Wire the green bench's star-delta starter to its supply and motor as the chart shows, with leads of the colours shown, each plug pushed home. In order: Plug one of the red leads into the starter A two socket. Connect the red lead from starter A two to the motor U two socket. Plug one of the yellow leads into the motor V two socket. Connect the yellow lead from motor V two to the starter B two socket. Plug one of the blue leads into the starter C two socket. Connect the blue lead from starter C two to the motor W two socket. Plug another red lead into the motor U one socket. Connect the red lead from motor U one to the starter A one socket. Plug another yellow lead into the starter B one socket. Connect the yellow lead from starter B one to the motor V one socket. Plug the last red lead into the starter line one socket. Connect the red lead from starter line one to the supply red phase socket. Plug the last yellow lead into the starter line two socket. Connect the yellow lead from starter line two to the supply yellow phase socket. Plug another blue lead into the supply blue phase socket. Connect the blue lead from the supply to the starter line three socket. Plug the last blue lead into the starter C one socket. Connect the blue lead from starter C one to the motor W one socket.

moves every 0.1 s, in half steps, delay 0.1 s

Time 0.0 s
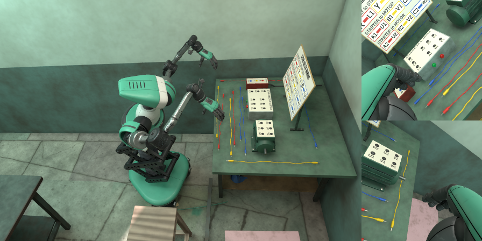C547 R515801536500600500592500462096t515488623i521606624m504606625r487607622l472604602e441782484 L516810666501600499408501538096t515512623i521394624m504394625r487393622l472396602e444825696

hold
Lm500502500
Li498500500m500519499r500511501l500502501
Li496500500m500544485r500542494l502524507
Li495500500m501554462r502563467l506554496
Lm502540457r503550448l507560468
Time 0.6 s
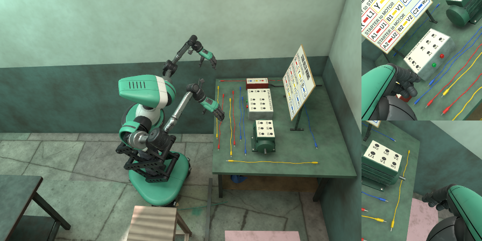C547 R515801536500600500592500462096t515488623i521606624m504606625r487607622l472604602e441782484 L516810666501600499408501538080t515512623i517394624m504440608r488439612l474425609e444825696

Li498500500m502517470l505537455
Lm501504488l501510466
Lm500501494l500500486
Lm500500495r500499495l500499494
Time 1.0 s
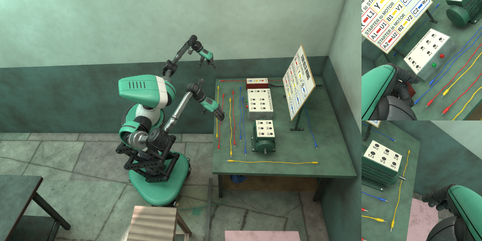C547 R515801536500600500592500462096t515488623i521606624m504606625r487607622l472604602e441782484 L516810666501600499408501538072t515512623i515395624m506457578r490461570l478462563e444825696

Rm500498500
Ri498500500m500481499r500489501l500498501 Lr500500498
Ri496500500m500456485r500458494l502476507 Lr500500499
Ri495500500m502445462r502437467l506446496
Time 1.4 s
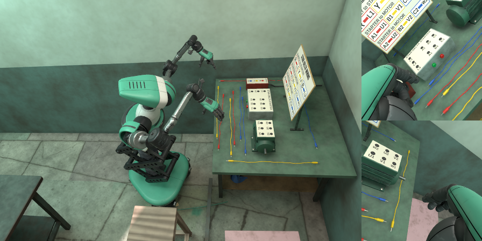C547 R515801536500600500592500462091t515488623i519605624m504583622r487589622l472597606e441782484 L516810666501600499408501538072t515512623i515394624m506457574r490460567l479461560e444825696

Rm502460457r503451448l507440468
Ri498500500m502484470l505463455
Rm501496488l501490466
Rm500499494l500500486
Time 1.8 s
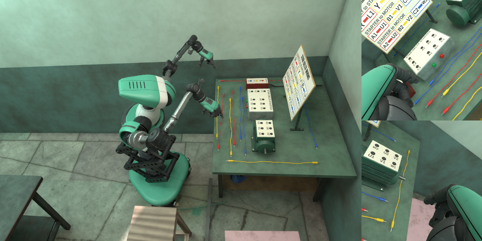C547 R515801536500600500592500462072t515488623i515605624m506544579r490540571l479538566e441782484 L516810666501600499408501538072t515512623i515394624m506457574r490460566l479461560e444825696

Ri500499500m500500495r500500495l500501494
Rt500506501i500494501 L504508496500510500500t500494502i500505502
Rt500511501i500489501 L512524488500526500500t500489502i500511502e508514500
Rt500512501i500486498 L522542478500544500500t500489501i500511501
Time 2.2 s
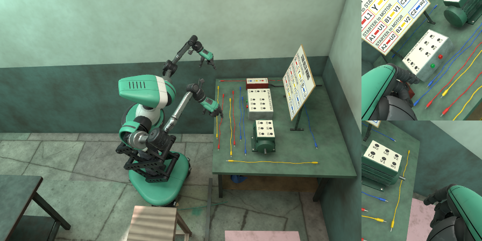C547 R515801536500600500592500462062t515494624i515598625m506544574r490540566l479539560e441782484 L517812665500600499411501546063t515507625i515400625m506457574r490460566l479461560e445826696

Rt500511499i500486492 L532556470500558500500t500490499i500512496
Rt500511493i500486484 L534564468500562500500t500492495i500510491
Rt500513485i500489486 L532560468500562500500t500490490i500512484
Rt500510484i501490491 L526550474500552500500t501488483i501511486
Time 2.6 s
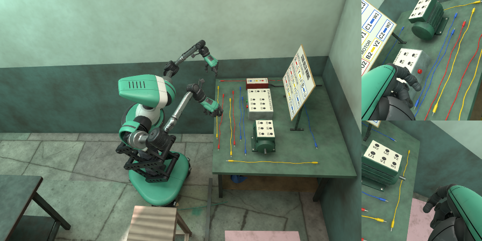C547 R516801536500600500592500462035t516510617i516578610m506544574r490540566l479539560e441782484 L524824658500600500438500578041t516493620i516418616m506457574r490460566l479461560e448827696

R498498500t501509489i502490497 L518536480500538500500t500490487i501510492
Rt501511495i501490499 L510520488500522500500t500489492i501510498
Rt501510498i500495500 L504508496t500490498i501511500
Rt501510500i500495501 Lt502489499i501505500
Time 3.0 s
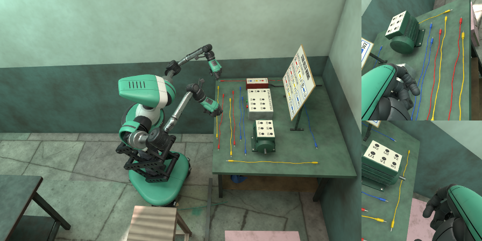C547 R515801536500600500592500462017t517523606i517567607m506544574r490540566l479539560e441782484 L527829656500600500454500589020t516479607i517431608m506457574r490460566l479461560e451826695

Lt502492499i501505499
Rt500498500i501497499 Lt501494500i500503500
R498494500i500498500 L498494500t499504499i501505498l500500499e502508496
R496480500t500501500i500499500e498490504 L496482500498500498500t499504500i500501500e510506496
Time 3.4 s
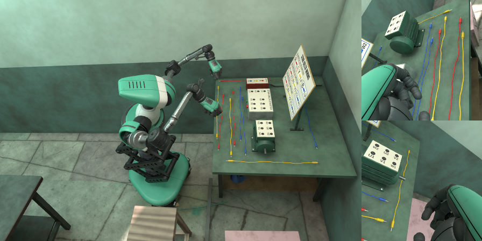C547 R515800536500600500592500462013t517526606i518564608m506544574r490540566l479539560e441782484 L527829656500600500453500588010t517471607i518436608m506457574r490460566l478461560e451827695

R496462502500500498500e496476506 L496464500t500499500e514496494
R494448502t501504500e492460510 L496450502t501497500e514476496
R494446504t501504498i501495498m500500499r500500499l500500499e490454512 L496444500i500501500l501500500e512464496
R496458502t500501500i500500499m500500501r500501500e492460510 L498456500t500495498i501506498m500500498r500499498l501500499e508466498
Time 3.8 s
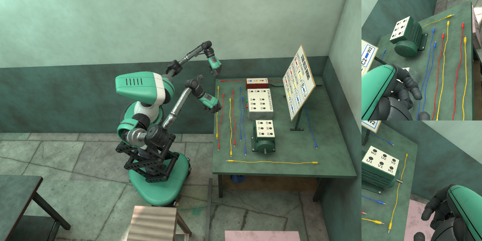C547 R514791537501600500592500462008t518530606i518563608m506544574r490540566l479539560e439775486 L526820656501600499453501588010t518471606i518437608m506457574r490460566l479461559e454823694

R502460500i500501500m500500501e492462508 L500460500t500499500i499500500m500500501r500499500l500500501e504466498
R504464498e492462506 L502464500i500498501m500500501r500500501l500500501e500462500
R502460498l501500501e490458508 L502460498t500501501e500458500
R500462498r500499500e490460506 L500462500i500499500e500462500
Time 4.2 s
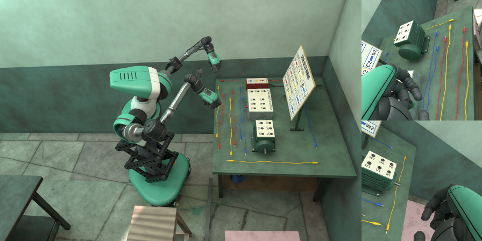C547 R515782537501600500592500462009t517530607i518564608m506544575r490541566l479539559e437766488 L526812656501600499453501588008t518470606i518437608m506457574r490460566l479461560e455815694

R500466500e492462506 L500464500e500464498
R502466500e492460506 L502462498e502462498
R504470498e494464506 L502468498e502466496
R504484496500500502500e496474502 L502482498e504482494
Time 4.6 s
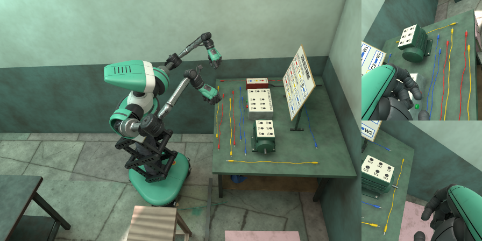C547 R515775537500600500592500462009t517530607i518564608m506544575r490540566l479539560e436758489 L526804656500600500453501588008t518469606i518437608m506457574r490460566l479461560e455808694

Re500490500 L502496498500502500500e506500492
hold
R502502500
hold
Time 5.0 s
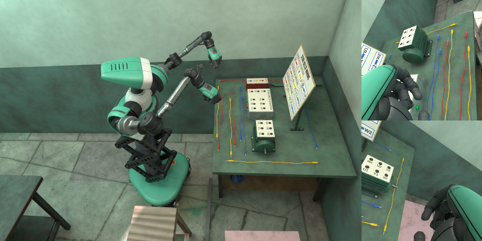C547 R516775536499600500592501462009t517530607i518564608m506544575r490540566l479539560e436757489 L527804656500600500454500589008t518469606i518437608m506457574r490460566l479461560e456808693

hold
B501503498
B506511490
B513523479
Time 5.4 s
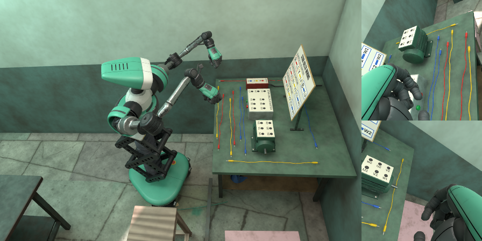C547 R515775536500600501592500461009t517530607i518564608m506544575r490540566l479539560e436757490 L528803655501600500455501589008t518470606i518437608m506457574r490460566l479461560e458808693

B521536469
B526546461
L510506506500500502500 B530551455
B531552454
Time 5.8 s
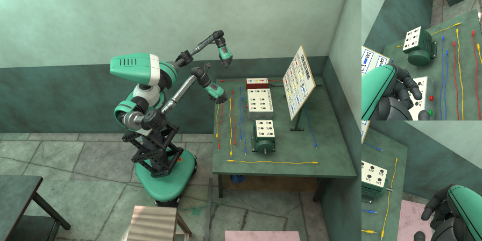C547 R527775536500600500587501451009t517530607i518564608m506544575r490540566l479539560e442757498 L552804653500600500465500594008t518470606i518437608m506457574r490460566l479461560e486808698

B529549456
B525543461
B519534469
B512522481
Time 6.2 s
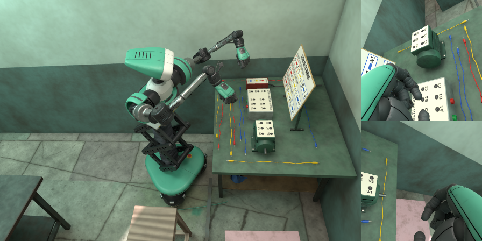C547 R539775533499600500581501442009t517530607i518564608m506544575r490540566l479539560e450757505 L577804647500600500475500597008t518470606i518437608m506457574r490460566l479461560e515808699

B505509492
hold
hold
hold
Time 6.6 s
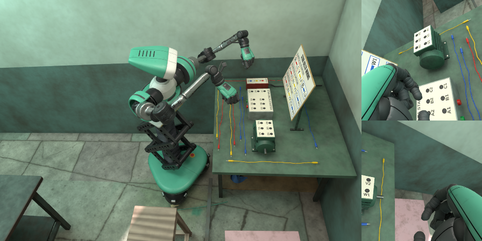C547 R539775532500600501581500441009t517530607i518564608m506544575r490540566l479539560e450757506 L578803645500600500477500597008t518470606i518437608m506457574r490460566l479461560e519808699

hold
R502526496500494500500 L502524512500516500500
R494554486500488500500 L494542520500536500500
R486584474500484500500 L488564528500554500500
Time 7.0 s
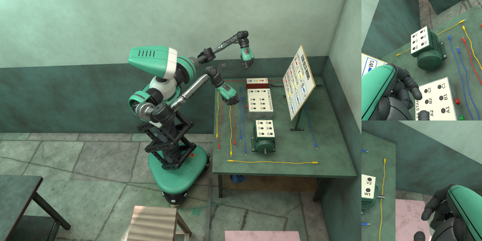C547 R539780532500600500583500444009t517530607i518564608m506544575r490540566l479539560e449760502 L579808648500600500488500599008t518470606i518437608m506457574r490460566l479461560e518810698

R484602472500478500500 L488576534500566500500e492510504
R486614470500476500500 L488588538500572502500e490496510
R488618470500476500500 L488590542500574502500e492482512
R486618472500476500500 L487590544500574500500e496470512
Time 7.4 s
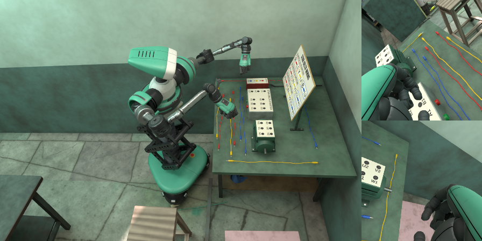C547 R536803525500600500591500458009t517530607i518564608m506544575r490540566l479539560e442773492 L576826655500600500537500593008t518470606i518437608m506457574r490460566l479461560e516810700

R484618472500474500500 L488590542500574500500e498464510
R484618470500474500500 L486590542500576500500
R486618468500474500500 L486590542500576500500
R486620470500474500500 L488590542500574500500
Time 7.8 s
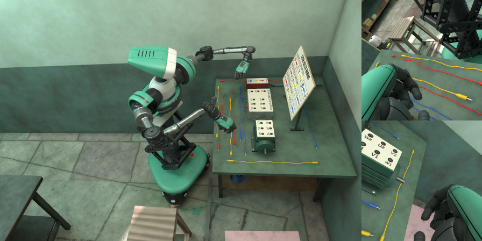C547 R533828520500600500597500476009t517530607i518564608m506544575r490540566l479539560e433785486 L573845664500600500579500561008t518470606i518437608m506457574r490460566l479461560e517805701

R486618470500476500500 L488590542500574500500
R484618472500476500500 L485590544500574500500
R484616472500476500500 L486592542500574500500
R486608472500478500500 L490596536500566500500e530438478
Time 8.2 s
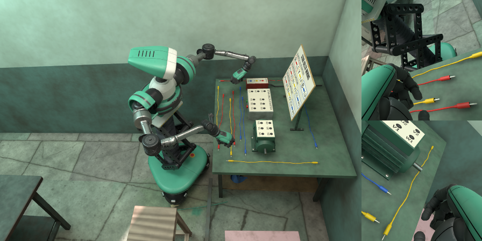C547 R530852514499600500600501494009t517530607i518564608m506544575r490540566l479539560e427796483 L570864673500600500599500513008t518470606i518437608m506457574r490460566l479461560e520799699

R488596474500480500500 L492596532500552500500e542424462
R490574480500484498500e490522500 L494582520498532500500
R494552486500488498500 L498558508498514500500
R496524494 L500530500
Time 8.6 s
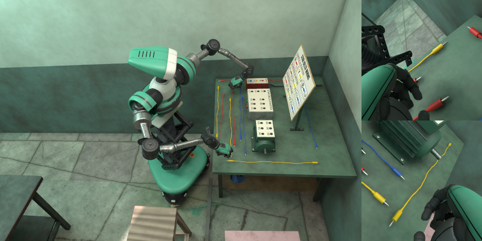C547 R529868509500600500600500506009t517530607i518564608m506544575r490540566l479539560e425801483 L569881677499600500599501487008t518470606i518437608m506457574r490460566l479461560e529787691

hold
hold
hold
hold
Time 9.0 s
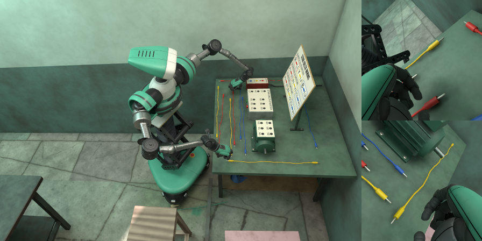C547 R528870509500600500600500506009t517530607i518564608m506544575r490540566l479539560e425802483 L569883677500600500599500487008t518470606i518437608m506457574r490460566l479461560e529787690

hold
hold
L500498498
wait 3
L490516500500498500500t500504500i500496500
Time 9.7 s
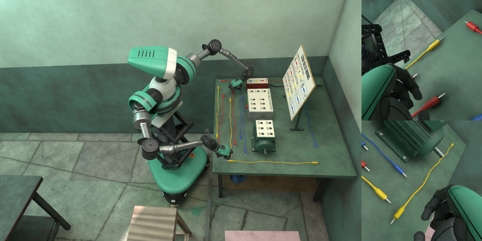C547 R528869509500600500600500506009t517530607i518564608m506544575r490540566l479539560e425802483 L569882677500600500599500487008t518470606i518437608m506457574r490460566l479461560e529787690

L480532498
R500500500 L478540498500498500500
L486538498500498500500i499499500
L492534500
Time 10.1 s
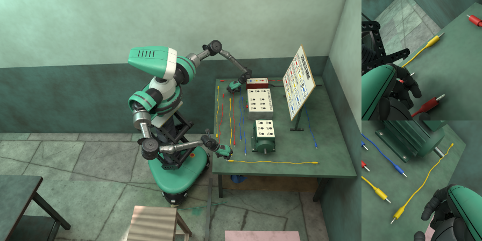C547 R528869509500600500600500506009t517530607i518564608m506544575r490540566l479539560e425802483 L565890676500600500599500489014t518473606i518433608m506457574r490460566l479461560e531789689

L496528502
L500516500
hold
hold
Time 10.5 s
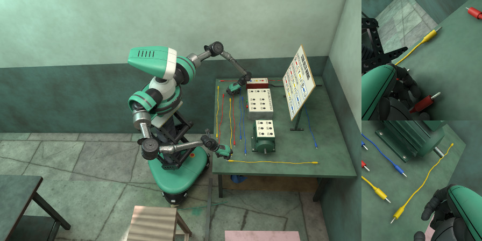C547 R528869509500600500600500506009t517530607i518564608m506544575r490540566l479539560e425802483 L565893676500600500599500489014t518473606i517433607m506457574r490460566l479461560e532789687

hold
Lt500498501i500502501
Lt500496501i500504501
hold
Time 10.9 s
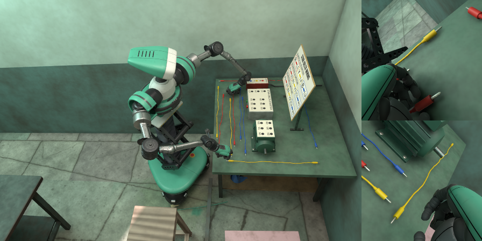C547 R528870509500600500600500506009t517530607i518564608m506544575r490540566l479539560e425802483 L565893676500600500599500489012t518472606i517434607m506457574r490460566l479461560e532789687

Li501504501
Li501504501
Lt500498501i500504501
Lt500497501i500504501
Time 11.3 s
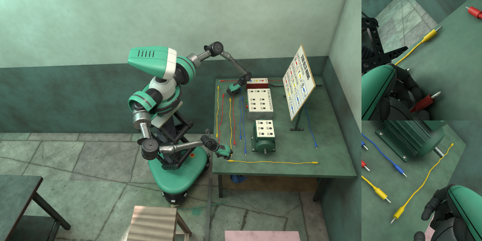C547 R528870509500600500600500506009t517530607i518564608m506544575r490540566l479539560e425802483 L565893676500600500599500489007t518469606i518438607m506457574r490460566l479461560e532789687

Li500504501
Lt500497500i500504500
Lt500497500i500504500
Lt500497500i500504501
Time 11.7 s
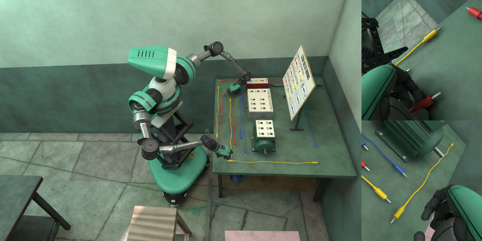C547 R528870509500600500600500506009t517530607i518564608m506544575r490540566l479539560e425802483 L565893676500600500599500489002t517466606i518442607m506457574r490460566l479461560e532789687

L500506502t500499499i500502499r500500499
Lt501493496i501508496m500500497r500500497l500500498
Lt502486492i503513492
Lt502485493i503513493m500500497r500500497l501500497
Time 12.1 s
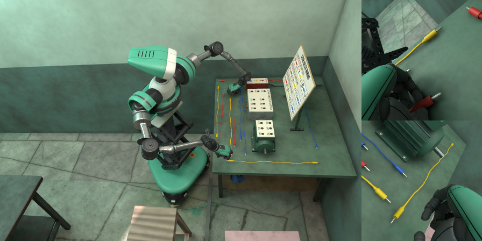C547 R528870509500600500600500506009t517530607i518564608m506544575r490540566l479539560e425802483 L565893676499600500599501489000t518465605i519443606m506457572r490460564l479461558e532789687

L502500502t502485493i503514493m500500497r500500497
L502496502m500500497r500500497l501499497
L500490500m500500497r500500497
L500484500i503514491m500500497r500500497l500500498
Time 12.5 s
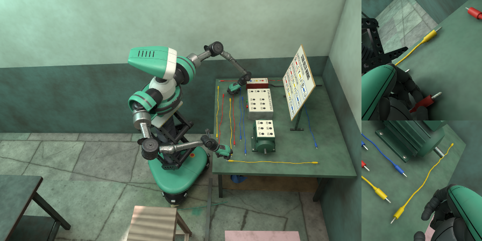C547 R528870509500600500600500506009t517530607i518564608m506544575r490540566l479539560e425802483 L565892676500600500599500489000t518464605i519443607m506457568r491460561l479460555e532789688

L500476500m500500497r500500497l500500498
L498472500
L498472500m500500497r499499498l500499498
L500474500
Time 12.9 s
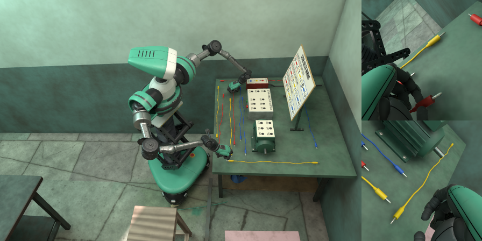C547 R528869509500600500600500506009t517530607i518564608m506544575r490540566l479539560e425802483 L565887677500600500599500489000t518464605i519443607m506457565r490460558l479460553e528789692

L500484500
Lm500499499r500499499l500499499
hold
L500498500
Lm500499500r500498499
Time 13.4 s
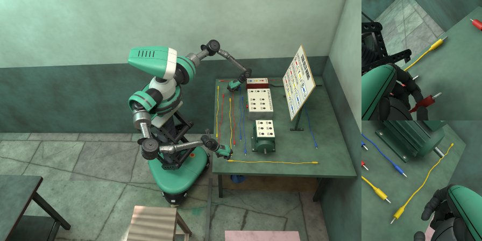C547 R528870509500600500600500506009t517530607i518564608m506544575r490540566l479539560e425802483 L565885676500600500599500489000t518464605i519443607m506456563r490459556l478458551e527790693

hold
L502494498498498500500
L514468486488484500500
L526438472476470502500
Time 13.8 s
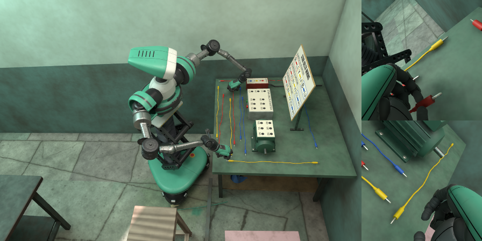C547 R528870509500600500600500506009t517530607i518564608m506544575r490540566l479539560e425802483 L565884676500600499600500490000t518464605i519443607m506455563r490457556l478458551e525791695

L538422460466458500500
L545422453460452498500
L551432447458448494500
L555446441458446490500e482532512
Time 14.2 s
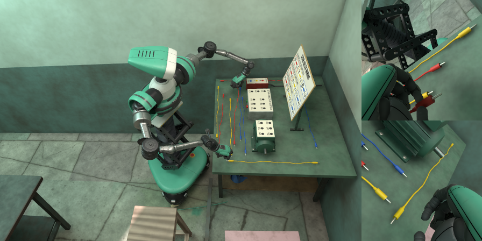C547 R528869509500600500600500506009t517530607i518564608m506544575r490540566l479539560e425802483 L574869667505597475598500521000t518464605i519443607m506455563r490457556l478458551e520800699

L559456437460446486500e480540510
L559464437462448482500e474554510
L559466435462448478500e466564510
L559468437464446474500e458566510
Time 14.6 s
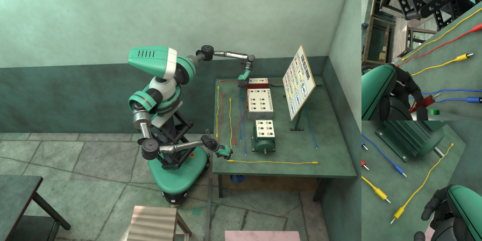C547 R528870509500600500600500506009t517530607i518564608m506544575r490540566l479539560e425802483 L587859653528585456583501555000t518464605i519443607m506455563r490457556l478458551e515809701

L559466435466446470500e456564507
L559466435470446468500e456560503
L561468435472446466500e460556500
L565472435474446462500e470548494
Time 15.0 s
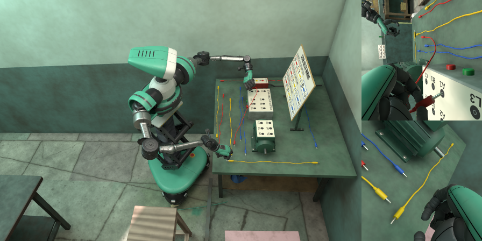C547 R528870509500600500600500506009t517530607i518564608m506544575r490540566l479539560e425802483 L600852640561566456557501582000t518464605i519443607m506455563r490457556l478458551e507820702

L569490437480452466500
L571508443486462470500
L560524461492478480500
L544530477496490490500
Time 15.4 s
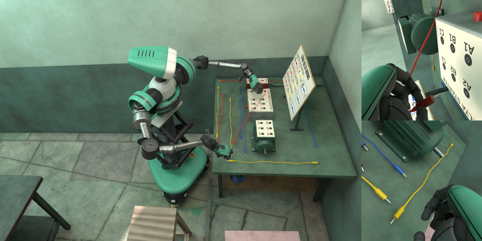C547 R528870509500600500600500506009t517530607i518564608m506544575r490540566l479539560e425802483 L616851629584546472530502595000t517464605i519443607m506455563r490457556l478458551e509827697

L522520490
hold
L498500500
hold
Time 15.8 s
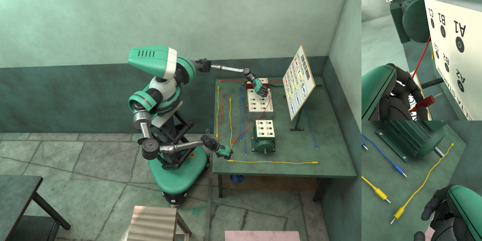C547 R528870509500600500600500506009t517530607i518564608m506544575r490540566l479539560e425802483 L620854628586544474528502596000t518464605i519443607m506455563r490457556l478458551e510828695

hold
hold
hold
hold
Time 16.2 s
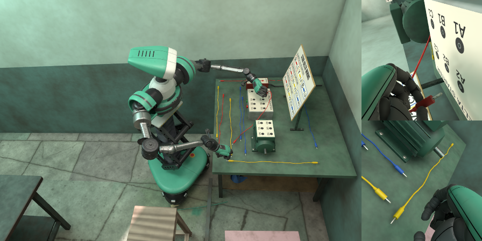C547 R528870509500600500600500506009t517530607i518564608m506544575r490540566l479539560e425802483 L620854627586544474528502596000t518464605i519443607m506455563r490457556l478458551e510828695

L500516502
L502532502e500512492
L502536500
L502526500
L500518500t502487493i503515490
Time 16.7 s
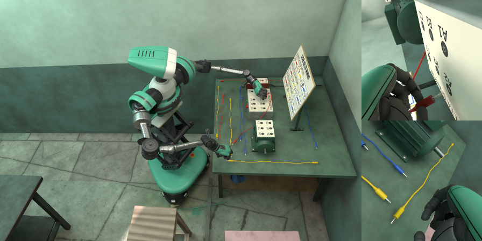C547 R528870509500600500600500506009t517530607i518564608m506544575r490540566l479539560e425802483 L620860628586544474528502596000t518464605i519443607m506455563r490457556l478458551e510831693

L498512502
L492508506
L486508512
L480510512
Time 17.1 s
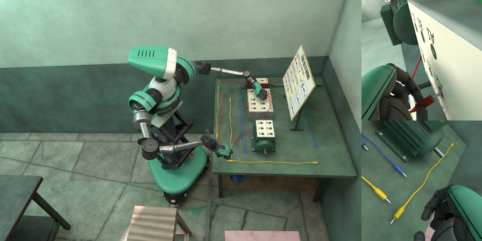C547 R528869509500600500600500506009t517530607i518564608m506544575r490540566l479539560e425802483 L620861628586543474528502596000t517464605i519443607m506455563r490457556l478458551e509832693

L476512510
hold
L492508504
hold
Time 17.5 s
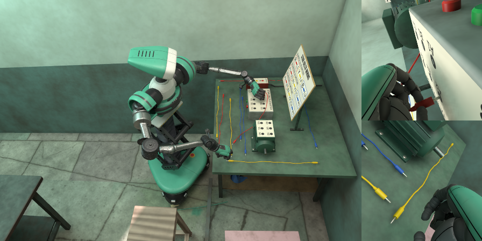C547 R528870509500600500600500506009t517530607i518564608m506544575r490540566l479539560e425802483 L617862629586543474528502596000t517464605i519443607m506455563r490457556l478458551e506833695

hold
L498514502500500502500
L498522502
L496528502502500504500
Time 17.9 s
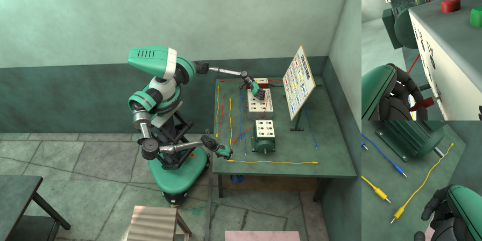C547 R528870509500600500600500506009t517530607i518564608m506544575r490540566l479539560e425802483 L617862629586543474528503596000t517464605i519443607m506455563r490457556l478458551e506833694

L498528504
R502500500 L498534504
L498538506
Lt504486492i503514491
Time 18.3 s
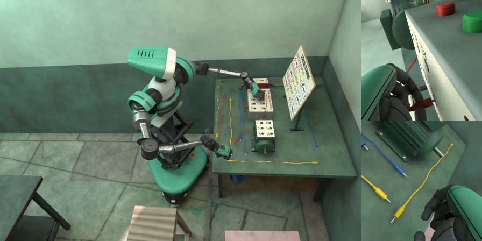C547 R528869509500600500600500506009t517530607i518564608m506544575r490540566l479539560e425802483 L616865629586544474528503596000t515463605i519443607m506455563r490457556l478458551e506834694

hold
L500522504
hold
Lt503490495i502512494
L502516504t501497498i501504498e502498502
L502508502t500501500i500499500e504494504
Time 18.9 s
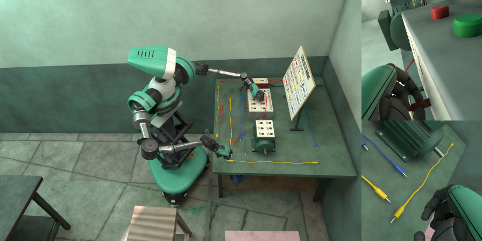C547 R528869509500600500600500506009t517530607i518564608m506544575r490540566l479539560e425802483 L616866630586544474528503596000t514463604i518442607m506455563r490457556l478458551e506834694

L504504502t501502500e504496502
L502496502t501502501i500499500e500496502
L490490506t501503502i500498500
L472482512t500503501i500497500
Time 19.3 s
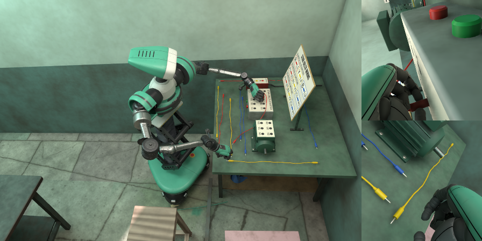C547 R528869509500600500600500506009t517530607i518564608m506544575r490540566l479539560e425802483 L615866630585545474528502596004t515466605i518439607m506455563r490457556l478458551e505833695

L450470517t500502500
L434456519500500502500t501501500m500501503r500502502l500501502
L418448507502492508500t502501500m500501506r500501504l501503503
L412448487504484514500t502502501i499499500m500500506r500503505l501502505e451426559
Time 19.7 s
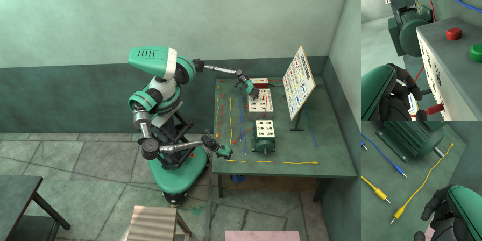C547 R528869509500600500600500506009t517530607i518564608m506544575r490540566l479539560e425802483 L602858633585547476526503597006t516468605i518437607m506456566r490458558l478460553e494828703

L426468465506480518500m500500506r500501506l500501503e485412548
L447492447504478522500t501501501m500501505l500500502e514438522
L461504442502478522500m500500502r500500504l500500502e520486498
L463508442502476524500m500500502e518530482
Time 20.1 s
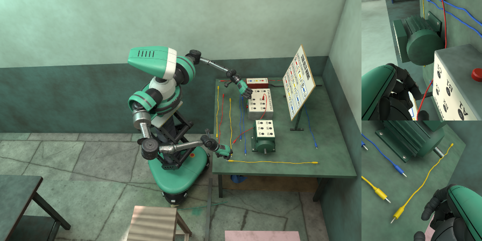C547 R528869509500600500600500506009t517530607i518564608m506544575r490540566l479539560e425802483 L590855624580559490511502599008t517470606i518436607m506456572r490460564l478461557e494817709

L457514430502468530500m500500502r500500502l500500502e530552466
L451518415502462534500e555550453
L451516405498458536500l501500502e571540443
L449520407496458538500e571546431
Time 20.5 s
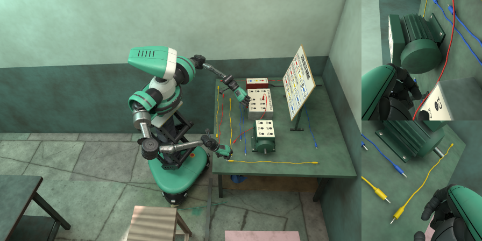C547 R528869509500600499600500506009t517530607i518564608m506544575r490540566l479539560e425802483 L580860608564576508486501599008t517470606i518436607m507457574r490460566l478461559e504826700

L449520405492456538500e559566411
L443522399488456540500e541588386
L439522391484454540500
L437522389480454538500
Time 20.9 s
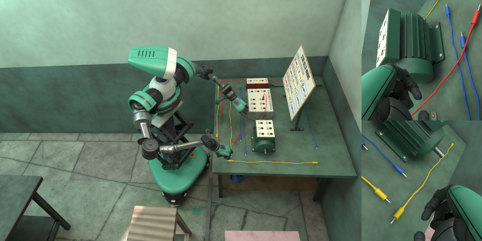C547 R528870509500600499600500506009t517530607i518564608m506544575r490540566l479539560e425802483 L568865588536592518455501589008t517470606i518436607m507457574r490460566l479461560e514843678

L439524391478454536500
L439526393474456536500
L443536401474458532500
L451548417476464524500
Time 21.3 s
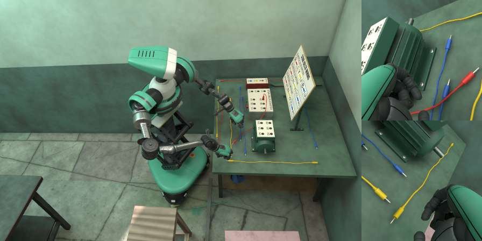C547 R528869509500600500600500506009t517530607i518564608m506544575r490540566l479539560e425802483 L555871566507599508428500570008t517470606i518436607m507457574r490460566l479461560e509855654

L465554444482474516500
L482552472
L494538492496496502500
L500520500
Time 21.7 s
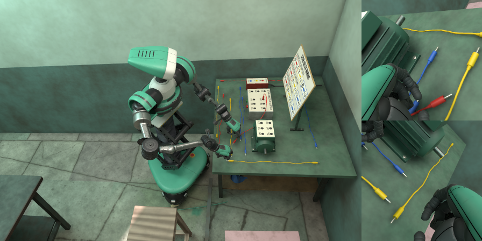C547 R528870509500600500600500506009t517530607i518564608m506544575r490540566l479539560e425802483 L550882557500600500421500561008t517470606i518436607m507457574r490460566l479461560e503859649

hold
hold
hold
L510516494500506500500t500504500i500497500
L518532486500512500500
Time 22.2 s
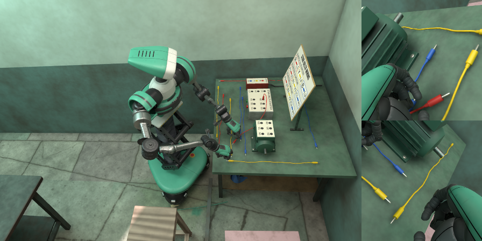C547 R528870509500600500600500506009t517530607i518564608m506544575r490540566l479539560e425802483 L550883557500600500421500561009t517470606i518436607m507457574r490460566l479461560e503859649

L520540484500514500500
L514538488500512500500
L508534494
L502528498
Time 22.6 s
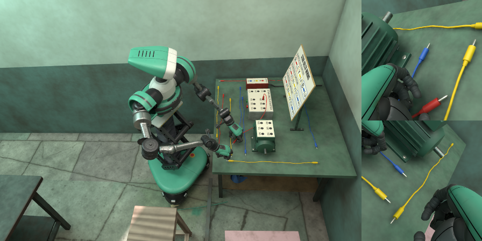C547 R528870509500600500600500506009t517530607i518564608m506544575r490540566l479539560e425802483 L553891554499600500426499568014t517473606i518433607m506456574r490460566l479461560e504859649

L498516500
L498506500
hold
Li499499501
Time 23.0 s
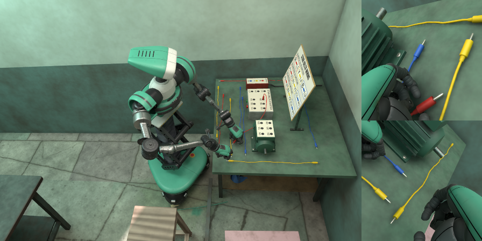C547 R528869509500600500600500506009t517530607i518564608m506544575r490540566l479539560e425802483 L553893554500600500427500568014t517473606i517433607m506456574r490460566l479461560e504859649

hold
L500506502
L500508502
L500510502
hold
Li499499502
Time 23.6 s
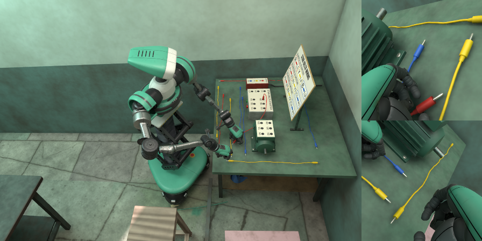C547 R528869509500600500600500506009t517530607i518564608m506544575r490540566l479539560e425802483 L553893554500600499427500568013t517473606i517434607m506456574r490460566l479461560e504859649

hold
Lt501497500i500501501
Lt500495500i500504501
hold
Li500504501
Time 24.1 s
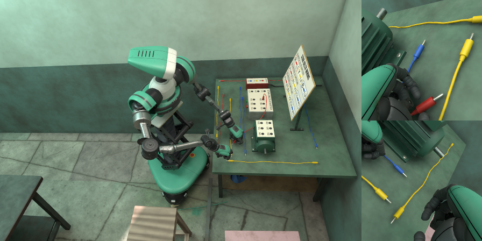C547 R528869509500600500600500506009t517530607i518564608m506544575r490540566l479539560e425802483 L554893554500600499427500568010t517471606i518436607m506456574r490460566l479461560e504859649

Li500504501
Lt501497500i501504500
Lt501497500i501504500
Lt500496501i500504501
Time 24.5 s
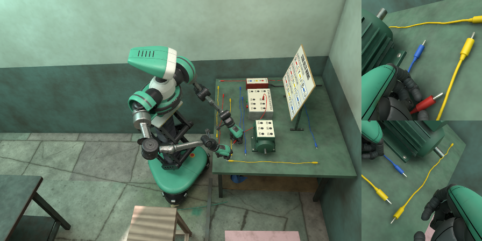C547 R528869509500600500600500506009t517530607i518564608m506544575r490540566l479539560e425802483 L554893554500600499426501568005t517469606i519440607m507456574r490460566l479461560e504859649

Lt500496500i500504501
Li500504501
Lt501499499i501502499
L498510502t501492496i501508496m500500498r500500498l500500498
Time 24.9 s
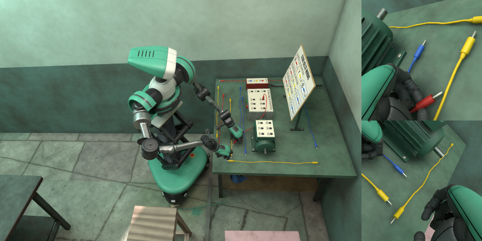C547 R528869509500600500600500506009t517530607i518564608m506544575r490540566l479539560e425802483 L554893554500600499426501568002t517466606i519443607m507456574r490460566l479461560e504859649

Lt502486492i503513492m500500497r500500497
Lt502484492i503514492m500500497l501500497
L498506502m500500497r500500497
L498500502m500500497r500500497l501500497
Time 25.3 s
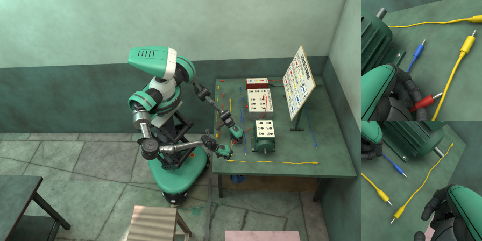C547 R528869509500600500600500506009t517530607i518564608m506544575r490540566l479539560e425802483 L554894554500600499426500568000t517465605i519444605m507456571r490460563l479461557e504859649

L498494502m500500497r500500497
L500488502i503514493m500500497r500500497l500500498
L500480500t503485492m500500497r500500497l500500498
L500476500
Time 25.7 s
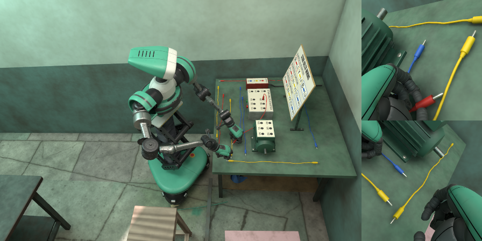C547 R528870509500600500600500506009t517530607i518564608m506544575r490540566l479539560e425802483 L553892554500600500426500568000t517465605i519444607m507456567r491460559l479461554e504859649

L500474500m500500497r499499498l500499498
L500472500
L500472500
L500482500m500499499r500499499l500499499
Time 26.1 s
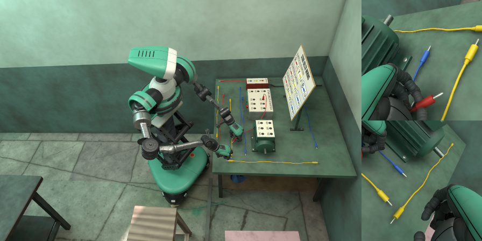C547 R528869509500600500600500506009t517530607i518564608m506544575r490540566l479539560e425802483 L553886554500600500426500568000t517465605i519444607m507456564r490459557l479460552e505858648

hold
hold
Lt502484491r500498499l500499500
L500494500
L506466500504504496500
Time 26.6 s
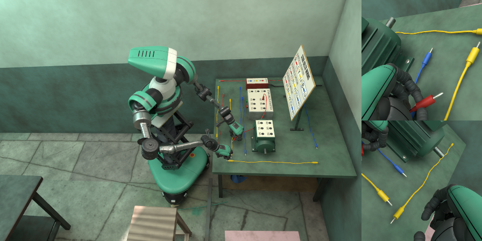C547 R528870509500600500600500506009t517530607i518564608m506544575r490540566l479539560e425802483 L553885554500600500426500568000t517465605i519444607m507455563r490458556l478458551e506858648

L514434498508506492500
L520410496512508488500
L522398494514510486500
L528394492516514482500
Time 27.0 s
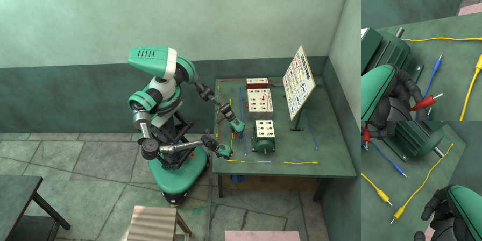C547 R528869509500600500600500506009t517530607i518564608m506544575r490540566l479539560e425802483 L557871554506600506430500571000t517465605i519444607m507455563r490457556l478458551e513854642

L538396490518516478500
L552404487520518472500
L566414485524522464500
L578430483526526458500
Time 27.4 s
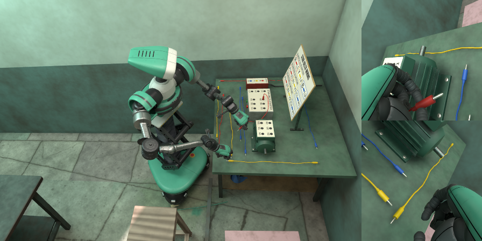C547 R528870509500600500600500506009t517530607i518564608m506544575r490540566l479539560e425802483 L566850552524595517439501579000t517465605i519444607m507455563r490457556l478458551e525844634

L584442481527528454500
L588452479525528452500
L590456479521528448500
L592462481519528448500
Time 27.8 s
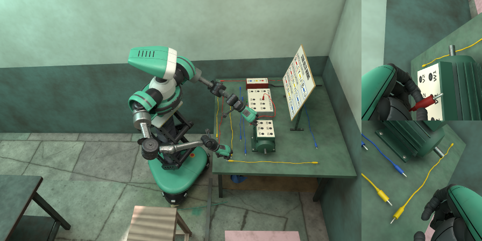C547 R528870509500600500600500506009t517530607i518564608m506544575r490540566l479539560e425802483 L586838549557578527456502590000t517465605i519444607m507455563r490457556l478458551e533834632

L594470483515528448500
L592490489511524456500
L586510495506518468500
L566526501502512482500
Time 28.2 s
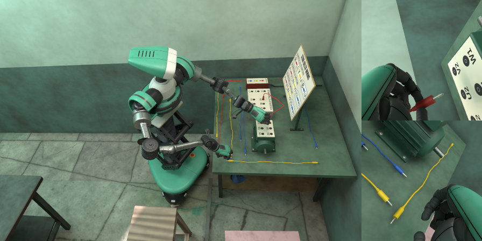C547 R528870509500600500600500506009t517530607i518564608m506544575r490540566l479539560e425802483 L606832546583552522473503596000t517465605i519444607m507455563r490457556l478458551e536830635

L542530504500506492500
L518522504
hold
hold
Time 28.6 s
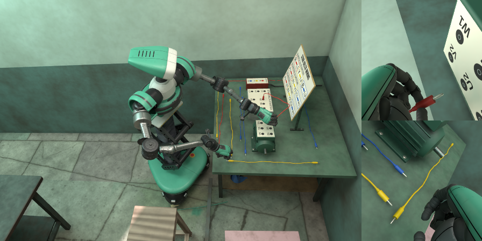C547 R528870509500600500600500506009t517530607i518564608m506544575r490540566l479539560e425802483 L614836546586547520476503597000t517465605i519444607m507455563r490457556l478458551e536830636

hold
hold
hold
L498502500
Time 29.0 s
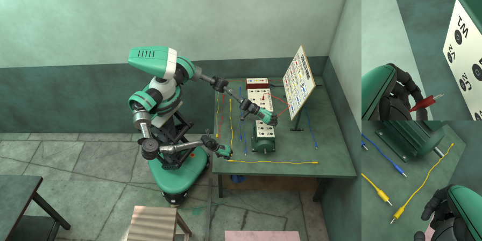C547 R528870509500600500600500506009t517530607i518564608m506544575r490540566l479539560e425802483 L614836546586547519476504597000t517465605i519444607m507455563r490457556l478458551e536830636

hold
hold
hold
L500498500
L500506500
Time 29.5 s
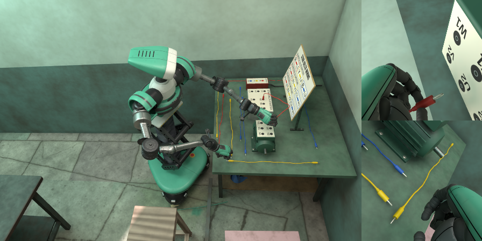C547 R528870509500600500600500506009t517530607i518564608m506544575r490540566l479539560e425802483 L614837546586547519476504597000t517465605i519444607m507455563r490457556l478458551e536830636

L500522498
L500536498e496506502
L500534498
L500524500
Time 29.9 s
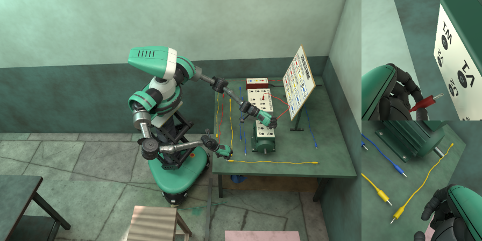C547 R528869509500600500600500506009t517530607i518564608m506544575r490540566l479539560e425802483 L614842546586547519476504597000t517465605i519444607m507455563r490457556l478458551e535832637

L498516500
L496510500
L488508504
L480510504500500498500
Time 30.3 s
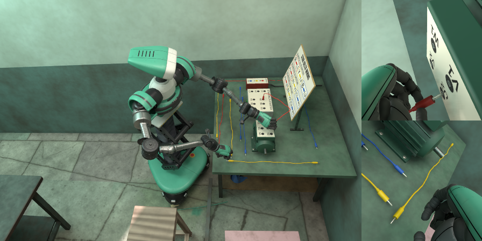C547 R528870509500600500600500506009t517530607i518564608m506544575r490540566l479539560e425802483 L613845546586547519476504597000t516464605i519444607m507455563r490457556l478458551e534833637

L478506500500500496500
L478508496502500496500
Lt503485492i503515490
L494508500502500498500
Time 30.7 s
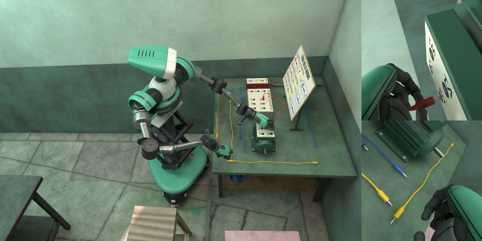C547 R528870509500600500600500506009t517530607i518564608m506544575r490540566l479539560e425802483 L609845545587545519477504597000t517463605i519444607m507455563r490457556l478458551e533834638

hold
hold
L500508502496500502500
L502514504494500502500
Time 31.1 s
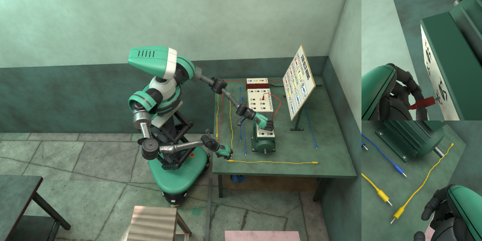C547 R528870509500600500600500506009t517530607i518564608m506544575r490540566l479539560e425802483 L609846545588544519477505597000t517463605i519444607m507455563r490457556l478458551e533835638

L502522506494500504500
L500528506t504487493
L500532506
L500536506
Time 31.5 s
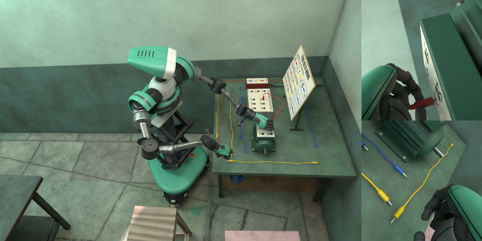C547 R528869509500600500600500506009t517530607i518564608m506544575r490540566l479539560e425802483 L609848546587546517477509597000t516463604i519443607m507455563r490457556l478458551e532836639

L500530506t503486493
L500528506
hold
hold
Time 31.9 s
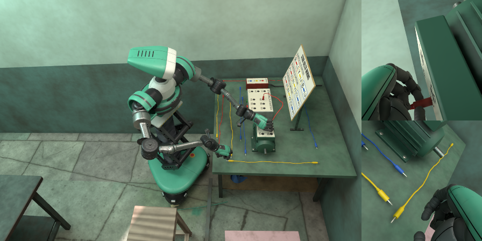C547 R528869509500600500600500506009t517530607i518564608m506544575r490540566l479539560e425802483 L609848546587546517477509597000t514462604i519442607m507455563r490457556l478458551e532836639

hold
hold
L502518504t504489494i502514492
L504510504t502495498i501507497
L504506502t500501500i500501500
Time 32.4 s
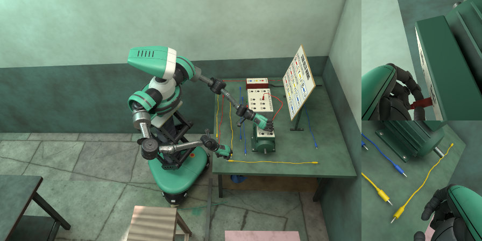C547 R528869509500600500600500506009t517530607i518564608m506544575r490540566l479539560e425802483 L609848546587546517477509597000t514462604i519442608m507455563r490457556l478458551e532836639

L500504502i500499500
L488496500t500502500i500499500
L470486498t500502500i500499499
L448468491t500504500i500498499
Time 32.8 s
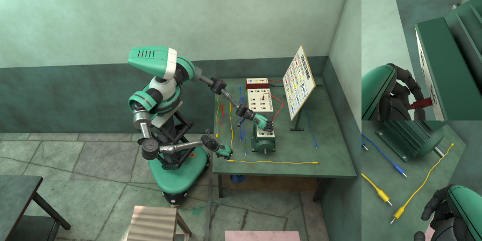C547 R528870509500600500600500506009t517530607i518564608m506544575r490540566l479539560e425802483 L606847545587546517476508597003t514465604i519440608m507455563r490457556l478458551e532836639

L430454493500502502500t500502500i499497499m500500501
L418450509500512506500t502502501i499497500m500501505r500501502l500500503
L418456537500524514500t503502502m500502507r500502506l501502505
L437484575502540524500m500501507r500502504l501503504e511468628
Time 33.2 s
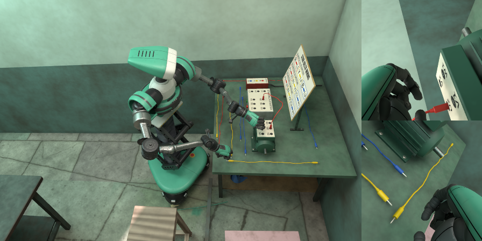C547 R528870509500600500600500506009t517530607i518564608m506544575r490540566l479539560e425802483 L591838547586550510485507599006t516468605i518436607m507457568r490458558l478459554e532836646

L457514604504554530500m499500506r500503504l500502504
L471528610504554530500r500502503l500501504
L477528600504550528500t501501500r500501503l500500503
L481528590508546528500
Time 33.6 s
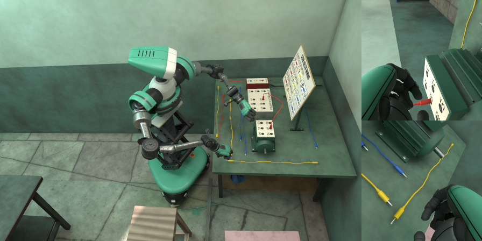C547 R528869509500600500600500506009t517530607i518564608m506544575r490540566l479539560e425802483 L582843566573566482520505598008t517469606i518436607m506457573r490461563l478461559e531822678

L485526586510544526500r500500502
L487526586510542524500r500499501e477430562
L487526592512544524500r500499501
L483530602516550526500r500499501
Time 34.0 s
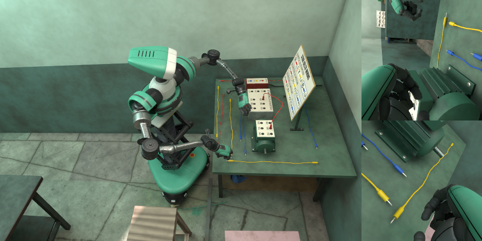C547 R528870509500600500600500506009t517530607i518564608m506544575r490540566l479539560e425802483 L578850583553578468548503588008t518470606i518436608m506457574r490460565l478461559e526806692

L481532612518556526500
L479534616520560524500
L477536620524560522500
L477538622528560520500
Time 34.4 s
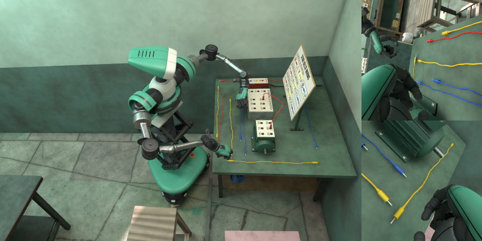C547 R528869509500600500600500506009t517530607i518564608m506544575r490540566l479539560e425802483 L572857606525590464579503562008t518470606i518436608m506457574r490460566l478461559e524801695

L477538622532560516500
L477538622534560512500
L475540620536560508500
L477542620536560506500
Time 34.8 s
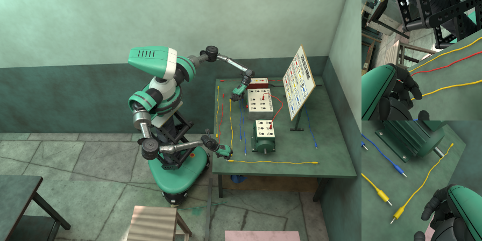C547 R528870509500600500600500506009t517530607i518564608m506544575r490540566l479539560e425802483 L565866632504598478597501524008t518470606i518436608m506457574r490460566l478461559e525803694

L477546614534556502500
L481556598530548500500
L485560574522536498500
L492558540512520498500
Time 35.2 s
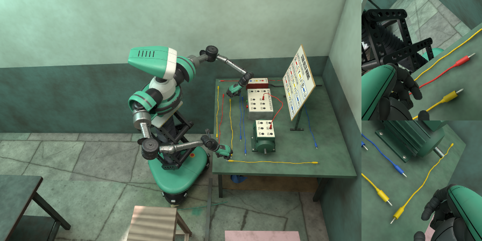C547 R528869509500600500600500506009t517530607i518564608m506544575r490540566l479539560e425802483 L561877652499600497600500490008t518470606i518436608m506457574r490460566l478461559e524804695

L498544516
L500524502
L500506500502500500500
hold
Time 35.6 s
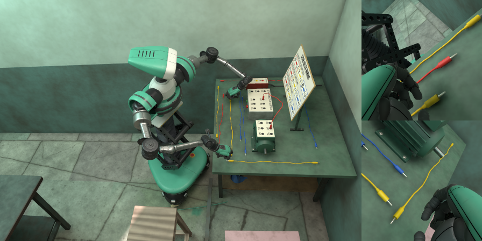C547 R528870509500600500600500506009t517530607i518564608m506544575r490540566l479539560e425802483 L560883654500600500599500487008t518470606i518436608m506457574r490460566l478461559e524806694

hold
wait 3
L502498500
hold
hold
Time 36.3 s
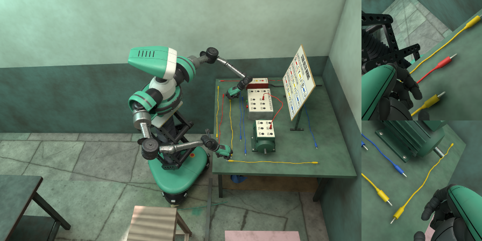C547 R528870509500600500600500506009t517530607i518564608m506544575r490540566l479539560e425802483 L561883654500600500599500487008t518470606i518436608m506457574r490460566l478461559e524806694

hold
L488516500500498500500t500503500i499497500
L476532500
L474542500500498500500
L482540502500498500500
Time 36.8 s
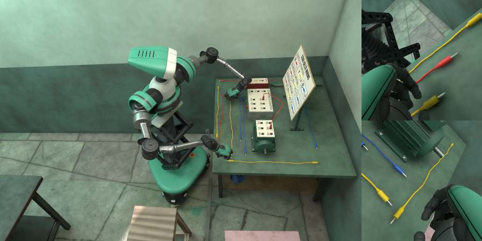C547 R528870509500600500600500506009t517530607i518564608m506544575r490540566l479539560e425802483 L558887654500600500599500488012t518472606i517433608m506457574r490460566l478461559e524807694

L490534500
L496526500
L500516500
hold
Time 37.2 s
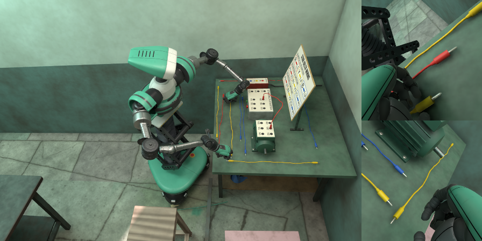C547 R528869509500600500600500506009t517530607i518564608m506544575r490540566l479539560e425802483 L556893654500600500599500489013t518473605i517433607m506457574r490460566l478461559e524809694

Lt500501501
Li500500502
Lt500498501i500501501
Lt500496501i500504501
hold
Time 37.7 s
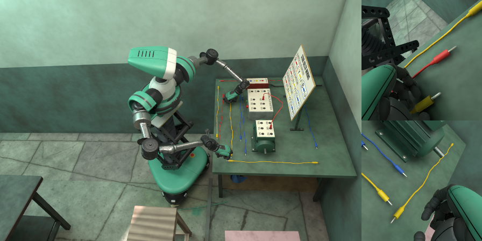C547 R528870509500600500600500506009t517530607i518564608m506544575r490540566l479539560e425802483 L556893654500600500599500489012t518472606i518434607m506457574r490460566l478461559e524809694

Lt500496501i500504501
Li500504501
hold
Lt500498501i500504501
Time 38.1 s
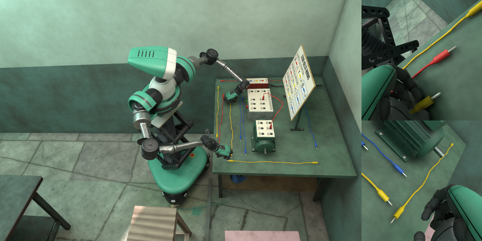C547 R528870509500600500600500506009t517530607i518564608m506544575r490540566l479539560e425802483 L556893654500600500599500489006t517468606i518438607m506457574r490460566l478461559e524809694

Lt500498501i500504501
Lt500497500
Lt500497500i500504501
Lt500497500i500504500
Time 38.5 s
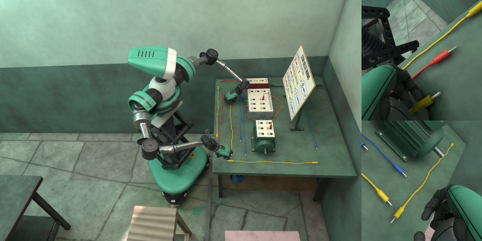C547 R528869509500600500600500506009t517530607i518564608m506544575r490540566l479539560e425802483 L556893654500600500599500489002t517466606i518440607m506457574r490460566l478461559e524809694

Lt500502500i500502500
Lt501496498i501505498m500500499r500500499l501500499
L502508500t501490495i502510495m500500497r500500497l501500497
Lt502485492i503514492
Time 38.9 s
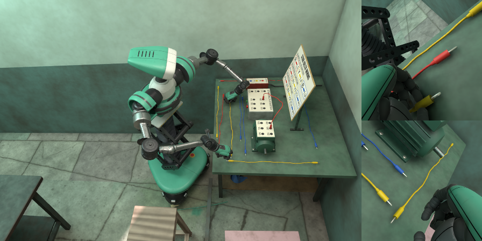C547 R528869509500600500600500506009t517530607i518564608m506544575r490540566l479539560e425802483 L556893654499600500599501489000t518464605i519442606m506457572r490460565l479461558e524809694

L502502500m501500497r500500497l501500497
L502496500t502486493i503513494m501500497r500500497
L502488500m500500497l500500498
L500482500m500500497r500500497l500500498
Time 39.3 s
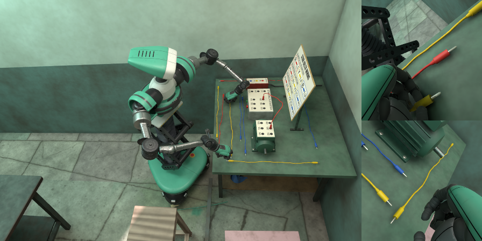C547 R528870509500600500600500506009t517530607i518564608m506544575r490540566l479539560e425802483 L556892654500600500599500489000t518463605i519443607m507457568r491460561l479461555e524809694

L500476502i503514492m500500497l500500498
L500474502m500500497r500499497l500499498
L500472500
L500472500m500499498r499499498l500499499
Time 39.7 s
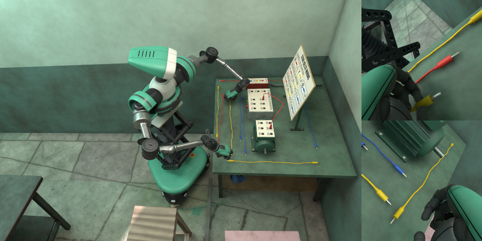C547 R528869509500600500600500506009t517530607i518564608m506544575r490540566l479539560e425802483 L556887654500600500599500489000t518463605i519443607m507457565r491459558l479460552e523805695

L500482500
hold
Lm500499499r500499499l500499499
hold
L500494498500498500500
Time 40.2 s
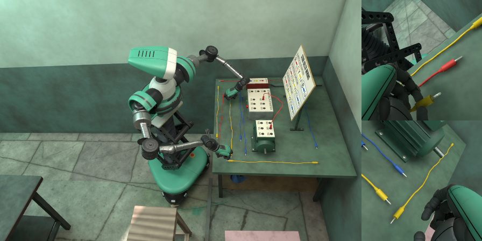C547 R528870509500600500600500506009t517530607i518564608m506544575r490540566l479539560e425802483 L556885654500600500599500489000t518463605i519443607m507455563r490458556l478459551e523804695

L504464490496492500500
L508430480492484500500
L510402472490478502500
L510392468490476502500
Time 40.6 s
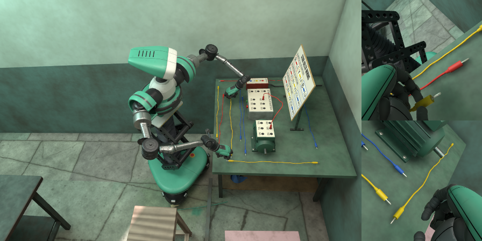C547 R528870509500600500600500506009t517530607i518564608m506544575r490540566l479539560e425802483 L557876651500600496600500497000t518463605i519443607m507455563r490458556l478458551e523797697

L512388466488474500500
L514386466488474500500
L514386466488474500500
L514386466488474500500
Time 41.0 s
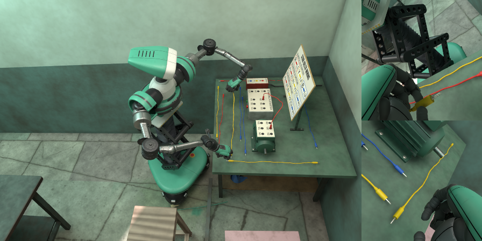C547 R528870509500600500600500506009t517530607i518564608m506544575r490540566l479539560e425802483 L560852644502599489599500515000t518463605i519443607m507455563r490458556l478458551e521788699

L514390460486470498500
L519396450484466496500
L525416430482458494500
L533436412480452492500
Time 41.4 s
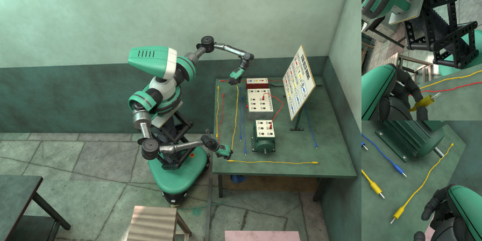C547 R528869509500600500600500506009t517530607i518564608m506544575r490540566l479539560e425802483 L564830634508598480593500536000t518463605i519443607m507455563r490458556l478458551e520786699

L537462398478448490500
L539482390478446486500
L539496386478444484500
L539500384480444480500
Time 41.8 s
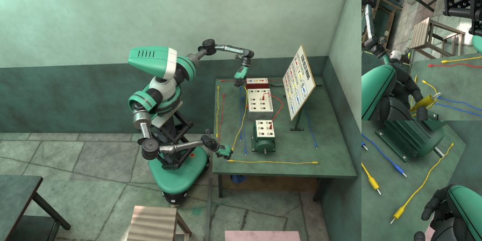C547 R528870509500600500600500506009t517530607i518564608m506544575r490540566l479539560e425802483 L572822613524593472573501568000t518463605i519443607m507455563r490458556l478458551e524793697

L541500384482444478500e524544472
L541500384484444476500
L541500382486444474500
L539500382488446472500
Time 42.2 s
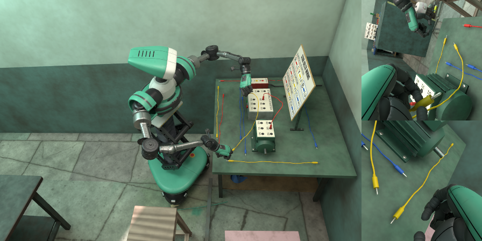C547 R528869509500600499600500506009t517530607i518564608m506544575r490540566l479539560e425802483 L582822590547585478541501591000t518463605i519443607m507455563r490458556l478458551e530805687

L537498382490446472500
L537498382492444470500
L537500382494442470500
L537502382498442468500
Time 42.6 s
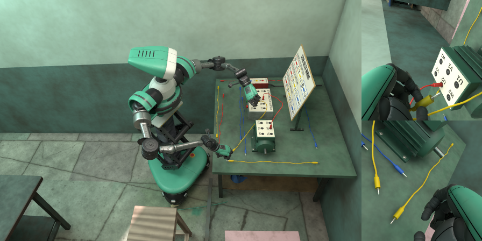C547 R528869509500600499600500506009t517530607i518564608m506544575r490540566l479539560e425802483 L591822567567574496504502600000t518463605i519443607m507455563r490458556l478458551e540816664

L537506386502440468500
L535512390506438468500
L531520398510438468500
L529528410512440470500
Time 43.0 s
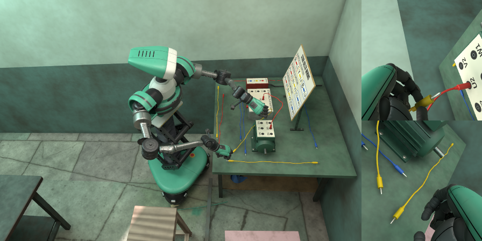C547 R528870509500600499600500506009t517530607i518564608m506544575r490540566l479539560e425802483 L600824546574560529462502592000t518463605i519443607m507455563r490458556l478458551e540819629

L533540434512448472500
L538552460512458478500
L538552490510474486500
L530542510504490492500
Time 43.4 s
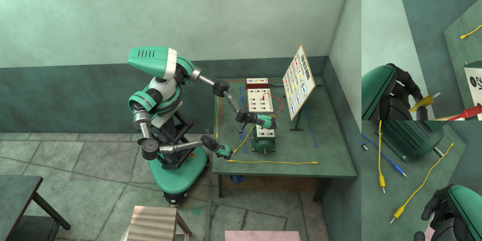C547 R528870509500600500600500506009t517530607i518564608m506544575r490540566l479539560e425802483 L607832536566546559432503574000t518463605i519443607m507455563r490458556l478458551e532815604

L520526516
hold
hold
L498500498
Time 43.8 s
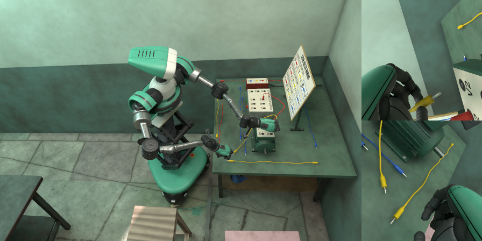C547 R528869509500600500600500506009t517530607i518564608m506544575r490540566l479539560e425802483 L610837538566544561431504572000t518463605i519443607m507455563r490458556l478458551e532816606

hold
hold
L500500502
hold
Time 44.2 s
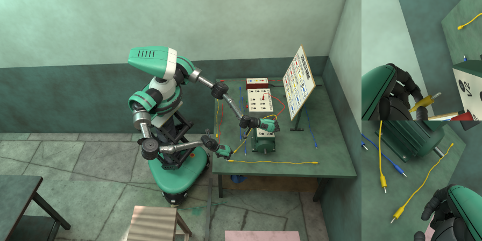C547 R528870509500600500600500506009t517530607i518564608m506544575r490540566l479539560e425802483 L610837538566544561431504573000t518463605i519443607m507455563r490458556l478458551e532816606

hold
hold
hold
hold
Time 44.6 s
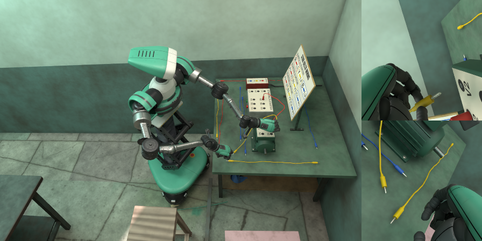C547 R528870509500600500600500506009t517530607i518564608m506544575r490540566l479539560e425802483 L610837538566544561431504573000t518463605i519443607m507455563r490458556l478458551e532816606

L500518500
L500534502
L500538502
L500530502
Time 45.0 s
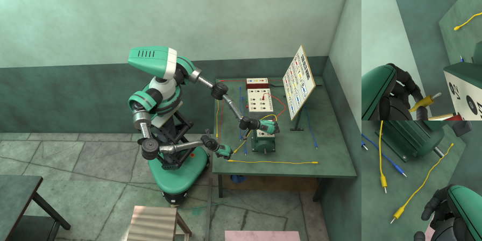C547 R528870509500600500600500506009t517530607i518564608m506544575r490540566l479539560e425802483 L610842538566544561431504572000t518463605i519443607m507455563r490458556l478458551e531818605

L500522500
L498512498
L490508498
L484508494
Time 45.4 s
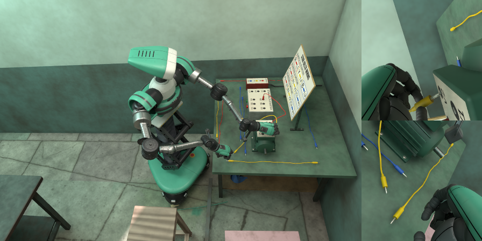C547 R528869509500600500600500506009t517530607i518564608m506544575r490540566l479539560e425802483 L610845538566544561431504572000t517463605i519443607m507455563r490458556l478458551e530819605

L482510488
L482512480
L486514484
hold
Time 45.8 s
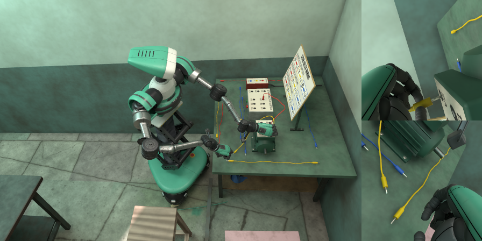C547 R528869509500600500600500506009t517530607i518564608m506544575r490540566l479539560e425802483 L607845536567544561431504572000t515463605i518443607m507455563r490458556l478458551e529819603

hold
hold
hold
L498500500t505487493r500499500
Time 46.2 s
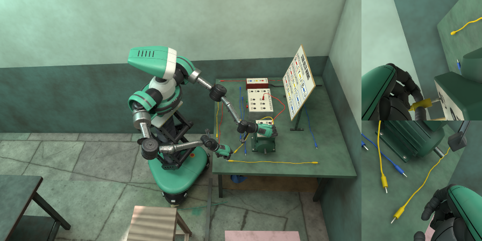C547 R528869509500600500600500506009t517530607i518564608m506544575r490540566l479539560e425802483 L607845536567544561431504572000t515463605i518443607m507455563r490458556l478458551e529819603

L502490502
L516490510
L530494518
L524502516
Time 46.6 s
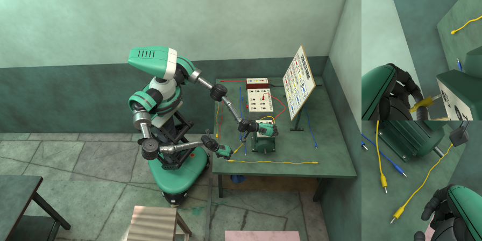C547 R528870509500600500600500506009t517530607i518564608m506544575r490540566l479539560e425802483 L610844537566544561431503572000t518463605i519443607m507455563r490457556l478458551e530819604

L510506506
L500508500
L498510498
L492510498
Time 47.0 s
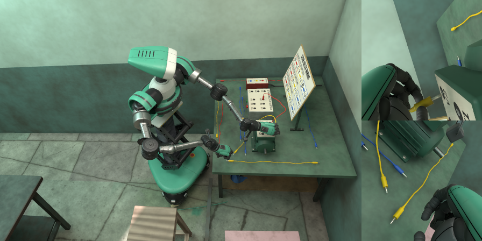C547 R528869509500600500600500506009t517530607i518564608m506544575r490540566l479539560e425802483 L611844538566544561431504572000t517463605i519443607m507455563r490457556l478458551e530819604

L484512494
L482512488
L482514482
Lt503487494i503515490
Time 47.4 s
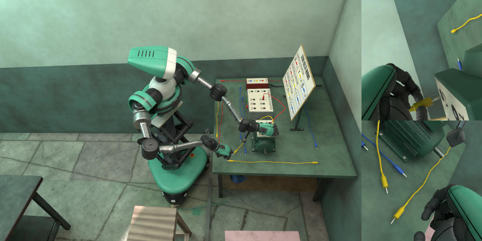C547 R528869509500600500600500506009t517530607i518564608m506544575r490540566l479539560e425802483 L609845536567544560431504573000t518463605i518442608m507455563r490457556l478458551e529819603

Lt502485492i503516490
L500508502
hold
hold
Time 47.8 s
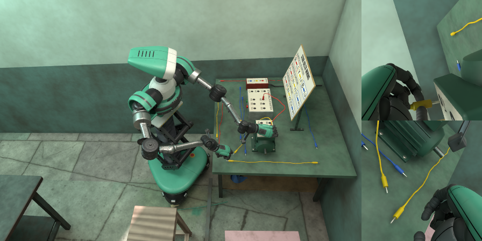C547 R528869509500600500600500506009t517530607i518564608m506544575r490540566l479539560e425802483 L608845535567544560431504573000t517463605i519442608m507455563r490457556l478458551e528819602

L500496502
L500486504e508490504
L502486510
L504494516
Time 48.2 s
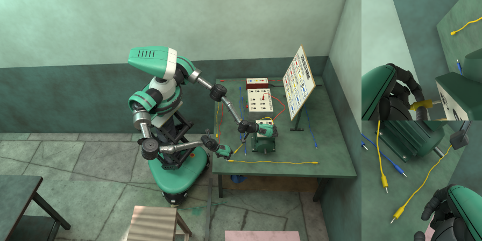C547 R528869509500600500600500506009t517530607i518564608m506544575r490540566l479539560e425802483 L608843536566544561431504573000t517463606i520442608m507455563r490457556l478458551e530818603

L502504512
L502506506
L500510500
L498510498
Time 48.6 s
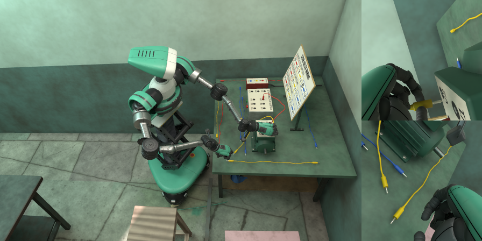C547 R528870509500600500600500506009t517530607i518564608m506544575r490540566l479539560e425802483 L609845538566544561431504573000t517463606i520442608m507455563r490457556l478458551e530819605

L490508498
L484508496
L484508490
L484508484
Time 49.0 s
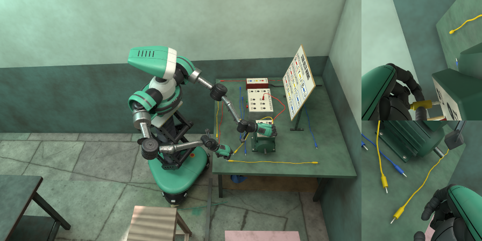C547 R528869509500600500600500506009t517530607i518564608m506544575r490540566l479539560e425802483 L606845536566544561431504572000t515463606i520442608m507455563r490457556l478458551e529819604

L488506486t504484491i502517489
hold
hold
hold
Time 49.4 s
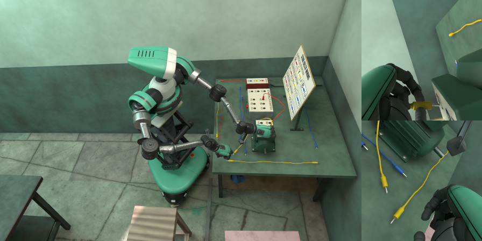C547 R528869509500600500600500506009t517530607i518564608m506544575r490540566l479539560e425802483 L605846535566544561431504572000t515463606i519442609m507455562r490457556l478458551e528819603

hold
hold
hold
hold
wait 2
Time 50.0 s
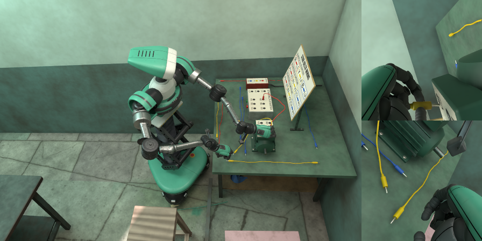C547 R528869509500600500600500506009t517530607i518564608m506544575r490540566l479539560e425802483 L605846535566544561431504572000t515463606i519442609m507455562r490457556l478458551e528819603

hold
L500494500
L502482500500500502500
L506464504496500504500
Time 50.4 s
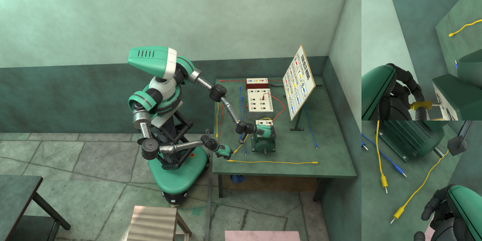C547 R528870509500600500600500506009t517530607i518564608m506544575r490540566l479539560e425802483 L605844535566544561431503573000t516463606i519443609m507455562r490457556l478458551e529819603

L510454510494500506500
L512466516492500508500
L512486516492500510500
L508498508
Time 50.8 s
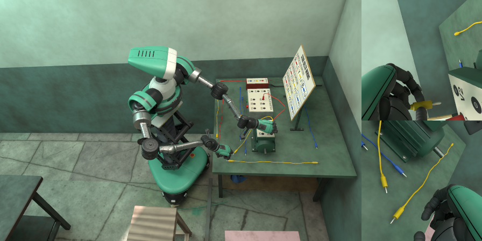C547 R528869509500600500600500506009t517530607i518564608m506544575r490540566l479539560e425802483 L607838537564551558431503572000t516463606i519443609m507455562r490457556l478458551e532817606

hold
L500500500
hold
L498496502
L498470502
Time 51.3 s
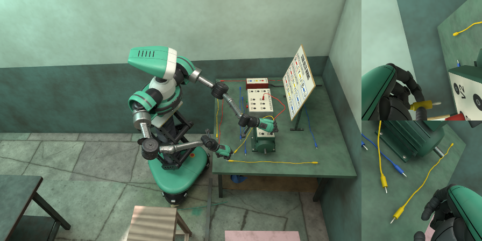C547 R528870509500600500600500506009t517530607i518564608m506544575r490540566l479539560e425802483 L608838537563552558431503572000t516463606i519443609m507455562r490457556l478458551e532817607

L498440506498504502500
L492408520494516508500e533482548
L484390540490530516500e545486583
L475386562486546524500e547490607
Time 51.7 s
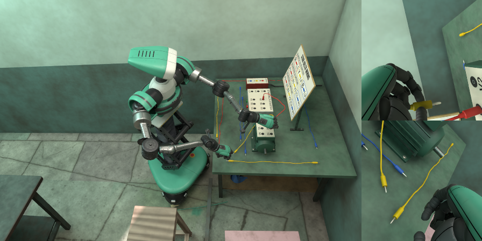C547 R528870509500600500600500506009t517530607i518564608m506544575r490540566l479539560e425802483 L606825539566555551437503577000t516463606i519443609m507455562r490457556l478458551e538814616

L469394576486554532500
L463416590488560536500
L457436600490564538500
L453462609494566540500
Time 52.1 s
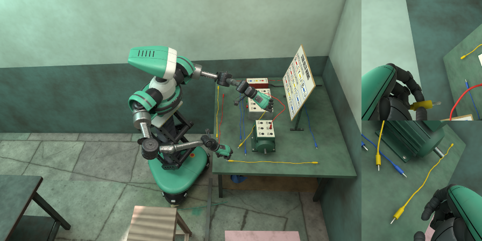C547 R528869509500600500600500506009t517530607i518564608m506544575r490540566l479539560e425802483 L599806554566573519471502596000t516463606i519443609m507455562r490457556l478458551e543814639

L451480615498564542500
L447492619502564542500
L445498621508566542500
L445500621512566540500
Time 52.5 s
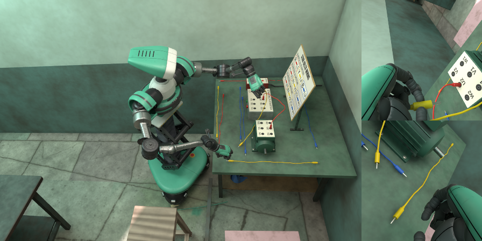C547 R528870509500600500600500506009t517530607i518564608m506544575r490540566l479539560e425802483 L588802576546589491516502599000t516463606i519443608m507455562r490457556l478458551e542814658

L447500621516566540500e495470556
L447502621522566538500e495448562
L449500617524562534500e491438562
L459502594520548526500e491452544
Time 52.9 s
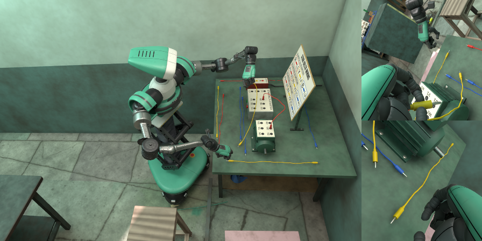C547 R528870509500600500600500506009t517530607i518564608m506544575r490540566l479539560e425802483 L575803601516598488559500581000t516463606i519443608m507455562r490457556l478458551e540806671

L471508566518534518500e492468530
L477514550516528514500e492466528
L479512546514528512500e486450538
L477518548514526512500e482442542
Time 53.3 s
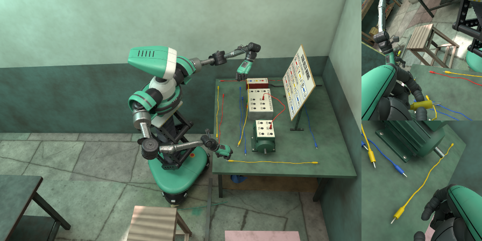C547 R528870509500600500600500506009t517530607i518564608m506544575r490540566l479539560e425802483 L568805615503600497578500563000t516463606i519443609m507455562r490457556l478458551e537797678

L477540552514526512500e478452542
L475564552516528512500e480468534
L477584548516530510500e484484526
L482606538516528508500e488500518
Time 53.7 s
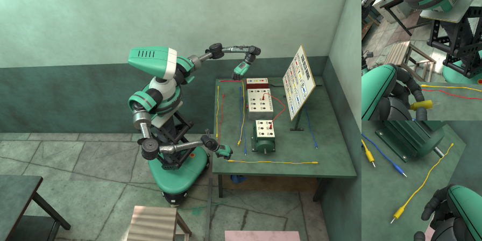C547 R528869509500600500600500506009t517530607i518564608m506544575r490540566l479539560e425802483 L563814625495600507589501546000t516463606i519443609m507455562r490457556l478458551e533790686

L486624530514524506500
L486630526514522504500
L486630526512522504500
L486628526512522504500
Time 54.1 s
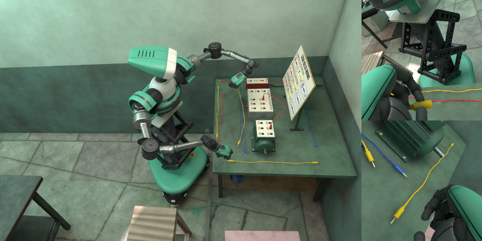C547 R528870509500600500600500506009t517530607i518564608m506544575r490540566l479539560e425802483 L560840632494598518595501530000t516463606i519443609m507455562r490457556l478458551e532794687

L486628526512522502500
L486628526512522500500
L488628524512520500500e514524476
L488626520512518500500e516524470
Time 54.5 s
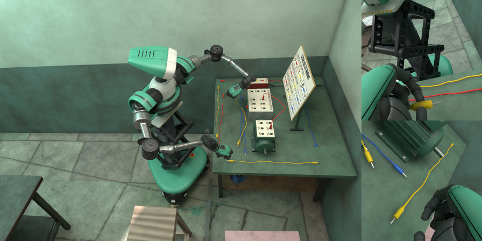C547 R528870509500600500600500506009t517530607i518564608m506544575r490540566l479539560e425802483 L557867638495596528599501515000t516463606i519443609m507455562r490457556l478458551e534799684

L492614510508514500500
L494592496504508500500
L498566488
L500542484
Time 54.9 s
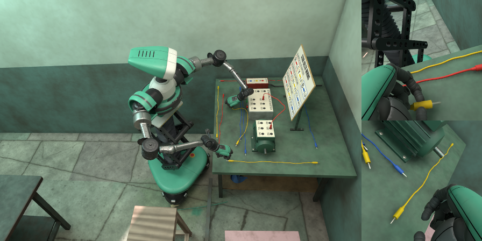C547 R528870509500600500600500506009t517530607i518564608m506544575r490540566l479539560e425802483 L556889639497594533600501507000t516463606i519443609m507455562r490457556l478458551e538806676

L500524486
L500512492
hold
hold
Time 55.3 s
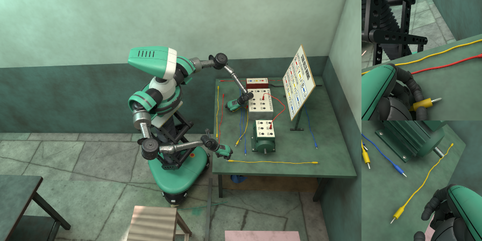C547 R528869509500600500600500506009t517530607i518564608m506544575r490540566l479539560e425802483 L556893637497594533600500507000t517463605i520443608m507455562r490457556l478458551e538807674

hold
Lt501490495i501510495
Lt500498499i500502499
Lt500501500i500499500
Lt500502500i500499500
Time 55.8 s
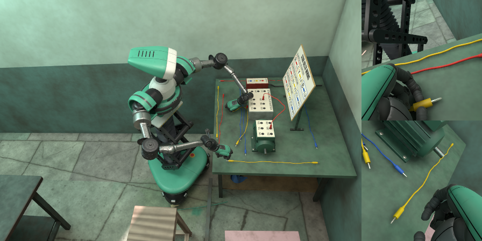C547 R528869509500600500600500506009t517530607i518564608m506544575r490540566l479539560e425802483 L556893637498594533600500507000t517464605i519443607m507455562r490457556l478458551e538807674

Lt500502500i500498500
Lt500503501i500498500
Lt500509502i499491501m500501503r500501502l500501501
Lt499508501i498489501m500502507r500503503l500501503
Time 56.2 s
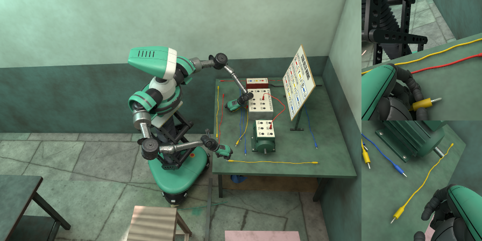C547 R528870509500600500600500506009t517530607i518564608m506544575r490540566l479539560e425802483 L556893637497594533600500507003t517466604i520441607m507455563r490457556l478458551e538807674

Lt499510502i498489501m500502507r500502506l500501503
Lt499509503i497493501m500500506r500501504l501501505
Lt500506503m500499506r500500506l501501506
Lt500501501i500501500m500499504
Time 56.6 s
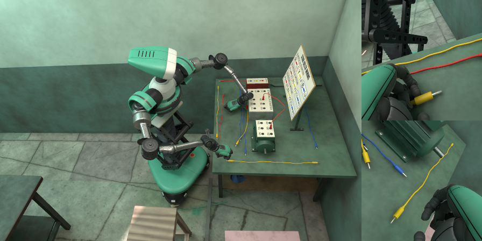C547 R528869509500600500600500506009t517530607i518564608m506544575r490540566l479539560e425802483 L555893637497594533600500507016t517474605i517430607m507457571r490460562l479460556e538807674

L502500502t500495500i501507499m499500500r500500501l500500501
L502494502t500490498i502511496m500500497r500500497l500500497
L502482502t501489497i502511496
L500468500t499503502i499497502m500500502r500500502l500500502
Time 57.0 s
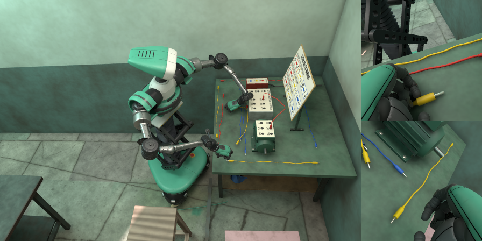C547 R528870509500600500600500506009t517530607i518564608m506544575r490540566l479539560e425802483 L556892637497594533600500507006t518468604i518438605m506456571r490460563l479461557e538806675

L506458500t499507503m500500502r500500502l500500502
L522454502m500500502r500500502
L530460502m500500501r500500501l500500501
L520476500500500500500
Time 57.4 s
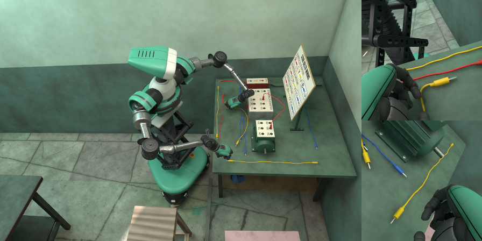C547 R528869509500600500600500506009t517530607i518564608m506544575r490540566l479539560e425802483 L559884637498594533600500507012t517472606i517433608m506456573r490460565l478461559e538804676

L506492500
hold
Lt500501500
L500500494500494500500t500498500i500501500
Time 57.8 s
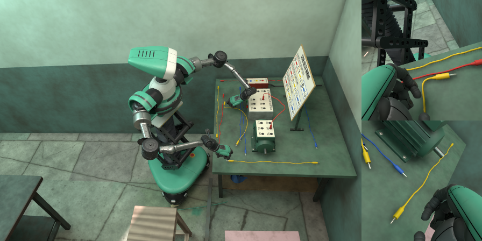C547 R528870509500600500600500506009t517530607i518564608m506544575r490540566l479539560e425802483 L560882637498594533600500507013t517473607i517433608m506457574r490460566l478461560e538804676

L498498476498480500500t501497499i501503499
L497494454494462500500t500499500i500501500
L495492434492446498500t500499499i500502499e502496496
L493490420492436496500t500496498i500505498m500500498r500499498l501500498
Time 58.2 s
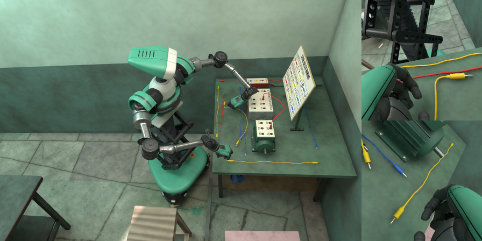C547 R528870509500600500600500506009t517530607i518564608m506544575r490540566l479539560e425802483 L560881629490595528595500531010t517471606i517435607m506457574r490460566l478461560e538804675

L493490414492430494500t500499500i500500501m500500501r500500501l501500500
L493490414490426494500t500498500i500503500m500500499r499500500l501500500
L493490416490426494500t500501501i500499501m500500501r500500501l500500501
L493488416492426492500
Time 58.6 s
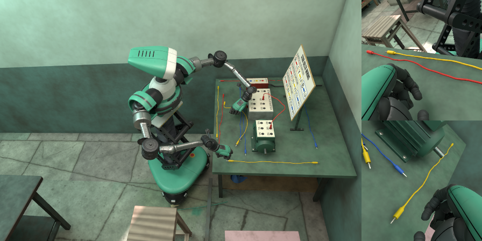C547 R528870509500600500600500506009t517530607i518564608m506544575r490540566l479539560e425802483 L558879610483597516568500573006t517468606i518437607m506457573r490460565l479461559e537804677

L491488416494428490500
L491488414494426490500e490486522
L491490414494426488500
L493490418496428488500
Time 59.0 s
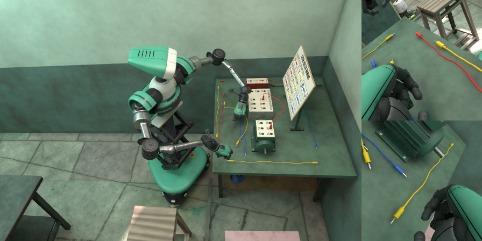C547 R528870509500600500600500506009t517530607i518564608m506544575r490540566l479539560e425802483 L557877592484599505523499597008t517469606i518436608m506457574r490460566l479461560e535801681

L491490424498434490500
L493488428498438490500
L491490430500440490500
L491490430500442490500
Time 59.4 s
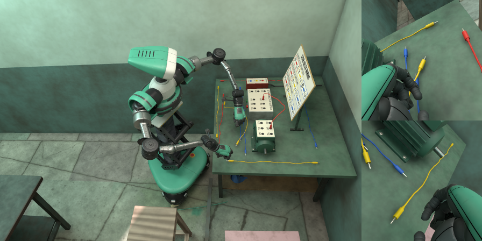C547 R528869509500600500600500506009t517530607i518564608m506544575r490540566l479539560e425802483 L556876577489599499478498598008t517469606i518436608m506457574r490460566l479461560e537801679

L491490430502442490500e517530456
L493490424502436488500
L493498420504432488500
L493510420504434488500
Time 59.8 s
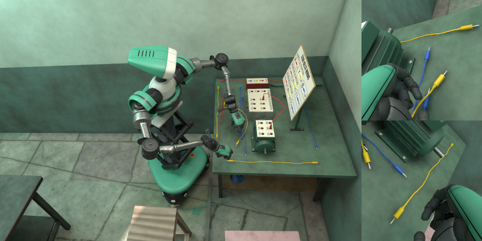C547 R528869509500600500600500506009t517530607i518564608m506544575r490540566l479539560e425802483 L555875562496600499439498579008t517469606i518436608m506457574r490460566l479461560e541808666

L495526436504446492500
L494540464502468494500
L498540488
L498524500
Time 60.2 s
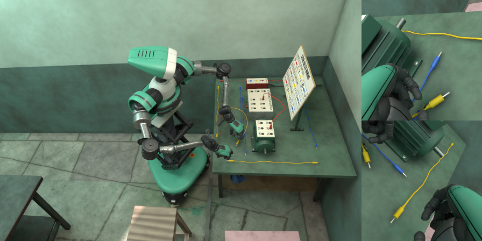C547 R528870509500600500600500506009t517530607i518564608m506544575r490540566l479539560e425802483 L554882554499600500421499561008t517469606i518436608m506457574r490460566l479461560e542815652

hold
hold
hold
hold
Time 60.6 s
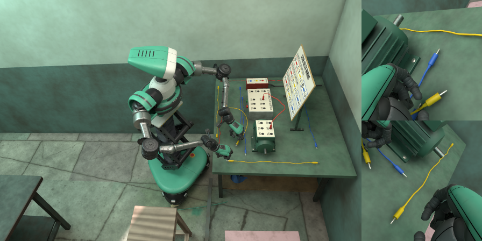C547 R528870509500600500600500506009t517530607i518564608m506544575r490540566l479539560e425802483 L554883554500600500421500561008t517469606i518436608m506457574r490460566l479461560e542815652

L512516492t500502500i499498500
L524532486500498500500t500504500i499497500
L526542486
L520538488e498510482
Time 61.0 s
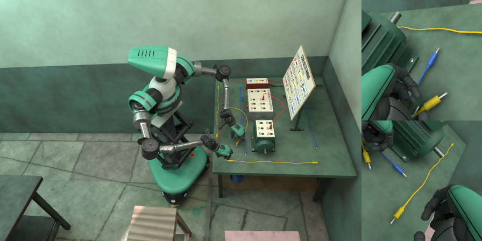C547 R528870509500600500600500506009t517530607i518564608m506544575r490540566l479539560e425802483 L558888551499600500420499560013t517473606i517434608m506457574r490460566l479461560e542818649

L510534494
L502526498
L498516502
L498508502i500499501
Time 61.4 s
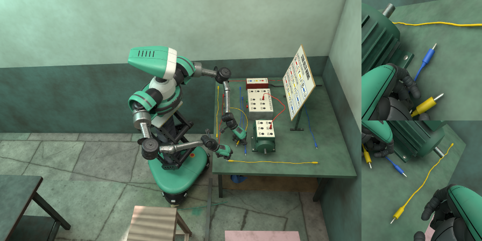C547 R528869509500600500600500506009t517530607i518564608m506544575r490540566l479539560e425802483 L559893551500600500420500560013t517473606i517434607m506457574r490460566l479461560e541819648

hold
Lt500500501
Lt500498501i500501502
Lt500496500i500504501
Lt500495500
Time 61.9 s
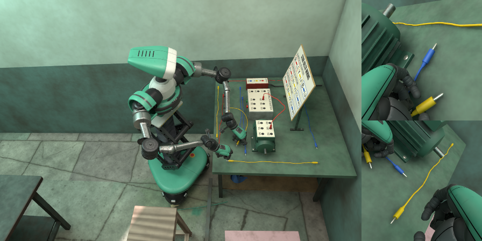C547 R528869509500600500600500506009t517530607i518564608m506544575r490540566l479539560e425802483 L559893551500600500420500560012t517473606i517434607m506457574r490460566l479461560e541819648

Li500504501
Li500504501
hold
Lt500498501i500504501
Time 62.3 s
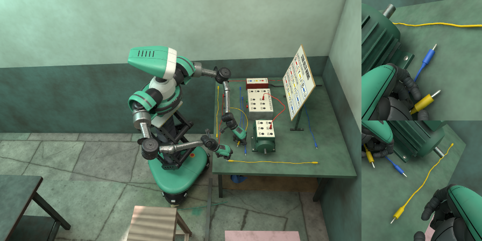C547 R528870509500600500600500506009t517530607i518564608m506544575r490540566l479539560e425802483 L559893550500600499420500560006t517468606i518438607m506457574r490460566l479461560e541819648

Lt500497501i500504501
Lt500497500i500504501
Lt500497500i500505501
Lt501499499i501503499
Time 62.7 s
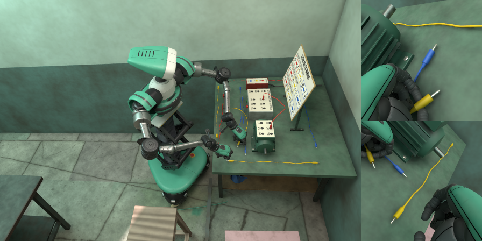C547 R528869509500600500600500506009t517530607i518564608m506544575r490540566l479539560e425802483 L559893550500600499420500560002t517466607i518441608m506457574r490460566l479461560e541819648

Lt502492495i502508495m500500498r500500498l500500498
Lt502486491i503513491m500500497r500500497
Lt502485492i502513493m500500497l501500497
Li502513494m500500497r500500497
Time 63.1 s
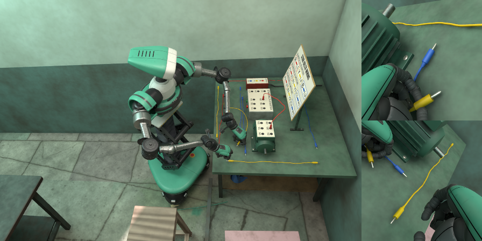C547 R528870509500600500600500506009t517530607i518564608m506544575r490540566l479539560e425802483 L559893550500600500420500560000t517464604i519444605m507457572r490460563l479461558e541819648

L500500502m500500497r500500497l501499498
L498494502m500500497l500500498
L498488502m500500497r500500497l500500498
L500480500
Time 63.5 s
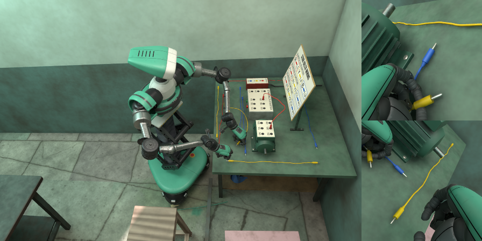C547 R528870509500600500600500506009t517530607i518564608m506544575r490540566l479539560e425802483 L559893551500600500420500560000t517464605i520444606m507457568r491460560l479460555e542819648

L500476500t503486492m500500497r499499497l500499498
L500474500
L500472502
L500472500i501513492m500499498r500499499l500499498
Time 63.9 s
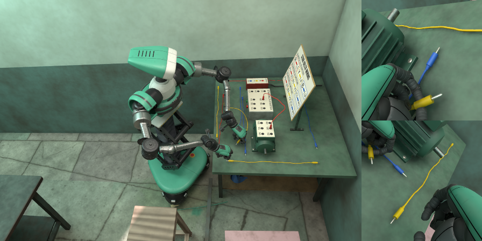C547 R528869509500600500600500506009t517530607i518564608m506544575r490540566l479539560e425802483 L559888551500600500420500560000t517463605i520444607m507457565r490459557l479459553e542817649

L500482500
hold
Lm500499499r500499499
hold
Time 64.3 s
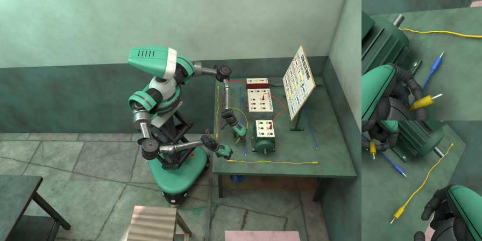C547 R528870509500600500600500506009t517530607i518564608m506544575r490540566l479539560e425802483 L559885551500600500420500560000t517463605i520444606m507455563r490458556l478458551e542816649

L500494500
L506464498504500496500
L514430494508502490500e512466488
L518402490512502486500e514454480
L522392488516504484500e514452472
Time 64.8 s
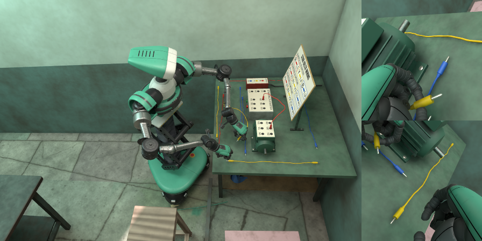C547 R528870509500600500600500506009t517530607i518564608m506544575r490540566l479539560e425802483 L561876550504600504421501561000t517463605i520444606m507455562r490458556l478458551e544811647

L530388482520504480500e510452460
L542394478526504474500e509450446
L558402471530504468500e503450430
L570416465536506460500e497454420
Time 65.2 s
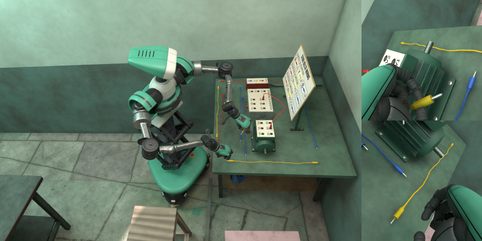C547 R528869509500600500600500506009t517530607i518564608m506544575r490540566l479539560e425802483 L569853547520596519422504563000t517463605i520444606m507455562r490458556l478458551e546801637

L580428459541506454500e489458410
L586440457541506450500e481464408
L591450455541504450500t504486493r500499500e471474408
L594456459539504448500e467484412
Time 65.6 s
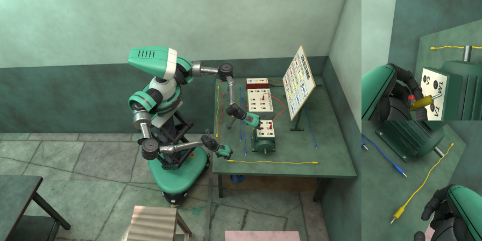C547 R528870509500600500600500506009t517530607i518564608m506544575r490540566l479539560e425802483 L587838540548577543427508568000t517463605i520444606m507455562r490458556l478458551e542793618

L594476473535504452500e469500430
L590500491526504462500e477516452
L568518507514502476500e486518478
L542530516506502490500
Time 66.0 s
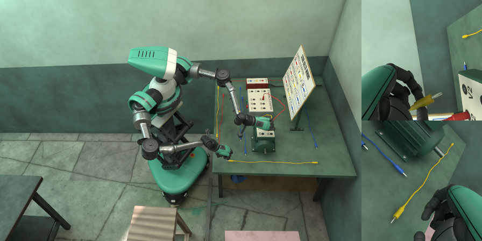C547 R528870509500600500600500506009t517530607i518564608m506544575r490540566l479539560e425802483 L607833536566549557430512571000t518463605i520444606m507455562r490457556l478458551e537794607

L520524514
hold
L500502500498502498500
hold
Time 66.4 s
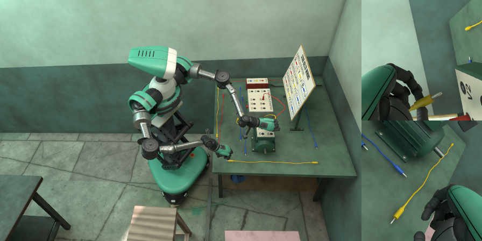C547 R528870509500600500600500506009t517530607i518564608m506544575r490540566l479539560e425802483 L610837539568546557431513571000t518464605i520444606m507455562r490457556l478458551e538796608

hold
hold
hold
hold
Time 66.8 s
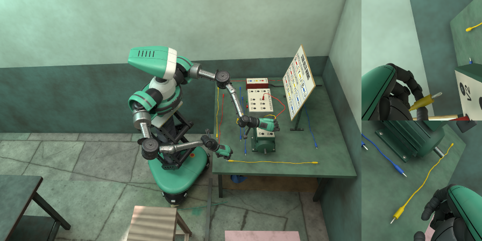C547 R528870509500600500600500506009t517530607i518564608m506544575r490540566l479539560e425802483 L610837538568546556432514572000t518464605i520444606m507455562r490457556l478458551e538796608

hold
hold
hold
L498516502
L498534502
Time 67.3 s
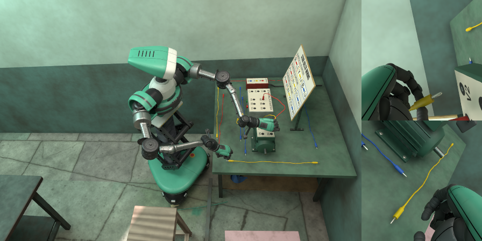C547 R528869509500600500600500506009t517530607i518564608m506544575r490540566l479539560e425802483 L610838539568546556431514572000t518464605i520444606m507455562r490457556l478458551e538796608

L498538502
L500526500
L500518500
L498512500
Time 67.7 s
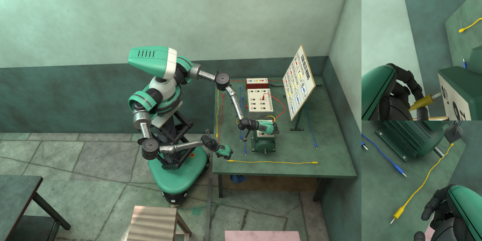C547 R528870509500600500600500506009t517530607i518564608m506544575r490540566l479539560e425802483 L610844539568546557431514571000t518463605i520444606m507455562r490457556l478458551e537800607

L490508498
L484504496
L484504488502500498500
L486508480504500496500
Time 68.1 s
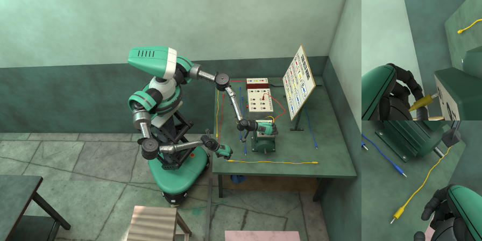C547 R528869509500600500600500506009t517530607i518564608m506544575r490540566l479539560e425802483 L608845538569546557431514571000t518463605i520444607m507455562r490457556l478458551e536800606

L488508482504500498500
hold
hold
hold
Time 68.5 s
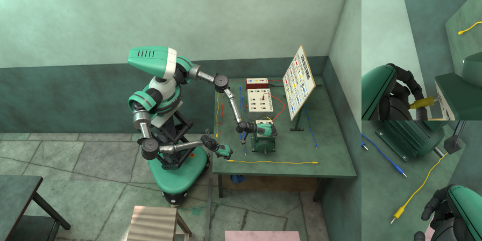C547 R528870509500600500600500506009t517530607i518564608m506544575r490540566l479539560e425802483 L607845536569544558431514571000t517463605i520444607m507455562r490457556l478458551e535801604

Lt505486493i502514491
L496506498500502502500
L498512498500502506500
L498518500498502508500i503513492
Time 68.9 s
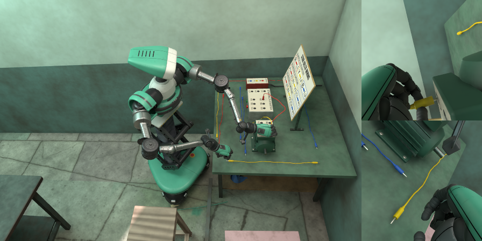C547 R528869509500600500600500506009t517530607i518564608m506544575r490540566l479539560e425802483 L607846536569545557432513572000t518463605i519444607m507455562r490457556l478458551e535801604

L496524500498500508500
L496530500498500508500
L494536500t502487493
L494536500t502486493i503515492
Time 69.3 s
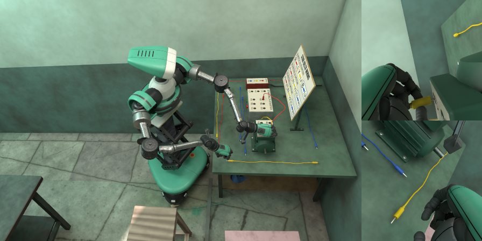C547 R528869509500600499600500506009t517530607i518564608m506544575r490540566l479539560e425802483 L607847536567548556431512571000t516462604i519443607m507454562r490457556l478458551e535802605

hold
L496528498502502502500
Li504517489
hold
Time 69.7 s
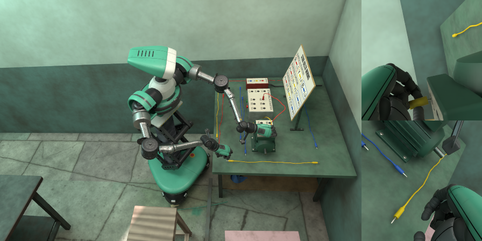C547 R528869509500600499600500506009t517530607i518564608m506544575r490540566l479539560e425802483 L607848537567548556431513571000t514461604i518443608m506454561r490457556l478458551e535802605

L496518496510502506500t505489495i503515491m500501502l500500501
L500508490524502510500t505497499i502506495m500501505r500502504l501501503
L502498486528500510500t504506502i500496499m500501507r500504506l501502507
L500490488t503509503i499493499m500501511r500502505l500501505
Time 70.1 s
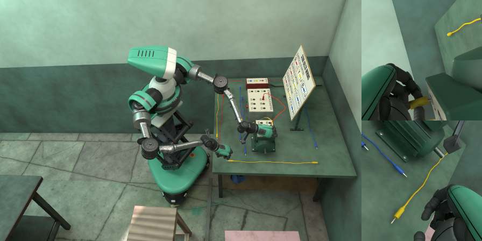C547 R528869509500600499600500506009t517530607i518564608m506544575r490540566l479539560e425802483 L608848536564545562431501572000t515464605i519442608m507455565r490459560l479460554e532802600

L498488494t503508503i499492500m500501510r500501504l500501502
Lt502506502i499495501l500500502
Lt501502499i500499500r500500502
Lt500499499r500500502
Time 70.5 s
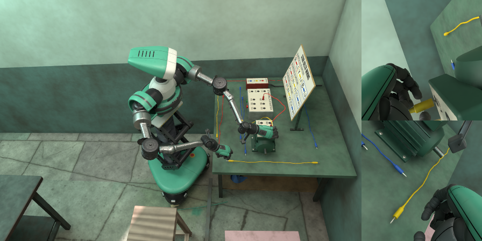C547 R528869509500600500600500506009t517530607i518564608m506544575r490540566l479539560e425802483 L607846535564544563431499572012t518472608i518435608m507456575r490460564l478460558e532802599

Lt499498499i500501500m500500499r500500502l500500501
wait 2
L500498500t500496500i500505500
hold
Li500505500
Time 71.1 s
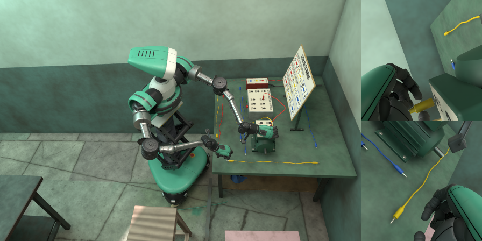C547 R528869509500600500600500506009t517530607i518564608m506544575r490540566l479539560e425802483 L608846535564544563431499572006t517469607i518438608m507456574r490460566l478460559e531802599

Lt500502499i501505500
Li501505500
Li501505500
Lt500501500i500505500
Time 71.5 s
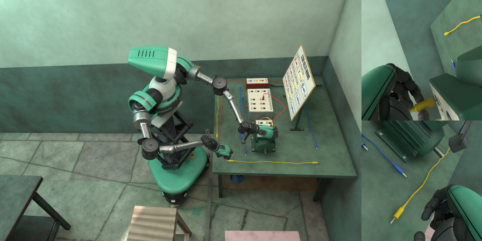C547 R528870509500600500600500506009t517530607i518564608m506544575r490540566l479539560e425802483 L608846535564544563431499572005t517470606i519444608m507456574r490460566l478460559e531802599

Lt501494498i501505497m500500499r500500499
Lt501487495i502509493m500500497r500500497l501500498
Lt501483492i503513489m500500497
L498504502t501485492m500500497r500500497l501500497
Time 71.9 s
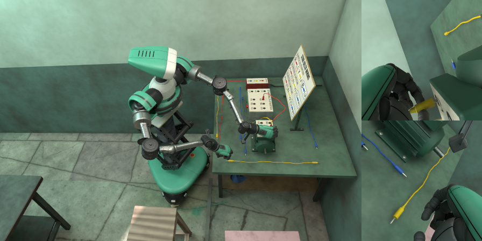C547 R528869509500600500600500506009t517530607i518564608m506544575r490540566l479539560e425802483 L608846535564544563431499572001t518467606i520446607m507456572r490460564l479460558e531802599

L496510502t501484492i502516490m500500497r500500497
L496516502m500500497r500500497l500500498
L494524502t502485492m500500497r500500497l500500498
L496530504
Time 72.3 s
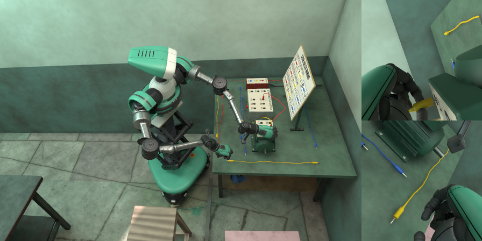C547 R528869509500600500600500506009t517530607i518564608m506544575r490540566l479539560e425802483 L607847535565544563431500572000t516465605i519446608m507456568r491460560l479460555e531802600

L496532504m500500497r500499497l500499498
L496530504
L494524502m500500497l500499498
Lm500499498r499499499l500499498
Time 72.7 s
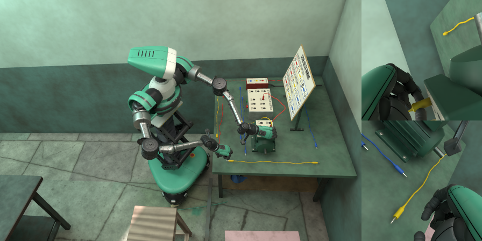C547 R528869509500600500600500506009t517530607i518564608m506544575r490540566l479539560e425802483 L607848535565544562430500572000t515464605i519445608m507456565r491460557l479459553e531803600

hold
hold
R502478500 L498514502t503493497i502510495
R502454500 L502508502t501500500i500501500m500501500r501500500l500500501
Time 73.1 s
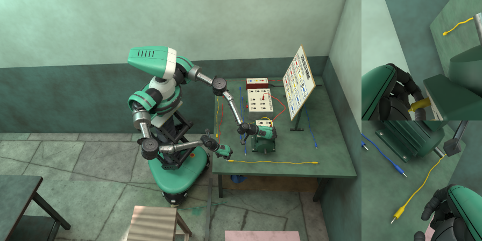C547 R528868509500600500600500506009t517530607i518564608m506544575r490540566l479539560e425801483 L607849535564544562430500572000t515464605i519444609m507455563r490459557l478458551e531803600

R502434500 L504506502t500501500i499500500
R502432500 L502502502t500502500i499499499
R502440500 L492496492t500503501i500499499e496490494
R502454500 L480486480t500503501i500498499
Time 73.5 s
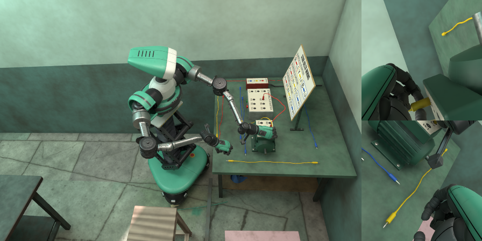C547 R528855509500600499600500506009t517530607i518564608m506544575r490540566l479539560e423797482 L607848535564544563431499572003t515467605i519442609m507456563r491459557l478458552e531802599

R500476500 L462470464t501506501i499493499m500500504r499501504l501502502
R498490500 L450454457t502504500m500500506l500501503
L438436465498504502500t502501500i499496500m500499507l501503504
L434424485496510506500t502498500m500500506r500500505l501502503
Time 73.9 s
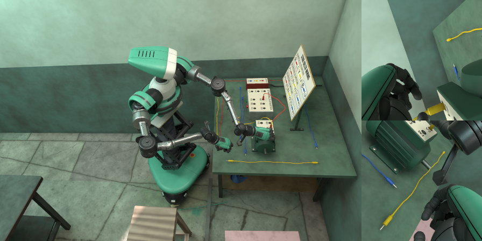C547 R528852509500600500600500506009t517530607i518564608m506544575r490540566l479539560e423796482 L597840527565545562432499573011t517471606i518435608m507456569r490460560l478460555e529798596

L446430527494514510500i500501500m500501505l501501503e555442571
L457446562492516512500
L465454588490518514500r500500502
L465454602488522518500l500500501
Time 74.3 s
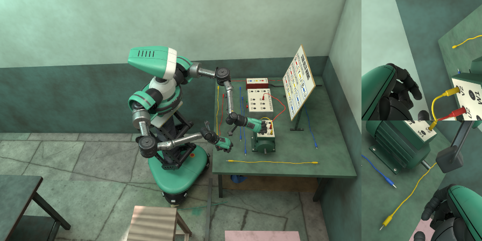C547 R528852509500600500600500506009t517530607i518564608m506544575r490540566l479539560e423795482 L587828536569553550441499581008t518469606i518436608m507457574r490460565l479461558e541788615

L467454612490522520500l500500501
L467452616490524520500r500500501
L465454616490524520500l500499501e502482656
L465454616492524522500
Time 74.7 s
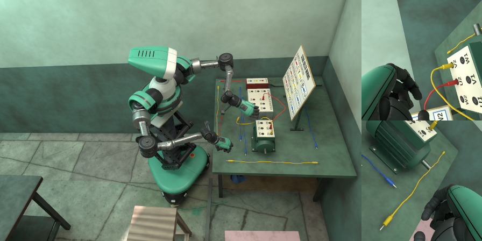C547 R528852509500600500600500506009t517530607i518564608m506544575r490540566l479539560e423795482 L580818558569565533457500590008t518469606i518436608m507457574r490460566l479461559e546784648

L465454614494524522500
L465454614494524522500
L465456610494524522500
L469458600496522522500
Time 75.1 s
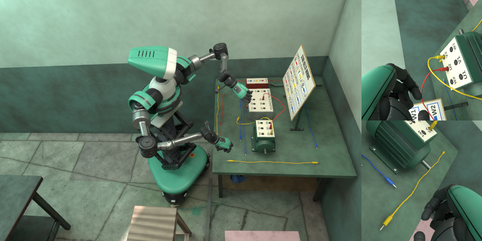C547 R528852509500600500600500506009t517530607i518564608m506544575r490540566l479539560e423796482 L572809580563575517474500597008t518469606i518436608m507457574r490460566l479461560e537785679

L473464584496518518500
L479474564498514514500
L488484542500508510500
L496492518500504506500
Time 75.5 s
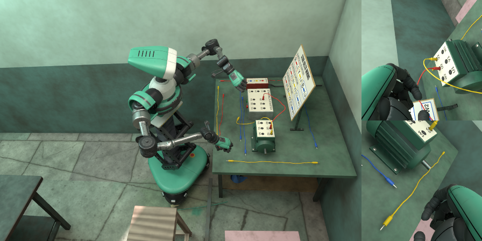C547 R528852509500600500600500506009t517530607i518564608m506544575r490540566l479539560e423796482 L567804593557581509485500599008t518469606i518436608m507457574r490460566l479461560e527787693

hold
hold
R500500500
B498501496
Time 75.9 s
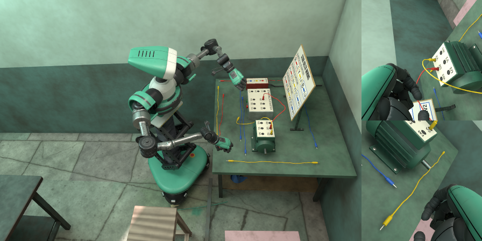C547 R528852509500600500600500506009t517530607i518564608m506544575r490540566l479539560e423796482 L567804594557582509485500599008t518469606i518436608m507457574r490460566l479461560e527788693

B491507483
B481514465
R496496506500500500500 L496498508 B472521449
B466525441
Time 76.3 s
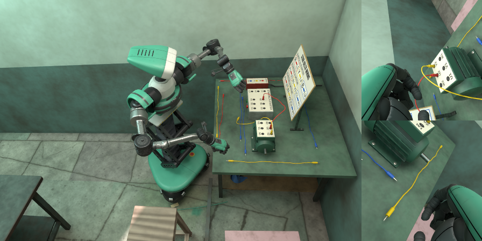C547 R517853508500600500600500497009t517530607i518564608m506544575r490540566l479539560e410796492 L564804589557582504494500600008t518469606i518436608m507457574r490460566l479461560e532788692

B465527439
B469524444
B477518457
B487510475
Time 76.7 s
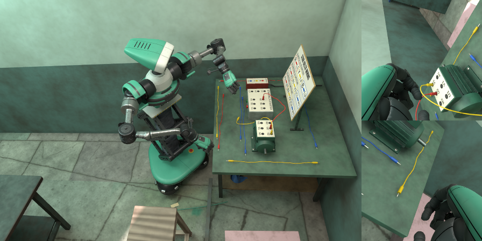C547 R497851513500600500598500482009t517530607i518564608m506544575r490540566l479539560e388796512 L555803586557582494509500600008t518469606i518436608m507457574r490460566l479461560e540788691

R502504492
hold
hold
hold
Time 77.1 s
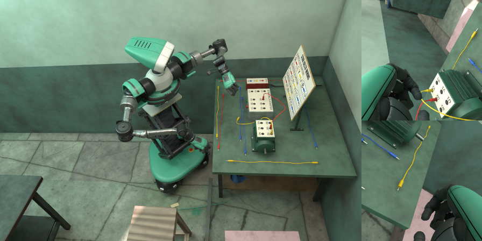C547 R495852512500600500598500480009t517530607i518564608m506544575r490540566l479539560e387796514 L555804584557582494511500599008t518469606i518436608m507457574r490460566l479461560e541788691

hold
hold
hold
hold
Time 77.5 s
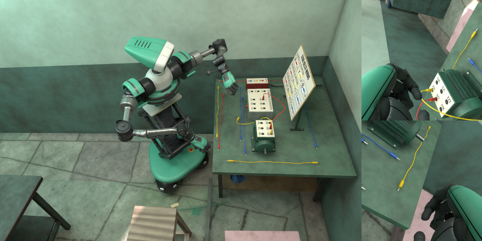C547 R495852513500600500598500480009t517530607i518564608m506544575r490540566l479539560e387796514 L555804585557582494511500599008t518469606i518436608m507457574r490460566l479461560e541788691

hold
hold
R500502502 L500502502
R500516500e500534498 L500514500e504522496
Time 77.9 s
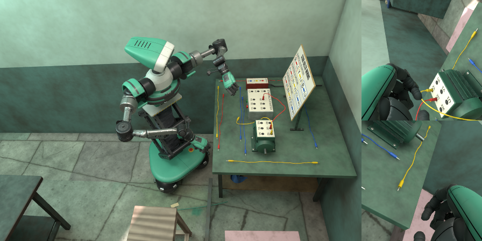C547 R495852513500600500598500480009t517530607i518564608m506544575r490540566l479539560e387796514 L555804585557582494511500599008t518469606i518436608m507457574r490460566l479461560e541788691

R500534500e500570496 L502534498e508546490
R498552498502500502500e500592494 L502550496502500502500e510564488
R500548496e500586494 L502548496e508562492
R500538500e500578494 L500538500e508558492
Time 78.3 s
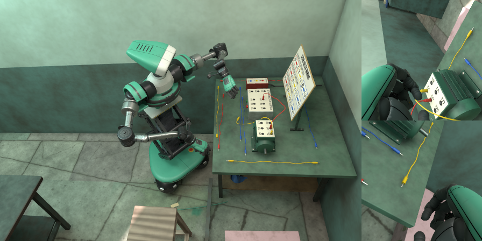C547 R495861512499600501598501481009t517530607i518564608m506544575r490540566l479539560e387812513 L555813584556583494511499599008t518469606i518436608m507457574r490460566l479461560e542799689

R500518502498500498500e500560496 L498518504498500498500e506544494
R498500502e500532498 L496500506e504522496
hold
hold
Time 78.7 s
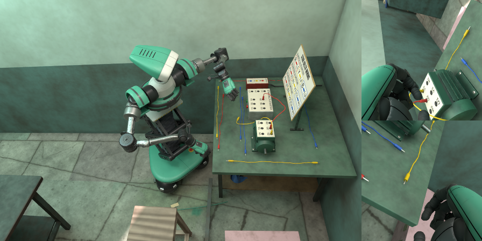C547 R495863512500600500598500480009t517530607i518564608m506544575r490540566l479539560e386820512 L555815585557582494511500599008t518469606i518436608m507457574r490460566l479461560e543804689

L500502500
hold
L502508502502506502500
L506522506502520506500
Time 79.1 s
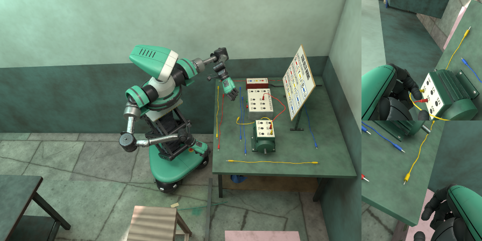C547 R495863513500600500598500481009t517530607i518564608m506544575r490540566l479539560e386820512 L555815585557582493512500599008t518469606i518436608m507457574r490460566l479461560e543804689

L510538512504538512500
L514552518506552516500
L518560520506562520500
L520564520508566520500
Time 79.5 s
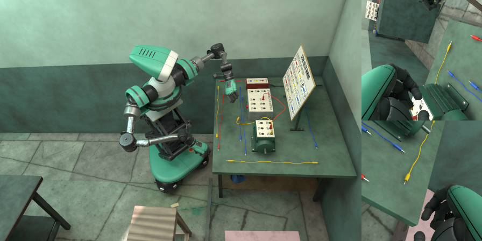C547 R495863513500600500598500481009t517530607i518564608m506544575r490540566l479539560e386820512 L557825587543588480545499590008t518469606i518436608m507457574r490460566l479461560e537799698

L520566518510568518500
L518566518512568518500
L518566520516568516500
L518566520518568512500
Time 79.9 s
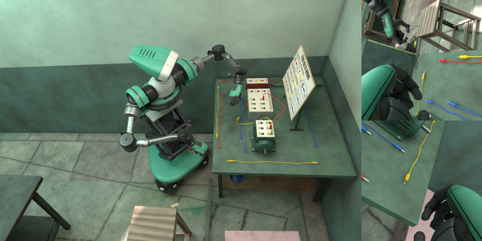C547 R495863513500600500598500481009t517530607i518564608m506544575r490540566l479539560e386820512 L560839591520594472581500559008t518469606i518436608m507457574r490460566l479461560e541805692

L518568520520568508500
L518568520520568506500
L518566520522568504500
L518566520524568500500
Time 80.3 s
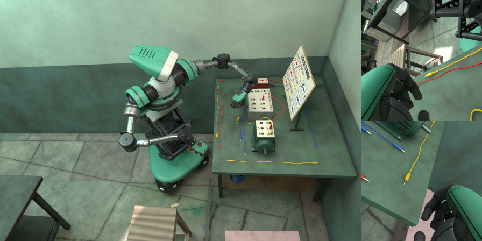C547 R495863513500600500598500481009t517530607i518564608m506544575r490540566l479539560e386820512 L563854596502598479599501514008t518469606i518436608m507457574r490460566l479461560e547816677

L518566520524568496500
L518570520522566494500e511518430
L516574518520562494500e509502442
L514580518518556492500e507498454
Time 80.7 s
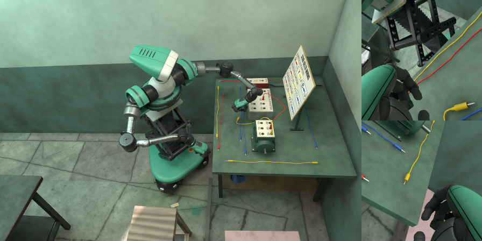C547 R495863513500600500598500481009t517530607i518564608m506544575r490540566l479539560e386819512 L566868600497600493595501468008t518469606i518436608m507457574r490460566l479461560e550820663

L512578514514542492500e504498464
L508564508508522494500e500502480
L504542502e500504490
L500522502
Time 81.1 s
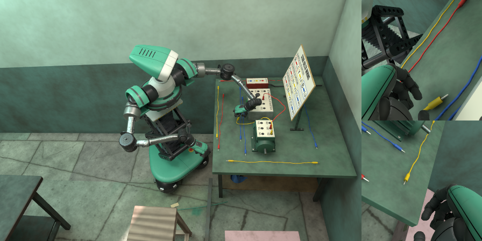C547 R495863513500600500598500481009t517530607i518564608m506544575r490540566l479539560e386819512 L567882603499600500587501450008t518469606i518436608m507457574r490460566l479461560e550821658

hold
hold
hold
L488514504t500501501
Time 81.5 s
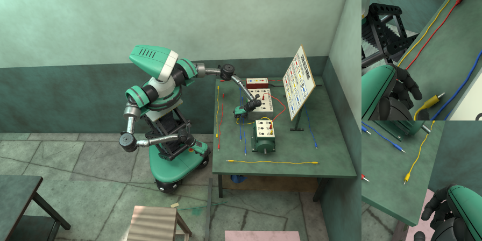C547 R495863513500600500598500481009t517530607i518564608m506544575r490540566l479539560e386820512 L567883603500600500587500451008t518469606i518436608m507457574r490460566l479461560e550821658

L478532506500498500500
L476540508
L482540506500498500500
L490534504
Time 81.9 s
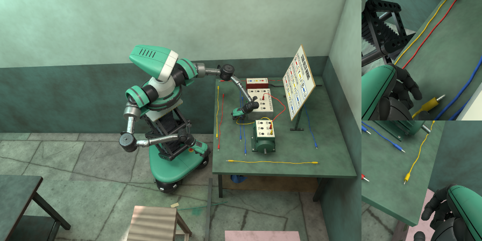C547 R495863513500600500598500481009t517530607i518564608m506544575r490540566l479539560e386820512 L563890604500600500587500452009t518470607i518436608m507457574r490460566l479461560e550823660

L496528502
L500516500
Li500499500
Li500499501
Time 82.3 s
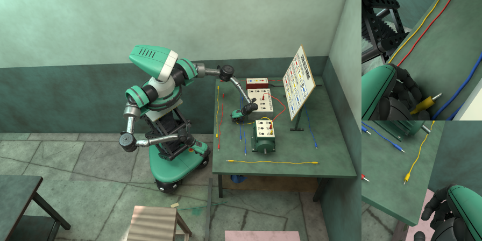C547 R495863513500600500598500481009t517530607i518564608m506544575r490540566l479539560e386820512 L563893604500600500588500452008t518470606i518436607m507457574r490460566l479461560e549824660

hold
R502500500 Lt499498500i500502501
Lt499495500i500504501
hold
Li500504501
Li500504501
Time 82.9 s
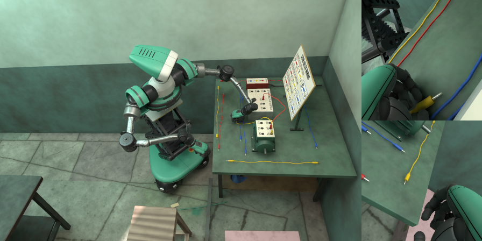C547 R495863513500600500598500481009t517530607i518564608m506544575r490540566l479539560e386820512 L563893604500600500588500452004t517467606i518439607m507457574r490460566l479461560e549824660

Li500504501
Lt500498500i500504500
Lt500499499i500502499
Lt501492496i501508496m500500498r500500498l500500498
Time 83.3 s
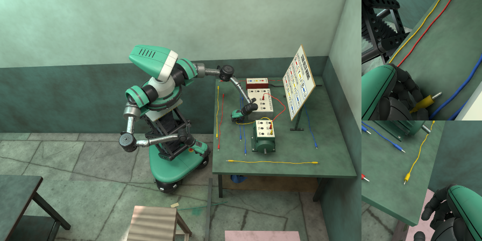C547 R495863513500600500598500481009t517530607i518564608m506544575r490540566l479539560e386820512 L563893604500600500588500452002t517466606i518442607m507457574r490460566l479461560e549824659

Lt502486493i503513493m500500497r500500497
Lt502484492i503514493m500500497r500500497l501500497
L500502502m500500497r500500497
L500496502i503514493m500500497r500500497l501499498
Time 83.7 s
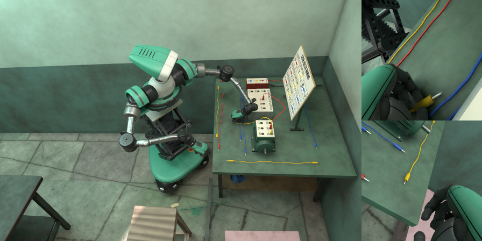C547 R495863513500600500598500481009t517530607i518564608m506544575r490540566l479539560e386820512 L563893604500600500588500452000t517464605i519443606m507457571r490460563l479461557e549824659

L500490500t502485492i503514492m500500497r500500497l500500498
L500484500t502484492i503515491m500500497r500500497l500500498
L500476500
L500472500m500500497r500499497l500499498
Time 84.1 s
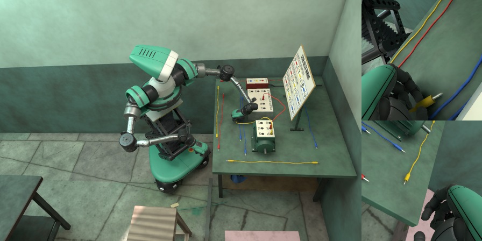C547 R495863513500600500598500481009t517530607i518564608m506544575r490540566l479539560e386820512 L563891604500600500588500452000t517463605i519443607m507457567r490460560l479460554e550823660

L500470500
L500472500
Lm500499498r499499499l500499498
L500494502
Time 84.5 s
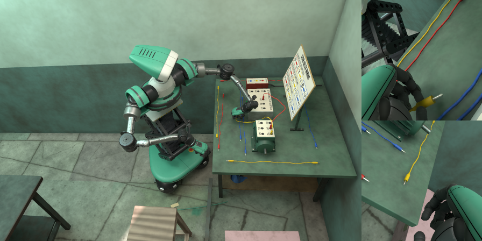C547 R495863513500600500598500481009t517530607i518564608m506544575r490540566l479539560e386820512 L563885604500600500588500452000t517463605i519443608m507457564r490459557l479459553e550822661

hold
Lm500499500r500499499
L500494500500498500500
L502464500496490502500
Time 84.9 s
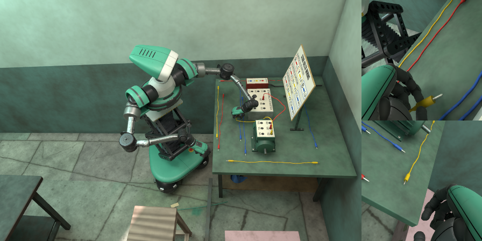C547 R495863513500600500598500481009t517530607i518564608m506544575r490540566l479539560e386820512 L563885604500600500588500452000t517463605i519443608m507455563r490458556l478458551e550822661

L508430500494480504500
L512402502492472504500
L512390502490468504500e500462534
L514386504488466504500e500460534
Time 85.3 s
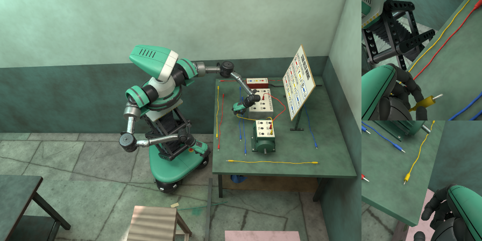C547 R495863513500600500598500481009t517530607i518564608m506544575r490540566l479539560e386819512 L565870604498600495594500466000t517463605i519443608m507455563r490458556l478458551e550816667

L514386502488466506500e498464530
L514386502490466504500
L514384502490464504500
L516386504486460502500
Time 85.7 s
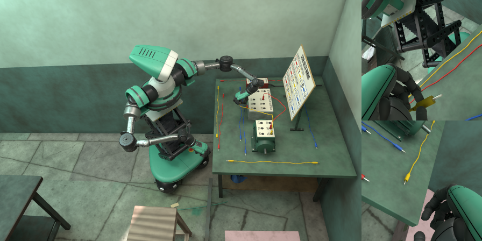C547 R495863513500600500598500481009t517530607i518564608m506544575r490540566l479539560e386819512 L567846604498599487599501489000t517463605i519443608m507455563r490458556l478458551e549809673

L522392506484454500500
L526412506482446500500
L530438506480440498500
L534468506478438494500
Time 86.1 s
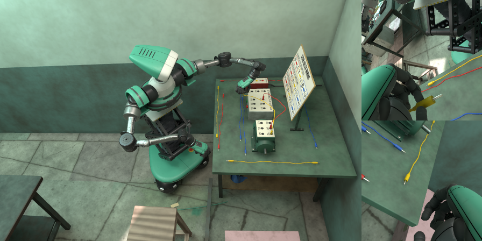C547 R495863513500600500598500481009t517530607i518564608m506544575r490540566l479539560e386819512 L572825605504597475597502524000t517463605i519443608m507455563r490458556l478458551e547805681

L536486508478440492500
L536496508480440490500
L534500508480438488500
L534502506482438486500
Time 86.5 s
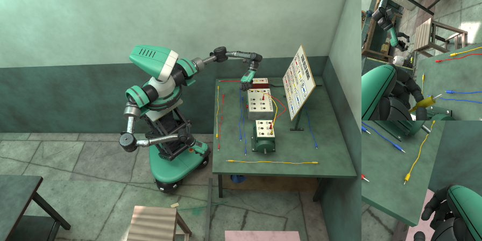C547 R495863513500600500598500481009t517530607i518564608m506544575r490540566l479539560e386819512 L581822606523592468578503563000t517463605i519443608m507455563r490458556l478458551e539802696

L534502508484438484500
L536502508486438482500e453486551
L536504508488438480500
L536502506490438478500
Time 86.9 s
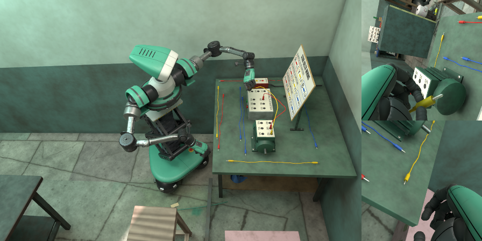C547 R495863513500600500598500481009t517530607i518564608m506544575r490540566l479539560e386819512 L589821608546585474543504590000t517463605i519443608m507455563r490458556l478458551e529798706

L534504508492438478500
L534502506496438476500
L534502506498438476500
L534504504500438476500
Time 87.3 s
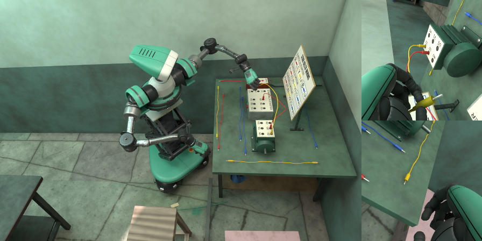C547 R495863513500600500598500481009t517530607i518564608m506544575r490540566l479539560e386819512 L597822611565576496500504600000t516463605i519443608m507455563r490458556l478458551e526795708

L534508504502438476500
L534520504504436474500
L532530504508436474500
L528546504510436476500
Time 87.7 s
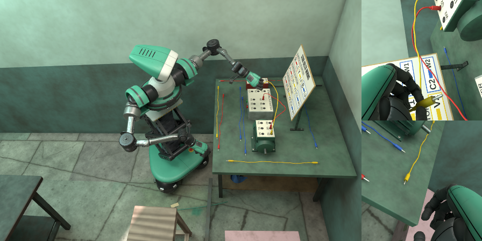C547 R495863513500600500598500481009t517530607i518564608m506544575r490540566l479539560e386819512 L604824613571565528458506591000t516463605i519443608m507455563r490458556l478458551e535799700

L528560504512436478500
L526578506516436480500
L526588510518438482500
L526592520516448486500e527556420
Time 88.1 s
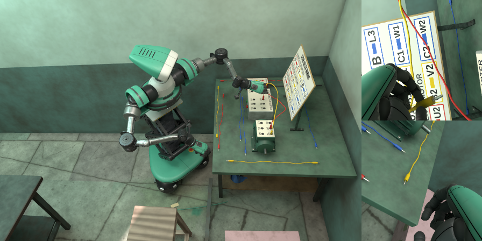C547 R495863513500600500598500481009t517530607i518564608m506544575r490540566l479539560e386819512 L610837616558552563424507564000t516463605i519443608m507455563r490458556l478458551e546813682

L528588530512460490500
L524566534508476494500
L516546532
L508522520
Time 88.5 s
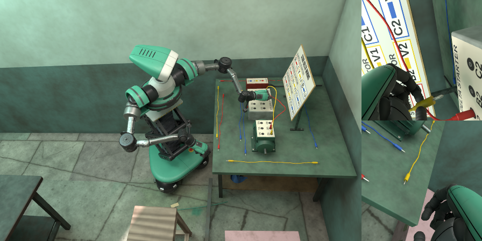C547 R495863513500600500598500481009t517530607i518564608m506544575r490540566l479539560e386819512 L615852623543544579411508544000t516463605i519443608m507455563r490458556l478458551e547818676

L502508508
hold
hold
hold
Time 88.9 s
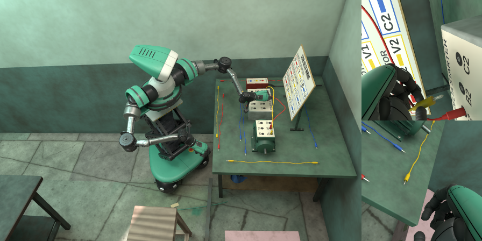C547 R495863513500600500598500481009t517530607i518564608m506544575r490540566l479539560e386819512 L615854624543544579411508544000t516463605i519443608m507455563r490458556l478458551e547818677

hold
hold
L502516500
L504534498
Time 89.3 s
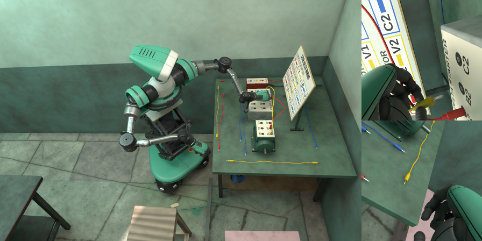C547 R495863513500600500598500481009t517530607i518564608m506544575r490540566l479539560e386819512 L615854624543544579411508544000t516463605i519443608m507455563r490458556l478458551e547819677

L502536498
L502526500
L500518500
L498512500
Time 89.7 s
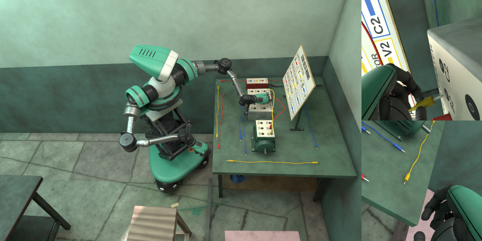C547 R495863513500600500598500481009t517530607i518564608m506544575r490540566l479539560e386819512 L616861624543544579411508544000t516463605i519443608m507455563r490458556l478458551e547821675

L492508494
L486508490
L482510482
L482512478
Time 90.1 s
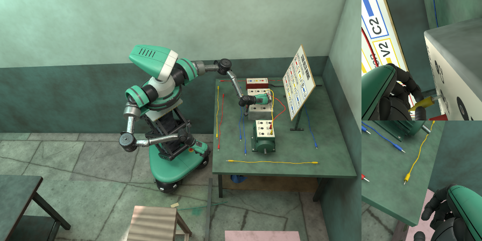C547 R495863513500600500598500481009t517530607i518564608m506544575r490540566l479539560e386819512 L614862623543544579411509544000t516463605i519443608m507455563r490458556l478458551e547822674

L488508482
hold
hold
hold
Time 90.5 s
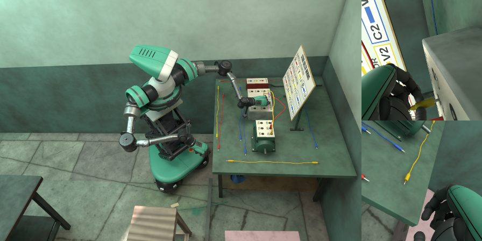C547 R495863513500600500598500481009t517530607i518564608m506544575r490540566l479539560e386819512 L613863621543544579411508544000t516463606i519443608m507455563r490458556l478458551e547823673

hold
L498508498500500502500
L498516500500500504500
L496522500498502506500
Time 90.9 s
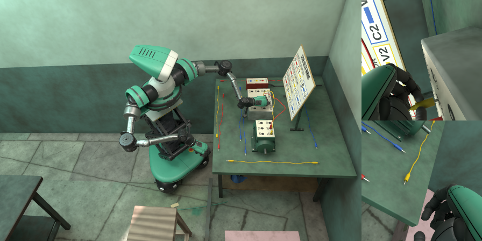C547 R495863513500600500598500481009t517530607i518564608m506544575r490540566l479539560e386819512 L613863621543544579410508544000t515463606i519443608m507455563r490458556l478458551e547823673

L496528500
L494530502
L494530502
L494524502
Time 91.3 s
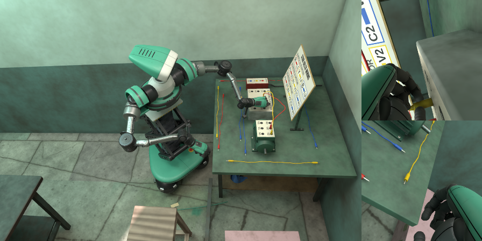C547 R495863513500600500598500481009t517530607i518564608m506544575r490540566l479539560e386819512 L613865621543546578411508544000t514462605i519442608m507455563r490458556l478458551e547823673

hold
hold
hold
R488504488486498504500 L498514502t503493496i501510495
R470510476470496506500 L498508500t501500500i500501500
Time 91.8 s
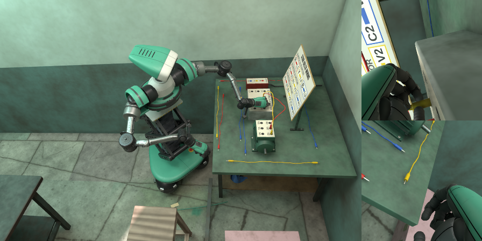C547 R495863512500600499598500481009t517530607i518564608m506544575r490540566l479539560e386819512 L612866621543546578411508544000t513462605i518442608m507455563r490458556l478458551e547823673

R452514461456494509500 L500504500502500504500t500501500i500499500
R443518453446492511500 L498502500t500502500i500499500
R441518451444492509500 L492492488t500502501i500498500
R445518455450492507500 L484484474t500503502i500498500
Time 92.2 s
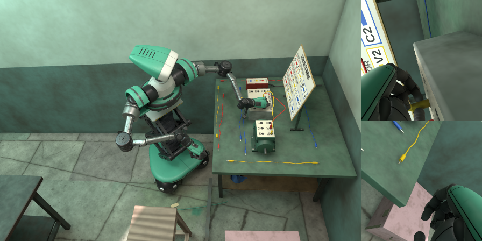C547 R484867503495594467599500485009t517530607i518564608m506544575r490540566l479539560e377818513 L612866620542546578410506544002t513464605i518440609m507455563r490458556l478458551e547824672

R456514465462494506500 L475468454t500504501i500496500
R468510476472496506500 L467452440t502504501i500497500m500501505r500500503l500501504
R484506488484498502500 L457434426496498502500t503503500i500499499m500501506r500501504l500501503
R494504496 L451424421488496506500t503502500m499500506r500502507l501502506e509496440
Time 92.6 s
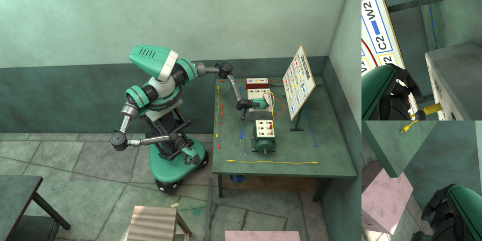C547 R476869495494582444599500489009t517530607i518564608m506544575r490540566l479539560e371818515 L607859610542547578411506544007t514468606i518436609m507456566r490458558l478459553e549825664

L437426423472492516500t502501500m499500506r500501505l500501503e509490444
L425438427456488523500m500501505r500500504l500500503e507484452
L415462427446484527500r500500502l500500502e510462462
L409480425442482525500t501500500r500500502l501501502e510450468
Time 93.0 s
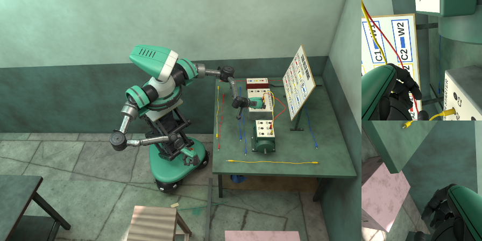C547 R476869495494582443599500489009t517530607i518564608m506544575r490540566l479539560e371818515 L593846593530568566407505537008t517469606i518436608m506457573r490459564l478460557e550821654

L405498425442482525500l501500501e506470474
L403510423440482523500r500500501l501500501e498504474
L409536427442482521500l500500501e492532482
L421562437446482517500e490542494
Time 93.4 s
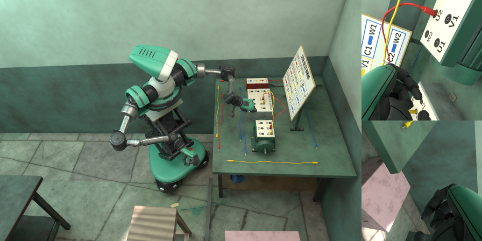C547 R476869495494582443599500489009t517530607i518564608m506544575r490540566l479539560e371818515 L572847576511593534403503524008t518469606i518436608m507457574r490460566l479461559e551820648

L439594453456486513500
L456612467466490510500
L472614480474492508500
L482604488482496504500
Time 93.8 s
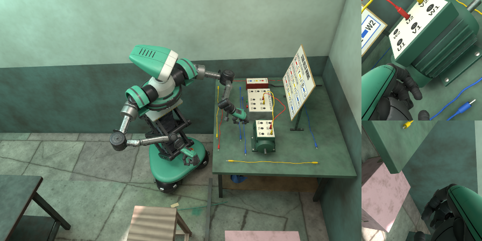C547 R476869495494582443599500489009t517530607i518564608m506544575r490540566l479539560e371818515 L561867566501600507401500515008t518469606i518436608m507457574r490460566l478461560e548830651

L492582494490498502500
L496558498
L498530500
L500510500
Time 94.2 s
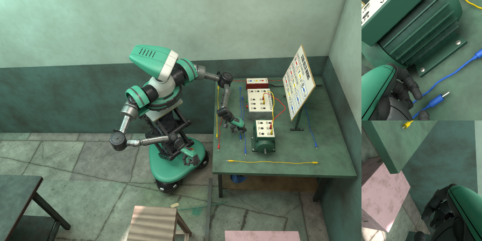C547 R476869495494582443599500489009t517530607i518564608m506544575r490540566l479539560e371818515 L559882564500600500401500513008t518469606i518436608m507457574r490460566l478461560e546835652

hold
hold
L512516500t500503500i500497500
L524532496500498500500t499504500i499497500
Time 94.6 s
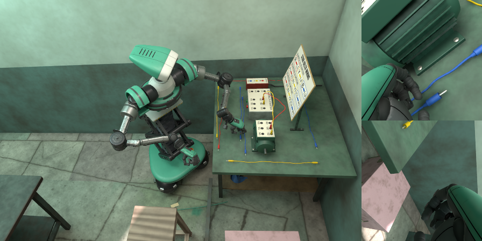C547 R476869495494582443599500489009t517530607i518564608m506544575r490540566l479539560e371818515 L560884564500600500401500513009t518470606i518436608m507457574r490460566l478461560e546835652

L526542496i499497500
L520538496e498504496
L510534498
L504526500
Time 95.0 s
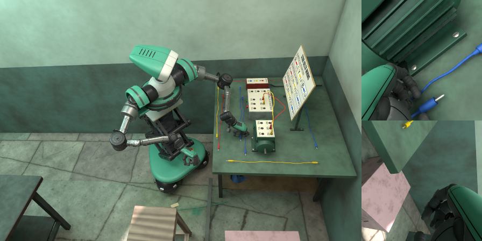C547 R476869495494582443599500489009t517530607i518564608m506544575r490540566l479539560e371818515 L564892563500600501401500512013t517473606i517433608m507457574r490460566l478461560e545837652

L500516500t501500500
hold
Li500499502
hold
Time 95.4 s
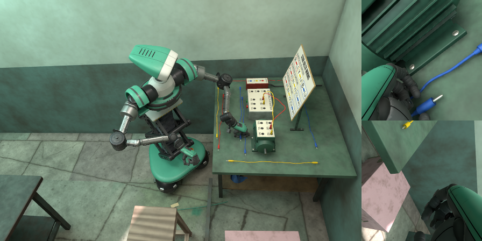C547 R476869495494582443599500489009t517530607i518564608m506544575r490540566l479539560e371818515 L564893563501600500401501512013t518473606i518434606m507457574r490460566l478461560e545837652

hold
Lt500499500
Lt500495500i500503502
hold
Lt500496500
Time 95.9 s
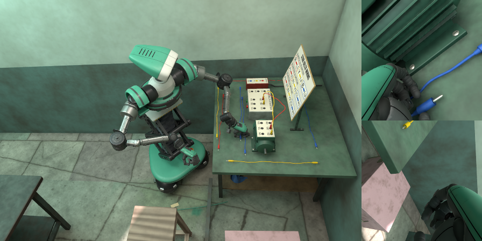C547 R476869495494582443599500489009t517530607i518564608m506544575r490540566l479539560e371819515 L564893563501600499401501512010t518470606i518435606m507457574r490460566l478461560e545837652

Li500498501
Lt500498500
hold
Lt500498500
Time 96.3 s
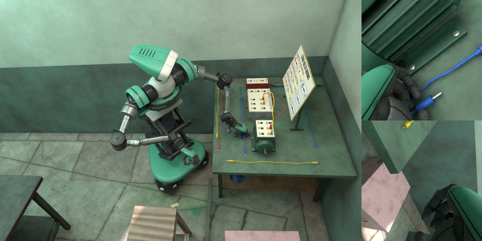C547 R476869495494582443599500489009t517530607i518564608m506544575r490540566l479539560e371819515 L564893563501600500401501512007t518467606i518434606m507457574r490460566l478461560e545837652

Lt500498500i500498502
Lt500498500
hold
Lt500499500
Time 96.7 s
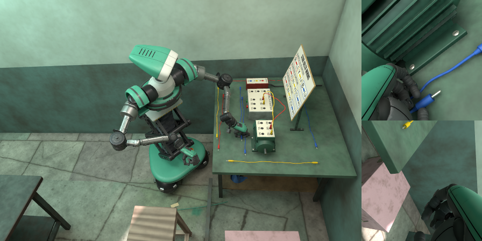C547 R476869495494582443599500489009t517530607i518564608m506544575r490540566l479539560e371818515 L564893563501600500401501512005t518465606i518434606m507457574r490460566l478461560e545837652

hold
Lt500499500
Lt500501499i500501501
Lt500503500i500498502
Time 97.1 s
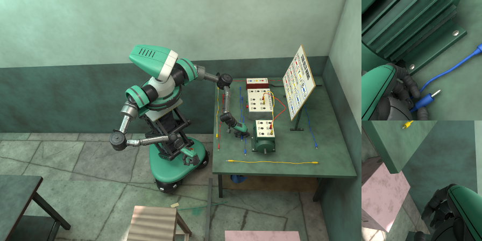C547 R476869495494582443599500489009t517530607i518564608m506544575r490540566l479539560e371818515 L564893563501600500401501512004t518464606i518434606m507457574r490460566l478461560e545837652

Lt500499500i500503502
hold
hold
Li500498501
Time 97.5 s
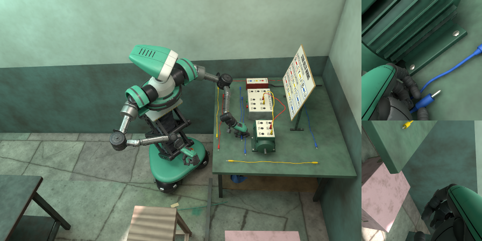C547 R476869495494582443599500489009t517530607i518564608m506544575r490540566l479539560e371818515 L565893563501600499401501512003t518464606i518435607m507457574r490460566l478461560e545837652

hold
Lt500502500i500499501
Lt501498497i501506499m500500499r500500499l500500499
Lt500501500i500501502m500500501r500500501l501500500
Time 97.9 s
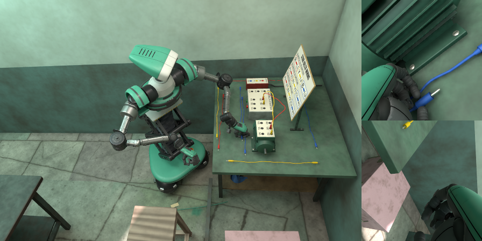C547 R476869495494582443599500489009t517530607i518564608m506544575r490540566l479539560e371819515 L564893563501600500401501512004t518464606i518434606m507457574r490460566l478461560e545837652

Lt499499501i499498502r500500501
hold
hold
hold
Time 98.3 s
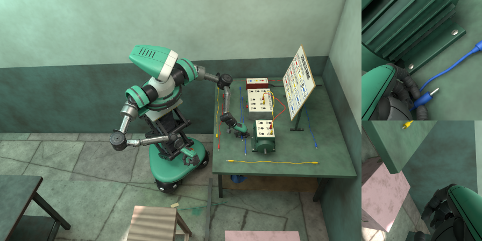C547 R476869495494582443599500489009t517530607i518564608m506544575r490540566l479539560e371818515 L564893563501600500401501512001t518462605i518435606m507457575r490460567l479461560e545837652

Lt500500501
hold
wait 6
Lt500503500i500500501r500500499
Lt501497497i501506498m500500498r500500497l500500498
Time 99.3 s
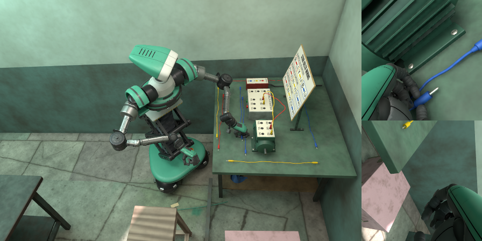C547 R476869495494582443599500489009t517530607i518564608m506544575r490540566l479539560e371818515 L564893563500600500401500512001t518461605i518435606m507457575r490460566l479461560e545837652

Lt501490493i502512495m500500497l500500497
Lt502487492i503513494m500500497r500500497
Lt501489494m500500497r500500497l501500497
L494500500i502512496m500500497r500500497
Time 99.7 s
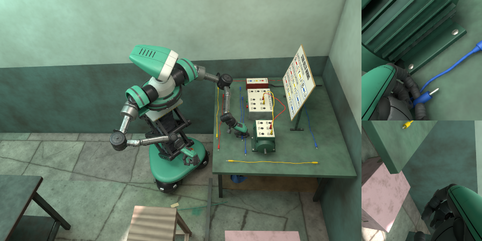C547 R476869495494582443599500489009t517530607i518564608m506544575r490540566l479539560e371818515 L565893563500600500401500512000t518459603i520438605m507457571r490460563l479461556e545837652

L496494500m500500497r500500497l501499498
L498488500m500500497r500500497l500500498
L500484500t502489494i502513494m500500497l500500498
L500478500t502488493i502514493m500500497r500499497l500500498
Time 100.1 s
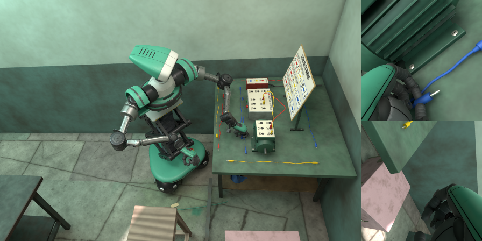C547 R476869495494582443599500489009t517530607i518564608m506544575r490540566l479539560e371819515 L564891563500600500401500512000t518459604i519438606m507457567r490460559l479461553e545837652

L500474500
L500472500t502487493m500499498l500499499
L500472500
L500478502m500499498r499499499l500499499
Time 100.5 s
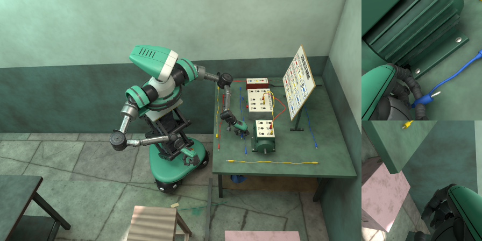C547 R476869495494582443599500489009t517530607i518564608m506544575r490540566l479539560e371818515 L564886563500600500401500512000t517459604i520439607m507456564r490459557l479460552e546835652

hold
hold
Lr500498499l500499499
hold
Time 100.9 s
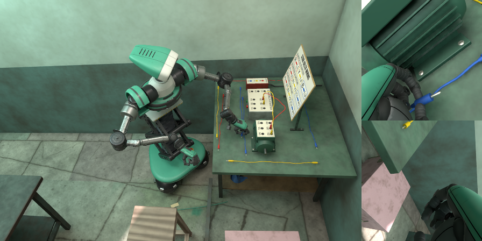C547 R476869495494582443599500489009t517530607i518564608m506544575r490540566l479539560e371818515 L564885563500600500401500512000t517459604i520439607m507456563r490457556l478458551e546835652

hold
L468494488500504500500
L434490473500508500500
L408486463502512500500e491510456
L398484461502512500500e489510446
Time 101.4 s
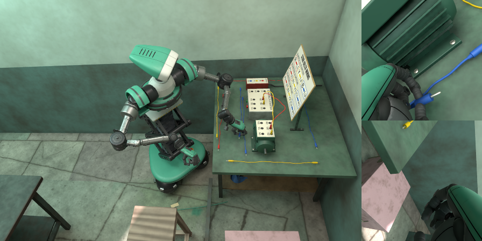C547 R476869495494582443599500489009t517530607i518564608m506544575r490540566l479539560e371818515 L556884560500600500401500516000t517459604i520439607m507456563r490457556l478458550e545837647

L392482459502514498500e485512440
L392484461502514500500e479516436
L394478461504516500500e475512434
L402474471506520498500e477506438
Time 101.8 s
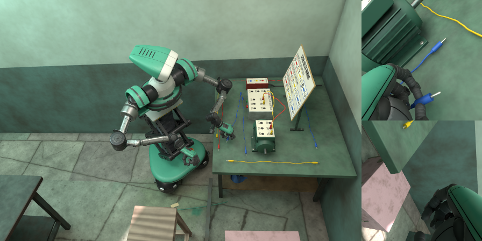C547 R476869495494582443599500489009t517530607i518564608m506544575r490540566l479539560e371818515 L534880551500600502403500525000t517459604i520439607m507456563r490457556l478458550e541839634

L444456501512524496500e498486472
L496440538518528494500
L543436562520526492500
L567446571518522490500
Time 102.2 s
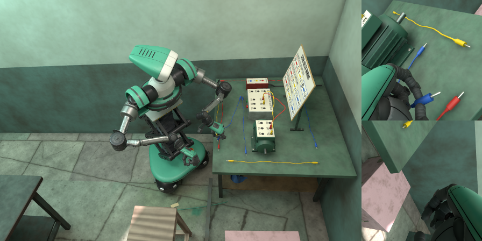C547 R476869495494582443599500489009t517530607i518564608m506544575r490540566l479539560e371818515 L525870554505599511409500542000t517459604i520439607m507456563r490457556l478458550e543834634

L579452569518518490500
L583458567522516486500
L587464563524514482500e521454566
L591468559524514480500e515456560
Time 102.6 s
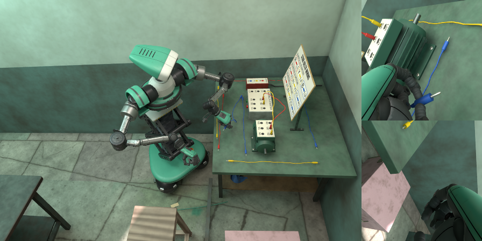C547 R476869495494582443599500489009t517530607i518564608m506544575r490540566l479539560e371818515 L542861569516596523416501554000t517459604i520439607m507456563r490457556l478458550e549826649

L595474557526512478500e511462556
L597480555528510474500e507470554
L597482553526508472500
L597480553526508472500
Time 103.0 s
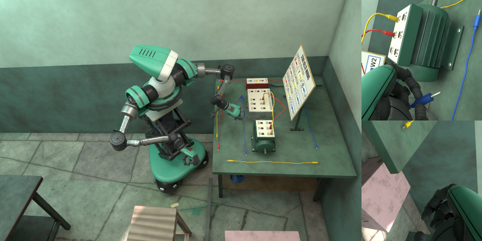C547 R476869495494582443599500489009t517530607i518564608m506544575r490540566l479539560e371818515 L562855581534586539421503561000t517459604i520439607m507456563r490457556l478458550e551819661

L597482553526508472500
L599482553524506470500
L597482553522506470500
L597484553522508470500
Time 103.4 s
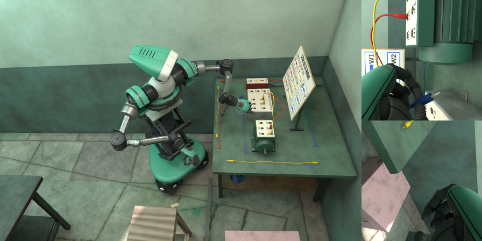C547 R476869495494582443599500489009t517530607i518564608m506544575r490540566l479539560e371818515 L584851593551569551425507566000t517459604i520439607m507456563r490457556l478458550e549815670

L597488555522508470500
L595496555520506472500
L587510553516504476500
L577524549512504482500
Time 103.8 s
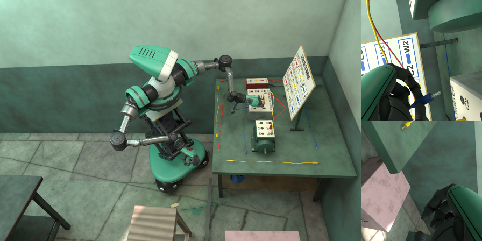C547 R476869495494582443599500489009t517530607i518564608m506544575r490540566l479539560e371818515 L604848604565549558430511570000t517459604i520439607m507456563r490457556l478458550e547814678

L556532539
L536530526
L516520514
hold
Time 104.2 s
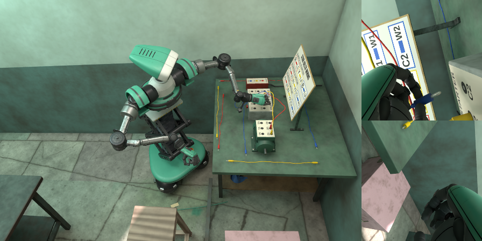C547 R476869495494582443599500489009t517530607i518564608m506544575r490540566l479539560e371818515 L615854612568543559431511572000t517459604i520439607m507456563r490457556l478458550e546814681

hold
hold
hold
hold
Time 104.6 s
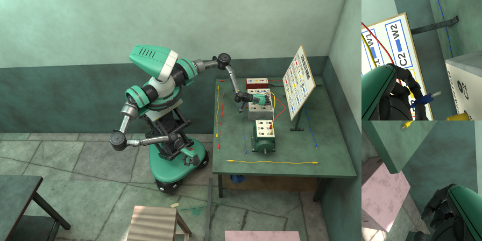C547 R476869495494582443599500489009t517530607i518564608m506544575r490540566l479539560e371818515 L615854612569543559431512572000t517459604i520439607m507456563r490457556l478458550e546814682

hold
hold
hold
L500516500
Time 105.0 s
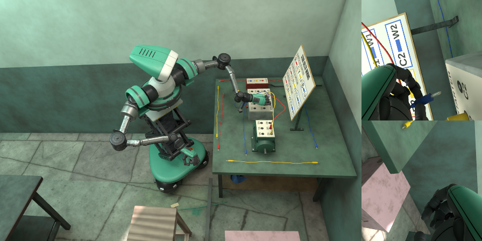C547 R476869495494582443599500489009t517530607i518564608m506544575r490540566l479539560e371818515 L615854612569543559431512572000t517459604i520439607m507456563r490457556l478458550e546814682

L502534500e504502490
L502536500
L502524498
L498518500
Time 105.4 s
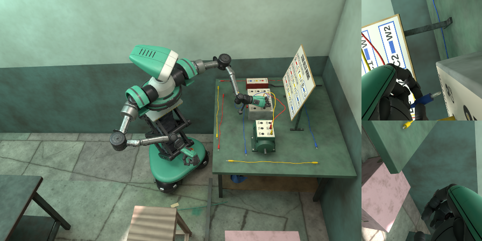C547 R476869495494582443599500489009t517530607i518564608m506544575r490540566l479539560e371819515 L615860612569543559431512572000t517459604i520439607m507456563r490457556l478458550e547814680

L496512500
L490508500
L486506496
L482506490
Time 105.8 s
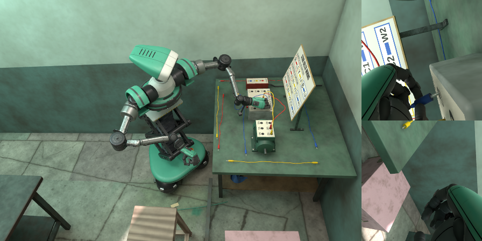C547 R476869495494582443599500489009t517530607i518564608m506544575r490540566l479539560e371819515 L614862612569543559431512572000t517459604i519438607m507456563r490457556l478458550e547815680

L482506484500502502500
L486508486
hold
hold
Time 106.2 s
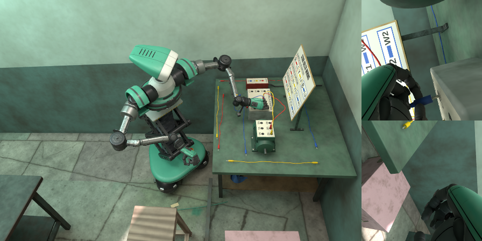C547 R476869495494582443599500489009t517530607i518564608m506544575r490540566l479539560e371819515 L612862610569543558431512572000t516459605i519438607m507456563r490457556l478458550e547816678

hold
L498512498502500508500
L498520496506500512500
L498522498504502510500
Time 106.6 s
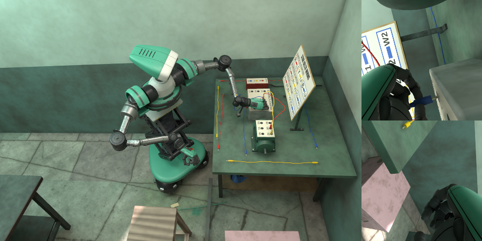C547 R476869495494582443599500489009t517530607i518564608m506544575r490540566l479539560e371819515 L612863610567545559431510572000t516459605i519438607m507456563r490457556l478458550e547816678

L496528500500502508500
L494530504
L494530504
L496522502
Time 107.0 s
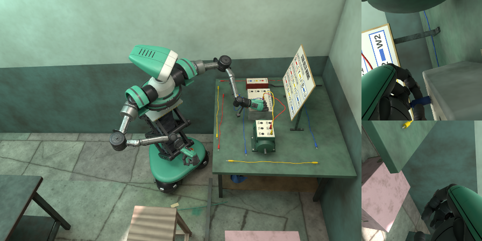C547 R476869495494582443599500489009t517530607i518564608m506544575r490540566l479539560e371819515 L611866610566547558431508572000t515458604i519438607m507456563r490457556l478458550e547816678

L496522502
hold
hold
L498514502i502516492m500499500
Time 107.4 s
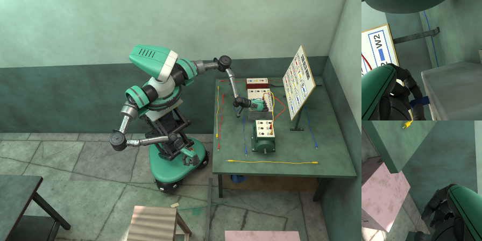C547 R476869495494582443599500489009t517530607i518564608m506544575r490540566l479539560e371819515 L611866610566547558431508572000t514458604i519437607m507456563r490457556l478458550e547816678

L500508502t505493496i502512495m500500502r500501502l500501501
L500504500t504503500i501505498m500501507r500503506l501501503
L498502498t503510503i500499500r500502508l501502508
L488496492t502511502m500500506r500501507l501501505
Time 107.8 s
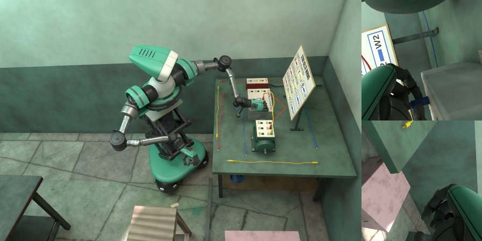C547 R476869495494582443599500489009t517530607i518564608m506544575r490540566l479539560e371819515 L611866609566547558431507572000t517460604i519438607m507456567r490459560l478459553e547816678

L474484482t501510503i499498501m499500506
L458466466t500504500r500500502l500500502
L447454453m500500502
L437440439498502504500
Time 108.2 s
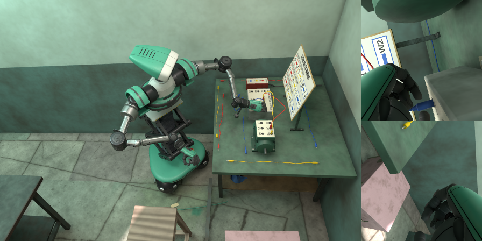C547 R476869495494582443599500489009t517530607i518564608m506544575r490540566l479539560e371819515 L605862604566547558431506572010t518471607i518436608m506457574r490459565l479460558e548817674

L429432431496506506500t500499500l500500501
L425430423492512512500e510490458
L423438419488518518500l500501501
L425442415484522524500
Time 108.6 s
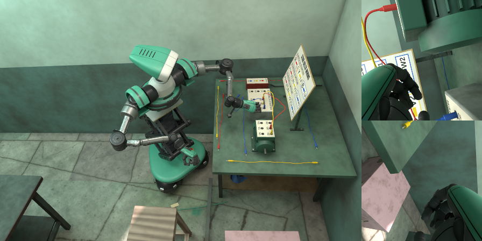C547 R476869495494582443599500489009t517530607i518564608m506544575r490540566l479539560e371818515 L591849589566554552436506576009t518470607i518436608m506456574r490459566l478460559e550816666

L425450413484522528500
L425448411484524528500
L425450411486524530500e505490442
L425448413486524530500e503486440
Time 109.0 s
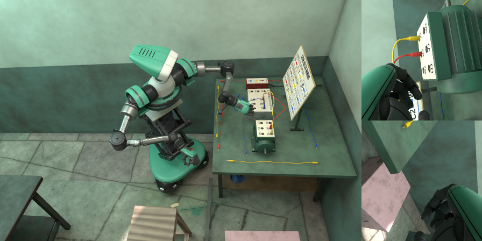C547 R476869495494582443599500489009t517530607i518564608m506544575r490540566l479539560e371818515 L575839570562571534448504586009t518470607i518436608m506456574r490459566l478461560e552815655

L423448411486524530500e499486432
L423448411488524530500e495488428
L425448411490524532500e491488426
L425448411490524532500e487488424
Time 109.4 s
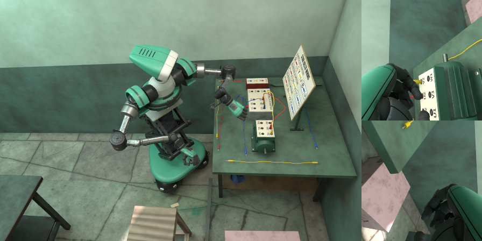C547 R476869495494582443599500489009t517530607i518564608m506544575r490540566l479539560e371818515 L559829551549585517463503593009t518470607i518436608m506456574r490459566l478461560e551812640

L425450411492524532500e481486422
L425450411494524532500e475484420
L425448411494524532500e469480420
L425450411494524532500
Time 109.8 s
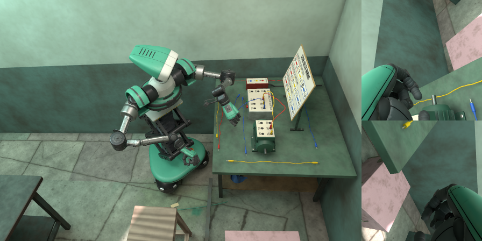C547 R476869495494582443599500489009t517530607i518564608m506544575r490540566l479539560e371818515 L543819531530595506479501598009t518470607i518436608m506456574r490459566l478461560e546808623

L425450413496524530500
L429454417498522530500
L437458425500520526500
L453468441500514520500
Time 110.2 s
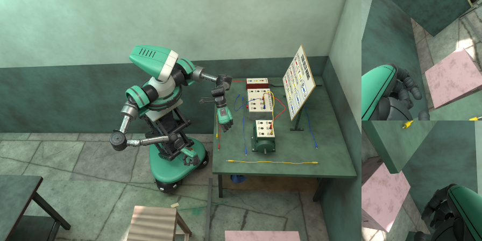C547 R476869495494582443599500489009t517530607i518564608m506544575r490540566l479539560e371818515 L527809513509600501495500600009t518470607i518436608m506456574r490459566l478461560e535802606

L466476460498510514500
L484490480498504508500
L496496494
hold
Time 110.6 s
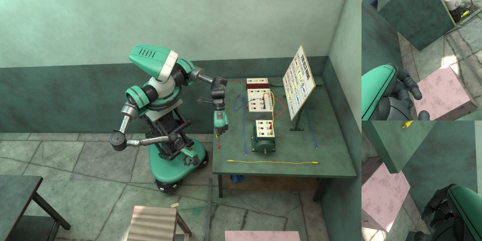C547 R476869495494582443599500489009t517530607i518564608m506544575r490540566l479539560e371818515 L520805506500600501502499600009t518470607i518436608m506456574r490459566l478461560e531800601

hold
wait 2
B500500501
B499499506
B499498513
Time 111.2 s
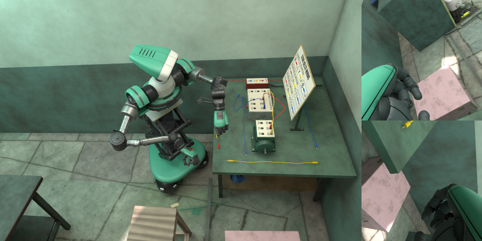C547 R476869495494582443599500490009t517530607i518564608m506544575r490540566l479539560e371818515 L521805506500600500501500600009t518470607i518436608m506456574r490459566l478461560e531800602

B498497521
B498497528
B497496535
B496495541
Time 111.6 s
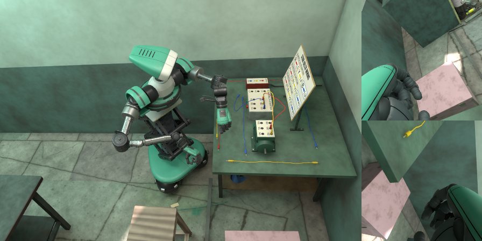C547 R484869498498582443600500496009t517530607i518564608m506544575r490540566l479539560e379818511 L527805512500600500495500600009t518470607i518436608m506456574r490459566l478461560e531800610

B495494548
B495493554
B495492560
B495491565
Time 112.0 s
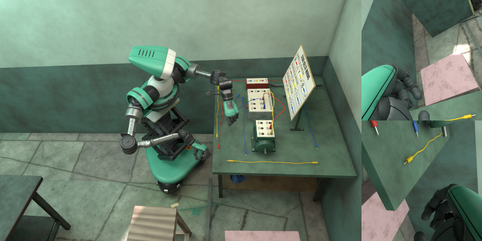C547 R499869508506582443599500511009t517530607i518564608m506544575r490540566l479539560e394818505 L540805528500600500480500598009t518470607i518436608m506456574r490459566l478461560e529800626

B494491570
B494491574
B494490578
B493489581
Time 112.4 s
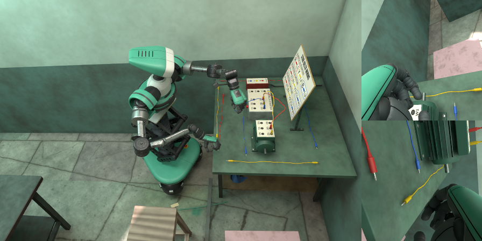C547 R518869525518582446595500531009t517530607i518564608m506544575r490540566l479539560e417818500 L554805553500600500461500592009t518470607i518436608m506456574r490459566l478461560e524800647

B493489584
B493489586
B493489588
B492489589
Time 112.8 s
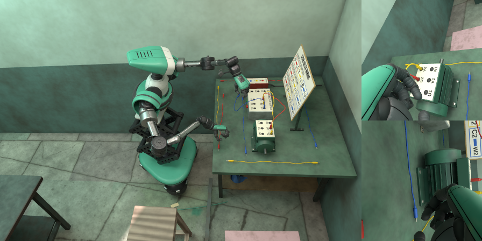C547 R535869549530582451585500553009t517530607i518564608m506544575r490540566l479539560e444818501 L564805585500600500440500580009t518470607i518436608m506456574r490459566l478461560e511800669

B493488589
B493488588
B493488588
B493489586
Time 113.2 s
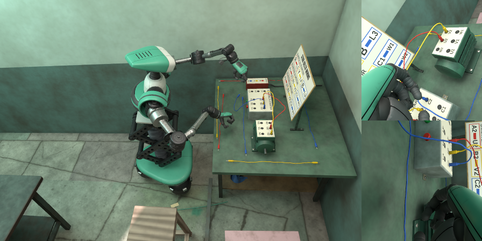C547 R547869579541582461569500572009t517530607i518564608m506544575r490540566l479539560e470818509 L565805620500600500422500562009t518470607i518436608m506456574r490459566l478461560e493800689

B493489584
B493490581
B493490578
B494490574
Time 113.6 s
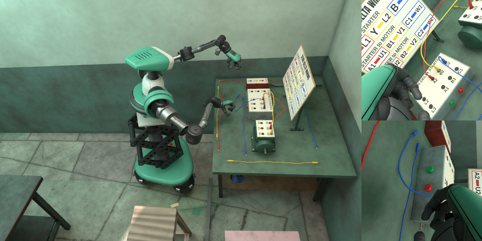C547 R551869608550582472550500587009t517530607i518564608m506544575r490540566l479539560e492818522 L558805653500600500409500541009t518470607i518436608m506456574r490459566l478461560e473800702

B494491570
B495492565
B495493559
B495493554
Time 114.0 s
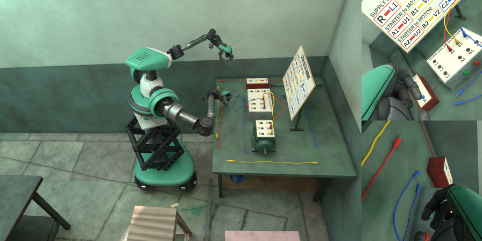C547 R548869633554582482532500595009t517530607i518564608m506544575r490540566l479539560e508818536 L547805678500600500403500523009t518470607i518436608m506456574r490459566l478461560e454800709

B496494548
B497494541
B497495534
B497497528
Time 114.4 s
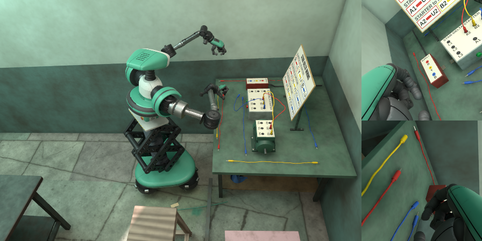C547 R544869648556582489519500598009t517530607i518564608m506544575r490540566l479539560e516818546 L537805693500600500400500510009t518470607i518436608m506456574r490459566l478461560e442800712

B498498521
B499498513
hold
hold
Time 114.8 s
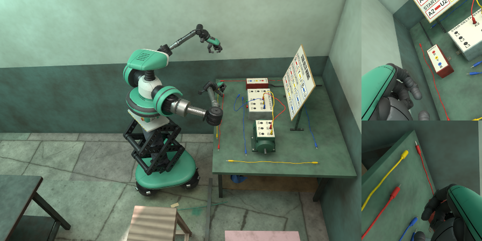C547 R542869655557582492513500599009t517530607i518564608m506544575r490540566l479539560e519818550 L532805699500600500400500504009t518470607i518436608m506456574r490459566l478461560e437800712

hold
hold
hold
R508500504502514504500
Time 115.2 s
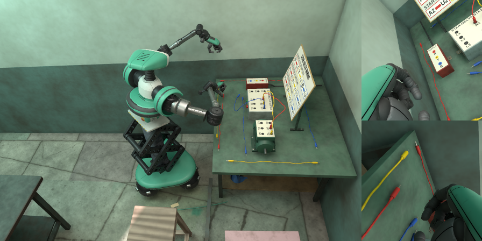C547 R542869655557582492513500599009t517530607i518564608m506544575r490540566l479539560e519818550 L532805699500600500400500504009t518470607i518436608m506456574r490459566l478461560e437800712

R518500508502530510500
R526502512504546514500
R530500514506556516500
R534500516510564516500
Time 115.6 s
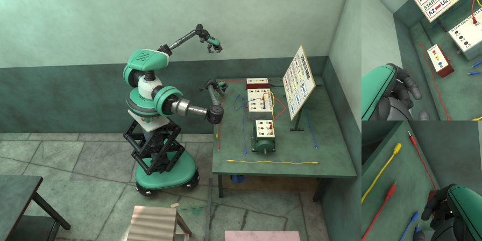C547 R546870656547586482537500593009t517530607i518564608m506544575r490540566l479539560e521821559 L532805699500600500400500504009t518470607i518436608m506456574r490459566l478461560e437800712

R536500516512566516500
R536502516514566514500
R534502516514566512500
R534502516516566510500
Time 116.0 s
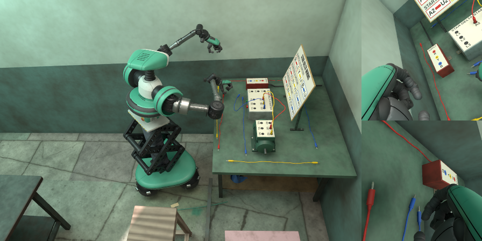C547 R552870659525593472575500566009t517530607i518564608m506544575r490540566l479539560e522824572 L532805699500600500400500504009t518470607i518436608m506456574r490459566l478461560e437800712

R534502516518566510500
R536502514520564506500
R534502514520564504500e495498552
R534502514520566502500e497486554
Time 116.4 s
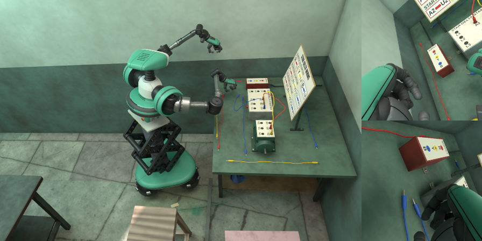C547 R559871662506597477597500525009t517530607i518564608m506544575r490540566l479539560e521825583 L532805699500600500400500504009t518470607i518436608m506456574r490459566l478461560e437800712

R532500516520566500500e497478554
R532502516520564496500e495476558
R532506516520564494500e489480556
R530522514518558494500
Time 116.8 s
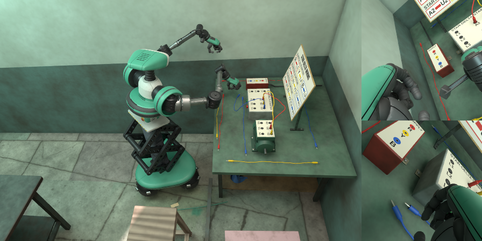C547 R565872666498600491598500478009t517530607i518564608m506544575r490540566l479539560e519820595 L532805699500600500400500504009t518470607i518436608m506456574r490459566l478461560e437800712

R524538512514550494500
R514548506508530494500
R506542504504512496500
R502526500
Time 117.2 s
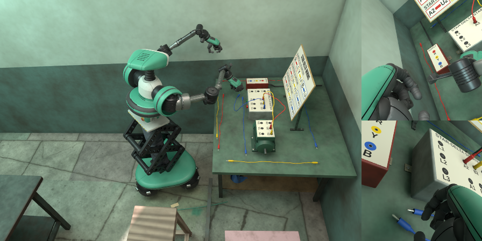C547 R570880669500600500587500450009t517530607i518564608m506544575r490540566l479539560e516823602 L532805699500600500400500504009t518470607i518436608m506456574r490459566l478461560e437800712

hold
hold
hold
R506516494500506500500t500497500i499503500
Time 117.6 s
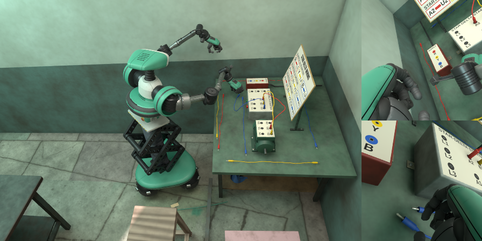C547 R570882669500600500587500450009t517530607i518564608m506544575r490540566l479539560e515824602 L532805699500600500400500504009t518470607i518436608m506456574r490459566l478461560e437800712

R510532488500512500500
R510542488500512500500
R508540492500508500500i500501500
R504534496
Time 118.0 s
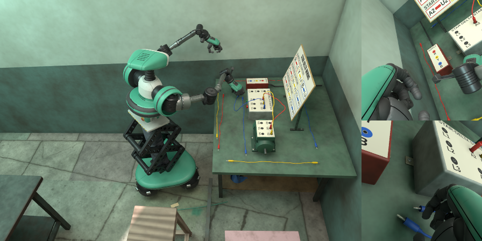C547 R572889667500600500583500444013t517527607i517567608m506544575r490540566l479539560e513826605 L532805699500600500400500504009t518470607i518436608m506456574r490459566l478461560e437800712

R500526498
R500514500
hold
hold
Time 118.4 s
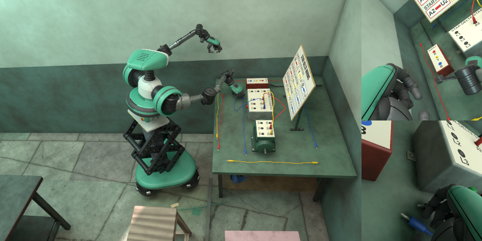C547 R572892667501600500582499443013t517527607i517566607m506544575r490540566l479539560e512827606 L532805699500600500400500504009t518470607i518436608m506456574r490459566l478461560e437800712

hold
Ri500501501
hold
Rt500502500i500500502
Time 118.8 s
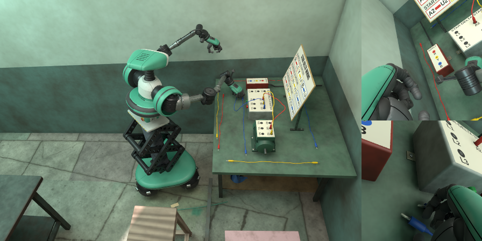C547 R572892667502600500582499443013t517527607i517566607m506544575r490540566l479539560e512827606 L532805699500600500400500504009t518470607i518436608m506456574r490459566l478461560e437800712

Rt500505500i500496501
hold
Ri500495500
Ri500496500
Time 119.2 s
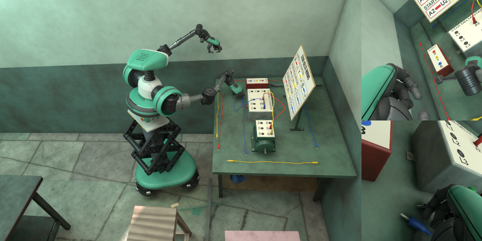C547 R572892667502600500582498443007t517531607i518563607m506544574r490540566l479539560e512827606 L532805699500600500400500504009t518470607i518436608m506456574r490459566l478461560e437800712

Rt500502500i500496501
Ri500496501
R500502500500500502500t500503499i500495500
Rt500503500i500495500
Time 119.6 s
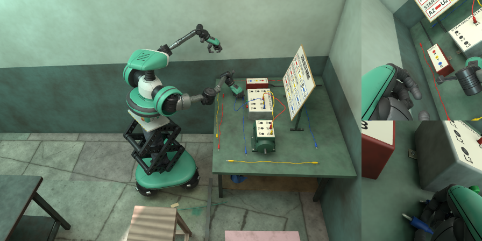C547 R573893667500600500582500443003t517533607i518558608m506544574r490540566l479539560e512827607 L532805699500600500400500504009t518470607i518436608m506456574r490459566l478461560e437800712

Rt501503498i501496498m500500499r500500499l500500499
Rt501510494i502491494m500500497r500500497l500500497
Rt502516490i503486490
Rm500500497r500500497l501500497
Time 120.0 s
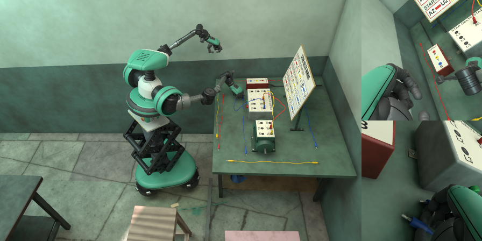C547 R572893667500600500582500443000t518535606i519556607m506544572r490540564l479539558e512827607 L532805699500600500400500504009t518470607i518436608m506456574r490459566l478461560e437800712

R500492500t502515492i503485491m500500497r500500497l501500497
R500484500t502514493m500500497r500500497
R500478500m500500497r500500497l500500498
R500478500m500500497r500500497l500500498
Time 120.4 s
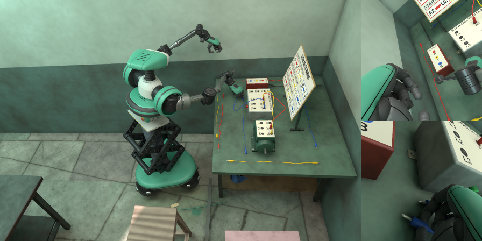C547 R572892667500600500582500443000t518536605i519556608m506544569r491540561l479539555e513827606 L532805699500600500400500504009t518470607i518436608m506456574r490459566l478461560e437800712

R500478498
R500474498m500500497r499501498l500501498
R500472498
R500472500
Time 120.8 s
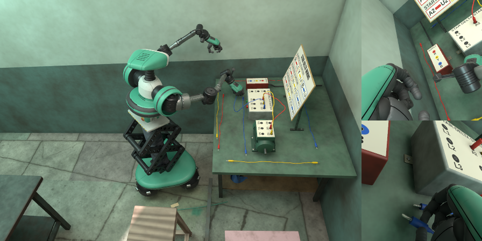C547 R572887667500600500582500443000t518536605i519556608m506544565r490540558l479540552e514825605 L532805699500600500400500504009t518470607i518436608m506456574r490459566l478461560e437800712

R498480500i503484490m500501498r500501499l500501499
hold
R500498500
Rr500502499l500501499
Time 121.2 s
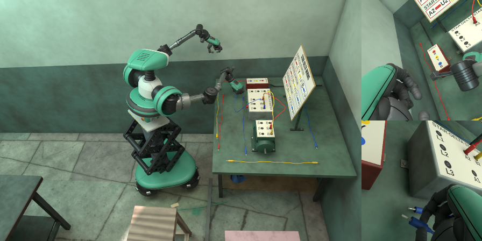C547 R572883667500600500582500443000t518536605i519556608m506545563r490541557l478541551e515824604 L532805699500600500400500504009t518470607i518436608m506456574r490459566l478461560e437800712

hold
hold
R500478496498498500500
R502444490496496502500
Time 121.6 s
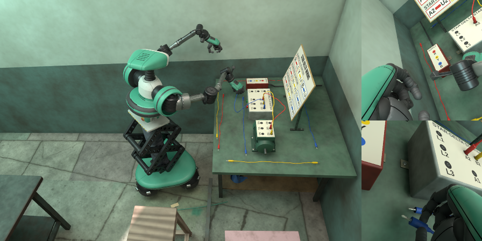C547 R572882667500600499583500444000t517536605i520556608m506545563r490543556l478542551e515823604 L532805699500600500400500504009t518470607i518436608m506456574r490459566l478461560e437800712

R506412482494496504500
R506394478494494506500e520444478
R506386476492492506500
R506384476492492506500
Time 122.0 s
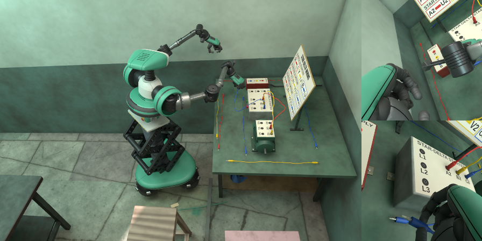C547 R574862662497600495585500447000t517536605i520556608m506545563r490543556l478542551e519813599 L532805699500600500400500505009t518470607i518436608m506456574r490459566l478461560e437800712

R506386478492494506500
R506386478490494504500
R506386478490494504500t503514493i503484488e498434498
R506386476492494504500
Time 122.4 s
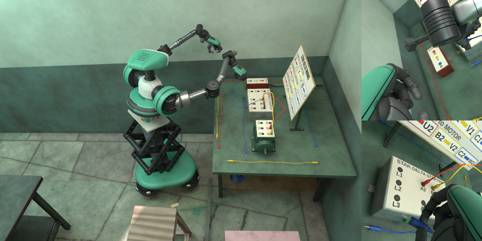C547 R575838658495599488587499451000t518536605i519556608m506545563r490543556l478542551e520801598 L532805699500600500400500504009t518470607i518436608m506456574r490459566l478461560e437800712

R506384474492492506500
R506386472490492506500
R510396460486490506500
R517408442482486506500e492444484
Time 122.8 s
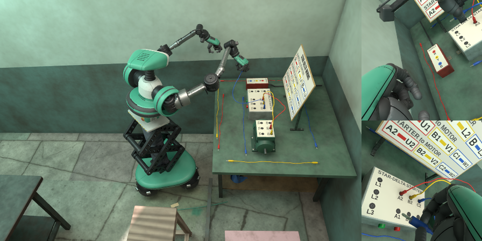C547 R577815651492598481590499457000t518536605i519556608m506545563r490543556l478542551e518789598 L532805699500600500400500504009t518470607i518436608m506456574r490459566l478461560e437800712

R525430420478484508500
R531454402476482508500
R533478392474480508500
R533492390472478506500
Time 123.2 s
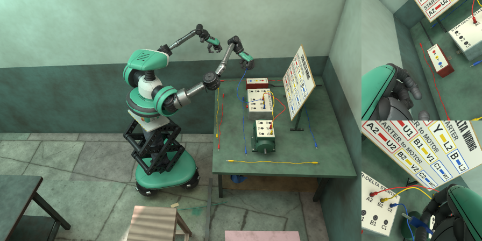C547 R583804632490593463595498469000t518536605i519556608m506545563r490543556l478542551e519782588 L532805699500600500400500505009t518470607i518436608m506456574r490459566l478461560e437800712

R533498390470480506500
R533500390470480506500
R533500390472480504500
R533500390472480502500
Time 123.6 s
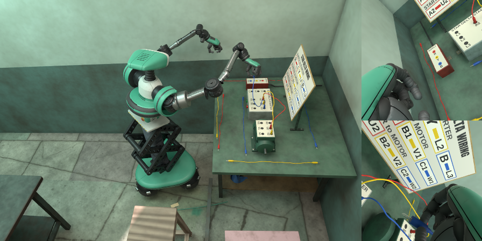C547 R590804608494582444599496484000t518536605i519556608m506545563r490543556l478542551e521783571 L532805699500600500400500504009t518470607i518436608m506456574r490459566l478461560e437800712

R533500390472480502500e491500422
R531502390470480502500t502514494e487498424
R531510392470480500500e483510420
R531524394470480498500
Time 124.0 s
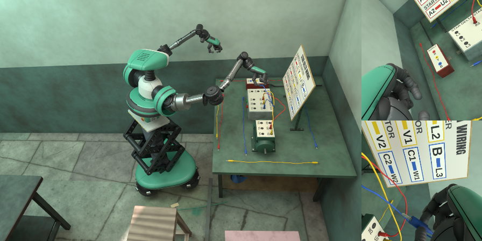C547 R598804585503569427600495500000t518536606i519556608m506545563r490543556l478542551e518784555 L532805699500600500400500505009t518470607i518436608m506456574r490459566l478461560e437800712

R529544402470480496500
R527564412472480496500
R523580422474480496500
R519588430476484494500
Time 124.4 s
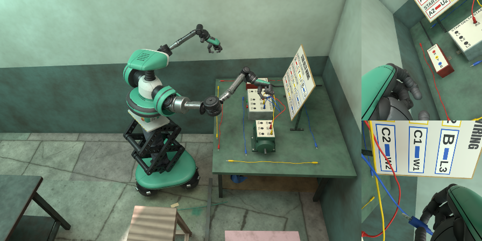C547 R604816566516553417599494515000t518536606i519556608m506545563r490543556l478542551e515792540 L532805699500600500400500504009t518470607i518436608m506456574r490459566l478461560e437800712

R517588436482488494500
R517584438486490496500
R515568444492494498500
R511548456
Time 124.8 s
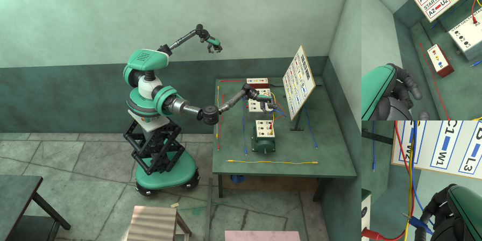C547 R608833553524543413597493523000t518536606i519556608m506545563r490543556l478542551e511799533 L532805699500600500400500504009t518470607i518436608m506456574r490459566l478461560e437800712

R506526474
R502510488t501516491i503484490
hold
hold
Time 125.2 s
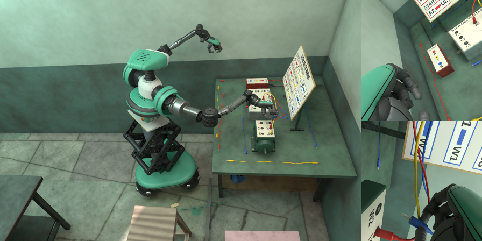C547 R609836550524543413597493523000t518536605i519556608m506545563r490543556l478542551e510800532 L532805699500600500400500504009t518470607i518436608m506456574r490459566l478461560e437800712

hold
hold
hold
hold
R498516502
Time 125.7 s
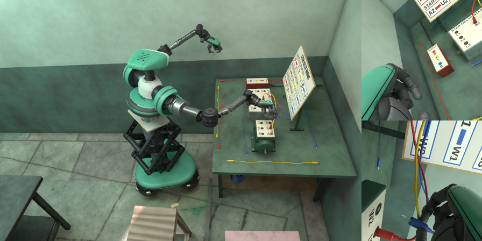C547 R609836550524543413597493523000t517536605i519556608m506545563r490543556l478542551e510800532 L532805699500600500400500504009t518470607i518436608m506456574r490459566l478461560e437800712

R498534502
R498540500
R498530500
R498522500
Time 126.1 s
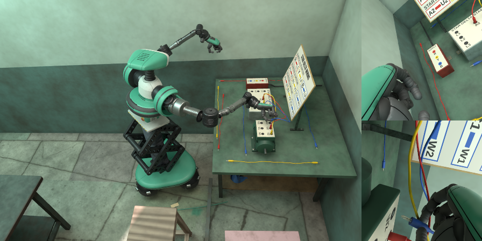C547 R609843550524543413597493523000t517536605i519556608m506545563r490543556l478542551e511801532 L532805699500600500400500504009t518470607i518436608m506456574r490459566l478461560e437800712

R498514502
R496508506
R492504512
R492504518
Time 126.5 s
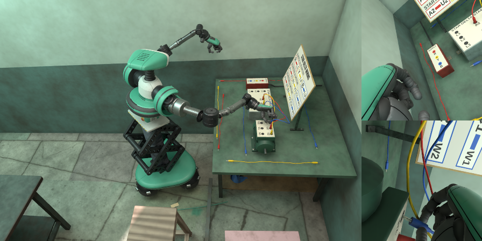C547 R608845551524543413597492523000t517536605i519556608m506545563r490543556l478542551e511802533 L532805699500600500400500505009t518470607i518436608m506456574r490459566l478461560e437800712

R494506522502498502500
R498508518
hold
Rt504517491i503483489
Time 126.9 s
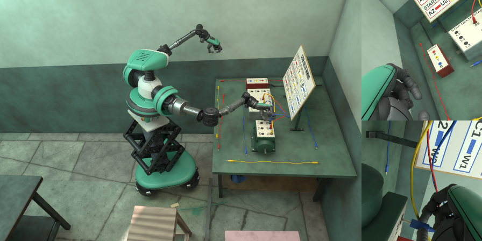C547 R608845554524544413597492523000t515536606i519556608m506545563r490543556l478542551e512801534 L532805699500600500400500505009t518470607i518436608m506456574r490459566l478461560e437800712

hold
hold
hold
hold
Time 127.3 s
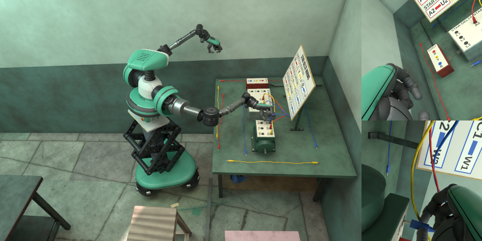C547 R608846554524544413597493524000t515536606i518556609m506545563r490543556l478542551e512802534 L532805699500600500400500504009t518470607i518436608m506456574r490459566l478461560e437800712

hold
R498508498500500498500
R496516496502500496500
R496524496
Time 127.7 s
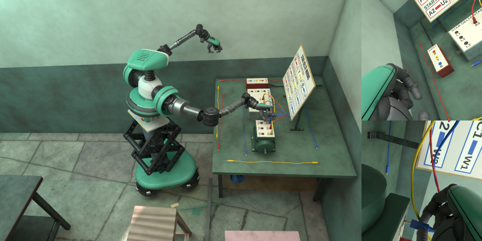C547 R607847553525544414597491524000t516536606i518556609m506545563r490543556l478542551e512802533 L532805699500600500400500504009t518470607i518436608m506456574r490459566l478461560e437800712

R496526496
R496528494
R496530494
R496528492
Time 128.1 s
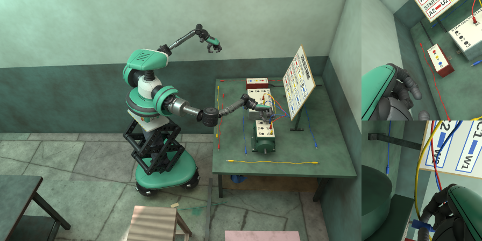C547 R607848554526544414597489524000t514537606i518557609m506545563r490543556l478542551e512802534 L532805699500600500400500504009t518470607i518436608m506456574r490459566l478461560e437800712

R496526492
hold
hold
hold
R498510494
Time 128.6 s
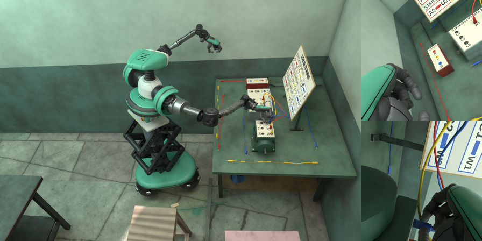C547 R607849554526544414597490524000t514538605i518557609m506545563r490543556l478542551e512803534 L532805699500600500400500504009t518470607i518436608m506456574r490459566l478461560e437800712

R498504498t505512493i503485491m500500502r500500501l500499501
R498502500t504503498i501495496m500499506r500497503l501497503
R498498502t503494502i499504499m500498508r500498506l501498507
R494494514t503493501i499506499m500500506l501499507
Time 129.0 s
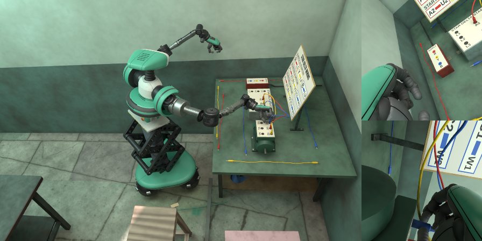C547 R607849554525544414597491523000t516536606i518559608m506543568r490540559l479539554e512802534 L532805699500600500400500505009t518470607i518436608m506456574r490459566l478461560e437800712

R490484532t502492501i499506499m500501504r500500503l500500505
R485468554t500496500m500500502r500500502l500500502e512482520
R479456568t500499500i500501500m500500502r500500502l500500501
R471448586504502502500m500500502r500500502
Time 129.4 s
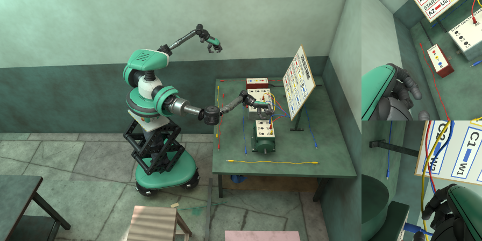C547 R604843564525544414597491524010t518529607i518565607m506543573r490540563l478539559e514800537 L532805699500600500400500505009t518470607i518436608m506456574r490459566l478461560e437800712

R463452598510504504500t500501500r500500502
R453476605520506506500r500500502
R443506607526506508500i500499500
R439526607530508508500
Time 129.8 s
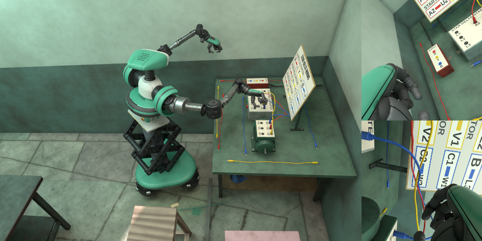C547 R594839585521556419598492520009t518530607i518564607m506544574r490540566l479539559e518796546 L532805699500600500400500504009t518470607i518436608m506456574r490459566l478461560e437800712

R437534605532510508500
R437536601534510508500e515498548
R437536601536510506500e513498548
R437536601536510506500
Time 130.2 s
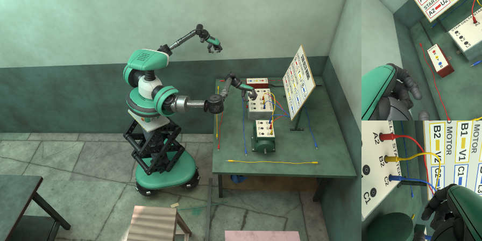C547 R580847607512574434599494511008t518530607i518564608m506544574r490540566l479539559e521796556 L532805699500600500400500504009t518470607i518436608m506456574r490459566l478461560e437800712

R437538601534510506500
R437540601534510506500
R437538603536510504500
R437538601536510502500
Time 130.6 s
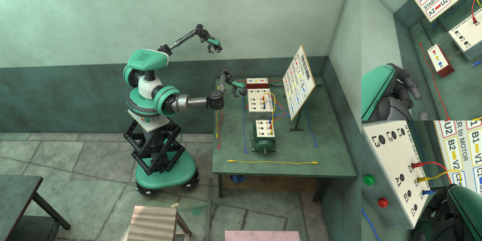C547 R567856629505588453600496503008t518530607i518564608m506544574r490540566l479539559e523799567 L532805699500600500400500504009t518470607i518436608m506456574r490459566l478461560e437800712

R437538601534510502500
R437538601534510502500
R437538601536510502500
R437540601536510500500
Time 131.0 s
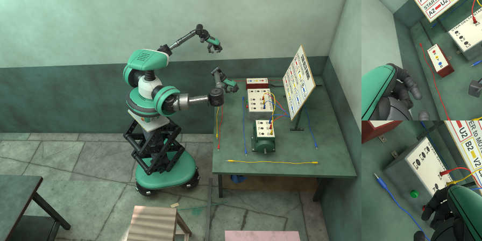C547 R553864651501597476600498495008t518530607i518564608m506544574r490540566l479539559e524804578 L532805699500600500400500504009t518470607i518436608m506456574r490459566l478461560e437800712

R439544597534510500500
R445552585530508500500
R457560568524508498500
R476560540516504498500
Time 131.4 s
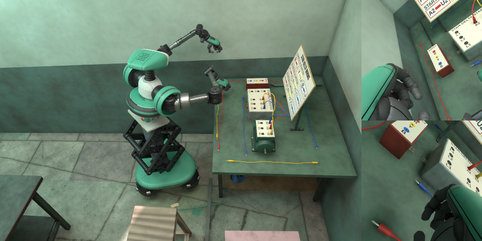C547 R542875669500600497599500488008t518530607i518564608m506544574r490540566l479539559e522811589 L532805699500600500400500504009t518470607i518436608m506456574r490459566l478461560e437800712

R490550516
R498528502
R500510498
hold
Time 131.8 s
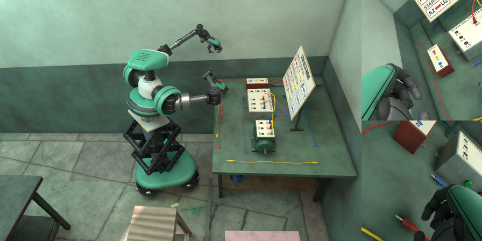C547 R540882671500600500599500487008t518530607i518564608m506544574r490540566l479539559e521814591 L532805699500600500400500504009t518470607i518436608m506456574r490459566l478461560e437800712

hold
R506514498500502500500t500497500i500503500
R512532498500504500500
R512542496500504500500
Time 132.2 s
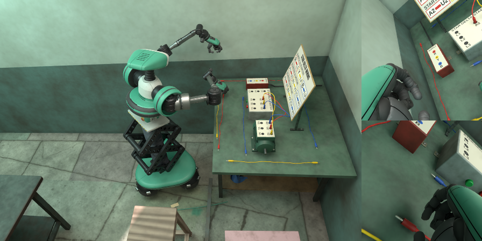C547 R541885671500600500599500486011t518528607i518566608m506544574r490540566l479539559e521816591 L532805699500600500400500504009t518470607i518436608m506456574r490459566l478461560e437800712

R510540498500504500500
R504534498
R502526498
R500514498
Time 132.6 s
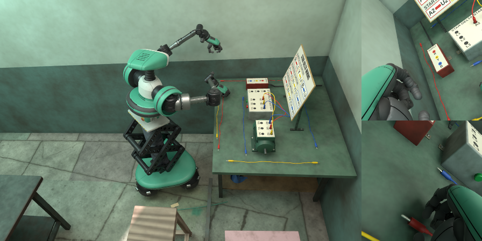C547 R543892671500600500599500484013t518528607i518567608m506544574r490540566l479539559e520819592 L532805699500600500400500504009t518470607i518436608m506456574r490459566l478461560e437800712

R500504500
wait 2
R500502500
R500506500
hold
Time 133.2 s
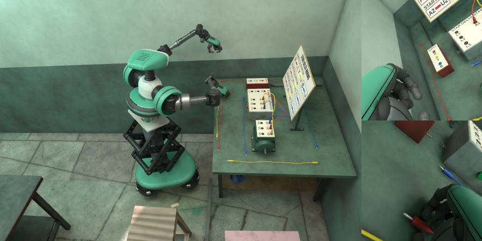C547 R543893671500600500599500484013t518527607i518567607m506544574r490540566l479539559e520820593 L532805699500600500400500504009t518470607i518436608m506456574r490459566l478461560e437800712

Rt500499500
hold
Ri499501501
Rt500503500i500498501
Rt500505500i500496501
Ri500495500
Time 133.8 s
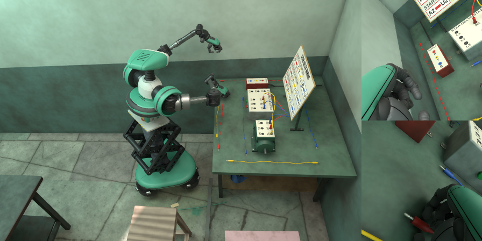C547 R543893671500600500599500484012t517528606i518566608m506544574r490540566l479539559e520820593 L532805699500600500400500504009t518470607i518436608m506456574r490459566l478461560e437800712

Ri500495500
Rt500502500i501495500
Rt500502500i501495500
Rt500503500i500495500
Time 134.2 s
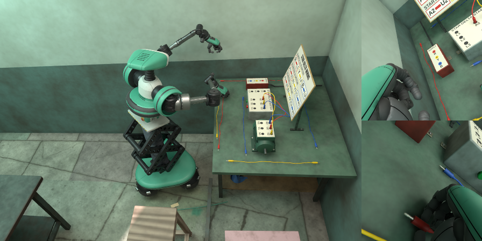C547 R543893671500600500599500484005t517532607i518559608m506544574r490540566l479539559e520820593 L532805699500600500400500504009t518470607i518436608m506456574r490459566l478461560e437800712

Rt500503500i500496501
Rt500500499i500499500
Rt501506497i501494497m500500499r500500499l500500499
Rt502513493i503489493m500500497r500500497l500500497
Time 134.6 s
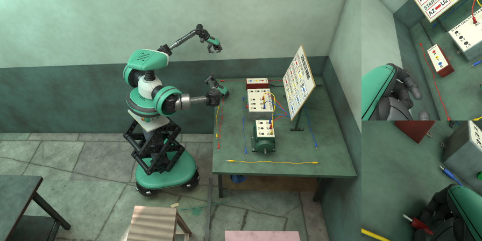C547 R543893671500600500599500484003t517533606i518557608m506544574r490540566l479539559e520820593 L532805699500600500400500504009t518470607i518436608m506456574r490459566l478461560e437800712

Rt502517491i503485491l501500497
Rm500500497r500500497
R500496500i498486492m500500497r500500497l501501498
R500492500t504515492i501485491m500500497l500500498
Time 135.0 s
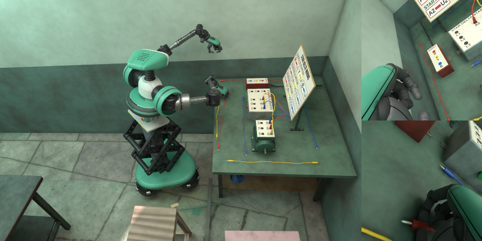C547 R543893671500600500599500484000t516536605i520555607m507544570r490540562l479539556e520820593 L532805699500600500400500504009t518470607i518436608m506456574r490459566l478461560e437800712

R500486500m500500497r500500497l500500498
R500482500i503485490m500500497l500500498
R500476500m500500497r500501497l500501498
R500474498
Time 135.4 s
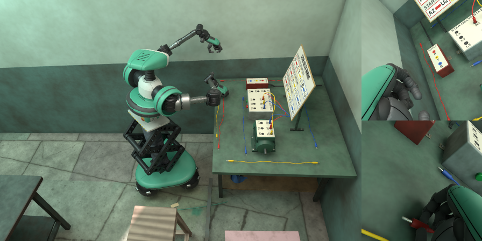C547 R543891671500600500599500484000t517536605i519555608m507544566r490540559l479540553e520818592 L532805699500600500400500504009t518470607i518436608m506456574r490459566l478461560e437800712

R500472498m500500497l500501498
R500472500m500501498r499501498
R500480502
R498492500
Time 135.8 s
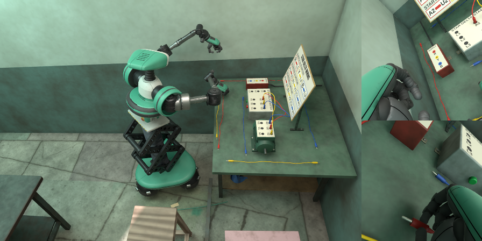C547 R543885671500600500599500484000t517536605i519555608m507545563r490541557l478541551e521816591 L532805699500600500400500504009t518470607i518436608m506456574r490459566l478461560e437800712

Rr500502499l500501500
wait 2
R500500500
hold
R500502500
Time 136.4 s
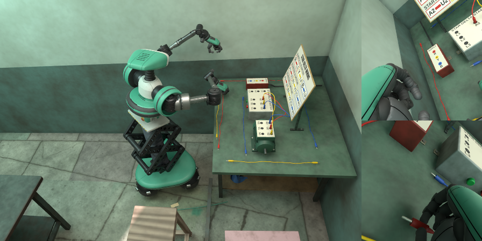C547 R543885671500600500599500484000t517536605i519555608m507545563r490543556l478542551e521816591 L532805699500600500400500504009t518470607i518436608m506456574r490459566l478461560e437800712

hold
hold
hold
R508470480492498500500
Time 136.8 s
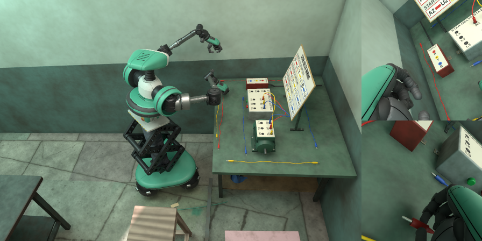C547 R543885671500600500599500484000t517536605i519555608m507545563r490543556l478542551e521816591 L532805699500600500400500504009t518470607i518436608m506456574r490459566l478461560e437800712

R516440460486498502500t502515492i503484489
R525416446480496502500
R529412436476496502500
R533414428474496502500
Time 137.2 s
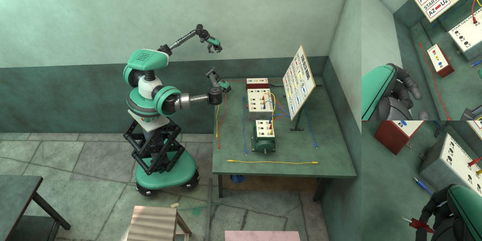C547 R548871660500599487599499487000t517536606i520555608m507545563r490543556l478542551e523808585 L532805699500600500400500505009t518470607i518436608m506456574r490459566l478461560e437800712

R537424420472496504500
R541436412472494504500
R543446406472494502500
R543456400470496500500
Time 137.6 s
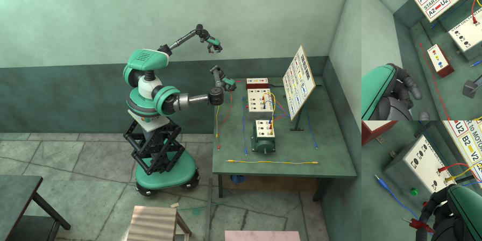C547 R556857642499595469600498491000t517536606i520555608m507545563r490543556l478542551e524801574 L532805699500600500400500504009t518470607i518436608m506456574r490459566l478461560e437800712

R545462401470496500500
R547466401470496502500
R547466399472496500500
R545466399472496500500
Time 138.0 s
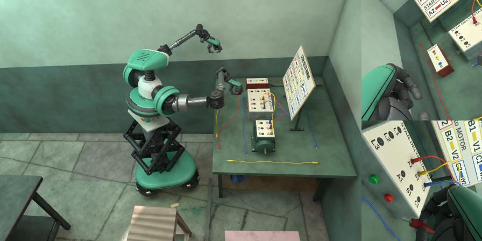C547 R566849620501586450600496495000t517536606i520555608m507545563r490543556l478542551e523797563 L532805699500600500400500504009t518470607i518436608m506456574r490459566l478461560e437800712

R545466399472496500500
R545466401472496500500
R545466401472496498500
R545468399470496498500
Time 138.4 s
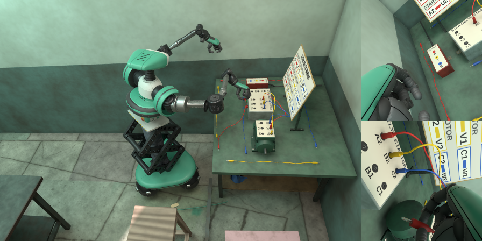C547 R576842599503575434600495499000t517536606i520555608m507545563r490543556l478542551e520796552 L532805699500600500400500504009t518470607i518436608m506456574r490459566l478461560e437800712

R545468399470496498500
R545466401472496498500
R545468401472496498500
R545470399472496496500
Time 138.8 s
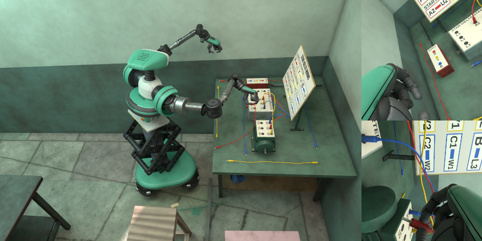C547 R586834578506560420600494503000t517536606i520555608m507545563r490543556l478542551e516796542 L532805699500600500400500504009t518470607i518436608m506456574r490459566l478461560e437800712

R543480396474496496500
R537496400478498496500
R529514408484498498500
R517526430490498498500t503514493
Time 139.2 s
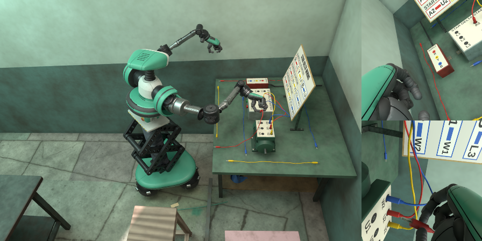C547 R594833557508547412600492505000t517536606i520555608m507545563r490543556l478542551e512799534 L532805699500600500400500504009t518470607i518436608m506456574r490459566l478461560e437800712

R507530454
R502520478
R500506494
hold
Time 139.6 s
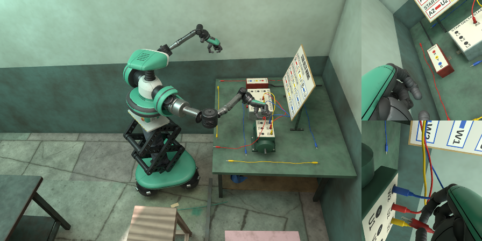C547 R596837551509545411599492506000t517535606i520555608m507545563r490543556l478542551e510801531 L532805699500600500400500504009t518470607i518436608m506456574r490459566l478461560e437800712

hold
R498518500i503484488
R498536500
R498540500
R500530502e504494504
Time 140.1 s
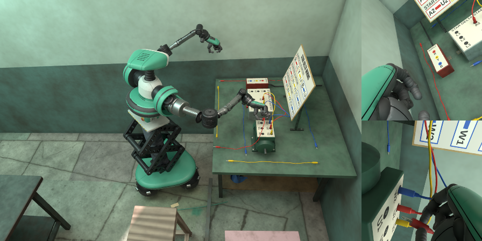C547 R595842551509545411599492506000t518535606i519555608m507545563r490543556l478542551e510802531 L532805699500600500400500504009t518470607i518436608m506456574r490459566l478461560e437800712

R498520502e504494506
R498510502
R496508506
R494508514
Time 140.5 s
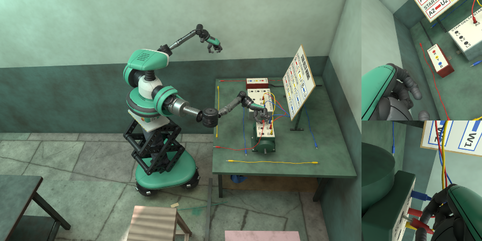C547 R595845551509545411599491506000t517535606i519555608m507545563r490543556l478542551e511801532 L532805699500600500400500505009t518470607i518436608m506456574r490459566l478461560e437800712

R496510520498500502500
R498512522496500502500
R500512516
hold
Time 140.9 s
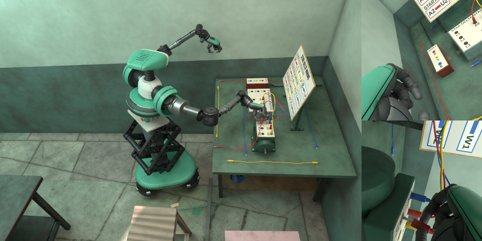C547 R594845554509544411599490506000t517535606i519556608m507545563r490543556l478542551e512801534 L532805699500600500400500505009t518470607i518436608m506456574r490459566l478461560e437800712

R500512502
hold
hold
R498500500
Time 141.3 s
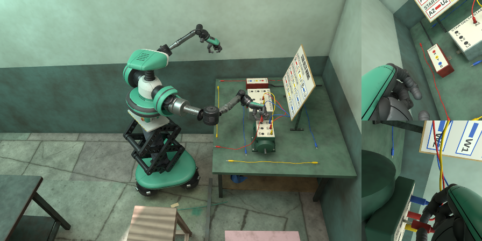C547 R594845555509544411599490506000t516535606i519556608m507545563r490543556l478542551e513801535 L532805699500600500400500504009t518470607i518436608m506456574r490459566l478461560e437800712

R500490496
R502488480502498502500
R504492466
R502500472502500500500
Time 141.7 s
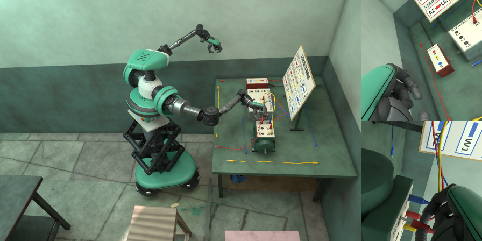C547 R595844553509545411599492506000t517535606i519555607m507545563r490543556l478542551e511801532 L533805699500600500400500504009t518470607i518436608m506456574r490459566l478461560e437800712

R500506488
R500510498
R500510502
R496508508
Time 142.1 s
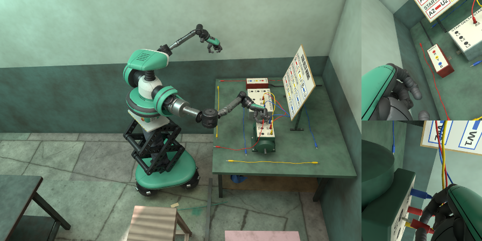C547 R595845550509545411599492506000t517535606i519555607m507545563r490543556l478542551e510802531 L532805699500600500400500504009t518470607i518436608m506456574r490459566l478461560e437800712

R492508514
R496510518498500502500
R500512520496500502500
R500512516
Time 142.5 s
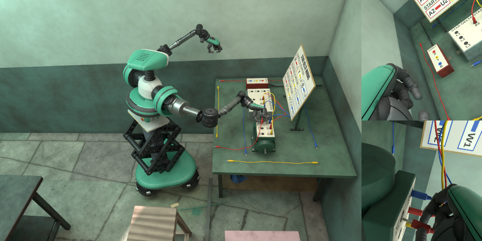C547 R594845552509544411599491506000t517535606i519556608m507545563r490543556l478542551e512801533 L532805699500600500400500505009t518470607i518436608m506456574r490459566l478461560e437800712

hold
Rt503517491i503484490
hold
hold
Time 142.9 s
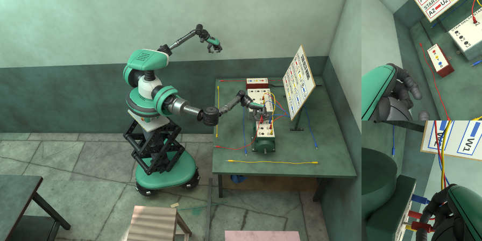C547 R594845554510544411599491506000t516535606i519556608m507545563r490543556l478542551e512801534 L532805699500600500400500504009t518470607i518436608m506456574r490459566l478461560e437800712

R498496498i503483488
R498486498
R500486496502500500500
R500492494504500500500
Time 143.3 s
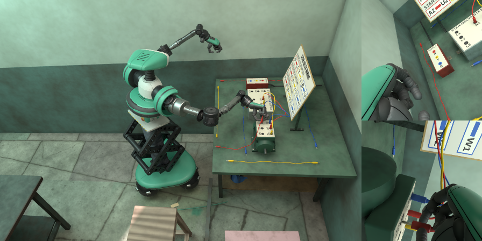C547 R594844554509544411599492506000t516536606i519556608m507545563r490543556l478542551e511801533 L532805699500600500400500504009t518470607i518436608m506456574r490459566l478461560e437800712

R498502494
R498506496
R500510500
R500510502
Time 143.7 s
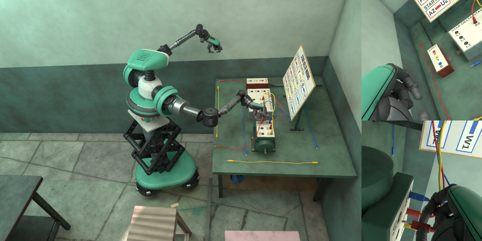C547 R594844553509545411599492506000t516536606i519556608m507545563r490543556l478542551e511801532 L532805699500600500400500504009t518470607i518436608m506456574r490459566l478461560e437800712

R496508508
R492508512
R496508518498500500500
R498510520496500502500
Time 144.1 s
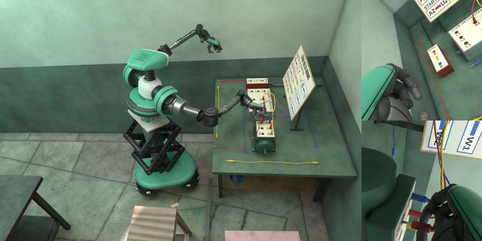C547 R594845555509545411599491506000t516536606i519556608m507545563r490543556l478542551e512801534 L532805699500600500400500505009t518470607i518436608m506456574r490459566l478461560e437800712

R500508514
hold
R500504502500500500500
hold
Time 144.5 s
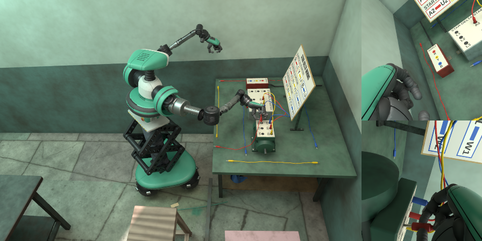C547 R594846557509543410599492506000t515536606i519556609m507545563r490543556l478542551e513801535 L532805699500600500400500504009t518470607i518436608m506456574r490459566l478461560e437800712

hold
hold
hold
hold
R500494502
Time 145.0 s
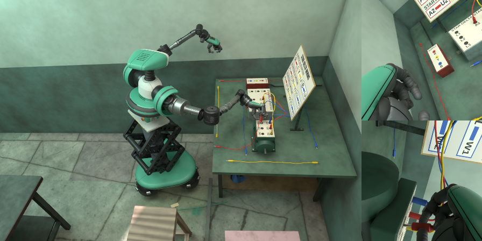C547 R594846557509543410599492506000t515536606i519556609m507545563r490543556l478542551e513801535 L532805699500600500400500504009t518470607i518436608m506456574r490459566l478461560e437800712

R500482500502500500500
R500464494508500500500
R500454486514498498500
R500466480518498496500
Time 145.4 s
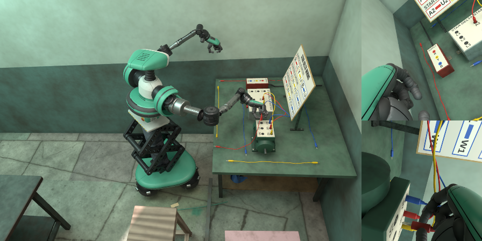C547 R594840556510548413599491506000t516535606i519556609m507545563r490543556l478542551e511801532 L532805699500600500400500504009t518470607i518436608m506456574r490459566l478461560e437800712

R500486482518498496500
R502498488512500498500
hold
R500500500
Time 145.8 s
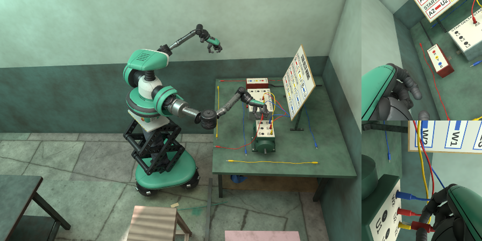C547 R594839553511555417599489506000t516535606i519556609m507545563r490543556l478542551e508801529 L532805699500600500400500504009t518470607i518436608m506456574r490459566l478461560e437800712

hold
R498502500
R502516500
R506528502
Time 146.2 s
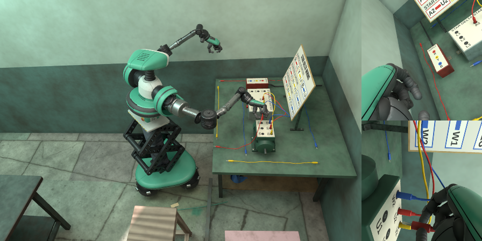C547 R594840554511555417599489506000t516535606i519556609m507545563r490543556l478542551e509801529 L532805699500600500400500504009t518470607i518436608m506456574r490459566l478461560e437800712

R506530502
R502524502
R500516500
R498512502
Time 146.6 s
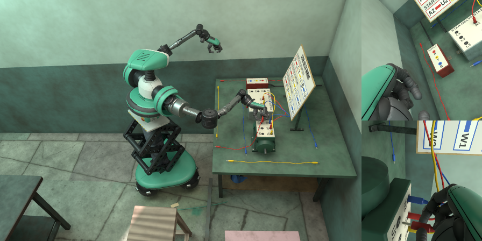C547 R595845554511555417599489506000t516535606i519556609m507545563r490543556l478542551e510802530 L532805699500600500400500504009t518470607i518436608m506456574r490459566l478461560e437800712

R494508508
R492508514498500500500
R494512512486500500500
R498514506474502500500
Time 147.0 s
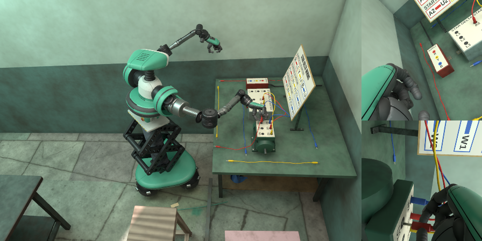C547 R594846556512552415599488506000t516536606i519556609m507545563r490543556l478542551e511802532 L532805699500600500400500504009t518470607i518436608m506456574r490459566l478461560e437800712

R500514502478502502500
hold
hold
hold
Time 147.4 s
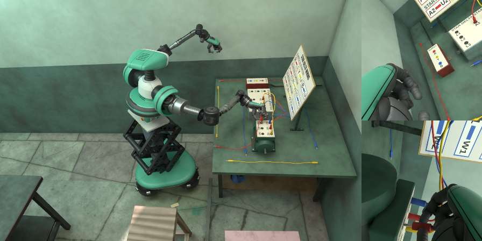C547 R594846557511544411599488507000t515536606i519556609m507545563r490543556l478542551e513802535 L532805699500600500400500504009t518470607i518436608m506456574r490459566l478461560e437800712

R498498494
R500488494502500502500
R500486492514500502500
R500488494526498500500
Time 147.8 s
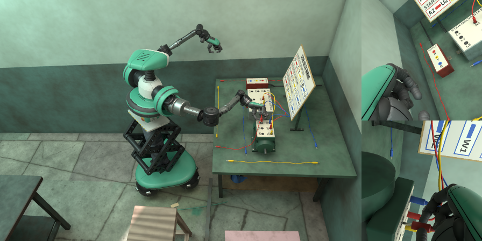C547 R594844556511547412599489506000t516536606i519556609m507545563r490543556l478542551e511802533 L533805699500600500400500505009t518470607i518436608m506456574r490459566l478461560e437800712

R498496496522498500500
R500504498
R500510500
R500510502
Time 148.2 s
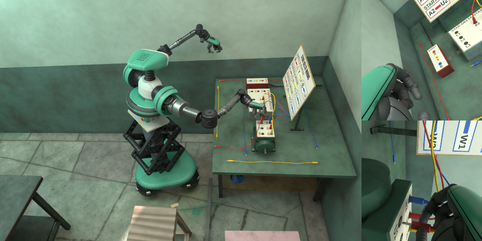C547 R594845555511556418599489506000t516536606i519556609m507545563r490543556l478542551e510802530 L532805699500600500400500504009t518470607i518436608m506456574r490459566l478461560e437800712

R496508508
R492508512496500500500
R494508510484502500500e516490522
R498510508474502500500
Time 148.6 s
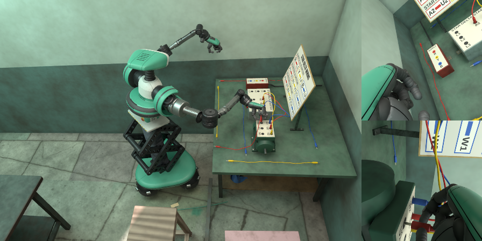C547 R593846557511552415599489506000t516536606i519557609m507545563r490543556l478542551e511801532 L532805699500600500400500505009t518470607i518436608m506456574r490459566l478461560e437800712

R498508504478502500500
hold
R498506498
hold
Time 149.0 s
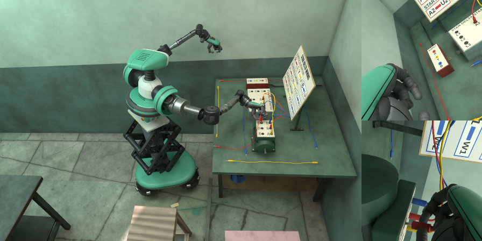C547 R593846557511543411599488506000t516536606i519557609m507545563r490543556l478542551e513801536 L532805699500600500400500504009t518470607i518436608m506456574r490459566l478461560e437800712

hold
R500508494500500500500
R502510490500500498500
R500514488502500498500
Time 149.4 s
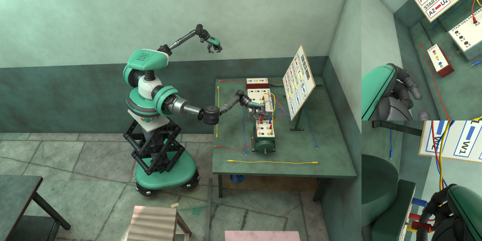C547 R594846557511544411599487506000t516536606i519557609m507545563r490543556l478542551e513801535 L532805699500600500400500504009t518470607i518436608m506456574r490459566l478461560e437800712

R496522488504500500500
R496528490506500502500
R496532492506500504500
R494534492
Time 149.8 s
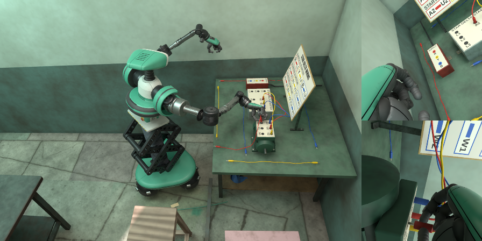C547 R593848556512547413599485506000t514537605i519558609m507545563r490543556l478542551e512801534 L532805699500600500400500504009t518470607i518436608m506456574r490459566l478461560e437800712

R494534490
hold
R496520494
hold
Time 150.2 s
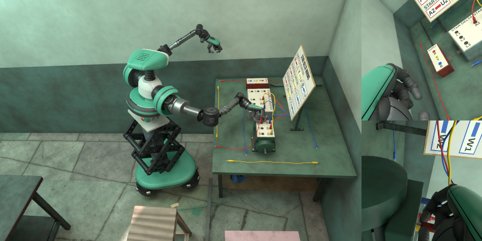C547 R593851556512548413599486506000t514538605i519558609m507545563r490543556l478542551e512802534 L532805699500600500400500504009t518470607i518436608m506456574r490459566l478461560e437800712

hold
hold
R498506498t505512493i503482489r500499501
R502498502t504504497i502491494m500499504r500498504l501498503
R504486502t503495502i499502498m500500506r500498507l501498506
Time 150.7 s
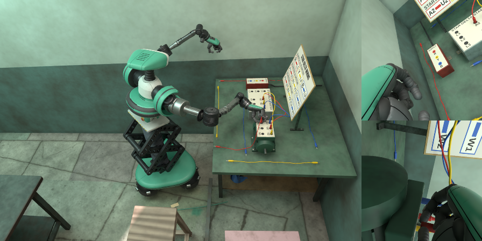C547 R594850556511548413599487506000t516537605i519558609m507545564r490542557l478541552e512802534 L532805699500600500400500505009t518470607i518436608m506456574r490459566l478461560e437800712

R502478502t502492501i499506499m500498508r500498508l501498507
R500478502t501492502i498507500m500499507
Rt500495500r500499503l500499503
R498498500t500499500r500500502
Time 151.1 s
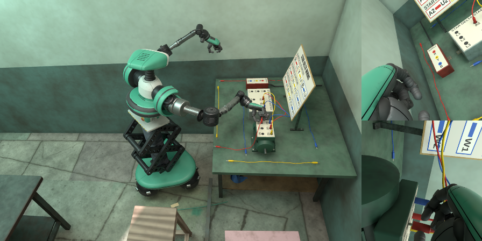C547 R594847556511548413599487506010t518529607i518564608m507543573r490540565l479539559e512801534 L532805699500600500400500504009t518470607i518436608m506456574r490459566l478461560e437800712

hold
Ri500499500
hold
Rt500503500i500497500
Rt500505500i501495500
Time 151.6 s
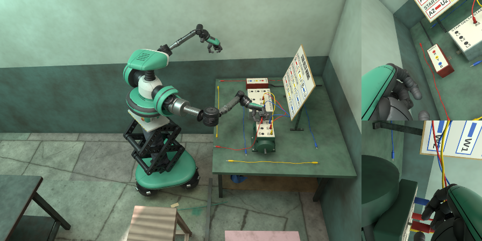C547 R594847556511547413599487506009t518529606i518564608m507543574r490540566l479539560e512801534 L532805699500600500400500504009t518470607i518436608m506456574r490459566l478461560e437800712

Ri501495500
Ri501495500
Rt500502500i500495500
Ri500495500
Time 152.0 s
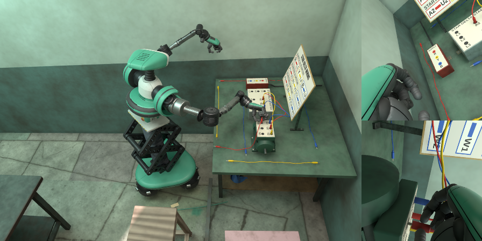C547 R594847556511547413599487506001t518534607i519558608m507543574r490540566l479539560e512801534 L532805699500600500400500504009t518470607i518436608m506456574r490459566l478461560e437800712

Rt500502500i500500499
Rt500502498i501496497r500500499
Rt501508495i502490494m500500498r500500497l500501498
Rt502514491i503484490m500500497l501500497
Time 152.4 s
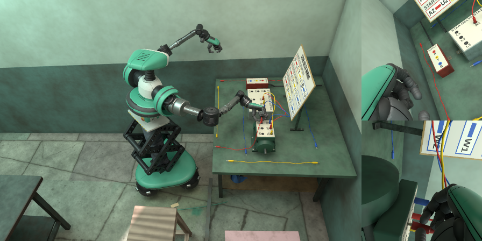C547 R594847556511547413599487506000t518535606i518557608m507543574r490540566l479539560e512801534 L532805699500600500400500504009t518470607i518436608m506456574r490459566l478461560e437800712

Rt502515491i504484490m500500497r500500497l501501497
R496506498m500500497r500500497l501501497
R494512496t501516491i503484490m500500497r500500497
R494516496t501514492i503485491m500500497r500500497l500500498
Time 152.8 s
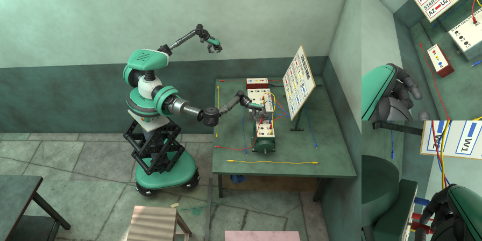C547 R594848556511547413599487506000t518535606i518557609m507543570r490540562l479540556e512801533 L532805699500600500400500504009t518470607i518436608m506456574r490459566l478461560e437800712

R494518496500500500500t502515492i504483489m500500497r500500497l500500498
R494522496i504482488m500500497l500500498
R494524494i504481487m500500497r500501498l500501498
R494522494r500501498l500501498
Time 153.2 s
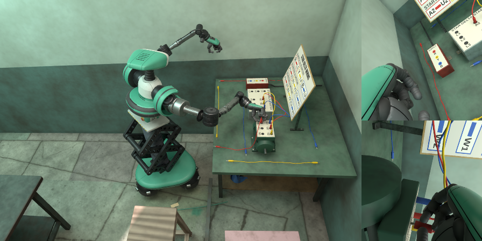C547 R593849556512547413599486506000t516537605i518558609m507543566r490540558l479540553e512802533 L532805699500600500400500504009t518470607i518436608m506456574r490459566l478461560e437800712

Rt504514492m500501498
hold
Rm500501499r499501499l500501499
hold
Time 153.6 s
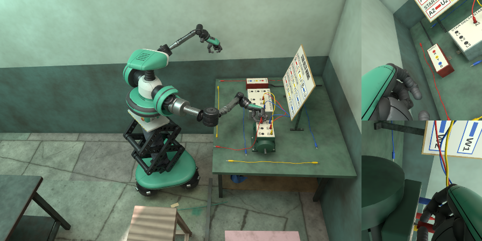C547 R593850556512548413599486506000t516538605i518558609m507544563r490541557l478541551e512802533 L532805699500600500400500504009t518470607i518436608m506456574r490459566l478461560e437800712

R496510498498500506500t502508496i502489494r500501500
R504504502492500514500t500501500i500499500r501499501l500499501
R508494504490500516500t500499500i500501500
R506484502t500498500i500502500
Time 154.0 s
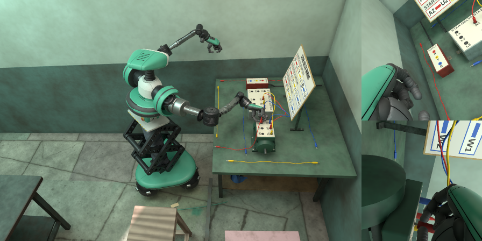C547 R594850556509545411599491506000t516537606i518559609m507545563r491541557l478541551e513801536 L532805699500600500400500504009t518470607i518436608m506456574r490459566l478461560e437800712

R502478500t500498500i500502500
Rt500497501i500503500
Rt500494501i499505499m500499504r500499502l500500502
Rt501495501m500500506r499499504
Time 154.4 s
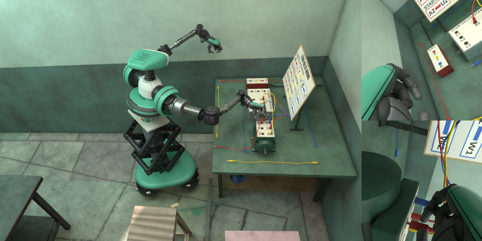C547 R594846556509544411600493506004t516534606i518562609m507544563r491541557l478541552e513801535 L532805699500600500400500505009t518470607i518436608m506456574r490459566l478461560e437800712

Ri500502499m500500506l501498505
Rm499500506r499501505l500499503
Rt501500500m499499505r500501504l500500503
Rt501505500i501494500m500500504r500500504l501500504
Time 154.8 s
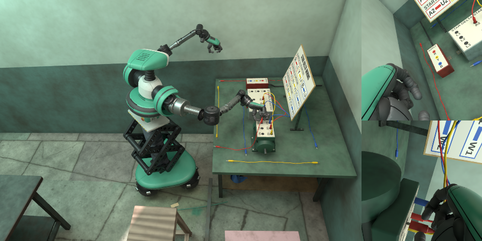C547 R594847556509544411600494506009t517530607i518565608m506544571r490540563l478540556e513801535 L532805699500600500400500504009t518470607i518436608m506456574r490459566l478461560e437800712

Rm500500502l501499503
Ri500494500
Ri500494500
Ri501494500
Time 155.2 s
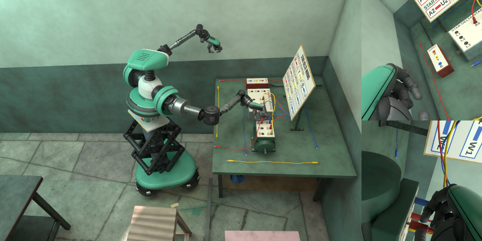C547 R594847556509544411600494506001t518535607i518558608m506543574r490540566l479539560e513801535 L532805699500600500400500504009t518470607i518436608m506456574r490459566l478461560e437800712

Ri501497499
Rt500504497i501495496m500500499r500501499l500500499
Rt501510493i502489492m500500497r500500497l500500497
Rt502516490i503485489l501500497
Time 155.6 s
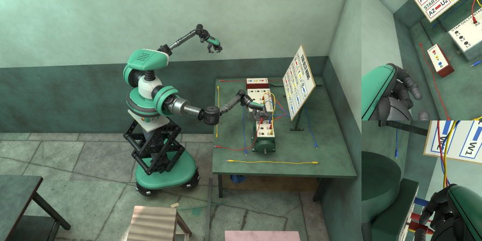C547 R594847556509544411600494506001t518534607i519556608m506543573r490540565l479539559e513801535 L532805699500600500400500504009t518470607i518436608m506456574r490459566l478461560e437800712

Rm500500497r500500497
R498500500t502518490i503483489m500500497r500500497l501501497
R496506498m500500497
R494514498m500500497r500500497l500500498
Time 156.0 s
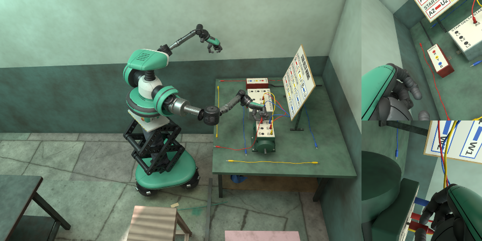C547 R594847556509544411600493506000t518535606i519556609m506544569r490540561l479540555e513801535 L532805699500600500400500504009t518470607i518436608m506456574r490459566l478461560e437800712

R494520496i503482488m500500497r500501497l500500498
R494524496
R494526496t504515491i504481487m500500497r500501498l500501498
R494526496
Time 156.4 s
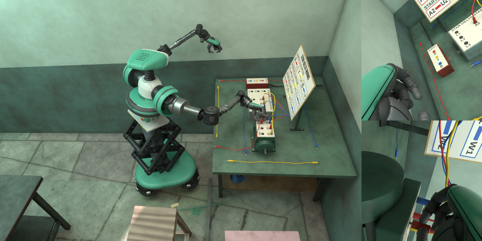C547 R594848556509544411599492506000t515536606i518557610m506544566r490541558l479540553e513801535 L532805699500600500400500504009t518470607i518436608m506456574r490459566l478461560e437800712

R494522496498500504500
Rm500501498r500501499l500501499
hold
hold
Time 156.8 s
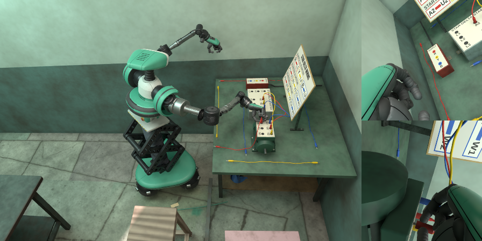C547 R594849556509544410600492506000t515537605i518557610m506544563r490541557l478541551e513802535 L532805699500600500400500504009t518470607i518436608m506456574r490459566l478461560e437800712

R502508500500500510500t503512493i503484490r499501499
R508500504500500516500t501505498i501493497r499500500
R506490504500500514500t500499500i500501500r500499500
R502484502
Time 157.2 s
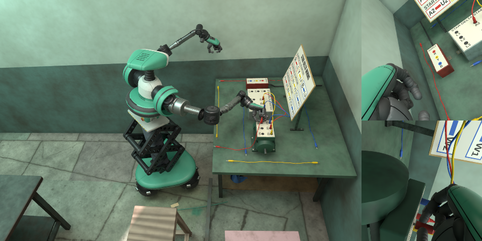C547 R594849556506544410600499506000t516536606i518557609m506545562r490542556l478541551e514801537 L532805699500600500400500504009t518470607i518436608m506456574r490459566l478461560e437800712

R500484500t500499499i500503500r501500500
Rt500498500i500503500
R500498500t500495501i499506500m500499502r500500501l500499501
Rt500494500i499506499m500499506r499499502l500499504
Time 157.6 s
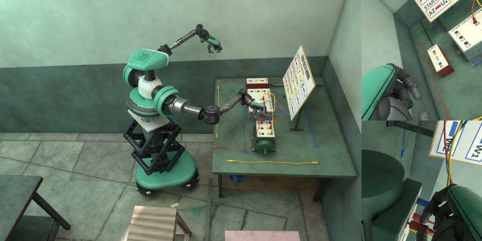C547 R594847556505544410600500506004t516534606i518560610m506545563r491541556l478541551e514801536 L532805699500600500400500504009t518470607i518436608m506456574r490459566l478461560e437800712

Rt501497500i499504499m500500507r499499506l500499503
Ri500501499m500500506r500499504l501499506
Rt502503500i501496499m500500506r500500507l501499506
Rt501505500i501494499m500500505
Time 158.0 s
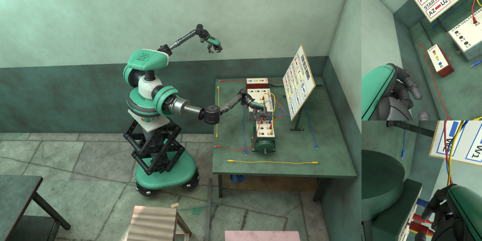C547 R595847556505544410600501506010t516529606i517565608m506544570r490540562l479540557e514801537 L532805699500600500400500504009t518470607i518436608m506456574r490459566l478461560e437800712

hold
Ri500495500
Rt500498500i500495500
Rt500496500i500495500
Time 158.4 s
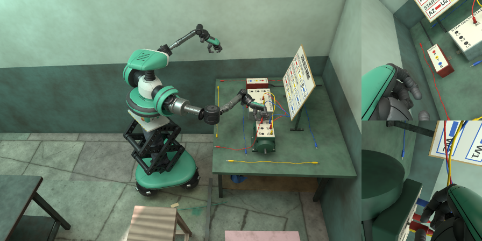C547 R594847556505544410600501506002t517534606i518558608m506544574r490540566l479539560e514801537 L532805699500600500400500504009t518470607i518436608m506456574r490459566l478461560e437800712

Ri501495500
Rt501500500i500499500
Rt501505498i501497497m500500499r500500499l500500499
Rt501511496i502492494m500500497r500500497l500500497
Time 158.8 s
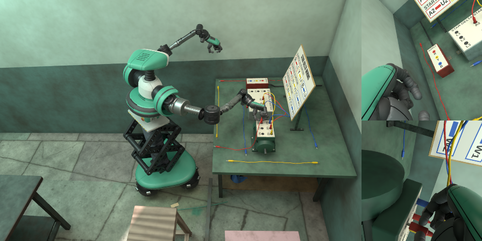C547 R595847556505544410600501506003t518531606i519555608m506544574r490540566l479539560e514801537 L532805699500600500400500504009t518470607i518436608m506456574r490459566l478461560e437800712

Rt501516492i503486490
Rt501516491i502484489m500500497r500500497l501500497
Rt501517490i502483489m500500497r500500497l501501498
R496506498t502517490m500500497l501501498
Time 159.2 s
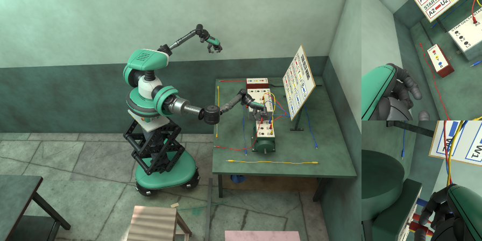C547 R595847556505544410600500506001t518533607i520555608m506544571r490540562l479539556e514801537 L532805699500600500400500504009t518470607i518436608m506456574r490459566l478461560e437800712

R494512496m500500497r500500497l500500498
R494518496m500500497l500500498
R494522494m500500497r500501497l500500498
R494524494
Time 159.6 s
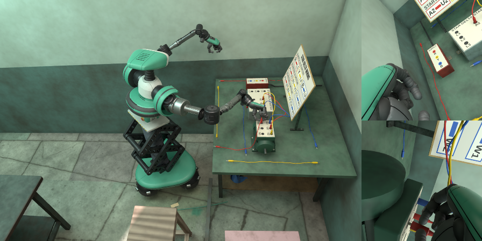C547 R594848556506544410600500506001t517534607i519556609m506544567r490540559l479540554e514801536 L532805699500600500400500504009t518470607i518436608m506456574r490459566l478461560e437800712

R494524494m500500497r500501498l500501498
R494520494
hold
Ri504481487m500501499r499501499l500501499
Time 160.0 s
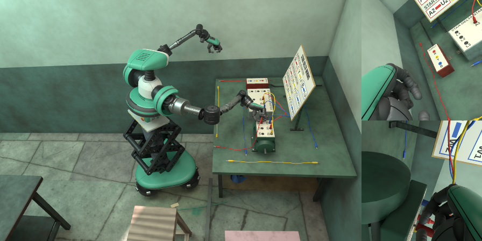C547 R594850556506544411600500506001t516535606i519557609m506544564r490541557l478541552e514801537 L532805699500600500400500504009t518470607i518436608m506456574r490459566l478461560e437800712

R494510494
hold
R498506496498500504500t502508497i502490494
R504500500498500510500t500499501i500499500m500499500r501500500
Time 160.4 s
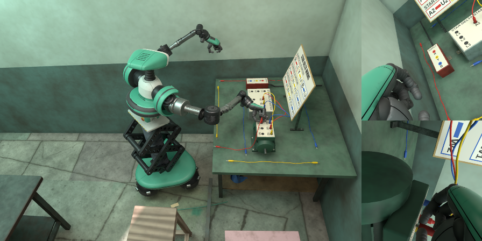C547 R594850556505544411600500506001t517535605i518557610m506545563r490542556l478542551e514801537 L532805699500600500400500504009t518470607i518436608m506456574r490459566l478461560e437800712

R506492502498500512500i500501500
R506480502500500508500t500498500i500502500
R502476500t500497500i500503500
R500484500t500496501i500503500
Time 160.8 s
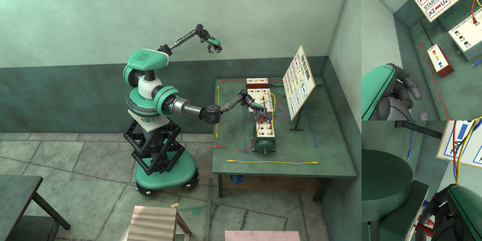C547 R595848556502544410600506506003t517533606i518558610m506544563r491542556l478542551e514800538 L532805699500600500400500505009t518470607i518436608m506456574r490459566l478461560e437800712

Rt500494500i499507499m500500504r499500503l500498503
Rt500497499i499505498m500500506r499499504l500499503
Rt501500499m500501507r500497505l500499503
Rm500500506r500499506
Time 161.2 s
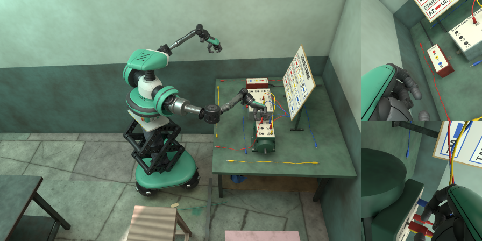C547 R595847556503544410600506506011t517528606i517564608m506544568r490541560l478541554e514800538 L532805699500600500400500504009t518470607i518436608m506456574r490459566l478461560e437800712

Rm500500505l501498504
Rt500505501i501495500m500500504r500501504l501499505
Rm500500502
Rt500504500i501495500
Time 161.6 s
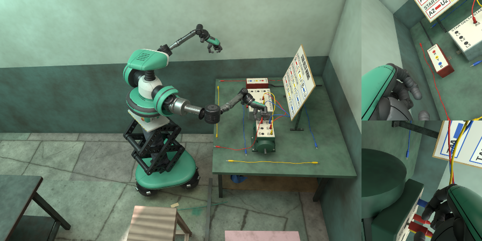C547 R595847556503544410600506506006t518531607i518562608m506544574r490540566l479539558e514800538 L532805699500600500400500504009t518470607i518436608m506456574r490459566l478461560e437800712

Rt500497500i500495500
Rt500497499i500495500
Ri501495500
Ri501495500
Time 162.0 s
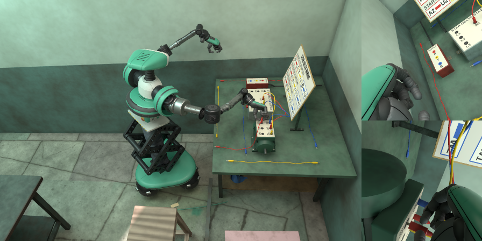C547 R595847557503544410600506506005t517530606i519556608m506544574r490540566l479539559e514800538 L532805699500600500400500504009t518470607i518436608m506456574r490459566l478461560e437800712

Rt500502499i500498498
Rt501508497i501494495m500500498r500500498l500500498
Rt501514494i502489492m500500497r500500497
Rt502517492i504485490m500500497r500500497l501500497
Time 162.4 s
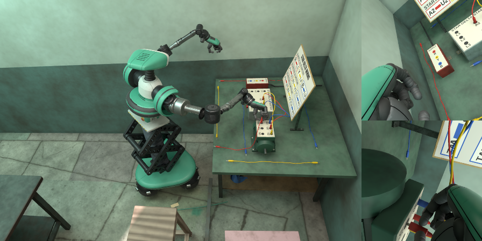C547 R595847556503544410600506506002t518532606i519555608m506544573r490540565l479539558e514800538 L532805699500600500400500504009t518470607i518436608m506456574r490459566l478461560e437800712

Rt501516491i503484489m500500497r500500497
R498504498t501517489i503482488m500500497r500500497l501501498
R496508496m500500497r500500497l500500498
R494514496t502518488i503483489m500500497r500500497l500500498
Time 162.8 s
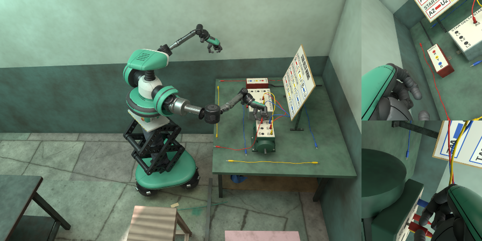C547 R595847557503544410600506506001t518533608i519554608m507544569r490540561l479540555e514800537 L532805699500600500400500504009t518470607i518436608m506456574r490459566l478461560e437800712

R494522494
R494526494i503484490m500500497r500501497l500501498
R492526492
R492524492t504518487m500500497l500501498
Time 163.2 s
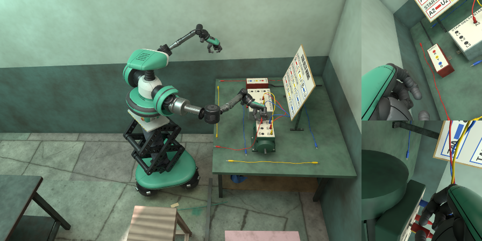C547 R594848557503544410600505506001t515533608i519554607m507544565r490541558l479540553e514801538 L532805699500600500400500504009t518470607i518436608m506456574r490459566l478461560e437800712

Rt504516489i503486492m500501498r499501499
Rt502512494i502489494r499501499l500501499
R498504492500500500500t502513494
R498504490t502514493i502488493r500501499
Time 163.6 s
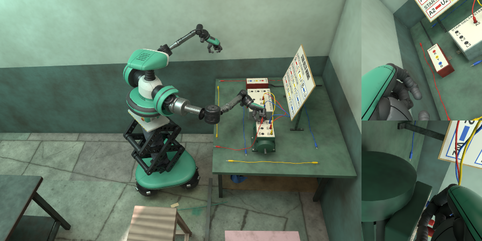C547 R594851557503544410600506506000t517539604i520548605m507545563r490542557l478541551e514801537 L532805699500600500400500504009t518470607i518436608m506456574r490459566l478461560e437800712

R498502492t502512494i502491494m500500501r500501500
R500500498t501503499i500502499m500499505r500500502l501499503
R500496500500502496500t501494502i498514502m500498506r500498507l501497505
R500486500500500488500t500490502i498515502m500499509r500498508l500498504
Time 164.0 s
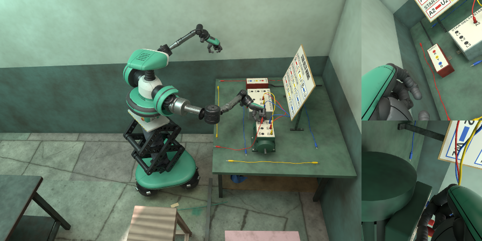C547 R593851557503544410600506506000t517539604i520550605m507544566r490542558l479541553e514801538 L532805699500600500400500505009t518470607i518436608m506456574r490459566l478461560e437800712

R498480498502500482500t500489503i498514503
R498480498502500480500t499492502i498509501m500501504r500499503l500500502
R498484498500500484500t500497500i499504501r500500502
R500492494i500501500
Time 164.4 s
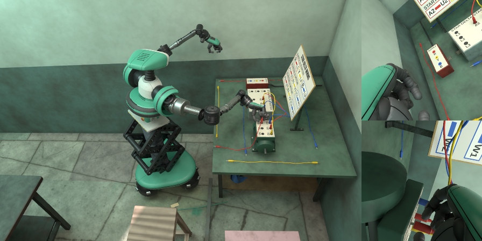C547 R594847557508544411600494506013t517527607i517567608m507544574r490540565l478539557e513801535 L532805699500600500400500505009t518470607i518436608m506456574r490459566l478461560e437800712

R502498490l501500502
R502500488
R500500490
R500500496500500498500l500500501
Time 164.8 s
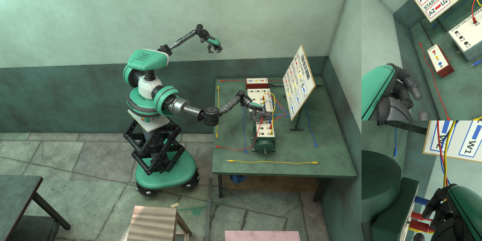C547 R594847555509544411599492506013t518527606i518567608m507544574r490540566l479539559e512802534 L532805699500600500400500505009t518470607i518436608m506456574r490459566l478461560e437800712

hold
hold
hold
Rt500505500i500495500
hold
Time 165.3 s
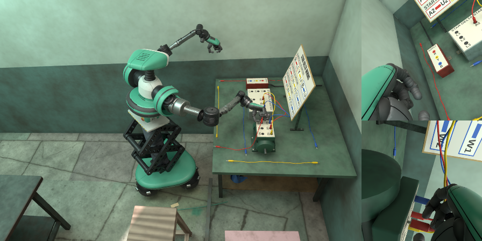C547 R594847555510544411599491506013t518527606i518567608m507544574r490540566l479539560e512802534 L532805699500600500400500504009t518470607i518436608m506456574r490459566l478461560e437800712

Ri501495500
Ri501495500
Rt500501500i501495500
Rt500502500i500495500
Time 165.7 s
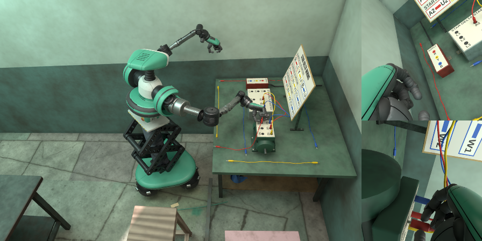C547 R594847555510544411599491506004t518532607i518560608m507544574r490540566l479539560e512802534 L532805699500600500400500504009t518470607i518436608m506456574r490459566l478461560e437800712

Rt500503500i500495500
Rt500504500i500500499
Rt500504497i501494496m500500499r500500499l500500499
Rt501510493i502488492m500500497r500500497l501500497
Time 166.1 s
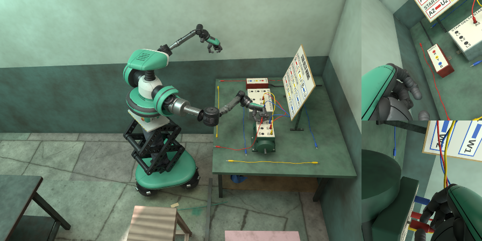C547 R594847555510544411599491506001t517534607i518558608m507544574r490540566l479539560e512802534 L532805699500600500400500504009t518470607i518436608m506456574r490459566l478461560e437800712

Rt502515491i503484490
Rm500500497r500500497l501501497
R498500498t502516491i503485491m500500497r500500497l501500498
R494506498m500500497r500500497l500500498
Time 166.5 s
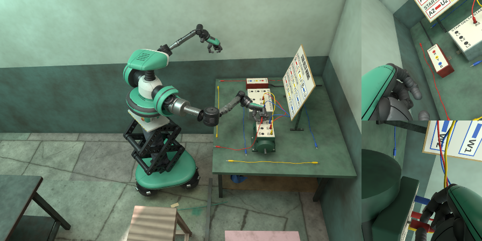C547 R594847555510544411599491506000t518535606i520556607m507544570r490540563l479540556e512802534 L532805699500600500400500504009t518470607i518436608m506456574r490459566l478461560e437800712

R492512498m500500497r500500497l500500498
R494518496t502515492m500500497r500500497l500500498
R494524496e502498502
R494528494m500500497r500501498l500501498
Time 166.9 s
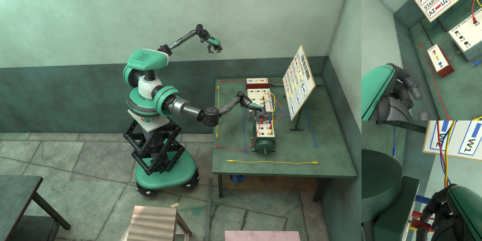C547 R594848555510544411599490506000t516537605i519557607m507544566r490540559l479540553e512802534 L532805699500600500400500504009t518470607i518436608m506456574r490459566l478461560e437800712

R494528494
hold
Rm500501498r500501498l500501499
hold
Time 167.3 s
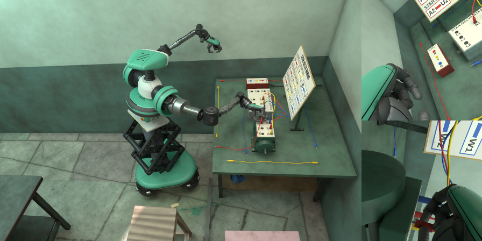C547 R593849555510544411599489506000t515538604i519558608m507545563r490541557l478541551e512802534 L532805699500600500400500504009t518470607i518436608m506456574r490459566l478461560e437800712

hold
R502510498498500514500t503507497i502490496
R508500500498500524500t500499500i500499500m500499501r500500501
R508492500i500501500
R504486500498498508500t499499500i499502500
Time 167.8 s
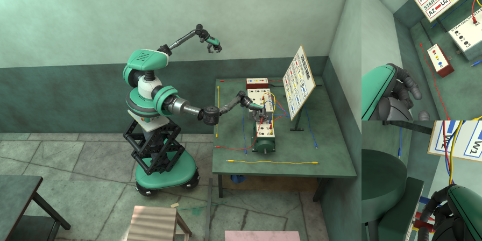C547 R594848555506544411600499506000t515536605i519558608m507544563r490541557l478541551e513801536 L532805699500600500400500504009t518470607i518436608m506456574r490459566l478461560e437800712

Rt500499500i500502500
Rt499498501i499503500
R500496500t500495501i499504499m500500504r500499503l500500502
Rt502493502m500500506r500497503l500499503
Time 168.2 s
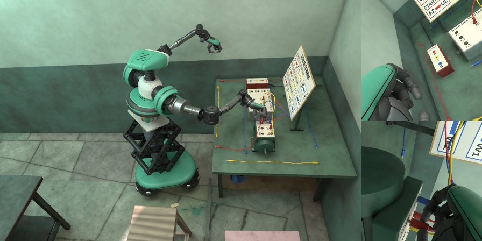C547 R594847555506544410600500506004t515534606i518561608m507544563r490541557l478541551e513800535 L532805699500600500400500505009t518470607i518436608m506456574r490459566l478461560e437800712

Rt503495501i500502500m500499507r500499506l501498506
R500500500t502499500m499500506r500500504
Rt501504499i500498500m499500505r499501505l501499505
Rt500506499i500495500
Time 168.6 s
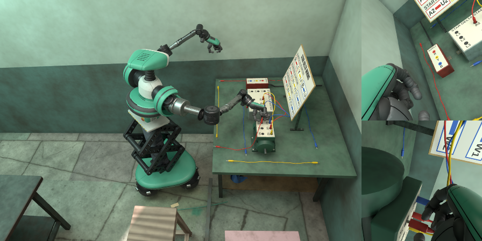C547 R594847555506544410600500507010t517529607i518564608m506543572r491540563l479539557e513800536 L532805699500600500400500505009t518470607i518436608m506456574r490459566l478461560e437800712

Rt500505500l500500502
Ri500495500r500500501
Rt500497500i500495500
Ri501495500
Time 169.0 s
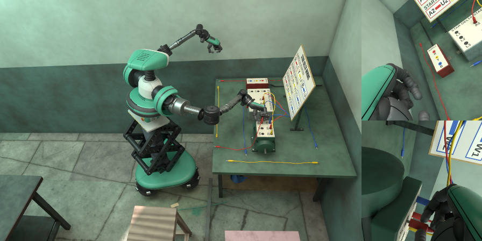C547 R594847555506544410600500507002t517534607i518559608m506543574r490540566l479539560e513800536 L532805699500600500400500504009t518470607i518436608m506456574r490459566l478461560e437800712

hold
Rt501506498i501495497m500500499r500500499l500500499
Rt502513495i502490493m500500497r500500497l500500497
Rt502517492i503486490l501500497
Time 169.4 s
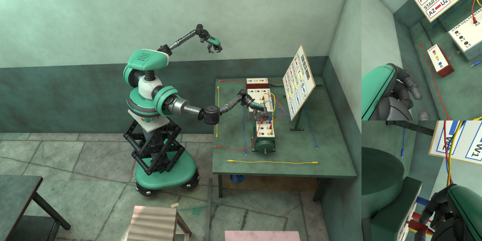C547 R595847555506544410600500507002t517533606i519555608m506543573r490540566l479539559e513800536 L532805699500600500400500504009t518470607i518436608m506456574r490459566l478461560e437800712

Rm500500497r500500497
R496506498t502516492i503484490m500500497r500500497l501501498
R494512496m500500497l501500498
R494518496m500500497r500500497l500500498
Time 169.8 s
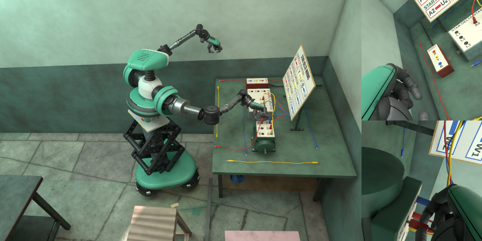C547 R594847555506544410600500507000t517535606i519556608m506543569r490540562l479540556e513800535 L532805699500600500400500504009t518470607i518436608m506456574r490459566l478461560e437800712

R494524496m500500497r500500497l500500498
R494528494
R494530494t503515492m500500497r500501497l500501498
hold
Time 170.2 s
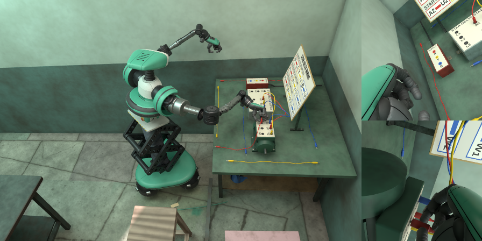C547 R594849555506544410600499507000t516536605i518557608m506543566r490540559l479540553e513801535 L532805699500600500400500504009t518470607i518436608m506456574r490459566l478461560e437800712

hold
Rm500501499r500501499l500501499
hold
Rt503511495i503486492
R496512496t501504499i501495498
R498506498t500499500i500500501m500499501r500499500l500499501
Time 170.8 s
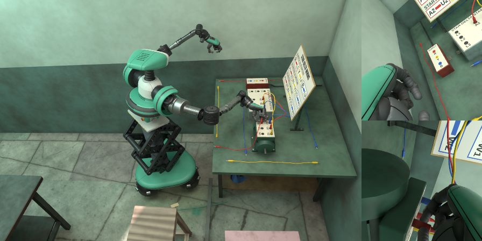C547 R594849555506544411600499507000t515537605i518558609m506544563r490541557l478541551e513801535 L532805699500600500400500504009t518470607i518436608m506456574r490459566l478461560e437800712

R500502498t500498500i500501500
R500498500t501497500i500501499
R498490514t501497500i500501499
R498482532t500495500i499505499m500500501r500500502l501500501
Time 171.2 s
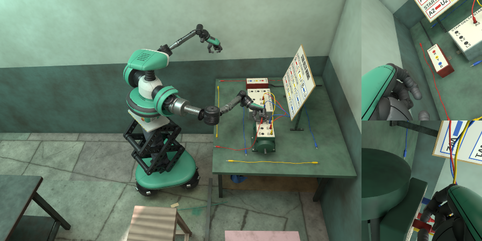C547 R594849556506544410600501506003t515534605i518560609m506543564r490540557l478540552e513801536 L532805699500600500400500505009t518470607i518436608m506456574r490459566l478461560e437800712

R497466554t501497501i499505499m500500505r500500504l500500503
R495454572502500500500t502499501i500503499m500500506r500500506
R485452592508498498500t502500501m500500506
R475460604518494496500t501500501m500500505r500500504l500500502
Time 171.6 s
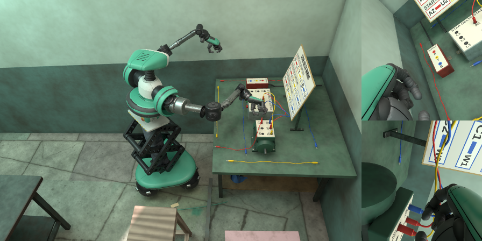C547 R592841570506546411600500507008t517531606i518564607m506543570r490540563l478540555e517798543 L532805699500600500400500504009t518470607i518436608m506456574r490459566l478461560e437800712

R459490606534486494500m500500504
R447522601546482495500r500500502e496496492
R439546597554478497500r500500502l501500502
R437554595558476499500l501499503
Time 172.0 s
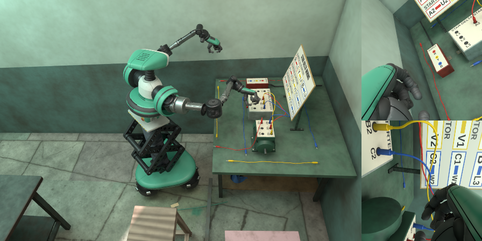C547 R582844593518569430598493518008t517531606i518564607m506543574r490540565l478540557e517797544 L532805699500600500400500505009t518470607i518436608m506456574r490459566l478461560e437800712

R437560591560474501500
R437560591558472501500
R437560593558470503500
R437560593558470505500
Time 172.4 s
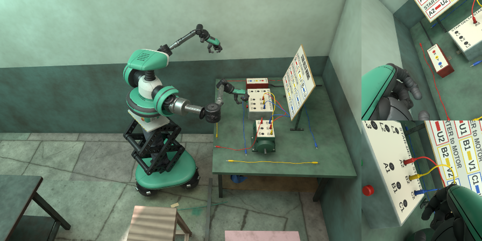C547 R569857613528590468593483532008t517531606i518564607m506543574r490540566l479539559e515801538 L532805699500600500400500505009t518470607i518436608m506456574r490459566l478461560e437800712

R441556585556470507500
R447550575550472509500
R459540560538478508500
R471530544526484506500
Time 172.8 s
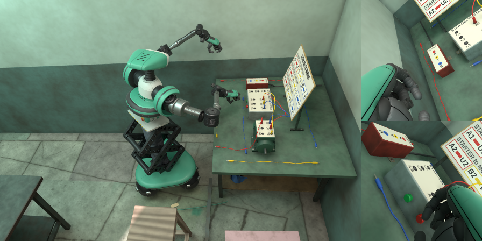C547 R558867630525597504587476542008t517531606i518564607m506543574r490540566l479539560e513805535 L532805699500600500400500504009t518470607i518436608m506456574r490459566l478461560e437800712

R484516522516490504500
R494506506e498496498
hold
hold
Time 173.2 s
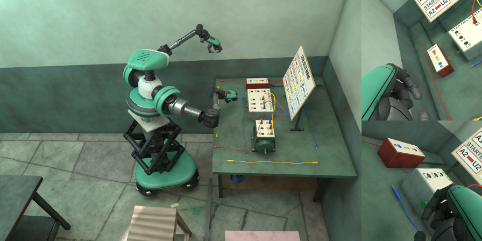C547 R556869634523597512586474544008t517531606i518564607m506543574r490540566l479539560e513805535 L532805699500600500400500504009t518470607i518436608m506456574r490459566l478461560e437800712

hold
R500500500
B500499496
B499498487
B499496477
B499494468
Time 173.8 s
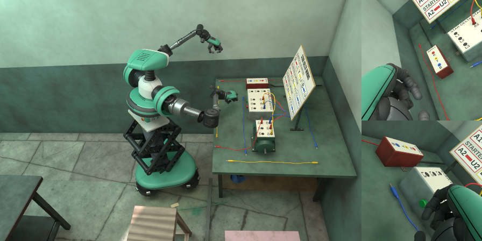C547 R557869630523597511587475542008t517531606i518564607m506543574r490540566l479539560e510805530 L535805696500600500400500507009t518470607i518436608m506456574r490459566l478461560e441800710

B498493459
B497492450
B497491442
B497489435
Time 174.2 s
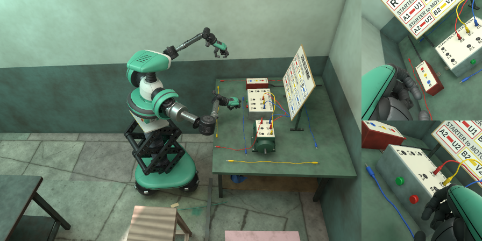C547 R559869607524597508592475531008t517531606i518564607m506543574r490540566l479539560e500805513 L546805676500600500402500519009t518470607i518436608m506456574r490459566l478461560e456800701

B496488429
B496487423
B496487419
B495486417
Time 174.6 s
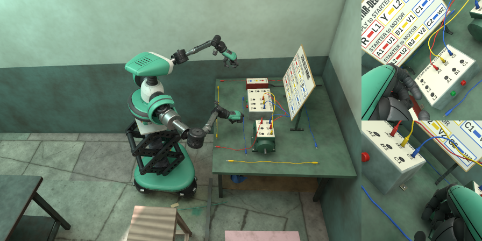C547 R558869570525597503596475511008t517531606i518564607m506543574r490540566l479539560e479805490 L558805640500600500408500539009t518470607i518436608m506456574r490459566l478461560e476800683

B495486415
B495486414
B495486415
B495486417
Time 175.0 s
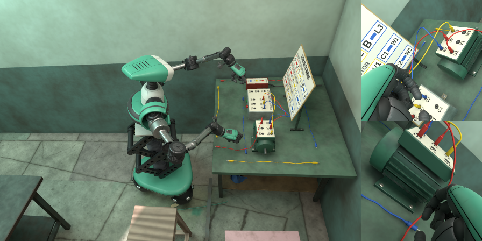C547 R545869528525597497596475487008t517531606i518564607m506543574r490540566l479539560e449805469 L563805596500600500420500561009t518470607i518436608m506456574r490459566l478461560e494800657

B496487420
B496487424
B496488429
B497489435
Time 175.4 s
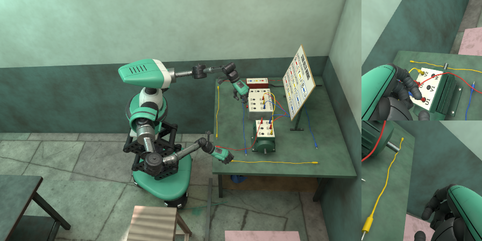C547 R525869493524597492591475466008t517531606i518564607m506543574r490540566l479539560e419805458 L557805555500600500436500577009t518470607i518436608m506456574r490459566l478461560e504800631

B497491442
R500498502498500500500 B498492450
B498493458
B499494468
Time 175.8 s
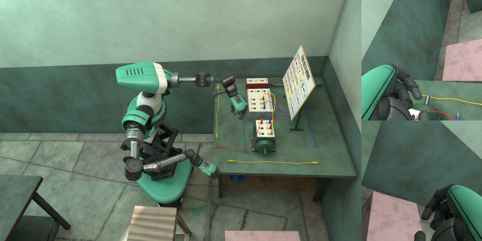C547 R506869472522597487584474452008t517531606i518564607m506543574r490540566l479539560e398805454 L548805527500600500449500586009t518470607i518436608m506456574r490459566l478461560e507800612

B499496477
B499498487
hold
hold
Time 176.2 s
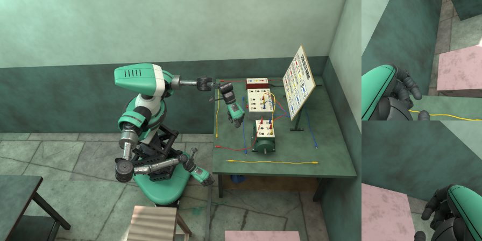C547 R499869464522597486581474447008t517531606i518564607m506543574r490540566l479539560e391805453 L544805517500600500454500589009t518470607i518436608m506456574r490459566l478461560e508800607

hold
hold
hold
hold
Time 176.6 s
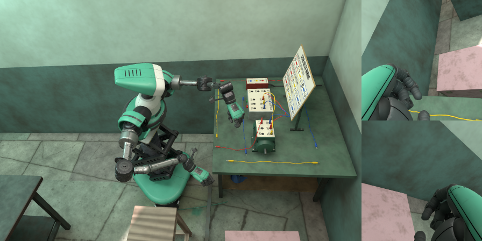C547 R499869465521597486581474448008t517531606i518564607m506543574r490540566l479539560e391805453 L544805518500600500454500589009t518470607i518436608m506456574r490459566l478461560e508800607

hold
L492522512500508500500
L486550524500516500500
L480580538500524500500
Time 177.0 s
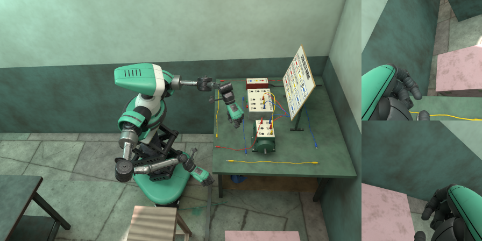C547 R499869465522597486581474448008t517531606i518564607m506543574r490540566l479539560e391805453 L542810520500600500459500591009t518470607i518436608m506456574r490459566l478461560e509804610

L473594546500530500500
L469606550500534502500
L467608550500534502500
L467608550500536502500
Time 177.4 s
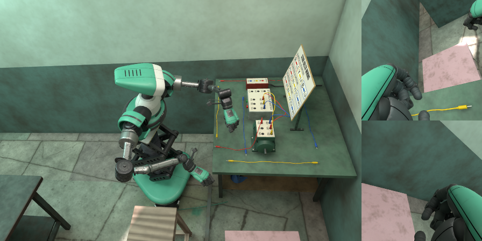C547 R499869465522597486581474448008t517531606i518564607m506543574r490540566l479539560e391805453 L536831530500600500480500598009t518470607i518436608m506456574r490459566l478461560e509821624

L467608552500536500500e483560568
L467610552500534502500e479552566
L467610552502534502500
L469610548502534502500
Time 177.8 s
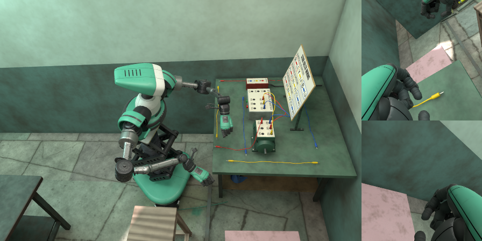C547 R499869465522597486581474448008t517531606i518564607m506543574r490540566l479539560e391805453 L530853540500600500505500600009t518470607i518436608m506456574r490459566l478461560e505832638

L471608544500532500500
L476604538500526500500
L482594530500520502500
L490574516
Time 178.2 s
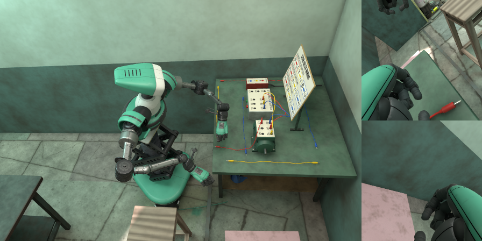C547 R499869465522597486581474448008t517531606i518564607m506543574r490540566l479539560e391805453 L524875548500600500524500597009t518470607i518436608m506456574r490459566l478461560e499841645

L496554506500504500500
L498528500
L500510500
hold
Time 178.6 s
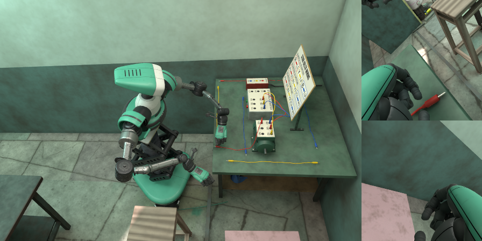C547 R499869465522597486581474448008t517531606i518564607m506543574r490540566l479539560e391805453 L524882549500600500526500597009t518470607i518436608m506456574r490459566l478461560e498843646

hold
L498514488t500503500i500498500
L498530476500502500500i500497500
L496540474
L498540482
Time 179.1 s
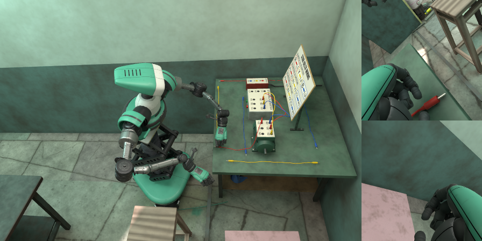C547 R499869465522597486581474448008t517531606i518564607m506543574r490540566l479539560e391805453 L524887546500600500527500596012t518472607i518433608m506456574r490459566l478461560e497845642

L498534490
L500526498
L500516500
hold
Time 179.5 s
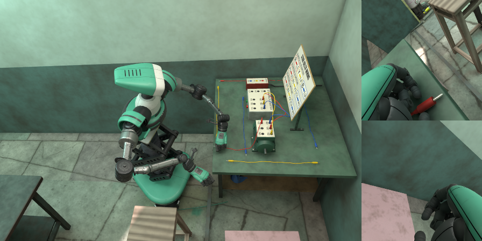C547 R499869465522597486581474448008t517531606i518564607m506543574r490540566l479539560e391805453 L524893544500600500527500596013t518473607i518433607m506456574r490459566l478461560e496847641

hold
hold
Lt500495500i500504501
hold
Li500504501
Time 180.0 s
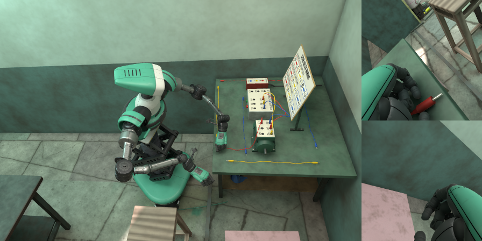C547 R499869465522597486581474448008t517531606i518564607m506543574r490540566l479539560e391805453 L524893543500600500527500596008t518469606i518436607m506456574r490459566l478461560e496847641

Li500504501
Lt500499500i500504501
Lt500498500i501505500
Lt500497500i501505500
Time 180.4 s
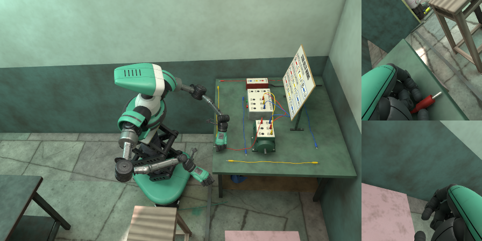C547 R499869465522597486581474448008t517531606i518564607m506543574r490540566l479539560e391805453 L524893543500600500527500596004t518467606i518440607m506456574r490459566l478461560e496847641

Lt500497500
Lt500501500i500500501
Lt501495497i501505497m500500499r500500499l501499499
Lt502489494i502511494m500500497r500500497l501500497
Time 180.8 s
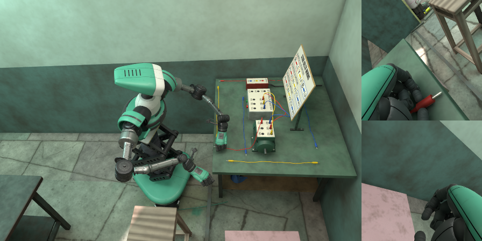C547 R499869465522597486581474448008t517531606i518564607m506543574r490540566l479539560e391805453 L524893543500600500527500596002t518466606i519442607m506456574r490459565l479461560e496847641

Lt502485491i503514491l501500497
L498500504i502513493m500500497r500500497l501500497
L500496502t501485492i502514493m500500497r500500497l501500497
L500490502i503514493m500500497
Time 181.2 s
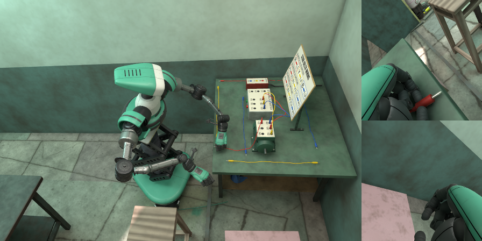C547 R499869465522597486581474448008t517531606i518564607m506543574r490540566l479539560e391805453 L524893544500600500527500596000t518464604i519443607m507456570r490459562l479461556e496847641

L500484500t502486493m500500497r500500497l500500498
L500478500i502515491m500500497l500500498
L500474500
L500472500m500500497r500499498l500499498
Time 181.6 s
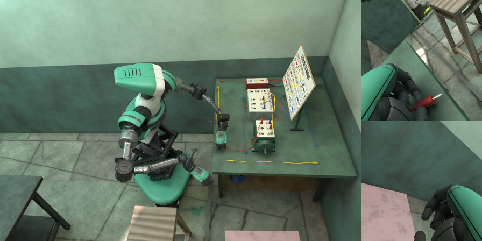C547 R499869465522597486581474448008t517531606i518564607m506543574r490540566l479539560e391805453 L524889544500600500527500596000t517463605i519444608m507456566r490460559l479461553e497846641

L500470500
L500476500
Li503514490m500499498r499499499l500499499
hold
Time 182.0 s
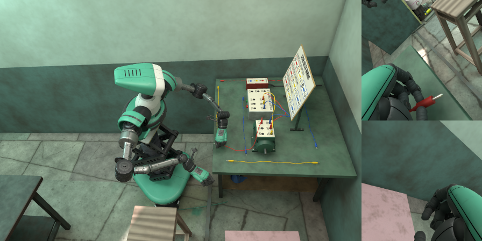C547 R499869465522597486581474448008t517531606i518564607m506543574r490540566l479539560e391805453 L524885544500600500527500596000t517463605i519444608m507456563r490459557l479460552e498845641

hold
Lr500499499l500499500
L502486504
L506454508498496494500e510480516
L512422514496490490500e514468526
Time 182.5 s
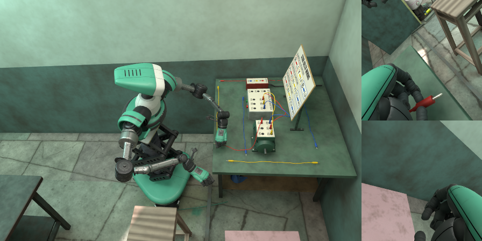C547 R499869465521597486581474448008t517531606i518564607m506543574r490540566l479539560e391805453 L524883544501600500526500596000t517463605i519444607m507455562r490457556l478458551e499843643

L514398518496488488500
L516388520496486488500
L518386522496486486500
L520388522498486486500
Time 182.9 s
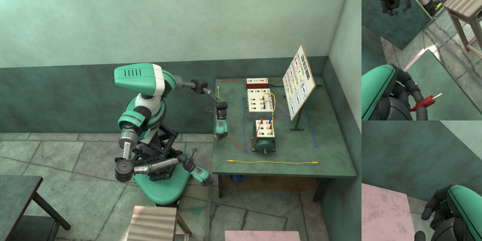C547 R499869465522597486581474448008t517531606i518564607m506543574r490540566l479539560e391805453 L527862548510599497517501598000t517463605i519444607m507455562r490457556l478458551e501835648

L522388524498486484500
L526390530498484482500
L532394538498482480500t503487494
L539400546498480478500
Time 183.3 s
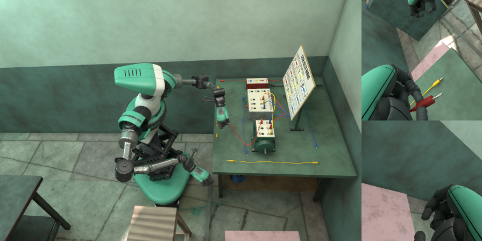C547 R499869465522597486581474448008t517531606i518564607m506543574r490540566l479539560e391805453 L533839554522597497507501600000t517463605i519444607m507455562r490457556l478458551e504827651

L545408555498478476500
L549414561498476476500
L553418563500474474500
L557422565502474472500
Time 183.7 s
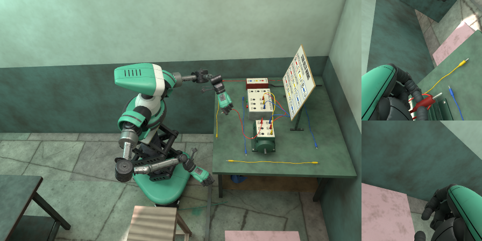C547 R499869465522597486581474448008t517531606i518564607m506543574r490540566l479539560e391805453 L543820565538592501491503600000t518464605i519444607m507455562r490457556l478458551e504819657

L561432571504472470500i504515489e492464534
L565454577506472470500
L569486583506472470500
L569516583506472472500
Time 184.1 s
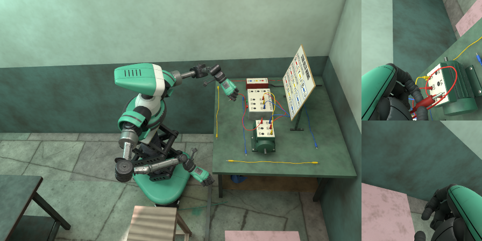C547 R499869465522597486581474448008t517531606i518564607m506543574r490540566l479539560e391805453 L556808581555582513472503596000t518464605i519444607m507455562r490457556l478458551e501814665

L565544579508474476500
L561560575508478478500
L559568573508480478500
L559570571508478478500
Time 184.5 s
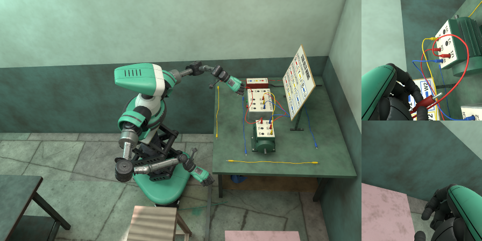C547 R499869465522597486581474448008t517531606i518564607m506543574r490540566l479539560e391805453 L570816598565571528456504590000t518464605i519444607m507455562r490457556l478458551e493816675

L559570571510478480500
L559568571510478480500
L559568571512480480500
L561570571512480480500
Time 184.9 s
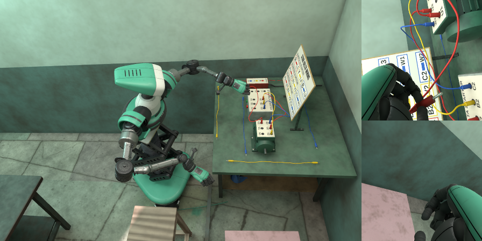C547 R499869465522597486581474448008t517531606i518564607m506543574r490540566l479539560e391805453 L583830614568559544443505582000t518464605i519444607m507455562r490457556l478458551e488818680

L561572571512480482500
L559570567510482486500e498520496
L555568561508486488500e502518492
L549562551506492492500
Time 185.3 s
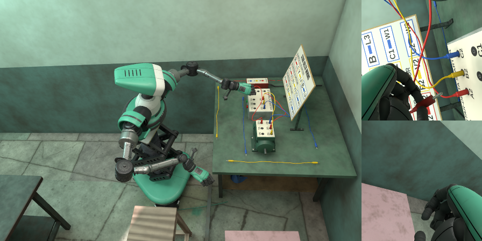C547 R499869465522597486581474448008t517531606i518564607m506543574r490540566l479539560e391805453 L595844629567547557433506574000t518464605i519444607m507455562r490457556l478458551e487822679

L540552536502496496500
L526534524
L512518510
hold
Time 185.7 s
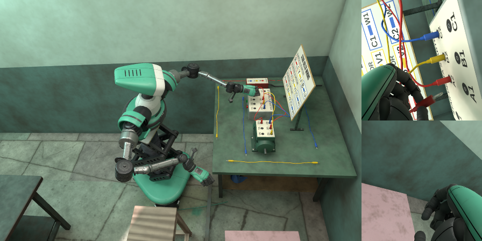C547 R499869465522597486581474448008t517531606i518564607m506543574r490540566l479539560e391805453 L602854636567545560431506572000t518464605i519444607m507455562r490457556l478458551e488825678

hold
hold
Lt502487494i504515488
L500502500
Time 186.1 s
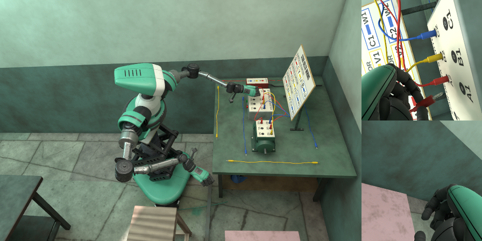C547 R499869465522597486581474448008t517531606i518564607m506543574r490540566l479539560e391805453 L602854636567544560431506572000t518464605i519444607m507455562r490457556l478458551e488825678

L498514502
L498530504
L500534504
L500528502
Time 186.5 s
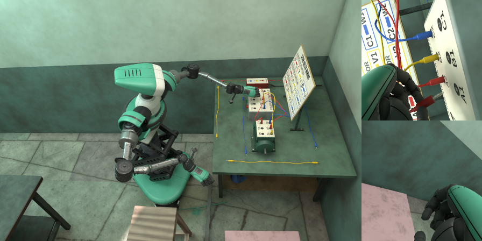C547 R499869465522597486581474448008t517531606i518564607m506543574r490540566l479539560e391805453 L602858637567545560431506572000t518464605i519444607m507455562r490457556l478458551e488827677

L498518500
L496512498
L490508498
L484508494
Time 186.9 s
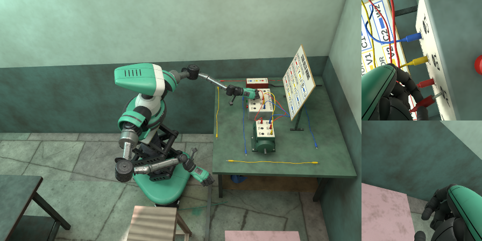C547 R499869465522597486581474448008t517531606i518564607m506543574r490540566l479539560e391805453 L602861637567544560431506572000t518464605i519444607m507455562r490457556l478458551e487827677

L482510488
L484510480502500500500
L488512484
L494512490
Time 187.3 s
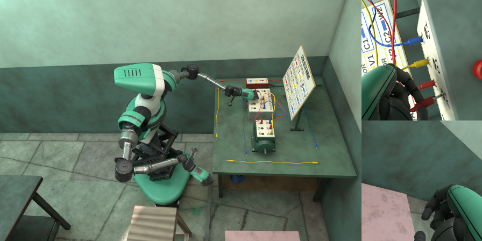C547 R499869465522597486581474448008t517531606i518564607m506543574r490540566l479539560e391805453 L599861634567543560431507572000t517464605i519444607m507455562r490457556l478458551e487828678

hold
hold
hold
L498512498502500504500
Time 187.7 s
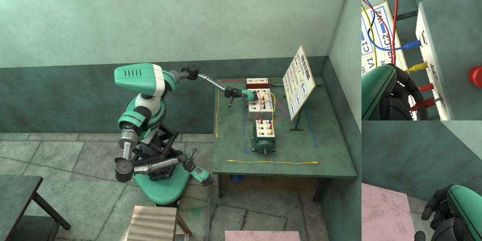C547 R499869465522597486581474448008t517531606i518564607m506543574r490540566l479539560e391805453 L599862634567543560431506572000t517464606i519444607m507455562r490457556l478458551e487828677

L498520498504500506500
L498526498
L496526500
L496530500
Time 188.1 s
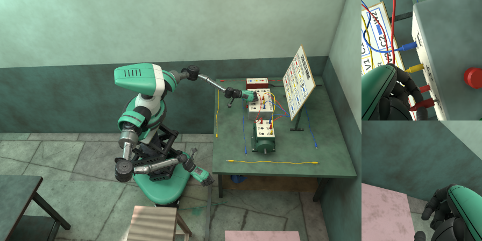C547 R499869465522597486581474448008t517531606i518564607m506543574r490540566l479539560e391805453 L599864634566543561431504572000t517464605i519444607m507455562r490457556l478458551e487829677

L496534502
L496532502
L496524502t504486492i503514492
L496524502500500504500
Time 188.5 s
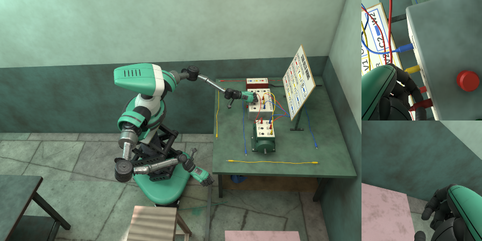C547 R498869464522597486581474448008t517531606i518564607m506543574r490540566l479539560e391805453 L598865634567543561431504572000t515464605i519443607m507455562r490457556l478458551e487830676

hold
L498520502t503489495i502511494
L500514502t502496498i501504498
L500506502t500501500i500500499
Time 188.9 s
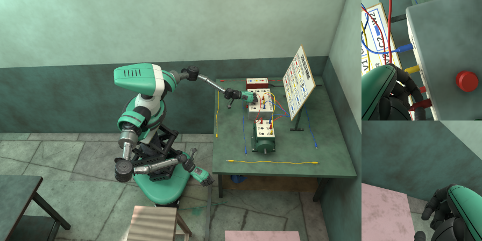C547 R498869465522597486581474448008t517531606i518564607m506543574r490540566l479539560e391805453 L598866634566544560431504572000t514463605i518443607m507455562r490457556l478458551e487830677

L502502502t501502500i500499500
L500496500t501502500i500499500
L488490492t501503501i500498500
L476480480t500504502i499497500
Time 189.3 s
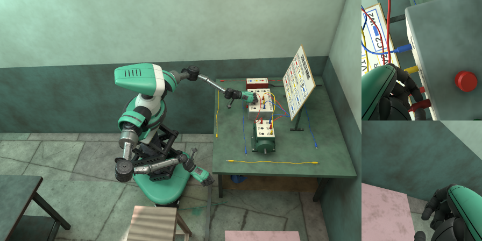C547 R499869465522597486581474448008t517531606i518564607m506543574r490540566l479539560e391805453 L598866633566545561431503572003t515466605i518441607m507455562r490457556l478458551e487829677

L458466464t500502500i499496500m500500501r500500501l500500501
L447454449t501501500m500501506r500501502l501502503
L437448431496504504500t502501500m500500507r500502506l500501503e504484502
L433450415492510510500m500500506r500501504l501502505
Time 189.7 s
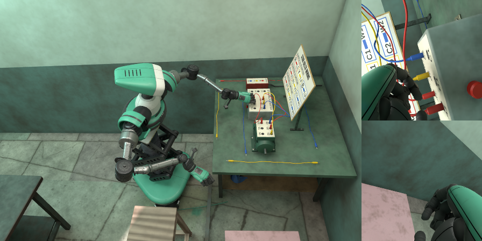C547 R499869465522597486581474448008t517531606i518564607m506543574r490540566l479539560e391805453 L589858625566545560431503573007t515468606i518437607m507456566r490458558l478459553e487827678

L435470401488518518500m500500506l500501503
L441494389482526526500t501501500r500500502l500500503
L449510381480530532500l500500502
L451520379480532534500m500500502r500500502
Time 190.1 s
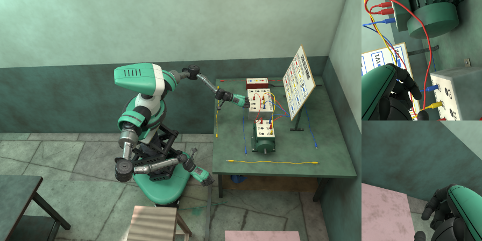C547 R499869465522597486581474448008t517531606i518564607m506543574r490540566l479539560e391805453 L577854603567559545442503582009t517470606i518436607m507456573r490459562l478460557e490828674

L453522381482532534500r500500502l501500501
L453522383484532536500r500500502l501500501
L451522381486532538500e533514440
L451524381488532538500r500501501l500500501
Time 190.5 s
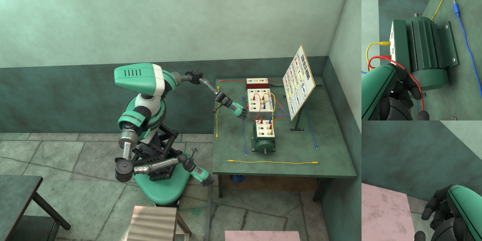C547 R499869465522597486581474448008t517531606i518564607m506543574r490540566l479539560e391805453 L567860578557579522461502592009t517470606i518436607m507456574r490459565l479461559e496833663

L453524381490532538500r500501501
L453524381492532538500
L453522381494532538500
L453522381496530538500
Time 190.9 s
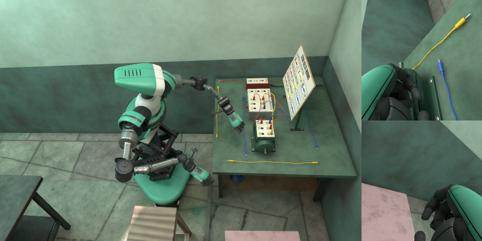C547 R499869465522597486581474448008t517531606i518564607m506543574r490540566l479539560e391805453 L557865552536593506483500599009t517470606i518436607m507456574r490460566l478461560e502836645

L453524381498530538500
L453530383500530538500
L459540398502528534500
L467550416502522526500
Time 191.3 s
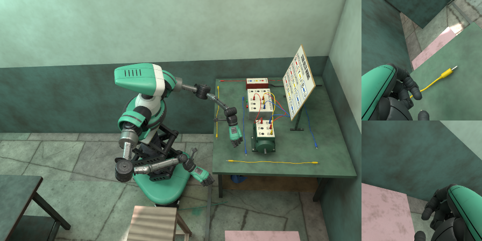C547 R499869465521597486581474448008t517531606i518564607m506543574r490540566l479539560e391805453 L546872527510599500505500600009t517470606i518436607m507456574r490460566l478461560e504836619

L481554452500512516500
L492548482
L500530500
hold
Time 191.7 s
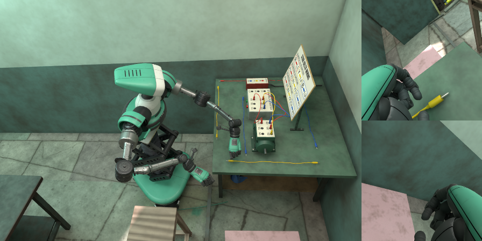C547 R499869465521597486581474448008t517531606i518564607m506543574r490540566l479539560e391805453 L542882518500600500513500599009t517470606i518436607m507456574r490460566l478461560e501837610

hold
hold
L500518488t500503500i500497500
L498534478500498500500
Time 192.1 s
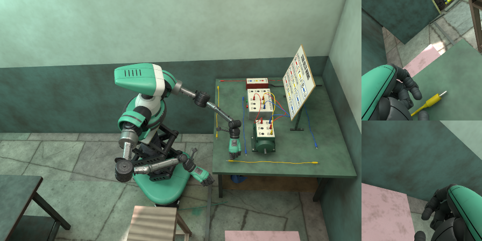C547 R499869465522597486581474448008t517531606i518564607m506543574r490540566l479539560e391805453 L542882518500600500513500599009t517470606i518436607m507456574r490460566l478461560e501837610

L498540474500496500500
L498538480
L498534490
L498528498
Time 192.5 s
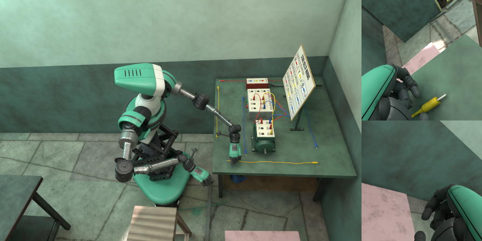C547 R499869465521597486581474448008t517531606i518564607m506543574r490540566l479539560e391805453 L542891513500600500511500599013t517473606i518433607m507456575r490460566l478461560e498838604

L502516502
hold
Lt500500501i499499501
hold
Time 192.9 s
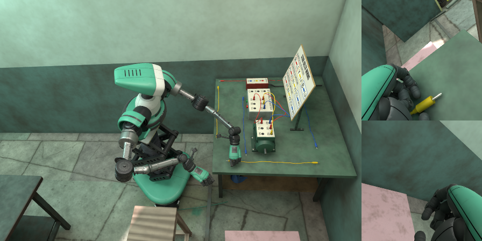C547 R499869465522597486581474448008t517531606i518564607m506543574r490540566l479539560e391805453 L542893513500600499511500599013t517473606i517434607m507456575r490460566l478461560e498839604

Lt500498500i500501501
Lt500495500i500504501
hold
Li500504501
L500504502i500504501
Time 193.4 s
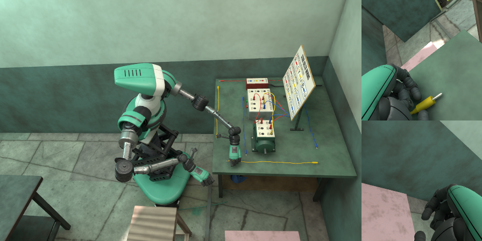C547 R499869465522597486581474448008t517531606i518564607m506543574r490540566l479539560e391805453 L542893513500600499511501599007t517468606i518437607m507456574r490460566l478461560e498839604

Lt500499500i500504500
Lt500498500i500504500
Lt500497500i500504500
Lt500497500i500504501
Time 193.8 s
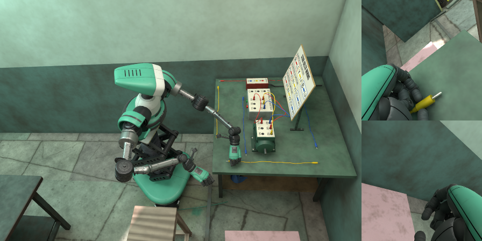C547 R499869465522597486581474448008t517531606i518564607m506543574r490540566l479539560e391805453 L542893513500600499511501599003t517466606i518441607m507456574r490460566l478461560e498839604

Lt500501500i500500501
Lt501496497i501505497m500500498r500500499l500500499
Lt501489494i502510494m500500497r500500497l500500497
Lt502484491i503514491m500500497l501500497
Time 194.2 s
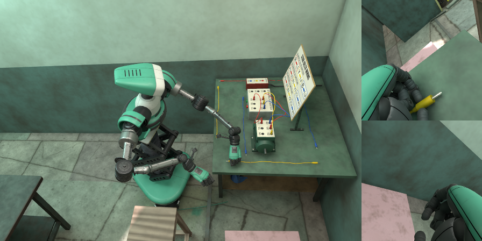C547 R499869465522597486581474448008t517531606i518564607m506543574r490540566l479539560e391805453 L542893513500600499511501599000t518465605i519443606m507456573r490460565l478461558e498839604

L500500502i503513493m500500497r500500497
L500494502t502486493i503514493m500500497r500500497l501499498
L500488502m500500497l501499498
L500482502i503514491m500500497r500500497l500500498
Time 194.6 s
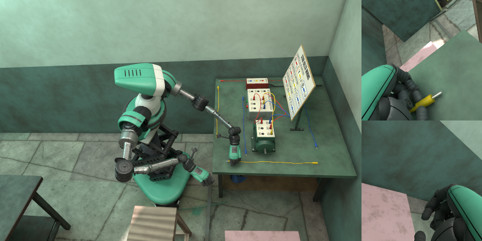C547 R499869465522597486581474448008t517531606i518564607m506543574r490540566l479539560e391805453 L542892513500600500511500599000t518463605i519443607m507456569r490460561l479460555e498839604

L500476500m500500497l500500498
L500472500i503514491m500500497r500499497l500500498
L500472500
L500474502m500500497l500499498e510486506
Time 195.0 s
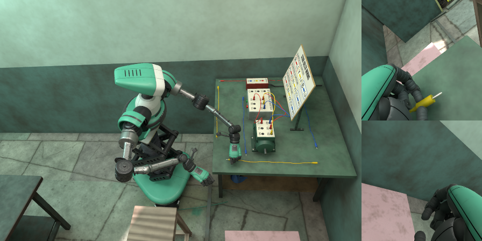C547 R499869465522597486581474448008t517531606i518564607m506543574r490540566l479539560e391805453 L542887513500600500511500599000t518463605i519443607m507456565r490459558l479460553e499837605

L500482502
Lm500499498r500499499
hold
hold
L478468500500496490500r499499499l500499499
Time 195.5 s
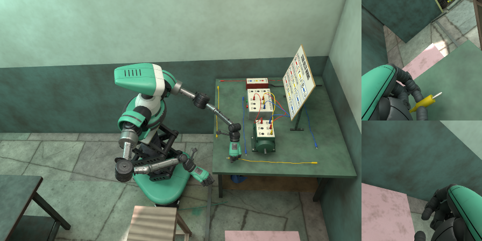C547 R499869465522597486581474448008t517531606i518564607m506543574r490540566l479539560e391805453 L542885513500600500511500599000t518463605i519443607m507455563r490458557l478459551e500836606

L456436503498490482500
L438412505498486474500
L432406507498486472500
L428400503498486470500
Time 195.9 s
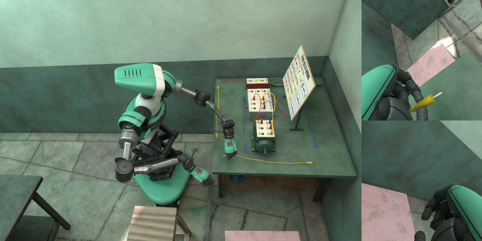C547 R499869465522597486581474448008t517531606i518564607m506543574r490540566l479539560e391805453 L533872514514599499504500600000t518463605i519443607m507455563r490458556l478458551e503836617

L430398503500484470500
L434396503502484468500
L442392503502484466500
L452386503504486466500
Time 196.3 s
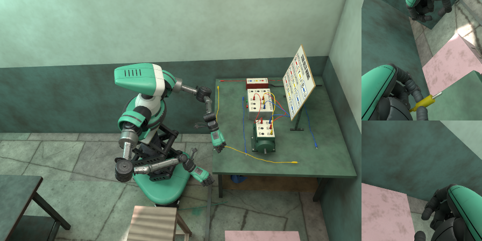C547 R499869465522597486581474448008t517531606i518564607m506543574r490540566l479539560e391805453 L520850515536593502493501600000t518463605i519443607m507455563r490458556l478458551e506830617

L462382502506486466500
L474380502506486464500e509422450
L482378500506488462500e505414452
L486378500508488462500e500392460
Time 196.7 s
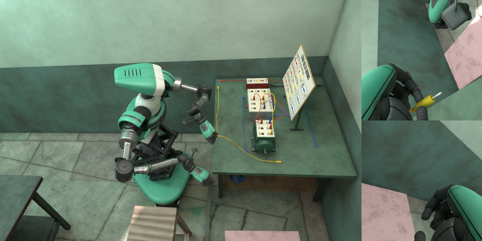C547 R499869465521597486581474448008t517531606i518564607m506543574r490540566l479539560e391805453 L514826515557581509483501599000t518463605i519443607m507455563r490458556l478458551e508815608

L488378502508488462500e494364472
L488378502508488464500e484352484
L492380506510488464500t502487494i503515490r500499500e472360490
L500386522510486466500e464368506
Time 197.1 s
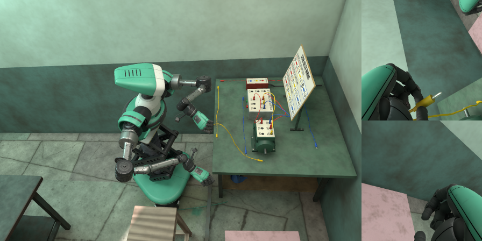C547 R499869465522597486581474448008t517531606i518564607m506543574r490540566l479539560e391805453 L512800516575563519475500597000t518463605i519443607m507455563r490458556l478458551e504787603

L515406546508484470500e472396530
L533446576504484482500e489430564
L549492597502484496500e509470586
L557522605500486504500e521504594
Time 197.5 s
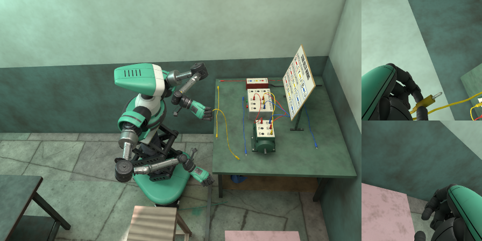C547 R499869464522597486581474448008t517531606i518564607m506543574r490540566l479539560e391805453 L517784528582548531465500594000t518464605i519443607m507455563r490457556l478458551e502772615

L557534603498488506500e525528594
L555540601496488508500e521538596
L553540601496488508500e511536598
L555540599498488508500e503536596
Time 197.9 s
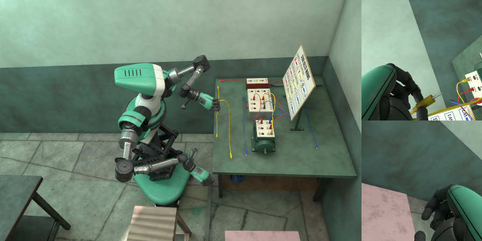C547 R499869465522597486581474448008t517531606i518564607m506543574r490540566l479539560e391805453 L528791549577552537457501590000t518464605i519443607m507455563r490457556l478458551e506778636

L557540597498488508500e495536594
L561544593498488504500
L565550587498488502500
L569556581500488500500
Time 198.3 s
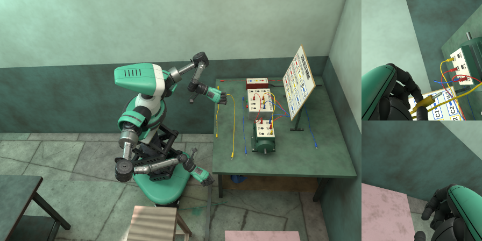C547 R499869465522597486581474448008t517531606i518564607m506543574r490540566l479539560e391805453 L540801569572555542449501586000t518464605i519443607m507455563r490457556l478458551e504787655

L573558575502490498500
L575560569502490494500
L577562567502490494500
L577564565502492494500
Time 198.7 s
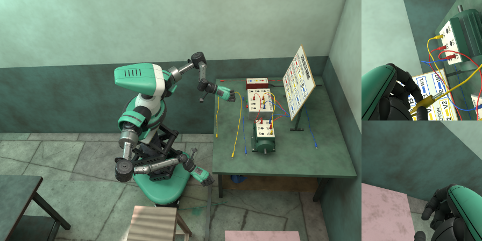C547 R499869465522597486581474448008t517531606i518564607m506543574r490540566l479539560e391805453 L555813585570553548443501582000t518464605i519443607m507455563r490457556l478458551e500796667

L579564565502492494500
L579564565502492492500
L577562565502492492500
L577564565502492494500
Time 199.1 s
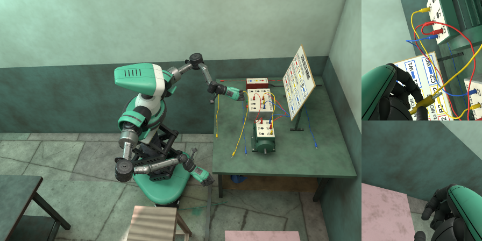C547 R499869465522597486581474448008t517531606i518564607m506543574r490540566l479539560e391805453 L571826599569550553438502578000t518464605i519443607m507455563r490457556l478458551e496802673

L579564565502492494500
L577564563502492494500e496514506
L575566563502492494500
L571564559502494494500
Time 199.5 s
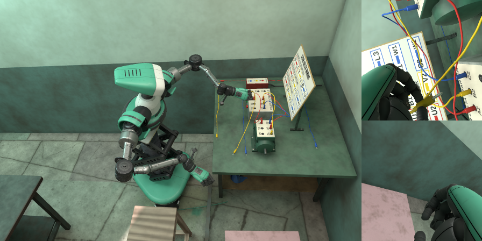C547 R499869465522597486581474448008t517531606i518564607m506543574r490540566l479539560e391805453 L587840613567546559433503574000t518464605i519443607m507455563r490457556l478458551e495806674

L565564553502496496500
L550552541
L534540528
L516520514
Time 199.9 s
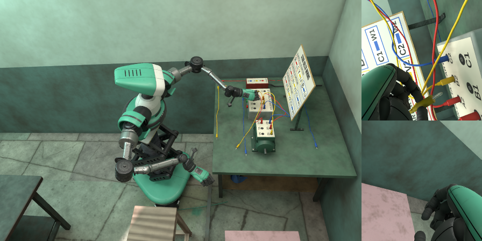C547 R499869465522597486581474448008t517531606i518564607m506543574r490540566l479539560e391805453 L599852624566544561431503572000t518464605i519444607m507455563r490457556l478458551e496809673

hold
L500498498
hold
L500502500
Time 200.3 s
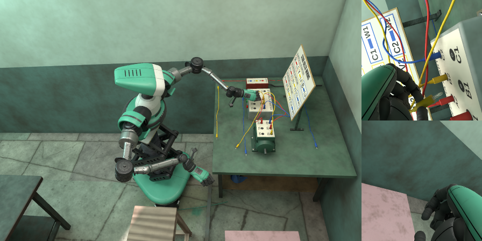C547 R499869465522597486581474448008t517531606i518564607m506543574r490540566l479539560e391805453 L601854625566544561431503572000t518464605i519444607m507455563r490457556l478458551e496810673

L500516500498500498500
L498530502
L498532500500500500500
L500524500
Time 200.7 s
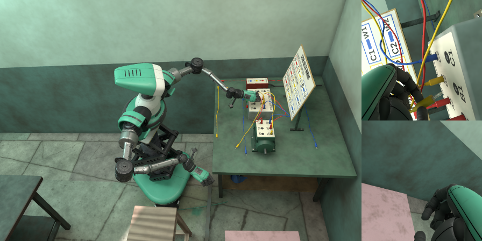C547 R499869465522597486581474448008t517531606i518564607m506543574r490540566l479539560e391805453 L600858625567544561431505572000t518464605i519444607m507455563r490457556l478458551e496812672

L500518500t502487494i503515489
L496512500
L490508498
L484504496
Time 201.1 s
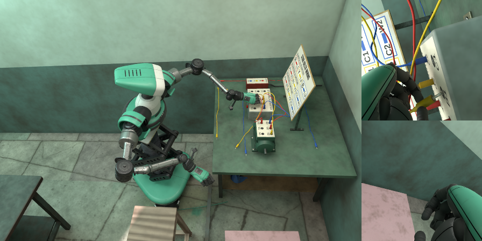C547 R499869465522597486581474448008t517531606i518564607m506543574r490540566l479539560e391805453 L600861625566544561431504572000t518464605i519444607m507455563r490457556l478458551e496813672

L482504490e500496500
L484506482e504494496
L490506484
hold
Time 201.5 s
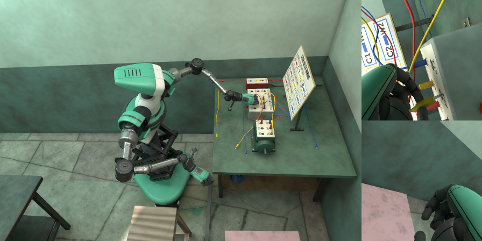C547 R499869465522597486581474448008t517531606i518564607m506543574r490540566l479539560e391805453 L597861623567543561431505572000t518464606i519443607m507455563r490457556l478458551e497812671

hold
hold
hold
L498510502
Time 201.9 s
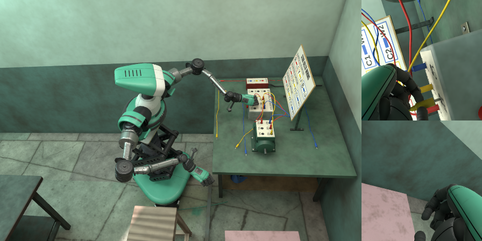C547 R499869465522597486581474448008t517531606i518564607m506543574r490540566l479539560e391805453 L597862622566544561431504572000t518464606i519443607m507455563r490457556l478458551e497812671

L498518502500500502500
L496524502
L496524502
L494528504500500504500
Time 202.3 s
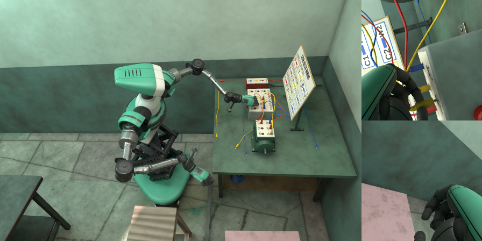C547 R499869465522597486581474448008t517531606i518564607m506543574r490540566l479539560e391805453 L597864622566544561431505572000t517464606i519443607m507455563r490457556l478458551e497813671

L494530504
hold
L496522504
Lt504486492i503515491
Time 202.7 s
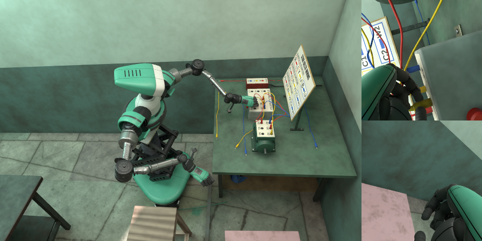C547 R498869465522597486581474448008t517531606i518564607m506543574r490540566l479539560e391805453 L597865622566544560431505572000t516463605i519442607m507455563r490457556l478458551e497813671

hold
L496518506t503490494i502512493
L498512504t501497498i501504498
L500506502t500501500i501500500
L502502502t501502501i500499500
L500494500t501502501i500499500
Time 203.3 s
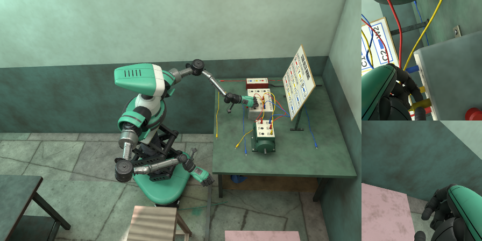C547 R499869465522597486581474448008t517531606i518564607m506543574r490540566l479539560e391805453 L597866622566545560431504572001t515464605i519441608m507455563r490457556l478458551e497813671

L490488490t501503501i500498500
L476480478t500504500i500497500
L458466464t500503500i499497500m500501502r500501501l500501501
L447454451t501502500m500501506r500500503l501503503
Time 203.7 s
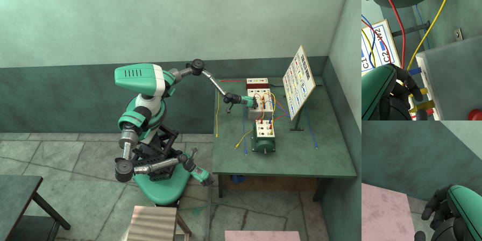C547 R499869465522597486581474448008t517531606i518564607m506543574r490540566l479539560e391805453 L594863619566545561431504572006t516468606i519438608m507455563r490457556l478458551e497812671

L437448433494500506500m500502507r500501504l500501504
L431454415486498516500m499501507r500503504l501502504e516480478
L431480401476496528500t501501501m499500505r500502505l501501505e526484460
L437506391468494538500m500499504r500501505e531494450
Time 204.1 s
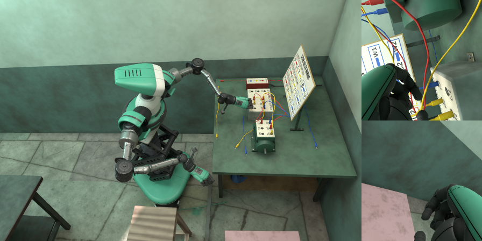C547 R499869465522597486581474448008t517531606i518564607m506543574r490540566l479539560e391805453 L581854604562553557430504572007t517469606i518437608m506457571r490460561l478461555e499809668

L443528387461492544500e533506440
L447534387457492546500r500500502l500500502e529510442
L447538389455492543500e523514446
L447538389455492543500r500500501
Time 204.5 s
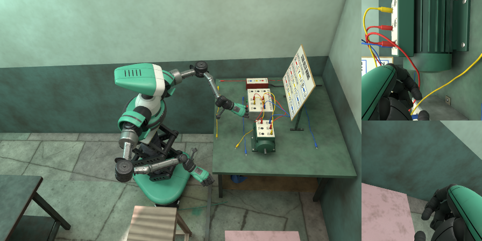C547 R499869465521597486581474448008t517531606i518564607m506543574r490540566l479539560e391805453 L568861580539583540426502567008t517470607i518437608m507456574r490460565l479461559e505811656

L445540391456492541500
L447544393456494539500
L455552405460494536500
L465560426466494528500e500536470
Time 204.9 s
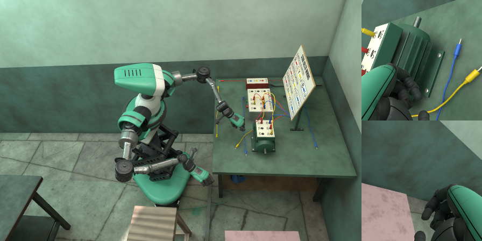C547 R499869465522597486581474448008t517531606i518564607m506543574r490540566l479539560e391805453 L556870556511599513422500563008t517470607i518437608m507456574r490460566l479461560e508818646

L479560456478496516500e498528482
L490552482
L498532498498500502500
L500510502
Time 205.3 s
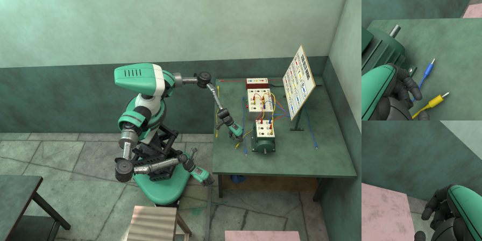C547 R499869465521597486581474448008t517531606i518564607m506543574r490540566l479539560e391805453 L552882548500600500421500561008t517470607i518437608m507456574r490460566l479461560e507823643

hold
hold
L512516494t500503500i500497500
L522532486t500504500i500496500
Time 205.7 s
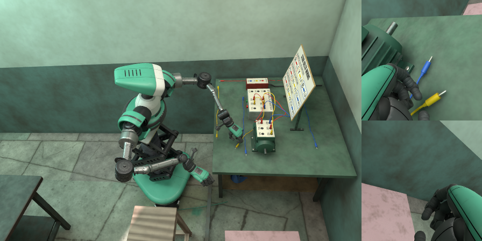C547 R499869465522597486581474448008t517531606i518564607m506543574r490540566l479539560e391805453 L552883548500600500421500561008t517470607i518437608m507456574r490460566l479461560e507823643

L524542484
L518540488t500501500
L508534494
L502526498
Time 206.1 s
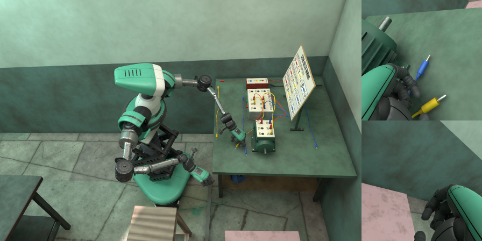C547 R499869465521597486581474448008t517531606i518564607m506543574r490540566l479539560e391805453 L557891545499600500421499561014t517473607i518433608m507456574r490460566l479461560e507827638

L500514502
L498508502
Li499500501
hold
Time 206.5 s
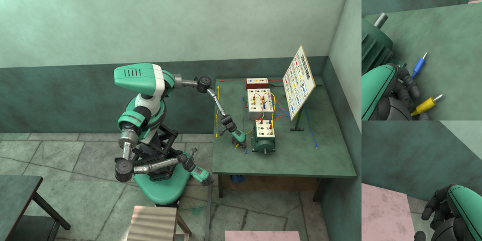C547 R499869465522597486581474448008t517531606i518564607m506543574r490540566l479539560e391805453 L557893545500600500421500561013t517473606i517433607m507456574r490460566l479461560e507828638

Lt501497500i500502501
Lt500495500i500504501
hold
Lt500497500i500504501
Li500504501
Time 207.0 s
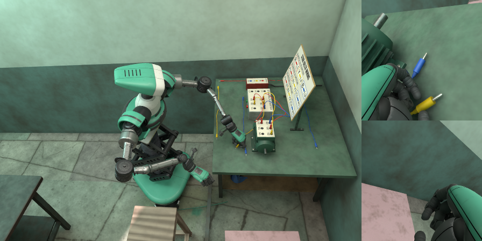C547 R499869465522597486581474448008t517531606i518564607m506543574r490540566l479539560e391805453 L557893545500600500421500561008t517469606i518436607m507456574r490460566l479461560e507828638

Lt500499500i500504501
L498508504t500498500i500504500
Lt500497500i500504500
Lt500497500i500504501
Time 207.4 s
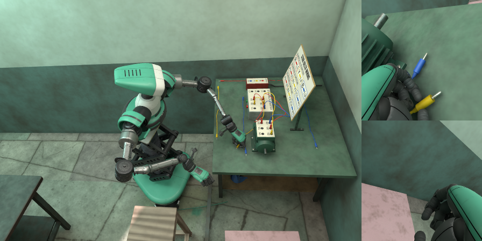C547 R499869465522597486581474448008t517531606i518564607m506543574r490540566l479539560e391805453 L557893545500600500421501561003t517467606i518440607m507456574r490460566l479461560e507828638

Lt500499500i500502501
Lt501496498i501504498m500500499r500500499l500500499
Lt502490494i502510494m500500497r500500497l501500497
Lt502485491i503514491
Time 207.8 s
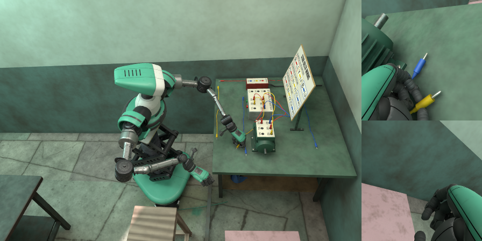C547 R499869465522597486581474448008t517531606i518564607m506543574r490540566l479539560e391805453 L557893545500600500421500561001t518465606i519442607m507456573r490460565l478461559e507828638

L498500502i503513493m500500497r500500497l501499497
L498494502i503514493m500500497r500500497l501499497
L498486502m500500497
L500480502t502486493m500500497r500500497l500500498
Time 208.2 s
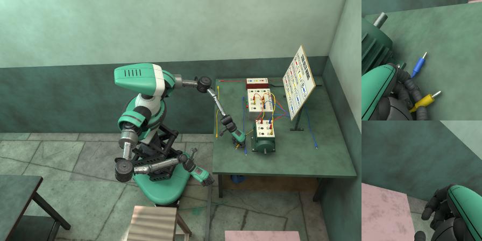C547 R499869465522597486581474448008t517531606i518564607m506543574r490540566l479539560e391805453 L557892545500600500421500561000t518463605i519443606m507456569r490460561l479460555e507827638

L500476500m500500497l500500498
L500474500m500500497r500499497l500500498
L500470500e504482504
L500472500m500500497r500499498l500499499
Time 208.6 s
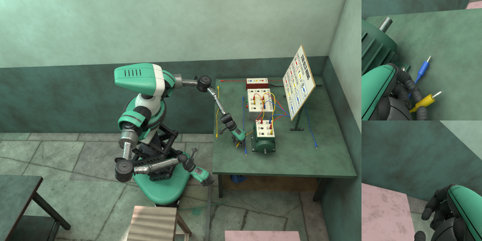C547 R499869465522597486581474448008t517531606i518564607m506543574r490540566l479539560e391805453 L557888545500600500421500561000t518463605i519443607m507456565r490459558l479460553e507825639

L500482500
hold
L500498500m500499499r500499499l500499499
hold
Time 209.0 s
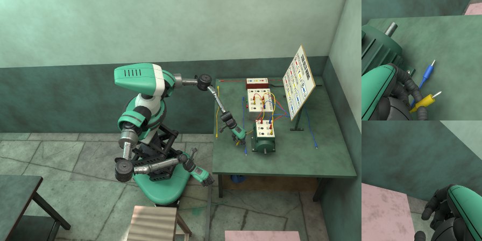C547 R499869465522597486581474448008t517531606i518564607m506543574r490540566l479539560e391805453 L557885545500600500421500561000t518463605i519443607m507455563r490458556l478459551e508824639

L500494500
L504464500504500496500r499499499
L510430500510500490500
L514402498514502488500
L516390496518504486500e512446480
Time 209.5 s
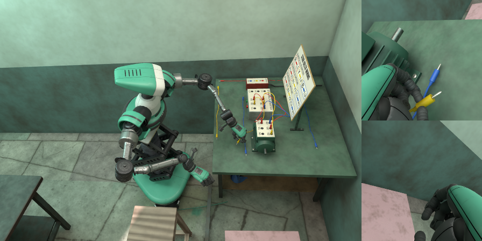C547 R499869465522597486581474448008t517531606i518564607m506543574r490540566l479539560e391805453 L559875545504600505421501561000t518463605i519443607m507455562r490457556l478458551e509819638

L524386496524504482500e512438468
L532390496530506476500e511438456
L546400495538508470500e507442442
L556410493544508463500e501446432
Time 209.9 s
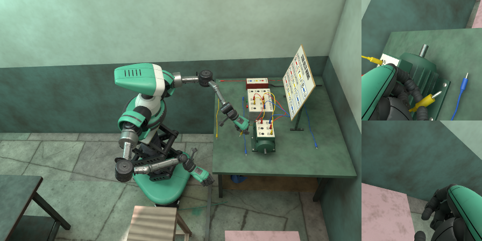C547 R499869465522597486581474448008t517531606i518564607m506543574r490540566l479539560e391805453 L565852545518596522423500564000t518463605i519443607m507455562r490457556l478458551e511806630

L564428493548508459500e495454430
L566442493549510457500e491462436
L568452495549510455500
L570458499547510455500
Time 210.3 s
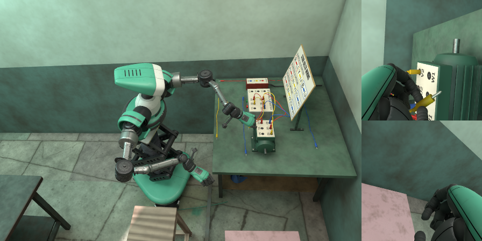C547 R499869465522597486581474448008t517531606i518564607m506543574r490540566l479539560e391805453 L579837545545574550427498568000t518463605i519443607m507455562r490457556l478458551e510798616

L574478509540510458500
L574502519534508464500
L560522525520506478500
L538530524508504490500
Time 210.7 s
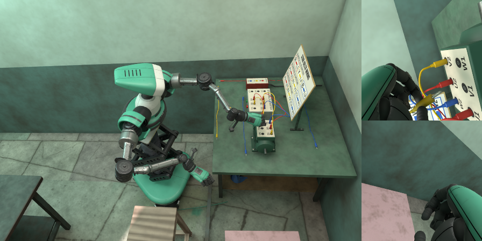C547 R499869465522597486581474448008t517531606i518564607m506543574r490540566l479539560e391805453 L594832548564544563430498571000t518463605i519443607m507455562r490457556l478458551e509800610

L518522516
L506510506
hold
hold
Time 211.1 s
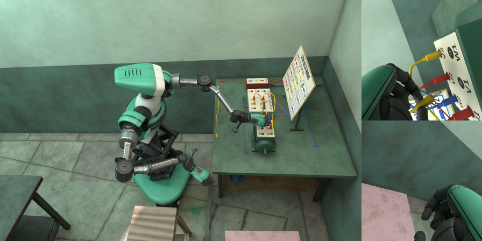C547 R499869465522597486581474448008t517531606i518564607m506543574r490540566l479539560e391805453 L598836551565542563431498572000t518463605i519443607m507455562r490457556l478458551e509801611

L500518500
L502534500
L502538498
L502528498t502484491i503515491
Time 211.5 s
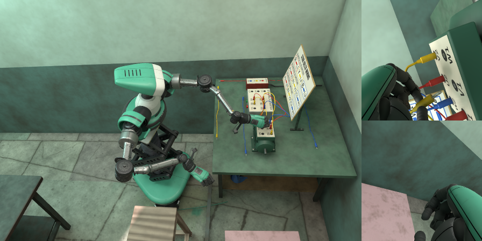C547 R499869465522597486581474448008t517531606i518564607m506543574r490540566l479539560e391805453 L598840551565542563431498572000t518463605i519443607m507455562r490457556l478458551e509804610

L500520500
L498514502
L492510502e502496504
L486506498
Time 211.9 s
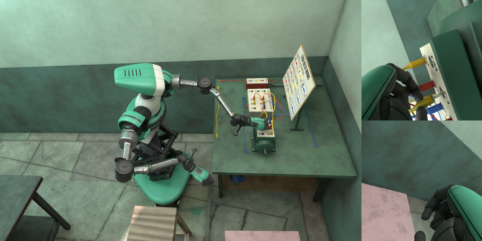C547 R499869465522597486581474448008t517531606i518564607m506543574r490540566l479539560e391805453 L598844550565542563431498572000t517463605i519443607m507455562r490457556l478458551e509805610

L484504490498500502500
L484504482
L488506486498500504500
hold
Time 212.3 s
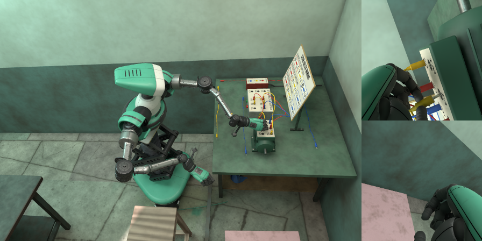C547 R499869465522597486581474448008t517531606i518564607m506543574r490540566l479539560e391805453 L595844548565543563431499572000t517463605i519443608m507455562r490457556l478458551e509805609

hold
L496504496
L496506496
L496512498500502500500
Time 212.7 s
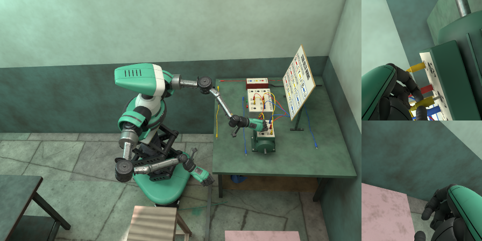C547 R499869465522597486581474448008t517531606i518564607m506543574r490540566l479539560e391805453 L595844548564544563431499572000t517463605i519442608m507455562r490457556l478458551e509805609

L498520500
L498526500
L496526500
L496532500
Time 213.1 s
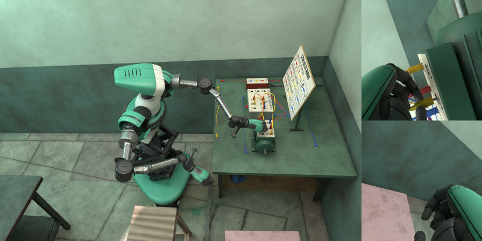C547 R498869465522597486581474448008t517531606i518564607m506543574r490540566l479539560e391805453 L595846548565543562431500572000t516462605i519442608m507455562r490457556l478458551e509806609

L498536502
L498530502
hold
hold
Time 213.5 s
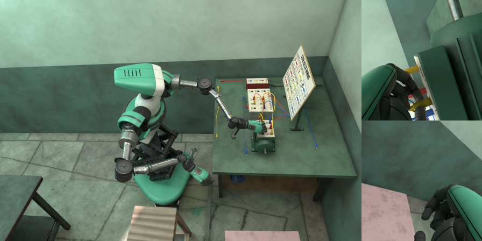C547 R498869465522597486581474448008t517531606i518564607m506543574r490540566l479539560e391805453 L595848548565543562431500572000t515462605i519442608m507455562r490457556l478458551e509807609

R516500528 L500514502t503489495i502513493
R529500556 L500508502t502496498i501505498
R541500582 L502504502t500501500i501500500
R543498590 L500500500t500501500i500499500
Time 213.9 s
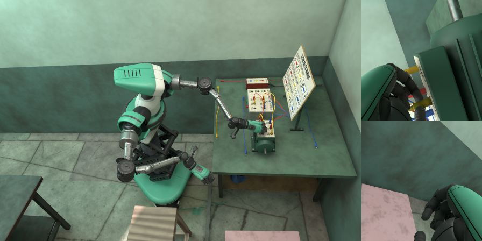C547 R502869472522597486581474447008t517531606i518564607m506543574r490540566l479539560e400805453 L594848548565544562431499573000t515463605i518441608m507455562r490457556l478458551e509807609

R535498580 L490494492t500502500i500499500
R525498558e558494511 L478484480t500502501i499498500
R512500530 L462470466t500504500i500497499
L451456455t501503501m500501504r500502502l500501501
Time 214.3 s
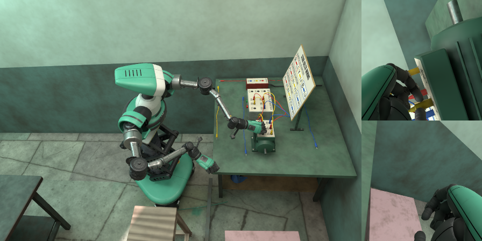C547 R508869487521597486581474448008t517531606i518564607m506543574r490540566l479539560e413805455 L592846545565544562431499573003t515465605i518439608m507455562r490457556l478458551e508805607

L439442449496496502500t502503501i500498500m500502507r500502506l501502505e488468472
L429430449488492508500t502502501m500502507r500501505l500501504e488460470
L414426459476486516500m499500506r500500503l500501503
L406430471462478522500t501501500m499499505r500500502l500500502
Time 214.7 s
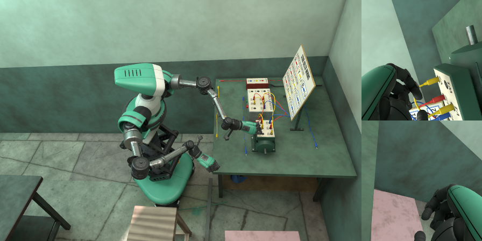C547 R508869487521597486581474448008t517531606i518564607m506543574r490540566l479539560e413805455 L579834535561550562429501570007t516469606i518436608m507457570r490459561l478460555e506798603

L402434483452474523500
L402438491446472525500m500500502r500500502l501500502
L402442493444474523500r500500502e506484524
L402442493442474519500r500500502l500500502e506488526
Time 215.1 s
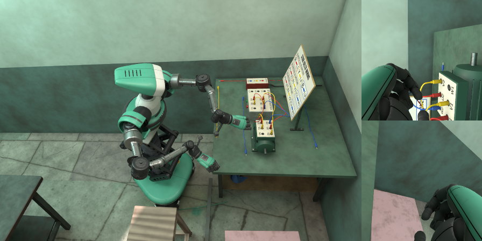C547 R508869487521597486581474448008t517531606i518564607m506543574r490540566l479539560e413805455 L558822531541578548417510555008t517469606i518436608m506457574r490459563l478460557e507794606

L402442493442476515500r500500502l500500502e506492524
L404442495442478513500r500500502
L410450495446482511500
L422456495452484507500
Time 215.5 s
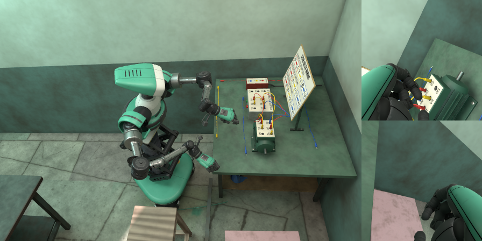C547 R508869487521597486581474448008t517531606i518564607m506543574r490540566l479539560e413805455 L537811528528595516409521535008t517469606i518436608m506457574r490460566l478460559e508794611

L440466493462488506500e500490508
L458476496472492502500e498476510
L478486500486496502500
L492498500496498502500
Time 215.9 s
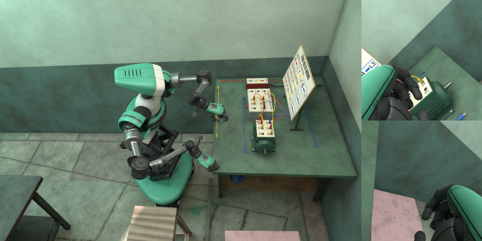C547 R508869487521597486581474448008t517531606i518564607m506543574r490540566l479539560e413805455 L525804526526596495406527523008t517469606i518436608m506457574r490459566l478460559e508791613

hold
L500500500
R500498500
hold
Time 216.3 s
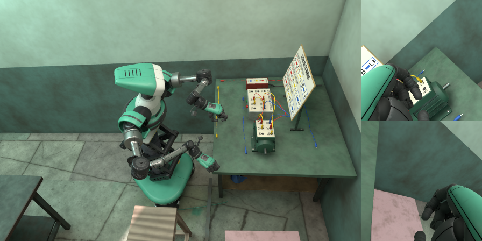C547 R508869487521597486581474448008t517531606i518564607m506543574r490540566l479539560e413805455 L525804526525597494406526522008t517469606i518436608m506457574r490459566l478460559e508791613

hold
R500498500 L500498500
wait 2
R498498500
hold
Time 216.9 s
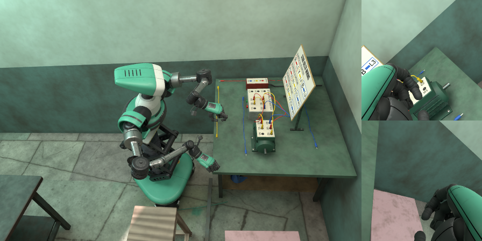C547 R508869487521597486581474448008t517531606i518564607m506543574r490540566l479539560e413805455 L525804526525597494406526522008t517469606i518436608m506457574r490459566l478460559e508791613

B500500501
B501501507
B502501515
B504502523
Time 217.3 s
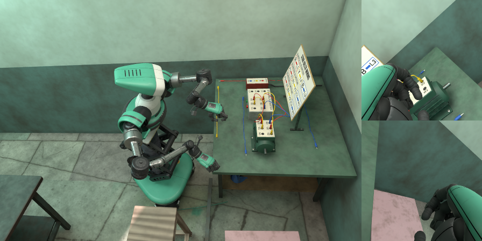C547 R510869488522597486582474449008t517531606i518564607m506543574r490540566l479539560e416805456 L526804527525597495406526521008t517469606i518436608m506457574r490459566l478460559e508791615

B505503531
B506504539
B506505547
B507506553
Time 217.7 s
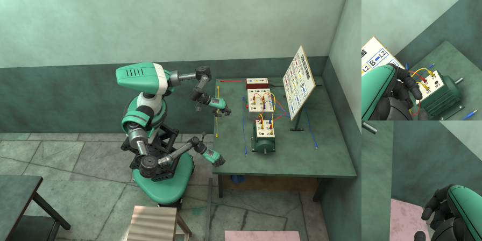C547 R521869500523597488586474457008t517531606i518564607m506543574r490540566l479539560e432805459 L533804540526597497404526512008t517469606i518436608m506457574r490459566l478460559e507791627

B508506560
B510507566
L500500500 B511507571
B511508575
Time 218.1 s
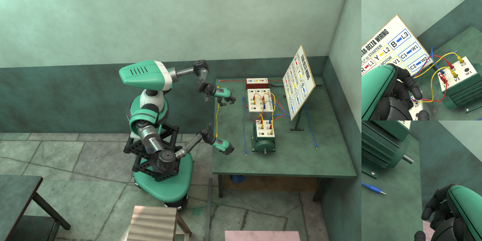C547 R538869523525597493593474473008t517531606i518564607m506543574r490540566l479539560e459805467 L543804565526597502404526495008t517469606i518436608m506457574r490459566l478460559e502791647

B511508580
B511509583
B512509585
B512510586
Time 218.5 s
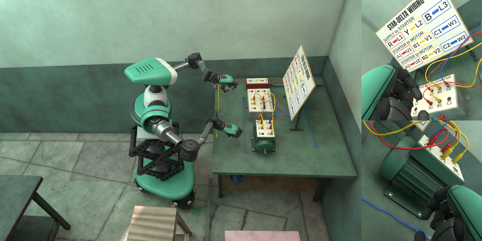C547 R554869558526597498597474495008t517531606i518564607m506543574r490540566l479539560e490805486 L549804600525597508407526473008t517469606i518436608m506457574r490459566l478460559e490791670

B513509588
B512509588
B512509587
B512510585
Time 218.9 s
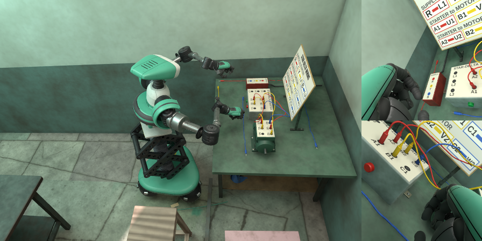C547 R562869599525597505595475519008t517531606i518564607m506543574r490540566l479539560e518805513 L547804638522597513417526450008t517469606i518436608m506457574r490459566l478460559e471791691

B512509583
B511508580
B511508576
B510508571
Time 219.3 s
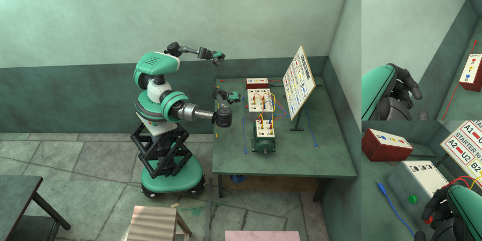C547 R559869638523597510588474541008t517531606i518564607m506543574r490540566l479539560e537805543 L536804672518597518431526432008t517469606i518436608m506457574r490459566l478460559e450791706

B509507566
B508506560
B508505554
B507505547
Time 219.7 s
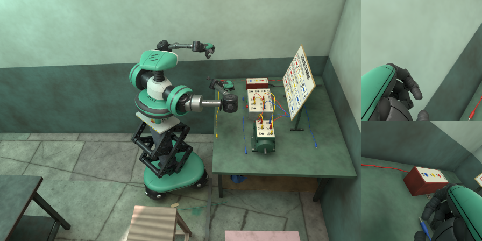C547 R551869667521597515579474556008t517531606i518564607m506543574r490540566l479539560e546805569 L521804697515597521445526421008t517469606i518436608m506457574r490459566l478460559e432791714

B506504540
B505503532
B504502524
B502502516
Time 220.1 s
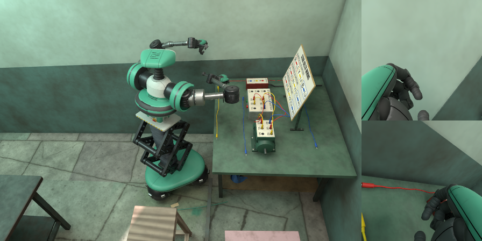C547 R544869683519597517572474564008t517531606i518564607m506543574r490540566l479539560e549805584 L511804710512597523454526415008t517469606i518436608m506457574r490459566l478460559e422791717

hold
hold
hold
hold
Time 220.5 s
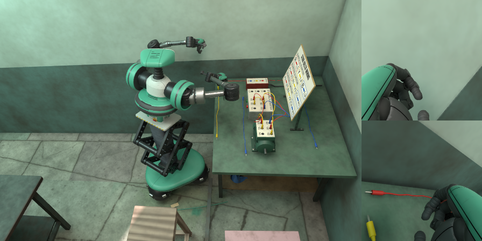C547 R542869686519597517571474566008t517531606i518564607m506543574r490540566l479539560e549805586 L509804712512597523456526414008t517469606i518436608m506457574r490459566l478460559e420791717

hold
hold
hold
Rt502497504i501496501m500495500r500496500l501497501
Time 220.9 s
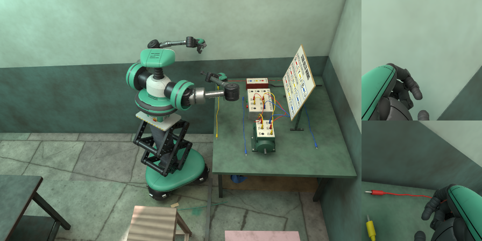C547 R542869686519597517571474566008t517531606i518564607m506543574r490540566l479539560e549805586 L509804712512597523455526414008t517469606i518436608m506457574r490459566l478460559e420791717

Rt504497509i502495502m500499504r499500506l501500505
Rt504493509i502500503m499502507r499501507l500501506
Rt503485508i502500503m499502508r498501507l498501506
Rt502481506i501510504m499503508r499502507l499501506
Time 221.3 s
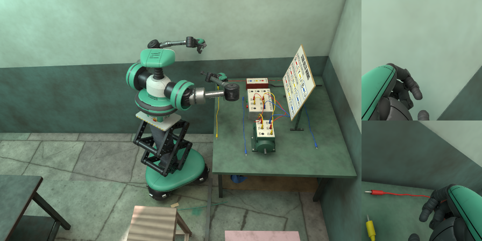C547 R542869686519597517571474566015t521522617i520562611m505543581r489539573l478539566e549805586 L509804712512597523455526414008t517469606i518436608m506457574r490459566l478460559e420791717

Rt502482505i501510504m500504507r499503507l499502506
Rt502484503i500511503m500504508r500503507l499502506
Rt502484502i500509503m500505507r500504507l499503506
Rt503483499i500507502m500505507r500504507l499503506
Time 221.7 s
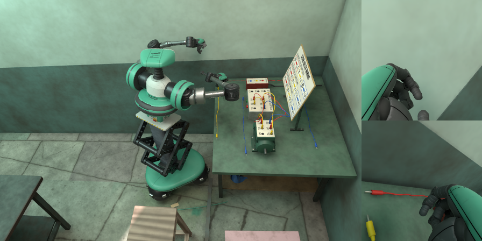C547 R542869686519597517571474566047t524499622i521575615m505547591r489543583l477541574e549805586 L509804712512597523455526414008t517469606i518436608m506457574r490459566l478460559e420791717

Rt503480496i500505502m500506507r500505507l500504506
Rt503482495i500504502m500506507r500505507l500504506
Rt502486495i500503502m500507507r500506507l500505505
Rt502491496i500503502m500507506r500506506l500505505
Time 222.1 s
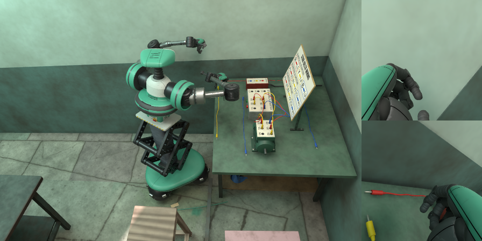C547 R542869686519597517571474566077t527476617i521581618m505555600r488549592l477546581e549805586 L509804712512597523455526414008t517469606i518436608m506457574r490459566l478460559e420791717

Rt504493497i500503502m500508506r500507506l500506505
Rt504495498i500504502m500508506r500507506l500506505
R498500500t506495497i500504502m500509505r500508506l500506505
Rt511494494i500504501m500509505r500508505l500507504
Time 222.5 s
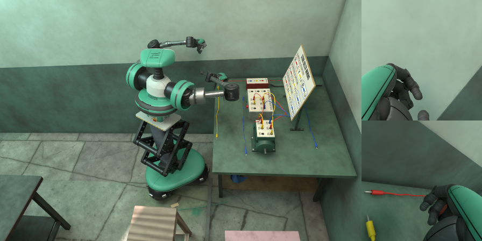C547 R542869686519597517571474566086t533474617i521586621m505565608r489558600l477554588e549805586 L509804712512597523455526414008t517469606i518436608m506457574r490459566l478460559e420791717

Rt512493493i500504501m499510504r500509505l500507504
R500500500t511495495i501504501m499510504r500509504l499507504
Rt508499497i500504501m500510503r500509504l499506503
R498502506496494504500t509498496i500504501m500511503r499510503l500505503
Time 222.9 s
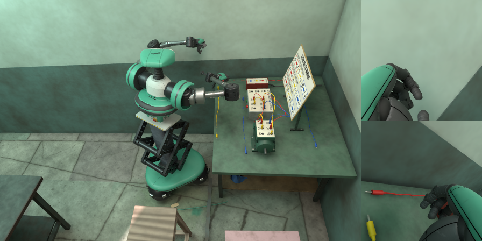C547 R542869686519597517571474566096t548472612i521591622m504578613r489570606l476563593e549805586 L509804712512597523455526414008t517469606i518436608m506457574r490459566l478460559e420791717

R490508518490482512500t510496494i500504501m500511502r499509503l500504502
R484514528480470518500t510498495i501504501m500511502r500507503l500503502
R480518534474462522500t511498493i501504500m500509501l500503502
R482516534476464520500t511497492i500505500m500507502r500503502l500502502
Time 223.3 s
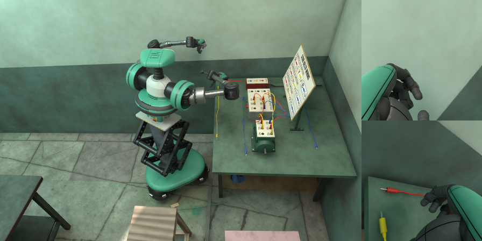C547 R539872691506600507559491580096t561472608i522597623m504592616r488580610l476567596e549803589 L509804712512597523455526414008t517469606i518436608m506457574r490459566l478460559e420791717

R484512530480470516500t510497493i500505500m500505502r500503502l500502502
R490506518488480510500t509500494i500504500m500504502r500503502l500502502
Rt510500492i500504500m500504502r500503502l500503502
R498500500t510498490i500504499m500504502r500503502l500503502
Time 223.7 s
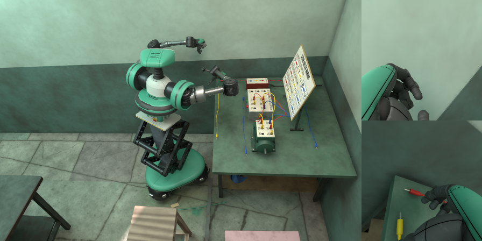C547 R536874695498600497546504589096t575472599i522603623m504598619r488583612l476570599e549802594 L509804712512597523455526414008t517469606i518436608m506457574r490459566l478460559e420791717

Rt507500494i500505499m500504501r500503502l500503502
R500500500t505500497i500504499m500504501r500503502l500503502
R518516510i500503500m500504501r500503502l500503502
R546548527498500500500i500503499m500504501r500503502l500503501
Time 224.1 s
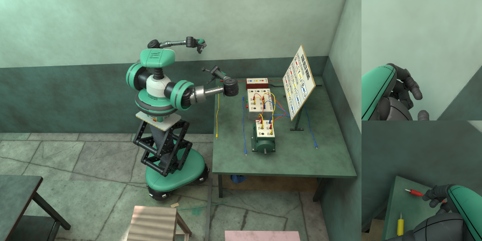C547 R537875695498600498547503588096t584479596i522609622m504604620r488587615l476575602e549802595 L509804712512597523455526414008t517469606i518436608m506457574r490459566l478460559e420791717

R552566531i500504499m500504501r500503502l500503501
R532560522t499493496i500505499m500504501r500504502l500503501
R510544508m500504501r500504501l500503501
R500532502i500504498m500504501r500504501l500503501
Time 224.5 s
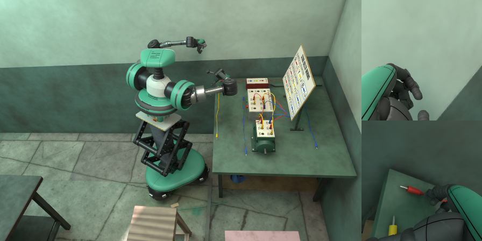C547 R544887700498600496546505589096t583476595i522614621m504609622r488592618l475579603e548807601 L509804712512597523455526414008t517469606i518436608m506457574r490459566l478460559e420791717

R498520500m500504501r500504501l500503501
Rm500504500r500504501l500503501
R500504498m500504500r499504501l500503501
R500504498500500500500m500505500r499504501l499503501
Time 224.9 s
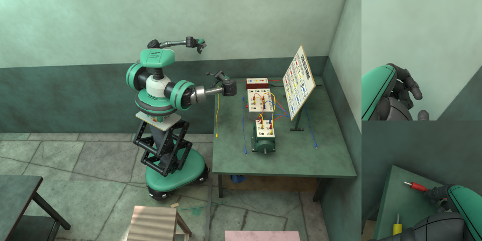C547 R544889700498600497546503588096t583475594i522615620m504613622r488598619l475583604e548808601 L509804711512597523455526414008t517469606i518436608m506457574r490459566l478460559e420791717

Rr500504501l499503501
Rm499504500r500504501l499503500
Rm499504500r500504500l500504500
R494504496r500504500
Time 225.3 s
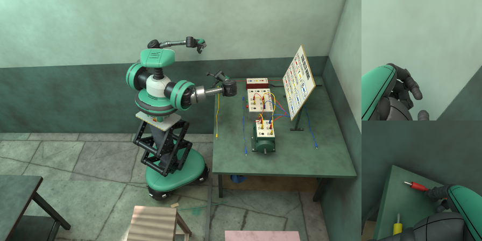C547 R544889700499600498546503589096t583475594i522615620m504619622r487603620l474587605e548809601 L509804712512597523455526414008t517469606i518436608m506457574r490459566l478460559e420791717

R480504488m500503500r500505500l500503500e500494498
R476506468m501502500l500503500
R483504446m502500501r500504500
R495502434m503499502r500504500l499503500
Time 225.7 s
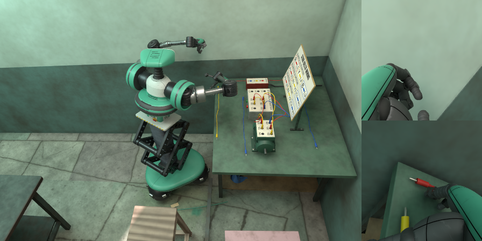C547 R541890694499600498546502588096t583475594i522616620m504625621r487609620l474591605e548808596 L509804712512597523455526414008t517469606i518436608m506457574r490459566l478460559e420791717

R501502434m502496504r500504499l499503500
R503486452m500494504r500503499l499503500
R500458478m497491504l500503500
R498432498m496496501l500503499
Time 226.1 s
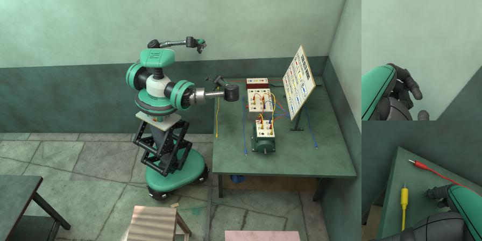C547 R541886684499600498547503588096t583474594i522616620m505620625r487613619l473595605e549806586 L509804712512597523455526414008t517469606i518436608m506457574r490459566l478460559e420791717

R498418504m498501498l499504499
R498434502m500504497
R500466500m501504498l499503500
Rl500503499
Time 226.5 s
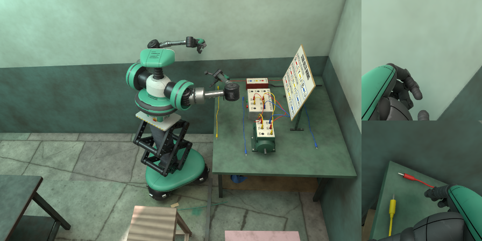C547 R541874685499600497547503588096t583474594i522616620m503622622r487613619l472600604e549802584 L509804712512597523455526414008t517469606i518436608m506457574r490459566l478460559e420791717

Rl499504498
Rl499505497
R496498510l499503499
R490498528500498500500
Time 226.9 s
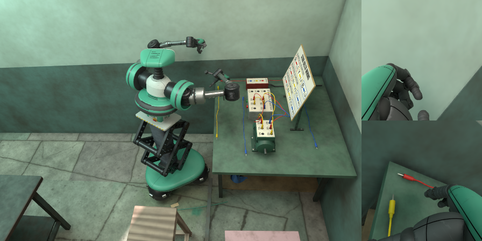C547 R541874686498600497547503588096t583474594i522616620m504623622r487613619l471605601e549802584 L509804712512597523455526414008t517469606i518436608m506457574r490459566l478460559e420791717

R483500544500494500500l500502499e499492546
R481500552500494500500l500503498
R483498550500494500500
R486498540
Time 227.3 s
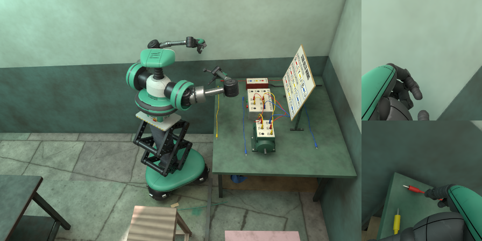C547 R537874695498600496543504590096t583474594i522616620m504623622r487613619l471608600e549801595 L509804712512597523455526414008t517469606i518436608m506457574r490459566l478460559e420791717

R490498526
hold
hold
R500500498500498500500
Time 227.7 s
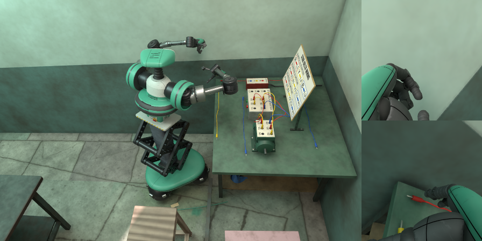C547 R536874699498600497542504590096t583474594i522616620m504623622r487613619l471608600e548801598 L509804712512597523455526414008t517469606i518436608m506457574r490459566l478460559e420791717

hold
R500500500
hold
R520518510
R554548527
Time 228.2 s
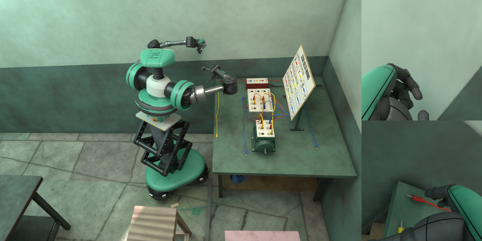C547 R536874699498600497542504591096t583474594i522616620m504623622r487613619l471608600e548802599 L509804712512597523455526414008t517469606i518436608m506457574r490459566l478460559e420791717

R562566531
R538558520
R512544508
R500532502
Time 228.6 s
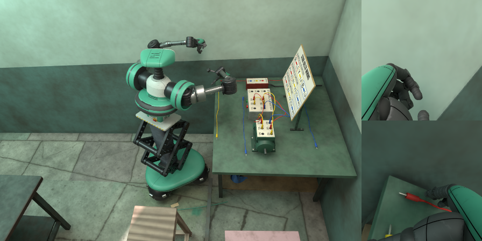C547 R546886704498600496541505591096t583474594i522616620m504623622r487613619l471608600e547807604 L509804712512597523455526414008t517469606i518436608m506457574r490459566l478460559e420791717

R498520500
R500508500
Rm500500499
hold
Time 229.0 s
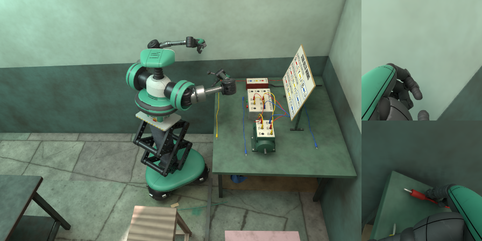C547 R546889704498600497542504591096t583474594i522616620m504623622r487613619l471608600e547808604 L509804712512597523455526414008t517469606i518436608m506457574r490459566l478460559e420791717

hold
hold
R490504492
R480506484
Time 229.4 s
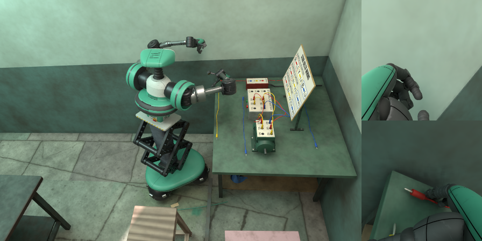C547 R546889704498600497542503591096t583474594i522616620m504623621r487613619l471608600e547809604 L509804712512597523455526414008t517469606i518436608m506457574r490459566l478460559e420791717

R482506466500500500500i501503498m500500501
R493504450i502505497m501498502r500499501
R501504440i502505497m501496503
R505504438i501505497m500494503
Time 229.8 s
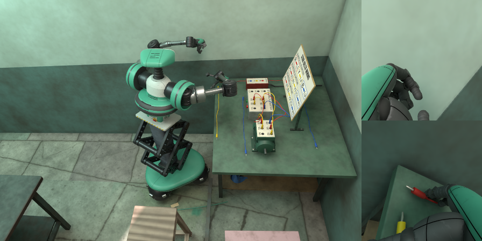C547 R543890697499600498542502591096t583474594i523618619m504625621r487614619l471608600e549808596 L509804712512597523455526414008t517469606i518436608m506457574r490459566l478460559e420791717

R505504442i500505497m499493503e505490450
R503498450i499502499m498491503
R500474472i499499501
R500446492i499497502m498494501
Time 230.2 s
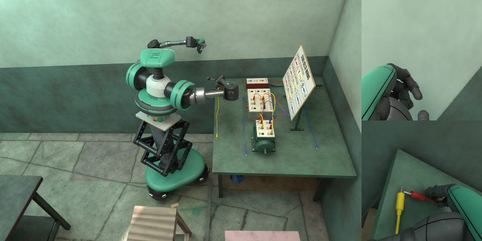C547 R544889686499600498542502591096t583474594i523620617m504620623r487614619l471608600e549807586 L509804712512597523455526414008t517469606i518436608m506457574r490459566l478460559e420791717

R500422504m499501499
R498422502m501505498
R498448502m501506498
R498480500m501504499
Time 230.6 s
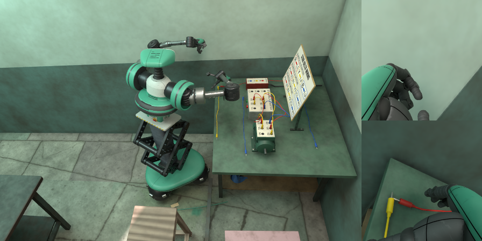C547 R544875686499600497542503591096t583474594i522616620m503620623r487614619l471608600e549802584 L509804712512597523455526414008t517469606i518436608m506457574r490459566l478460559e420791717

hold
hold
hold
R500498500
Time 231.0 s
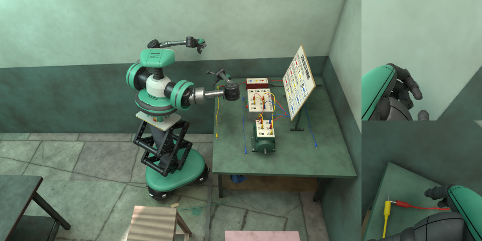C547 R544874686498600497542503591096t583474594i522616620m504623622r487614619l471608600e549802584 L509804712512597523455526414008t517469606i518436608m506457574r490459566l478460559e420791717

hold
hold
R500500500t479500514i493489504m500462502r500465502l502475509
Rt445509527m501426476r502431477l507442498
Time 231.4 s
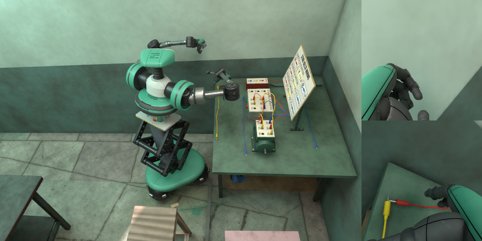C547 R544874686498600497542503591096t582474594i522616620m504621623r487612620l471607600e549802584 L509804712512597523455526414008t517469606i518436608m506457574r490459566l478460559e420791717

Rt437514526m502431451r503435448l509435468
Rl505460454
Rm500491480l502489467
Rm501499497l500501486
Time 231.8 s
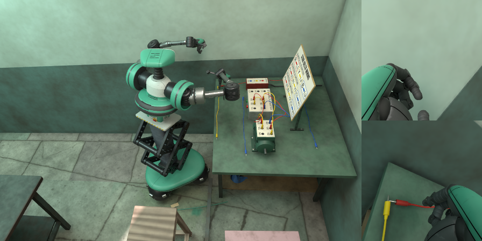C547 R544874686498600497542503591071t518486623i516601625m505545578r490540572l479538568e549802584 L509804712512597523455526414008t517469606i518436608m506457574r490459566l478460559e420791717

Rm501499497r500500498
Rr500500498l500501497
Rr500500498
Rm500500499r500500498
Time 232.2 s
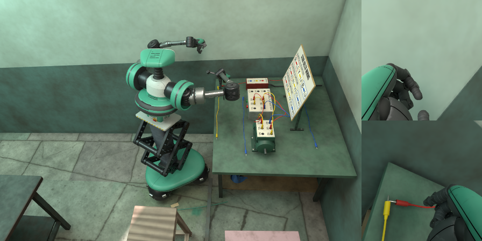C547 R544874686498600497542503591070t515487623i515601625m506543575r490539568l479539560e549802584 L509804712512597523455526414008t517469606i518436608m506457574r490459566l478460559e420791717

hold
Rr500501499
Rr500501499
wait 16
Rt500507501i500499500 L496520494504510510500
Rt500512501i500493500 L492542488508520520500
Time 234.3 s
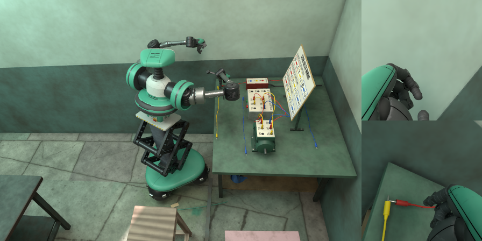C547 R544874686498600497542503591070t515488623i515601625m506543574r490540566l479539560e549802584 L509804712511597523455526415008t517469606i518436608m506457574r490459566l478460559e420791717

Rt500514501i500490500 L488566484512530530500
Rt500512496i500492499 L486580480518538538500
Rt500512489i500491490 L484590476524542540500
Rt500513483i500488483 L484592474528544538500e492510506
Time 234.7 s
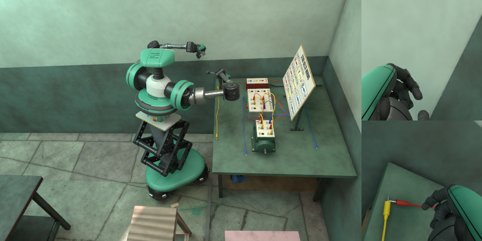C547 R544874686498600497542503591046t516505622i515590625m506543574r490540566l479539560e549802584 L506819708495594533431521430008t517469606i518436608m506457574r490459566l478460559e419796718

Rt501510487i501490484 L482592474530546536500
Rt500511492i501491491 L482592474534546532500
Rt501510498i502490498 L482592474536548528500
Rt501512499i501489500 L482592474540548524500
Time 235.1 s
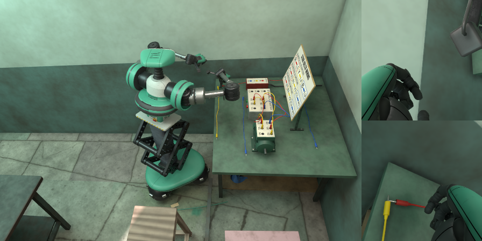C547 R544874686498600497542503591024t516520607i516575608m506543574r490540566l479539560e549802584 L502838704487582556409513461008t517469606i518436608m506457574r490459566l478460559e418798719

Rt500502500i500499500 L480592474542548520500e502510500
Rt500504498i500496497m500500498r500500498l500500498 L480592474542550516500e506508496
Rt500496500i501496500m499500500r500500499l501500500 L482586476542548512500e508510496
Rt500501500i500496501m500500501r500500501l500500501 L484578478538542508500e510514496
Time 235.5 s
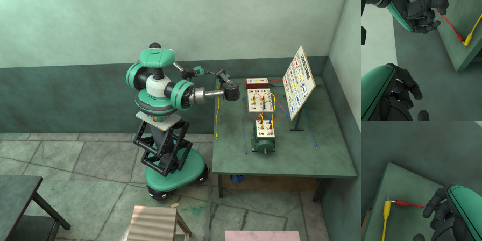C547 R544874686498600497542503591013t517527606i517567606m506544573r490540565l478539559e549802584 L499856700501559580400505498008t517469606i518436608m506457574r490459566l478460559e419800719

Rt500502501i500497502m500500501r500500501l500500501 L488560482530534504500e510514496
L490542488520524502500e506510498
Rt500501500i500498499 L494522492510514500500e504504498
R500498502500498500500t501506497i501492496m500500498r500500498l501500498
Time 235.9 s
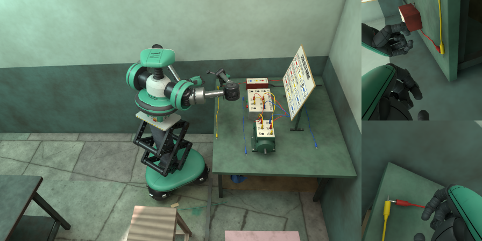C547 R544874686498600497542503591010t517528607i518564608m506543574r490540566l478539560e549802584 L498867696518543589402500520008t517469606i518436608m506457574r490459566l478460559e421803718

R500496516502484500500t501501500i500500499m500501500r500500499l501500500 L500500500
R502498534502470498500i500502501m500500501r500500501
R501512548504458498500t500499501r500500501l500500501
R501530550504456498500
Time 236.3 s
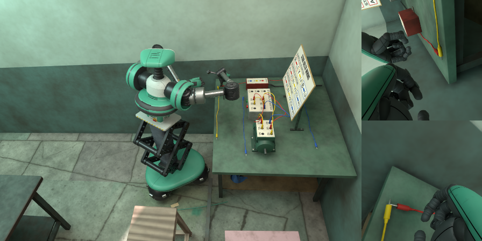C547 R544874691500600498528502596008t518530606i518563607m506544574r490540566l479539559e549802588 L498867696519542589402500521008t517469606i518436608m506457574r490459566l478460559e421803718

R502542534504470500500e498510534
R502542514
R500526500502498500500
R498512496
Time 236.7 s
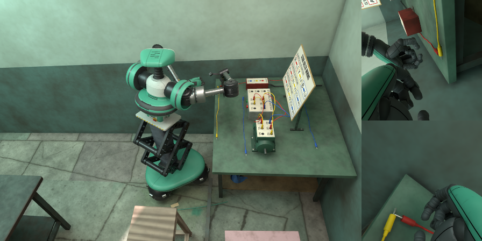C547 R544882697500600499511501599008t518531606i518563608m506543575r490540566l479539560e549804593 L498867696519542588402500521008t517469606i518436608m506457574r490459566l478460559e421802718

R500500500
hold
hold
hold
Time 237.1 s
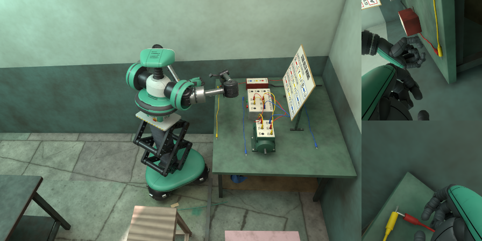C547 R544882697500600500511500599008t518531606i518563608m506543575r490540566l479539560e549805593 L498867696519542588402500521008t517469606i518436608m506457574r490459566l478460559e421802718

L500498502
L500500502
L500500502
hold
hold
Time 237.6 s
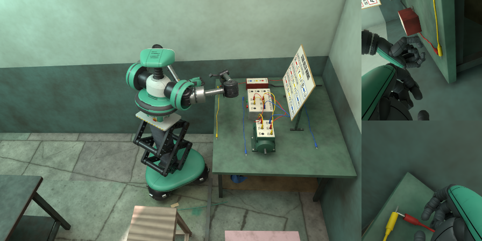C547 R544882697500600500511500599008t518531606i518563608m506543575r490540566l479539560e549805593 L498867697519542588402500521008t517469606i518436608m506457574r490459566l478460559e421802718

R502516514500492500500t499496500i499504500
R502532528500484500500
R502542530500482500500t500497500
R502540524500486500500
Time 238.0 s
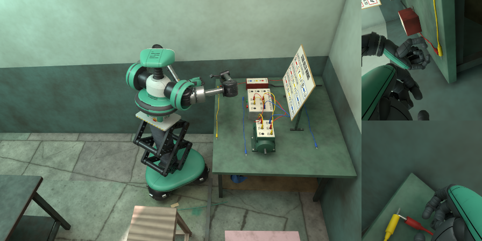C547 R545888701500600500502500600013t517527606i517567608m506543575r490540566l479539560e548807599 L498867697519542588402500521008t517469606i518436608m506457574r490459566l478460559e421802718

R502534512500492500500
R500526502e498506512
R500514498
hold
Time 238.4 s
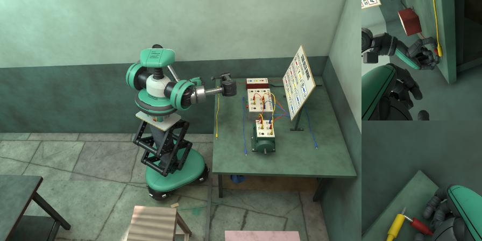C547 R545893703500600500499500600013t517527606i517567607m506543575r490540566l479539560e547809602 L498867697519542588402500521008t517469606i518436608m506457574r490459566l478460559e421803718

hold
hold
Rt500505500i500495500
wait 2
Ri500496500
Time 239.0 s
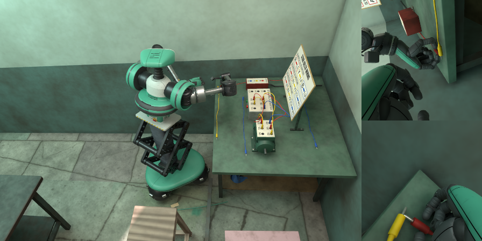C547 R545893703500600500499500600007t517531606i518563607m506543575r490540566l479539560e547809602 L498867697519542588402500521008t517469606i518436608m506457574r490459566l478460559e421803718

Rt500501500i500496501
Rt500502500i500496501
Rt500503500i500496500
Rt500503500i500495500
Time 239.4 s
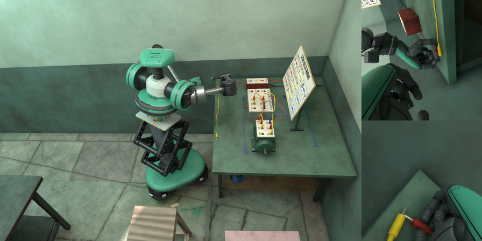C547 R545893703500600500499500600003t517533606i518559608m506543575r490540566l479539560e547809602 L498867697519542588402500521008t517469606i518436608m506457574r490459566l478460559e421803718

Rt501500500
Rt501504497i501495497m500500499r500500499l500500499
Rt501511494i502490494m500500497r500500497l500500497
Rt502516491i503486491l501500497
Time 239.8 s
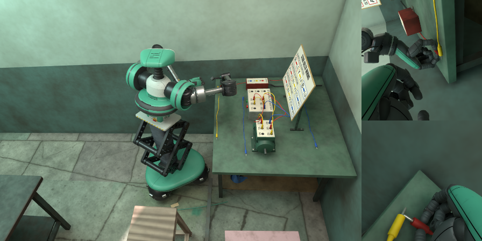C547 R545893703500600500499500600001t518534606i519557607m506543574r490540566l479539559e547809602 L498867697519542588402500521008t517469606i518436608m506457574r490459566l478460559e421803718

Ri503487492m500500497r500500497
R500496500t502515492i503486492m500500497r500500497l501501498
R500490500m500500497l501500498
R500484500i503485491m500500497r500500497l500500498
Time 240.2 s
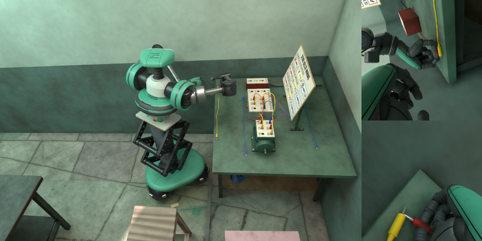C547 R545893702500600500499500600000t518536605i519556607m506543570r490540562l479540556e547809602 L498867697519542588402500521008t517469606i518436608m506457574r490459566l478460559e421803718

R500478500m500500497r500500497l500500498
R498474500
R500472502m500500497r500501497l500501498
R500470500
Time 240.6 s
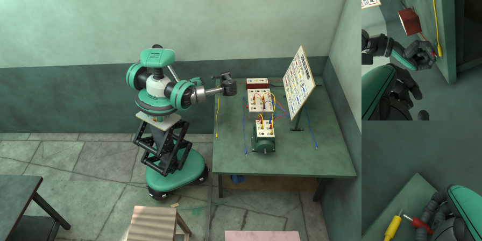C547 R545889703500600500499500600000t518536605i519556607m506543566r490540559l479540553e548807601 L498867697519542588402500521008t517469606i518436608m506457574r490459566l478460559e421803718

R500476500
Rm500501498r500501499l500501499
hold
hold
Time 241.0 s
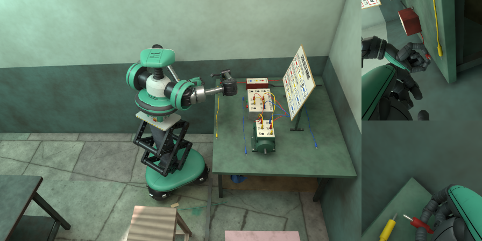C547 R545885703500600500499500600000t518536605i519556607m506544564r490541557l478541551e548806600 L498867697519542589402500521008t517469606i518436608m506457574r490459566l478460559e421803718

R490464502500504488500m500501499r499501499
R482426506500508476500e500450498
R474394510500510468500e496434502
R470388510498512466500
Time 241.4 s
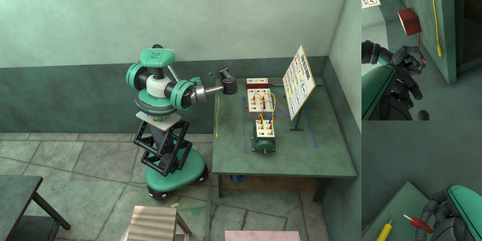C547 R543876703510599500502500600000t518536605i519556607m506545562r490542556l478542551e548798600 L498867697519542588402500521008t517469606i518436608m506457574r490459566l478460559e421803718

R470382512496514462500
R470384510494514462500
R472380510494514462500
R474380508494512462500
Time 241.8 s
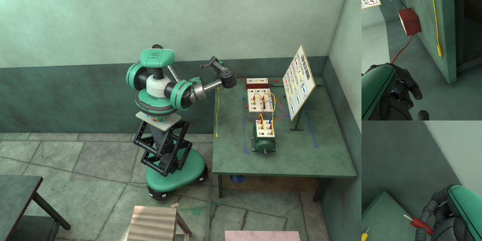C547 R538852705535593496512500599000t518536605i519556607m506545562r490542556l478542551e544786604 L498867697519542589402500521008t517469606i518436608m506457574r490459566l478460559e421803718

R480380506492512464500e464430538
R488380502490514464500e460428532
R500380496490514466500
R508382492490514466500
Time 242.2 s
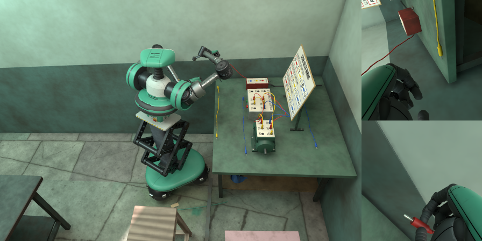C547 R536827706558581488521500598000t518536605i519556607m506545562r490542556l478542551e537772610 L498867697519542589402500521008t517469606i518436608m506457574r490459566l478460559e421803718

R516382488490512468500
R520382486490512468500
R522384486490514468500
R522386482488514468500
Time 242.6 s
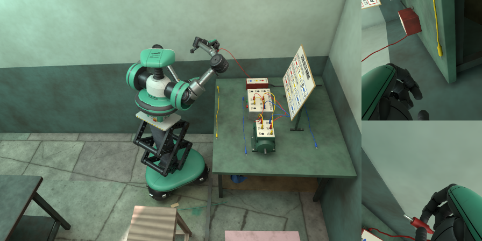C547 R540802703573565478529500596000t518536605i519556607m506545562r490542556l478542551e530762612 L498867697519542589402500521008t517469606i518436608m506457574r490459566l478460559e421803718

R524394468488514470500
R529406448488516474500
R533440420492518480500
R533474400494518486500
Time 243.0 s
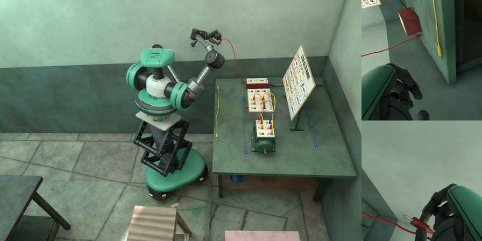C547 R546781695581547465540500592000t518536605i519556607m506545562r490542556l478542551e526756607 L498867697519542588402500521008t517469606i518436608m506457574r490459566l478460559e421803718

R531506390496516494500
R529522388498514498500
R529530388500514500500e529518412
R533536390500514500500e525524414
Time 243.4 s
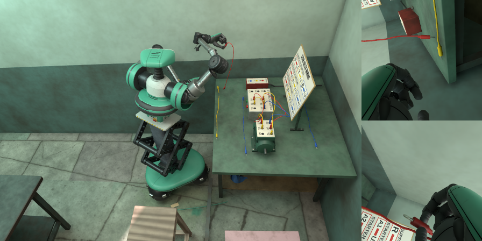C547 R553782672579543456549500587000t518536605i519556607m506545562r490542556l478542551e532758590 L498867697519542588402500521008t517469606i518436608m506457574r490459566l478460559e421803718

R543546402500516500500
R557560421500516502500
R571572449500514502500e536566460
R580580473500512500500e534564478
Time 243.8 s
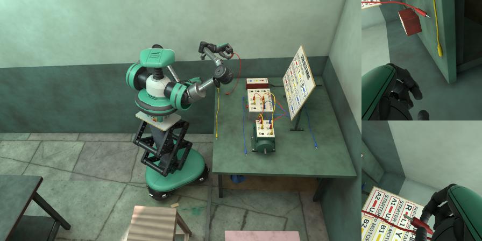C547 R563792653574543449557499582000t518536605i519556607m506545562r490542556l478542551e539768576 L498867697519542588402500521008t517469606i518436608m506457574r490459566l478460559e421803718

R584584491498510500500
R584582501500508498500
R584582503500508498500
R584582505502508498500
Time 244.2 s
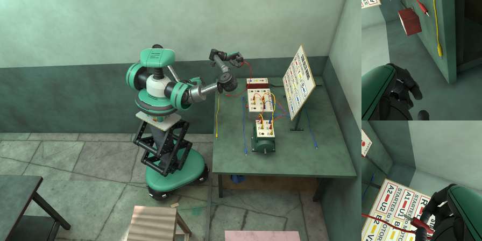C547 R580809651570543443563499577000t518536605i519556607m506545562r490542556l478542551e543776577 L498867697519542588402500521008t517469606i518436608m506457574r490459566l478460559e421803718

R586582507502508500500
R586582507502506500500
R586582505502506498500t502514493i503485489r500501500
R584582505502506498500
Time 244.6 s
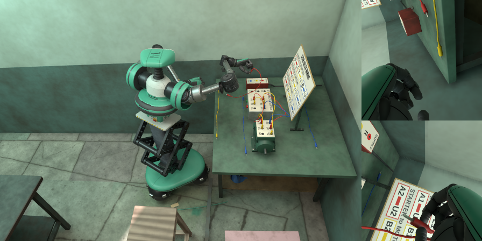C547 R598826652566543439568499573000t518536605i519556607m506545562r490542556l478542551e546782582 L498867697519542588402500521008t517469606i518436608m506457574r490459566l478460559e421803718

R584584503502506498500
R582584499502504498500e512546534 Le500502500
R576580489502504500500e510548524
R566576481502502500500
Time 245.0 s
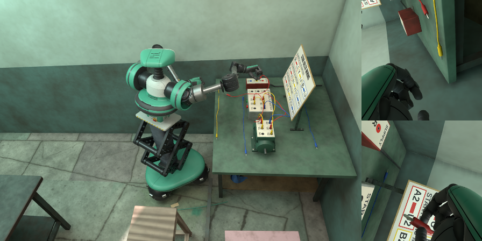C547 R615843652563543435572498569000t518536605i519556607m506545562r490543556l478542551e548791590 L498867697519542588402500521008t517469606i518436608m506457574r490459566l478460559e421803718

R550558477
R532542478
R514522486
R504508496
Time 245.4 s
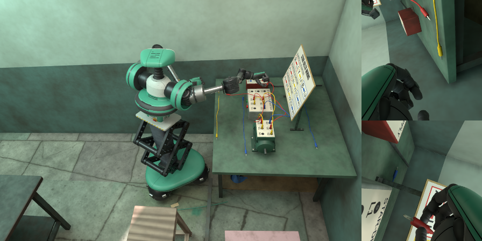C547 R625854647563543435573498569000t518536605i519556607m506545562r490543556l478542551e549795590 L498867697519542588402500521008t517469606i518436608m506457574r490459566l478460559e421803718

hold
hold
hold
hold
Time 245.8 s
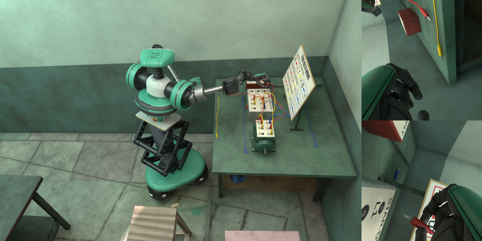C547 R625855647563543435572498569000t518536605i519556607m506545562r490543556l478542551e549795590 L498867697519542588402500521008t517469606i518436608m506457574r490459566l478460559e421803718

hold
hold
R494518500
R492536500
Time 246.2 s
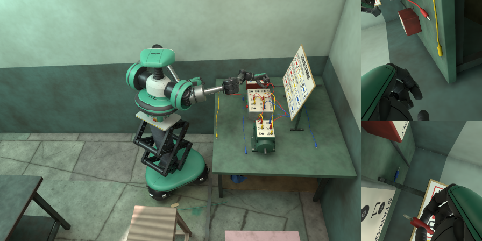C547 R625855647563543436572497569000t518536605i519556607m506545562r490543556l478542551e549795591 L498867697519542588402500521008t517469606i518436608m506457574r490459566l478460559e421803718

R494542500
R498532500
R498520498
R496512498
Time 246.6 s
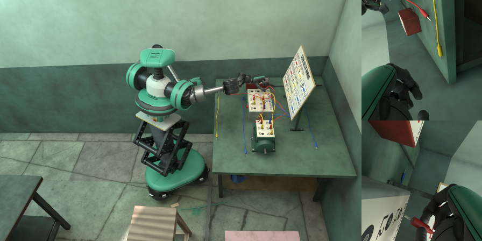C547 R624863647563543435572498569000t518536605i519556607m506545562r490543556l478542551e549798593 L498867697519542588402500521008t517469606i518436608m506457574r490459566l478460559e421803718

R490506500
R486504504
R486506512
R490508518500500502500
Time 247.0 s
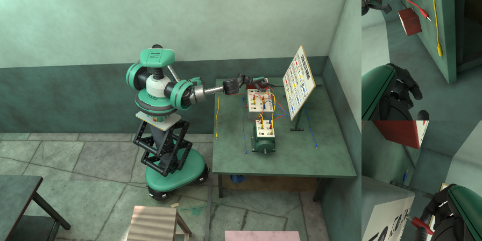C547 R622863647563543436572497569000t518536605i519556607m506545562r490543556l478542551e549798593 L498867697519542589402500521008t517469606i518436608m506457574r490459566l478460559e421803718

R494510514
R496508508
hold
hold
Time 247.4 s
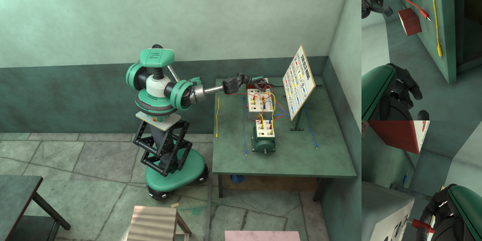C547 R621864649563543435573497569000t517536605i519556607m506545562r490543556l478542551e548799595 L498867697519542588402500521008t517469606i518436608m506457574r490459566l478460559e421803718

hold
R496512500
R496520498
R496524496
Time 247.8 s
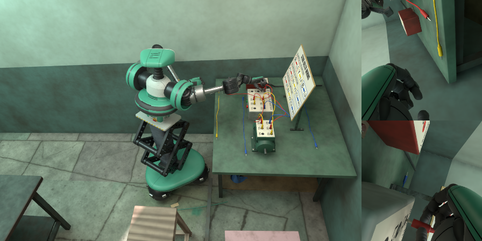C547 R621865649563543436572497569000t517536605i519556607m506545562r490543556l478542551e549799595 L498867697519542588402500521008t517469606i518436608m506457574r490459566l478460559e421803718

R494528496
R494532494
R496532492
R496526492t504514492i504484490
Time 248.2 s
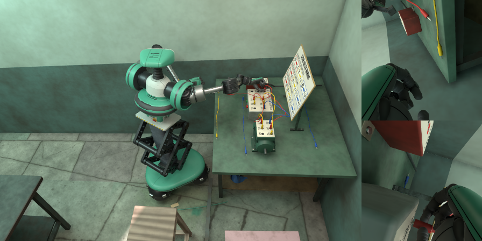C547 R621867649563544436572496569000t516537605i518558608m506545562r490543556l478542551e548800596 L497867697519542589402500521008t517469606i518436608m506457574r490459566l478460559e420803718

R496522494
hold
hold
R498514496t502507497i502491496
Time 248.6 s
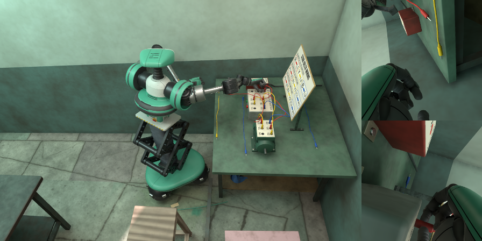C547 R621868649563544436572496569000t515538604i518558608m506545562r490543556l478542551e549800596 L497867697519542588402500521008t517469606i518436608m506457574r490459566l478460559e421803718

R498508498t501500500i500499500
R498504498t500499500i500501500
R498500500t500498501i500501500
R490492510t500497501i500501499
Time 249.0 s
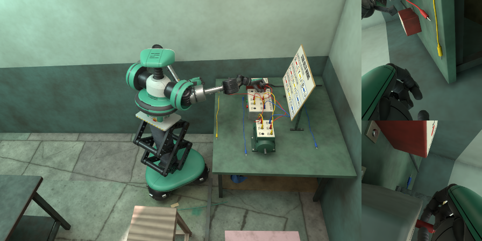C547 R620868650563544436572498569001t515536605i518560608m506545562r490543556l478542551e548800595 L498867697519542588402500521008t517469606i518436608m506457574r490459566l478460559e421803718

R478484522t500497500i500502499
R464468538t500497500i499503499
R451456547502500500500t501497500m500499504r500499502l500499501
R435448555510500506500t502498501i500501501m500498507r500498506l501498505
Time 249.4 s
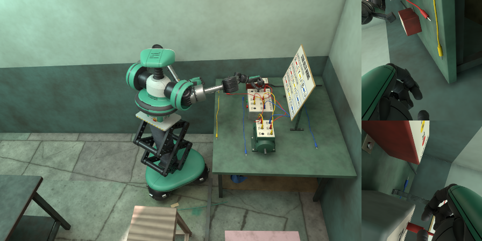C547 R614862656563544436572497569006t515533605i518563607m506545563r490542557l478541551e548798598 L498867697519542589402500521008t517469606i518436608m506457574r490459566l478460559e421803718

R421450555520500512500t502498501m500499508r500499505l500499504
R410472543536498522500m500500506l500499503
R404500527550496531500m500500505r500500502l500500502
R406520513558496535500r500500502
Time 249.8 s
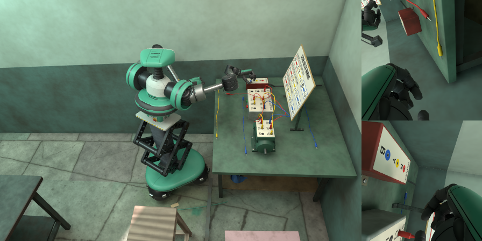C547 R595857666556566450572492569007t517531606i518563608m506544572r490541562l478540556e548794593 L498867697519542588402500521008t517469606i518436608m506457574r490459566l478460559e421803718

R408530507560494537500r500500502l501500502
R410534505562492537500r500500502
R412532507560490537500r500500502l500500502
R418530505556490535500
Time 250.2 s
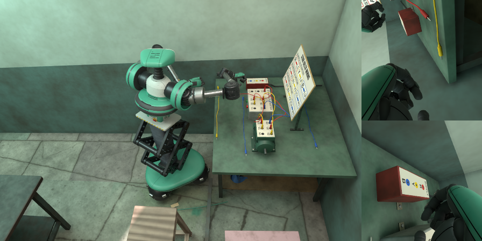C547 R576864669537592486571481567007t517531606i518563608m506543574r490541565l478540558e549798577 L498867697519542588402500521008t517469606i518436608m506457574r490459566l478460559e421803718

R428528505550488531500r500499501l500500501
R444524503540490522500r500499501
R458516502528492516500
R476508502516496510500
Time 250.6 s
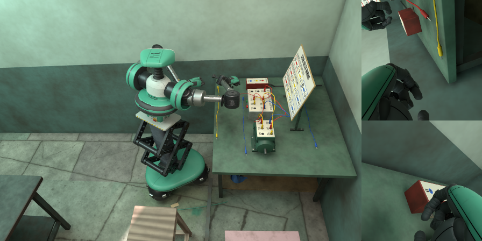C547 R563869670521597515571474566007t517531606i518563608m506543574r490540566l478540559e546803565 L498867697519542588402500521008t517469606i518436608m506457574r490459566l478460559e420803718

hold
hold
hold
hold
hold
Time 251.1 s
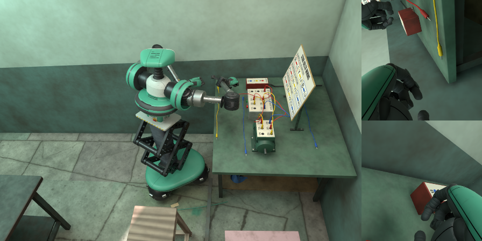C547 R562869671519597518571474566007t517531606i518563608m506543574r490540566l478540559e546804564 L498867697519542588402500521008t517469606i518436608m506457574r490459566l478460559e421803718

R502500498
R502502498
hold
R500500500
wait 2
B500501502
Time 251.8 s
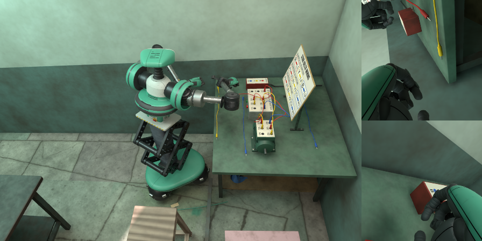C547 R562869671519597518571474566007t517531606i518563608m506543574r490540566l478540559e546804564 L498867697519542588402500521008t517469606i518436608m506457574r490459566l478460559e421803718

B500503506
B500504507
hold
hold
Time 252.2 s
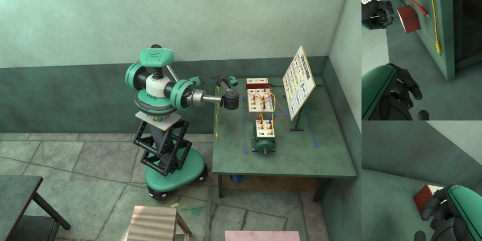C547 R560869674519597518570474567007t517531606i518563608m506543574r490540566l478540559e546804567 L495867699518542589402500520008t517469606i518436608m506457574r490459566l478460559e418803719

hold
hold
Le488522506
Le474550512
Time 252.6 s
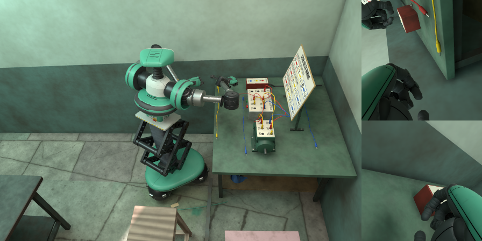C547 R560869673519597518570474567007t517531606i518563608m506543574r490540566l478540559e546804567 L496867698518542589402500520008t517469606i518436608m506457574r490459566l478460559e417804719

L498500500e464570512
Le460574508
Le460574502
L500500500e462574498
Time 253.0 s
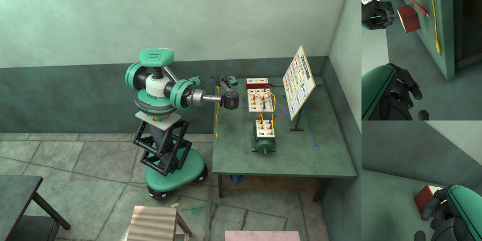C547 R560869673519597518570474567007t517531606i518563608m506543574r490540566l478540559e546804567 L496867698518543589402500520008t517469606i518436608m506457574r490459566l478460559e410819721

Le464574492
Le466568488
Le476544490
hold
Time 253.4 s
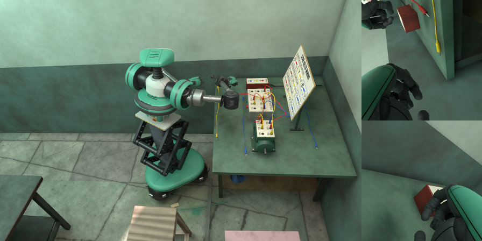C547 R560869673519597518570474567007t517531606i518563608m506543574r490540566l478540559e546804567 L495867698518543589402500520008t517469606i518436608m506457574r490459566l478460559e403832719

hold
R492506496492488508500
R484512494482474516500
R476528494474462522500
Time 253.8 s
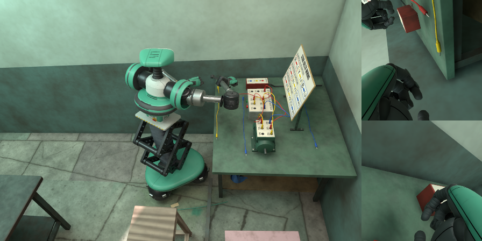C547 R558871672512598513565482574007t517531606i518563608m506543574r490540566l478540559e546803566 L496867698518542589402500520008t517469606i518436608m506457574r490459566l478460559e403832719

R474544494472460524500
R482554496480472516500
R492552498490486506500
R496534498
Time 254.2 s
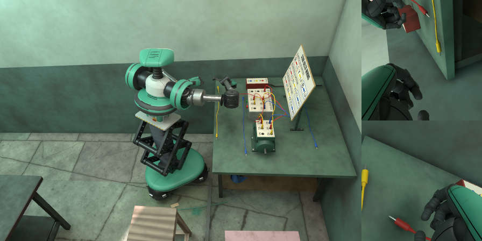C547 R554881671500600500550500587007t517531606i518563608m506543574r490540566l478540559e547803569 L496867698518542589402500520008t517469606i518436608m506457574r490459566l478460559e403832719

hold
hold
hold
hold
hold
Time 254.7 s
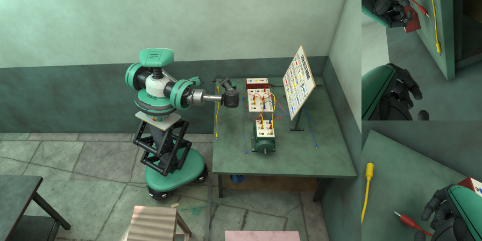C547 R554883671500600500550500587007t517531606i518563608m506543574r490540566l478540559e547804569 L496867698518542589402500520008t517469606i518436608m506457574r490459566l478460559e403832719

R504516510t500496500i499504499
R508532520
R508540520
R506540516i500501500
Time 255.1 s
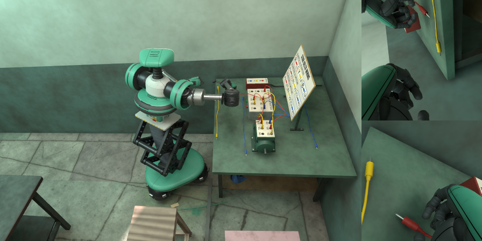C547 R555888674500600500550500587013t517527606i517567607m506543574r490540566l478540559e548805574 L496867698518542589402500520008t517469606i518436608m506457574r490459566l478460559e403832719

R502534508
R500526502
R500514498
R500504500
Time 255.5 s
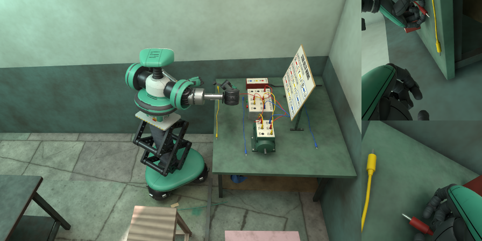C547 R556893675500600500550500587013t517527606i517567607m506543574r490540566l478540559e548807577 L496867698518542589402500520008t517469606i518436608m506457574r490459566l478460559e403832719

Ri500500501
Rt500500501
Rt500502501i500498501
Rt500505501i500496501
Rt500505500i500496501
Ri500495500
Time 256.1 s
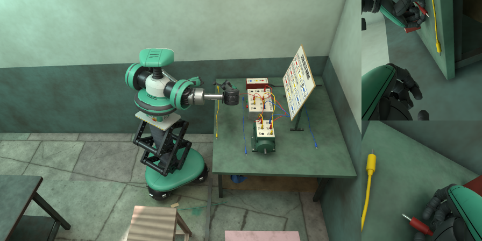C547 R556893675500600500550500587008t517531607i518564608m506543574r490540566l478540559e548807577 L495867698518542589402500520008t517469606i518436608m506457574r490459566l478460559e403832719

Ri500495500
Rt500501500i500495500
Rt500502500i500496500
Rt500503500i500496500
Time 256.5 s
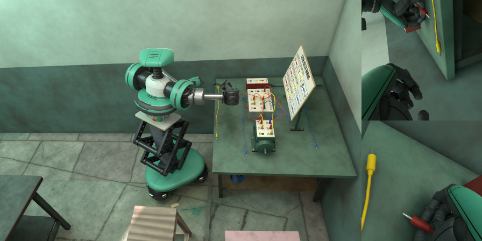C547 R556893675500600500550500587003t517533606i518558607m506543574r490540566l478540559e548807577 L495867698518542589402500520008t517469606i518436608m506457574r490459566l478460559e403832719

Rt500504500i500496501
Rt500501499i500498499
Rt501508495i501493495m500500498r500500498l501500498
Rt502514491i503487491m500500497r500500497
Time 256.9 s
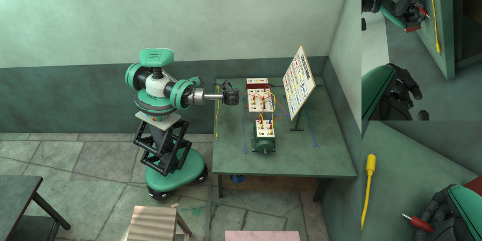C547 R556893675500600500550500587000t517535606i519556607m506543573r490540565l478540559e548807577 L496867698518542589402500520008t517469606i518436608m506457574r490459566l478460559e403832719

Rt502515492i503487492m500500497r500500497l501500497
R500498498t502515493i503487493m500500497r500500497
R500494500m500500497r500500497l501500498
R500486500i503488494m500500497r500500497l500500498
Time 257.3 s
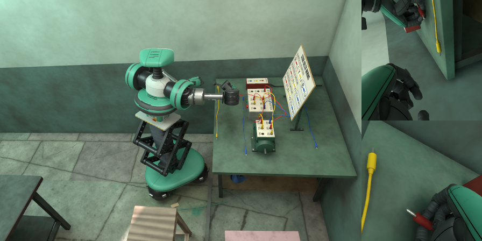C547 R556893675500600500550500587000t518540604i520551605m507544568r490540562l479540556e548807577 L496867698518542589402500520008t517469606i518436608m506457574r490459566l478460559e403832719

R498480500i502490495m500500497r500500497l500500498
R500476500t501508496i502492497m500500497l500500498e500484496
R500474500t501509495i502492496m500500497r500501497l500501498e500484496
R500472500t501510494i502491495m500501498l500501498
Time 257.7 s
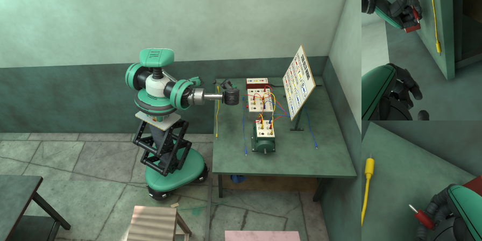C547 R556889675500600500550500587000t518540605i519550606m507544564r490540558l479540553e548804576 L496867698518542589402500520008t517469606i518436608m506457574r490459566l478460559e403832719

R500472500t501511494
R500482500500500502500t501512494i502490494r500501499l500501499
Rt501513493i502489493l500501499
Rt502514492i503487492r500501499
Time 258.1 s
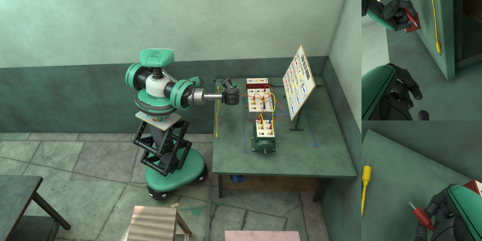C547 R556885675500600500550500587000t518541606i520550607m507545563r490541557l478541551e548803575 L496867698518542589402500520008t517469606i518436608m506457574r490459566l478460559e403832719

Rt502516490i503486490r499501499
Ri503485490r499502499
Rt502517489
R500496500t502516490i503486490r500501500
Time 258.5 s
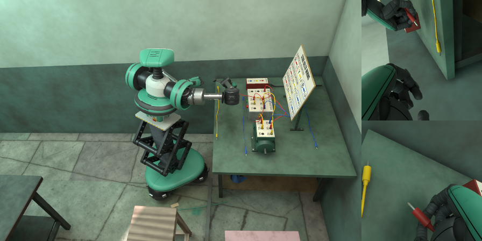C547 R556885675500600500550500587000t518541606i519550607m507545563r490543556l478542551e548803575 L496867698518542589402500520008t517469606i518436608m506457574r490459566l478460559e403832719

R500486500t501509494i501494495m500500502r500498502l501499502
R500476500t500497498i499506499m500499504r500499505l501499503
R498474500t499490502i497513501m500500508r500498509l501498507
R498478500t500489503
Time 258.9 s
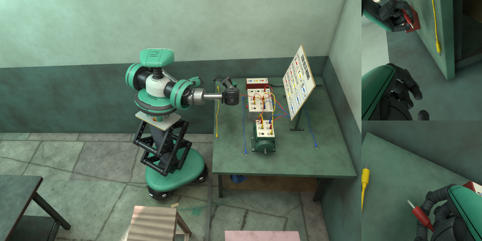C547 R556882675500600500550500587000t518538605i520556607m507544567r490541561l479540555e547802574 L496867698518542589402500520008t517469606i518436608m506457574r490459566l478460559e403832719

Rt500492502m499500506l500499504
Rt500497499m500499504r500500502l500500502
Rm500500502
Rm500500501
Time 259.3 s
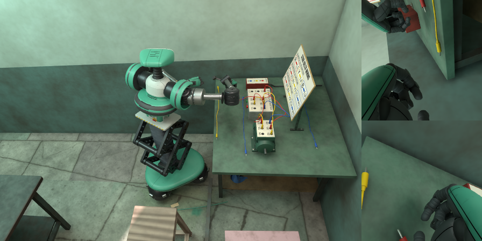C547 R556880675500600500550500587008t518530606i518563608m506544574r490541566l479539559e547802573 L496867698518542589402500520008t517469606i518436608m506457574r490459566l478460559e403832719

hold
hold
hold
hold
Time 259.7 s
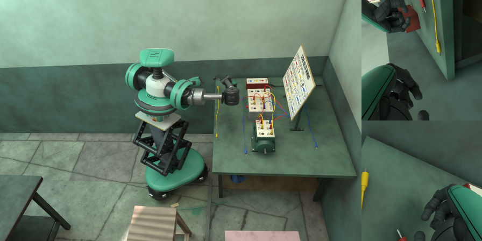C547 R556880675500600500550500587008t517530606i518563608m506544574r490541566l479539559e547802573 L496867698518542589402500520008t517469606i518436608m506457574r490459566l478460559e403832719

R496492492500514500500
R492484482500530500500
R488476474500546500500
R486478470500556500500
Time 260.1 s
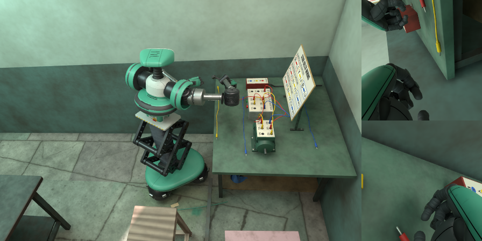C547 R554878672499600500565500576008t517530606i518563608m506544574r490541566l479539559e547802571 L496867698518542589402500520008t517469606i518436608m506457574r490459566l478460559e403832719

R486492470500556498500
R486512474500550498500
R490530484500530500500
R496538494498512500500e504504522
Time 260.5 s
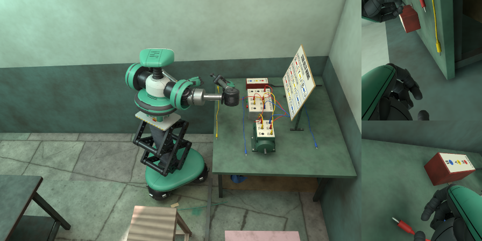C547 R552879666500600501586499551008t517530606i518563608m506544574r490541566l479539559e547803573 L496867698518542589402500520008t517469606i518436608m506457574r490459566l478460559e403832719

R498526498e502502516
R500508500500500500500e500500506
Re500498500
hold
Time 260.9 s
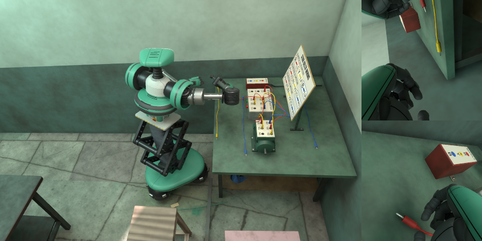C547 R552883666500600500587500550008t517530606i518563608m506544574r490541566l479539559e548803575 L496867698518542589402500520008t517469606i518436608m506457574r490459566l478460559e403832719

hold
R510514506t500498500i500503499
R518532510t500497500i500504499
R518542510t500497500
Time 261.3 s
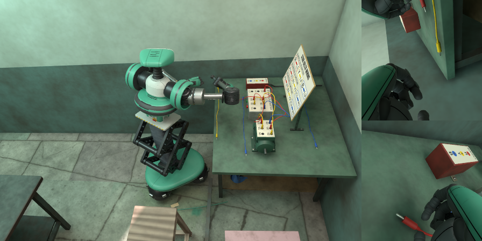C547 R554886667500600500587500550011t517529606i518566607m506544574r490541566l479539559e548804577 L495867698518542589402500520008t517469606i518436608m506457574r490459566l478460559e403832719

R512540508500502500500
R506534504
R502526500
R500514500
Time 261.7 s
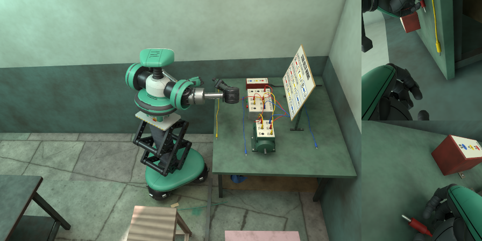C547 R555893668500600500587500549013t518527606i518567607m506544574r490541566l479539559e548806580 L496867698518542589402500520008t517469606i518436608m506457574r490459566l478460559e403832719

R500506500
hold
Ri499500501
Rt500502501i499498501
Rt500505501i500496501
Ri500496501
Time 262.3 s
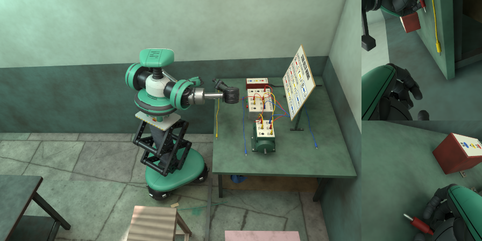C547 R555893669500600500587500549012t517528606i517566607m506544574r490541566l479539559e548806581 L495867698518542589402500520008t517469606i518436608m506457574r490459566l478460559e403832719

Ri500495500
Ri500495500
Rt500502500i500495500
Rt500502500i500496501
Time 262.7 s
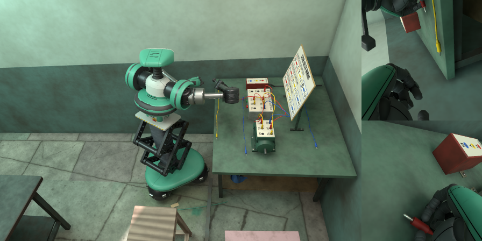C547 R555893669500600500587500549005t517532606i518560607m506544574r490541566l479539559e548806581 L495867698518542589402500520008t517469606i518436608m506457574r490459566l478460559e403832719

Rt500503500i500496501
Rt500503500i500496500
Rt501502499i501498499
Rt502508495i502492495m500500498r500500498l500500498
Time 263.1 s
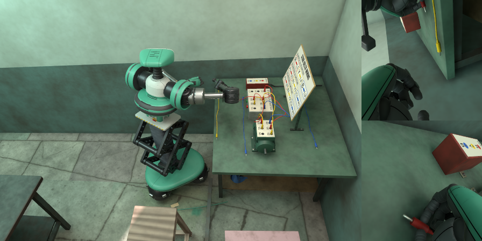C547 R556893669500600501587500549002t517534607i518557608m506544574r490541566l479539559e548806581 L495867698518542589402500520008t517469606i518436608m506457574r490459566l478460559e403832719

Rt502514492i503487492m500500497r500500497
Rt502515492i503486492m500500497r500500497l501500497
R498498498t502515492i503486492m500500497r500500497
R500494498m500500497r500500497l501501498
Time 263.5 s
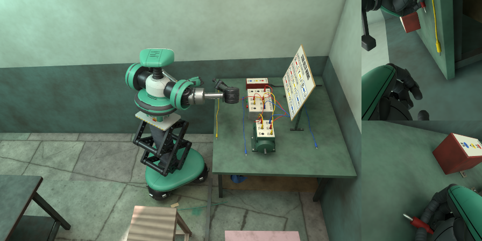C547 R556894669500600500587500549000t518536605i519556606m506544571r490541563l479539557e548807581 L495867698518542589402500520008t517469606i518436608m506457574r490459566l478460559e403832719

R500488500m500500497r500500497l501501498
R500480500i503485491m500500497r500500497l500500498
R500476500m500500497l500500498
R500474500m500500497r500501497l500500498
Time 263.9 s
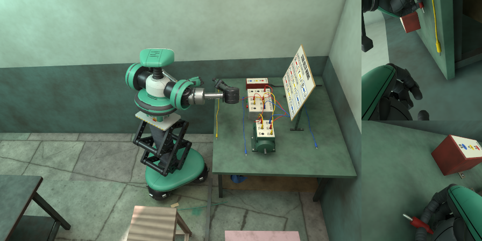C547 R556891668500600500587500549000t518536605i519556607m506544567r490540560l479540554e548806579 L496867698518542589402500520008t517469606i518436608m506457574r490459566l478460559e403832719

R498472500
R498472500m500501497r500501498l500501498
R500482500
hold
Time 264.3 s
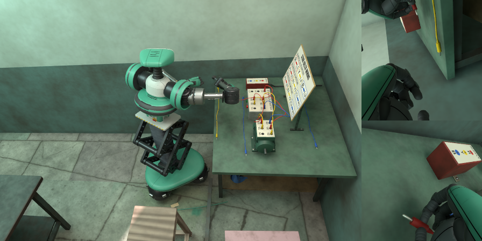C547 R555886668500600500587500549000t518536605i519556607m506545563r490541557l478541552e548804578 L496867698518542589402500520008t517469606i518436608m506457574r490459566l478460559e403832719

Rr500501499l500501500
hold
R502494500498498498500
R522472506488492492500
R544446517476486486500
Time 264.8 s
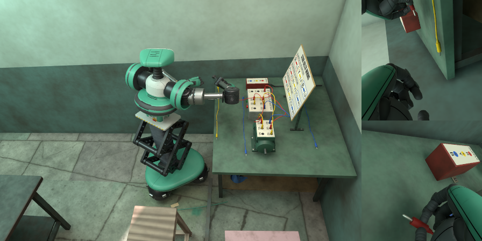C547 R556885668501600499587500550000t518536605i519556607m506545563r490542556l478542551e548803578 L496867698518542589402500520008t517469606i518436608m506457574r490459566l478460559e403832719

R568434525466480478500e501460548
R582434531462476472500e499458558
R594440533460474468500e497466564
R598448533462474466500
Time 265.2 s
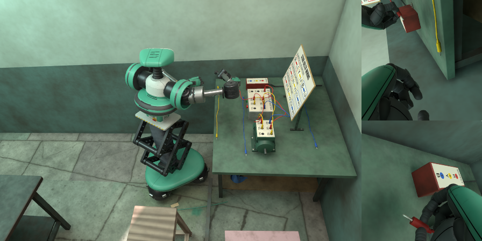C547 R572871673520595477578499563000t518536605i519556607m506545563r490542556l478542551e548796589 L496867699518542589402500520008t517469606i518436608m506457574r490459566l478460559e403831718

R602456535464474464500
R604458535466474462500
R604460535468474462500
R604462535470474460500
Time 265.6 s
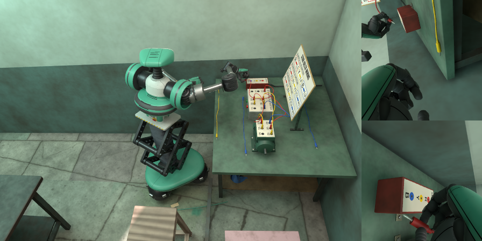C547 R594862680548579461565498576000t518536605i519556607m506545563r490542556l478542551e546793601 L496867698518542589402500520008t517469606i518436608m506457574r490459566l478460559e403832718

R604466533472476458500
R606474529474476458500
R602492519480478462500
R594512505486482470500
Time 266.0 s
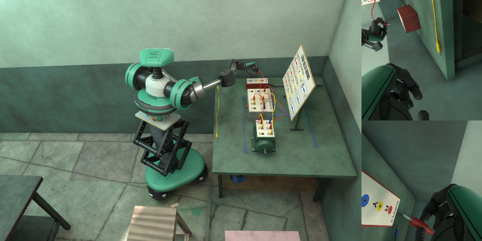C547 R617854687574553458551498586000t518536605i519556607m506545563r490542556l478542551e544796612 L496867698518542589402500520008t517469606i518436608m506457574r490459566l478460559e403832718

R570528493492488482500
R546532489
R522522492
hold
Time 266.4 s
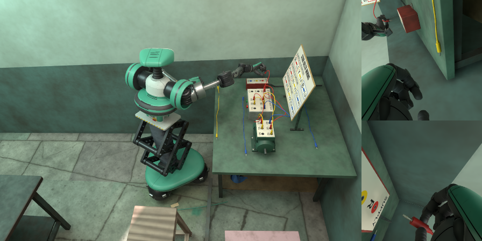C547 R630859686581543461545497589000t518536605i519556607m506545563r490542556l478542551e543802615 L496867698518542589402500520008t517469606i518436608m506457574r490459566l478460559e403832718

hold
R498502498
R498504498
R496520498
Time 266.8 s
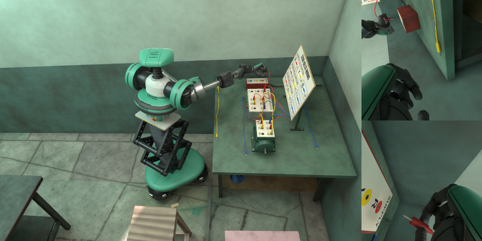C547 R630859686582543461544497590000t518536605i519556607m506545563r490542556l478542551e543802615 L496867698518542589402500520008t517469606i518436608m506457574r490459566l478460559e403832718

R494536500
R496540500
R498532500
R498522500
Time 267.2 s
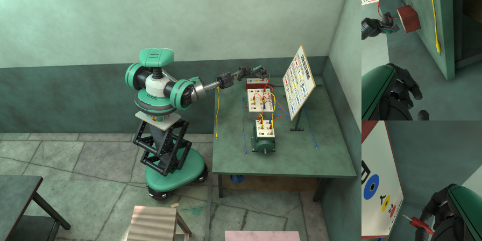C547 R629866686581543461544497590000t518536605i519556607m506545563r490542556l478542551e542806617 L496867698518542589402500520008t517469606i518436608m506457574r490459566l478460559e403832719

R496514500
R490506498
R484502500
R482504506
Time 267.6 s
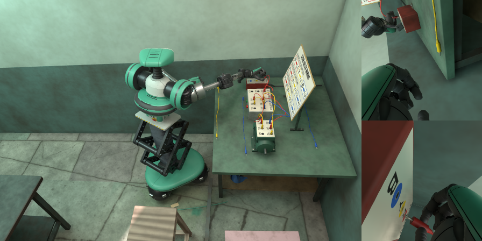C547 R628868686582543461544497590000t518536605i519556607m506545563r490542556l478542551e542807616 L496867698518542589402500520008t517469606i518436608m506457574r490459566l478460559e403832718

R484506512502500502500
R490508512t501514493i503485489r499501500
hold
hold
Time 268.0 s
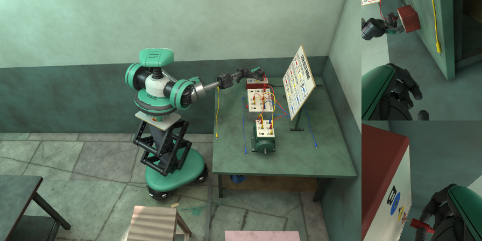C547 R626868687581544461545496589000t517536605i519556607m506545563r490543556l478542551e542807617 L496867698518542589402500520008t517469606i518436608m506457574r490459566l478460559e403832718

R496504502
hold
R496512500498500502500
R496520500
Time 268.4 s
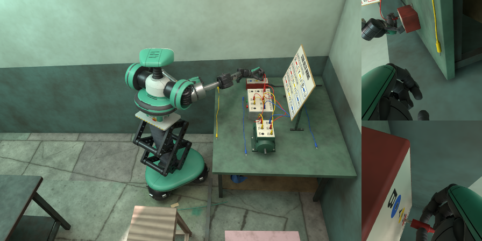C547 R626869687581544461545496589000t517536606i519556607m506545563r489543556l478542551e542807618 L496867698518542589402500520008t517469606i518436608m506457574r490459566l478460559e403832718

R496526498
R496526498
R494532496498498502500
R494534496
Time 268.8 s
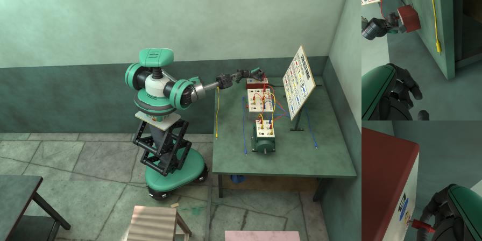C547 R626871687581543461545496589000t515536605i519556607m506545563r489543556l478542551e541809618 L495867698518542589402500520008t517469606i518436608m506457574r490459566l478460559e403832718

R496532496
Rt504514492i503484490
hold
hold
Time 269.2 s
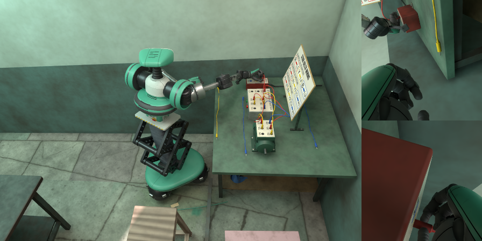C547 R626872687581543462544496589000t515537605i519557608m506545563r489543556l478542551e541809618 L495867698518542589402500520008t517469606i518436608m506457574r490459566l478460559e403832718

R498514498t504510495i502487493 L496500506488490496500
R500506500t501503499i500495498 L490500514476480490500
R500502500t500499500i499500500 L482498520464472480500
R498498500t500499500i500501500 L476498524458468474500
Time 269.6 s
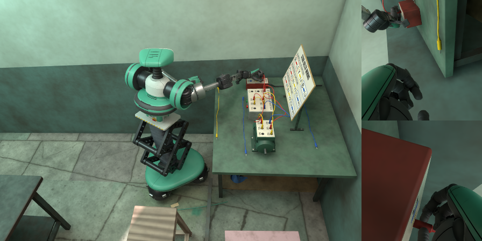C547 R625872687581544462544497590000t514536605i519557608m506545563r489543556l478542551e541809618 L493867700513551585401507510008t517469606i518436608m506457574r490459566l478460559e400834718

R486492506t500498501i500502500 L470498526456466467500
R472484514t500497501i500502499 L470498526458468466500e448520499
R452468523t500496500i500503499 L470498526460470462500e444516499
R436454529500502502500t502498500i500504500m500499505r500498503l501498503 L468500528464472458500e438514497
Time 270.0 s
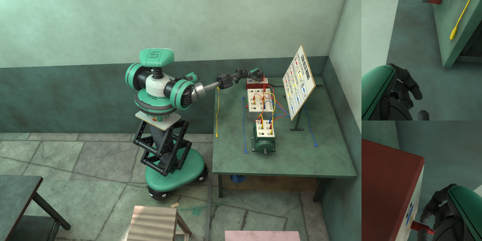C547 R622870689581544461544497590004t514533606i518560608m506545563r489543556l478542551e542806617 L487868704510573568406529482008t517469606i518436608m506457574r490459566l478460559e389839718

R418444533504508506500t502498500m500499506r500499503l500499503e496454508 L468498526471474456500
R400448531508516514500t502499500i499502500m500500506r500498506l500498505 L468500524475478454500
R388466523516530526500t501499501m500500506r500500504 L468500524479480454500
R380492513524542536500t501499501m500500505r500500504l500500503 L468502524483482454500
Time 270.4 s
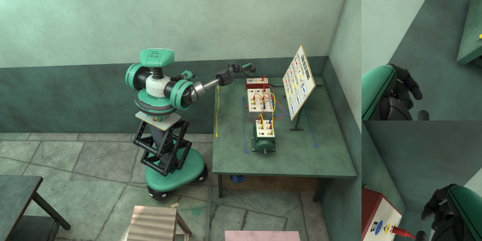C547 R603860695575551458551497586008t516531606i518564608m506544569r490541561l478540556e541797619 L481868709524580555424551459008t517469606i518436608m506457574r490459566l478460559e375841715

R382510507530548540500m500499504r500500502l501500502 L472502524489484456500
R384518501534550538500t501500500m500500502r500500502 L476502520494488460500
R386522499538552536500r500500502l501500501 L480500516498492468500
R386522499542552532500l500500501 L486500510498494478500
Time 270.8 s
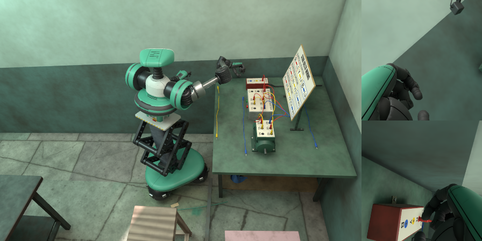C547 R578863695543577452577497564009t517530606i518564608m506543574r490541564l478540558e540798621 L476868714542574552447567448008t517469606i518436608m506457574r490459566l478460559e364842712

R386522499544552529500r500499501 L492500506500496488500
R386522499546552525500
R386524497548552521500
R388528497548550517500
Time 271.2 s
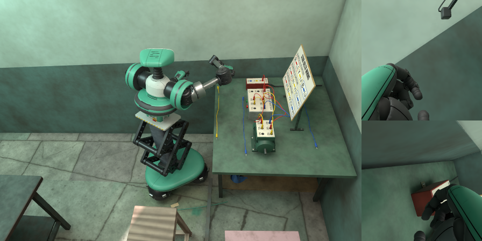C547 R554868696512595471595498532009t518530606i518564608m506544574r490540566l478540559e541801620 L475868715547571553454571447008t517469606i518436608m506457574r490459566l478460559e363842711

R398540499544546511500
R414552499538538506500
R446558499524524504500
R478550500510510502500
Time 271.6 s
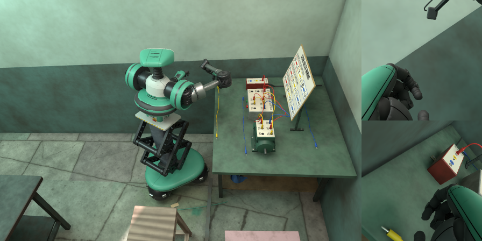C547 R534877696501600498600499503009t518530606i518564608m506544574r490540566l478540559e541808620 L475868715547571553453571447008t517469606i518436608m506457574r490459566l478460559e363842711

R496530500
hold
hold
hold
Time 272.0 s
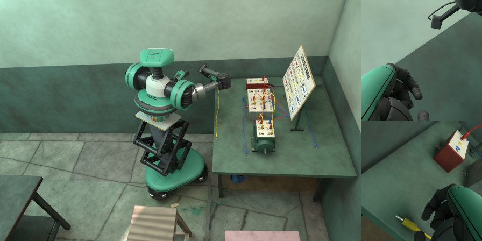C547 R532883696500600500600500501009t518530606i518564608m506544574r490540566l478540559e540809621 L475868715547571553453571447008t517469606i518436608m506457574r490459566l478460559e363842711

hold
R508516500t500497500i500503500
R516534498t500496500
R516542498500498500500
R512540500
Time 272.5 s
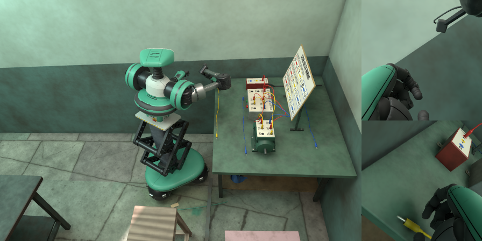C547 R535888696500600500600500501013t518527606i518567608m506544574r490540566l478540559e540812621 L475868715547571553453571447008t517469606i518436608m506457574r490459566l478460559e363842711

R506534500
R502526498
R500516498
R500506500
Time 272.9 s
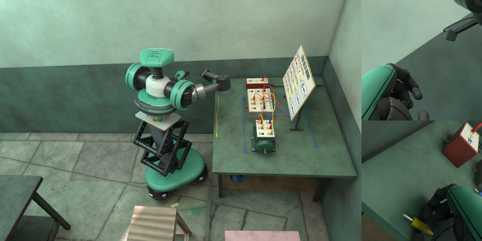C547 R536894696500600500600500501014t518526606i518567607m506544574r490540566l478540559e540814621 L475868715547571553453571447008t517469606i518436608m506457574r490459566l478460559e363842711

hold
hold
Rt500505501i500496501
hold
Rt500504500i500496500
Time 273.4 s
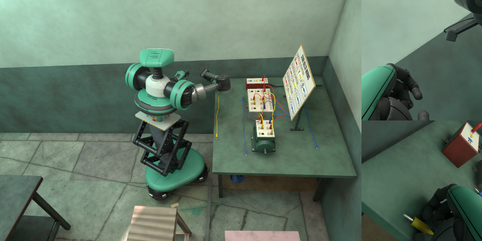C547 R536893696500600500600500501009t517529607i518564607m506544574r490540566l478540559e540814621 L475868715547571553453571447008t517469606i518436608m506457574r490459566l478460559e363842711

Rt500502500i500495500
Rt500502500
Rt500502500i500496501
Rt500503500i500496501
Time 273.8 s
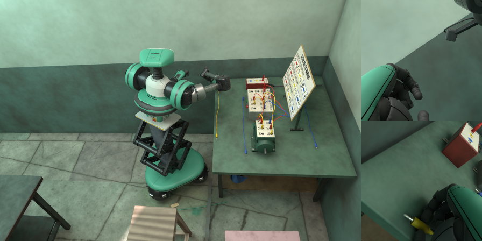C547 R536893696500600500600500501005t517532606i518560607m506544574r490540566l478540559e540814621 L475868715547571553453571447008t517469606i518436608m506457574r490459566l478460559e363842711

Rt500503500i500496500
Rt500503500i500495500
Rt501501499i501498499
Rt501508496i501492496m500500498r500500498l501500498
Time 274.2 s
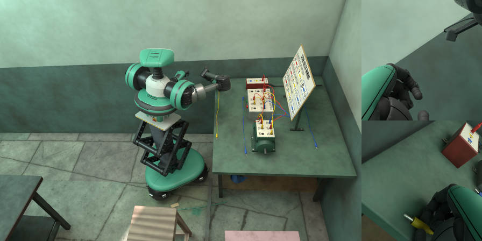C547 R536893696500600501600500501002t517534606i518557608m507544574r490540566l478540559e540814621 L475868715547571553453571447008t517469606i518436608m506457574r490459566l478460559e363842711

Rt502514492i503487492m500500497r500500497
R498500500t502515492i503486492m500500497l501501497
R498496500t502515492i503485492m500500497r500500497
R498490500m500500497r500500497l501500498
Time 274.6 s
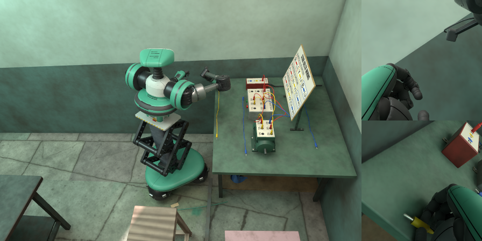C547 R536893696500600500600500501000t518536605i519556607m507544570r490540562l479540556e540814621 L475868715547571553453571447008t517469606i518436608m506457574r490459566l478460559e363842711

R498484500t502515492m500500497l500500498
R500478500m500500497r500501497l500500498
R500474498
R500472498i503485490m500500497r500501497l500501498
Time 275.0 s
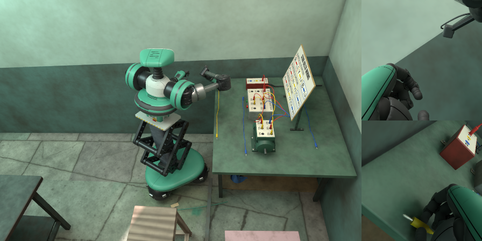C547 R535890696500600500600500502000t518536605i519556608m507544567r490541559l479540554e540812621 L475868715547571553453571447008t517469606i518436608m506457574r490459566l478460559e363842711

R500470500
R500476500m500500497r500501498l500501498
hold
R500498500
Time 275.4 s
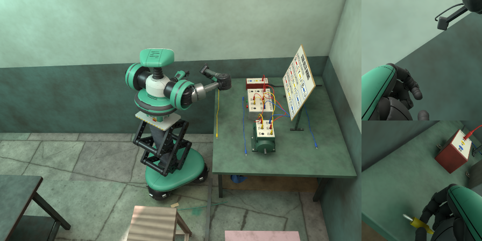C547 R536885696500600500600500501000t518536605i519556608m507544563r490542557l478542551e541810620 L475868715547571553453571447008t517469606i518436608m506457574r490459566l478460559e363842711

Rm500501499r500501499
hold
hold
R518468488488492500500
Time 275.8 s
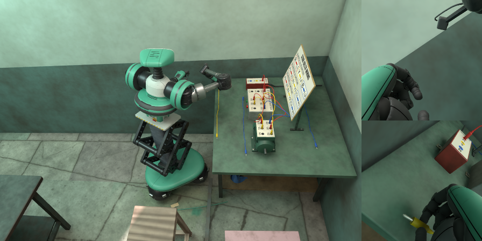C547 R536885696500600500600500501000t518536605i519556608m507545563r490543556l478542551e541810620 L475868715547571553453571447008t517469606i518436608m506457574r490459566l478460559e363842711

R540438476476484500500
R560420467468478498500
R570422459462474496500 L500500498
R583430453458472492500
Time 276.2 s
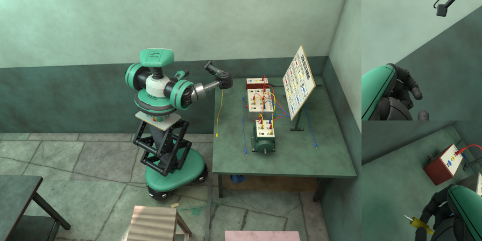C547 R547871689504598480599500516000t518536605i519556608m507545563r490543556l478542551e543802615 L475868715547571553453571447008t517469606i518436608m506457574r490459566l478460559e363842711

R591442449456472489500
R595454445456472487500
R599460443458472486500
R599464443458472484500
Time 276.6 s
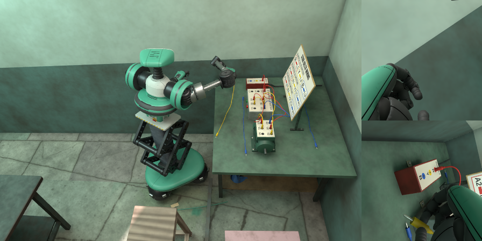C547 R567860677519587454593499536000t518536605i519556608m507545563r490543556l478542551e545796608 L475868715547571553453571447008t517469606i518436608m506457574r490459566l478460559e363843711

R599466443460472482500
R599466443460472480500
R599468441462470476500e504478462
R597470441464472474500e505484454
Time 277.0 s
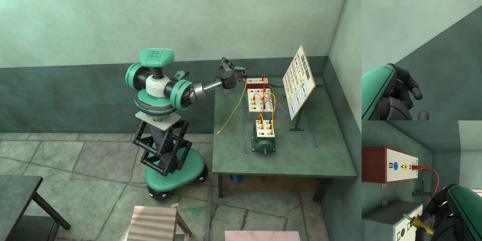C547 R589853665541567438584499554000t518536605i519556608m507545563r490543556l478542551e546792601 L475868715547571553453571447008t517469606i518436608m506457574r490459566l478460559e363843711

R597476439468472476500e507496448
R591494439472478478500e507506452
R581514441480482482500e507514456
R559528453488490490500e504514468 Le502494506
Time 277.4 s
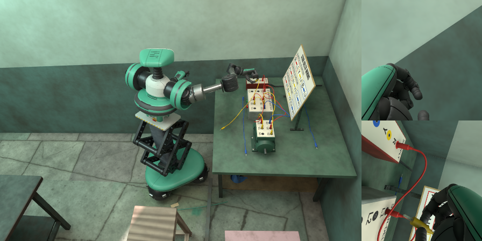C547 R608850653560546435574499567000t518536605i519556608m507545563r490543556l478542551e548792591 L475868714547571553453571447008t517469606i518436608m506457574r490459566l478460559e363843711

R536530466496496496500
R516516484500498498500
R504510492
hold
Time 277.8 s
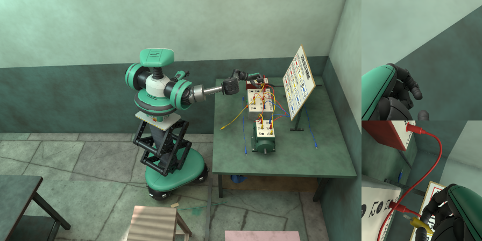C547 R614854648562544435572499569000t518536605i519556608m507545563r490543556l478542551e548794588 L475868715547571553453571447008t517469606i518436608m506457574r490459566l478460559e363842712

hold
hold
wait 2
R498498502
hold
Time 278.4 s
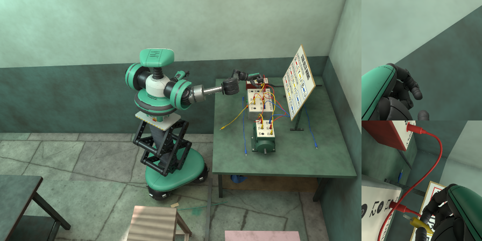C547 R614854648562544435572499569000t518536605i519556608m507545563r490543556l478542551e548794588 L475868715547571553453571447008t517469606i518436608m506457574r490459566l478460559e363842712

hold
hold
R496518498
R492536498
R494540500
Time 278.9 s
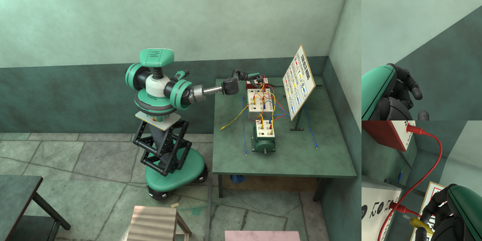C547 R613857648562544435572499569000t518536605i519556608m507545563r490543556l478542551e548795589 L475868715547571553453571447008t517469606i518436608m506457574r490459566l478460559e363842712

R498530500
R500520498
R498514498
R490508502
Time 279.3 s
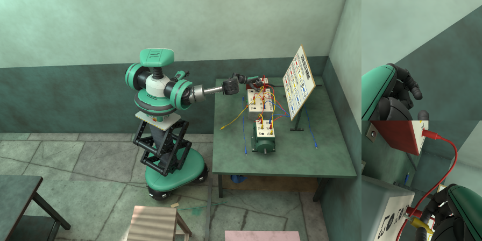C547 R612863648562544435572499569000t518536605i519556608m507545563r490543556l478542551e548797591 L475868715547571553453571447008t517469606i518436608m506457574r490459566l478460559e363842712

R484504506
R486504512
R488506518t502514493i504485489
hold
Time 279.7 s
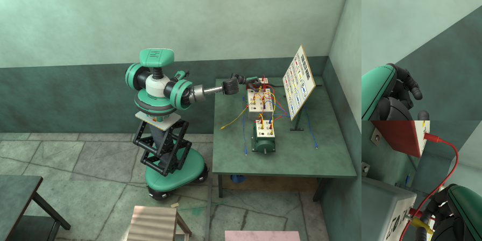C547 R610863650563544435572498569000t518536605i519556608m507545562r490543556l478542551e548797593 L475868714547571553453571447008t517469606i518436608m506457574r490459566l478460559e363842712

R496506506
hold
hold
R498510500
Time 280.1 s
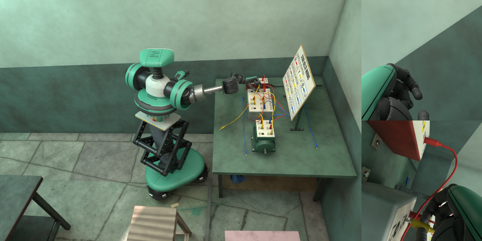C547 R610864651562544435573498569000t517536606i519556608m507545562r490543556l478542551e548797593 L475868714547571553453571447008t517469606i518436608m506457574r490459566l478460559e363842712

R498518498
R496524496498500504500
R496524496
R496528494
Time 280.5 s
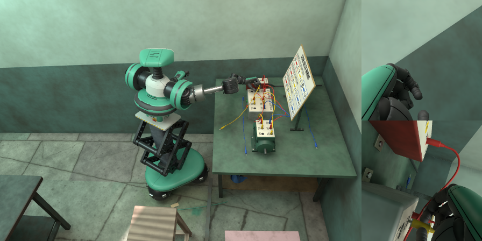C547 R610865651562544435573499569000t517536605i518557608m507545563r490543556l478542551e548798594 L475868715547571553454571447008t517469606i518436608m506457574r490459566l478460559e363842712

R496528492
R496526492t503514492i503484490
hold
hold
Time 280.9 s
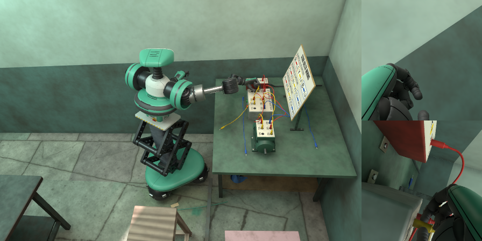C547 R609867651562544435573498569000t516537605i519558608m507545563r490543556l478542551e548799594 L474868715547571553454571447008t517469606i518436608m506457574r490459566l478460559e363842712

hold
R498510496t502507496i501491495
R498504498t501500500i500499500
R498500500t500499500i500501500
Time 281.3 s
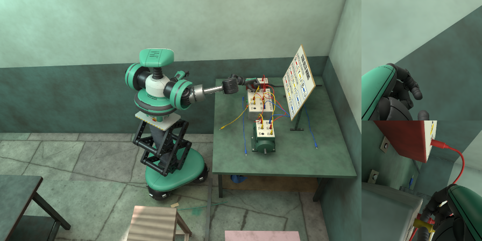C547 R609867651562544435573499569000t516537605i518558608m507545563r490543556l478542551e548799594 L475868715547571553453571447008t517469606i518436608m506457574r490459566l478460559e363842712

R498498500t500498500i500501500
R490490510t500498500i500501499
R478482524t500497501i500502499
R462466542t500497500i500503499
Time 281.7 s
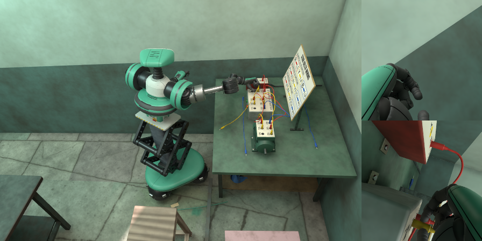C547 R607865653562544435573500569004t515534605i518560608m507545563r490543556l478542551e548798596 L475868715547571553453571447008t517469606i518436608m506457574r490459566l478460559e363842712

R447452553t501497500i500503500m500499505r500500503l501498502
R431438561502496500500t501498500i499502500m500499506r500499504l501497503
R415436563504490502500t501499501m500500506r500498507l500498505
R399442557506482506500t501499501m500500506r500499504
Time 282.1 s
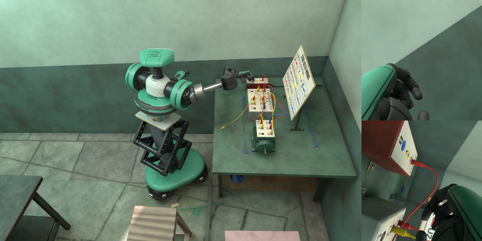C547 R594854665564545438570499571007t516531605i518563608m507544568r490541560l479539554e546793601 L475868715547571553453571447008t517469606i518436608m506457574r490459566l478460559e363842712

R389454551508476510500m500500505r500500503l500500502
R383464545510472512500m500500504r500500502l501500502
R382470541510470514500
R380472541508470514500r500500502
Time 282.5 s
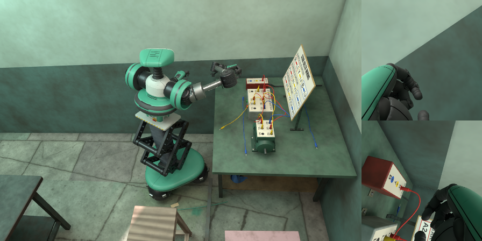C547 R570846675571554454555499584008t517531606i518564608m507544574r490541564l479539558e546788600 L475868715547571553453571447008t517469606i518436608m506457574r490459566l478460559e363842712

R378472541508470516500r500500502l500500502
R378472543508468516500
R378470543506468516500r500499501
R378472543506468516500e484474532
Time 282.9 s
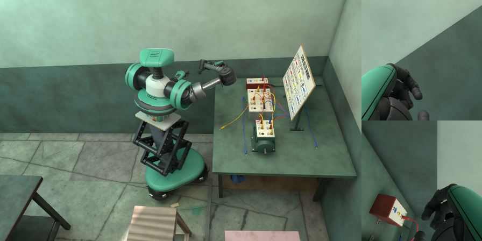C547 R545841684573563473535499594008t517531606i518564608m507544574r490541566l479539559e544784604 L475868715547571553453571447008t517469606i518436608m506457574r490459566l478460559e363842712

R378472543504468518500
R380470541504468518500
R380472541504468518500
R380472543502468518500
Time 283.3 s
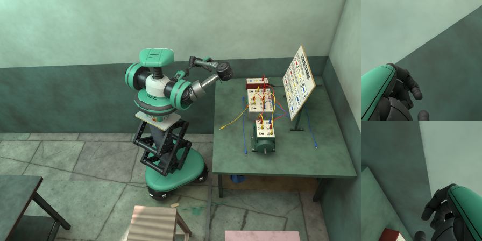C547 R519835693569572492513500599008t517531606i518564608m507544574r490540566l479539560e540779611 L475868715547571553453571447008t517469606i518436608m506457574r490459566l478460559e363842712

R380472543500470518500
R388474539500472516500
R398476535500474514500
R422482527500478512500
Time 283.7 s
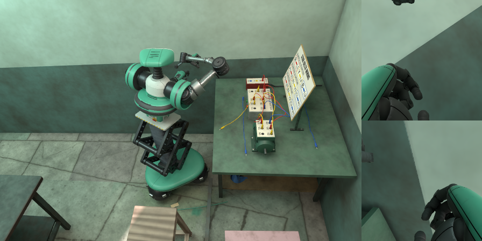C547 R495830701561579504492501600008t517531606i518564608m507544574r490540566l479539560e534777621 L475868715547571553453571447008t517469606i518436608m506457574r490459566l478460559e363842712

R444486519500484510500
R472492510
hold
hold
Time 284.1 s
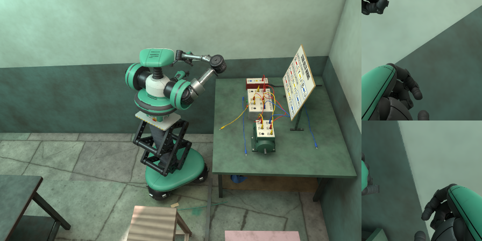C547 R488828704557582508485500599008t517531606i518564608m507544574r490540566l479539560e532776624 L475868715547571553453571447008t517469606i518436608m506457574r490459566l478460559e363842712

hold
R500500500
B500500499
B499499492
B498497480
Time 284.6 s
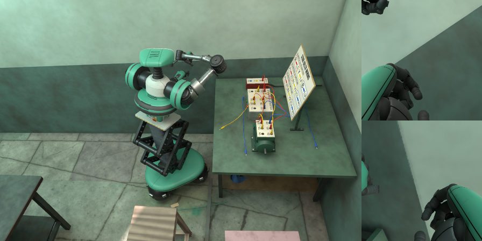C547 R488828704557582508486500599008t517531606i518564608m507544574r490540566l479539560e532776623 L475868714547571553453571447008t517469606i518436608m506457574r490459566l478460559e364841712

B496495465
B494493451
B492491439
B492490431
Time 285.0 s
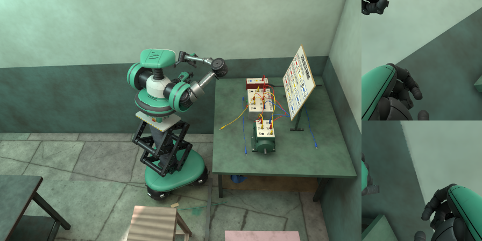C547 R499828693557582502497500600008t517531606i518564608m507544574r490540566l479539560e534776605 L487868705552571547448571453008t517469606i518436608m506457574r490459566l478460559e379841715

B491489425
B491489423
B491489424
B491490429
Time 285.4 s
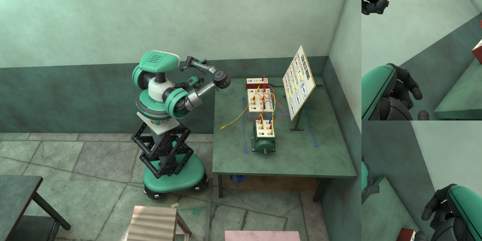C547 R517828669556582490518500598008t517531606i518564608m507544574r490540566l479539560e532776576 L508868683561571535439571465008t517469606i518436608m506457574r490459566l478460559e404842716

B492491437
B494493448
B496495461
B497497476
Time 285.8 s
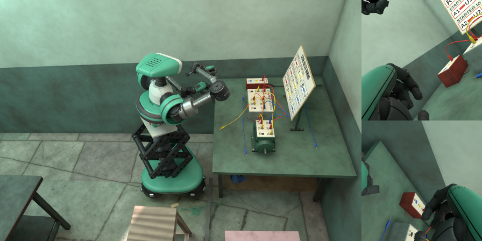C547 R527828647554582480534500594008t517531606i518564608m507544574r490540566l479539560e527776555 L520868663566571525434571476008t517469606i518436608m506457574r490459566l478460559e422842713

B499498488
B500498488
B499496478
B499493463
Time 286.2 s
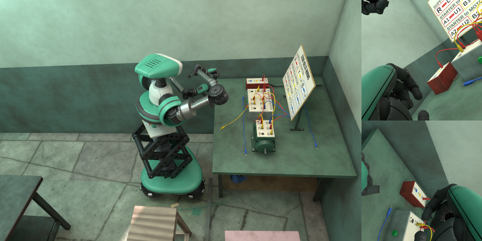C547 R529828642553582477539500592008t517531606i518564608m507544574r490540566l479539560e525776549 L523868657568571521433571479008t517469606i518436608m506457574r490459566l478460559e428842712

B498490449
B498488438
B497487430
B498487425
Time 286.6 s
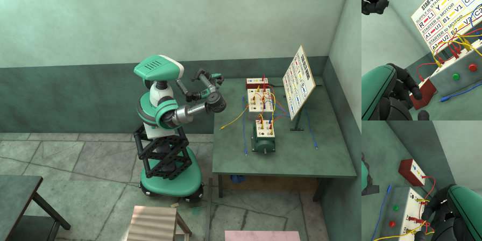C547 R536828620549582470553500585008t517531606i518564608m507544574r490540566l479539560e517776527 L533868636570571511430571490008t517469606i518436608m506457574r490459566l478460559e449841705

B497487423
B497486425
B497487430
B498489439
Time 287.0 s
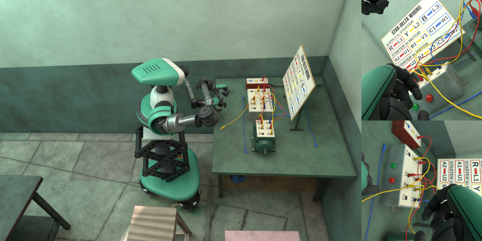C547 R540828589541582460570500572008t517531606i518564608m507544574r490540566l479539560e501776503 L541868606571571495429571505008t517469606i518436608m506457574r490459566l478460559e473842691

B498491449
B499493463
B500496477
hold
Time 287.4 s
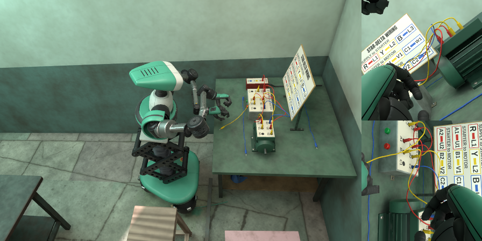C547 R539828570535582455579500562008t517531606i518564608m507544574r490540566l479539560e491776492 L542868586569571486431571514008t517469606i518436608m506457574r490459566l478460559e484842681

hold
hold
hold
hold
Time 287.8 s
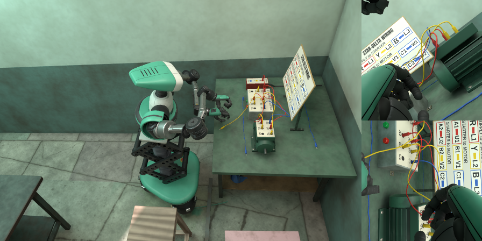C547 R539828569535582455579500561008t517531606i518564608m507544574r490540566l479539560e491776492 L542868585569571485431571515008t517469606i518436608m506457574r490459566l478460559e485842681

hold
hold
R498522486508502506500 L512502496504510510500
R496548468518502512500 L522504492508522522500
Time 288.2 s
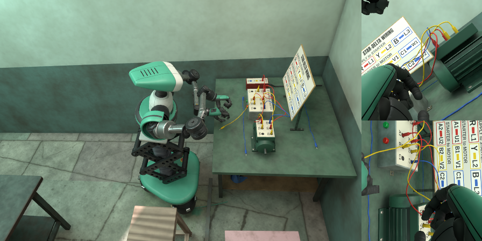C547 R539828569535582455579500561008t517531606i518564608m507544574r490540566l479539560e491777490 L542868585569571485430570515008t517469606i518436608m506457574r490459566l478460559e485841682

R497576446526504518500 L522504496512532534500
R497592434532506524500 L512504504518540542500
R493604430536506526500 L494504514521544546500
R491606430538506526500 L474504522525546546500
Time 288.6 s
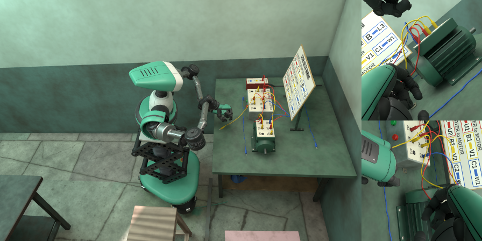C547 R538845558520594471581500558008t517531606i518564608m507544574r490540566l479539560e484791474 L545870585544587480422549539008t517469606i518436608m506457574r490459566l478460559e485828689

R493598434536506522500 L456506525527546544500
R495586440532506520500 L452510525530546540500
R497566454524504516500 L462524520532542534500
R496548468518502512500 L478540512530536528500e530482482
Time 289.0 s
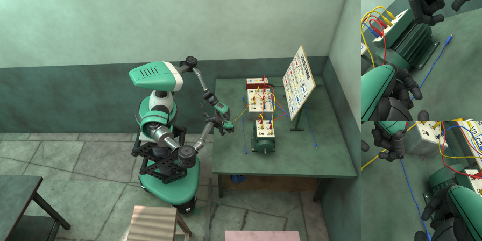C547 R536865546504600494584500555008t517531606i518564608m507544574r490540566l479539560e472803462 L536873590512599490429516569008t517469606i518436608m506457574r490459566l478460559e485818692

R498524484 L490548506518524518500
R500508494 L496544504508510508500
L498528502
hold
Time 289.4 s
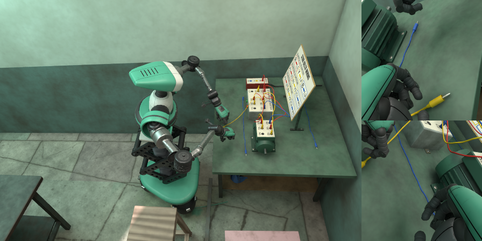C547 R536870544500600500584500555008t517531606i518564608m507544574r490540566l479539560e470804460 L533882592500600500439500579008t517469606i518436608m506457574r490459566l478460559e489818689

L500500500
hold
hold
hold
L508516490500504500500t500504500i499497499
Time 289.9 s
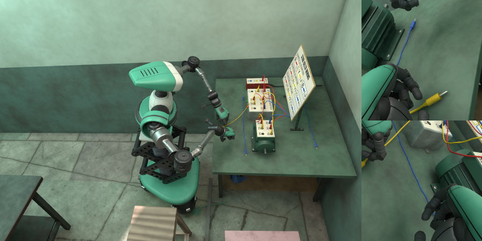C547 R536869544500600499584500555008t517531606i518564608m507544574r490540566l479539560e470804460 L533882592500600500439500579008t517469606i518436608m506457574r490459566l478460559e489818689

L516532480500506500500
L516540478500506500500
L512538484500504500500i500499500
L506534490
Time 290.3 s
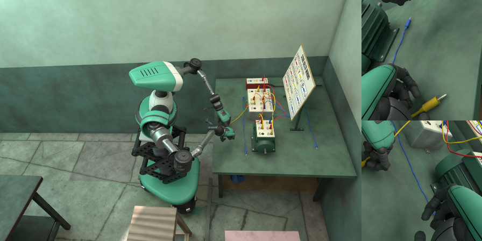C547 R536869544500600499584500555008t517531606i518564608m507544574r490540566l479539560e470804460 L536890588500600500442500581013t517473606i517433607m506457574r490459566l478460559e493822685

L502528498
L500516500
hold
hold
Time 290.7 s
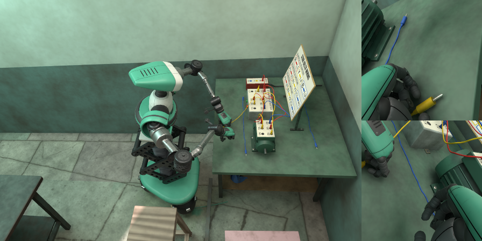C547 R535869544500600499584500555008t517531606i518564608m507544574r490540566l479539560e470804460 L537893587500600500442500581013t517473606i518434607m506457574r490459566l478460559e493823684

Lt500500501i499499502
Lt500498501i500501502
Lt500495500i500504501
hold
Lt500496500i500504501
Li500504501
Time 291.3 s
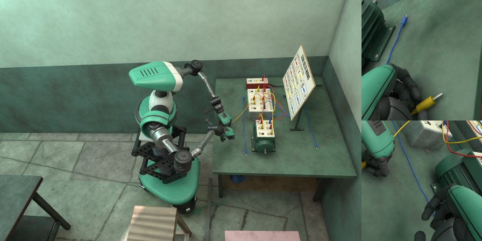C547 R536869544500600499584500555008t517531606i518564608m507544574r490540566l479539560e470804460 L537893587500600500442501581007t517469606i518437607m506457574r490459566l478460559e493823684

Li500504501
Lt500498500i500504500
Lt500497500i500504500
Li500504501
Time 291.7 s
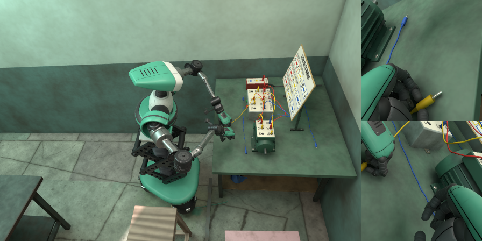C547 R536869544500600499584500555008t517531606i518564608m507544574r490540566l479539560e470804460 L537893587501600500442501581003t517466606i518440607m506457574r490459566l478460559e493823684

Lt500497500i500504501
Lt500499499i500502499
Lt501493496i501507496m500500498r500500498l501500498
Lt502487492i503513492m500500497r500500497
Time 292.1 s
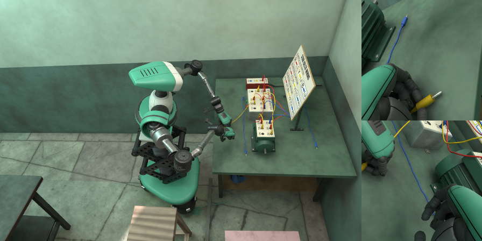C547 R536869544500600499584500555008t517531606i518564608m507544574r490540566l479539560e470804460 L537893587500600500442501581000t517465606i519442606m506457573r490459565l478460559e493823684

Lt503486492i503513493m500500497l501500497
Lt502486492i502514493m500500497r500500497
L498500502t502486493i503514493m500500497r500500497l501500498
L498494502m500500497l500500498
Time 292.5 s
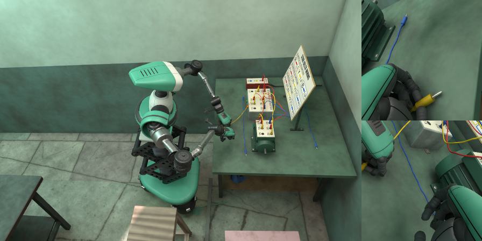C547 R536869544500600499584500555008t517531606i518564608m507544574r490540566l479539560e470804460 L537893587500600500442500581000t517463605i520443606m506457569r490460562l479460556e493823684

L498488502m500500497r500500497l500500498
L500482502
L500476500m500500497r500499497l500499498
L500472500
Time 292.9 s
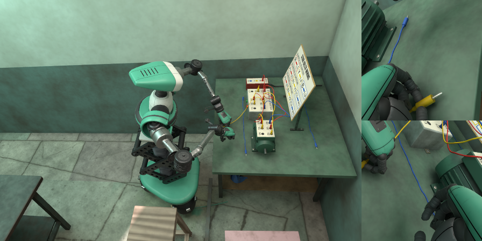C547 R536869544500600499584500555008t517531606i518564608m507544574r490540566l479539560e470804460 L537890588500600500442500581000t517463605i519443607m506457566r490460559l479460553e493822685

L500472500
L498474500m500499498r500499498l500499498
L500482500
hold
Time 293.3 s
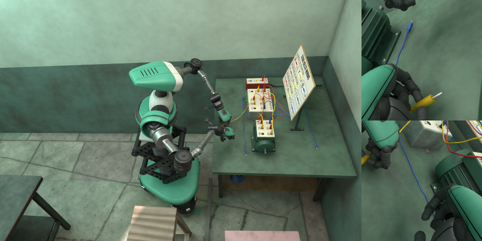C547 R536869544500600499584500555008t517531606i518564608m507544574r490540566l479539560e470804460 L537885588500600500442500581000t517463605i519443607m506456563r490458556l478459551e493821685

Lm500499500r500498499
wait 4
L498500498
hold
hold
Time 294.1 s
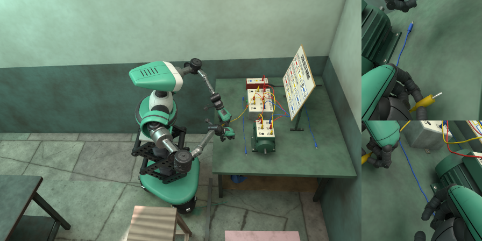C547 R536869544500600499584500555008t517531606i518564608m507544574r490540566l479539560e470804460 L536885587500600500442500581000t517463605i519443607m506455563r490457555l478458551e493821685

hold
L510468512502500496500e498478508
L518434524506500492500
L526406534508498488500
L528398538508498486500
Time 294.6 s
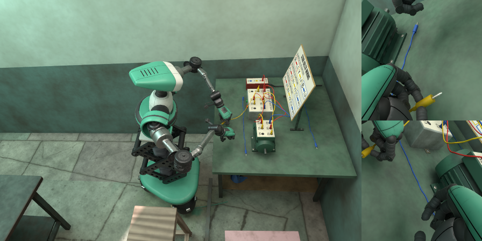C547 R536869544500600499584500555008t517531606i518564608m507544574r490540566l479539560e470804460 L539876591504600503442500581000t517463605i519443607m506455563r490457555l478458551e491815688

L532394540510498484500
L533398544510498484500
L541410554512498484500
L549424567512496482500
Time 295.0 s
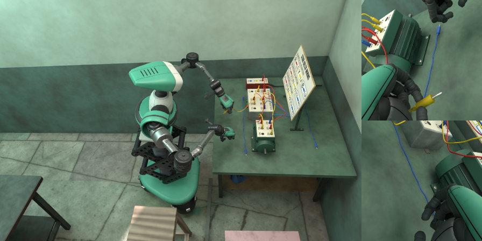C547 R536869544500600499584500555008t517531606i518564608m507544574r490540566l479539560e470804460 L546855600515598509440501580000t517463605i519443607m506455563r490457555l478458551e487808692

L559446577514496480500
L565466585516496478500
L569484591516496478500
L569494593514496478500e470492518
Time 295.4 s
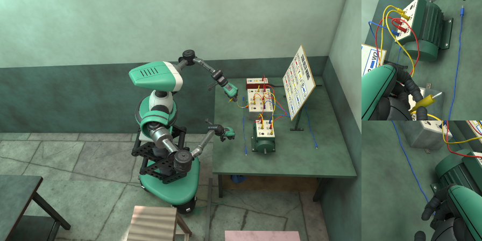C547 R536869544500600499584500555008t517531606i518564608m507544574r490540566l479539560e470804460 L559844617529594520439502579000t517463605i519443607m506455563r490457555l478458551e481806696

L569500593514496478500
L569498593516496478500
L567500593516496478500
L569500591516496478500
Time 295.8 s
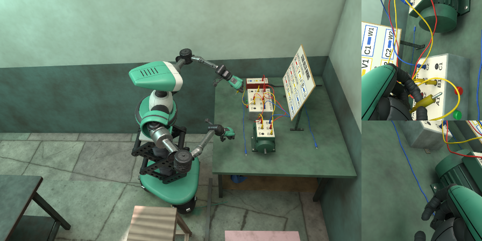C547 R536869544500600499584500555008t517531606i518564608m507544574r490540566l479539560e470804460 L573844637541586531437502577000t517463605i519443607m506455563r490457555l478458551e477806698

L569500593516496478500
L569500593516496478500
L569500593516496476500i503514491
L569502591516496476500
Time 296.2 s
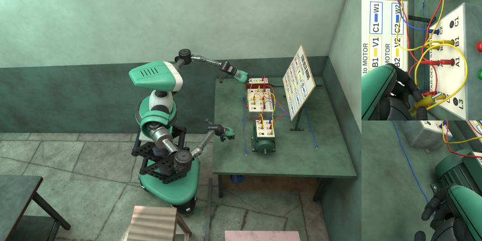C547 R536869544500600499584500555008t517531606i518564608m507544574r490540566l479539560e470804460 L588844657552575542435503576000t517463605i519443607m506455563r490457555l478458551e476807698

L569508589516496476500
L569516589518494474500
L567526589520494472500e522514488
L565538583520494474500e526518484
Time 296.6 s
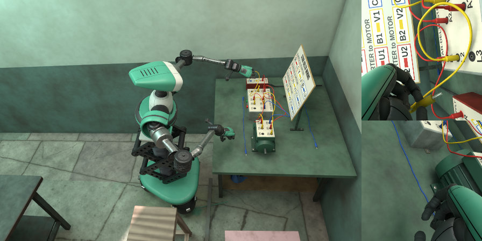C547 R536869544500600499584500555008t517531606i518564608m507544574r490540566l479539560e470804460 L602845677561559553432505573000t517463605i519443607m506455563r490457555l478458551e479809697

L561548573516496478500
L555556559510498484500
L544548543506500492500
L530538526t503487494
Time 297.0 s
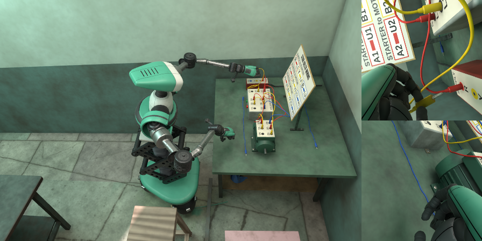C547 R536869544500600499584500555008t517531606i518564608m507544574r490540566l479539560e470804460 L615855692566545560431506572000t517463605i519443607m506455563r490457555l478458551e486815692

L516520512
hold
hold
hold
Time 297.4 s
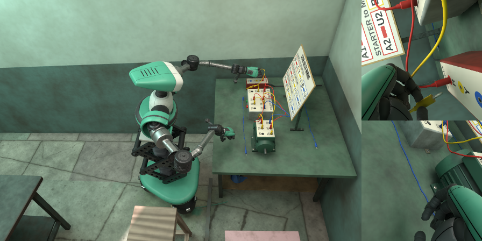C547 R536869544500600499584500555008t517531606i518564608m507544574r490540566l479539560e470804460 L617859694567544560431505573000t518464605i519443607m506455563r490457555l478458551e488816690

L500500498
hold
L500508500
L502524504
L502534504
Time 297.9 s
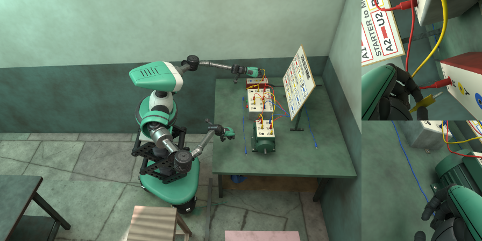C547 R536869544500600499584500555008t517531606i518564608m507544574r490540566l479539560e470804460 L618860694567544560431506573000t518464606i519443607m506455563r490457555l478458551e489817690

L502530504
L500520502
L498514500
L494510498
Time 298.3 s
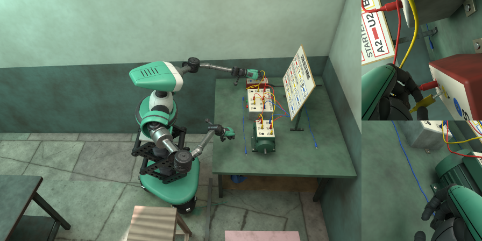C547 R536869544500600499584500555008t517531606i518564608m507544574r490540566l479539560e470804460 L618866695567544560431506573000t518464606i519443607m506455563r490457555l478458551e489821688

L486508496
L482510492
L482506486
L486508482500500500500
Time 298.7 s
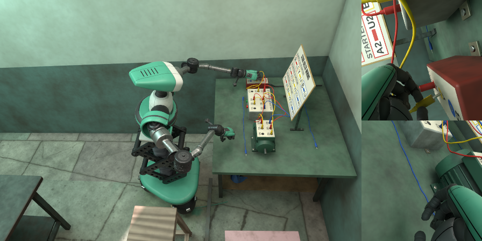C547 R536869544500600499584500555008t517531606i518564608m507544574r490540566l479539560e470804460 L616866694567544560431506572000t517464606i519443607m506455563r490457555l478458551e487822690

hold
hold
hold
hold
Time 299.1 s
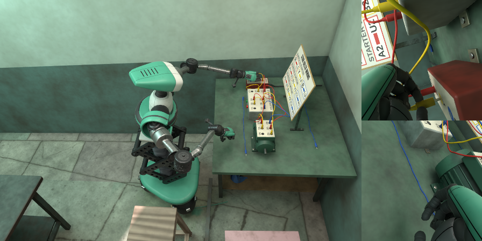C547 R536869544500600499584500555008t517531606i518564608m507544574r490540566l479539560e470804460 L615867692567544560431506572000t517464606i519443607m506455563r490457555l478458551e486823690

L498512500502500502500
L498520500502500504500
L498526500
L496528500
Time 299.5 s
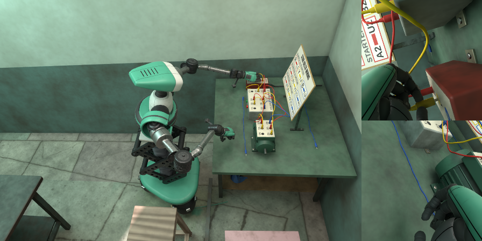C547 R535869544500600499584500555008t517531606i518564608m507544574r490540566l479539560e470804460 L615868692567544560431505572000t517464606i519443607m506455563r490457555l478458551e486823690

L494534500
L494536502
hold
Lt504486492i503514491
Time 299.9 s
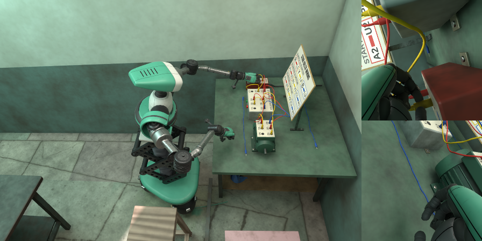C547 R535869543500600500584500555008t517531606i518564608m507544574r490540566l479539560e470804460 L614870692567544560431506572000t515463605i518442607m506455563r490457555l478458551e486825689

L498524502
hold
R502498498502502500500 L498522502t504490495i503511494
R504488478502508498500 L498514502t502497498i501504498
R509474452502516496500e460488478 L498506500t501501501i499500500
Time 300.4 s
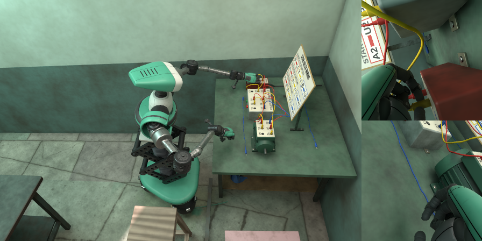C547 R536869542501600500585499553008t517531606i518564608m507544574r490540566l479539560e468804459 L614871692566544560431505572000t514463604i522441608m506455563r490457555l478458551e486825689

R511458424502526494500e440484469 L500496500t501502500i497500499
R511448402504532492500e424490467 L498490500t500503501i499499499
R511442390504534490500e418494471 L488484490t500503501i499498499
R511442388504536490500 L474480478t500503501i499497500
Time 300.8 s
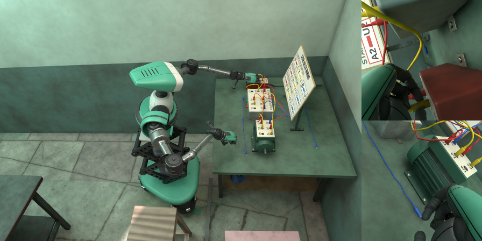C547 R539859523507600502594493534008t517531606i518564608m507544574r490540566l479539560e453802453 L613870691566544560431504572003t515466605i519440607m506455563r490457555l478458551e485824690

R511442388502536490500 L458468466t500502500i499497500m500501502r500501502l500501501
R511444388502536490500 L449454453t501502500m500501506r500502504l500501504
R511442390500536490500 L443432443498498502500t502502500i500499500r500504505l501502506
R511442388500536490500 L445414437496496504500t502502501m500500506r500502506
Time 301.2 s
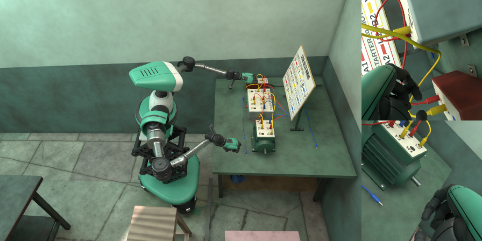C547 R542847500515599502599485508008t517531606i518564608m507544574r490540566l479539560e439803450 L603861682566545560431505572007t516468606i518437607m506456568r490459559l478460554e478819696

R511442388498536490500 L455398435494494508500m500500505r500501503l500500502
R511444390498536490500 L469392434492492512500m500500504r500500502l500500502
R511448400498534490500 L479390434488490514500r500500502
R511454410498530490500 L483390432486490516500m500500502e534478484
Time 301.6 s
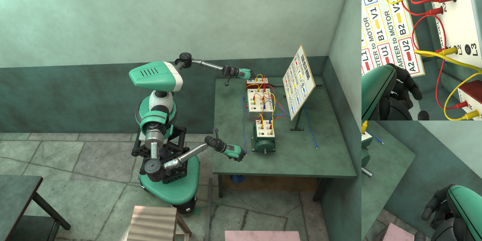C547 R545835478521598497596478484008t517531606i518564608m507544574r490540566l479539560e432803449 L596840668560552561427504568008t517470606i518437607m506456573r490460563l478461558e477813697

R509462428496524492500 L483396424486488516500r500500502l500500502
R507472450498516496500 L479406412484486516500r500500502
R502486474498508498500 L475434396482486516500
R502496492 L473454386482486516500l501500500
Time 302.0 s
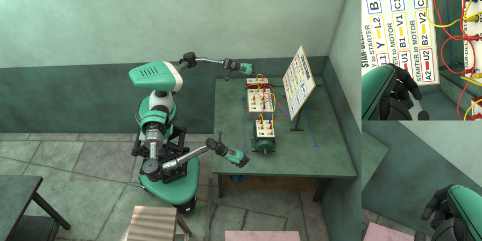C547 R546829466525597493593474472008t517531606i518564608m507544574r490540566l479539560e431802449 L591822650548566558421504561008t517470606i518437607m506456574r490460566l478461560e488810691

L471478380482486516500e571494439
L471490378482484516500e567492433
L469498376480484514500
L469498376480486512500
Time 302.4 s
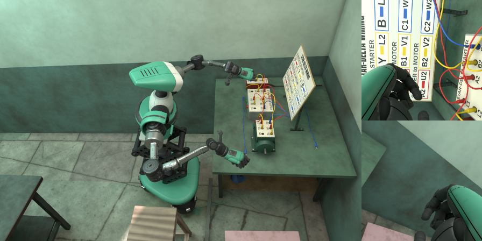C547 R546829466525597492592474472008t517531606i518564608m507544574r490540566l479539560e431802449 L585819625534578553414503552008t517470606i518437607m506456574r490460566l479461559e502809677

L469500376480486512500
L469498376480486514500
L469500376480486512500e543492408
L469500376480486512500e535490408
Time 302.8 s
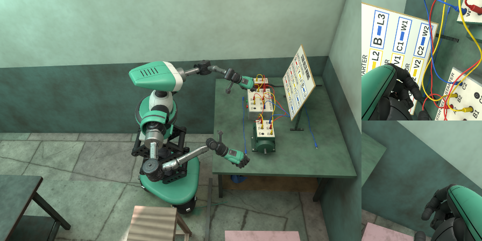C547 R546829466525597492592474472008t517531606i518564608m507544574r490540566l479539560e432803449 L579820598522587543410502543008t517470606i518437607m506456574r490460566l479461559e513809659

L469498376478486510500e527492408
L469500376478486510500
L469506378478486508500
L469516378478486508500e507500410
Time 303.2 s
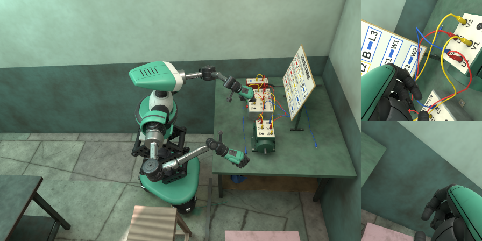C547 R546829466525597492592474472008t517531606i518564608m507544574r490540566l479539560e432802449 L572820572512594531405501533008t517470606i518437607m506456574r490460566l479461559e518808639

L471538386476486508500e503498430
L475564400478486506500e499512444
L479590422480488506500e494540460
L483606436482490504500e490556472
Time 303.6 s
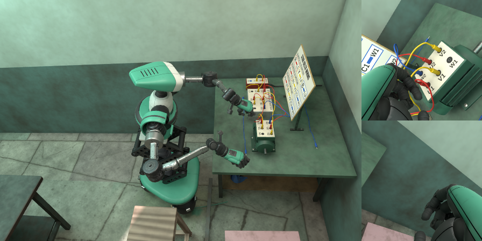C547 R546829466525597492592474472008t517531606i518564608m507544574r490540566l479539560e432803449 L567833550504598517403500523008t517470606i518437607m506456574r490460566l479461559e518811626

L487616448484492504500e488562480
L487620452484492504500e486562482
L489620454484492502500e484560480
L489618456486492502500e480558478
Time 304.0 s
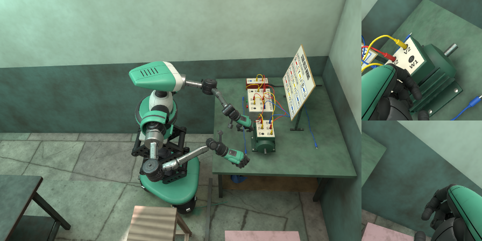C547 R546829466525597492592474472008t517531606i518564608m507544574r490540566l479539560e432803449 L564857539501600507401500517008t517470606i518437607m506456574r490460566l479461559e515823621

L490612464488494502500e480552480
L492602472490494500500e480546484
L496580484e484534490
L498558494
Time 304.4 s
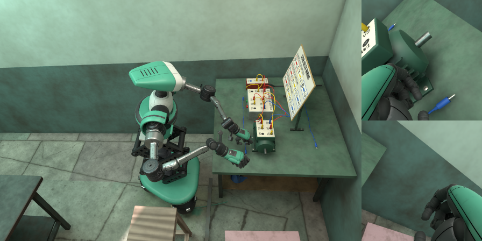C547 R546829466525597492592474472008t517531606i518564608m507544574r490540566l479539560e432803449 L563879533500600500401500513008t517470606i518437607m506456574r490460566l479461559e511833617

L500530500
hold
hold
hold
hold
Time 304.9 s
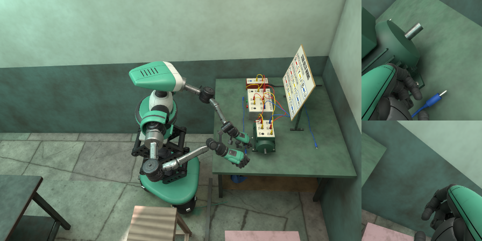C547 R546829466525597492592474472008t517531606i518564608m507544574r490540566l479539560e431802449 L563883533500600500401500513008t517470606i518437607m506456574r490460566l479461559e510834617

L512516500500496500500t500503500i499497500
L524532498500494500500t500504500i499496500
L524542496500494500500e496498478
L518538496500494500500e500490482
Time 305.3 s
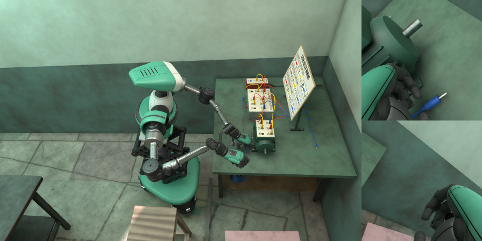C547 R546829466525597492592474472008t517531606i518564608m507544574r490540566l479539560e431803449 L566888532500600500400500510013t517473606i517434607m506456574r490460566l479461559e509835614

L512532498e502490488
L504526502e500496494
L500516502e500498500
Li500499501
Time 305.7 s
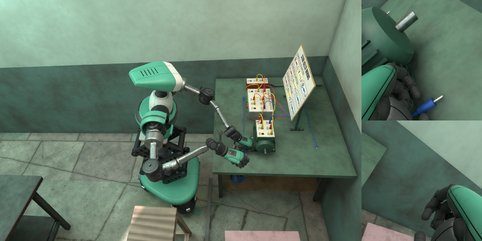C547 R546829466525597492592474472008t517531606i518564608m507544574r490540566l479539560e431803449 L568892532501600500400501508014t517473606i517433607m506456574r490460566l479461559e510833613

hold
Li500500502
Lt501497500i500501502
Lt500495500i500503501
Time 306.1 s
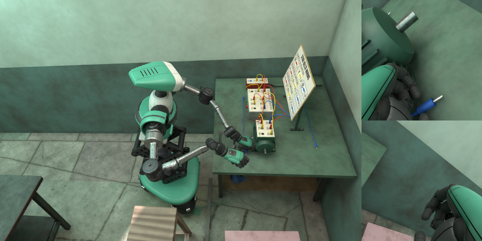C547 R546829466525597492592474472008t517531606i518564608m507544574r490540566l479539560e432803449 L568892532502600500400502508013t517473606i517434607m506456574r490460566l479461559e510833613

Li500504501
Lt500497500
Lt500498500i500504500
Li500505500
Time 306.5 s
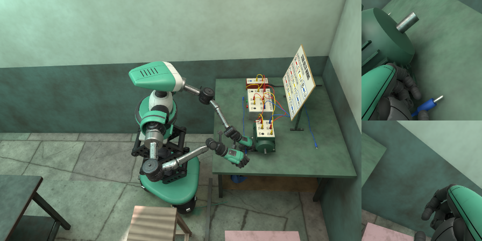C547 R546829466525597492592474472008t517531606i518564608m507544574r490540566l479539560e432803449 L568892532502600500400502508008t517468607i517435608m506456574r490460566l479461559e510833613

Lt500498500
Lt500498500i500504500
Lt500498500i500504500
Lt500498500i500504501
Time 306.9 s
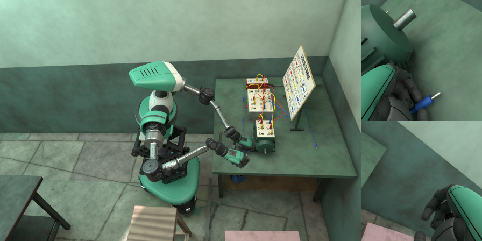C547 R546829466525597492592474472008t517531606i518564608m507544574r490540566l479539560e432803449 L568893532501600500400501508002t517466606i518441607m506456574r490460566l479461559e510833613

Lt500500499i500501499
Lt501493496i501506496m500500497r500499498l500500498
Lt502487493i502512493r500500497
Lt502485492i502513493m500500497l500500497
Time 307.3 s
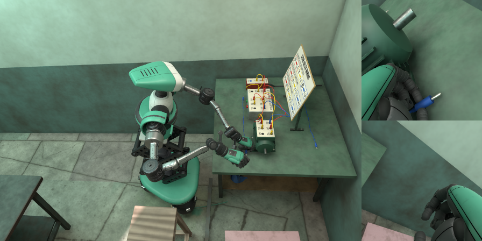C547 R546829466525597492592474472008t517531606i518564608m507544574r490540566l479539560e432803449 L568893532500600500400500508000t517465605i519443606m506456572r490460564l479461558e510833613

L498502500t502485492i503514493m500500497r500500497
L498496500m500500497r500500497l501499498
L498486500t503486493m500500497r500500497l501499498
L500480500m500500497r500500497l500499498
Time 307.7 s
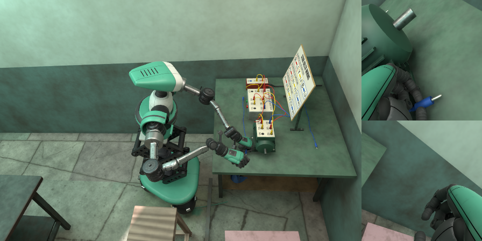C547 R546829466525597492592474472008t517531606i518564608m507544574r490540566l479539560e432803449 L568892532500600500400500508000t517464605i519443607m506456569r491460561l479460555e510833613

L500478500e508484504
L500478502m500500497r499499497l500500498e508482504
L500474502
L498472500m500500497l500499498
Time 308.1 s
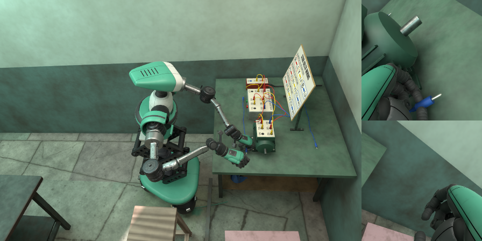C547 R546829466525597492592474472008t517531606i518564608m507544574r490540566l479539560e432803449 L568887532500600500400500508000t517464605i519444607m506456565r490459558l479459553e511830614

L500472500
L502480500i503514491m500499498r500499499
hold
hold
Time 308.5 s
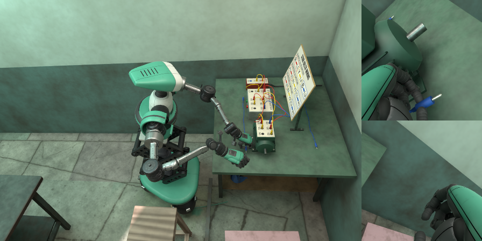C547 R546829466525597492592474472008t517531606i518564608m507544574r490540566l479539560e431803449 L567884532500600500400500508000t517464605i519444607m506455563r490459556l478458552e512829614

Lr500498499l500500499
L502494504502502500500
L500472524508504500500
L493446546518506500500
L489424566524508498500
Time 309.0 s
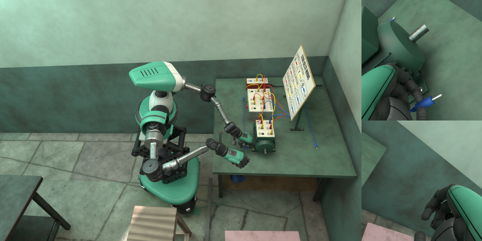C547 R547829466525597492592474472008t517531606i518564608m507544574r490540566l479539560e432803449 L567880535500600504400500510000t517464605i519444607m506455562r490457556l478458551e513826618

L487412574528510496500e521450550
L487410578530510496500e519446550
L485410578532510496500e513446546
L485410578532510496500e509448546
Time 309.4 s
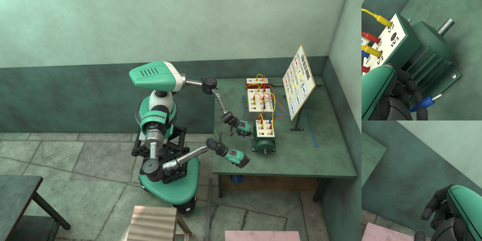C547 R546829466525597492592474472008t517531606i518564608m507544574r490540566l479539560e432803449 L565863551504597522401501516000t517464605i519444607m506455562r490457556l478458551e517816628

L485408578530510496500e507446544
L485410578530510494500e503448544
L485408578530510494500e499448544
L485406576530510494500e495444546
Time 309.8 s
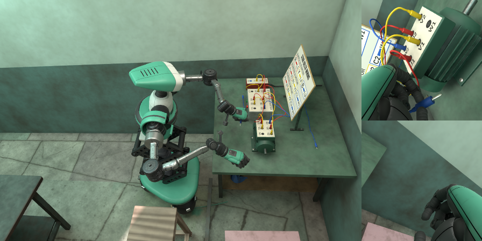C547 R546829466525597492592474472008t517531606i518564608m507544574r490540566l479539560e431802449 L562844567511590541403501524000t517464605i519444607m506455562r490457556l478458551e518806638

L485408576530510494500e491424546
L485406574528510492500e479390552
L483404572528510492500e467376550
L481400568526510492500e457388546
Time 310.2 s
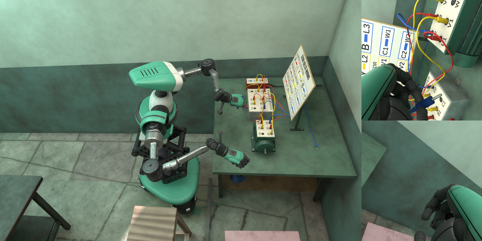C547 R547829466525597492593474472008t517531606i518564608m507544574r490540566l479539560e432803449 L559824583519580557405501531000t517464605i519444607m506455562r490457556l478458551e514786649

L481400566524510492500e451406545
L481400564522510492500e451428547
L481400564522510492500e453446547
L481400562522510492500e447448547
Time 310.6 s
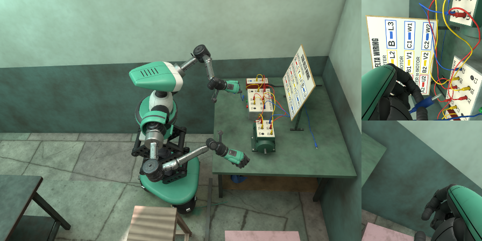C547 R546829466525597492592474472008t517531606i518564608m507544574r490540566l479539560e432803449 L555803597529568568408500539000t517464605i519444607m506455562r490457556l478458551e504770659

L481400562520510492500e445454547
L479402564520510490500e447470549
L483406568520512490500e451486555
L491428582518514492500e451510571
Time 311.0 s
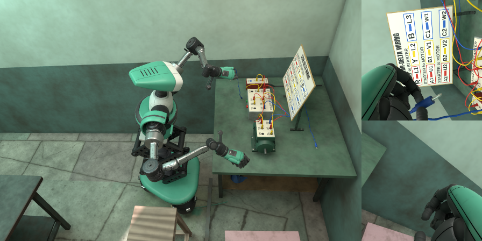C547 R546829466525597492592474472008t517531606i518564608m507544574r490540566l479539560e432803449 L551783610539555574411500546000t517464605i519444607m506455562r490457556l478458551e493764670

L501456598512516494500
L515502604504516498500
L525534602498514502500
L531558598494514504500
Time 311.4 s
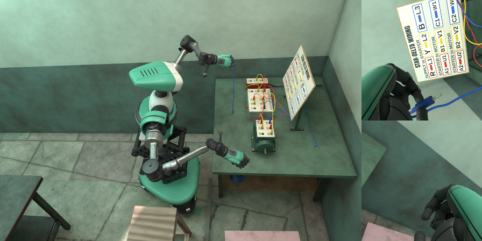C547 R546829466525597492592474472008t517531606i518564608m507544574r490540566l479539560e431803449 L553777630549549572417500556000t517464605i519444607m506455562r490457556l478458551e482775688

L531566592494514504500
L531570590494514506500
L533570588494512506500
L537572586494512504500
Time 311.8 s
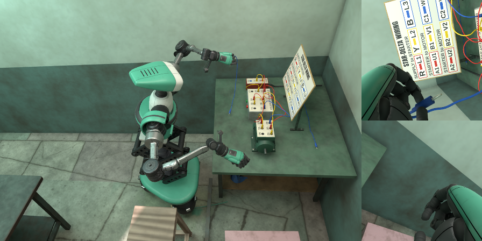C547 R546829466525597492592474472008t517531606i518564608m507544574r490540566l479539560e431803449 L559790649554554565423499564000t517464605i519444607m506455562r490457556l478458551e470793700

L543576580496514502500t503486493i503514489
L549580571498514498500
L553584563498514496500
L557586555500512494500
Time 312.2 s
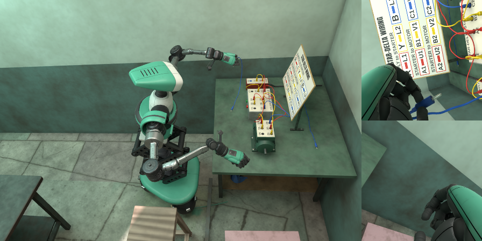C547 R546829466525597492592474472008t517531606i518564608m507544574r490540566l479539560e431803449 L569807665559555559429501570000t518464605i519444607m506455562r490457556l478458551e460803704

L559588551502512492500
L561588547502512492500
L561588547502512492500
L561588545502512492500
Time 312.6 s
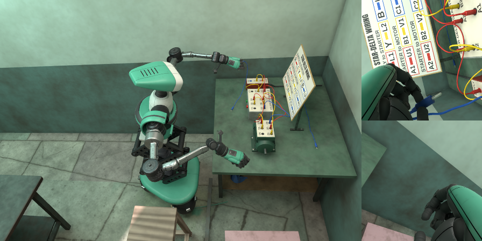C547 R546829466525597492592474472008t517531606i518564608m507544574r490540566l479539560e431803449 L581825676566552554435503576000t518464605i519444607m506455562r490457556l478458551e460805704

L563590545502512490500
L563590547502512490500
L563588547502510492500
L562580541500508494500
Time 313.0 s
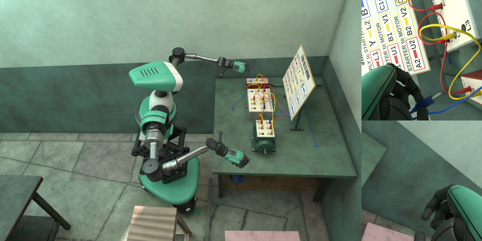C547 R546829466525597492592474472008t517531606i518564608m507544574r490540566l479539560e432803449 L594843686573547550441505581000t518464605i519444607m506455562r490457556l478458551e467805702

L560572535500506494500
L550558527500504496500
L538544518
L522520508
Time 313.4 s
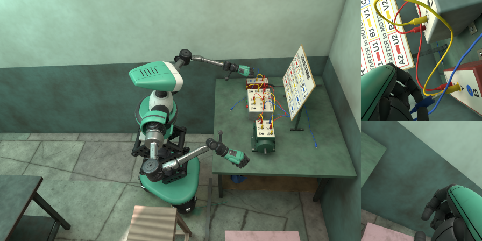C547 R546829466525597492592474472008t517531606i518564608m507544574r490540566l479539560e432803449 L605857694576544548445506583000t518464605i519444607m506455562r490457556l478458551e478809698

L508508502
hold
hold
hold
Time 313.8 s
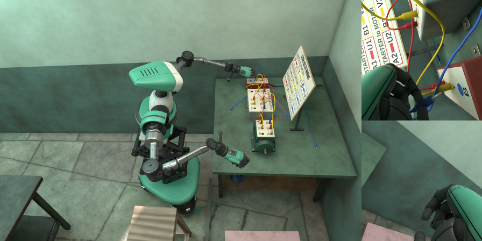C547 R546829466525597492592474472008t517531606i518564608m507544574r490540566l479539560e432803449 L607859694576544548445506583000t518464605i519444607m506455562r490457556l478458551e479811697

hold
L498516502
L496530506
L496534506
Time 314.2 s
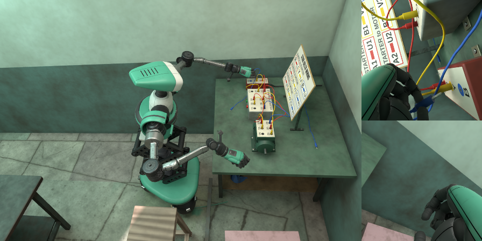C547 R546829466525597492592474472008t517531606i518564608m507544574r490540566l479539560e432803449 L607861694576544548445506583000t518464605i519444607m506455562r490457556l478458551e479813697

L498524502
L498518500
L496514500
L490508500
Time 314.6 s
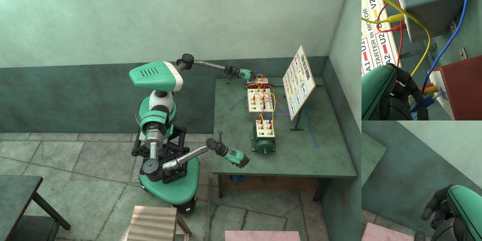C547 R546829466525597492592474472008t517531606i518564608m507544574r490540566l479539560e432803449 L606866695576544548445506583000t518464605i519444607m506455562r490457556l478458551e478817696

L484504498
L484506490
L486508484
L490510486
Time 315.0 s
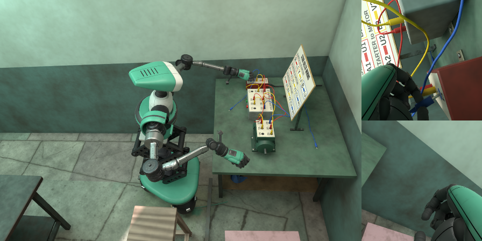C547 R546829466525597492592474472008t517531606i518564608m507544574r490540566l479539560e432803449 L604866694576544548445506583000t518464606i519444607m506455562r490457556l478458551e475818697

hold
hold
hold
L498512498
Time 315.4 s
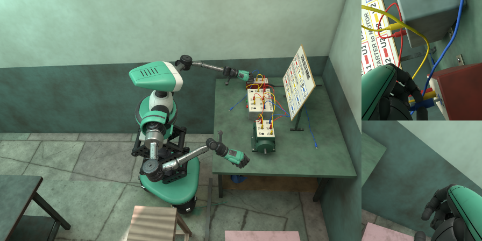C547 R546829466525597492592474472008t517531606i518564608m507544574r490540566l479539560e432803449 L603867693576544548444506583000t517464606i519444607m506455562r490457556l478458551e475819697

L498520498502500504500
L496528498
L496528500500500504500
L494532500
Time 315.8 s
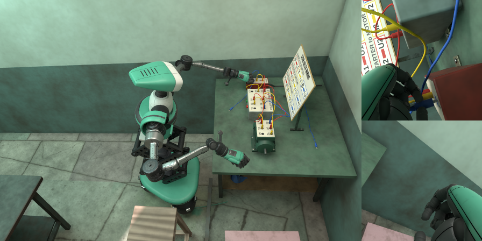C547 R546829466525597492592474472008t517531606i518564608m507544574r490540566l479539560e432803449 L603869693576544548444505583000t516464605i519444607m506455562r490457556l478458551e475820697

L496536502
L496534502t504485492i503514492
hold
Li503516491
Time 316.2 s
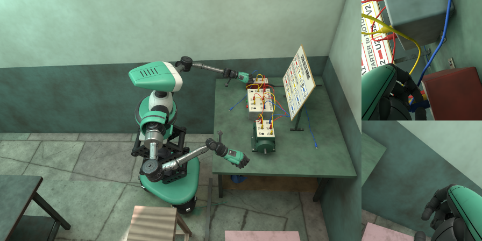C547 R546829466525597492592474472008t517531606i518564608m507544574r490540566l479539560e432803449 L603871693576545548444506583000t515463605i518443607m506455562r490457556l478458551e475822697

hold
L498516500
L498512500t504490495i502511493m500500503r500501502l500501501
L498508500t503499500i500502497m500501506r500502506l501502505
L500504500t503506501i499495499m500501510r500501506l501502507
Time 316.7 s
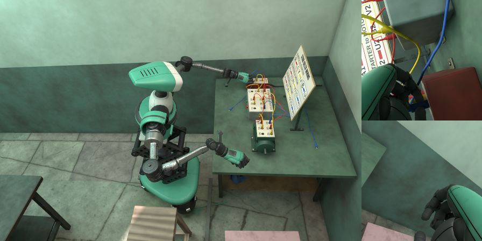C547 R546829466525597492592474472008t517531606i518564608m507544574r490540566l479539560e432803449 L603871693575545548444505583000t515463605i518442608m506456565r490458558l478460552e475821697

L498502500t503507502i499494500m500501508r500502508l501501506
L486490494t501507502i499494501r500501505
L470480482t500503500m500500502r500501503l500500502
L450466469t500500499i500499500
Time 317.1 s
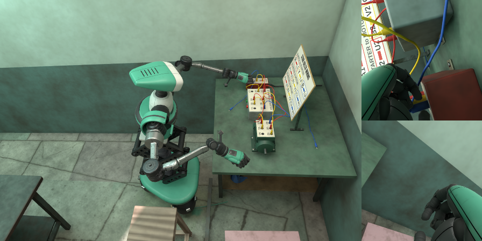C547 R547829466525597492592474472008t517531606i518564608m507544574r490540566l479539560e432803449 L600870691575545548444505583010t518471607i518436608m506457573r490460565l479461559e472820698

L436452461498500502500i500501500
L425446443494500510500
L419452429486496522500
L423476423478494536500
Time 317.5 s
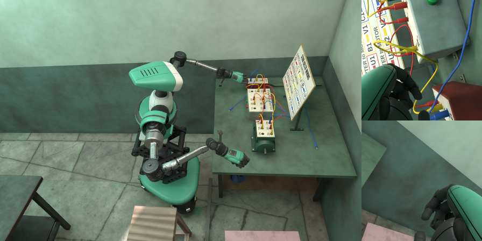C547 R546829466525597492592474472008t517531606i518564608m507544574r490540566l479539560e431803449 L586860680572552546443505582008t518470606i518436608m507457574r490460566l478461559e462809703

L431502423473492544500
L437520417467492550500
L435528409461492556500
L433530403457490560500
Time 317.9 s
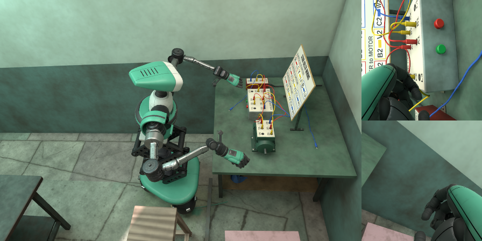C547 R546829466525597492592474472008t517531606i518564608m507544574r490540566l479539560e432803449 L571864662547581535437503578008t518470606i518436608m507457574r490460566l478461559e462807703

L431532401455488561500
L435538405455488557500
L443552417457490550500
L457560438468492538500
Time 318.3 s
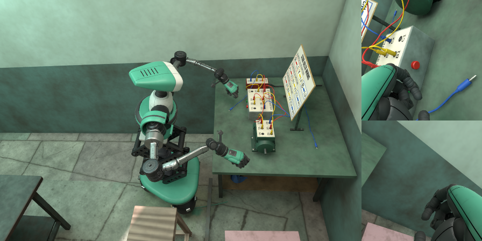C547 R546829466525597492592474472008t517531606i518564608m507544574r490540566l479539560e432803449 L557873642510599508431501572008t518470606i518436608m507457574r490460566l478461559e467814702

L476558466482496522500
L492544488
L498522498
hold
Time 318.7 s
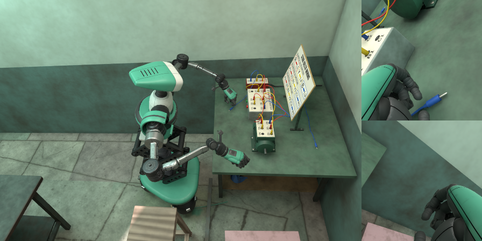C547 R546829466525597492592474472008t517531606i518564608m507544574r490540566l479539560e432803449 L553882637500600500429500571008t518470606i518436608m507457574r490460566l478461559e469818700

hold
hold
L510516492500502500500t500503500i500497500
L520532484500504500500
L520542482500506500500
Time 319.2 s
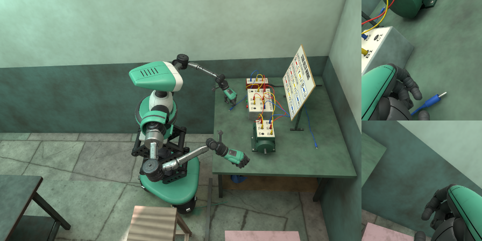C547 R546829466525597492592474472008t517531606i518564608m507544574r490540566l479539560e431803449 L555884636500600500430500571011t518471606i518435608m507457574r490460566l478461559e471821699

L516540488
L508534494500502500500
L502526498
L500516500
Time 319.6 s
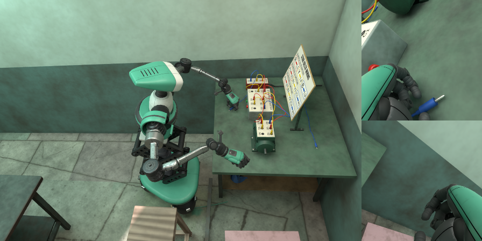C547 R546829466525597492592474472008t517531606i518564608m507544574r490540566l479539560e432803449 L558892634500600500432500573013t518473606i518433608m507457574r490460566l478461559e473826696

Lt499501500
L498506502500500500500i499499501
Li499498501
Lt500500501
Lt500498501i500501502
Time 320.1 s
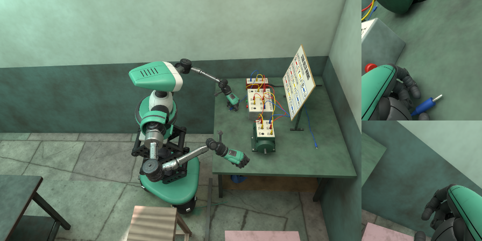C547 R546829466525597492592474472008t517531606i518564608m507544574r490540566l479539560e432803449 L558893634500600500432500573012t517473606i517434607m507457574r490460566l478461559e473826696

Lt500496501i500503502
Lt500496500i500504501
Lt500496500i500505500
Li500504500
Lt500498500i500504501
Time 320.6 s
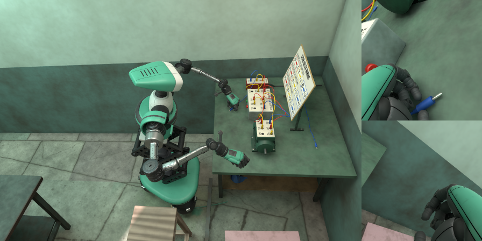C547 R546829466525597492592474472008t517531606i518564608m507544574r490540566l479539560e432803449 L558893634501600500432501573006t517468606i518439607m507457574r490460566l478461559e473826696

Lt500498500i500504501
Lt500497500i500504501
Lt500497500i500504500
Lt500501500i500500501
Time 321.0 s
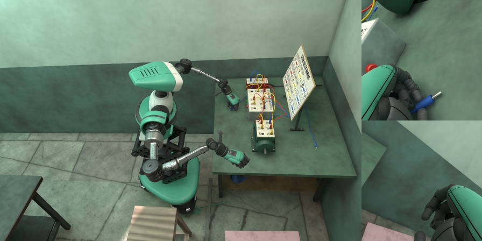C547 R546829466525597492592474472008t517531606i518564608m507544574r490540566l479539560e432803449 L558893634501600500432501573002t517466606i518442608m507457574r490460566l478461559e473826696

Lt501495497i501505497m500500499r500500499l500500499
Lt502489494i502511494m500500497r500500497l501500497
Lt502485491i503515491
L496500502t502486492i503513493m500500497r500500497l501499497
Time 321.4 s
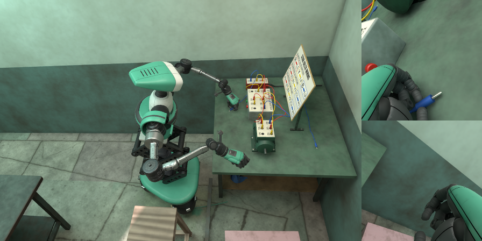C547 R546829466525597492592474472008t517531606i518564608m507544574r490540566l479539560e432803449 L558893634501600500432501573000t518464605i519443606m507457571r490460563l479461557e473826696

L496496502t502486493i503514493m500500497r500500497
L498488502m500500497l500500498
L500482500i503514492m500500497r500500497l500500498
L500476500i503514491m500500497l500500498
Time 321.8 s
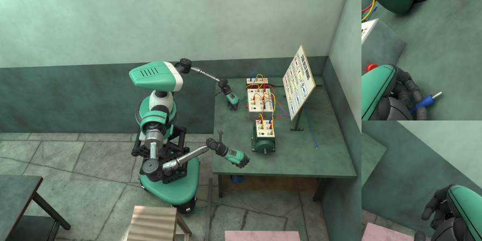C547 R546829466525597492592474472008t517531606i518564608m507544574r490540566l479539560e432803449 L558891634500600500432500573000t518464605i519444607m507457568r490460560l479460554e473825697

L500474500m500500497r500499497l500499498
L500470500
L500472500m500499498l500499498
L500482500m500499498r499499499
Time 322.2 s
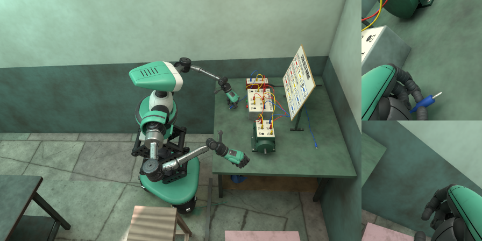C547 R546829466525597492592474472008t517531606i518564608m507544574r490540566l479539560e432803449 L558885634500600500432500573000t518464605i519444607m507456564r491459557l478459552e473823697

hold
hold
Lm500499499r500498499l500499500
L500494500
L504464502504502496500
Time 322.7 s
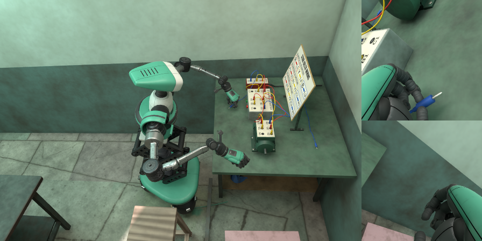C547 R546829466525597492592474472008t517531606i518564608m507544574r490540566l479539560e432803449 L558884634500600500432500573000t518464605i519444607m507455562r490457556l478458551e473823697

L508430504506502492500
L512402506508502490500
L514390506510502488500
L516384508512502486500
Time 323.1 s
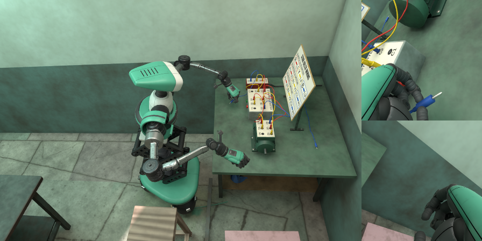C547 R546829466525597492592474472008t517531606i518564608m507544574r490540566l479539560e432803449 L560866636507600506433500574000t518464605i519444607m507455562r490457556l478458551e472818699

L520386508514502484500
L534394514520504476500
L548406523526506468500
L564434531532508458500
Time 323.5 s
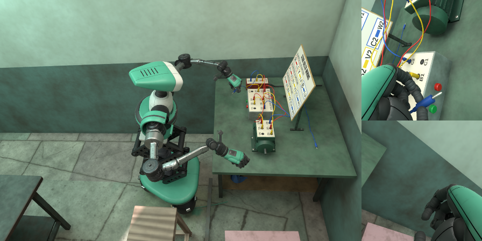C547 R546829466525597492592474472008t517531606i518564608m507544574r490540566l479539560e432803449 L567844639523595519435501576000t518464605i519444607m507455562r490457556l478458551e476816698

L576464535537508452500
L580488535539508448500
L580504537539508446500
L576522535537508444500
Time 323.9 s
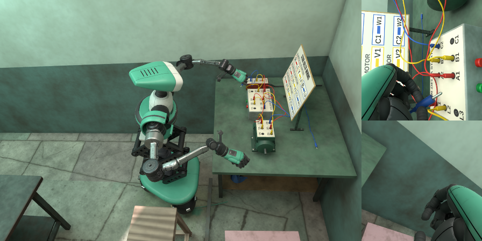C547 R546829466525597492592474472008t517531606i518564608m507544574r490540566l479539560e432803449 L584839648555574540440501580000t518464605i519444607m507455562r490457556l478458551e478818696

L570540533535510446500
L562558531526508458500
L556568531516506472500
L546562527508504486500
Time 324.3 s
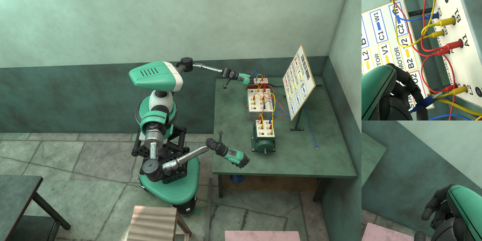C547 R546829466525597492592474472008t517531606i518564608m507544574r490540566l479539560e432803449 L598848655574546549444503583000t518464605i519444607m507455562r490457556l478458551e478824695

L534546520
L518526510502500498500t502484492i503515491
hold
hold
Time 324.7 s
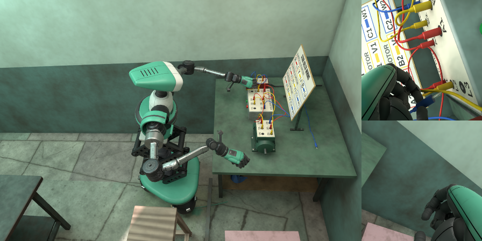C547 R546829466525597492592474472008t517531606i518564608m507544574r490540566l479539560e432803449 L603854658576543549445502583000t517463605i519443608m507455562r490457556l478458551e479828693

hold
L500500502
hold
L500502502
L496516500
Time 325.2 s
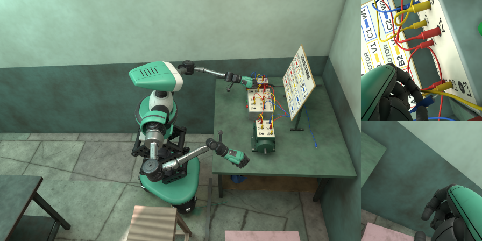C547 R546829466525597492592474472008t517531606i518564608m507544574r490540566l479539560e432803449 L603854658576543549445502583000t517463605i519443608m507455562r490457556l478458551e479827693

L492532502
L494538502
L498532502
L500522500
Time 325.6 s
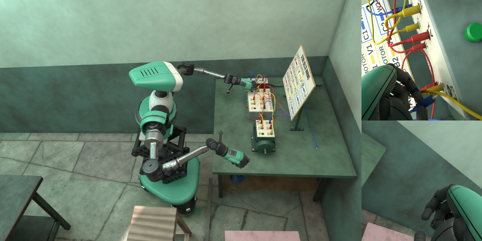C547 R546829466525597492592474472008t517531606i518564608m507544574r490540566l479539560e432803449 L602860658576543549445502583000t517463605i518443608m507455562r490457556l478458551e478830692

L498514500
L490510498
L484508498
L482510494
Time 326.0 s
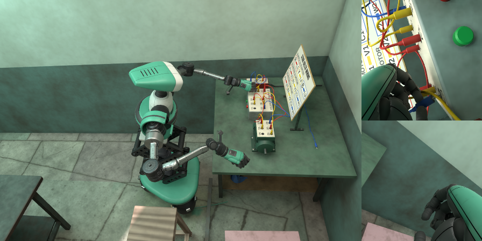C547 R546829466525597492592474472008t517531606i518564608m507544574r490540566l479539560e432803449 L601862658576543549445503583000t517463605i518443608m507455562r490457556l478458551e477831693

L486514490498500502500t503485491i504517490
L490514492
hold
hold
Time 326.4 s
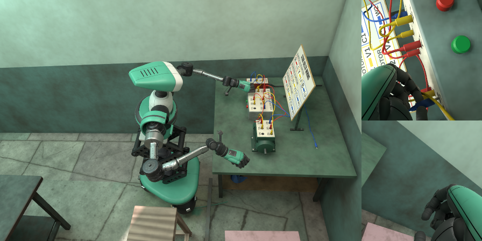C547 R546829466525597492592474472008t517531606i518564608m507544574r490540566l479539560e432803449 L599863656576543549445503583000t517463606i518443608m507455562r490457556l478458551e476831693

hold
L498504498
L498506498502500502500
L498512498504500504500
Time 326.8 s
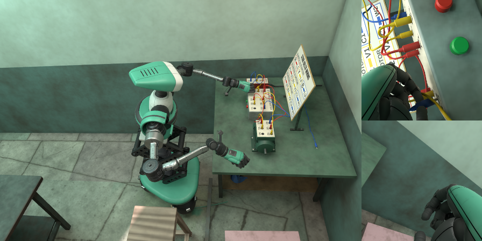C547 R546829466525597492592474472008t517531606i518564608m507544574r490540566l479539560e432803449 L599863656576543549445503583000t517463606i518443608m507455562r490457556l478458551e476831693

L498518498504500504500
L496526498502500504500
L496532500
L496536502
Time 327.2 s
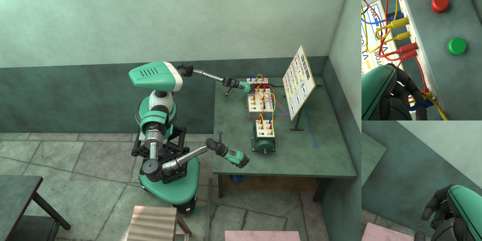C547 R546829466525597492592474472008t517531606i518564608m507544574r490540566l479539560e431803449 L599864656575543550445501583000t516463605i518443608m507455562r490457556l478458551e477832692

L496538504
hold
L496530502
hold
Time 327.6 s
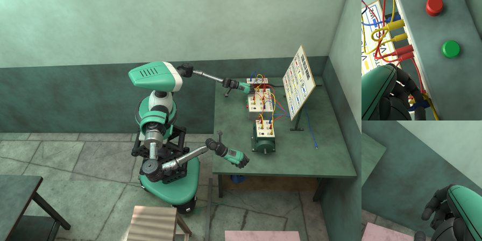C547 R546829466525597492592474472008t517531606i518564608m507544574r490540566l479539560e431803449 L599865656576543549445502583000t514463605i518443609m507455562r490457556l478458551e477833692

hold
L502516498514500512500i504517489
L504502494526500520500t505490495i503511492m500501503r500501502l501501502
L504494494522500516500t503500500i500501497m500502507r500503504l501501503
L502490496t502506501i499494499m500502511r500503509l501502507
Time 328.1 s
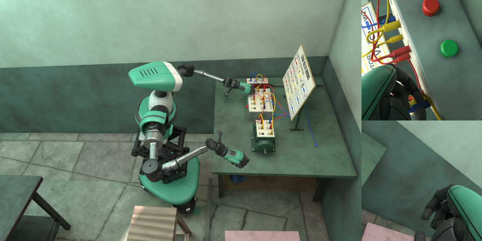C547 R546829466525597492592474472008t517531606i518564608m507544574r490540566l479539560e432803449 L599865656572544554445489583000t517464606i521442609m507455564r490458557l478458552e480830691

L498490498t500507501i497493499
Lt500506501i498493501r500500505l500501504
Lt500503500i498495500
L502500500t500500499l500501501
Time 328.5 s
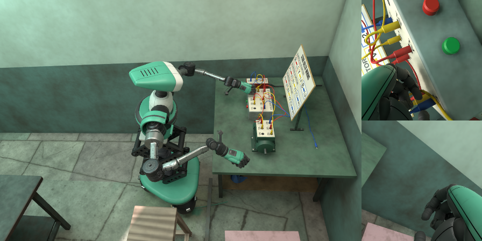C547 R546829466525597492592474472008t517531606i518564608m507544574r490540566l479539560e431803449 L599864655571544555445486582010t518471607i518435608m507457574r490460565l479460558e480830691

Lt500499500i499499500
Lt500499500
Li499500500
Lt500496500i500505500
hold
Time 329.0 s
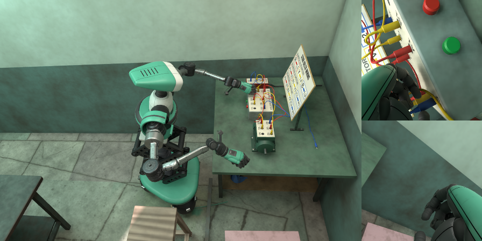C547 R546829466525597492592474472008t517531606i518564608m507544574r490540566l479539560e431803449 L599864655571544555445486582010t518470606i517434608m507457574r490460566l479461559e481830691

Li501505500
Lt500503500i501505500
Li501505500
Li500505500
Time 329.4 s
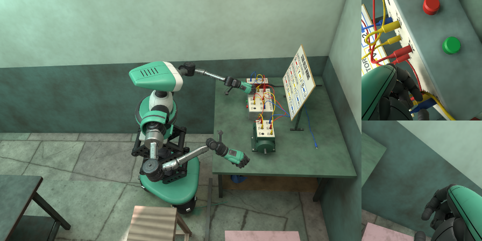C547 R546829466525597492592474472008t517531606i518564608m507544574r490540566l479539560e432803449 L599864655571544555445486582005t518469607i518441608m507457574r490460566l479461559e480830691

Li500505500
Li500505500
Lt500499499i500501499
Lt500493498i501505497m500500499r500500499l500500499
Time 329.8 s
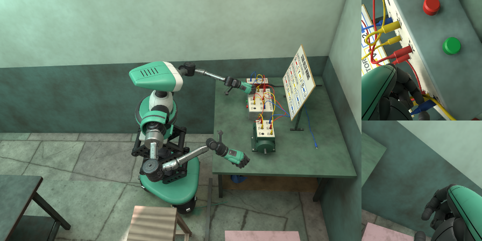C547 R546829466525597492592474472008t517531606i518564608m507544574r490540566l479539560e431803449 L599864655571544555445486582005t517471606i519446608m507457574r490460566l479461559e481830691

Lt501487495i502510493m500500497r500500497l501500498
Lt502482492i503515490l501500497
L496506500i503517489m500500497r500500497
L494512502t501484491m500500497r500500497l501500497
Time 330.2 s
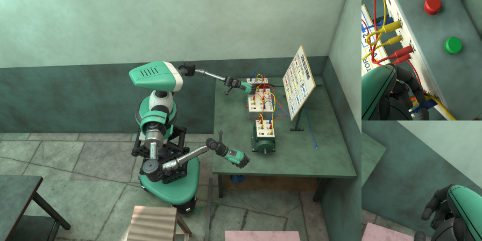C547 R546829466525597492592474472008t517531606i518564608m507544574r490540566l479539560e432803449 L599863655571543555445487582001t518466606i520445609m507457571r490460563l479461557e480830691

L496518502t502484491i503518488m500500497r500500497
L496524504t502483491m500500497r500500497l500499498
L494532504m500500497r500499497l500500498
L494536504
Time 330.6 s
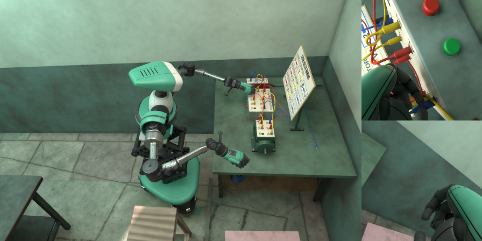C547 R546829466525597492592474472008t517531606i518564608m507544574r490540566l479539560e431803449 L599864655572542555445487583000t516465606i518444609m507457567r490460560l479460554e480830691

Li504519487m500500497r500499498l500499498
L496532504
hold
Lm500499499r499499499l500499499
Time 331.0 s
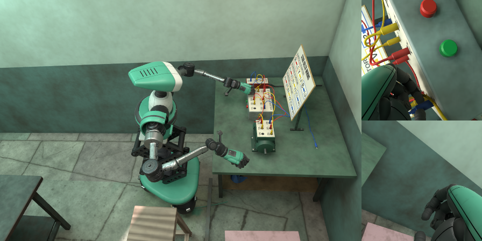C547 R546829466525597492592474472008t517531606i518564608m507544574r490540566l479539560e432803449 L599865655572542554445488583000t513465606i518444610m507456563r490459557l478459551e480831691

hold
L500524502
L504514502m500499499r500498499l500499500
L504516502
L502522504
L498532504
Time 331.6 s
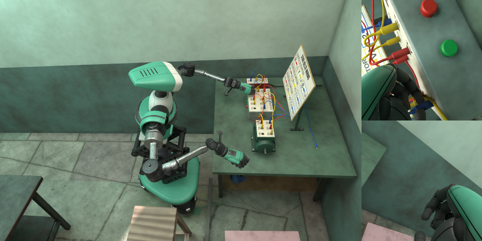C547 R546829466525597492592474472008t517531606i518564608m507544574r490540566l479539560e432803449 L599865655572543555445487583001t514465606i519444610m507455562r490457556l478458551e480831691

L498540504502500504500
L498542504
hold
hold
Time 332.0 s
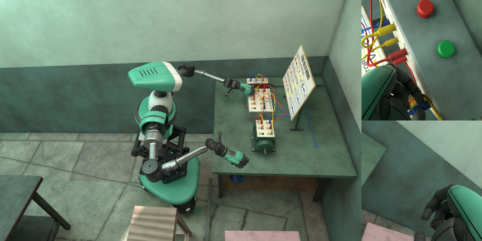C547 R546829466525597492592474472008t517531606i518564608m507544574r490540566l479539560e432803449 L599866655572543554445488583000t513465606i518444610m507455562r490457556l478458551e480831691

hold
L500518502t506484491m500500501
L502504502t506490495i503511492m500501504r500502502l501501502
L502492500t504499499i500499496m499501508r500501504l501503504
L502486500t503505502i499492498m499499508r500502509l501502507
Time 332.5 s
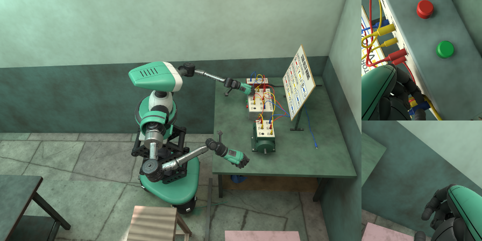C547 R546829466525597492592474472008t517531606i518564608m507544574r490540566l479539560e432803449 L599866655572544555445487583000t515465606i518444609m507456565r490458557l478459552e480830691

L502488500t502506503i499491499m500500506
L500492500500500498500t501506502i499492500m500501504l500500504
L500498500t501502499m500501503r500500502
Li500500501
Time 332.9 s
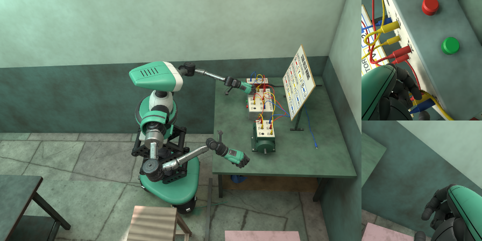C547 R546829466525597492592474472008t517531606i518564608m507544574r490540566l479539560e432803449 L599864655572543555445487583011t518471608i518435607m506457573r490459565l479461559e480830691

L500502500t500499499
hold
Li500501500
Lt500496500i501506500
hold
Lt500496500i501506500
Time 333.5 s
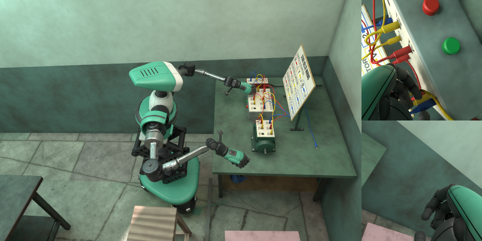C547 R546829466525597492592474472008t517531606i518564608m507544574r490540566l479539560e431803449 L599864655572543555445487583007t518469607i518438608m506456574r490459566l479461559e480830691

Lt499499500i500506500
Lt499503500i500506500
Li500503499
Lt500495497i501505496m500500499r500500499
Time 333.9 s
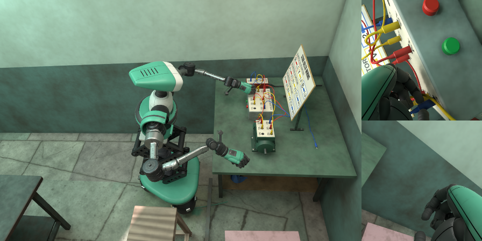C547 R546829466525597492592474472008t517531606i518564608m507544574r490540566l479539560e431803449 L599864655572543555445487583004t517469607i518444609m506456574r490459566l479461559e480830691

Lt501487494i502510493m500500497r500500497l500500498
Lt502481491i503515490l501500497
Lm500500497r500500497
L498504502t502483491i503516489m500500497r500500497l501499498
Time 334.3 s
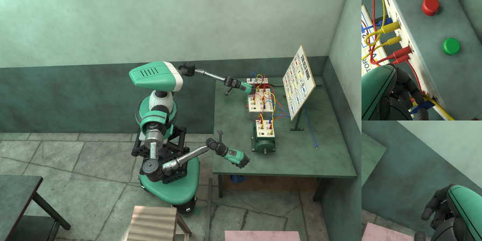C547 R546829466525597492592474472008t517531606i518564608m507544574r490540566l479539560e432803449 L599864655572543555445487583001t517466606i519445608m506456571r490459563l479461557e480830691

L496510502i503517489m500500497l500500498
L496518502m500500497r500500497l500500498
L494524502e500498502
L494528502t503483491i504518488m500500497r500499497l500499498
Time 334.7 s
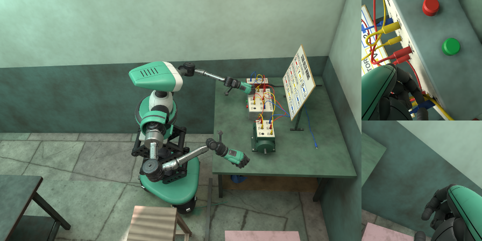C547 R546829466525597492592474472008t517531606i518564608m507544574r490540566l479539560e432803449 L599864655572543554445488583000t516465606i519444609m506456568r490459560l479460554e480830691

L494532504
L496532504m500500497r500499498l500499498
L496530504
Lt505483491m500499498r499499498l500499498
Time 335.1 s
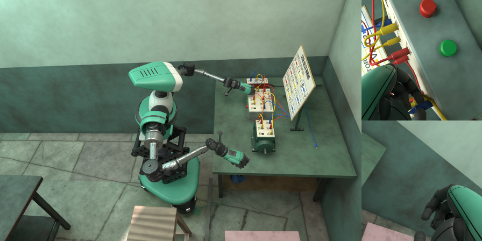C547 R546829466525597492592474472008t517531606i518564608m507544574r490540566l479539560e432803449 L599865655573542554445488583000t514465606i518444609m506456564r490458557l478459552e480830691

hold
hold
L500522502
L506514502
L508516502
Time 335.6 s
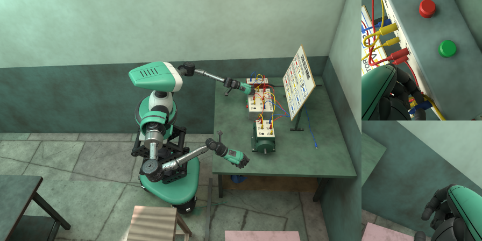C547 R546829466525597492592474472008t517531606i518564608m507544574r490540566l479539560e432803449 L599865655572543554445488583000t514465606i518444609m506455563r490458556l478458551e480830691

L504522504
L502530504
L500538504
L500542504
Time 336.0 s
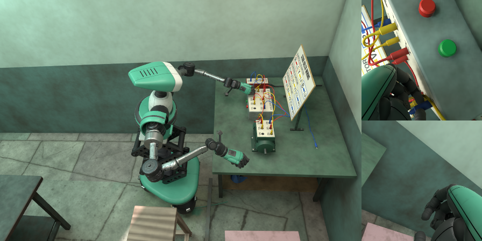C547 R546829466525596492592474472008t517531606i518564608m507544574r490540566l479539560e432803449 L599865655573542554445488583000t513465606i518444609m506455563r490458556l478458551e480830691

hold
hold
hold
L500522502t506484492r500499500
L500512502t506490495i503510492m500501503r500501502l501501502
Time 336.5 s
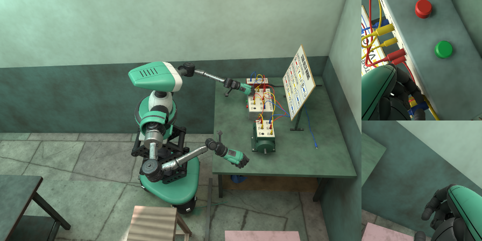C547 R546829466525597492592474472008t517531606i518564608m507544574r490540566l479539560e432803449 L599866655573542554445488583000t513465605i518444609m506455563r490458556l478458551e480831691

L500506500t505499499i501499497m500502507r500502506l501502505
L496504498t503505502i498493498m500500507r500502509l501503506
L484504490t501506502i495493498m500500506l500501506
L474488480t501506502i497493500m500500505r500500504
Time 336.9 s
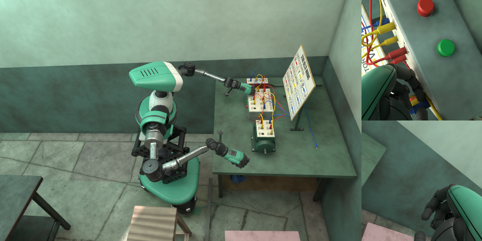C547 R546829466525597492592474472008t517531606i518564608m507544574r490540566l479539560e432803449 L599866655572544555445487583004t517467606i519440607m506456570r490460563l479461556e480830692

L458470470t500501500i497496500r500500502l500500502
L444456457500500502500
L431444447496498508500
L421440439488494516500i500501500
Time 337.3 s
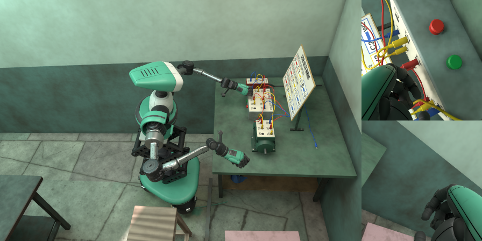C547 R546829466525597492592474472008t517531606i518564608m507544574r490540566l479539560e432803449 L589860648571544554445487583010t518470607i517434607m506457574r490460566l478461559e477827694

L415452431474488530500i500502500
L413470427463484544500
L417482427455484549500
L421490431451484551500
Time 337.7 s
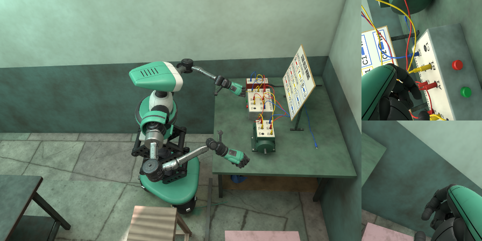C547 R546829466525597492592474472008t517531606i518564608m507544574r490540566l479539560e432803449 L571852633554569548441490580009t517470607i518436608m506457574r490460566l478461559e479825694

L421496433449484553500
L421496431449486551500
L427496435453488547500
L435496443458490542500
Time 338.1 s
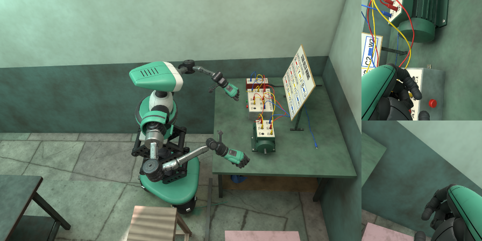C547 R546829466525597492592474472008t517531606i518564608m507544574r490540566l479539560e432803449 L554852618522595522435497576009t517470607i518436608m506457574r490460566l478461559e481826692

L450498457466492534500
L464498470474494524500
L480498484484496514500
hold
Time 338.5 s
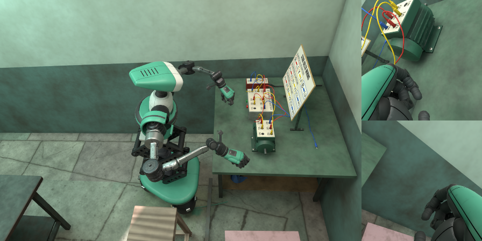C547 R546829466525597492592474472008t517531606i518564608m507544574r490540566l479539560e432803449 L544852609501600501432500573009t517470607i518436608m506457574r490460566l478461559e480827692

L500500498
hold
B500500499
B500500496
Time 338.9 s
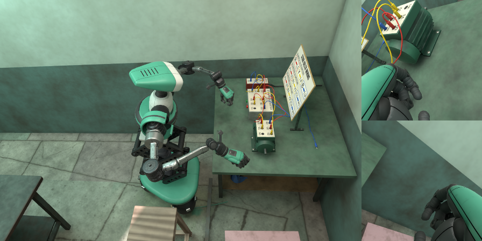C547 R546829466525597492592474472008t517531606i518564608m507544574r490540566l479539560e431803449 L544852609500600500432500573009t517470607i518436608m506457574r490460566l478461559e480827692

B499500489
B498500481
B497500472
L498498500 B497500464
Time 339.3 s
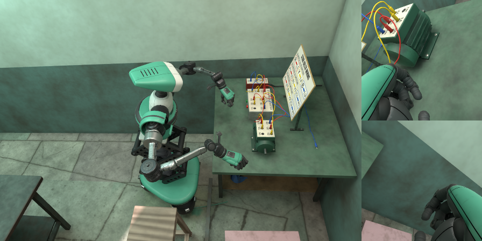C547 R541829462524597491591474468008t517531606i518564608m507544574r490540566l479539560e424803449 L544852604500600500435500576009t517470607i518436608m506457574r490460566l478461559e485827689

B497500457
B496500450
B495501443
B495501436
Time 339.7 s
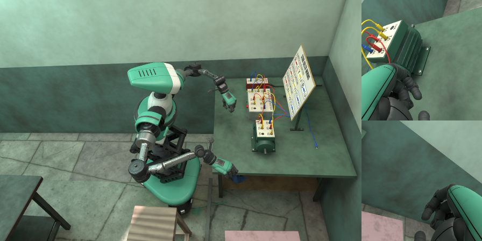C547 R524829447523597488586474457008t517531606i518564608m507544574r490540566l479539560e404803450 L545852588500600500445500584009t517470607i518436608m506457574r490460566l478461559e498827680

B494501430
B494500426
B493501422
B493501418
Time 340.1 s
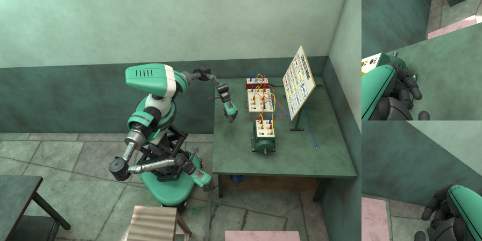C547 R492829430520597484576474440008t517531606i518564608m507544574r490540566l479539560e375803457 L542852564500600500463500593009t517470607i518436608m506457574r490460566l478461559e515827662

B493501415
B493500414
B493501413
B493501412
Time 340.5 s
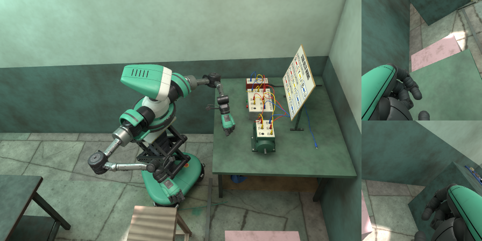C547 R451829418516597479559474424008t517531606i518564608m507544574r490540566l479539560e344803474 L532852536500600500487500599009t517470607i518436608m506457574r490460566l478461559e530827638

B493501412
B493500414
B493501417
B493501420
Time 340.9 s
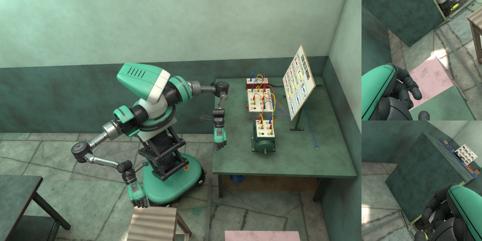C547 R407829417510597476538474411008t517531606i518564608m507544574r490540566l479539560e318803497 L515852511500600500512500599009t517470607i518436608m506457574r490460566l478461559e538827610

B493501423
B494500428
B495500433
B495501439
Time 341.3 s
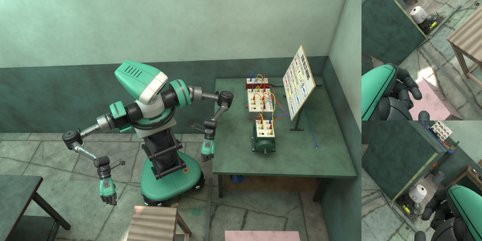C547 R370829425505597474518474405008t517531606i518564608m507544574r490540566l479539560e300803521 L495852494500600500533500594009t517470607i518436608m506457574r490460566l478461559e540827586

B495501445
B496500452
B497500460
B497500468
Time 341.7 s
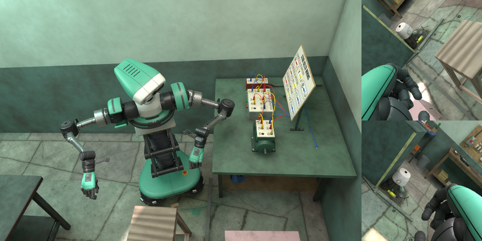C547 R346829435501597474504474404008t517531606i518564608m507544574r490540566l479539560e292803540 L480852484500600500547500588009t517470607i518436608m506457574r490460566l478461559e538827569

B498500476
B499500484
B500501492
B503502492
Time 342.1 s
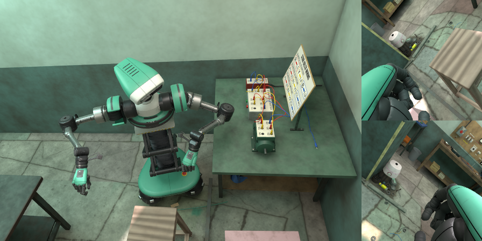C547 R336829440499597474497474403008t517531606i518564608m507544574r490540566l479539560e289803547 L473852480500600500552500585009t517470607i518436608m506457574r490460566l478461559e537827564

B510507483
B518513469
B526518456
B532521445
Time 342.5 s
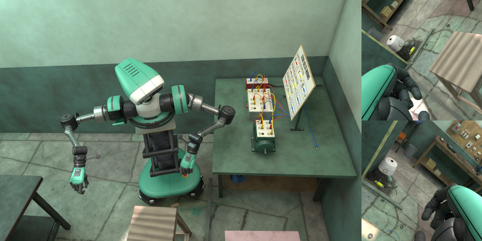C547 R330829441498597474491474404008t517531606i518564608m507544574r490540566l479539560e291803551 L469852473500600500558500582009t517470607i518436608m506457574r490460566l478461559e540827548

B537524437
B539526432
B539526432
B537525435
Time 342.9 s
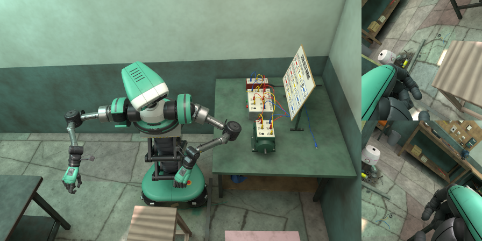C547 R317829444493597475474474407008t517531606i518564608m507544574r490540566l479539560e298803560 L459852450500600500572500570009t517470607i518436608m506457574r490460566l478461559e541827510

B534522442
B528518452
B520514465
B511509479
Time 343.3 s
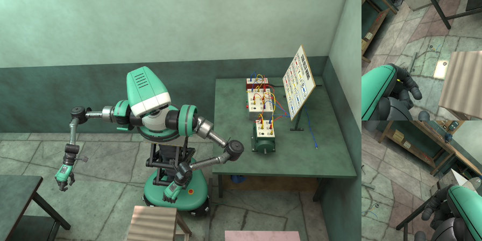C547 R305829448489597477460474412008t517531606i518564608m507544574r490540566l479539560e304803565 L447853432500600501582500558009t517470607i518436608m506457574r490460566l478461559e538827482

hold
hold
hold
hold
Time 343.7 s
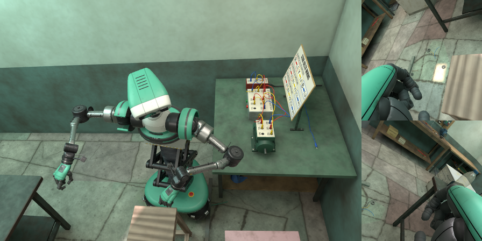C547 R304829450488597477458474413008t517531606i518564608m507544574r490540566l479539560e305803566 L445852430500600500583500556009t517470607i518436608m506457574r490460566l478461559e537827479

hold
hold
hold
hold
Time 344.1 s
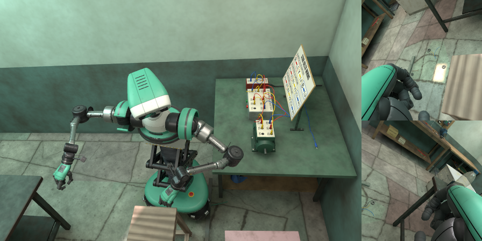C547 R304829450488597477458474413008t517531606i518564608m507544574r490540566l479539560e305803566 L445852430500600500583500556009t517470607i518436608m506457574r490460566l478461559e537827479

hold
hold
R500504500 L500504500
R500520498e498520496 L500518500e496526498
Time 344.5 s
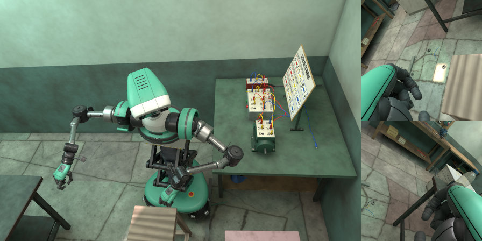C547 R304829450488597477458474413008t517531606i518564608m507544574r490540566l479539560e305803566 L445852430500600500583500556009t517470607i518436608m506457574r490460566l478461559e537827479

R500540498502500500500e498544494 L500538500502500500500e496552494
R498558498e496560494 L500556500e496570490
R498556496e498558498 L500558496e498568492
R500552500e498552500 L500554498e500562492
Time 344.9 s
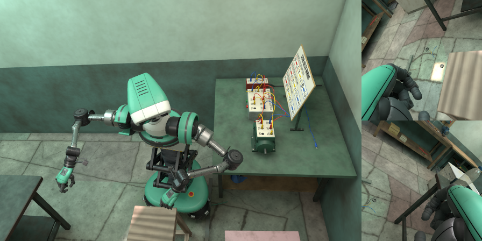C547 R303840449488597478458475413008t517531606i518564608m507544574r490540566l479539560e304813565 L445863429500600501583499556009t517470607i518436608m506457574r490460566l478461559e537840478

R502544502e498546500 L500544502e500554492
R500534504e500540502 L502534502e500550490
R500518504e500532502 L500520502498500500500e498546486
R502502502498500500500e502510504 L500504502e498530488
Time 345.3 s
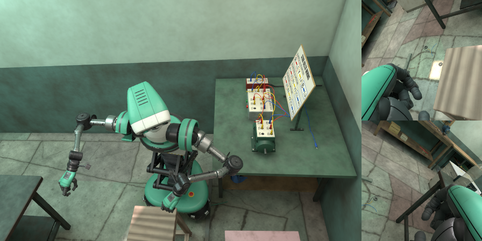C547 R304848450489597478458475413008t517531606i518564608m507544574r490540566l479539560e304822565 L445871430500600501583500556009t517470607i518436608m506457574r490460566l478461559e537850477

hold
hold
hold
hold
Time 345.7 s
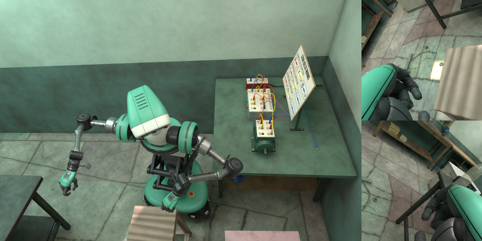C547 R304847450489596476458474413008t517531606i518564608m507544574r490540566l479539560e304821566 L445870430500600500583500556009t517470607i518436608m506457574r490460566l478461559e537852476

L500502498t503510509i502505502m499503502r500502503l502501503
Lt504504509m499499506r500499507l501499506
R500500502 Lt504505508i502497503m499498507r499499507l499499506
Lt504507507i502493504m500497507r499498507l499499506
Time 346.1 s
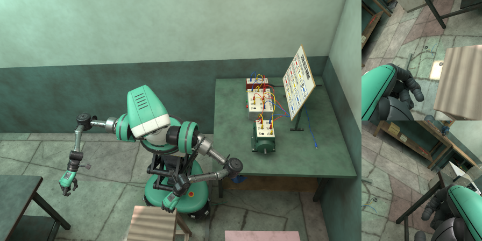C547 R304847450489597477458474413008t517531606i518564608m507544574r490540566l479539560e304821566 L445870430500600500583500556013t521476616i520439610m505457579r490460572l479461565e537852476

Lt503510506i502490504m500497507r499498507l499499506
Lt503512505i501489503m500496507r499497507l499498506
Lt502513504i500490503m500496507r499497507l499498506
Lt502514502m500495507r500496507l499497506
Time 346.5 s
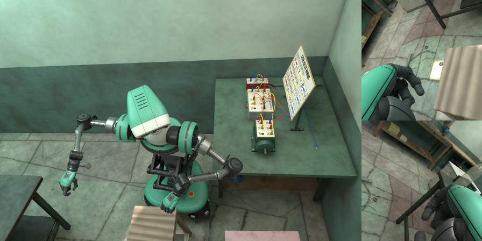C547 R304847450489597477458474413008t517531606i518564608m507544574r490540566l479539560e304821566 L445870430500600500583500556036t525490623i521425615m505453588r488457581l477459572e537852476

Lt503514501i500496502m499495507r500496507l499497506
Lt506513499i500497502m499494507r500495507l500496506
Lt507511499i500497502m499494507r500495507l500496506
Lt507508499i500497502m499493506r500494507l500495505
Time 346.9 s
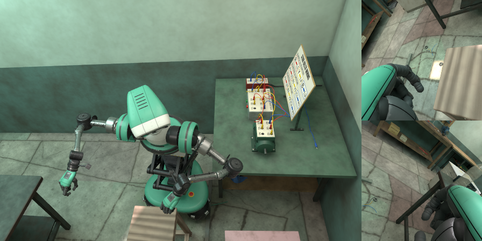C547 R304847450489597477458474413008t517531606i518564608m507544574r490540566l479539560e304821566 L445870430500600500583500556060t531507623i521420618m505445598r488452590l477455580e537852476

Lt507506498i500497502m500493506r500494506l499495505
L510508492498498496500t510504497i500496502m501492506r500493506l499494505
L532530472496490490500t512502497i500496502m501492505r500493506l500494505
L567560445490482478500t511501497i500496501m500491505r500492506l500493504e526474520
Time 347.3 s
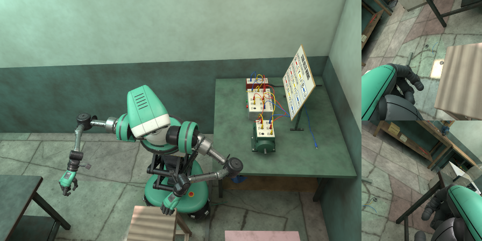C547 R304847450489597477458474413008t517531606i518564608m507544574r490540566l479539560e304821566 L448873427503600499581498558074t543514621i521415621m505435606r488444598l476448587e538851477

L611586425486476466500t511500497i500496501m500491505r500492505l500493504e536458530
L659600414481474452500t512500496i500496501m500490504r500491505l500493504e542442538
R500498500 L705604416477474438500t512499496i500497501m500490504r500491504l500493503e542430542
L741592427475480426500t512499495i500497501m500490503r500491504l500494503e538416540
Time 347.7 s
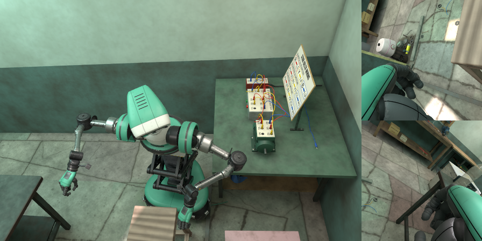C547 R304847450489597476458474413008t517531606i518564608m507544574r490540566l479539560e304821566 L480892411536593491566482573082t558513616i521410622m505423612r488433605l476439592e546840484

L763566447475488420500t512498495i500496501m500489502r499490503l500496503
L764532465479498418500t512499495i500496501m500489502r499492503l500497502
L744502483487504422500t510499494i500496500m500491502r500494503l500497502
L708480494493508430500t512498493i500496500m500493502r500496503l500497502
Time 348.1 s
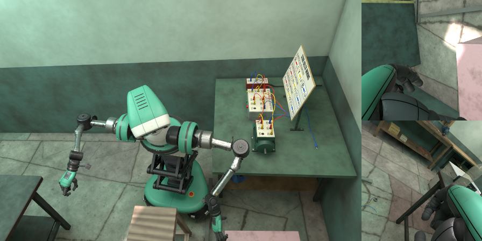C547 R304847450489597477458474413008t517531606i518564608m507544574r490540566l479539560e304821566 L534899403580558483546460579089t573511609i521405623m505409615r488422609l476433595e550822492

L658472502497510444500t512498492i501496500m500495502r500496502l500498502
L600476503498508462500t510497493i500497500m500496502r500496502l500498502
L546486503500504482500t510497492i500497500m500496502r500496502l500498502
L514494502t509497493i500497500m500496502r500497502l500498502
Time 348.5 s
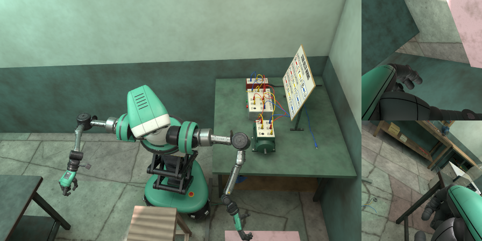C547 R304847450489597477458474413008t517531606i518564608m507544574r490540566l479539560e304821566 L558893403592533477537449577091t587508600i521401623m505403618r488417613l476430598e550814494

L502498500500500498500t508498493i500497500m500496502r500497502l500498502
Lt508497493i500497500m500496501r500497502l500497502
Lt508496492i500497500m500496501r500497502l500497502
L502500502t508496492i500497500m500496501r500497502l500497502
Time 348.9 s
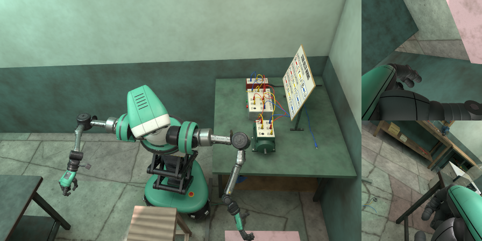C547 R304847450489597477458474413008t517531606i518564608m507544574r490540566l479539560e304821566 L558893403592532477537449577093t598504590i522396623m505398620r488413615l476427601e550814494

L512502502500500496500t507496492i500497500m500496501r500497502l500497501
L530504506502504488500t507496491i500496499m499496501r500496502l500497501
L550508509504506478500t507496491i500495499m499496501r500496501l500497501e496490494
L568508515508510468500t506496491i500495499m500496501r500496501l500497501
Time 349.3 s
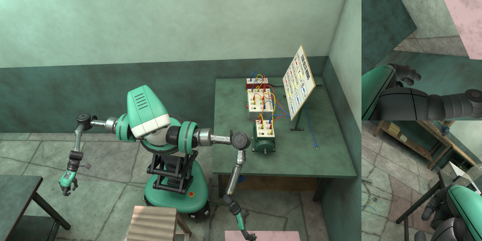C547 R304847450489597477458474413008t517531606i518564608m507544574r490540566l479539560e304821566 L564894404594525476534444576093t608499579i522391622m504392621r488408618l476423603e550813494

L584508519510512460500t506496491i500496499m500496501r500496501l499497501
L598504523515518454500t506495489i501494497m500496501r500496501l501497501
L608500529519522446500t506495489m500496500r500496501l502496501
L614494535525528438500t505495489m500496500r500496501l502496501
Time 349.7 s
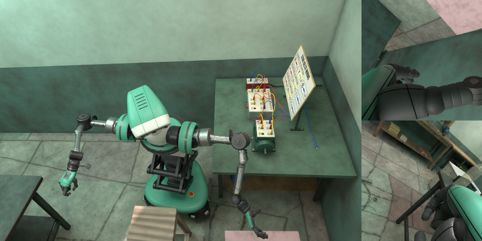C547 R304847450489597477458474413008t517531606i518564608m507544574r490540566l479539560e304821566 L583894408594497466522428566092t616493566i522386620m504387622r488402619l472418604e549811493

L614490539533534434500t504495490m500496500r500496501l502496500e492486488
L612484541541540430500t504495489m500496500r500496501l502496500e490482486
L606478543549544429500t503496491m500496500r500496500l502496500e490484484
L597476547555548429500t502496493m500496500r500495500l502496500e490486484
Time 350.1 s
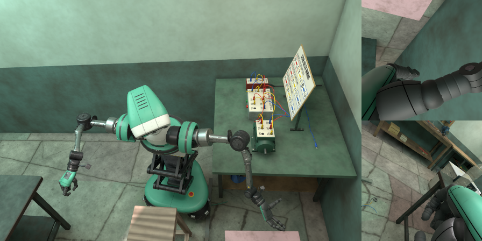C547 R304847450489597477458474413008t517531606i518564608m507544574r490540566l479539560e304821566 L605890416571469437495408539089t621487552i522386620m504381622r488397620l472413605e548808490

L589476551565552429500m500496500r500495500l502496500e488486480
L581478555573554429500m500497500l502496500
L575478559579554431500r499496500l501496500
L569478563585554435500r499496500l501496499
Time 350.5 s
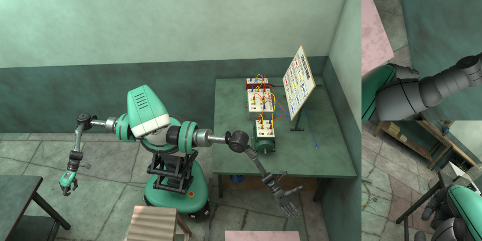C547 R304847450489597477458474413008t517531606i518564608m507544574r490540566l479539560e304821566 L621886426526486405455411501088t622484549i522386620m504377622r487391620l472407605e545806487

L567474567589552437500r500496499l501495499
L565468569591548441500r500497499l501495499
L563462571589544445500l501496499
L561452567587540449500l500495498
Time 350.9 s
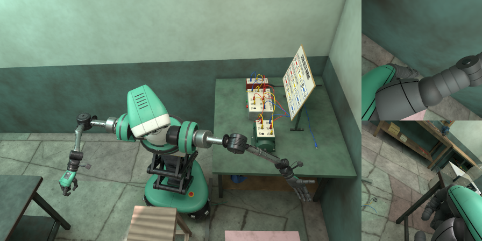C547 R304847450489597477458474413008t517531606i518564608m507544574r490540566l479539560e304821566 L633882440498544410418447476088t622484548i522386620m504377622r487386619l471401604e542804481

L557446563583536455500l500495498e484500476
L551440555576530459500l500495498e488498480
L545440547568526463500l499495497e486498482
L538442534560522469500e490502482
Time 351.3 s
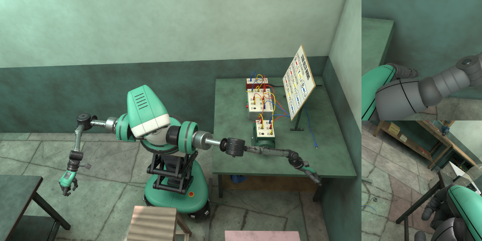C547 R304847450489597477458474413008t517531606i518564608m507544574r490540566l479539560e304821566 L644871453501586448403488479088t622484549i522385620m504377622r487386619l471395601e539804477

L530448526550518475500e492504484
L524456518538514480500l500498499e492504488
L516468510526508486500l500498499e494502492
L508482506516504492500
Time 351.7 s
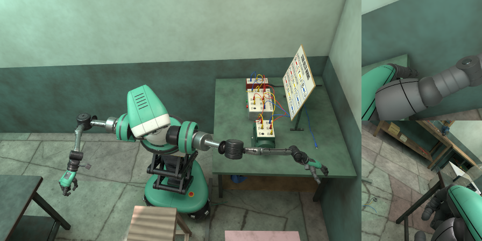C547 R304847450489597477458474413008t517531606i518564608m507544574r490540566l479539560e304821566 L650863459510596475401507489089t622484549i522385620m504377622r487386619l470392600e537805474

L504494502506502496500
hold
hold
hold
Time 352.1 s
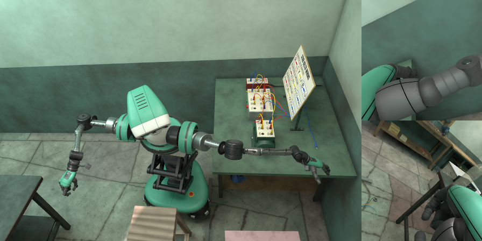C547 R304847450489597477458474413008t517531606i518564608m507544574r490540566l479539560e304821566 L650862459512597478401509490089t622484549i522385620m504377622r487386619l470392600e537805474

L500500506500498500500
L508510540504490498500
L521532614512474494500e512500516
L524558702524456490500e522500530
L507574750532450488500e526502536
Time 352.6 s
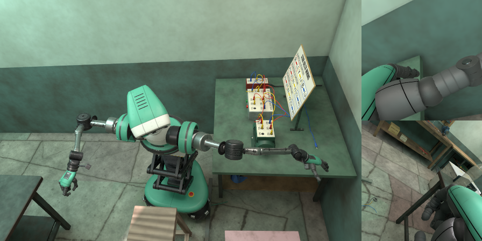C547 R304847449489597477458474413008t517531606i518564608m507544574r490540566l479539560e304821566 L653866475516598485403513478089t622484548i522385620m504377622r487386619l470392600e540805477

L483576740532456490500e522510530
L472558680526470492500i500498499e520510524
L479532600516484496500e510508512
L492512536
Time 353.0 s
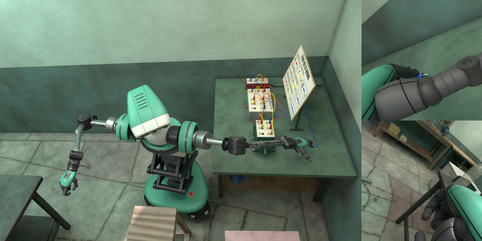C547 R304847450489597477458474413008t517531606i518564608m507544574r490540566l479539560e304821566 L650880518523597509413525457089t622484548i522384620m504377622r487386619l470392600e543806483

hold
L500498500502500500500
hold
L498498498502504500500
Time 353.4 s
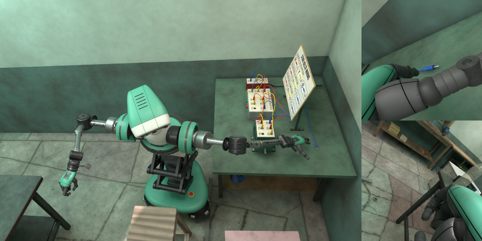C547 R304847450489597477458474413008t517531606i518564608m507544574r490540566l479539560e304821566 L650881520523597512414526456089t622484548i522383619m504377622r487386619l470392600e543807482

L496498496502508500500
L496498496500510500500
hold
L498500500
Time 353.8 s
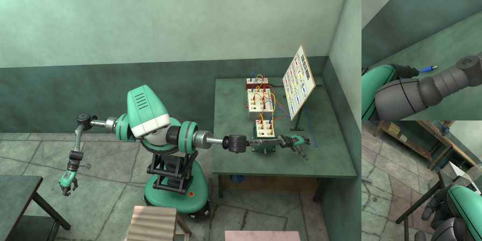C547 R304847450489597477458474413008t517531606i518564608m507544574r490540566l479539560e304821566 L649880520524597511412526461089t622484548i522383619m504377622r487386619l470392600e543803485

hold
hold
hold
L532512514
L564524529502500498500
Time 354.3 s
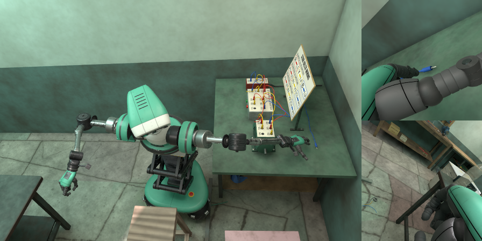C547 R304847450489597477458474413008t517531606i518564608m507544574r490540566l479539560e304821566 L650880520524597511412526461089t622484548i522383619m504377622r487386619l470392600e545805486

L582532537502500496500
L584530535502500494500
L570536531502500494500
L544544523504500492500
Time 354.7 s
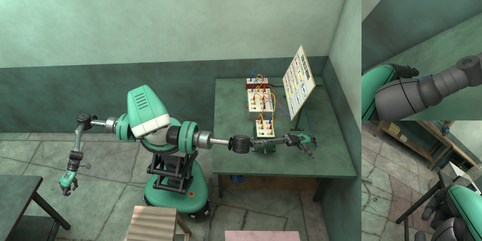C547 R304847450489597477458474413008t517531606i518564608m507544574r490540566l479539560e304821566 L666887527525596512412528462089t622484548i522383619m504377622r487386619l470392600e553826498

L522546512502500490500
L510536502
L504524500
L502512498
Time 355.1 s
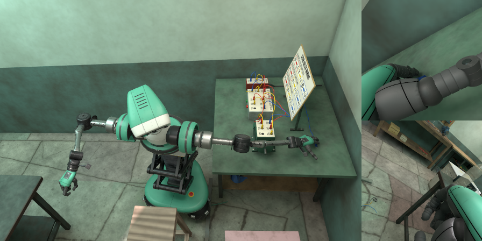C547 R304847450489597477458474413008t517531606i518564608m507544574r490540566l479539560e304821566 L670895529530595514413533462089t622484548i522383619m504377622r486385619l470392600e553834505

hold
Li500499499
Li500497498
L496504498i500495497
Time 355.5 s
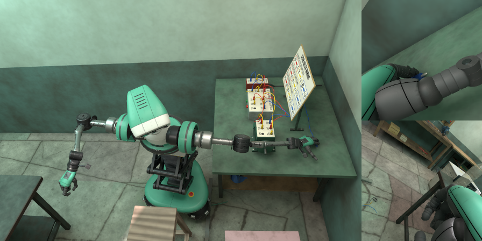C547 R303847450489597477458474413008t517531606i518564608m507544574r490540566l479539560e304821566 L670895529531594514414534462089t622484548i522384619m504377622r486384618l470392600e553834505

L482500492496496508500
L470496482494492514500i500495497
L460490470492488518500i500495497
L454488461492486520500i500495497m500501500
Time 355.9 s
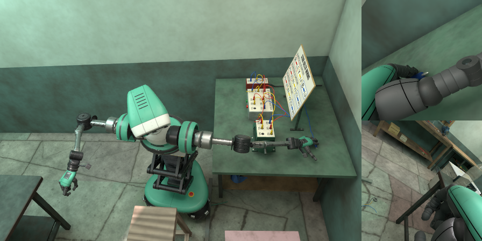C547 R304847450489597477458474413008t517531606i518564608m507544574r490540566l479539560e304821566 L666894527525596512414528458092t622484548i522380617m504376622r486383617l470392600e553827499

L455488453490486520500i500499499m500502500
L459486450490484520500i500504503m500503500e486472460
L461486450488484520500i500506503m500503501e484484462
L461486450488484520500e484490464
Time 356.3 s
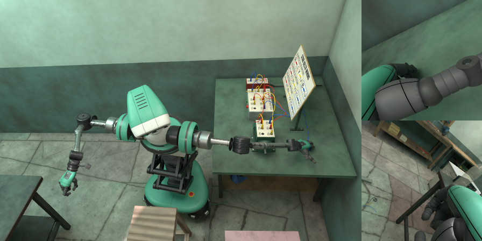C547 R304847450489597477458474413008t517531606i518564608m507544574r490540566l479539560e304821566 L657892517511599508416514448091t622484548i522380617m504378621r487384618l470392600e550821490

L459486448488486520500i500502501m500500501e488490468
L461486448486486520500i500502502m500499501e486490474
L461486450486484520500e490488482
L463486452486484520500i500500501
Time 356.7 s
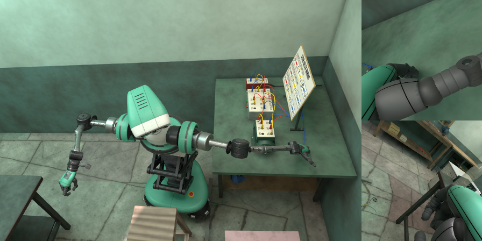C547 R304847450489597477458474413008t517531606i518564608m507544574r490540566l479539560e304821566 L648889506498600499421498438090t622484548i522383619m504375622r487385618l470392600e547818484

L465488454486486518500m501503501
L472484464488488514500m501505501
L486466484
L502444500500500502500m500504501
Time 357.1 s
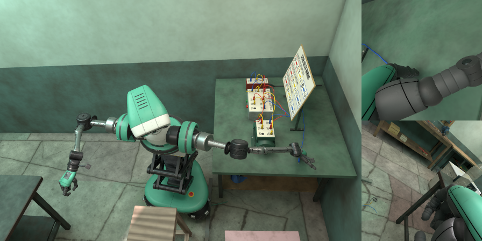C547 R304847450489597477458474413008t517531606i518564608m507544574r490540566l479539560e304821566 L641885497488599490428484432088t622484548i522384620m505378622r487386619l470392600e545815482

L506428506502504498500i500498499m499499500
L504428506m499498499
L502456504
Lm500499499
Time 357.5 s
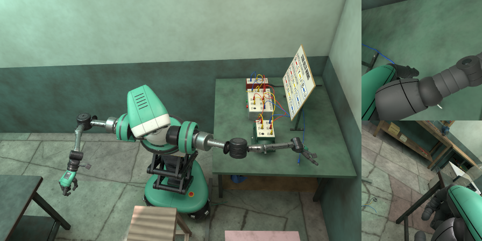C547 R304847450489597477458474413008t517531606i518564608m507544574r490540566l479539560e304821566 L642872498489599491427486433089t622484548i522383619m504378622r487386619l470392600e544811481

Lm500499500
hold
hold
Lt498503506i496506503m500511503r500510503l501506504
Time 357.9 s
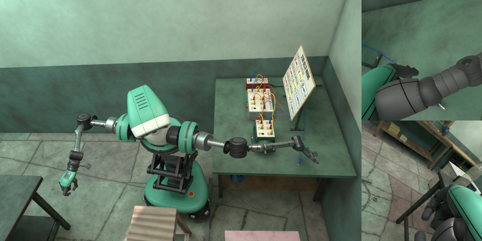C547 R304847450489597477458474413008t517531606i518564608m507544574r490540566l479539560e304821566 L642872498489599491427485433090t622484548i522383619m504377622r487386619l470392600e544811481

Lt483517534i493512504m500560492r501556493l505543506
Lt458525555i494510504m502577457r503573459l508565484
Lt429524559m503557453r503553444l507554454
Lt415511540m502518468r502516458l511521458
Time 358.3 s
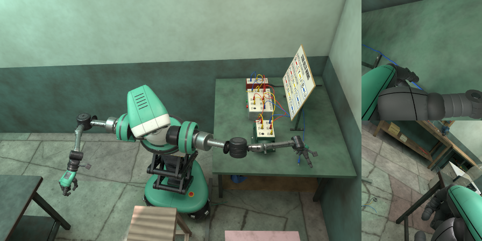C547 R304847450489597477458474413008t517531606i518564608m507544574r490540566l479539560e304821566 L642872498489599491427485433072t580510605i515393623m506454587r489460582l476461583e544811481

Lr500499486l504501479
Lm500500494r500499497l500500495
Lt490499500r500500498
Lt494500500l500500498
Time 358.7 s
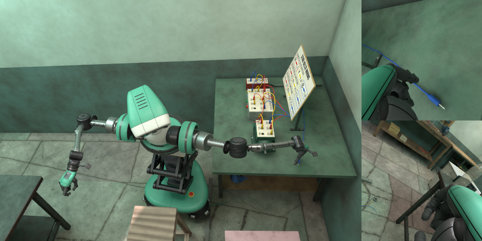C547 R304847450489597477458474413008t517531606i518564608m507544574r490540566l479539560e304821566 L642872498489599491427485433072t519512623i515394624m506456575r490459567l478462562e544811481

Lt496495501i500501500l500499498
L500500504500512498500t498488502i500506502
L500502508502526498500t500485501i500511502
L500504512504544496500t500487497i500515499
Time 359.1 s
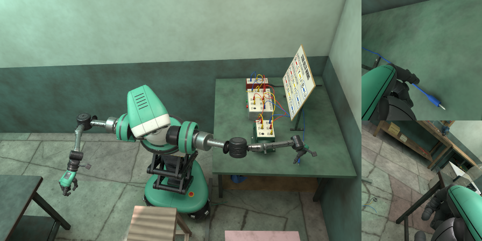C547 R304847450489597477458474413008t517531606i518564608m507544574r490540566l479539560e304821566 L642872499489599492422486439058t516501625i515400625m506456574r490460566l478461560e543810481

L502506516504560494500t500490491i500512496
L500506518502568492500t500489484i500510490e494446522
L500506518502570492500t500491486i500511484e502442542
L500506518500572492500t501490491i501511487
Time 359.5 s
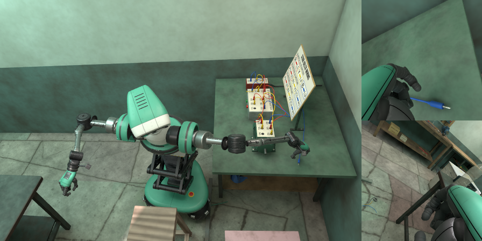C547 R304847450489597477458474413008t517531606i518564608m507544574r490540566l479539560e304821566 L642873502492600499402492480034t516486610i515419615m506456574r490460566l478461560e542800485

L502508518500572490500t501489496i501510493
L500518518498568490500t501490498i501509498
L500524516498562492500t501490500i502511500
L500534512498546494500t501494500i501505500
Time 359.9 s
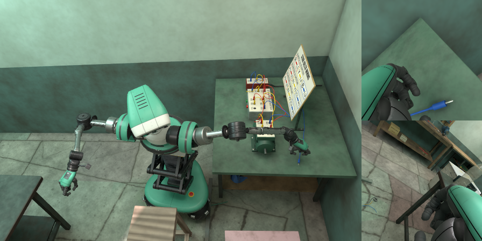C547 R304847450489597477458474413008t517531606i518564608m507544574r490540566l479539560e304821566 L643876506498600501404498527015t517474606i517432608m506456574r490460566l478461560e546794500

L500542504500526496500t500496500i500504500
L500534500500510498500t499504499i500504499l501500499
Lt499506500i500501500l501500500
Lt500499500i500501500
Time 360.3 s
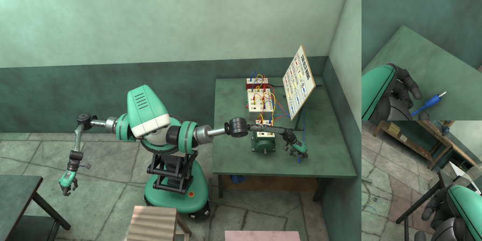C547 R304847450489597477458474413008t517531606i518564608m507544574r490540566l479539560e304821566 L643882507500600501408500538013t517474606i518437608m506456574r490460566l479461559e548797505

L498498500t501497500
Lt501496500
L500500500t501498499i501504499l500500499
L510512498t500499499i500503499
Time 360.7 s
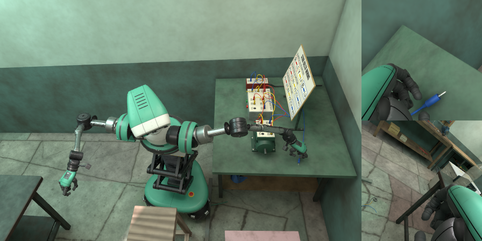C547 R304847450489597477458474413008t517531606i518564608m507544574r490540566l479539560e304821566 L643882507500600501408500538009t518470606i518437608m506456574r490460566l479461560e548797505

L522528496t500501500i500499500
L526540494t499503501i499495501l500500501
L522542494i499495501
L512536496t500502500
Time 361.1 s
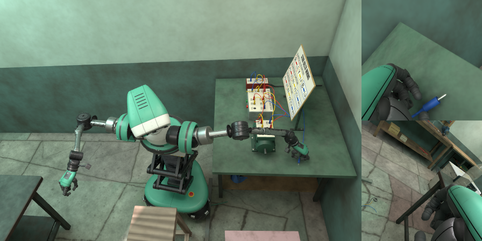C547 R304847450489597477458474413008t517531606i518564608m507544574r490540566l479539560e304821566 L647889506499600501408499538012t517472607i517434608m506456574r490460566l478461560e551806504

L504528498
L500518500
Li500499500
hold
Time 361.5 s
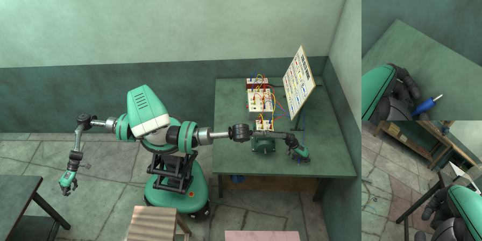C547 R303847450489597477458474413008t517531606i518564608m507544574r490540566l479539560e304821566 L648892505501600501407500538013t517473606i518434607m506456574r490460566l478461560e552809504

hold
Lt500499500
Lt500495500i500503501
L498508500500502502500
Li500504501
L498508500i500504501
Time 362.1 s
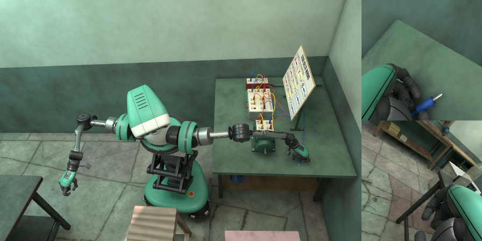C547 R304847450489597477458474413008t517531606i518564608m507544574r490540566l479539560e304821566 L648892505501600500408500539008t517469606i518436607m506456574r490460566l478461560e552809504

Lt500499500
Lt500498501i500504501
Lt500497501i500504501
Lt500497500i500504501
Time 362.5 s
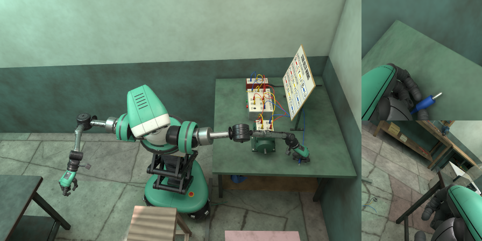C547 R304847450489597477458474413008t517531606i518564608m507544574r490540566l479539560e304821566 L648892505501600500408500539005t517467606i518439607m506456574r490460566l478461560e552809504

Lt500497500i500504501
Lt500502500i500502501
Lt501498498i501504498l501500499
Lt501491494i502510494m500500497r500500497l501500497
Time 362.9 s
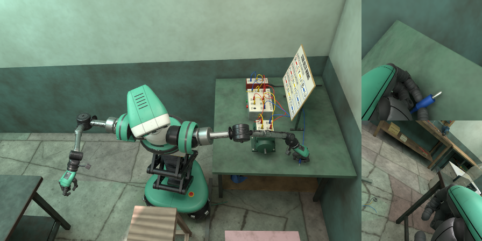C547 R304847450489597477458474413008t517531606i518564608m507544574r490540566l479539560e304821566 L648892505501600500408500539003t517466607i518441608m506456574r490460566l478461560e552809504

Lt502484490i503514491
Lt502486492i503513493m500500497r500500497l501500497
L496502500t502486493m500500497r500500497l501500497
L498496500i503514493m500500497
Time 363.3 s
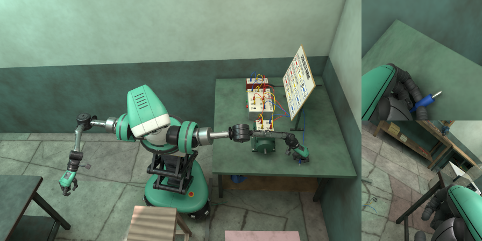C547 R304847450489597477458474413008t517531606i518564608m507544574r490540566l479539560e304821566 L648892505500600500408500539000t518463604i519443606m506456571r490460562l479461556e552809504

L498490502m500500497r500500497l500500498
L500482502m500500497r500499497l500500498
L500476500
L500472500m500500497r500499498l500499498e496482504
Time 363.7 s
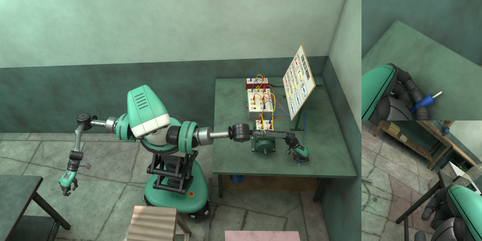C547 R304847450489597477458474413008t517531606i518564608m507544574r490540566l479539560e304821566 L648890505500600500408500539000t518463605i519443607m506456567r490459559l479461554e551807504

L500472500e494480506
L500472500
L500480500m500499498r500499499l500499499
hold
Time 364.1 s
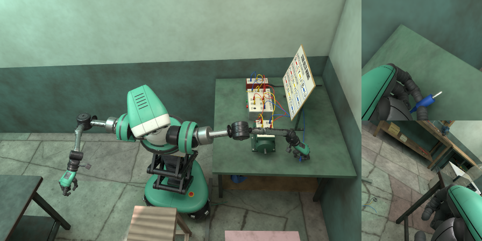C547 R304847450489597477458474413008t517531606i518564608m507544574r490540566l479539560e304821566 L648885505500600501408500539000t518463605i519443607m506456564r490459557l478460552e550804505

hold
Li503514491r499499499l500499499
L500498500
L494482484494500500500
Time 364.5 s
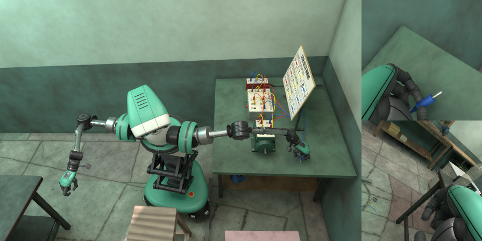C547 R304847450489597477458474413008t517531606i518564608m507544574r490540566l479539560e304821566 L648884505500600501408500539000t518463605i519443607m506455563r490457556l478458551e550804505

L486458462484502502500
L481436444476506502500
L479424434470506504500
L477420426468508504500
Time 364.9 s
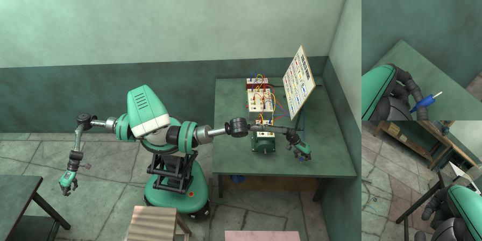C547 R304847450489597477458474413008t517531606i518564608m507544574r490540566l479539560e304821566 L644873494499599486409505541000t518463605i519443607m506455563r489457556l478458551e547795506

L477418424466508504500
L477418426466510506500
L477418426466510506500
L477424428468510506500
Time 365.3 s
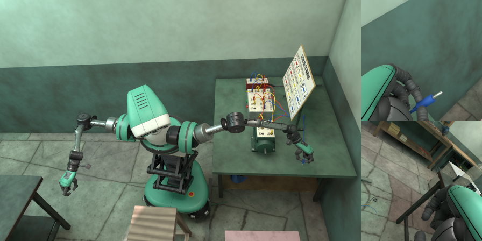C547 R304847450489597477458474413008t517531606i518564608m507544574r490540566l479539560e304821566 L639856478494593463412512545000t518463605i519443607m506455563r489457556l478458551e543788507

L479428434472508506500
L483442446476508504500
L486456460482506502500
L492474476488504502500
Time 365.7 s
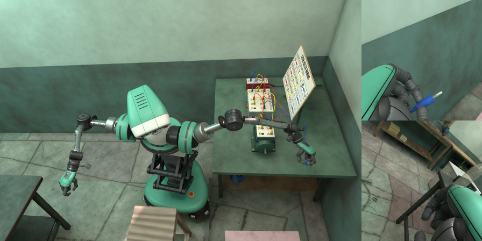C547 R304847450489597477458474413008t517531606i518564608m507544574r490540566l479539560e304821566 L635843466490585449414518547000t518463605i519443607m506455563r489457556l478458551e541784508

hold
hold
hold
hold
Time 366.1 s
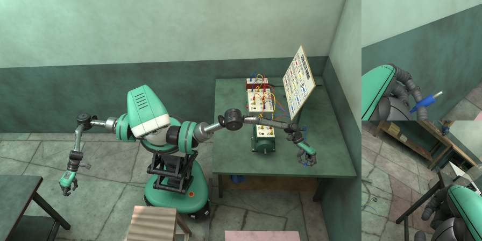C547 R304847450489597477458474413008t517531606i518564608m507544574r490540566l479539560e304821566 L635842464489584447414519547000t518463605i519443607m506455563r489457556l478458551e541784508

R500498500 Le502500508
R500492500 L500500500t501487494
R500486502e500486502 Le504490508
R500480502e502478502 Le506482508
R500474502e500474502 Le508478510
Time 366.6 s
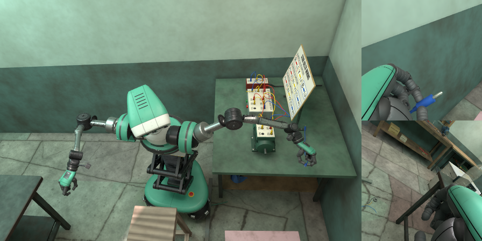C547 R304845450489597477458474413008t517531606i518564608m507544574r490540566l479539560e304819566 L635841464489584447414519547000t518463605i519443607m506455563r489457556l478458551e542782510

R502474502e500478500 L500504502e510478510
R500472500e500476500 Le512474514
R500466500e500472500 Le514472516
R500464502e500470500 Le514472518
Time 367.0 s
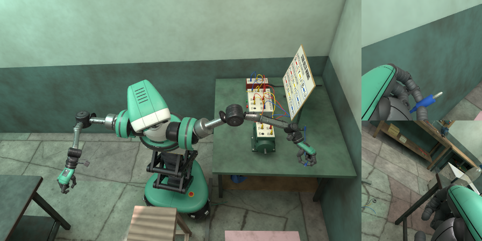C547 R304839450489597476458474413008t517531606i518564608m507544574r490540566l479539560e304814566 L635842464489584447414519547000t518463605i519443607m506455563r489457556l478458551e544777513

R500460500e502470500 Le516470518
R500458500e502468500 L500500500e516470520
R500456500e502468498 Le516472518
R500456500500500502500e502470498 Le516474516
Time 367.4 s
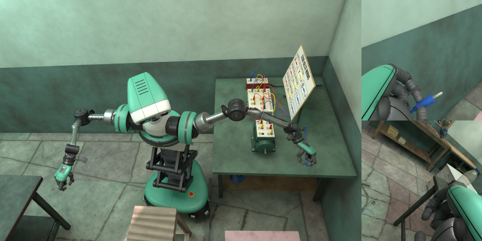C547 R304830450489597476458474413008t517531606i518564608m507544574r490540566l479539560e305807565 L635842464489584447414519547000t518463605i519443607m506455563r489457556l478458551e547771517

R500454500e502470498 Le516474516
R500456500e502470496 Le516476516
R500456500e502472496 L498500500e516478516
R500458500e502472496 Le516480514
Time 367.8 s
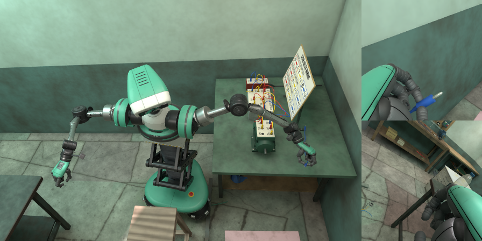C547 R304821450488596476458473413008t517531606i518564608m507544574r490540566l479539560e305801565 L635842464489584447414519547000t518463605i519443607m506455563r489457556l478458551e550766520

R500458500e504470496 Li503515490e516482512
R500462498e504470498 Le516482512
R498464498e504466498 Le516482512
R500466500e504464500 L500498500e514484510
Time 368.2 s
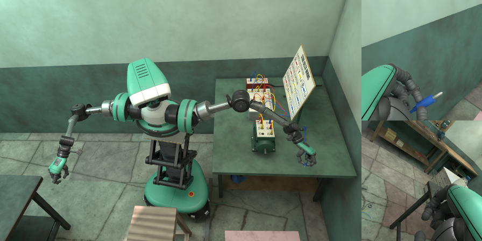C547 R304813450488596476458473413008t517531606i518564608m507544574r490540566l479539560e306795564 L635842464489584447414519547000t518463605i519443607m506455563r489457556l478458551e553762523

R500468500e504468500 Le512486508
R500472500e504470500 Le512488506
R500476500e504474500 Le510488504
R500480500e502480500 L500498500e508492504
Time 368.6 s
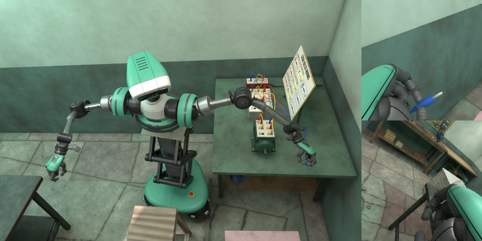C547 R304806450488596476458474413008t517531606i518564608m507544574r490540566l479539560e307788564 L635842464489584447414519547000t518463605i519443607m506455563r489457556l478458551e556760524

R500486500e502488498 Le504496502
R498490498500500498500e500490500
Re500494500
hold
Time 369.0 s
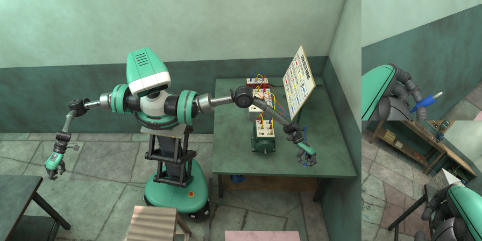C547 R304804450489597477458474413008t517531606i518564608m507544574r490540566l479539560e307786564 L635842464489584447414519547000t518463605i519443607m506455563r489457556l478458551e556759525

hold
hold
L496494500498502500500
L476472504486502500500
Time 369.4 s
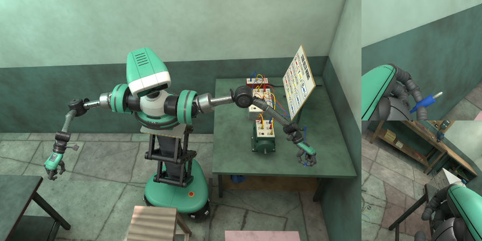C547 R304804450489597477458474413008t517531606i518564608m507544574r490540566l479539560e307786564 L635842464489584447414519547000t518463605i519443607m506455563r489457556l478458551e556759525

L454446507470500500500
R500498502 L436424513458502498500
L426416515454504497500
L424412513452506497500
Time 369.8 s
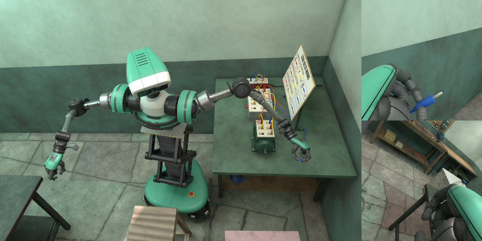C547 R304804450489597476458474413008t517531606i518564608m507544574r490540566l479539560e307786564 L623828466490568427415532542000t518463605i519443607m506455563r489457556l478458551e553750540

L422414511452508497500
L422414511452512495500e475488576
L424414511454514493500e477486556
L428416513456514493500e482474520
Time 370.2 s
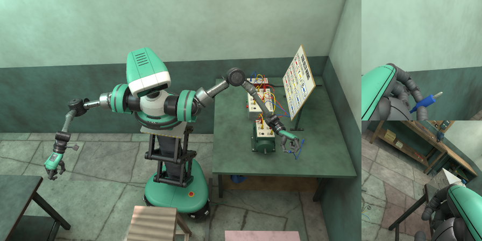C547 R304804450489597477458474413008t517531606i518564608m507544574r490540566l479539560e307786564 L607809467486542410419548534000t518463605i519443607m506455563r489457556l478458551e548746555

L434424511460514494500e484464490
L446440507468512496500e488470480
L462456504476510496500e494480482
L480476502e498490488
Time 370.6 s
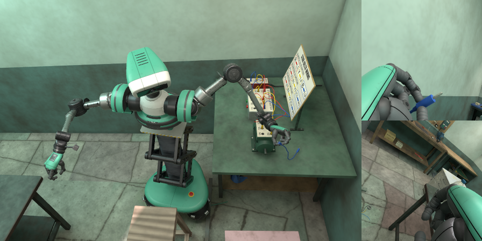C547 R304804450489597477458474413008t517531606i518564608m507544574r490540566l479539560e307786564 L595796469481522404424558528000t518463605i519443607m506455563r489457556l478458551e545740553

L494490502
hold
Lt502487494i503515489
hold
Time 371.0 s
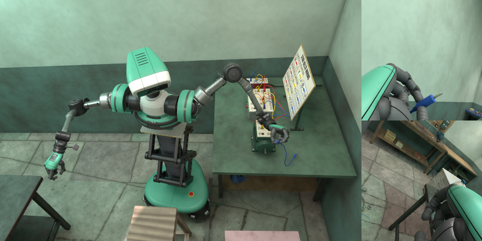C547 R304804450489597476458474413008t517531606i518564608m507544574r490540566l479539560e307786564 L595795469480520404424559528000t518464605i519443607m506455563r489457556l478458551e545739552

hold
hold
L500500500
L498500496 B500500501
L498500492500502500500 B499499502
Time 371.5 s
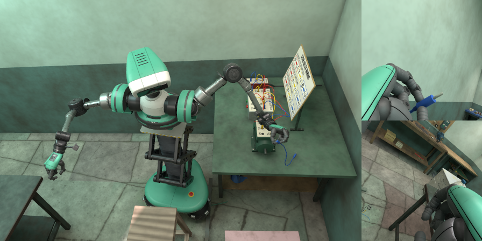C547 R304804450489597476458474413008t517531606i518564608m507544574r490540566l479539560e307786564 L595795469480520404424559528000t518464605i519443607m506455563r489457556l478458551e545739552

L496500484 B498498505
L496498480500504500500 B498497507
L494498474 B498497509
L492498466500504500500 B497496510
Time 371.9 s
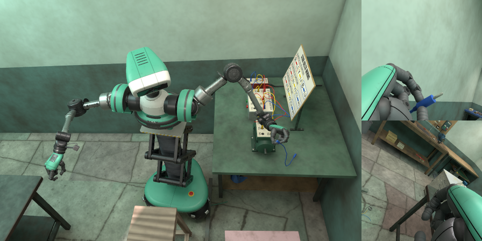C547 R305804448489597476459474412008t517531606i518564608m507544574r490540566l479539560e306786563 L595795469479520404424559528000t518464605i519443607m506455563r489457556l478458551e545740554

L490500460500504500500 B495495513
L491498456500506500500 B495494515
L489498454500506500500 B495493516
L489498448500508500500 B494493517
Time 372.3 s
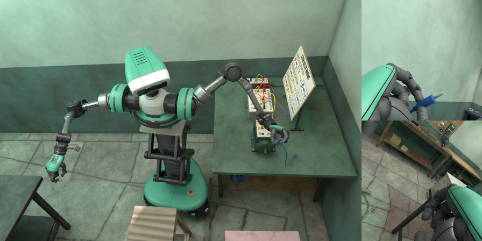C547 R308804446490597476463474411008t517531606i518564608m507544574r490540566l479539560e304786560 L595795468479520404424559528000t518464605i519443607m506455563r489457556l478458551e545742557

L487500440500508500500 B494492519
L487500438500508500500 B494492521
L485500434500508500500 B493491522
L483498430500508500500 B492491523
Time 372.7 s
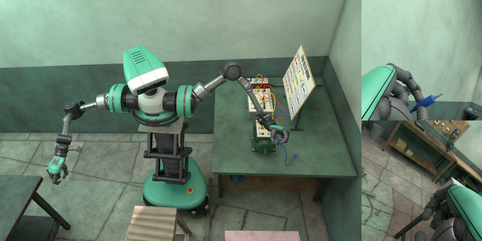C547 R312804442492597475468474409008t517531606i518564608m507544574r490540566l479539560e301786556 L594795468479520404424559529000t518464605i519443607m506455563r489457556l478458551e546745562

L485498430500508500500 B492490524
L483498428500508500500 B492490524
L483500424500510500500 B492490525
L483500424500510500500t503487495 B492490525
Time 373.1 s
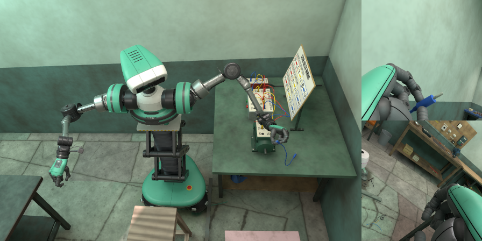C547 R317804438493597475475474407008t517531606i518564608m507544574r490540566l479539560e298786551 L594795468479519404424559528000t518464605i519443607m506455563r489457556l478458551e546749568

L483500424500510500500 B492490526
L483500424500510500500 B492490525
L483498426500510498500 B492490525
L483498426500508498500 B492489525
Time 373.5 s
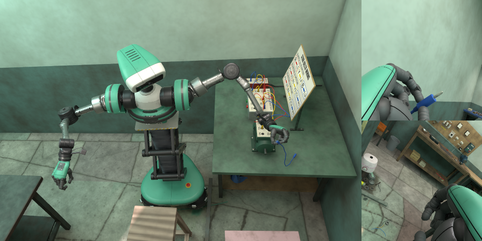C547 R323804434495597474482474405008t517531606i518564608m507544574r490540566l479539560e296786545 L594795468479519404425559529000t519464607i520444607m506455563r489457556l478458551e546755574

L483498428500508500500 B493490525
L483500430500508500500 B493490523
L485500432500508500500 B493491522
L487500434500508500500 B493491522
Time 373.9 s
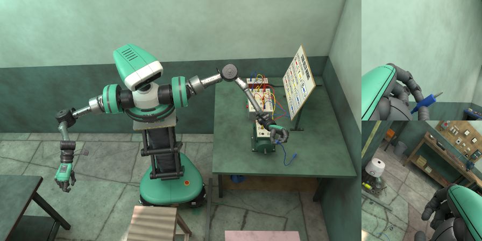C547 R328804430497597474488474404008t517531606i518564608m507544574r490540566l479539560e294786540 L594795468479519404425559528000t519464607i520444607m506455563r489457556l478458551e544761579

L487498440500508500500 B493492521
L489500444500506500500 B494492519
L489498448500506500500t501486492 B494493517
L491498452500506500500 B495494516
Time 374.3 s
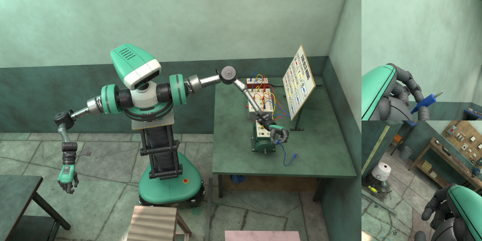C547 R333804428498597474493474404008t517531606i518564608m507544574r490540566l479539560e292786535 L594795469480519404425559528000t519464607i520444607m506455563r489457556l478458551e543768582

L490500458500506500500 B495495514
L494498466500504500500 B497495512
L494498470 B497496510
L494498474500502500500 B497497508
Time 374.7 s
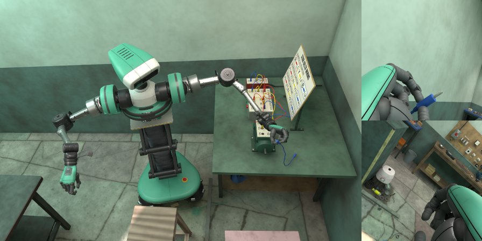C547 R336804426499597474497474404008t517531606i518564608m507544574r490540566l479539560e292786532 L594795469480519404424559528000t519464606i520444607m506455563r489457556l478458551e541773584

L494500480 B497497506
L498500490500502500500 B499498504
hold
L500500494 B500500501
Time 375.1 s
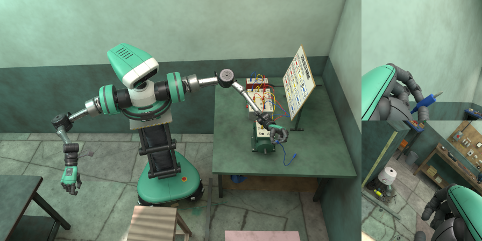C547 R337804426500597474498474403008t517531606i518564608m507544574r490540566l479539560e292786531 L594794469480519404424559528000t519464606i520444607m506455563r489457556l478458551e540775585

L502502492 B500500502
L498498492500502500500 B500500503
L492498492 B500501504
L488500488500502500500 B500501505
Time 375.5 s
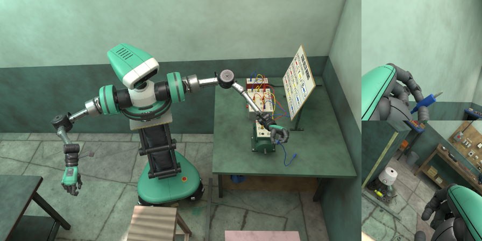C547 R338804425500597474499474403008t517531606i518564608m507544574r490540566l479539560e292786530 L594795469480520404424559528000t519464606i520444607m506455563r489457556l478458551e541776585

L486500484500502500500 B501501506
L486500480500504500500 B501501508
L482498476500504500500 B501502509
L480498474500504500500 B501502510
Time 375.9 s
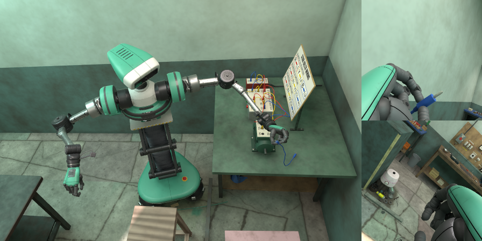C547 R342804423500597474501474403008t517531606i518564608m507544574r490540566l479539560e294786527 L594795468480520404424559528000t519464606i520444607m506455563r489457556l478458551e541778586

L478500472500506500500 B501502511
L476500470500506500500 B501502513
L474498468500506500500 B501502514
L470498464500506500500 B501502515
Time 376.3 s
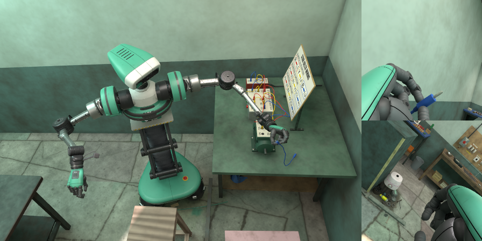C547 R348804421501597474504474404008t517531606i518564608m507544574r490540566l479539560e296786523 L594795468479520404425559529000t519464606i520444607m506455563r489457556l478458551e542781587

L468498460500506500500 B501503516
L466498458500506500500 B501503517
L466500458500508500500 B501503518
L465500456500508500500 B501503519
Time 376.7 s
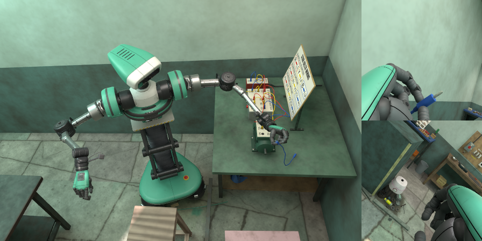C547 R357804418503597474509474404008t517531606i518564608m507544574r490540566l479539560e300786517 L594795468479520404424559529000t519464606i520444607m506455563r489457556l478458551e543785589

L463498454500508500500 B502503520
L461498450500508500500 B502503520
L459500448500508500500 B502503521
L457500446498510500500 B501504522
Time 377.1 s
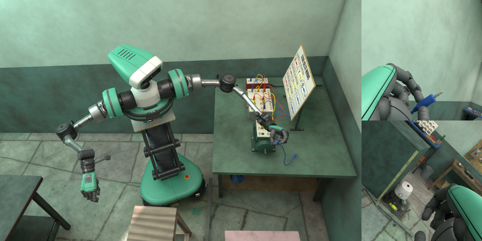C547 R368804414504597474515474405008t517531606i518564608m507544574r490540566l479539560e305786510 L593795467479520404424559529000t519464606i520444607m506455563r489457556l478458551e543789590

L457500446500510500500 B502504523
L457498444500510500500 B502504523
L455498441500510500500 B502504524
L453500439500510500500 B501504525
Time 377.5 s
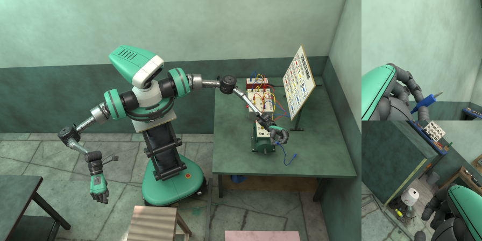C547 R381804411506597475521474406008t517531606i518564608m507544574r490540566l479539560e312786503 L594795467478519404425559529000t519464606i520444607m506455563r489457556l478458551e544793590

L453498441500510500500 B502504525
L451498441500510500500 B502504525
L449498439500510500500 B502504526
L451502437500510500500 B502504526
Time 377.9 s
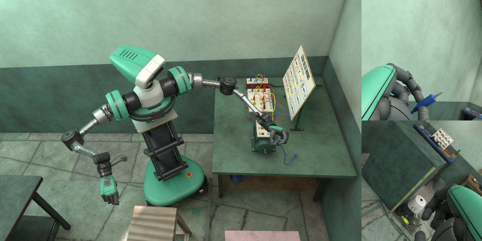C547 R395804409508597475528474408008t517531606i518564608m507544574r490540566l479539560e319786495 L593795467478519404425559529000t519464606i520444607m506455563r489457556l478458551e544795591

L451498437500510498500 B502504526
L449498435500510498500 B502504526
L449498437500510500500 B502504527
L447500437500510500500 B502505526
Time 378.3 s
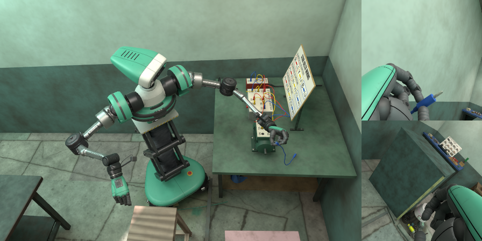C547 R409804408510597476535474410008t517531606i518564608m507544574r490540566l479539560e327786488 L593795466478519404425559529000t519464606i520444607m506455563r489457556l478458551e543797590

L449498437500510500500 B502505526
L451498437500510500500 B502504526
L451500439500510500500 B502504526
L449498437500510500500 B502504525
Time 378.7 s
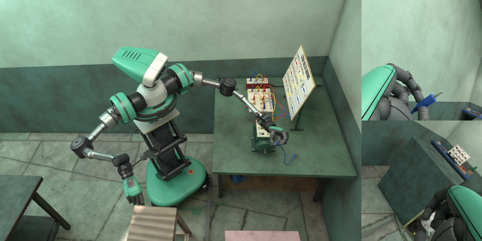C547 R424804407511597477542474413008t517531606i518564608m507544574r490540566l479539560e336786481 L593795466478519404425559529000t519464606i520444607m506455563r489457556l478458551e543797590

L449498439500510500500 B502504525
L453498441500510500500 B502504525
L453500443500510500500 B502504525
L455498443500510500500 B502504524
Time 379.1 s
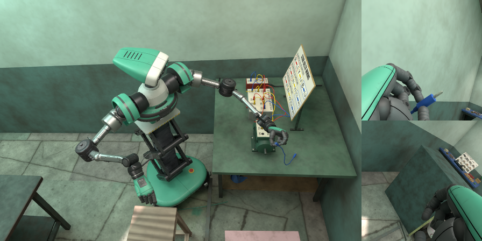C547 R438804408513597477548474416008t517531606i518564608m507544574r490540566l479539560e345786475 L593795466478519404425559529000t519464606i520444607m506455563r489457556l478458551e542796589

L455500443500510500500 B501504524
L455498445500510500500 B501504523
L457500449502508500500 B502504522
L459498450500508500500 B502503521
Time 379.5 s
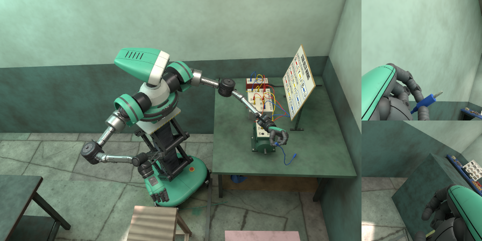C547 R451804410514597478553474419008t517531606i518564608m507544574r490540566l479539560e354786471 L593795466478519404425559530000t519464606i520444607m506455563r489457556l478458551e541795588

L461500450500508500500 B502503520
L461500452500508500500 B501503520
L463496456500508500500 B502504519
L466498460500506500500 B501503518
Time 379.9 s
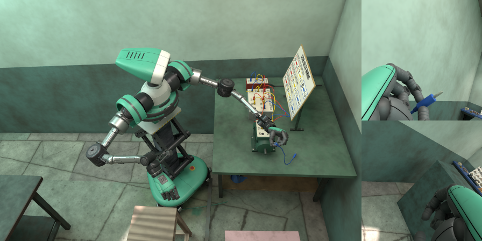C547 R462804412516597479558474423008t517531606i518564608m507544574r490540566l479539560e361786467 L593795465478519404425559530000t519464606i520444607m506455563r489457556l478458551e539794586

L468498462500506500500 B501503517
L470500462500506500500 B501502516
L468496464500506500500 B502502515
L472500466502506500500 B501502513
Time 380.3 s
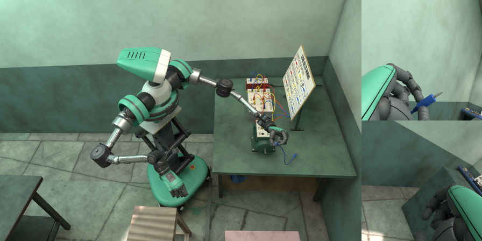C547 R470804414517597480561474425008t517531606i518564608m507544574r490540566l479539560e368786464 L592795465478519404425559529000t519464606i520444607m506455563r489457556l478458551e537793585

L476500470 B501502512
L478498476500504500500 B501502511
L480500478500504500500 B501502511
L482500478500504500500 B500502509
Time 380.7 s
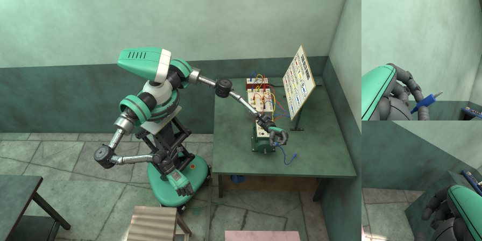C547 R477804416517597481564474428008t517531606i518564608m507544574r490540566l479539560e372786463 L593795465478520405425559530000t519464606i520444607m506455563r489457556l478458551e535792584

L484498482500504500500 B500501508
L488498486 B501501506
L490498488 B501501505
L492500490500502500500 B500501504
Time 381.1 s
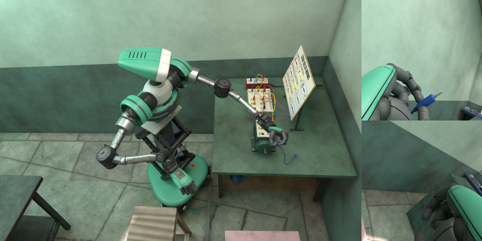C547 R480804417518597481565474429008t517531606i518564608m507544574r490540566l479539560e375786462 L592795465478520405425559530000t519464606i520444607m506455563r489457556l478458551e534792582

L496500496
L496498498
hold
hold
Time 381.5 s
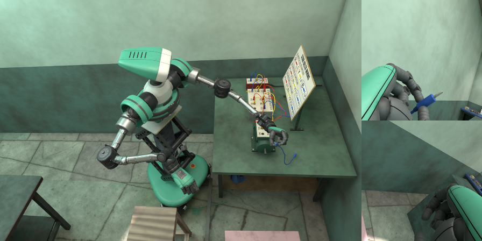C547 R481804418518597481565474429008t517531606i518564608m507544574r490540566l479539560e375786462 L592795465477520405425559530000t519464606i520444607m506455563r489457556l478458551e534792582

hold
hold
hold
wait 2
L500468506512490492500
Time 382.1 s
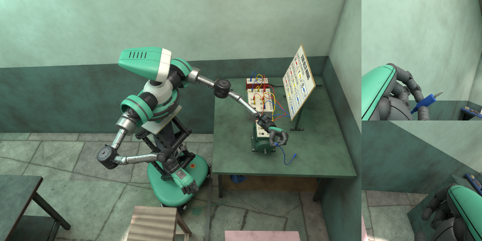C547 R481804418518597481565474429008t517531606i518564608m507544574r490540566l479539560e375786462 L592795465477520405425559530000t519464606i520444607m506455563r489457556l478458551e534792582

L500436514526480482500e541458572
L498412522536476474500
L494412524542474472500
L494406524542470472500
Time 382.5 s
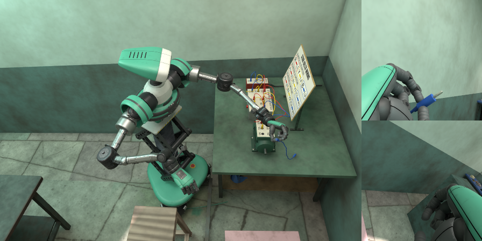C547 R481804418518597481565474429008t517531606i518564608m507544574r490540566l479539560e375786462 L593783468494540408428562532000t519464606i520444607m506455563r489457556l478458551e540782595

L494406522540468470500
L496406520538468470500i502514490
L496408522538468470500e490408496
Re498498500 L486410528538470474500e484408494
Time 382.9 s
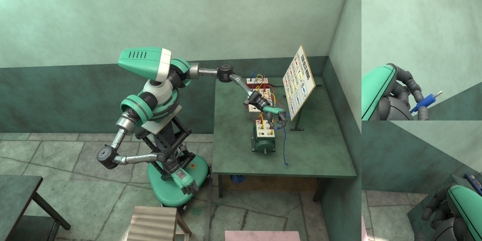C547 R481804417518597481565474429008t517531606i518564608m507544574r490540566l479539560e375786462 L593764473523562425434567535000t519464606i520444607m506455563r489457556l478458551e541767597

L470418534540472476500
L444442543542480486500
L423462553540488496500
L411488559538496506500
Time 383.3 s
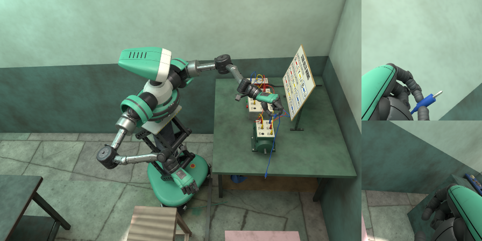C547 R481804417518597481565474429008t517531606i518564608m507544574r490540566l479539560e375785462 L585750482543575450436564542000t519464606i520444607m506455563r489457556l478458551e537753599

L405504557534502512500
L403514555532506514500
L403518555534508514500
L411528561536508514500
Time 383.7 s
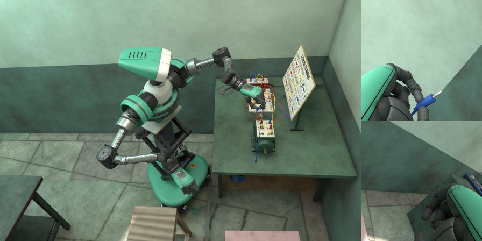C547 R481804418518597481566474429008t517531606i518564608m507544574r490540566l479539560e375785462 L566751494537587468433548556000t519464606i520444607m506455563r489457556l478458551e537747606

L423540565538508514500
L445558569540506516500
L465572572542506516500
L487584570542504514500
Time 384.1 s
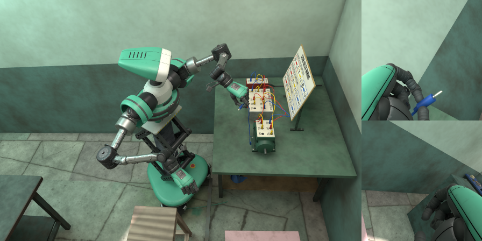C547 R481804418518597481565474429008t517531606i518564608m507544574r490540566l479539560e375785462 L551761509527596491433525569000t519464606i520444607m506455563r489457556l478458551e537747611

L501590568540504514500
L507592566538504514500
L509592566536504512500
L513590568534502508500
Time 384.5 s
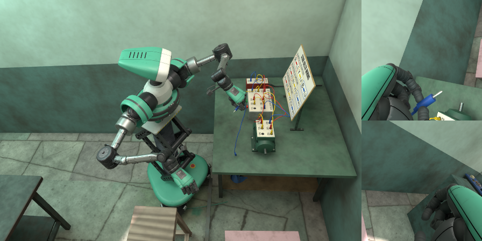C547 R481804418518597481566474429008t517531606i518564608m507544574r490540566l479539560e375785462 L551779524518597517434499575000t519464606i520444607m506455563r489457556l478458551e540752617

L517586570532500504500
L523580574528496498500
L531576576526492492500
L537568578522486488500e502518542
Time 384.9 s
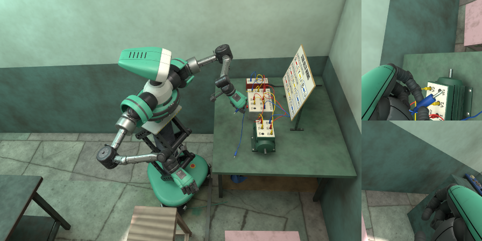C547 R481804418518597481566474429008t517531606i518564608m507544574r490540566l479539560e375785462 L554797540517591537433483572000t519464606i520444607m506455563r489457556l478458551e541758624

L543564578518482484500e500518540
L547560579516480480500e500522540
L551560581516480478500e498522536
L551558579516480478500
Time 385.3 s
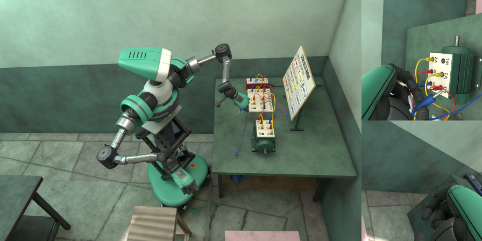C547 R481804418518597481565474429008t517531606i518564608m507544574r490540566l479539560e375785462 L564810557521583552422482560000t519464606i520444607m506455563r489457556l478458551e541762633

L551558579518478480500
L551556579518478480500
L553558581518478480500
L551560581520478480500
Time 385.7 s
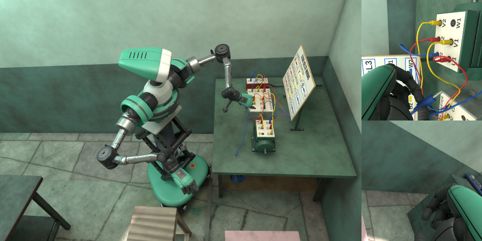C547 R481804418518597481566474429008t517531606i518564608m507544574r490540566l479539560e375786462 L574822574523573565412487545000t519464606i520444607m506455563r489457556l478458551e540767638

L551560581522476482500
L551560581522476484500
L551560579522476484500
L551560579522478486500
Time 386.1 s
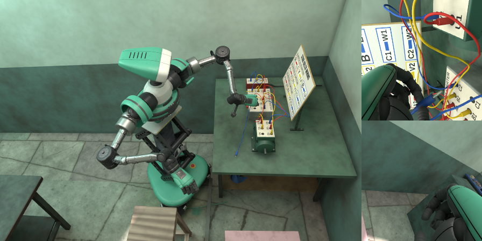C547 R481804418518597481565474429008t517531606i518564608m507544574r490540566l479539560e375786462 L585834592518559579404493528000t519464606i520444607m506455563r489457556l478458551e541773639

L547562579522480488500
L539564578518484490500
L529562572512488494500
L519552558506492496500
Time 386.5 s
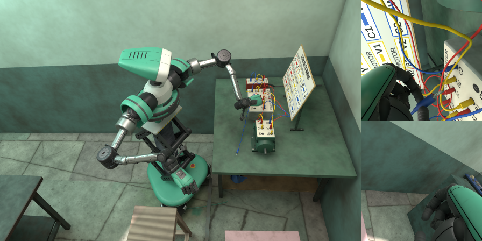C547 R481804418518597481565474429008t517531606i518564608m507544574r490540566l479539560e375786462 L593846608511546588401497513000t519464606i520444607m506455563r489457556l478458551e541778638

L510540542
L502522522
hold
hold
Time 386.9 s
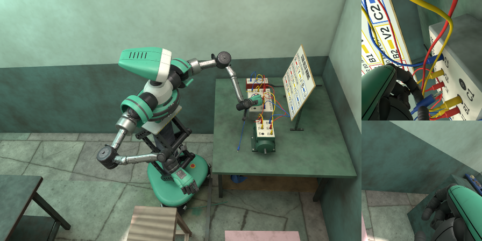C547 R481804418518597481565474429008t517531606i518564608m507544574r490540566l479539560e375786462 L595853616509544589401498511000t519464606i520444607m506455563r489457556l478458551e541780639

hold
hold
L500516502
L498534504
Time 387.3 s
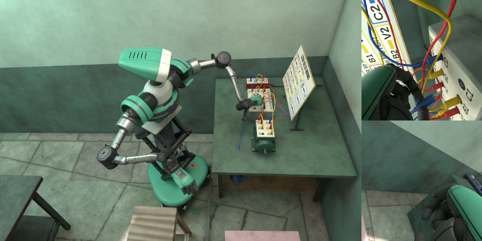C547 R481804418518597481565474429008t517531606i518564608m507544574r490540566l479539560e375786462 L595853616509544589401498511000t519464606i520444607m506455563r489457556l478458551e541781639

L498538502
L498528500
L498518500
L496512500
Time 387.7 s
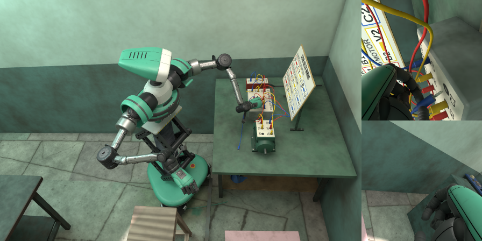C547 R481804418518597481566474429008t517531606i518564608m507544574r490540566l479539560e375786462 L595860616509544589401498511000t519464606i520444607m506455563r489457556l478458551e541783636

L492508496
L490504490
L494504480
L502504472
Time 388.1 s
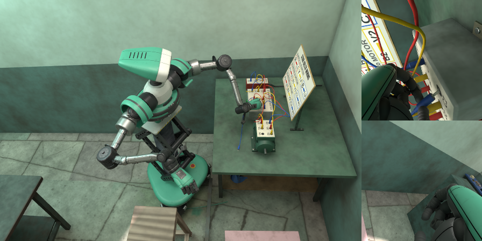C547 R481804418518597481566474429008t517531606i518564608m507544574r490540566l479539560e375786462 L594861615509544589401498511000t519464606i520443607m506455563r489457556l478458551e542784635

L502506476
hold
hold
hold
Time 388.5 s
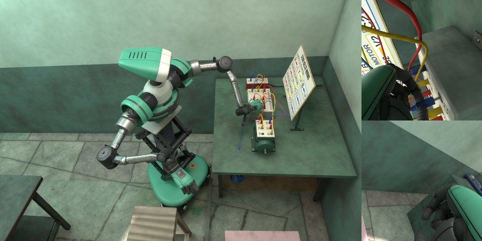C547 R481804417518597481566474429008t517531606i518564608m507544574r490540566l479539560e375786462 L594862612509544589401498511000t518463605i519443607m506455563r489457556l478458551e542784632

hold
L496510502500502500500
L494518504500502498500
L492522506500500498500
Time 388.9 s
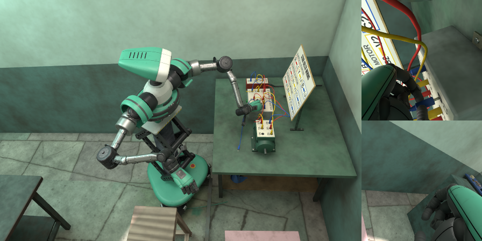C547 R481804418518597481565474429008t517531606i518564608m507544574r490540566l479539560e375786462 L594863612510544589401499511000t519462605i519443607m506455563r489457556l478458551e542785632

L492524504
L490526506
L490528506t502488493i502515491
L490524508
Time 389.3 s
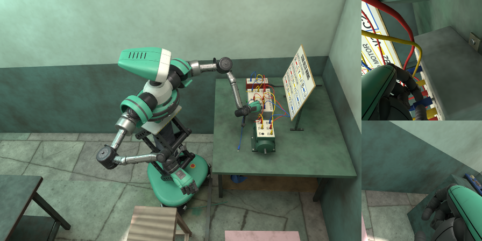C547 R480804417518597481565474429008t517531606i518564608m507544574r490540566l479539560e375786462 L594864612510544589401502511000t517461603i519441607m506455563r489457556l478458551e542786631

hold
hold
hold
L496508504t502492496i501513493
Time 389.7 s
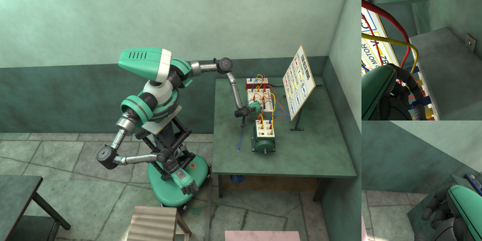C547 R481804417518597481565474429008t517531606i518564608m507544574r490540566l479539560e375786462 L593865612510545589401502511000t516460603i519440608m506455563r489457556l478458551e542786631

L498504502t501497499i500505498
L498502502t500501500i501500500
L498498500t500501500i501499500
L498492488t500502500i501499500
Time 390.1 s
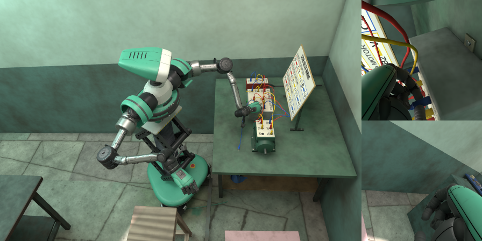C547 R481804418518597481566474429008t517531606i518564608m507544574r490540566l479539560e375786462 L593865612510544589401500511000t516462603i519438608m506455563r489457556l478458551e542786631

L496484470t500503501i500499499
L495470446t500503500i500499499
L491454432t501504502m500501504r500502502l500501501
L489430424498502500500t501504502i499499501m500502507r500502506l501503503
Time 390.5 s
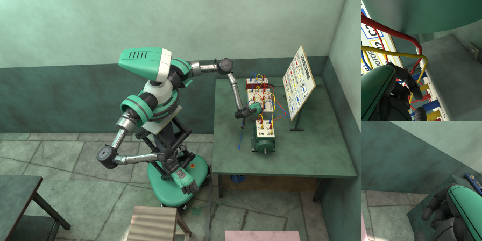C547 R481804418518597481565474429008t517531606i518564608m507544574r490540566l479539560e375786462 L592860602510544589401500511004t516465604i519437607m506455564r490458556l478458551e543785626

L487410426496502500500t501504502i499500500m500502507r500500505l501502504
L485392440490502500500i499500500m500500506r500500503l501502504
L483382456484502502500m500499505r500500502l501500505
L480378468480504504500r500500502
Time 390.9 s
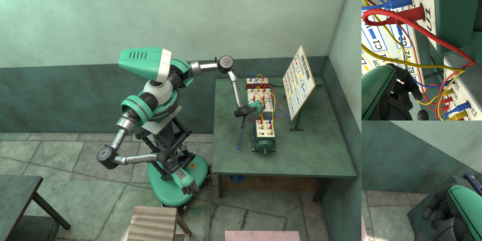C547 R481804417518597481566474429008t517531606i518564608m507544574r490540566l479539560e375786462 L589839589512551585401500513007t517469606i518437608m506457572r490459562l479461556e544776626

L474380470476506504500r500500502
L462394458468508506500r500500502l500500502
L447412439458510510500r500500502
L433442421450512513500
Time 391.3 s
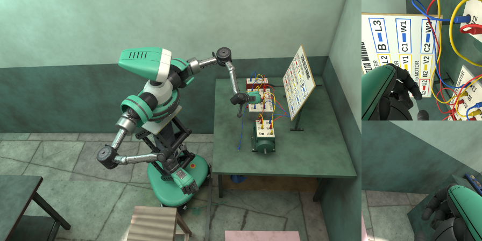C547 R481804418518597481565474429008t517531606i518564608m507544574r490540566l479539560e375786462 L582818579514569571402500519008t517469606i518437608m506456574r490459565l479461559e542767633

L425470411446512515500r500501501
L421498407444514515500
L421520409444514517500r500501501
L429554419448512517500
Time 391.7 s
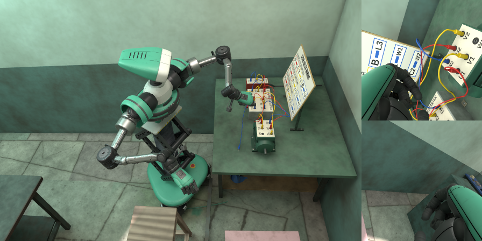C547 R481804417518597481565474429008t517531606i518564608m507544574r490540566l479539560e375786462 L566816559512592537404501529008t517469606i518437608m506456574r490460566l479461560e541768634

L443584433456510517500
L461608456468508514500
L476622472478506510500
L484630482482504508500
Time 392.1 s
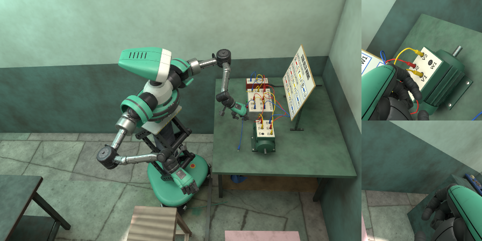C547 R481804418518597481565474429008t517531606i518564608m507544574r490540566l479539560e375786462 L557836548505599514406500535008t517469606i518437608m506456574r490460566l479461560e542776634

L484634486484504508500
L486632488484502506500e498548490
L486630488486502506500e498546484
L488622490488502504500e498546480
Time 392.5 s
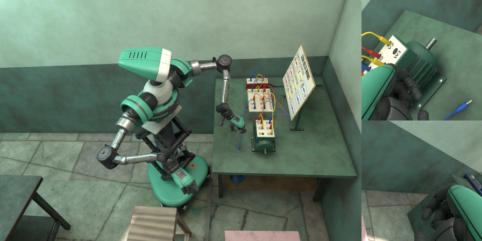C547 R481803418518596481565474429008t517531606i518564608m507544574r490540566l479539560e375785462 L555862544501600504407500537008t517469606i518437608m506456574r490460566l479461560e542786632

L492614494492502504500
L496588498
L496562500
L496534502498500500500
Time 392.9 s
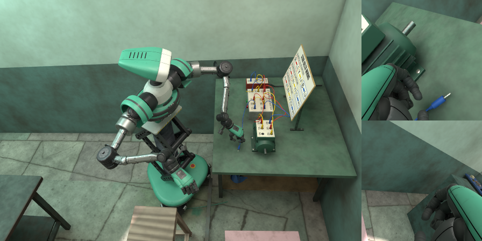C547 R481804417518597481565474429008t517531606i518564608m507544574r490540566l479539560e375786462 L554880543500600501407499538008t517469606i518437608m506456574r490460566l479461560e542793628

L498514502
hold
hold
L512516496500496500500t500503501i499497500
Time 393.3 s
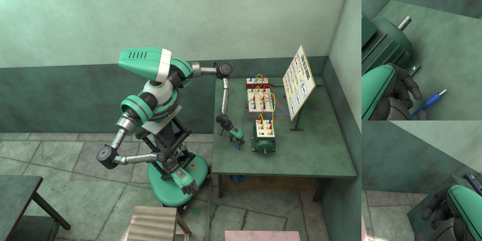C547 R481804418518597481565474429008t517531606i518564608m507544574r490540566l479539560e375786462 L553882543500600500407500538008t517469606i518437608m506456574r490460566l479461560e541794628

L524532490500494500500t500504501
L524542490500492500500
L518540492500494500500t500502500i500499500
L510534496
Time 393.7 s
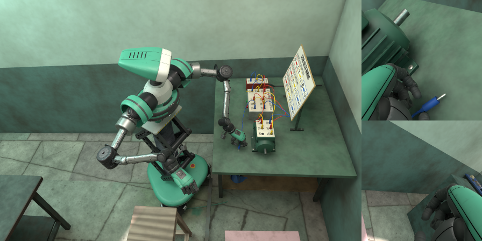C547 R481804417518597481565474429008t517531606i518564608m507544574r490540566l479539560e375786462 L558889541500600500406499534013t517473607i517434608m506456574r490460566l479461560e541798624

L504526500
L500516502
hold
hold
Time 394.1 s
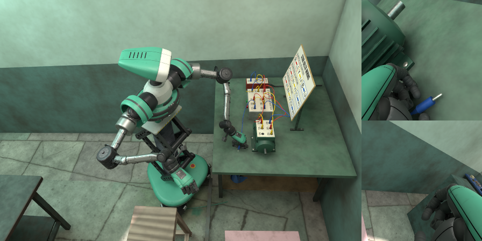C547 R481804418518597481565474429008t517531606i518564608m507544574r490540566l479539560e375786462 L558893541500600500406500533013t517473606i517434607m506456574r490460566l479461560e541800622

hold
Lt500495500i500504501
hold
Li500504501
Li501505500
Lt500498500
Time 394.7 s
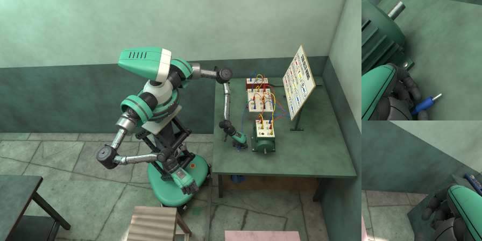C547 R481804418518597481565474429008t517531606i518564608m507544574r490540566l479539560e375786462 L559893541500600500406500533007t517469606i518437607m506456574r490460566l479461560e541800622

Li500504500
Lt500497500i500504501
Li500504501
Lt501501500i500500501
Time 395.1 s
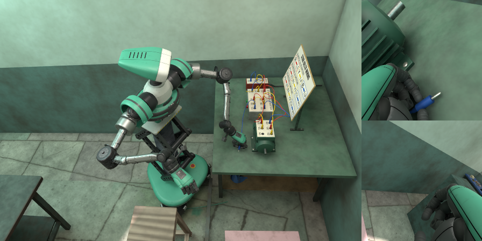C547 R481804418518597481565474429008t517531606i518564608m507544574r490540566l479539560e375786462 L558893541500600500406500533002t517466607i518442608m506456574r490460566l479461560e541800622

Lt501495497i501505497m500500499r500500499l500500499
Lt502488493i502510493m500500497r500500497l501500497
Lt502484491i503514491
L498500500m500500497r500500497l501499497
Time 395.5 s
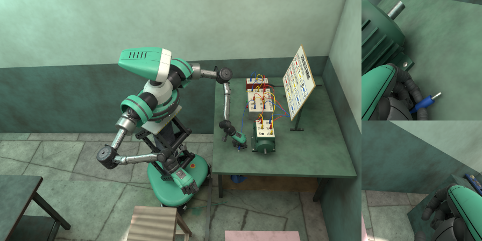C547 R481804418518597481565474429008t517531606i518564608m507544574r490540566l479539560e375786462 L558893541500600500406500533000t518464605i519443606m507456572r490460564l479461558e541800622

L498496500i503514493m500500497r500500497
L498490500t502486493i503514492m500500497l500500498
L500482500m500500497r500500497l500500498
L500478500i503514491m500500497l500500498
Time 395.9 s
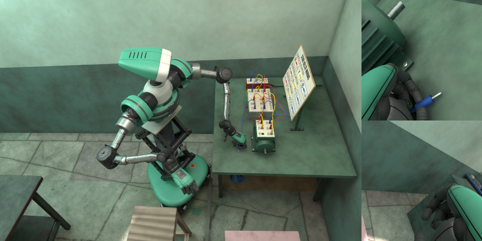C547 R481804418518597481565474429008t517531606i518564608m507544574r490540566l479539560e375786462 L558892541500600500406500533000t518464605i519443607m507456568r490460561l479460555e541799623

L500476502m500500497r500499497l500499498
L500474502
L500470500m500500497r500499498l500499498
L500476500
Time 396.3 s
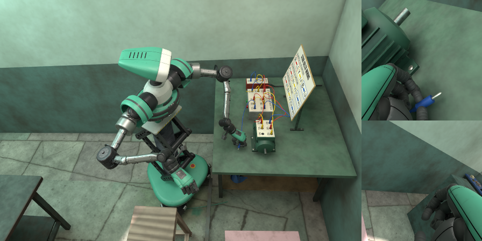C547 R481804418518597481565474429008t517531606i518564608m507544574r490540566l479539560e375786462 L558887541500600500406500533000t518464605i519443607m507456565r490459558l478459553e541796625

hold
Lm500499499r500499499l500499499
hold
hold
L504464498506500496500i503515491r500498499
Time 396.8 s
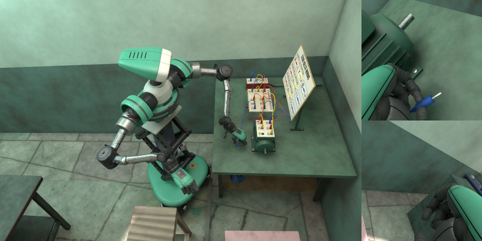C547 R481804418518597481565474429008t517531606i518564608m507544574r490540566l479539560e375786462 L558884541500600500406500533000t518464605i519443607m507455562r490458556l478458551e541796625

L510428496512502494500
L514398492518506492500
L516390492522506492500e510444488
L524386490528508488500
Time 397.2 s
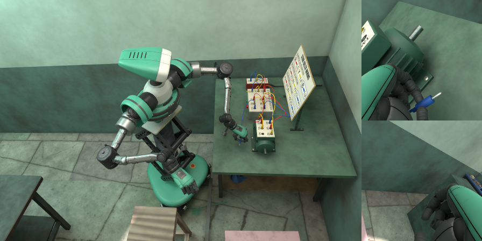C547 R481804418518597481565474429008t517531606i518564608m507544574r490540566l479539560e375785462 L560869541504600509407501536000t518464605i519444607m507455562r490457555l478458551e543787624

L534390488534510484500
L546400483544512479500
L554412479552514475500
L560428477556516471500
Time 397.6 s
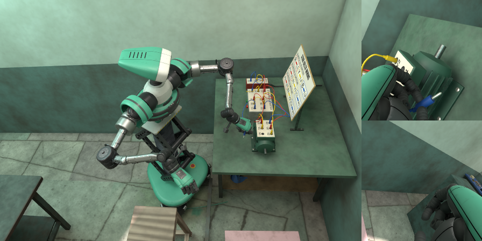C547 R481804418518597481565474429008t517531606i518564608m507544574r490540566l479539560e375785462 L569847539517593534410501543000t518464605i519444607m507455562r490457555l478458551e544777613

L562442477554516469500
L564452477554516465500
L566460483552516465500
L568478497546516467500t501487493i503515490
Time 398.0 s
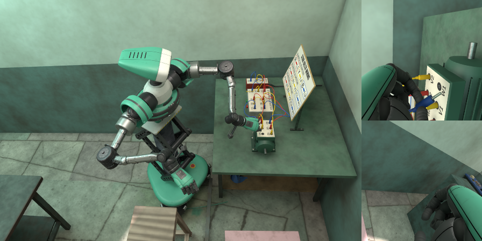C547 R481804418518597481565474429008t517531606i518564608m507544574r490540566l479539560e375785462 L582835536540567563415501553000t518464605i519444607m507455562r490457555l478458551e541772597

L568498511536512470500
L552520523522508480500
L534530526
L516522518
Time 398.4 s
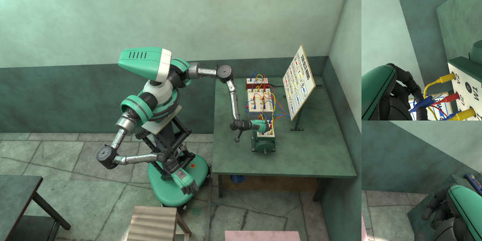C547 R481804417518597481566474429008t517531606i518564608m507544574r490540566l479539560e375785462 L595834539554543572419502559000t517464605i519444607m507455562r490457555l478458551e540774594

hold
hold
L498502500
hold
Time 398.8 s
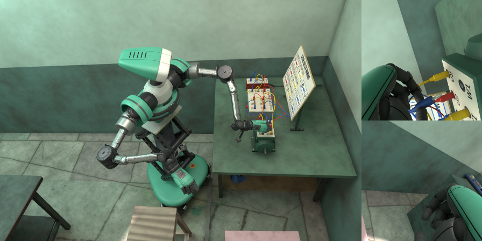C547 R481804418518597481565474429008t517531606i518564608m507544574r490540566l479539560e375785462 L596836540554543572419502559000t517464605i519444607m507455562r490457555l478458551e541775594

hold
hold
L502514500
L504530500
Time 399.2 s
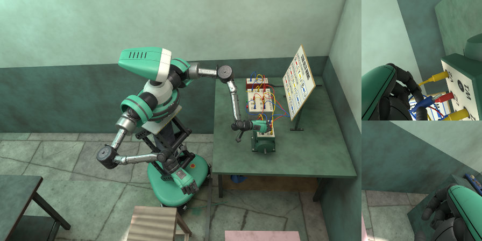C547 R481804418518597481565474429008t517531606i518564608m507544574r490540566l479539560e375785462 L596837540554544572419503559000t517464605i519444607m507455562r490457555l478458551e540775594

L502534500
L500526500
L498518500
L496512500
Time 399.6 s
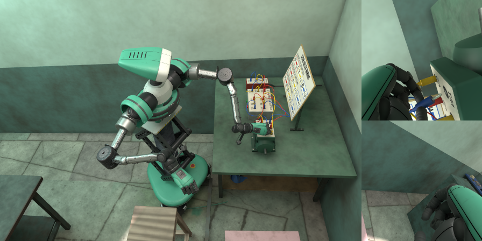C547 R481804418518597481565474429008t517531606i518564608m507544574r490540566l479539560e375785462 L597843540554543572419502559000t517464605i519444607m507455562r490457555l478458551e540778593

L492506498
L486504494t503487494i503515489
L484504486
L486504480
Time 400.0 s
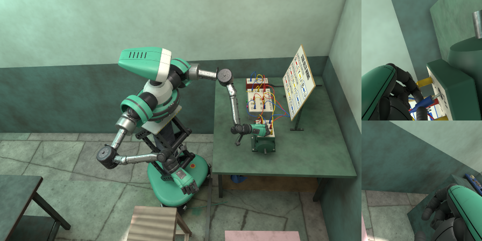C547 R481804418518597481565474429008t517531606i518564608m507544574r490540566l479539560e375785462 L595844539554543572419503559000t518464605i519444607m507455562r490457555l478458551e539779591

L490504484
hold
hold
L498504498
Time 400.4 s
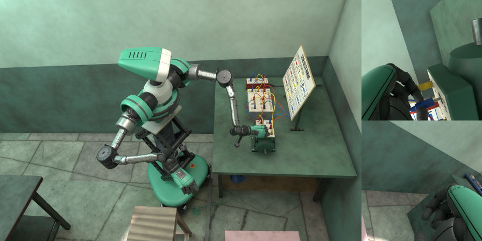C547 R481804418518597481566474429008t517531606i518564608m507544574r490540566l479539560e375785462 L594844537554543572419503559000t517464606i519444607m507455562r490457555l478458551e539779590

hold
L498512500500502502500
L498518502502502504500
L496524502502500504500
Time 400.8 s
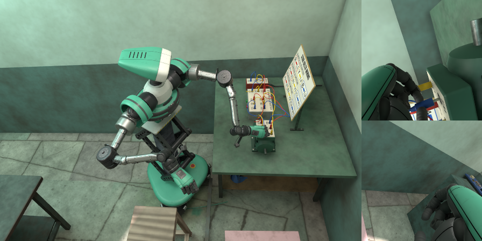C547 R481804418518597481565474429008t517531606i518564608m507544574r490540566l479539560e375785462 L594846537554544572420502560000t517464606i519444607m507455562r490457555l478458551e539780590

L496526502
L494530504
L494532506t504486492i503514491
hold
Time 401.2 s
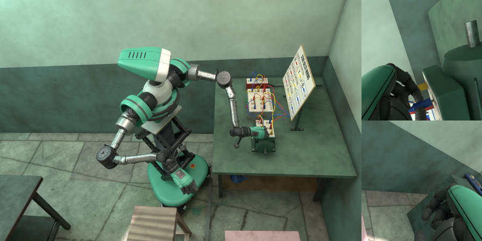C547 R480804418518596481565474429008t517531606i518564608m507544574r490540566l479539560e375785462 L593848537554544572419502559000t516463605i518443607m507455562r490457555l478458551e538781589

hold
hold
L498512504t503490495i502512494
L498506502t501497498i501505498
L500502500t500501500i500500501
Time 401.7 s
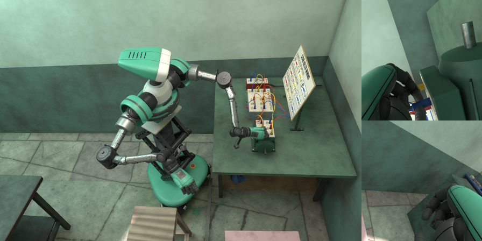C547 R481804418518597481565474429008t517531606i518564608m507544574r490540566l479539560e375785462 L593848537554544572419502559000t516463604i518442607m507455562r490457555l478458551e538781589

L498500498t500501500i500499500
L490494490t500502501i500498500
L480484476t500503500i500498499
L468468460t500503501i500497499
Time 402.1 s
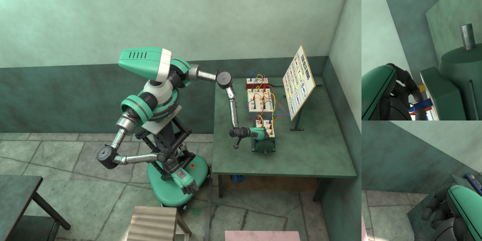C547 R481804418518597481566474429008t517531606i518564608m507544574r490540566l479539560e375785462 L591847535554544572420501559003t515466605i518440608m507455562r490457555l478458551e538781587

L459458446500502500500t501503500m500501505r500501502l500501501
L447454429496508502500t502502501m500501506r500502506l501503503
L437464417494514506500m500500506r500502504l501502506
L433496411488528512500t501501501m500500506r500503504l501501504
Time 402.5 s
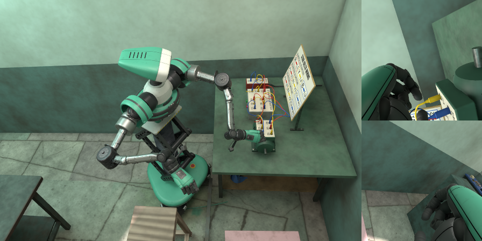C547 R481804418518597481565474429008t517531606i518564608m507544574r490540566l479539560e375785462 L581839520557547568423501563007t517469606i518437607m507456568r490459560l479460554e534777580

L431534411482540520500i500499501m500500505r500501505l500500502e494512492
L433560417482548524500m500501504l500500502
L437570419482550526500r500499503
L439574419484552528500r500500502l500500502
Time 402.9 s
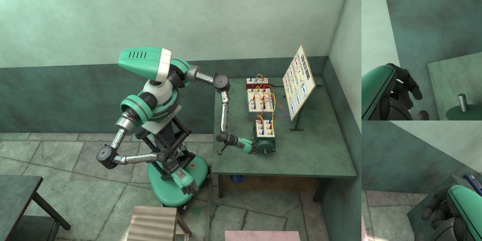C547 R481804418518597481565474429008t517531606i518564608m507544574r490540566l479539560e375785462 L568849501566562542446500584008t517469606i518436608m507457574r490460565l478460557e533781578

L439574421486550530500l500500502
L443568425488548530500
L451562435490542528500
L463548450494534522500
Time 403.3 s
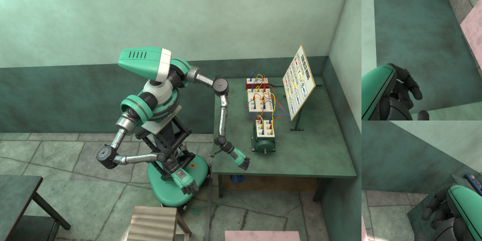C547 R481804417518597481565474429008t517531606i518564608m507544574r490540566l479539560e375785462 L556863485561578516476499597008t517469606i518436608m507457574r490460566l478460559e531787576

L472534464496524514500
L486518482496514508500
L496508494498506504500
hold
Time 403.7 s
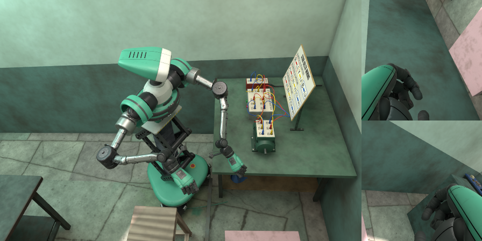C547 R481804417518597481565474429008t517531606i518564608m507544574r490540566l479539560e375785462 L553868479557582507487500599008t517469606i518436608m507457574r490460566l478460559e530789575

hold
L500500502
hold
hold
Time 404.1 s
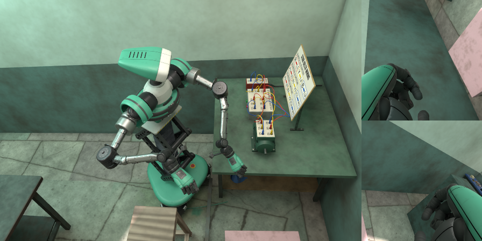C547 R481804418518597481565474429008t517531606i518564608m507544574r490540566l479539560e375785462 L553868479557582507487500599008t517469606i518436608m507457574r490460566l478460559e530789575

hold
hold
hold
hold
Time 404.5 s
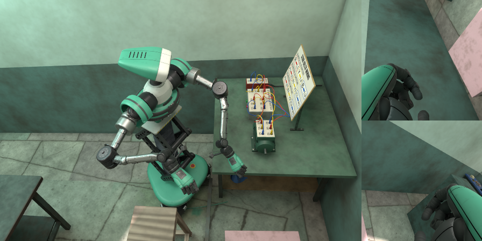C547 R481804418518597481565474429008t517531606i518564608m507544574r490540566l479539560e375785462 L553868479557582507487500599008t517469606i518436608m507457574r490460566l478460559e530789575

done
